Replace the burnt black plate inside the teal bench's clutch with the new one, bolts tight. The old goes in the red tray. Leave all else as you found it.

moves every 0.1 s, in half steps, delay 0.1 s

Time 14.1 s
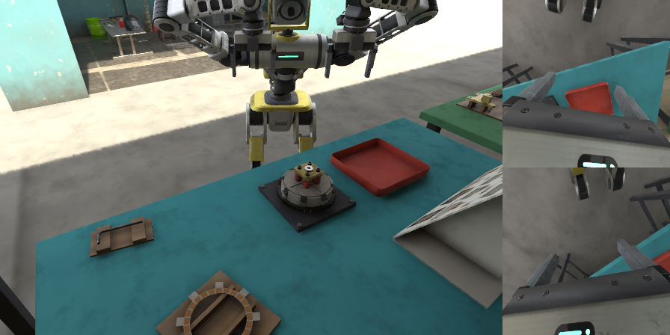C536 R505582492500600500600500500110e437540514 L576578477500600500600500500110e636537515

hold
R500496500 L500496500
R500484500e500484500 L500484500e500484500
R500468500e500466500 L500468500e500466500
R500454500e500456500 L500454500e500456500
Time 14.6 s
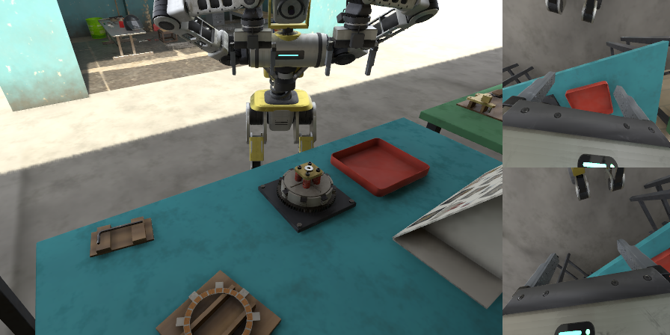C536 R505579492500600500600500500110e437539514 L576576477500600500600500500110e636536515

R500448500e502454500 L500446500e498454500
R500450500e502456500 L500450500e498456500
R500458500e500458500 L500460500e500458500
R500458500e500458500 L500460500e500458500
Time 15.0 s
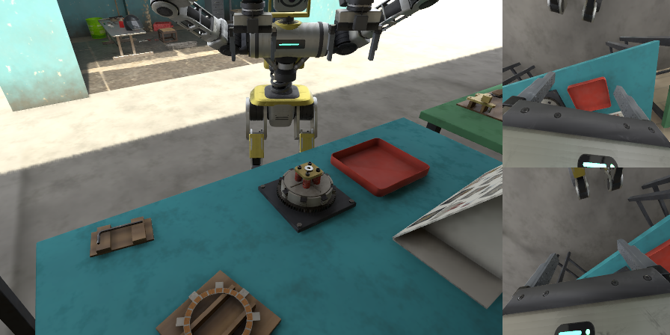C536 R505568492500600500600500500110e438529514 L576565477500600500600500500110e635526515

R500460500e500458500 L500458500e500458500
R500460500e500458500 L500460500e500460500
R500464500e500460500 L500464500e502460500
R500474500e498464498 L500474500e504464499
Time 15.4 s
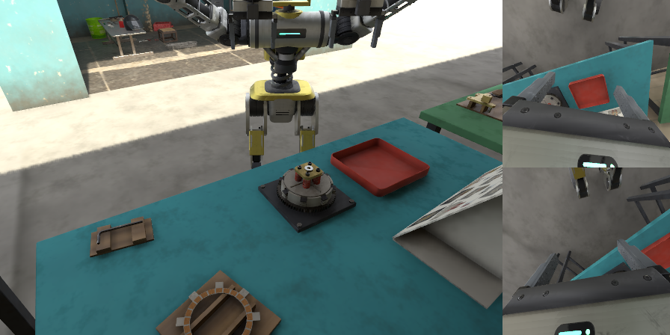C536 R505559492500600500600500500110e438520514 L576556477500600500600500500110e635517515

R500488500
R500498500
hold
hold
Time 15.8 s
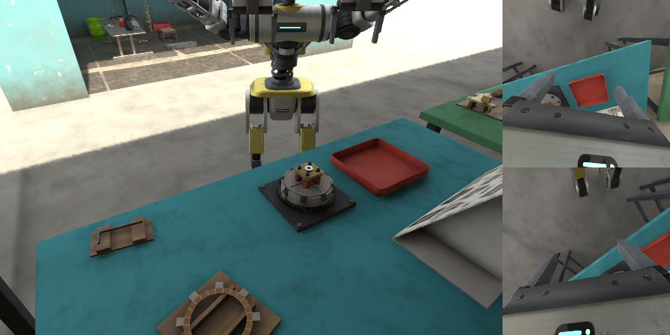C536 R505557492500600500600500500110e437515514 L576554477500600500600500501110e636512515

hold
B500500499
B500500491
B500500476
R498500500 B500500460
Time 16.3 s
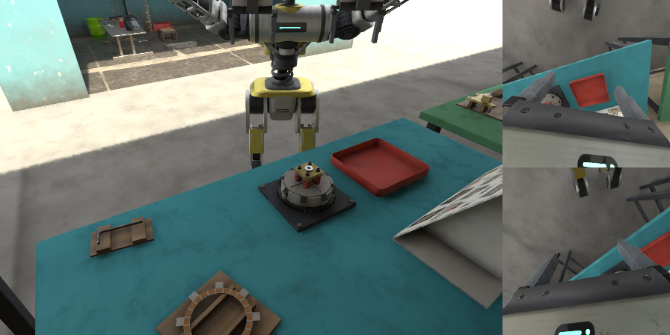C536 R504557492500600500600500499110e437515515 L575554477500600500600500499110e635512514

B500500447
R498500500 L498498500 B500500438
L498498500 B500500433
L498500500 B500500434
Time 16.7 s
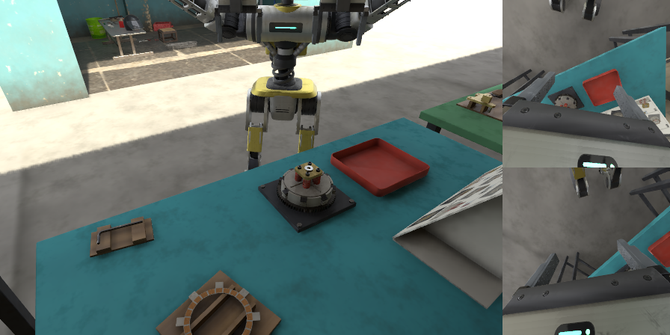C536 R492557498500600500599500484110e430515531 L560553472500600500599500484110e625512500

B500500440
B500500451
B500500465
B500500481
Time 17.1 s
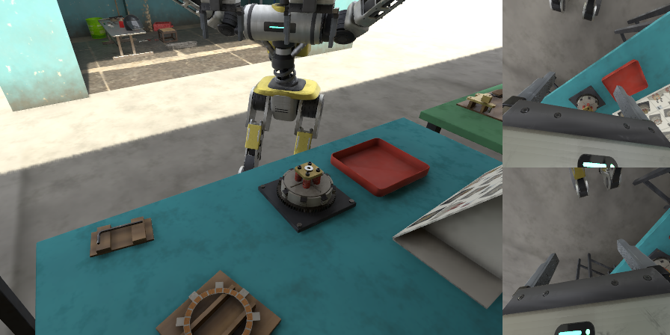C536 R480557508500600500594500466110e424515552 L542553470500600500594500467110e611512485

L502500500 B502500494
L504500499 B510500501
R502500498 L502500498 B521500501
B531500500
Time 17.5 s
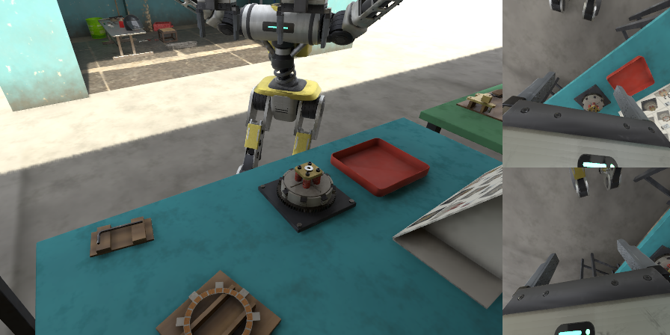C536 R477557509500600500593500463110e423515554 L538553469500600500593500463110e608512481

B540500500
B549500500
B556500500
B561500500
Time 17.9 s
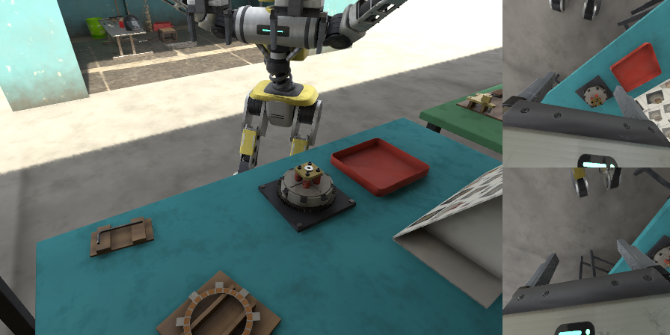C536 R471557493500600500593500463110e417515538 L532553453500600500593500463110e601512466

B564500500
B566500500
B566500500
B564500500
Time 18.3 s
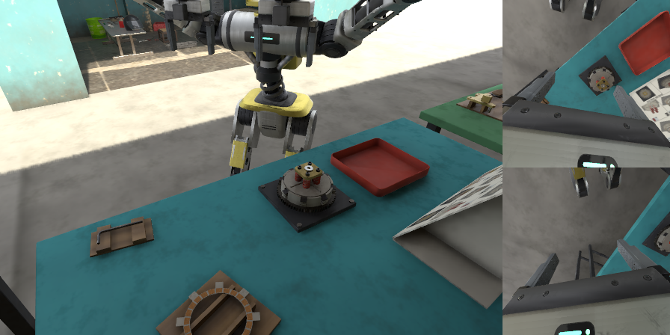C536 R461557466500600500593500463110e407515512 L522553426500600500593500463110e591512440

B560500500
B555500500
B549500500
B541500500
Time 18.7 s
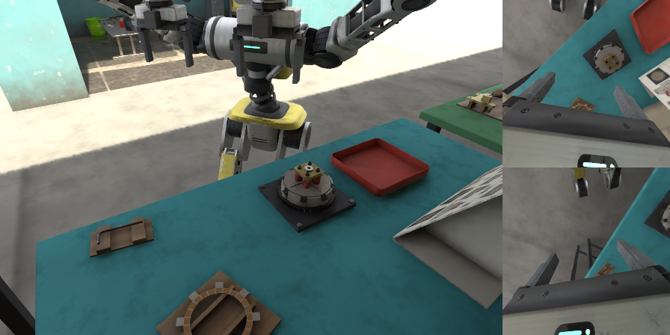C536 R451557441500600500593500463110e397515487 L512553401500600500593500463110e581512415

B531500500
B521500500
B510500500
B502500503
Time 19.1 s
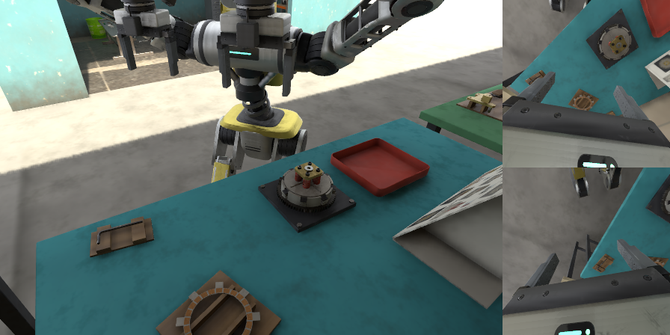C536 R446557427500600500593500463110e391515473 L506554387500600500593500463110e576512401

B499500510
B500500521
B500500531
B501500541
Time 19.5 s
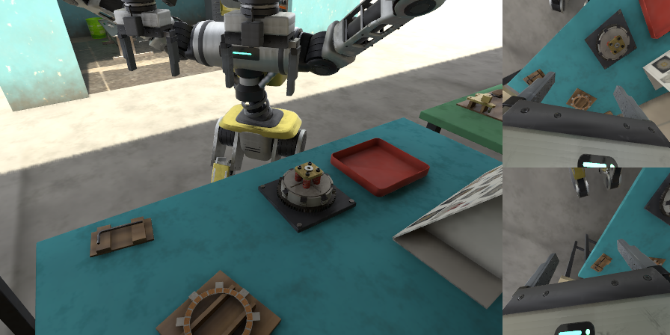C536 R447557425500600500594500466110e392515469 L509553387500600500594500466110e578512403

L502500502 B501500549
B500500557
R502500498 L502500500 B500500564
B500500570
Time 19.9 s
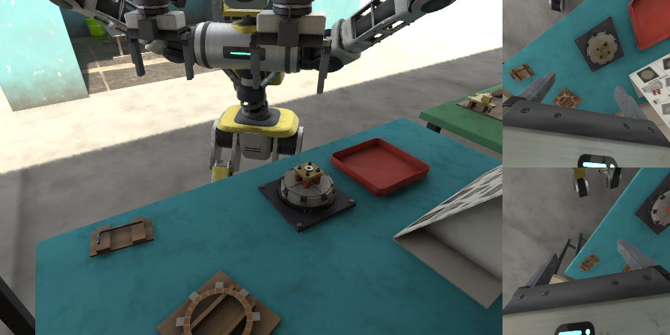C536 R457557417500600500598500480110e396515453 L524553389500600500598500481110e590512415

B500500574
B500500577
B500500578
B500500579
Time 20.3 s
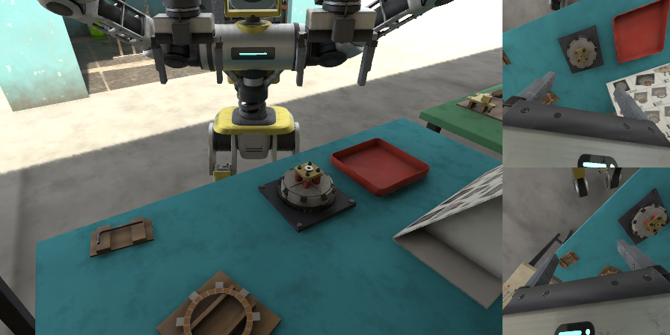C536 R475557408500600500600500503110e407515429 L546553396500600500600500503110e605512435

B500500578
B500500575
B500500571
B500500566
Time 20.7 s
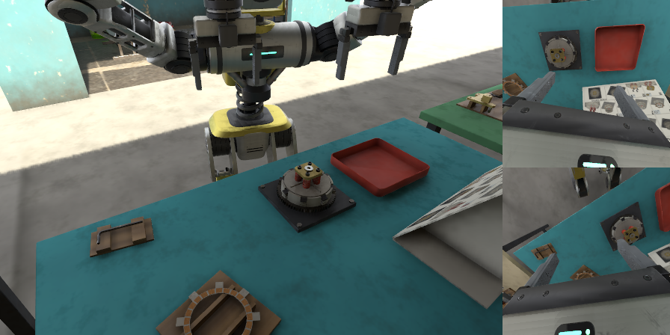C536 R494557403500600500597500526110e423515407 L567553408500600500596500527110e614512461

B500500559
B500500552
B500500544
R498500500 B500500535
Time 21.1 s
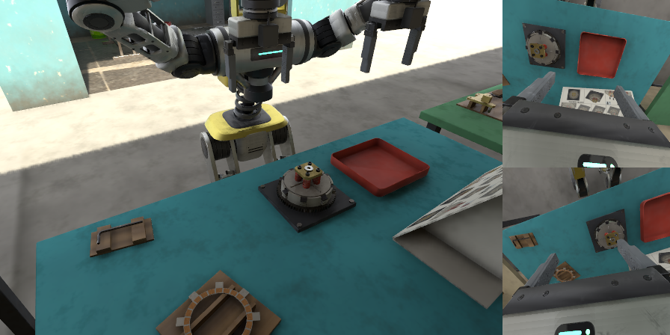C536 R510557403500600500590500544110e440515394 L581553421500600500590500544110e618512481

B500500525
B500500514
L498500498
hold
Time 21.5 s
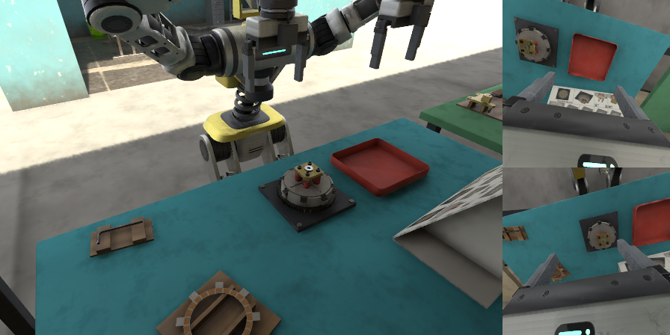C536 R517557404500600500586500551110e448515389 L586553427500600500586500551110e618512491

hold
hold
R483512492498510500460
R465526485498520502460
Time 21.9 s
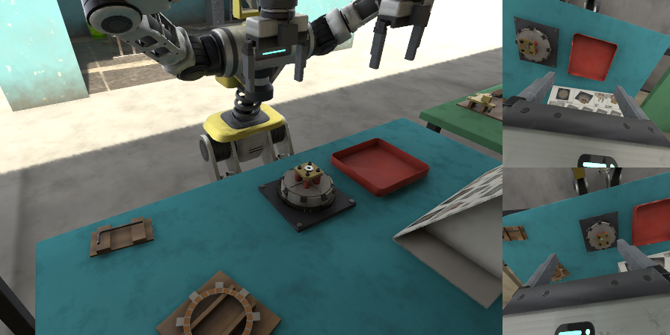C536 R517557404500600500586500551110e447515389 L585553427500600500586500551110e618512490

R452534477496528503460
R446538474497532505460
R444540474497534505460
R442542474497536505486e445528510
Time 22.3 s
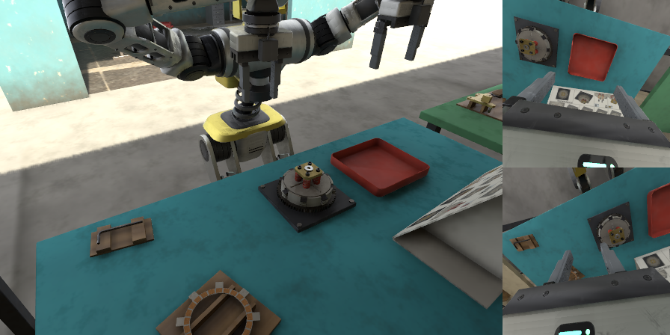C536 R507564399498600498594503533038e438520389 L585553427500600500586500551110e618512490

R441542472497536505500
R441540472495534505500
R442542474495534505500
R442542474496534503500
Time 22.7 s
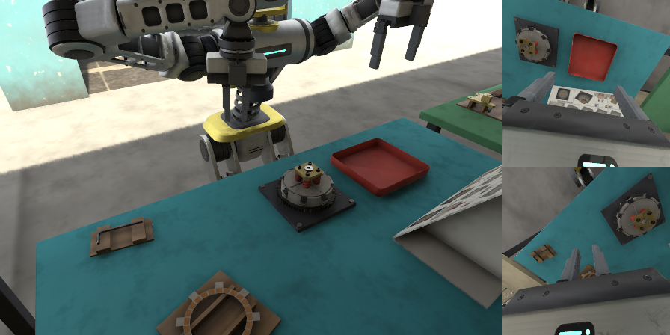C536 R494573394494600496600506506024e426528391 L585553427500600500586500551110e618512490

R442540474496534503500
R442540474495534505500
R444542474495534505500
R443542472495534505500
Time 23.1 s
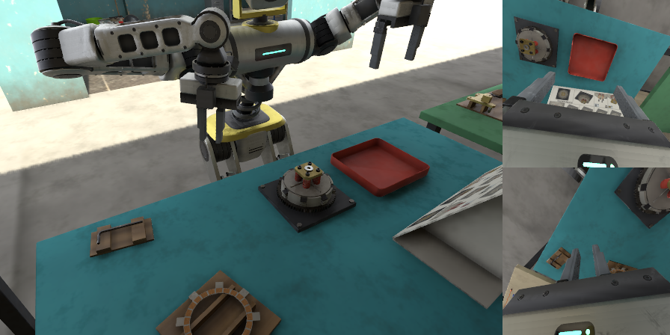C536 R481582388490599495598508480024e415539395 L585553427500600500586500551110e618512490

R441542472494534503500
R442540474492534503500
R442540474492534503500
R443540472490534503500
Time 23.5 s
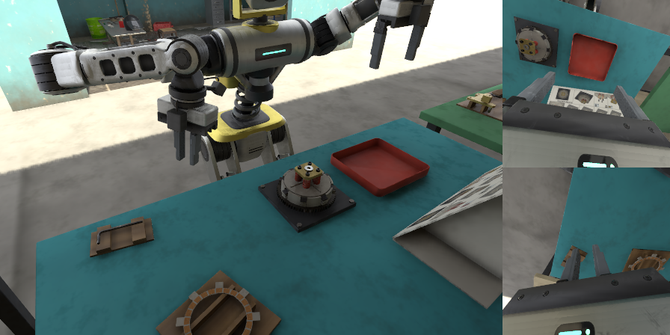C536 R468592383487599494589509455024e406549402 L585553427500600500586500551110e618512490

R441542472490534503500
R442542474492532503500
R444540474492534501500
R444540474490534501500
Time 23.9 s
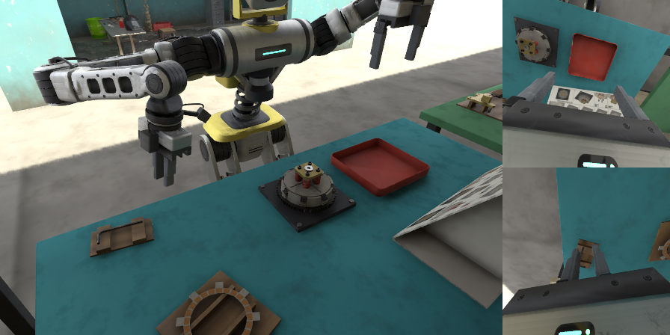C536 R455601377483598492574508433024e400558411 L585553427500600500586500551110e618512490

R442540474490534503500
R442540474492534503500
R444540474492532501500
R448538475492530501500
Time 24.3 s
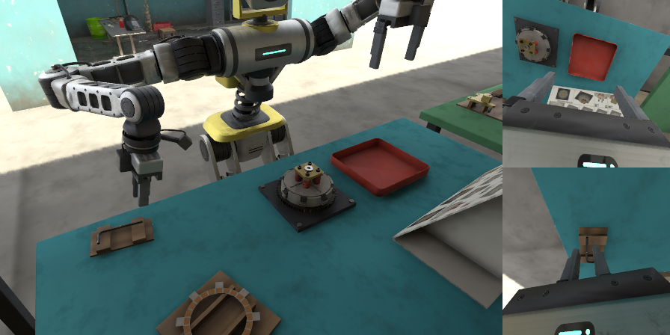C536 R442610371479597491554504416024e396563419 L585553427500600500586500551110e618512490

R459530480492524503500
R470520486494518503500
R485510494
R496504499
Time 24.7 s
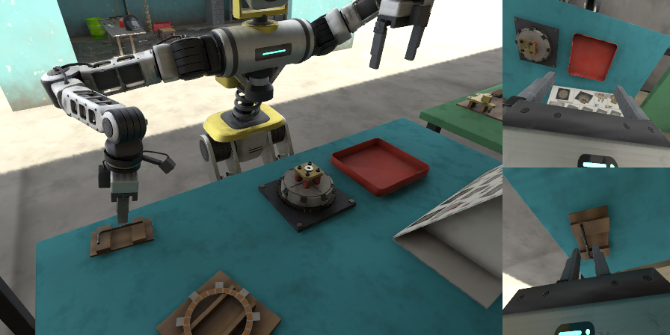C536 R433617367476597491537500407024e394565423 L585553427500600500586500551110e618512490

R500500500500500500500
R500500500
R500504500
R502520500
R502536500
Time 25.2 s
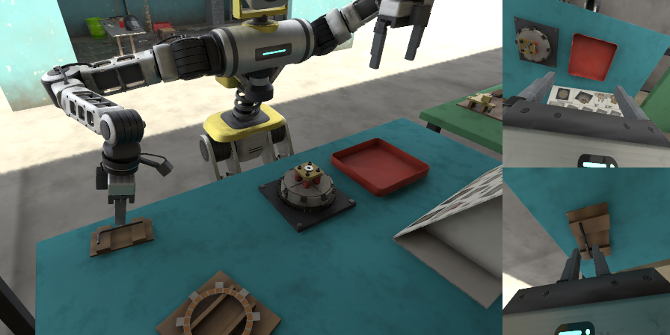C536 R432618367476597491536500407024e394565423 L585553427500600500586500551110e618512490

R502538500
R502530502
R500516500
hold
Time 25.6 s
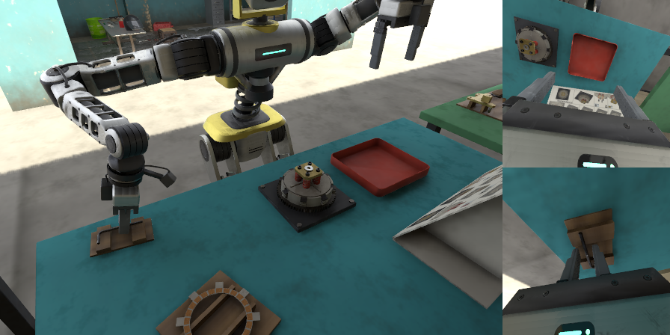C536 R433625367476597491536500407024e395564422 L585553427500600500586500551110e618512490

hold
hold
R502500500500500500476
hold
hold
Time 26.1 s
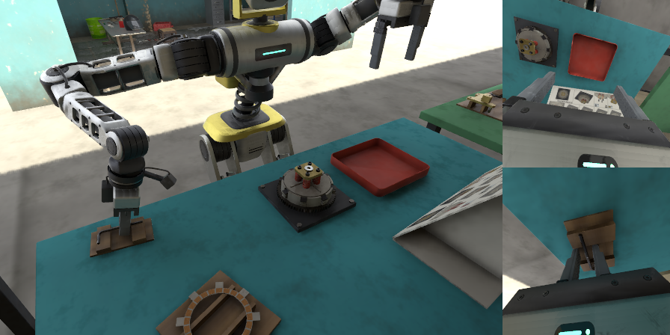C536 R432626367476597491536500407015e395563422 L585553427500600500586500551110e618512490

hold
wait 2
R500474500
R500446500
R500430500
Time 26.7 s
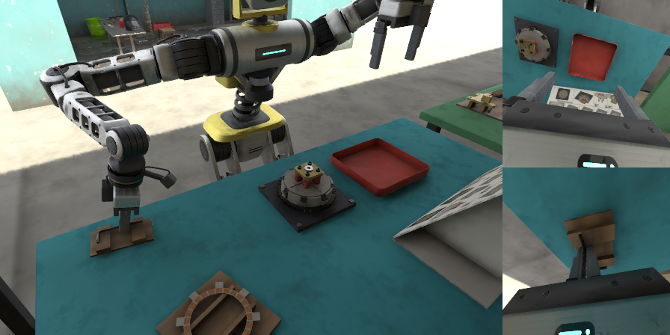C536 R433624367476597491536500407004e394564422 L585553427500600500586500551110e618512490

R504422501500504498500e503504495
R525422506503520493500e511498476
R548430513506540487500
R574454519507560481500
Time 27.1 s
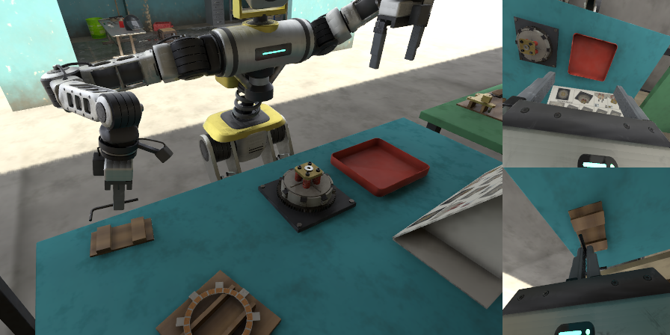C536 R435607368478597493530500404004e395564421 L585553427500600500586500551110e618512490

R592476523510574474500
R601484523512580472500
R603484523512582474500
R605484523517582475500
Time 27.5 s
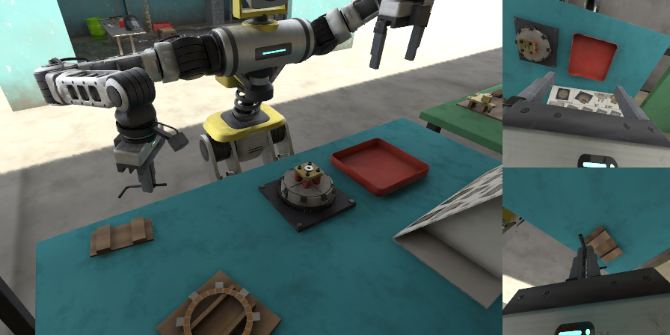C536 R454600372495600507478505403004e400558411 L585553427500600500586500551110e618512490

R605484523521580477500 L498500498498500502460
R605484523527580480500 L486506486493500509460
R605482523532580483500 L474512474488502516460
R603482523536578484500 L464516461485502524460
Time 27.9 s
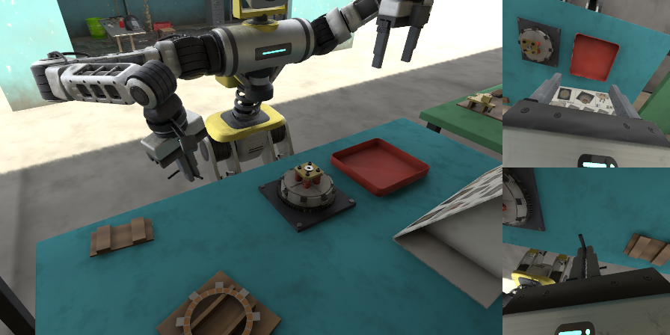C536 R476596377519597518429526434004e405553403 L584554426497600498586504551074e618513490

R603482523540576486500e528478474 L455518454482502529460
R602482521545574489500 L452520451478502532500
R604480521547572491500 L452518451478504532500e513526490
R604480521552568494500 L452518451478504532500
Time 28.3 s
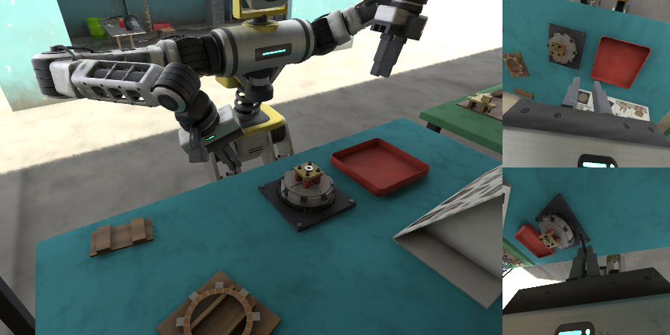C536 R499591381541587528411544493004e411548397 L575558416477596485584527548024e621518487

R602480521556566496500 L450518451478502532500
R600480521560562497500 L452516451478502532500
R600478521562558497500 L452516453478502530500
R598478518562556497500e546490473 L450520453480502529500
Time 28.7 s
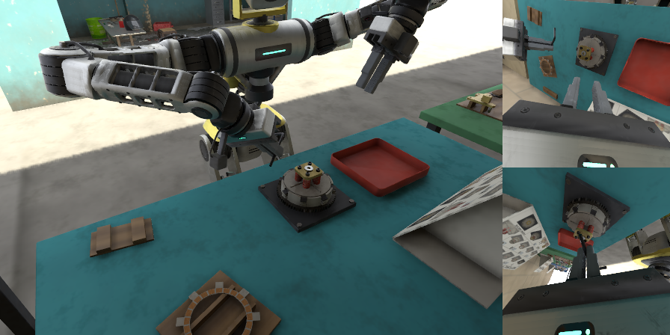C536 R521587386560571537423536553004e420544389 L564562406455585472575553540024e623525484

R589480515560552497500e541492478 L450524453482502527500
R570486510548540499500 L458530464488502516500
R550490507532528499500 L466532477495500507500
R527494504518516497500 L480520487498500502500
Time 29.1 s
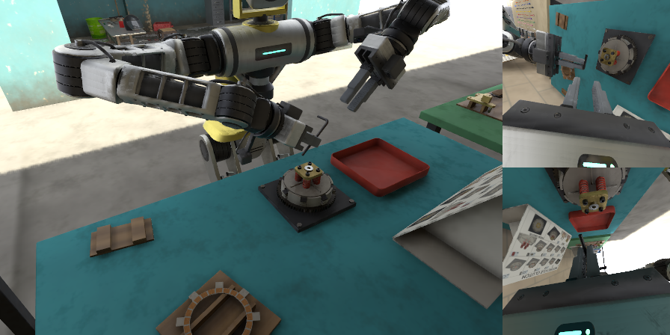C536 R540582389575554539450506586004e430542384 L554567397440571464564570532024e624533478

L493508497
hold
R500500498498500500500
L500500500
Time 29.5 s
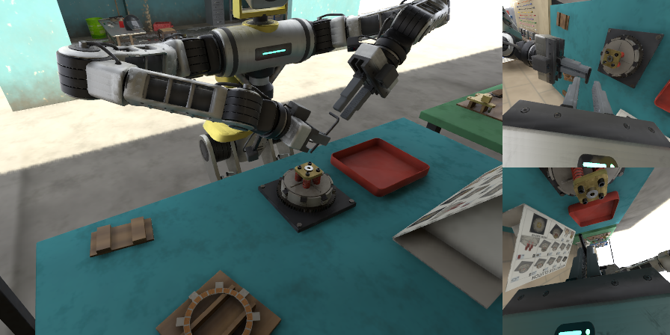C536 R544582390578550538456500590004e431543383 L551570395439571464563571531024e624534476

L498502498
L491512493e492494489
L482524489
L478526487
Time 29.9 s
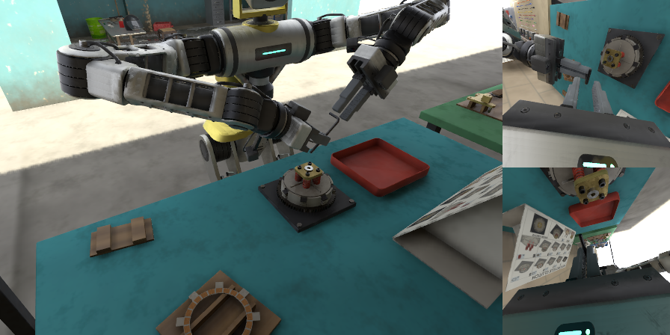C536 R544582390578550538456500590004e431543383 L550571394439571464563571531024e623533475

L480526487
L482522489
L486518490
L491510495
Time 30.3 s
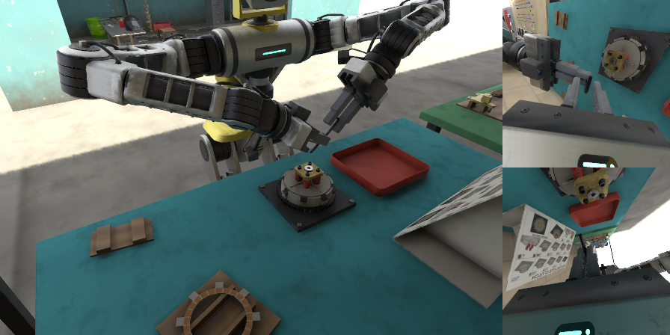C536 R544582390578550538456500590004e431543383 L546576392439571464564571531024e621534470

hold
hold
hold
L502500500500500498476
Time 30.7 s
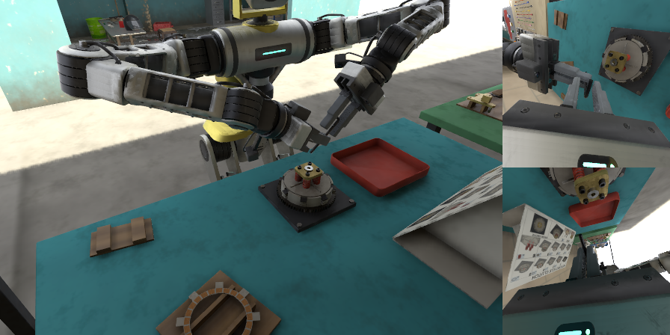C536 R544582390578550538456500590004e431543383 L544578391439571464563571531024e621534469

hold
L500500500500500500500
hold
hold
hold
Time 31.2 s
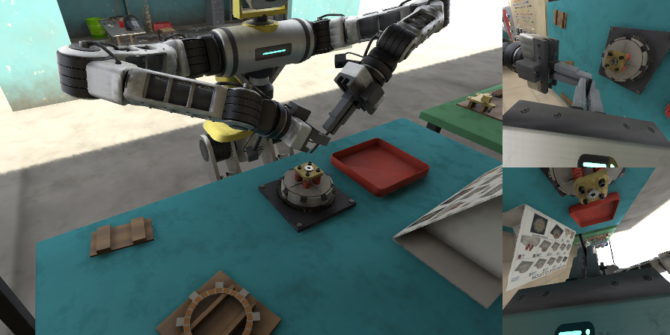C536 R544582390578550538456500590004e431543383 L545578391440571463564570531004e621534469

R500500500500500500522
hold
hold
hold
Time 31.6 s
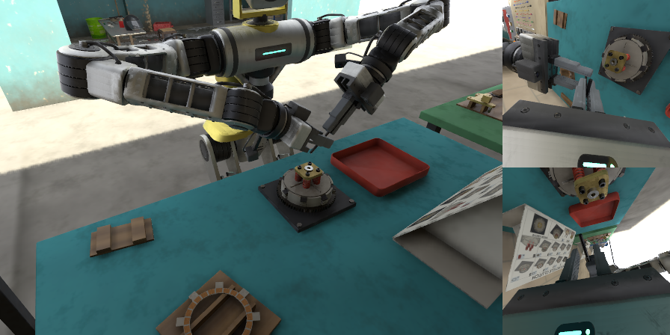C536 R544582390578550538456500590026e431543383 L545578391440571463564570531004e621534469

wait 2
R476484489
R452470477498498498500
R439468469483488494500
R441474468464474489500
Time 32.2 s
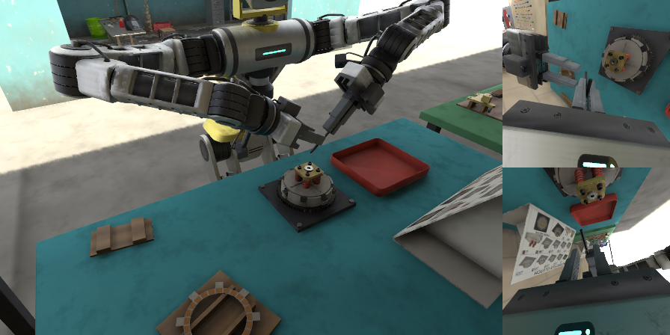C536 R537578386578550538455503589026e426543386 L545578391440571463564570531004e621534469

R456488476447462484500
R471504484437454481500
R480510487434450480500
R480510487434448480500
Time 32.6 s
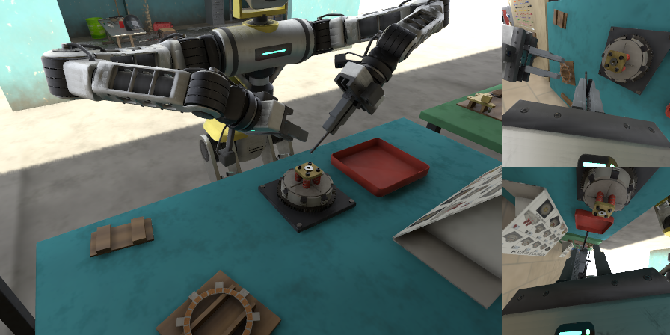C536 R528576382573557538434542562026e421545389 L545578391440571463564570531004e621534469

R480510487434446480500e500500500
R480508487436444479500e500498500
R480508487438444481500
R478510487438442481500
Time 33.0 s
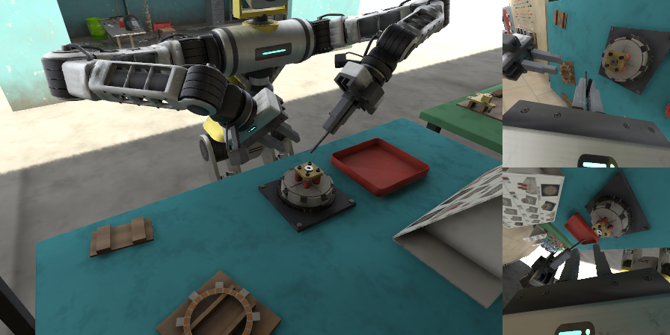C536 R523578379566565537429570504026e421546389 L545577391440571463564570531004e621534469

R478510487440440481500
R480508487443438482500
R480508487443436482500
R478508487445434482500
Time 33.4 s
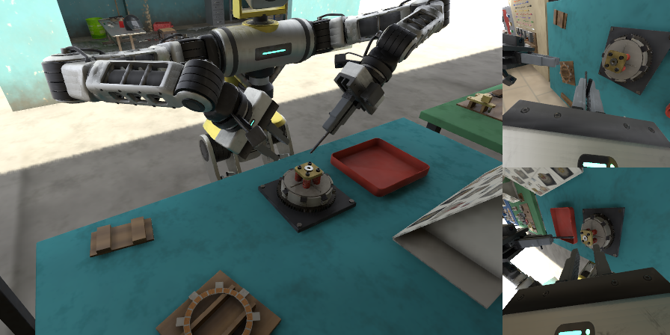C536 R518580376559573534451566443026e421547388 L545578391440571463564570531004e621534469

R478508487447434484500e502496500
R478510487449432483500
R480508487449430485500
R478508487451430485500
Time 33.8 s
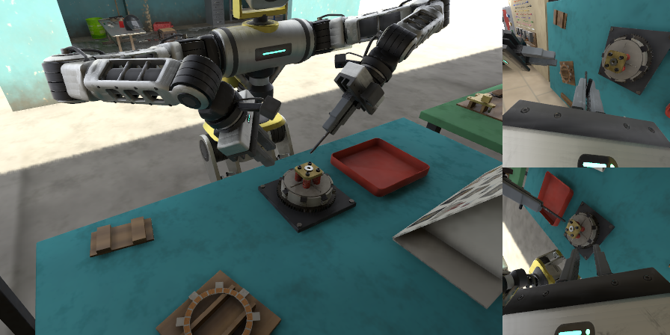C536 R513582373552580531497538408026e421547388 L545578391440571463564570531004e621534469

R478508487454428487500
R478510487455426486500
R480508487457424486500
R478508487458424488500e500498500
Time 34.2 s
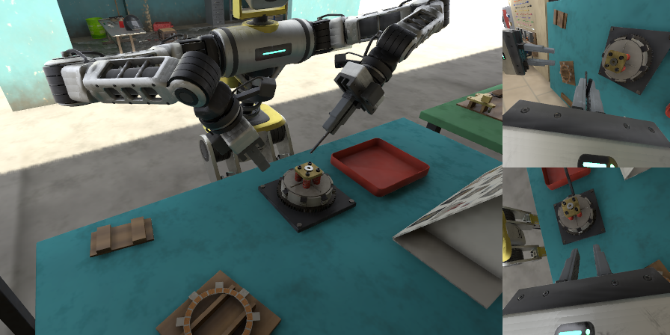C536 R509584371543586528551503414026e422548388 L545578391440571463564570531004e621534469

R478508485460424490500e502492500
R478506487462422491500 L498500502500504498500
R478508487464422491500 L491504505502518486500
R478508487466420491500 L481506509501534469500
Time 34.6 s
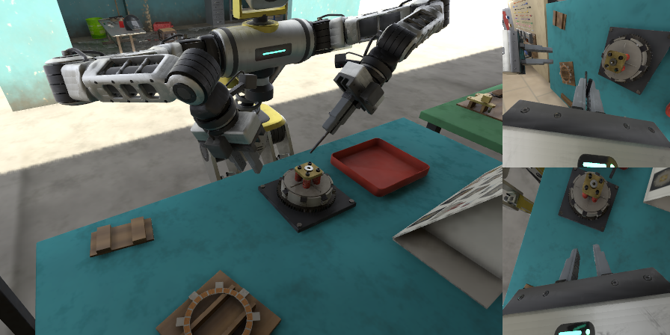C536 R504585368534591524589478459026e422548388 L544578392440572465566569529004e621534469

R478508485469418493500 L473508510503550455500
R478506485471418492500 L472510512504560447500e430460436
R478508485473422494500 L472510514504564443500e418456437
R480506487475428496500 L472510514504564443500e412460442
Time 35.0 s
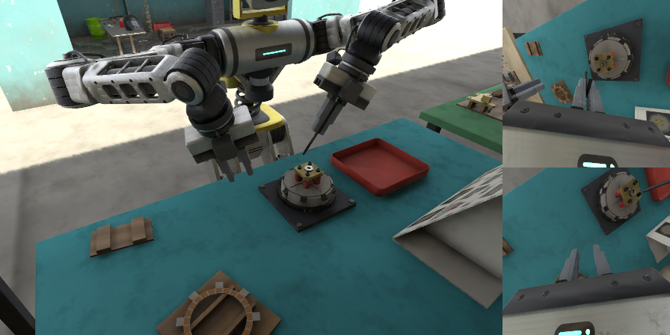C536 R499587365525594521592470524026e423549387 L539580394459590487591541498004e610529458

R486504490479440497500 L475508512504562445500e409466449
R489504494486458498500 L479508509503558451500
R493502497492478499500 L484516504503540465500
L492526503501520482500
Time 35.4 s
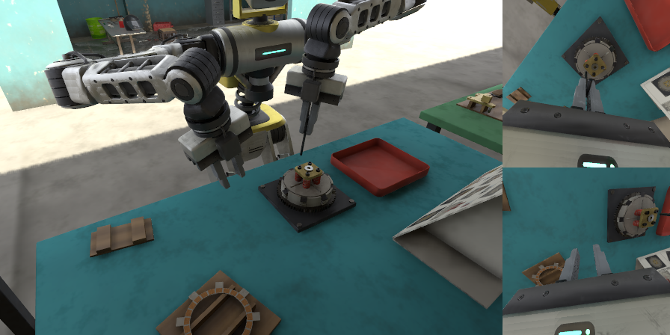C536 R495588363520597517575474561026e423549387 L534582397494600500590505456004e591522447

R502500500 L498520502499508494500
L500508500500502498500
hold
hold
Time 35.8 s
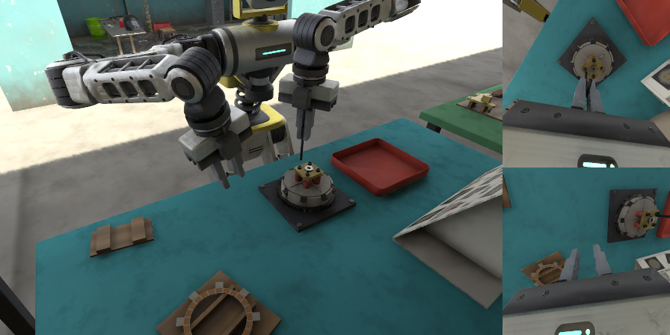C536 R496588363519597516574475562026e423549387 L533585397500600500587500451004e586522445

L498508500
L498516502
L498520502500502500500
L500518500
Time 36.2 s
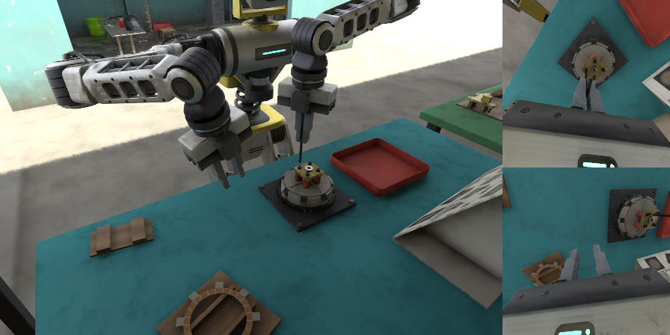C536 R496588363520597516574475562026e423549387 L533587397500600500587500451004e586523444

L500514498
L500510498
L500506500
L500506500
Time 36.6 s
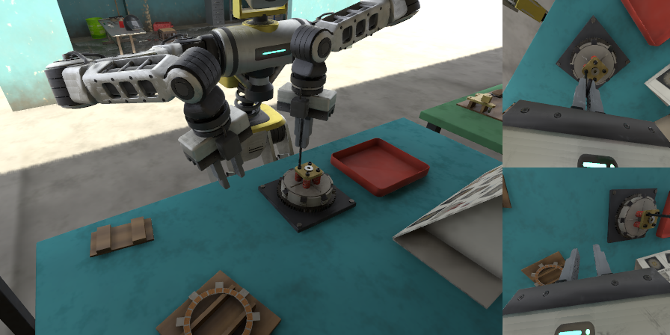C536 R496588363520597516574475562026e423549387 L533590397500600500587500450004e586524444

hold
hold
L500500500498454500500e497486507
L500500500498408500500
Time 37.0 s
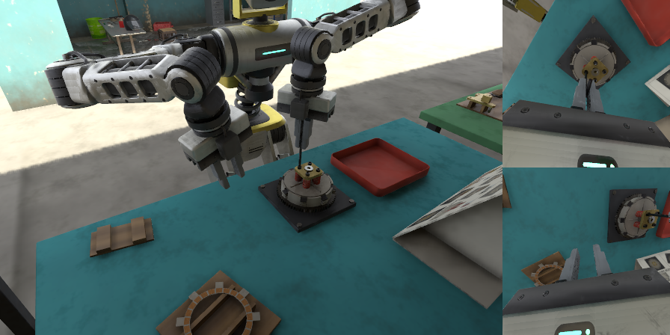C536 R496588363520597516574475562026e423549387 L533591397500600500589500454004e586525444

L500500500500394500500e485474508
L500500498500394500500
L500500500500394500500e481472509
L500500500500392500500
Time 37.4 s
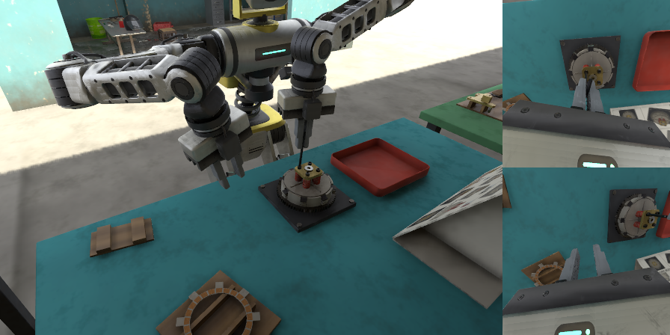C536 R496588363520597516574475562026e422549387 L533591397500600500595500532004e584519445

L500500500500392500500
L500500500500392500500e475472512
L502502500500394500500
L500502500500394498500
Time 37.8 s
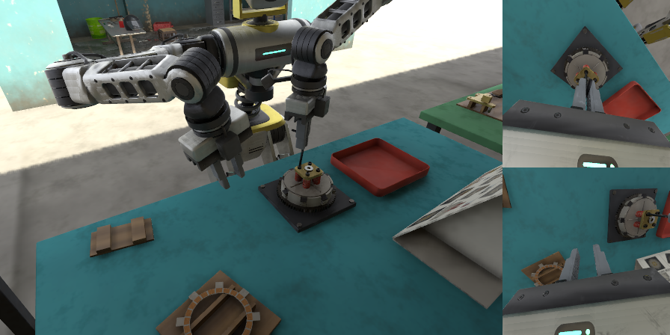C536 R496588363519597516574475562026e423549387 L533591397499600500541500591004e579513448

L500502500500392498500e467472511
L502502500500392500500
L502502500500394500500e479484507
L500502500500394498500e488494504
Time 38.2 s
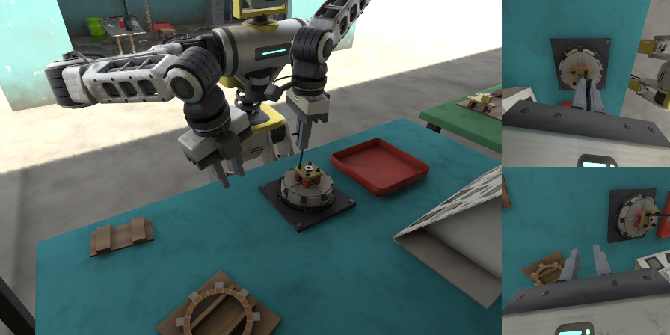C536 R496588363520597516574475562026e423549387 L533590397499600500462500592004e573508450

L500502500500392498500e492496501
L502502500500392500500e494496501
L502502500500394500500e498500500
L500502500502394500500e502504500
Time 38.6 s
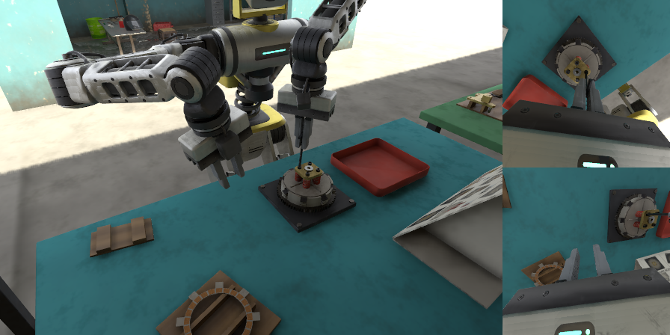C536 R496588363520597516574475562026e422549387 L533590397500600499406500535004e571507451

L500502500502392500500e502502498
L500502502500392500500e498498500
L500502502500394500500e500500500
L500502500500394500500e502502498
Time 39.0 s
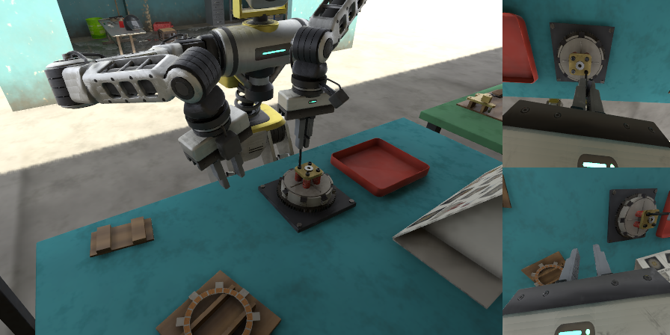C536 R496588363520597516574475562026e423549387 L533590397500600499410499456004e571507451

L500502500502392500500e502504498
L500502500502392500500e500502498
L500502500500394500500e496498501
L500502500500402500500e498500500
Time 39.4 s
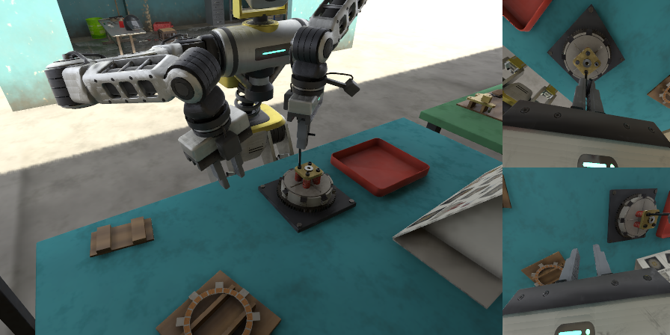C536 R496588363520597516574475562026e423549387 L533590397500600500470500404004e571507451

L500502500500452500500
L500502500500502500500
L500496500500514500500
L500490500500516500500
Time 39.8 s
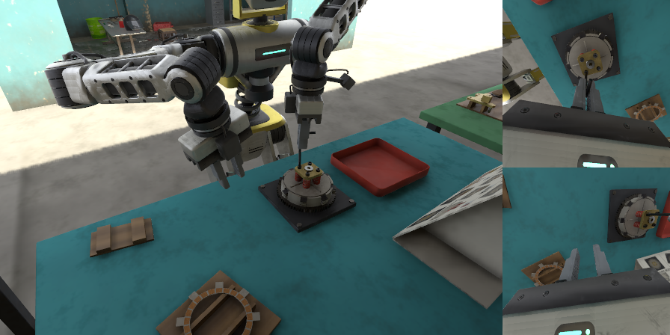C536 R496588363520597516574475562026e423549387 L533590397500600500498500400004e572507451

L500490500500548500500
L500496500500584500500
L500500500500602500500
L500500498500606500500
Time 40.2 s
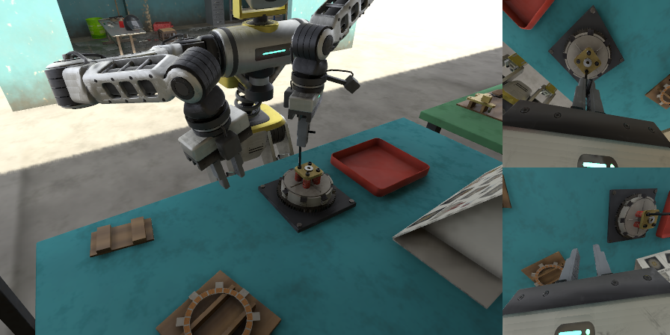C536 R496588363520597516574475562026e423549387 L533589397500600500454500411004e575509450

L498500500500606500500
L500500500500604500500
L500500500500604500500
L500500500500606500500
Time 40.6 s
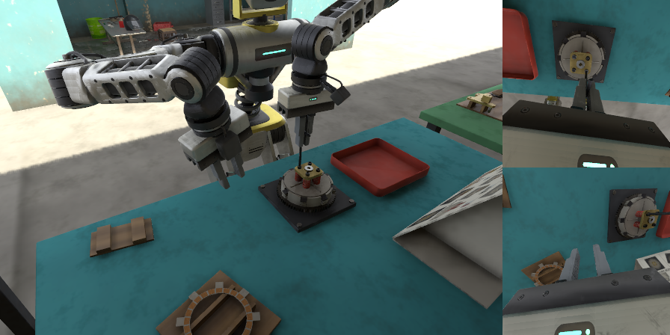C536 R496588363520597516574475562026e423549387 L533589397500600500404500471004e581515447

L500500500498606500500
L500500500500606500500e515520494
L500500500500606500500
L500500500500604500500
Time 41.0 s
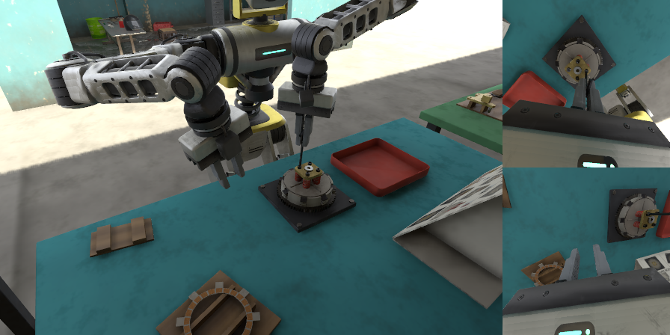C536 R496588363520597516574475562026e423549387 L533589397500600500413500549004e585521445

L500500500500604500500
L500500500500606500500
L500500500500606500500
L500500500500606500500e505518495
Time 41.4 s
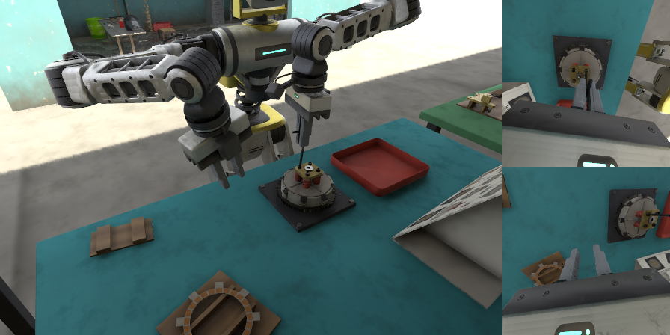C536 R496588363520597516574475562026e422549387 L533589397500600500474500597004e588526443

L500500500500606500500
L500500500500606500500
L500500500500604500500
L500502500500604500500
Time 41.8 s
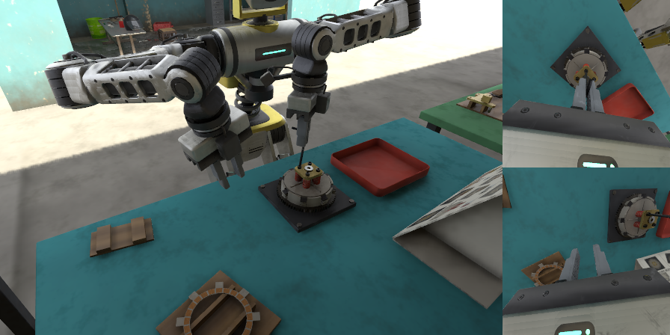C536 R496588363520597516574475562026e422549387 L533589397500600500552500586004e589531442

L500500500500606500500
L500500500500606500500e499510496
L500500500500606498500
L500500500500606498500
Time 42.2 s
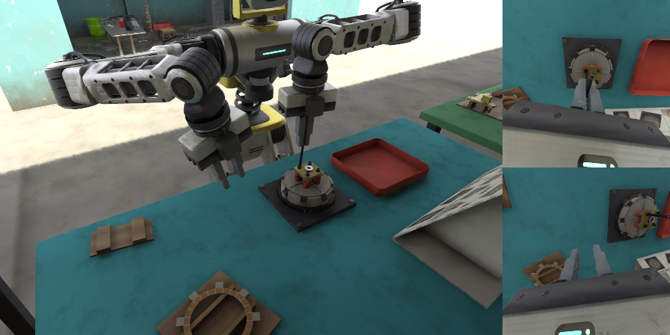C536 R496588363520597516574475562026e423549387 L533589397500600500597500522004e590535441

L500500500500606500500
L500500500500598500500
L500504500500560500500
L500506500500522500500
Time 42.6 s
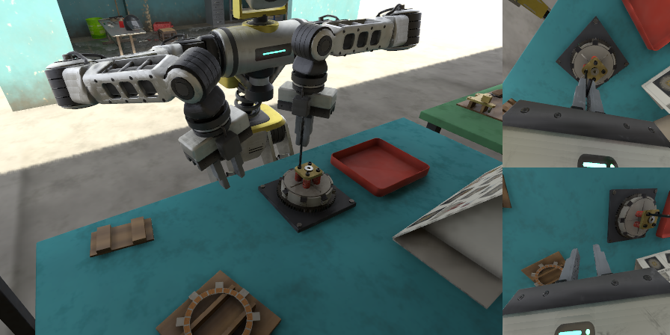C536 R496588363520597516574475562026e423549387 L533589397500600500587500451004e590538440

L500506500
L500506500
hold
hold
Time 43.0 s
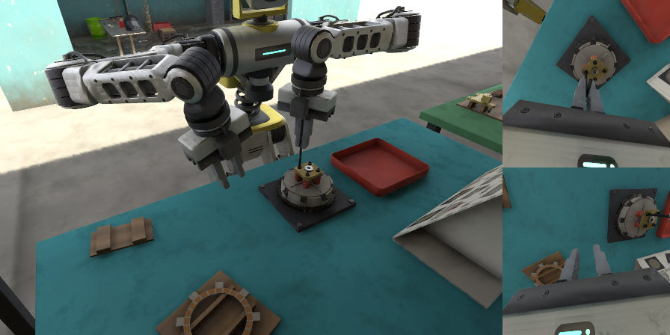C536 R496588363520597516574475562026e423549387 L533590397500600500585500447004e591539440

hold
L500500500500454500500
L500500500500410500500
L500500500500396500500e499480504
L500500500500394500500
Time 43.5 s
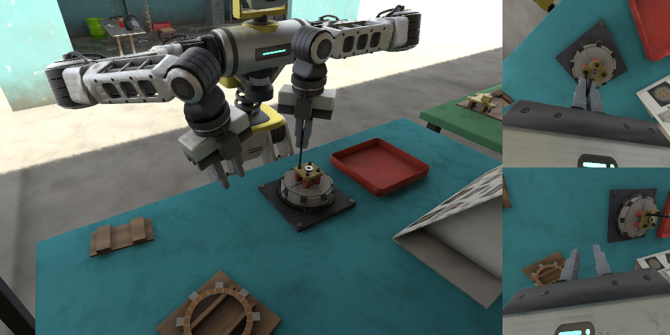C536 R496588363520597516574475562026e423549387 L533590397500600500598500478004e591538440

L500500500500394500500
L500500500500394500500
L500500500500394500500
L500500500500394500500
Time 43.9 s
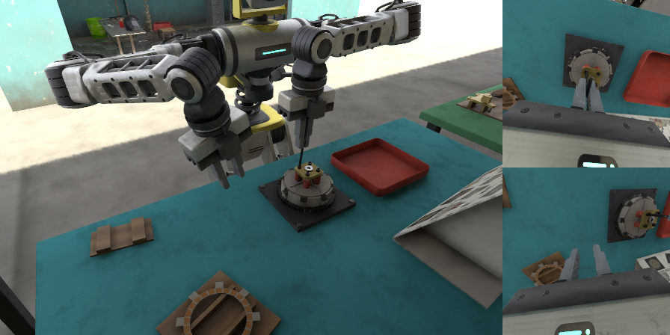C536 R496588363520597516574475562026e422549387 L533590397499600500583500555004e590534441

L500500500500394500500e493476505
L500500500500394498500
L500502500500394498500
R500500500 L502502500500394500500
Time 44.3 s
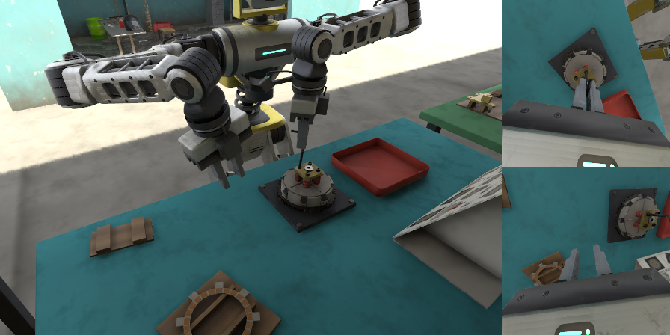C536 R496588363520597516574475562026e422549387 L533590397500600500518500598004e589530442

L502502500500394500500
L502502500502394500500
L500502500502394500500e485472508
L500502500500394498500
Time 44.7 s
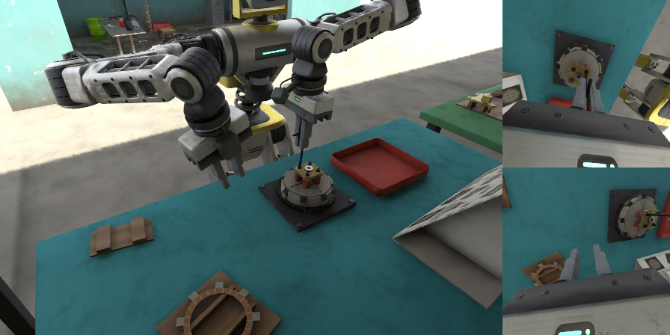C536 R496588363520597516574475562026e422549387 L533590397499600500441500581004e588526443

L500502502500394498500
L500502500500394500500
L500502500502394500500
L500502500502394500500
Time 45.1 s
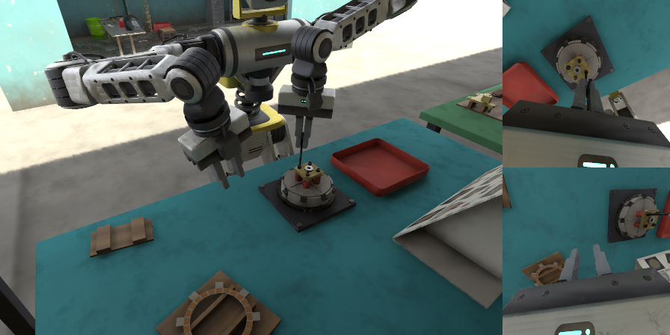C536 R496588363520597516574475562026e422549387 L533590397500600499401500513004e584520445

L500502502500394500500
L500502502500394500500
L500502500502394500500e471470510
L500502500502394500500
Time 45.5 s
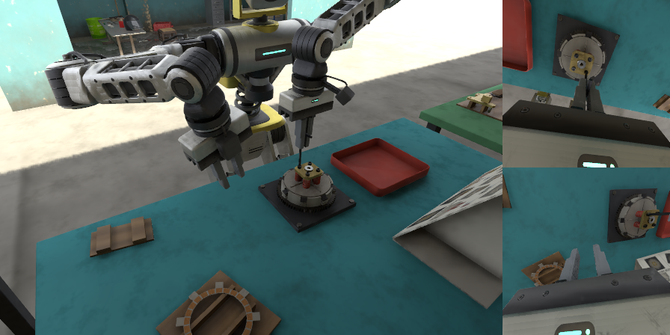C536 R496588363520597516574475562026e423549387 L533590397499600499422499438004e581515447

L498502500500394498500
L498502500500404500500
L500502500500452500500
L500502500500502500500
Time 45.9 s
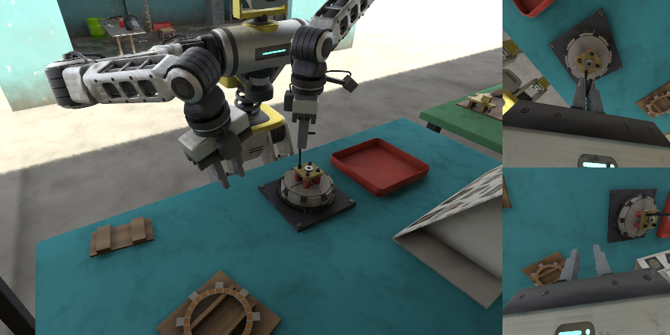C536 R496588363520597516574475562026e423549387 L533590397500600500488500401004e574509450

L500496500500516500500
L500490500500516500500
L500490500500548500500
L498496500500586500500
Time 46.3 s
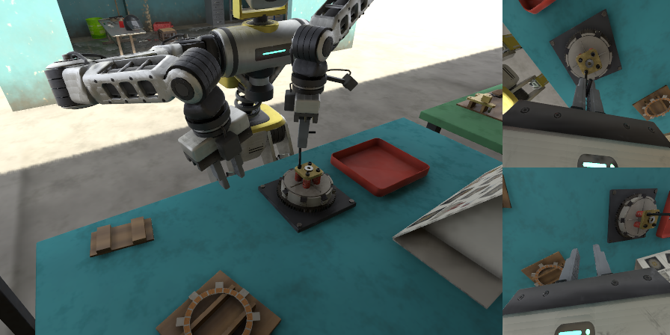C536 R496588363520597516574475562026e422549387 L533589397500600500484500401004e575509450

L500500500500602500500
L500500500500604500500
L500500500500604500500
L500500498500606500500
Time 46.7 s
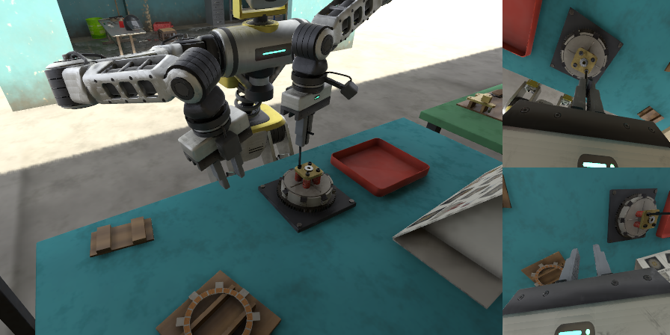C536 R496588363520597516574475562026e422549387 L533589397500600500423500436004e580514448

L500500498500606500500
L500500500500604500500e515520494
L500500500500604500500
L500500500500606500500
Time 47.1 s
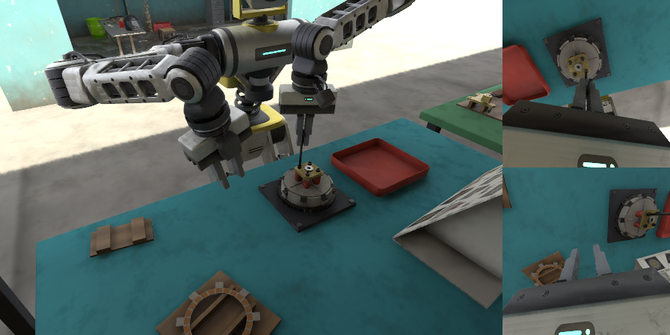C536 R496588363520597516574475562026e422549387 L533589397500600500401500510004e584520445

L500500500500606500500
L500500500500606500500
L500500500500606500500
L500500500500606500500
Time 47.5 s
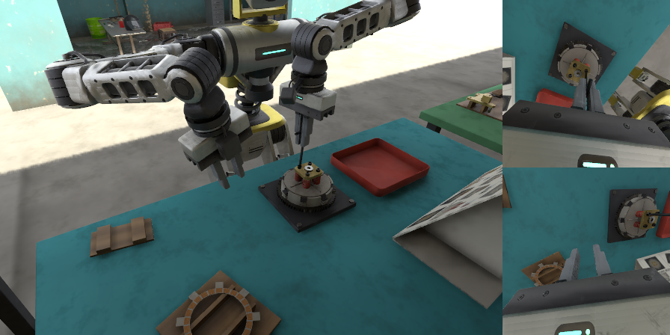C536 R496588363520597516574475562026e422549387 L533589397500600500438500579004e587525443

L500500500500606500500e508516497
L500500500500604500500
L500502500500604500500
L500500500500606500500
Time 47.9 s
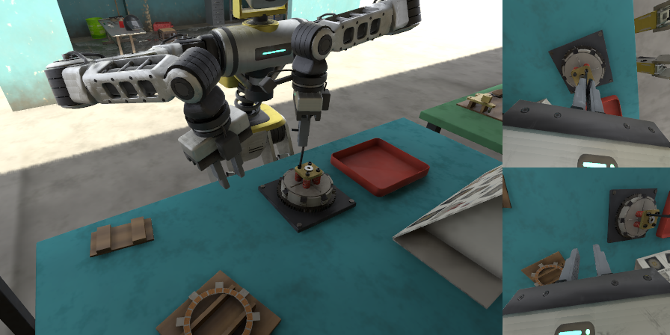C536 R496588363520597516574475562026e422549387 L533589397500600500514500599004e589530442

L500500500500606500500
L500500500500606500500
L500500500500606500500
L500500500500606500500e502510498
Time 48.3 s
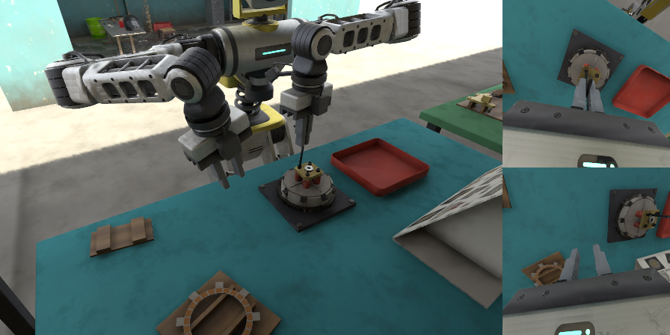C536 R496588363520597516574475562026e422549387 L533589397500600500581500559004e590534441

L500500500500606500500
L500500500500604500500
L500500500500604500500
L500500500500598498500
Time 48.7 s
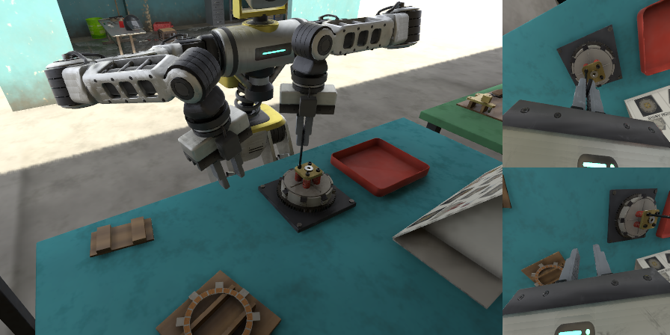C536 R496588363520597516574475562026e422549387 L533589397500600500599500483004e591537440

L500504500500562498500
L500506500500522500500
L500506500
L500506500
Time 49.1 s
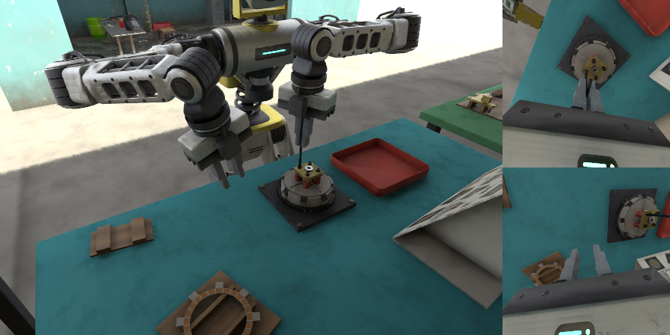C536 R496588363520597516574475562026e422549387 L533590397500600500580500440004e591540440

hold
hold
L500500500500454500500
L500500500500408500500
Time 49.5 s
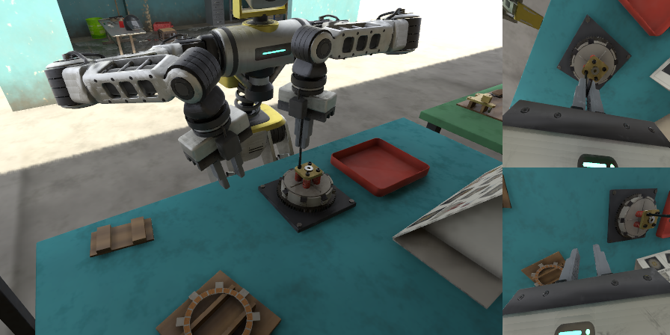C536 R496588363520597516574475562026e422549387 L533590397500600500580500440004e591540440

L500500500500394500500e499482504
L500500500500394500500
L500500500500392500500
L500500500500392500500
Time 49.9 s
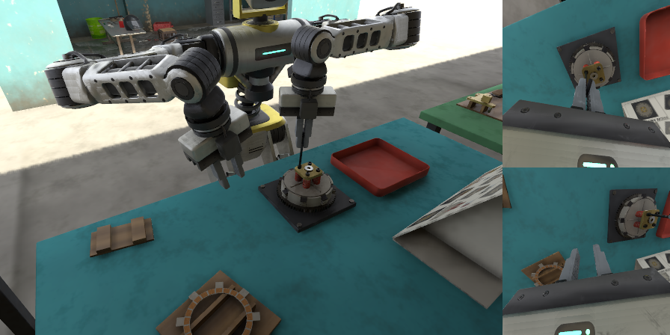C536 R496588363520597516574475562026e422549387 L533590397500600500600500510004e590537440

L500500500500392500500
L500500500500392500500e495478505
L502500500500392500500
L500500500500392500500
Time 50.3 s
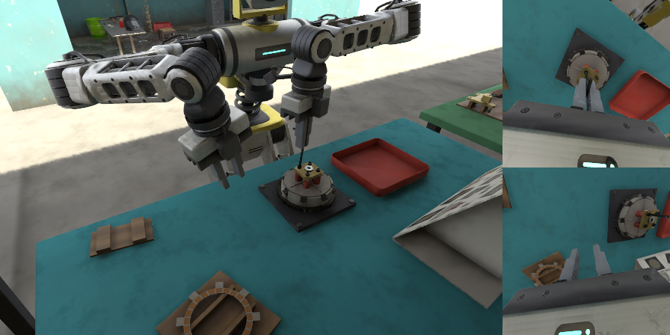C536 R496588363520597516574475562026e422549387 L533590397500600500561500579004e590533441

L500502500500392498500
L500502500500392498500
L502502500500392500500
L502502500500392500500e491474507
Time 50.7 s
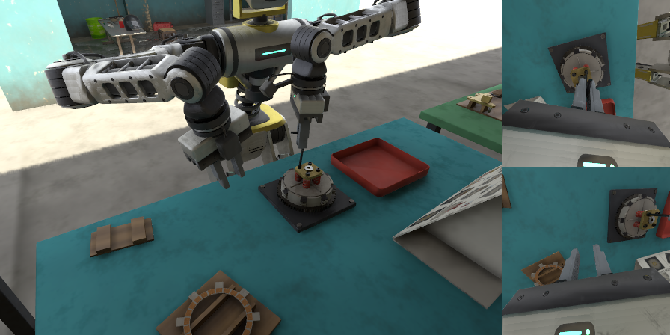C536 R495588363520597516574475562026e422549387 L533590397500600500483500599004e589529442

L502502500500392500500
L500502500502392498500
L500502500502392498500
L500502502500392500500
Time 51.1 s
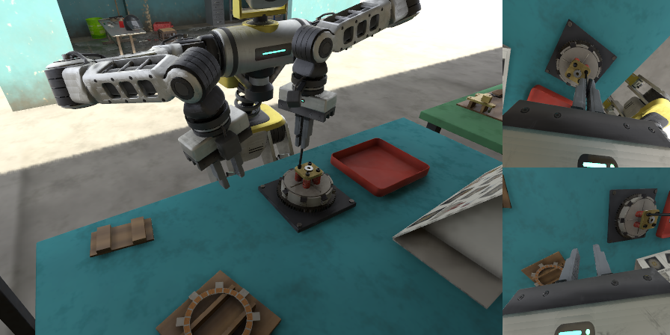C536 R496588363520597516574475562026e422549387 L533590397500600500416500555004e587524444

L500502502500392500500
L500502500502392500500e481470509
L500502500502392500500
L500502502500392500500
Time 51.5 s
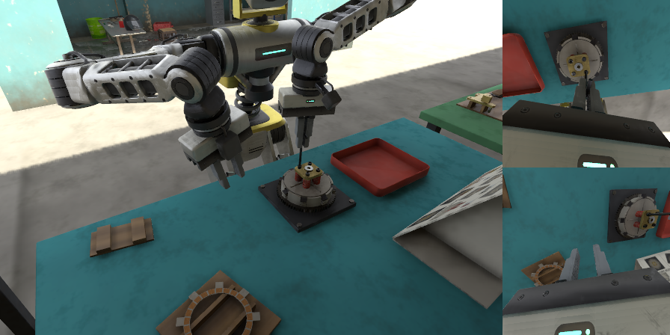C536 R496588363520597516574475562026e422549387 L533590397499600500403499476004e584519446

L500502502500392500500
L500502500502392500500
L498502500502392500500
L498502500502402498500
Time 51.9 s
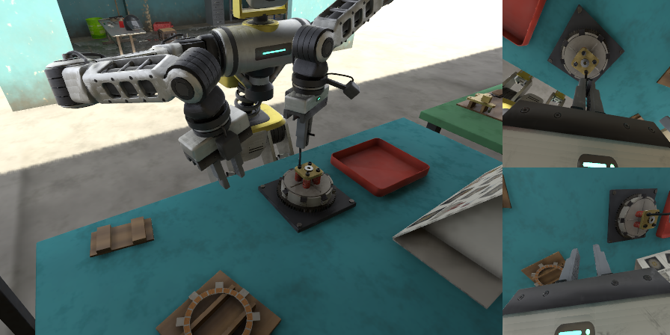C536 R496588363520597516574475562026e422549387 L533590397499600500452499412004e579513448

L498502500500452500500
L500502500500502500500
L500496500500516500500
L500490500500516500500
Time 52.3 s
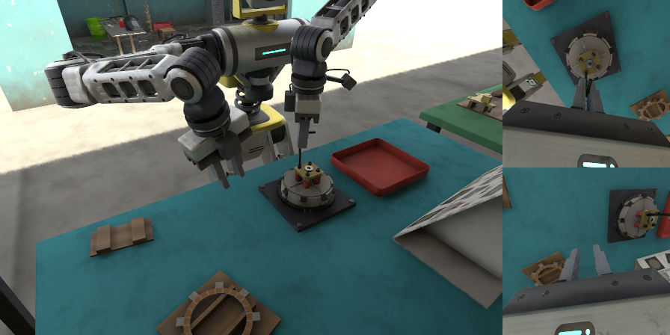C536 R496588363520597516574475562026e422549387 L533590397500600500489500401004e576510449

L500490500500548500500
L500496500500584500500
L500500500500602500500
L500500500500606500500
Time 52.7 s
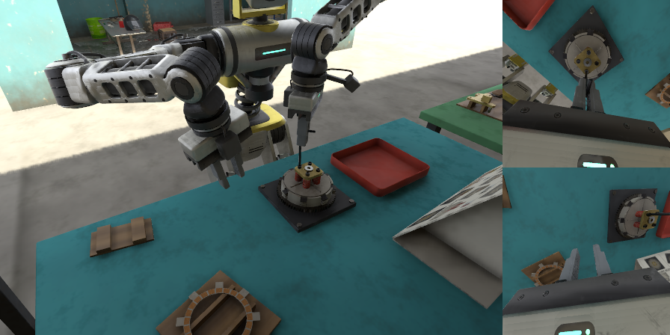C536 R496588363520597516574475562026e422549387 L533589397500600500454500411004e579512448

L500500500500606500500e515522492
L500500498500604500500
L500500500500604500500
L500500500500606500500
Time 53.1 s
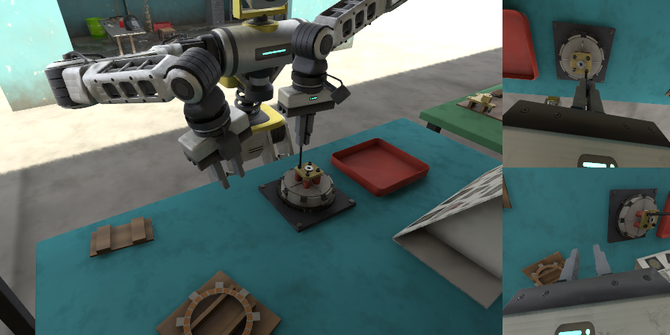C536 R495588363520597516574475562026e422549387 L533589397500600500404500471004e583518446

L500500500500606500500
L500500500500606500500
L500500500500606500500
L500500500500606500500
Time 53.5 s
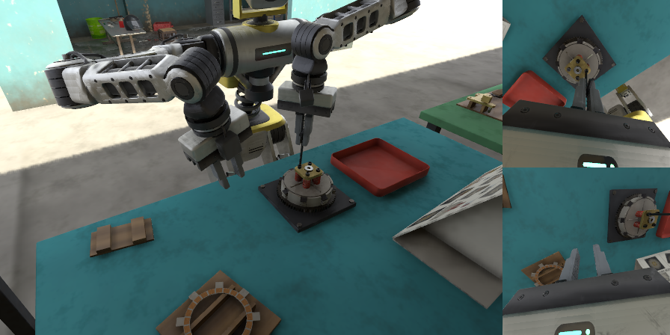C536 R496588363520597516574475562026e422549387 L533589397500600500413500549004e587524444

L500500500500604500500e507518495
L500500500500604500500
L498500500500606500500
L500502500500606500500
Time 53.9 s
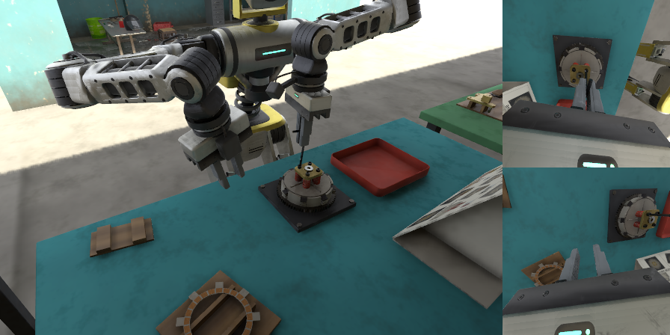C536 R496588363520597516574475562026e422549387 L533589397500600500474500597004e588528443

L500500500500606500500
L500500500500606500500
L500500500500606500500e504512497
L500500500500606500500
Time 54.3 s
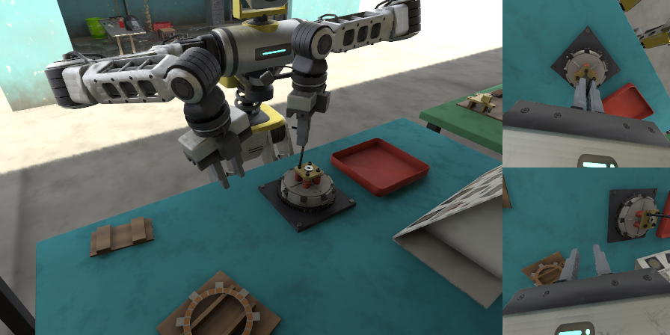C536 R496588363520597516574475562026e422549387 L533589397500600500552500585004e590533441

L500500500500604500500
L500500500500604500500
L500500500500606498500
L500500500500606500500
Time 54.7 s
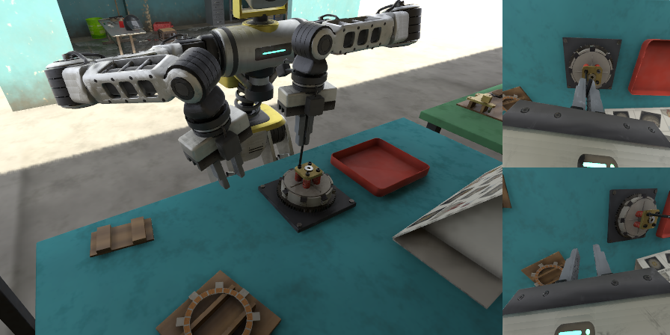C536 R496588363520597516574475562026e422549387 L533589397500600500597500523004e590537441

L500500500500606500500
L500500498500598500500
L500504500500562500500
L500506500
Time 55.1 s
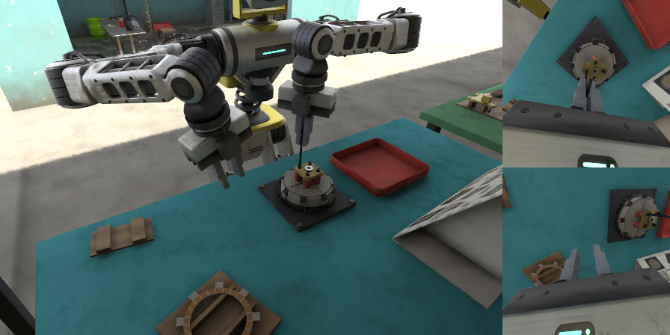C536 R496588363520597516574475562026e422549387 L533589397500600500585500447004e591540440

L500506500
L500506500
hold
hold
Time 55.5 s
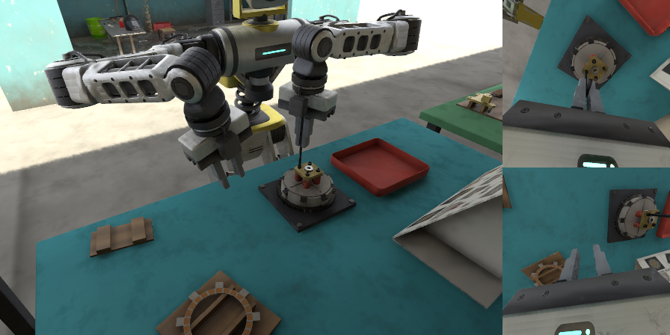C536 R496588363520597516574475562026e422549387 L533590397500600500580500440004e591541440

hold
L500500500500456500500e498488502
L500500500500410500500
L500500500500392500500
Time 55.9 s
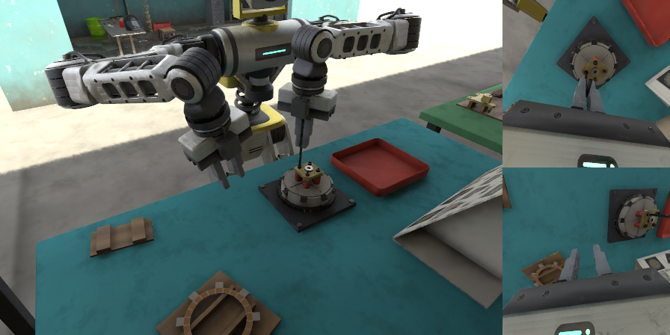C536 R496588363520597516574475562026e422549387 L533590397500600500591500459004e591540440

L500500500500392500500
L500500500500392500500
L500500500500392500500
L500500500500392500500
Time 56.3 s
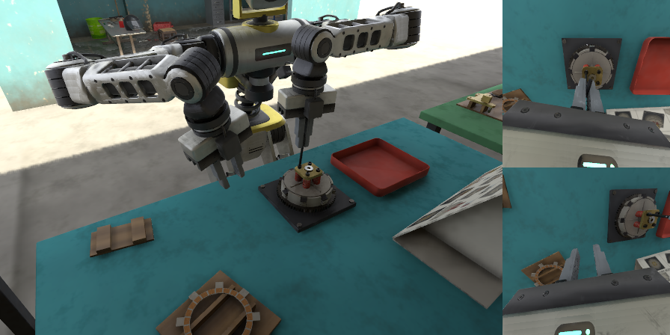C536 R496588363520597516574475562026e422549387 L533590397500600500592500539004e591537441

L500500500500392500500e494480503
L500502500500392500500
L500502500500392500500
L502502500500392500500
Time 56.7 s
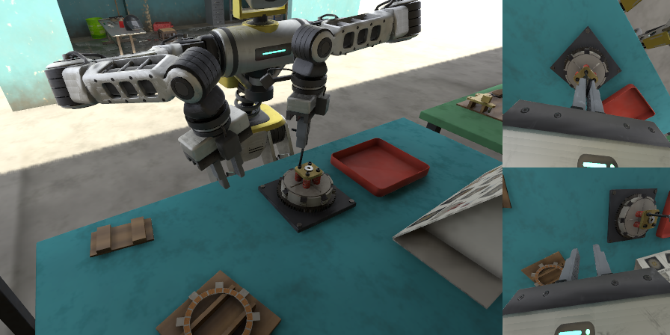C536 R496588363520597516574475562026e423549387 L533590397499600500534501594004e590533441

L502502500502392500500e491474505
L500502500502392500500
L500502500500392498500
L500502500500392498500
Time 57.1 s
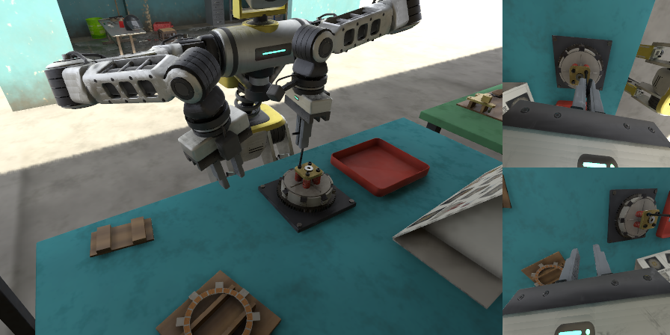C536 R496588363520597516574475562026e422549387 L533590397499600500454500589004e589529443

L500502500500392500500
L500502500502392500500
L500502500502392500500
L500502502500392500500
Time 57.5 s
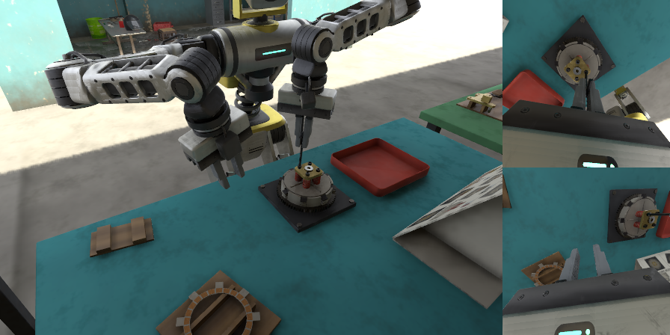C536 R496588363520597516574475562026e422549387 L533590397500600500404500527004e587524444

L500502502500392500500
L500502500502392500500e479470509
L500502500502392500500
L500502502500392498500
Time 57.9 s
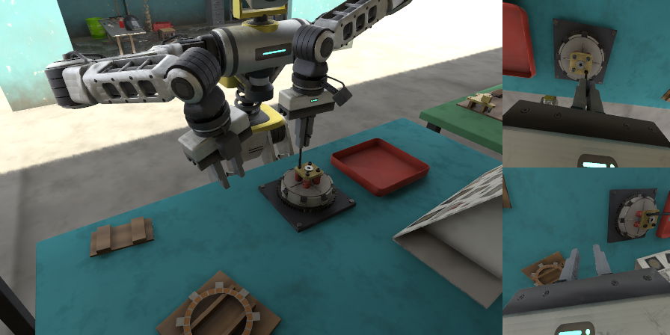C536 R496588363520597516574475562026e422549387 L533590397499600500415499448004e584519446

L500502502500392500500
L500502500502392500500
L500502500502402500500
L498502500500452500500
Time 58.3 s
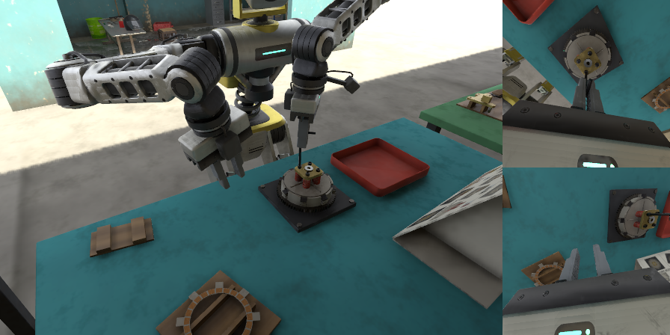C536 R496588363520597516574475562026e422549387 L533590397500600500480500402004e579513448

L500502500500502500500
L500496500500516500500
L500490500500516500500
L498490500500548500500
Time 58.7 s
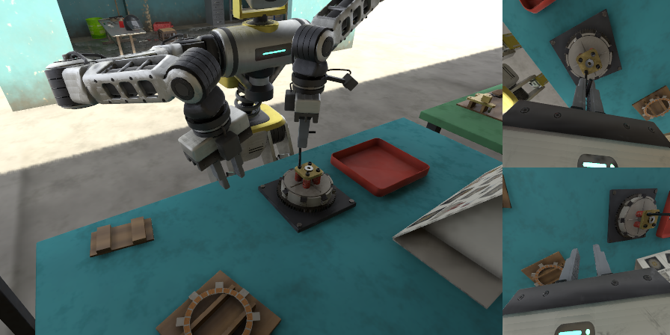C536 R496588363520597516574475562026e422549387 L533589397500600500485500401004e578511449

L500496500500586500500
L500500498500602500500
L500500498500604500500
L500500500500604500500
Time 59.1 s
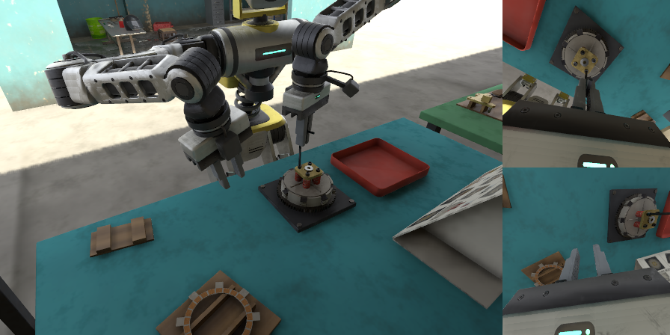C536 R496588363520597516574475562026e422549387 L533588397500600500430500429004e581515447

L500500500498606500500
L500500500498606500500e513520494
L500500500500606498500
L500500500500606498500
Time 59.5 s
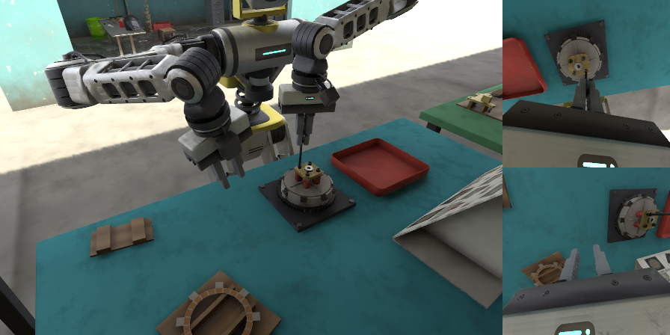C536 R496588363520597516574475562026e422549387 L533588397500600500400500501004e585521445

L500500500500604500500
L500500500500604500500
L500500500500606500500
L500500500500606500500
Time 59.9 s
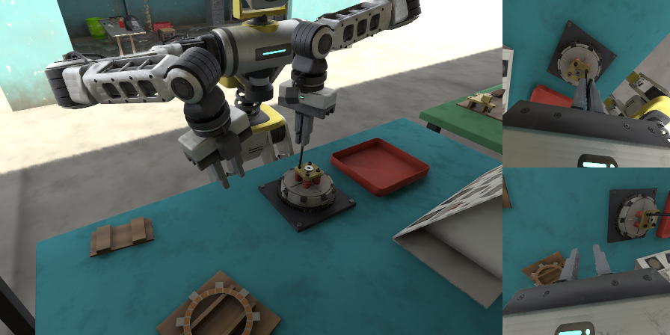C536 R496588363520597516574475562026e422549387 L533588397500600500431500572004e588526443

L500500500500606500500e505516495
L500500500500606500500
L500500500500606500500
L500502500500604500500
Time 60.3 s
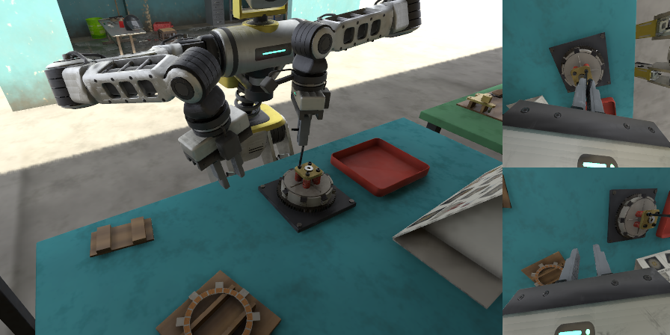C536 R496588363520597516574475562026e422549387 L533588397500600500505500600004e589530442

L500500500500604500500
L500500500500606498500
L500500500500606498500
L500500500500606500500
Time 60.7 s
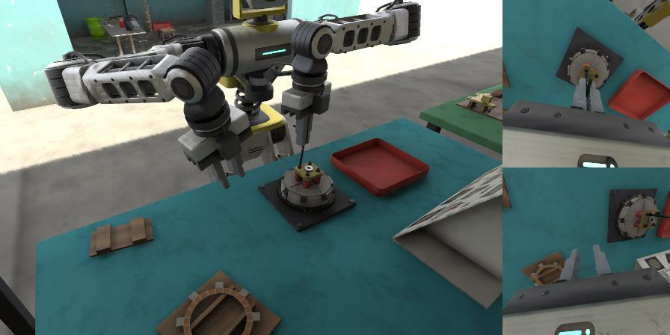C536 R496588363520597516574475562026e422549387 L533588397500600499575500566004e590535441

L500500500500606500500e502510498
L500500500500606500500
L500500500500606500500
L500500500500604500500
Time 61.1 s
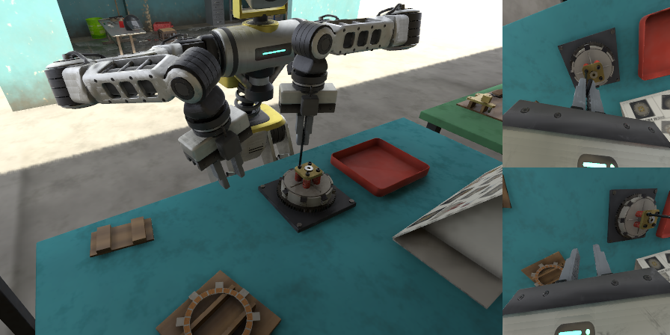C536 R496588363520597516574475562026e422549387 L533588397500600500600500492004e591538440

L500500500500598498500
L500504500500562498500
L500506500
L500506500
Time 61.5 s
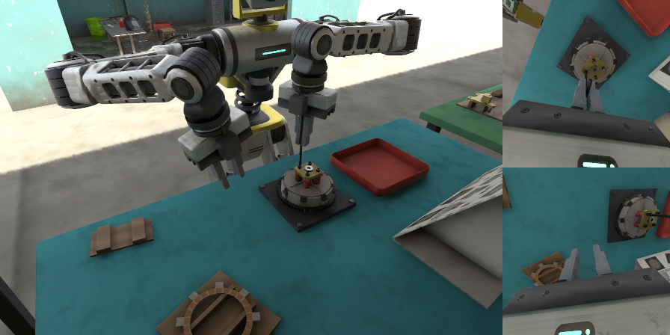C536 R496588363520597516574475562026e422549387 L533589397500600500580500439004e591541440

L500506500500500500500
hold
hold
hold
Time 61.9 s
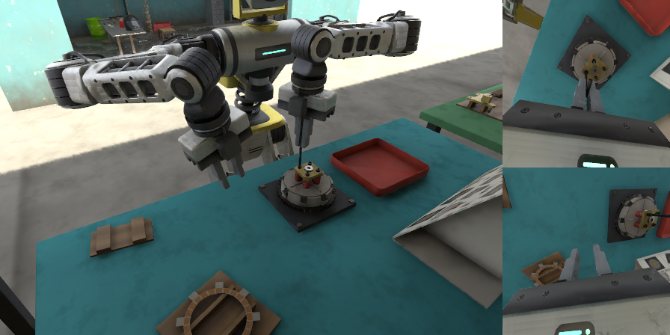C536 R496588363520597516574475562026e422549387 L533590397500600500579500439004e591541440

L500500500500454500500
L500500500500408500500
L500500500500392500500e499482504
L500500500500392500500
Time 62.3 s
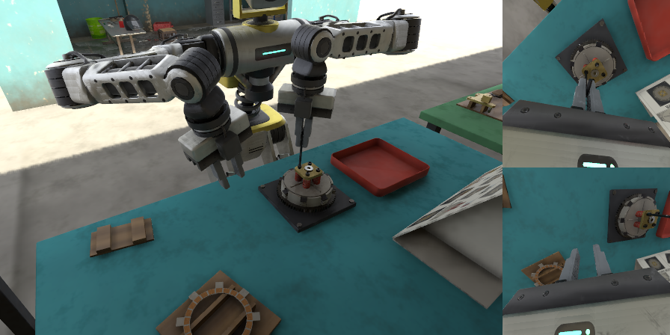C536 R496588363520597516574475562026e422549387 L533590397500600500598500479004e591540440

L500500500500390500500
L500500500500390500500
L500500500500392500500
L500502500500392500500
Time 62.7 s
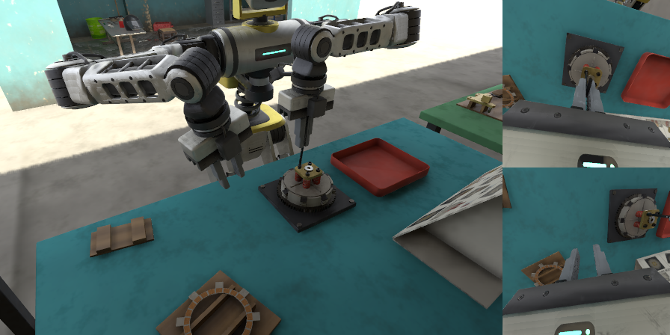C536 R496588363520597516574475562026e423549387 L533590397500600500581500558004e590537441

L502502500500390500500
L502502500500390500500e497478505
L500502500500390500500
L500502500500392498500
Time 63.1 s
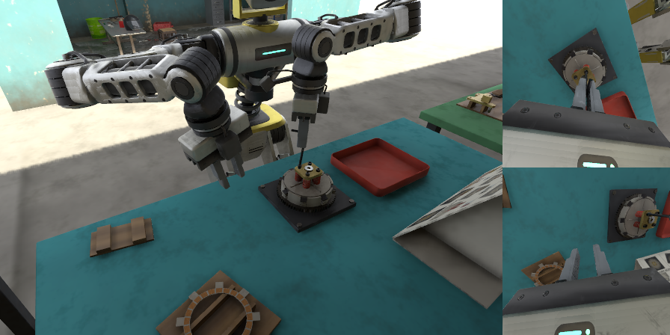C536 R496588363520597516574475562026e422549387 L533590397499600500512500599004e590533441

L500502500500392498500
L502502500500390500500
L502502500500390500500e491476507
L500502500502392500500
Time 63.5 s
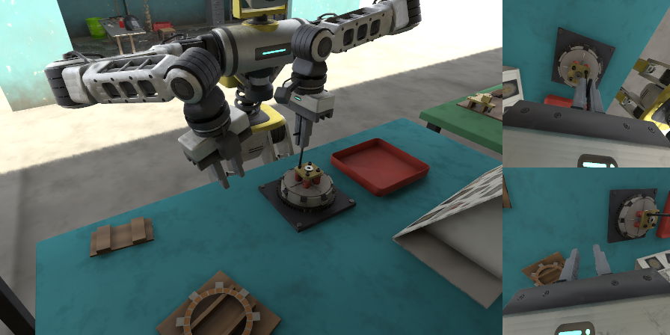C536 R495588363520597516574475562026e422549387 L533590397499600500435500576004e589529442

L500502500502392500500
L500502500500390498500
L500502502500390498500
L500502502500392500500
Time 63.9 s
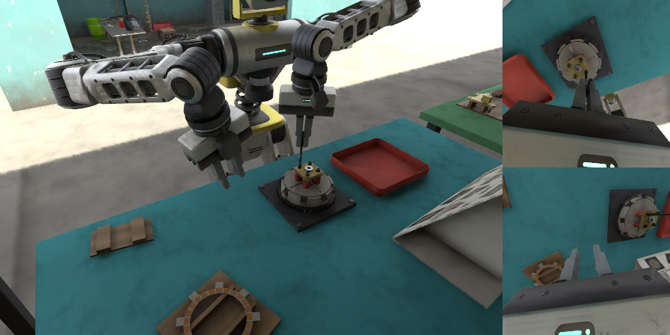C536 R496588363520597516574475562026e423549387 L533590397500600500400500503004e586524444

L500502500500392500500e483472509
L500502500502392500500
L500502500502390500500
L500502500500390500500
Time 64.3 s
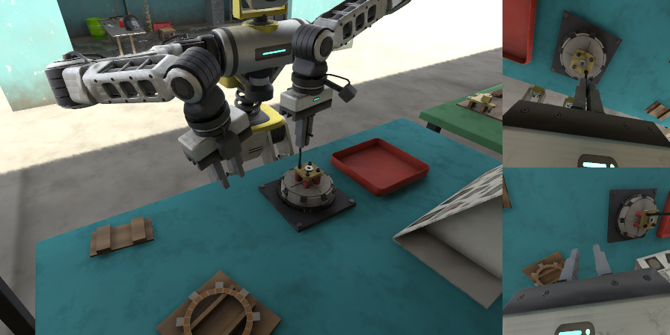C536 R496588363520597516574475562026e423549387 L533590397500600500430500429004e583518446

L500502500500392500500
L500502500500402500500
hold
L500502500500498500500
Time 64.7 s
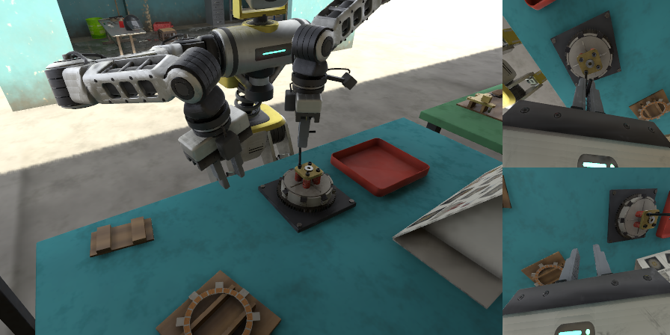C536 R496588363520597516574475562026e423549387 L533590397500600500497500400004e579513448

L500500500500512500500
L500496500
L498492500
L500488500
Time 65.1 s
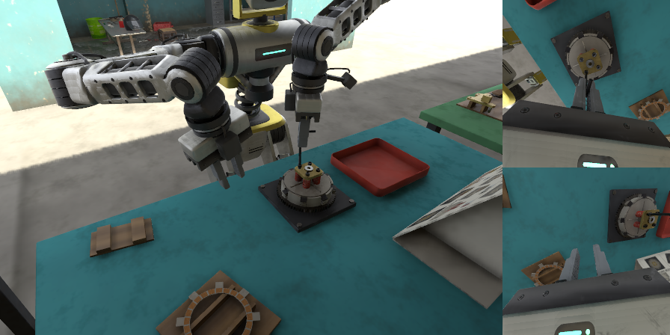C536 R496588363520597516574475562026e422549387 L533589397500600500492500400004e579513448

L500492500
hold
hold
L502496498500548500500
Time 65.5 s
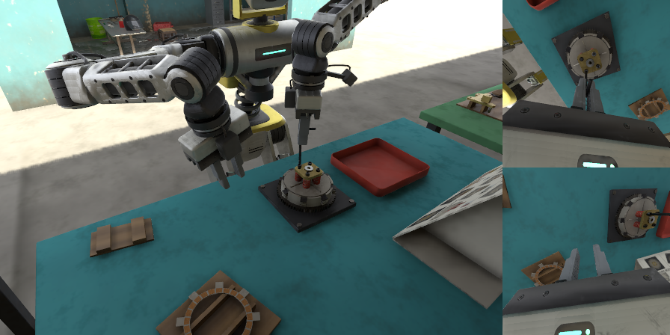C536 R496588363520597516574475562026e422549387 L533588397500600500492500400004e579512449

L504492497500596500500e517518493
L506492497500612500500
L508492497500612500500
L510492497500612500500
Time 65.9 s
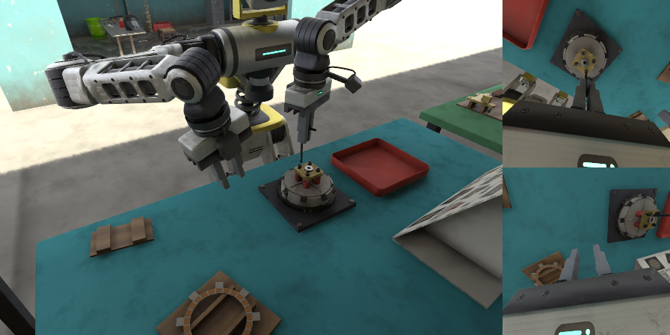C536 R496588363520597516574475562026e422549387 L534586396500600500431500427004e582516447

L512492496500612500500
L514492496500612500500
L516494496500612500500
L516498496500614500500
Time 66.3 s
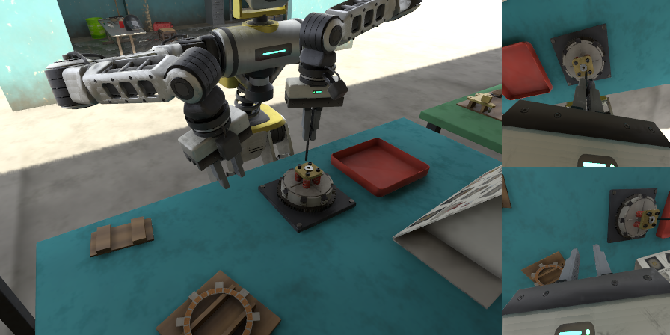C536 R496588363520597516574475562026e422549387 L536585396500600500400500504004e587522446

L516500496500614500500e516520498
L514500496498612500500
L514500496498612500500
L514502498500614500500
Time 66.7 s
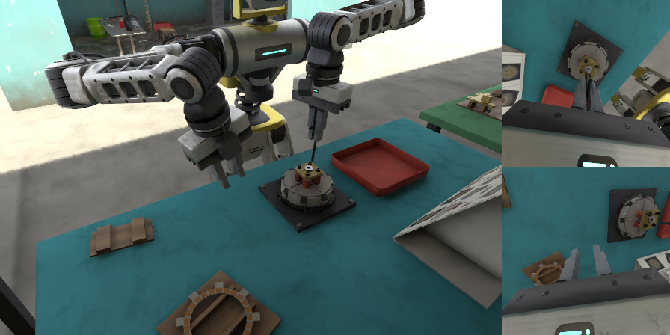C536 R496588363520597516574475562026e422549387 L540584395500600499437500578004e591527445

L514500498500614500500
L512500498500612498500
L508500499500612498500
L506500499500614500500e504510497
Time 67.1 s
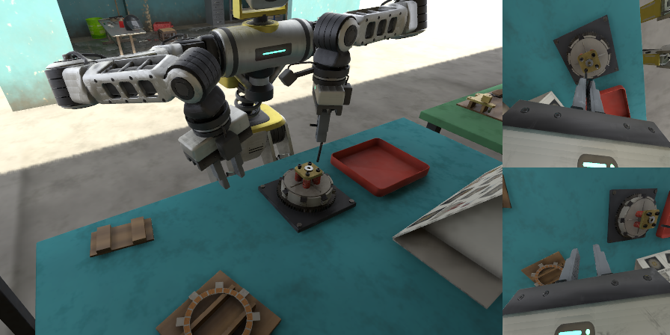C536 R496588363520597516574475562026e422549387 L542584394500600500518500598004e594532444

L504500499500614500500
L502500500500612500500
L502500502500612500500
L502500500500614500500
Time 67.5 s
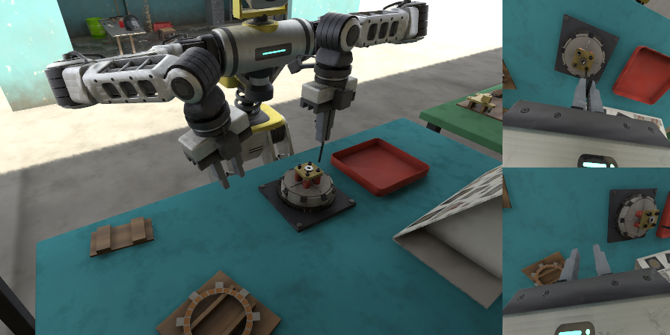C536 R496588363520597516574475562026e422549387 L543585394500600500586500551004e595535444

L500500500500614498500
L498500500500612498500
L500500500500604500500
L500500500500566500500
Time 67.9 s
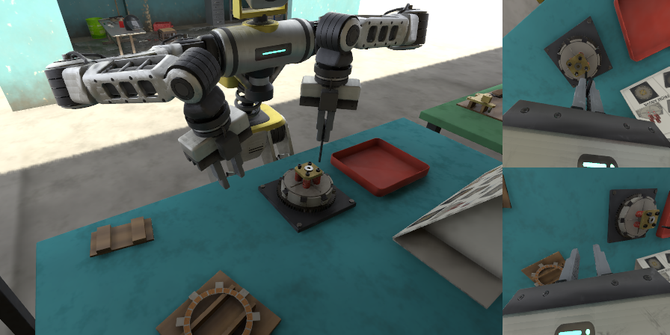C536 R495588363520597516574475562026e422549387 L543584394500600500595500469004e596539443

hold
L500500500500504500500
hold
hold
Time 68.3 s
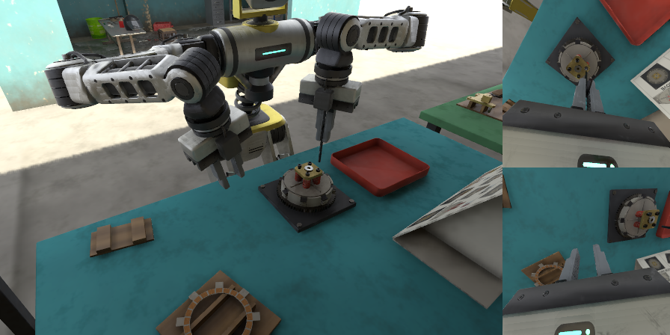C536 R495588363520597516574475562026e422549387 L543584394500600500587500450004e596540443

L500510502
L500520502
L500522500
L500520500
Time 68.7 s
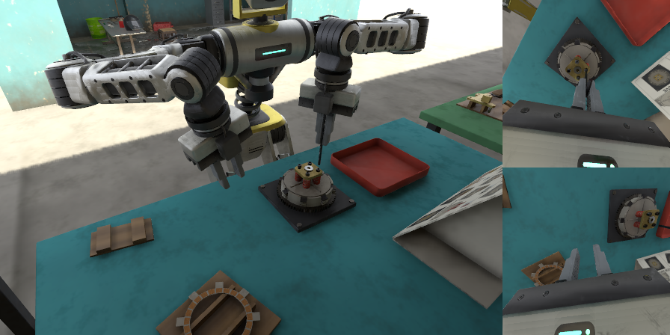C536 R496588363520597516574475562026e422549387 L544587394500600500587500451004e596541443

L500514500
L500510500
L500508500
hold
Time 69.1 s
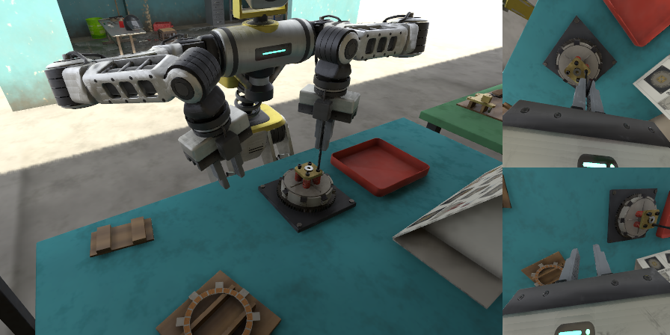C536 R496588363520597516574475562026e422549387 L543590394500600500587500451004e597543443

L500502500
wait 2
L500500500500454500500
L500500500500408500500e498484502
L500500500500394500500
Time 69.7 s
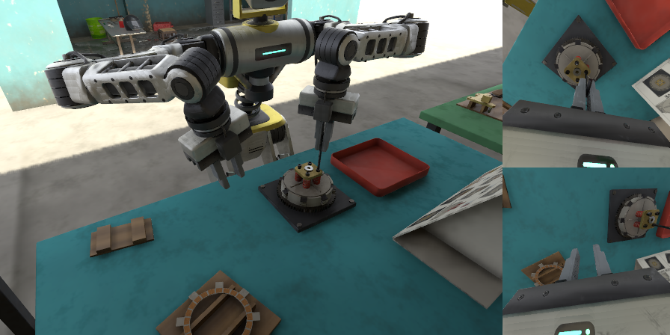C536 R496588363520597516574475562026e422549387 L543591394500600500593500463004e597543443

L500500500500394500500
L500500500500392500500
L500500500500392500500
L500500500500392500500
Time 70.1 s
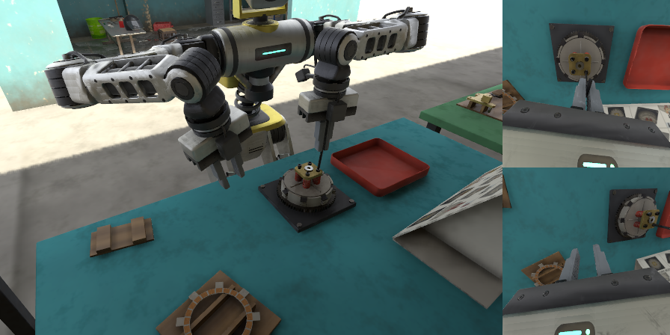C536 R496588363520597516574475562026e422549387 L543591394500600500591500542004e597540443

L500500500502392500500
L502500500502392500500
L502500500500394500500e497480505
L500502500500394500500
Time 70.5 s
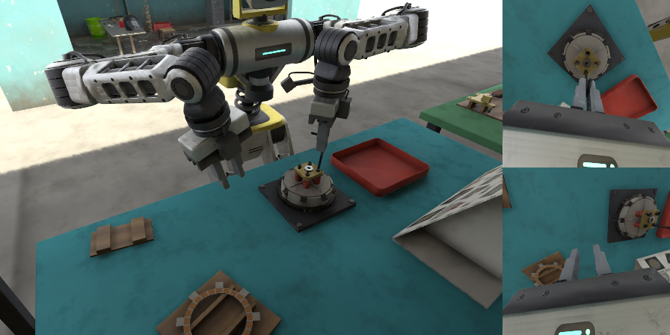C536 R495588363520597516574475562026e422549387 L543591394500600500531500595004e596537443

L500502500500392498500
L500502500500392498500
L502502500500392500500
L502502500500392500500
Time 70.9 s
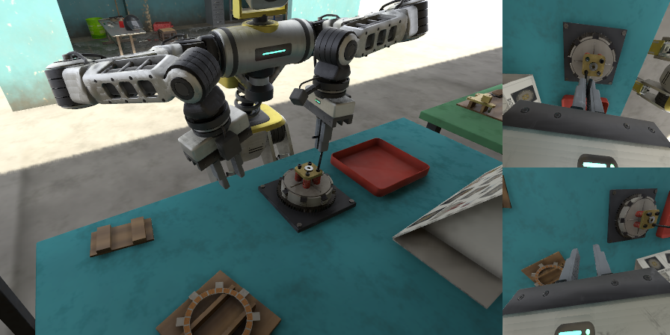C536 R495588363520597516574475562026e422549387 L543591394500600500452500588004e595533444

L500502500500392500500
L500502502502392500500e490476503
L500502502502394500500
L500502502502394500500
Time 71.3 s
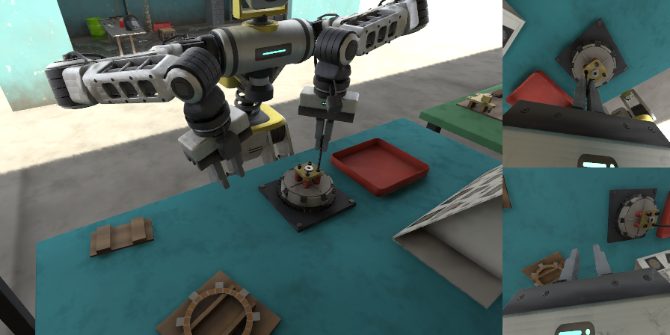C536 R496588363520597516574475562026e423549387 L543590394499600500403500525004e594529445

L500502502502392498500
L500502502502392500500
L500502502500392500500
L500502500502392500500
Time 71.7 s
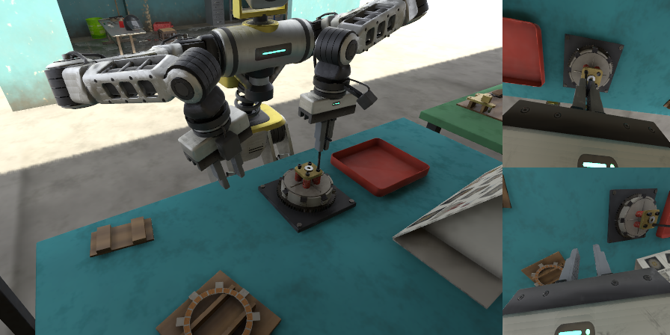C536 R495588363520597516574475562026e422549387 L543590394500600500415500447004e592525446

L500502500502394500500
L500502500502394500500e481472507
L500502500500402500500
L498502500500450498500
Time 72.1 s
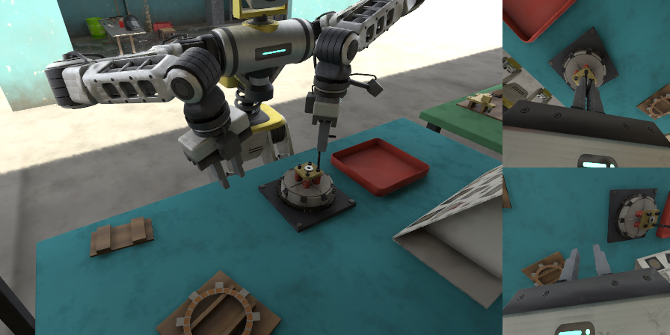C536 R496588363520597516574475562026e422549387 L544590394500600500481500402004e589519448

L498502500500502498500
L500496500500516500500
L500490500500516502500
L500490500500546500500
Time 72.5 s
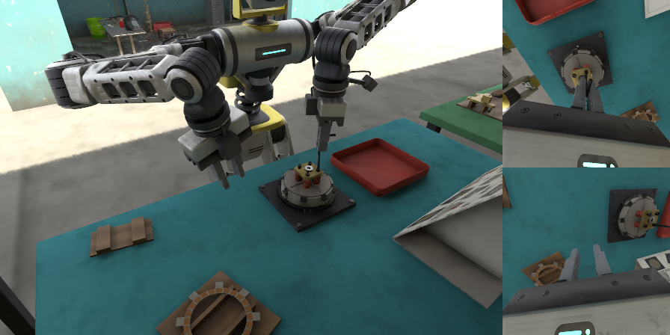C536 R496588363520597516574475562026e422549387 L543590394500600500497500400004e588518448

L500496500500584500500
L500500500500602500500
L500500500500606500500
L500500500500606500500
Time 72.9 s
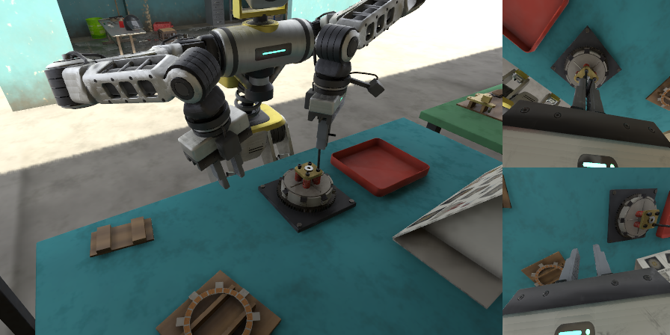C536 R496588363520597516574475562026e422549387 L543589394500600500447500415004e591521447

L500500500500606500500
L500500500500606500500
L500500500500604500500
L500500500500604500500
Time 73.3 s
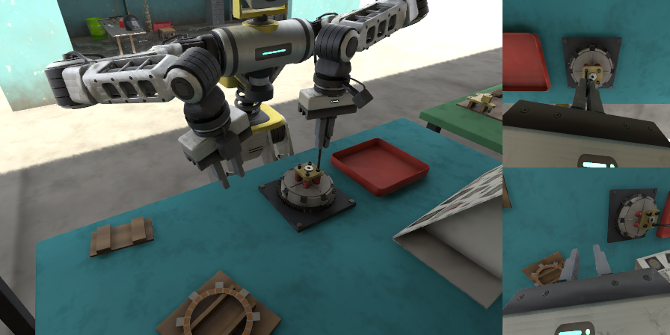C536 R496588363520597516574475562026e422549387 L543589394500600500402500480004e593527446

L500500500500606500500
L500500500500606500500e506514497
L500500498500606500500
L500500500500606500500
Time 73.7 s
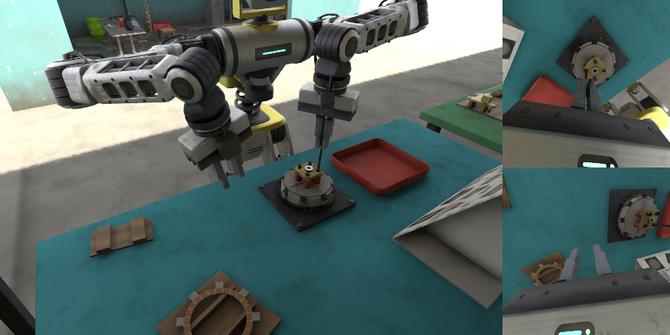C536 R496588363520597516574475562026e422549387 L543589394500600500417500556004e595531445

L500500500500606500500
L500500500500606500500
L500500500500606500500
L500502500500604500500
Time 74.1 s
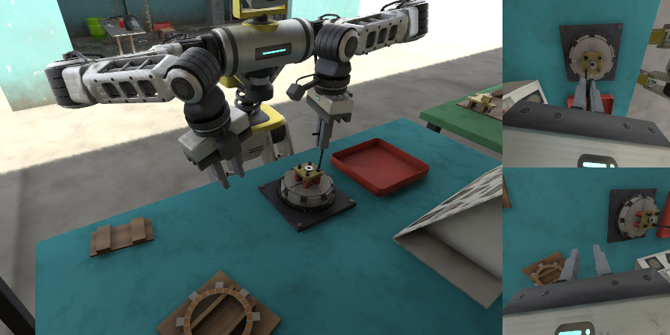C536 R496588363520597516574475562026e422549387 L543589394500600500484500599004e596535444

L500500500500604500500
L500500500500606500500
L500500500500606500500e502508500
L500500500500606500500
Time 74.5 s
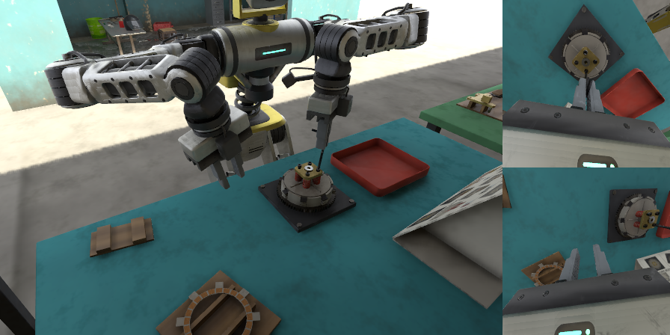C536 R496588363520597516574475562026e422549387 L544589394500600500559500581004e596538443

L500500500500606500500
L500500500500606500500
L500500500500606500500
L500500500500606500500
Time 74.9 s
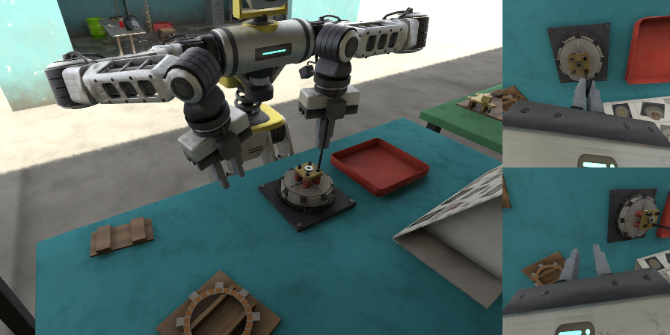C536 R496588363520597516574475562026e422549387 L544589394500600500599500513004e597541443

L500502500500598498500
L500502500500560498500
L498504500500522500500
L498506500
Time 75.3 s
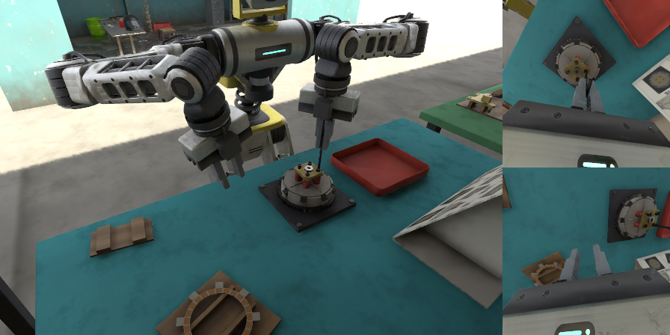C536 R496588363520597516574475562026e422549387 L544589394500600500586500450004e597543442

L500506500
hold
L500502500
hold
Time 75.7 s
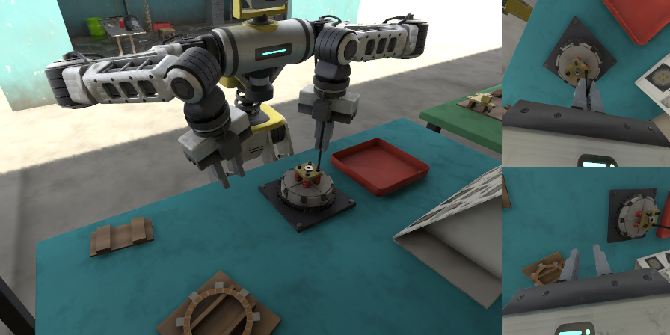C536 R496588363520597516574475562026e422549387 L543590394500600500585500448004e597543442

hold
L500500500500454500500
L500500500500408500500
L500500500500392500500e498484502
L500500500500392500500
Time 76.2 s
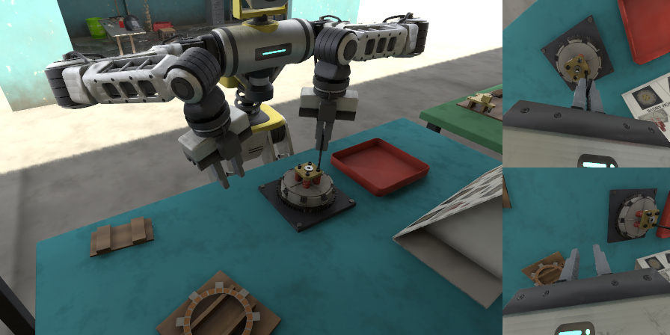C536 R496588363520597516574475562026e422549387 L543590394500600500599500490004e597543442

L500500500500392500500
L502500500500392500500
L502500500500392500500
L502500500500392500500
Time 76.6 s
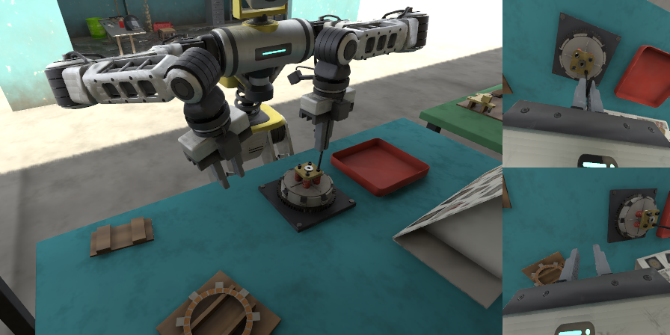C536 R495588363520597516574475562026e422549387 L543590394500600500575500566004e596540443

L500500500500392500500
L500502500500392500500e497478505
L500502500500394500500
L500502500500394500500
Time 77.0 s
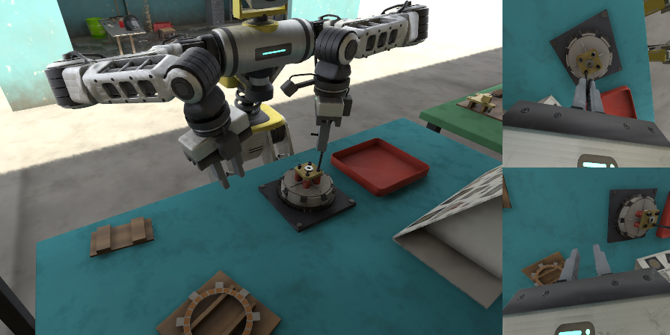C536 R496588363520597516574475562026e422549387 L543590394499600500503500600004e596537444

L500502500502392500500
L500502500502392500500
L500502500500392500500
L500502502500392498500
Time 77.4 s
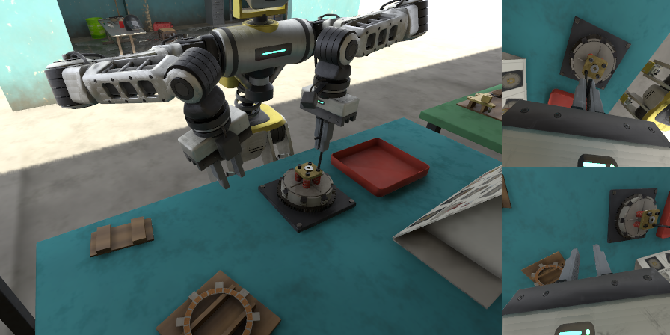C536 R496588363520597516574475562026e422549387 L543590394500600500429500571004e595533444

L500502502500392500500
L500502500502392500500
L500502500502392500500
L500502502502392500500e489474506
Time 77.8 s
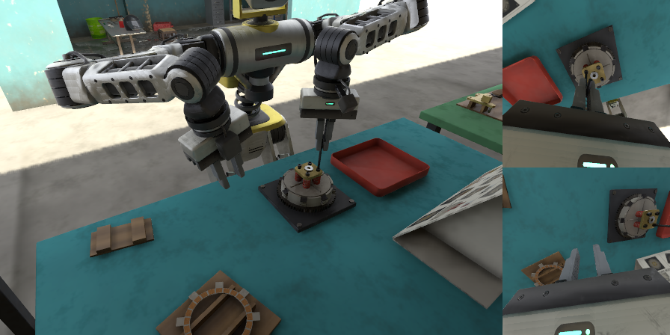C536 R496588363520597516574475562026e422549387 L543590394500600500400500497004e594530445

L500502502500392500500
L500502502500392500500
L500502500502394500500
L500502500502394500500
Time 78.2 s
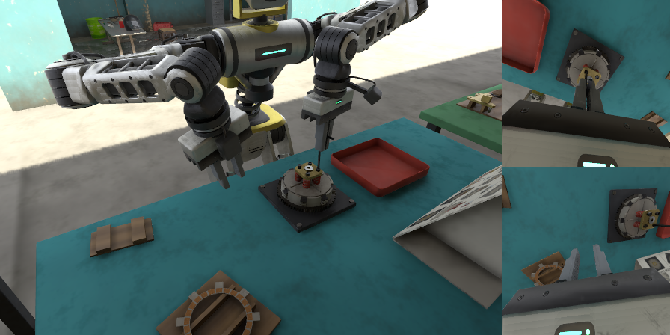C536 R496588363520597516574475562026e422549387 L543590394500600499434499425004e592524447

L500502500502392500500
L500502500500402500500
L500502500500450500500
L500502500500502500500
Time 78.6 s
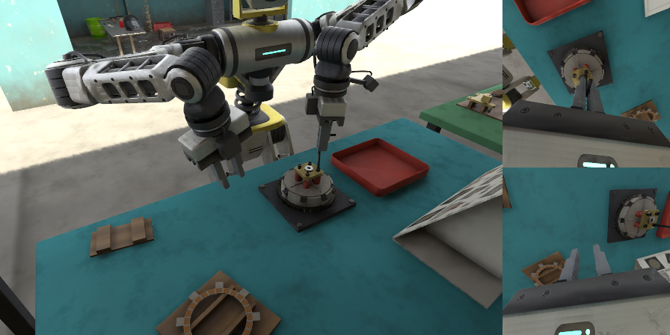C536 R496588363520597516574475562026e422549387 L544590394500600500501500400004e589520448

L500496500
L500490500500514500500
L500490500500548500500
L500496500500586500500
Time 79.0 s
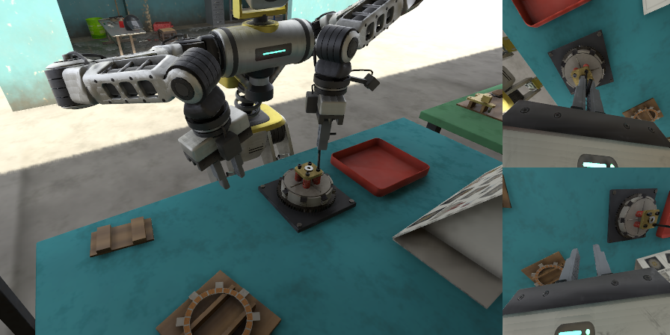C536 R496588363520597516574475562026e422549387 L544589394500600500489500401004e590520448

L500500500500602500500
L500500500500604500500
L500500500500606500500
L500500500500606500500
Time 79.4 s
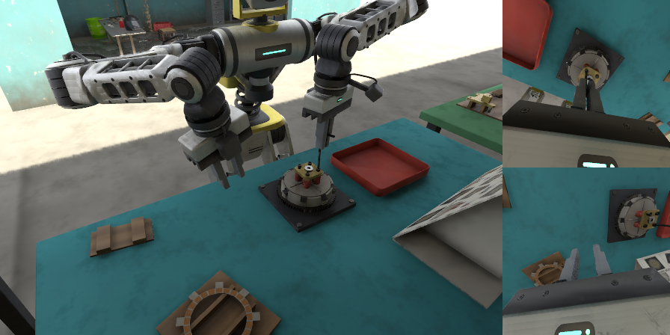C536 R496588363520597516574475562026e422549387 L544589394500600500423500436004e592525447

L500500500500606500500
L500500500498606500500e506512497
L500500498498606500500
L500500500500606500500
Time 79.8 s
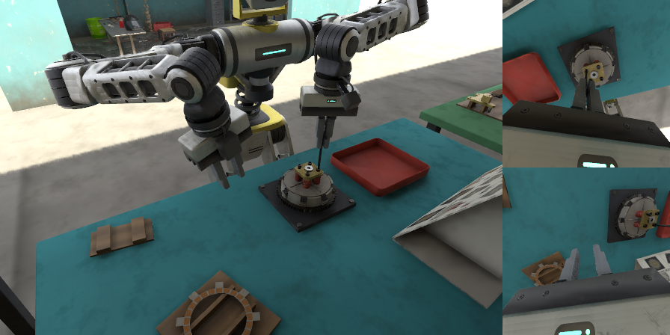C536 R496588363520597516574475562026e422549387 L544589394500600500401500511004e594529446

L500500500500604500500
L500500500500604500500
L498500500500606500500
L500500500500606500500
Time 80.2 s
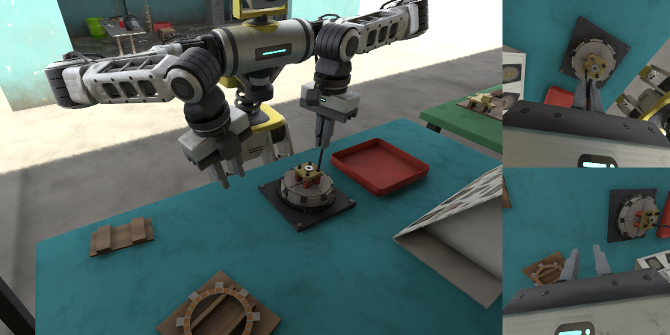C536 R496588363520597516574475562026e422549387 L544589394500600500439500579004e595533445

L500500500500606500500
L500500500500606500500
L500500500500606500500
L500500500500606500500
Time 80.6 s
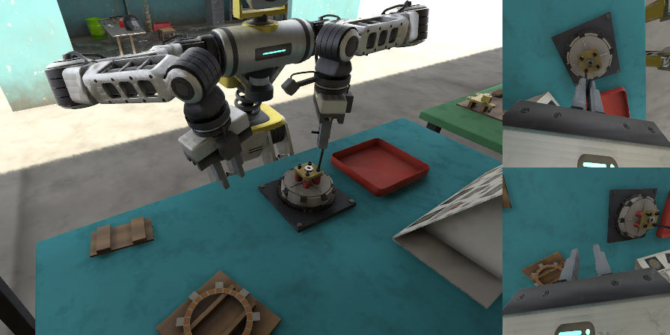C536 R496588363520597516574475562026e422549387 L543589394500600500515500599004e596537444

L500502500500606500500e500506498
L500500500500606500500
L500500500500604500500
L500500500500604500500
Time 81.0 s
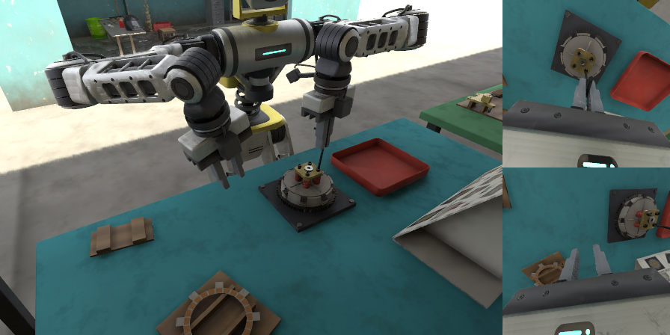C536 R496588363520597516574475562026e422549387 L544589394500600500581500558004e596539443

L500500500500606500500
L498500500500606500500
L500500500500606500500
L500500500500598500500
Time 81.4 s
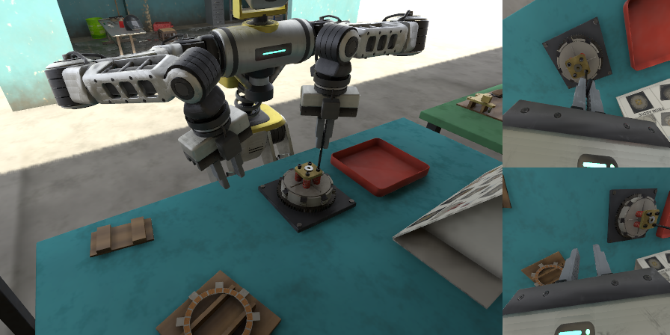C536 R496588363520597516574475562026e422549387 L543589394500600500598500482004e596542442

L500502500498560500500
L500506500500522500500
L500508500
L500506500
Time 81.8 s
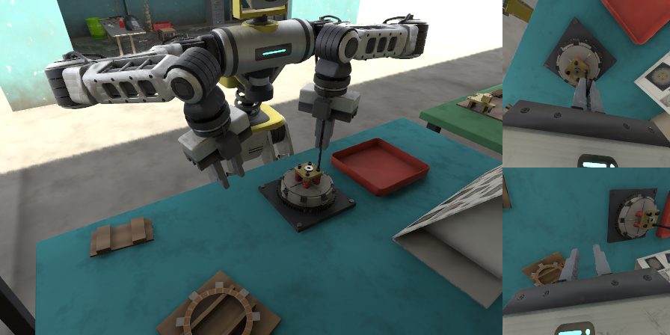C536 R496588363520597516574475562026e422549387 L543590394500600500585500447004e597543442

L500504500
hold
hold
L500500500500454500500
L500500500500408500500
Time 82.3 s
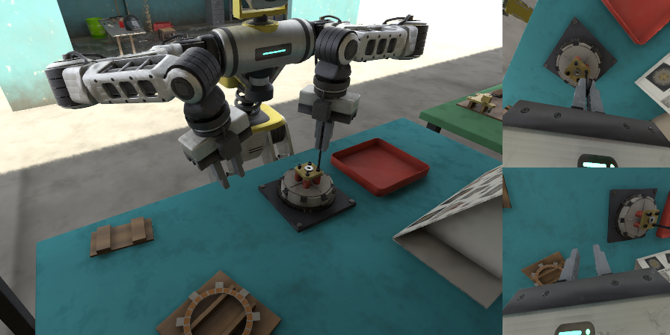C536 R496588363520597516574475562026e422549387 L543590394500600500585500447004e597544442

L500500500500394500500
L500500500500392500500e501484504
L500500500500392500500
L500500500500392500500
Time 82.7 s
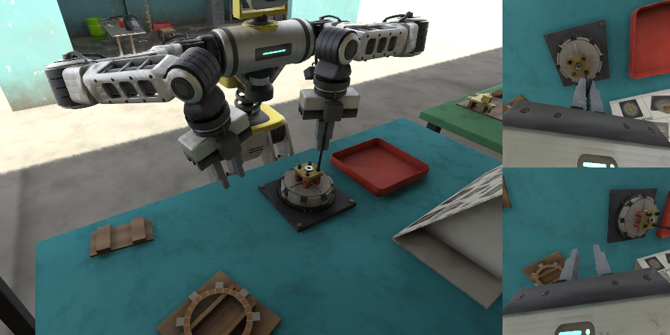C536 R496588363520597516574475562026e422549387 L543590394500600500598500519004e597542443

L500500500500392500500
L500500500500392500500
L500500500500392500500
L500500500500392500500
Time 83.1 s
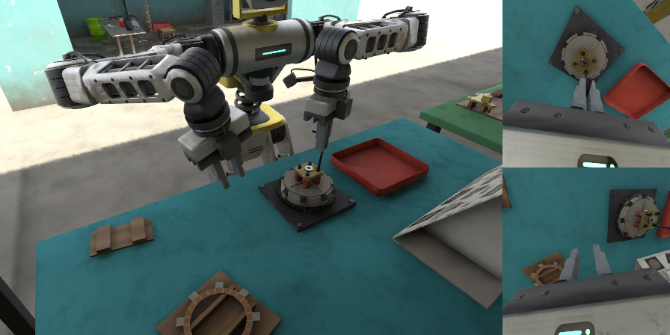C536 R496588363520597516574475562026e422549387 L543590394500600500553500585004e596539443

L500502500500392500500
L500502500500392500500e494478503
L500502500502392500500
L500502500502392500500
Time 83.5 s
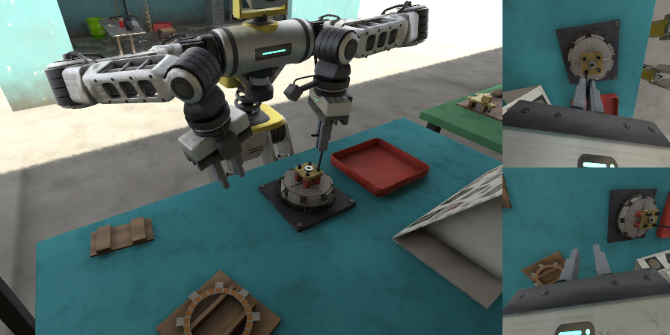C536 R496588363520597516574475562026e422549387 L543590394500600500474500597004e596536444

L500502500500392500500
L500502502500392500500
L500502502500392500500
L500502500502392500500
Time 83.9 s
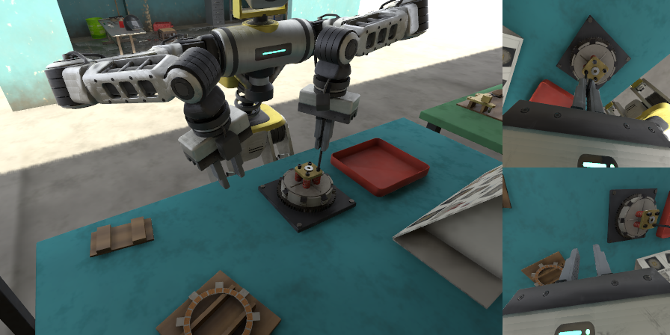C536 R496588363520597516574475562026e422549387 L543590394500600500412500547004e595532445

L500502500502392500500
L500502502500392500500
L500502502500392500500
L500502500502392500500
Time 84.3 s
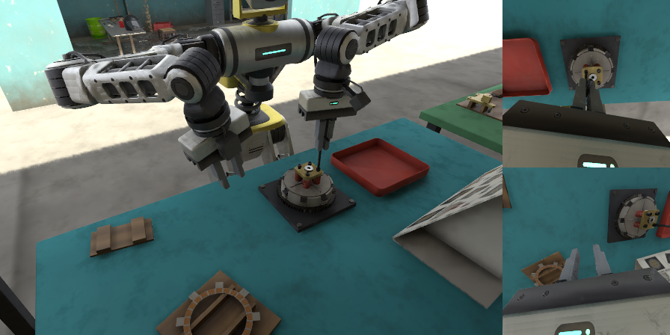C536 R496588363520597516574475562026e422549387 L543590394500600499406499467004e594529446

L500502500502392500500e484474504
L500502500502392500500
L500502500500392500500
L500502500500400500500
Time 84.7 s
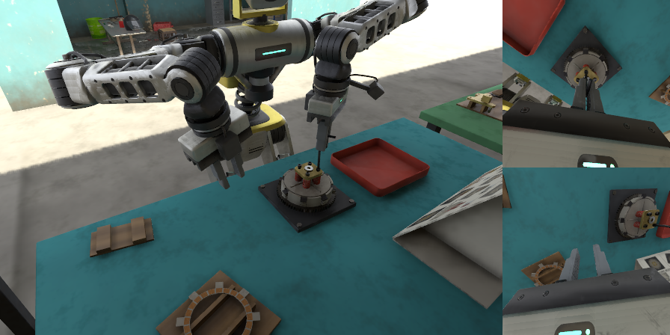C536 R495588363520597516574475562026e422549387 L544590394500600500460500408004e592523447

L500502500500450500500
L500502500502502500500
L500496500500516500500
L500490500500516500500
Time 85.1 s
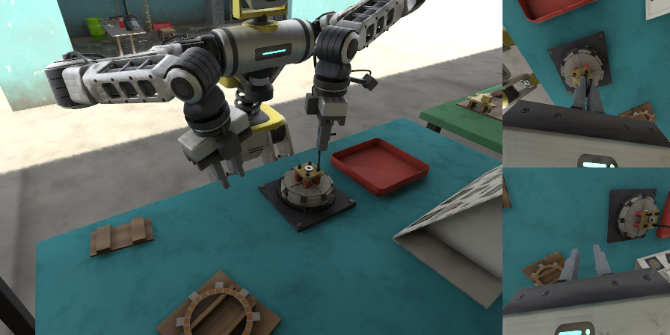C536 R496588363520597516574475562026e422549387 L544590394500600500499500400004e590521447

L500490500500546500500
L500496500500584500500
L500500500500602500500
L500500500500606498500
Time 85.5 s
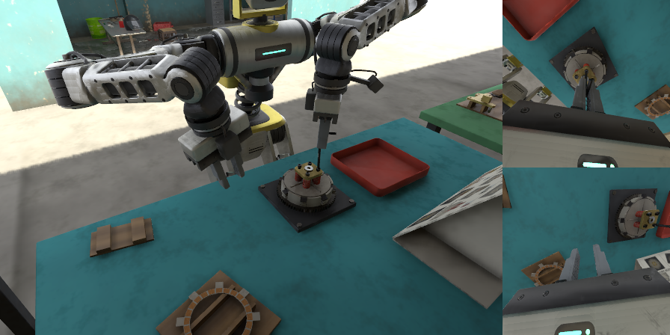C536 R496588363520597516574475562026e422549387 L543589394500600500463500407004e592523447

L500500500500606500500
L500500500500606500500
L500500500500606500500
L500500500500606500500
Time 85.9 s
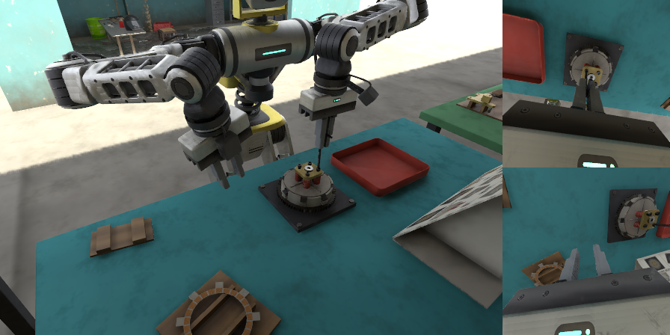C536 R496588363520597516574475562026e422549387 L544589394500600500408500462004e594528446

L500500500500604500500
L500500500500604500500e506512499
L500500500500606500500
L500500500500606500500
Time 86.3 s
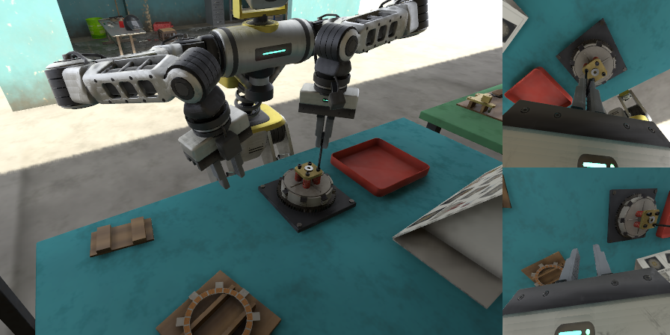C536 R496588363520597516574475562026e422549387 L543589394500600500408500540004e595532445

L500502500500606500500
L500500500500606500500
L500500500500606500500
L500500500500606500500
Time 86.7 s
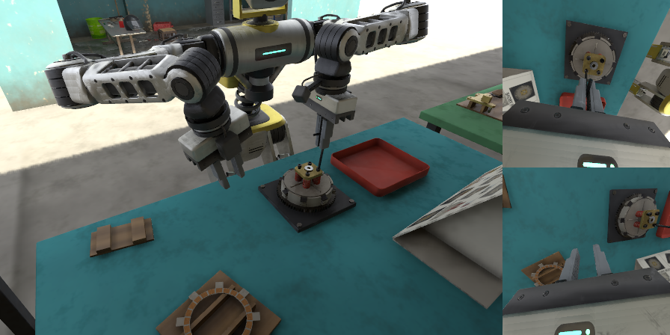C536 R496588363520597516574475562026e422549387 L544589394500600500465500594004e596536444

L500500500500606500500
L500500500500604500500
L500500500500604500500
L500500500502606500500
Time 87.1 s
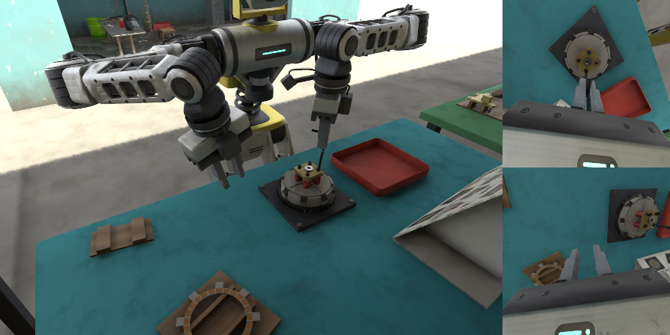C536 R496588363520597516574475562026e422549387 L544589394500600499543500590004e596539443

L500500500500606500500e500506498
L498500500500606500500
L500500500500606500500
L500500500500606500500
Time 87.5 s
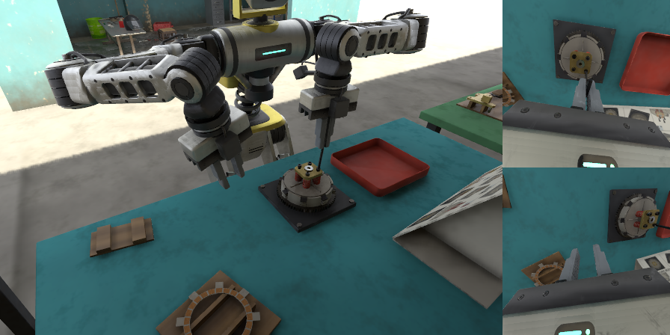C536 R496588363520597516574475562026e422549387 L544589394500600500595500532004e597541443

L500500500500606500500
L500500500500598500500
L500504500500560500500
L500506500500522500500
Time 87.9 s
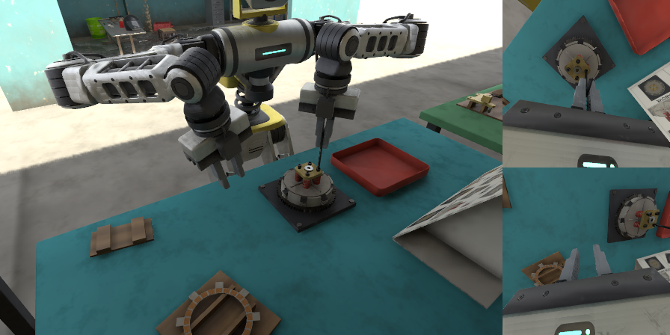C536 R496588363520597516574475562026e422549387 L544589394500600500590500456004e597543442

L500506500
L500506500
hold
hold
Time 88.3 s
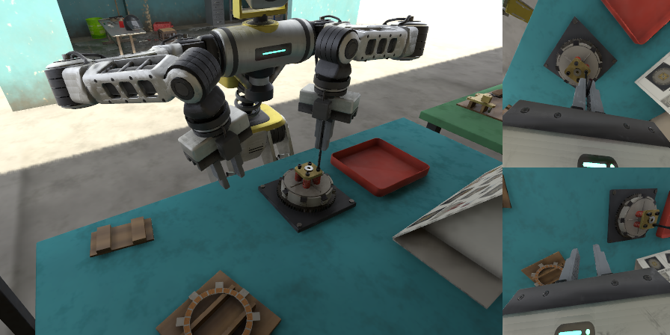C536 R496588363520597516574475562026e422549387 L543590394500600500585500447004e597544442

L500500500500454500500
L500500500500408500500
L500500500500392500500
L500500500500392500500e498484502
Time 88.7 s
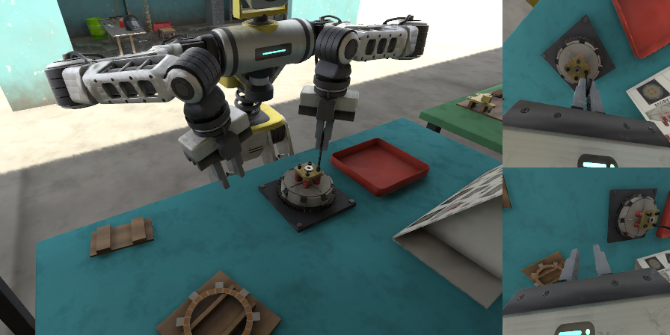C536 R496588363520597516574475562026e422549387 L543590394500600500598500479004e597544442

L500500500500392500500
L500500500500392500500
L500500500500392500500
L500500500500392500500
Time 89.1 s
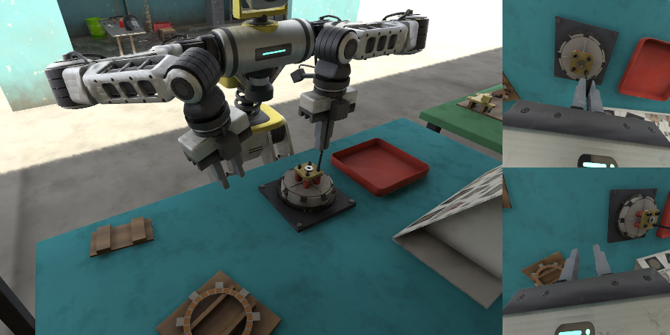C536 R495588363520597516574475562026e422549387 L543590394500600500582500557004e597541443

L500500500500392500500
L500502500500392500500
L502502500500392500500
L502502500502392500500
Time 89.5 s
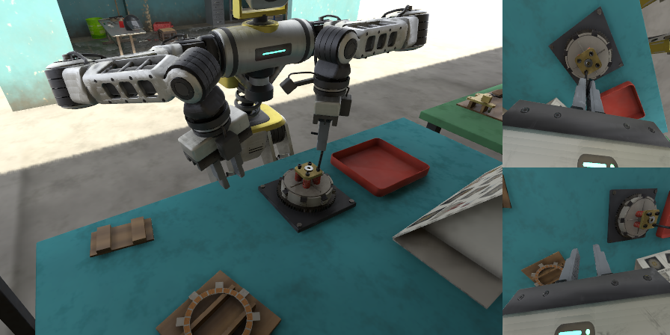C536 R496588363520597516574475562026e422549387 L543590394500600500514500599004e596539443

L502502500502392500500e494478503
L500502500500392500500
L500502502500392498500
L500502500500392498500
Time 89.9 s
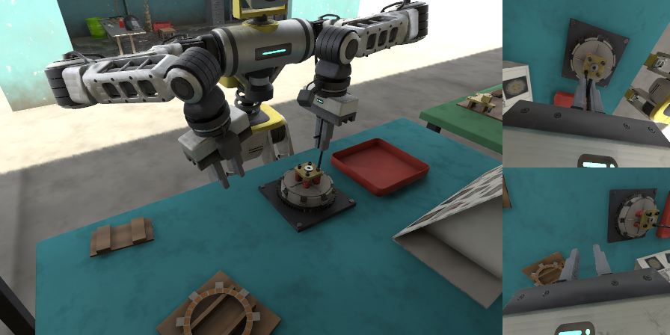C536 R496588363520597516574475562026e422549387 L543590394499600500437500578004e596535444

L500502500502392500500
L500502500500392500500
L500502502500392500500
L500502502500392500500
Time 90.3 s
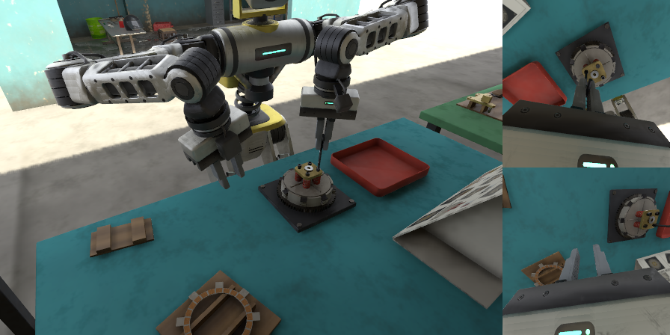C536 R496588363520597516574475562026e422549387 L543590394500600500400500507004e595531445

L500502500502392500500
L500502500502392500500
L500502500500392500500
L500502502500392500500
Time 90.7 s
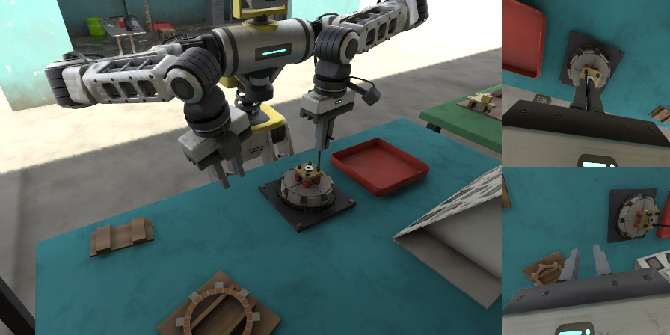C536 R496588363520597516574475562026e422549387 L543590394500600500427500432004e593528446

L500502500502392500500e485474506
L500502500502402500500
L500502500500452500500
L500502500500502500500
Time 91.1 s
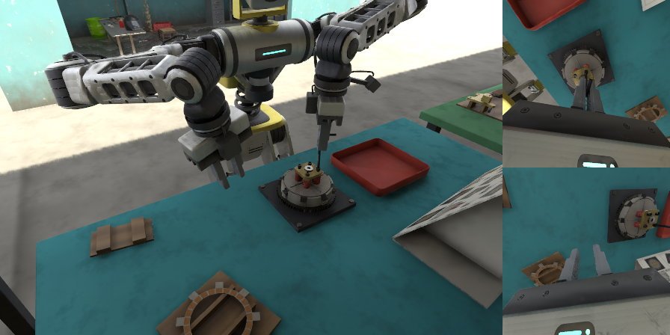C536 R495588363520597516574475562026e422549387 L544590394500600500497500400004e591522447

L500496500500514500500
L500490500500514498500
L500490500500548498500
L500496500500586500500
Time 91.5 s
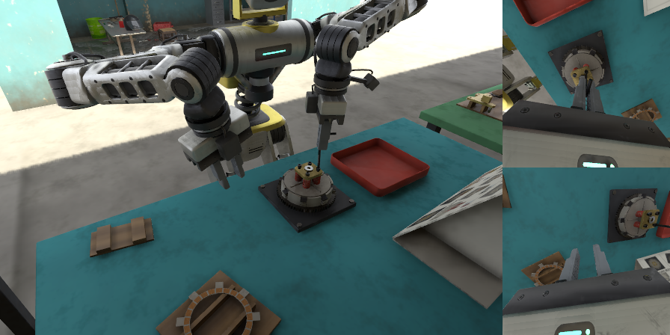C536 R496588363520597516574475562026e423549387 L544589394500600500494500400004e591522447

L500500500500602500500
L500500500500604500500
L500500500500606500500
L500500500500606500500
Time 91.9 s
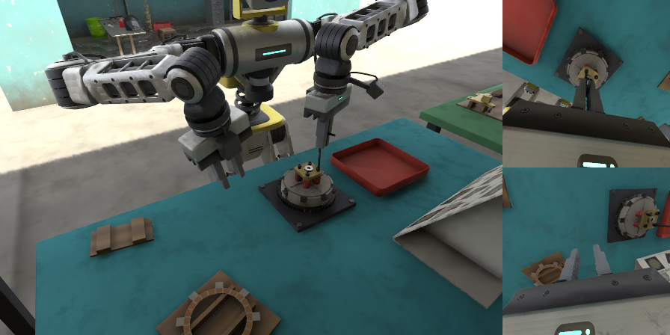C536 R496588363520597516574475562026e423549387 L543588394500600500430500429004e593527446

L500500500500606500500
L500500500500606500500
L500500500500606500500
L500500500500604500500
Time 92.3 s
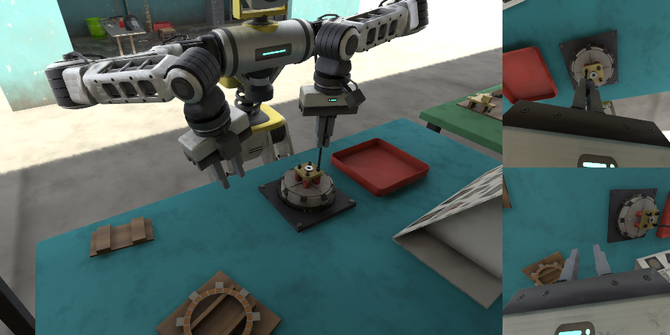C536 R496588363520597516574475562026e423549387 L544588394500600500400500501004e595531445

L500500500500604500500
L498500500500606500500e502508498
L500500500500606500500
L500500500500606500500
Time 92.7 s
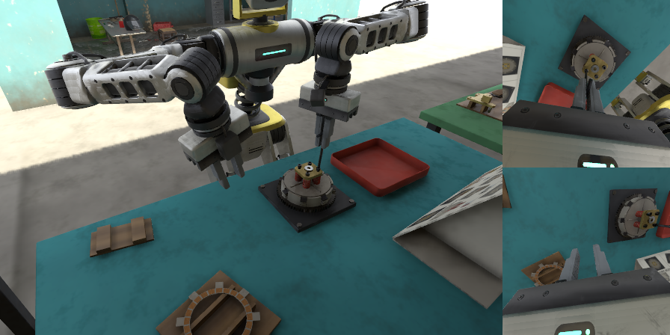C536 R496588363520597516574475562026e423549387 L543588394500600500431500572004e596535444

L500502500500606500500
L500500500500606500500
L500500500500606500500
L500500500500606500500
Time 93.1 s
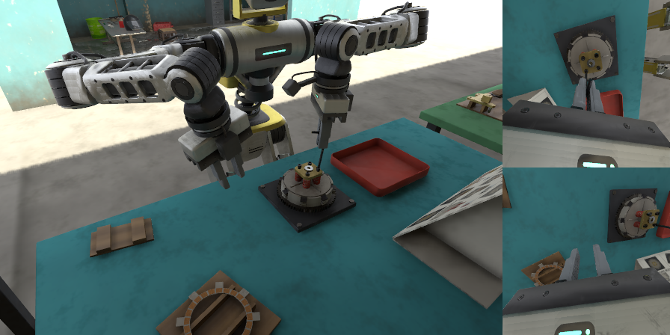C536 R496588363520597516574475562026e422549387 L543588394500600500505500600004e596538443

L500500500500606500500
L500500500500606500500
L500500500500604500500
L500500500500604500500
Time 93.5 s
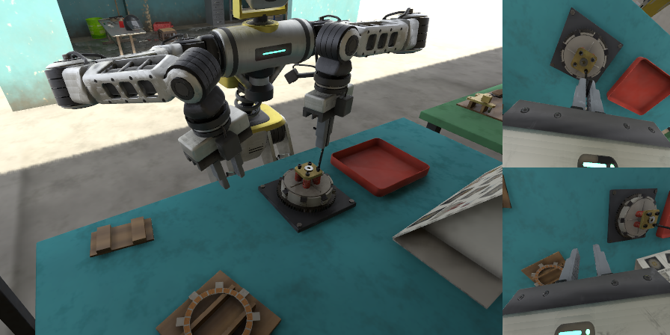C536 R496588363520597516574475562026e422549387 L544588394500600500575500566004e597541443

L500500500500606500500
L500500500500606498500
L500500500500606498500
L498500500500598500500
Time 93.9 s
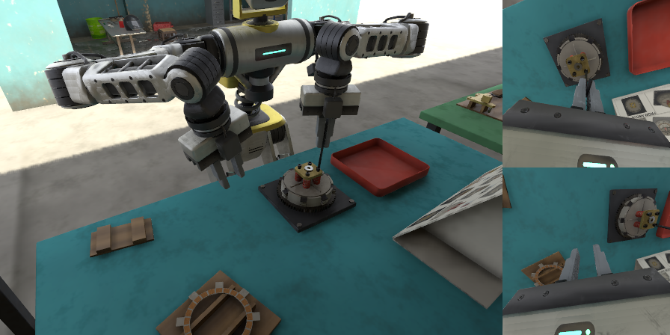C536 R496588363520597516574475562026e422549387 L544588394500600500600500492004e596543442

L500504500500562500500
L500506500
L500506500
L500506500
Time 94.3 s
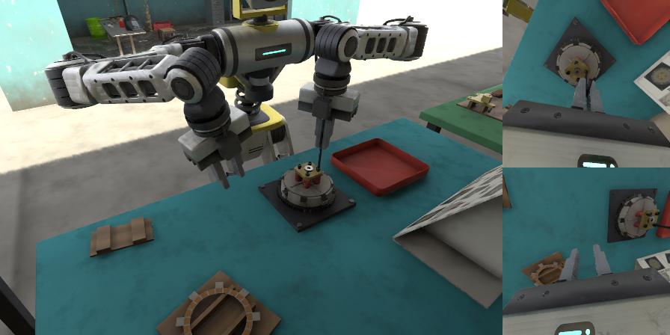C536 R496588363520597516574475562026e422549387 L543589394500600500585500447004e596545442

hold
hold
hold
L500500500500456500500
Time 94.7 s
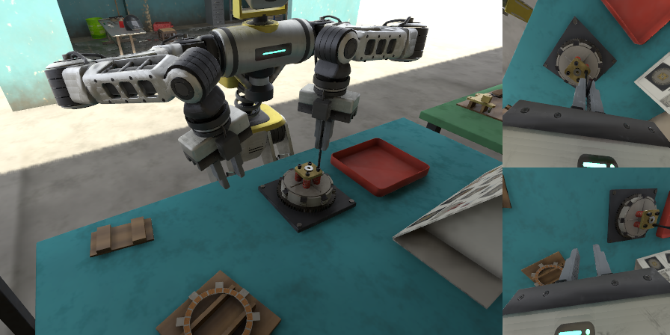C536 R496588363520597516574475562026e422549387 L543590394500600500585500448004e597545442

L500500500500410500500e500488502
L500500500500394500500
L500500500500394500500
L500500500500392500500
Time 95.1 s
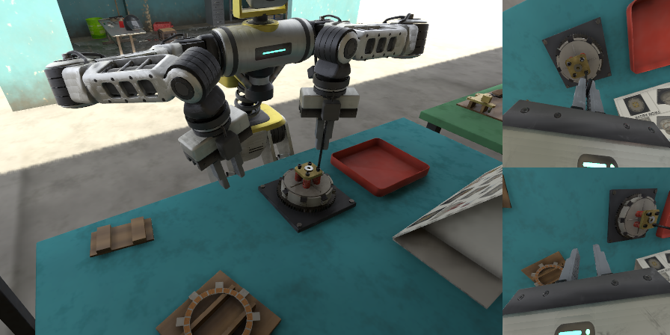C536 R496588363520597516574475562026e422549387 L543590394500600500600500508004e597543442

L500500500500392500500
L500502500500392500500
L502502500500394500500
L502502500500394500500e499482504
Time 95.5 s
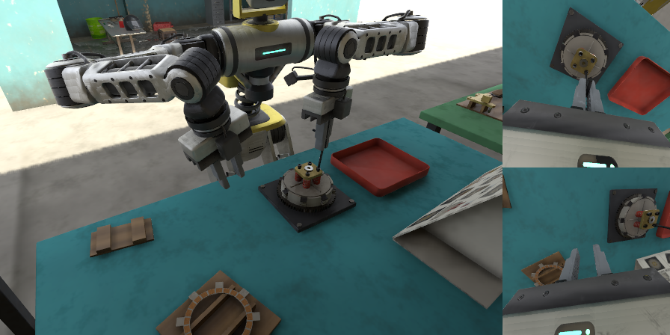C536 R496588363520597516574475562026e422549387 L543590394500600500562500578004e596542442

L502502500500392500500
L500502500500392500500
L500502500500394500500
L500502500500394500500
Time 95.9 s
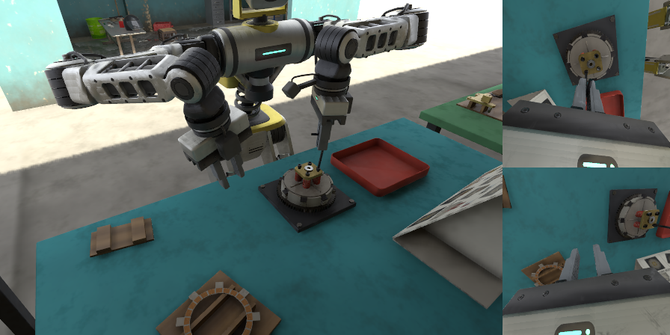C536 R496588363520597516574475562026e422549387 L543590394500600500486500599004e596538443

L500502500500392500500
L500502500500392500500
L500502500502394500500
L500502500502394500500
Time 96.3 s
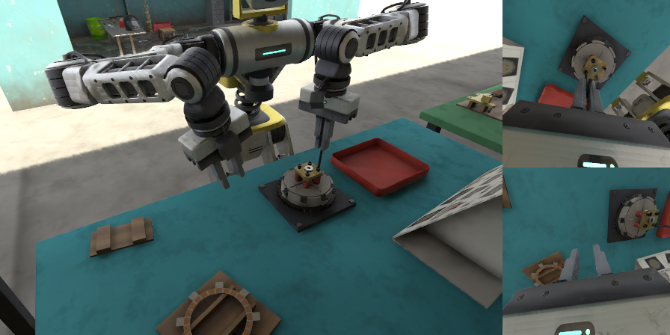C536 R496588363520597516574475562026e422549387 L543590394500600500418500558004e596536444

L500502502500392500500
L500502502500392498500
L500502500502394500500e490476503
L500502500502394500500
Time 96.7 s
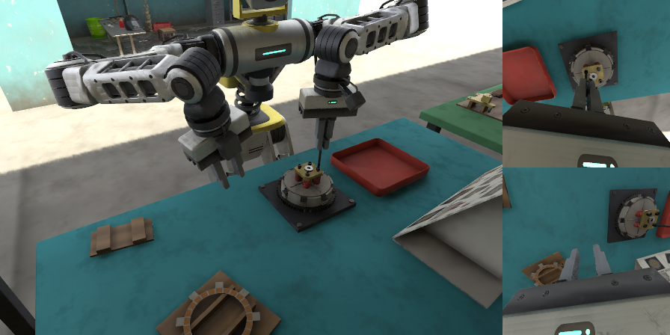C536 R496588363520597516574475562026e422549387 L543590394500600500402500480004e595532445

L500502502500392500500
L500502502500392500500
L500502500502394500500
L500502500502394500500
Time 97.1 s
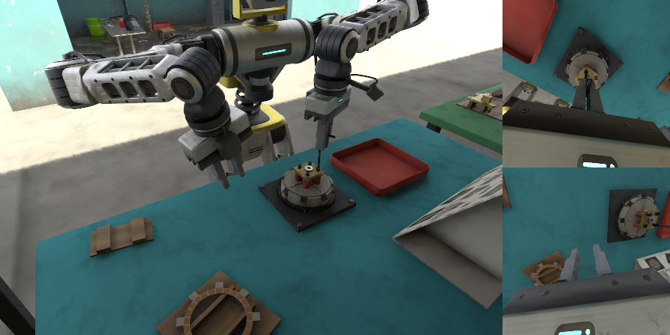C536 R496588363520597516574475562026e422549387 L544590394500600499447499415004e594527446

L500502500500402500500
L500502500500450500500
L500502500500498500500
L500500500500512500500
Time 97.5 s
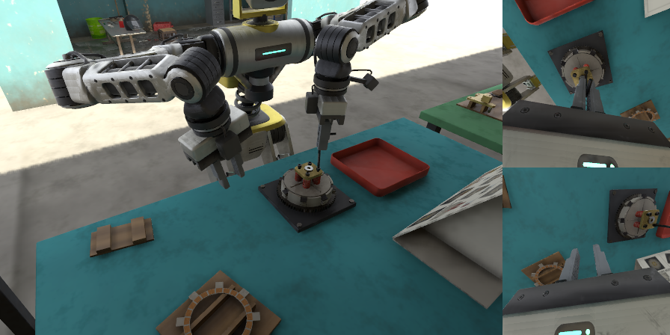C536 R496588363520597516574475562026e422549387 L543590394500600500497500400004e592524447

L500496500
L500492500
L500488500
hold
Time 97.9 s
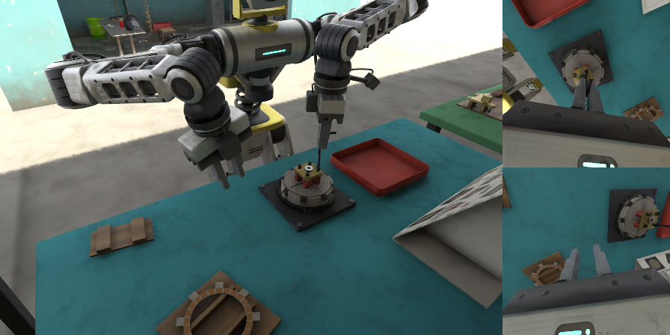C536 R496588363520597516574475562026e422549387 L543589394500600500492500400004e592524447

hold
hold
L500496498500548500500
L498492498500596500500
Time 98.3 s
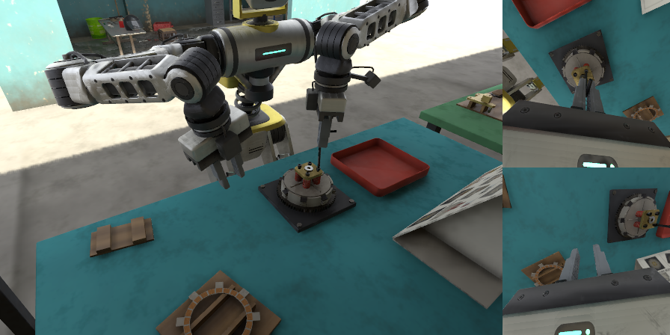C536 R496588363520597516574475562026e422549387 L543588394500600500488500401004e592524447

L495492497500610500500
L495492495500610498500
L493492495500612498500
L491492495500612500500
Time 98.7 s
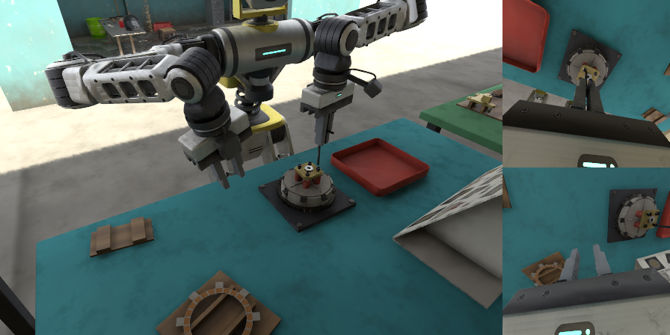C536 R496588363520597516574475562026e422549387 L543586393500600500418500442004e593528445

L491492493500612500500
L491494493500612500500
L489498494500612500500
L489500494500612500500
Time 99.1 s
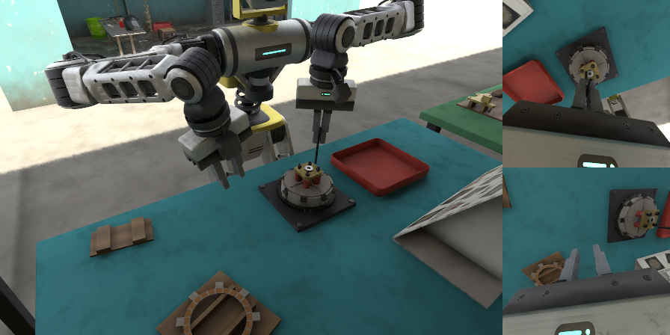C536 R496588363520597516574475562026e422549387 L541585392500600500403500524004e592532443

L489500494500612500500
L489500494500612500500
L491500495500612500500
L493500495500612500500
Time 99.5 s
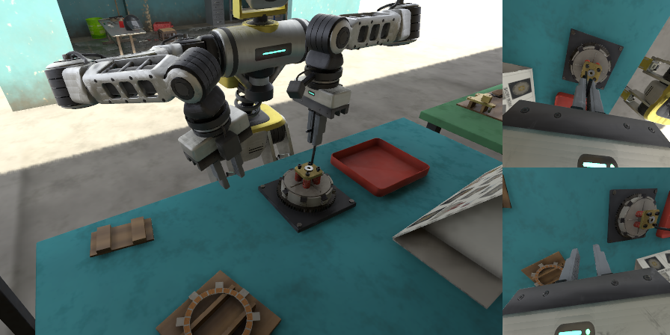C536 R496588363520597516574475562026e422549387 L538584391500600500454500589004e590536441

L493500497500612500500
L494500499500612500500
L496500499500612500500
L498500498500612500500
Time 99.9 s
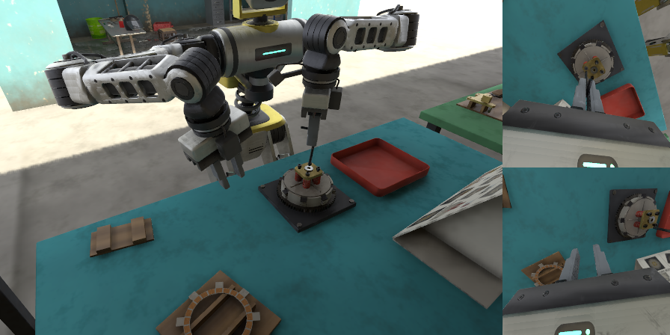C536 R496588363520597516574475562026e422549387 L537584390500600500536500593004e589538439

L498500500500612500500
L500500500500612500500
L500500500500612500500
L500500502500612500500
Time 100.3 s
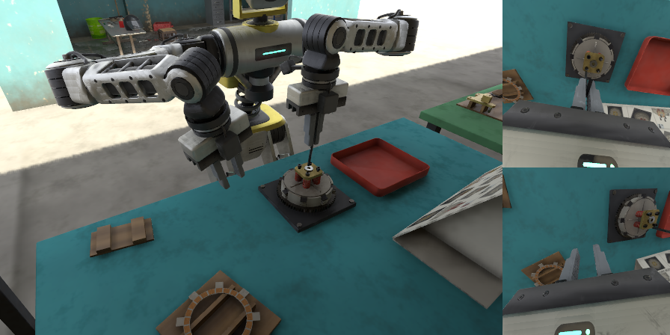C536 R496588363520597516574475562026e422549387 L537584390500600500594500534004e589541439

L500500502500612500500
L502500500500604498500
L502500500500564498500
L500500500500522500500
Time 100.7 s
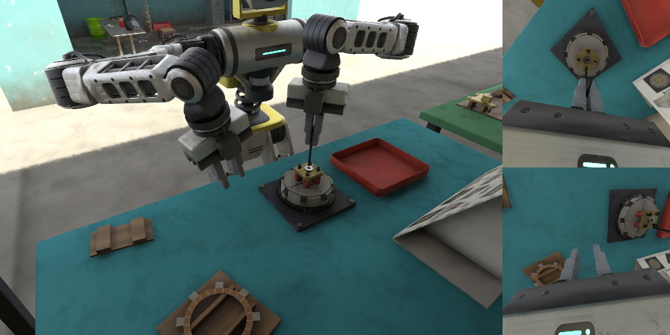C536 R496588363520597516574475562026e422549387 L537584390500600500591500458004e589543438

hold
hold
L500510500
L498520500
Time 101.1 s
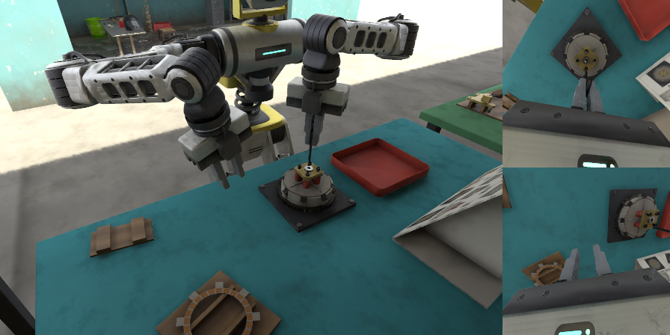C536 R496588363520597516574475562026e422549387 L537585390500600500589500455004e589543438

L498522500
L500518500
L502514500
L500510500
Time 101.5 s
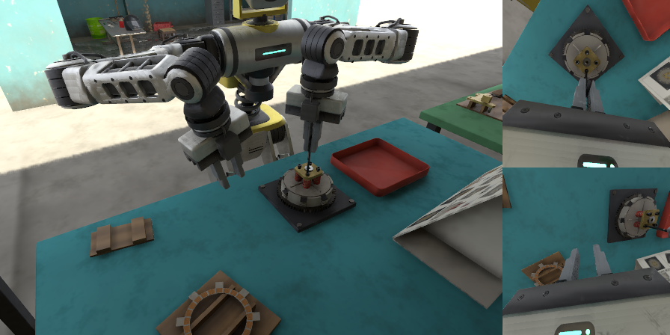C536 R496588363520597516574475562026e422549387 L537589390500600500589500455004e589545438

L500508500
L500506500
hold
hold
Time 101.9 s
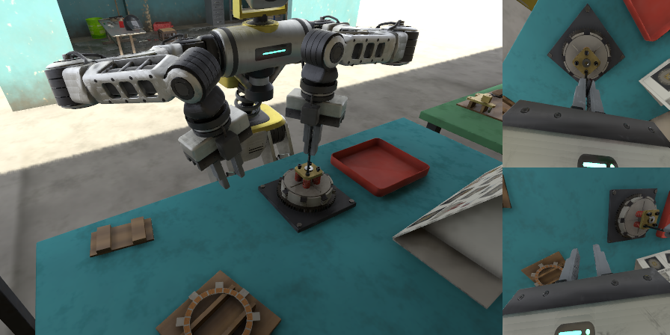C536 R496588363520597516574475562026e422549387 L537591390500600500589500455004e590546438

hold
L500500500500456500500e500490502
L500500500500410500500
L500500500500394500500
L500500500500394500500
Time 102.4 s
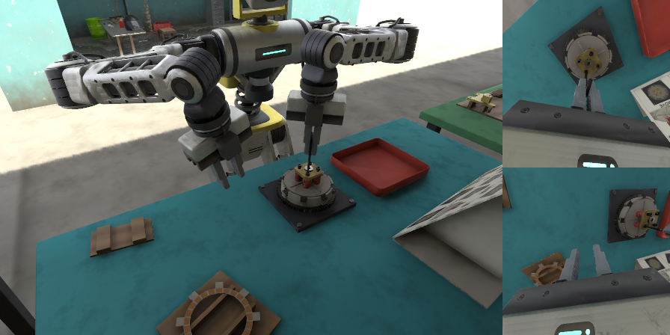C536 R496588363520597516574475562026e422549387 L537591390500600500599500486004e590545438

L500500500500394500500
L500500500500394500500
L500500500500394502500
L500500500500392502500
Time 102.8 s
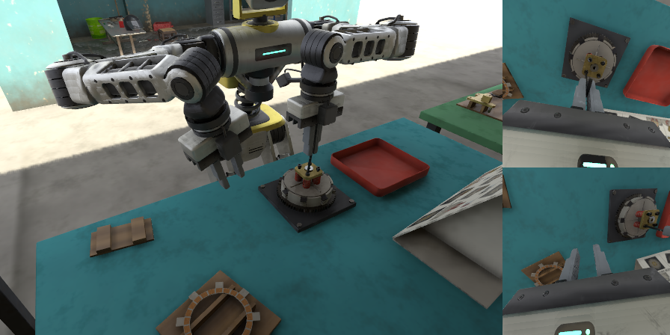C536 R496588363520597516574475562026e422549387 L537591390500600500579500562004e590543439

L500500500500392500500
L500500500500394500500
L500500500500394500500
L500500500500394500500
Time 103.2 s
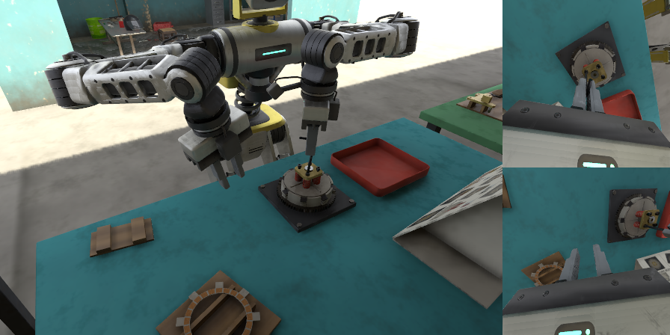C536 R496588363520597516574475562026e423549387 L537591390500600500509500600004e590541439

L500500500502394500500
L500500500500394500500
L500500500500394500500
L500500500500392500500
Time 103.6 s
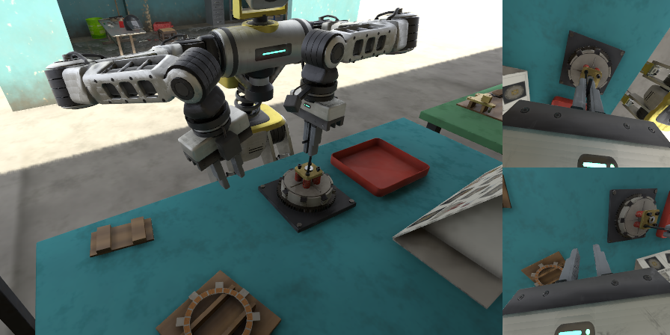C536 R496588363520597516574475562026e423549387 L537590390500600500434500575004e589539439

L500500500500392500500
L500502502500394500500e496480503
L500502500500394500500
L500502500502394500500
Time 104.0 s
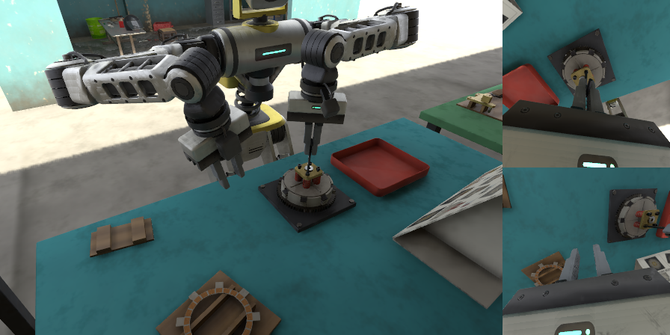C536 R496588363520597516574475562026e423549387 L537590390500600500400500504004e589536440

L500502500502394500500
L500502502500394500500
L500502502500394500500
L500502500500394500500
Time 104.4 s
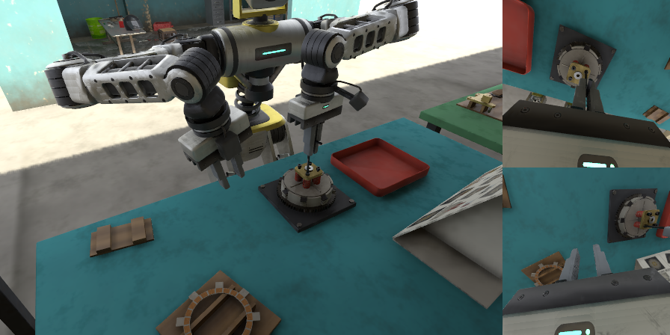C536 R496588363520597516574475562026e422549387 L537590390500600500428500431004e588533441

L498502500502392500500
L498502500502402500500
L498502500500452500500
L500500500500502500500
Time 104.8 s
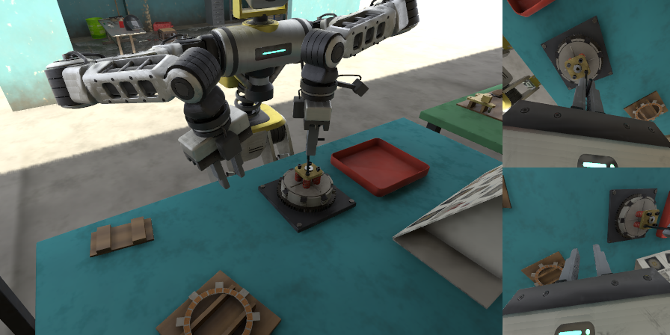C536 R496588363520597516574475562026e422549387 L537590390500600500498500400004e587529442

L500496500500516502500
L500490500500514502500
L498490500500546500500
L500496500500584500500
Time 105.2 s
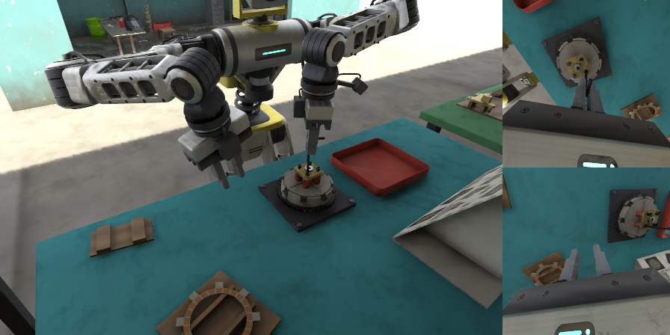C536 R496588363520597516574475562026e422549387 L537590390500600500494500400004e587529442

L500500500500602500500
L500500500500606500500
L502500500500606498500
L500500500498606500500
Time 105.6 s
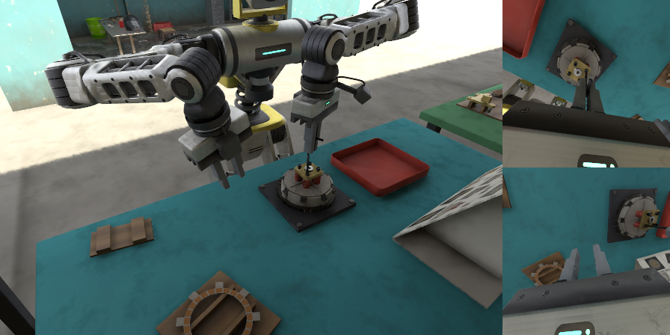C536 R496588363520597516574475562026e422549387 L537589390500600500430500429004e588533441

L500500500500606500500
L500500500500604500500
L500500500500604500500
L500500500500606500500
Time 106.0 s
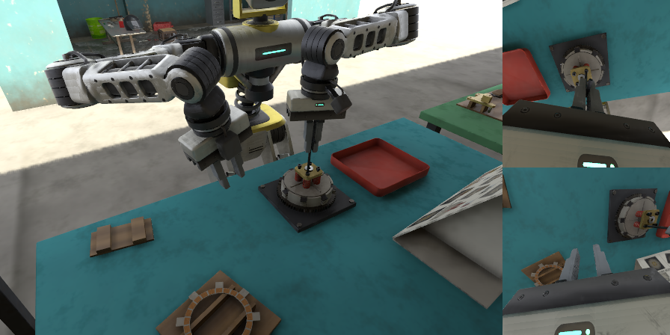C536 R496588363520597516574475562026e422549387 L537589390500600500400500500004e589536440

L500500500500606500500
L500500500500606500500
L500500500500606500500
L500500500500606500500
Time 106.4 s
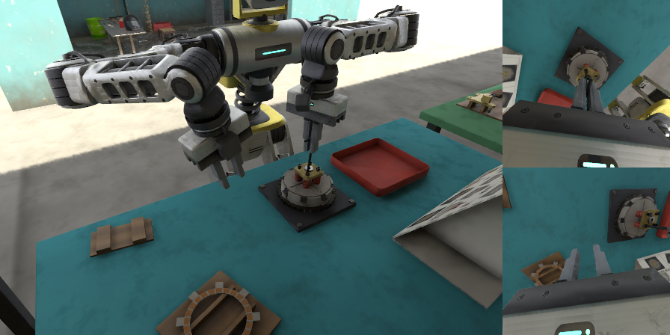C536 R496588363520597516574475562026e422549387 L537589390500600500431500572004e589539439

L500500500500606500500
L500500500500606500500
L500500500500606500500
L500500500500604500500
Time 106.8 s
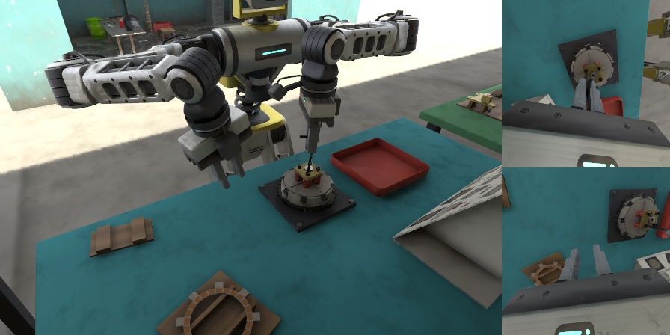C536 R496588363520597516574475562026e422549387 L537589390500600500504500600004e589541439

L500500500500604500500
L500500500500606500500
L500500500500606500500
L500500500500606500500
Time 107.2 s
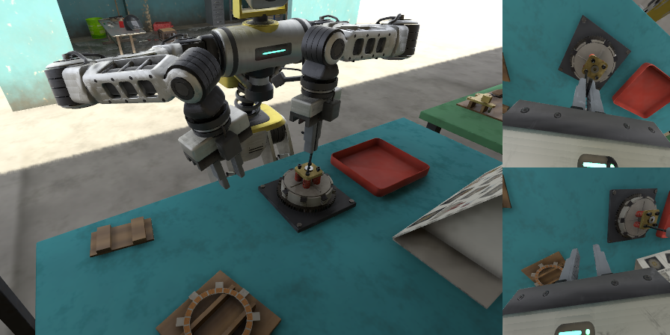C536 R496588363520597516574475562026e422549387 L537589390500600500575500567004e590543439

L500500500500606500500
L500500500500606500500
L500500500500606500500
L500500500500598498500
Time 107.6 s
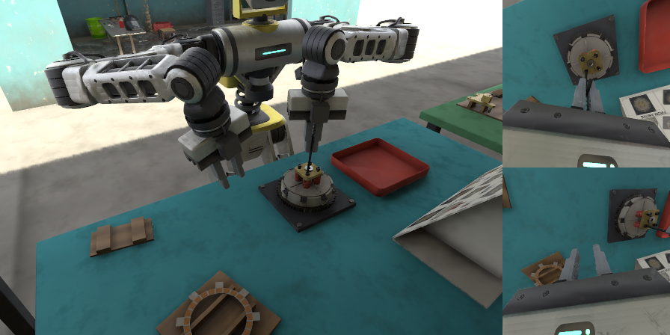C536 R496588363520597516574475562026e422549387 L537589390500600500600500492004e590545438

L500504500500560498500
L500506500500522500500
L500506500
L500506500
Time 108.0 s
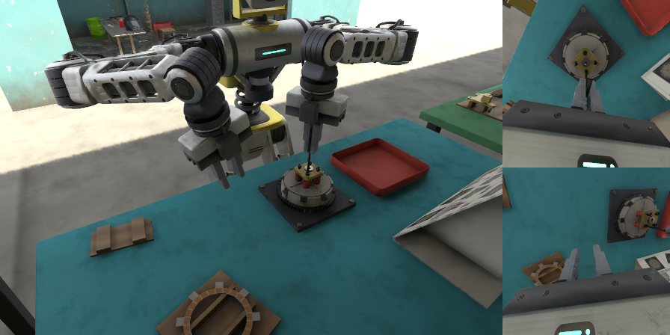C536 R496588363520597516574475562026e422549387 L537590390500600500585500448004e589546438

hold
hold
hold
L500500500500454500500
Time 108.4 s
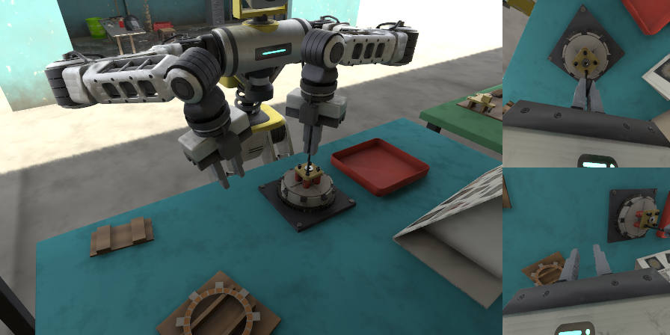C536 R496588363520597516574475562026e422549387 L537590390500600500585500448004e590546438

L500500500500408500500
L500500500500394500500
L500500500500392500500
L500500500500392500500
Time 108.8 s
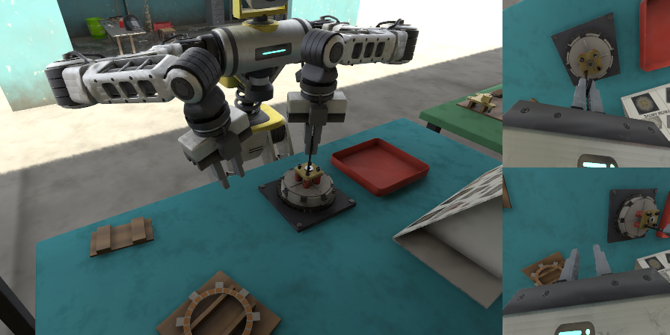C536 R496588363520597516574475562026e422549387 L537590390500600500600500509004e589545438

L500500500500392500500
L500500500500392500500
L500500500500392500500e501486504
L500500500500392500500
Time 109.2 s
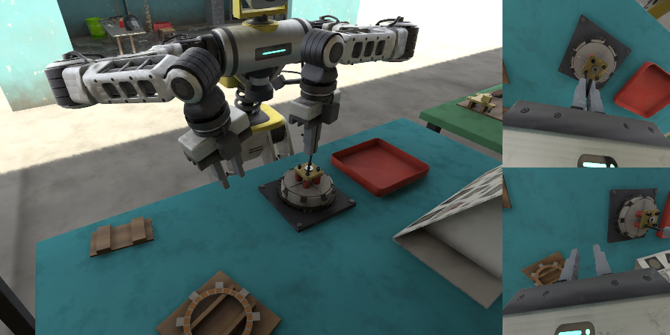C536 R496588363520597516574475562026e422549387 L537590390500600500561500579004e589544438

L500500500500392500500
L500500500500392500500
L500500500500392500500
L500500500500392500500
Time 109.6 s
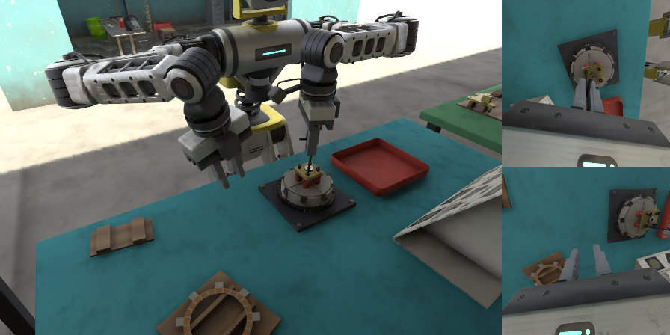C536 R496588363520597516574475562026e423549387 L537590390500600500484500599004e589541439

L500500502500392500500
L500500502500392500500
L500500500500392500500
L500500500500392500500
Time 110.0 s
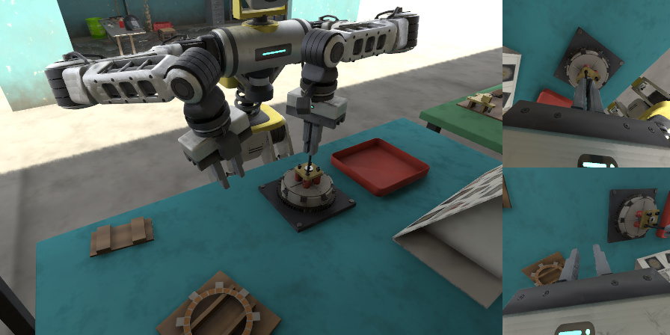C536 R496588363520597516574475562026e423549387 L537590390500600500417500555004e589539439

L500500500500392500500
L500500500500392500500
L500502500500392500500
L500502500500392500500
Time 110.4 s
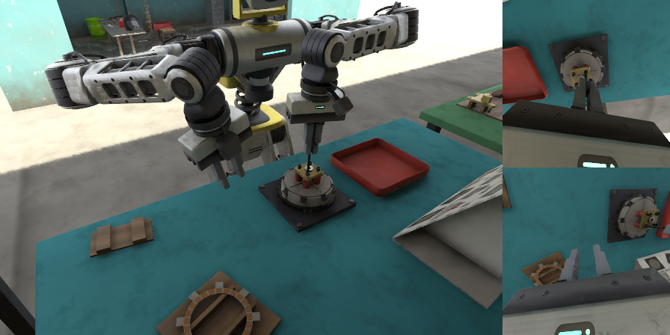C536 R496588363520597516574475562026e423549387 L537590390500600500403500477004e589537440

L500502500500392500500
L500502500500392500500
L500502500500392500500
L500502500500392500500
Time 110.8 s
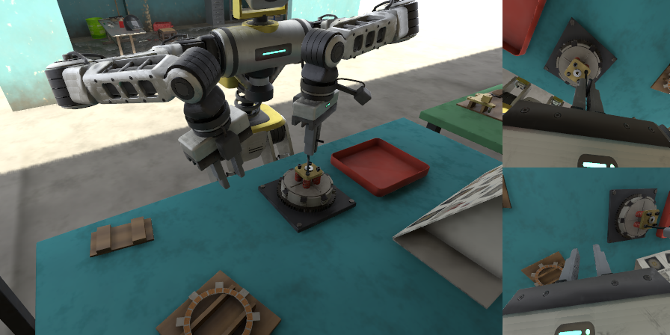C536 R496588363520597516574475562026e423549387 L537590390500600500451500413004e588534441

L500502500500402500500e492478503
L500502500502452500500
L500500500500502500500
L500496500500514500500
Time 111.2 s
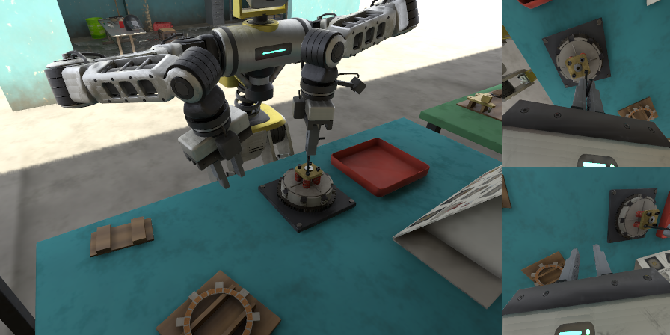C536 R496588363520597516574475562026e422549387 L537590390500600500500500400004e587530441

L500490500500514500500
L500490500500546500500
L500496500500586500500
L500500500500602500500
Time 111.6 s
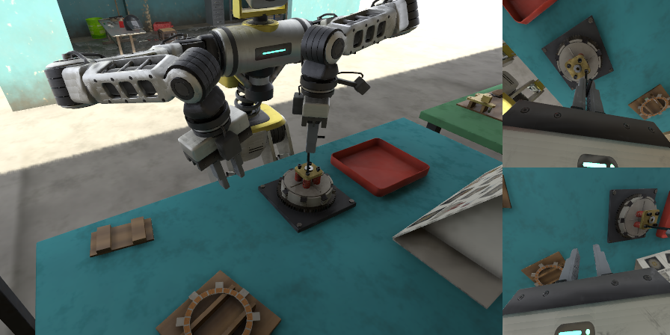C536 R495588363520597516574475562026e422549387 L537589390500600500472500404004e587530441

L500500500500604500500
L500500500500606500500
L500500500500606500500
L500500500500606500500
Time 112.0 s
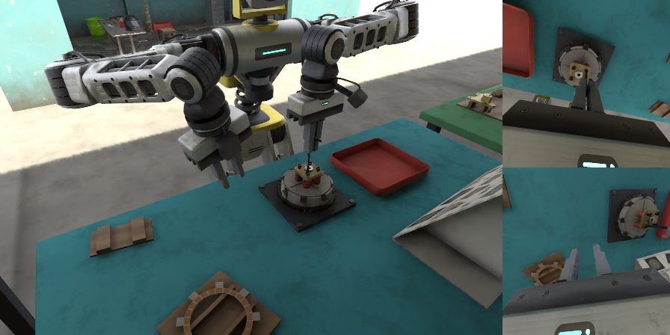C536 R496588363520597516574475562026e422549387 L537589390500600500412500453004e588534440

L500500500500606500500
L500500500500606500500
L500500500500606500500
L500500500500606500500
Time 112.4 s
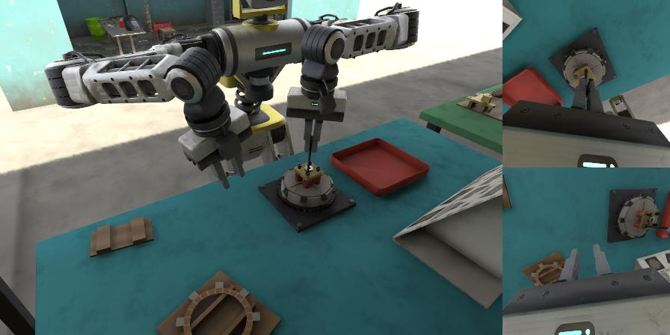C536 R496588363520597516574475562026e422549387 L537589390500600500405500531004e589537440

L500500500500604500500
L500500500500604500500
L500500500500606500500
L500500500500606500500
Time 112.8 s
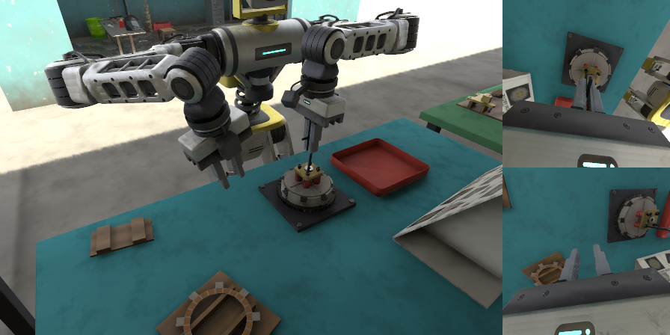C536 R496588363520597516574475562026e422549387 L537589390500600500456500590004e589540439

L500500500500606500500
L500500500500606500500
L500500500500606500500
L500500500500606500500
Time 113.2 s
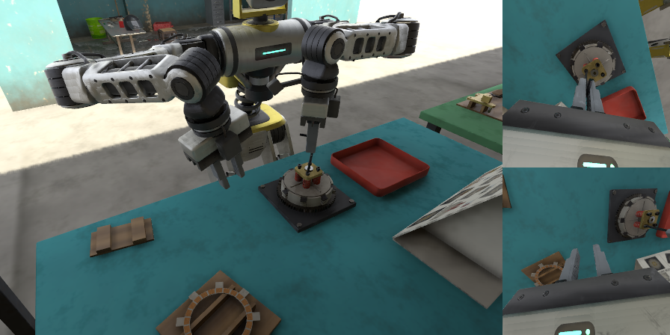C536 R496588363520597516574475562026e422549387 L537589390500600500534500594004e589542439

L500500500500606500500
L500500500500606500500
L500500500500606500500
L500500500500604500500
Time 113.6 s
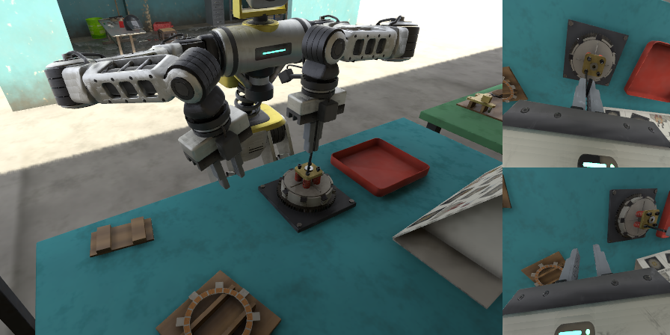C536 R496588363520597516574475562026e422549387 L537589390500600500592500540004e590544439

L500500500500604500500
L500500500500606500500
L500500500500600498500
L500504500500562498500
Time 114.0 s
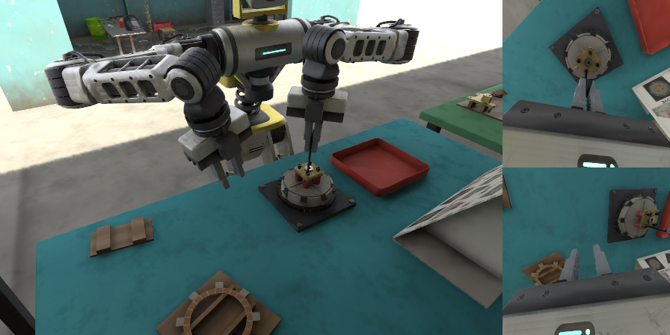C536 R496588363520597516574475562026e422549387 L537589390500600500593500463004e590545438

L498506500
L500506500
L500504500
L500504500
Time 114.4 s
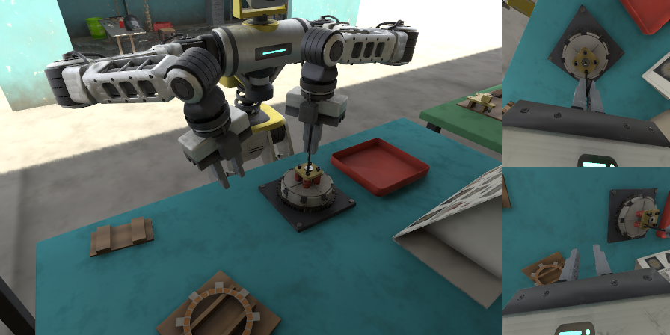C536 R496588363520597516574475562026e422549387 L537590390500600500585500447004e589546438

hold
hold
L500500500500456502500
L500500500500410502500
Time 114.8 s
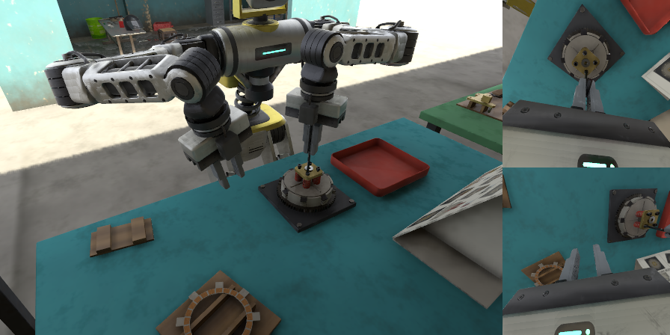C536 R496588363520597516574475562026e422549387 L537590390500600500587500451004e589546438

L500500500500392500500
L500500500500392500500
L500500500500392500500
L500500500500392500500
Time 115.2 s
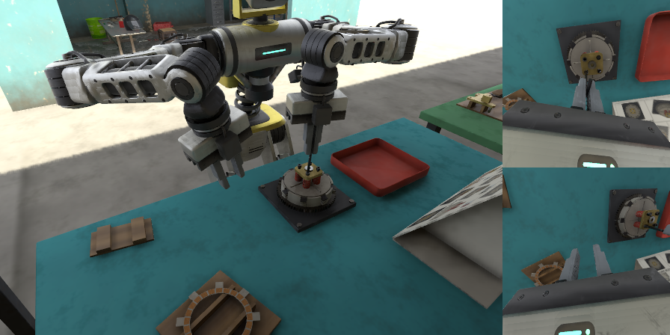C536 R496588363520597516574475562026e422549387 L537590390500600500596500529004e590545438

L500500500500392500500
L500500500500392500500
L500500500500392500500
L500500500500392500500
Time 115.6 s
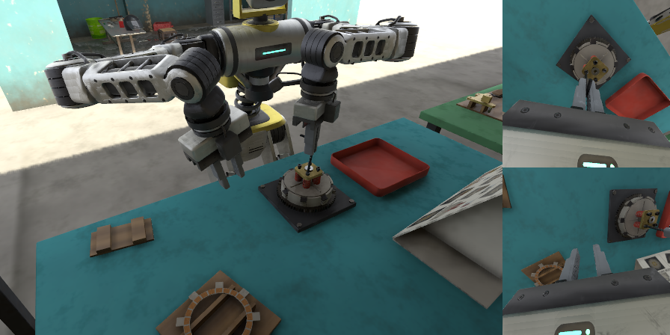C536 R496588363520597516574475562026e422549387 L537590390500600500544500590004e589544438

L500500500500392500500
L500500500500392500500
L500500500500392500500
L500500500500392500500e501482506
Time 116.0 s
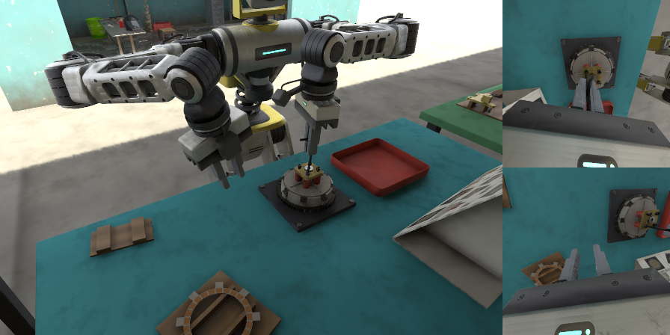C536 R496588363520597516574475562026e422549387 L537590390500600500465500594004e589542439

L500500500500392500500
L500500500500390500500
L500500502500392500500
L500500502500392500500
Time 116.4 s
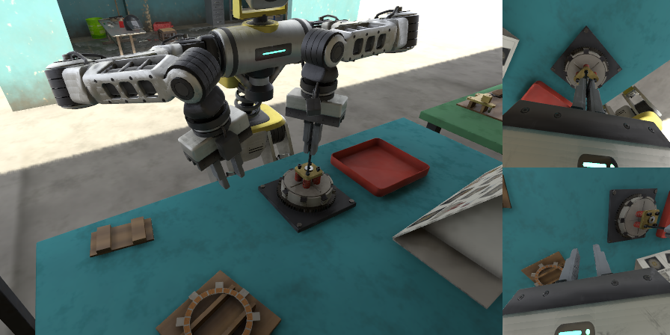C536 R496588363520597516574475562026e422549387 L537590390500600500407500537004e589539439

L500502500500392500500
L500502500502392500500
L500502500502392500500
L500502502500392500500
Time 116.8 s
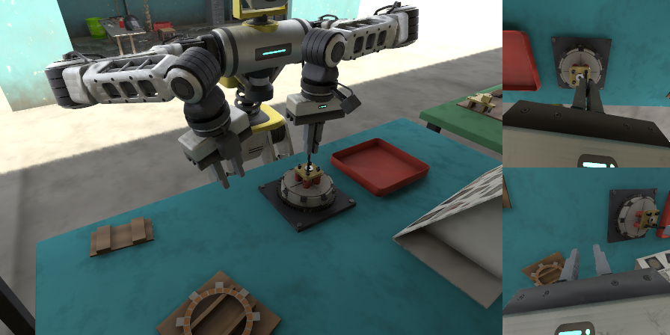C536 R496588363520597516574475562026e422549387 L537590390500600500409500458004e589536440

L500502502500392500500
L500502500502392500500
L498502500502392500500
L498502500500402500500
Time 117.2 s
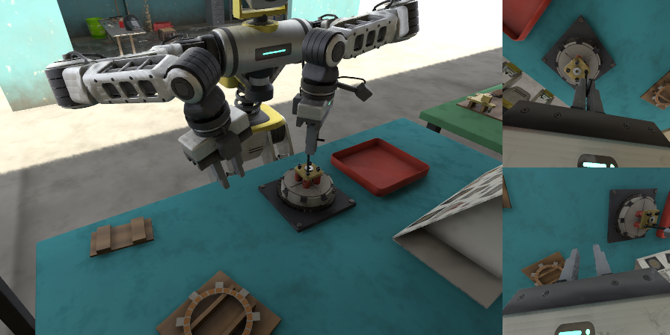C536 R496588363520597516574475562026e422549387 L537590390500600500469500405004e588533441

L500502500500450500500
L500500500500502500500
L500496500500514500500
L500490500500514500500
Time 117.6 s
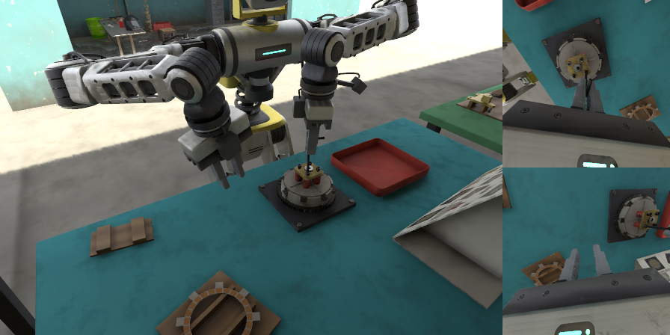C536 R496588363520597516574475562026e422549387 L537590390500600500496500400004e588532441

L500490500500546500500
L500496500500584500500
L500500500500602500500
L500500500500606500500
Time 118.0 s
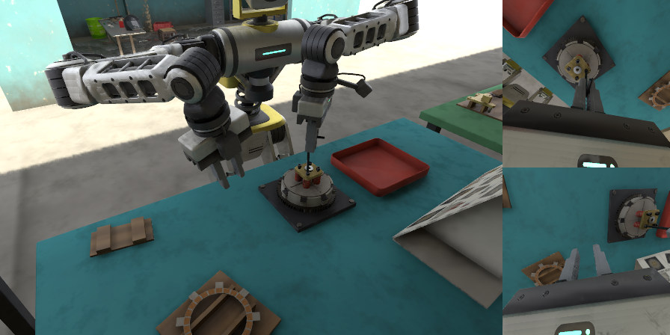C536 R496588363520597516574475562026e422549387 L537589390500600500454500411004e588533441

L500500500500606500500
L500500500500606500500
L500500500500606500500
L500500500500606500500
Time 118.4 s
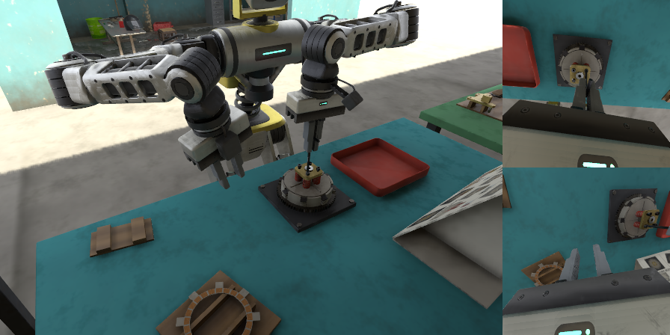C536 R496588363520597516574475562026e422549387 L537589390500600500404500472004e589536440

L500500500500604500500
L500500500500604500500
L500500498500606500500
L500500500500606500500
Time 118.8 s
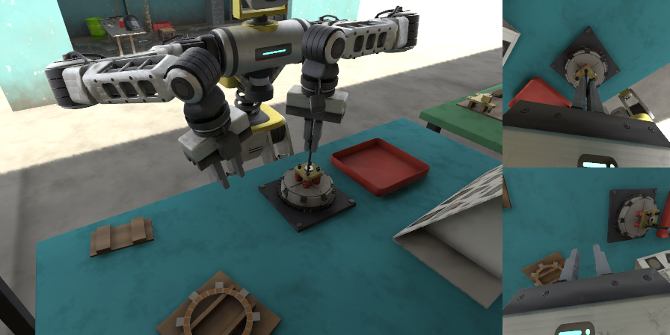C536 R496588363520597516574475562026e422549387 L537588390500600500413500549004e589539439

L500500500500606500500
L500500500500606500500
L500500500500606500500
L500500500500606500500
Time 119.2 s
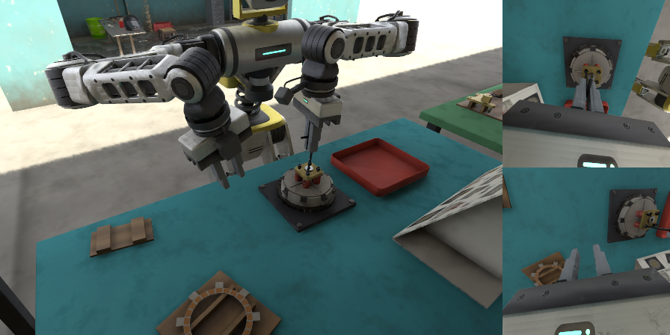C536 R496588363520597516574475562026e422549387 L537589390500600500475500597004e589541439

L500500500500606500500
L500500500500606500500
L500500500500606500500
L500500500500604500500
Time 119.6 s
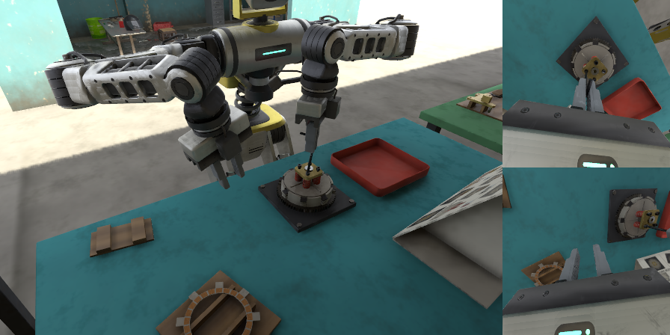C536 R496588363520597516574475562026e422549387 L537589390500600500553500585004e589543439

L500500500500604500500
L500500500500606500500
L500500500500606500500
L500500500500606500500
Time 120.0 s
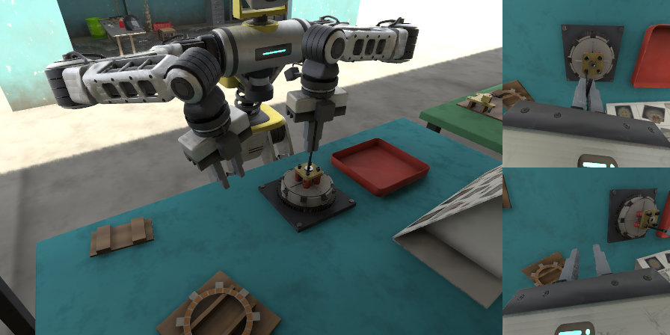C536 R496588363520597516574475562026e422549387 L537589390500600500598500522004e589545438

L500500500500606500500
L500500500500598500500
L500504500500562500500
L500506500
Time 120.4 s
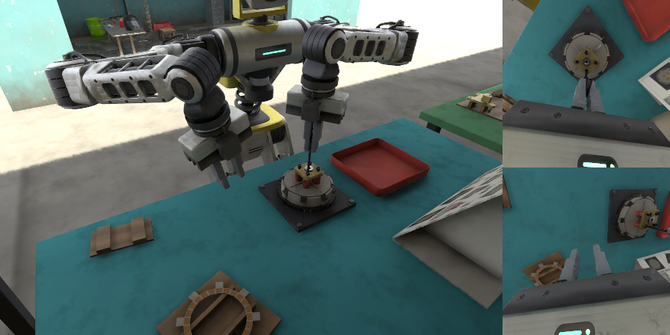C536 R496588363520597516574475562026e422549387 L537589390500600500587500450004e589546438

L500506500
L500506500
hold
L500500500500500500500
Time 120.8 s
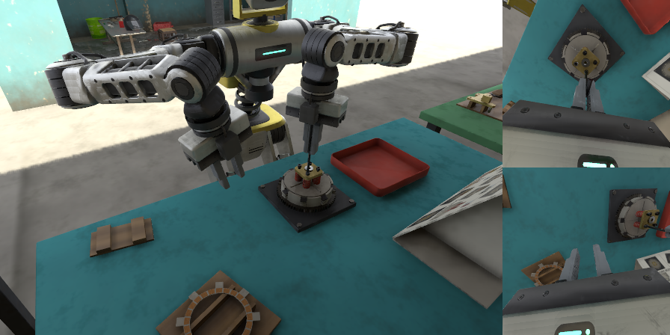C536 R496588363520597516574475562026e422549387 L537590390500600500585500447004e589547438

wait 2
L500500500500454500500
L500500500500408500500
L500500500500394500500
L500500500500392500500
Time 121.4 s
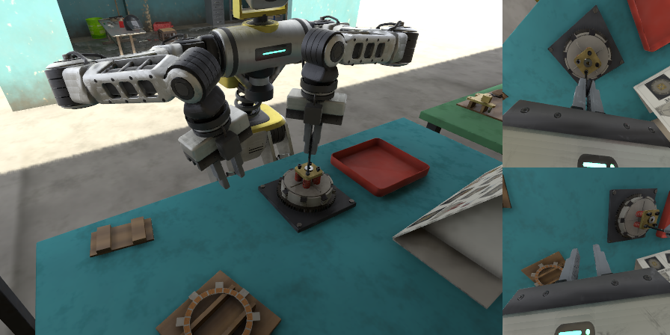C536 R496588363520597516574475562026e422549387 L537590390500600500598500478004e589546438

L500500500500392500500
L500500500500392500500
L500500500500392500500
L500500500500392500500
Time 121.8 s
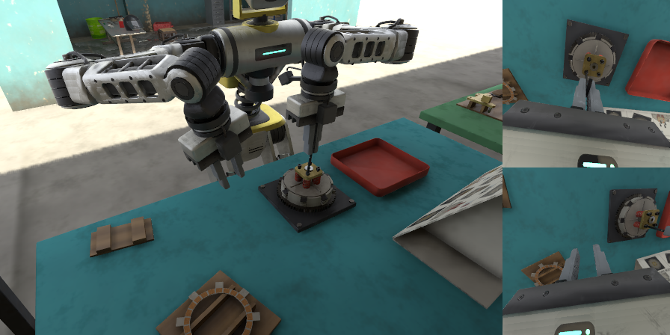C536 R496588363520597516574475562026e422549387 L537590390500600500583500556004e589545438

L500500500500392500500
L500500500500392500500
L500500500500392500500
L500500500500392500500
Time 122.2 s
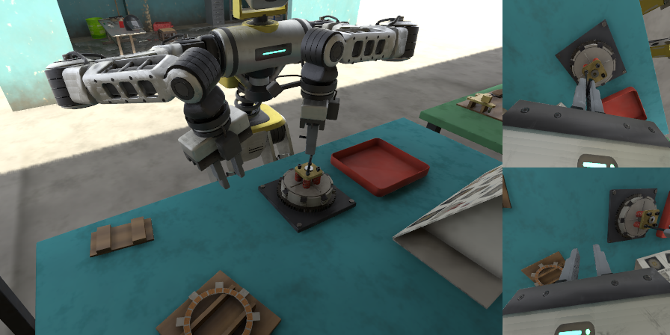C536 R496588363520597516574475562026e422549387 L537590390500600500515500599004e589544438

L500500500500392500500
L500500500500392500500
L500500500500390500500
L500500502500390500500
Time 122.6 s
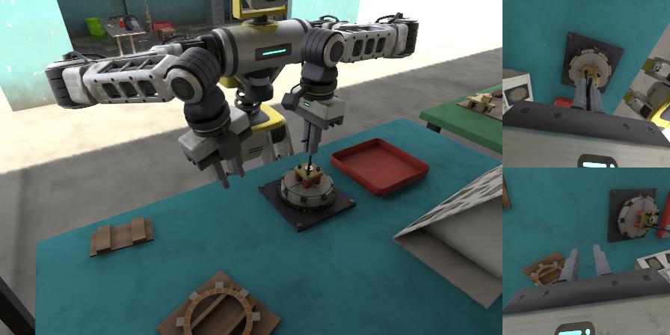C536 R496588363520597516574475562026e422549387 L537590390500600500438500578004e589542439

L500502502500392500500
L500502500500392500500e499482504
L500502500500392500500
L500502500500392500500
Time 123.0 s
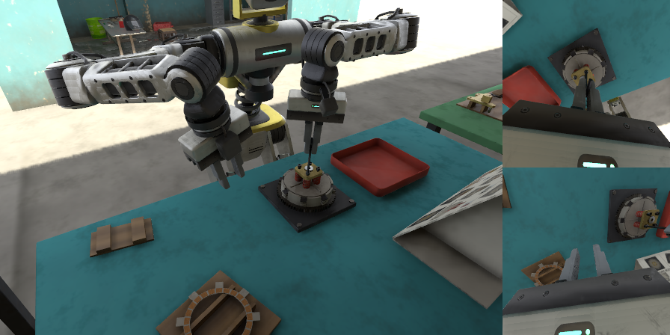C536 R496588363520597516574475562026e422549387 L537590390500600500400500507004e589539439

L500502500500392500500
L500502500500392500500
L500502500500392500500
L500502500502392500500
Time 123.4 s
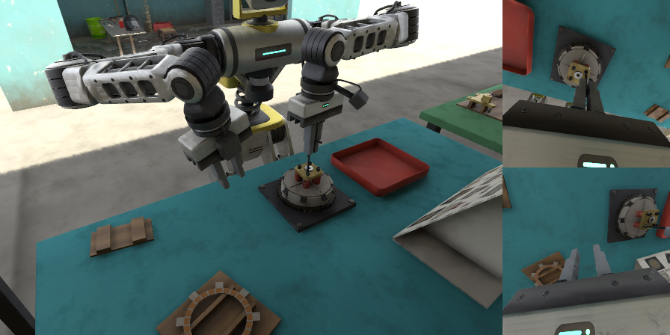C536 R496588363520597516574475562026e423549387 L537590390500600500427500432004e589536440

L500502500502392500500
L500502500500402500500
L498502502500452500500
L500500500500502500500
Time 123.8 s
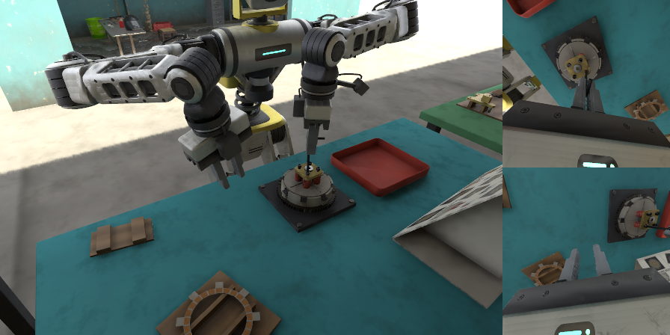C536 R496588363520597516574475562026e423549387 L537590390500600500497500400004e588533441

L500496500500514500500
L500490500500514500500
L500490500500546500500
L500496500500584500500
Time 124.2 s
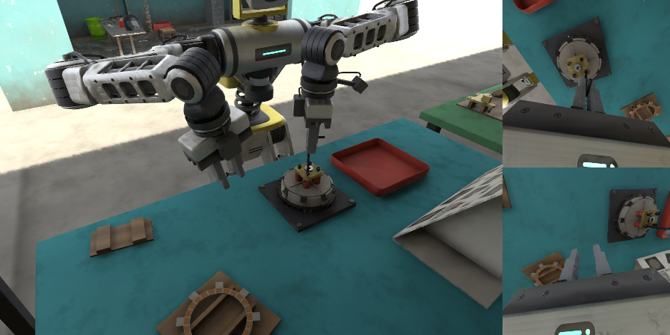C536 R496588363520597516574475562026e423549387 L537589390500600500493500400004e588533441

L500500500500602500500
L500500500500606500500
L500500500500606500500
L500500500500606500500
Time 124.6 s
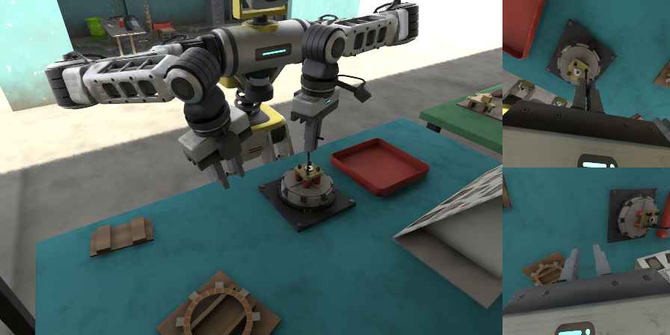C536 R496588363520597516574475562026e423549387 L537588390500600500430500429004e589535440

L500500500500606500500
L500500500500606500500
L500500500500606500500
L500500500500606500500
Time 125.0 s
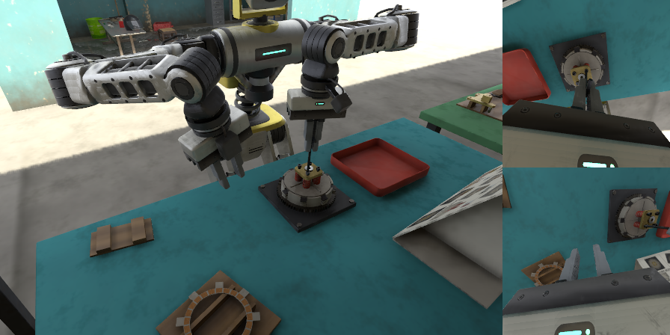C536 R496588363520597516574475562026e423549387 L537588390500600500400500502004e589538440

L500500500500604500500
L500500500498604500500
L500500500500606500500
L500500500500606500500
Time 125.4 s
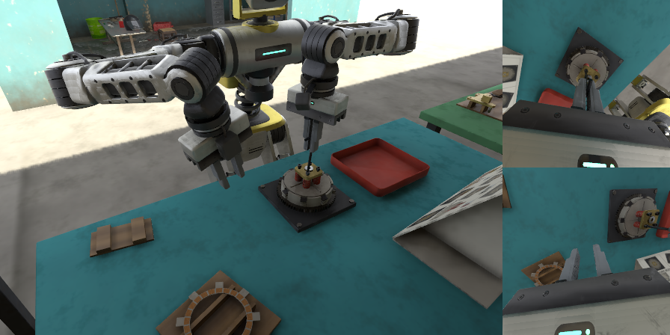C536 R496588363520597516574475562026e423549387 L537588390500600500431500573004e589541439

L500500500500606500500
L500500500500606500500
L500500500500606500500
L500500500500606500500
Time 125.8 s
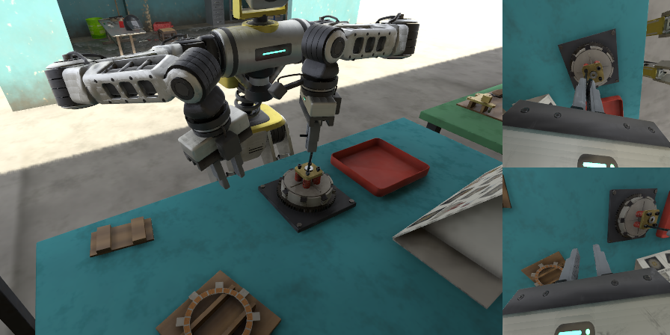C536 R496588363520597516574475562026e422549387 L537588390500600500505500600004e589543439

L500500500500606500500
L500500500500604500500
L500500500500604500500
L500500500500606500500
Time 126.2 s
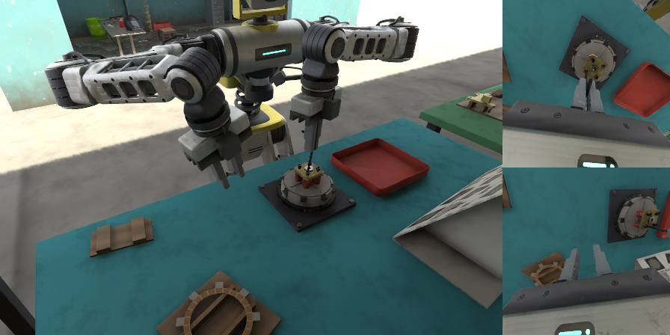C536 R496588363520597516574475562026e423549387 L537588390500600500575500566004e589544438

L500500500500606500500
L500500500500606500500
L500500500500606498500
L500500500500598498500
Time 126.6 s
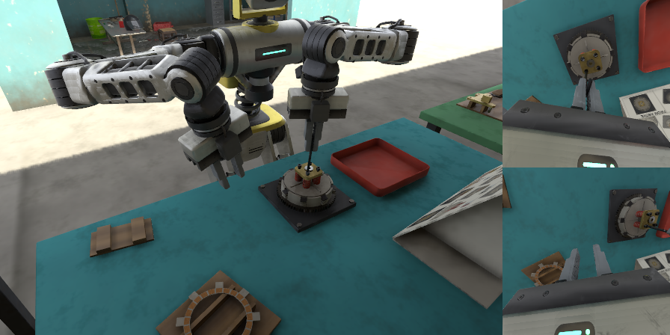C536 R496588363520597516574475562026e423549387 L537588390500600500600500492004e589546438

L498504500500562500500
L500506500
L500506500
L500506500
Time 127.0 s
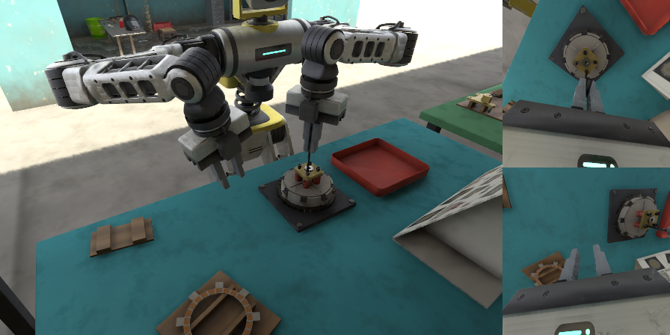C536 R496588363520597516574475562026e423549387 L537589390500600500585500447004e589547438

hold
hold
hold
L500500500500456500500
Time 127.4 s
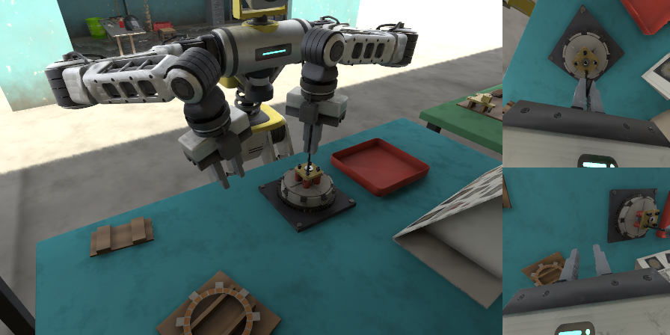C536 R496588363520597516574475562026e423549387 L537590390500600500585500447004e589547438

L500500500500410500500
L500500500500392500500
L500500500500392502500
L500500500500392502500
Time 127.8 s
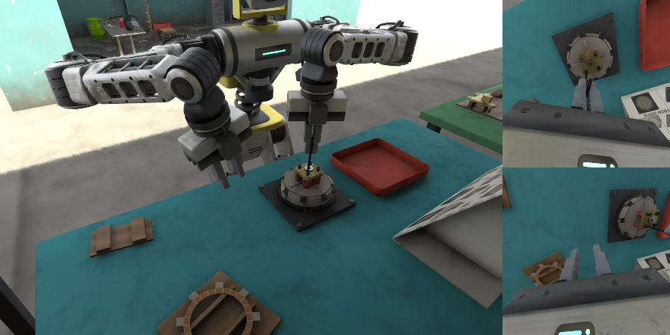C536 R496588363520597516574475562026e422549387 L537590390500600500600500509004e589546438

L500500500500392500500
L500500500500392500500
L500500500500392500500
L500500500500392500500
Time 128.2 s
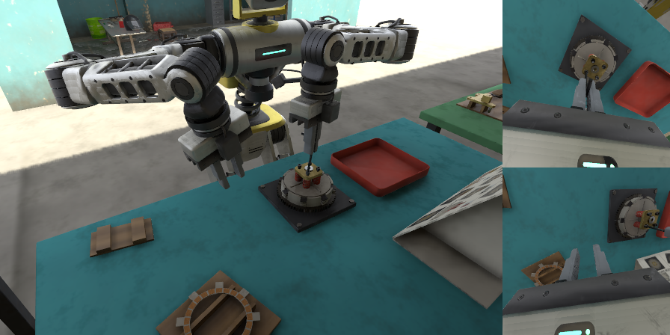C536 R496588363520597516574475562026e423549387 L537590390500600500562500579004e589545438

L500500500500392500500
L500500500500392500500
L500500500500392500500
L500500500500392500500
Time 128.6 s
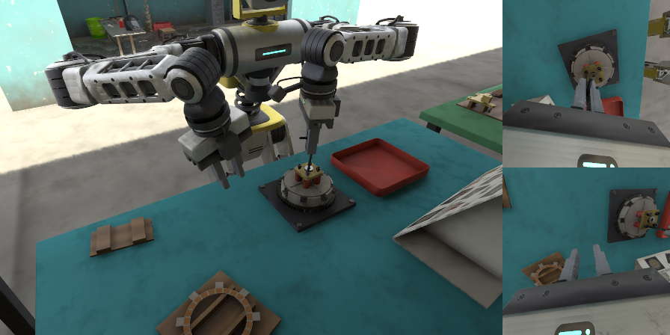C536 R496588363520597516574475562026e423549387 L537590390500600500484500599004e589544439

L500500500500392500500
L500500500500392500500
L500500500500392500500
L500500502500390500500
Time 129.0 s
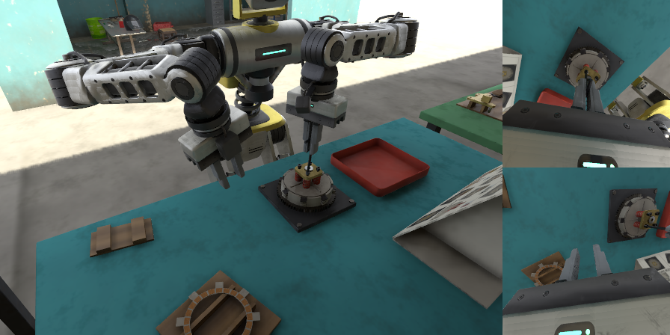C536 R496588363520597516574475562026e423549387 L537590390500600500417500556004e589542439

L500502502500390500500
L500502500500392500500
L500502500500392500500
L500502500500392500500
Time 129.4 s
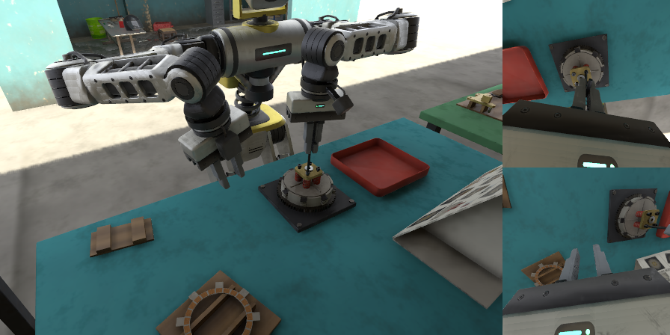C536 R496588363520597516574475562026e423549387 L537590390500600500403500477004e589540439

L500502500500392500500
L500502500500392500500
L500502500500392500500e494478503
L500502500500392500500
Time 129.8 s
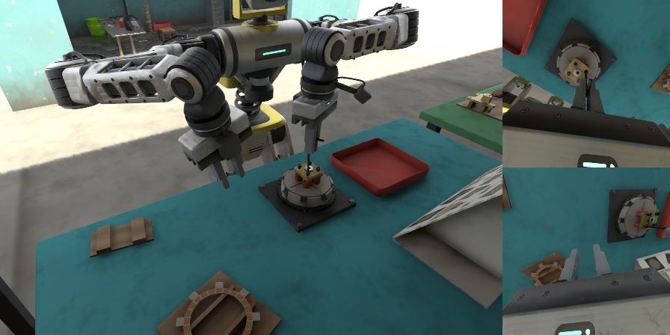C536 R496588363520597516574475562026e423549387 L537590390500600500451500413004e589537440

L500502500500402500500
hold
L500500500500498500500
L500498500500512500500
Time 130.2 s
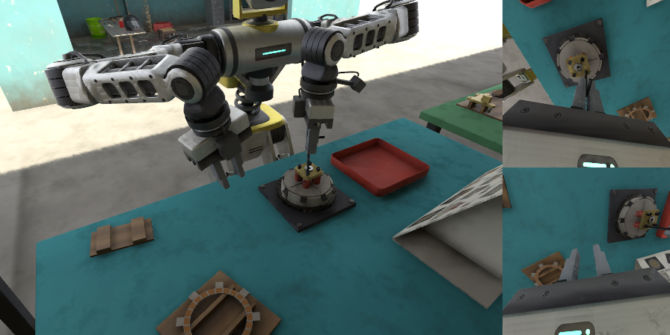C536 R496588363520597516574475562026e422549387 L537590390500600500502500400004e588534441

L500496500
L500492500
L500488500
hold
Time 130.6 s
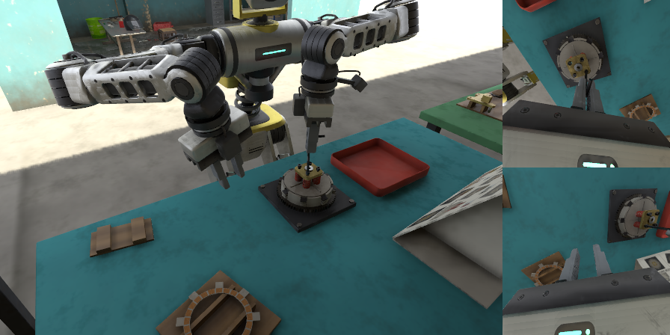C536 R496588363520597516574475562026e422549387 L537589390500600500497500400004e588533441

hold
hold
L500496500500548500500
L500492502500596500500
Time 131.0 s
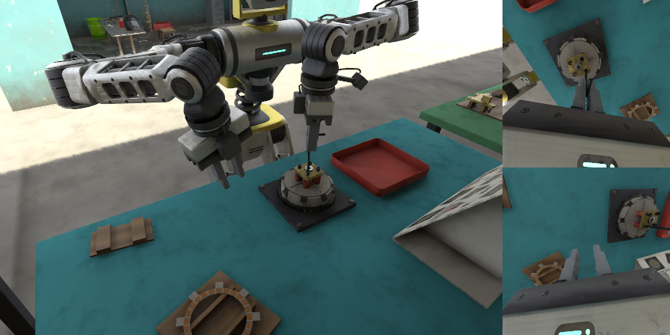C536 R496588363520597516574475562026e422549387 L537588390500600500492500400004e588533441

L503492506500612500500
L503492508500614500500
L501492510500614500500
L502492512500614500500
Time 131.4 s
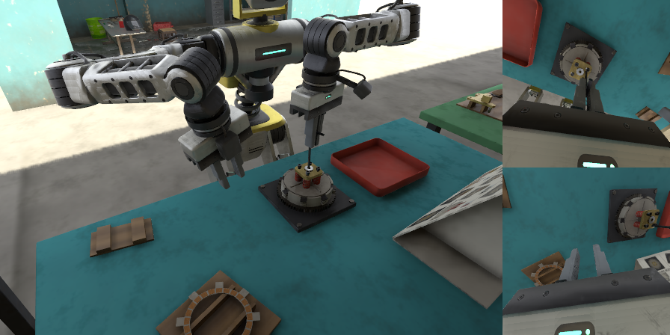C536 R496588363520597516574475562026e422549387 L537586392500600500420500440004e590535441

L504492512500612500500
L504494514500612500500
L504498516500614500500
L504500516500614500500
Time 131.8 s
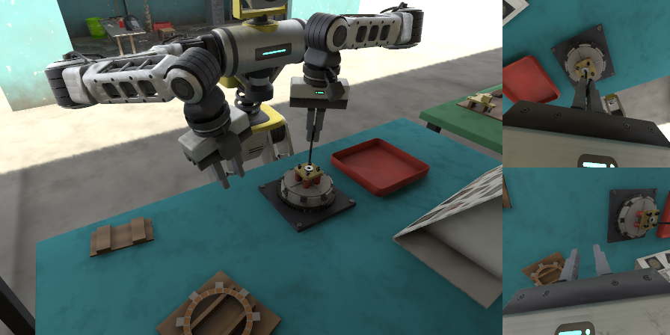C536 R496588363520597516574475562026e422549387 L538584394500600500402500521004e592538441

L502500516500614500500
L502500516500612500500
L502500514500612500500
L504500512500614500500
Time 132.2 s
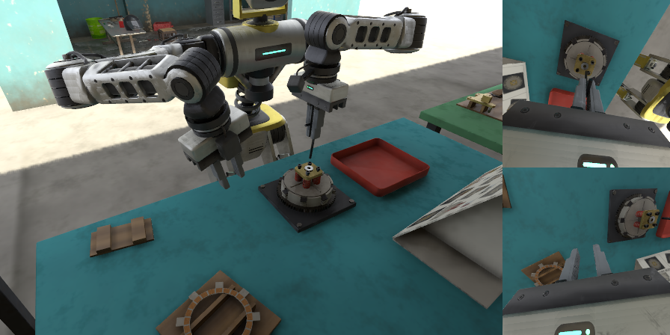C536 R496588363520597516574475562026e422549387 L539584398500600500452500588004e595540442

L504500512500614500500
L501500510500612500500
L501500508500612500500
L501500506500614500500e503488504
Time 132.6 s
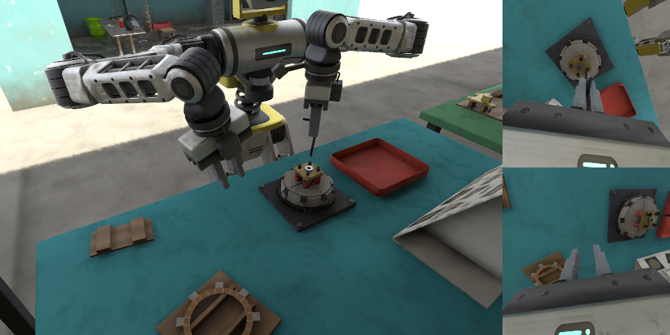C536 R496588363520597516574475562026e422549387 L539584400500600500535500594004e596543442

L501500504500614500500
L500498500500614500500
L500500500500614500500
L500500500500612500500
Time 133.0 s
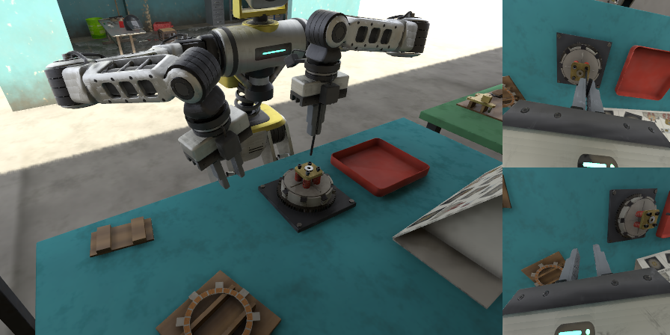C536 R496588363520597516574475562026e422549387 L539584401500600500594500534004e597543443

L500500502500612500500e501484504
L500500500500606500500
L500500500500566500500
L500500500500524500500
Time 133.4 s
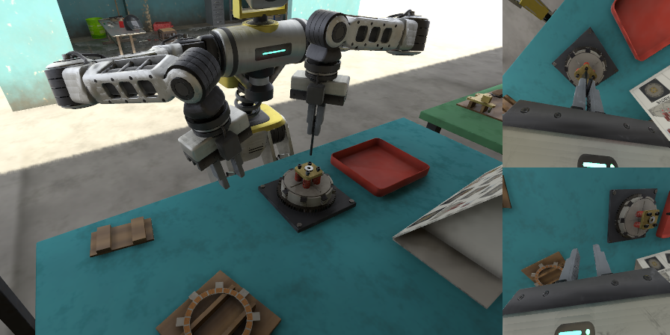C536 R495588363520597516574475562026e422549387 L539584401500600500590500457004e597542443

L500500500
hold
L500502500
L500510500
L500520500
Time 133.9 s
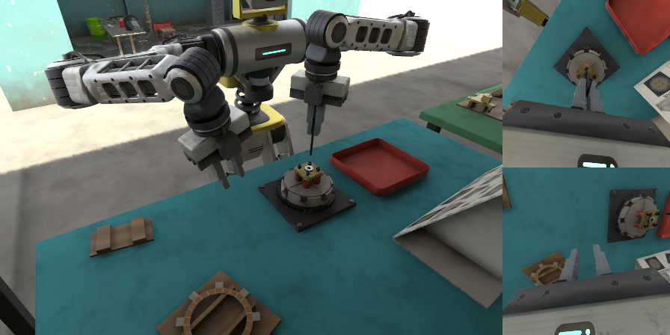C536 R496588363520597516574475562026e422549387 L539585401500600500588500453004e597542443

L502522500
L502520500
L500514500
L500510500
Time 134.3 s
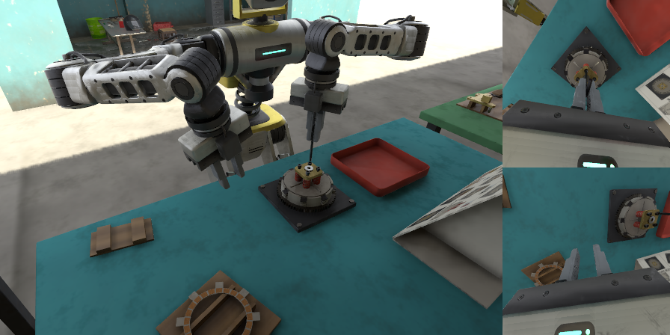C536 R496588363520597516574475562026e422549387 L540589401500600500588500453004e597545443

L500506500
L500504500
L500504500
hold
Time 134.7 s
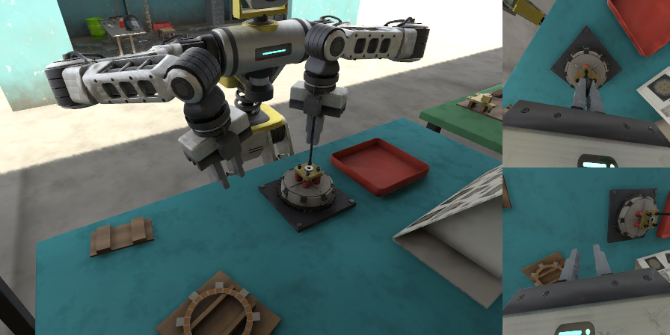C536 R496588363520597516574475562026e422549387 L540590401500600500588500453004e598546443

hold
L500500500500456500500
L500500500500412500500
L500500500500396500500
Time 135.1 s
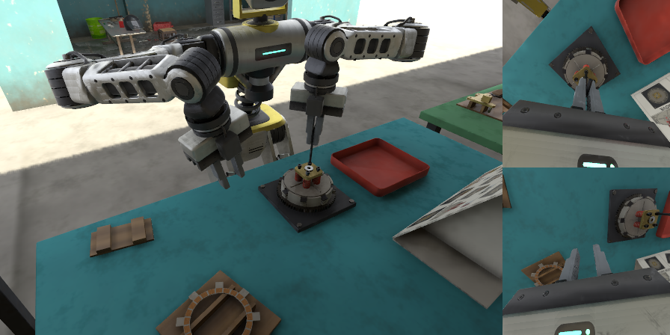C536 R496588363520597516574475562026e422549387 L540591401500600500597500474004e598545443

L500500500500396500500e498482502
L500500500500396500500
L500500500500394500500
L500500500500394500500
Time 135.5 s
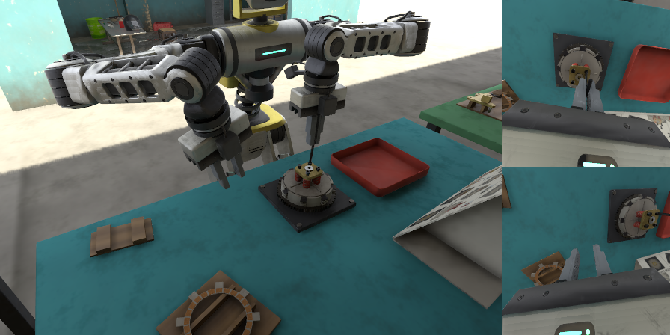C536 R496588363520597516574475562026e422549387 L539591401500600500586500550004e598542443

L500500500500394500500
L500500500500396500500
L500502500500396500500
L500502500500394500500
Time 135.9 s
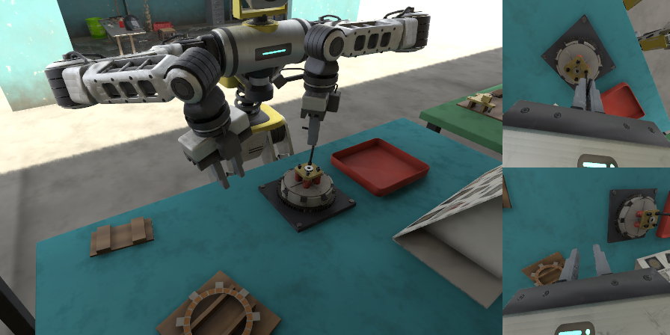C536 R496588363520597516574475562026e422549387 L539591401500600500524500597004e598540444

L500502500500394500500
L500502500500396500500
L500502500500396500500e497480505
L500502500500396500500
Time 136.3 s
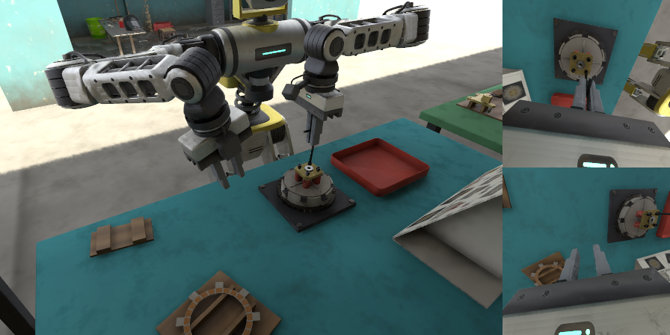C536 R496588363520597516574475562026e422549387 L539591401500600500447500585004e597537444

L500502500500396500500
L500502500500396500500
L500502500500396500500
L500502500500396500500
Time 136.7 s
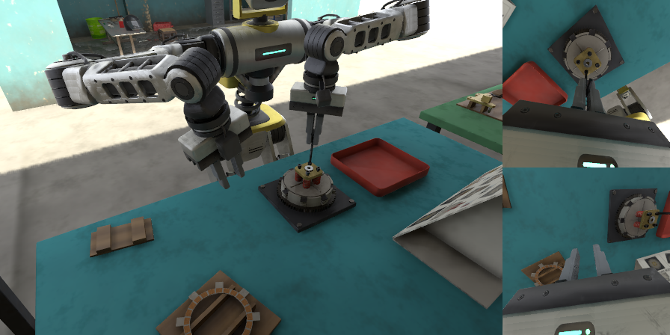C536 R496588363520597516574475562026e422549387 L539590401500600500402500522004e596533445

L500502500500394500500
L500502500500394500500e493476505
L500502500500396500500
L500502500500396500500
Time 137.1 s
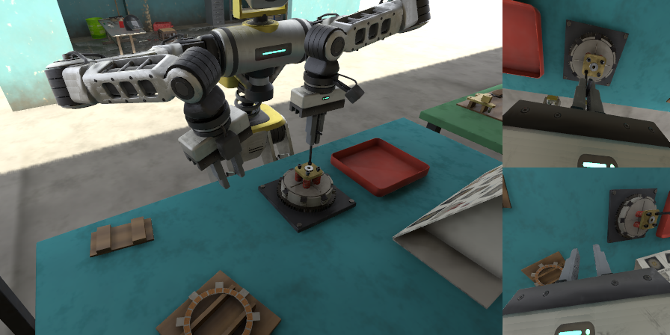C536 R496588363520597516574475562026e423549387 L539590401500600500416500445004e595529446

L500502500500396500500
L500502500500396500500
L500502500500406500500
hold
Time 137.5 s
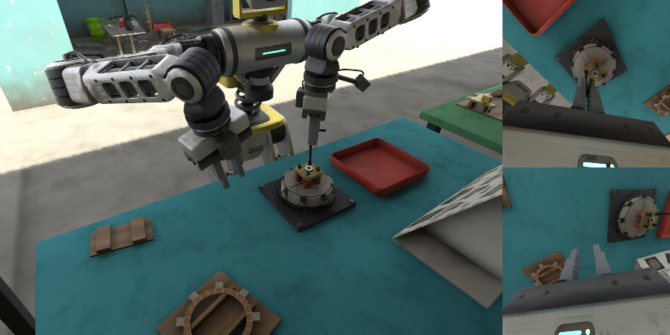C536 R496588363520597516574475562026e422549387 L540590401500600500479499402004e594524448

L500502500502502500500
L500496500502516500500
L500490500500516500500
L500490500500546500500
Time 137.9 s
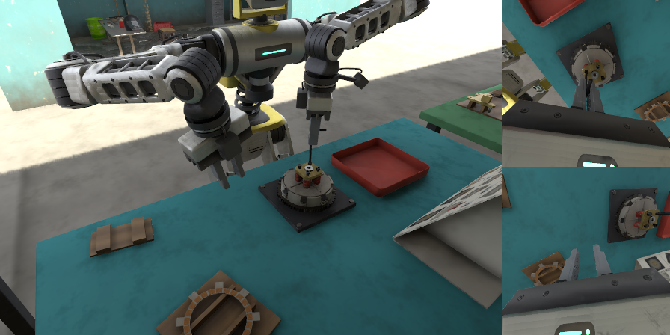C536 R496588363520597516574475562026e422549387 L540590401500600500485500401004e593523448

L500496500500584500500
L500500500500602500500
L500500500500606500500
L500500500498606500500
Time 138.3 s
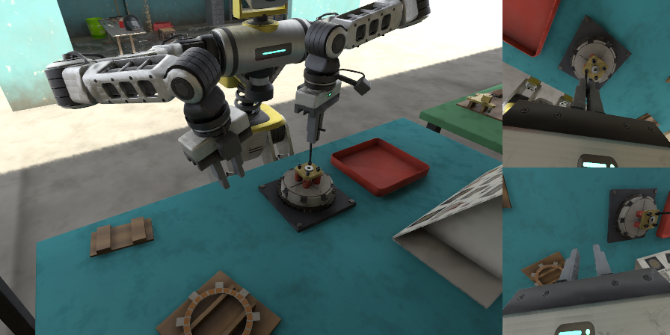C536 R496588363520597516574475562026e422549387 L539589401500600500430500429004e594526447

L500500500498606500500e506514497
L500500500500606500500
L500500500500606500500
L500500500500604500500
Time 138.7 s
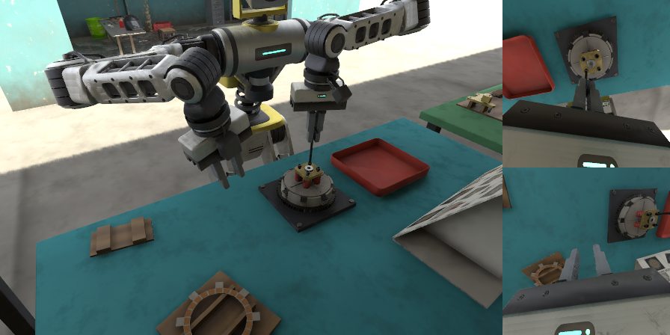C536 R496588363520597516574475562026e422549387 L539589401500600500400500502004e596530446

L500500500500604500500
L500500500500606500500
L500500500500606500500
L500500500500606500500
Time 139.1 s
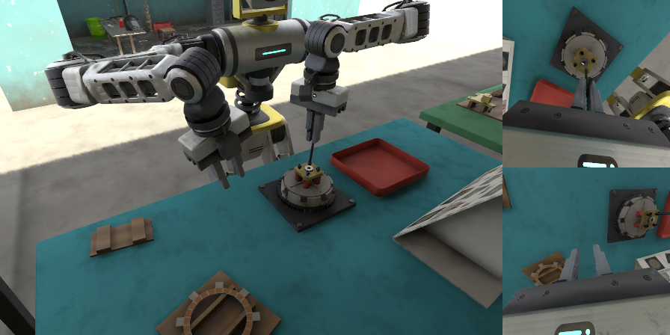C536 R496588363520597516574475562026e422549387 L539589401500600500432500573004e597535445

L500500500500606500500
L500500500500606500500
L500500500500606500500
L500500500500606500500
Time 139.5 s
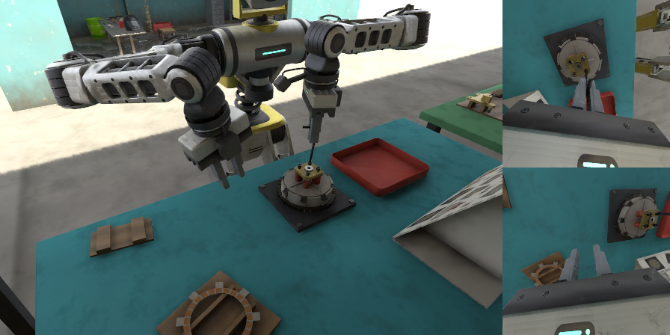C536 R496588363520597516574475562026e422549387 L540589401500600500505500600004e597539444

L500500500500604500500
L500500500500604500500e500506498
L500502500500606500500
L500500500500606500500
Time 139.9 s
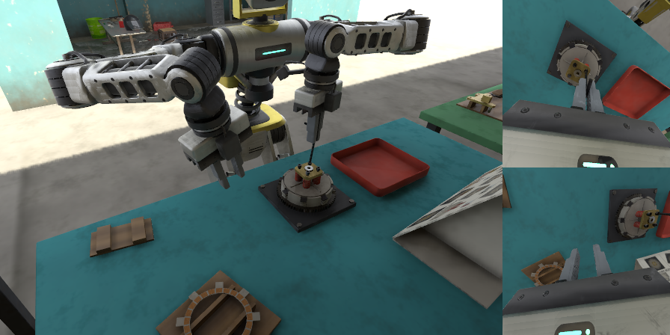C536 R496588363520597516574475562026e422549387 L540589401500600500575500566004e598541443

L500500500500606500500
L500500500500606500500
L500500500500606500500
L500500500500606498500
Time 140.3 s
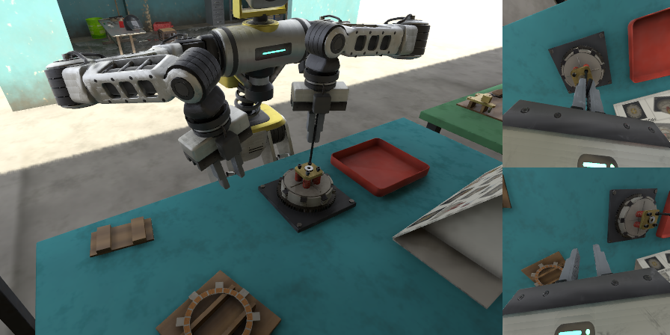C536 R496588363520597516574475562026e422549387 L540589401500600500600500492004e598544443

L500500500500598500500
L500504500500560500500
L500506500500520500500
L500506500500504500500
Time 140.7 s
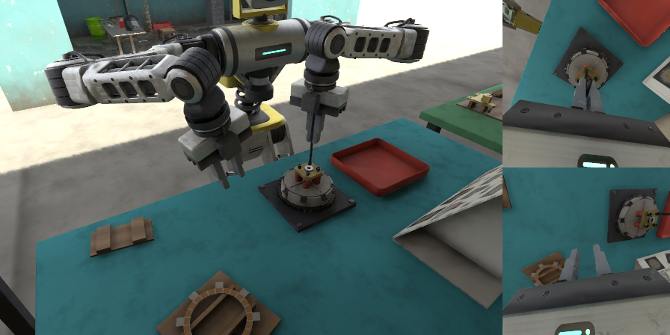C536 R496588363520597516574475562026e422549387 L540590401500600500579500439004e597546442

L500506500
hold
hold
L500500500500454500500
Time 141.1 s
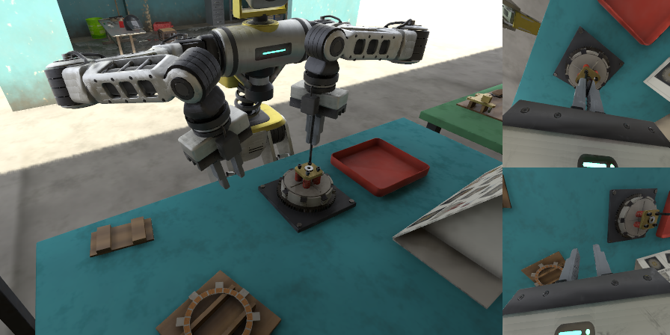C536 R496588363520597516574475562026e422549387 L540590401500600500579500439004e598547442

L500500500500408500500
L500500500500394500500
L500500500500392500500
L500500500500392500500e501484504
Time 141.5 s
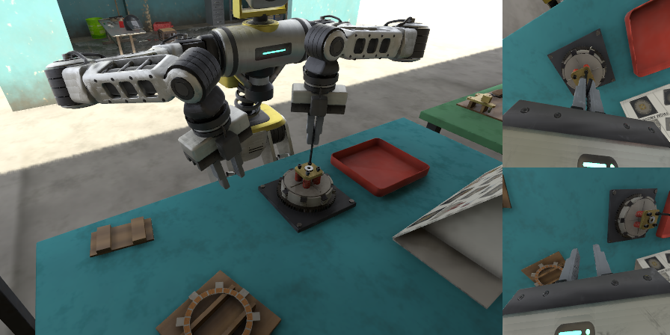C536 R496588363520597516574475562026e422549387 L539590401500600500600500498004e598545443

L500500500500392500500
L500500500500392500500
L500500500500392500500
L500500500500392500500
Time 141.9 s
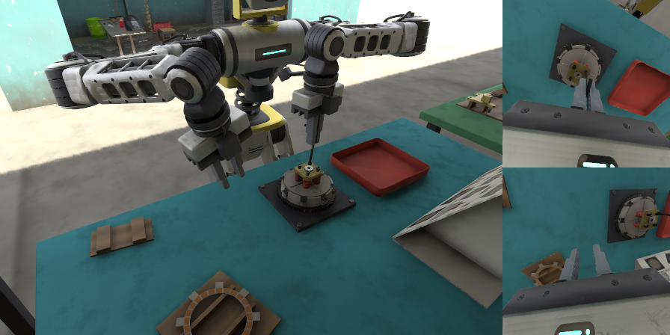C536 R496588363520597516574475562026e423549387 L539590401500600500569500572004e598542443

L500500500500392500500
L500500500500392500500
L500502500500392500500
L500502500500392500500
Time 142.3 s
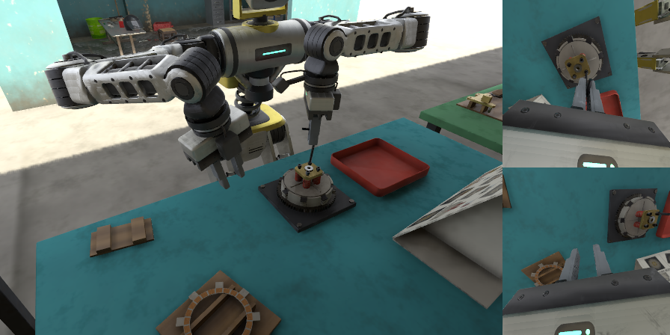C536 R496588363520597516574475562026e423549387 L539590401500600500495500600004e597540444

L500502500500392500500
L500502500500392500500e499480504
L500502500500392500500
L500502500500392500500
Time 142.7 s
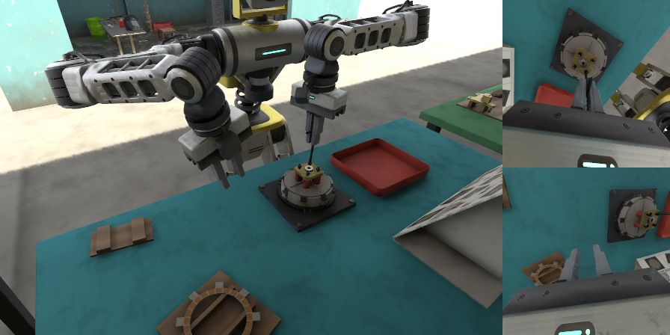C536 R496588363520597516574475562026e423549387 L539590401500600500423500564004e597537444

L500502500500394500500
L500502500500394500500
L500502500500392500500
L500502500500392500500
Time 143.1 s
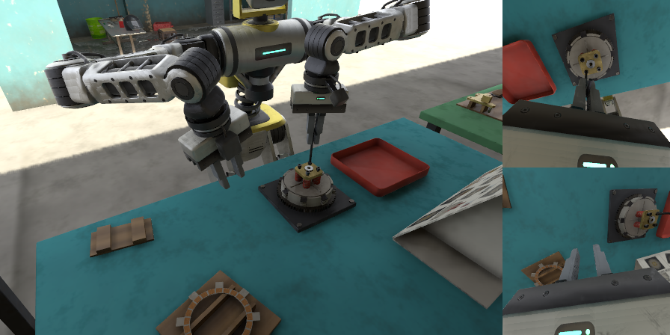C536 R496588363520597516574475562026e422549387 L540590401500600500401500488004e596533445

L500502500500392500500e491472507
L500502500500392500500
L500502500500392498500
L500502500500392498500
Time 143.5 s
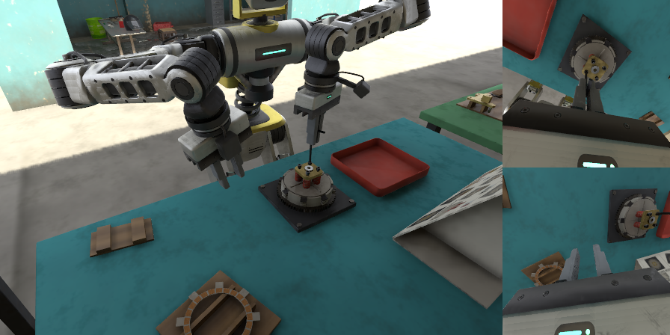C536 R495588363520597516574475562026e422549387 L540590401500600500441499419004e595528447

L500502500500402500500
L500502500500452500500
L500502500500502500500
L500496500502516500500
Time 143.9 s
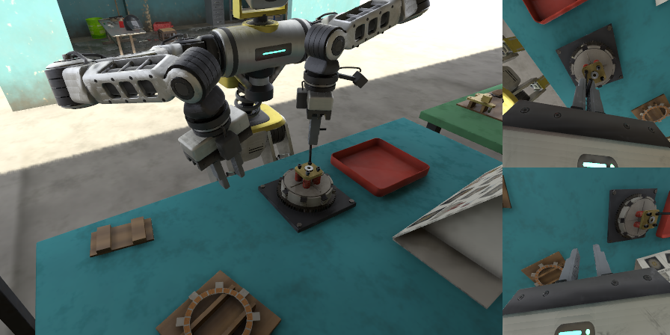C536 R496588363520597516574475562026e422549387 L539590401500600500489500401004e593524448

L500490500500516500500
L500492500500546500500
L500496500500584500500
L500500500500602500500
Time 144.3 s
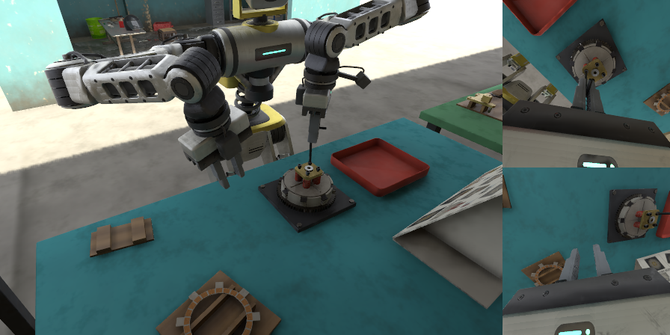C536 R496588363520597516574475562026e422549387 L539589401500600500461500408004e594525447

L500500500500606500500
L500500500500606500500
L500500500500606500500
L500500500498606500500
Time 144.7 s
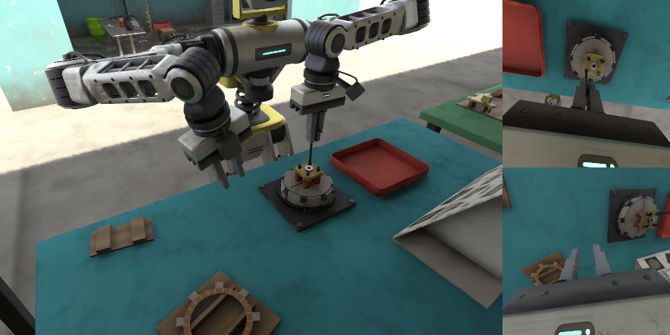C536 R496588363520597516574475562026e422549387 L539589401500600500407500464004e596530446

L500500500500604500500
L500500500500604500500
L500500500500606500500
L502500500500606500500
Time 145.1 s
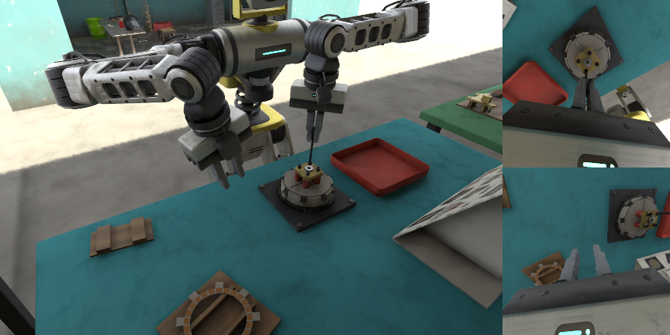C536 R496588363520597516574475562026e422549387 L539589401500600500409500541004e597534445

L500500500500606500500
L500500498500606500500
L500500500500606500500
L500500500500606500500
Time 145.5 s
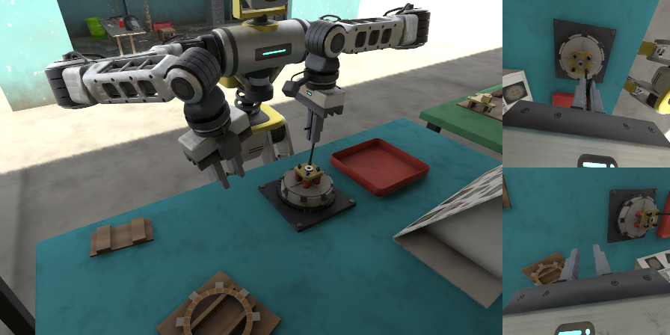C536 R496588363520597516574475562026e422549387 L540589401500600500467500594004e597538444

L500500500500606500500e502506500
L500500500500604500500
L500500500500604500500
L500500500500606500500
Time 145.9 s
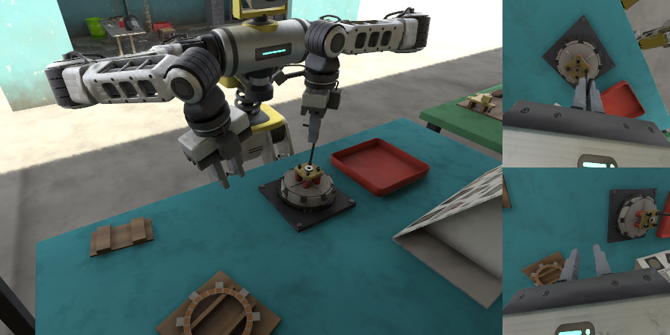C536 R496588363520597516574475562026e422549387 L540589401500600500544500590004e597540443

L500500500500606500500
L500500500500606500500
L498500500500606500500
L500500500500606500500
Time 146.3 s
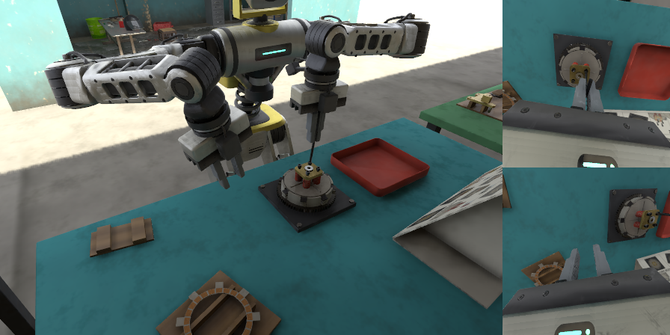C536 R496588363520597516574475562026e422549387 L540589401500600500595500530004e598543443

L500500500500606500500
L500500500500606500500
L500500500500598498500
L500504500500560498500
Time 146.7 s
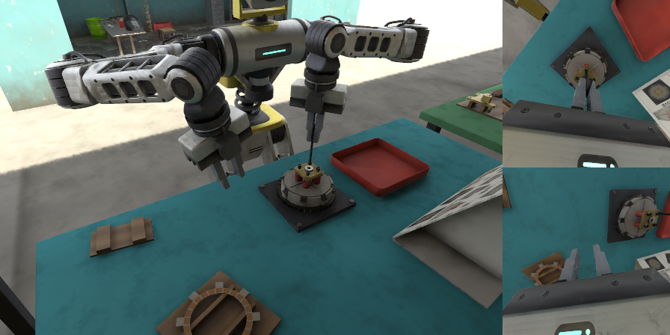C536 R496588363520597516574475562026e422549387 L540589401500600500588500453004e597546442

L500506500500522500500
L500506500
L500506500
hold
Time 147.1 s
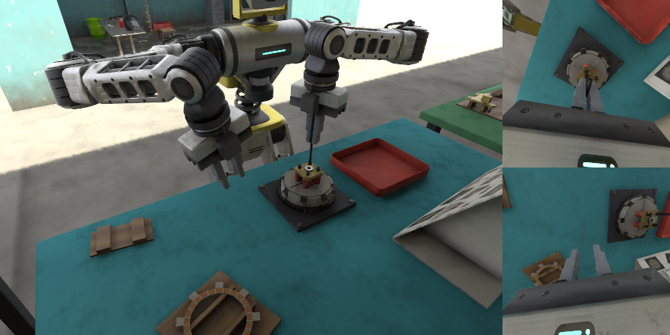C536 R496588363520597516574475562026e422549387 L539590401500600500578500437004e597547442

hold
hold
L500500500500454500500
L500500500500408500500
L500500500500392500500
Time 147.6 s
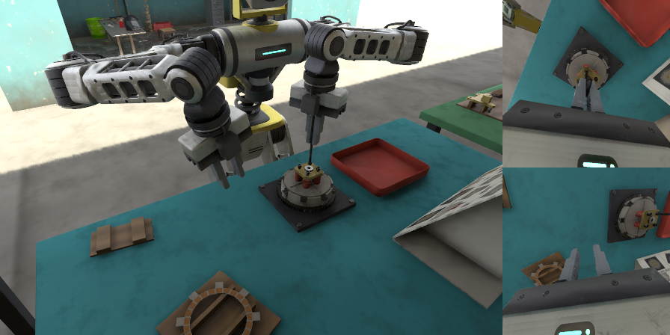C536 R496588363520597516574475562026e422549387 L539590401500600500586500449004e597547442

L500500500500392500500
L500500500500392500500
L500500500500392500500e501482504
L500500500500392500500
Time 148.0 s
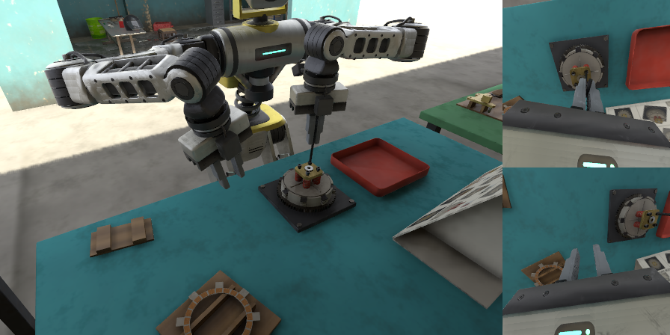C536 R496588363520597516574475562026e422549387 L539590401500600500596500528004e597545442

L500500500500392500500
L500500500500392500500
L500500500500392500500
L500502500500392500500
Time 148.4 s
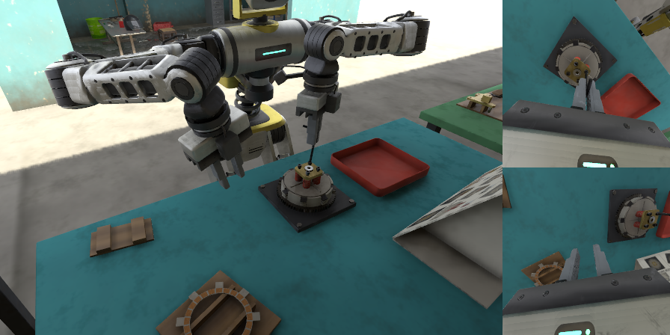C536 R496588363520597516574475562026e422549387 L539590401500600500545500589004e597542443

L500502500500392500500
L500502500500392500500
L500502500500392500500
L500502500500392500500
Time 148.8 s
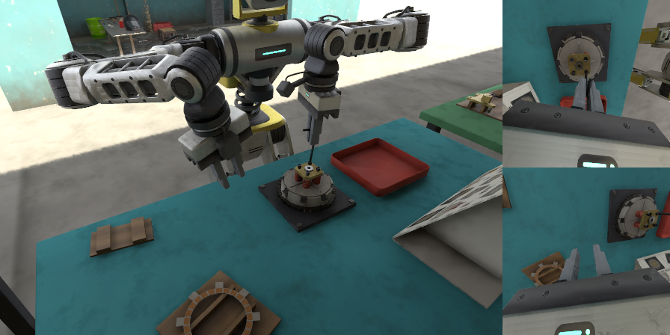C536 R496588363520597516574475562026e423549387 L539590401500600500465500594004e597539444

L500502500500392500500
L500502500500392500500
L500502500500392500500
L500502500500392500500
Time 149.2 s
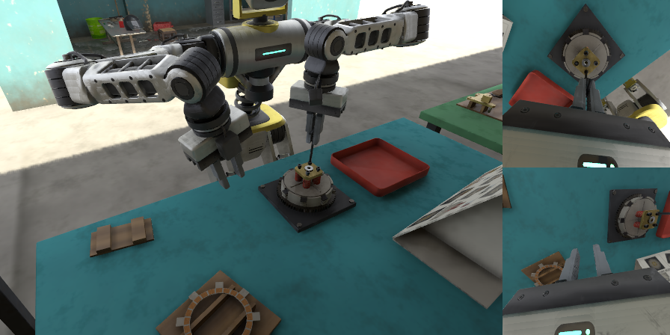C536 R496588363520597516574475562026e423549387 L539590401500600500408500539004e597536444

L500502500500392500500
L500502500500392500500e495476505
L500502500500392500500
L500502500500392498500
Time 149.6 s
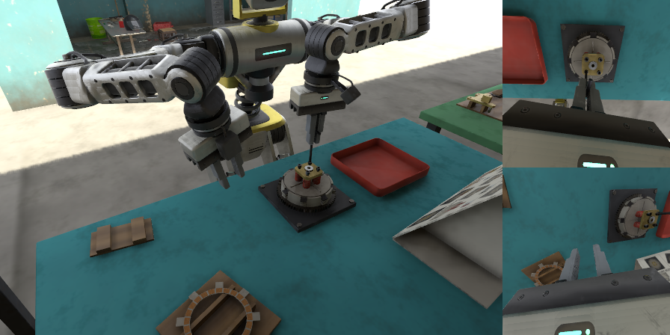C536 R496588363520597516574475562026e423549387 L540590401500600500409500459004e596532445

L500502500500392498500
L500502500500392500500
L500502500500402500500
L500502500500450500500
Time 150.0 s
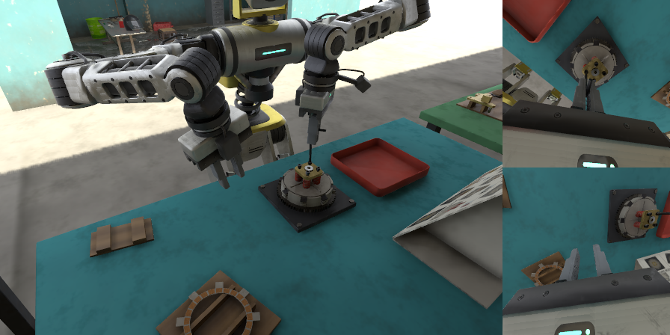C536 R495588363520597516574475562026e422549387 L539590401500600500468500405004e595527447

L500502500500502500500
L500496500500514500500
L500490500500514500500
L500490500500548500500
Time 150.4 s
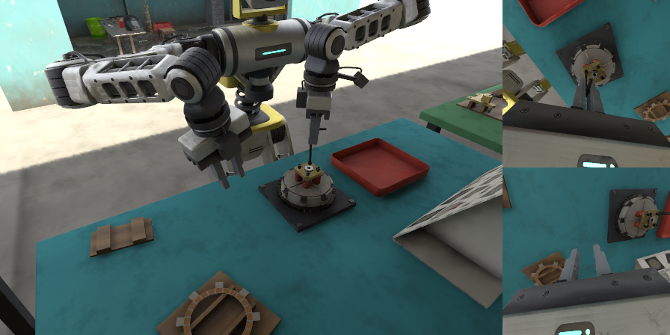C536 R496588363520597516574475562026e422549387 L539590401500600500485500401004e595526447

L500496500500586500500
L500500500500602500500
L500500500500604498500
L500500500500606498500
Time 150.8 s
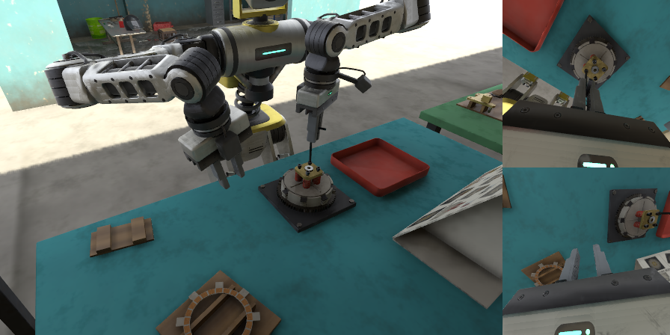C536 R496588363520597516574475562026e422549387 L539589401500600500436500423004e596529446

L500500500500606500500
L500500498500606500500
L500500500500606500500
L500500500500606500500
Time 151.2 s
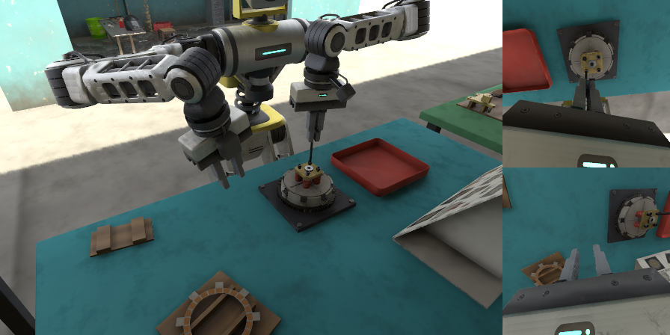C536 R496588363520597516574475562026e422549387 L540589401500600500400500493004e597534445

L500500500500606500500
L500500500500604500500
L500500500500604500500
L500500500500606500500
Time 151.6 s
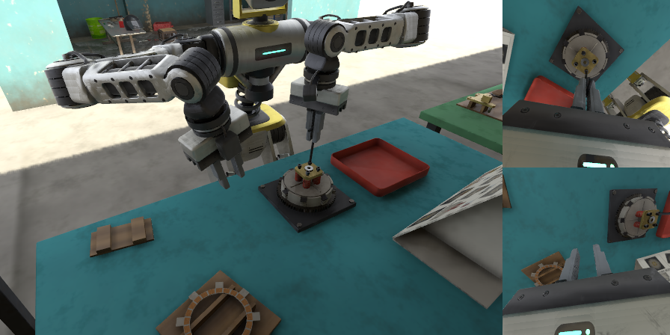C536 R496588363520597516574475562026e422549387 L539589401500600500425500566004e597538444

L500500500500606500500e500508498
L500502500500606500500
L500500500500606500500
L500500500500606500500
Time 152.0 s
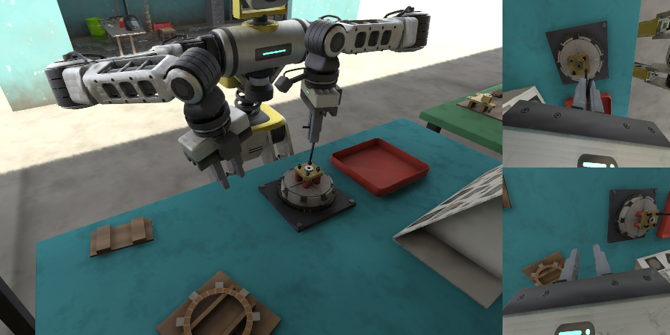C536 R495588363520597516574475562026e422549387 L539589401500600500496500600004e597540444

L500500500500606500500
L500500500500606500500
L500500500500606500500
L500500500500606498500
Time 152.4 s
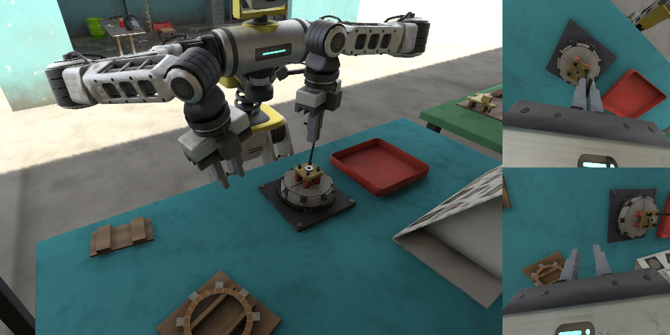C536 R496588363520597516574475562026e422549387 L540589401500600500569500572004e598543443

L500500500500604498500
L500500500500604500500
L500500500500606500500
L500500500500606500500
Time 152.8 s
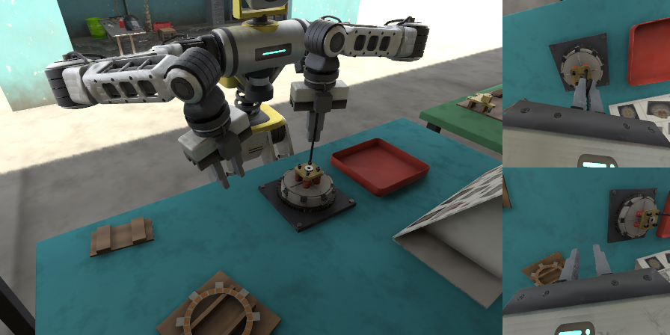C536 R496588363520597516574475562026e423549387 L539589401500600500600500501004e597545442

L500500500500598500500
L500504500500562500500
L500506500
L500506500
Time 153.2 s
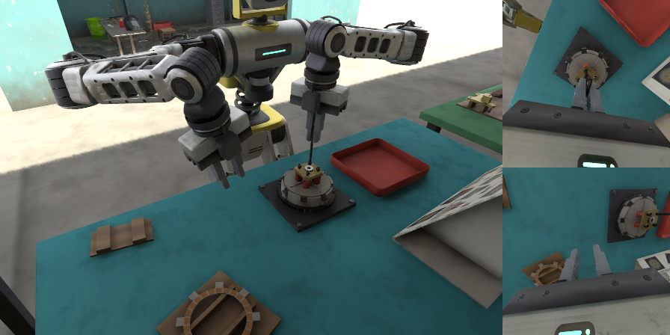C536 R496588363520597516574475562026e423549387 L540589401500600500579500439004e597547442

L500506500
hold
hold
hold
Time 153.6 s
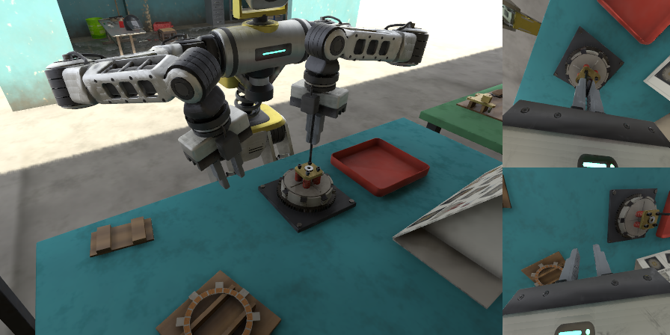C536 R496588363520597516574475562026e422549387 L540590401500600500578500438004e598548442

L500500500500456500500
L500500500500410500500
L500500500500392500500
L500500500500392500500
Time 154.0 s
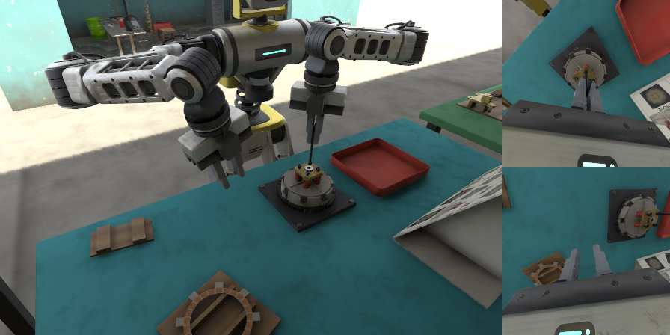C536 R496588363520597516574475562026e423549387 L540590401500600500597500477004e598547442

L500500500500392500500e500486502
L500500500500392500500
L500500500500392500500
L500500500500392500500
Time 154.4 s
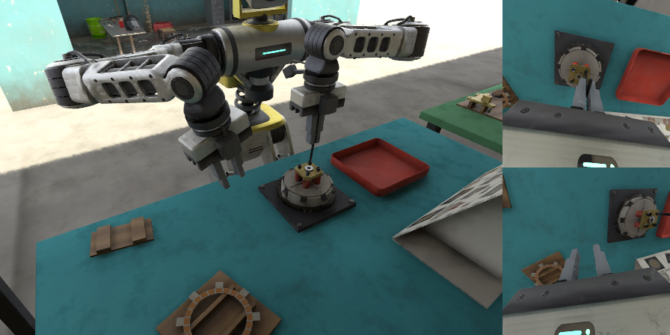C536 R496588363520597516574475562026e422549387 L539590401500600500583500556004e598545443

L500500500500392500500
L500502500500392500500
L500502500500392500500
L500502500500392500500
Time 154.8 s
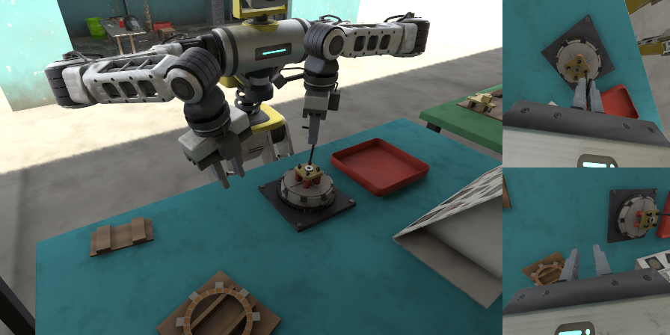C536 R496588363520597516574475562026e422549387 L539590401500600500516500599004e597543443

L500502500500392500500e499480504
L500502500500392500500
L500502500500392500500
L500502500500392500500
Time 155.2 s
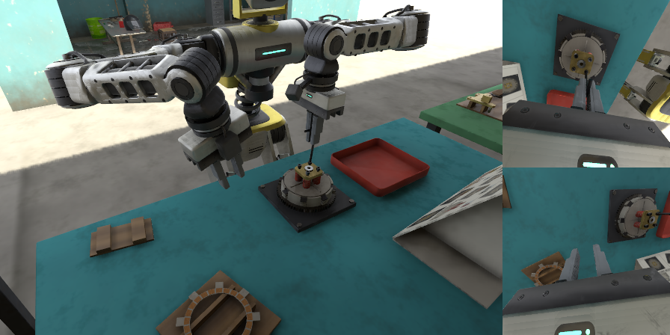C536 R495588363520597516574475562026e422549387 L539590401500600500439500579004e597539444

L500502500500392500500
L500502500500392500500
L500502500500392500500
L500502500500392500500
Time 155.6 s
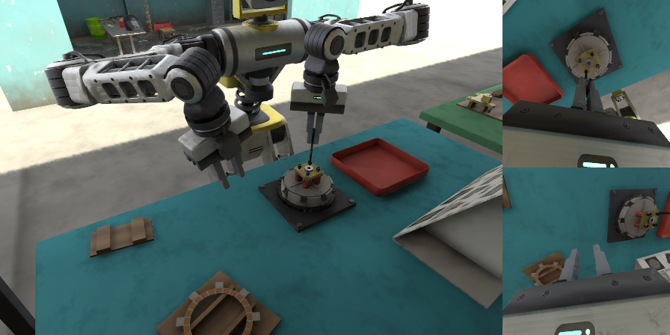C536 R496588363520597516574475562026e422549387 L539590401500600500400500509004e597536444

L500502500500392500500
L500502500500392500500
L500502500500392500500
L500502500500392500500
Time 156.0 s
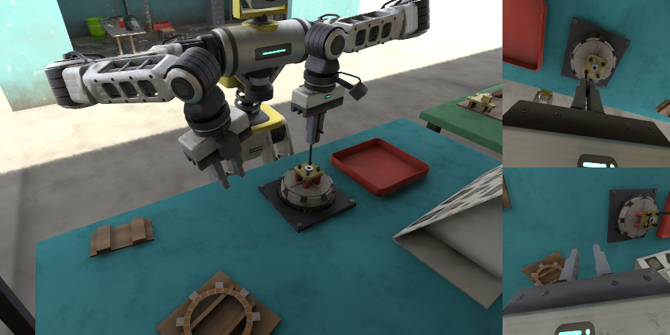C536 R496588363520597516574475562026e422549387 L539590401500600500426500433004e596533445

L500502500500392500500
L500502500500402500500
L500502500500450498500
L500502500500502498500
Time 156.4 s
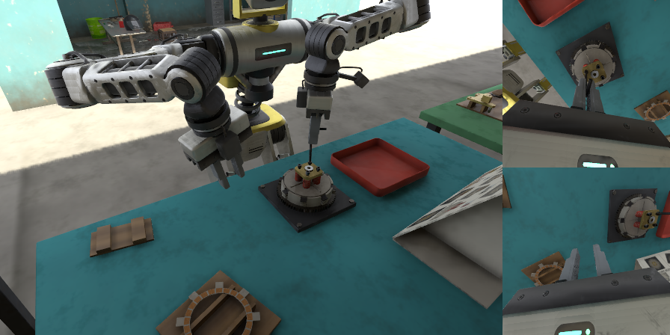C536 R496588363520597516574475562026e422549387 L540590401500600500490500401004e595529446

L500496500500516500500
L500490500500514500500
L500490500500546500500
L500496500500586500500
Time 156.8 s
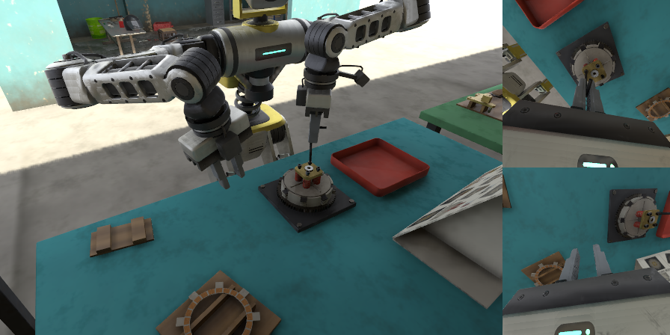C536 R496588363520597516574475562026e422549387 L539589401500600500477500403004e595528446

L502500500500602500500
L500500500500604500500
L500500500500606500500
L500500500500606500500
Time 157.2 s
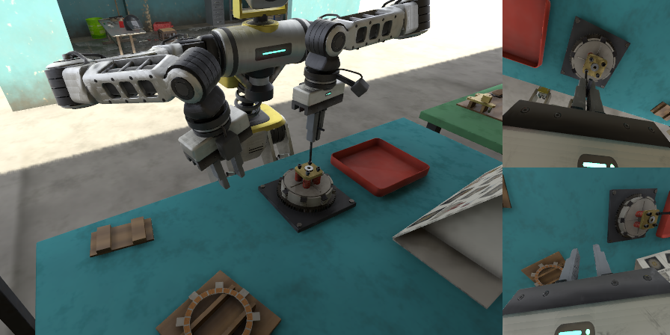C536 R496588363520597516574475562026e422549387 L540588401500600500416500446004e596532445

L500500500500606500500
L500500500500606500500
L500500500500606500500
L500500498498606500500
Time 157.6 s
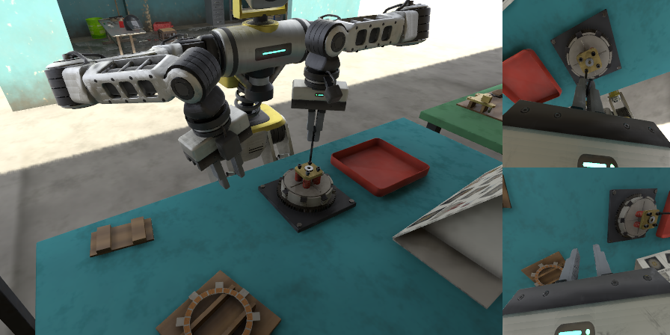C536 R496588363520597516574475562026e422549387 L540588401500600500403500523004e597536444

L500500500500606500500
L500500500500604500500
L500500500500604500500e500506498
L500500500500606500500
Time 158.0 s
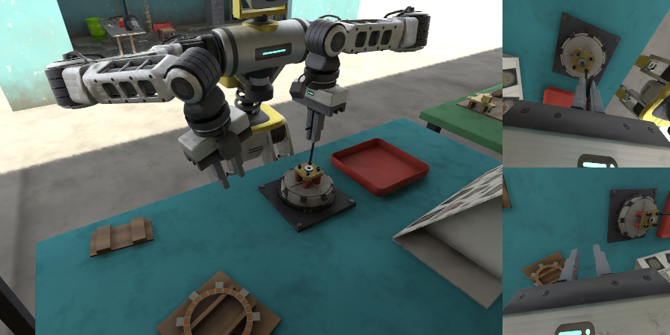C536 R496588363520597516574475562026e422549387 L540588401500600500448500586004e597540444

L500500500500606500500
L500500500500606500500
L500500500500606500500
L500500500500606500500
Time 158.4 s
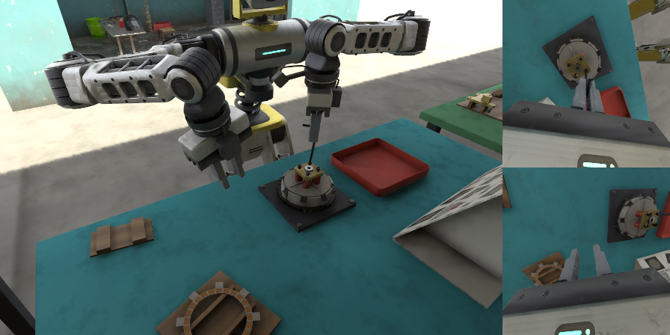C536 R496588363520597516574475562026e422549387 L540588401500600500526500597004e597542443

L500500500500606500500
L500502500500606500500
L500500500500606500500
L500500500500606500500
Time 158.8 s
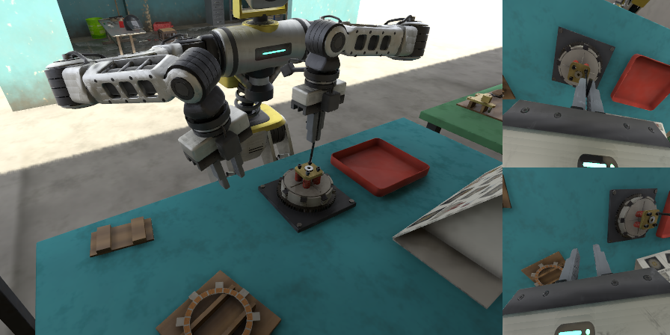C536 R496588363520597516574475562026e422549387 L540589401500600500588500548004e597545443

L500500500500604500500
L500500500500604500500
L498500500500606500500
L498500500500600500500
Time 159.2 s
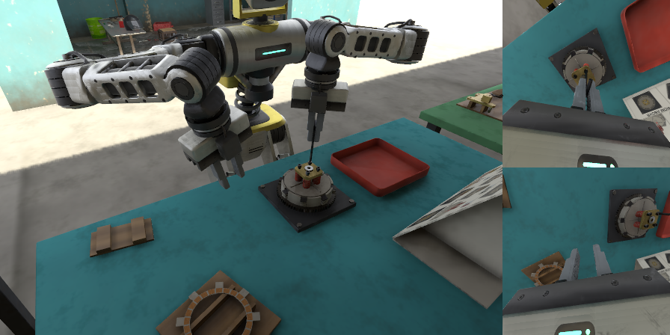C536 R496588363520597516574475562026e422549387 L540588401500600500596500471004e597547442

L500504500500562498500
L502506500
L500506500500502500500
L500506500
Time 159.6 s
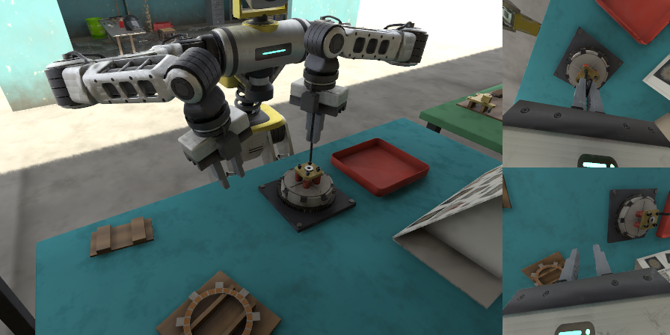C536 R496588363520597516574475562026e422549387 L539589401500600500578500438004e597548442

hold
hold
hold
L500500500500454500500
L500500500500408500500
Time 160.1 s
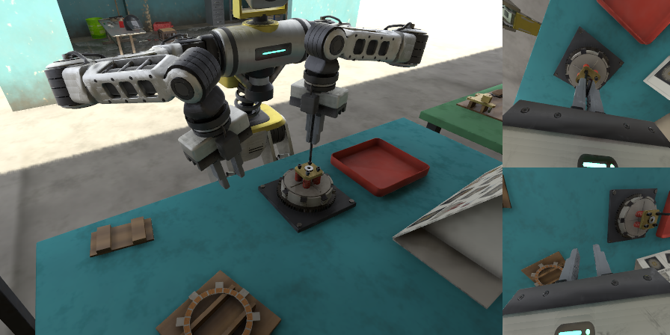C536 R496588363520597516574475562026e422549387 L539590401500600500578500438004e597548442

L500500500500392500500
L500500500500390500500
L500500500500390500500
L500500500500390500500
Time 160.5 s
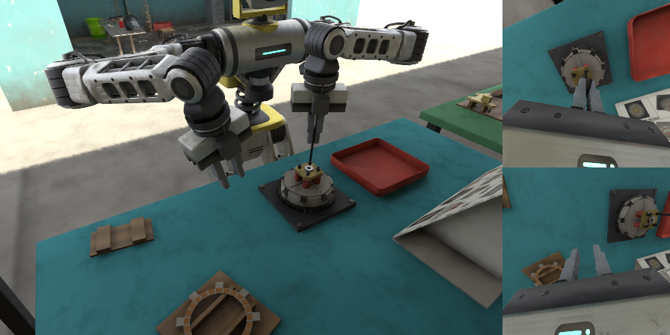C536 R496588363520597516574475562026e422549387 L539590401500600500600500509004e597547442

L500502500500390500500
L500502500500390500500e501482504
L500502500500390500500
L500502500500390500500
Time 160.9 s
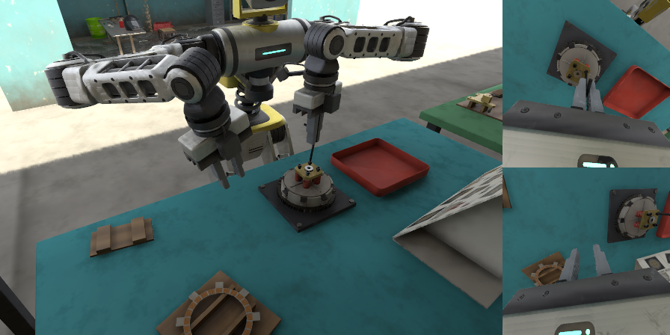C536 R496588363520597516574475562026e422549387 L539590401500600500560500580004e597544443

L500502500500390500500
L500502500500390500500
L500502500500390500500
L500502500500390500500
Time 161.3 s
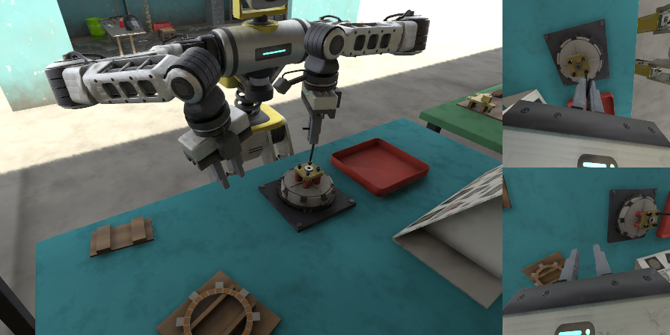C536 R496588363520597516574475562026e422549387 L539590401500600500482500598004e597541443

L500502500500390500500
L500502500500388500500
L500502500500388500500
L500502500500390500500
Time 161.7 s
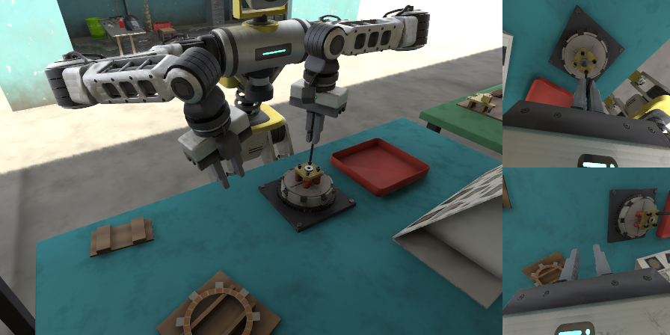C536 R496588363520597516574475562026e423549387 L539590401500600500414500552004e597539444

L500502500500390500500
L500502500500390500500
L500502500500390500500
L500502500500390500500
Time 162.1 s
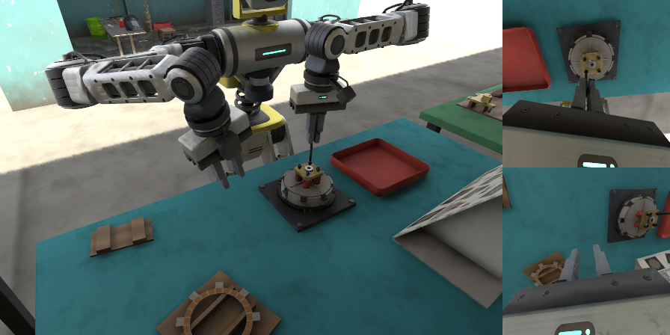C536 R496588363520597516574475562026e423549387 L539590401500600500404500471004e597536445

L500502500500390500500
L500502500500390498500
L500502500500390500500
L500502500500400500500
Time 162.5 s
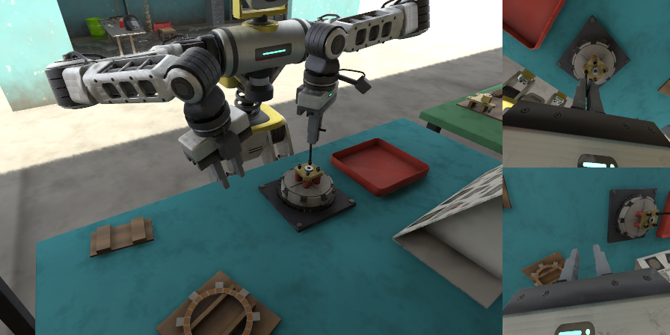C536 R496588363520597516574475562026e423549387 L539590401500600500457500409004e596532446

hold
L500502500500498500500
L500500500500512500500
L500496500
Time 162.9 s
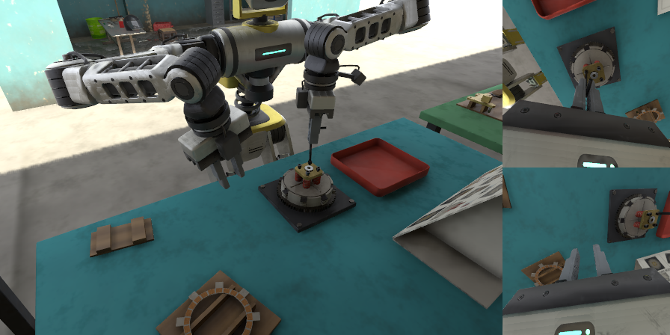C536 R496588363520597516574475562026e422549387 L539590401500600500498500400004e596529446

L500492500
L500488500500502500500
hold
hold
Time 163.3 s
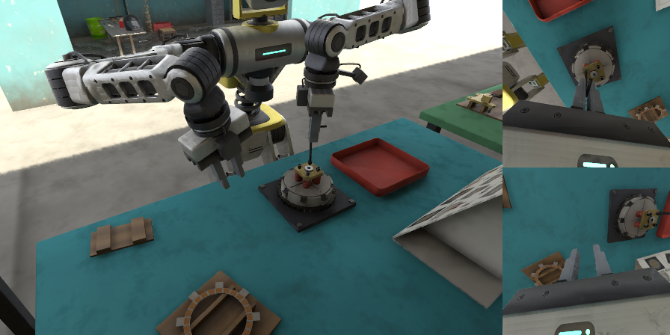C536 R496588363520597516574475562026e422549387 L539588401500600500495500400004e596529446

hold
R523504517498502502540 L503470506500502500500
R546510538495504507540 L507444521500504500500
R567512555493508509536e545484477 L520448556500512500500
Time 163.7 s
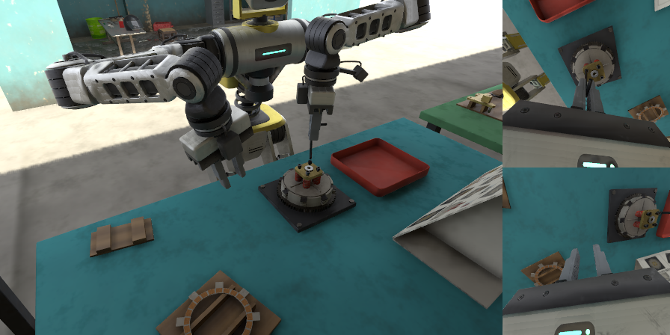C536 R497588364519597516575475561032e423549387 L540586401500600500494500400004e596528447

R578514561492510511500e557478473 L532464590500522500500
R582514564492510511500 L540472605500526500500
R583514566492510511500 L540476607502526500500
R581516567492510511500 L538478606502524500500
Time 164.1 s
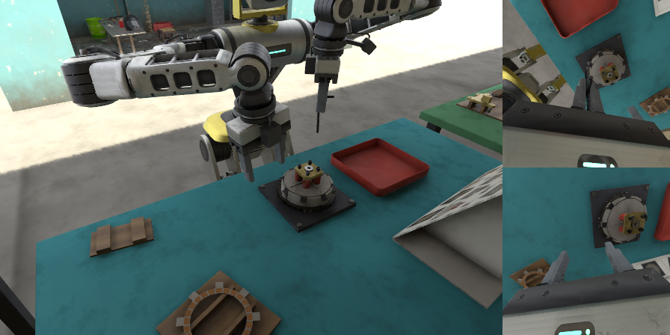C536 R514591376512599509581486557068e436545380 L546576418500600499481499402004e607523458

R580516565492510511500 L535478600502522500500
R580514563493508509500e610480492 L528482579502518500500
R571516556493508509500e601484499 L520488556502514500500
R546528536e569498502 L510494529502508500500
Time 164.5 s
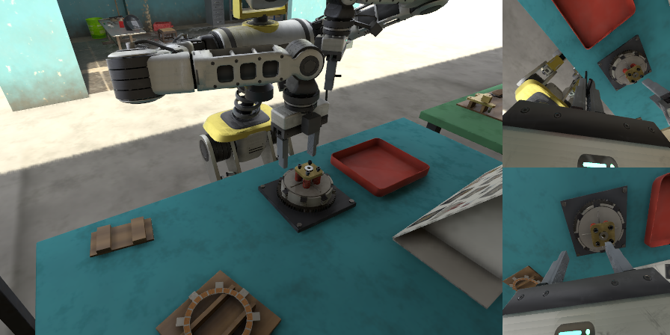C536 R532595390503600502585496552068e459541376 L554572439500600499465499406004e617523473

R519538517498502502500 L503498510
R505524503
R500508500
hold
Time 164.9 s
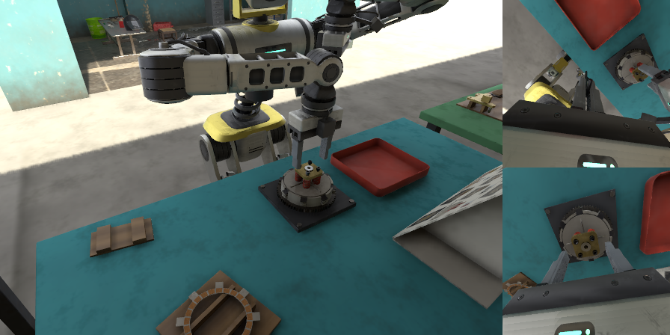C536 R538601395500600500587500550068e469542376 L555571442500600500462500408004e619523476

hold
hold
R500500500
R500508500
R498524500
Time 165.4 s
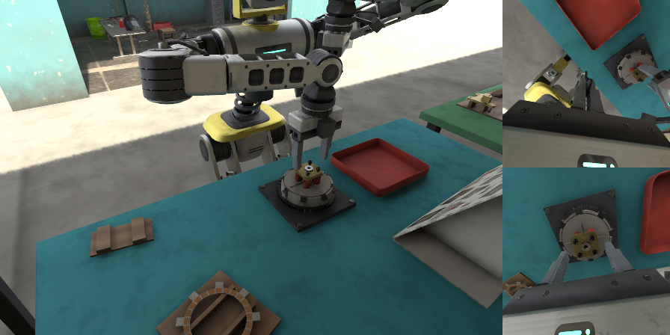C536 R538601395500600500587500550068e469542376 L555571442500600500462500408004e619523476

R498532498
R498528500
R500518500
hold
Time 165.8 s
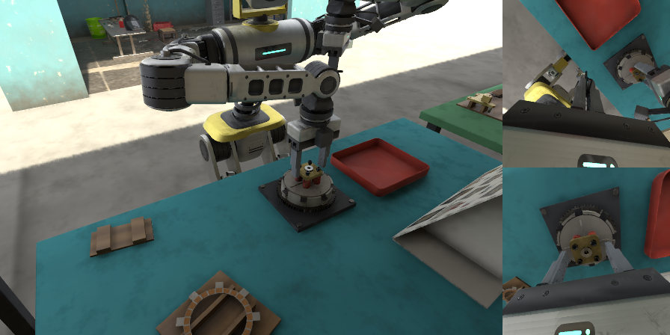C536 R538607395500600500587500550068e469545375 L555571442500600500462500408004e619523476

hold
hold
R500500500500500500472
hold
hold
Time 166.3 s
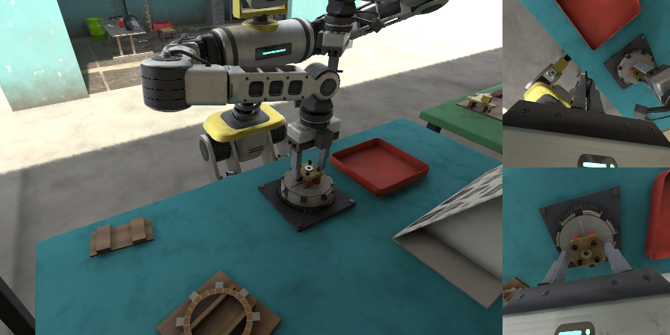C536 R538607395500600500587500550052e469545375 L555571442500600500462500408004e619523476

hold
R500496500
R500492500
R500488500
R500486500
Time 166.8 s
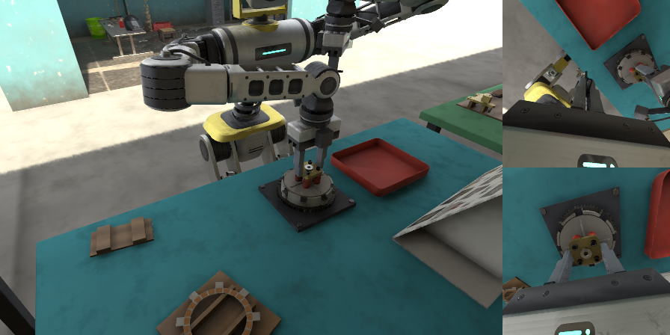C536 R538606395500600500587500550051e469545375 L555571442500600500462500408004e619523476

R500488500
hold
hold
hold
R505478491
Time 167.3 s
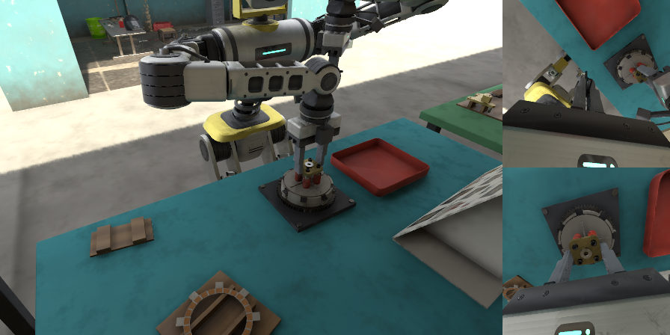C536 R538604395500600500587500550051e469544376 L555571442500600500462500408004e619523476

R513460478
R529472453
R546498426
R552508413
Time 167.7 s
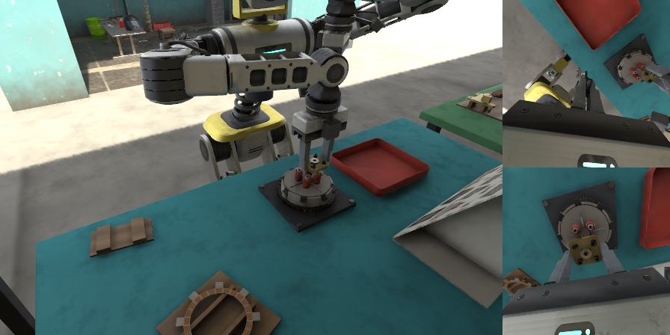C536 R541599390500600500587500550051e470542376 L555571442500600500462500408004e619523476

R552510413
R550516416
R547530422
R532556447
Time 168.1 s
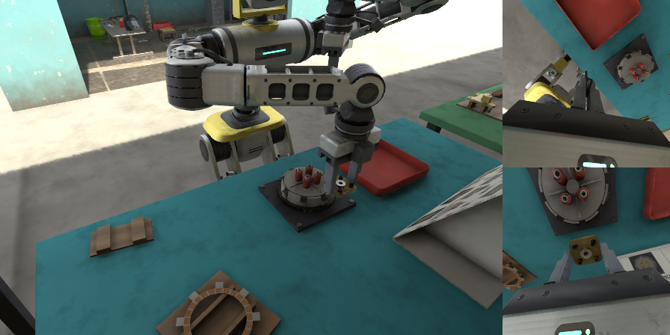C536 R552601371500600501587500550051e480546377 L555571442500600500462500408004e619523476

R514578474e521536503
R505574491e508532501
R502558498e502526500
R500544502e502522498
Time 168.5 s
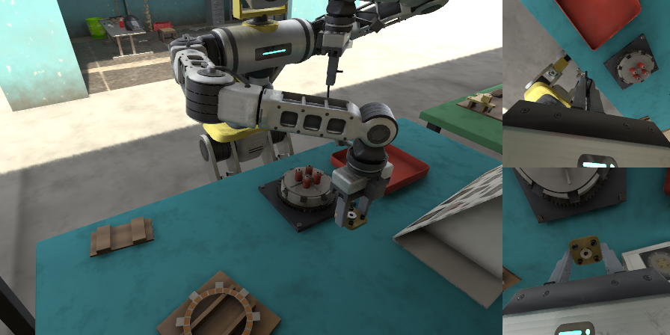C536 R556616363500600500587500550051e486553378 L555571442500600500462500408004e619523476

R500540502e504518501
R500536500
R500530500
R500518500
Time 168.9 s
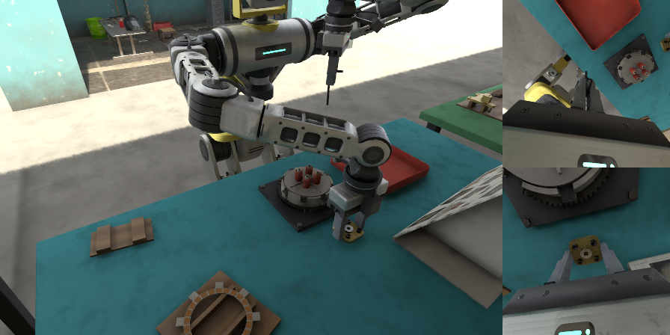C536 R556625363500600500587500550051e487557378 L555571442500600500462500408004e619523476

R500506500
hold
hold
R498500502500500500513
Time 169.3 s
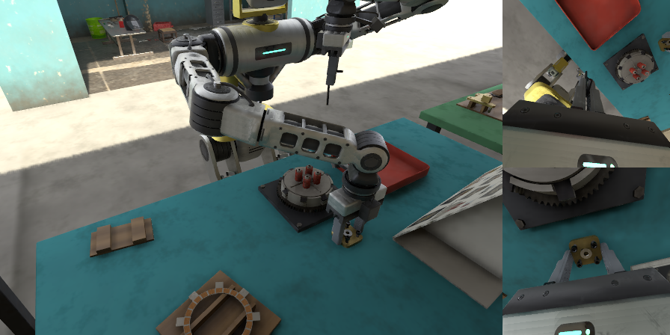C536 R556627363500600500587500550051e487559378 L555571442500600500462500408004e619523476

hold
R500500500
hold
R500496500
R500474500
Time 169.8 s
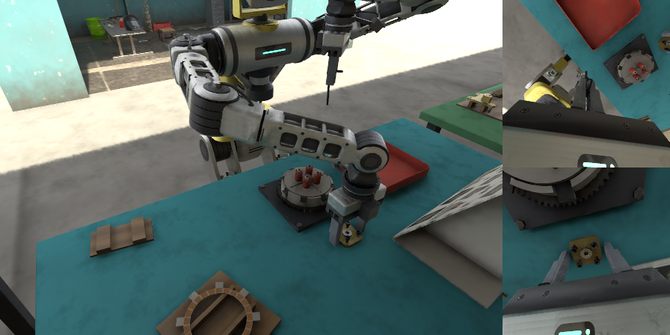C536 R556627363500600500587500550064e487559378 L555571442500600500462500408004e619523476

R498448502500500500460
R492428513500500500460
R484420527500500500471
R474422542
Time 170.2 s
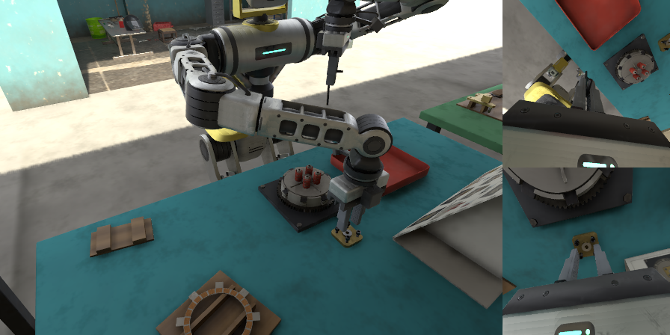C536 R556618364500600500587500550024e485554378 L555571442500600500462500408004e619523476

R464432560
R456458573
R453484578
R461500564e469490497
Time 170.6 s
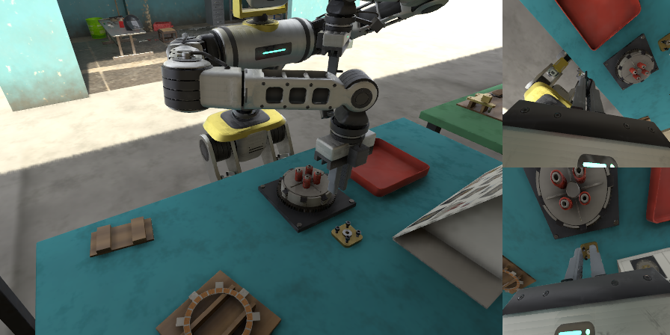C536 R549603377500600499587500550014e476546376 L555571442500600500462500408004e619523476

R474508542e482494499
R487508522
hold
hold
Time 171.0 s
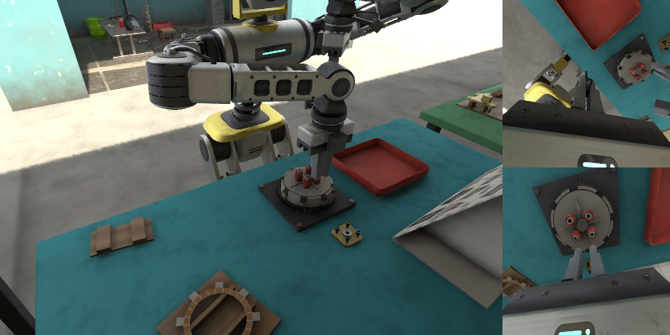C536 R543604387500600499587500550014e471545376 L555571442500600500462500408004e619523476

hold
R502524500
R502548500
R500550500
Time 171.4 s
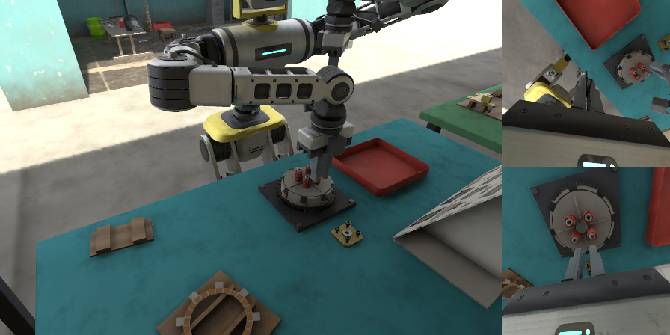C536 R543608387500600500587500550014e472545376 L555571442500600500462500408004e619523476

R500536500
R500520502
R500506500
hold
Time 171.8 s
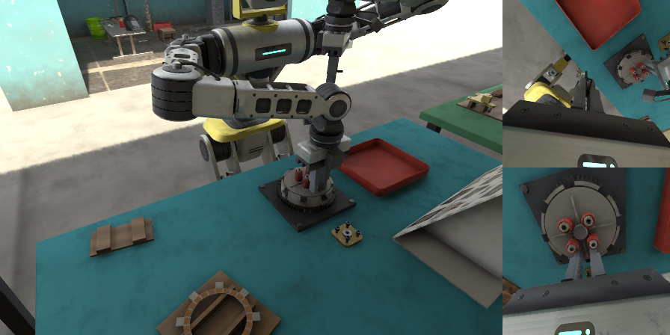C536 R543614387500600500587500550014e472550375 L555571442500600500462500408004e619523476

hold
R500500500500502500486
hold
hold
hold
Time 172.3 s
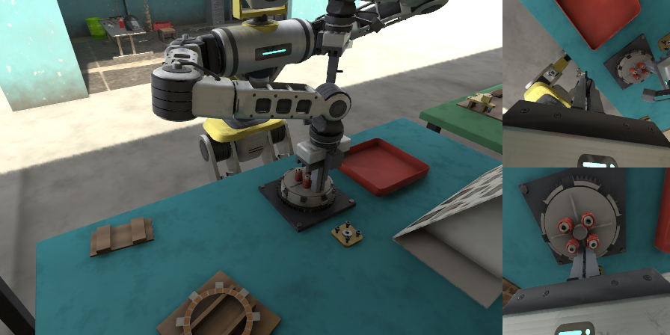C536 R543614387500600500587500549002e472550375 L555571442500600500462500408004e619523476

R500494500
R500484500
R500472500
R500464500
R500460500
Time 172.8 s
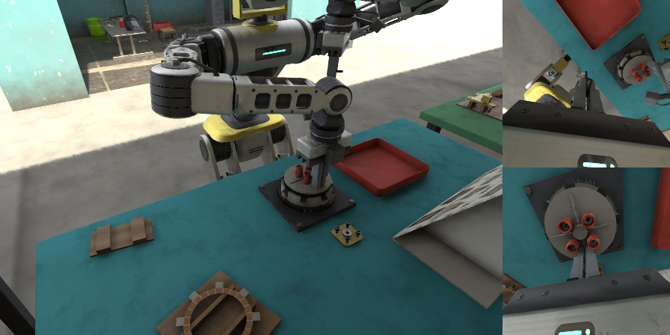C536 R543610387500600500587500549002e472548375 L555571442500600500462500408004e619523476

R500460500
R500470500
R500486500
hold
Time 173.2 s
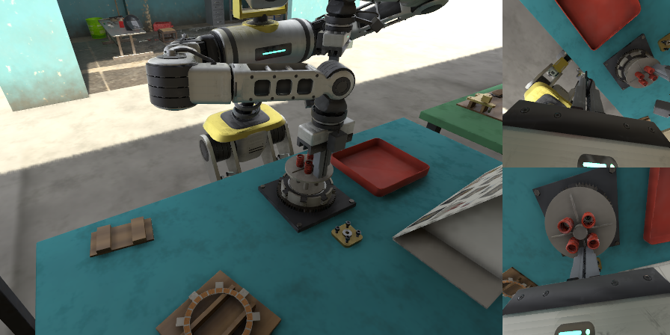C536 R543603387500600500587500549002e472545376 L555571442500600500462500408004e619523476

hold
hold
R476500485
R451500471
R438498461502500500500
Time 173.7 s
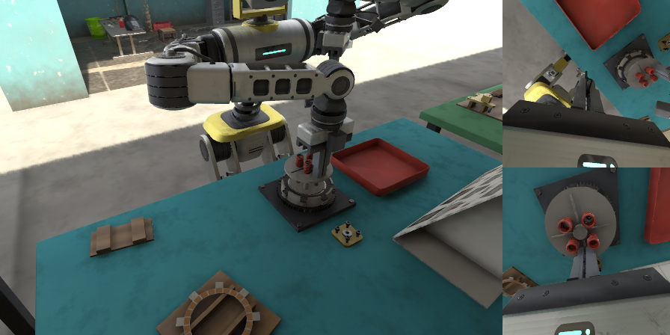C536 R541603386500600499587500549002e469545375 L556571442500600500462500408004e619523476

R435498459e429500500
R433498457e430498504
R431498458e434500508
R431500458
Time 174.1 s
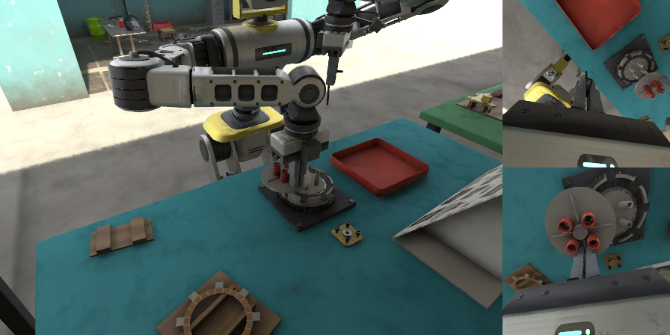C536 R527603377501600500587499549002e454545376 L555571442500600500462500408004e619523476

R433502457
R437514459
R444532466
R465552479
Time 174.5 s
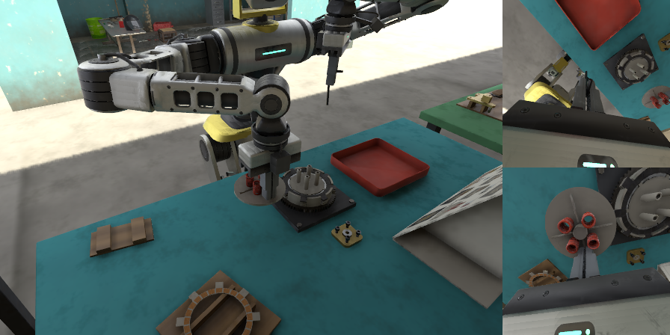C536 R512605368501600500587499549002e440547379 L555571442500600500462500408004e619523476

R487566492
R498560498
R500546500
R498534500
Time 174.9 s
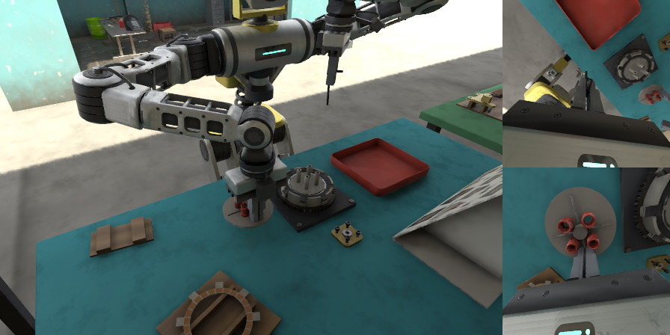C536 R507617365500600500587500549002e437553380 L555571442500600500462500408004e619523476

R500528500
R500526500
R500524502e506504497
R500514502e504500497
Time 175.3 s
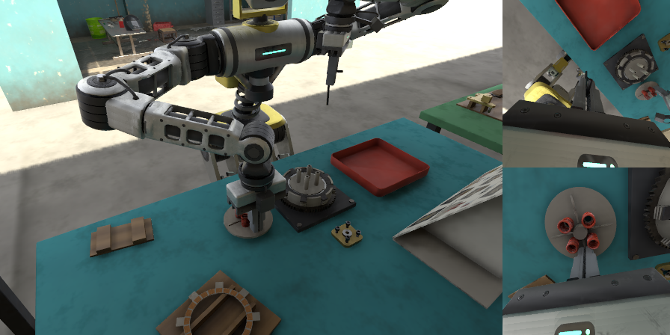C536 R507625365500600500587500549002e437556379 L555571442500600500462500408004e619523476

Re502500500
hold
hold
R500500500500500500512
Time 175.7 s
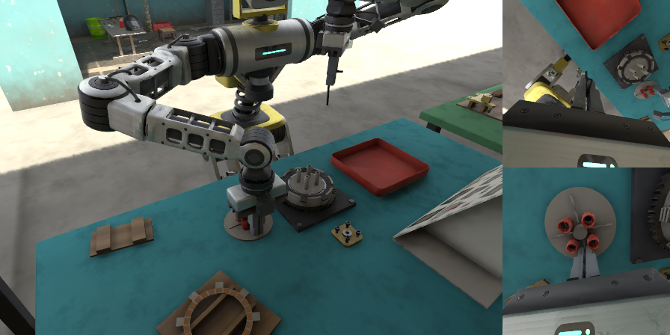C536 R507627365500600500587500549002e438556379 L555571442500600500462500408004e619523476

hold
hold
hold
R498496500
R500472500
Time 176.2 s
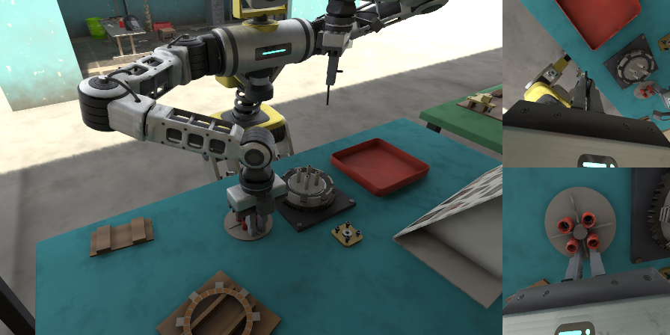C536 R507627365500600500587500549014e438556379 L555571442500600500462500408004e619523476

R502446500500500500508
R504428501
R513426504
R549448517e543474488
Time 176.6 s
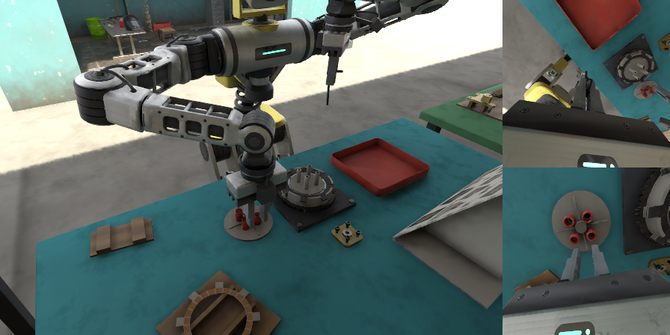C536 R507616365500600500587500549022e437552379 L555571442500600500462500408004e619523476

R586476532e580478480
R603494537
R603500537
R601498537
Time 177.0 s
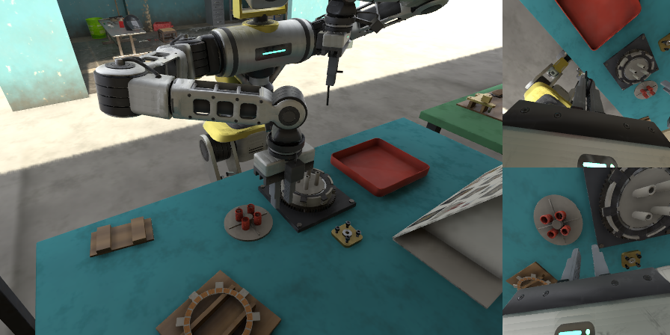C536 R523609371500600500587500549022e451548376 L556571442500600500462500408004e619523476

R596500536
R579500531
R556500522
R528500510
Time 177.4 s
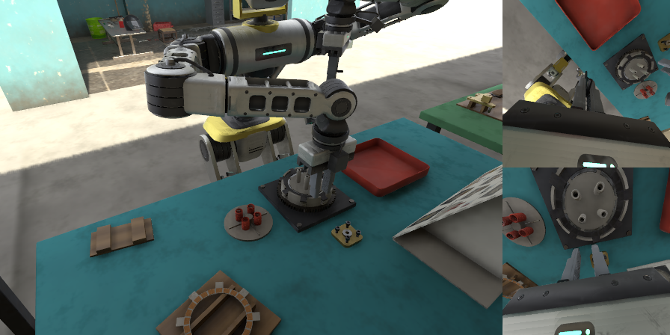C536 R544609378499600500587500549022e472548375 L556571442500600500462500408004e619523476

hold
R500500500
hold
R500502500
R500520498
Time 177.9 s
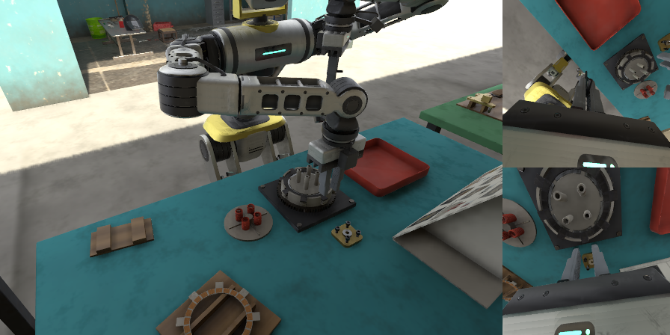C536 R547609379500600500587500549022e475548376 L555571442500600500462500408004e619523476

R500540498500498500500
R500538500
R500524502
R500510500
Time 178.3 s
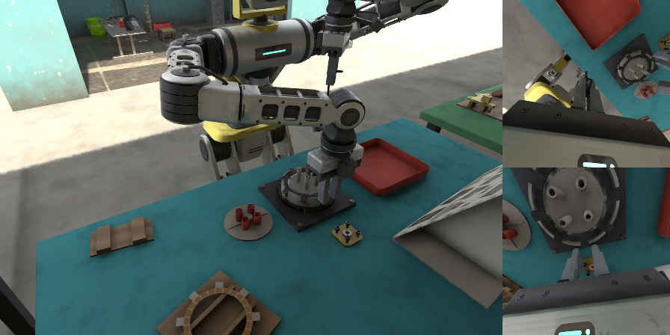C536 R547615379500600500587500550022e476552376 L555571442500600500462500408004e619523476

R500504500
hold
hold
R500500500500500500478
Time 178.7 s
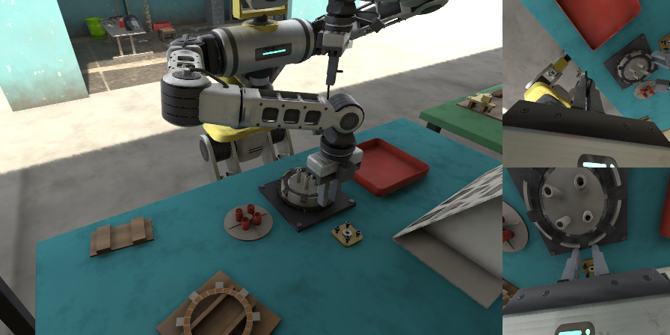C536 R547617379500600500587500550022e476552376 L555571442500600500462500408004e619523476

hold
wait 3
R500496500
R500494500
R500494500
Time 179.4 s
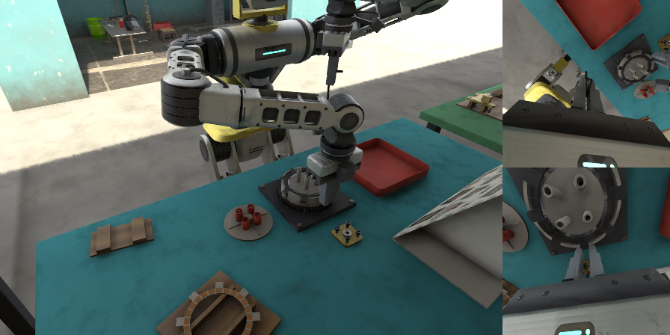C536 R547616379500600500587500550012e476552376 L555571442500600500462500408004e619523476

hold
hold
hold
hold
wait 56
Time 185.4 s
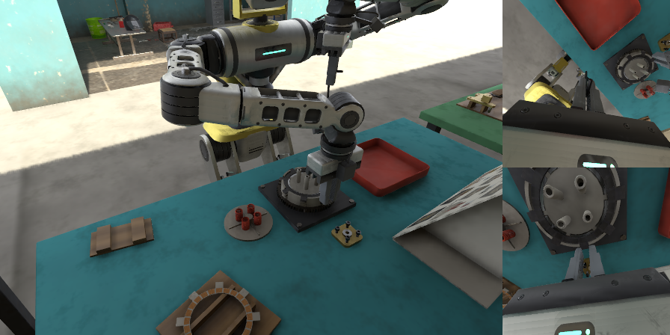C536 R547616379500600500587500550012e476552376 L555571442500600500462500408004e619523476

hold
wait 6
R500498500
hold
hold
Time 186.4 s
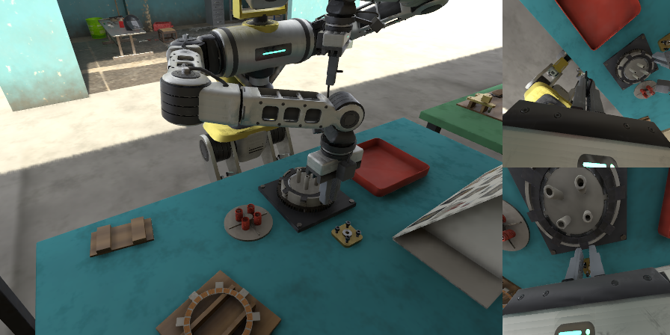C536 R547616379500600500587500550012e476552376 L555571442500600500462500408004e619523476

R500498500
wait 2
R498498500
hold
R500498500
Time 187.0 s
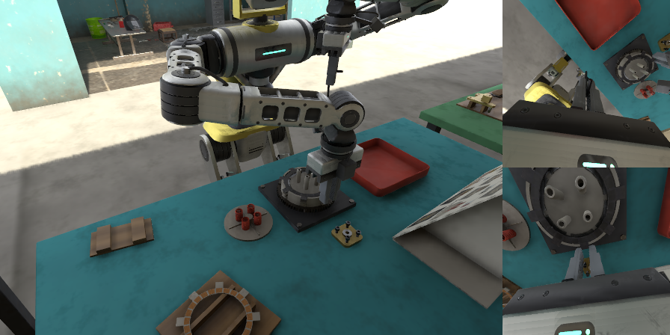C536 R547615379500600500587500550012e476552376 L555571442500600500462500408004e619523476

R500498500
R500496500
hold
R500498500
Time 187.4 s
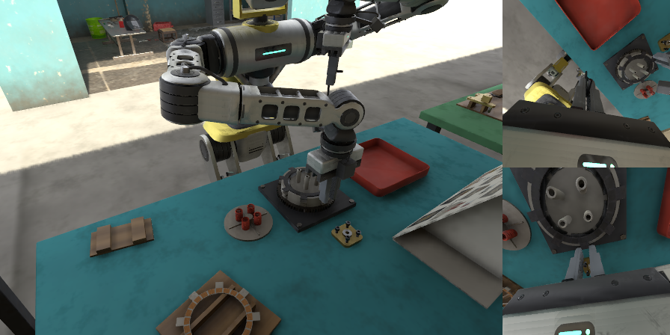C536 R547615379500600500587500550012e476551376 L555571442500600500462500408004e619523476

R500498500
hold
R500498500
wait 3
R500474500e502480502
R500446500
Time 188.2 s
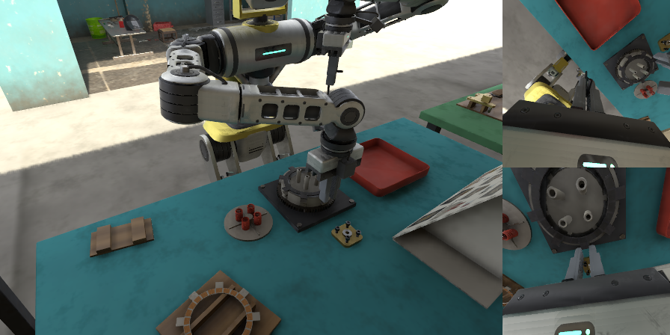C536 R547614379500600500587500550012e475551376 L555571442500600500462500408004e619523476

R500432502
R503436504500504500500
R518460515500516500500
R535484531500528502500
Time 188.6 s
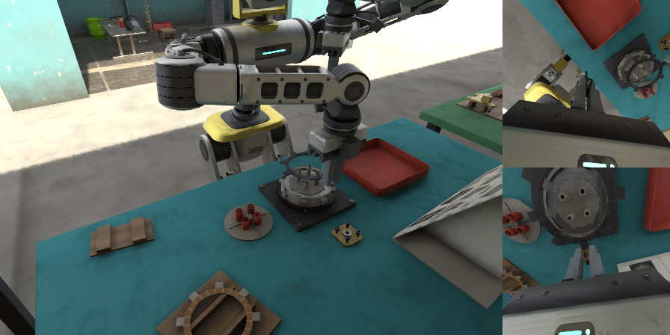C536 R547601379500600500587500549012e475544376 L555571442500600500462500408004e619523476

R544498538500534502500
R544502540500536500500
R544502540500536498500
R544502540500536498500
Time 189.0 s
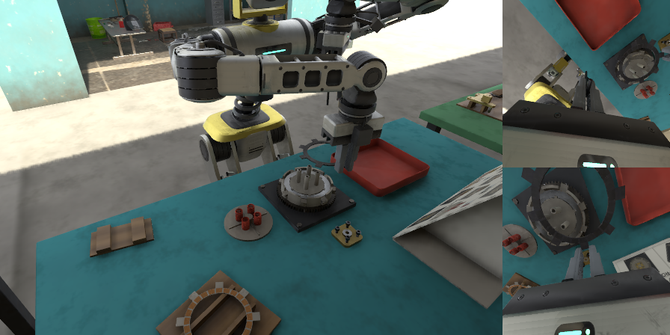C536 R556599387500600500596500527012e485543379 L555571442500600500462500408004e619523476

R544502540500536500500
R545502542500536500500
R545502542500536500500
R544502540500536500500
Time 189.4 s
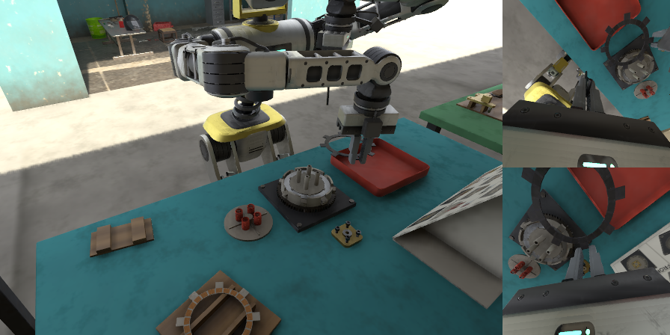C536 R566600396500600500600500499012e495542383 L555571442500600500462500408004e619523476

R544502538500536498500
R544502540500536498500e543492532
R544502540500536500500
R542506538500534500500
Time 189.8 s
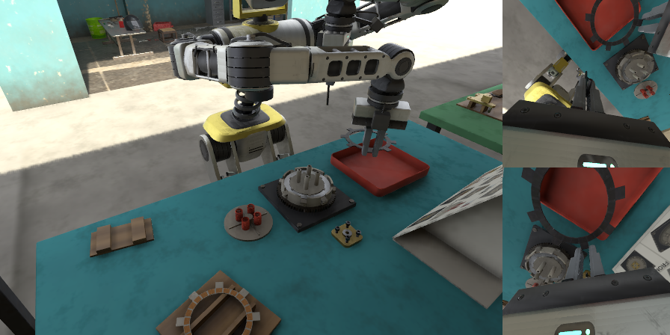C536 R576600404500600500596500472012e506541389 L555571442500600500462500408004e619523476

R535530531500528498500
R526558524502522498500
R514564514502512500500
R505552503
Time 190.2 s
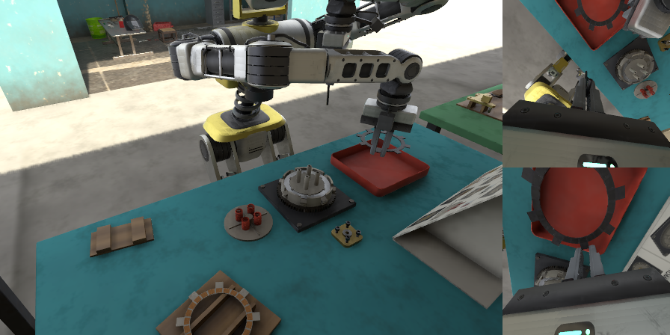C536 R584607411500600500587500451012e514545395 L555571442500600500462500408004e619523476

R500528500
R500510500
hold
hold
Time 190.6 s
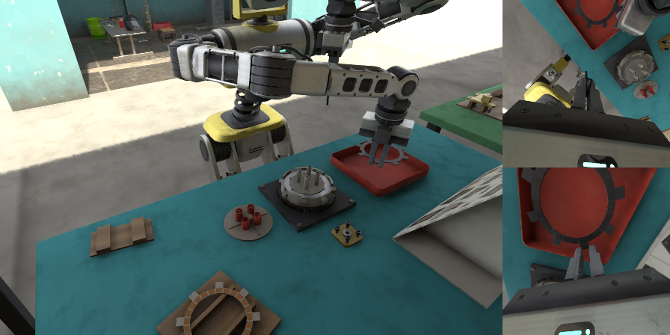C536 R585614412500600500587500450012e515549396 L555571442500600500462500408004e619523476

R500516500
R500536502
R501546504
R502546502
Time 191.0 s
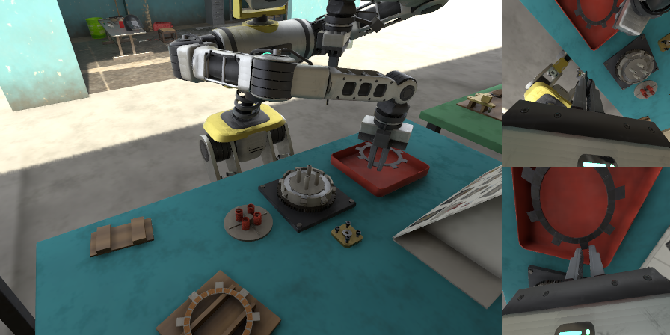C536 R585618412500600500587501450012e516551396 L555571442500600500462500408004e619523476

R500538500
R500526500
R500512500
hold
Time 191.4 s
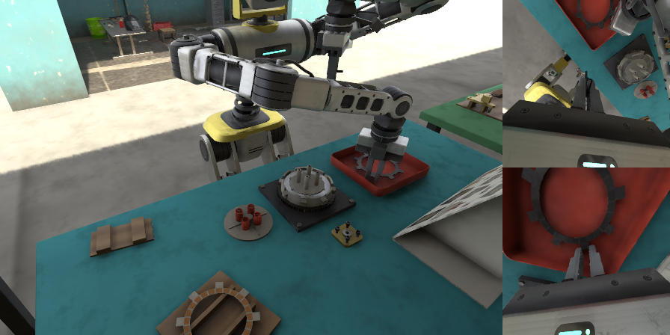C536 R585626412500600500587500450012e516555396 L555571442500600500462500408004e619523476

hold
R500500500500500500511
hold
hold
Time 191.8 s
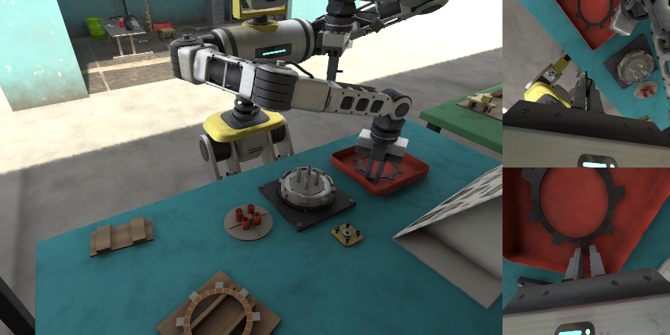C536 R585627412500600500587500450023e516556396 L555571442500600500462500408004e619523476

hold
R500486500
R500460500
R495440497
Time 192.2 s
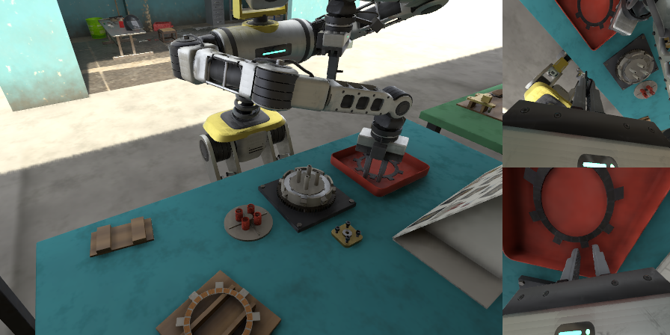C536 R585624412500600500587500450023e516555396 L555571442500600500462500408004e619523476

R491434491500502500500
R472440474500508500500
R446450451500516500500
R427460434500520500500
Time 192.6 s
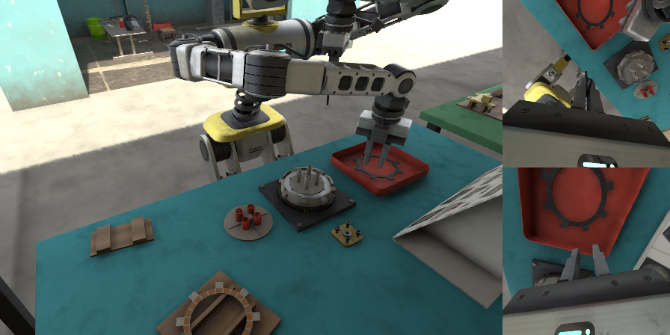C536 R580611408500600500584500446023e512547393 L556571442500600500462500408004e619523476

R423466429500520500500
R423472429500520502500
R420480427500520502500
R420490427500522502500e412488469
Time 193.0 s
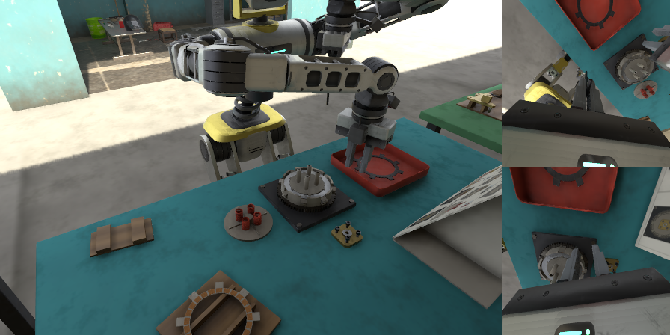C536 R563604393500600500575500434023e494542383 L555571442500600500462500408004e619523476

R420496425500522500500e418488476
R420498427500520500500
R418500427500520502500
R418504425500520502500
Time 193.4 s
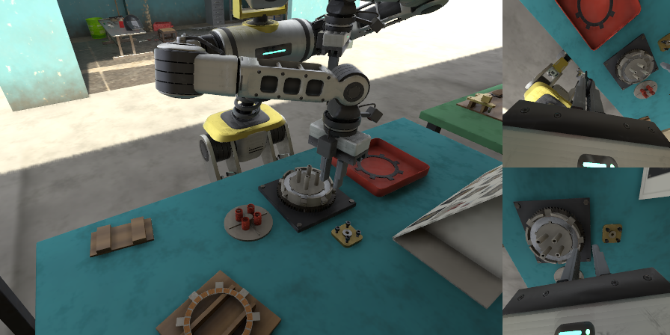C536 R545603377501600500563500423023e475540377 L555571442500600500462500408004e619523476

R418506425500520500500
R420510425500520500500
R420512427500520502500
R420514427500520502500
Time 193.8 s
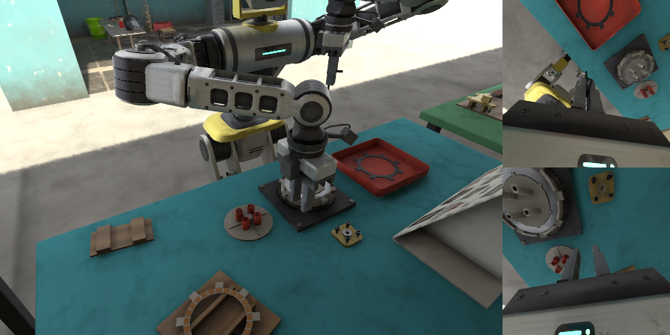C536 R527604361501600500551500414023e458542376 L555571442500600500462500408004e619523476

R420514427498520500500
R418514425498520500500e449504510
R420516427500520500500
R422514427500522500500 L500500500
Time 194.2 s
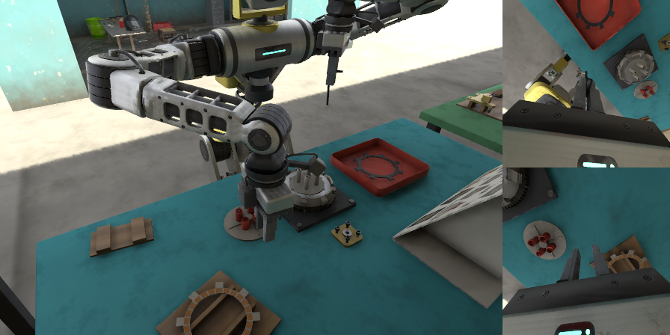C536 R508608345500600500537500407023e446545378 L555571442500600500462500408004e619523476

R420514427500522502500
R418514427500520502500
R420514427498520500500
R422514427498520500500
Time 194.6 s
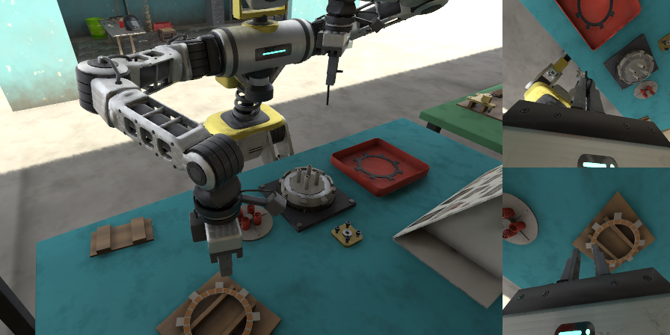C536 R491611329500600501522501402023e439548379 L555571442500600500462500408004e619523476

R423514429500520500500
R432512437500516500500
R448510453498512500500
R469506470498508500500
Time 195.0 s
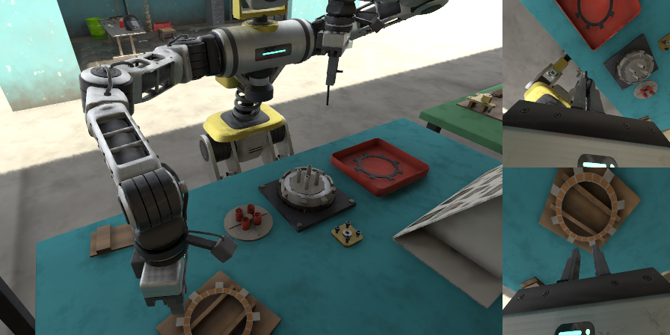C536 R474614315501600501508501400023e440551378 L555571442500600500462500408004e619523476

R488502488
hold
hold
R504516499
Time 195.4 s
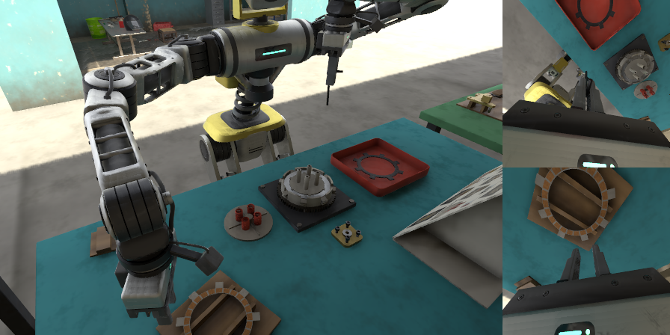C536 R472614313501600500506500400023e441552378 L555571442500600500462500408004e619523476

R506532501500498502500
R506538501
R502532500498498500500
R500524500
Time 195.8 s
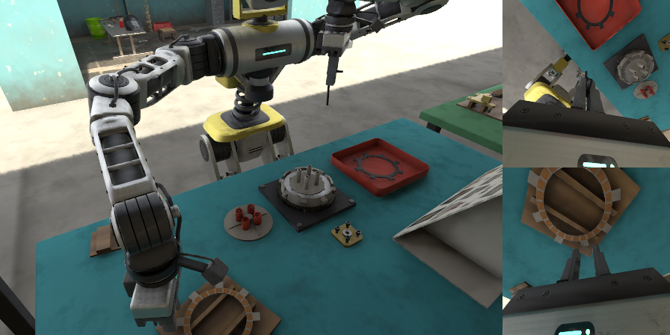C536 R473621313500600500507500400023e443554377 L555571442500600500462500408004e619523476

R500516500500500500500
R500508500
hold
hold
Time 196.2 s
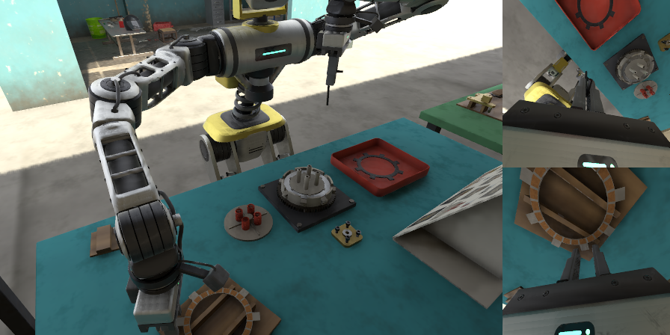C536 R472624313500600500507500400023e443556377 L555571442500600500462500408004e619523476

R500500500500500500476
hold
hold
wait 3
R500472500
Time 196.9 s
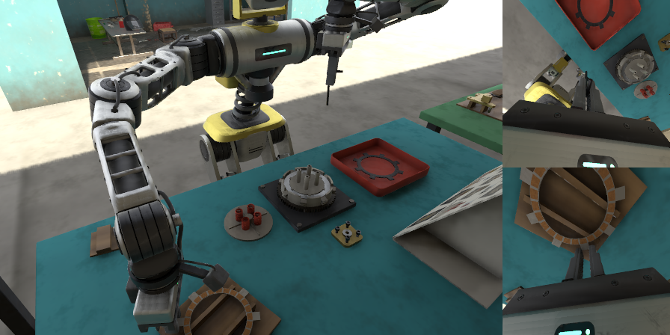C536 R472623313500600500507500400012e443556377 L555571442500600500462500408004e619523476

R505446503500496500500e494468503
R528444526500478500500
R554458551500458500500
R570470564500444500500
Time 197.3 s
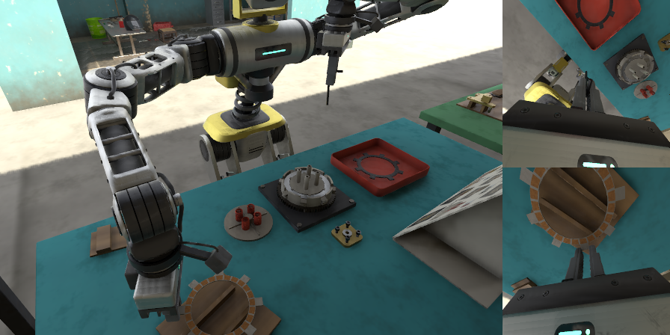C536 R475615315500600500514500401012e441551378 L555571442500600500462500408004e619523476

R577476571502438500500
R578478573502438500500
R580478573502438500500
R580478573502436500500
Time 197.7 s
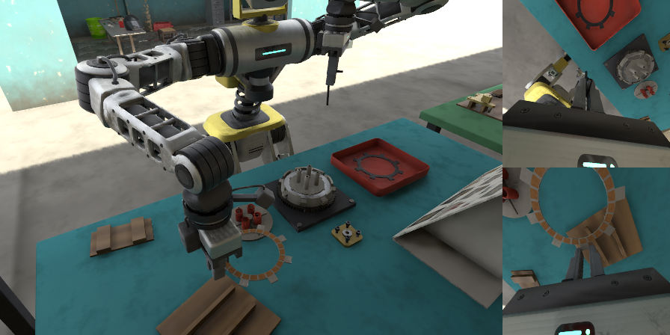C536 R492609330499600499556500417012e439548379 L555571442500600500462500408004e619523476

R580478573502436500500
R582480573500438500500e537484492
R582484575500438500500e542480494
R580490575502436500500
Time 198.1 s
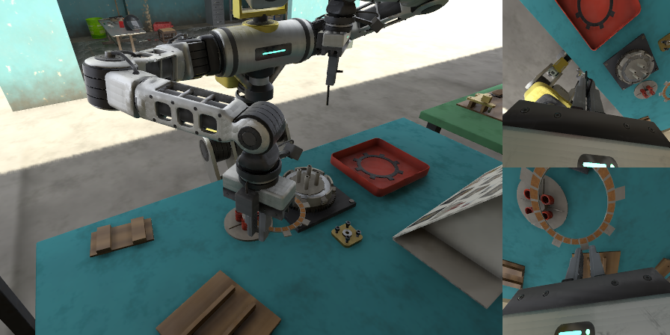C536 R510604345499600499588500453012e445545378 L555571442500600500462500408004e619523476

R580494575502436500500
R582498575502438500500
R582498575502438498500
R580500575500436500500
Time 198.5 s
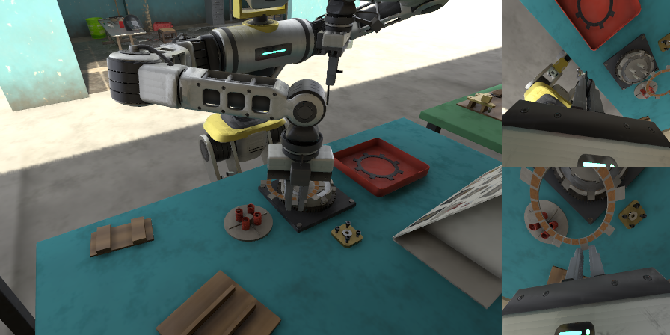C536 R528603362499600500600501500012e458543376 L555571442500600500462500408004e619523476

R577502571500438500500
R563516557502452500500e559504505
R545532542502466498500e547508505
R523546521500482498500e522520501
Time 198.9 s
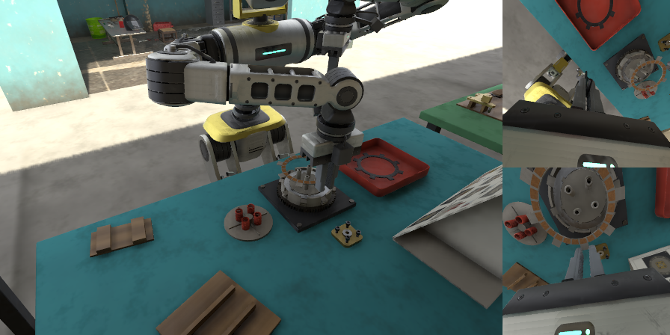C536 R544604376499600500590501543012e473543376 L556571442500600500462500408004e619523476

R507546505e510524499
R500530500e500516498
Re502504500
hold
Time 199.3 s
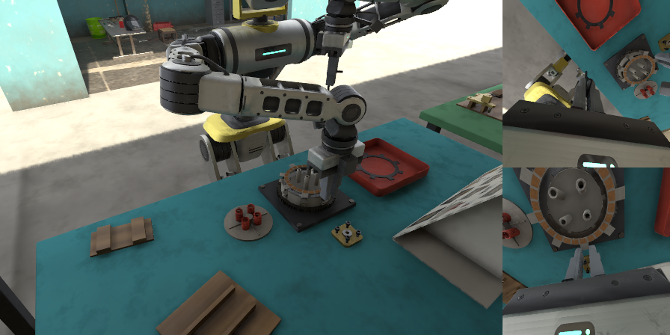C536 R547613379500600500587500550012e476547376 L555571442500600500462500408004e619523476

hold
R498502500
R498504502
R498504502
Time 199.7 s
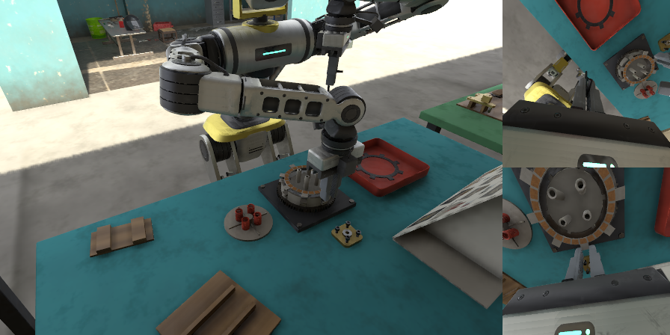C536 R547613379500600500587500550012e476547376 L555571442500600500462500408004e619523476

hold
hold
R500506500500502500500
R500510500
R500510500
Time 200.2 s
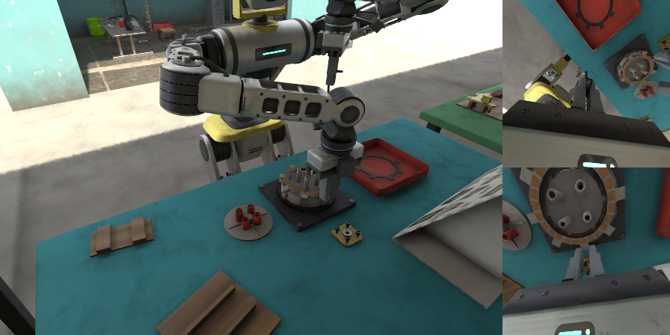C536 R547614380500600500587500549012e476548376 L555571442500600500462500408004e619523476

R500508500
R500508500
R500508500
hold
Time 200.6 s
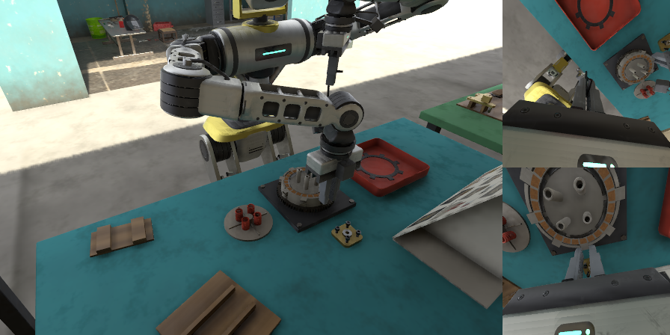C536 R547616379500600500587500549012e476549376 L555571442500600500462500408004e619523476

hold
R500502500500502500510
hold
hold
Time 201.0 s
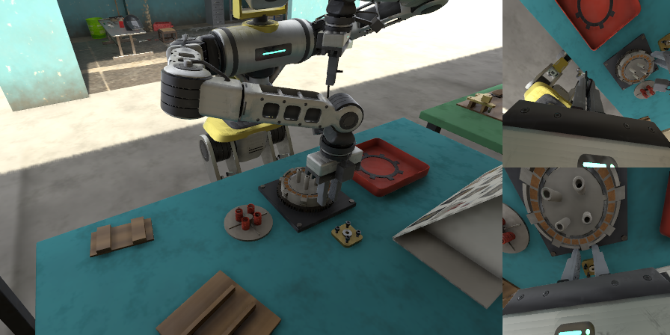C536 R547617379500600500588500548022e476549376 L555571442500600500462500408004e619523476

hold
R500494500
R500472500
R496446499500498500491
R474438490
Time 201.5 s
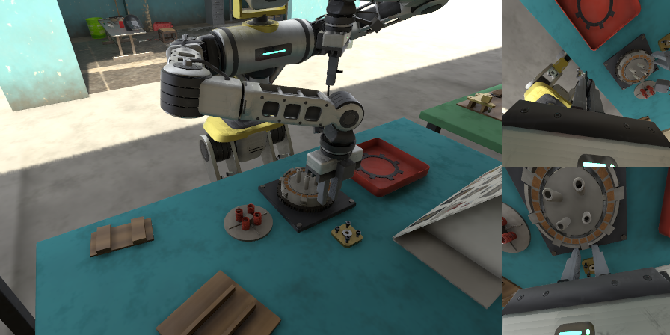C536 R547614379500600500588500548022e476548376 L555571442500600500462500408004e619523476

R451444481
R425468471
R408494465
R404518464
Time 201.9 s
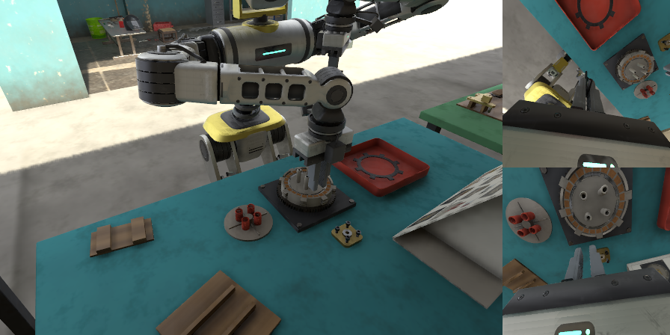C536 R537603376500600499587500549013e465543376 L555571442500600500462500408004e619523476

R406532466e410516507
R412546467e421518512
R421554471502498502500e433520514
R440548479e451522511
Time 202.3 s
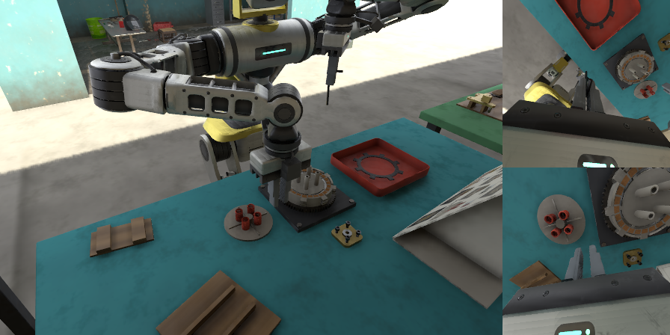C536 R516609368500600499587500549013e445547377 L555571442500600500462500408004e619523476

R461534486
R481518493
R493508497
hold
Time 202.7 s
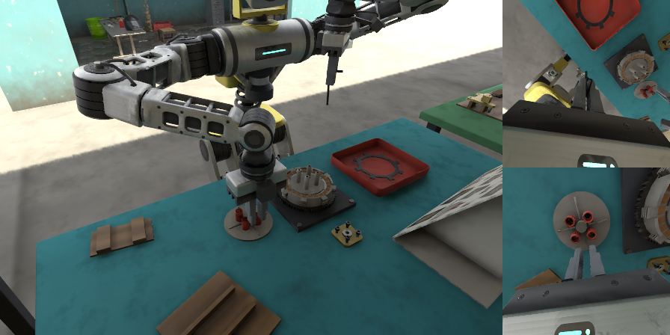C536 R507617365500600501587500550013e437550380 L555571442500600500462500408004e619523476

hold
R502520502
R502540502498502500500
R500544500
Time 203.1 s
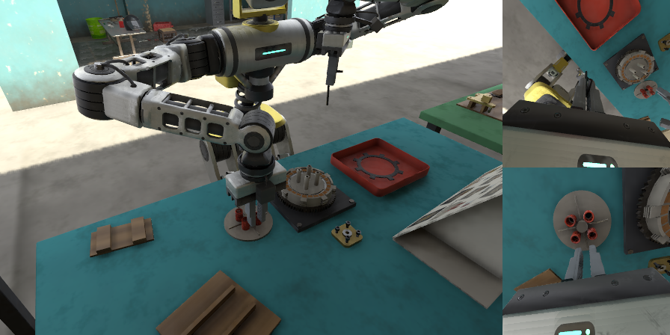C536 R507619365500600500587500550013e437551379 L555571442500600500462500408004e619523476

R500532500
R500518500
hold
hold
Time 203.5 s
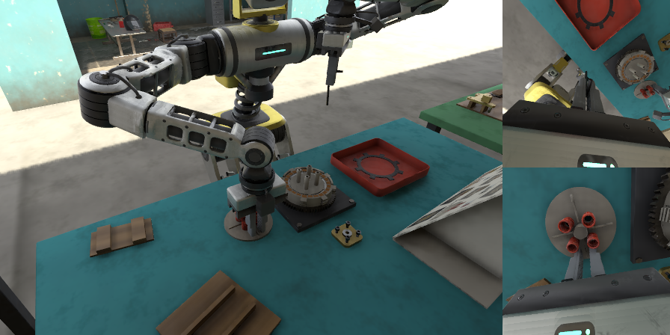C536 R507626365500600500587501549013e438554379 L555571442500600500462500408004e619523476

hold
R500500500500500500486
hold
R500500500
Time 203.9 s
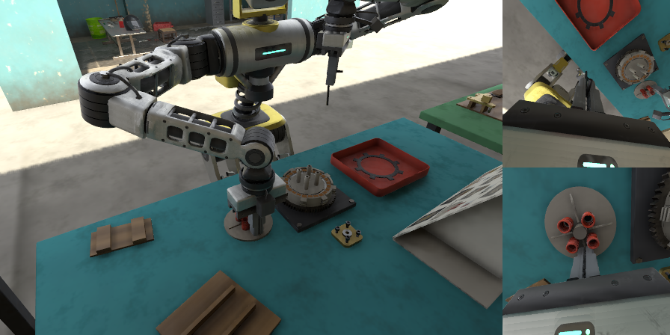C536 R507627365500600500587501549002e438554379 L555571442500600500462500408004e619523476

hold
R500486500
R500464500
R500442500
R500430500
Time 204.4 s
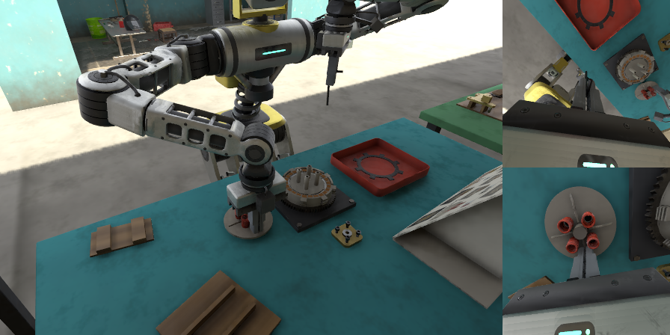C536 R507623365500600500587500549002e438553379 L555571442500600500462500408004e619523476

R505426503
R514426510e508466501
R531440520
R549466531
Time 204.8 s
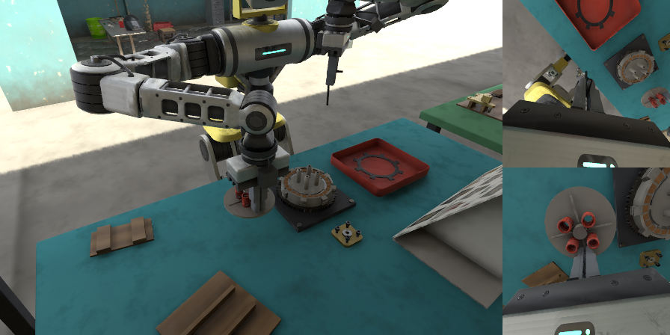C536 R508607366500600499587500549002e438547380 L555571442500600500462500408004e619523476

R562486539
R569496542
R569498544
R567500543e568490494
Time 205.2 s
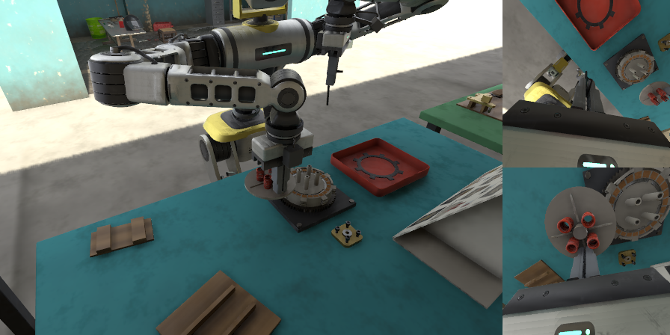C536 R521603374499600499587501549002e449544377 L555571442500600500462500408004e619523476

R567500543502498498500e568488498
R567498543
R558500538
R545504530500500500500
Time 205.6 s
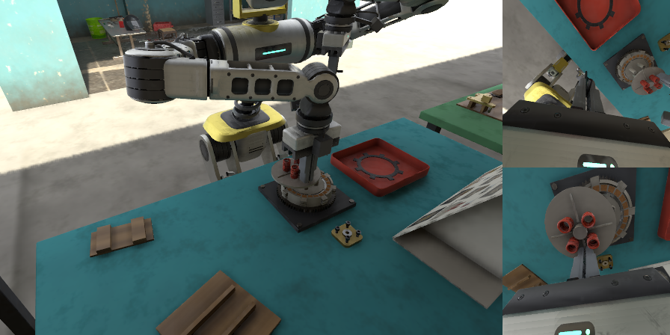C536 R536603383500600500587500550002e465542376 L555571442500600500462500408004e619523476

R527504518
R511502506
hold
hold
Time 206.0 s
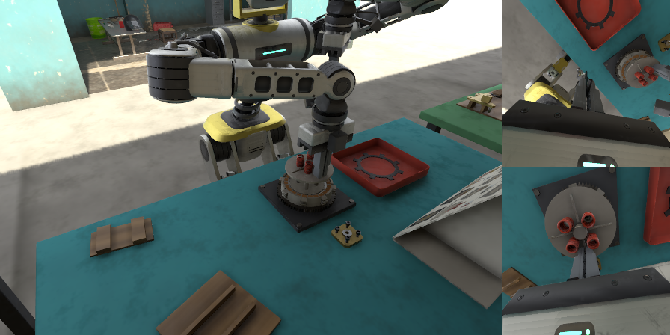C536 R543604387500600500587500550002e472542376 L555571442500600500462500408004e619523476

hold
R500504500
R500510500
R500512500
R500510500
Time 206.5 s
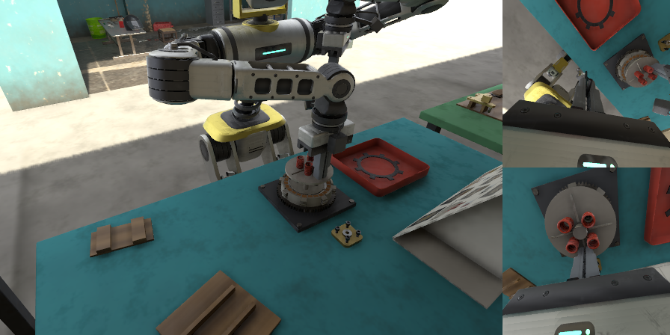C536 R543605387500600500587500550002e472543376 L555571442500600500462500408004e619523476

hold
hold
hold
R498504500
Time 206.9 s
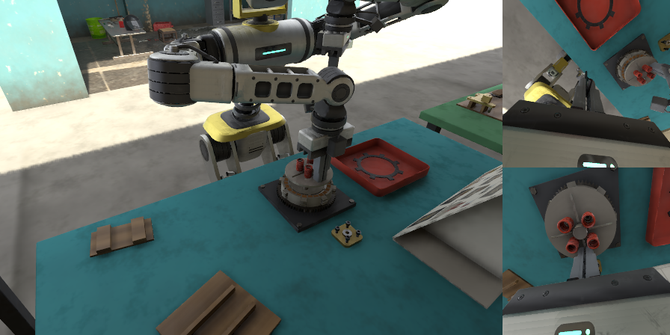C536 R543606387500600500587500550002e472543376 L555571442500600500462500408004e619523476

R498510502
R498514502
R500512500
R500506500
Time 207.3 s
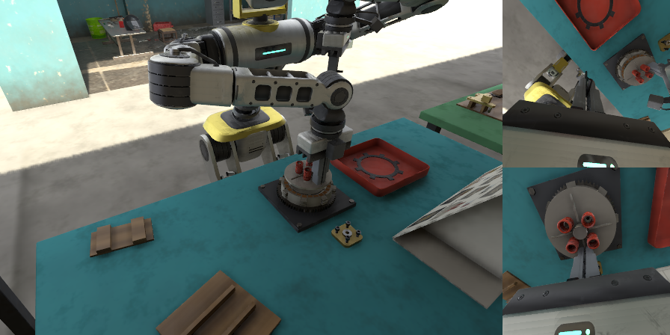C536 R543609387500600500587500550002e472544376 L555571442500600500462500408004e619523476

R500502500
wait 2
R500492500
R500482500
R500484500
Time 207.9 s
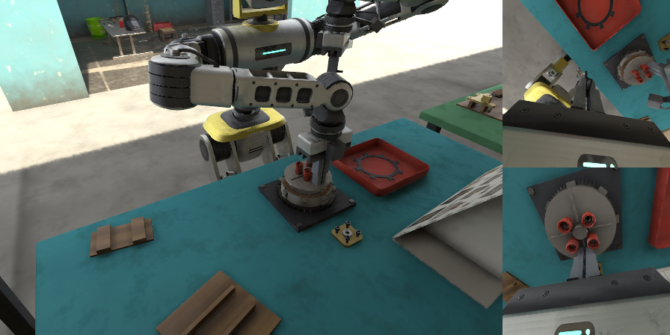C536 R543609387500600500587500550002e472544376 L555571442500600500462500408004e619523476

hold
R500498500
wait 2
R502504500
R502510500
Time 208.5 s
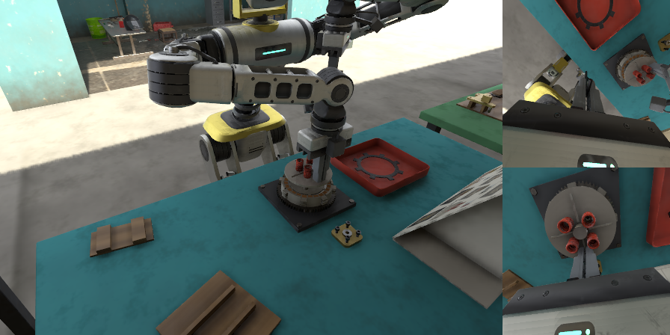C536 R543607387500600500587500550002e472544376 L555571442500600500462500408004e619523476

R500512500
R500510500
R500506500
hold
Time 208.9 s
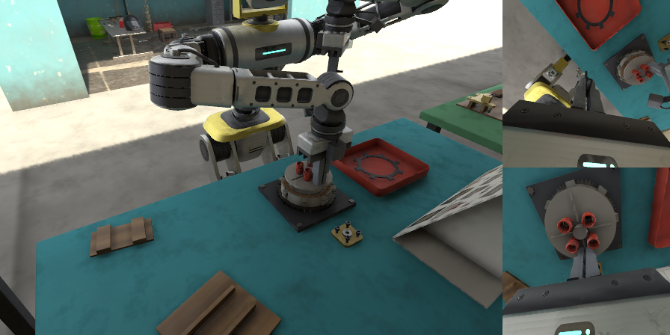C536 R543609387500600500587500550002e472545376 L555571442500600500462500408004e619523476

hold
R500492500
R500482500
R500484500
R500492500
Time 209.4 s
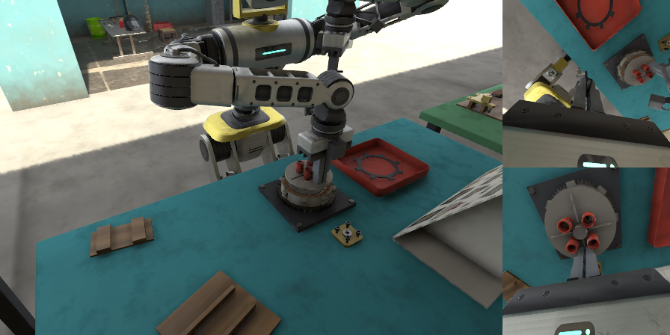C536 R543608387500600500587500550002e472544376 L555571442500600500462500408004e619523476

hold
hold
R500504500
R500510500
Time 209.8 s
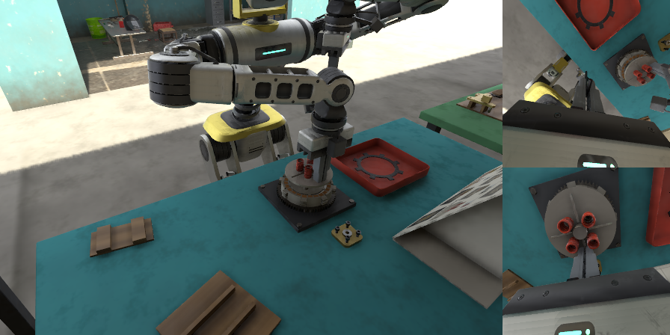C536 R543607387500600500587500550002e472544376 L555571442500600500462500408004e619523476

R500514500500498502500
R500512500
hold
hold
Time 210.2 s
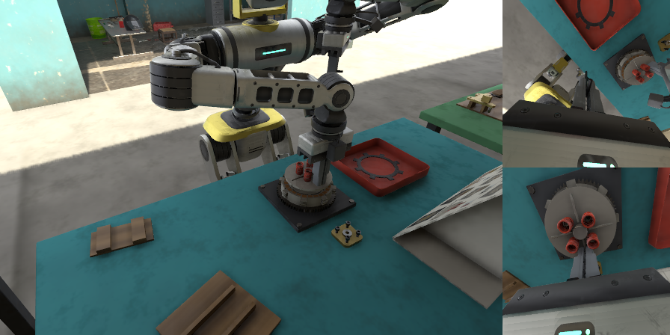C536 R543609387499600500586501550002e473545376 L555571442500600500462500408004e619523476

R500492500
R500482500
R500484500
hold
hold
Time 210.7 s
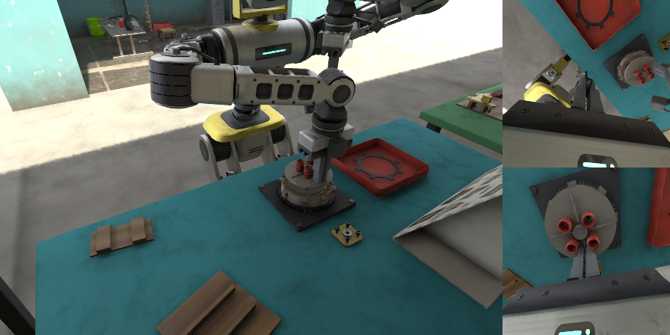C536 R543607387499600500586501550002e472544376 L555571442500600500462500408004e619523476

R500504502
R500508502500502500500
R500512502
R500510500
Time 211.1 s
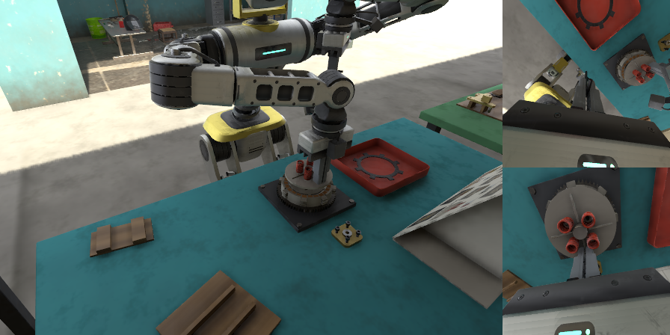C536 R543608387499600500587501550002e473544376 L555571442500600500462500408004e619523476

R500506500
hold
hold
R500492500
R500484500
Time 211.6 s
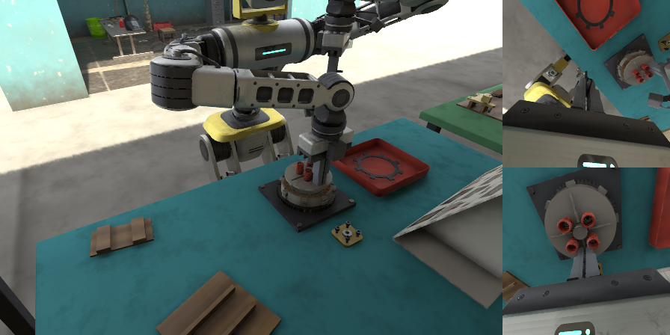C536 R543609387499600500587501550002e473545376 L555571442500600500462500408004e619523476

R500484502
hold
hold
R500498500502500500500
hold
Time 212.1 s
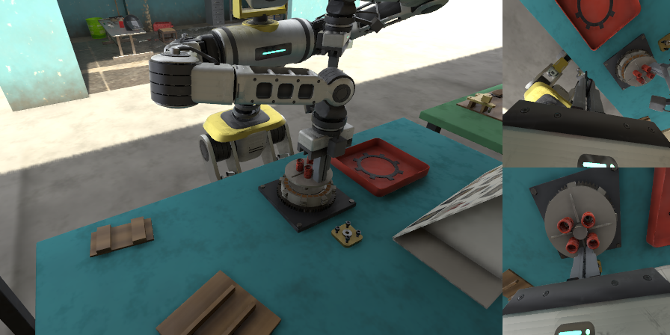C536 R543607387499600499587501550002e473544376 L555571442500600500462500408004e619523476

hold
R500504500
R500510500e504498501
R502512500
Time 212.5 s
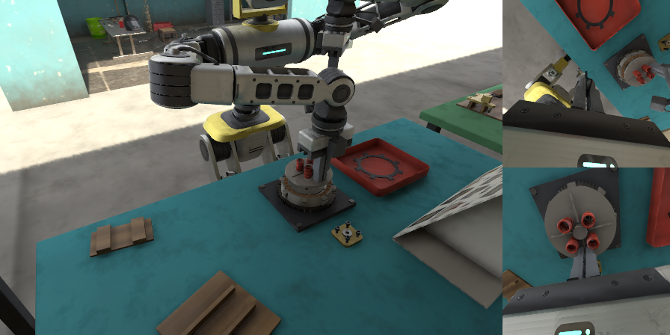C536 R543607387500600500587500550002e472544376 L555571442500600500462500408004e619523476

R500510500
R500506500
hold
hold
R500492500
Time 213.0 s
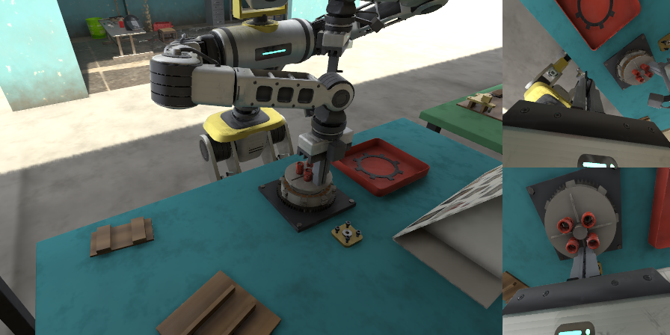C536 R543609387500600500587500550002e473544376 L555571442500600500462500408004e619523476

R500484500
R500484500
hold
hold
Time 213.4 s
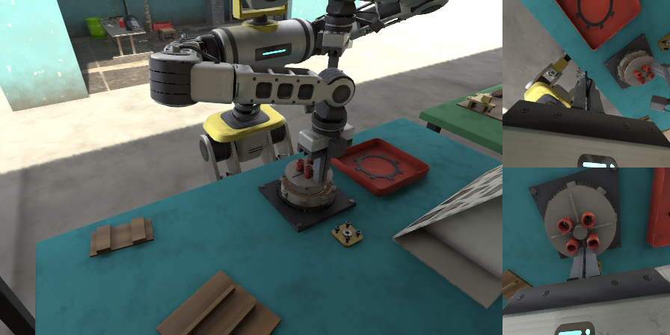C536 R543607387500600500587500550002e472543376 L555571442500600500462500408004e619523476

hold
R500504500
R500510500
R498512500
R498510500
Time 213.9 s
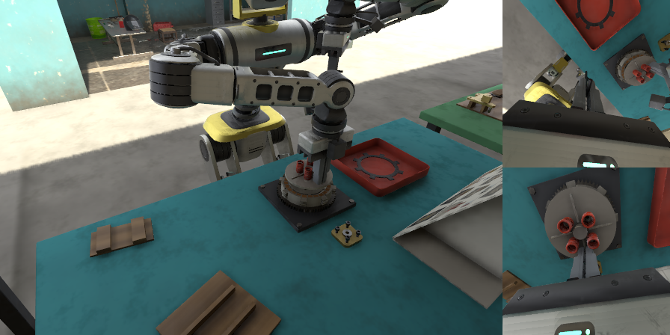C536 R543608387500600500587500550002e472544376 L555571442500600500462500408004e619523476

R500506500
hold
hold
hold
R500510500
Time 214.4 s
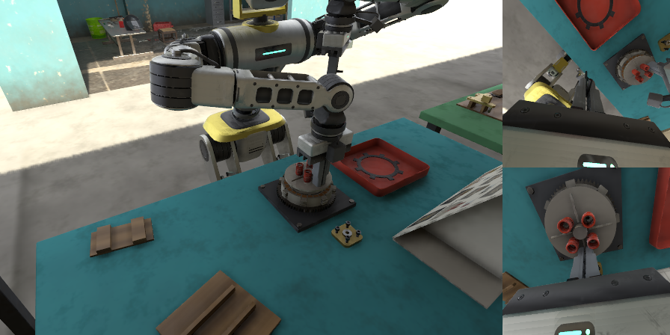C536 R543610387500600500587500550002e473545376 L555571442500600500462500408004e619523476

R500522500
R500522500
R500514500
R500508500
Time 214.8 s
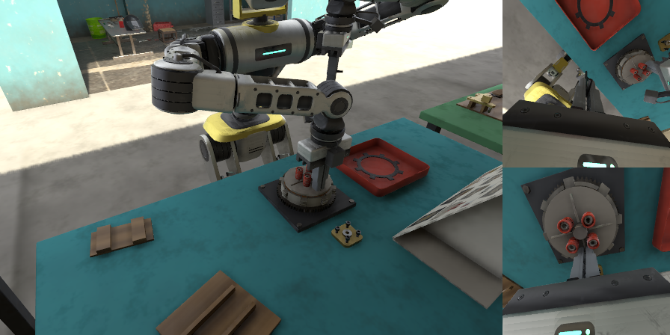C536 R543613387500600500587500550002e473547376 L555571442500600500462500408004e619523476

R500502500
hold
hold
R500500500500500500512
hold
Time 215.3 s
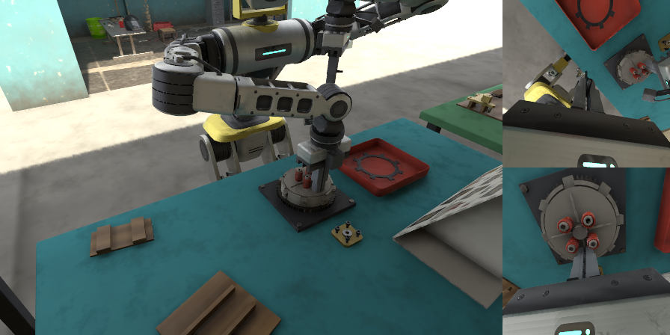C536 R543614387500600500587500550002e473547376 L555571442500600500462500408004e619523476

hold
hold
R500488500
R500466500
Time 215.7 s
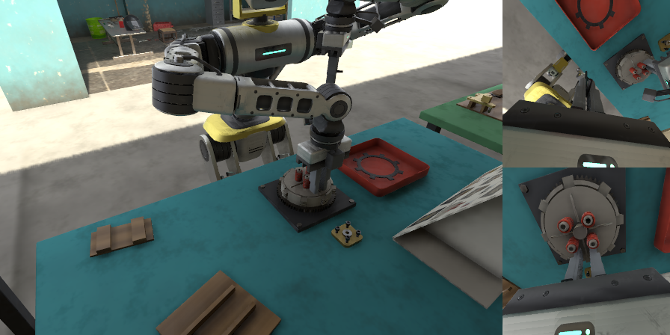C536 R543614387500600500587500550014e473547376 L555571442500600500462500408004e619523476

R502450498500500500540
R503444495500500500540
R515456476500500500540
R532482447500500500517
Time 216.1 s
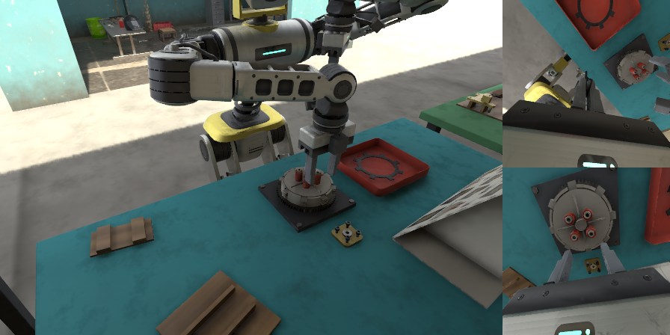C536 R544603386500600500587500550059e472543376 L555571442500600500462500408004e619523476

R544510427
R543530425
R537548434e539526506
R530560447e537532507
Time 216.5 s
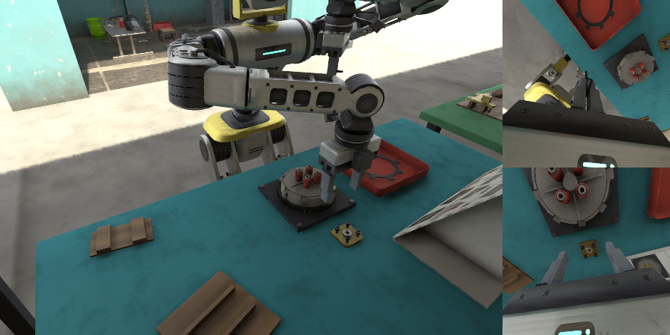C536 R552606371500600500587500550070e480545377 L555571442500600500462500408004e619523476

R525562462e531530507
R515552478e523526505
R506534489
hold
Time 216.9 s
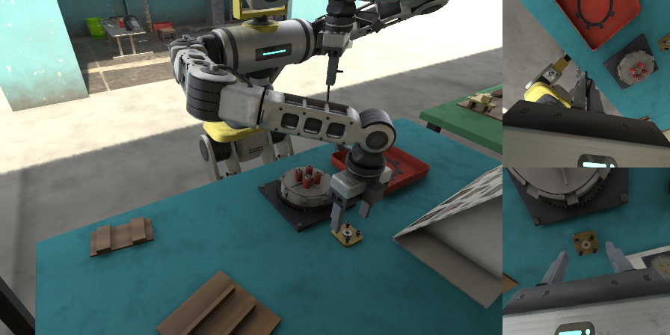C536 R556618363499600500587500550070e487552378 L555571442500600500462500408004e619523476

hold
R500500500
hold
R500512500
R500532498
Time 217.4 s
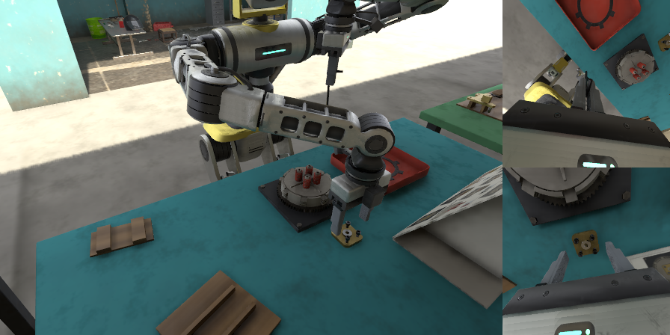C536 R557619363500600500587500550070e487553378 L555571442500600500462500408004e619523476

R500542498
R500538500
R500524500
R500510500
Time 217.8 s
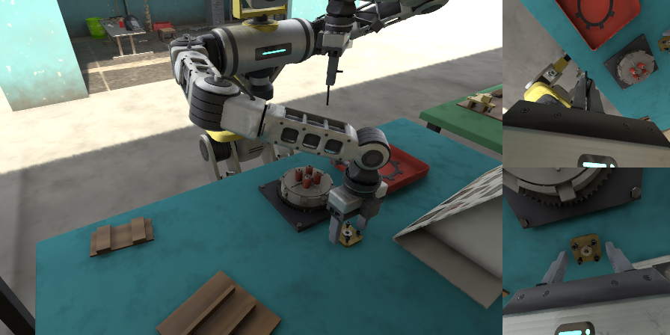C536 R556627363500600500587500550070e488556378 L555571442500600500462500408004e619523476

hold
hold
R500500500500500500470
hold
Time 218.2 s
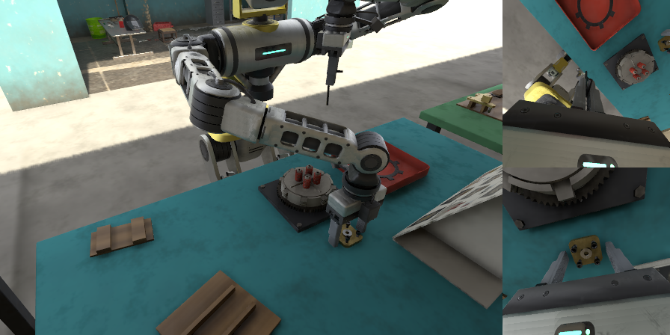C536 R556628363500600500587500550070e488557378 L555571442500600500462500408004e619523476

hold
hold
R500496500
R500476500
R500450500
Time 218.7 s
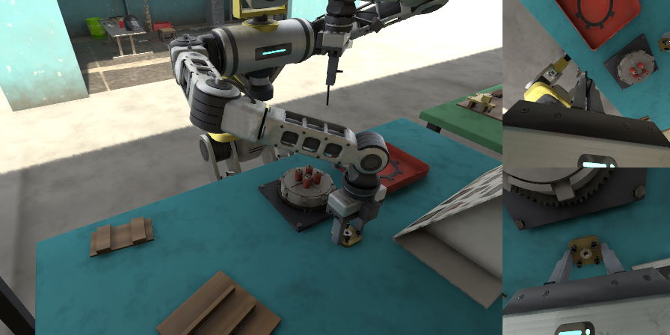C536 R556628363500600500587500550051e488557378 L555571442500600500462500408004e619523476

R500434500
R500424502
R496416511
R487416522
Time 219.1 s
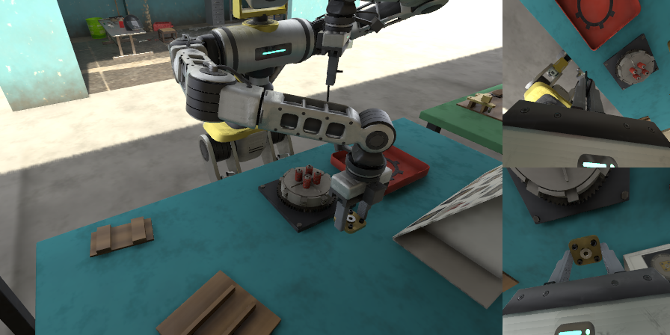C536 R556615363500600500587500550051e486551378 L555571442500600500462500408004e619523476

R471440547
R458468569
R451488580
R452496584e455484495
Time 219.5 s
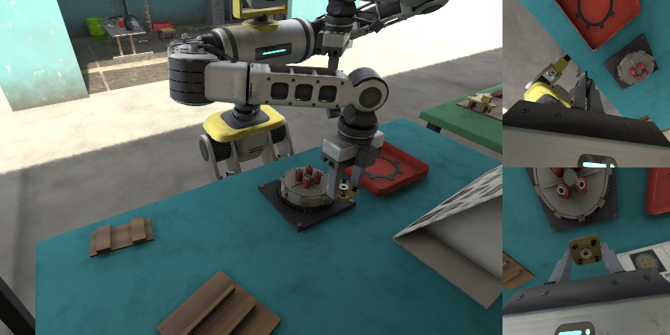C536 R551601373500600499587500550051e479543377 L555571442500600500462500408004e619523476

R454500582e463484497
R457502575e471490498
R466508556e477498497
R479512535e488502498
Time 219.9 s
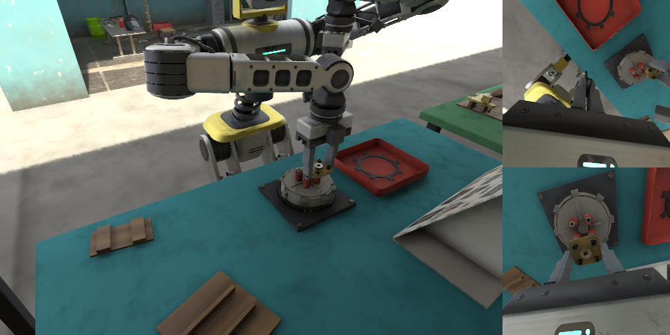C536 R541601391500600499587500550051e470540376 L555571442500600500462500408004e619523476

R491510518
hold
hold
hold
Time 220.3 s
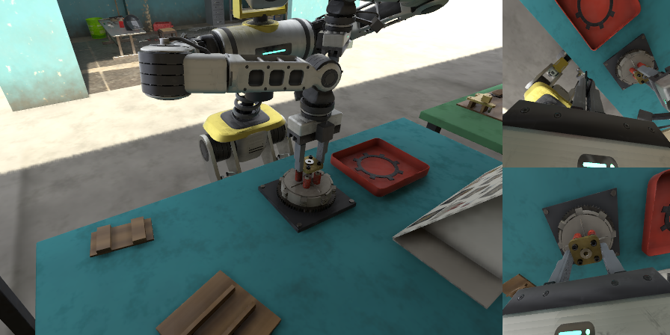C536 R538603395500600500587500550051e469540376 L555571442500600500462500408004e619523476

R500506498
R500510498
R500510498
R500508500
hold
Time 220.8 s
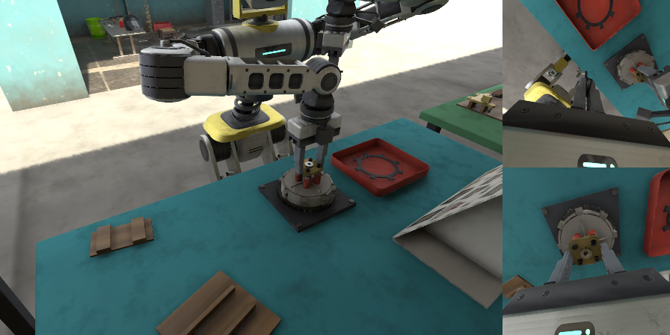C536 R538605395500600500587500550051e469541376 L555571442500600500462500408004e619523476

hold
R500500500
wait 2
R500506500
R502514502
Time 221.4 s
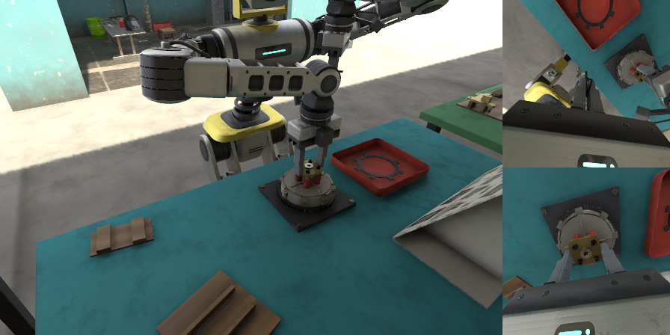C536 R538606395500600500587500550051e469542376 L555571442500600500462500408004e619523476

hold
R500502500
hold
hold
R500502500500502500515
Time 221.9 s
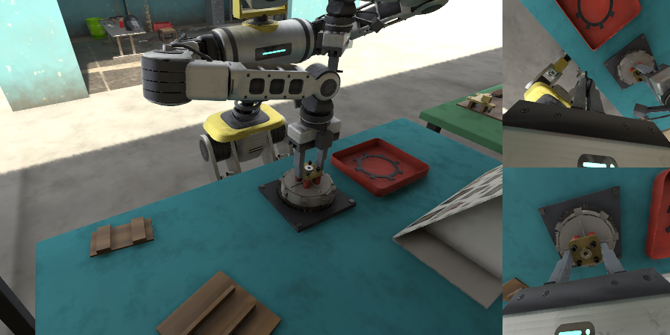C536 R538607395500600500587500550051e469543376 L555571442500600500462500408004e619523476

hold
R500500500500500500500
hold
R500496500
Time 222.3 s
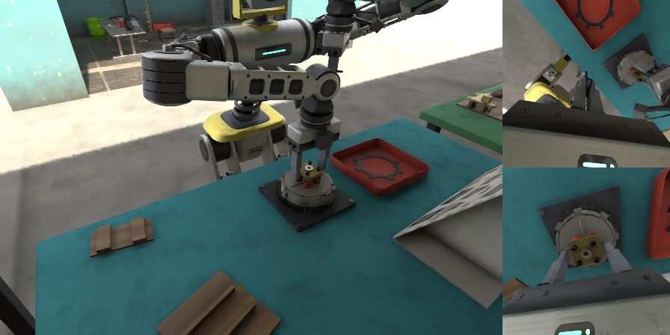C536 R538607395500600500587500549066e469543376 L555571442500600500462500408004e619523476

R500476500
R495454497 L497500496
R477450481503498495500 L489504477500494500500
R456460464505494493500 L477510453500488500500
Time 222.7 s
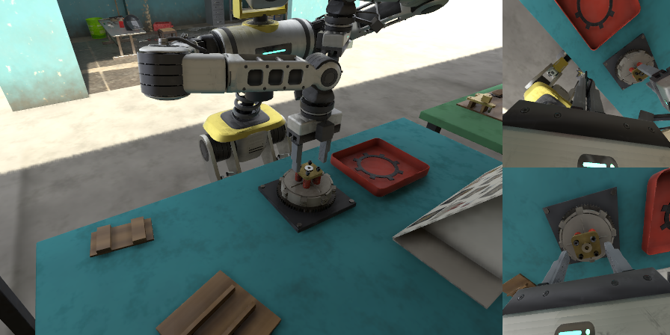C536 R537601395500600500587500550066e469541376 L555571442500600500462500407004e619523475

R438472451507492491500 L465514428500486500500
R429480444509492491500e400508509 L461516417500482500500
R425482443509490491500 L458516411500480500500
R426480440506490489500 L458516409498480500500
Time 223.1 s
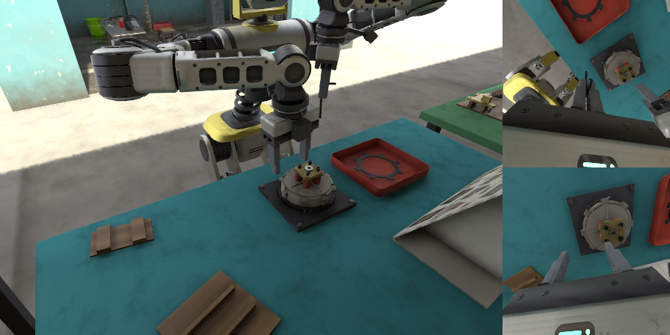C536 R523595384508600506583491554066e450541377 L547574426500600501474501403004e611522464

R426480440506492489500 L458518409498480500500
R424482441507492491500 L458518409498480500500
R427482442507490491500 L459516415498480500500
R433484447507492491500 L464516422498482500500
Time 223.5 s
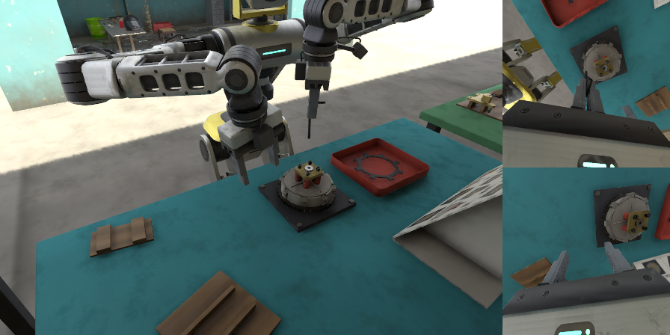C536 R506590371516598512578481559066e431545383 L538578406500600501489501401004e597524450

R447486457507494493500 L476524449498488500500
R461490469505494495500 L488530475498494500500
R480494485 L497520492
L500506498
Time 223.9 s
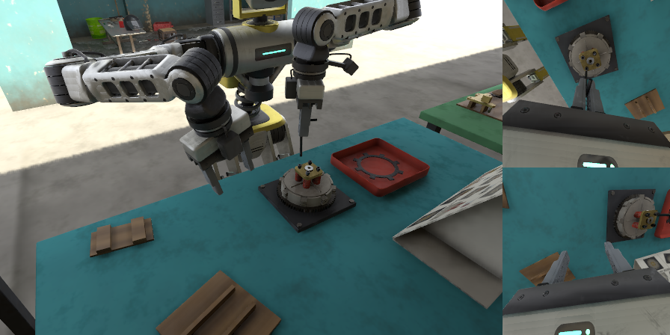C536 R496588363520596517574474562066e423548387 L533583397500600500497500400004e588527443

hold
hold
L500508500
L500518500
L500522500
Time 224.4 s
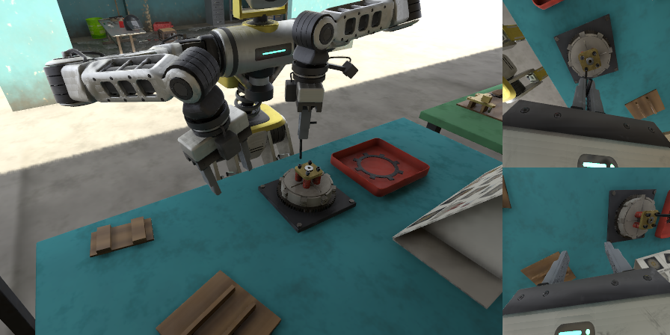C536 R495588363520597517574474562066e422548387 L533585397500600500497500400004e588527443

L500520500
L500514500
L500510500
L500506500
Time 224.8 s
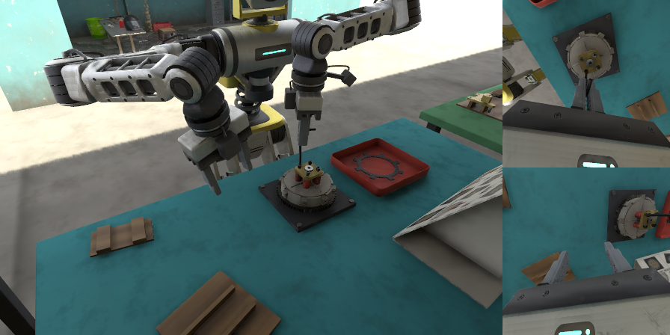C536 R496588363520597517574474562066e422548387 L533589397500600500497500400004e589529443

L500504500
hold
hold
hold
L500500500500546500500
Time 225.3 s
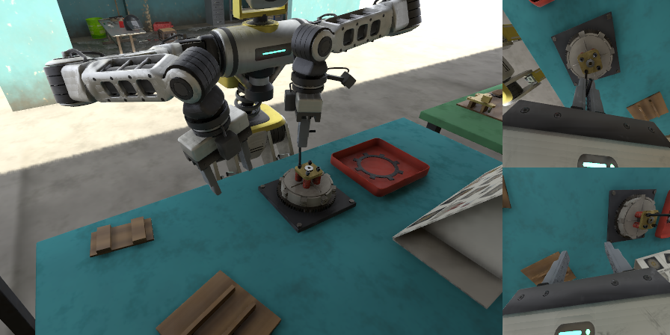C536 R496588363520597517574474562066e422548387 L533589397500600500496500400004e589530442

L500500500500590500500
L500500500500606500500
L500500500500606500500
L500500500500606500500
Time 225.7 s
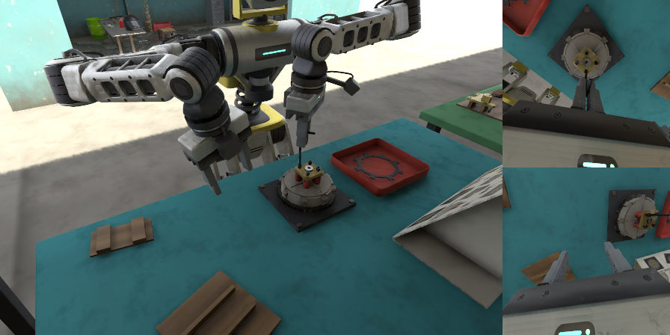C536 R496588363520597517574474562066e422548387 L533589397500600500446500416004e590533442

L500500500500606500500
L500500500500606500500
L500500500500606500500
L500500500500606500500
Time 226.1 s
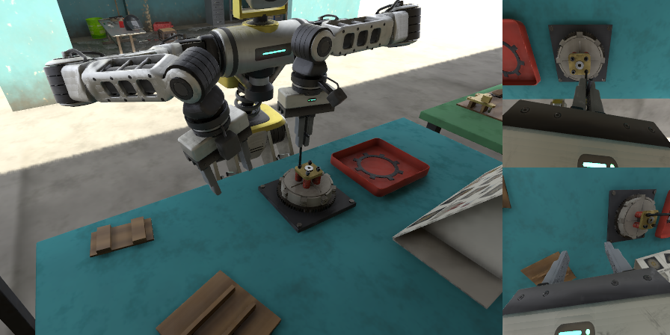C536 R496588363520597517574474562066e422548387 L533589397500600500402500481004e590536441

L500500500500606500500
L500500500500608500500
L500500500500608500500
L500500500500606500500
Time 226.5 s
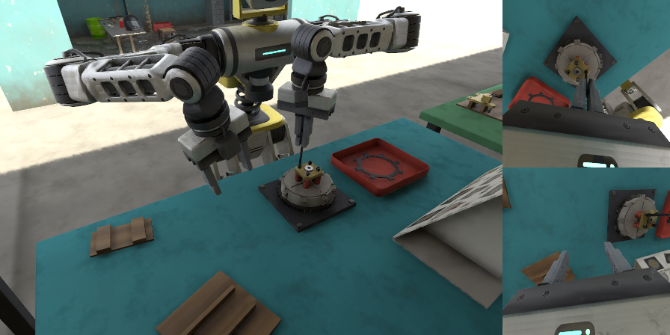C536 R495588363520597517574474562066e422548387 L533589397500600500419500558004e590540440

L500500500500606500500
L500500500500606500500
L500500500500606500500
L500500500500608500500
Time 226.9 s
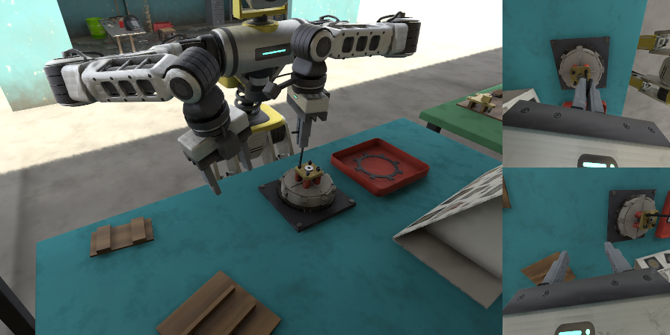C536 R496588363520597517574474562066e422548387 L533589397500600500486500599004e590542439

L500500500500608500500
L500500500500606500500
L500500500500606500500
L500500500500606500500
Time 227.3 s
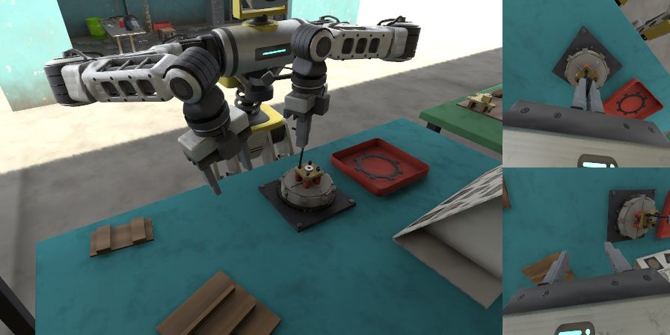C536 R496588363520597517574474562066e422548387 L533590397500600500562500578004e591544439

L500500500500606500500
L500500500500608500500
L500500500500608500500
L500500500500606500500
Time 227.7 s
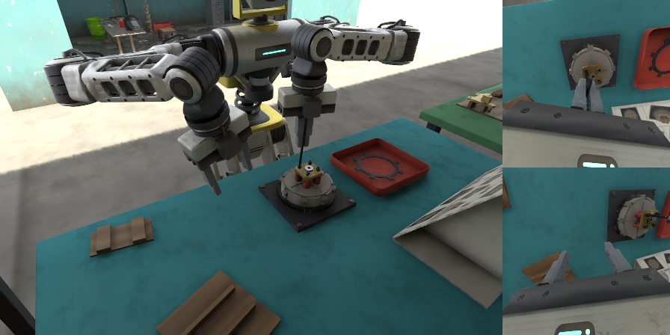C536 R496588363520597517574474562066e422548387 L533590397500600500600500509004e591546439

L500500500500596500500
L500500500500548500500
L500498500500498500500
L500494500500486500500
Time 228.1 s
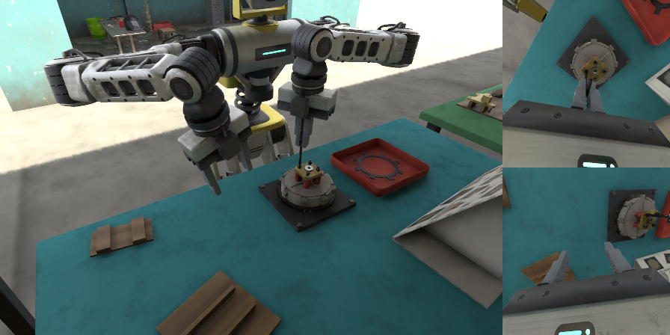C536 R496588363520597517574474562066e422548387 L533590397500600500586500449004e591547438

L500492500500486500500
L500494500500454500500
L500498500500416500500
L500500500500400500500
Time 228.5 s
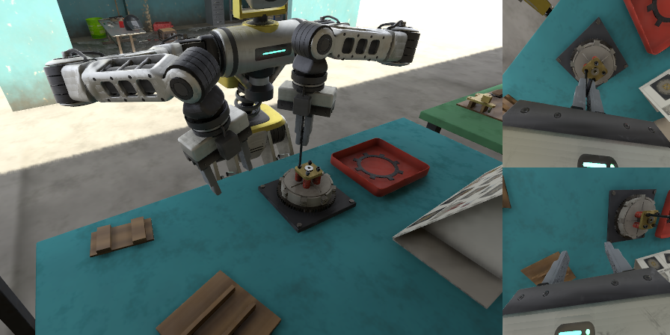C536 R496588363520597517574474562066e422548387 L533588397500600500595500468004e590546439

L500500500500396500500
L502500500500394500500
L502500500500394500500
L500500500500394500500
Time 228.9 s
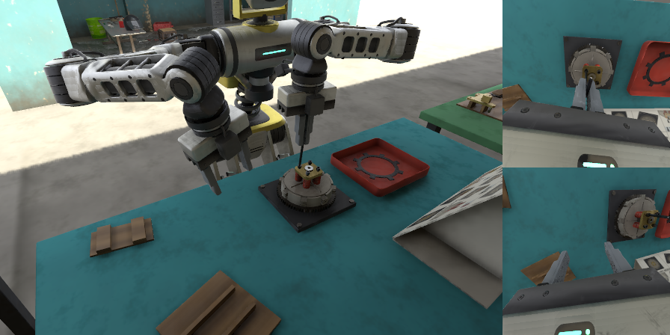C536 R495588363520597517574474562066e422548387 L533588397500600500590500544004e590545439

L498498500500394500500
L500498500500396500500
L500500500500396500500e501484504
Re498492502 L500502500500394500500
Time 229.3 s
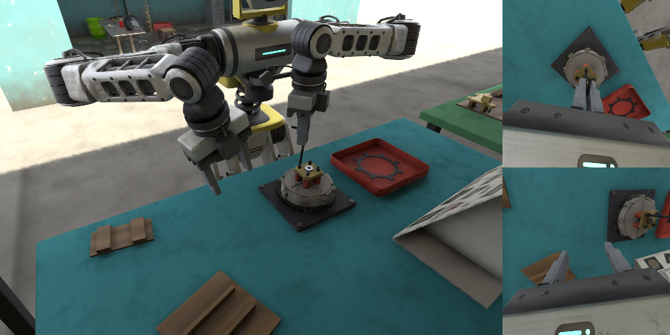C536 R495588363520597517574474562066e422548387 L533588397500600500531500595004e590543439

L500500500500394500500
L500500500500394502500
L500498500498394500500
L500500500500394500500
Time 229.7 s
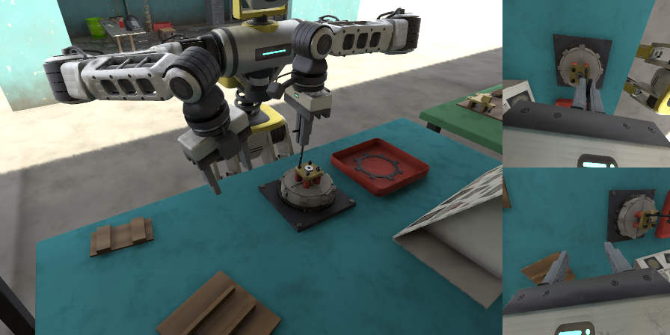C536 R496588363520597517574474562066e422547388 L533588397500600500453500588004e590540440

L500500500500394500500
L500500500500394500500
L500500500500396500500
L500500500500396500500
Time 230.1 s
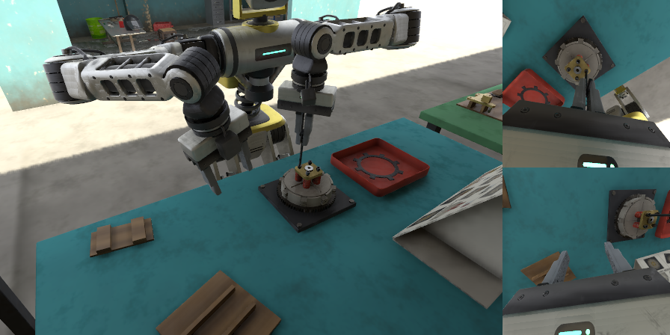C536 R496588363520597517574474562066e422547388 L533588397500600500404500527004e590537440

L500498500500394500500
L500500500500394500500
L500500500500394500500
L500500500500394500500
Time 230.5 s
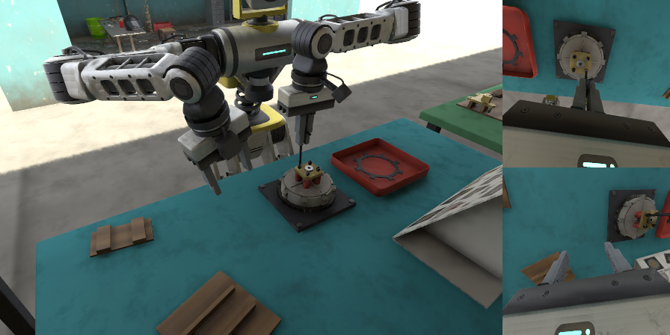C536 R496588363520597517574474562066e422547388 L533588397500600500414500450004e590534441

L500500500500394500500
L500500500500394500500
L500500500500402500500
L500502500500440500500
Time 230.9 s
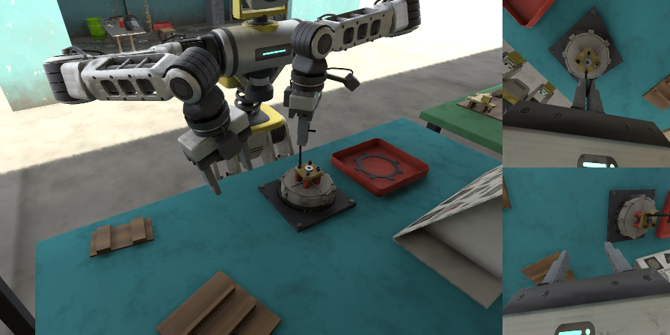C536 R496588363520597517574474562066e422547388 L533588397500600500476500403004e589530442

L500504500
L500506500500496500500
L500506500
hold
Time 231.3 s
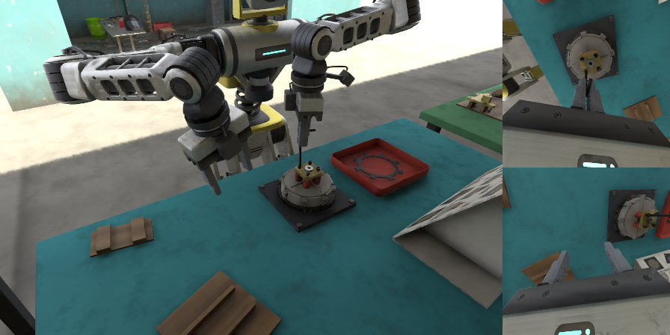C536 R496588363520597517574474562066e422547388 L533589397500600500504500400004e588529443

L500504500
hold
hold
L502500500500546500500
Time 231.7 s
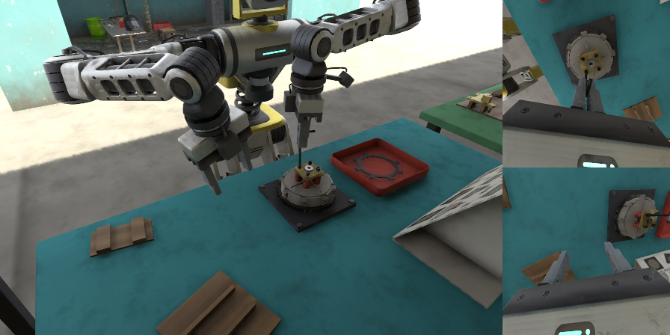C536 R496588363520597517574474562066e422547388 L533590397500600500504500400004e588529443

L502500500500592500500
L502500500500606500500
L500500500500608500500
L500500500500608498500
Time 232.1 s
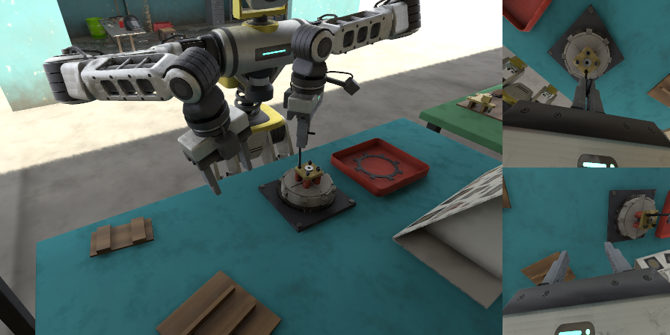C536 R495588363520597517574474562066e422547388 L533590397500600500451500413004e589532442

L500500500500608498500
L500500500500608500500
L502500500500608500500
L502500500500608500500
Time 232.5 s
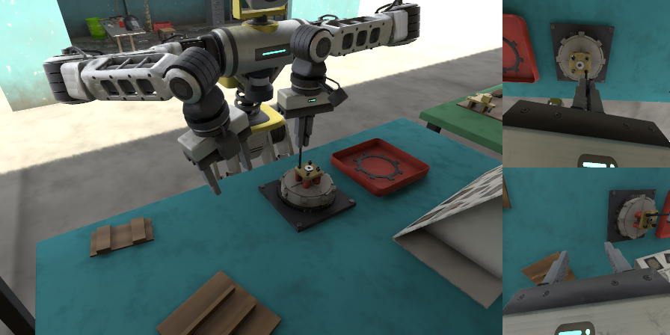C536 R495588363520597517574474562066e422547388 L533590397500600500403500476004e590536441

L500500500500608500500
L500498500500608500500
L500498500500608500500
L500500500500608500500
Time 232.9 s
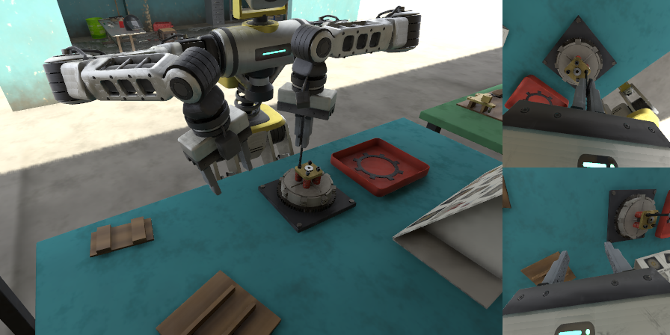C536 R496588363520597517574474562066e422547388 L533590397500600500416500555004e591539440

L500500500500608500500
L500500500500608500500
L500500500500608500500
L500498500500608500500
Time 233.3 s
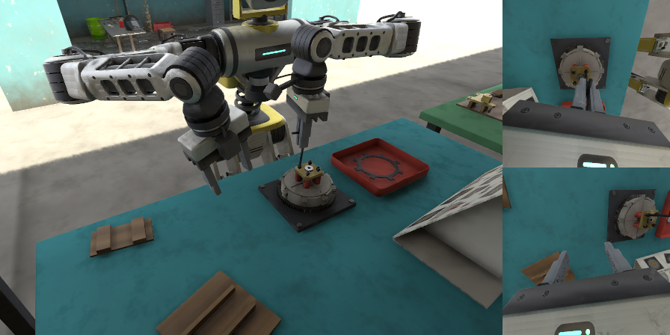C536 R495588363520597517574474562066e422547388 L533590397500600500483500599004e591542439

L500498500500608500500
L500500500500608500500
L500500500500608500500
L500500500500608500500
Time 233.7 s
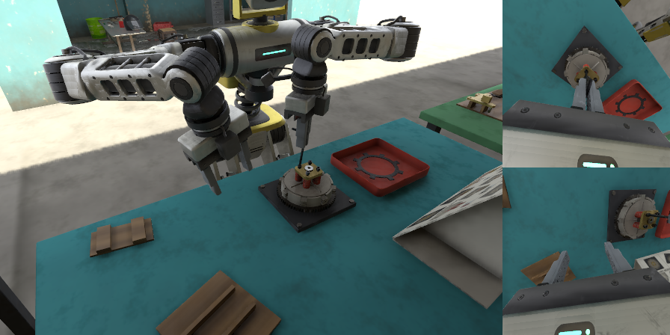C536 R496588363520597517574474562066e422547388 L533590397500600500560500580004e591544439

L500500500500608500500
L500500500500608500500
L500500500500608498500
L500500500500608498500
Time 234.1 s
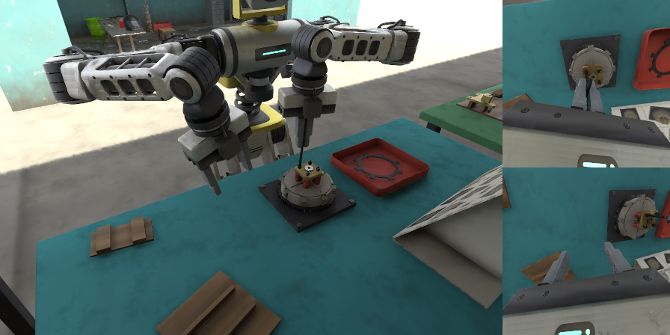C536 R496588363520597517574474562066e422547388 L533590397500600500599500510004e591546439

L500500500500598500500
L502500500500550500500
L502498500500500500500
L500494500500486500500
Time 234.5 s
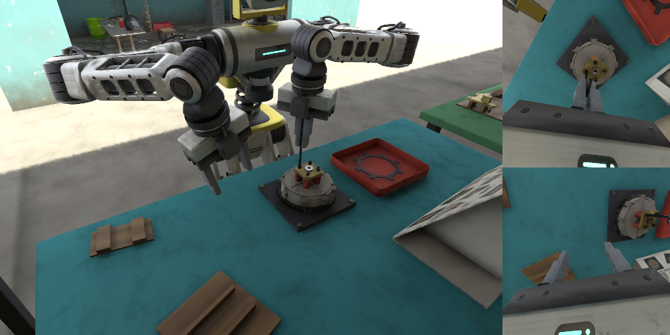C536 R496588363520597517574474562066e422547388 L533590397500600500586500449004e590547438

L500490500500486500500
L500494500500454500500
L500498500500416500500
L500500500500398500500
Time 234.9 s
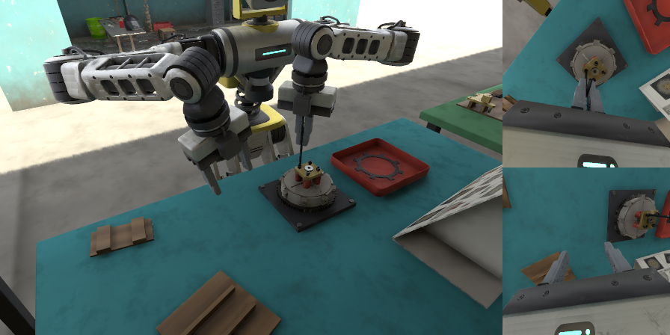C536 R496588363520597517574474562066e422547388 L533589397500600500595500468004e590546439

L500500500500394500500
L500500500500394500500
L500500500500396500500
L500500500500396500500e501482504
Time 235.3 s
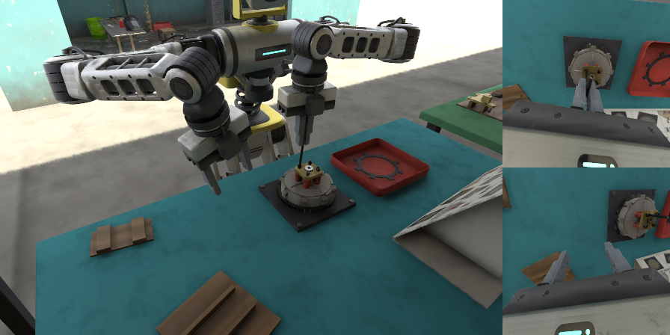C536 R496588363520597517574474562066e422547388 L533589397500600500590500545004e590545439

L500500500500394500500
L500500500500394500500
L500500500500394502500
L500500500500394502500
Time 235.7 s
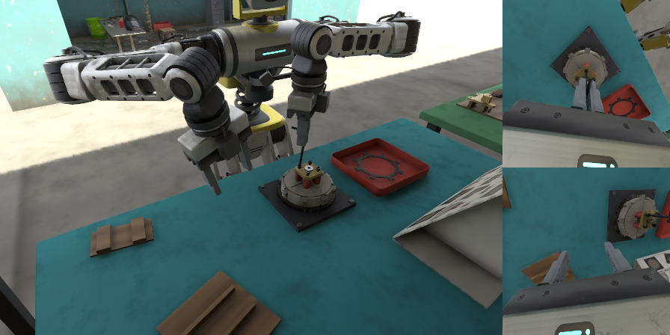C536 R495588363520597517574474562066e422547388 L533589397500600500531500595004e590541439

L500500500500394500500
L500498500500396498500
L500498500500396500500
L500500500500394500500
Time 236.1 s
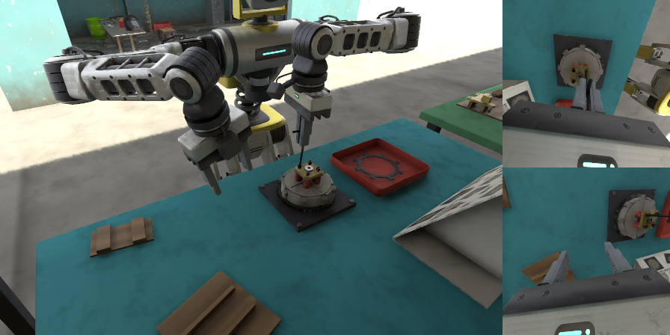C536 R496588363520597517574474562066e422547388 L533588397500600500453500588004e590539440

L500500500500394500500
L500500500500394500500
L500500502500394500500
L500500500500394500500
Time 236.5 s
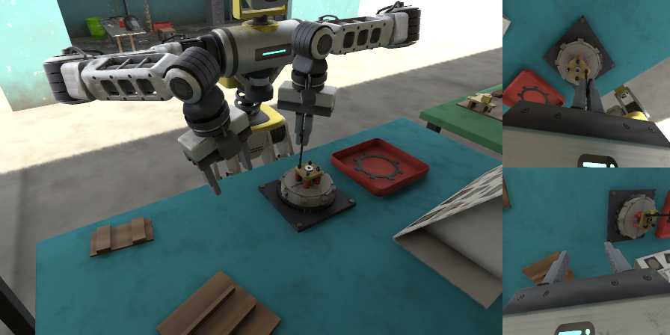C536 R495588363520597517574474562066e422547388 L533588397500600500404500527004e590536441

L500500500500394500500
L500500500500394500500
L500500500500396500500
L500500500500396500500
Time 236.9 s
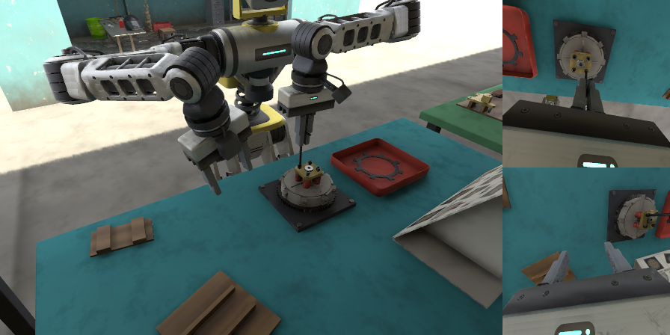C536 R496588363520597517574474562066e422547388 L533589397500600500414500449004e590533442

L500500500500394500500
L500498500500394500500
L500500500500402500500
L500502500500438500500
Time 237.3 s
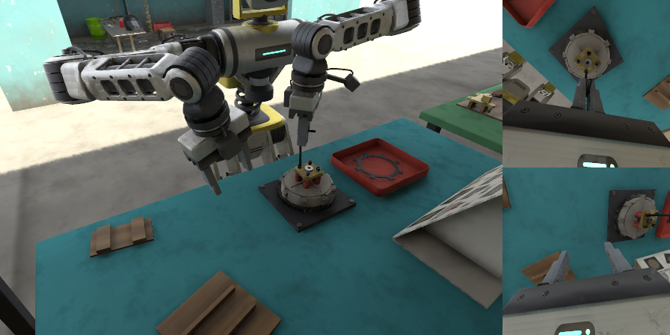C536 R496588363520597517574474562066e422547388 L533589397500600500476500403004e589529443

L500506500
L498506500
L500506500
L500504500500500500500
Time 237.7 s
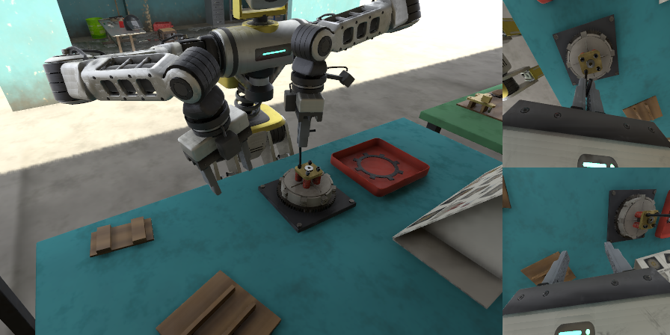C536 R496588363520597517574474562066e422547388 L533589397500600500503500400004e588528443

hold
hold
L500500500500546500500
L500500500500590500500
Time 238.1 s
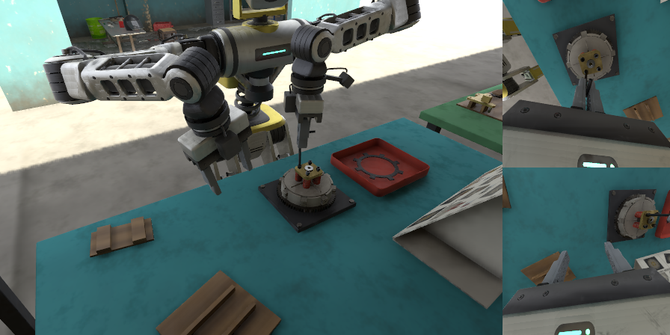C536 R495588363520597517574474562066e422547388 L533590397500600500503500400004e588528443

L502500500500606500500
L502500500500608500500
L500500500500608500500
L500500500500608500500
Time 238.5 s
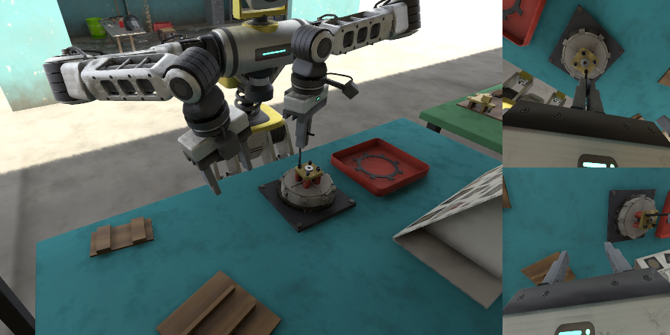C536 R495588363520597517574474562066e422547388 L533590397500600500434500424004e589532442

L500500500500608500500
L500500500500608500500
L500500500500608500500
L500500500500608500500
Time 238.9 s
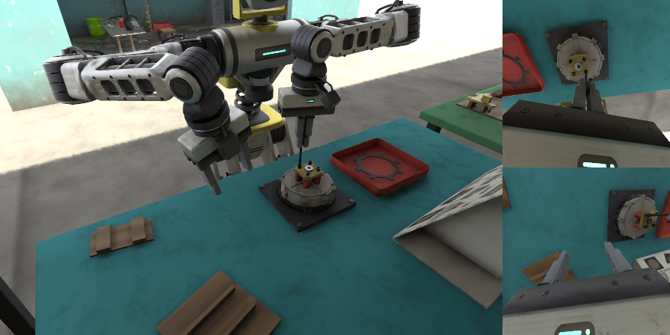C536 R495588363520597517574474562066e422547388 L533590397500600500400500496004e590536441

L500500500500608500500
L500500500500608500500
L500500500500608500500
L500500500500608500500
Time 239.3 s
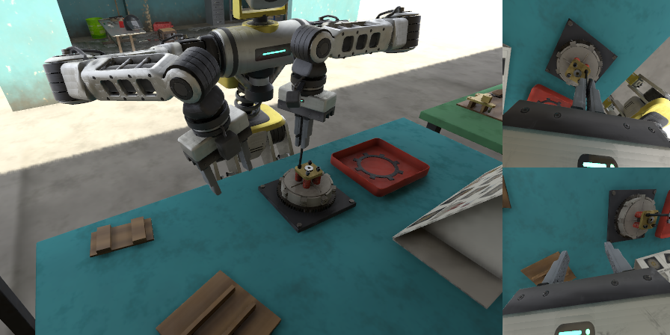C536 R495588363520597517574474562066e422547388 L533590397500600500429500571004e590540440

L500500500500608500500
L500500500500608500500
L500500500500608500500
L500498500500608500500
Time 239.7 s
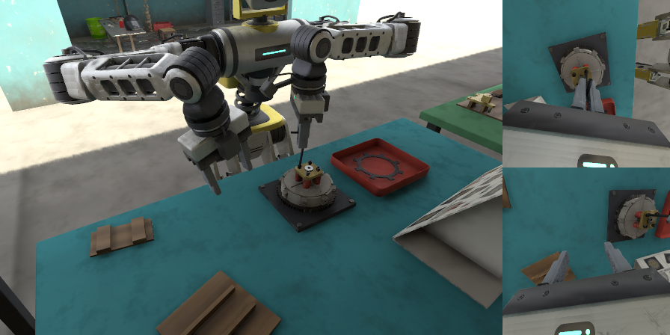C536 R495588363520597517574474562066e422547388 L533590397500600500503500600004e590542439

L500498500500608500500
L500500500500608500500
L500500500500608500500
L500500500500608500500
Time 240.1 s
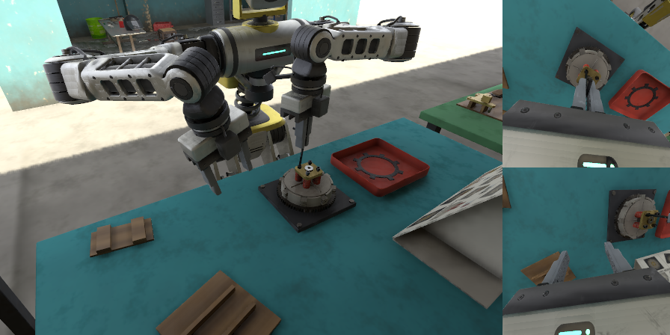C536 R496588363520597517574474562066e422547388 L533590397500600500575500566004e591545439

L500500500500608500500
L500500500500608500500
L500500500500608500500
L500498500500598500500
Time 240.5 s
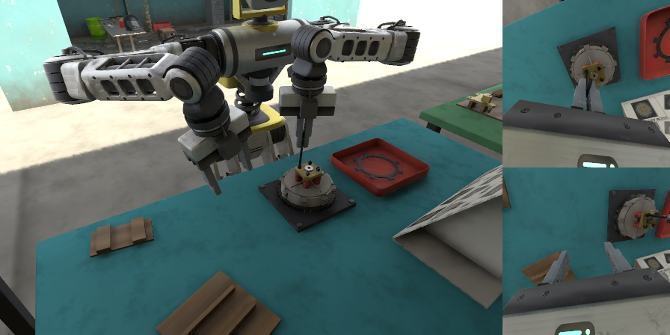C536 R496588363520597517574474562066e422547388 L533590397500600500599500490004e591546439

L500498500500550500500
L500498500500500498500
L500494500500486498500
L502492500500486500500
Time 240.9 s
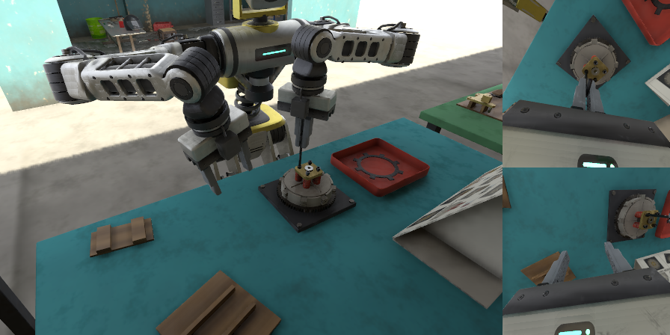C536 R496588363520597517574474562066e422547388 L533590397500600500588500452004e590547438

L500494500500454502500
L500498500500416500500
L500500500500398500500
L500500500500394500500
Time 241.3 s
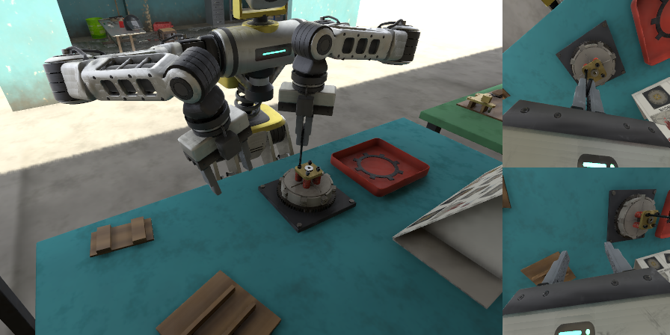C536 R496588363520597517574474562066e422547388 L533589397500600500599500486004e590546439

L500500500500394500500
L500500500500396500500
L500500500500396502500
L500500500500394502500e503484504
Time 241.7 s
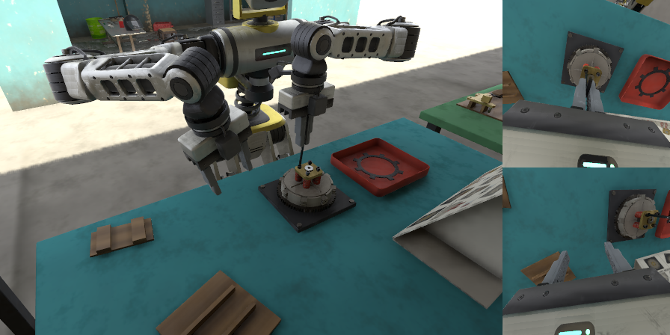C536 R496588363520597517574474562066e422547388 L533589397500600500579500561004e590544439

L500500500500394500500
L500500500500394500500
L500500500500394500500
L500500500500394500500
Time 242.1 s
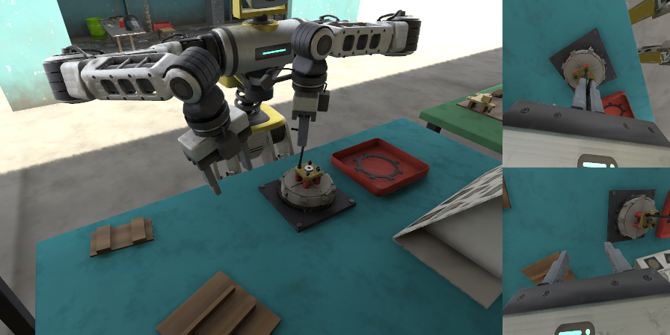C536 R495588363520597517574474562066e422547388 L533589397500600500511500599004e591541440

R500500500 L500500500500396500500
L500498500500396500500
L500498500500394500500
L500500500500394500500
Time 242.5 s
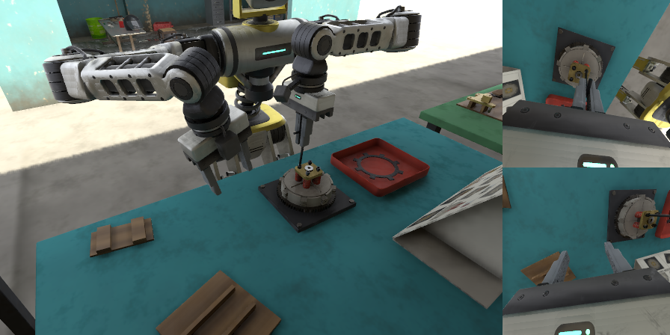C536 R495588363520597517574474562066e422547388 L533589397500600500437500577004e590539440

L500500500500394500500
L500500500500394500500
L500500500500394500500
L500500500500394500500
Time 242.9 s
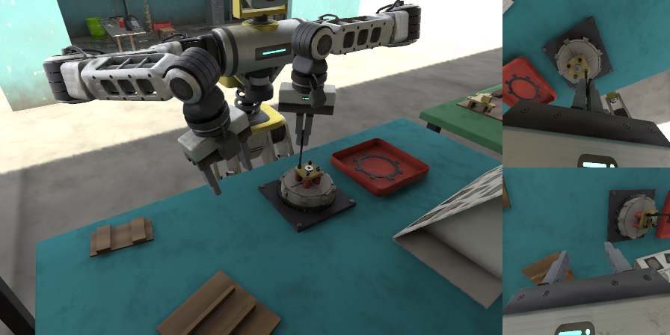C536 R495588363520597517574474562066e422547388 L533589397500600500400500508004e590536441

L500500500500394500500
L500500500500394500500
L500498500500396500500
L500500500500396500500
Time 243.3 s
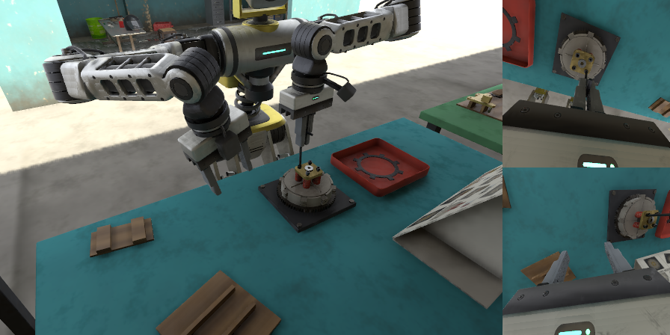C536 R495588363520597517574474562066e422547388 L533589397500600500426500433004e589532442

L500500500500394500500
L500500500500402500500e491476507
L500502500500438500500
L500506500
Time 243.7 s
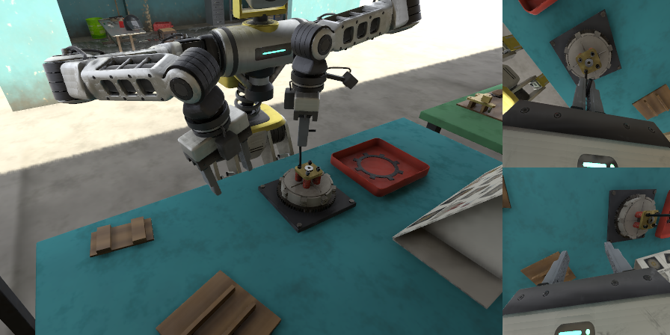C536 R496588363520597517574474562066e422547388 L533589397500600500493500400004e588528443

L500506500
L500506500
L500504500500500500500
hold
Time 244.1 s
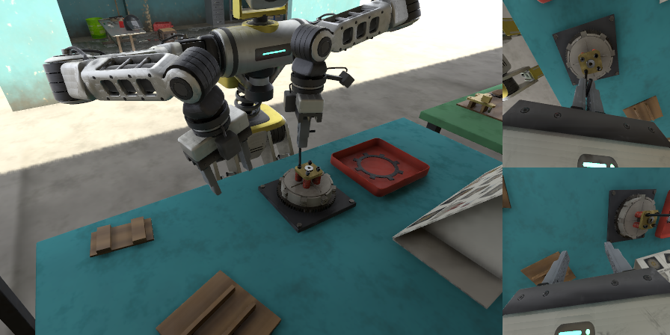C536 R495588363520597517574474562066e422547388 L533590397500600500503500400004e588527443

hold
hold
L502500500500546500500
L502500500500590500500
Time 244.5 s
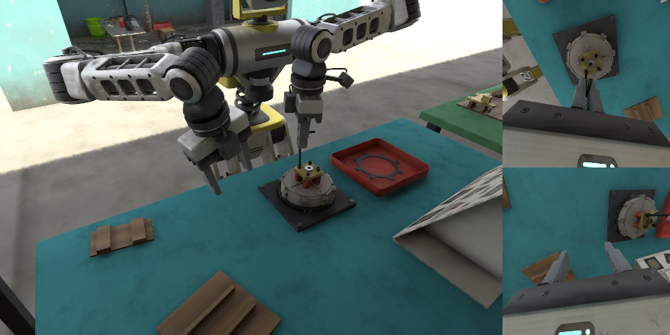C536 R495588363520597517574474562066e422547388 L533590397500600500499500400004e588527443

L502500500500606500500
L500500500500608498500
L500500500500608498500
L500500500500608500500
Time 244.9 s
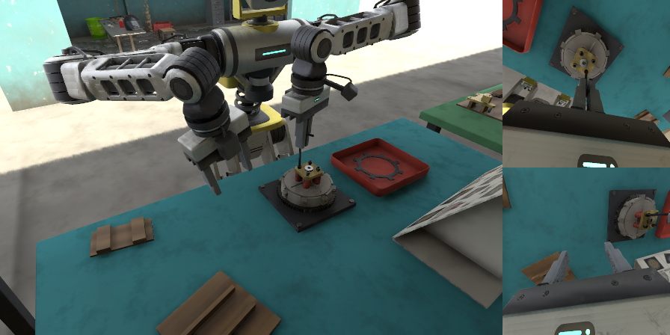C536 R495588363520597517574474562066e422547388 L533590397500600500427500432004e589532442

L502500500500608500500
L502500500500608500500
L500500500500608500500
L500500500500608500500
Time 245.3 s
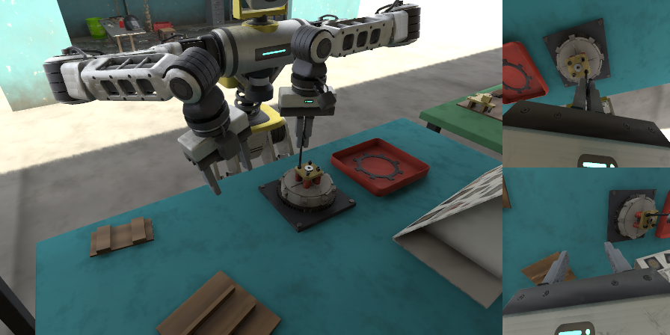C536 R495588363520597517574474562066e422547388 L533590397500600500400500507004e590536441

L500500500500608500500
L500500500500608500500
L500500500500608500500
L500500500500608500500
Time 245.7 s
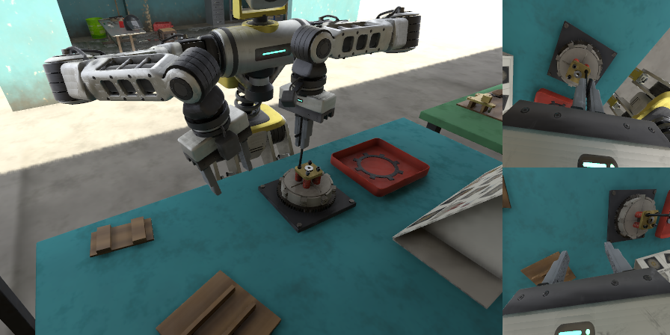C536 R495588363520597517574474562066e422547388 L533590397500600500437500578004e590539440

L500500500500608500500
L500500500500608500500
L500500500500608500500
L500500500500608500500
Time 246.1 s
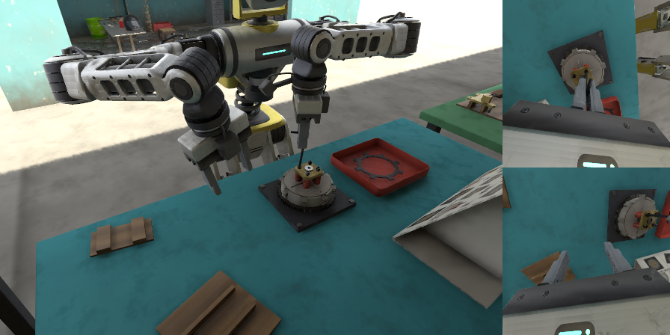C536 R495588363520597517574474562066e422547388 L533590397500600500514500599004e591542439

L500500500500608500500
L500500500500608500500
L500500500500608500500
L500500500500608500500
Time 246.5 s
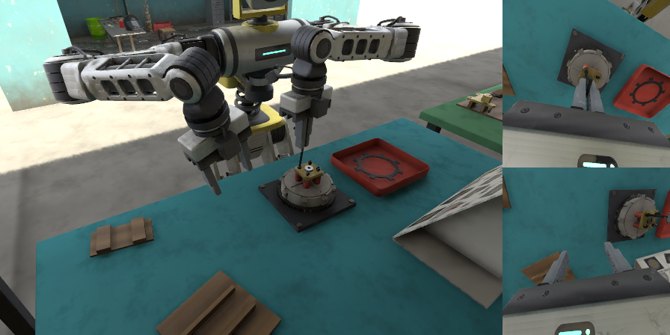C536 R495588363520597517574474562066e422547388 L533590397500600500582500558004e591544439

L500500500500608500500
L500498500500608500500
L500498500500608500500
L500498500500598498500
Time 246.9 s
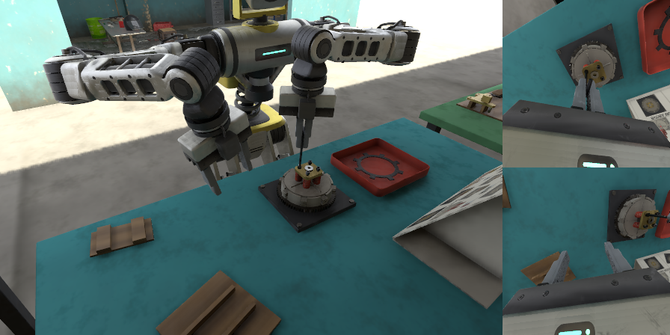C536 R496588363520597517574474562066e422547388 L533590397500600500598500480004e591546439

L500500500500550498500
L502498500500500500500
L502494500500486500500
L500492500500486500500
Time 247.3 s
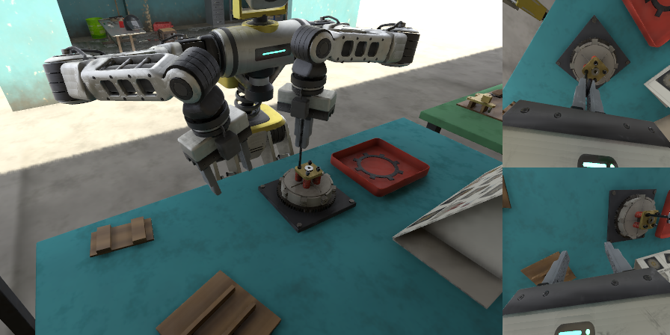C536 R495588363520597517574474562066e422547388 L533590397500600500588500453004e590547439

L500494500500454500500
L500498500500416500500
L500500500500398500500
L500500500500396500500
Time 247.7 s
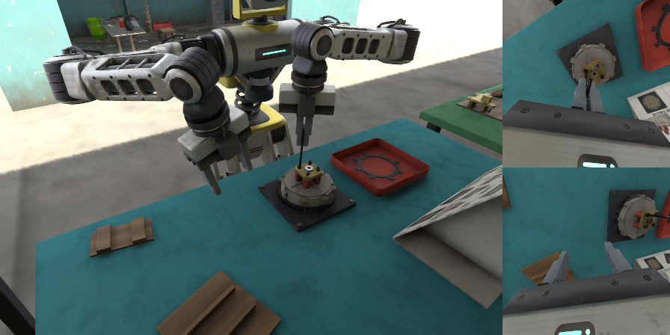C536 R496588363520597517574474562066e422547388 L533589397500600500600500496004e590546439

L500500500500394500500
L500500500500394500500
L500500500500396502500e503484504
L500500500500396500500
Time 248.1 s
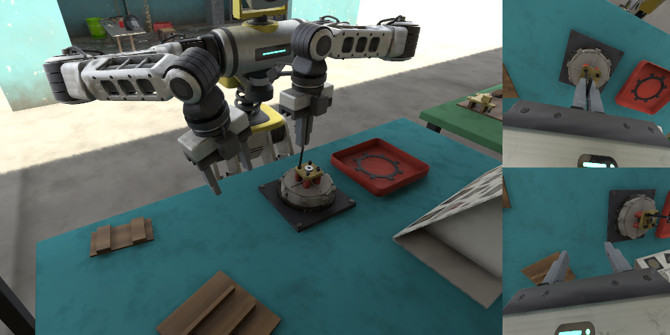C536 R496588363520597517574474562066e422547388 L533589397500600500573500569004e590544439

L500500502500394500500
L500500500500394500500
L500498500500394500500
L498500500500394500500
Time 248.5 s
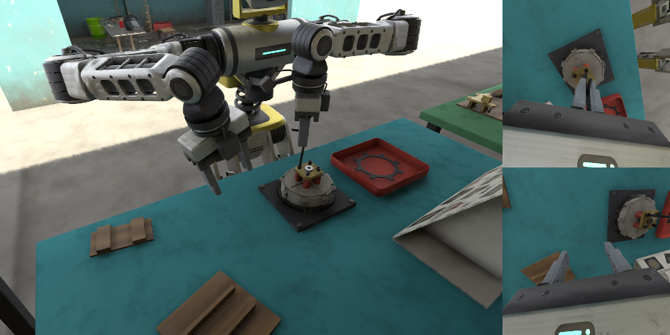C536 R495588363520597517574474562066e422547388 L533589397500600500501500600004e591541440

L500500500500394500500
L500500500500394500500
L500500500500394500500
L500500500500396500500
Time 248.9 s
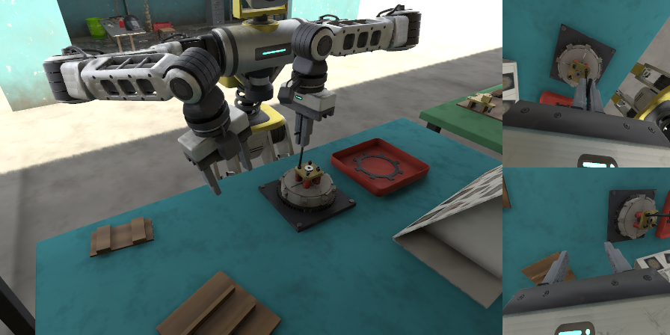C536 R496588363520597517574474562066e422547388 L533589397500600500429500570004e590538440

L500498500500396500500
L500498500500394500500
L500500500500394500500
L500500500500394500500
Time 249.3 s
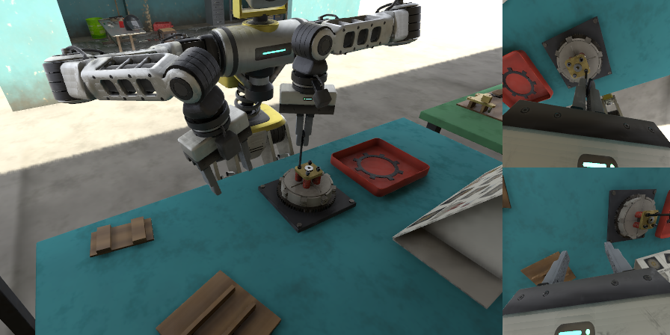C536 R495588363520597517574474562066e422547388 L533589397500600500400500498004e590535441

L500500500500394500500
L500500500500394500500
L500500500500394500500
L500500500502394500500
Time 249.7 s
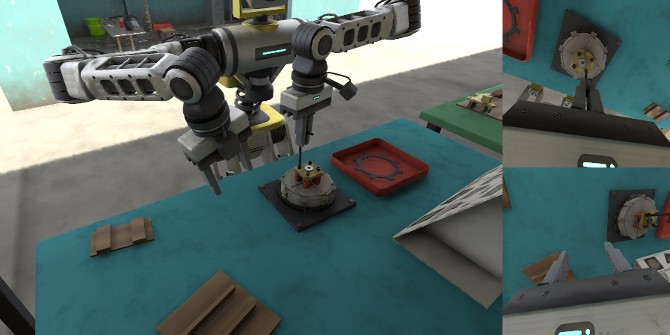C536 R495588363520597517574474562066e422547388 L533589397500600500432500426004e590532442

L500500500502394500500
L500500500500402500500
L500502500500440500500
L500506500500480500500
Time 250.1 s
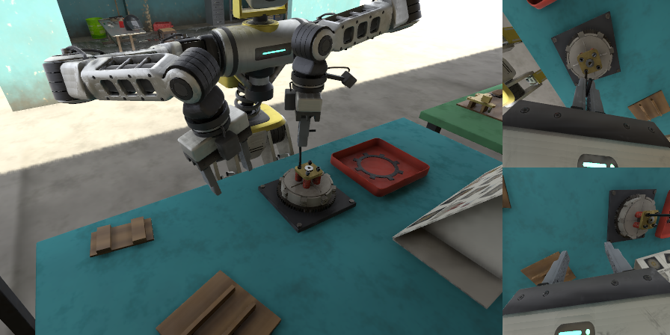C536 R495588363520597517574474562066e422547388 L533589397500600500499500400004e588528443

L500506500
L500506500500500500500
hold
hold
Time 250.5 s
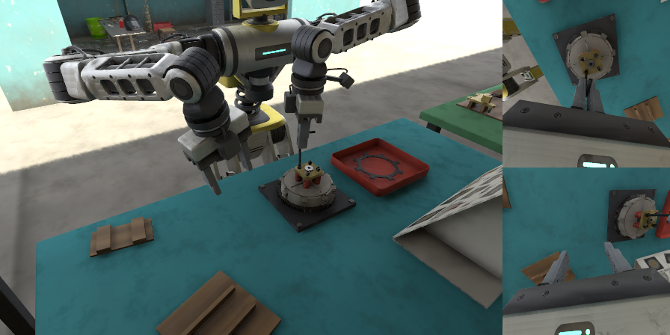C536 R495588363520597517574474562066e422547388 L533590397500600500503500400004e588528443

hold
L500500500500546498500
L500500500500592498500
L502500500500608500500
L502500500500608500500
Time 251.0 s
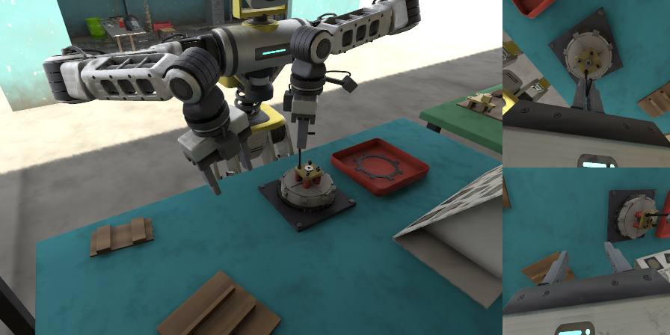C536 R495588363520597517574474562066e422547388 L533590397501600500469500405004e588530442

L502500500500608500500
L500500500500610500500
L500500500500610500500
L500500500500610500500
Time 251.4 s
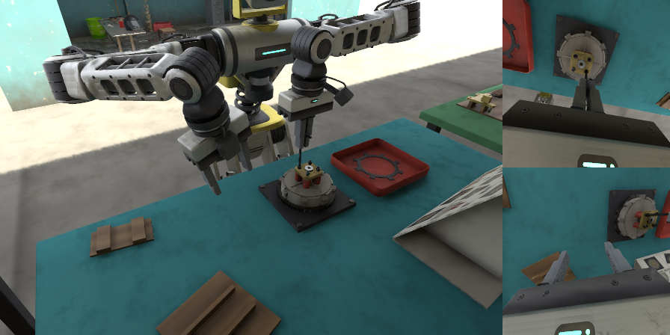C536 R495588363520597517574474562066e422547388 L533590397500600500409500458004e590534441

L500500500500608500500
L500500500500608500500
L500500500500610500500
L500500500500610500500
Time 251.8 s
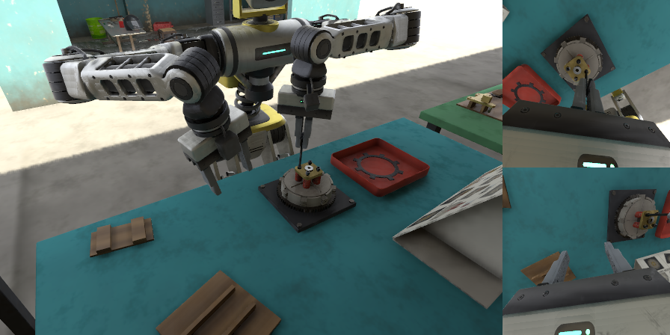C536 R495588363520597517574474562066e422547388 L533590397500600500408500538004e590538440

L500500500500610500500
L500500500500610500500
L500500500500610500500
L500500500500608502500
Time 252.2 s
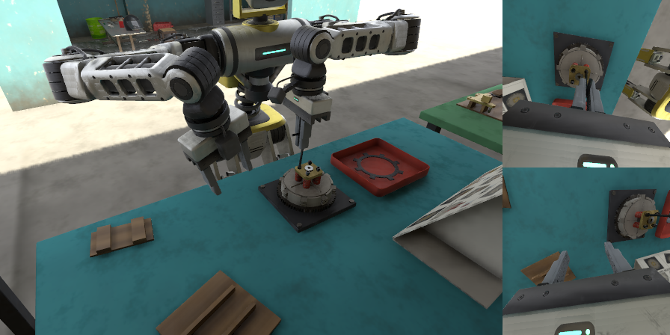C536 R495588363520597517574474562066e422547388 L533590397501600500467500594004e590541440

L500500500500608502500
L500500500500610500500
L500500500500610500500
L500500500500600500500
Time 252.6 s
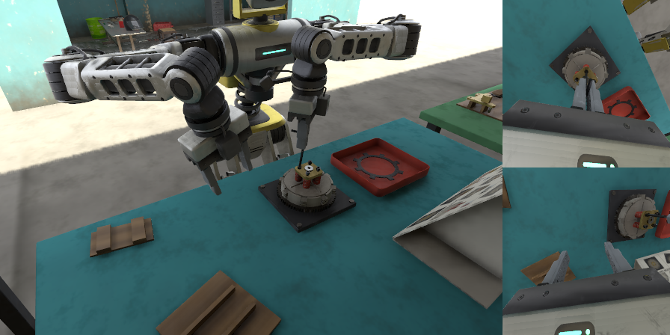C536 R496588363520597517574474562066e422547388 L533590397500600500547500588004e591543439

L500500500500550500500
L500498500500500500500
L500494500500486500500
L500490500500488500500
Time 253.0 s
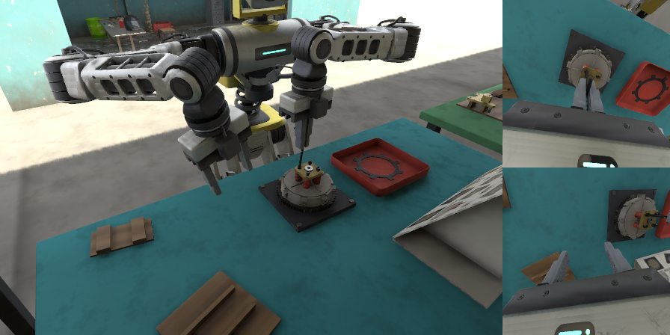C536 R495588363520597517574474562066e422547388 L533590397500600500578500563004e591544439

L500492500500460500500
L500498500500428500500
L500500500500414500500e501484504
L500500500500410500500
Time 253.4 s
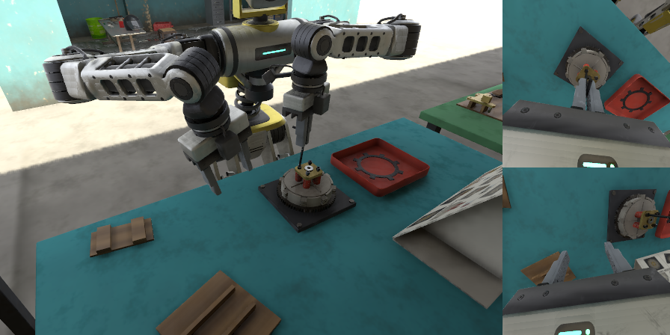C536 R495588363520597517574474562066e422547388 L533589397500600500555500584004e591543439

L500500500500410500500
L500502500500416500500
L500504500500448500500
L500504500
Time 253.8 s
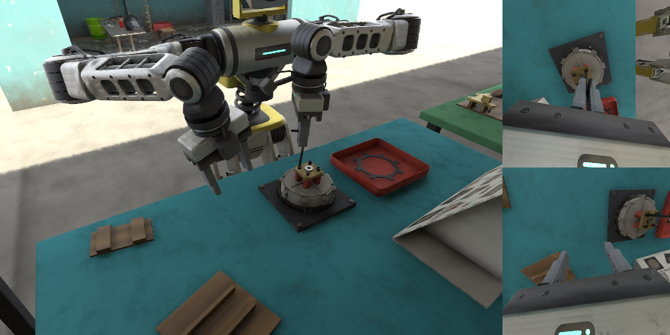C536 R495588363520597517574474562066e422547388 L533589397500600500491500600004e590540440

L500506500500498500500
L500506500
hold
hold
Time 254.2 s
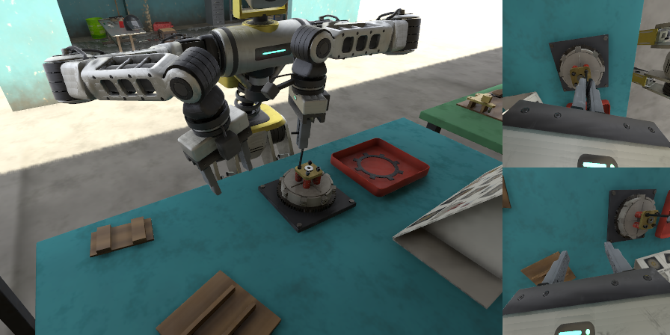C536 R496588363520597517574474562066e422547388 L533590397500600500483500599004e590540440

hold
L500500500500544500500
L500500500500590500500
L500500500500606500500
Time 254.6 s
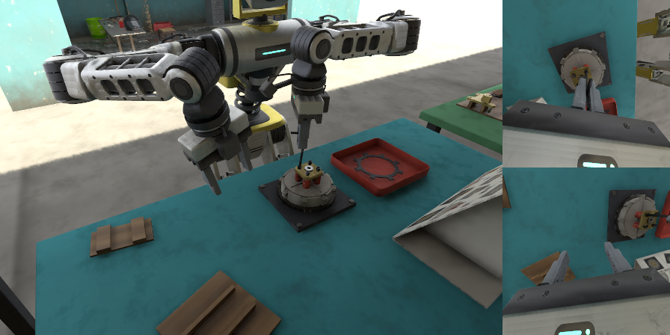C536 R495588363520597517574474562066e422547388 L533590397500600500506500600004e590541440

L500500500500606500500
L500500500500608500500
L500500500500604502500
L500500500500588502500
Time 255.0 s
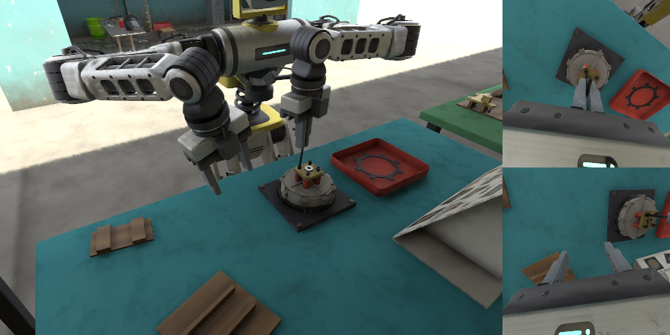C536 R495588363520597517574474562066e422547388 L533590397501600500576500565004e591543439

L500500500500570502500
L500500500500560502500
L500500500500554502500
L500500500500536502500
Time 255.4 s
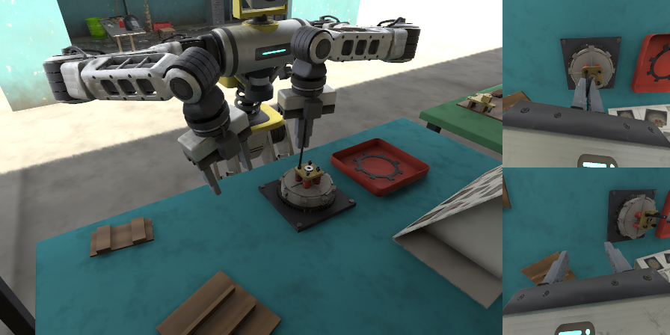C536 R495588363520597517574474562066e422547388 L533590397500600500598500522005e591545439

hold
hold
L500500498500518502500
L500500498500526502500
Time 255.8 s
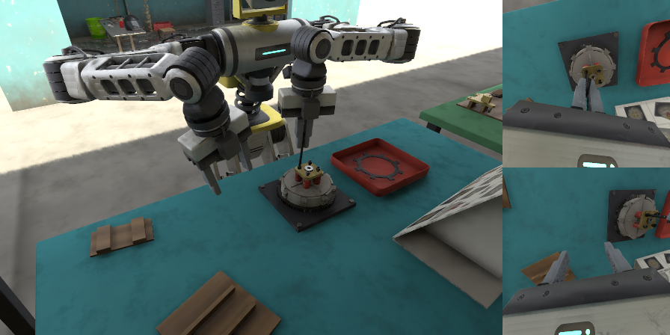C536 R495588363520597517574474562066e422547388 L533590397500600500599500511005e591545439

L500500498500520502500
hold
hold
L500500498500476502500
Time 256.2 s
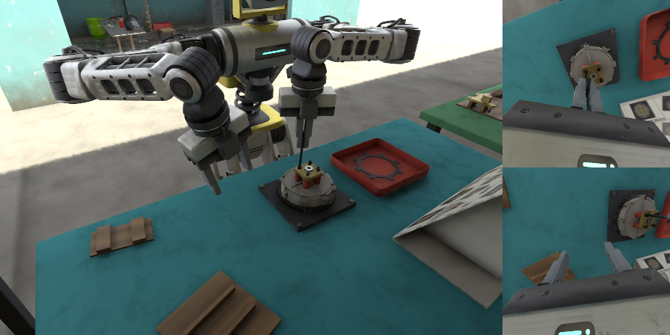C536 R495588363520597517574474562066e422547388 L533590397500600500600500502005e591545439

L500500498500450502500
L500498500500460500500
L500494500
L500490500
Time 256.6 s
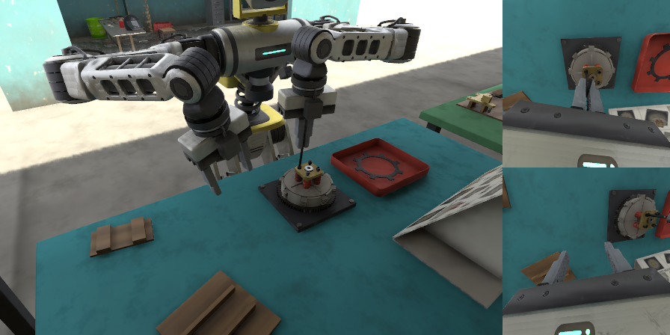C536 R496588363520597517574474562066e422547388 L533590397500600500596500526004e591545439

L500490500
L500494500
hold
hold
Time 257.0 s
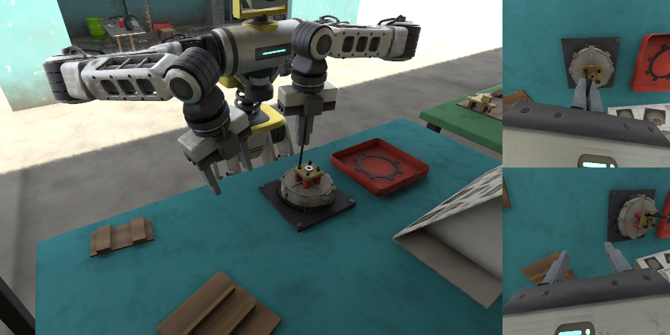C536 R495588363520597517574474562066e422547388 L533589397500600500596500526004e591544439

L502492500500450500500
L506484497500402500500
L510482497500386500500
L514484496500384500500
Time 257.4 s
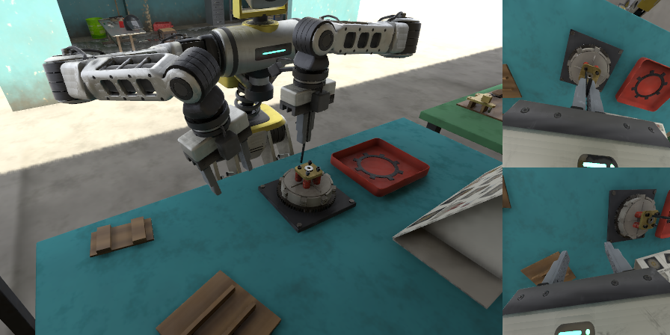C536 R495588363520597517574474562066e422547388 L534586396500600500574500567004e591542439

L518486495500384500500
L518488495500384500500
L519492495500384500500
L519496495500386500500e510478513
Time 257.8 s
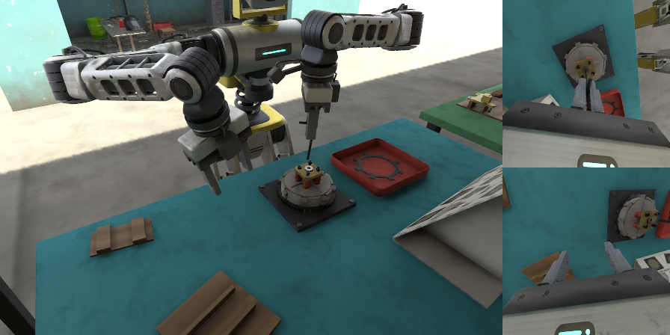C536 R496588363520597517574474562066e422547388 L537583395500600500495500600004e592538441

L521498495500386500500e508478511
L519500495498384500500
L518500495498384500500
L514500498500384500500
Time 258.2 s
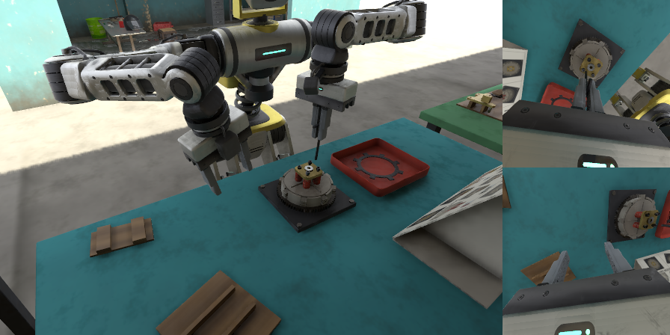C536 R496588363520597517574474562066e422547388 L542583394500600500420500560004e594534443

L510500499500384500500
L506500497500384500500
L502500500500384500500
L500500500500386500500
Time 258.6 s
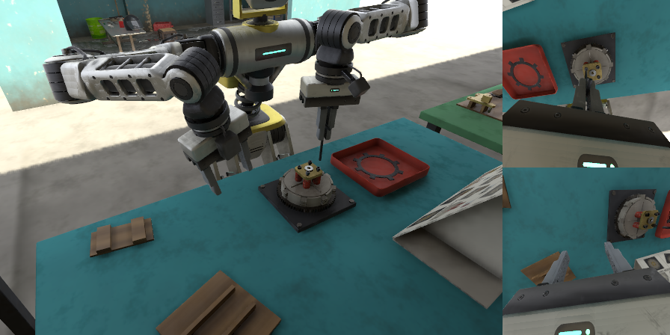C536 R496588363520597517574474562066e422547388 L544583394500600500403500476004e595531445

L500500502500386500500
L500500502500384500500
L498500500500384500500
L498498500500392500500
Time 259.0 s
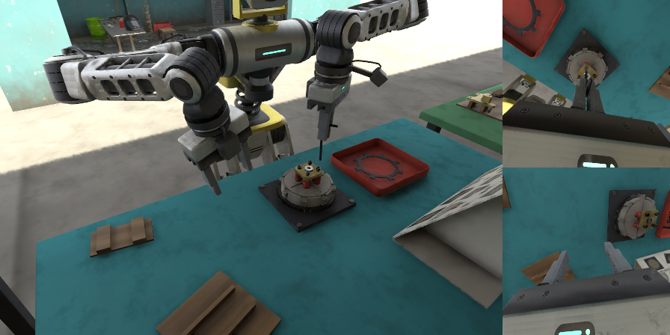C536 R496588363520597517574474562066e422547388 L544583394500600500456500410004e594527446

L500498500500432500500
hold
hold
L500500500500500502500
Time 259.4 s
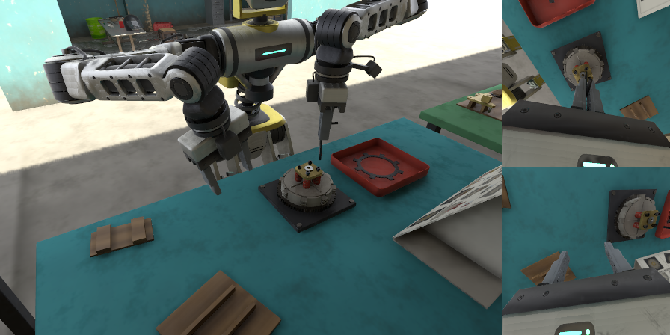C536 R496588363520597517574474562066e422547388 L543583394500600500495500400004e592524447

hold
L500502500500500500500
L500512500
L498522500
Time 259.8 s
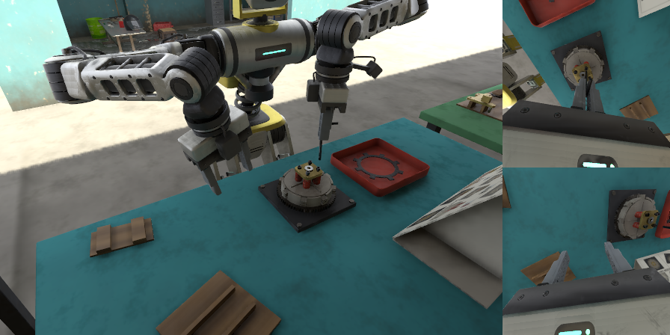C536 R496588363520597517574474562066e422547388 L543583394500600500495500400004e593525447

L500524500
L500520500
L500514500
L500510500
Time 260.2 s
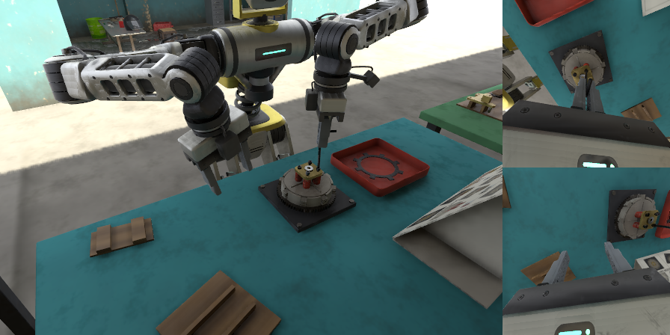C536 R496588363520597517574474562066e422547388 L543588394500600500495500400004e593527446

L500506500
L500504500
L500504500
hold
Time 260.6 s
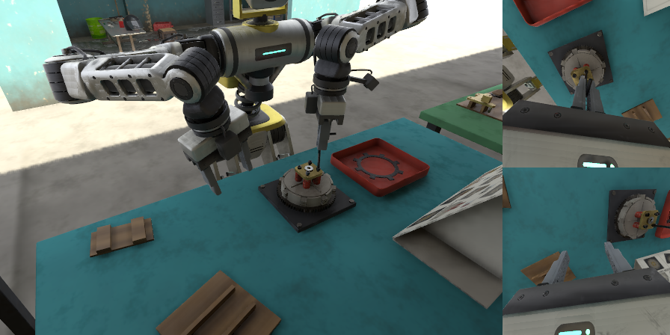C536 R496588363520597517574474562066e422547388 L543590394500600500495500400004e593527446

hold
L500500500500544500500
L500500500500590500500
L500500500500604500500
L500500500500606500500
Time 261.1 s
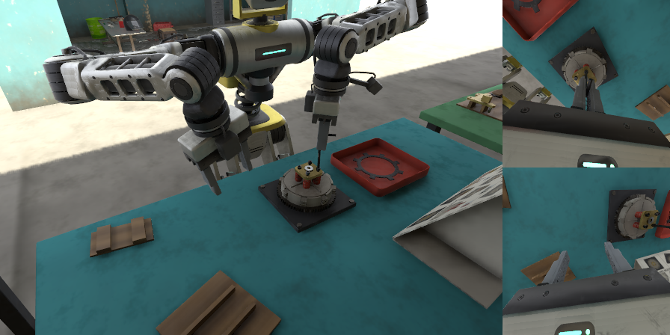C536 R495588363520597517574474562066e422547388 L543590394500600500463500407004e594529445

L500500500500606500500
L500500500500606500500e504512497
L500500500500606500500
L500500500500606500500
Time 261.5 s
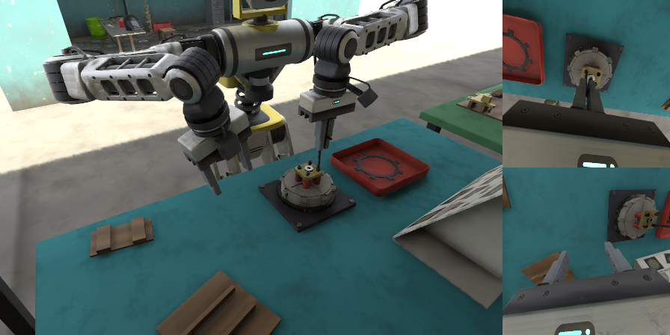C536 R495588363520597517574474562066e422547388 L543590394500600500407500462004e595533444

L500500500500606500500
L500500500500606500500
L500500500500606500500
L500500500500608502500
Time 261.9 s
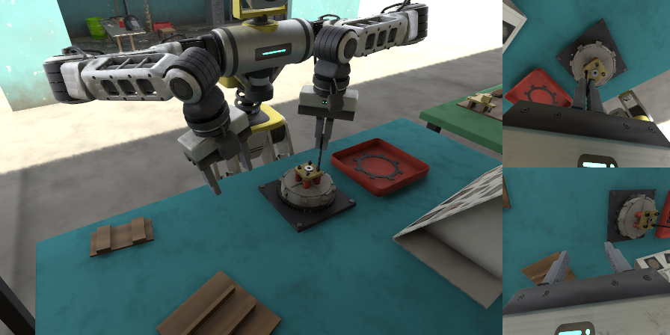C536 R496588363520597517574474562066e422547388 L543590394500600500409500541004e596536444

L500500500500608502500
L500500500500606500500
L500500500500606500500
L500500500500606500500
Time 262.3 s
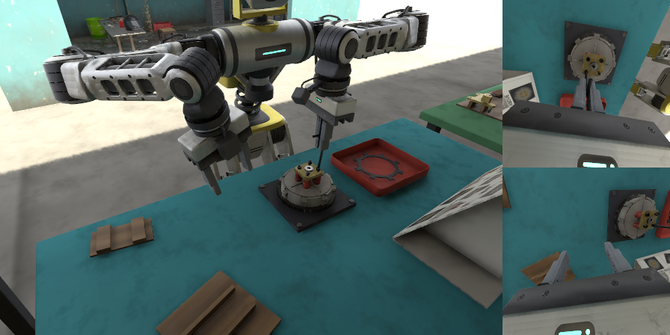C536 R495588363520597517574474562066e422547388 L543590394500600500467500594004e596540443

L500500500500606500500
L500500500500606500500
L500500500500606500500
L500500500500608500500
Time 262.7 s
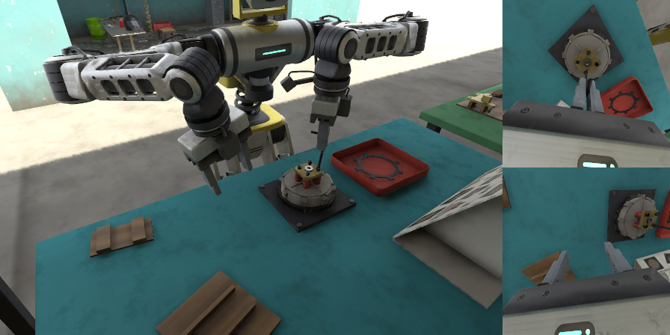C536 R496588363520597517574474562066e422547388 L543590394500600500545500589004e596542442

L500500500500608500500
L500500500500606500500
L500500500500606500500
L500500500500606500500
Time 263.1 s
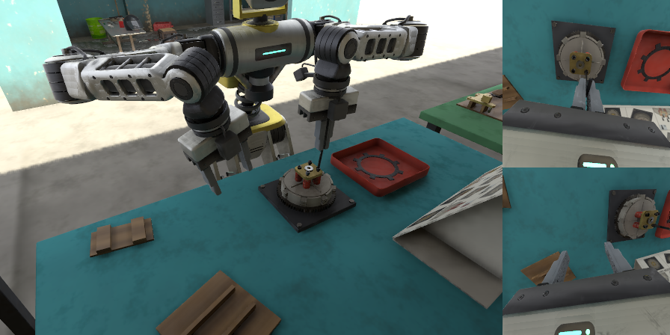C536 R496588363520597517574474562066e422547388 L543590394500600500596500529004e596544442

L500500500500606500500
L500500500500598500500
L500500500500548500500
L500498500500498500500
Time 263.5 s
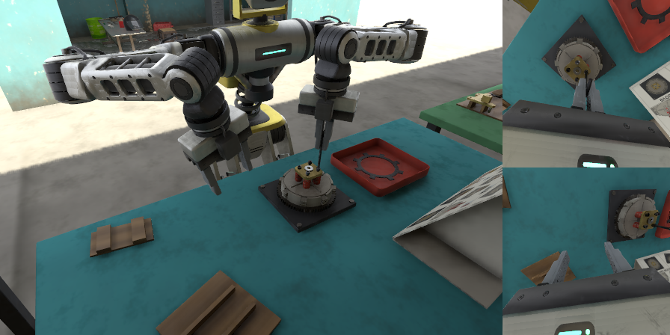C536 R496588363520597517574474562066e422547388 L543590394500600500588500453004e596546442

L500494500500486500500
L500492500500486500500
L500494500500454500500e498488500
L500498500500416500500
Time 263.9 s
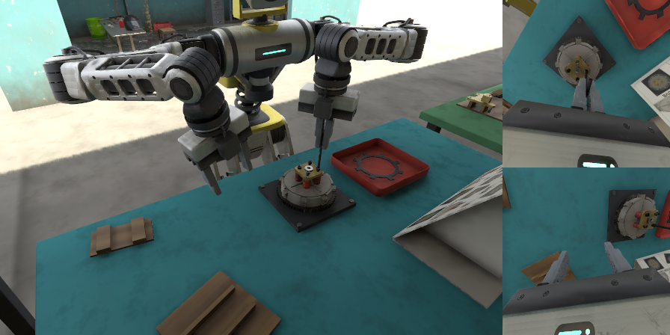C536 R495588363520597517574474562066e422547388 L543589394500600500590500457004e596546442

L500500500500398500500
L500500500500396500500
L500498500500396500500
L500500500500394500500
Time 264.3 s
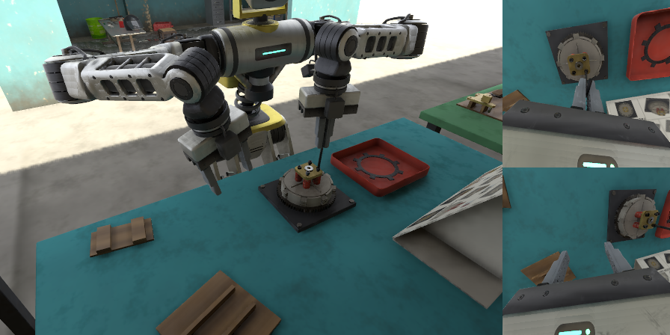C536 R496588363520597517574474562066e422547388 L543589394500600500597500526004e596543442

L500500500500394500500
L500500500500394502500
L500500500500394502500e501484504
L500500500500396500500
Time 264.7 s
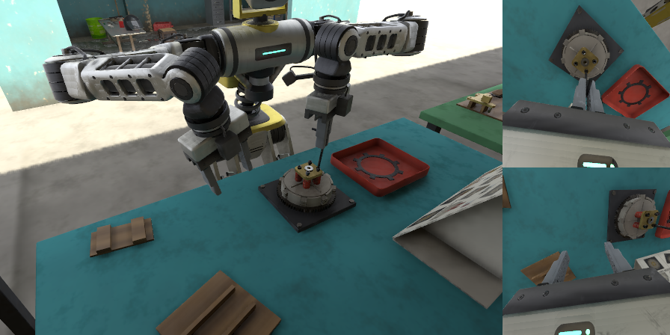C536 R495588363520597517574474562066e422547388 L543588394500600500549500587004e596542442

L500500500500396500500
L500500500500394500500
L500500500500394500500
L500498500500394500500
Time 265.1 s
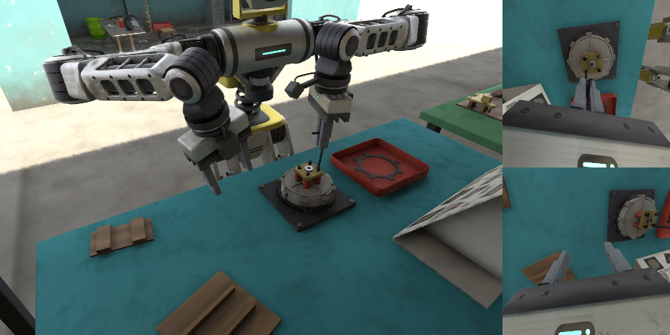C536 R495588363520597517574474562066e422547388 L543589394500600500471500596004e596538443

L500498500500394500500
L500500500500394500500
L500500500500394500500
L500500500500396500500
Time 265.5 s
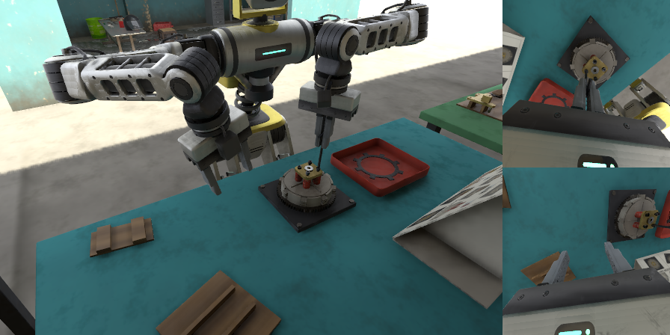C536 R496588363520597517574474562066e422547388 L543588394500600500411500546004e596536444

L500500500502396500500
L498500500500394500500
L500500500500394500500e493476505
L500500500500394500500
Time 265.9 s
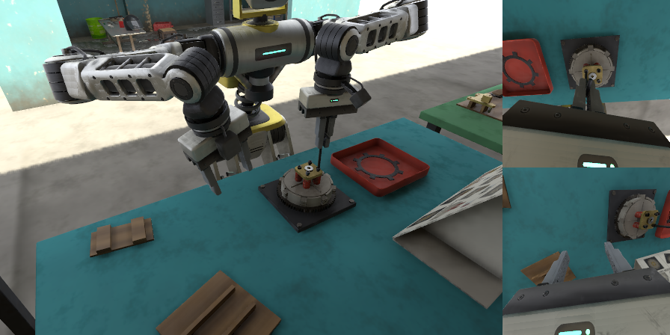C536 R496588363520597517574474562066e422547388 L543588394500600500405500468004e595533444

L500500500500394500500
L500500500500394500500
L500500500500394500500
L500500500500402500500
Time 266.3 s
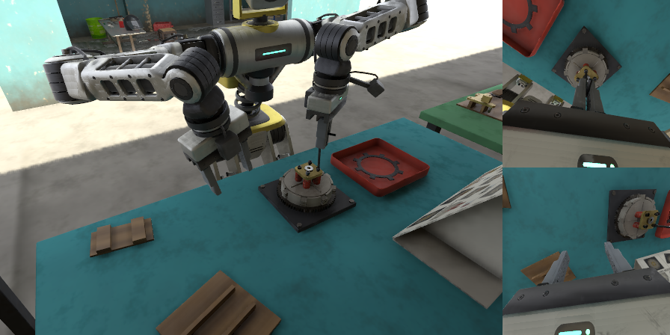C536 R496588363520597517574474562066e422547388 L543589394500600500457500410004e593528446

L500502500500440500500
L500504500500478502500
L500506500
L500506500
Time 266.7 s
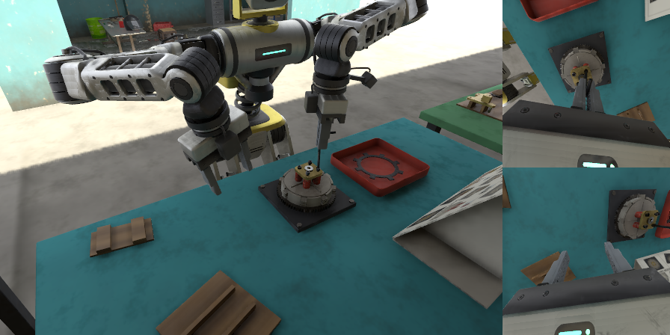C536 R495588363520597517574474562066e422547388 L543589394500600500504500400004e593526446

hold
L500502500
hold
hold
L500500500500546500500
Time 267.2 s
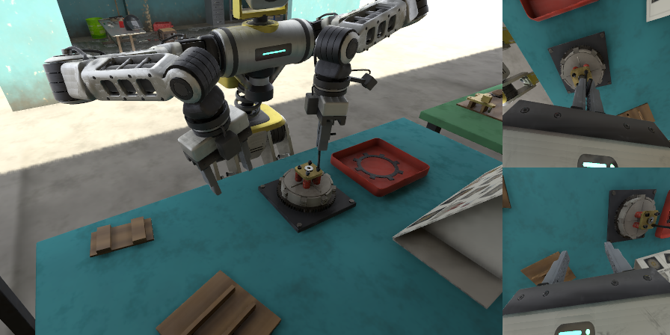C536 R496588363520597517574474562066e422547388 L543590394500600500504500400004e593526446

L500500500500592500500
L500500500500606500500
L500500500500608500500
L500500500500608500500
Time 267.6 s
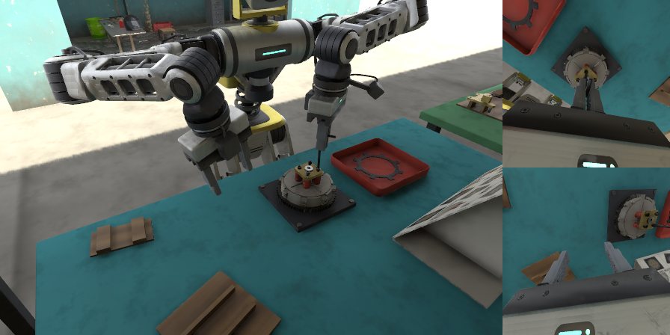C536 R496588363520597517574474562066e422547388 L543590394500600500443500418004e594529445

L500500500500608500500
L500500500500608500500
L500500500498608500500
L500500500498608500500
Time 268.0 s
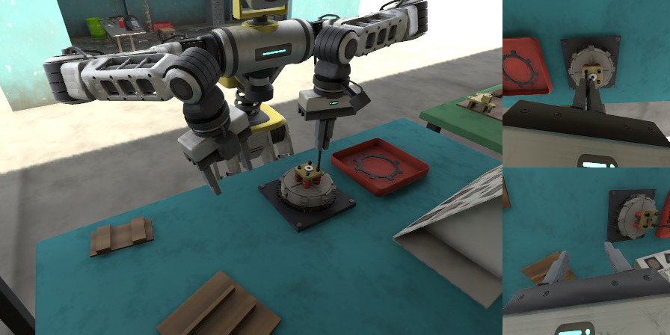C536 R495588363520597517574474562066e422547388 L543590394500600500401500486004e595534444

L500500500500608500500
L500500498500606500500
L500500500500608500500
L500500500500608500500
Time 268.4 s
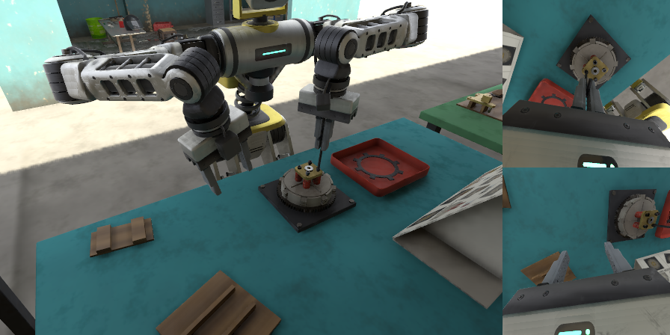C536 R495588363520597517574474562066e422547388 L543590394500600500422500563004e596537443

L500500500500608500500e500504498
L500500500500608500500
L500500500500608500500
L500500500500608500500
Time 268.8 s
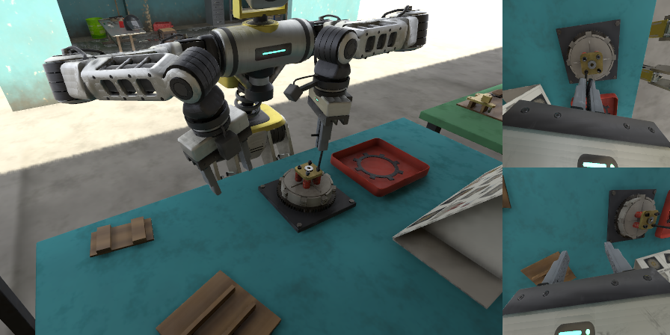C536 R495588363520597517574474562066e422547388 L543590394500600500493500600004e596539443

L500500500500608500500
L500500500500608500500
L500500500500608500500
L500500500500608500500
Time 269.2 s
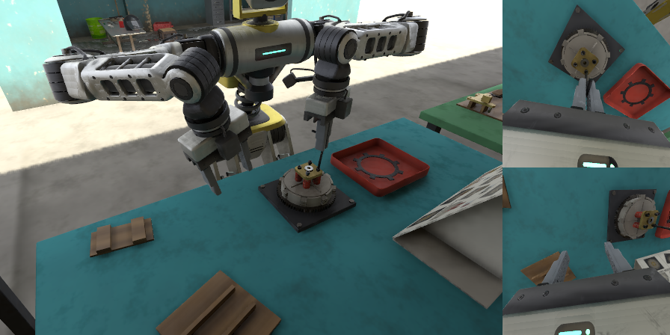C536 R496588363520597517574474562066e422547388 L543590394500600500568500573004e596542442

L500500500500608500500
L500500500500608500500
L500500500500610500500
L500500500500610500500
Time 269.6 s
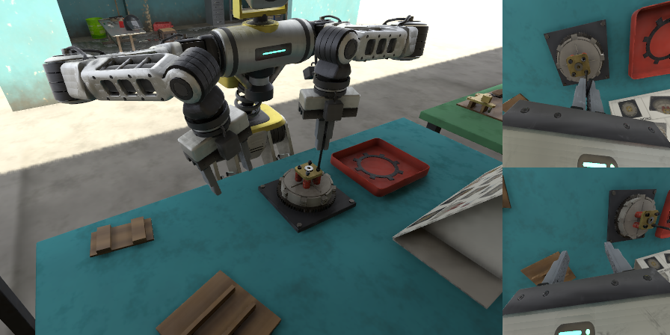C536 R496588363520597517574474562066e422547388 L543590394500600500600500500004e597544442

L500500500500598500500
L500500500500548500500
L500498500500498500500
L500494500500486500500
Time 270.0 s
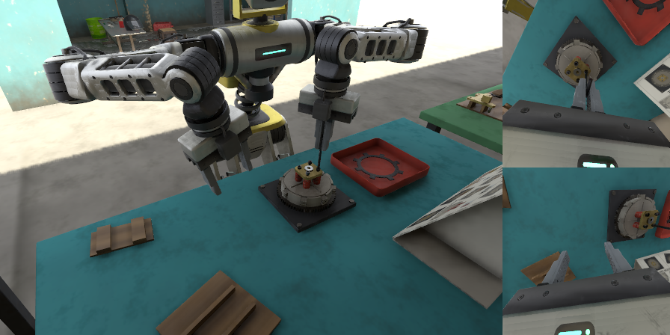C536 R495588363520597517574474562066e422547388 L543590394500600500587500450004e597546442

L500492500500486500500
L500494500500454500500
L500498500500416500500
L500500500500398500500
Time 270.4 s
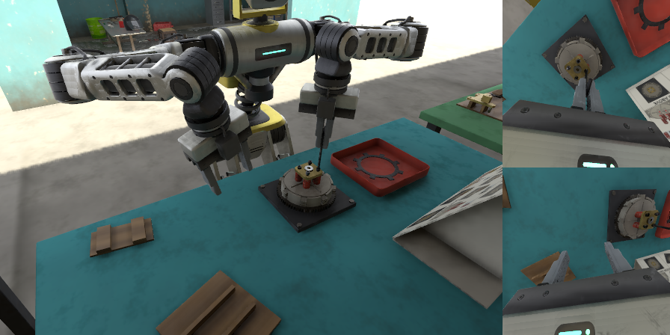C536 R496588363520597517574474562066e422547388 L543589394500600500597500477004e596545442

L500500500500396500500
L500500500500396500500
L500500500500394500500e498484502
L500500500500394502500
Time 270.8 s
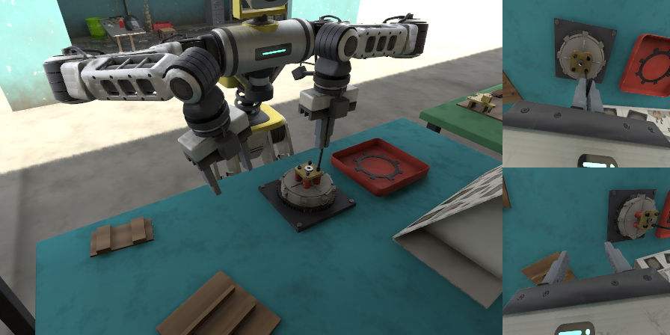C536 R496588363520597517574474562066e422547388 L543589394500600500585500553004e596543442

L500498500500394502500
L500500500500394500500
L500500500500396500500
L498500500500396500500
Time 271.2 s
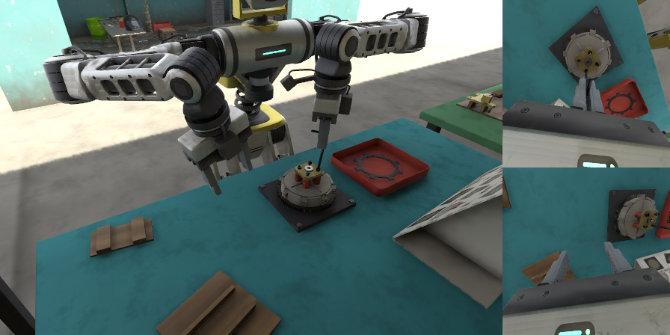C536 R496588363520597517574474562066e422547388 L543589394500600500521500598004e596540443

L500500500500394500500
L500500500500394500500
L500500500500394500500
L500498500500394500500
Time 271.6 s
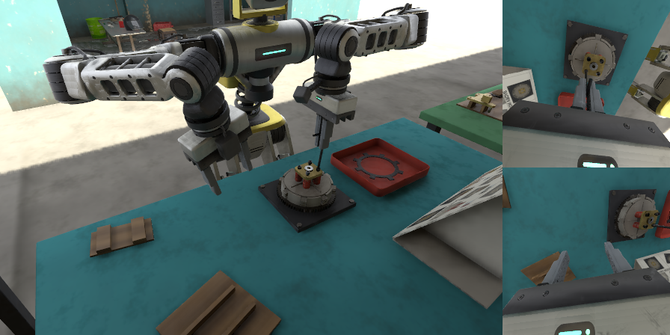C536 R496588363520597517574474562066e422547388 L543589394500600500444500583004e596538443

L500500500500394500500e497480505
L500500500500394500500
L500500500500396500500
L500500500500396500500
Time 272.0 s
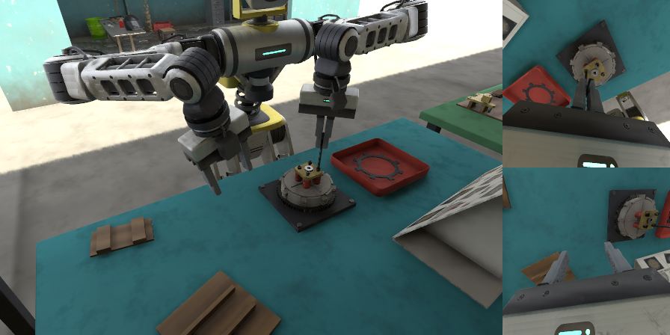C536 R495588363520597517574474562066e422547388 L543589394500600500402500517004e595534444

L500500500500394500500
L500498500500394500500
L500500500500394500500
L500500500500394500500
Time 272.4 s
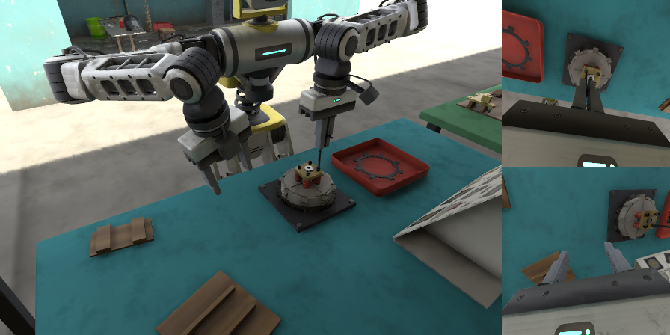C536 R496588363520597517574474562066e422547388 L543589394500600500419500441004e595531445

L500500500500394500500
L500498500500394500500
L500500500500402500500
L500502500500440500500
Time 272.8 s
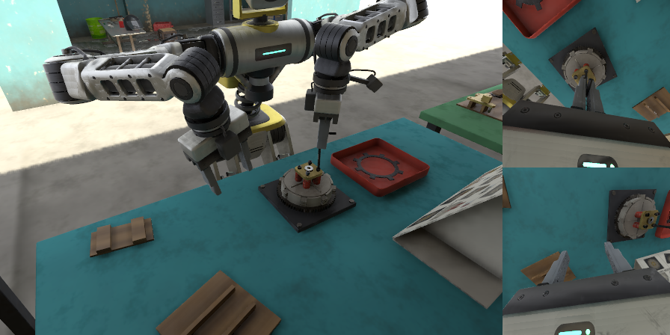C536 R496588363520597517574474562066e422547388 L543589394500600500485500401004e593527446

L500506500500478500500e496492503
L500506500
L500506500
hold
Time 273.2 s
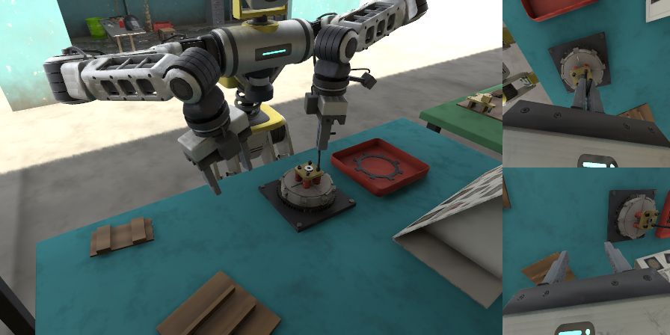C536 R495588363520597517574474562066e422547388 L543590394500600500504500400004e592525446

hold
hold
L500500500500546500500
L500500500500592500500
L500500500500606502500
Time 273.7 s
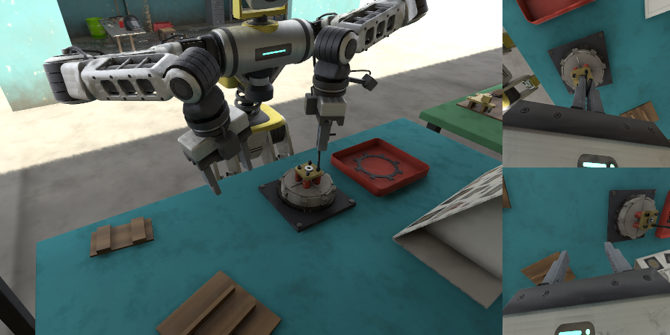C536 R495588363520597517574474562066e422547388 L543590394500600500490500401004e592526446

L500500500500608502500
L500500500500608500500
L500500500500608500500
L500500500500608500500
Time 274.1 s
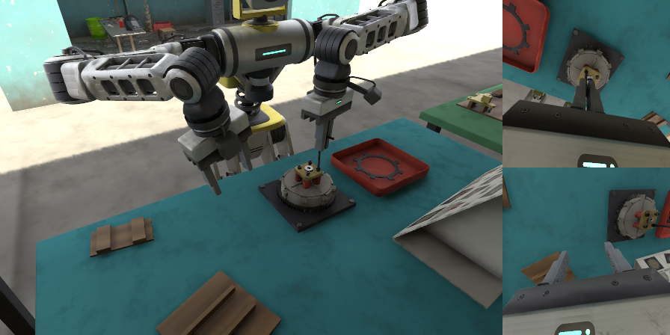C536 R496588363520597517574474562066e422547388 L543590394500600500421500439004e594531445

L500500500500608500500
L500500500500608500500
L500500500500608502500
L500500500500608502500
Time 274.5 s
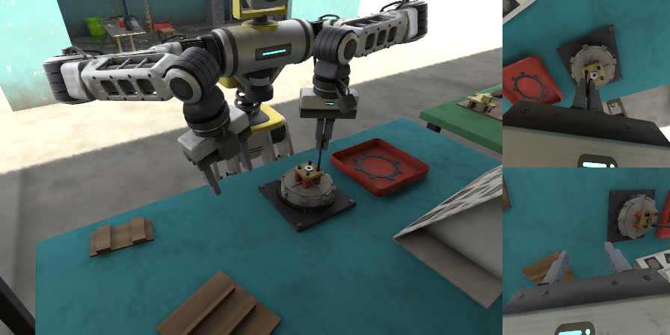C536 R495588363520597517574474562066e422547388 L543590394500600500401500517004e595535444

L500500500498608500500
L500500500498608500500
L500500500500608500500e500504498
L500500498500608500500
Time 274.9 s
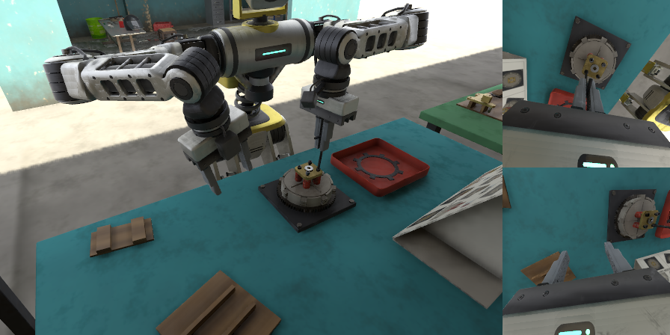C536 R495588363520597517574474562066e422547388 L543590394500600500445500584004e596539443

L500500500500608500500
L500500500500608500500
L500500500500608500500
L500500500500608500500
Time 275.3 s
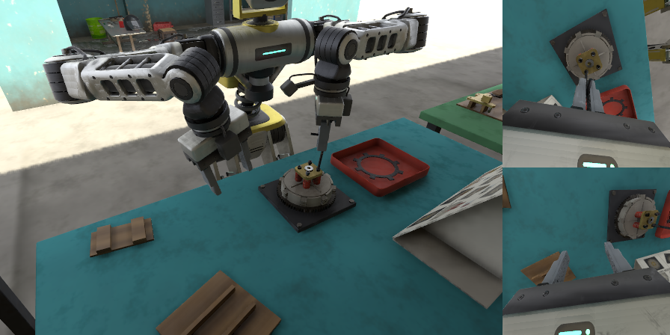C536 R496588363520597517574474562066e422547388 L543590394500600500524500597004e596541443

L500500500500608500500
L500500500500608500500
L500500500500608500500
L500500500500608500500
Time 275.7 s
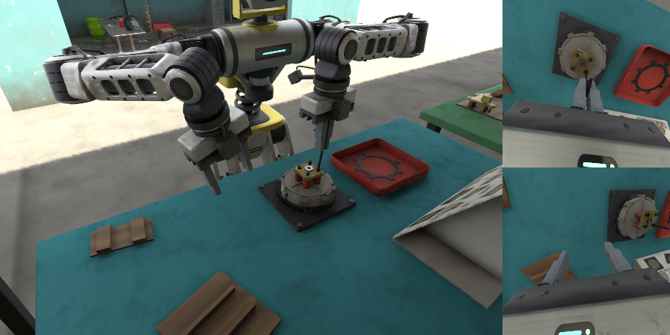C536 R495588363520597517574474562066e422547388 L543590394500600500587500549004e596543442

L500500500500608500500
L500500500500608500500
L500500500500598500500
L500500500500550500500
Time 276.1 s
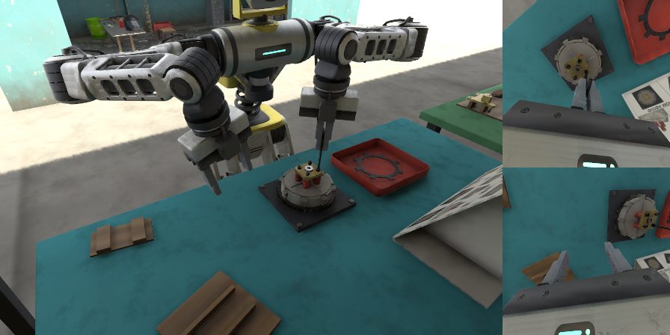C536 R495588363520597517574474562066e422547388 L543590394500600500595500470004e596545442

L500498500500500500500
L500494500500486500500
L500492500500486500500
L500494500500454500500
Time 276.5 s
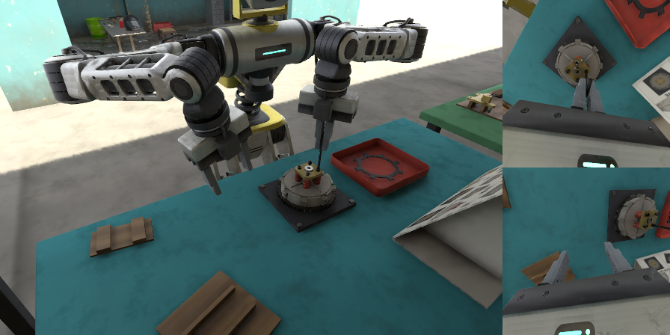C536 R495588363520597517574474562066e422547388 L543590394500600500589500454004e596545442

L500498500500416500500
L500500500500398500500
L500500500500396500500
L500498500500394500500e498482502
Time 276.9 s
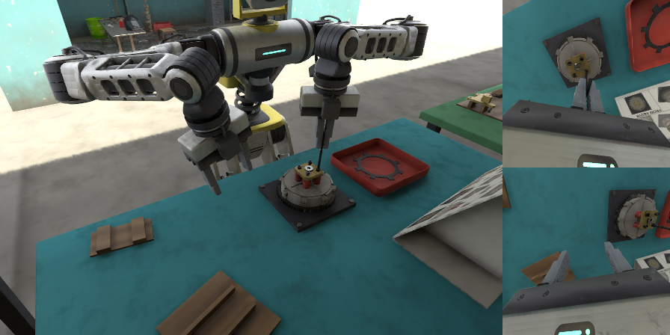C536 R495588363520597517574474562066e422547388 L543589394500600500600500506004e596544442

L500500500500394500500
L500500500500394500500
L500500500500394500500
L500500500500396500500
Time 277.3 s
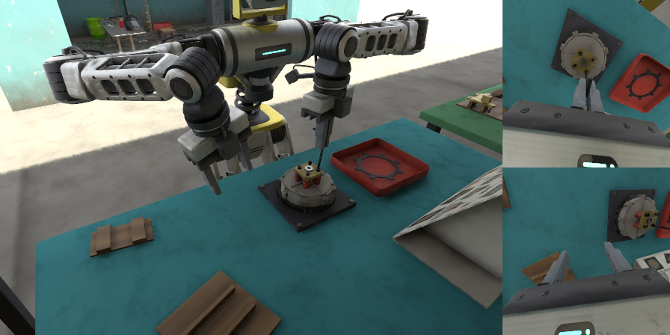C536 R495588363520597517574474562066e422547388 L543589394500600500565500576004e596541443

L500500500500396500500
L500498500500394500500
L500500500500394500500
L500500500500394500500
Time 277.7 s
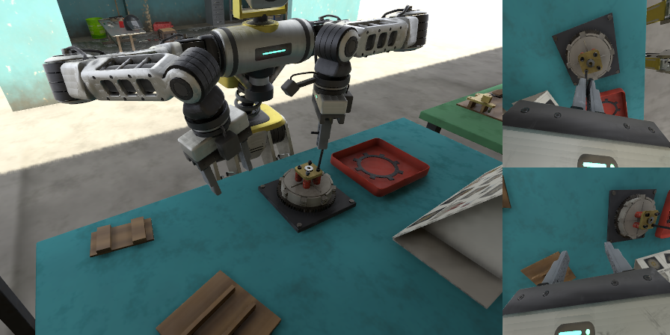C536 R496588363520597517574474562066e422547388 L543589394500600500491500600004e596539443

L500500500500394500500
L500500500500394500500
L500500500500394500500
L500500500500394500500
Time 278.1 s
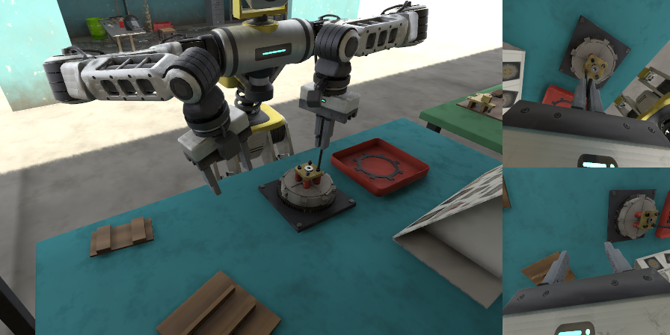C536 R495588363520597517574474562066e422547388 L543589394500600500422500563004e596536443

L500500500500396500500e495476505
L500498500500396500500
L500498500500394500500
L500500500500394500500
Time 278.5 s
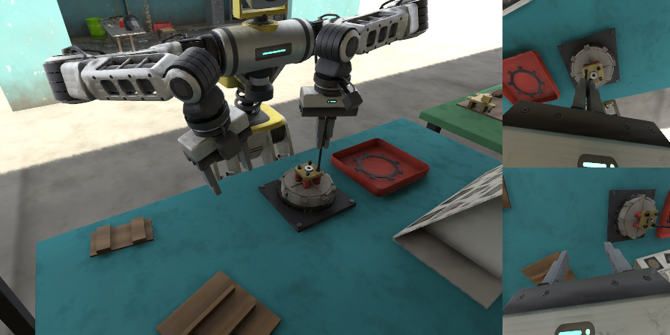C536 R495588363520597517574474562066e422547388 L543589394500600500401500488004e595532445

L498500500500394500500
L500500500500394500500
L500500500500394500500
L500500500500394500500
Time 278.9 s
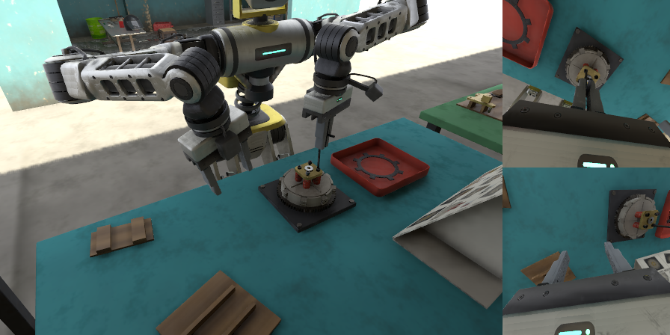C536 R495588363520597517574474562066e422547388 L543589394500600500440500420004e594528445

L500500500502402500500
L500502500502440500500
L500506500500480500500
L500506500
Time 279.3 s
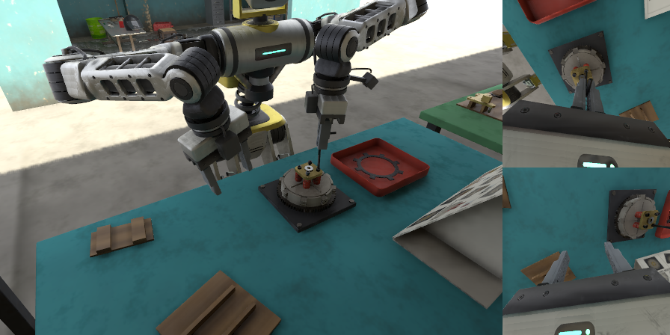C536 R495588363520597517574474562066e422547388 L543589394500600500502500400004e592525446

L500506500500500500500
L500504500
hold
hold
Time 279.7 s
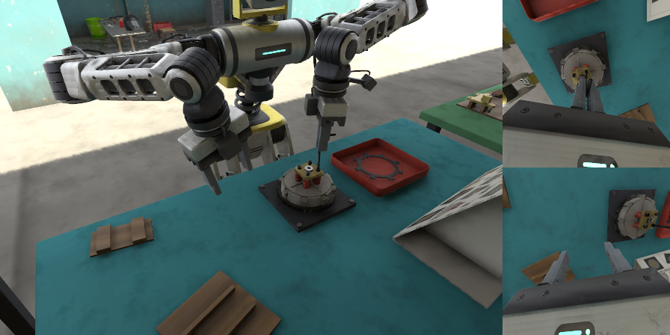C536 R496588363520597517574474562066e422547388 L543590394500600500503500400004e592525446

L500500500500544500500
L500500500500590500500
L500500500500608500500
L500500500500608500500
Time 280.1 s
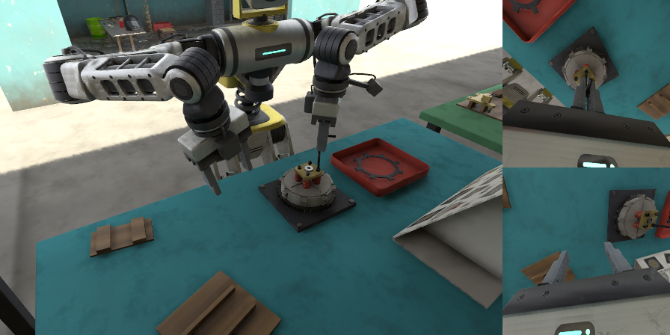C536 R495588363520597517574474562066e422547388 L543590394500600500460500408004e593527445

L500500500498606502500
L500500500498608502500
L500500500500608500500
L500500500500608500500
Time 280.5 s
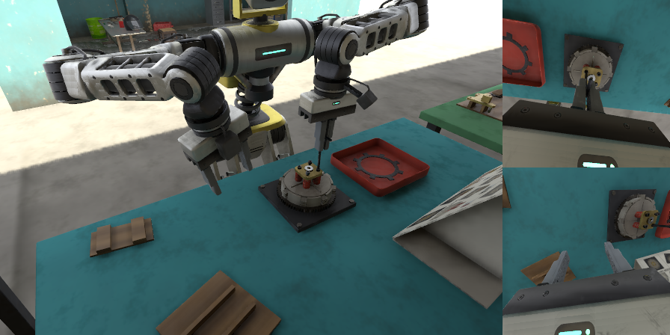C536 R496588363520597517574474562066e422547388 L543590394500600500406500466004e595532445

L500500500500608500500
L500500500498608500500
L500500500498608500500
L500500498500608500500
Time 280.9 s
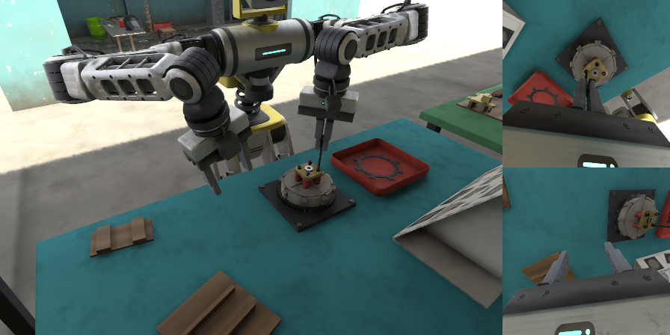C536 R495588363520597517574474562066e422547388 L543590394500600500411500546004e596536444

L500500498500608500500
L500500500500608500500
L500500500498608500500e500504498
L500500500498608500500
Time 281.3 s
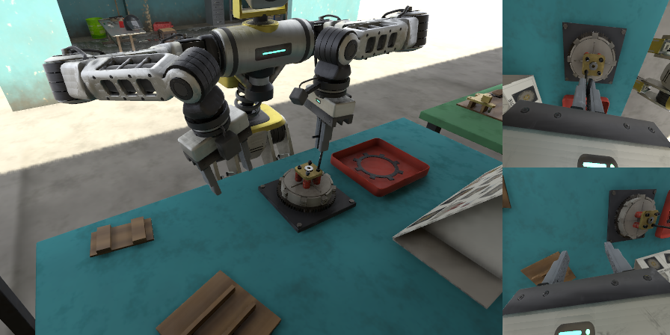C536 R495588363520597517574474562066e422547388 L543590394500600500473500596004e596539443

L500500500500608500500
L500500500500608500500
L500500500500608500500
L500500500500608500500
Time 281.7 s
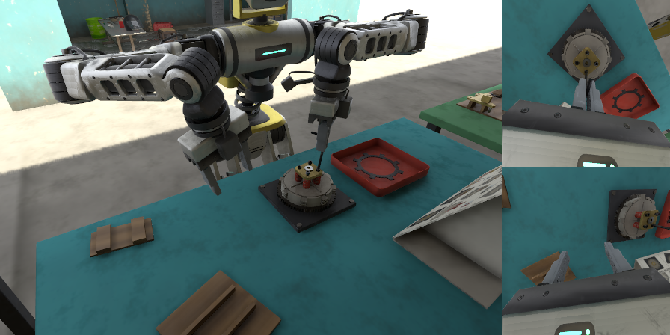C536 R495588363520597517574474562066e422547388 L543590394500600500552500586004e597541443

L500500500500608500500
L500500500500608500500
L500500500500608500500
L500500500500608500500
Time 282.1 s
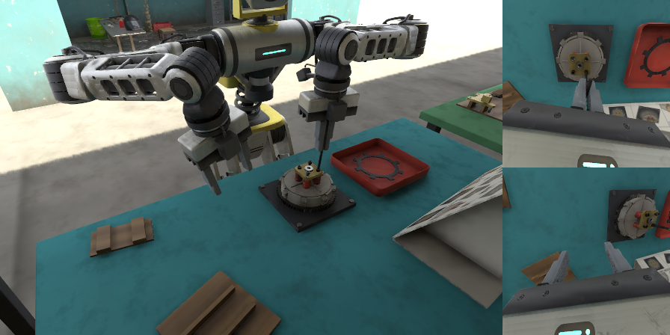C536 R495588363520597517574474562066e422547388 L543590394500600500598500520004e597544442

L500500500500608498500
L500500500500600498500
L500500500500550500500
L500498500500498500500
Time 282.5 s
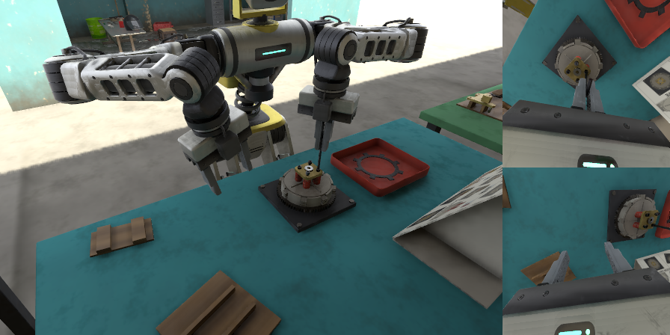C536 R495588363520597517574474562066e422547388 L543590394500600500586500449004e596545442

L500494500500486500500
L500492500500486500500
L500494500500454500500
L500498500500416500500
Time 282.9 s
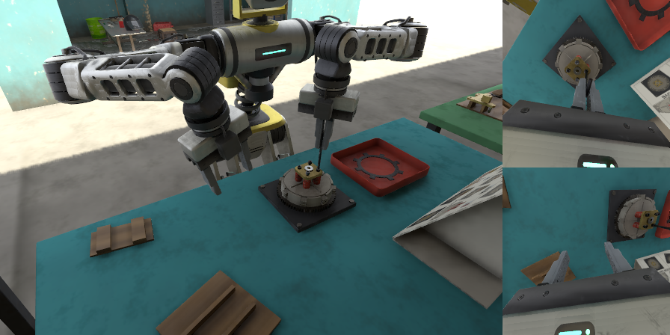C536 R496588363520597517574474562066e422547388 L543589394500600500592500461004e596545442

L500500500500398500500
L500500500500396500500
L500500500500396500500e501484504
L500500500500394500500
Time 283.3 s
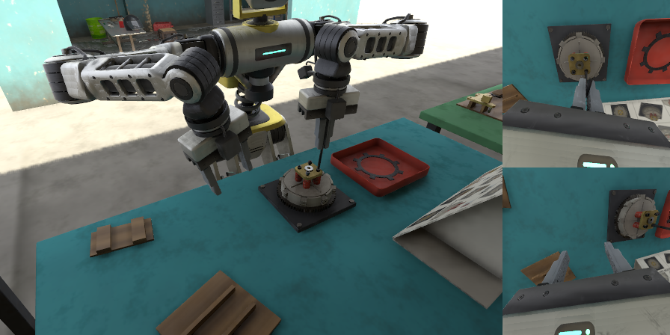C536 R496588363520597517574474562066e422547388 L543589394500600500594500535004e596543442

L500498500500394502500
L500500500500394502500
L500500500500394500500
L500500500500396500500
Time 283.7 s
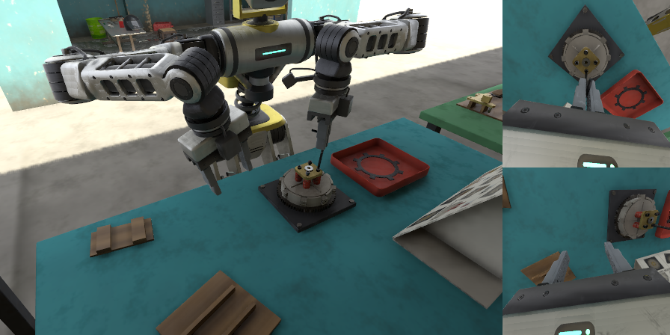C536 R496588363520597517574474562066e422547388 L543589394500600500540500592004e596541443

L500500500500396500500
L500500500500394500500
L498500500500394500500
L498500500500394500500
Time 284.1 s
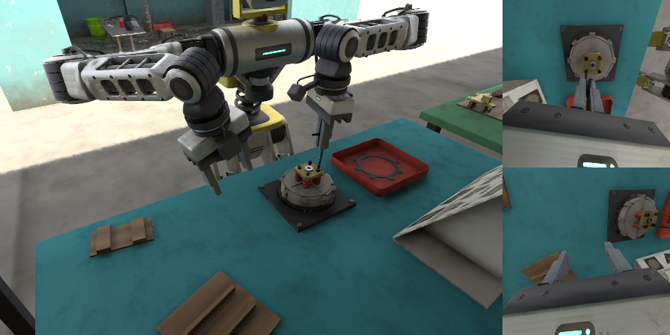C536 R496588363520597517574474562066e422547388 L543589394500600500462500592004e596538443

L500500500500394500500
L500498500500394500500e497480505
L500500500500394500500
L500500500500396500500
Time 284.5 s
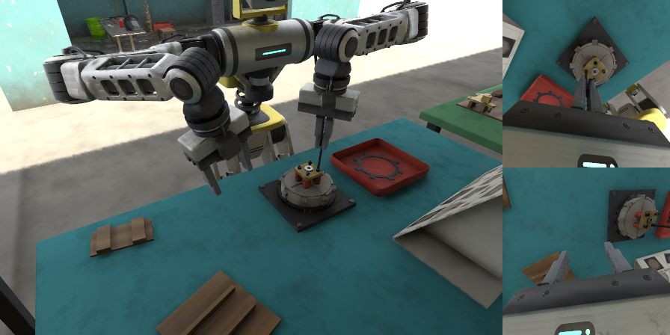C536 R496588363520597517574474562066e422547388 L543589394500600500407500537004e596535444

L500500500500396500500
L500498500500394500500
L500500500500394500500
L500500500500394500500
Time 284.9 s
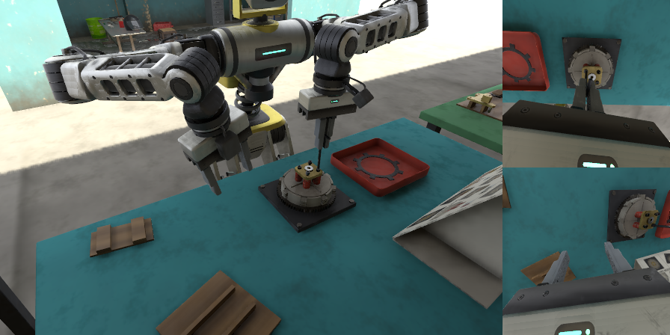C536 R495588363520597517574474562066e422547388 L543589394500600500409500459004e595532445

L500500500500394500500e491476505
L500500500500394500500
L500500500500394500500
L500500500500402502500
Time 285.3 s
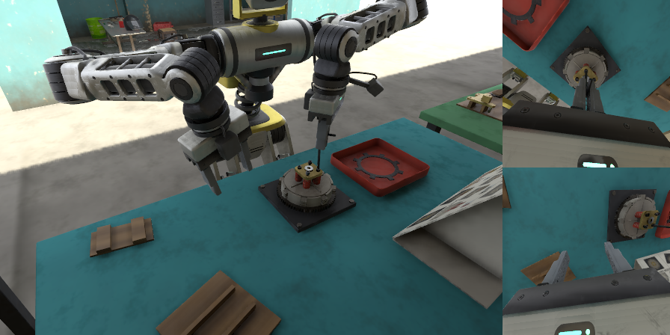C536 R495588363520597517574474562066e422547388 L543589394500600500467500406004e593527446

L500502500500440502500
L502504500500480500500
L500506500
L500506500500500500500
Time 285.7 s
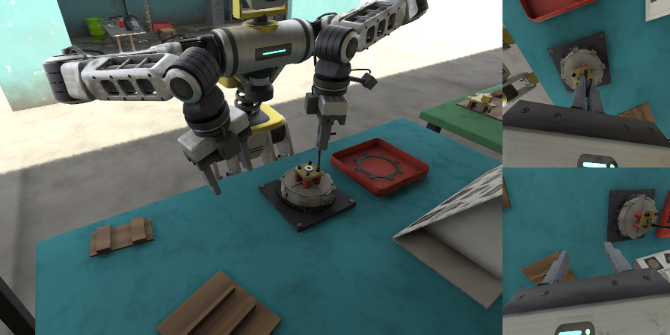C536 R496588363520597517574474562066e422547388 L543590394500600500503500400004e592525446

L500506500
hold
L500500500500500500500
hold
L500500500500508500500
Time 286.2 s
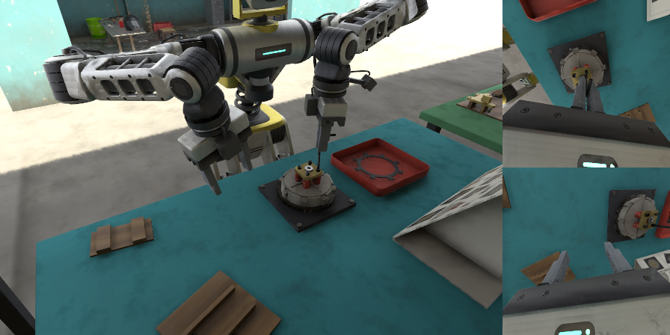C536 R496588363520597517574474562066e422547388 L543590394500600500503500400004e592525446

L500500500500546500500
L500500500500586500500
L500500500500606500500
L500500500500608500500
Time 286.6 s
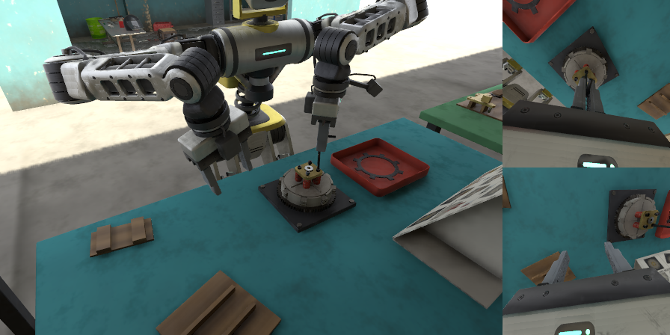C536 R496588363520597517574474562066e422547388 L543590394500600500460500408004e593527446

L500500500500608500500
L500500500500610500500
L500500500500610500500
L500500500500608500500
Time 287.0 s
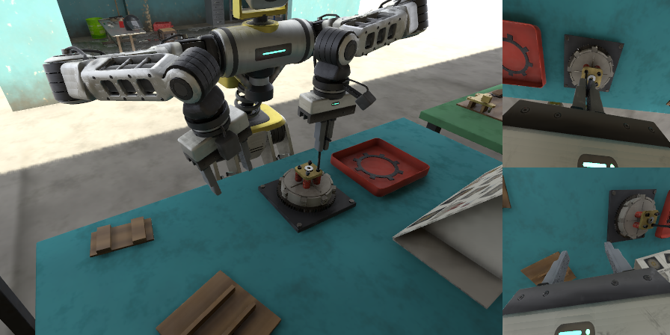C536 R495588363520597517574474562066e422547388 L543590394500600500405500468004e595532445

L500500500500610500500
L500500500500610502500
L500500500500610502500
L500500500498610500500e502508498
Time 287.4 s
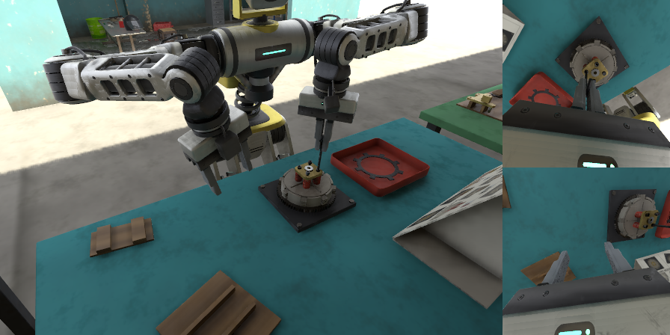C536 R495588363520597517574474562066e422547388 L543590394500600500412500548004e596536444

L500500500498610500500
L500500500500608500500
L500500498500608500500
L500500500500610500500
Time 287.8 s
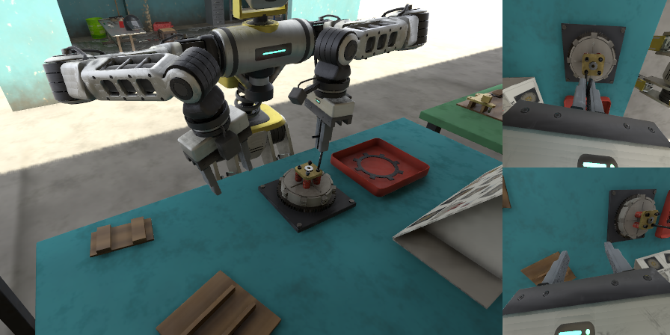C536 R496588363520597517574474562066e422547388 L543591394500600500476500597004e596539443

L500500500500610500500
L500500500500610500500
L500500500500610500500
L500500500500600500500
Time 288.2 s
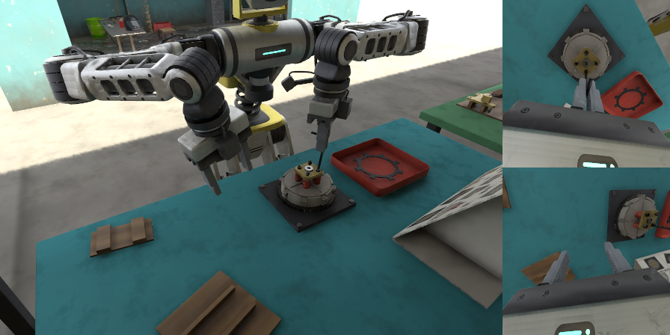C536 R495588363520597517574474562066e422547388 L543591394500600500556500583004e596542443

L500500500500550500500
L500498500500498500500
L500494500500486500500
L500492500500488500500
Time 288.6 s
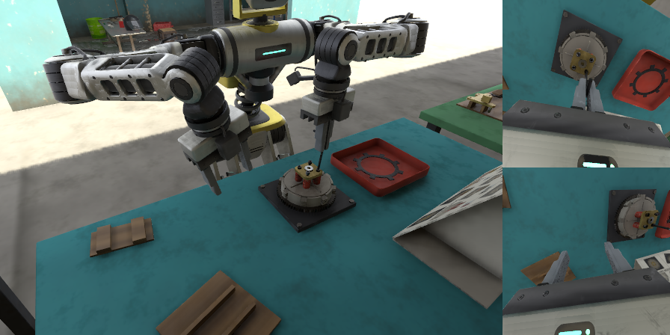C536 R496588363520597517574474562066e422547388 L543590394500600500577500564004e597543442

L500494500500460500500
L500496500500428500500
L500500500500414500500
L498500500500410500500e498486502
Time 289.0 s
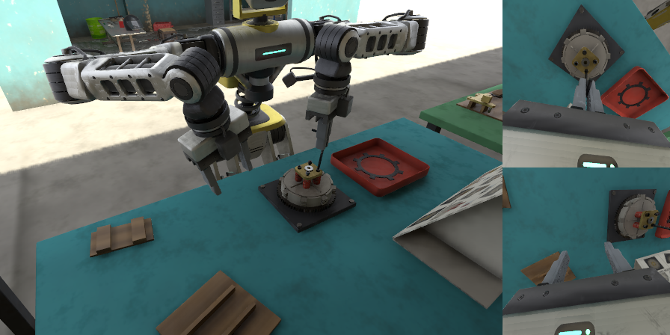C536 R495588363520597517574474562066e422547388 L543589394500600500548500588004e596541443

L498500500500410500500
L500500500500418500500
L500504500500448500500
L500506500
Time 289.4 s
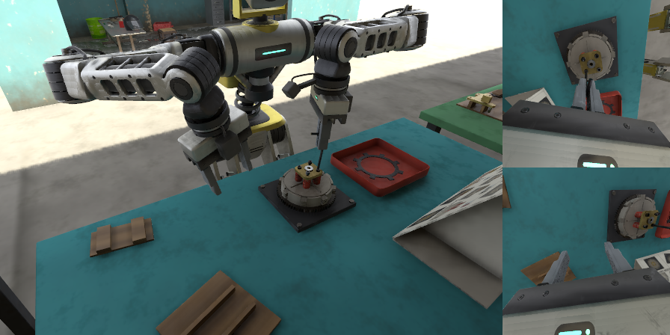C536 R495588363520597517574474562066e422547388 L543589394500600500487500599004e596539443

L500506500
L500506500500500500500
hold
hold
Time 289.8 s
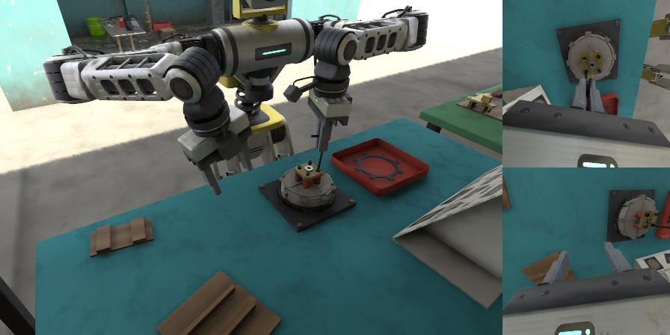C536 R496588363520597517574474562066e422547388 L543591394500600500484500599004e596539443

hold
L500500500500544500500
L500500500500590500500
L500500500500606502500
L500500500500606502500
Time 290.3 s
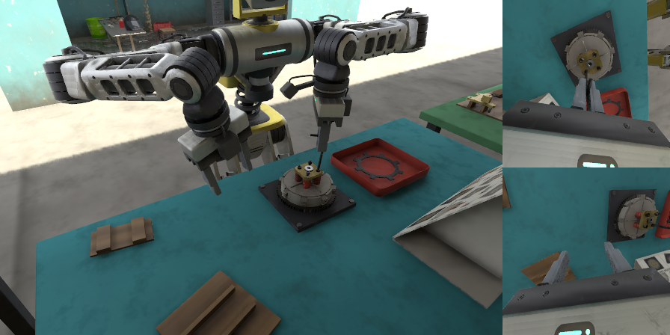C536 R495588363520597517574474562066e422547388 L543591394501600500517500599004e596540443

L500500500500608502500
L500500500500606500500
L500500500500588502500
L500500498500568502500
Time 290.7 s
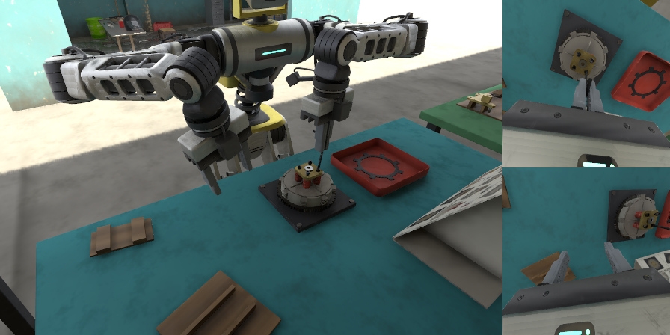C536 R495588363520597517574474562066e422547388 L543591394500600500582500558004e596543442

L500500498500560502500
L500500498500556502500
L500500498500536502500
hold
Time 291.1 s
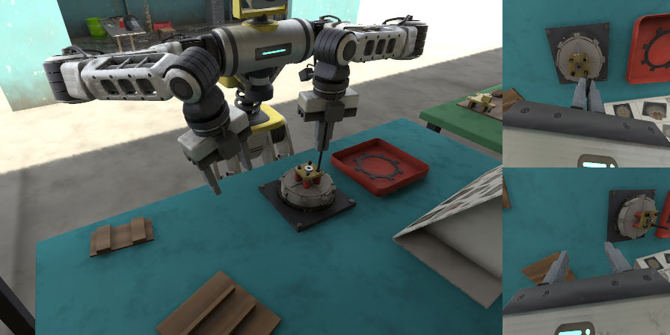C536 R495588363520597517574474562066e422547388 L543591394501600500599499517005e596544442

hold
L500500498500516502500
L500500498501526504500
L500500498501520504500
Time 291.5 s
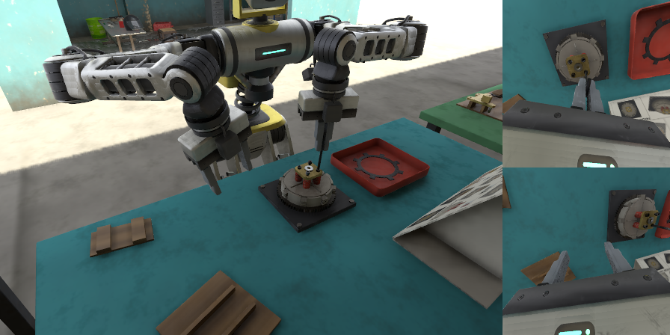C536 R495588363520597517574474562066e422547388 L543591394501600500600499509005e596544442

hold
L500500498500506502500
hold
L500500498501500504500
L500500498501474504500
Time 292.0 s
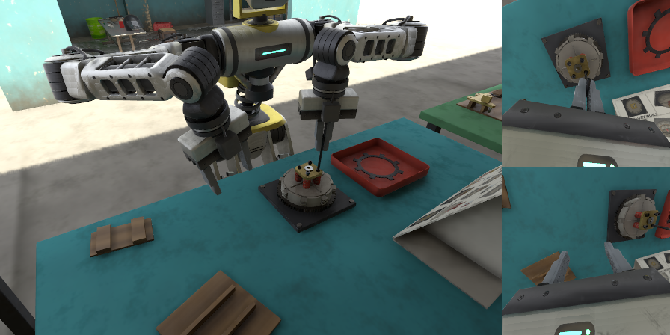C536 R495588363520597517574474562066e422547388 L543591394501600500600499502005e596544442

L500500498500452502500
L500496498500462502500
L500494498
L500490498e498484502
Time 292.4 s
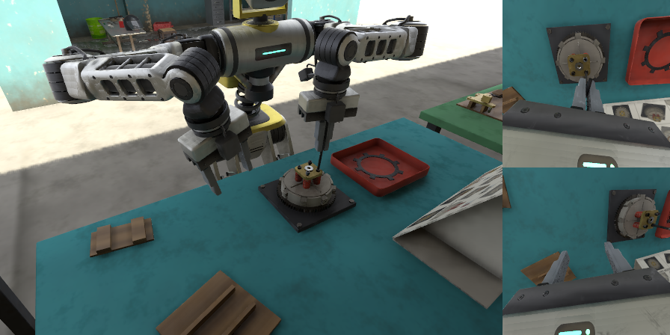C536 R496588363520597517574474562066e422547388 L543590394500600501597500525004e596544442

L500488500e498488500
Le500496500
hold
hold
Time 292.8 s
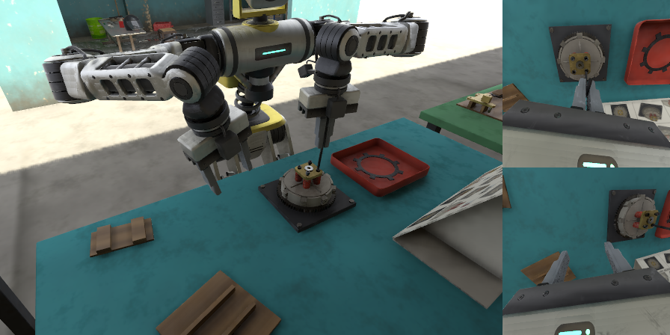C536 R496588363520597517574474562066e422547388 L543588394499600500597501526004e596542442

hold
L498492498500450500500
L495486497500402500500
L493482495500386500500
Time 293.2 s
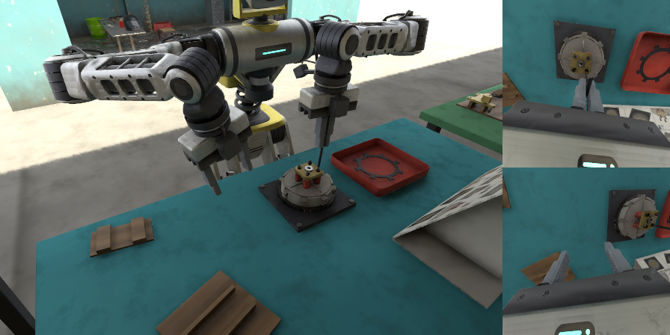C536 R496588363520597517574474562066e422547388 L543588394500600500587500550004e596542442

L493482495500384500500
L491484493500384500500
L489488494500384500500
L489492492500384500500
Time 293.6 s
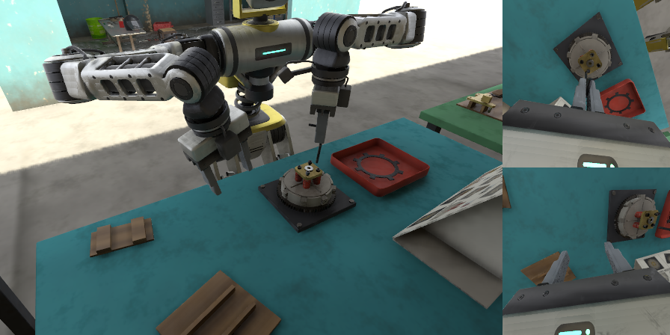C536 R496588363520597517574474562066e422547388 L541584393500600500517500598004e594537442

L489498492500384500500
L487500494500384500500e484480498
L487500494500384500500e484478500
L489498494500384500500
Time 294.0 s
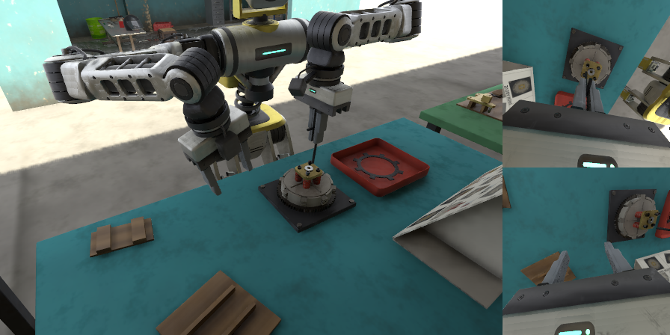C536 R496588363520597517574474562066e422547388 L538583391500600500435500576004e590534441

L491500495500384500500
L495500497500384500500
L497500496500384500500
L498500498500384500500
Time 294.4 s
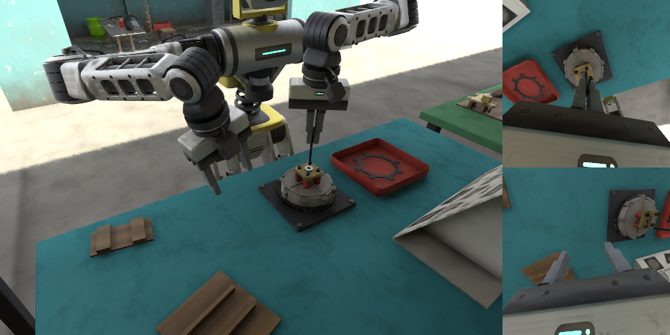C536 R495588363520597517574474562066e422547388 L537583390500600500400500498004e587530442

L498500500500384500500
L498500502500384500500
L500500502500384500500
L500500500500384500500e489472510
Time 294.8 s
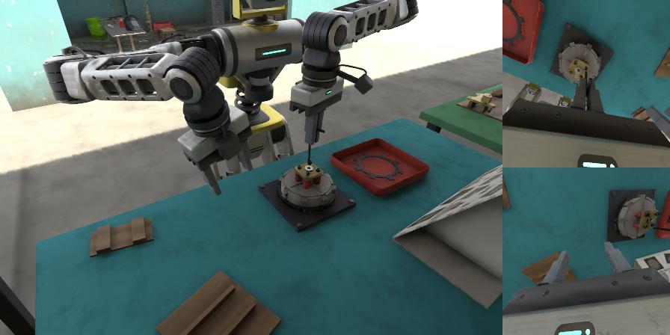C536 R496588363520597517574474562066e422547388 L537583390500600500438500422004e586526443

L500498500500390500500
L500498500500432500500
L500500500500476500500
hold
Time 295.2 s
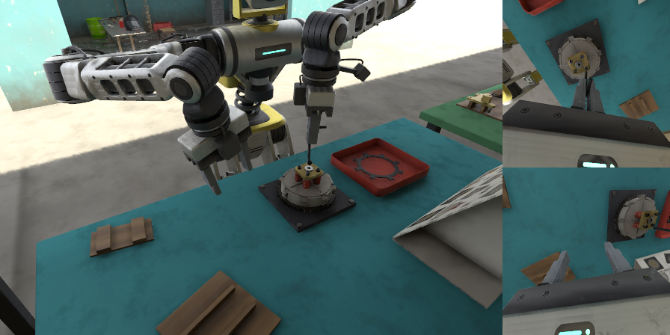C536 R495588363520597517574474562066e422547388 L537583390500600500496500400004e584521444

hold
L500510500
L502520500500498500500
L502522500
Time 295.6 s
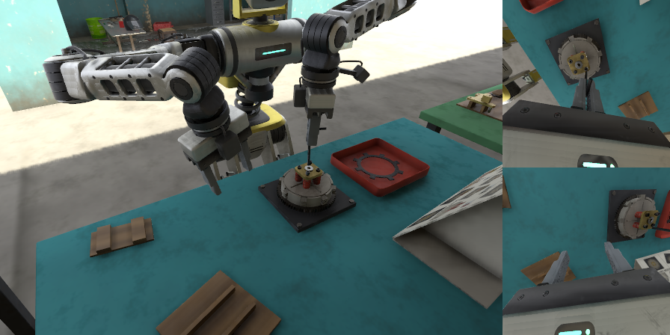C536 R495588363520597517574474562066e422547388 L537585390500600500497500400004e584521444

L500518500
L500514500
L500512500
L500508500
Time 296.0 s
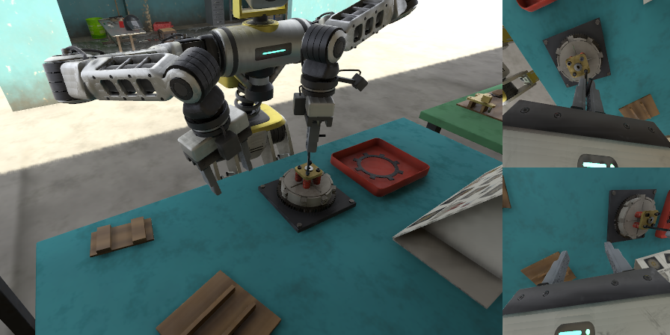C536 R495588363520597517574474562066e422547388 L537589390500600500498500400004e584523443

L500504502
L500502500
hold
L500500500
hold
L500500500500508500500
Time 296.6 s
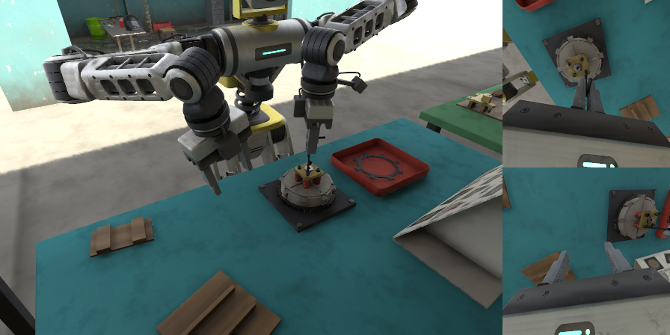C536 R495588363520597517574474562066e422547388 L537590390500600500498500400004e584523443

L500500500500546500500
L500500500500584500500
L500500500500602500500
L500500500500606500500
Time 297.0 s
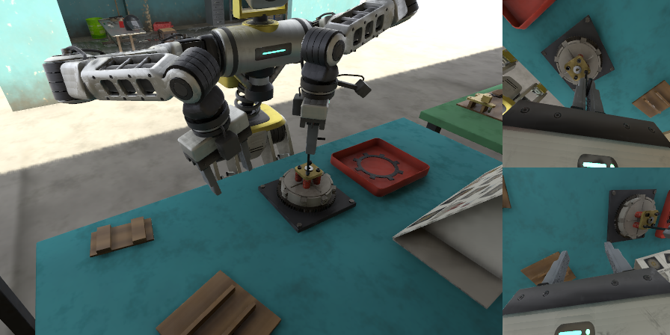C536 R495588363520597517574474562066e422547388 L537590390500600500465500406004e585525443

L500500500500608500500
L500500500500608500500
L500500500500606500500
L500500500500606500500
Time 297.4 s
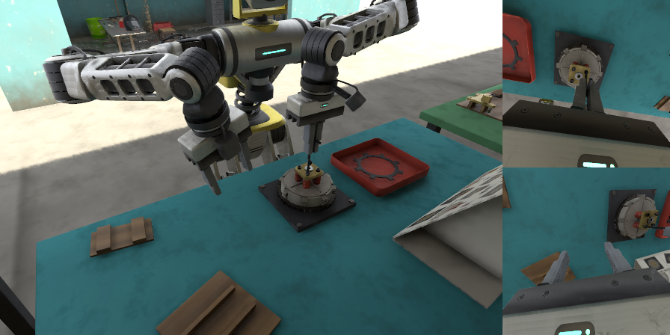C536 R495588363520597517574474562066e422547388 L537590390500600500408500461004e587530441

L500500500500606500500
L500500500500606500500
L502500500500608500500
L502500500500608500500
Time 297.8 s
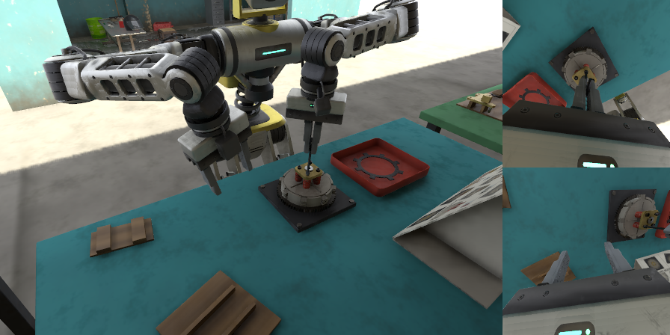C536 R495588363520597517574474562066e422547388 L537590390500600500408500539004e588534440

L502500500500606500500
L500500500500606500500
L500500500500606500500
L502500500500608500500
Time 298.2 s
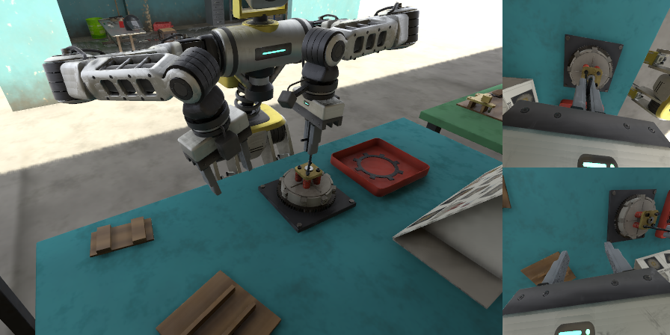C536 R495588363520597517574474562066e422547388 L537590390500600500466500594004e589538440

L502500500500608498500
L502500500500606498500
L502500500500606500500
L502498500500608500500
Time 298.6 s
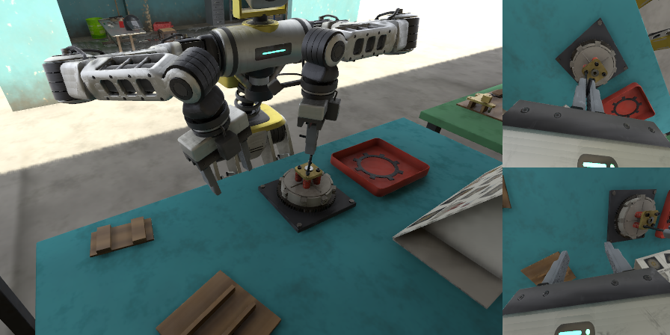C536 R495588363520597517574474562066e422547388 L537590390500600500545500590004e589540439

L500498500498608498500
L500500500498606498500
L500500500500606500500
L502500498500608500500
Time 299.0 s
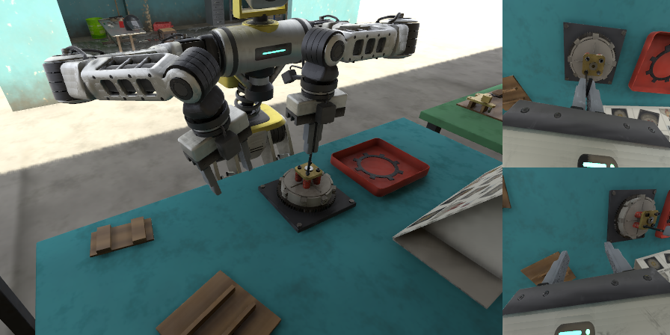C536 R495588363520597517574474562066e422547388 L537590390500600500596500529004e590543439

L500500500500608500500
L500500500498598500500
L500500500498548498500
L500498500500498500500
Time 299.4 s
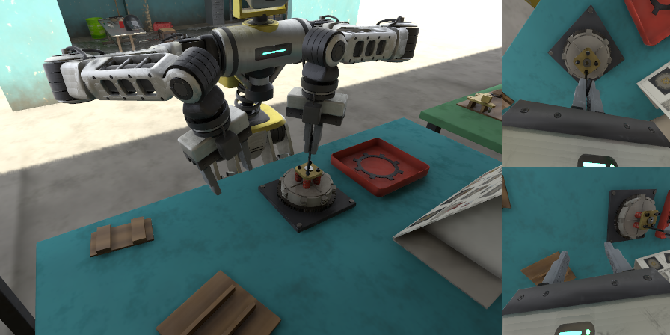C536 R496588363520597517574474562066e422547388 L537590390500600500588500453004e590544438

L500494498500486500500
L500492500500486500500
L500494500500454500500e498484502
L500498500500416500500
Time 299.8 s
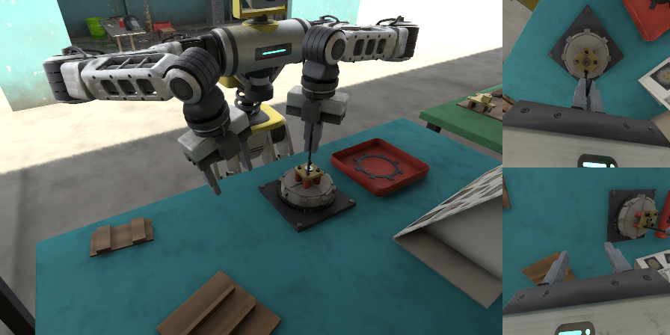C536 R496588363520597517574474562066e422547388 L537589390500600500590500457004e589544438

L500500500500398500500
L500500500500396500500
L500500500500396500500
L500500500500394500500
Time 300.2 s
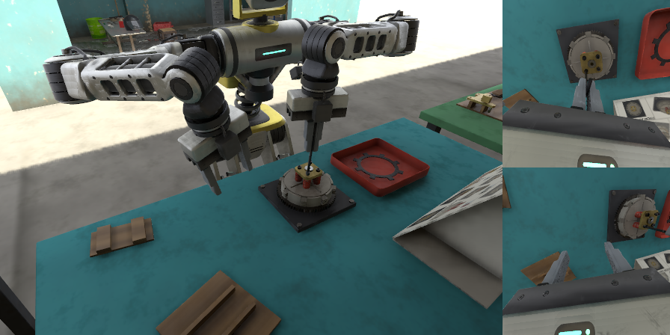C536 R496588363520597517574474562066e422547388 L537588390500600500597500525004e589541439

L500500500500394500500
L500498500500394500500
L500500500500394500500
L500500500500396500500
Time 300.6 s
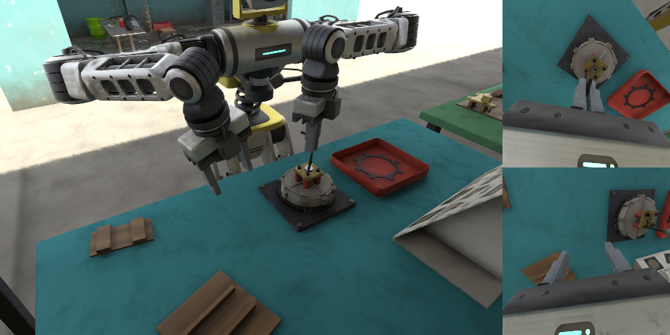C536 R496588363520597517574474562066e422547388 L537588390500600500549500587004e589539439

L500500500500396500500
L500500500500394500500
L500500500500394500500
L500500500498394500500
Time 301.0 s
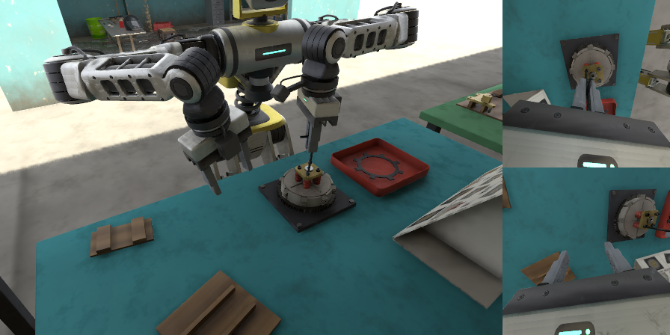C536 R496588363520597517574474562066e422547388 L537588390500600500472500596004e589537440

L500500500498394500500
L500500500500394500500e497478507
L500498500500394500500
L498498500500394500500
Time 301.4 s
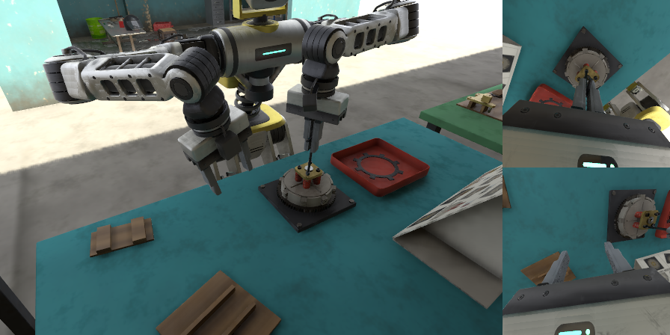C536 R496588363520597517574474562066e422547388 L537589390500600500411500546004e588533441

L500500500500396500500
L500500500500396500500
L500500500500394502500
L500500500500394500500
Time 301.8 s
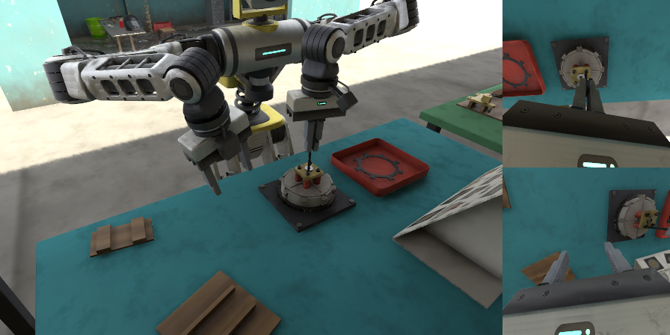C536 R496588363520597517574474562066e422547388 L537588390500600500405500468004e587529442

L500500502502394500500
L500500500500394500500
L500500500500394500500
L500500500500402500500
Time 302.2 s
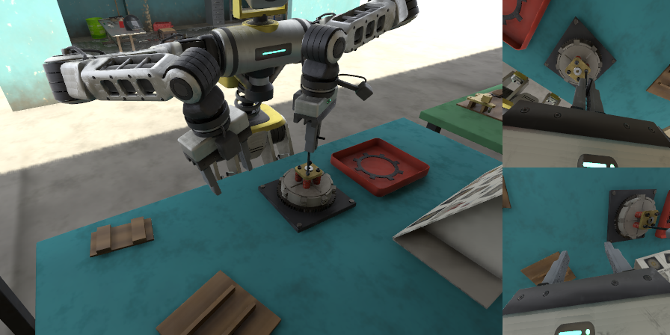C536 R495588363520597517574474562066e422547388 L537588390500600500457500410004e586526443

L500502500500440500500
L500504500500480500500
L500506500
L500506500500500500500
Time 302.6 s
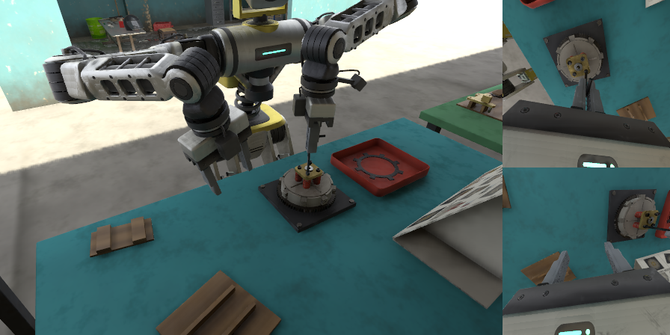C536 R495588363520597517574474562066e422547388 L537589390500600500503500400004e584523443

L500504500
hold
hold
hold
L500500500500544500500
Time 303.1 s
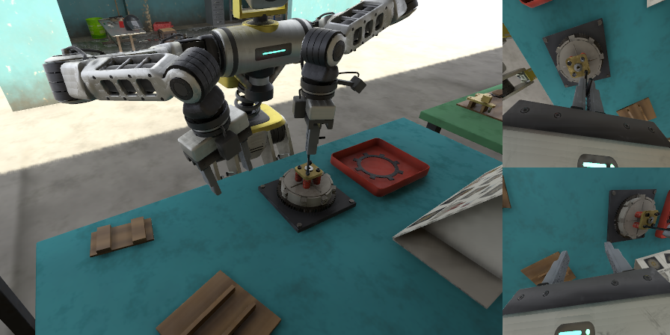C536 R496588363520597517574474562066e422547388 L537590390500600500503500400004e584524443

L500500500500590500500
L500500500500606500500
L500500500500608500500
L500500500500608500500
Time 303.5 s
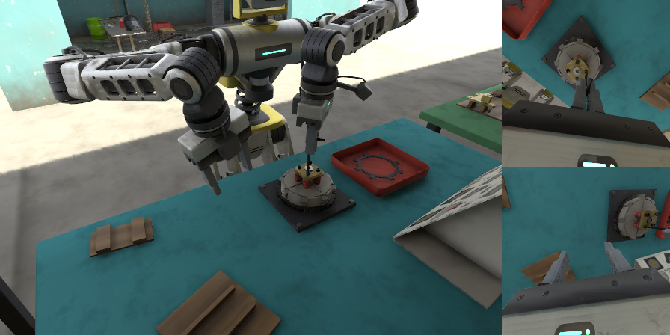C536 R496588363520597517574474562066e422547388 L537590390500600500451500413004e586527442

L500500500500608500500e506514497
L500500500500608500500
L500500500500608500500
L500500500500608500500
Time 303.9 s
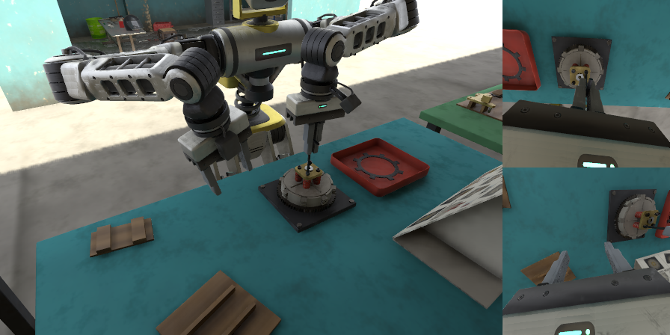C536 R495588363520597517574474562066e422547388 L537590390500600500403500476004e587531441

L500500500500608500500
L502500500500608500500
L502500500500608500500
L502500500500608500500
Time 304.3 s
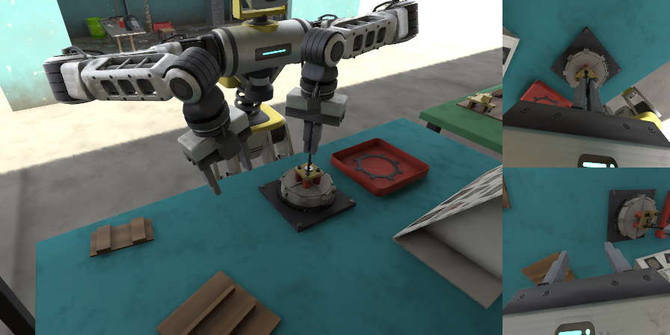C536 R495588363520597517574474562066e422547388 L537590390500600500416500555004e588535440

L500500500500608500500
L500500500500608500500
L500500500500608500500
L502500500500608500500
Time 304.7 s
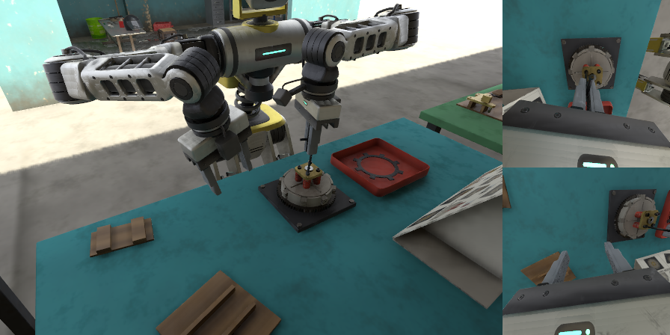C536 R495588363520597517574474562066e422547388 L537590390499600500483500599004e589538440

L502500500500608498500
L502500500498608498500
L502500500498608500500
L502498500500608500500
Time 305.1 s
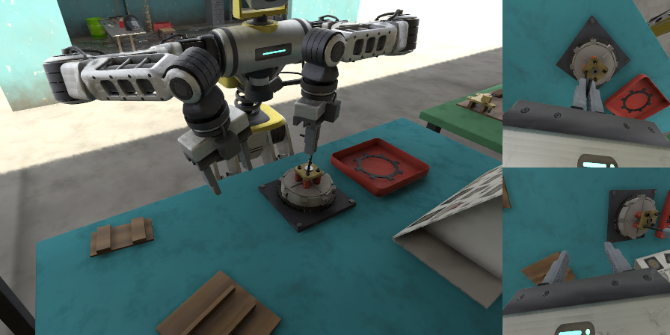C536 R495588363520597517574474562066e422547388 L537590390500600500561500579004e589541439

L500498500500608498500
L500500500500608498500
L500500500500608500500e498500498
L500500500500608500500
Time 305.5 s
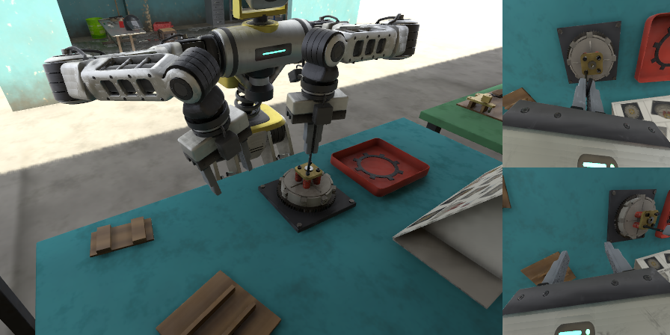C536 R495588363520597517574474562066e422547388 L537590390500600500600500510004e590543439

L500500500498598500500
L500500500500550498500
L500498500500500500500
L500494500500486500500
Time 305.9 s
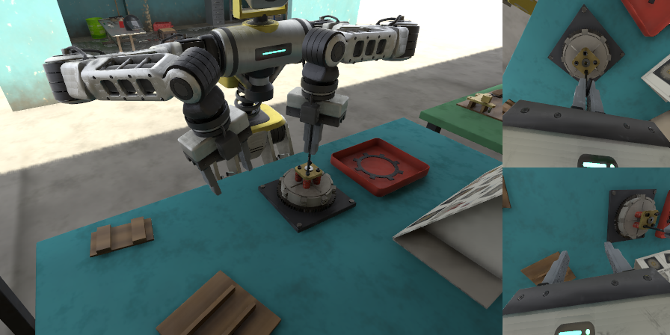C536 R496588363520597517574474562066e422547388 L537590390500600500586500449004e590543439

L500490500500486500500
L500494500500454500500
L500498500500416500500
L500500500500398500500
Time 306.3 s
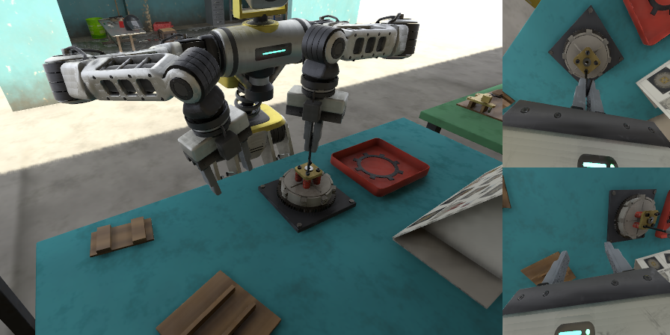C536 R495588363520597517574474562066e422547388 L537589390500600500595500468004e589542439

L500500500500396500500
L500500500500394500500
L500500500500394500500
L500500500500394500500
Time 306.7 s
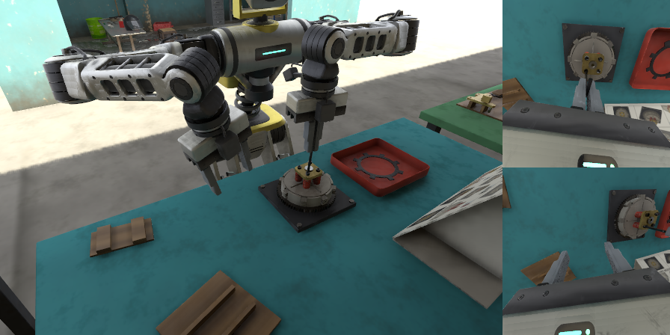C536 R495588363520597517574474562066e422547388 L537589390500600500590500544004e589541439

L500500500500394500500
L500500500500396500500
L500500500500396500500
L500500500500394500500
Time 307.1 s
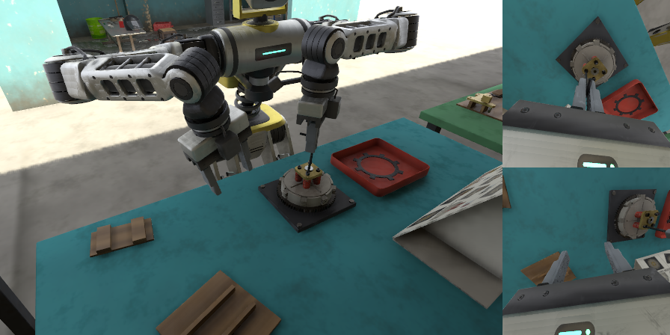C536 R495588363520597517574474562066e422547388 L537589390500600500531500595004e589539439

L500500500498394500500e499480504
L500500500498394500500
L500498500500394500500
L500500500500394502500
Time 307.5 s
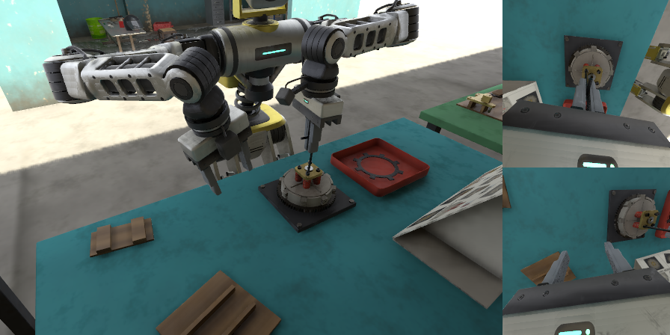C536 R496588363520597517574474562066e422547388 L537589390500600500453500588004e589535440

L500500500500394500500
L500500500500394500500
L498498500500396500500
L500500500500396500500
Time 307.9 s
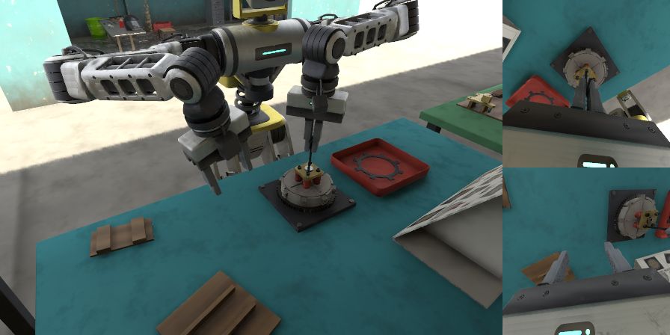C536 R496588363520597517574474562066e422547388 L537589390500600500404500527004e588532441

L500500500500394500500
L500500500500394500500
L500500500500394500500e491476507
L500500500500394500500
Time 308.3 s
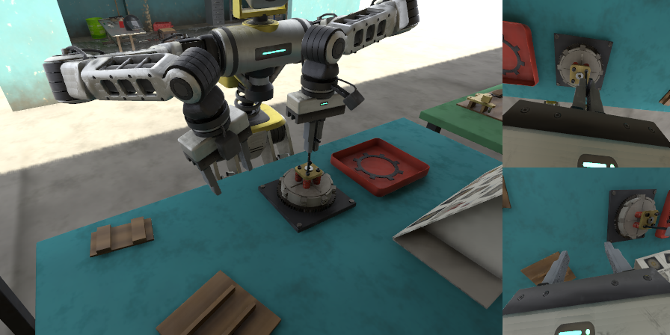C536 R496588363520597517574474562066e422547388 L537589390500600500413500450004e587529442

L500498500500394500500
L500500500500396500500
L500500500500402500500
L500502500500438500500
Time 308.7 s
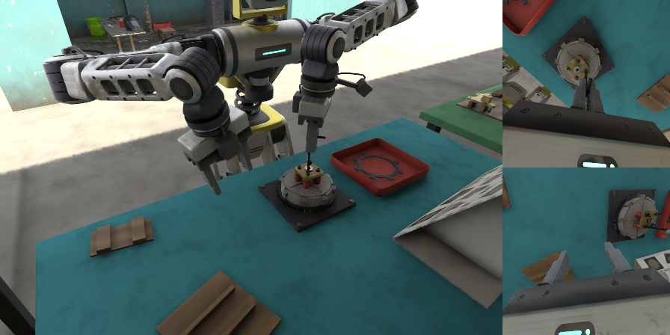C536 R496588363520597517574474562066e422547388 L537589390500600500476500403004e585524443

L500506500
L500508500
L500506500500500502500
hold
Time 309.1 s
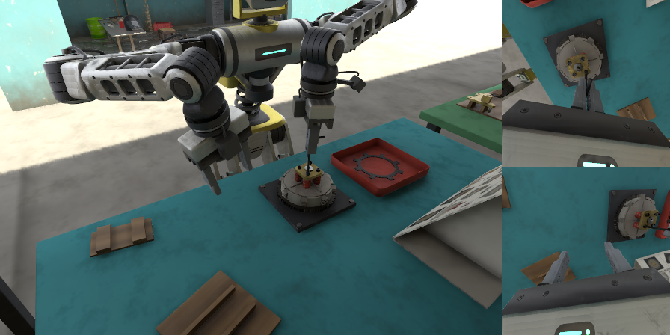C536 R496588363520597517574474562066e422547388 L537590390500600500503500400004e584523443

L500500500500500500500
hold
L500500500
L500500500500508500500
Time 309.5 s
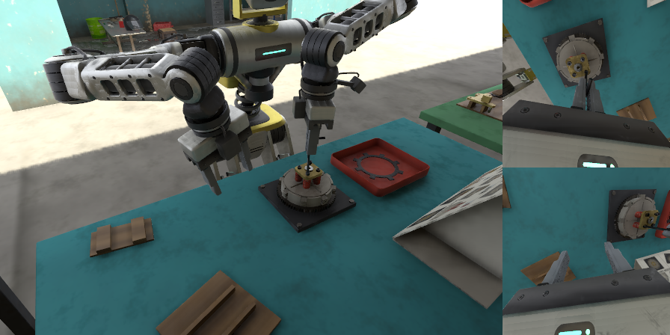C536 R495588363520597517574474562066e422547388 L537590390500600500503500400004e584523443

L500500500500546500500
L500500500500586500500
L500500500500604500500
L500500500500606500500
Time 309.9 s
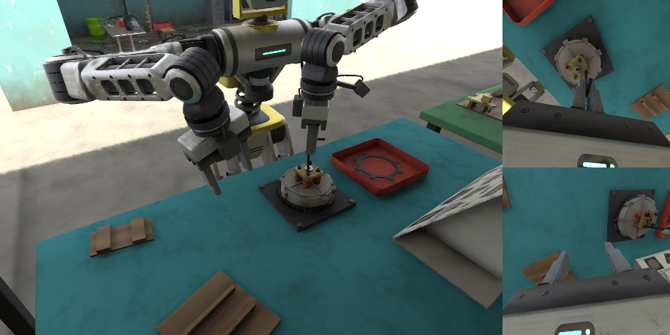C536 R495588363520597517574474562066e422547388 L537590390500600500470500405004e585525443

L500500500500608500500
L500500500500608500500
L500500500500608500500
L500500500500608500500
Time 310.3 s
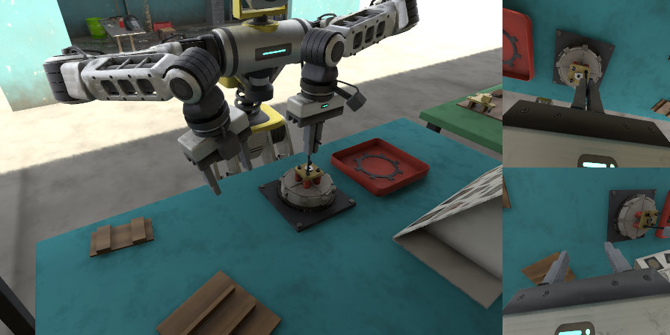C536 R495588363520597517574474562066e422547388 L537590390500600500410500457004e587530441

L500500500500608500500
L500500500500608500500
L502500500500608500500
L502500500500608500500
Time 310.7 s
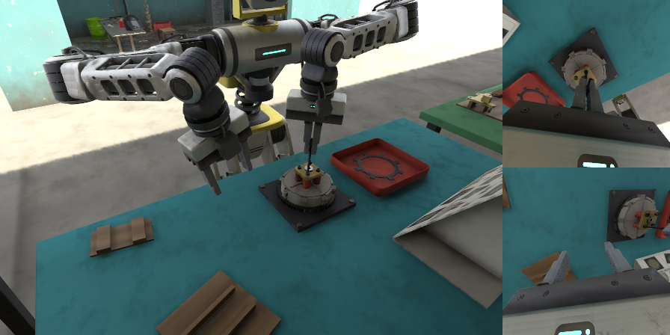C536 R495588363520597517574474562066e422547388 L537590390500600500407500537004e588534441

L502500500500608500500e502508498
L500500500500608500500
L500500500500608500500
L500500500500608498500
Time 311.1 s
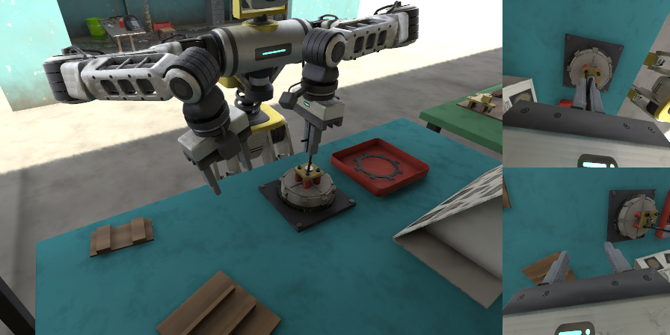C536 R495588363520597517574474562066e422547388 L537590390499600500464500593004e589537440

L500500500500608498500
L502500500500608500500
L502500500500608500500
L502500500500608500500
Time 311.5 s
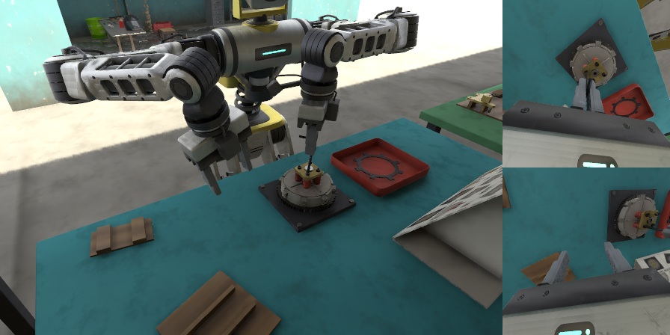C536 R495588363520597517574474562066e422547388 L537590390500600500543500590004e589540439

L502500500500608500500
L500500500500608500500
L500498500498608498500
L500498500498608498500
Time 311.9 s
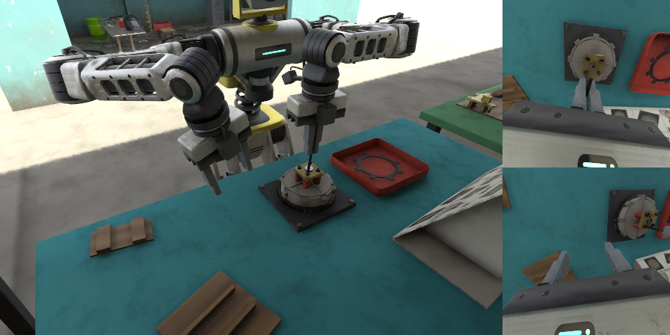C536 R495588363520597517574474562066e422547388 L537590390499600501595501530004e590542439

L500498500500608500500
L500500498500598500500
L500500500500550500500
L500498500500498500500
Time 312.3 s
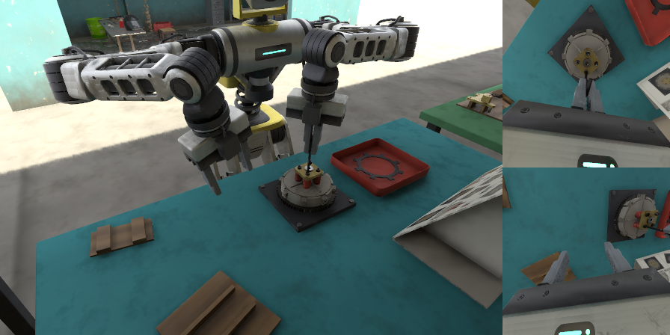C536 R496588363520597517574474562066e422547388 L537590390500600500588500453004e590544438

L500494500500486500500
L500492500500486500500
L500494500500454500500
L500498500500416500500
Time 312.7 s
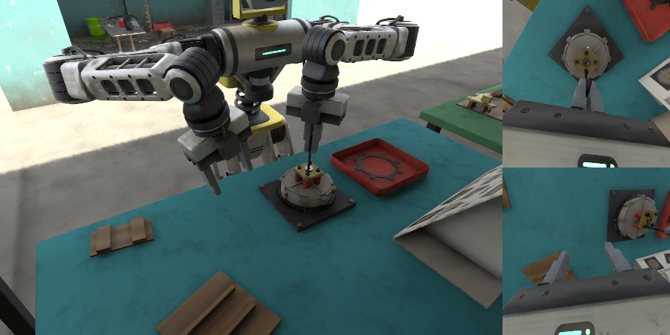C536 R496588363520597517574474562066e422547388 L537589390500600500590500457004e589543439

L500500500500400500500
L500500500500396500500e501484504
L500500500500394500500
L500500500500394500500
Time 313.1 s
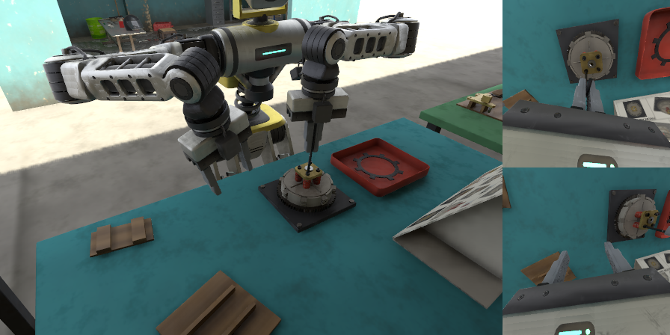C536 R496588363520597517574474562066e422547388 L537589390500600500597500525004e589541439

L500500500500394500500
L500500500500394500500
L500500500500396500500
L500500500500396500500
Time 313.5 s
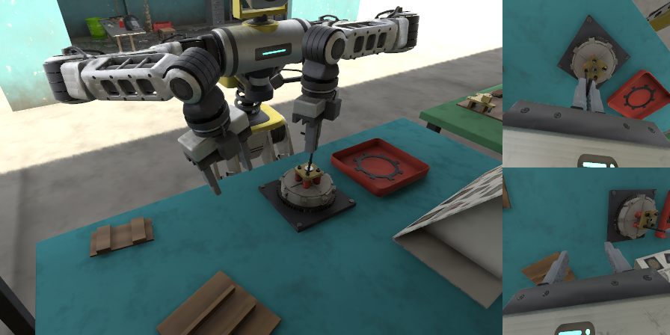C536 R496588363520597517574474562066e422547388 L537589390500600500549500587004e589539439

L500500500500394500500
L500500500500394500500
L500500500500394500500
L500498500500394500500
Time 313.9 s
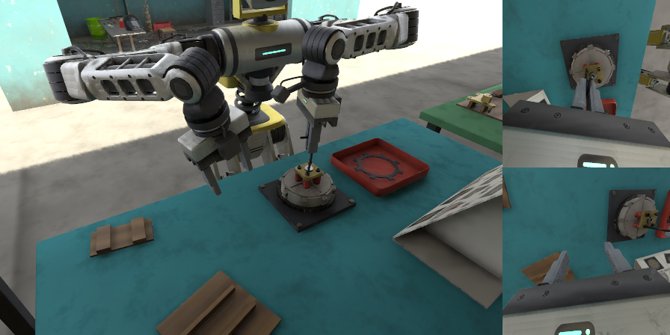C536 R495588363520597517574474562066e422547388 L537589390500600500472500596004e589537440

L500498500500394500500
L500500500500394500500e495478505
L500500500500396500500
L500500500500396500500
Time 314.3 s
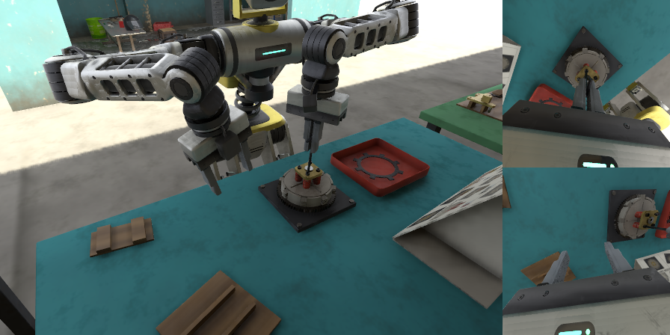C536 R496588363520597517574474562066e422547388 L537589390500600500411500546004e588533441

L500500500500394500500
L500500500500394500500
L498500500500394500500
L500500500500394500500
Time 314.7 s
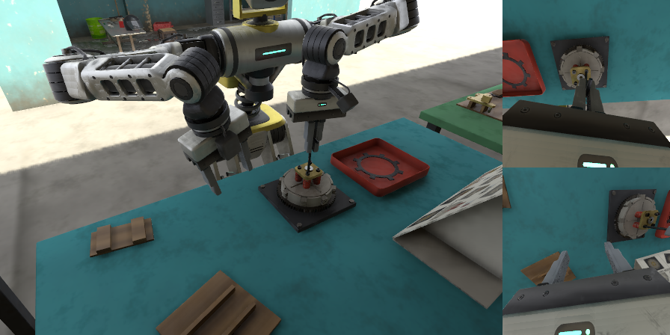C536 R495588363520597517574474562066e422547388 L537589390500600500405500468004e587530442

L500500500500394500500
L500500500500394500500
L500500500500396500500
L500500500500402500500
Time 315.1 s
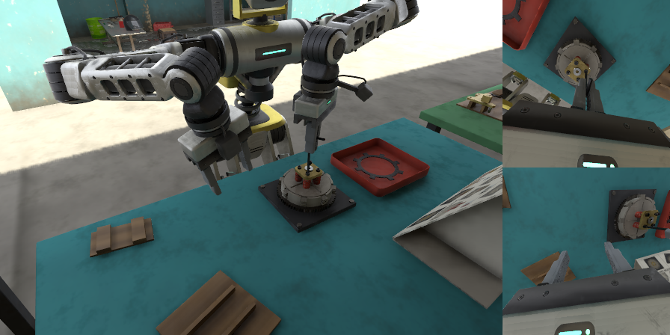C536 R496588363520597517574474562066e422547388 L537589390500600500457500410004e586526443

L500502500502438500500
L500504500
L500506502
L500506502500500500500
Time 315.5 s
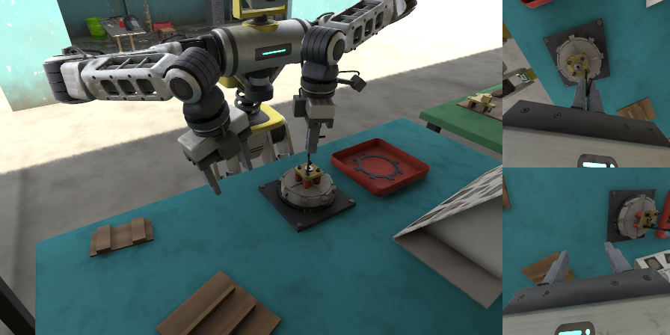C536 R495588363520597517574474562066e422547388 L537589390500600500503500400004e584523443

L500504500
hold
L500500500500500500500
hold
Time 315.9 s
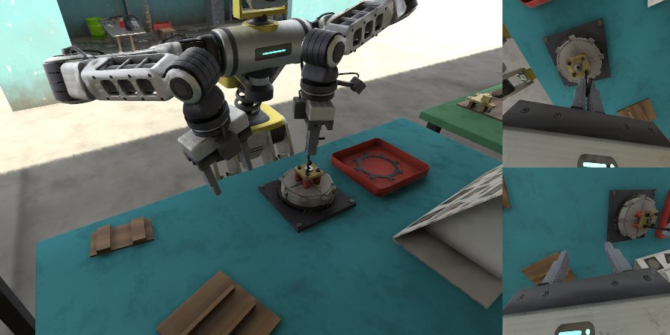C536 R496588363520597517574474562066e422547388 L537590390500600500503500400004e584524443

L500500500500508500500
L500500500500546500500
L500500500500586500500
L500500500500604500500
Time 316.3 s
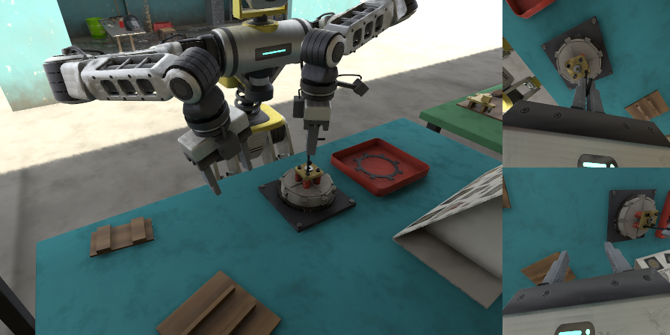C536 R495588363520597517574474562066e422547388 L537590390500600500479500402004e584524443

L500500500500606502500
L500500500500608502500
L500500500500608500500e506512497
L500500500500608500500
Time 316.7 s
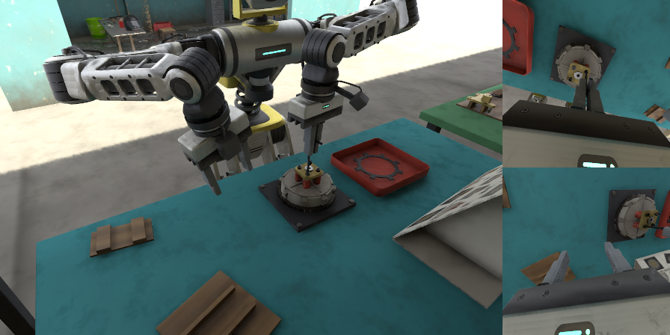C536 R496588363520597517574474562066e422547388 L537590390500600500415500448004e587529442

L500500500500608500500
L500500500500608500500
L500500500500608500500
L500500500500608500500
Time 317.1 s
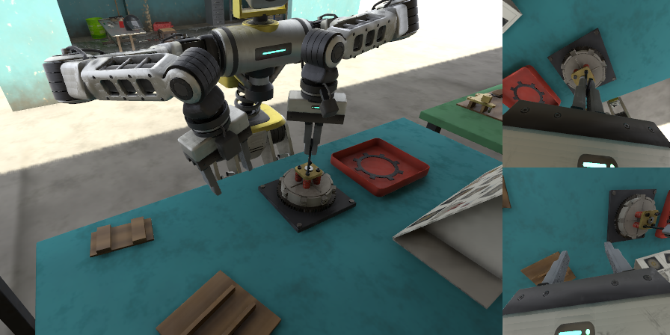C536 R495588363520597517574474562066e422547388 L537590390500600500404500527004e588532441

L502500500500608500500
L502500500500608500500
L502500500500608500500
L500500500500608500500
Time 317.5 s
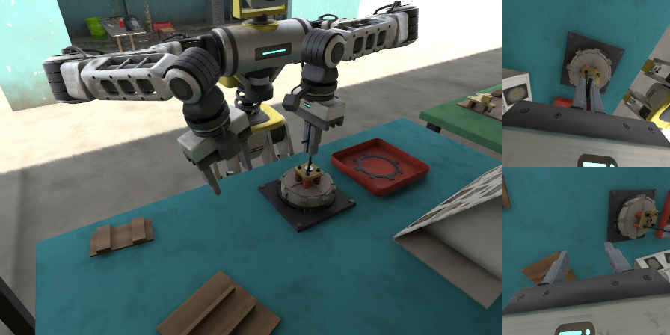C536 R495588363520597517574474562066e422547388 L537590390500600500454500589004e589536440

L500500500500608500500
L502500500500608500500
L502498500500608500500
L502498500498608500500
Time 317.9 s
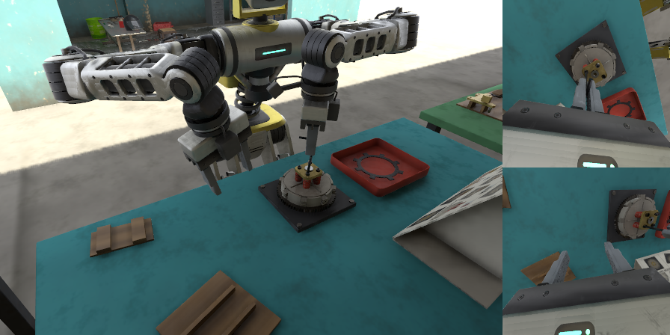C536 R495588363520597517574474562066e422547388 L537590390500600500534500594004e589539439

L500498500498608500500
L500500500500608498500
L500500500500608498500
L500500500500608500500
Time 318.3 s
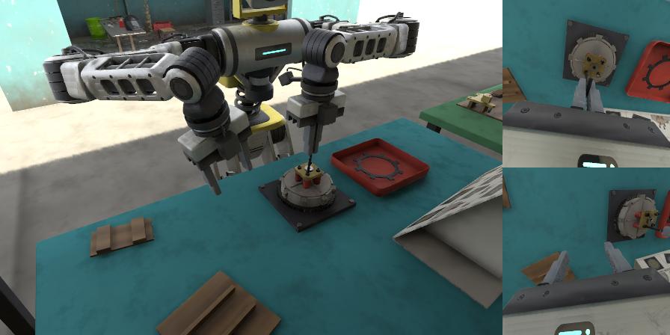C536 R495588363520597517574474562066e422547388 L537590390500600500592500539004e590542439

L502500500500608500500
L500500500500608500500
L500500500498598500500
L500500500498550500500
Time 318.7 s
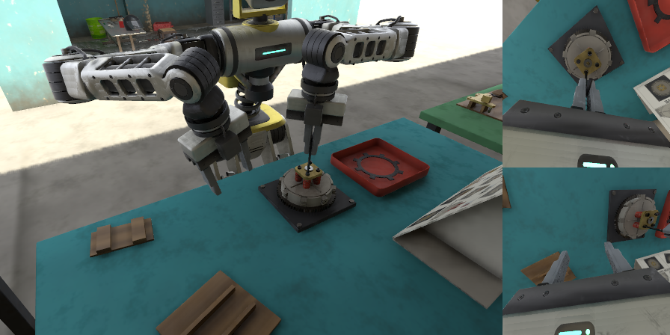C536 R495588363520597517574474562066e422547388 L537590390500600500592500461004e590544439

L500498500500500500500
L500494500500486498500
L500492500500486498500
L500494500500454500500
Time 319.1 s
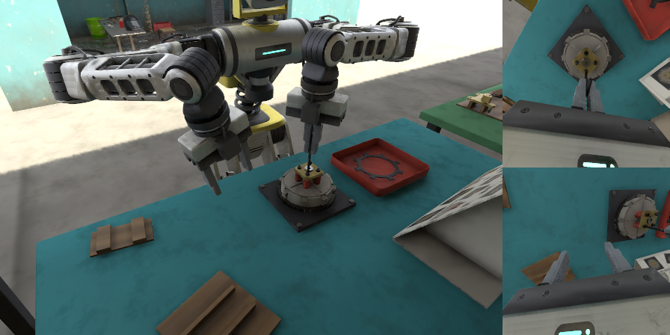C536 R495588363520597517574474562066e422547388 L537589390500600500589500455004e590544439

L500498500500416502500e498488500
L500500500500398500500
L500500500500396500500
L500500500500396500500
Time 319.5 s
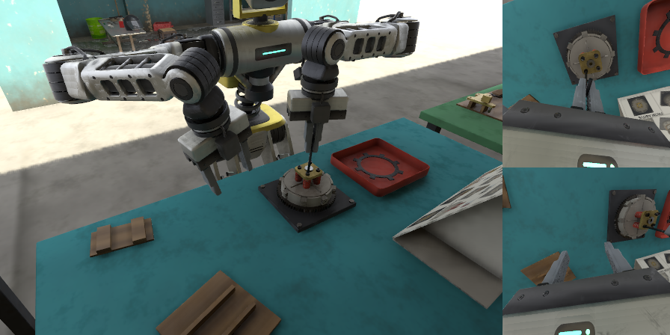C536 R495588363520597517574474562066e422547388 L537589390500600500599500515004e589542439

L500500500500394500500
L500500500500394502500
L500500500500394502500
L500500500500394500500
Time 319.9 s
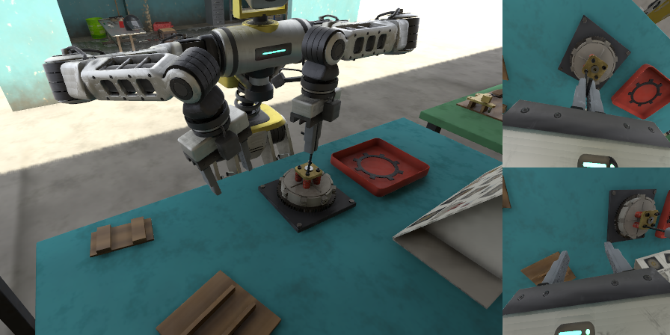C536 R495588363520597517574474562066e422547388 L537589390500600500558500582004e589540439

L500498500500394500500e496482503
L500500500500394500500
L500500500500394500500
L500500500500396500500
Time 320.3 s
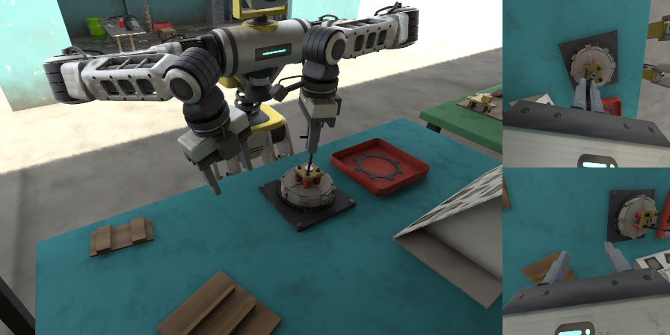C536 R495588363520597517574474562066e422547388 L537589390500600500481500598004e589537440

L500500500500396500500
L500500500500394500500
L500500500500394500500
L500500500500394500500
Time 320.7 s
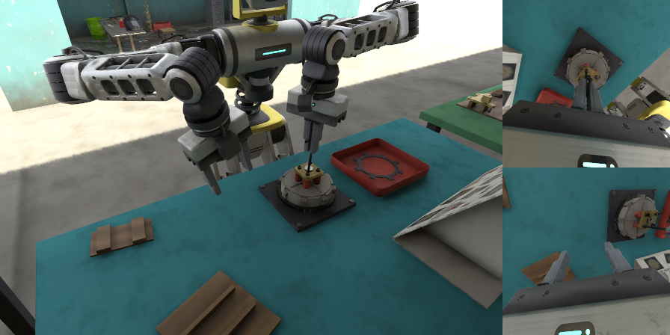C536 R496588363520597517574474562066e422547388 L537589390500600500416500555004e589534441

L500498500500394500500
L500500500500394500500e493476505
L500500500500394500500
L500500500500396500500
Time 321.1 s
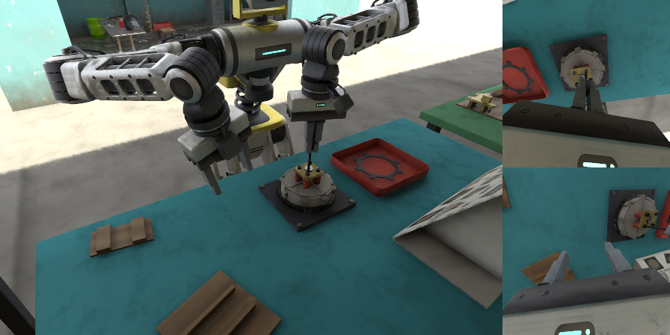C536 R496588363520597517574474562066e422547388 L537589390500600500403500478004e588530441

L500500500500396500500
L500498500500394500500
L500498500500394500500
L500500500500394500500
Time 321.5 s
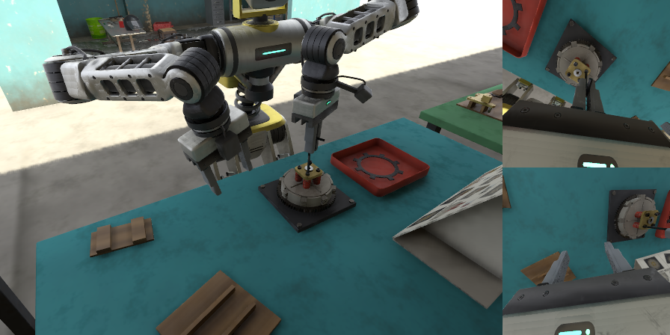C536 R496588363520597517574474562066e422547388 L537589390500600500448500414004e586526443

L500500500500402500500
L500504500500440502500
L500506500500478502500
L500506500
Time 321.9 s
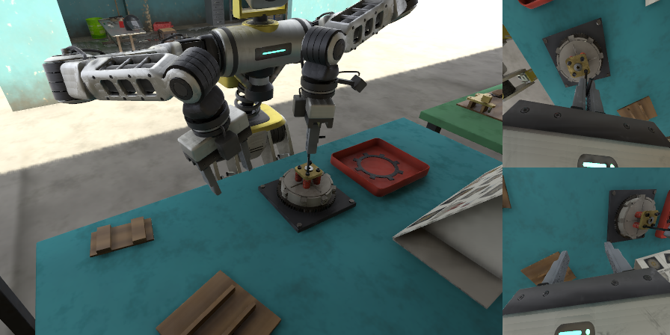C536 R495588363520597517574474562066e422547388 L537589390500600500502500400004e584523444

L500506500
hold
hold
hold
L500500500500546498500
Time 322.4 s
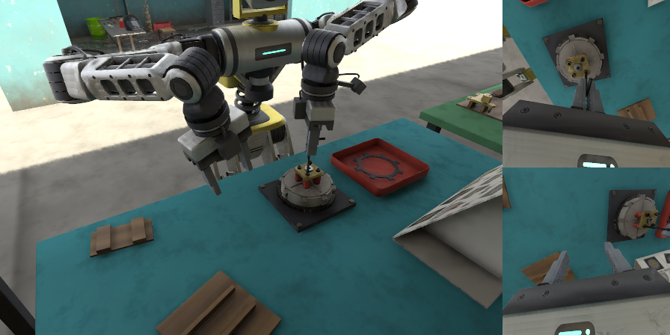C536 R495588363520597517574474562066e422547388 L537590390500600500503500400004e584523443

L500500500500592498500
L500500500500608500500
L500500500500608500500
L500500500500608500500
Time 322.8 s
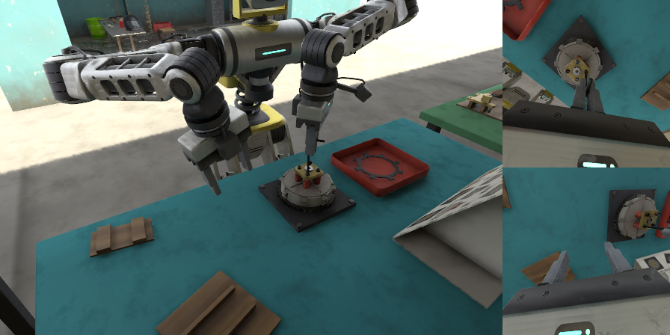C536 R495588363520597517574474562066e422547388 L537590390500600500451500413004e586526442

L500500500500608500500
L500500500500608500500
L500500500500610500500
L500500500500610500500
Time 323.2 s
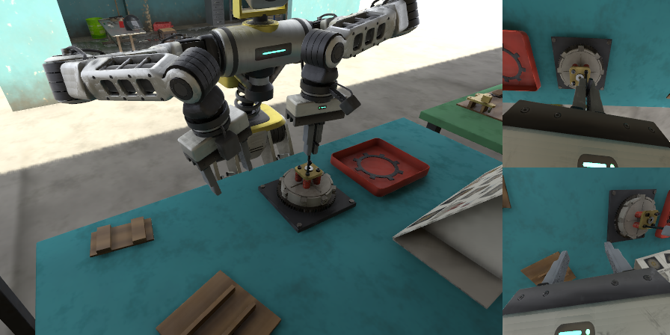C536 R496588363520597517574474562066e422547388 L537590390500600500403500477004e587531441

L500500500500608500500
L502500500500608500500e504510499
L502500500500608500500
L502500500500608500500
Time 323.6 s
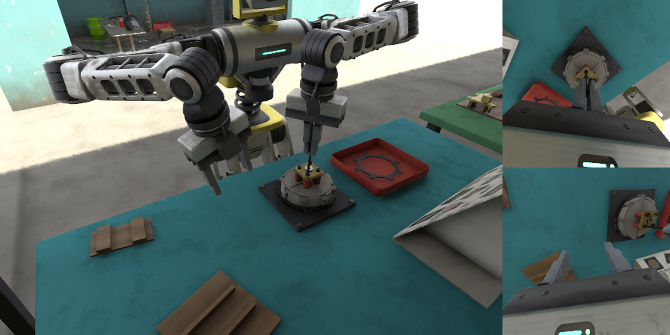C536 R495588363520597517574474562066e422547388 L537590390500600500417500556004e588534440

L500500500500610500500
L500500500500610500500
L500500500500610500500
L500500500500608500500
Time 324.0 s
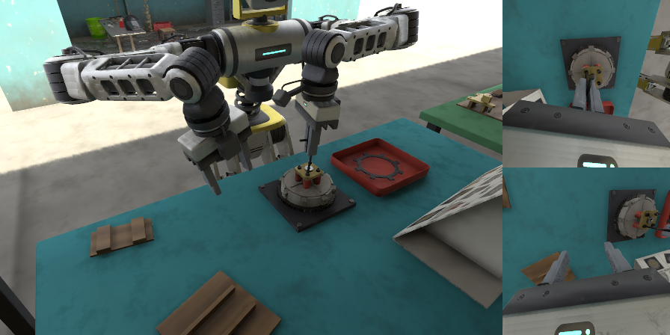C536 R496588363520597517574474562066e422547388 L537590390500600500486500599004e589538440

L502498500500608500500
L502498500500610500500
L500498500498600500500
L500500500498550498500
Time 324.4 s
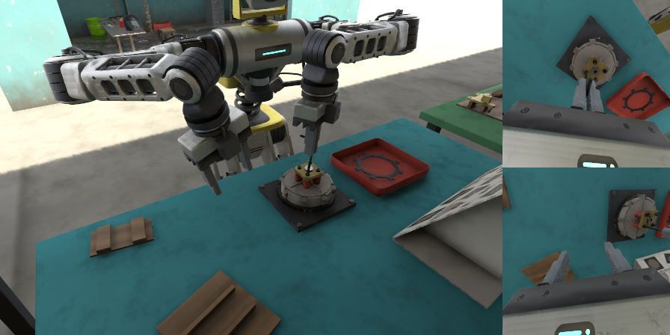C536 R495588363520597517574474562066e422547388 L537590390499600501563500577004e590541439

L500498500500498498500
L500494500500486498500
L502492500500488500500
L500494500500460500500
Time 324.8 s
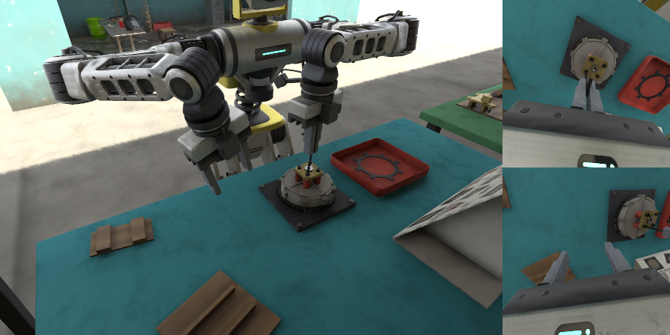C536 R495588363520597517574474562066e422547388 L537590390500600500575500566004e589541439

L500498500500426500500
L498500500500414500500e498486502
L500500500500412500500
L500500500500410500500
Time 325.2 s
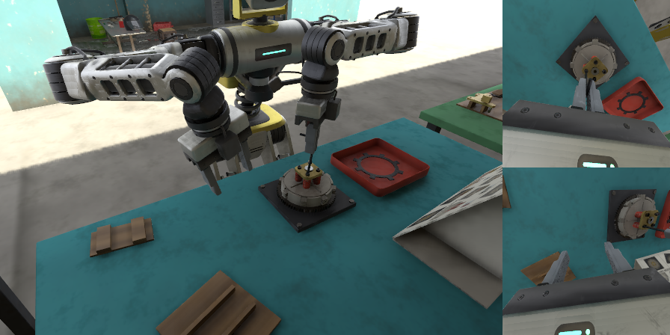C536 R496588363520597517574474562066e422547388 L537589390500600500538500592004e589539439

L500500500500416500500
L500502500500448500500
L500506500
L500506500
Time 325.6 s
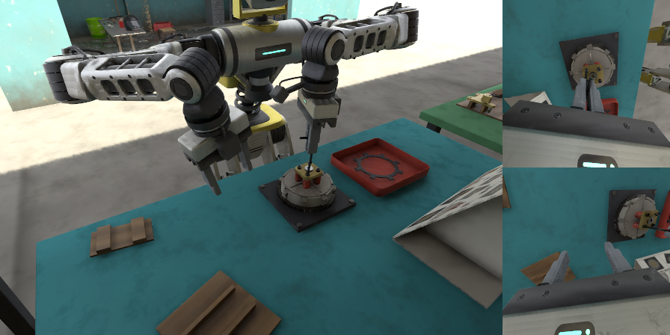C536 R495588363520597517574474562066e422547388 L537589390500600500483500599004e589537440

L500506500
hold
hold
hold
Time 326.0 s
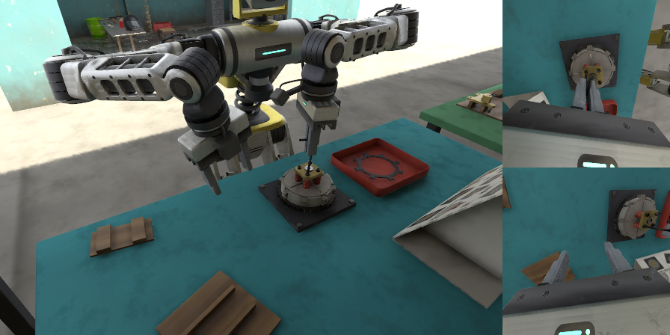C536 R495588363520597517574474562066e422547388 L537590390500600500482500598004e589538440

L502500500500544500500
L502500500500588500500
L500500500500604500500
L500500500500606498500
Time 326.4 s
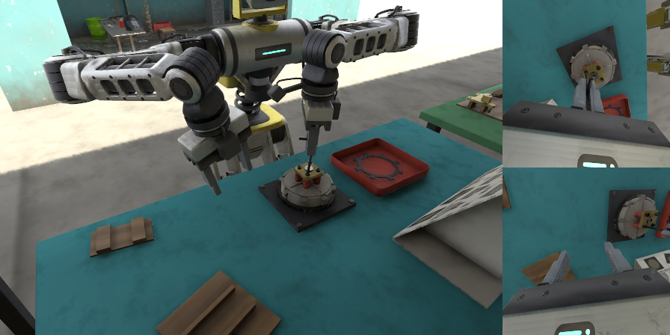C536 R495588363520597517574474562066e422547388 L537591390499600500515500599004e589539439

L500500500498608498500
L502500500500604500500
L502500500500586502500
L502500500500568500500
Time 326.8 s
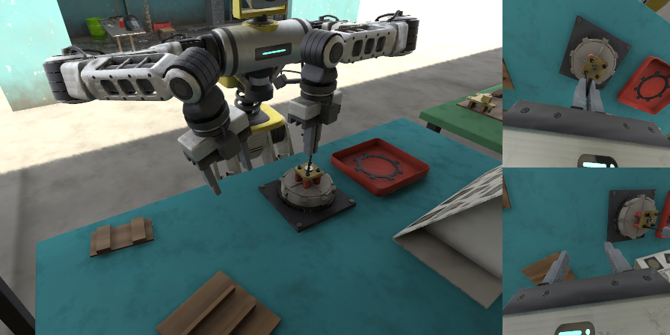C536 R495588363520597517574474562066e422547388 L537591390500600500580500559004e589541439

L500500498500560500500
L500500498500556502500
L500500498500536502500
L500500498500516502500
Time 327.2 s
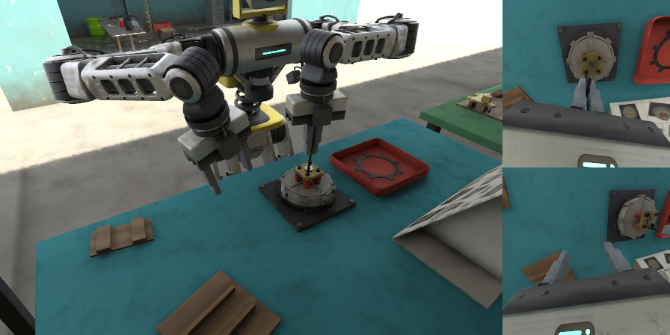C536 R495588363520597517574474562066e422547388 L537591390501600500598499519005e589543439

hold
hold
L500500498498474502500
L500500498498450502500
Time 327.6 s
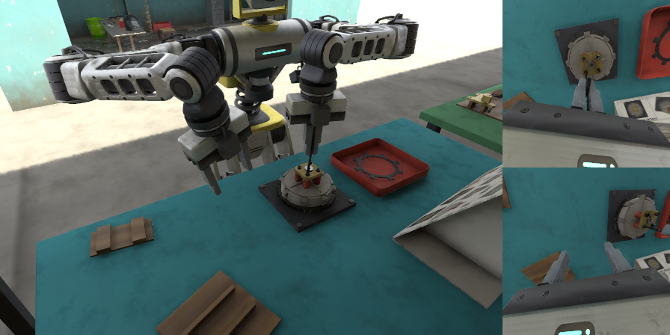C536 R495588363520597517574474562066e422547388 L537591390501600500599499514005e589543439

L502498500500460502500
L502494500
L500490500
L500488500
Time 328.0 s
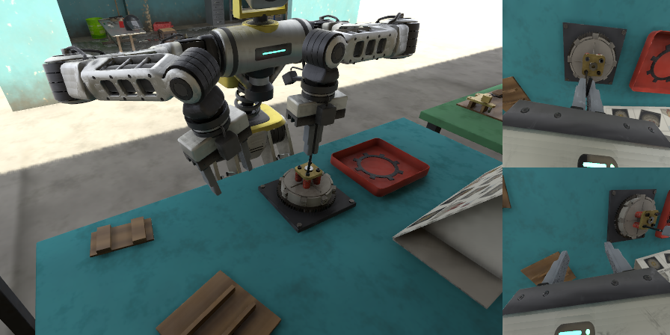C536 R495588363520597517574474562066e422547388 L537590390499600500593500538004e590542439

L500492500
hold
hold
hold
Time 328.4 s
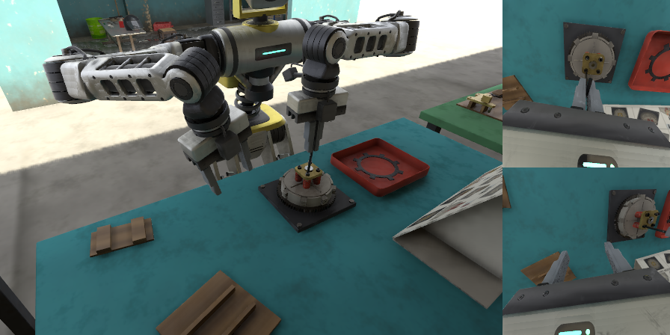C536 R496588363520597517574474562066e422547388 L537588390500600500593500538004e590541439

L498494502500452500500e498486502
L501486504500404500500
L501482508500388500500
L504482512500388500500
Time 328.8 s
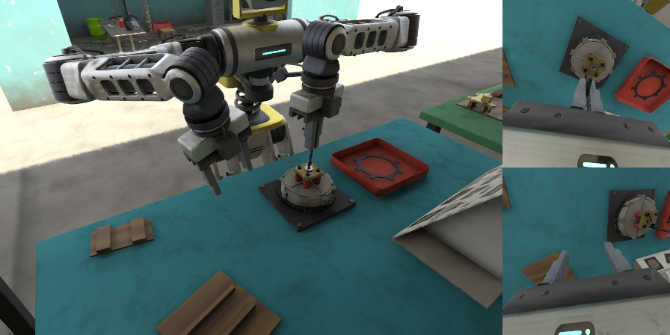C536 R495588363520597517574474562066e422547388 L537587391500600500566500575004e589539440

L504484516500388500500
L505486518500386500500
L505492519500386500500e510474515
L505498519500388502500e510474515
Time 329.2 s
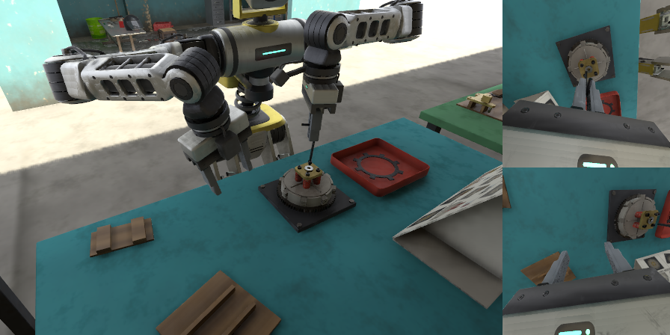C536 R495588363520597517574474562066e422547388 L538583394500600500486500599004e591534442

L505500519500388500500
L505500519500386500500
L505500518500386500500
L504498514500386500500
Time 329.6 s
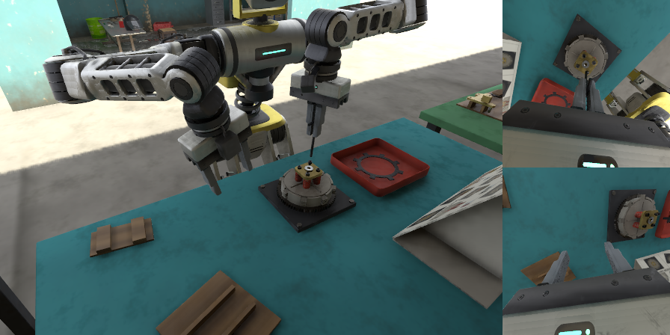C536 R496588363520597517574474562066e422547388 L539583398500600500416500554004e594529445

L503500510502388500500
L501500508500388500500
L501500504500386500500e492468513
L500500502500386500500
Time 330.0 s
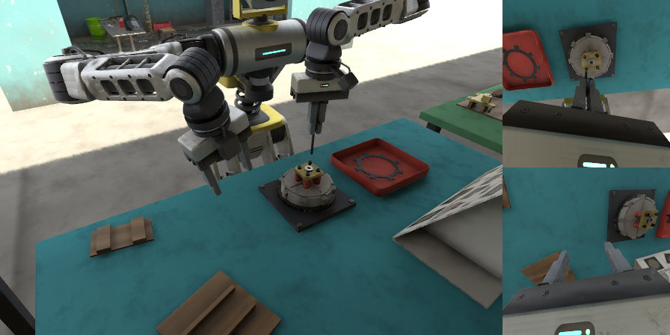C536 R496588363520597517574474562066e422547388 L540583401500600500404500472004e594524448

L500500500500388500500
L500500500500388500500
L500498502500386500500
L498498502500394500500
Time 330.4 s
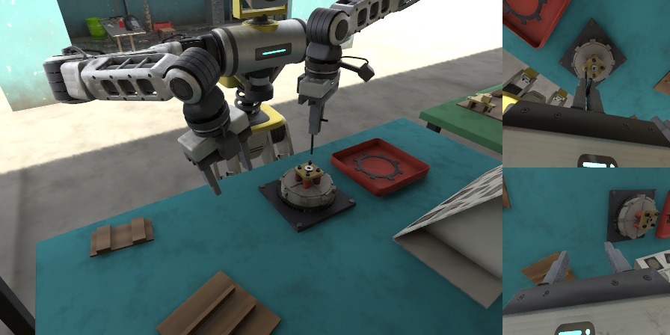C536 R496588363520597517574474562066e422547388 L540583401500600500459500409004e591517450

L498500500500434500500
hold
hold
L500500500500500500500
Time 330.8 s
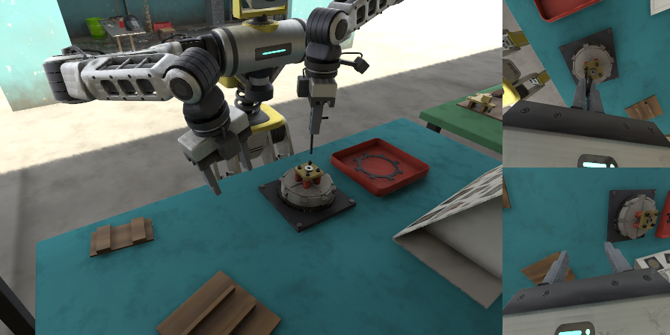C536 R495588363520597517574474562066e422547388 L540583401500600500498500400004e589514452

hold
L500502500
L500510500
L500520500
L500522500
L500518500
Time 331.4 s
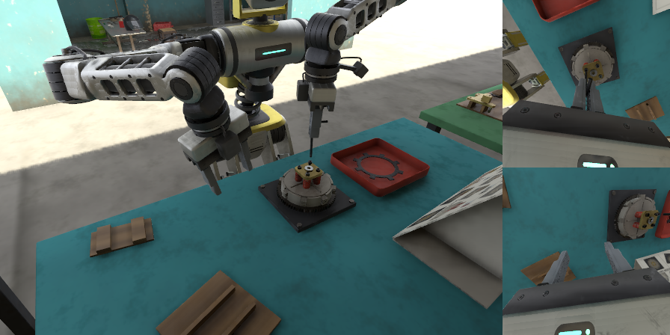C536 R495588363520597517574474562066e422547388 L540586401500600500498500400004e589515451

L500514500
L500510500
L500508500
L500506500
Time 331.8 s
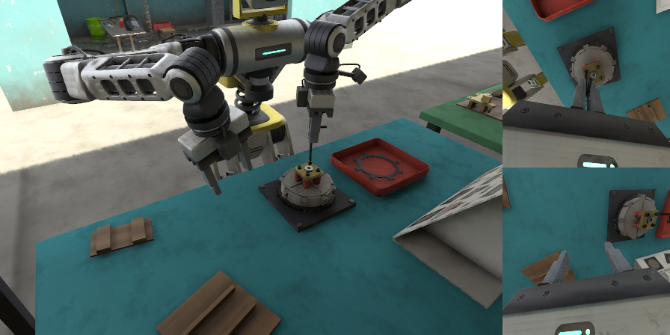C536 R496588363520597517574474562066e422547388 L539589401500600500498500400004e589516450

hold
hold
L500500500500544500500
L500500500500590500500
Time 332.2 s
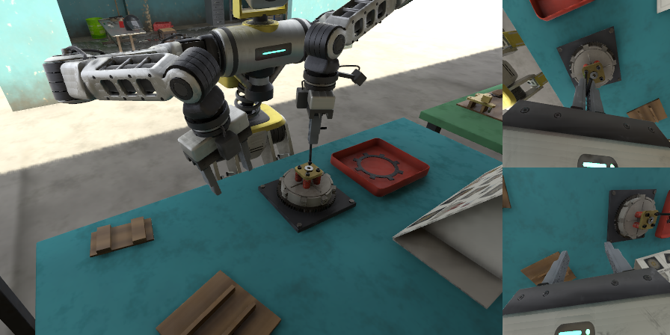C536 R495588363520597517574474562066e422547388 L539590401500600500493500400004e589516450

L500500500500606500500
L500500500500606500500
L500500500500606502500
L502500500500606502500
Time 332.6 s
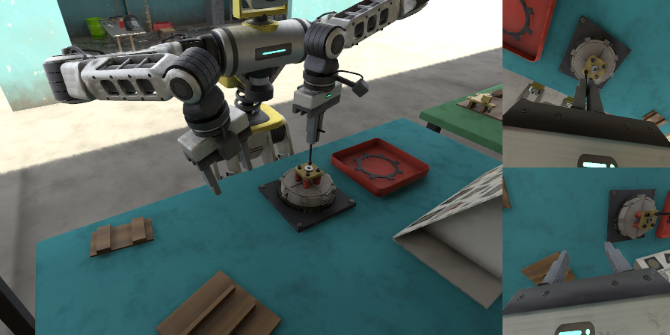C536 R495588363520597517574474562066e422547388 L539590401500600500424500435004e592522448

L500500500500606500500e507518495
L500500500500606500500
L500500500500608500500
L500500500500608500500
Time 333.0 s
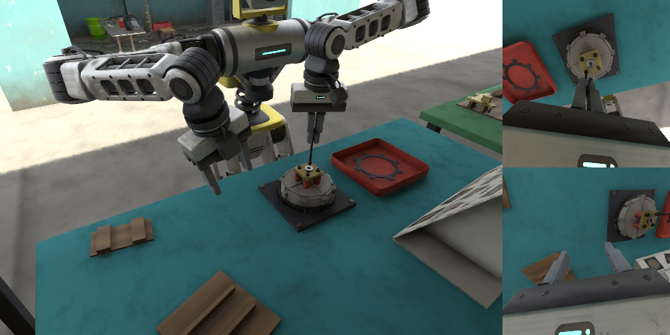C536 R495588363520597517574474562066e422547388 L539590401500600500401500510004e594527447

L500500500498606500500
L500500500500606500500
L500500500500606500500
L500500500500608500500
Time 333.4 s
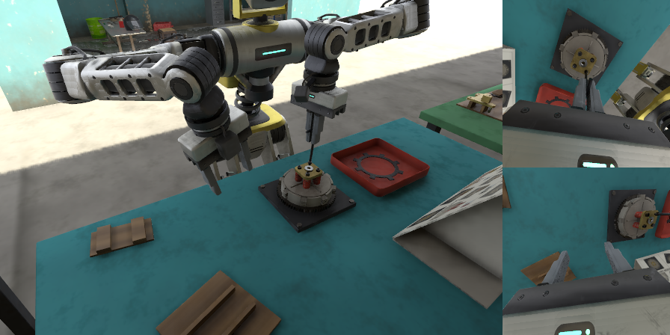C536 R496588363520597517574474562066e422547388 L539590401500600500439500579004e596532445

L502500500500608500500
L502500500500606500500e504514497
L502500500500606500500
L500500500500608500500
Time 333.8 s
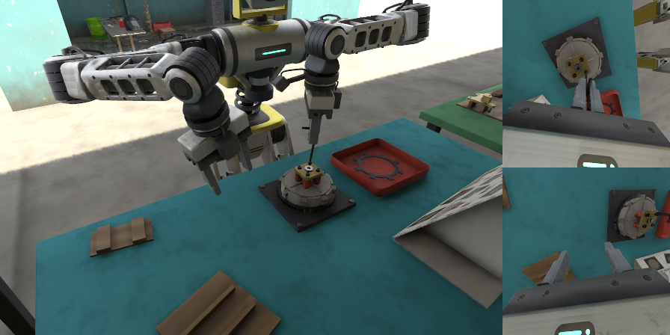C536 R495588363520597517574474562066e422547388 L539590401500600500515500599004e597536444

L500500500500608500500
L500500500500606500500
L500500500500606500500
L500498500500608500500e500506498
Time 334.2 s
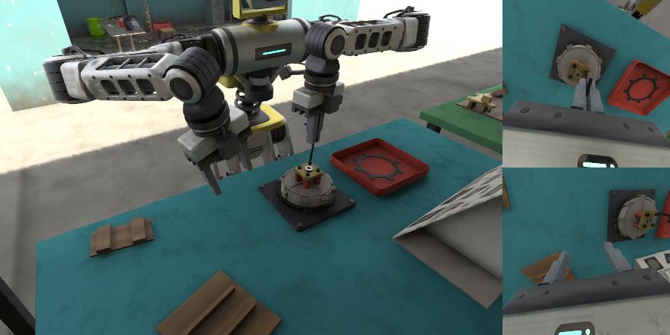C536 R495588363520597517574474562066e422547388 L540590401500600500582500557004e597540444

L500498500500608500500
L500500500498606500500
L500500500498606500500
L500500498500598500500
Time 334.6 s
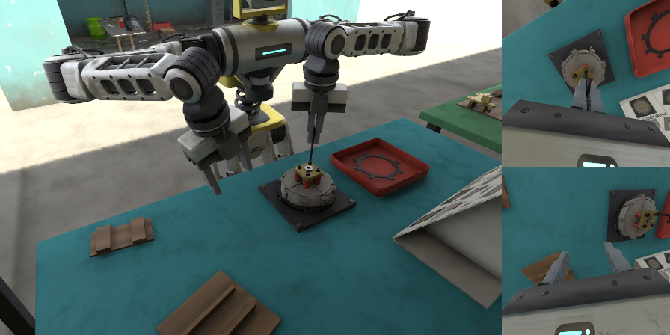C536 R496588363520597517574474562066e422547388 L540590401500600500598500479004e598542443

L500500498500548500500
L500498500500498500500
L500494500498486500500
L500492500498486500500
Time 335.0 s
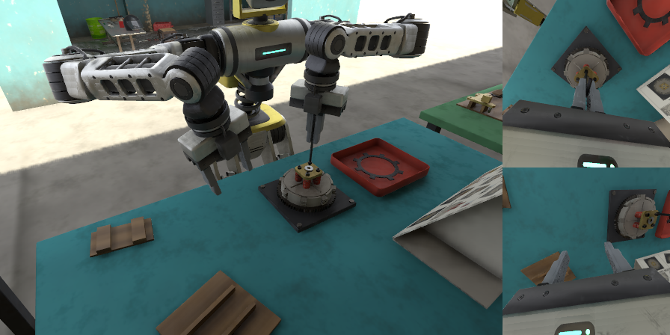C536 R496588363520597517574474562066e422547388 L540589401500600500589500454004e598543443

L500494500500454500500
L500498500502416500500
L500500500500400500500
L500500500500396500500e499482504
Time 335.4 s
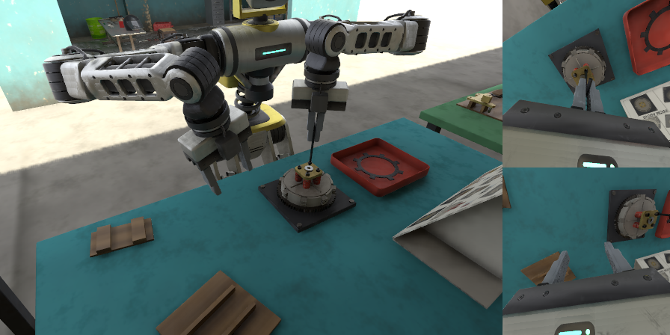C536 R495588363520597517574474562066e422547388 L540588401500600500600500496004e597542443

L500500500500394500500
L500500500500394500500
L500500500500394500500
L500500500500394500500
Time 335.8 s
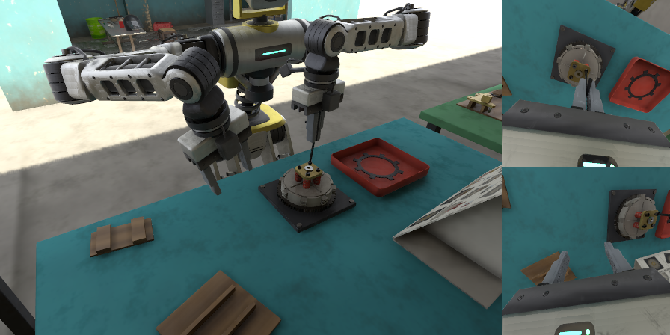C536 R495588363520597517574474562066e422547388 L540588401500600500572500569004e597538444

L500500500500396502500
L500500500500396502500
L500500500500394500500e497478505
L500500500500394500500
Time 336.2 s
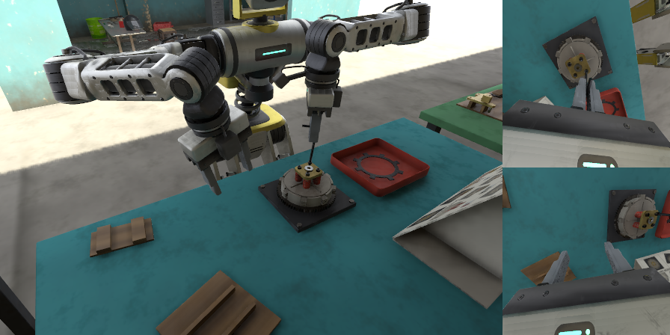C536 R496588363520597517574474562066e422547388 L540588401500600500501500600004e597536445

L500498500500394500500
L500498500500394500500
L500500500500394500500
L500500500500394500500
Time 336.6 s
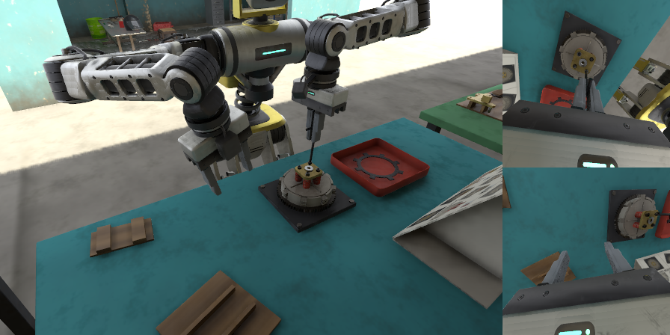C536 R496588363520597517574474562066e422547388 L540588401500600500429500570004e596531446

L500500500500396500500e491474507
L500500500500396500500
L500500500500394500500
L500500500500394500500
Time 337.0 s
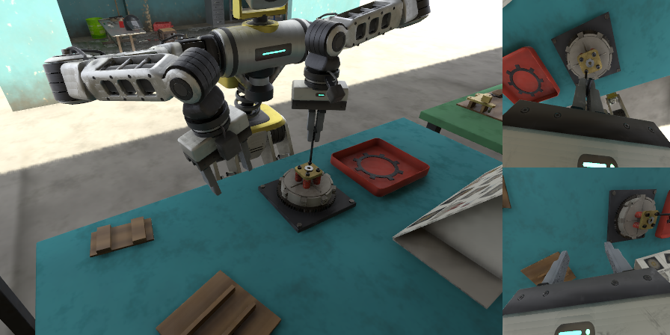C536 R495588363520597517574474562066e422547388 L540588401500600500400500498004e595526447

L500500500500394500500
L500500500500394500500
L498500500500394500500
L500498500500396500500e483470509
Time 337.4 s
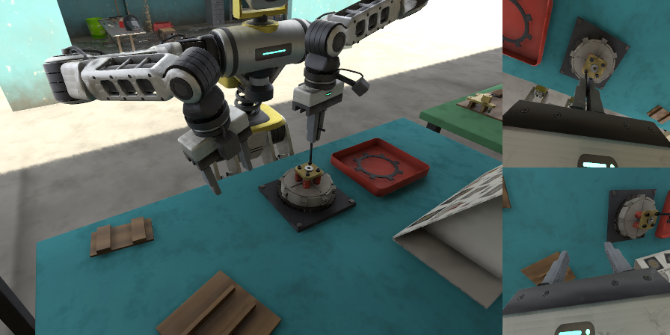C536 R496588363520597517574474562066e422547388 L540588401500600500432500426004e592521448

L500498500500396500500
L500500500500402502500
L500504500500438502500
L500506500500478500500
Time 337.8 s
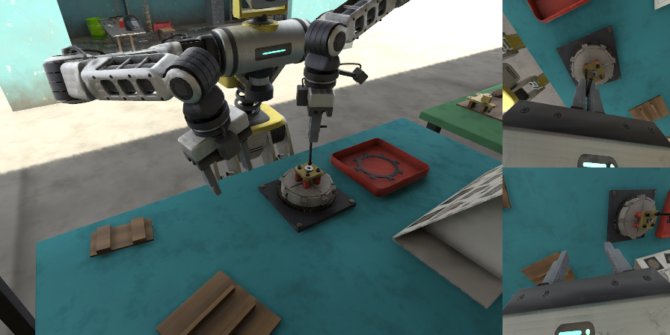C536 R495588363520597517574474562066e422547388 L540588401500600500499500400004e589515450

L500506500
L500506502
hold
hold
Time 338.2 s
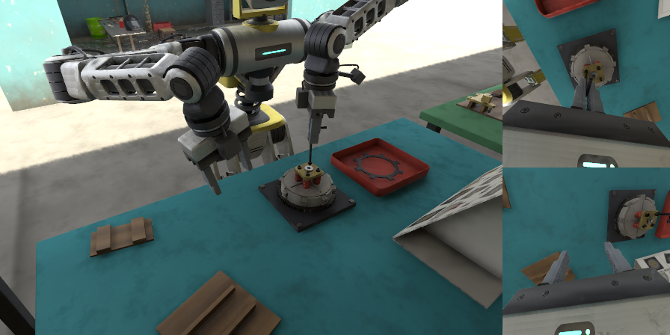C536 R495588363520597517574474562066e422547388 L540590401500600500503500400004e588515450

hold
L500500500500546500500
L500500500500590500500
L500500500500606500500
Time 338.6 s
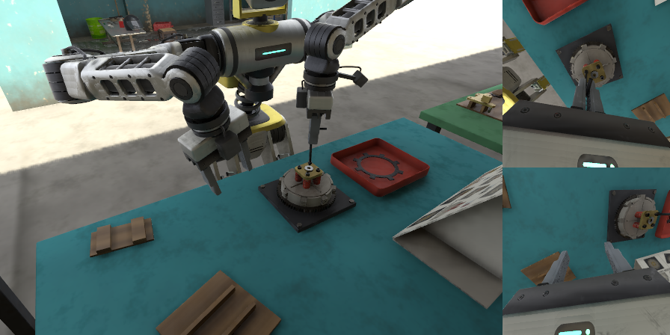C536 R495588363520597517574474562066e422547388 L540590401500600500480500402004e589516450

L500500500500608500500
L500500500500608500500
L500500500500608500500
L500500500500608500500
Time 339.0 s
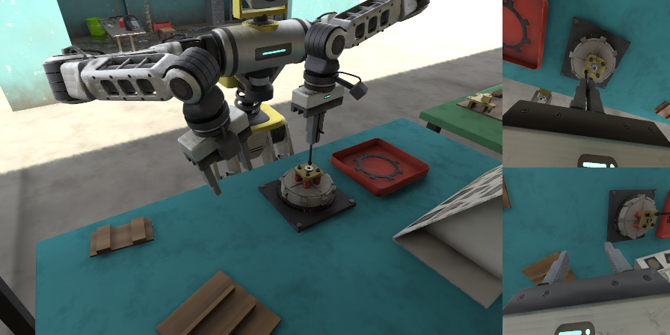C536 R495588363520597517574474562066e422547388 L539590401500600500415500448004e593523448

L500500500500608500500e507518495
L500500500500608500500
L500500500500608500500
L500500500500608500500
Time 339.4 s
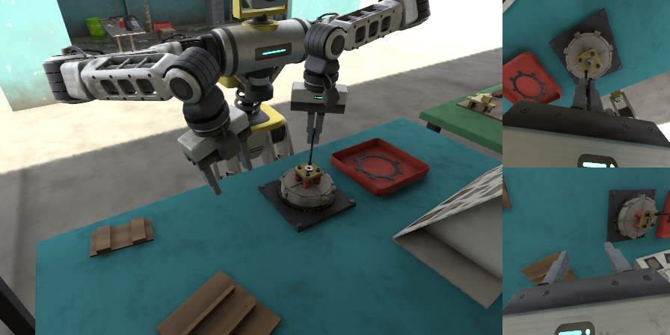C536 R495588363520597517574474562066e422547388 L539590401500600500404500527004e595527447

L500500500500608500500
L500500500500608500500
L500500500500608500500
L502500500500608500500
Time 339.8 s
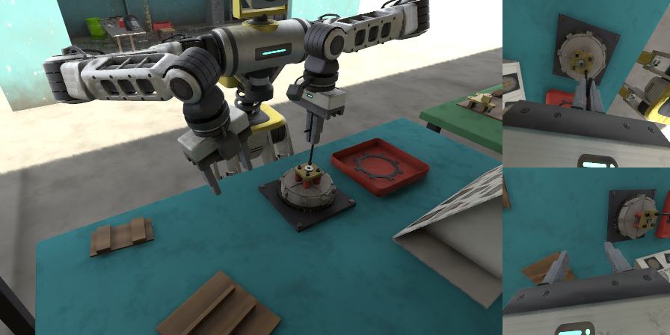C536 R495588363520597517574474562066e422547388 L539590401500600500454500589004e596533445

L502500500500608500500
L502500500500608500500e502512498
L500500500500608500500
L500500500500608500500
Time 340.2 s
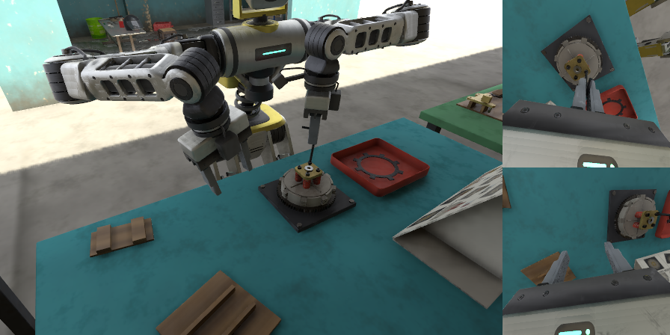C536 R495588363520597517574474562066e422547388 L539590401500600500534500594004e597536444

L500498500500608500500
L500498500500608500500
L500500500500608500500
L500500500500608500500
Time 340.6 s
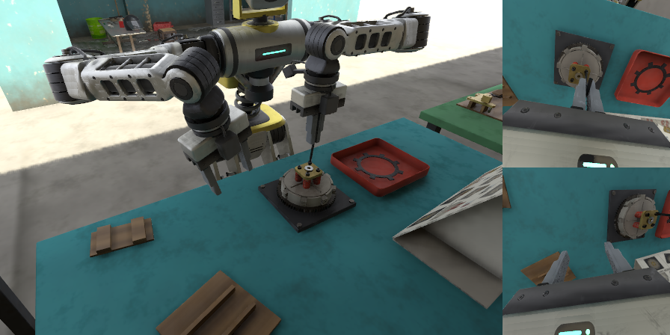C536 R495588363520597517574474562066e422547388 L540590401500600500592500540004e598540444

L500500500500608500500
L500500500500608500500e500506498
L500500500498598500500
L500500500498548500500
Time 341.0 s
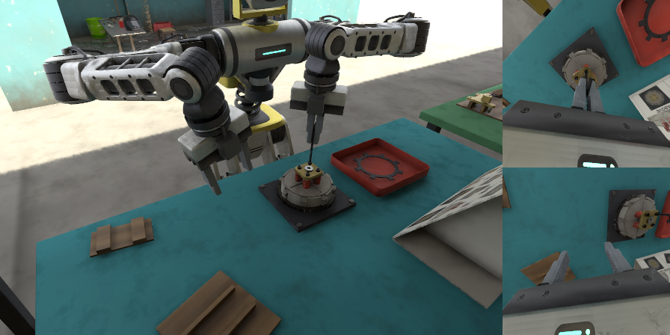C536 R496588363520597517574474562066e422547388 L540590401500600500592500461004e598543443

L500498500500498500500
L500494498500486500500
L500492500500488498500
L500494500500456500500
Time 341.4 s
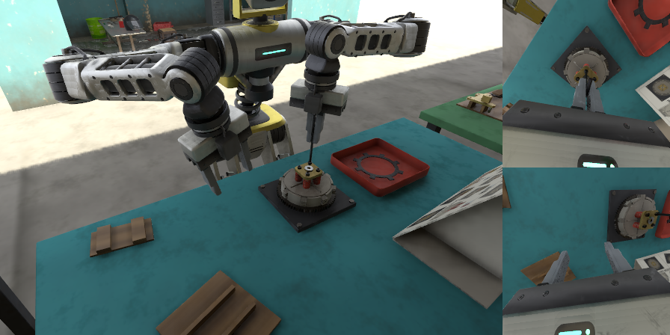C536 R495588363520597517574474562066e422547388 L540589401500600500589500455004e598543443

L500498500500416500500
L500500500500398500500
L500500500500394500500
L500500500500394500500
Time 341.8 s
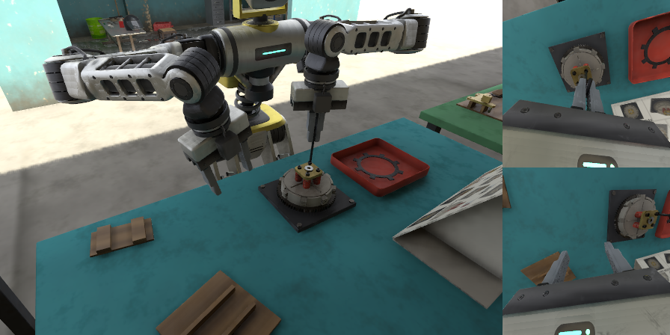C536 R495588363520597517574474562066e422547388 L540589401500600500599500516004e597541443

L500500500500394502500e499480504
L500500500500396502500
L500500500500396500500
L500500500500394500500
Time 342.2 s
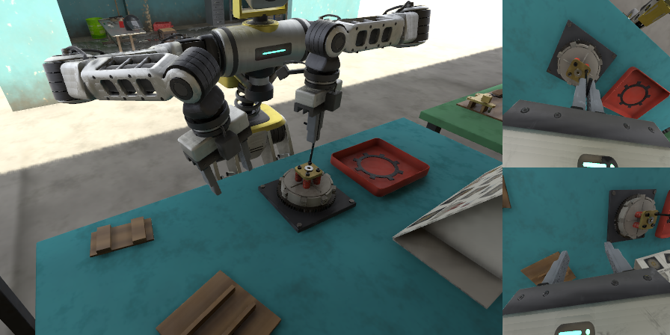C536 R495588363520597517574474562066e422547388 L540589401500600500558500582004e597537444

L500498500500394500500
L500500500500394500500
L500500500500394500500
L500500500500394500500
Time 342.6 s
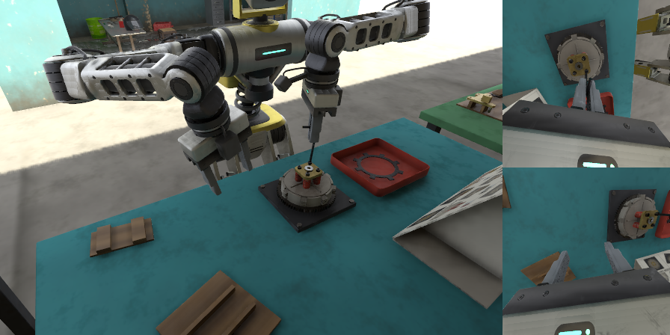C536 R496588363520597517574474562066e422547388 L540589401500600500481500598004e597534445

L500500500500394500500e495476507
L500500500500396500500
L500498500500396500500
L500500500500394500500
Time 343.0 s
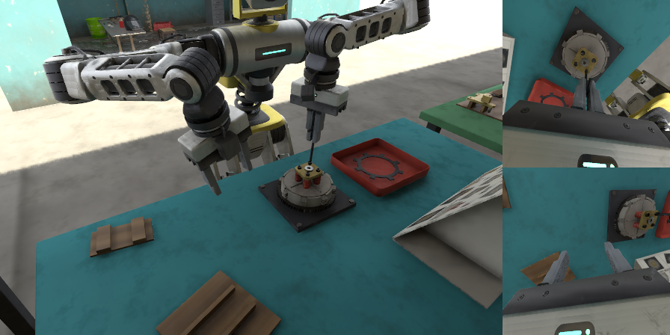C536 R495588363520597517574474562066e422547388 L540589401500600500416500555004e596530446

L500500500500394500500
L500500500500394500500
L500500500500394500500e489472508
L500500500500394500500
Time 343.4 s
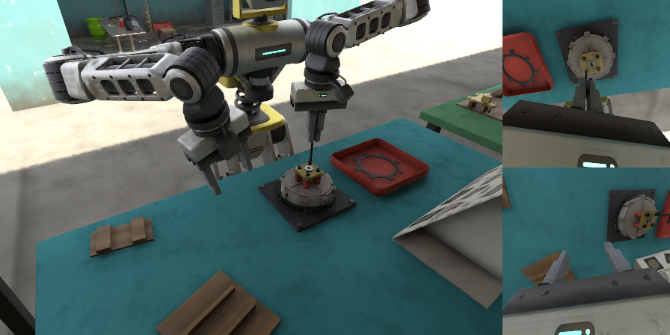C536 R496588363520597517574474562066e422547388 L540589401500600500403500477004e594525447

L498500500500396500500
L500500500500396500500
L500498500500394500500
L500498500500394500500
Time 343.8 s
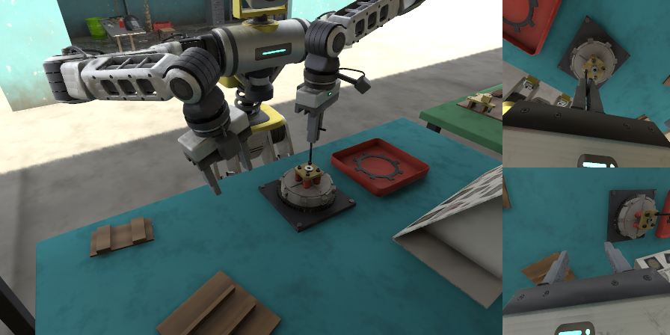C536 R496588363520597517574474562066e422547388 L540589401500600500448500414004e591519449

L500500500500402500500
L500504500500438500500
L500506502
L500506500
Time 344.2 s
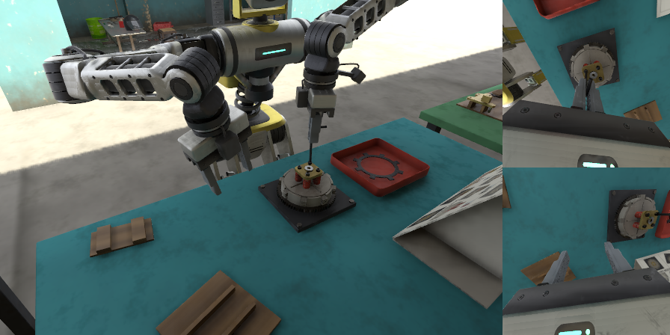C536 R495588363520597517574474562066e422547388 L540589401500600500503500400004e588515450

L500506500
L500504500500500500500
hold
hold
L500500500500546500500
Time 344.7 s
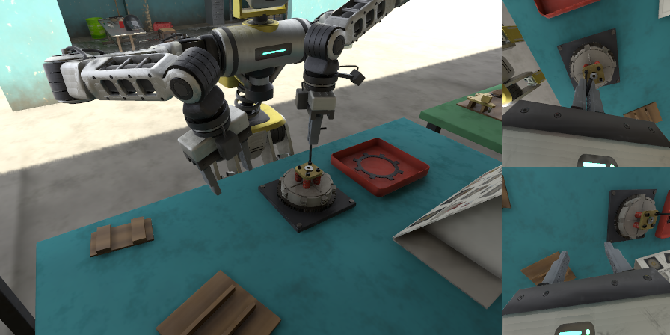C536 R496588363520597517574474562066e422547388 L539590401500600500503500400004e588515450

L500500500500592500500
L500500500500606502500
L500500500500606502500e513522494
L500500500500608500500
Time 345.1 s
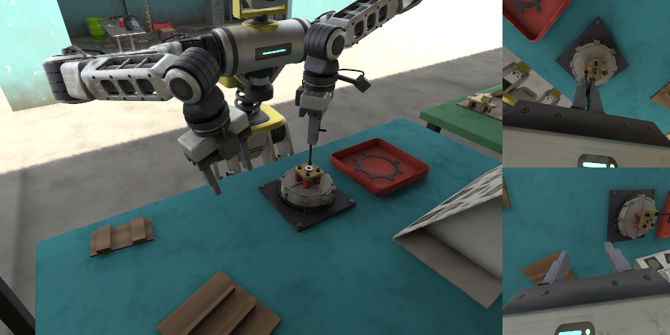C536 R495588363520597517574474562066e422547388 L539590401500600500451500413004e591520449

L500500500500608500500
L500500500500608500500
L500500500500608500500
L500500500500608500500
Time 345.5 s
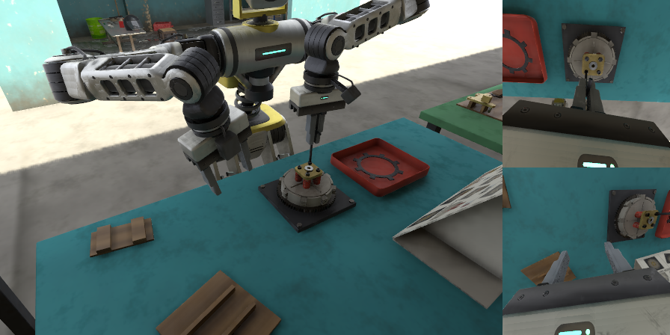C536 R495588363520597517574474562066e422547388 L539590401500600500403500476004e594525447

L500500500500608502500
L500500500500608502500
L500500500500608500500
L500500500500608500500
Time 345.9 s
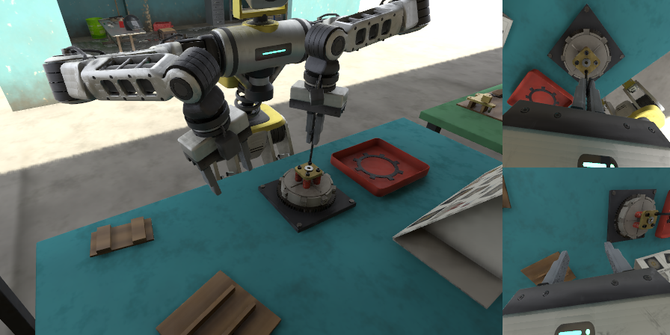C536 R496588363520597517574474562066e422547388 L540590401500600500416500555004e596530446

L500500500500608500500e504514497
L500500500500608502500
L500500500500608500500
L500500500498608500500
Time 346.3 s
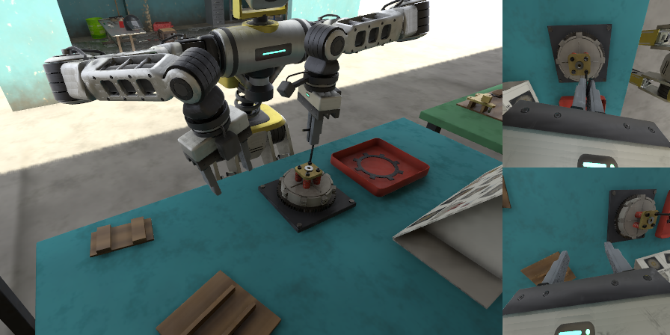C536 R495588363520597517574474562066e422547388 L539590401500600500483500599004e597534445

L500500500500608500500
L500500500500608500500
L500500500500608500500
L500500500500608500500e502510498
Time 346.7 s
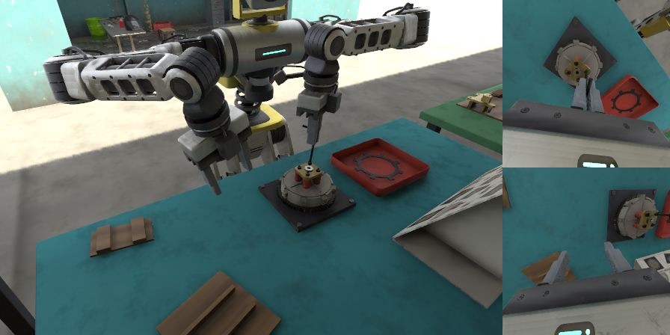C536 R495588363520597517574474562066e422547388 L539590401500600500561500580004e597538444

L500500500500608500500
L500498500500608500500
L500498500500608500500
L500500500500608500500
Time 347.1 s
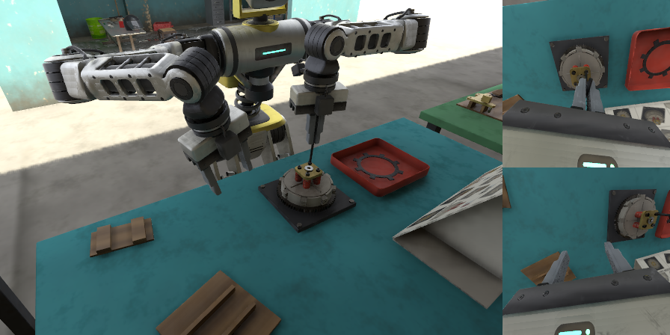C536 R496588363520597517574474562066e422547388 L539590401500600500600500510004e597541443

L500500500500598500500
L500500500500550500500
L500498500500498500500
L500494500500486500500
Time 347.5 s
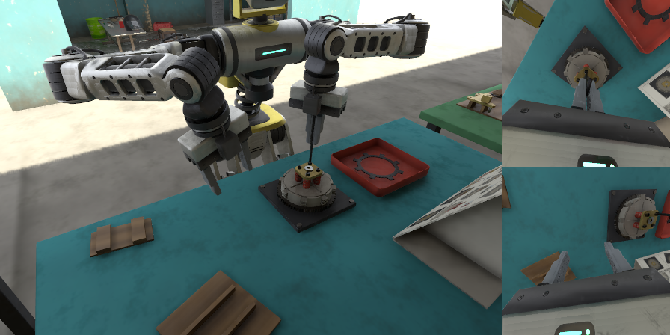C536 R495588363520597517574474562066e422547388 L539590401500600500586500449004e598544443

L500492500500486500500
L500494500500454500500
L500498500500416500500e501484504
L500500500500398500500
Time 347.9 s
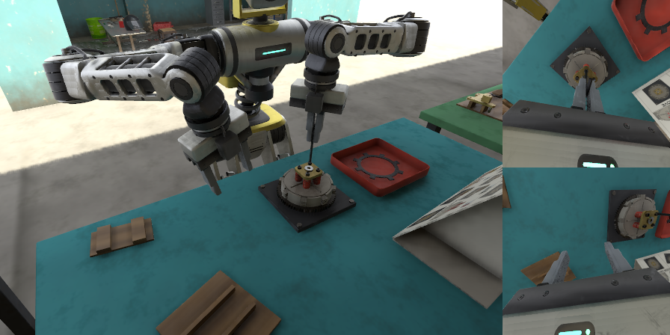C536 R495588363520597517574474562066e422547388 L540589401500600500595500468004e597542443

L500500500500396500500
L500500500500396500500
L502500500500394500500
L500500500500394500500
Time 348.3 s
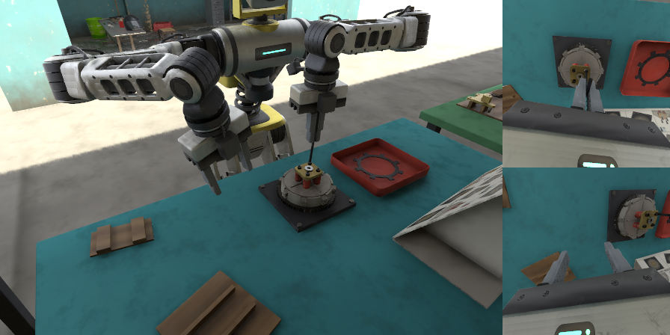C536 R496588363520597517574474562066e422547388 L539589401500600500590500544004e597539444

L500500500500394500500
L500500500500394500500e497476507
L500498500500394500500
L500498500500396500500
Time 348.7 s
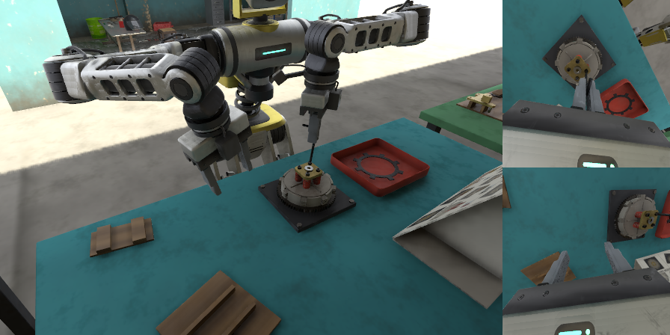C536 R495588363520597517574474562066e422547388 L540589401500600500530500595004e597535444

L500500500500396500500
L500500500500394500500
L500500500500394500500
L500500500500394500500
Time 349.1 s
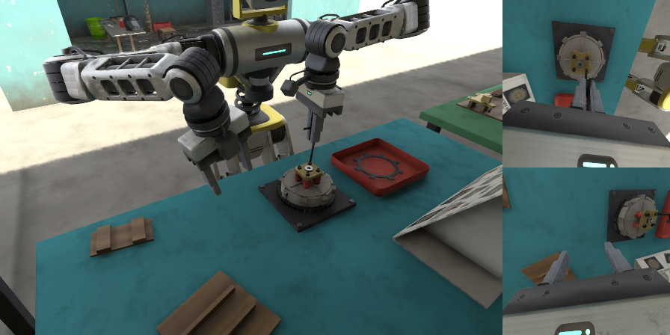C536 R496588363520597517574474562066e422547388 L540589401500600500453500588004e596532445

L500500500500394500500
L500500500500394500500
L500500500500394500500e491472507
L500500500500396500500
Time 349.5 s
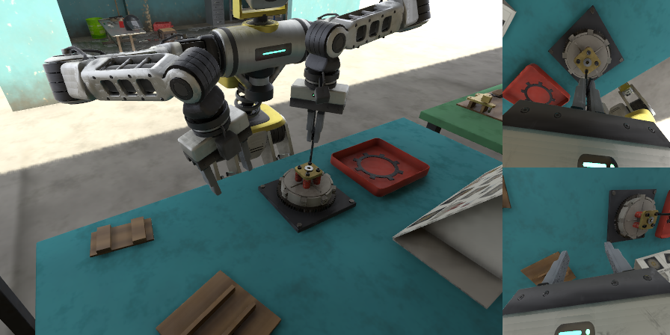C536 R496588363520597517574474562066e422547388 L540589401500600500404500527004e595528447

L498500500500396500500
L500500500500394500500
L500498500500394500500
L500500500500394500500
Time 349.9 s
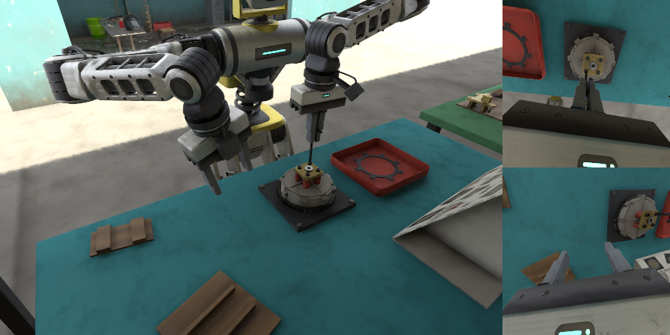C536 R496588363520597517574474562066e422547388 L540589401500600500414500450004e593522448

L500500500502394500500
L500500500502396500500
L500500500500402500500
L500502500500438500500
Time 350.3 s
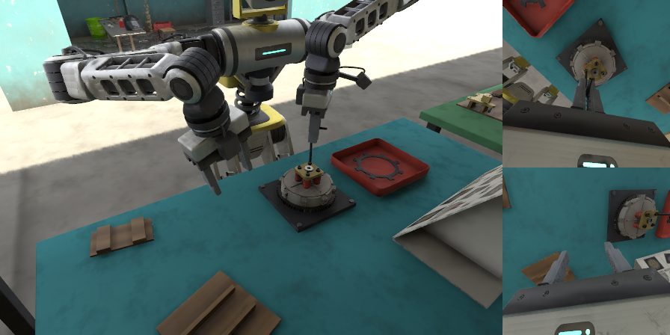C536 R495588363520597517574474562066e422547388 L540589401500600500476500403004e590517450

L500504500
L500506500500498500500
L500506500
L500504500
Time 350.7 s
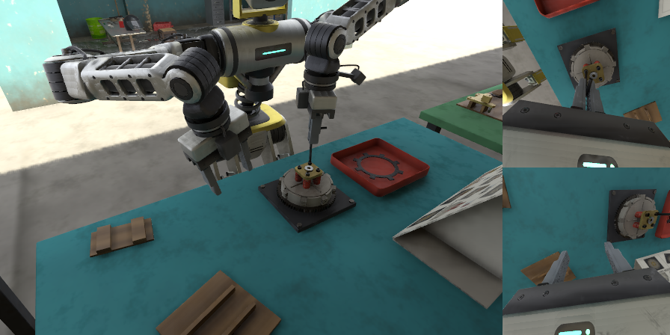C536 R496588363520597517574474562066e422547388 L540590401500600500503500400004e588515450

hold
hold
L500500500500544500500
L500500500500590500500e514518496
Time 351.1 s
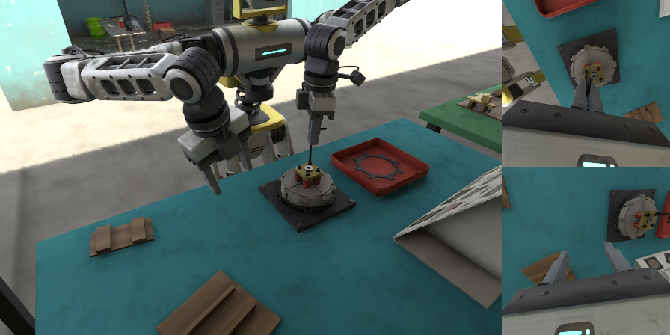C536 R495588363520597517574474562066e422547388 L540590401500600500503500400004e588515450

L500500500500606500500
L500500500498608500500
L500500500500608500500
L500500500500608500500
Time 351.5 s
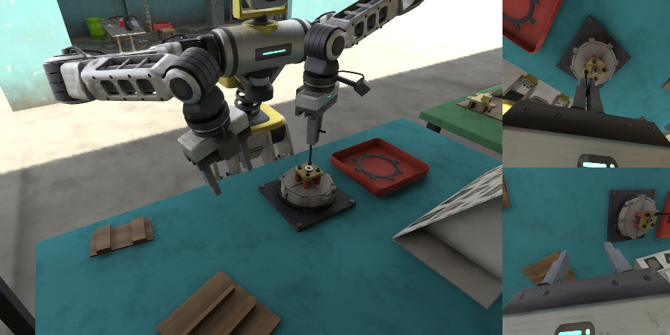C536 R495588363520597517574474562066e422547388 L539590401500600500435500424004e591520449

L500500500500608502500
L500500500500608502500
L500500500500608500500
L500500500498608500500
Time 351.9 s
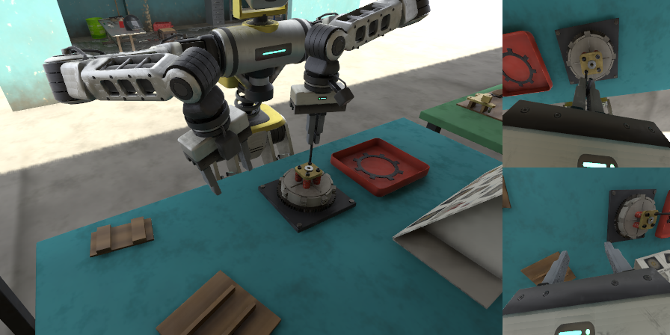C536 R496588363520597517574474562066e422547388 L540590401500600500400500496004e594526447

L500500500500608500500e506514497
L500500500500608500500
L500500500500608500500
L500500500500608500500
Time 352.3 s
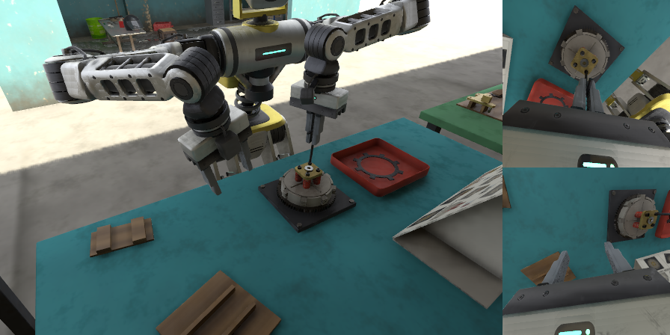C536 R495588363520597517574474562066e422547388 L539590401500600500429500571004e596531446

L500500500500608500500
L500500500500608500500
L500500500500608500500
L502500500500608500500
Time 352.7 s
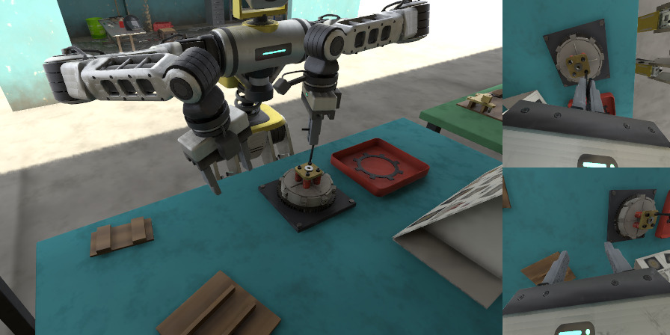C536 R495588363520597517574474562066e422547388 L539590401500600500504500600004e597535445

L502500500500608500500
L500500500500608500500e502510498
L500500500500608500500
L500500500500608500500
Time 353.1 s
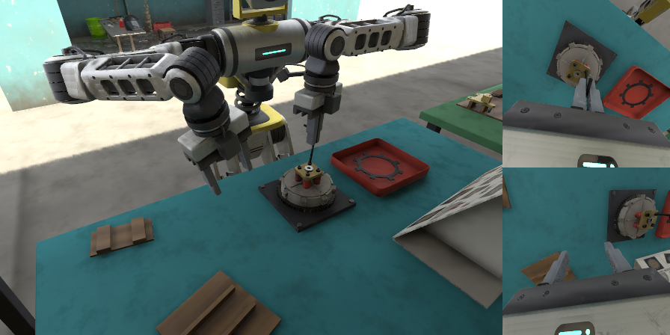C536 R496588363520597517574474562066e422547388 L540590401500600500576500566004e597539444

L500500500500608500500
L500500500500608500500
L500500500500608500500
L500500500500598500500
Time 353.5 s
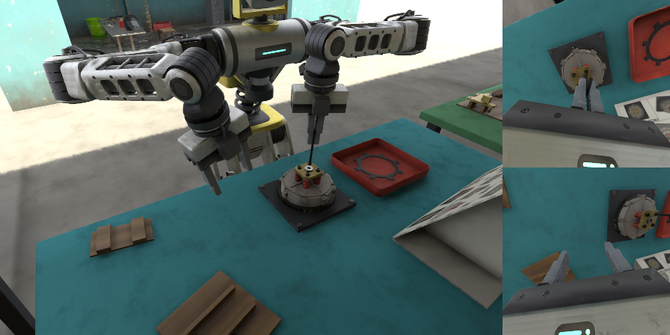C536 R495588363520597517574474562066e422547388 L540590401500600500599500489004e598542443

L500500500500550500500
L500498500500498500500
L500494500500486500500
L500492500500486500500
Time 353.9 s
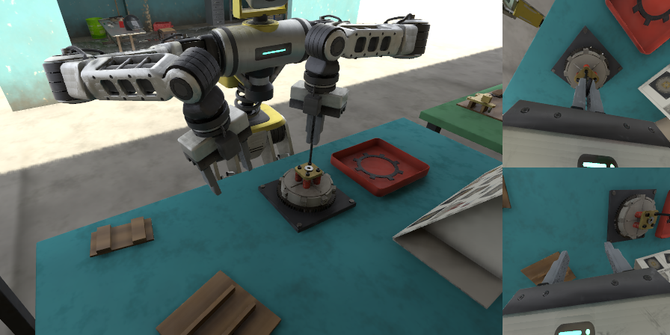C536 R495588363520597517574474562066e422547388 L540590401500600500588500452004e598543443

L500494500500454500500
L500498500500416500500e499480504
L500500500500398500500
L500498500500396500500
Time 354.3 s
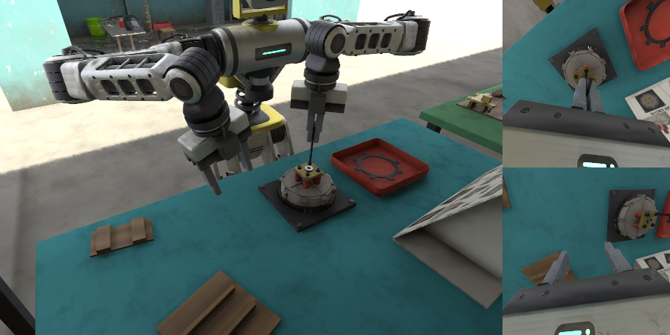C536 R495588363520597517574474562066e422547388 L540589401500600500599500486004e597541443

L500500500500396500500
L500500500500394500500
L500500500500394500500
L500500500500394500500
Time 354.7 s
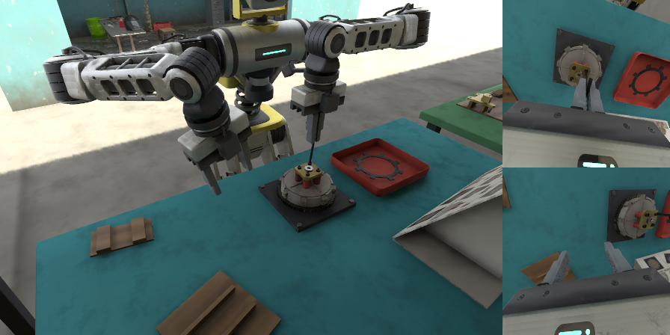C536 R496588363520597517574474562066e422547388 L539589401500600500579500561004e597538444

L500500500500394500500
L500500500500396500500
L500500500500396500500
L500500500500394500500e497480505
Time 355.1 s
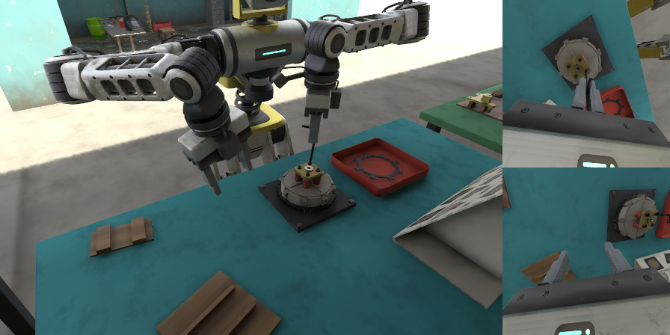C536 R496588363520597517574474562066e422547388 L540589401500600500511500599004e597535445

L500500500500394500500
L500498500500394500500
L500500500500394500500
L500500500500394500500e493474507
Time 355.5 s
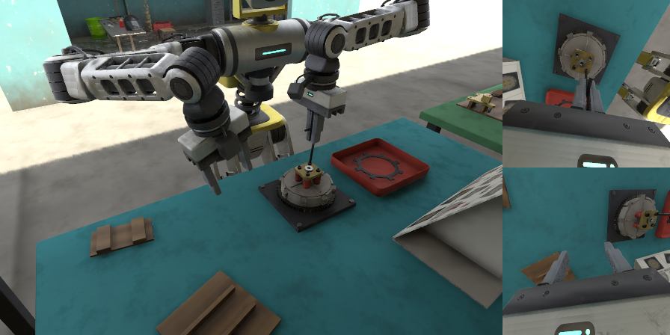C536 R496588363520597517574474562066e422547388 L540589401500600500436500577004e596531446

L500500500500394500500
L500498500500396500500
L500500500500396500500
L500500500500394500500
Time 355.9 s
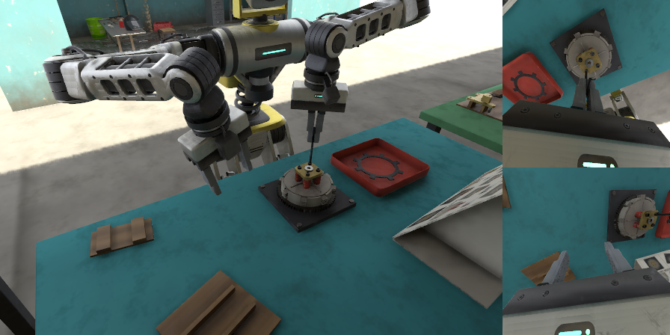C536 R495588363520597517574474562066e422547388 L540589401500600500400500508004e594526447

L500500500500394500500
L498500500500394500500
L500500500500394500500e483470509
L500500500500394500500
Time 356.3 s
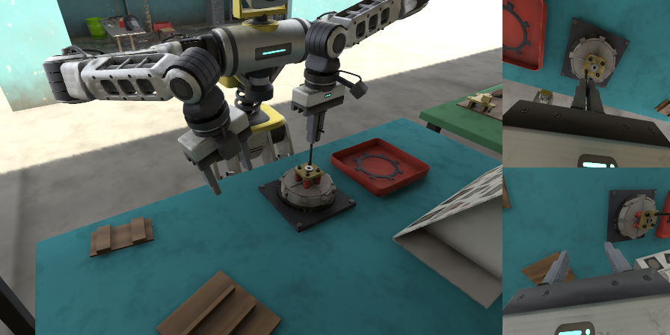C536 R496588363520597517574474562066e422547388 L539589401500600500425500433004e592521448

L500498500500396500500
L500500500500402500500
L500502500500438500500
L500506502
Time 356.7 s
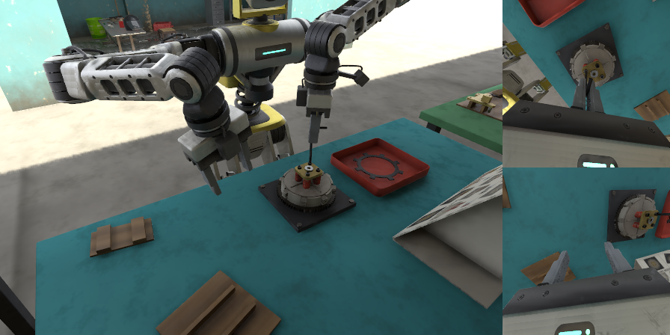C536 R495588363520597517574474562066e422547388 L540589401500600500494500400004e588515450

L500506500
L500506500500500500500
hold
hold
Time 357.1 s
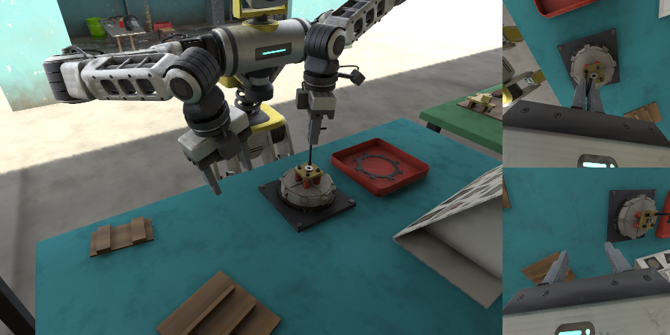C536 R496588363520597517574474562066e422547388 L539590401500600500503500400004e588514450

hold
L500500500500546500500
L500500500500592500500
L500500500500608500500
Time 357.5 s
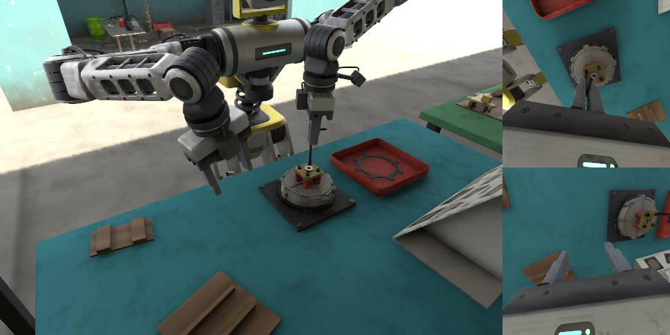C536 R495588363520597517574474562066e422547388 L539590401500600500489500401004e588516450

L500500500500608500500
L500500500500608500500
L500500500500608502500
L500500500500608502500
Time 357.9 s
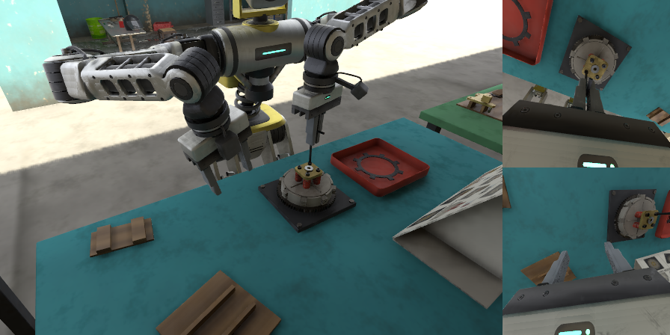C536 R495588363520597517574474562066e422547388 L539590401500600500420500440004e592522448

L500500500500608500500e507520495
L500500500500608500500
L500500500500610500500
L500500500500610500500
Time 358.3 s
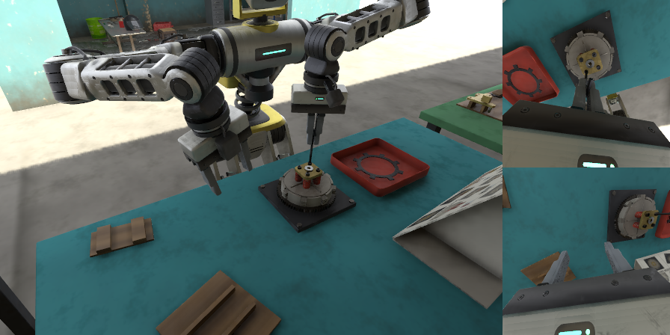C536 R495588363520597517574474562066e422547388 L539590401500600500402500518004e595527447

L500500500500608500500
L500500500500608500500
L500500500500608502500
L500500500500610502500e504512497
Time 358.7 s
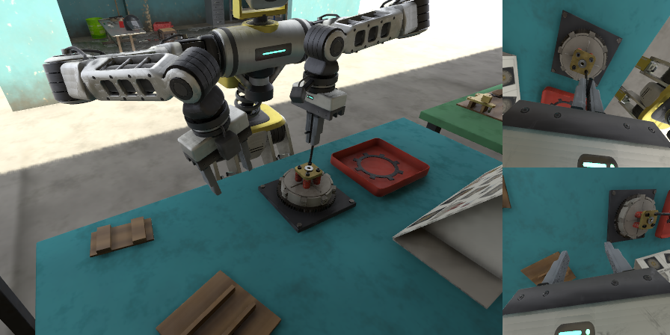C536 R495588363520597517574474562066e422547388 L539590401500600500447500585004e596532445

L500500500500610500500
L500500500498608500500
L500500500500608500500
L500500500500610500500
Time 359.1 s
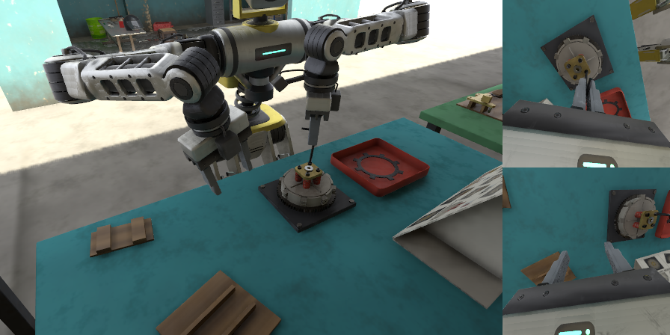C536 R495588363520597517574474562066e422547388 L539590401500600500526500597004e597536445

L500500500500600500500
L500500500500550500500
L500498500500498500500
L500494500500486500500
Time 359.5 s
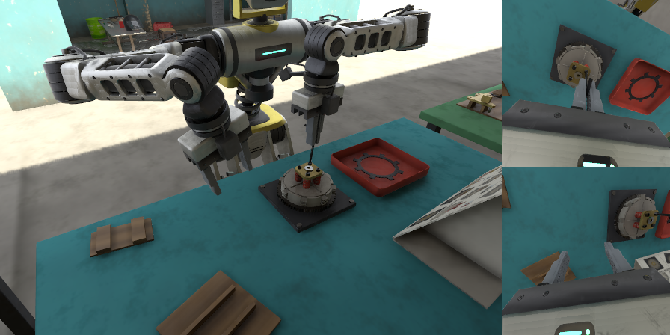C536 R496588363520597517574474562066e422547388 L539590401500600500579500562004e597539444

L500492500500488500500
L500494500500460500500
L500498500500428500500
L500500500500414500500
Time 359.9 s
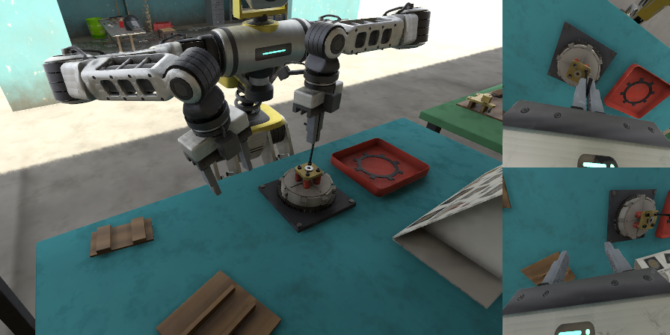C536 R496588363520597517574474562066e422547388 L539589401500600500566500575004e597538444

L500500500500410500500
L500500500500410500500e497480505
L500500500500416500500
L500502500500448500500
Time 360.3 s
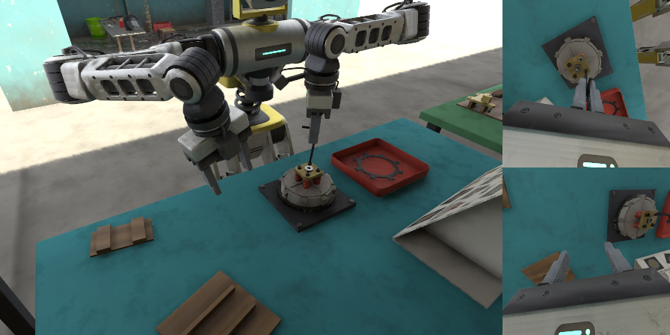C536 R496588363520597517574474562066e422547388 L540589401500600500505500600004e597535445

L500504500500482500500
L500506500
L500506500
hold
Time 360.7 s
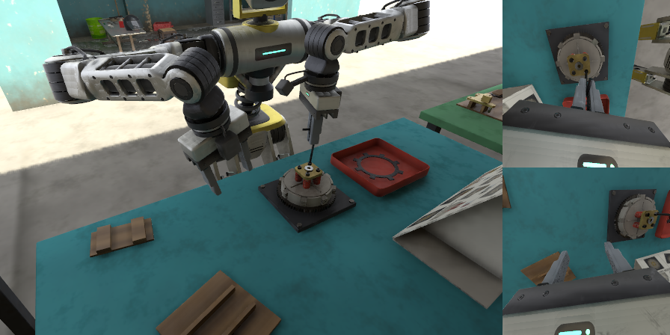C536 R496588363520597517574474562066e422547388 L539590401500600500481500598004e596534445

hold
hold
L500500500500544500500
L500500500500590500500
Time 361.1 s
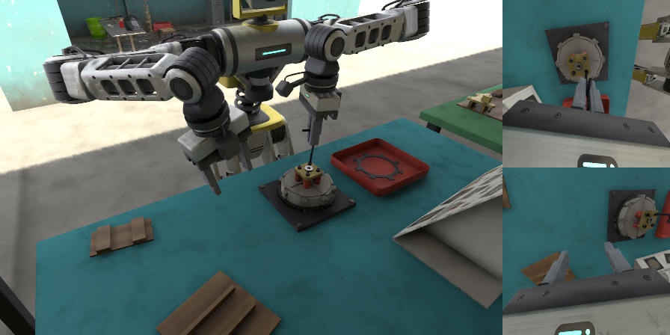C536 R495588363520597517574474562066e422547388 L539590401500600500486500599004e597534445

L500500500500606500500
L500500500500606500500
L500500500500606500500
L500500500500604500500
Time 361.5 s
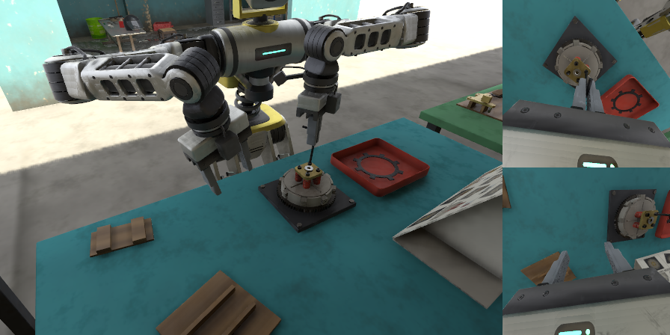C536 R495588363520597517574474562066e422547388 L539590401500600500560500580004e597538444

L500500500500586502500e502506500
L500500498500568502500
L500500498500560500500
L500500498500556500500
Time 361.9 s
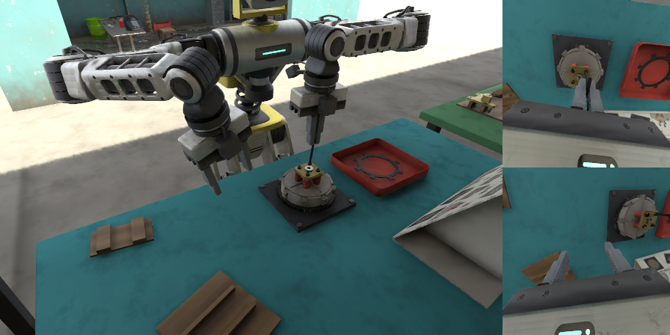C536 R496588363520597517574474562066e422547388 L540590401500600500594500533005e598540444

L500500498500536500500
hold
hold
L498500498500476500500
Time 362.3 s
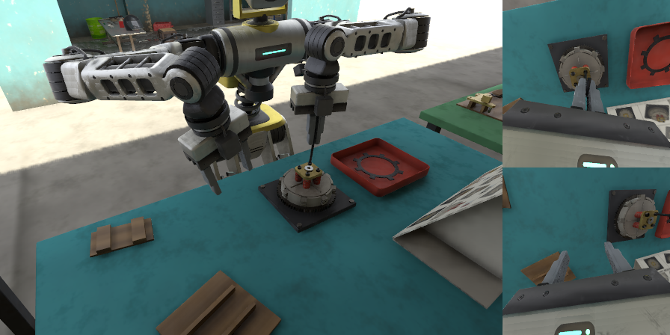C536 R496588363520597517574474562066e422547388 L540590401500600500599500515005e598541444

L498500498500450502500
L500498498500460500500
L500494498
L500490498
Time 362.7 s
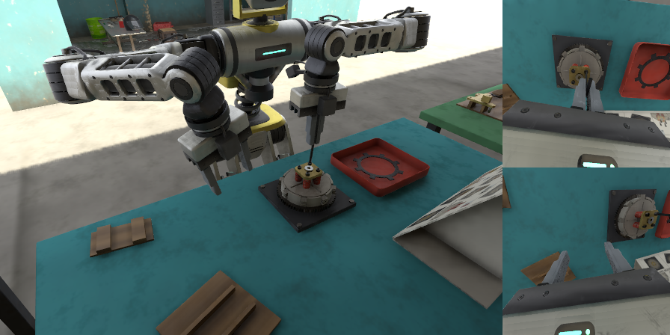C536 R495588363520597517574474562066e422547388 L539590401500600500592500538004e597540444

L500488500
hold
hold
hold
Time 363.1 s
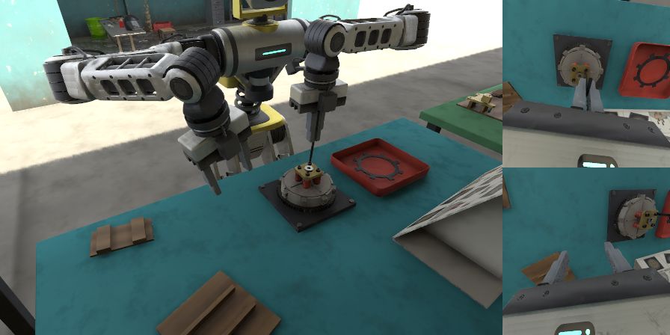C536 R496588363520597517574474562066e422547388 L539588401500600500592500538004e597539444

R507498503509524503460 L500476500
R513496508517548506500 L502452498497498505500
R520494511523564507500 L504452489487490518500
R524492513529576508500 L508464483475482536500
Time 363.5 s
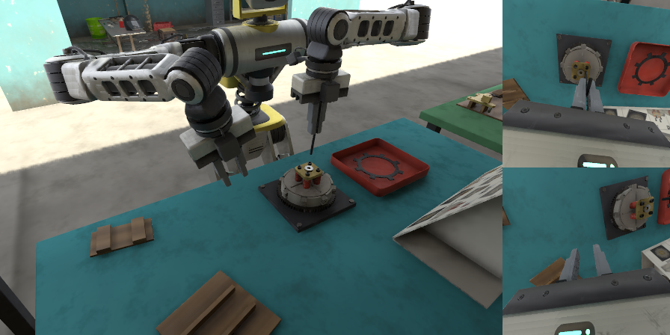C536 R497587364522596520587472540026e423547387 L540582400497600497592504540004e597537444

R526492514532580511500 L509480478465476548500
R526492514532582513500 L511490476459472553500
R524492513534582513500e502494500 L513494476461474550500
R524492513536580513500e504490499 L513494478466478545500
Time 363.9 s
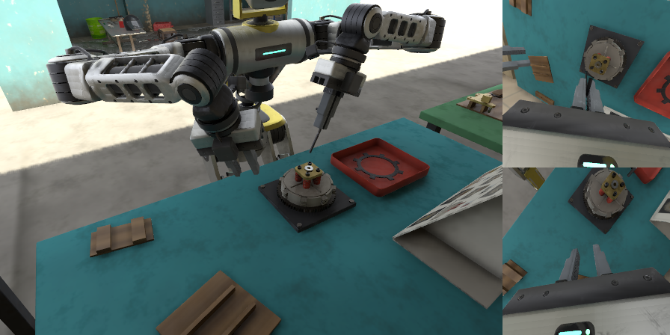C536 R503585367529592527594477476026e425547386 L542578395466589469574546549004e613544455

R524492513539578516500e502494500 L509494482473482536500
R524492513539578518500e506496497 L506494487482486525500
R524492513541576518500e502494500 L503498493490494514500
R524492513541576520500 L500500498497498505500
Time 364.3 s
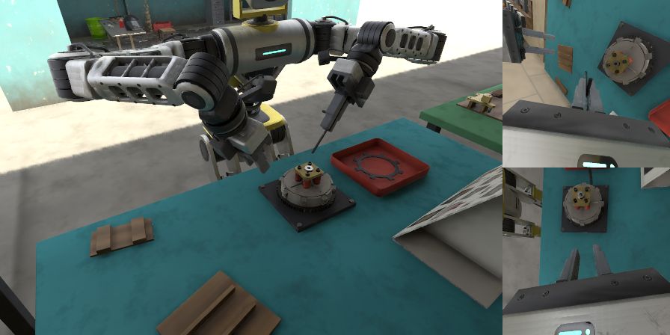C536 R509584369537587534564503424026e426545386 L544577392451571450554570546004e622554466

R524492513544574522500
R524490513546572523500
R524492513548572525500
R524492513548570525500
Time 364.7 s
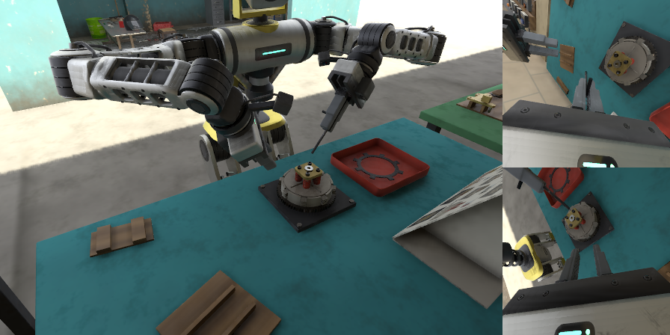C536 R514582372544580540512539409026e427544385 L544577392451570449553571546004e623555467

R524490513549568527500e506488499
R524490513551566529500
R524490513553564530500
R524492513553564532500
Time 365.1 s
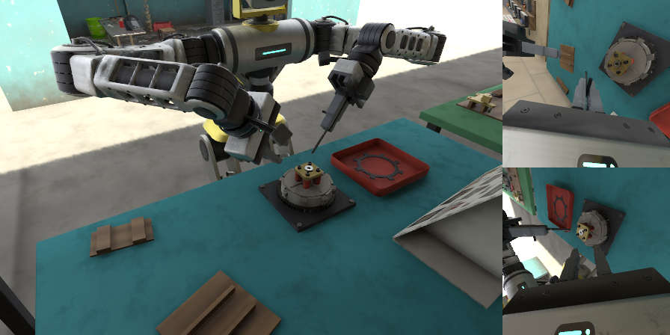C536 R519580375550573546459567438026e428542385 L544577392451570449553571546004e623555467

R524492513555562532500
R524490513557560532500
R522490513558558534500e510486499
R524490513558556536500
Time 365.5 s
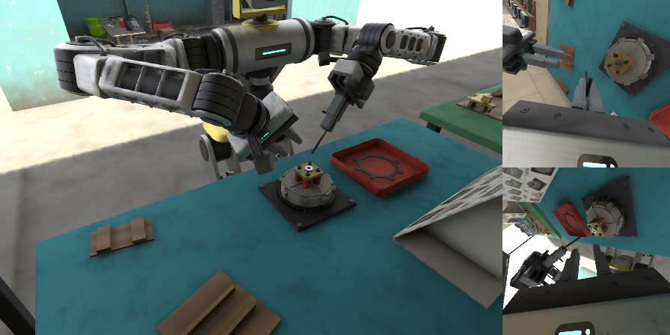C536 R525578377556565551426567496026e430541384 L543577392451570449553571546004e623555467

R524490513560554537500
R524492511560552537500
R522492511560548536500
R522492511556544534500
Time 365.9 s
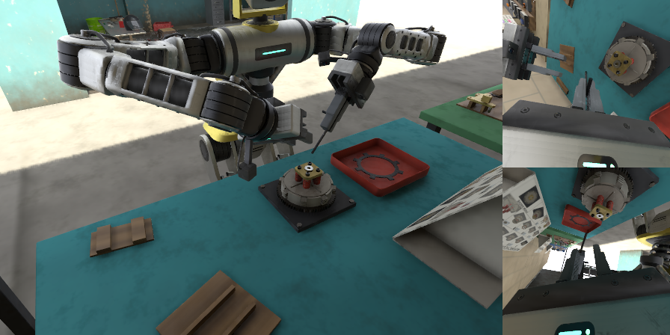C536 R530576380561556555422534552026e433538383 L544577392451570449553571546004e623555467

R518492509545536528500
R513494506533526519500e504488501
R505498503518514511500
hold
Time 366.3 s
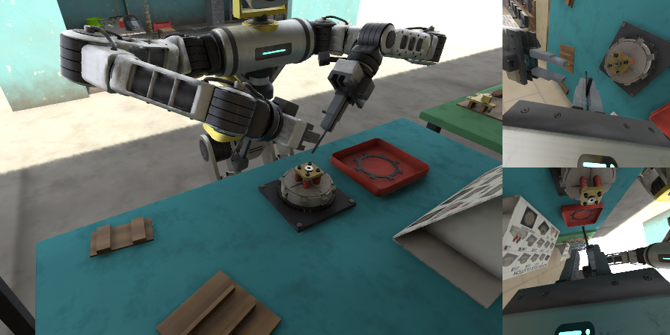C536 R534574382565550557434501575026e434537383 L543577392451570449553571546004e623555467

R500500500
hold
R503502504
R517512516
R533524529
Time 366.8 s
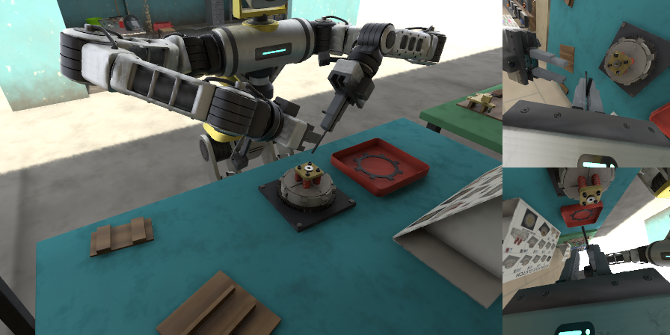C536 R534575382566550556435500576026e434536383 L543577392451570449553571546004e623555467

R537526533500498498500
R531522530
R524518523
R517514516
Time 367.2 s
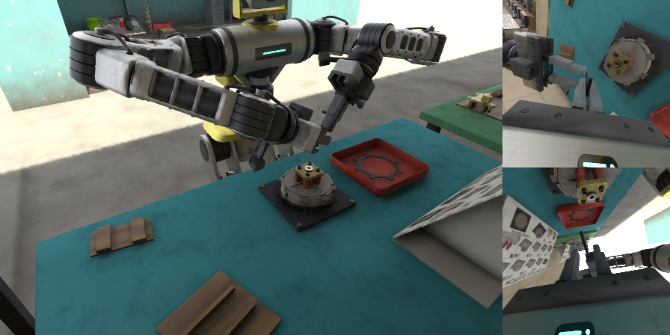C536 R542580389565550557434500575026e439537381 L544577392451570449553571546004e623555467

R509508509
hold
hold
hold
R500500500498500500474
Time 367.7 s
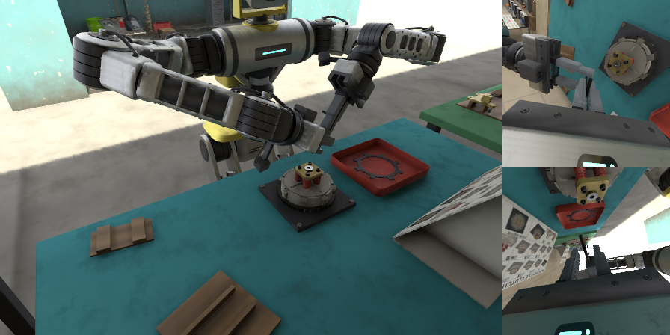C536 R543581390565550557434501575026e441537380 L544577392451570449553571546004e623555467

hold
R500500500500500500500
hold
hold
hold
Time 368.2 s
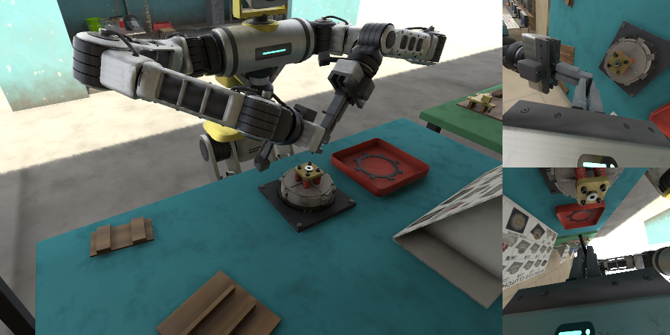C536 R543581390565550557434501575004e441537381 L544577392451570449553571546004e623555467

L500500500500500500521
hold
hold
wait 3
L512484512
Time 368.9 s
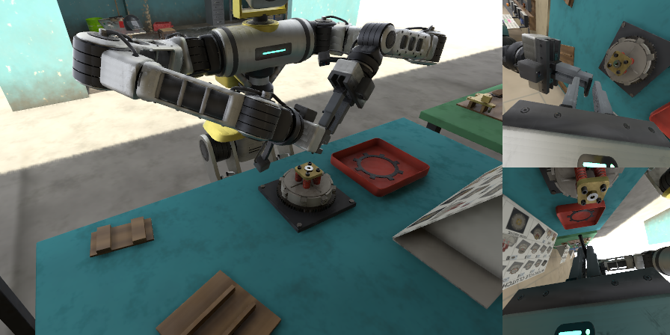C536 R543581390565550557434501575004e441537381 L544577392451570449553571546025e623555467

L522468525
L529456532
R494500499498498500500 L531456534
R469508495483486496500 L526462528
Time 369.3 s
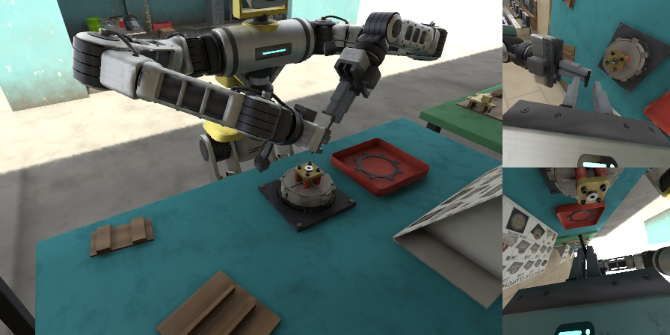C536 R543581390565550557434501575004e441537381 L548571396451570449553571546025e625553471

R442518489465470493500 L519472519
R416526482452458489500 L510486511e504488514
R402530478444450488500
R395530477440446489500e443502527
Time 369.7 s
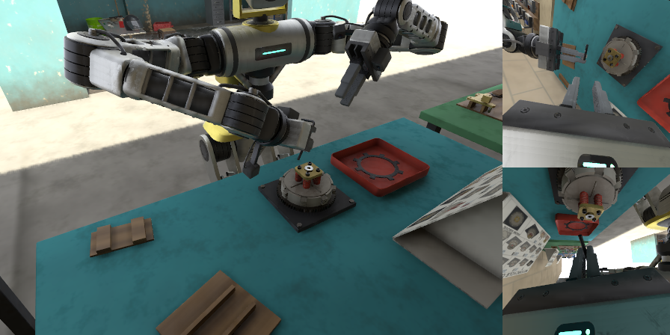C536 R532585388557561556421520558004e434538383 L552565401451570449553571546025e628550477

R395530477440444489500e440504531
R395530477444440490500 L500500500
R395532475448436494500
R395530475453432497500
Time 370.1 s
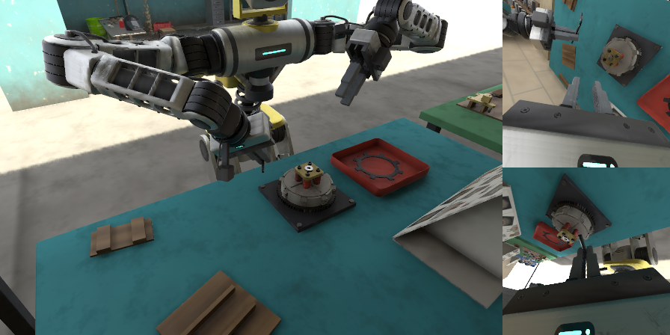C536 R509592384541579545410543507004e421540390 L552565401451570449553571546025e628550477

R393528478458430500500
R393528476458428504500
R395528473460428506500
R395526473465426507500
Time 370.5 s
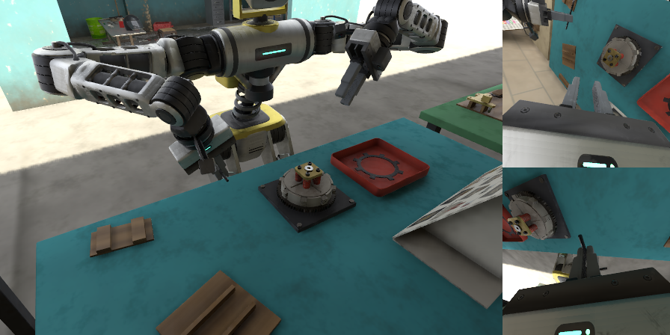C536 R485598379521593532423535448004e411547397 L552564401451570449553571546025e628550477

R393526476471424508500
R393526476476422514500
R393526476481422519500
R393524476483422523500
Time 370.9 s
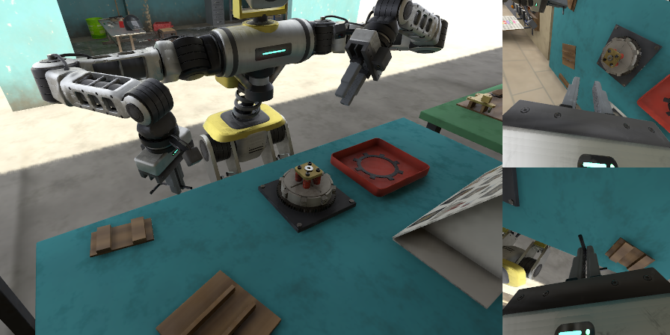C536 R462604374501599516463515408004e403555406 L552564401451570449553571546025e628550477

R395524473483422523500
R401528474485426522500
R414532479487436520500
R447538486492460513500
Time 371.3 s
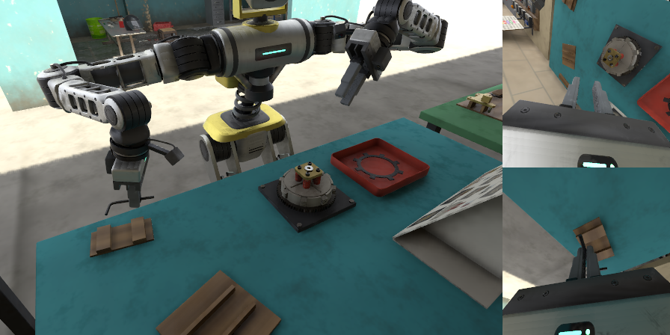C536 R439610369481598498519502402004e396563417 L552564401451570449553571546025e628550477

R481542495
R498528498
hold
R500500500
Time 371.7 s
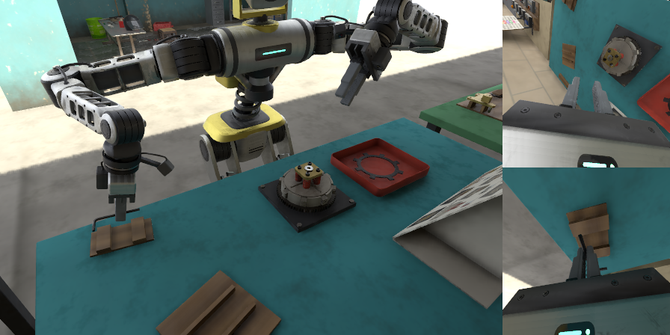C536 R433617367476597491535500406004e394564422 L552564401451570449553571546025e628549477

hold
R500504500
R500524500500498500500
R500542500
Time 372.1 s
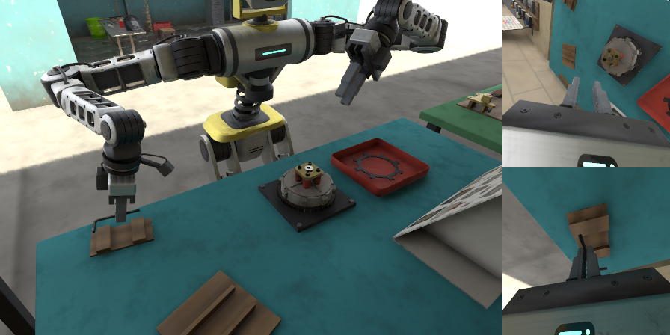C536 R433618367476597491535500407004e394564423 L552564401451570449553571546025e628549477

R500540500
R500528500
hold
hold
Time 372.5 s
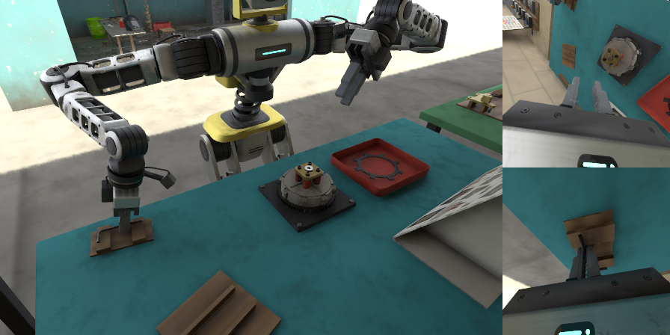C536 R432626367476597491536500407004e395563422 L552564401451570449553571546025e628549477

R500500500
hold
R500500500500500500518
hold
hold
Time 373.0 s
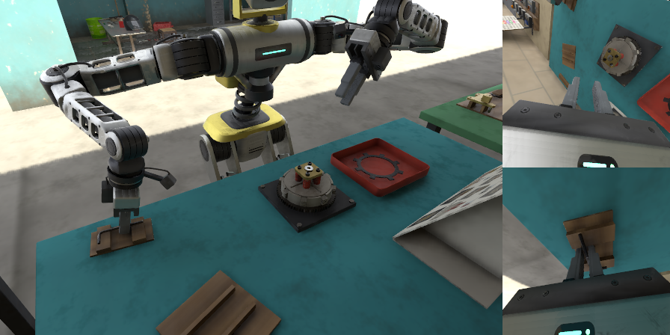C536 R432626367476597491536500407022e394563422 L552564401451570449553571546025e628549477

hold
R500496500
R500478500
R500458500500500500528e499512506
R500446500
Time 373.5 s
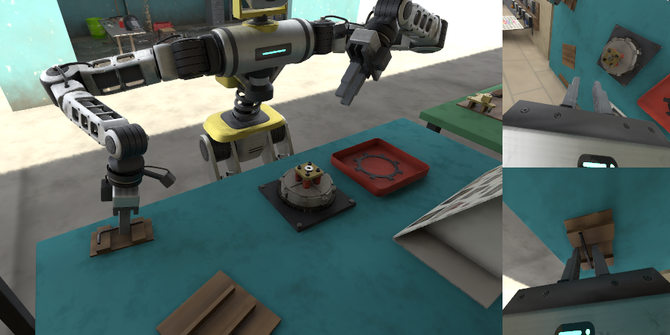C536 R432624367476597491536500407022e394564422 L552564401451570449553571546025e628549477

R500438500
R500430502
R500428500
R500440500
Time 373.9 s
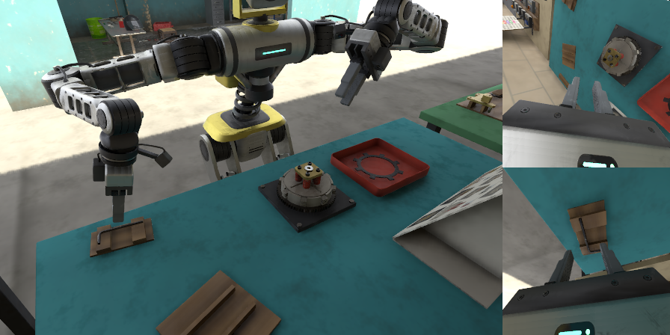C536 R432610367476597490536500407050e394565423 L552564401451570449553571546025e628549477

R500458500
R500478500
hold
hold
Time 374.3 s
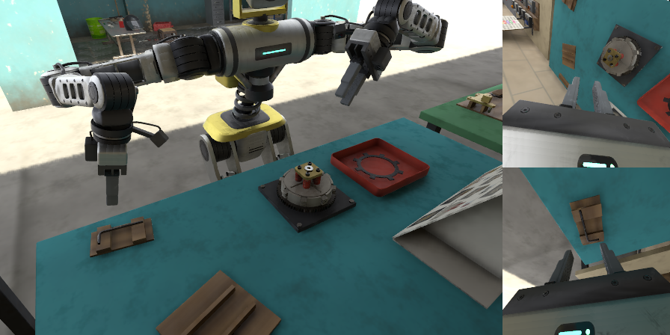C536 R433600367476597491536500407050e395564421 L552564401451570449553571546025e628549477

hold
hold
hold
hold
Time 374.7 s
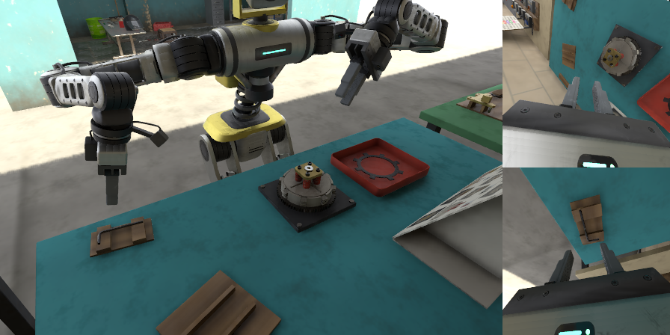C536 R433600367476597491536500407050e395563421 L552564401451570449553571546025e628549477

hold
hold
hold
hold
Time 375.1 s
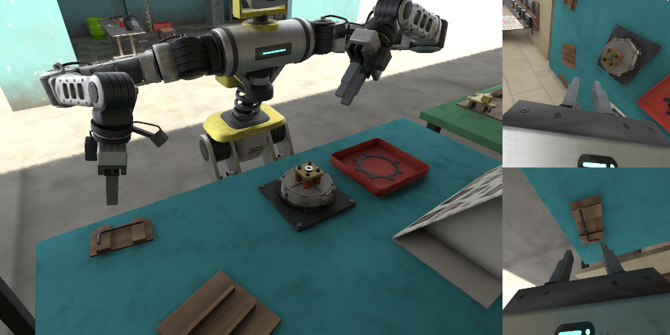C536 R433600367476597491536500407050e395563421 L552564401451570449553571546025e628549477

done
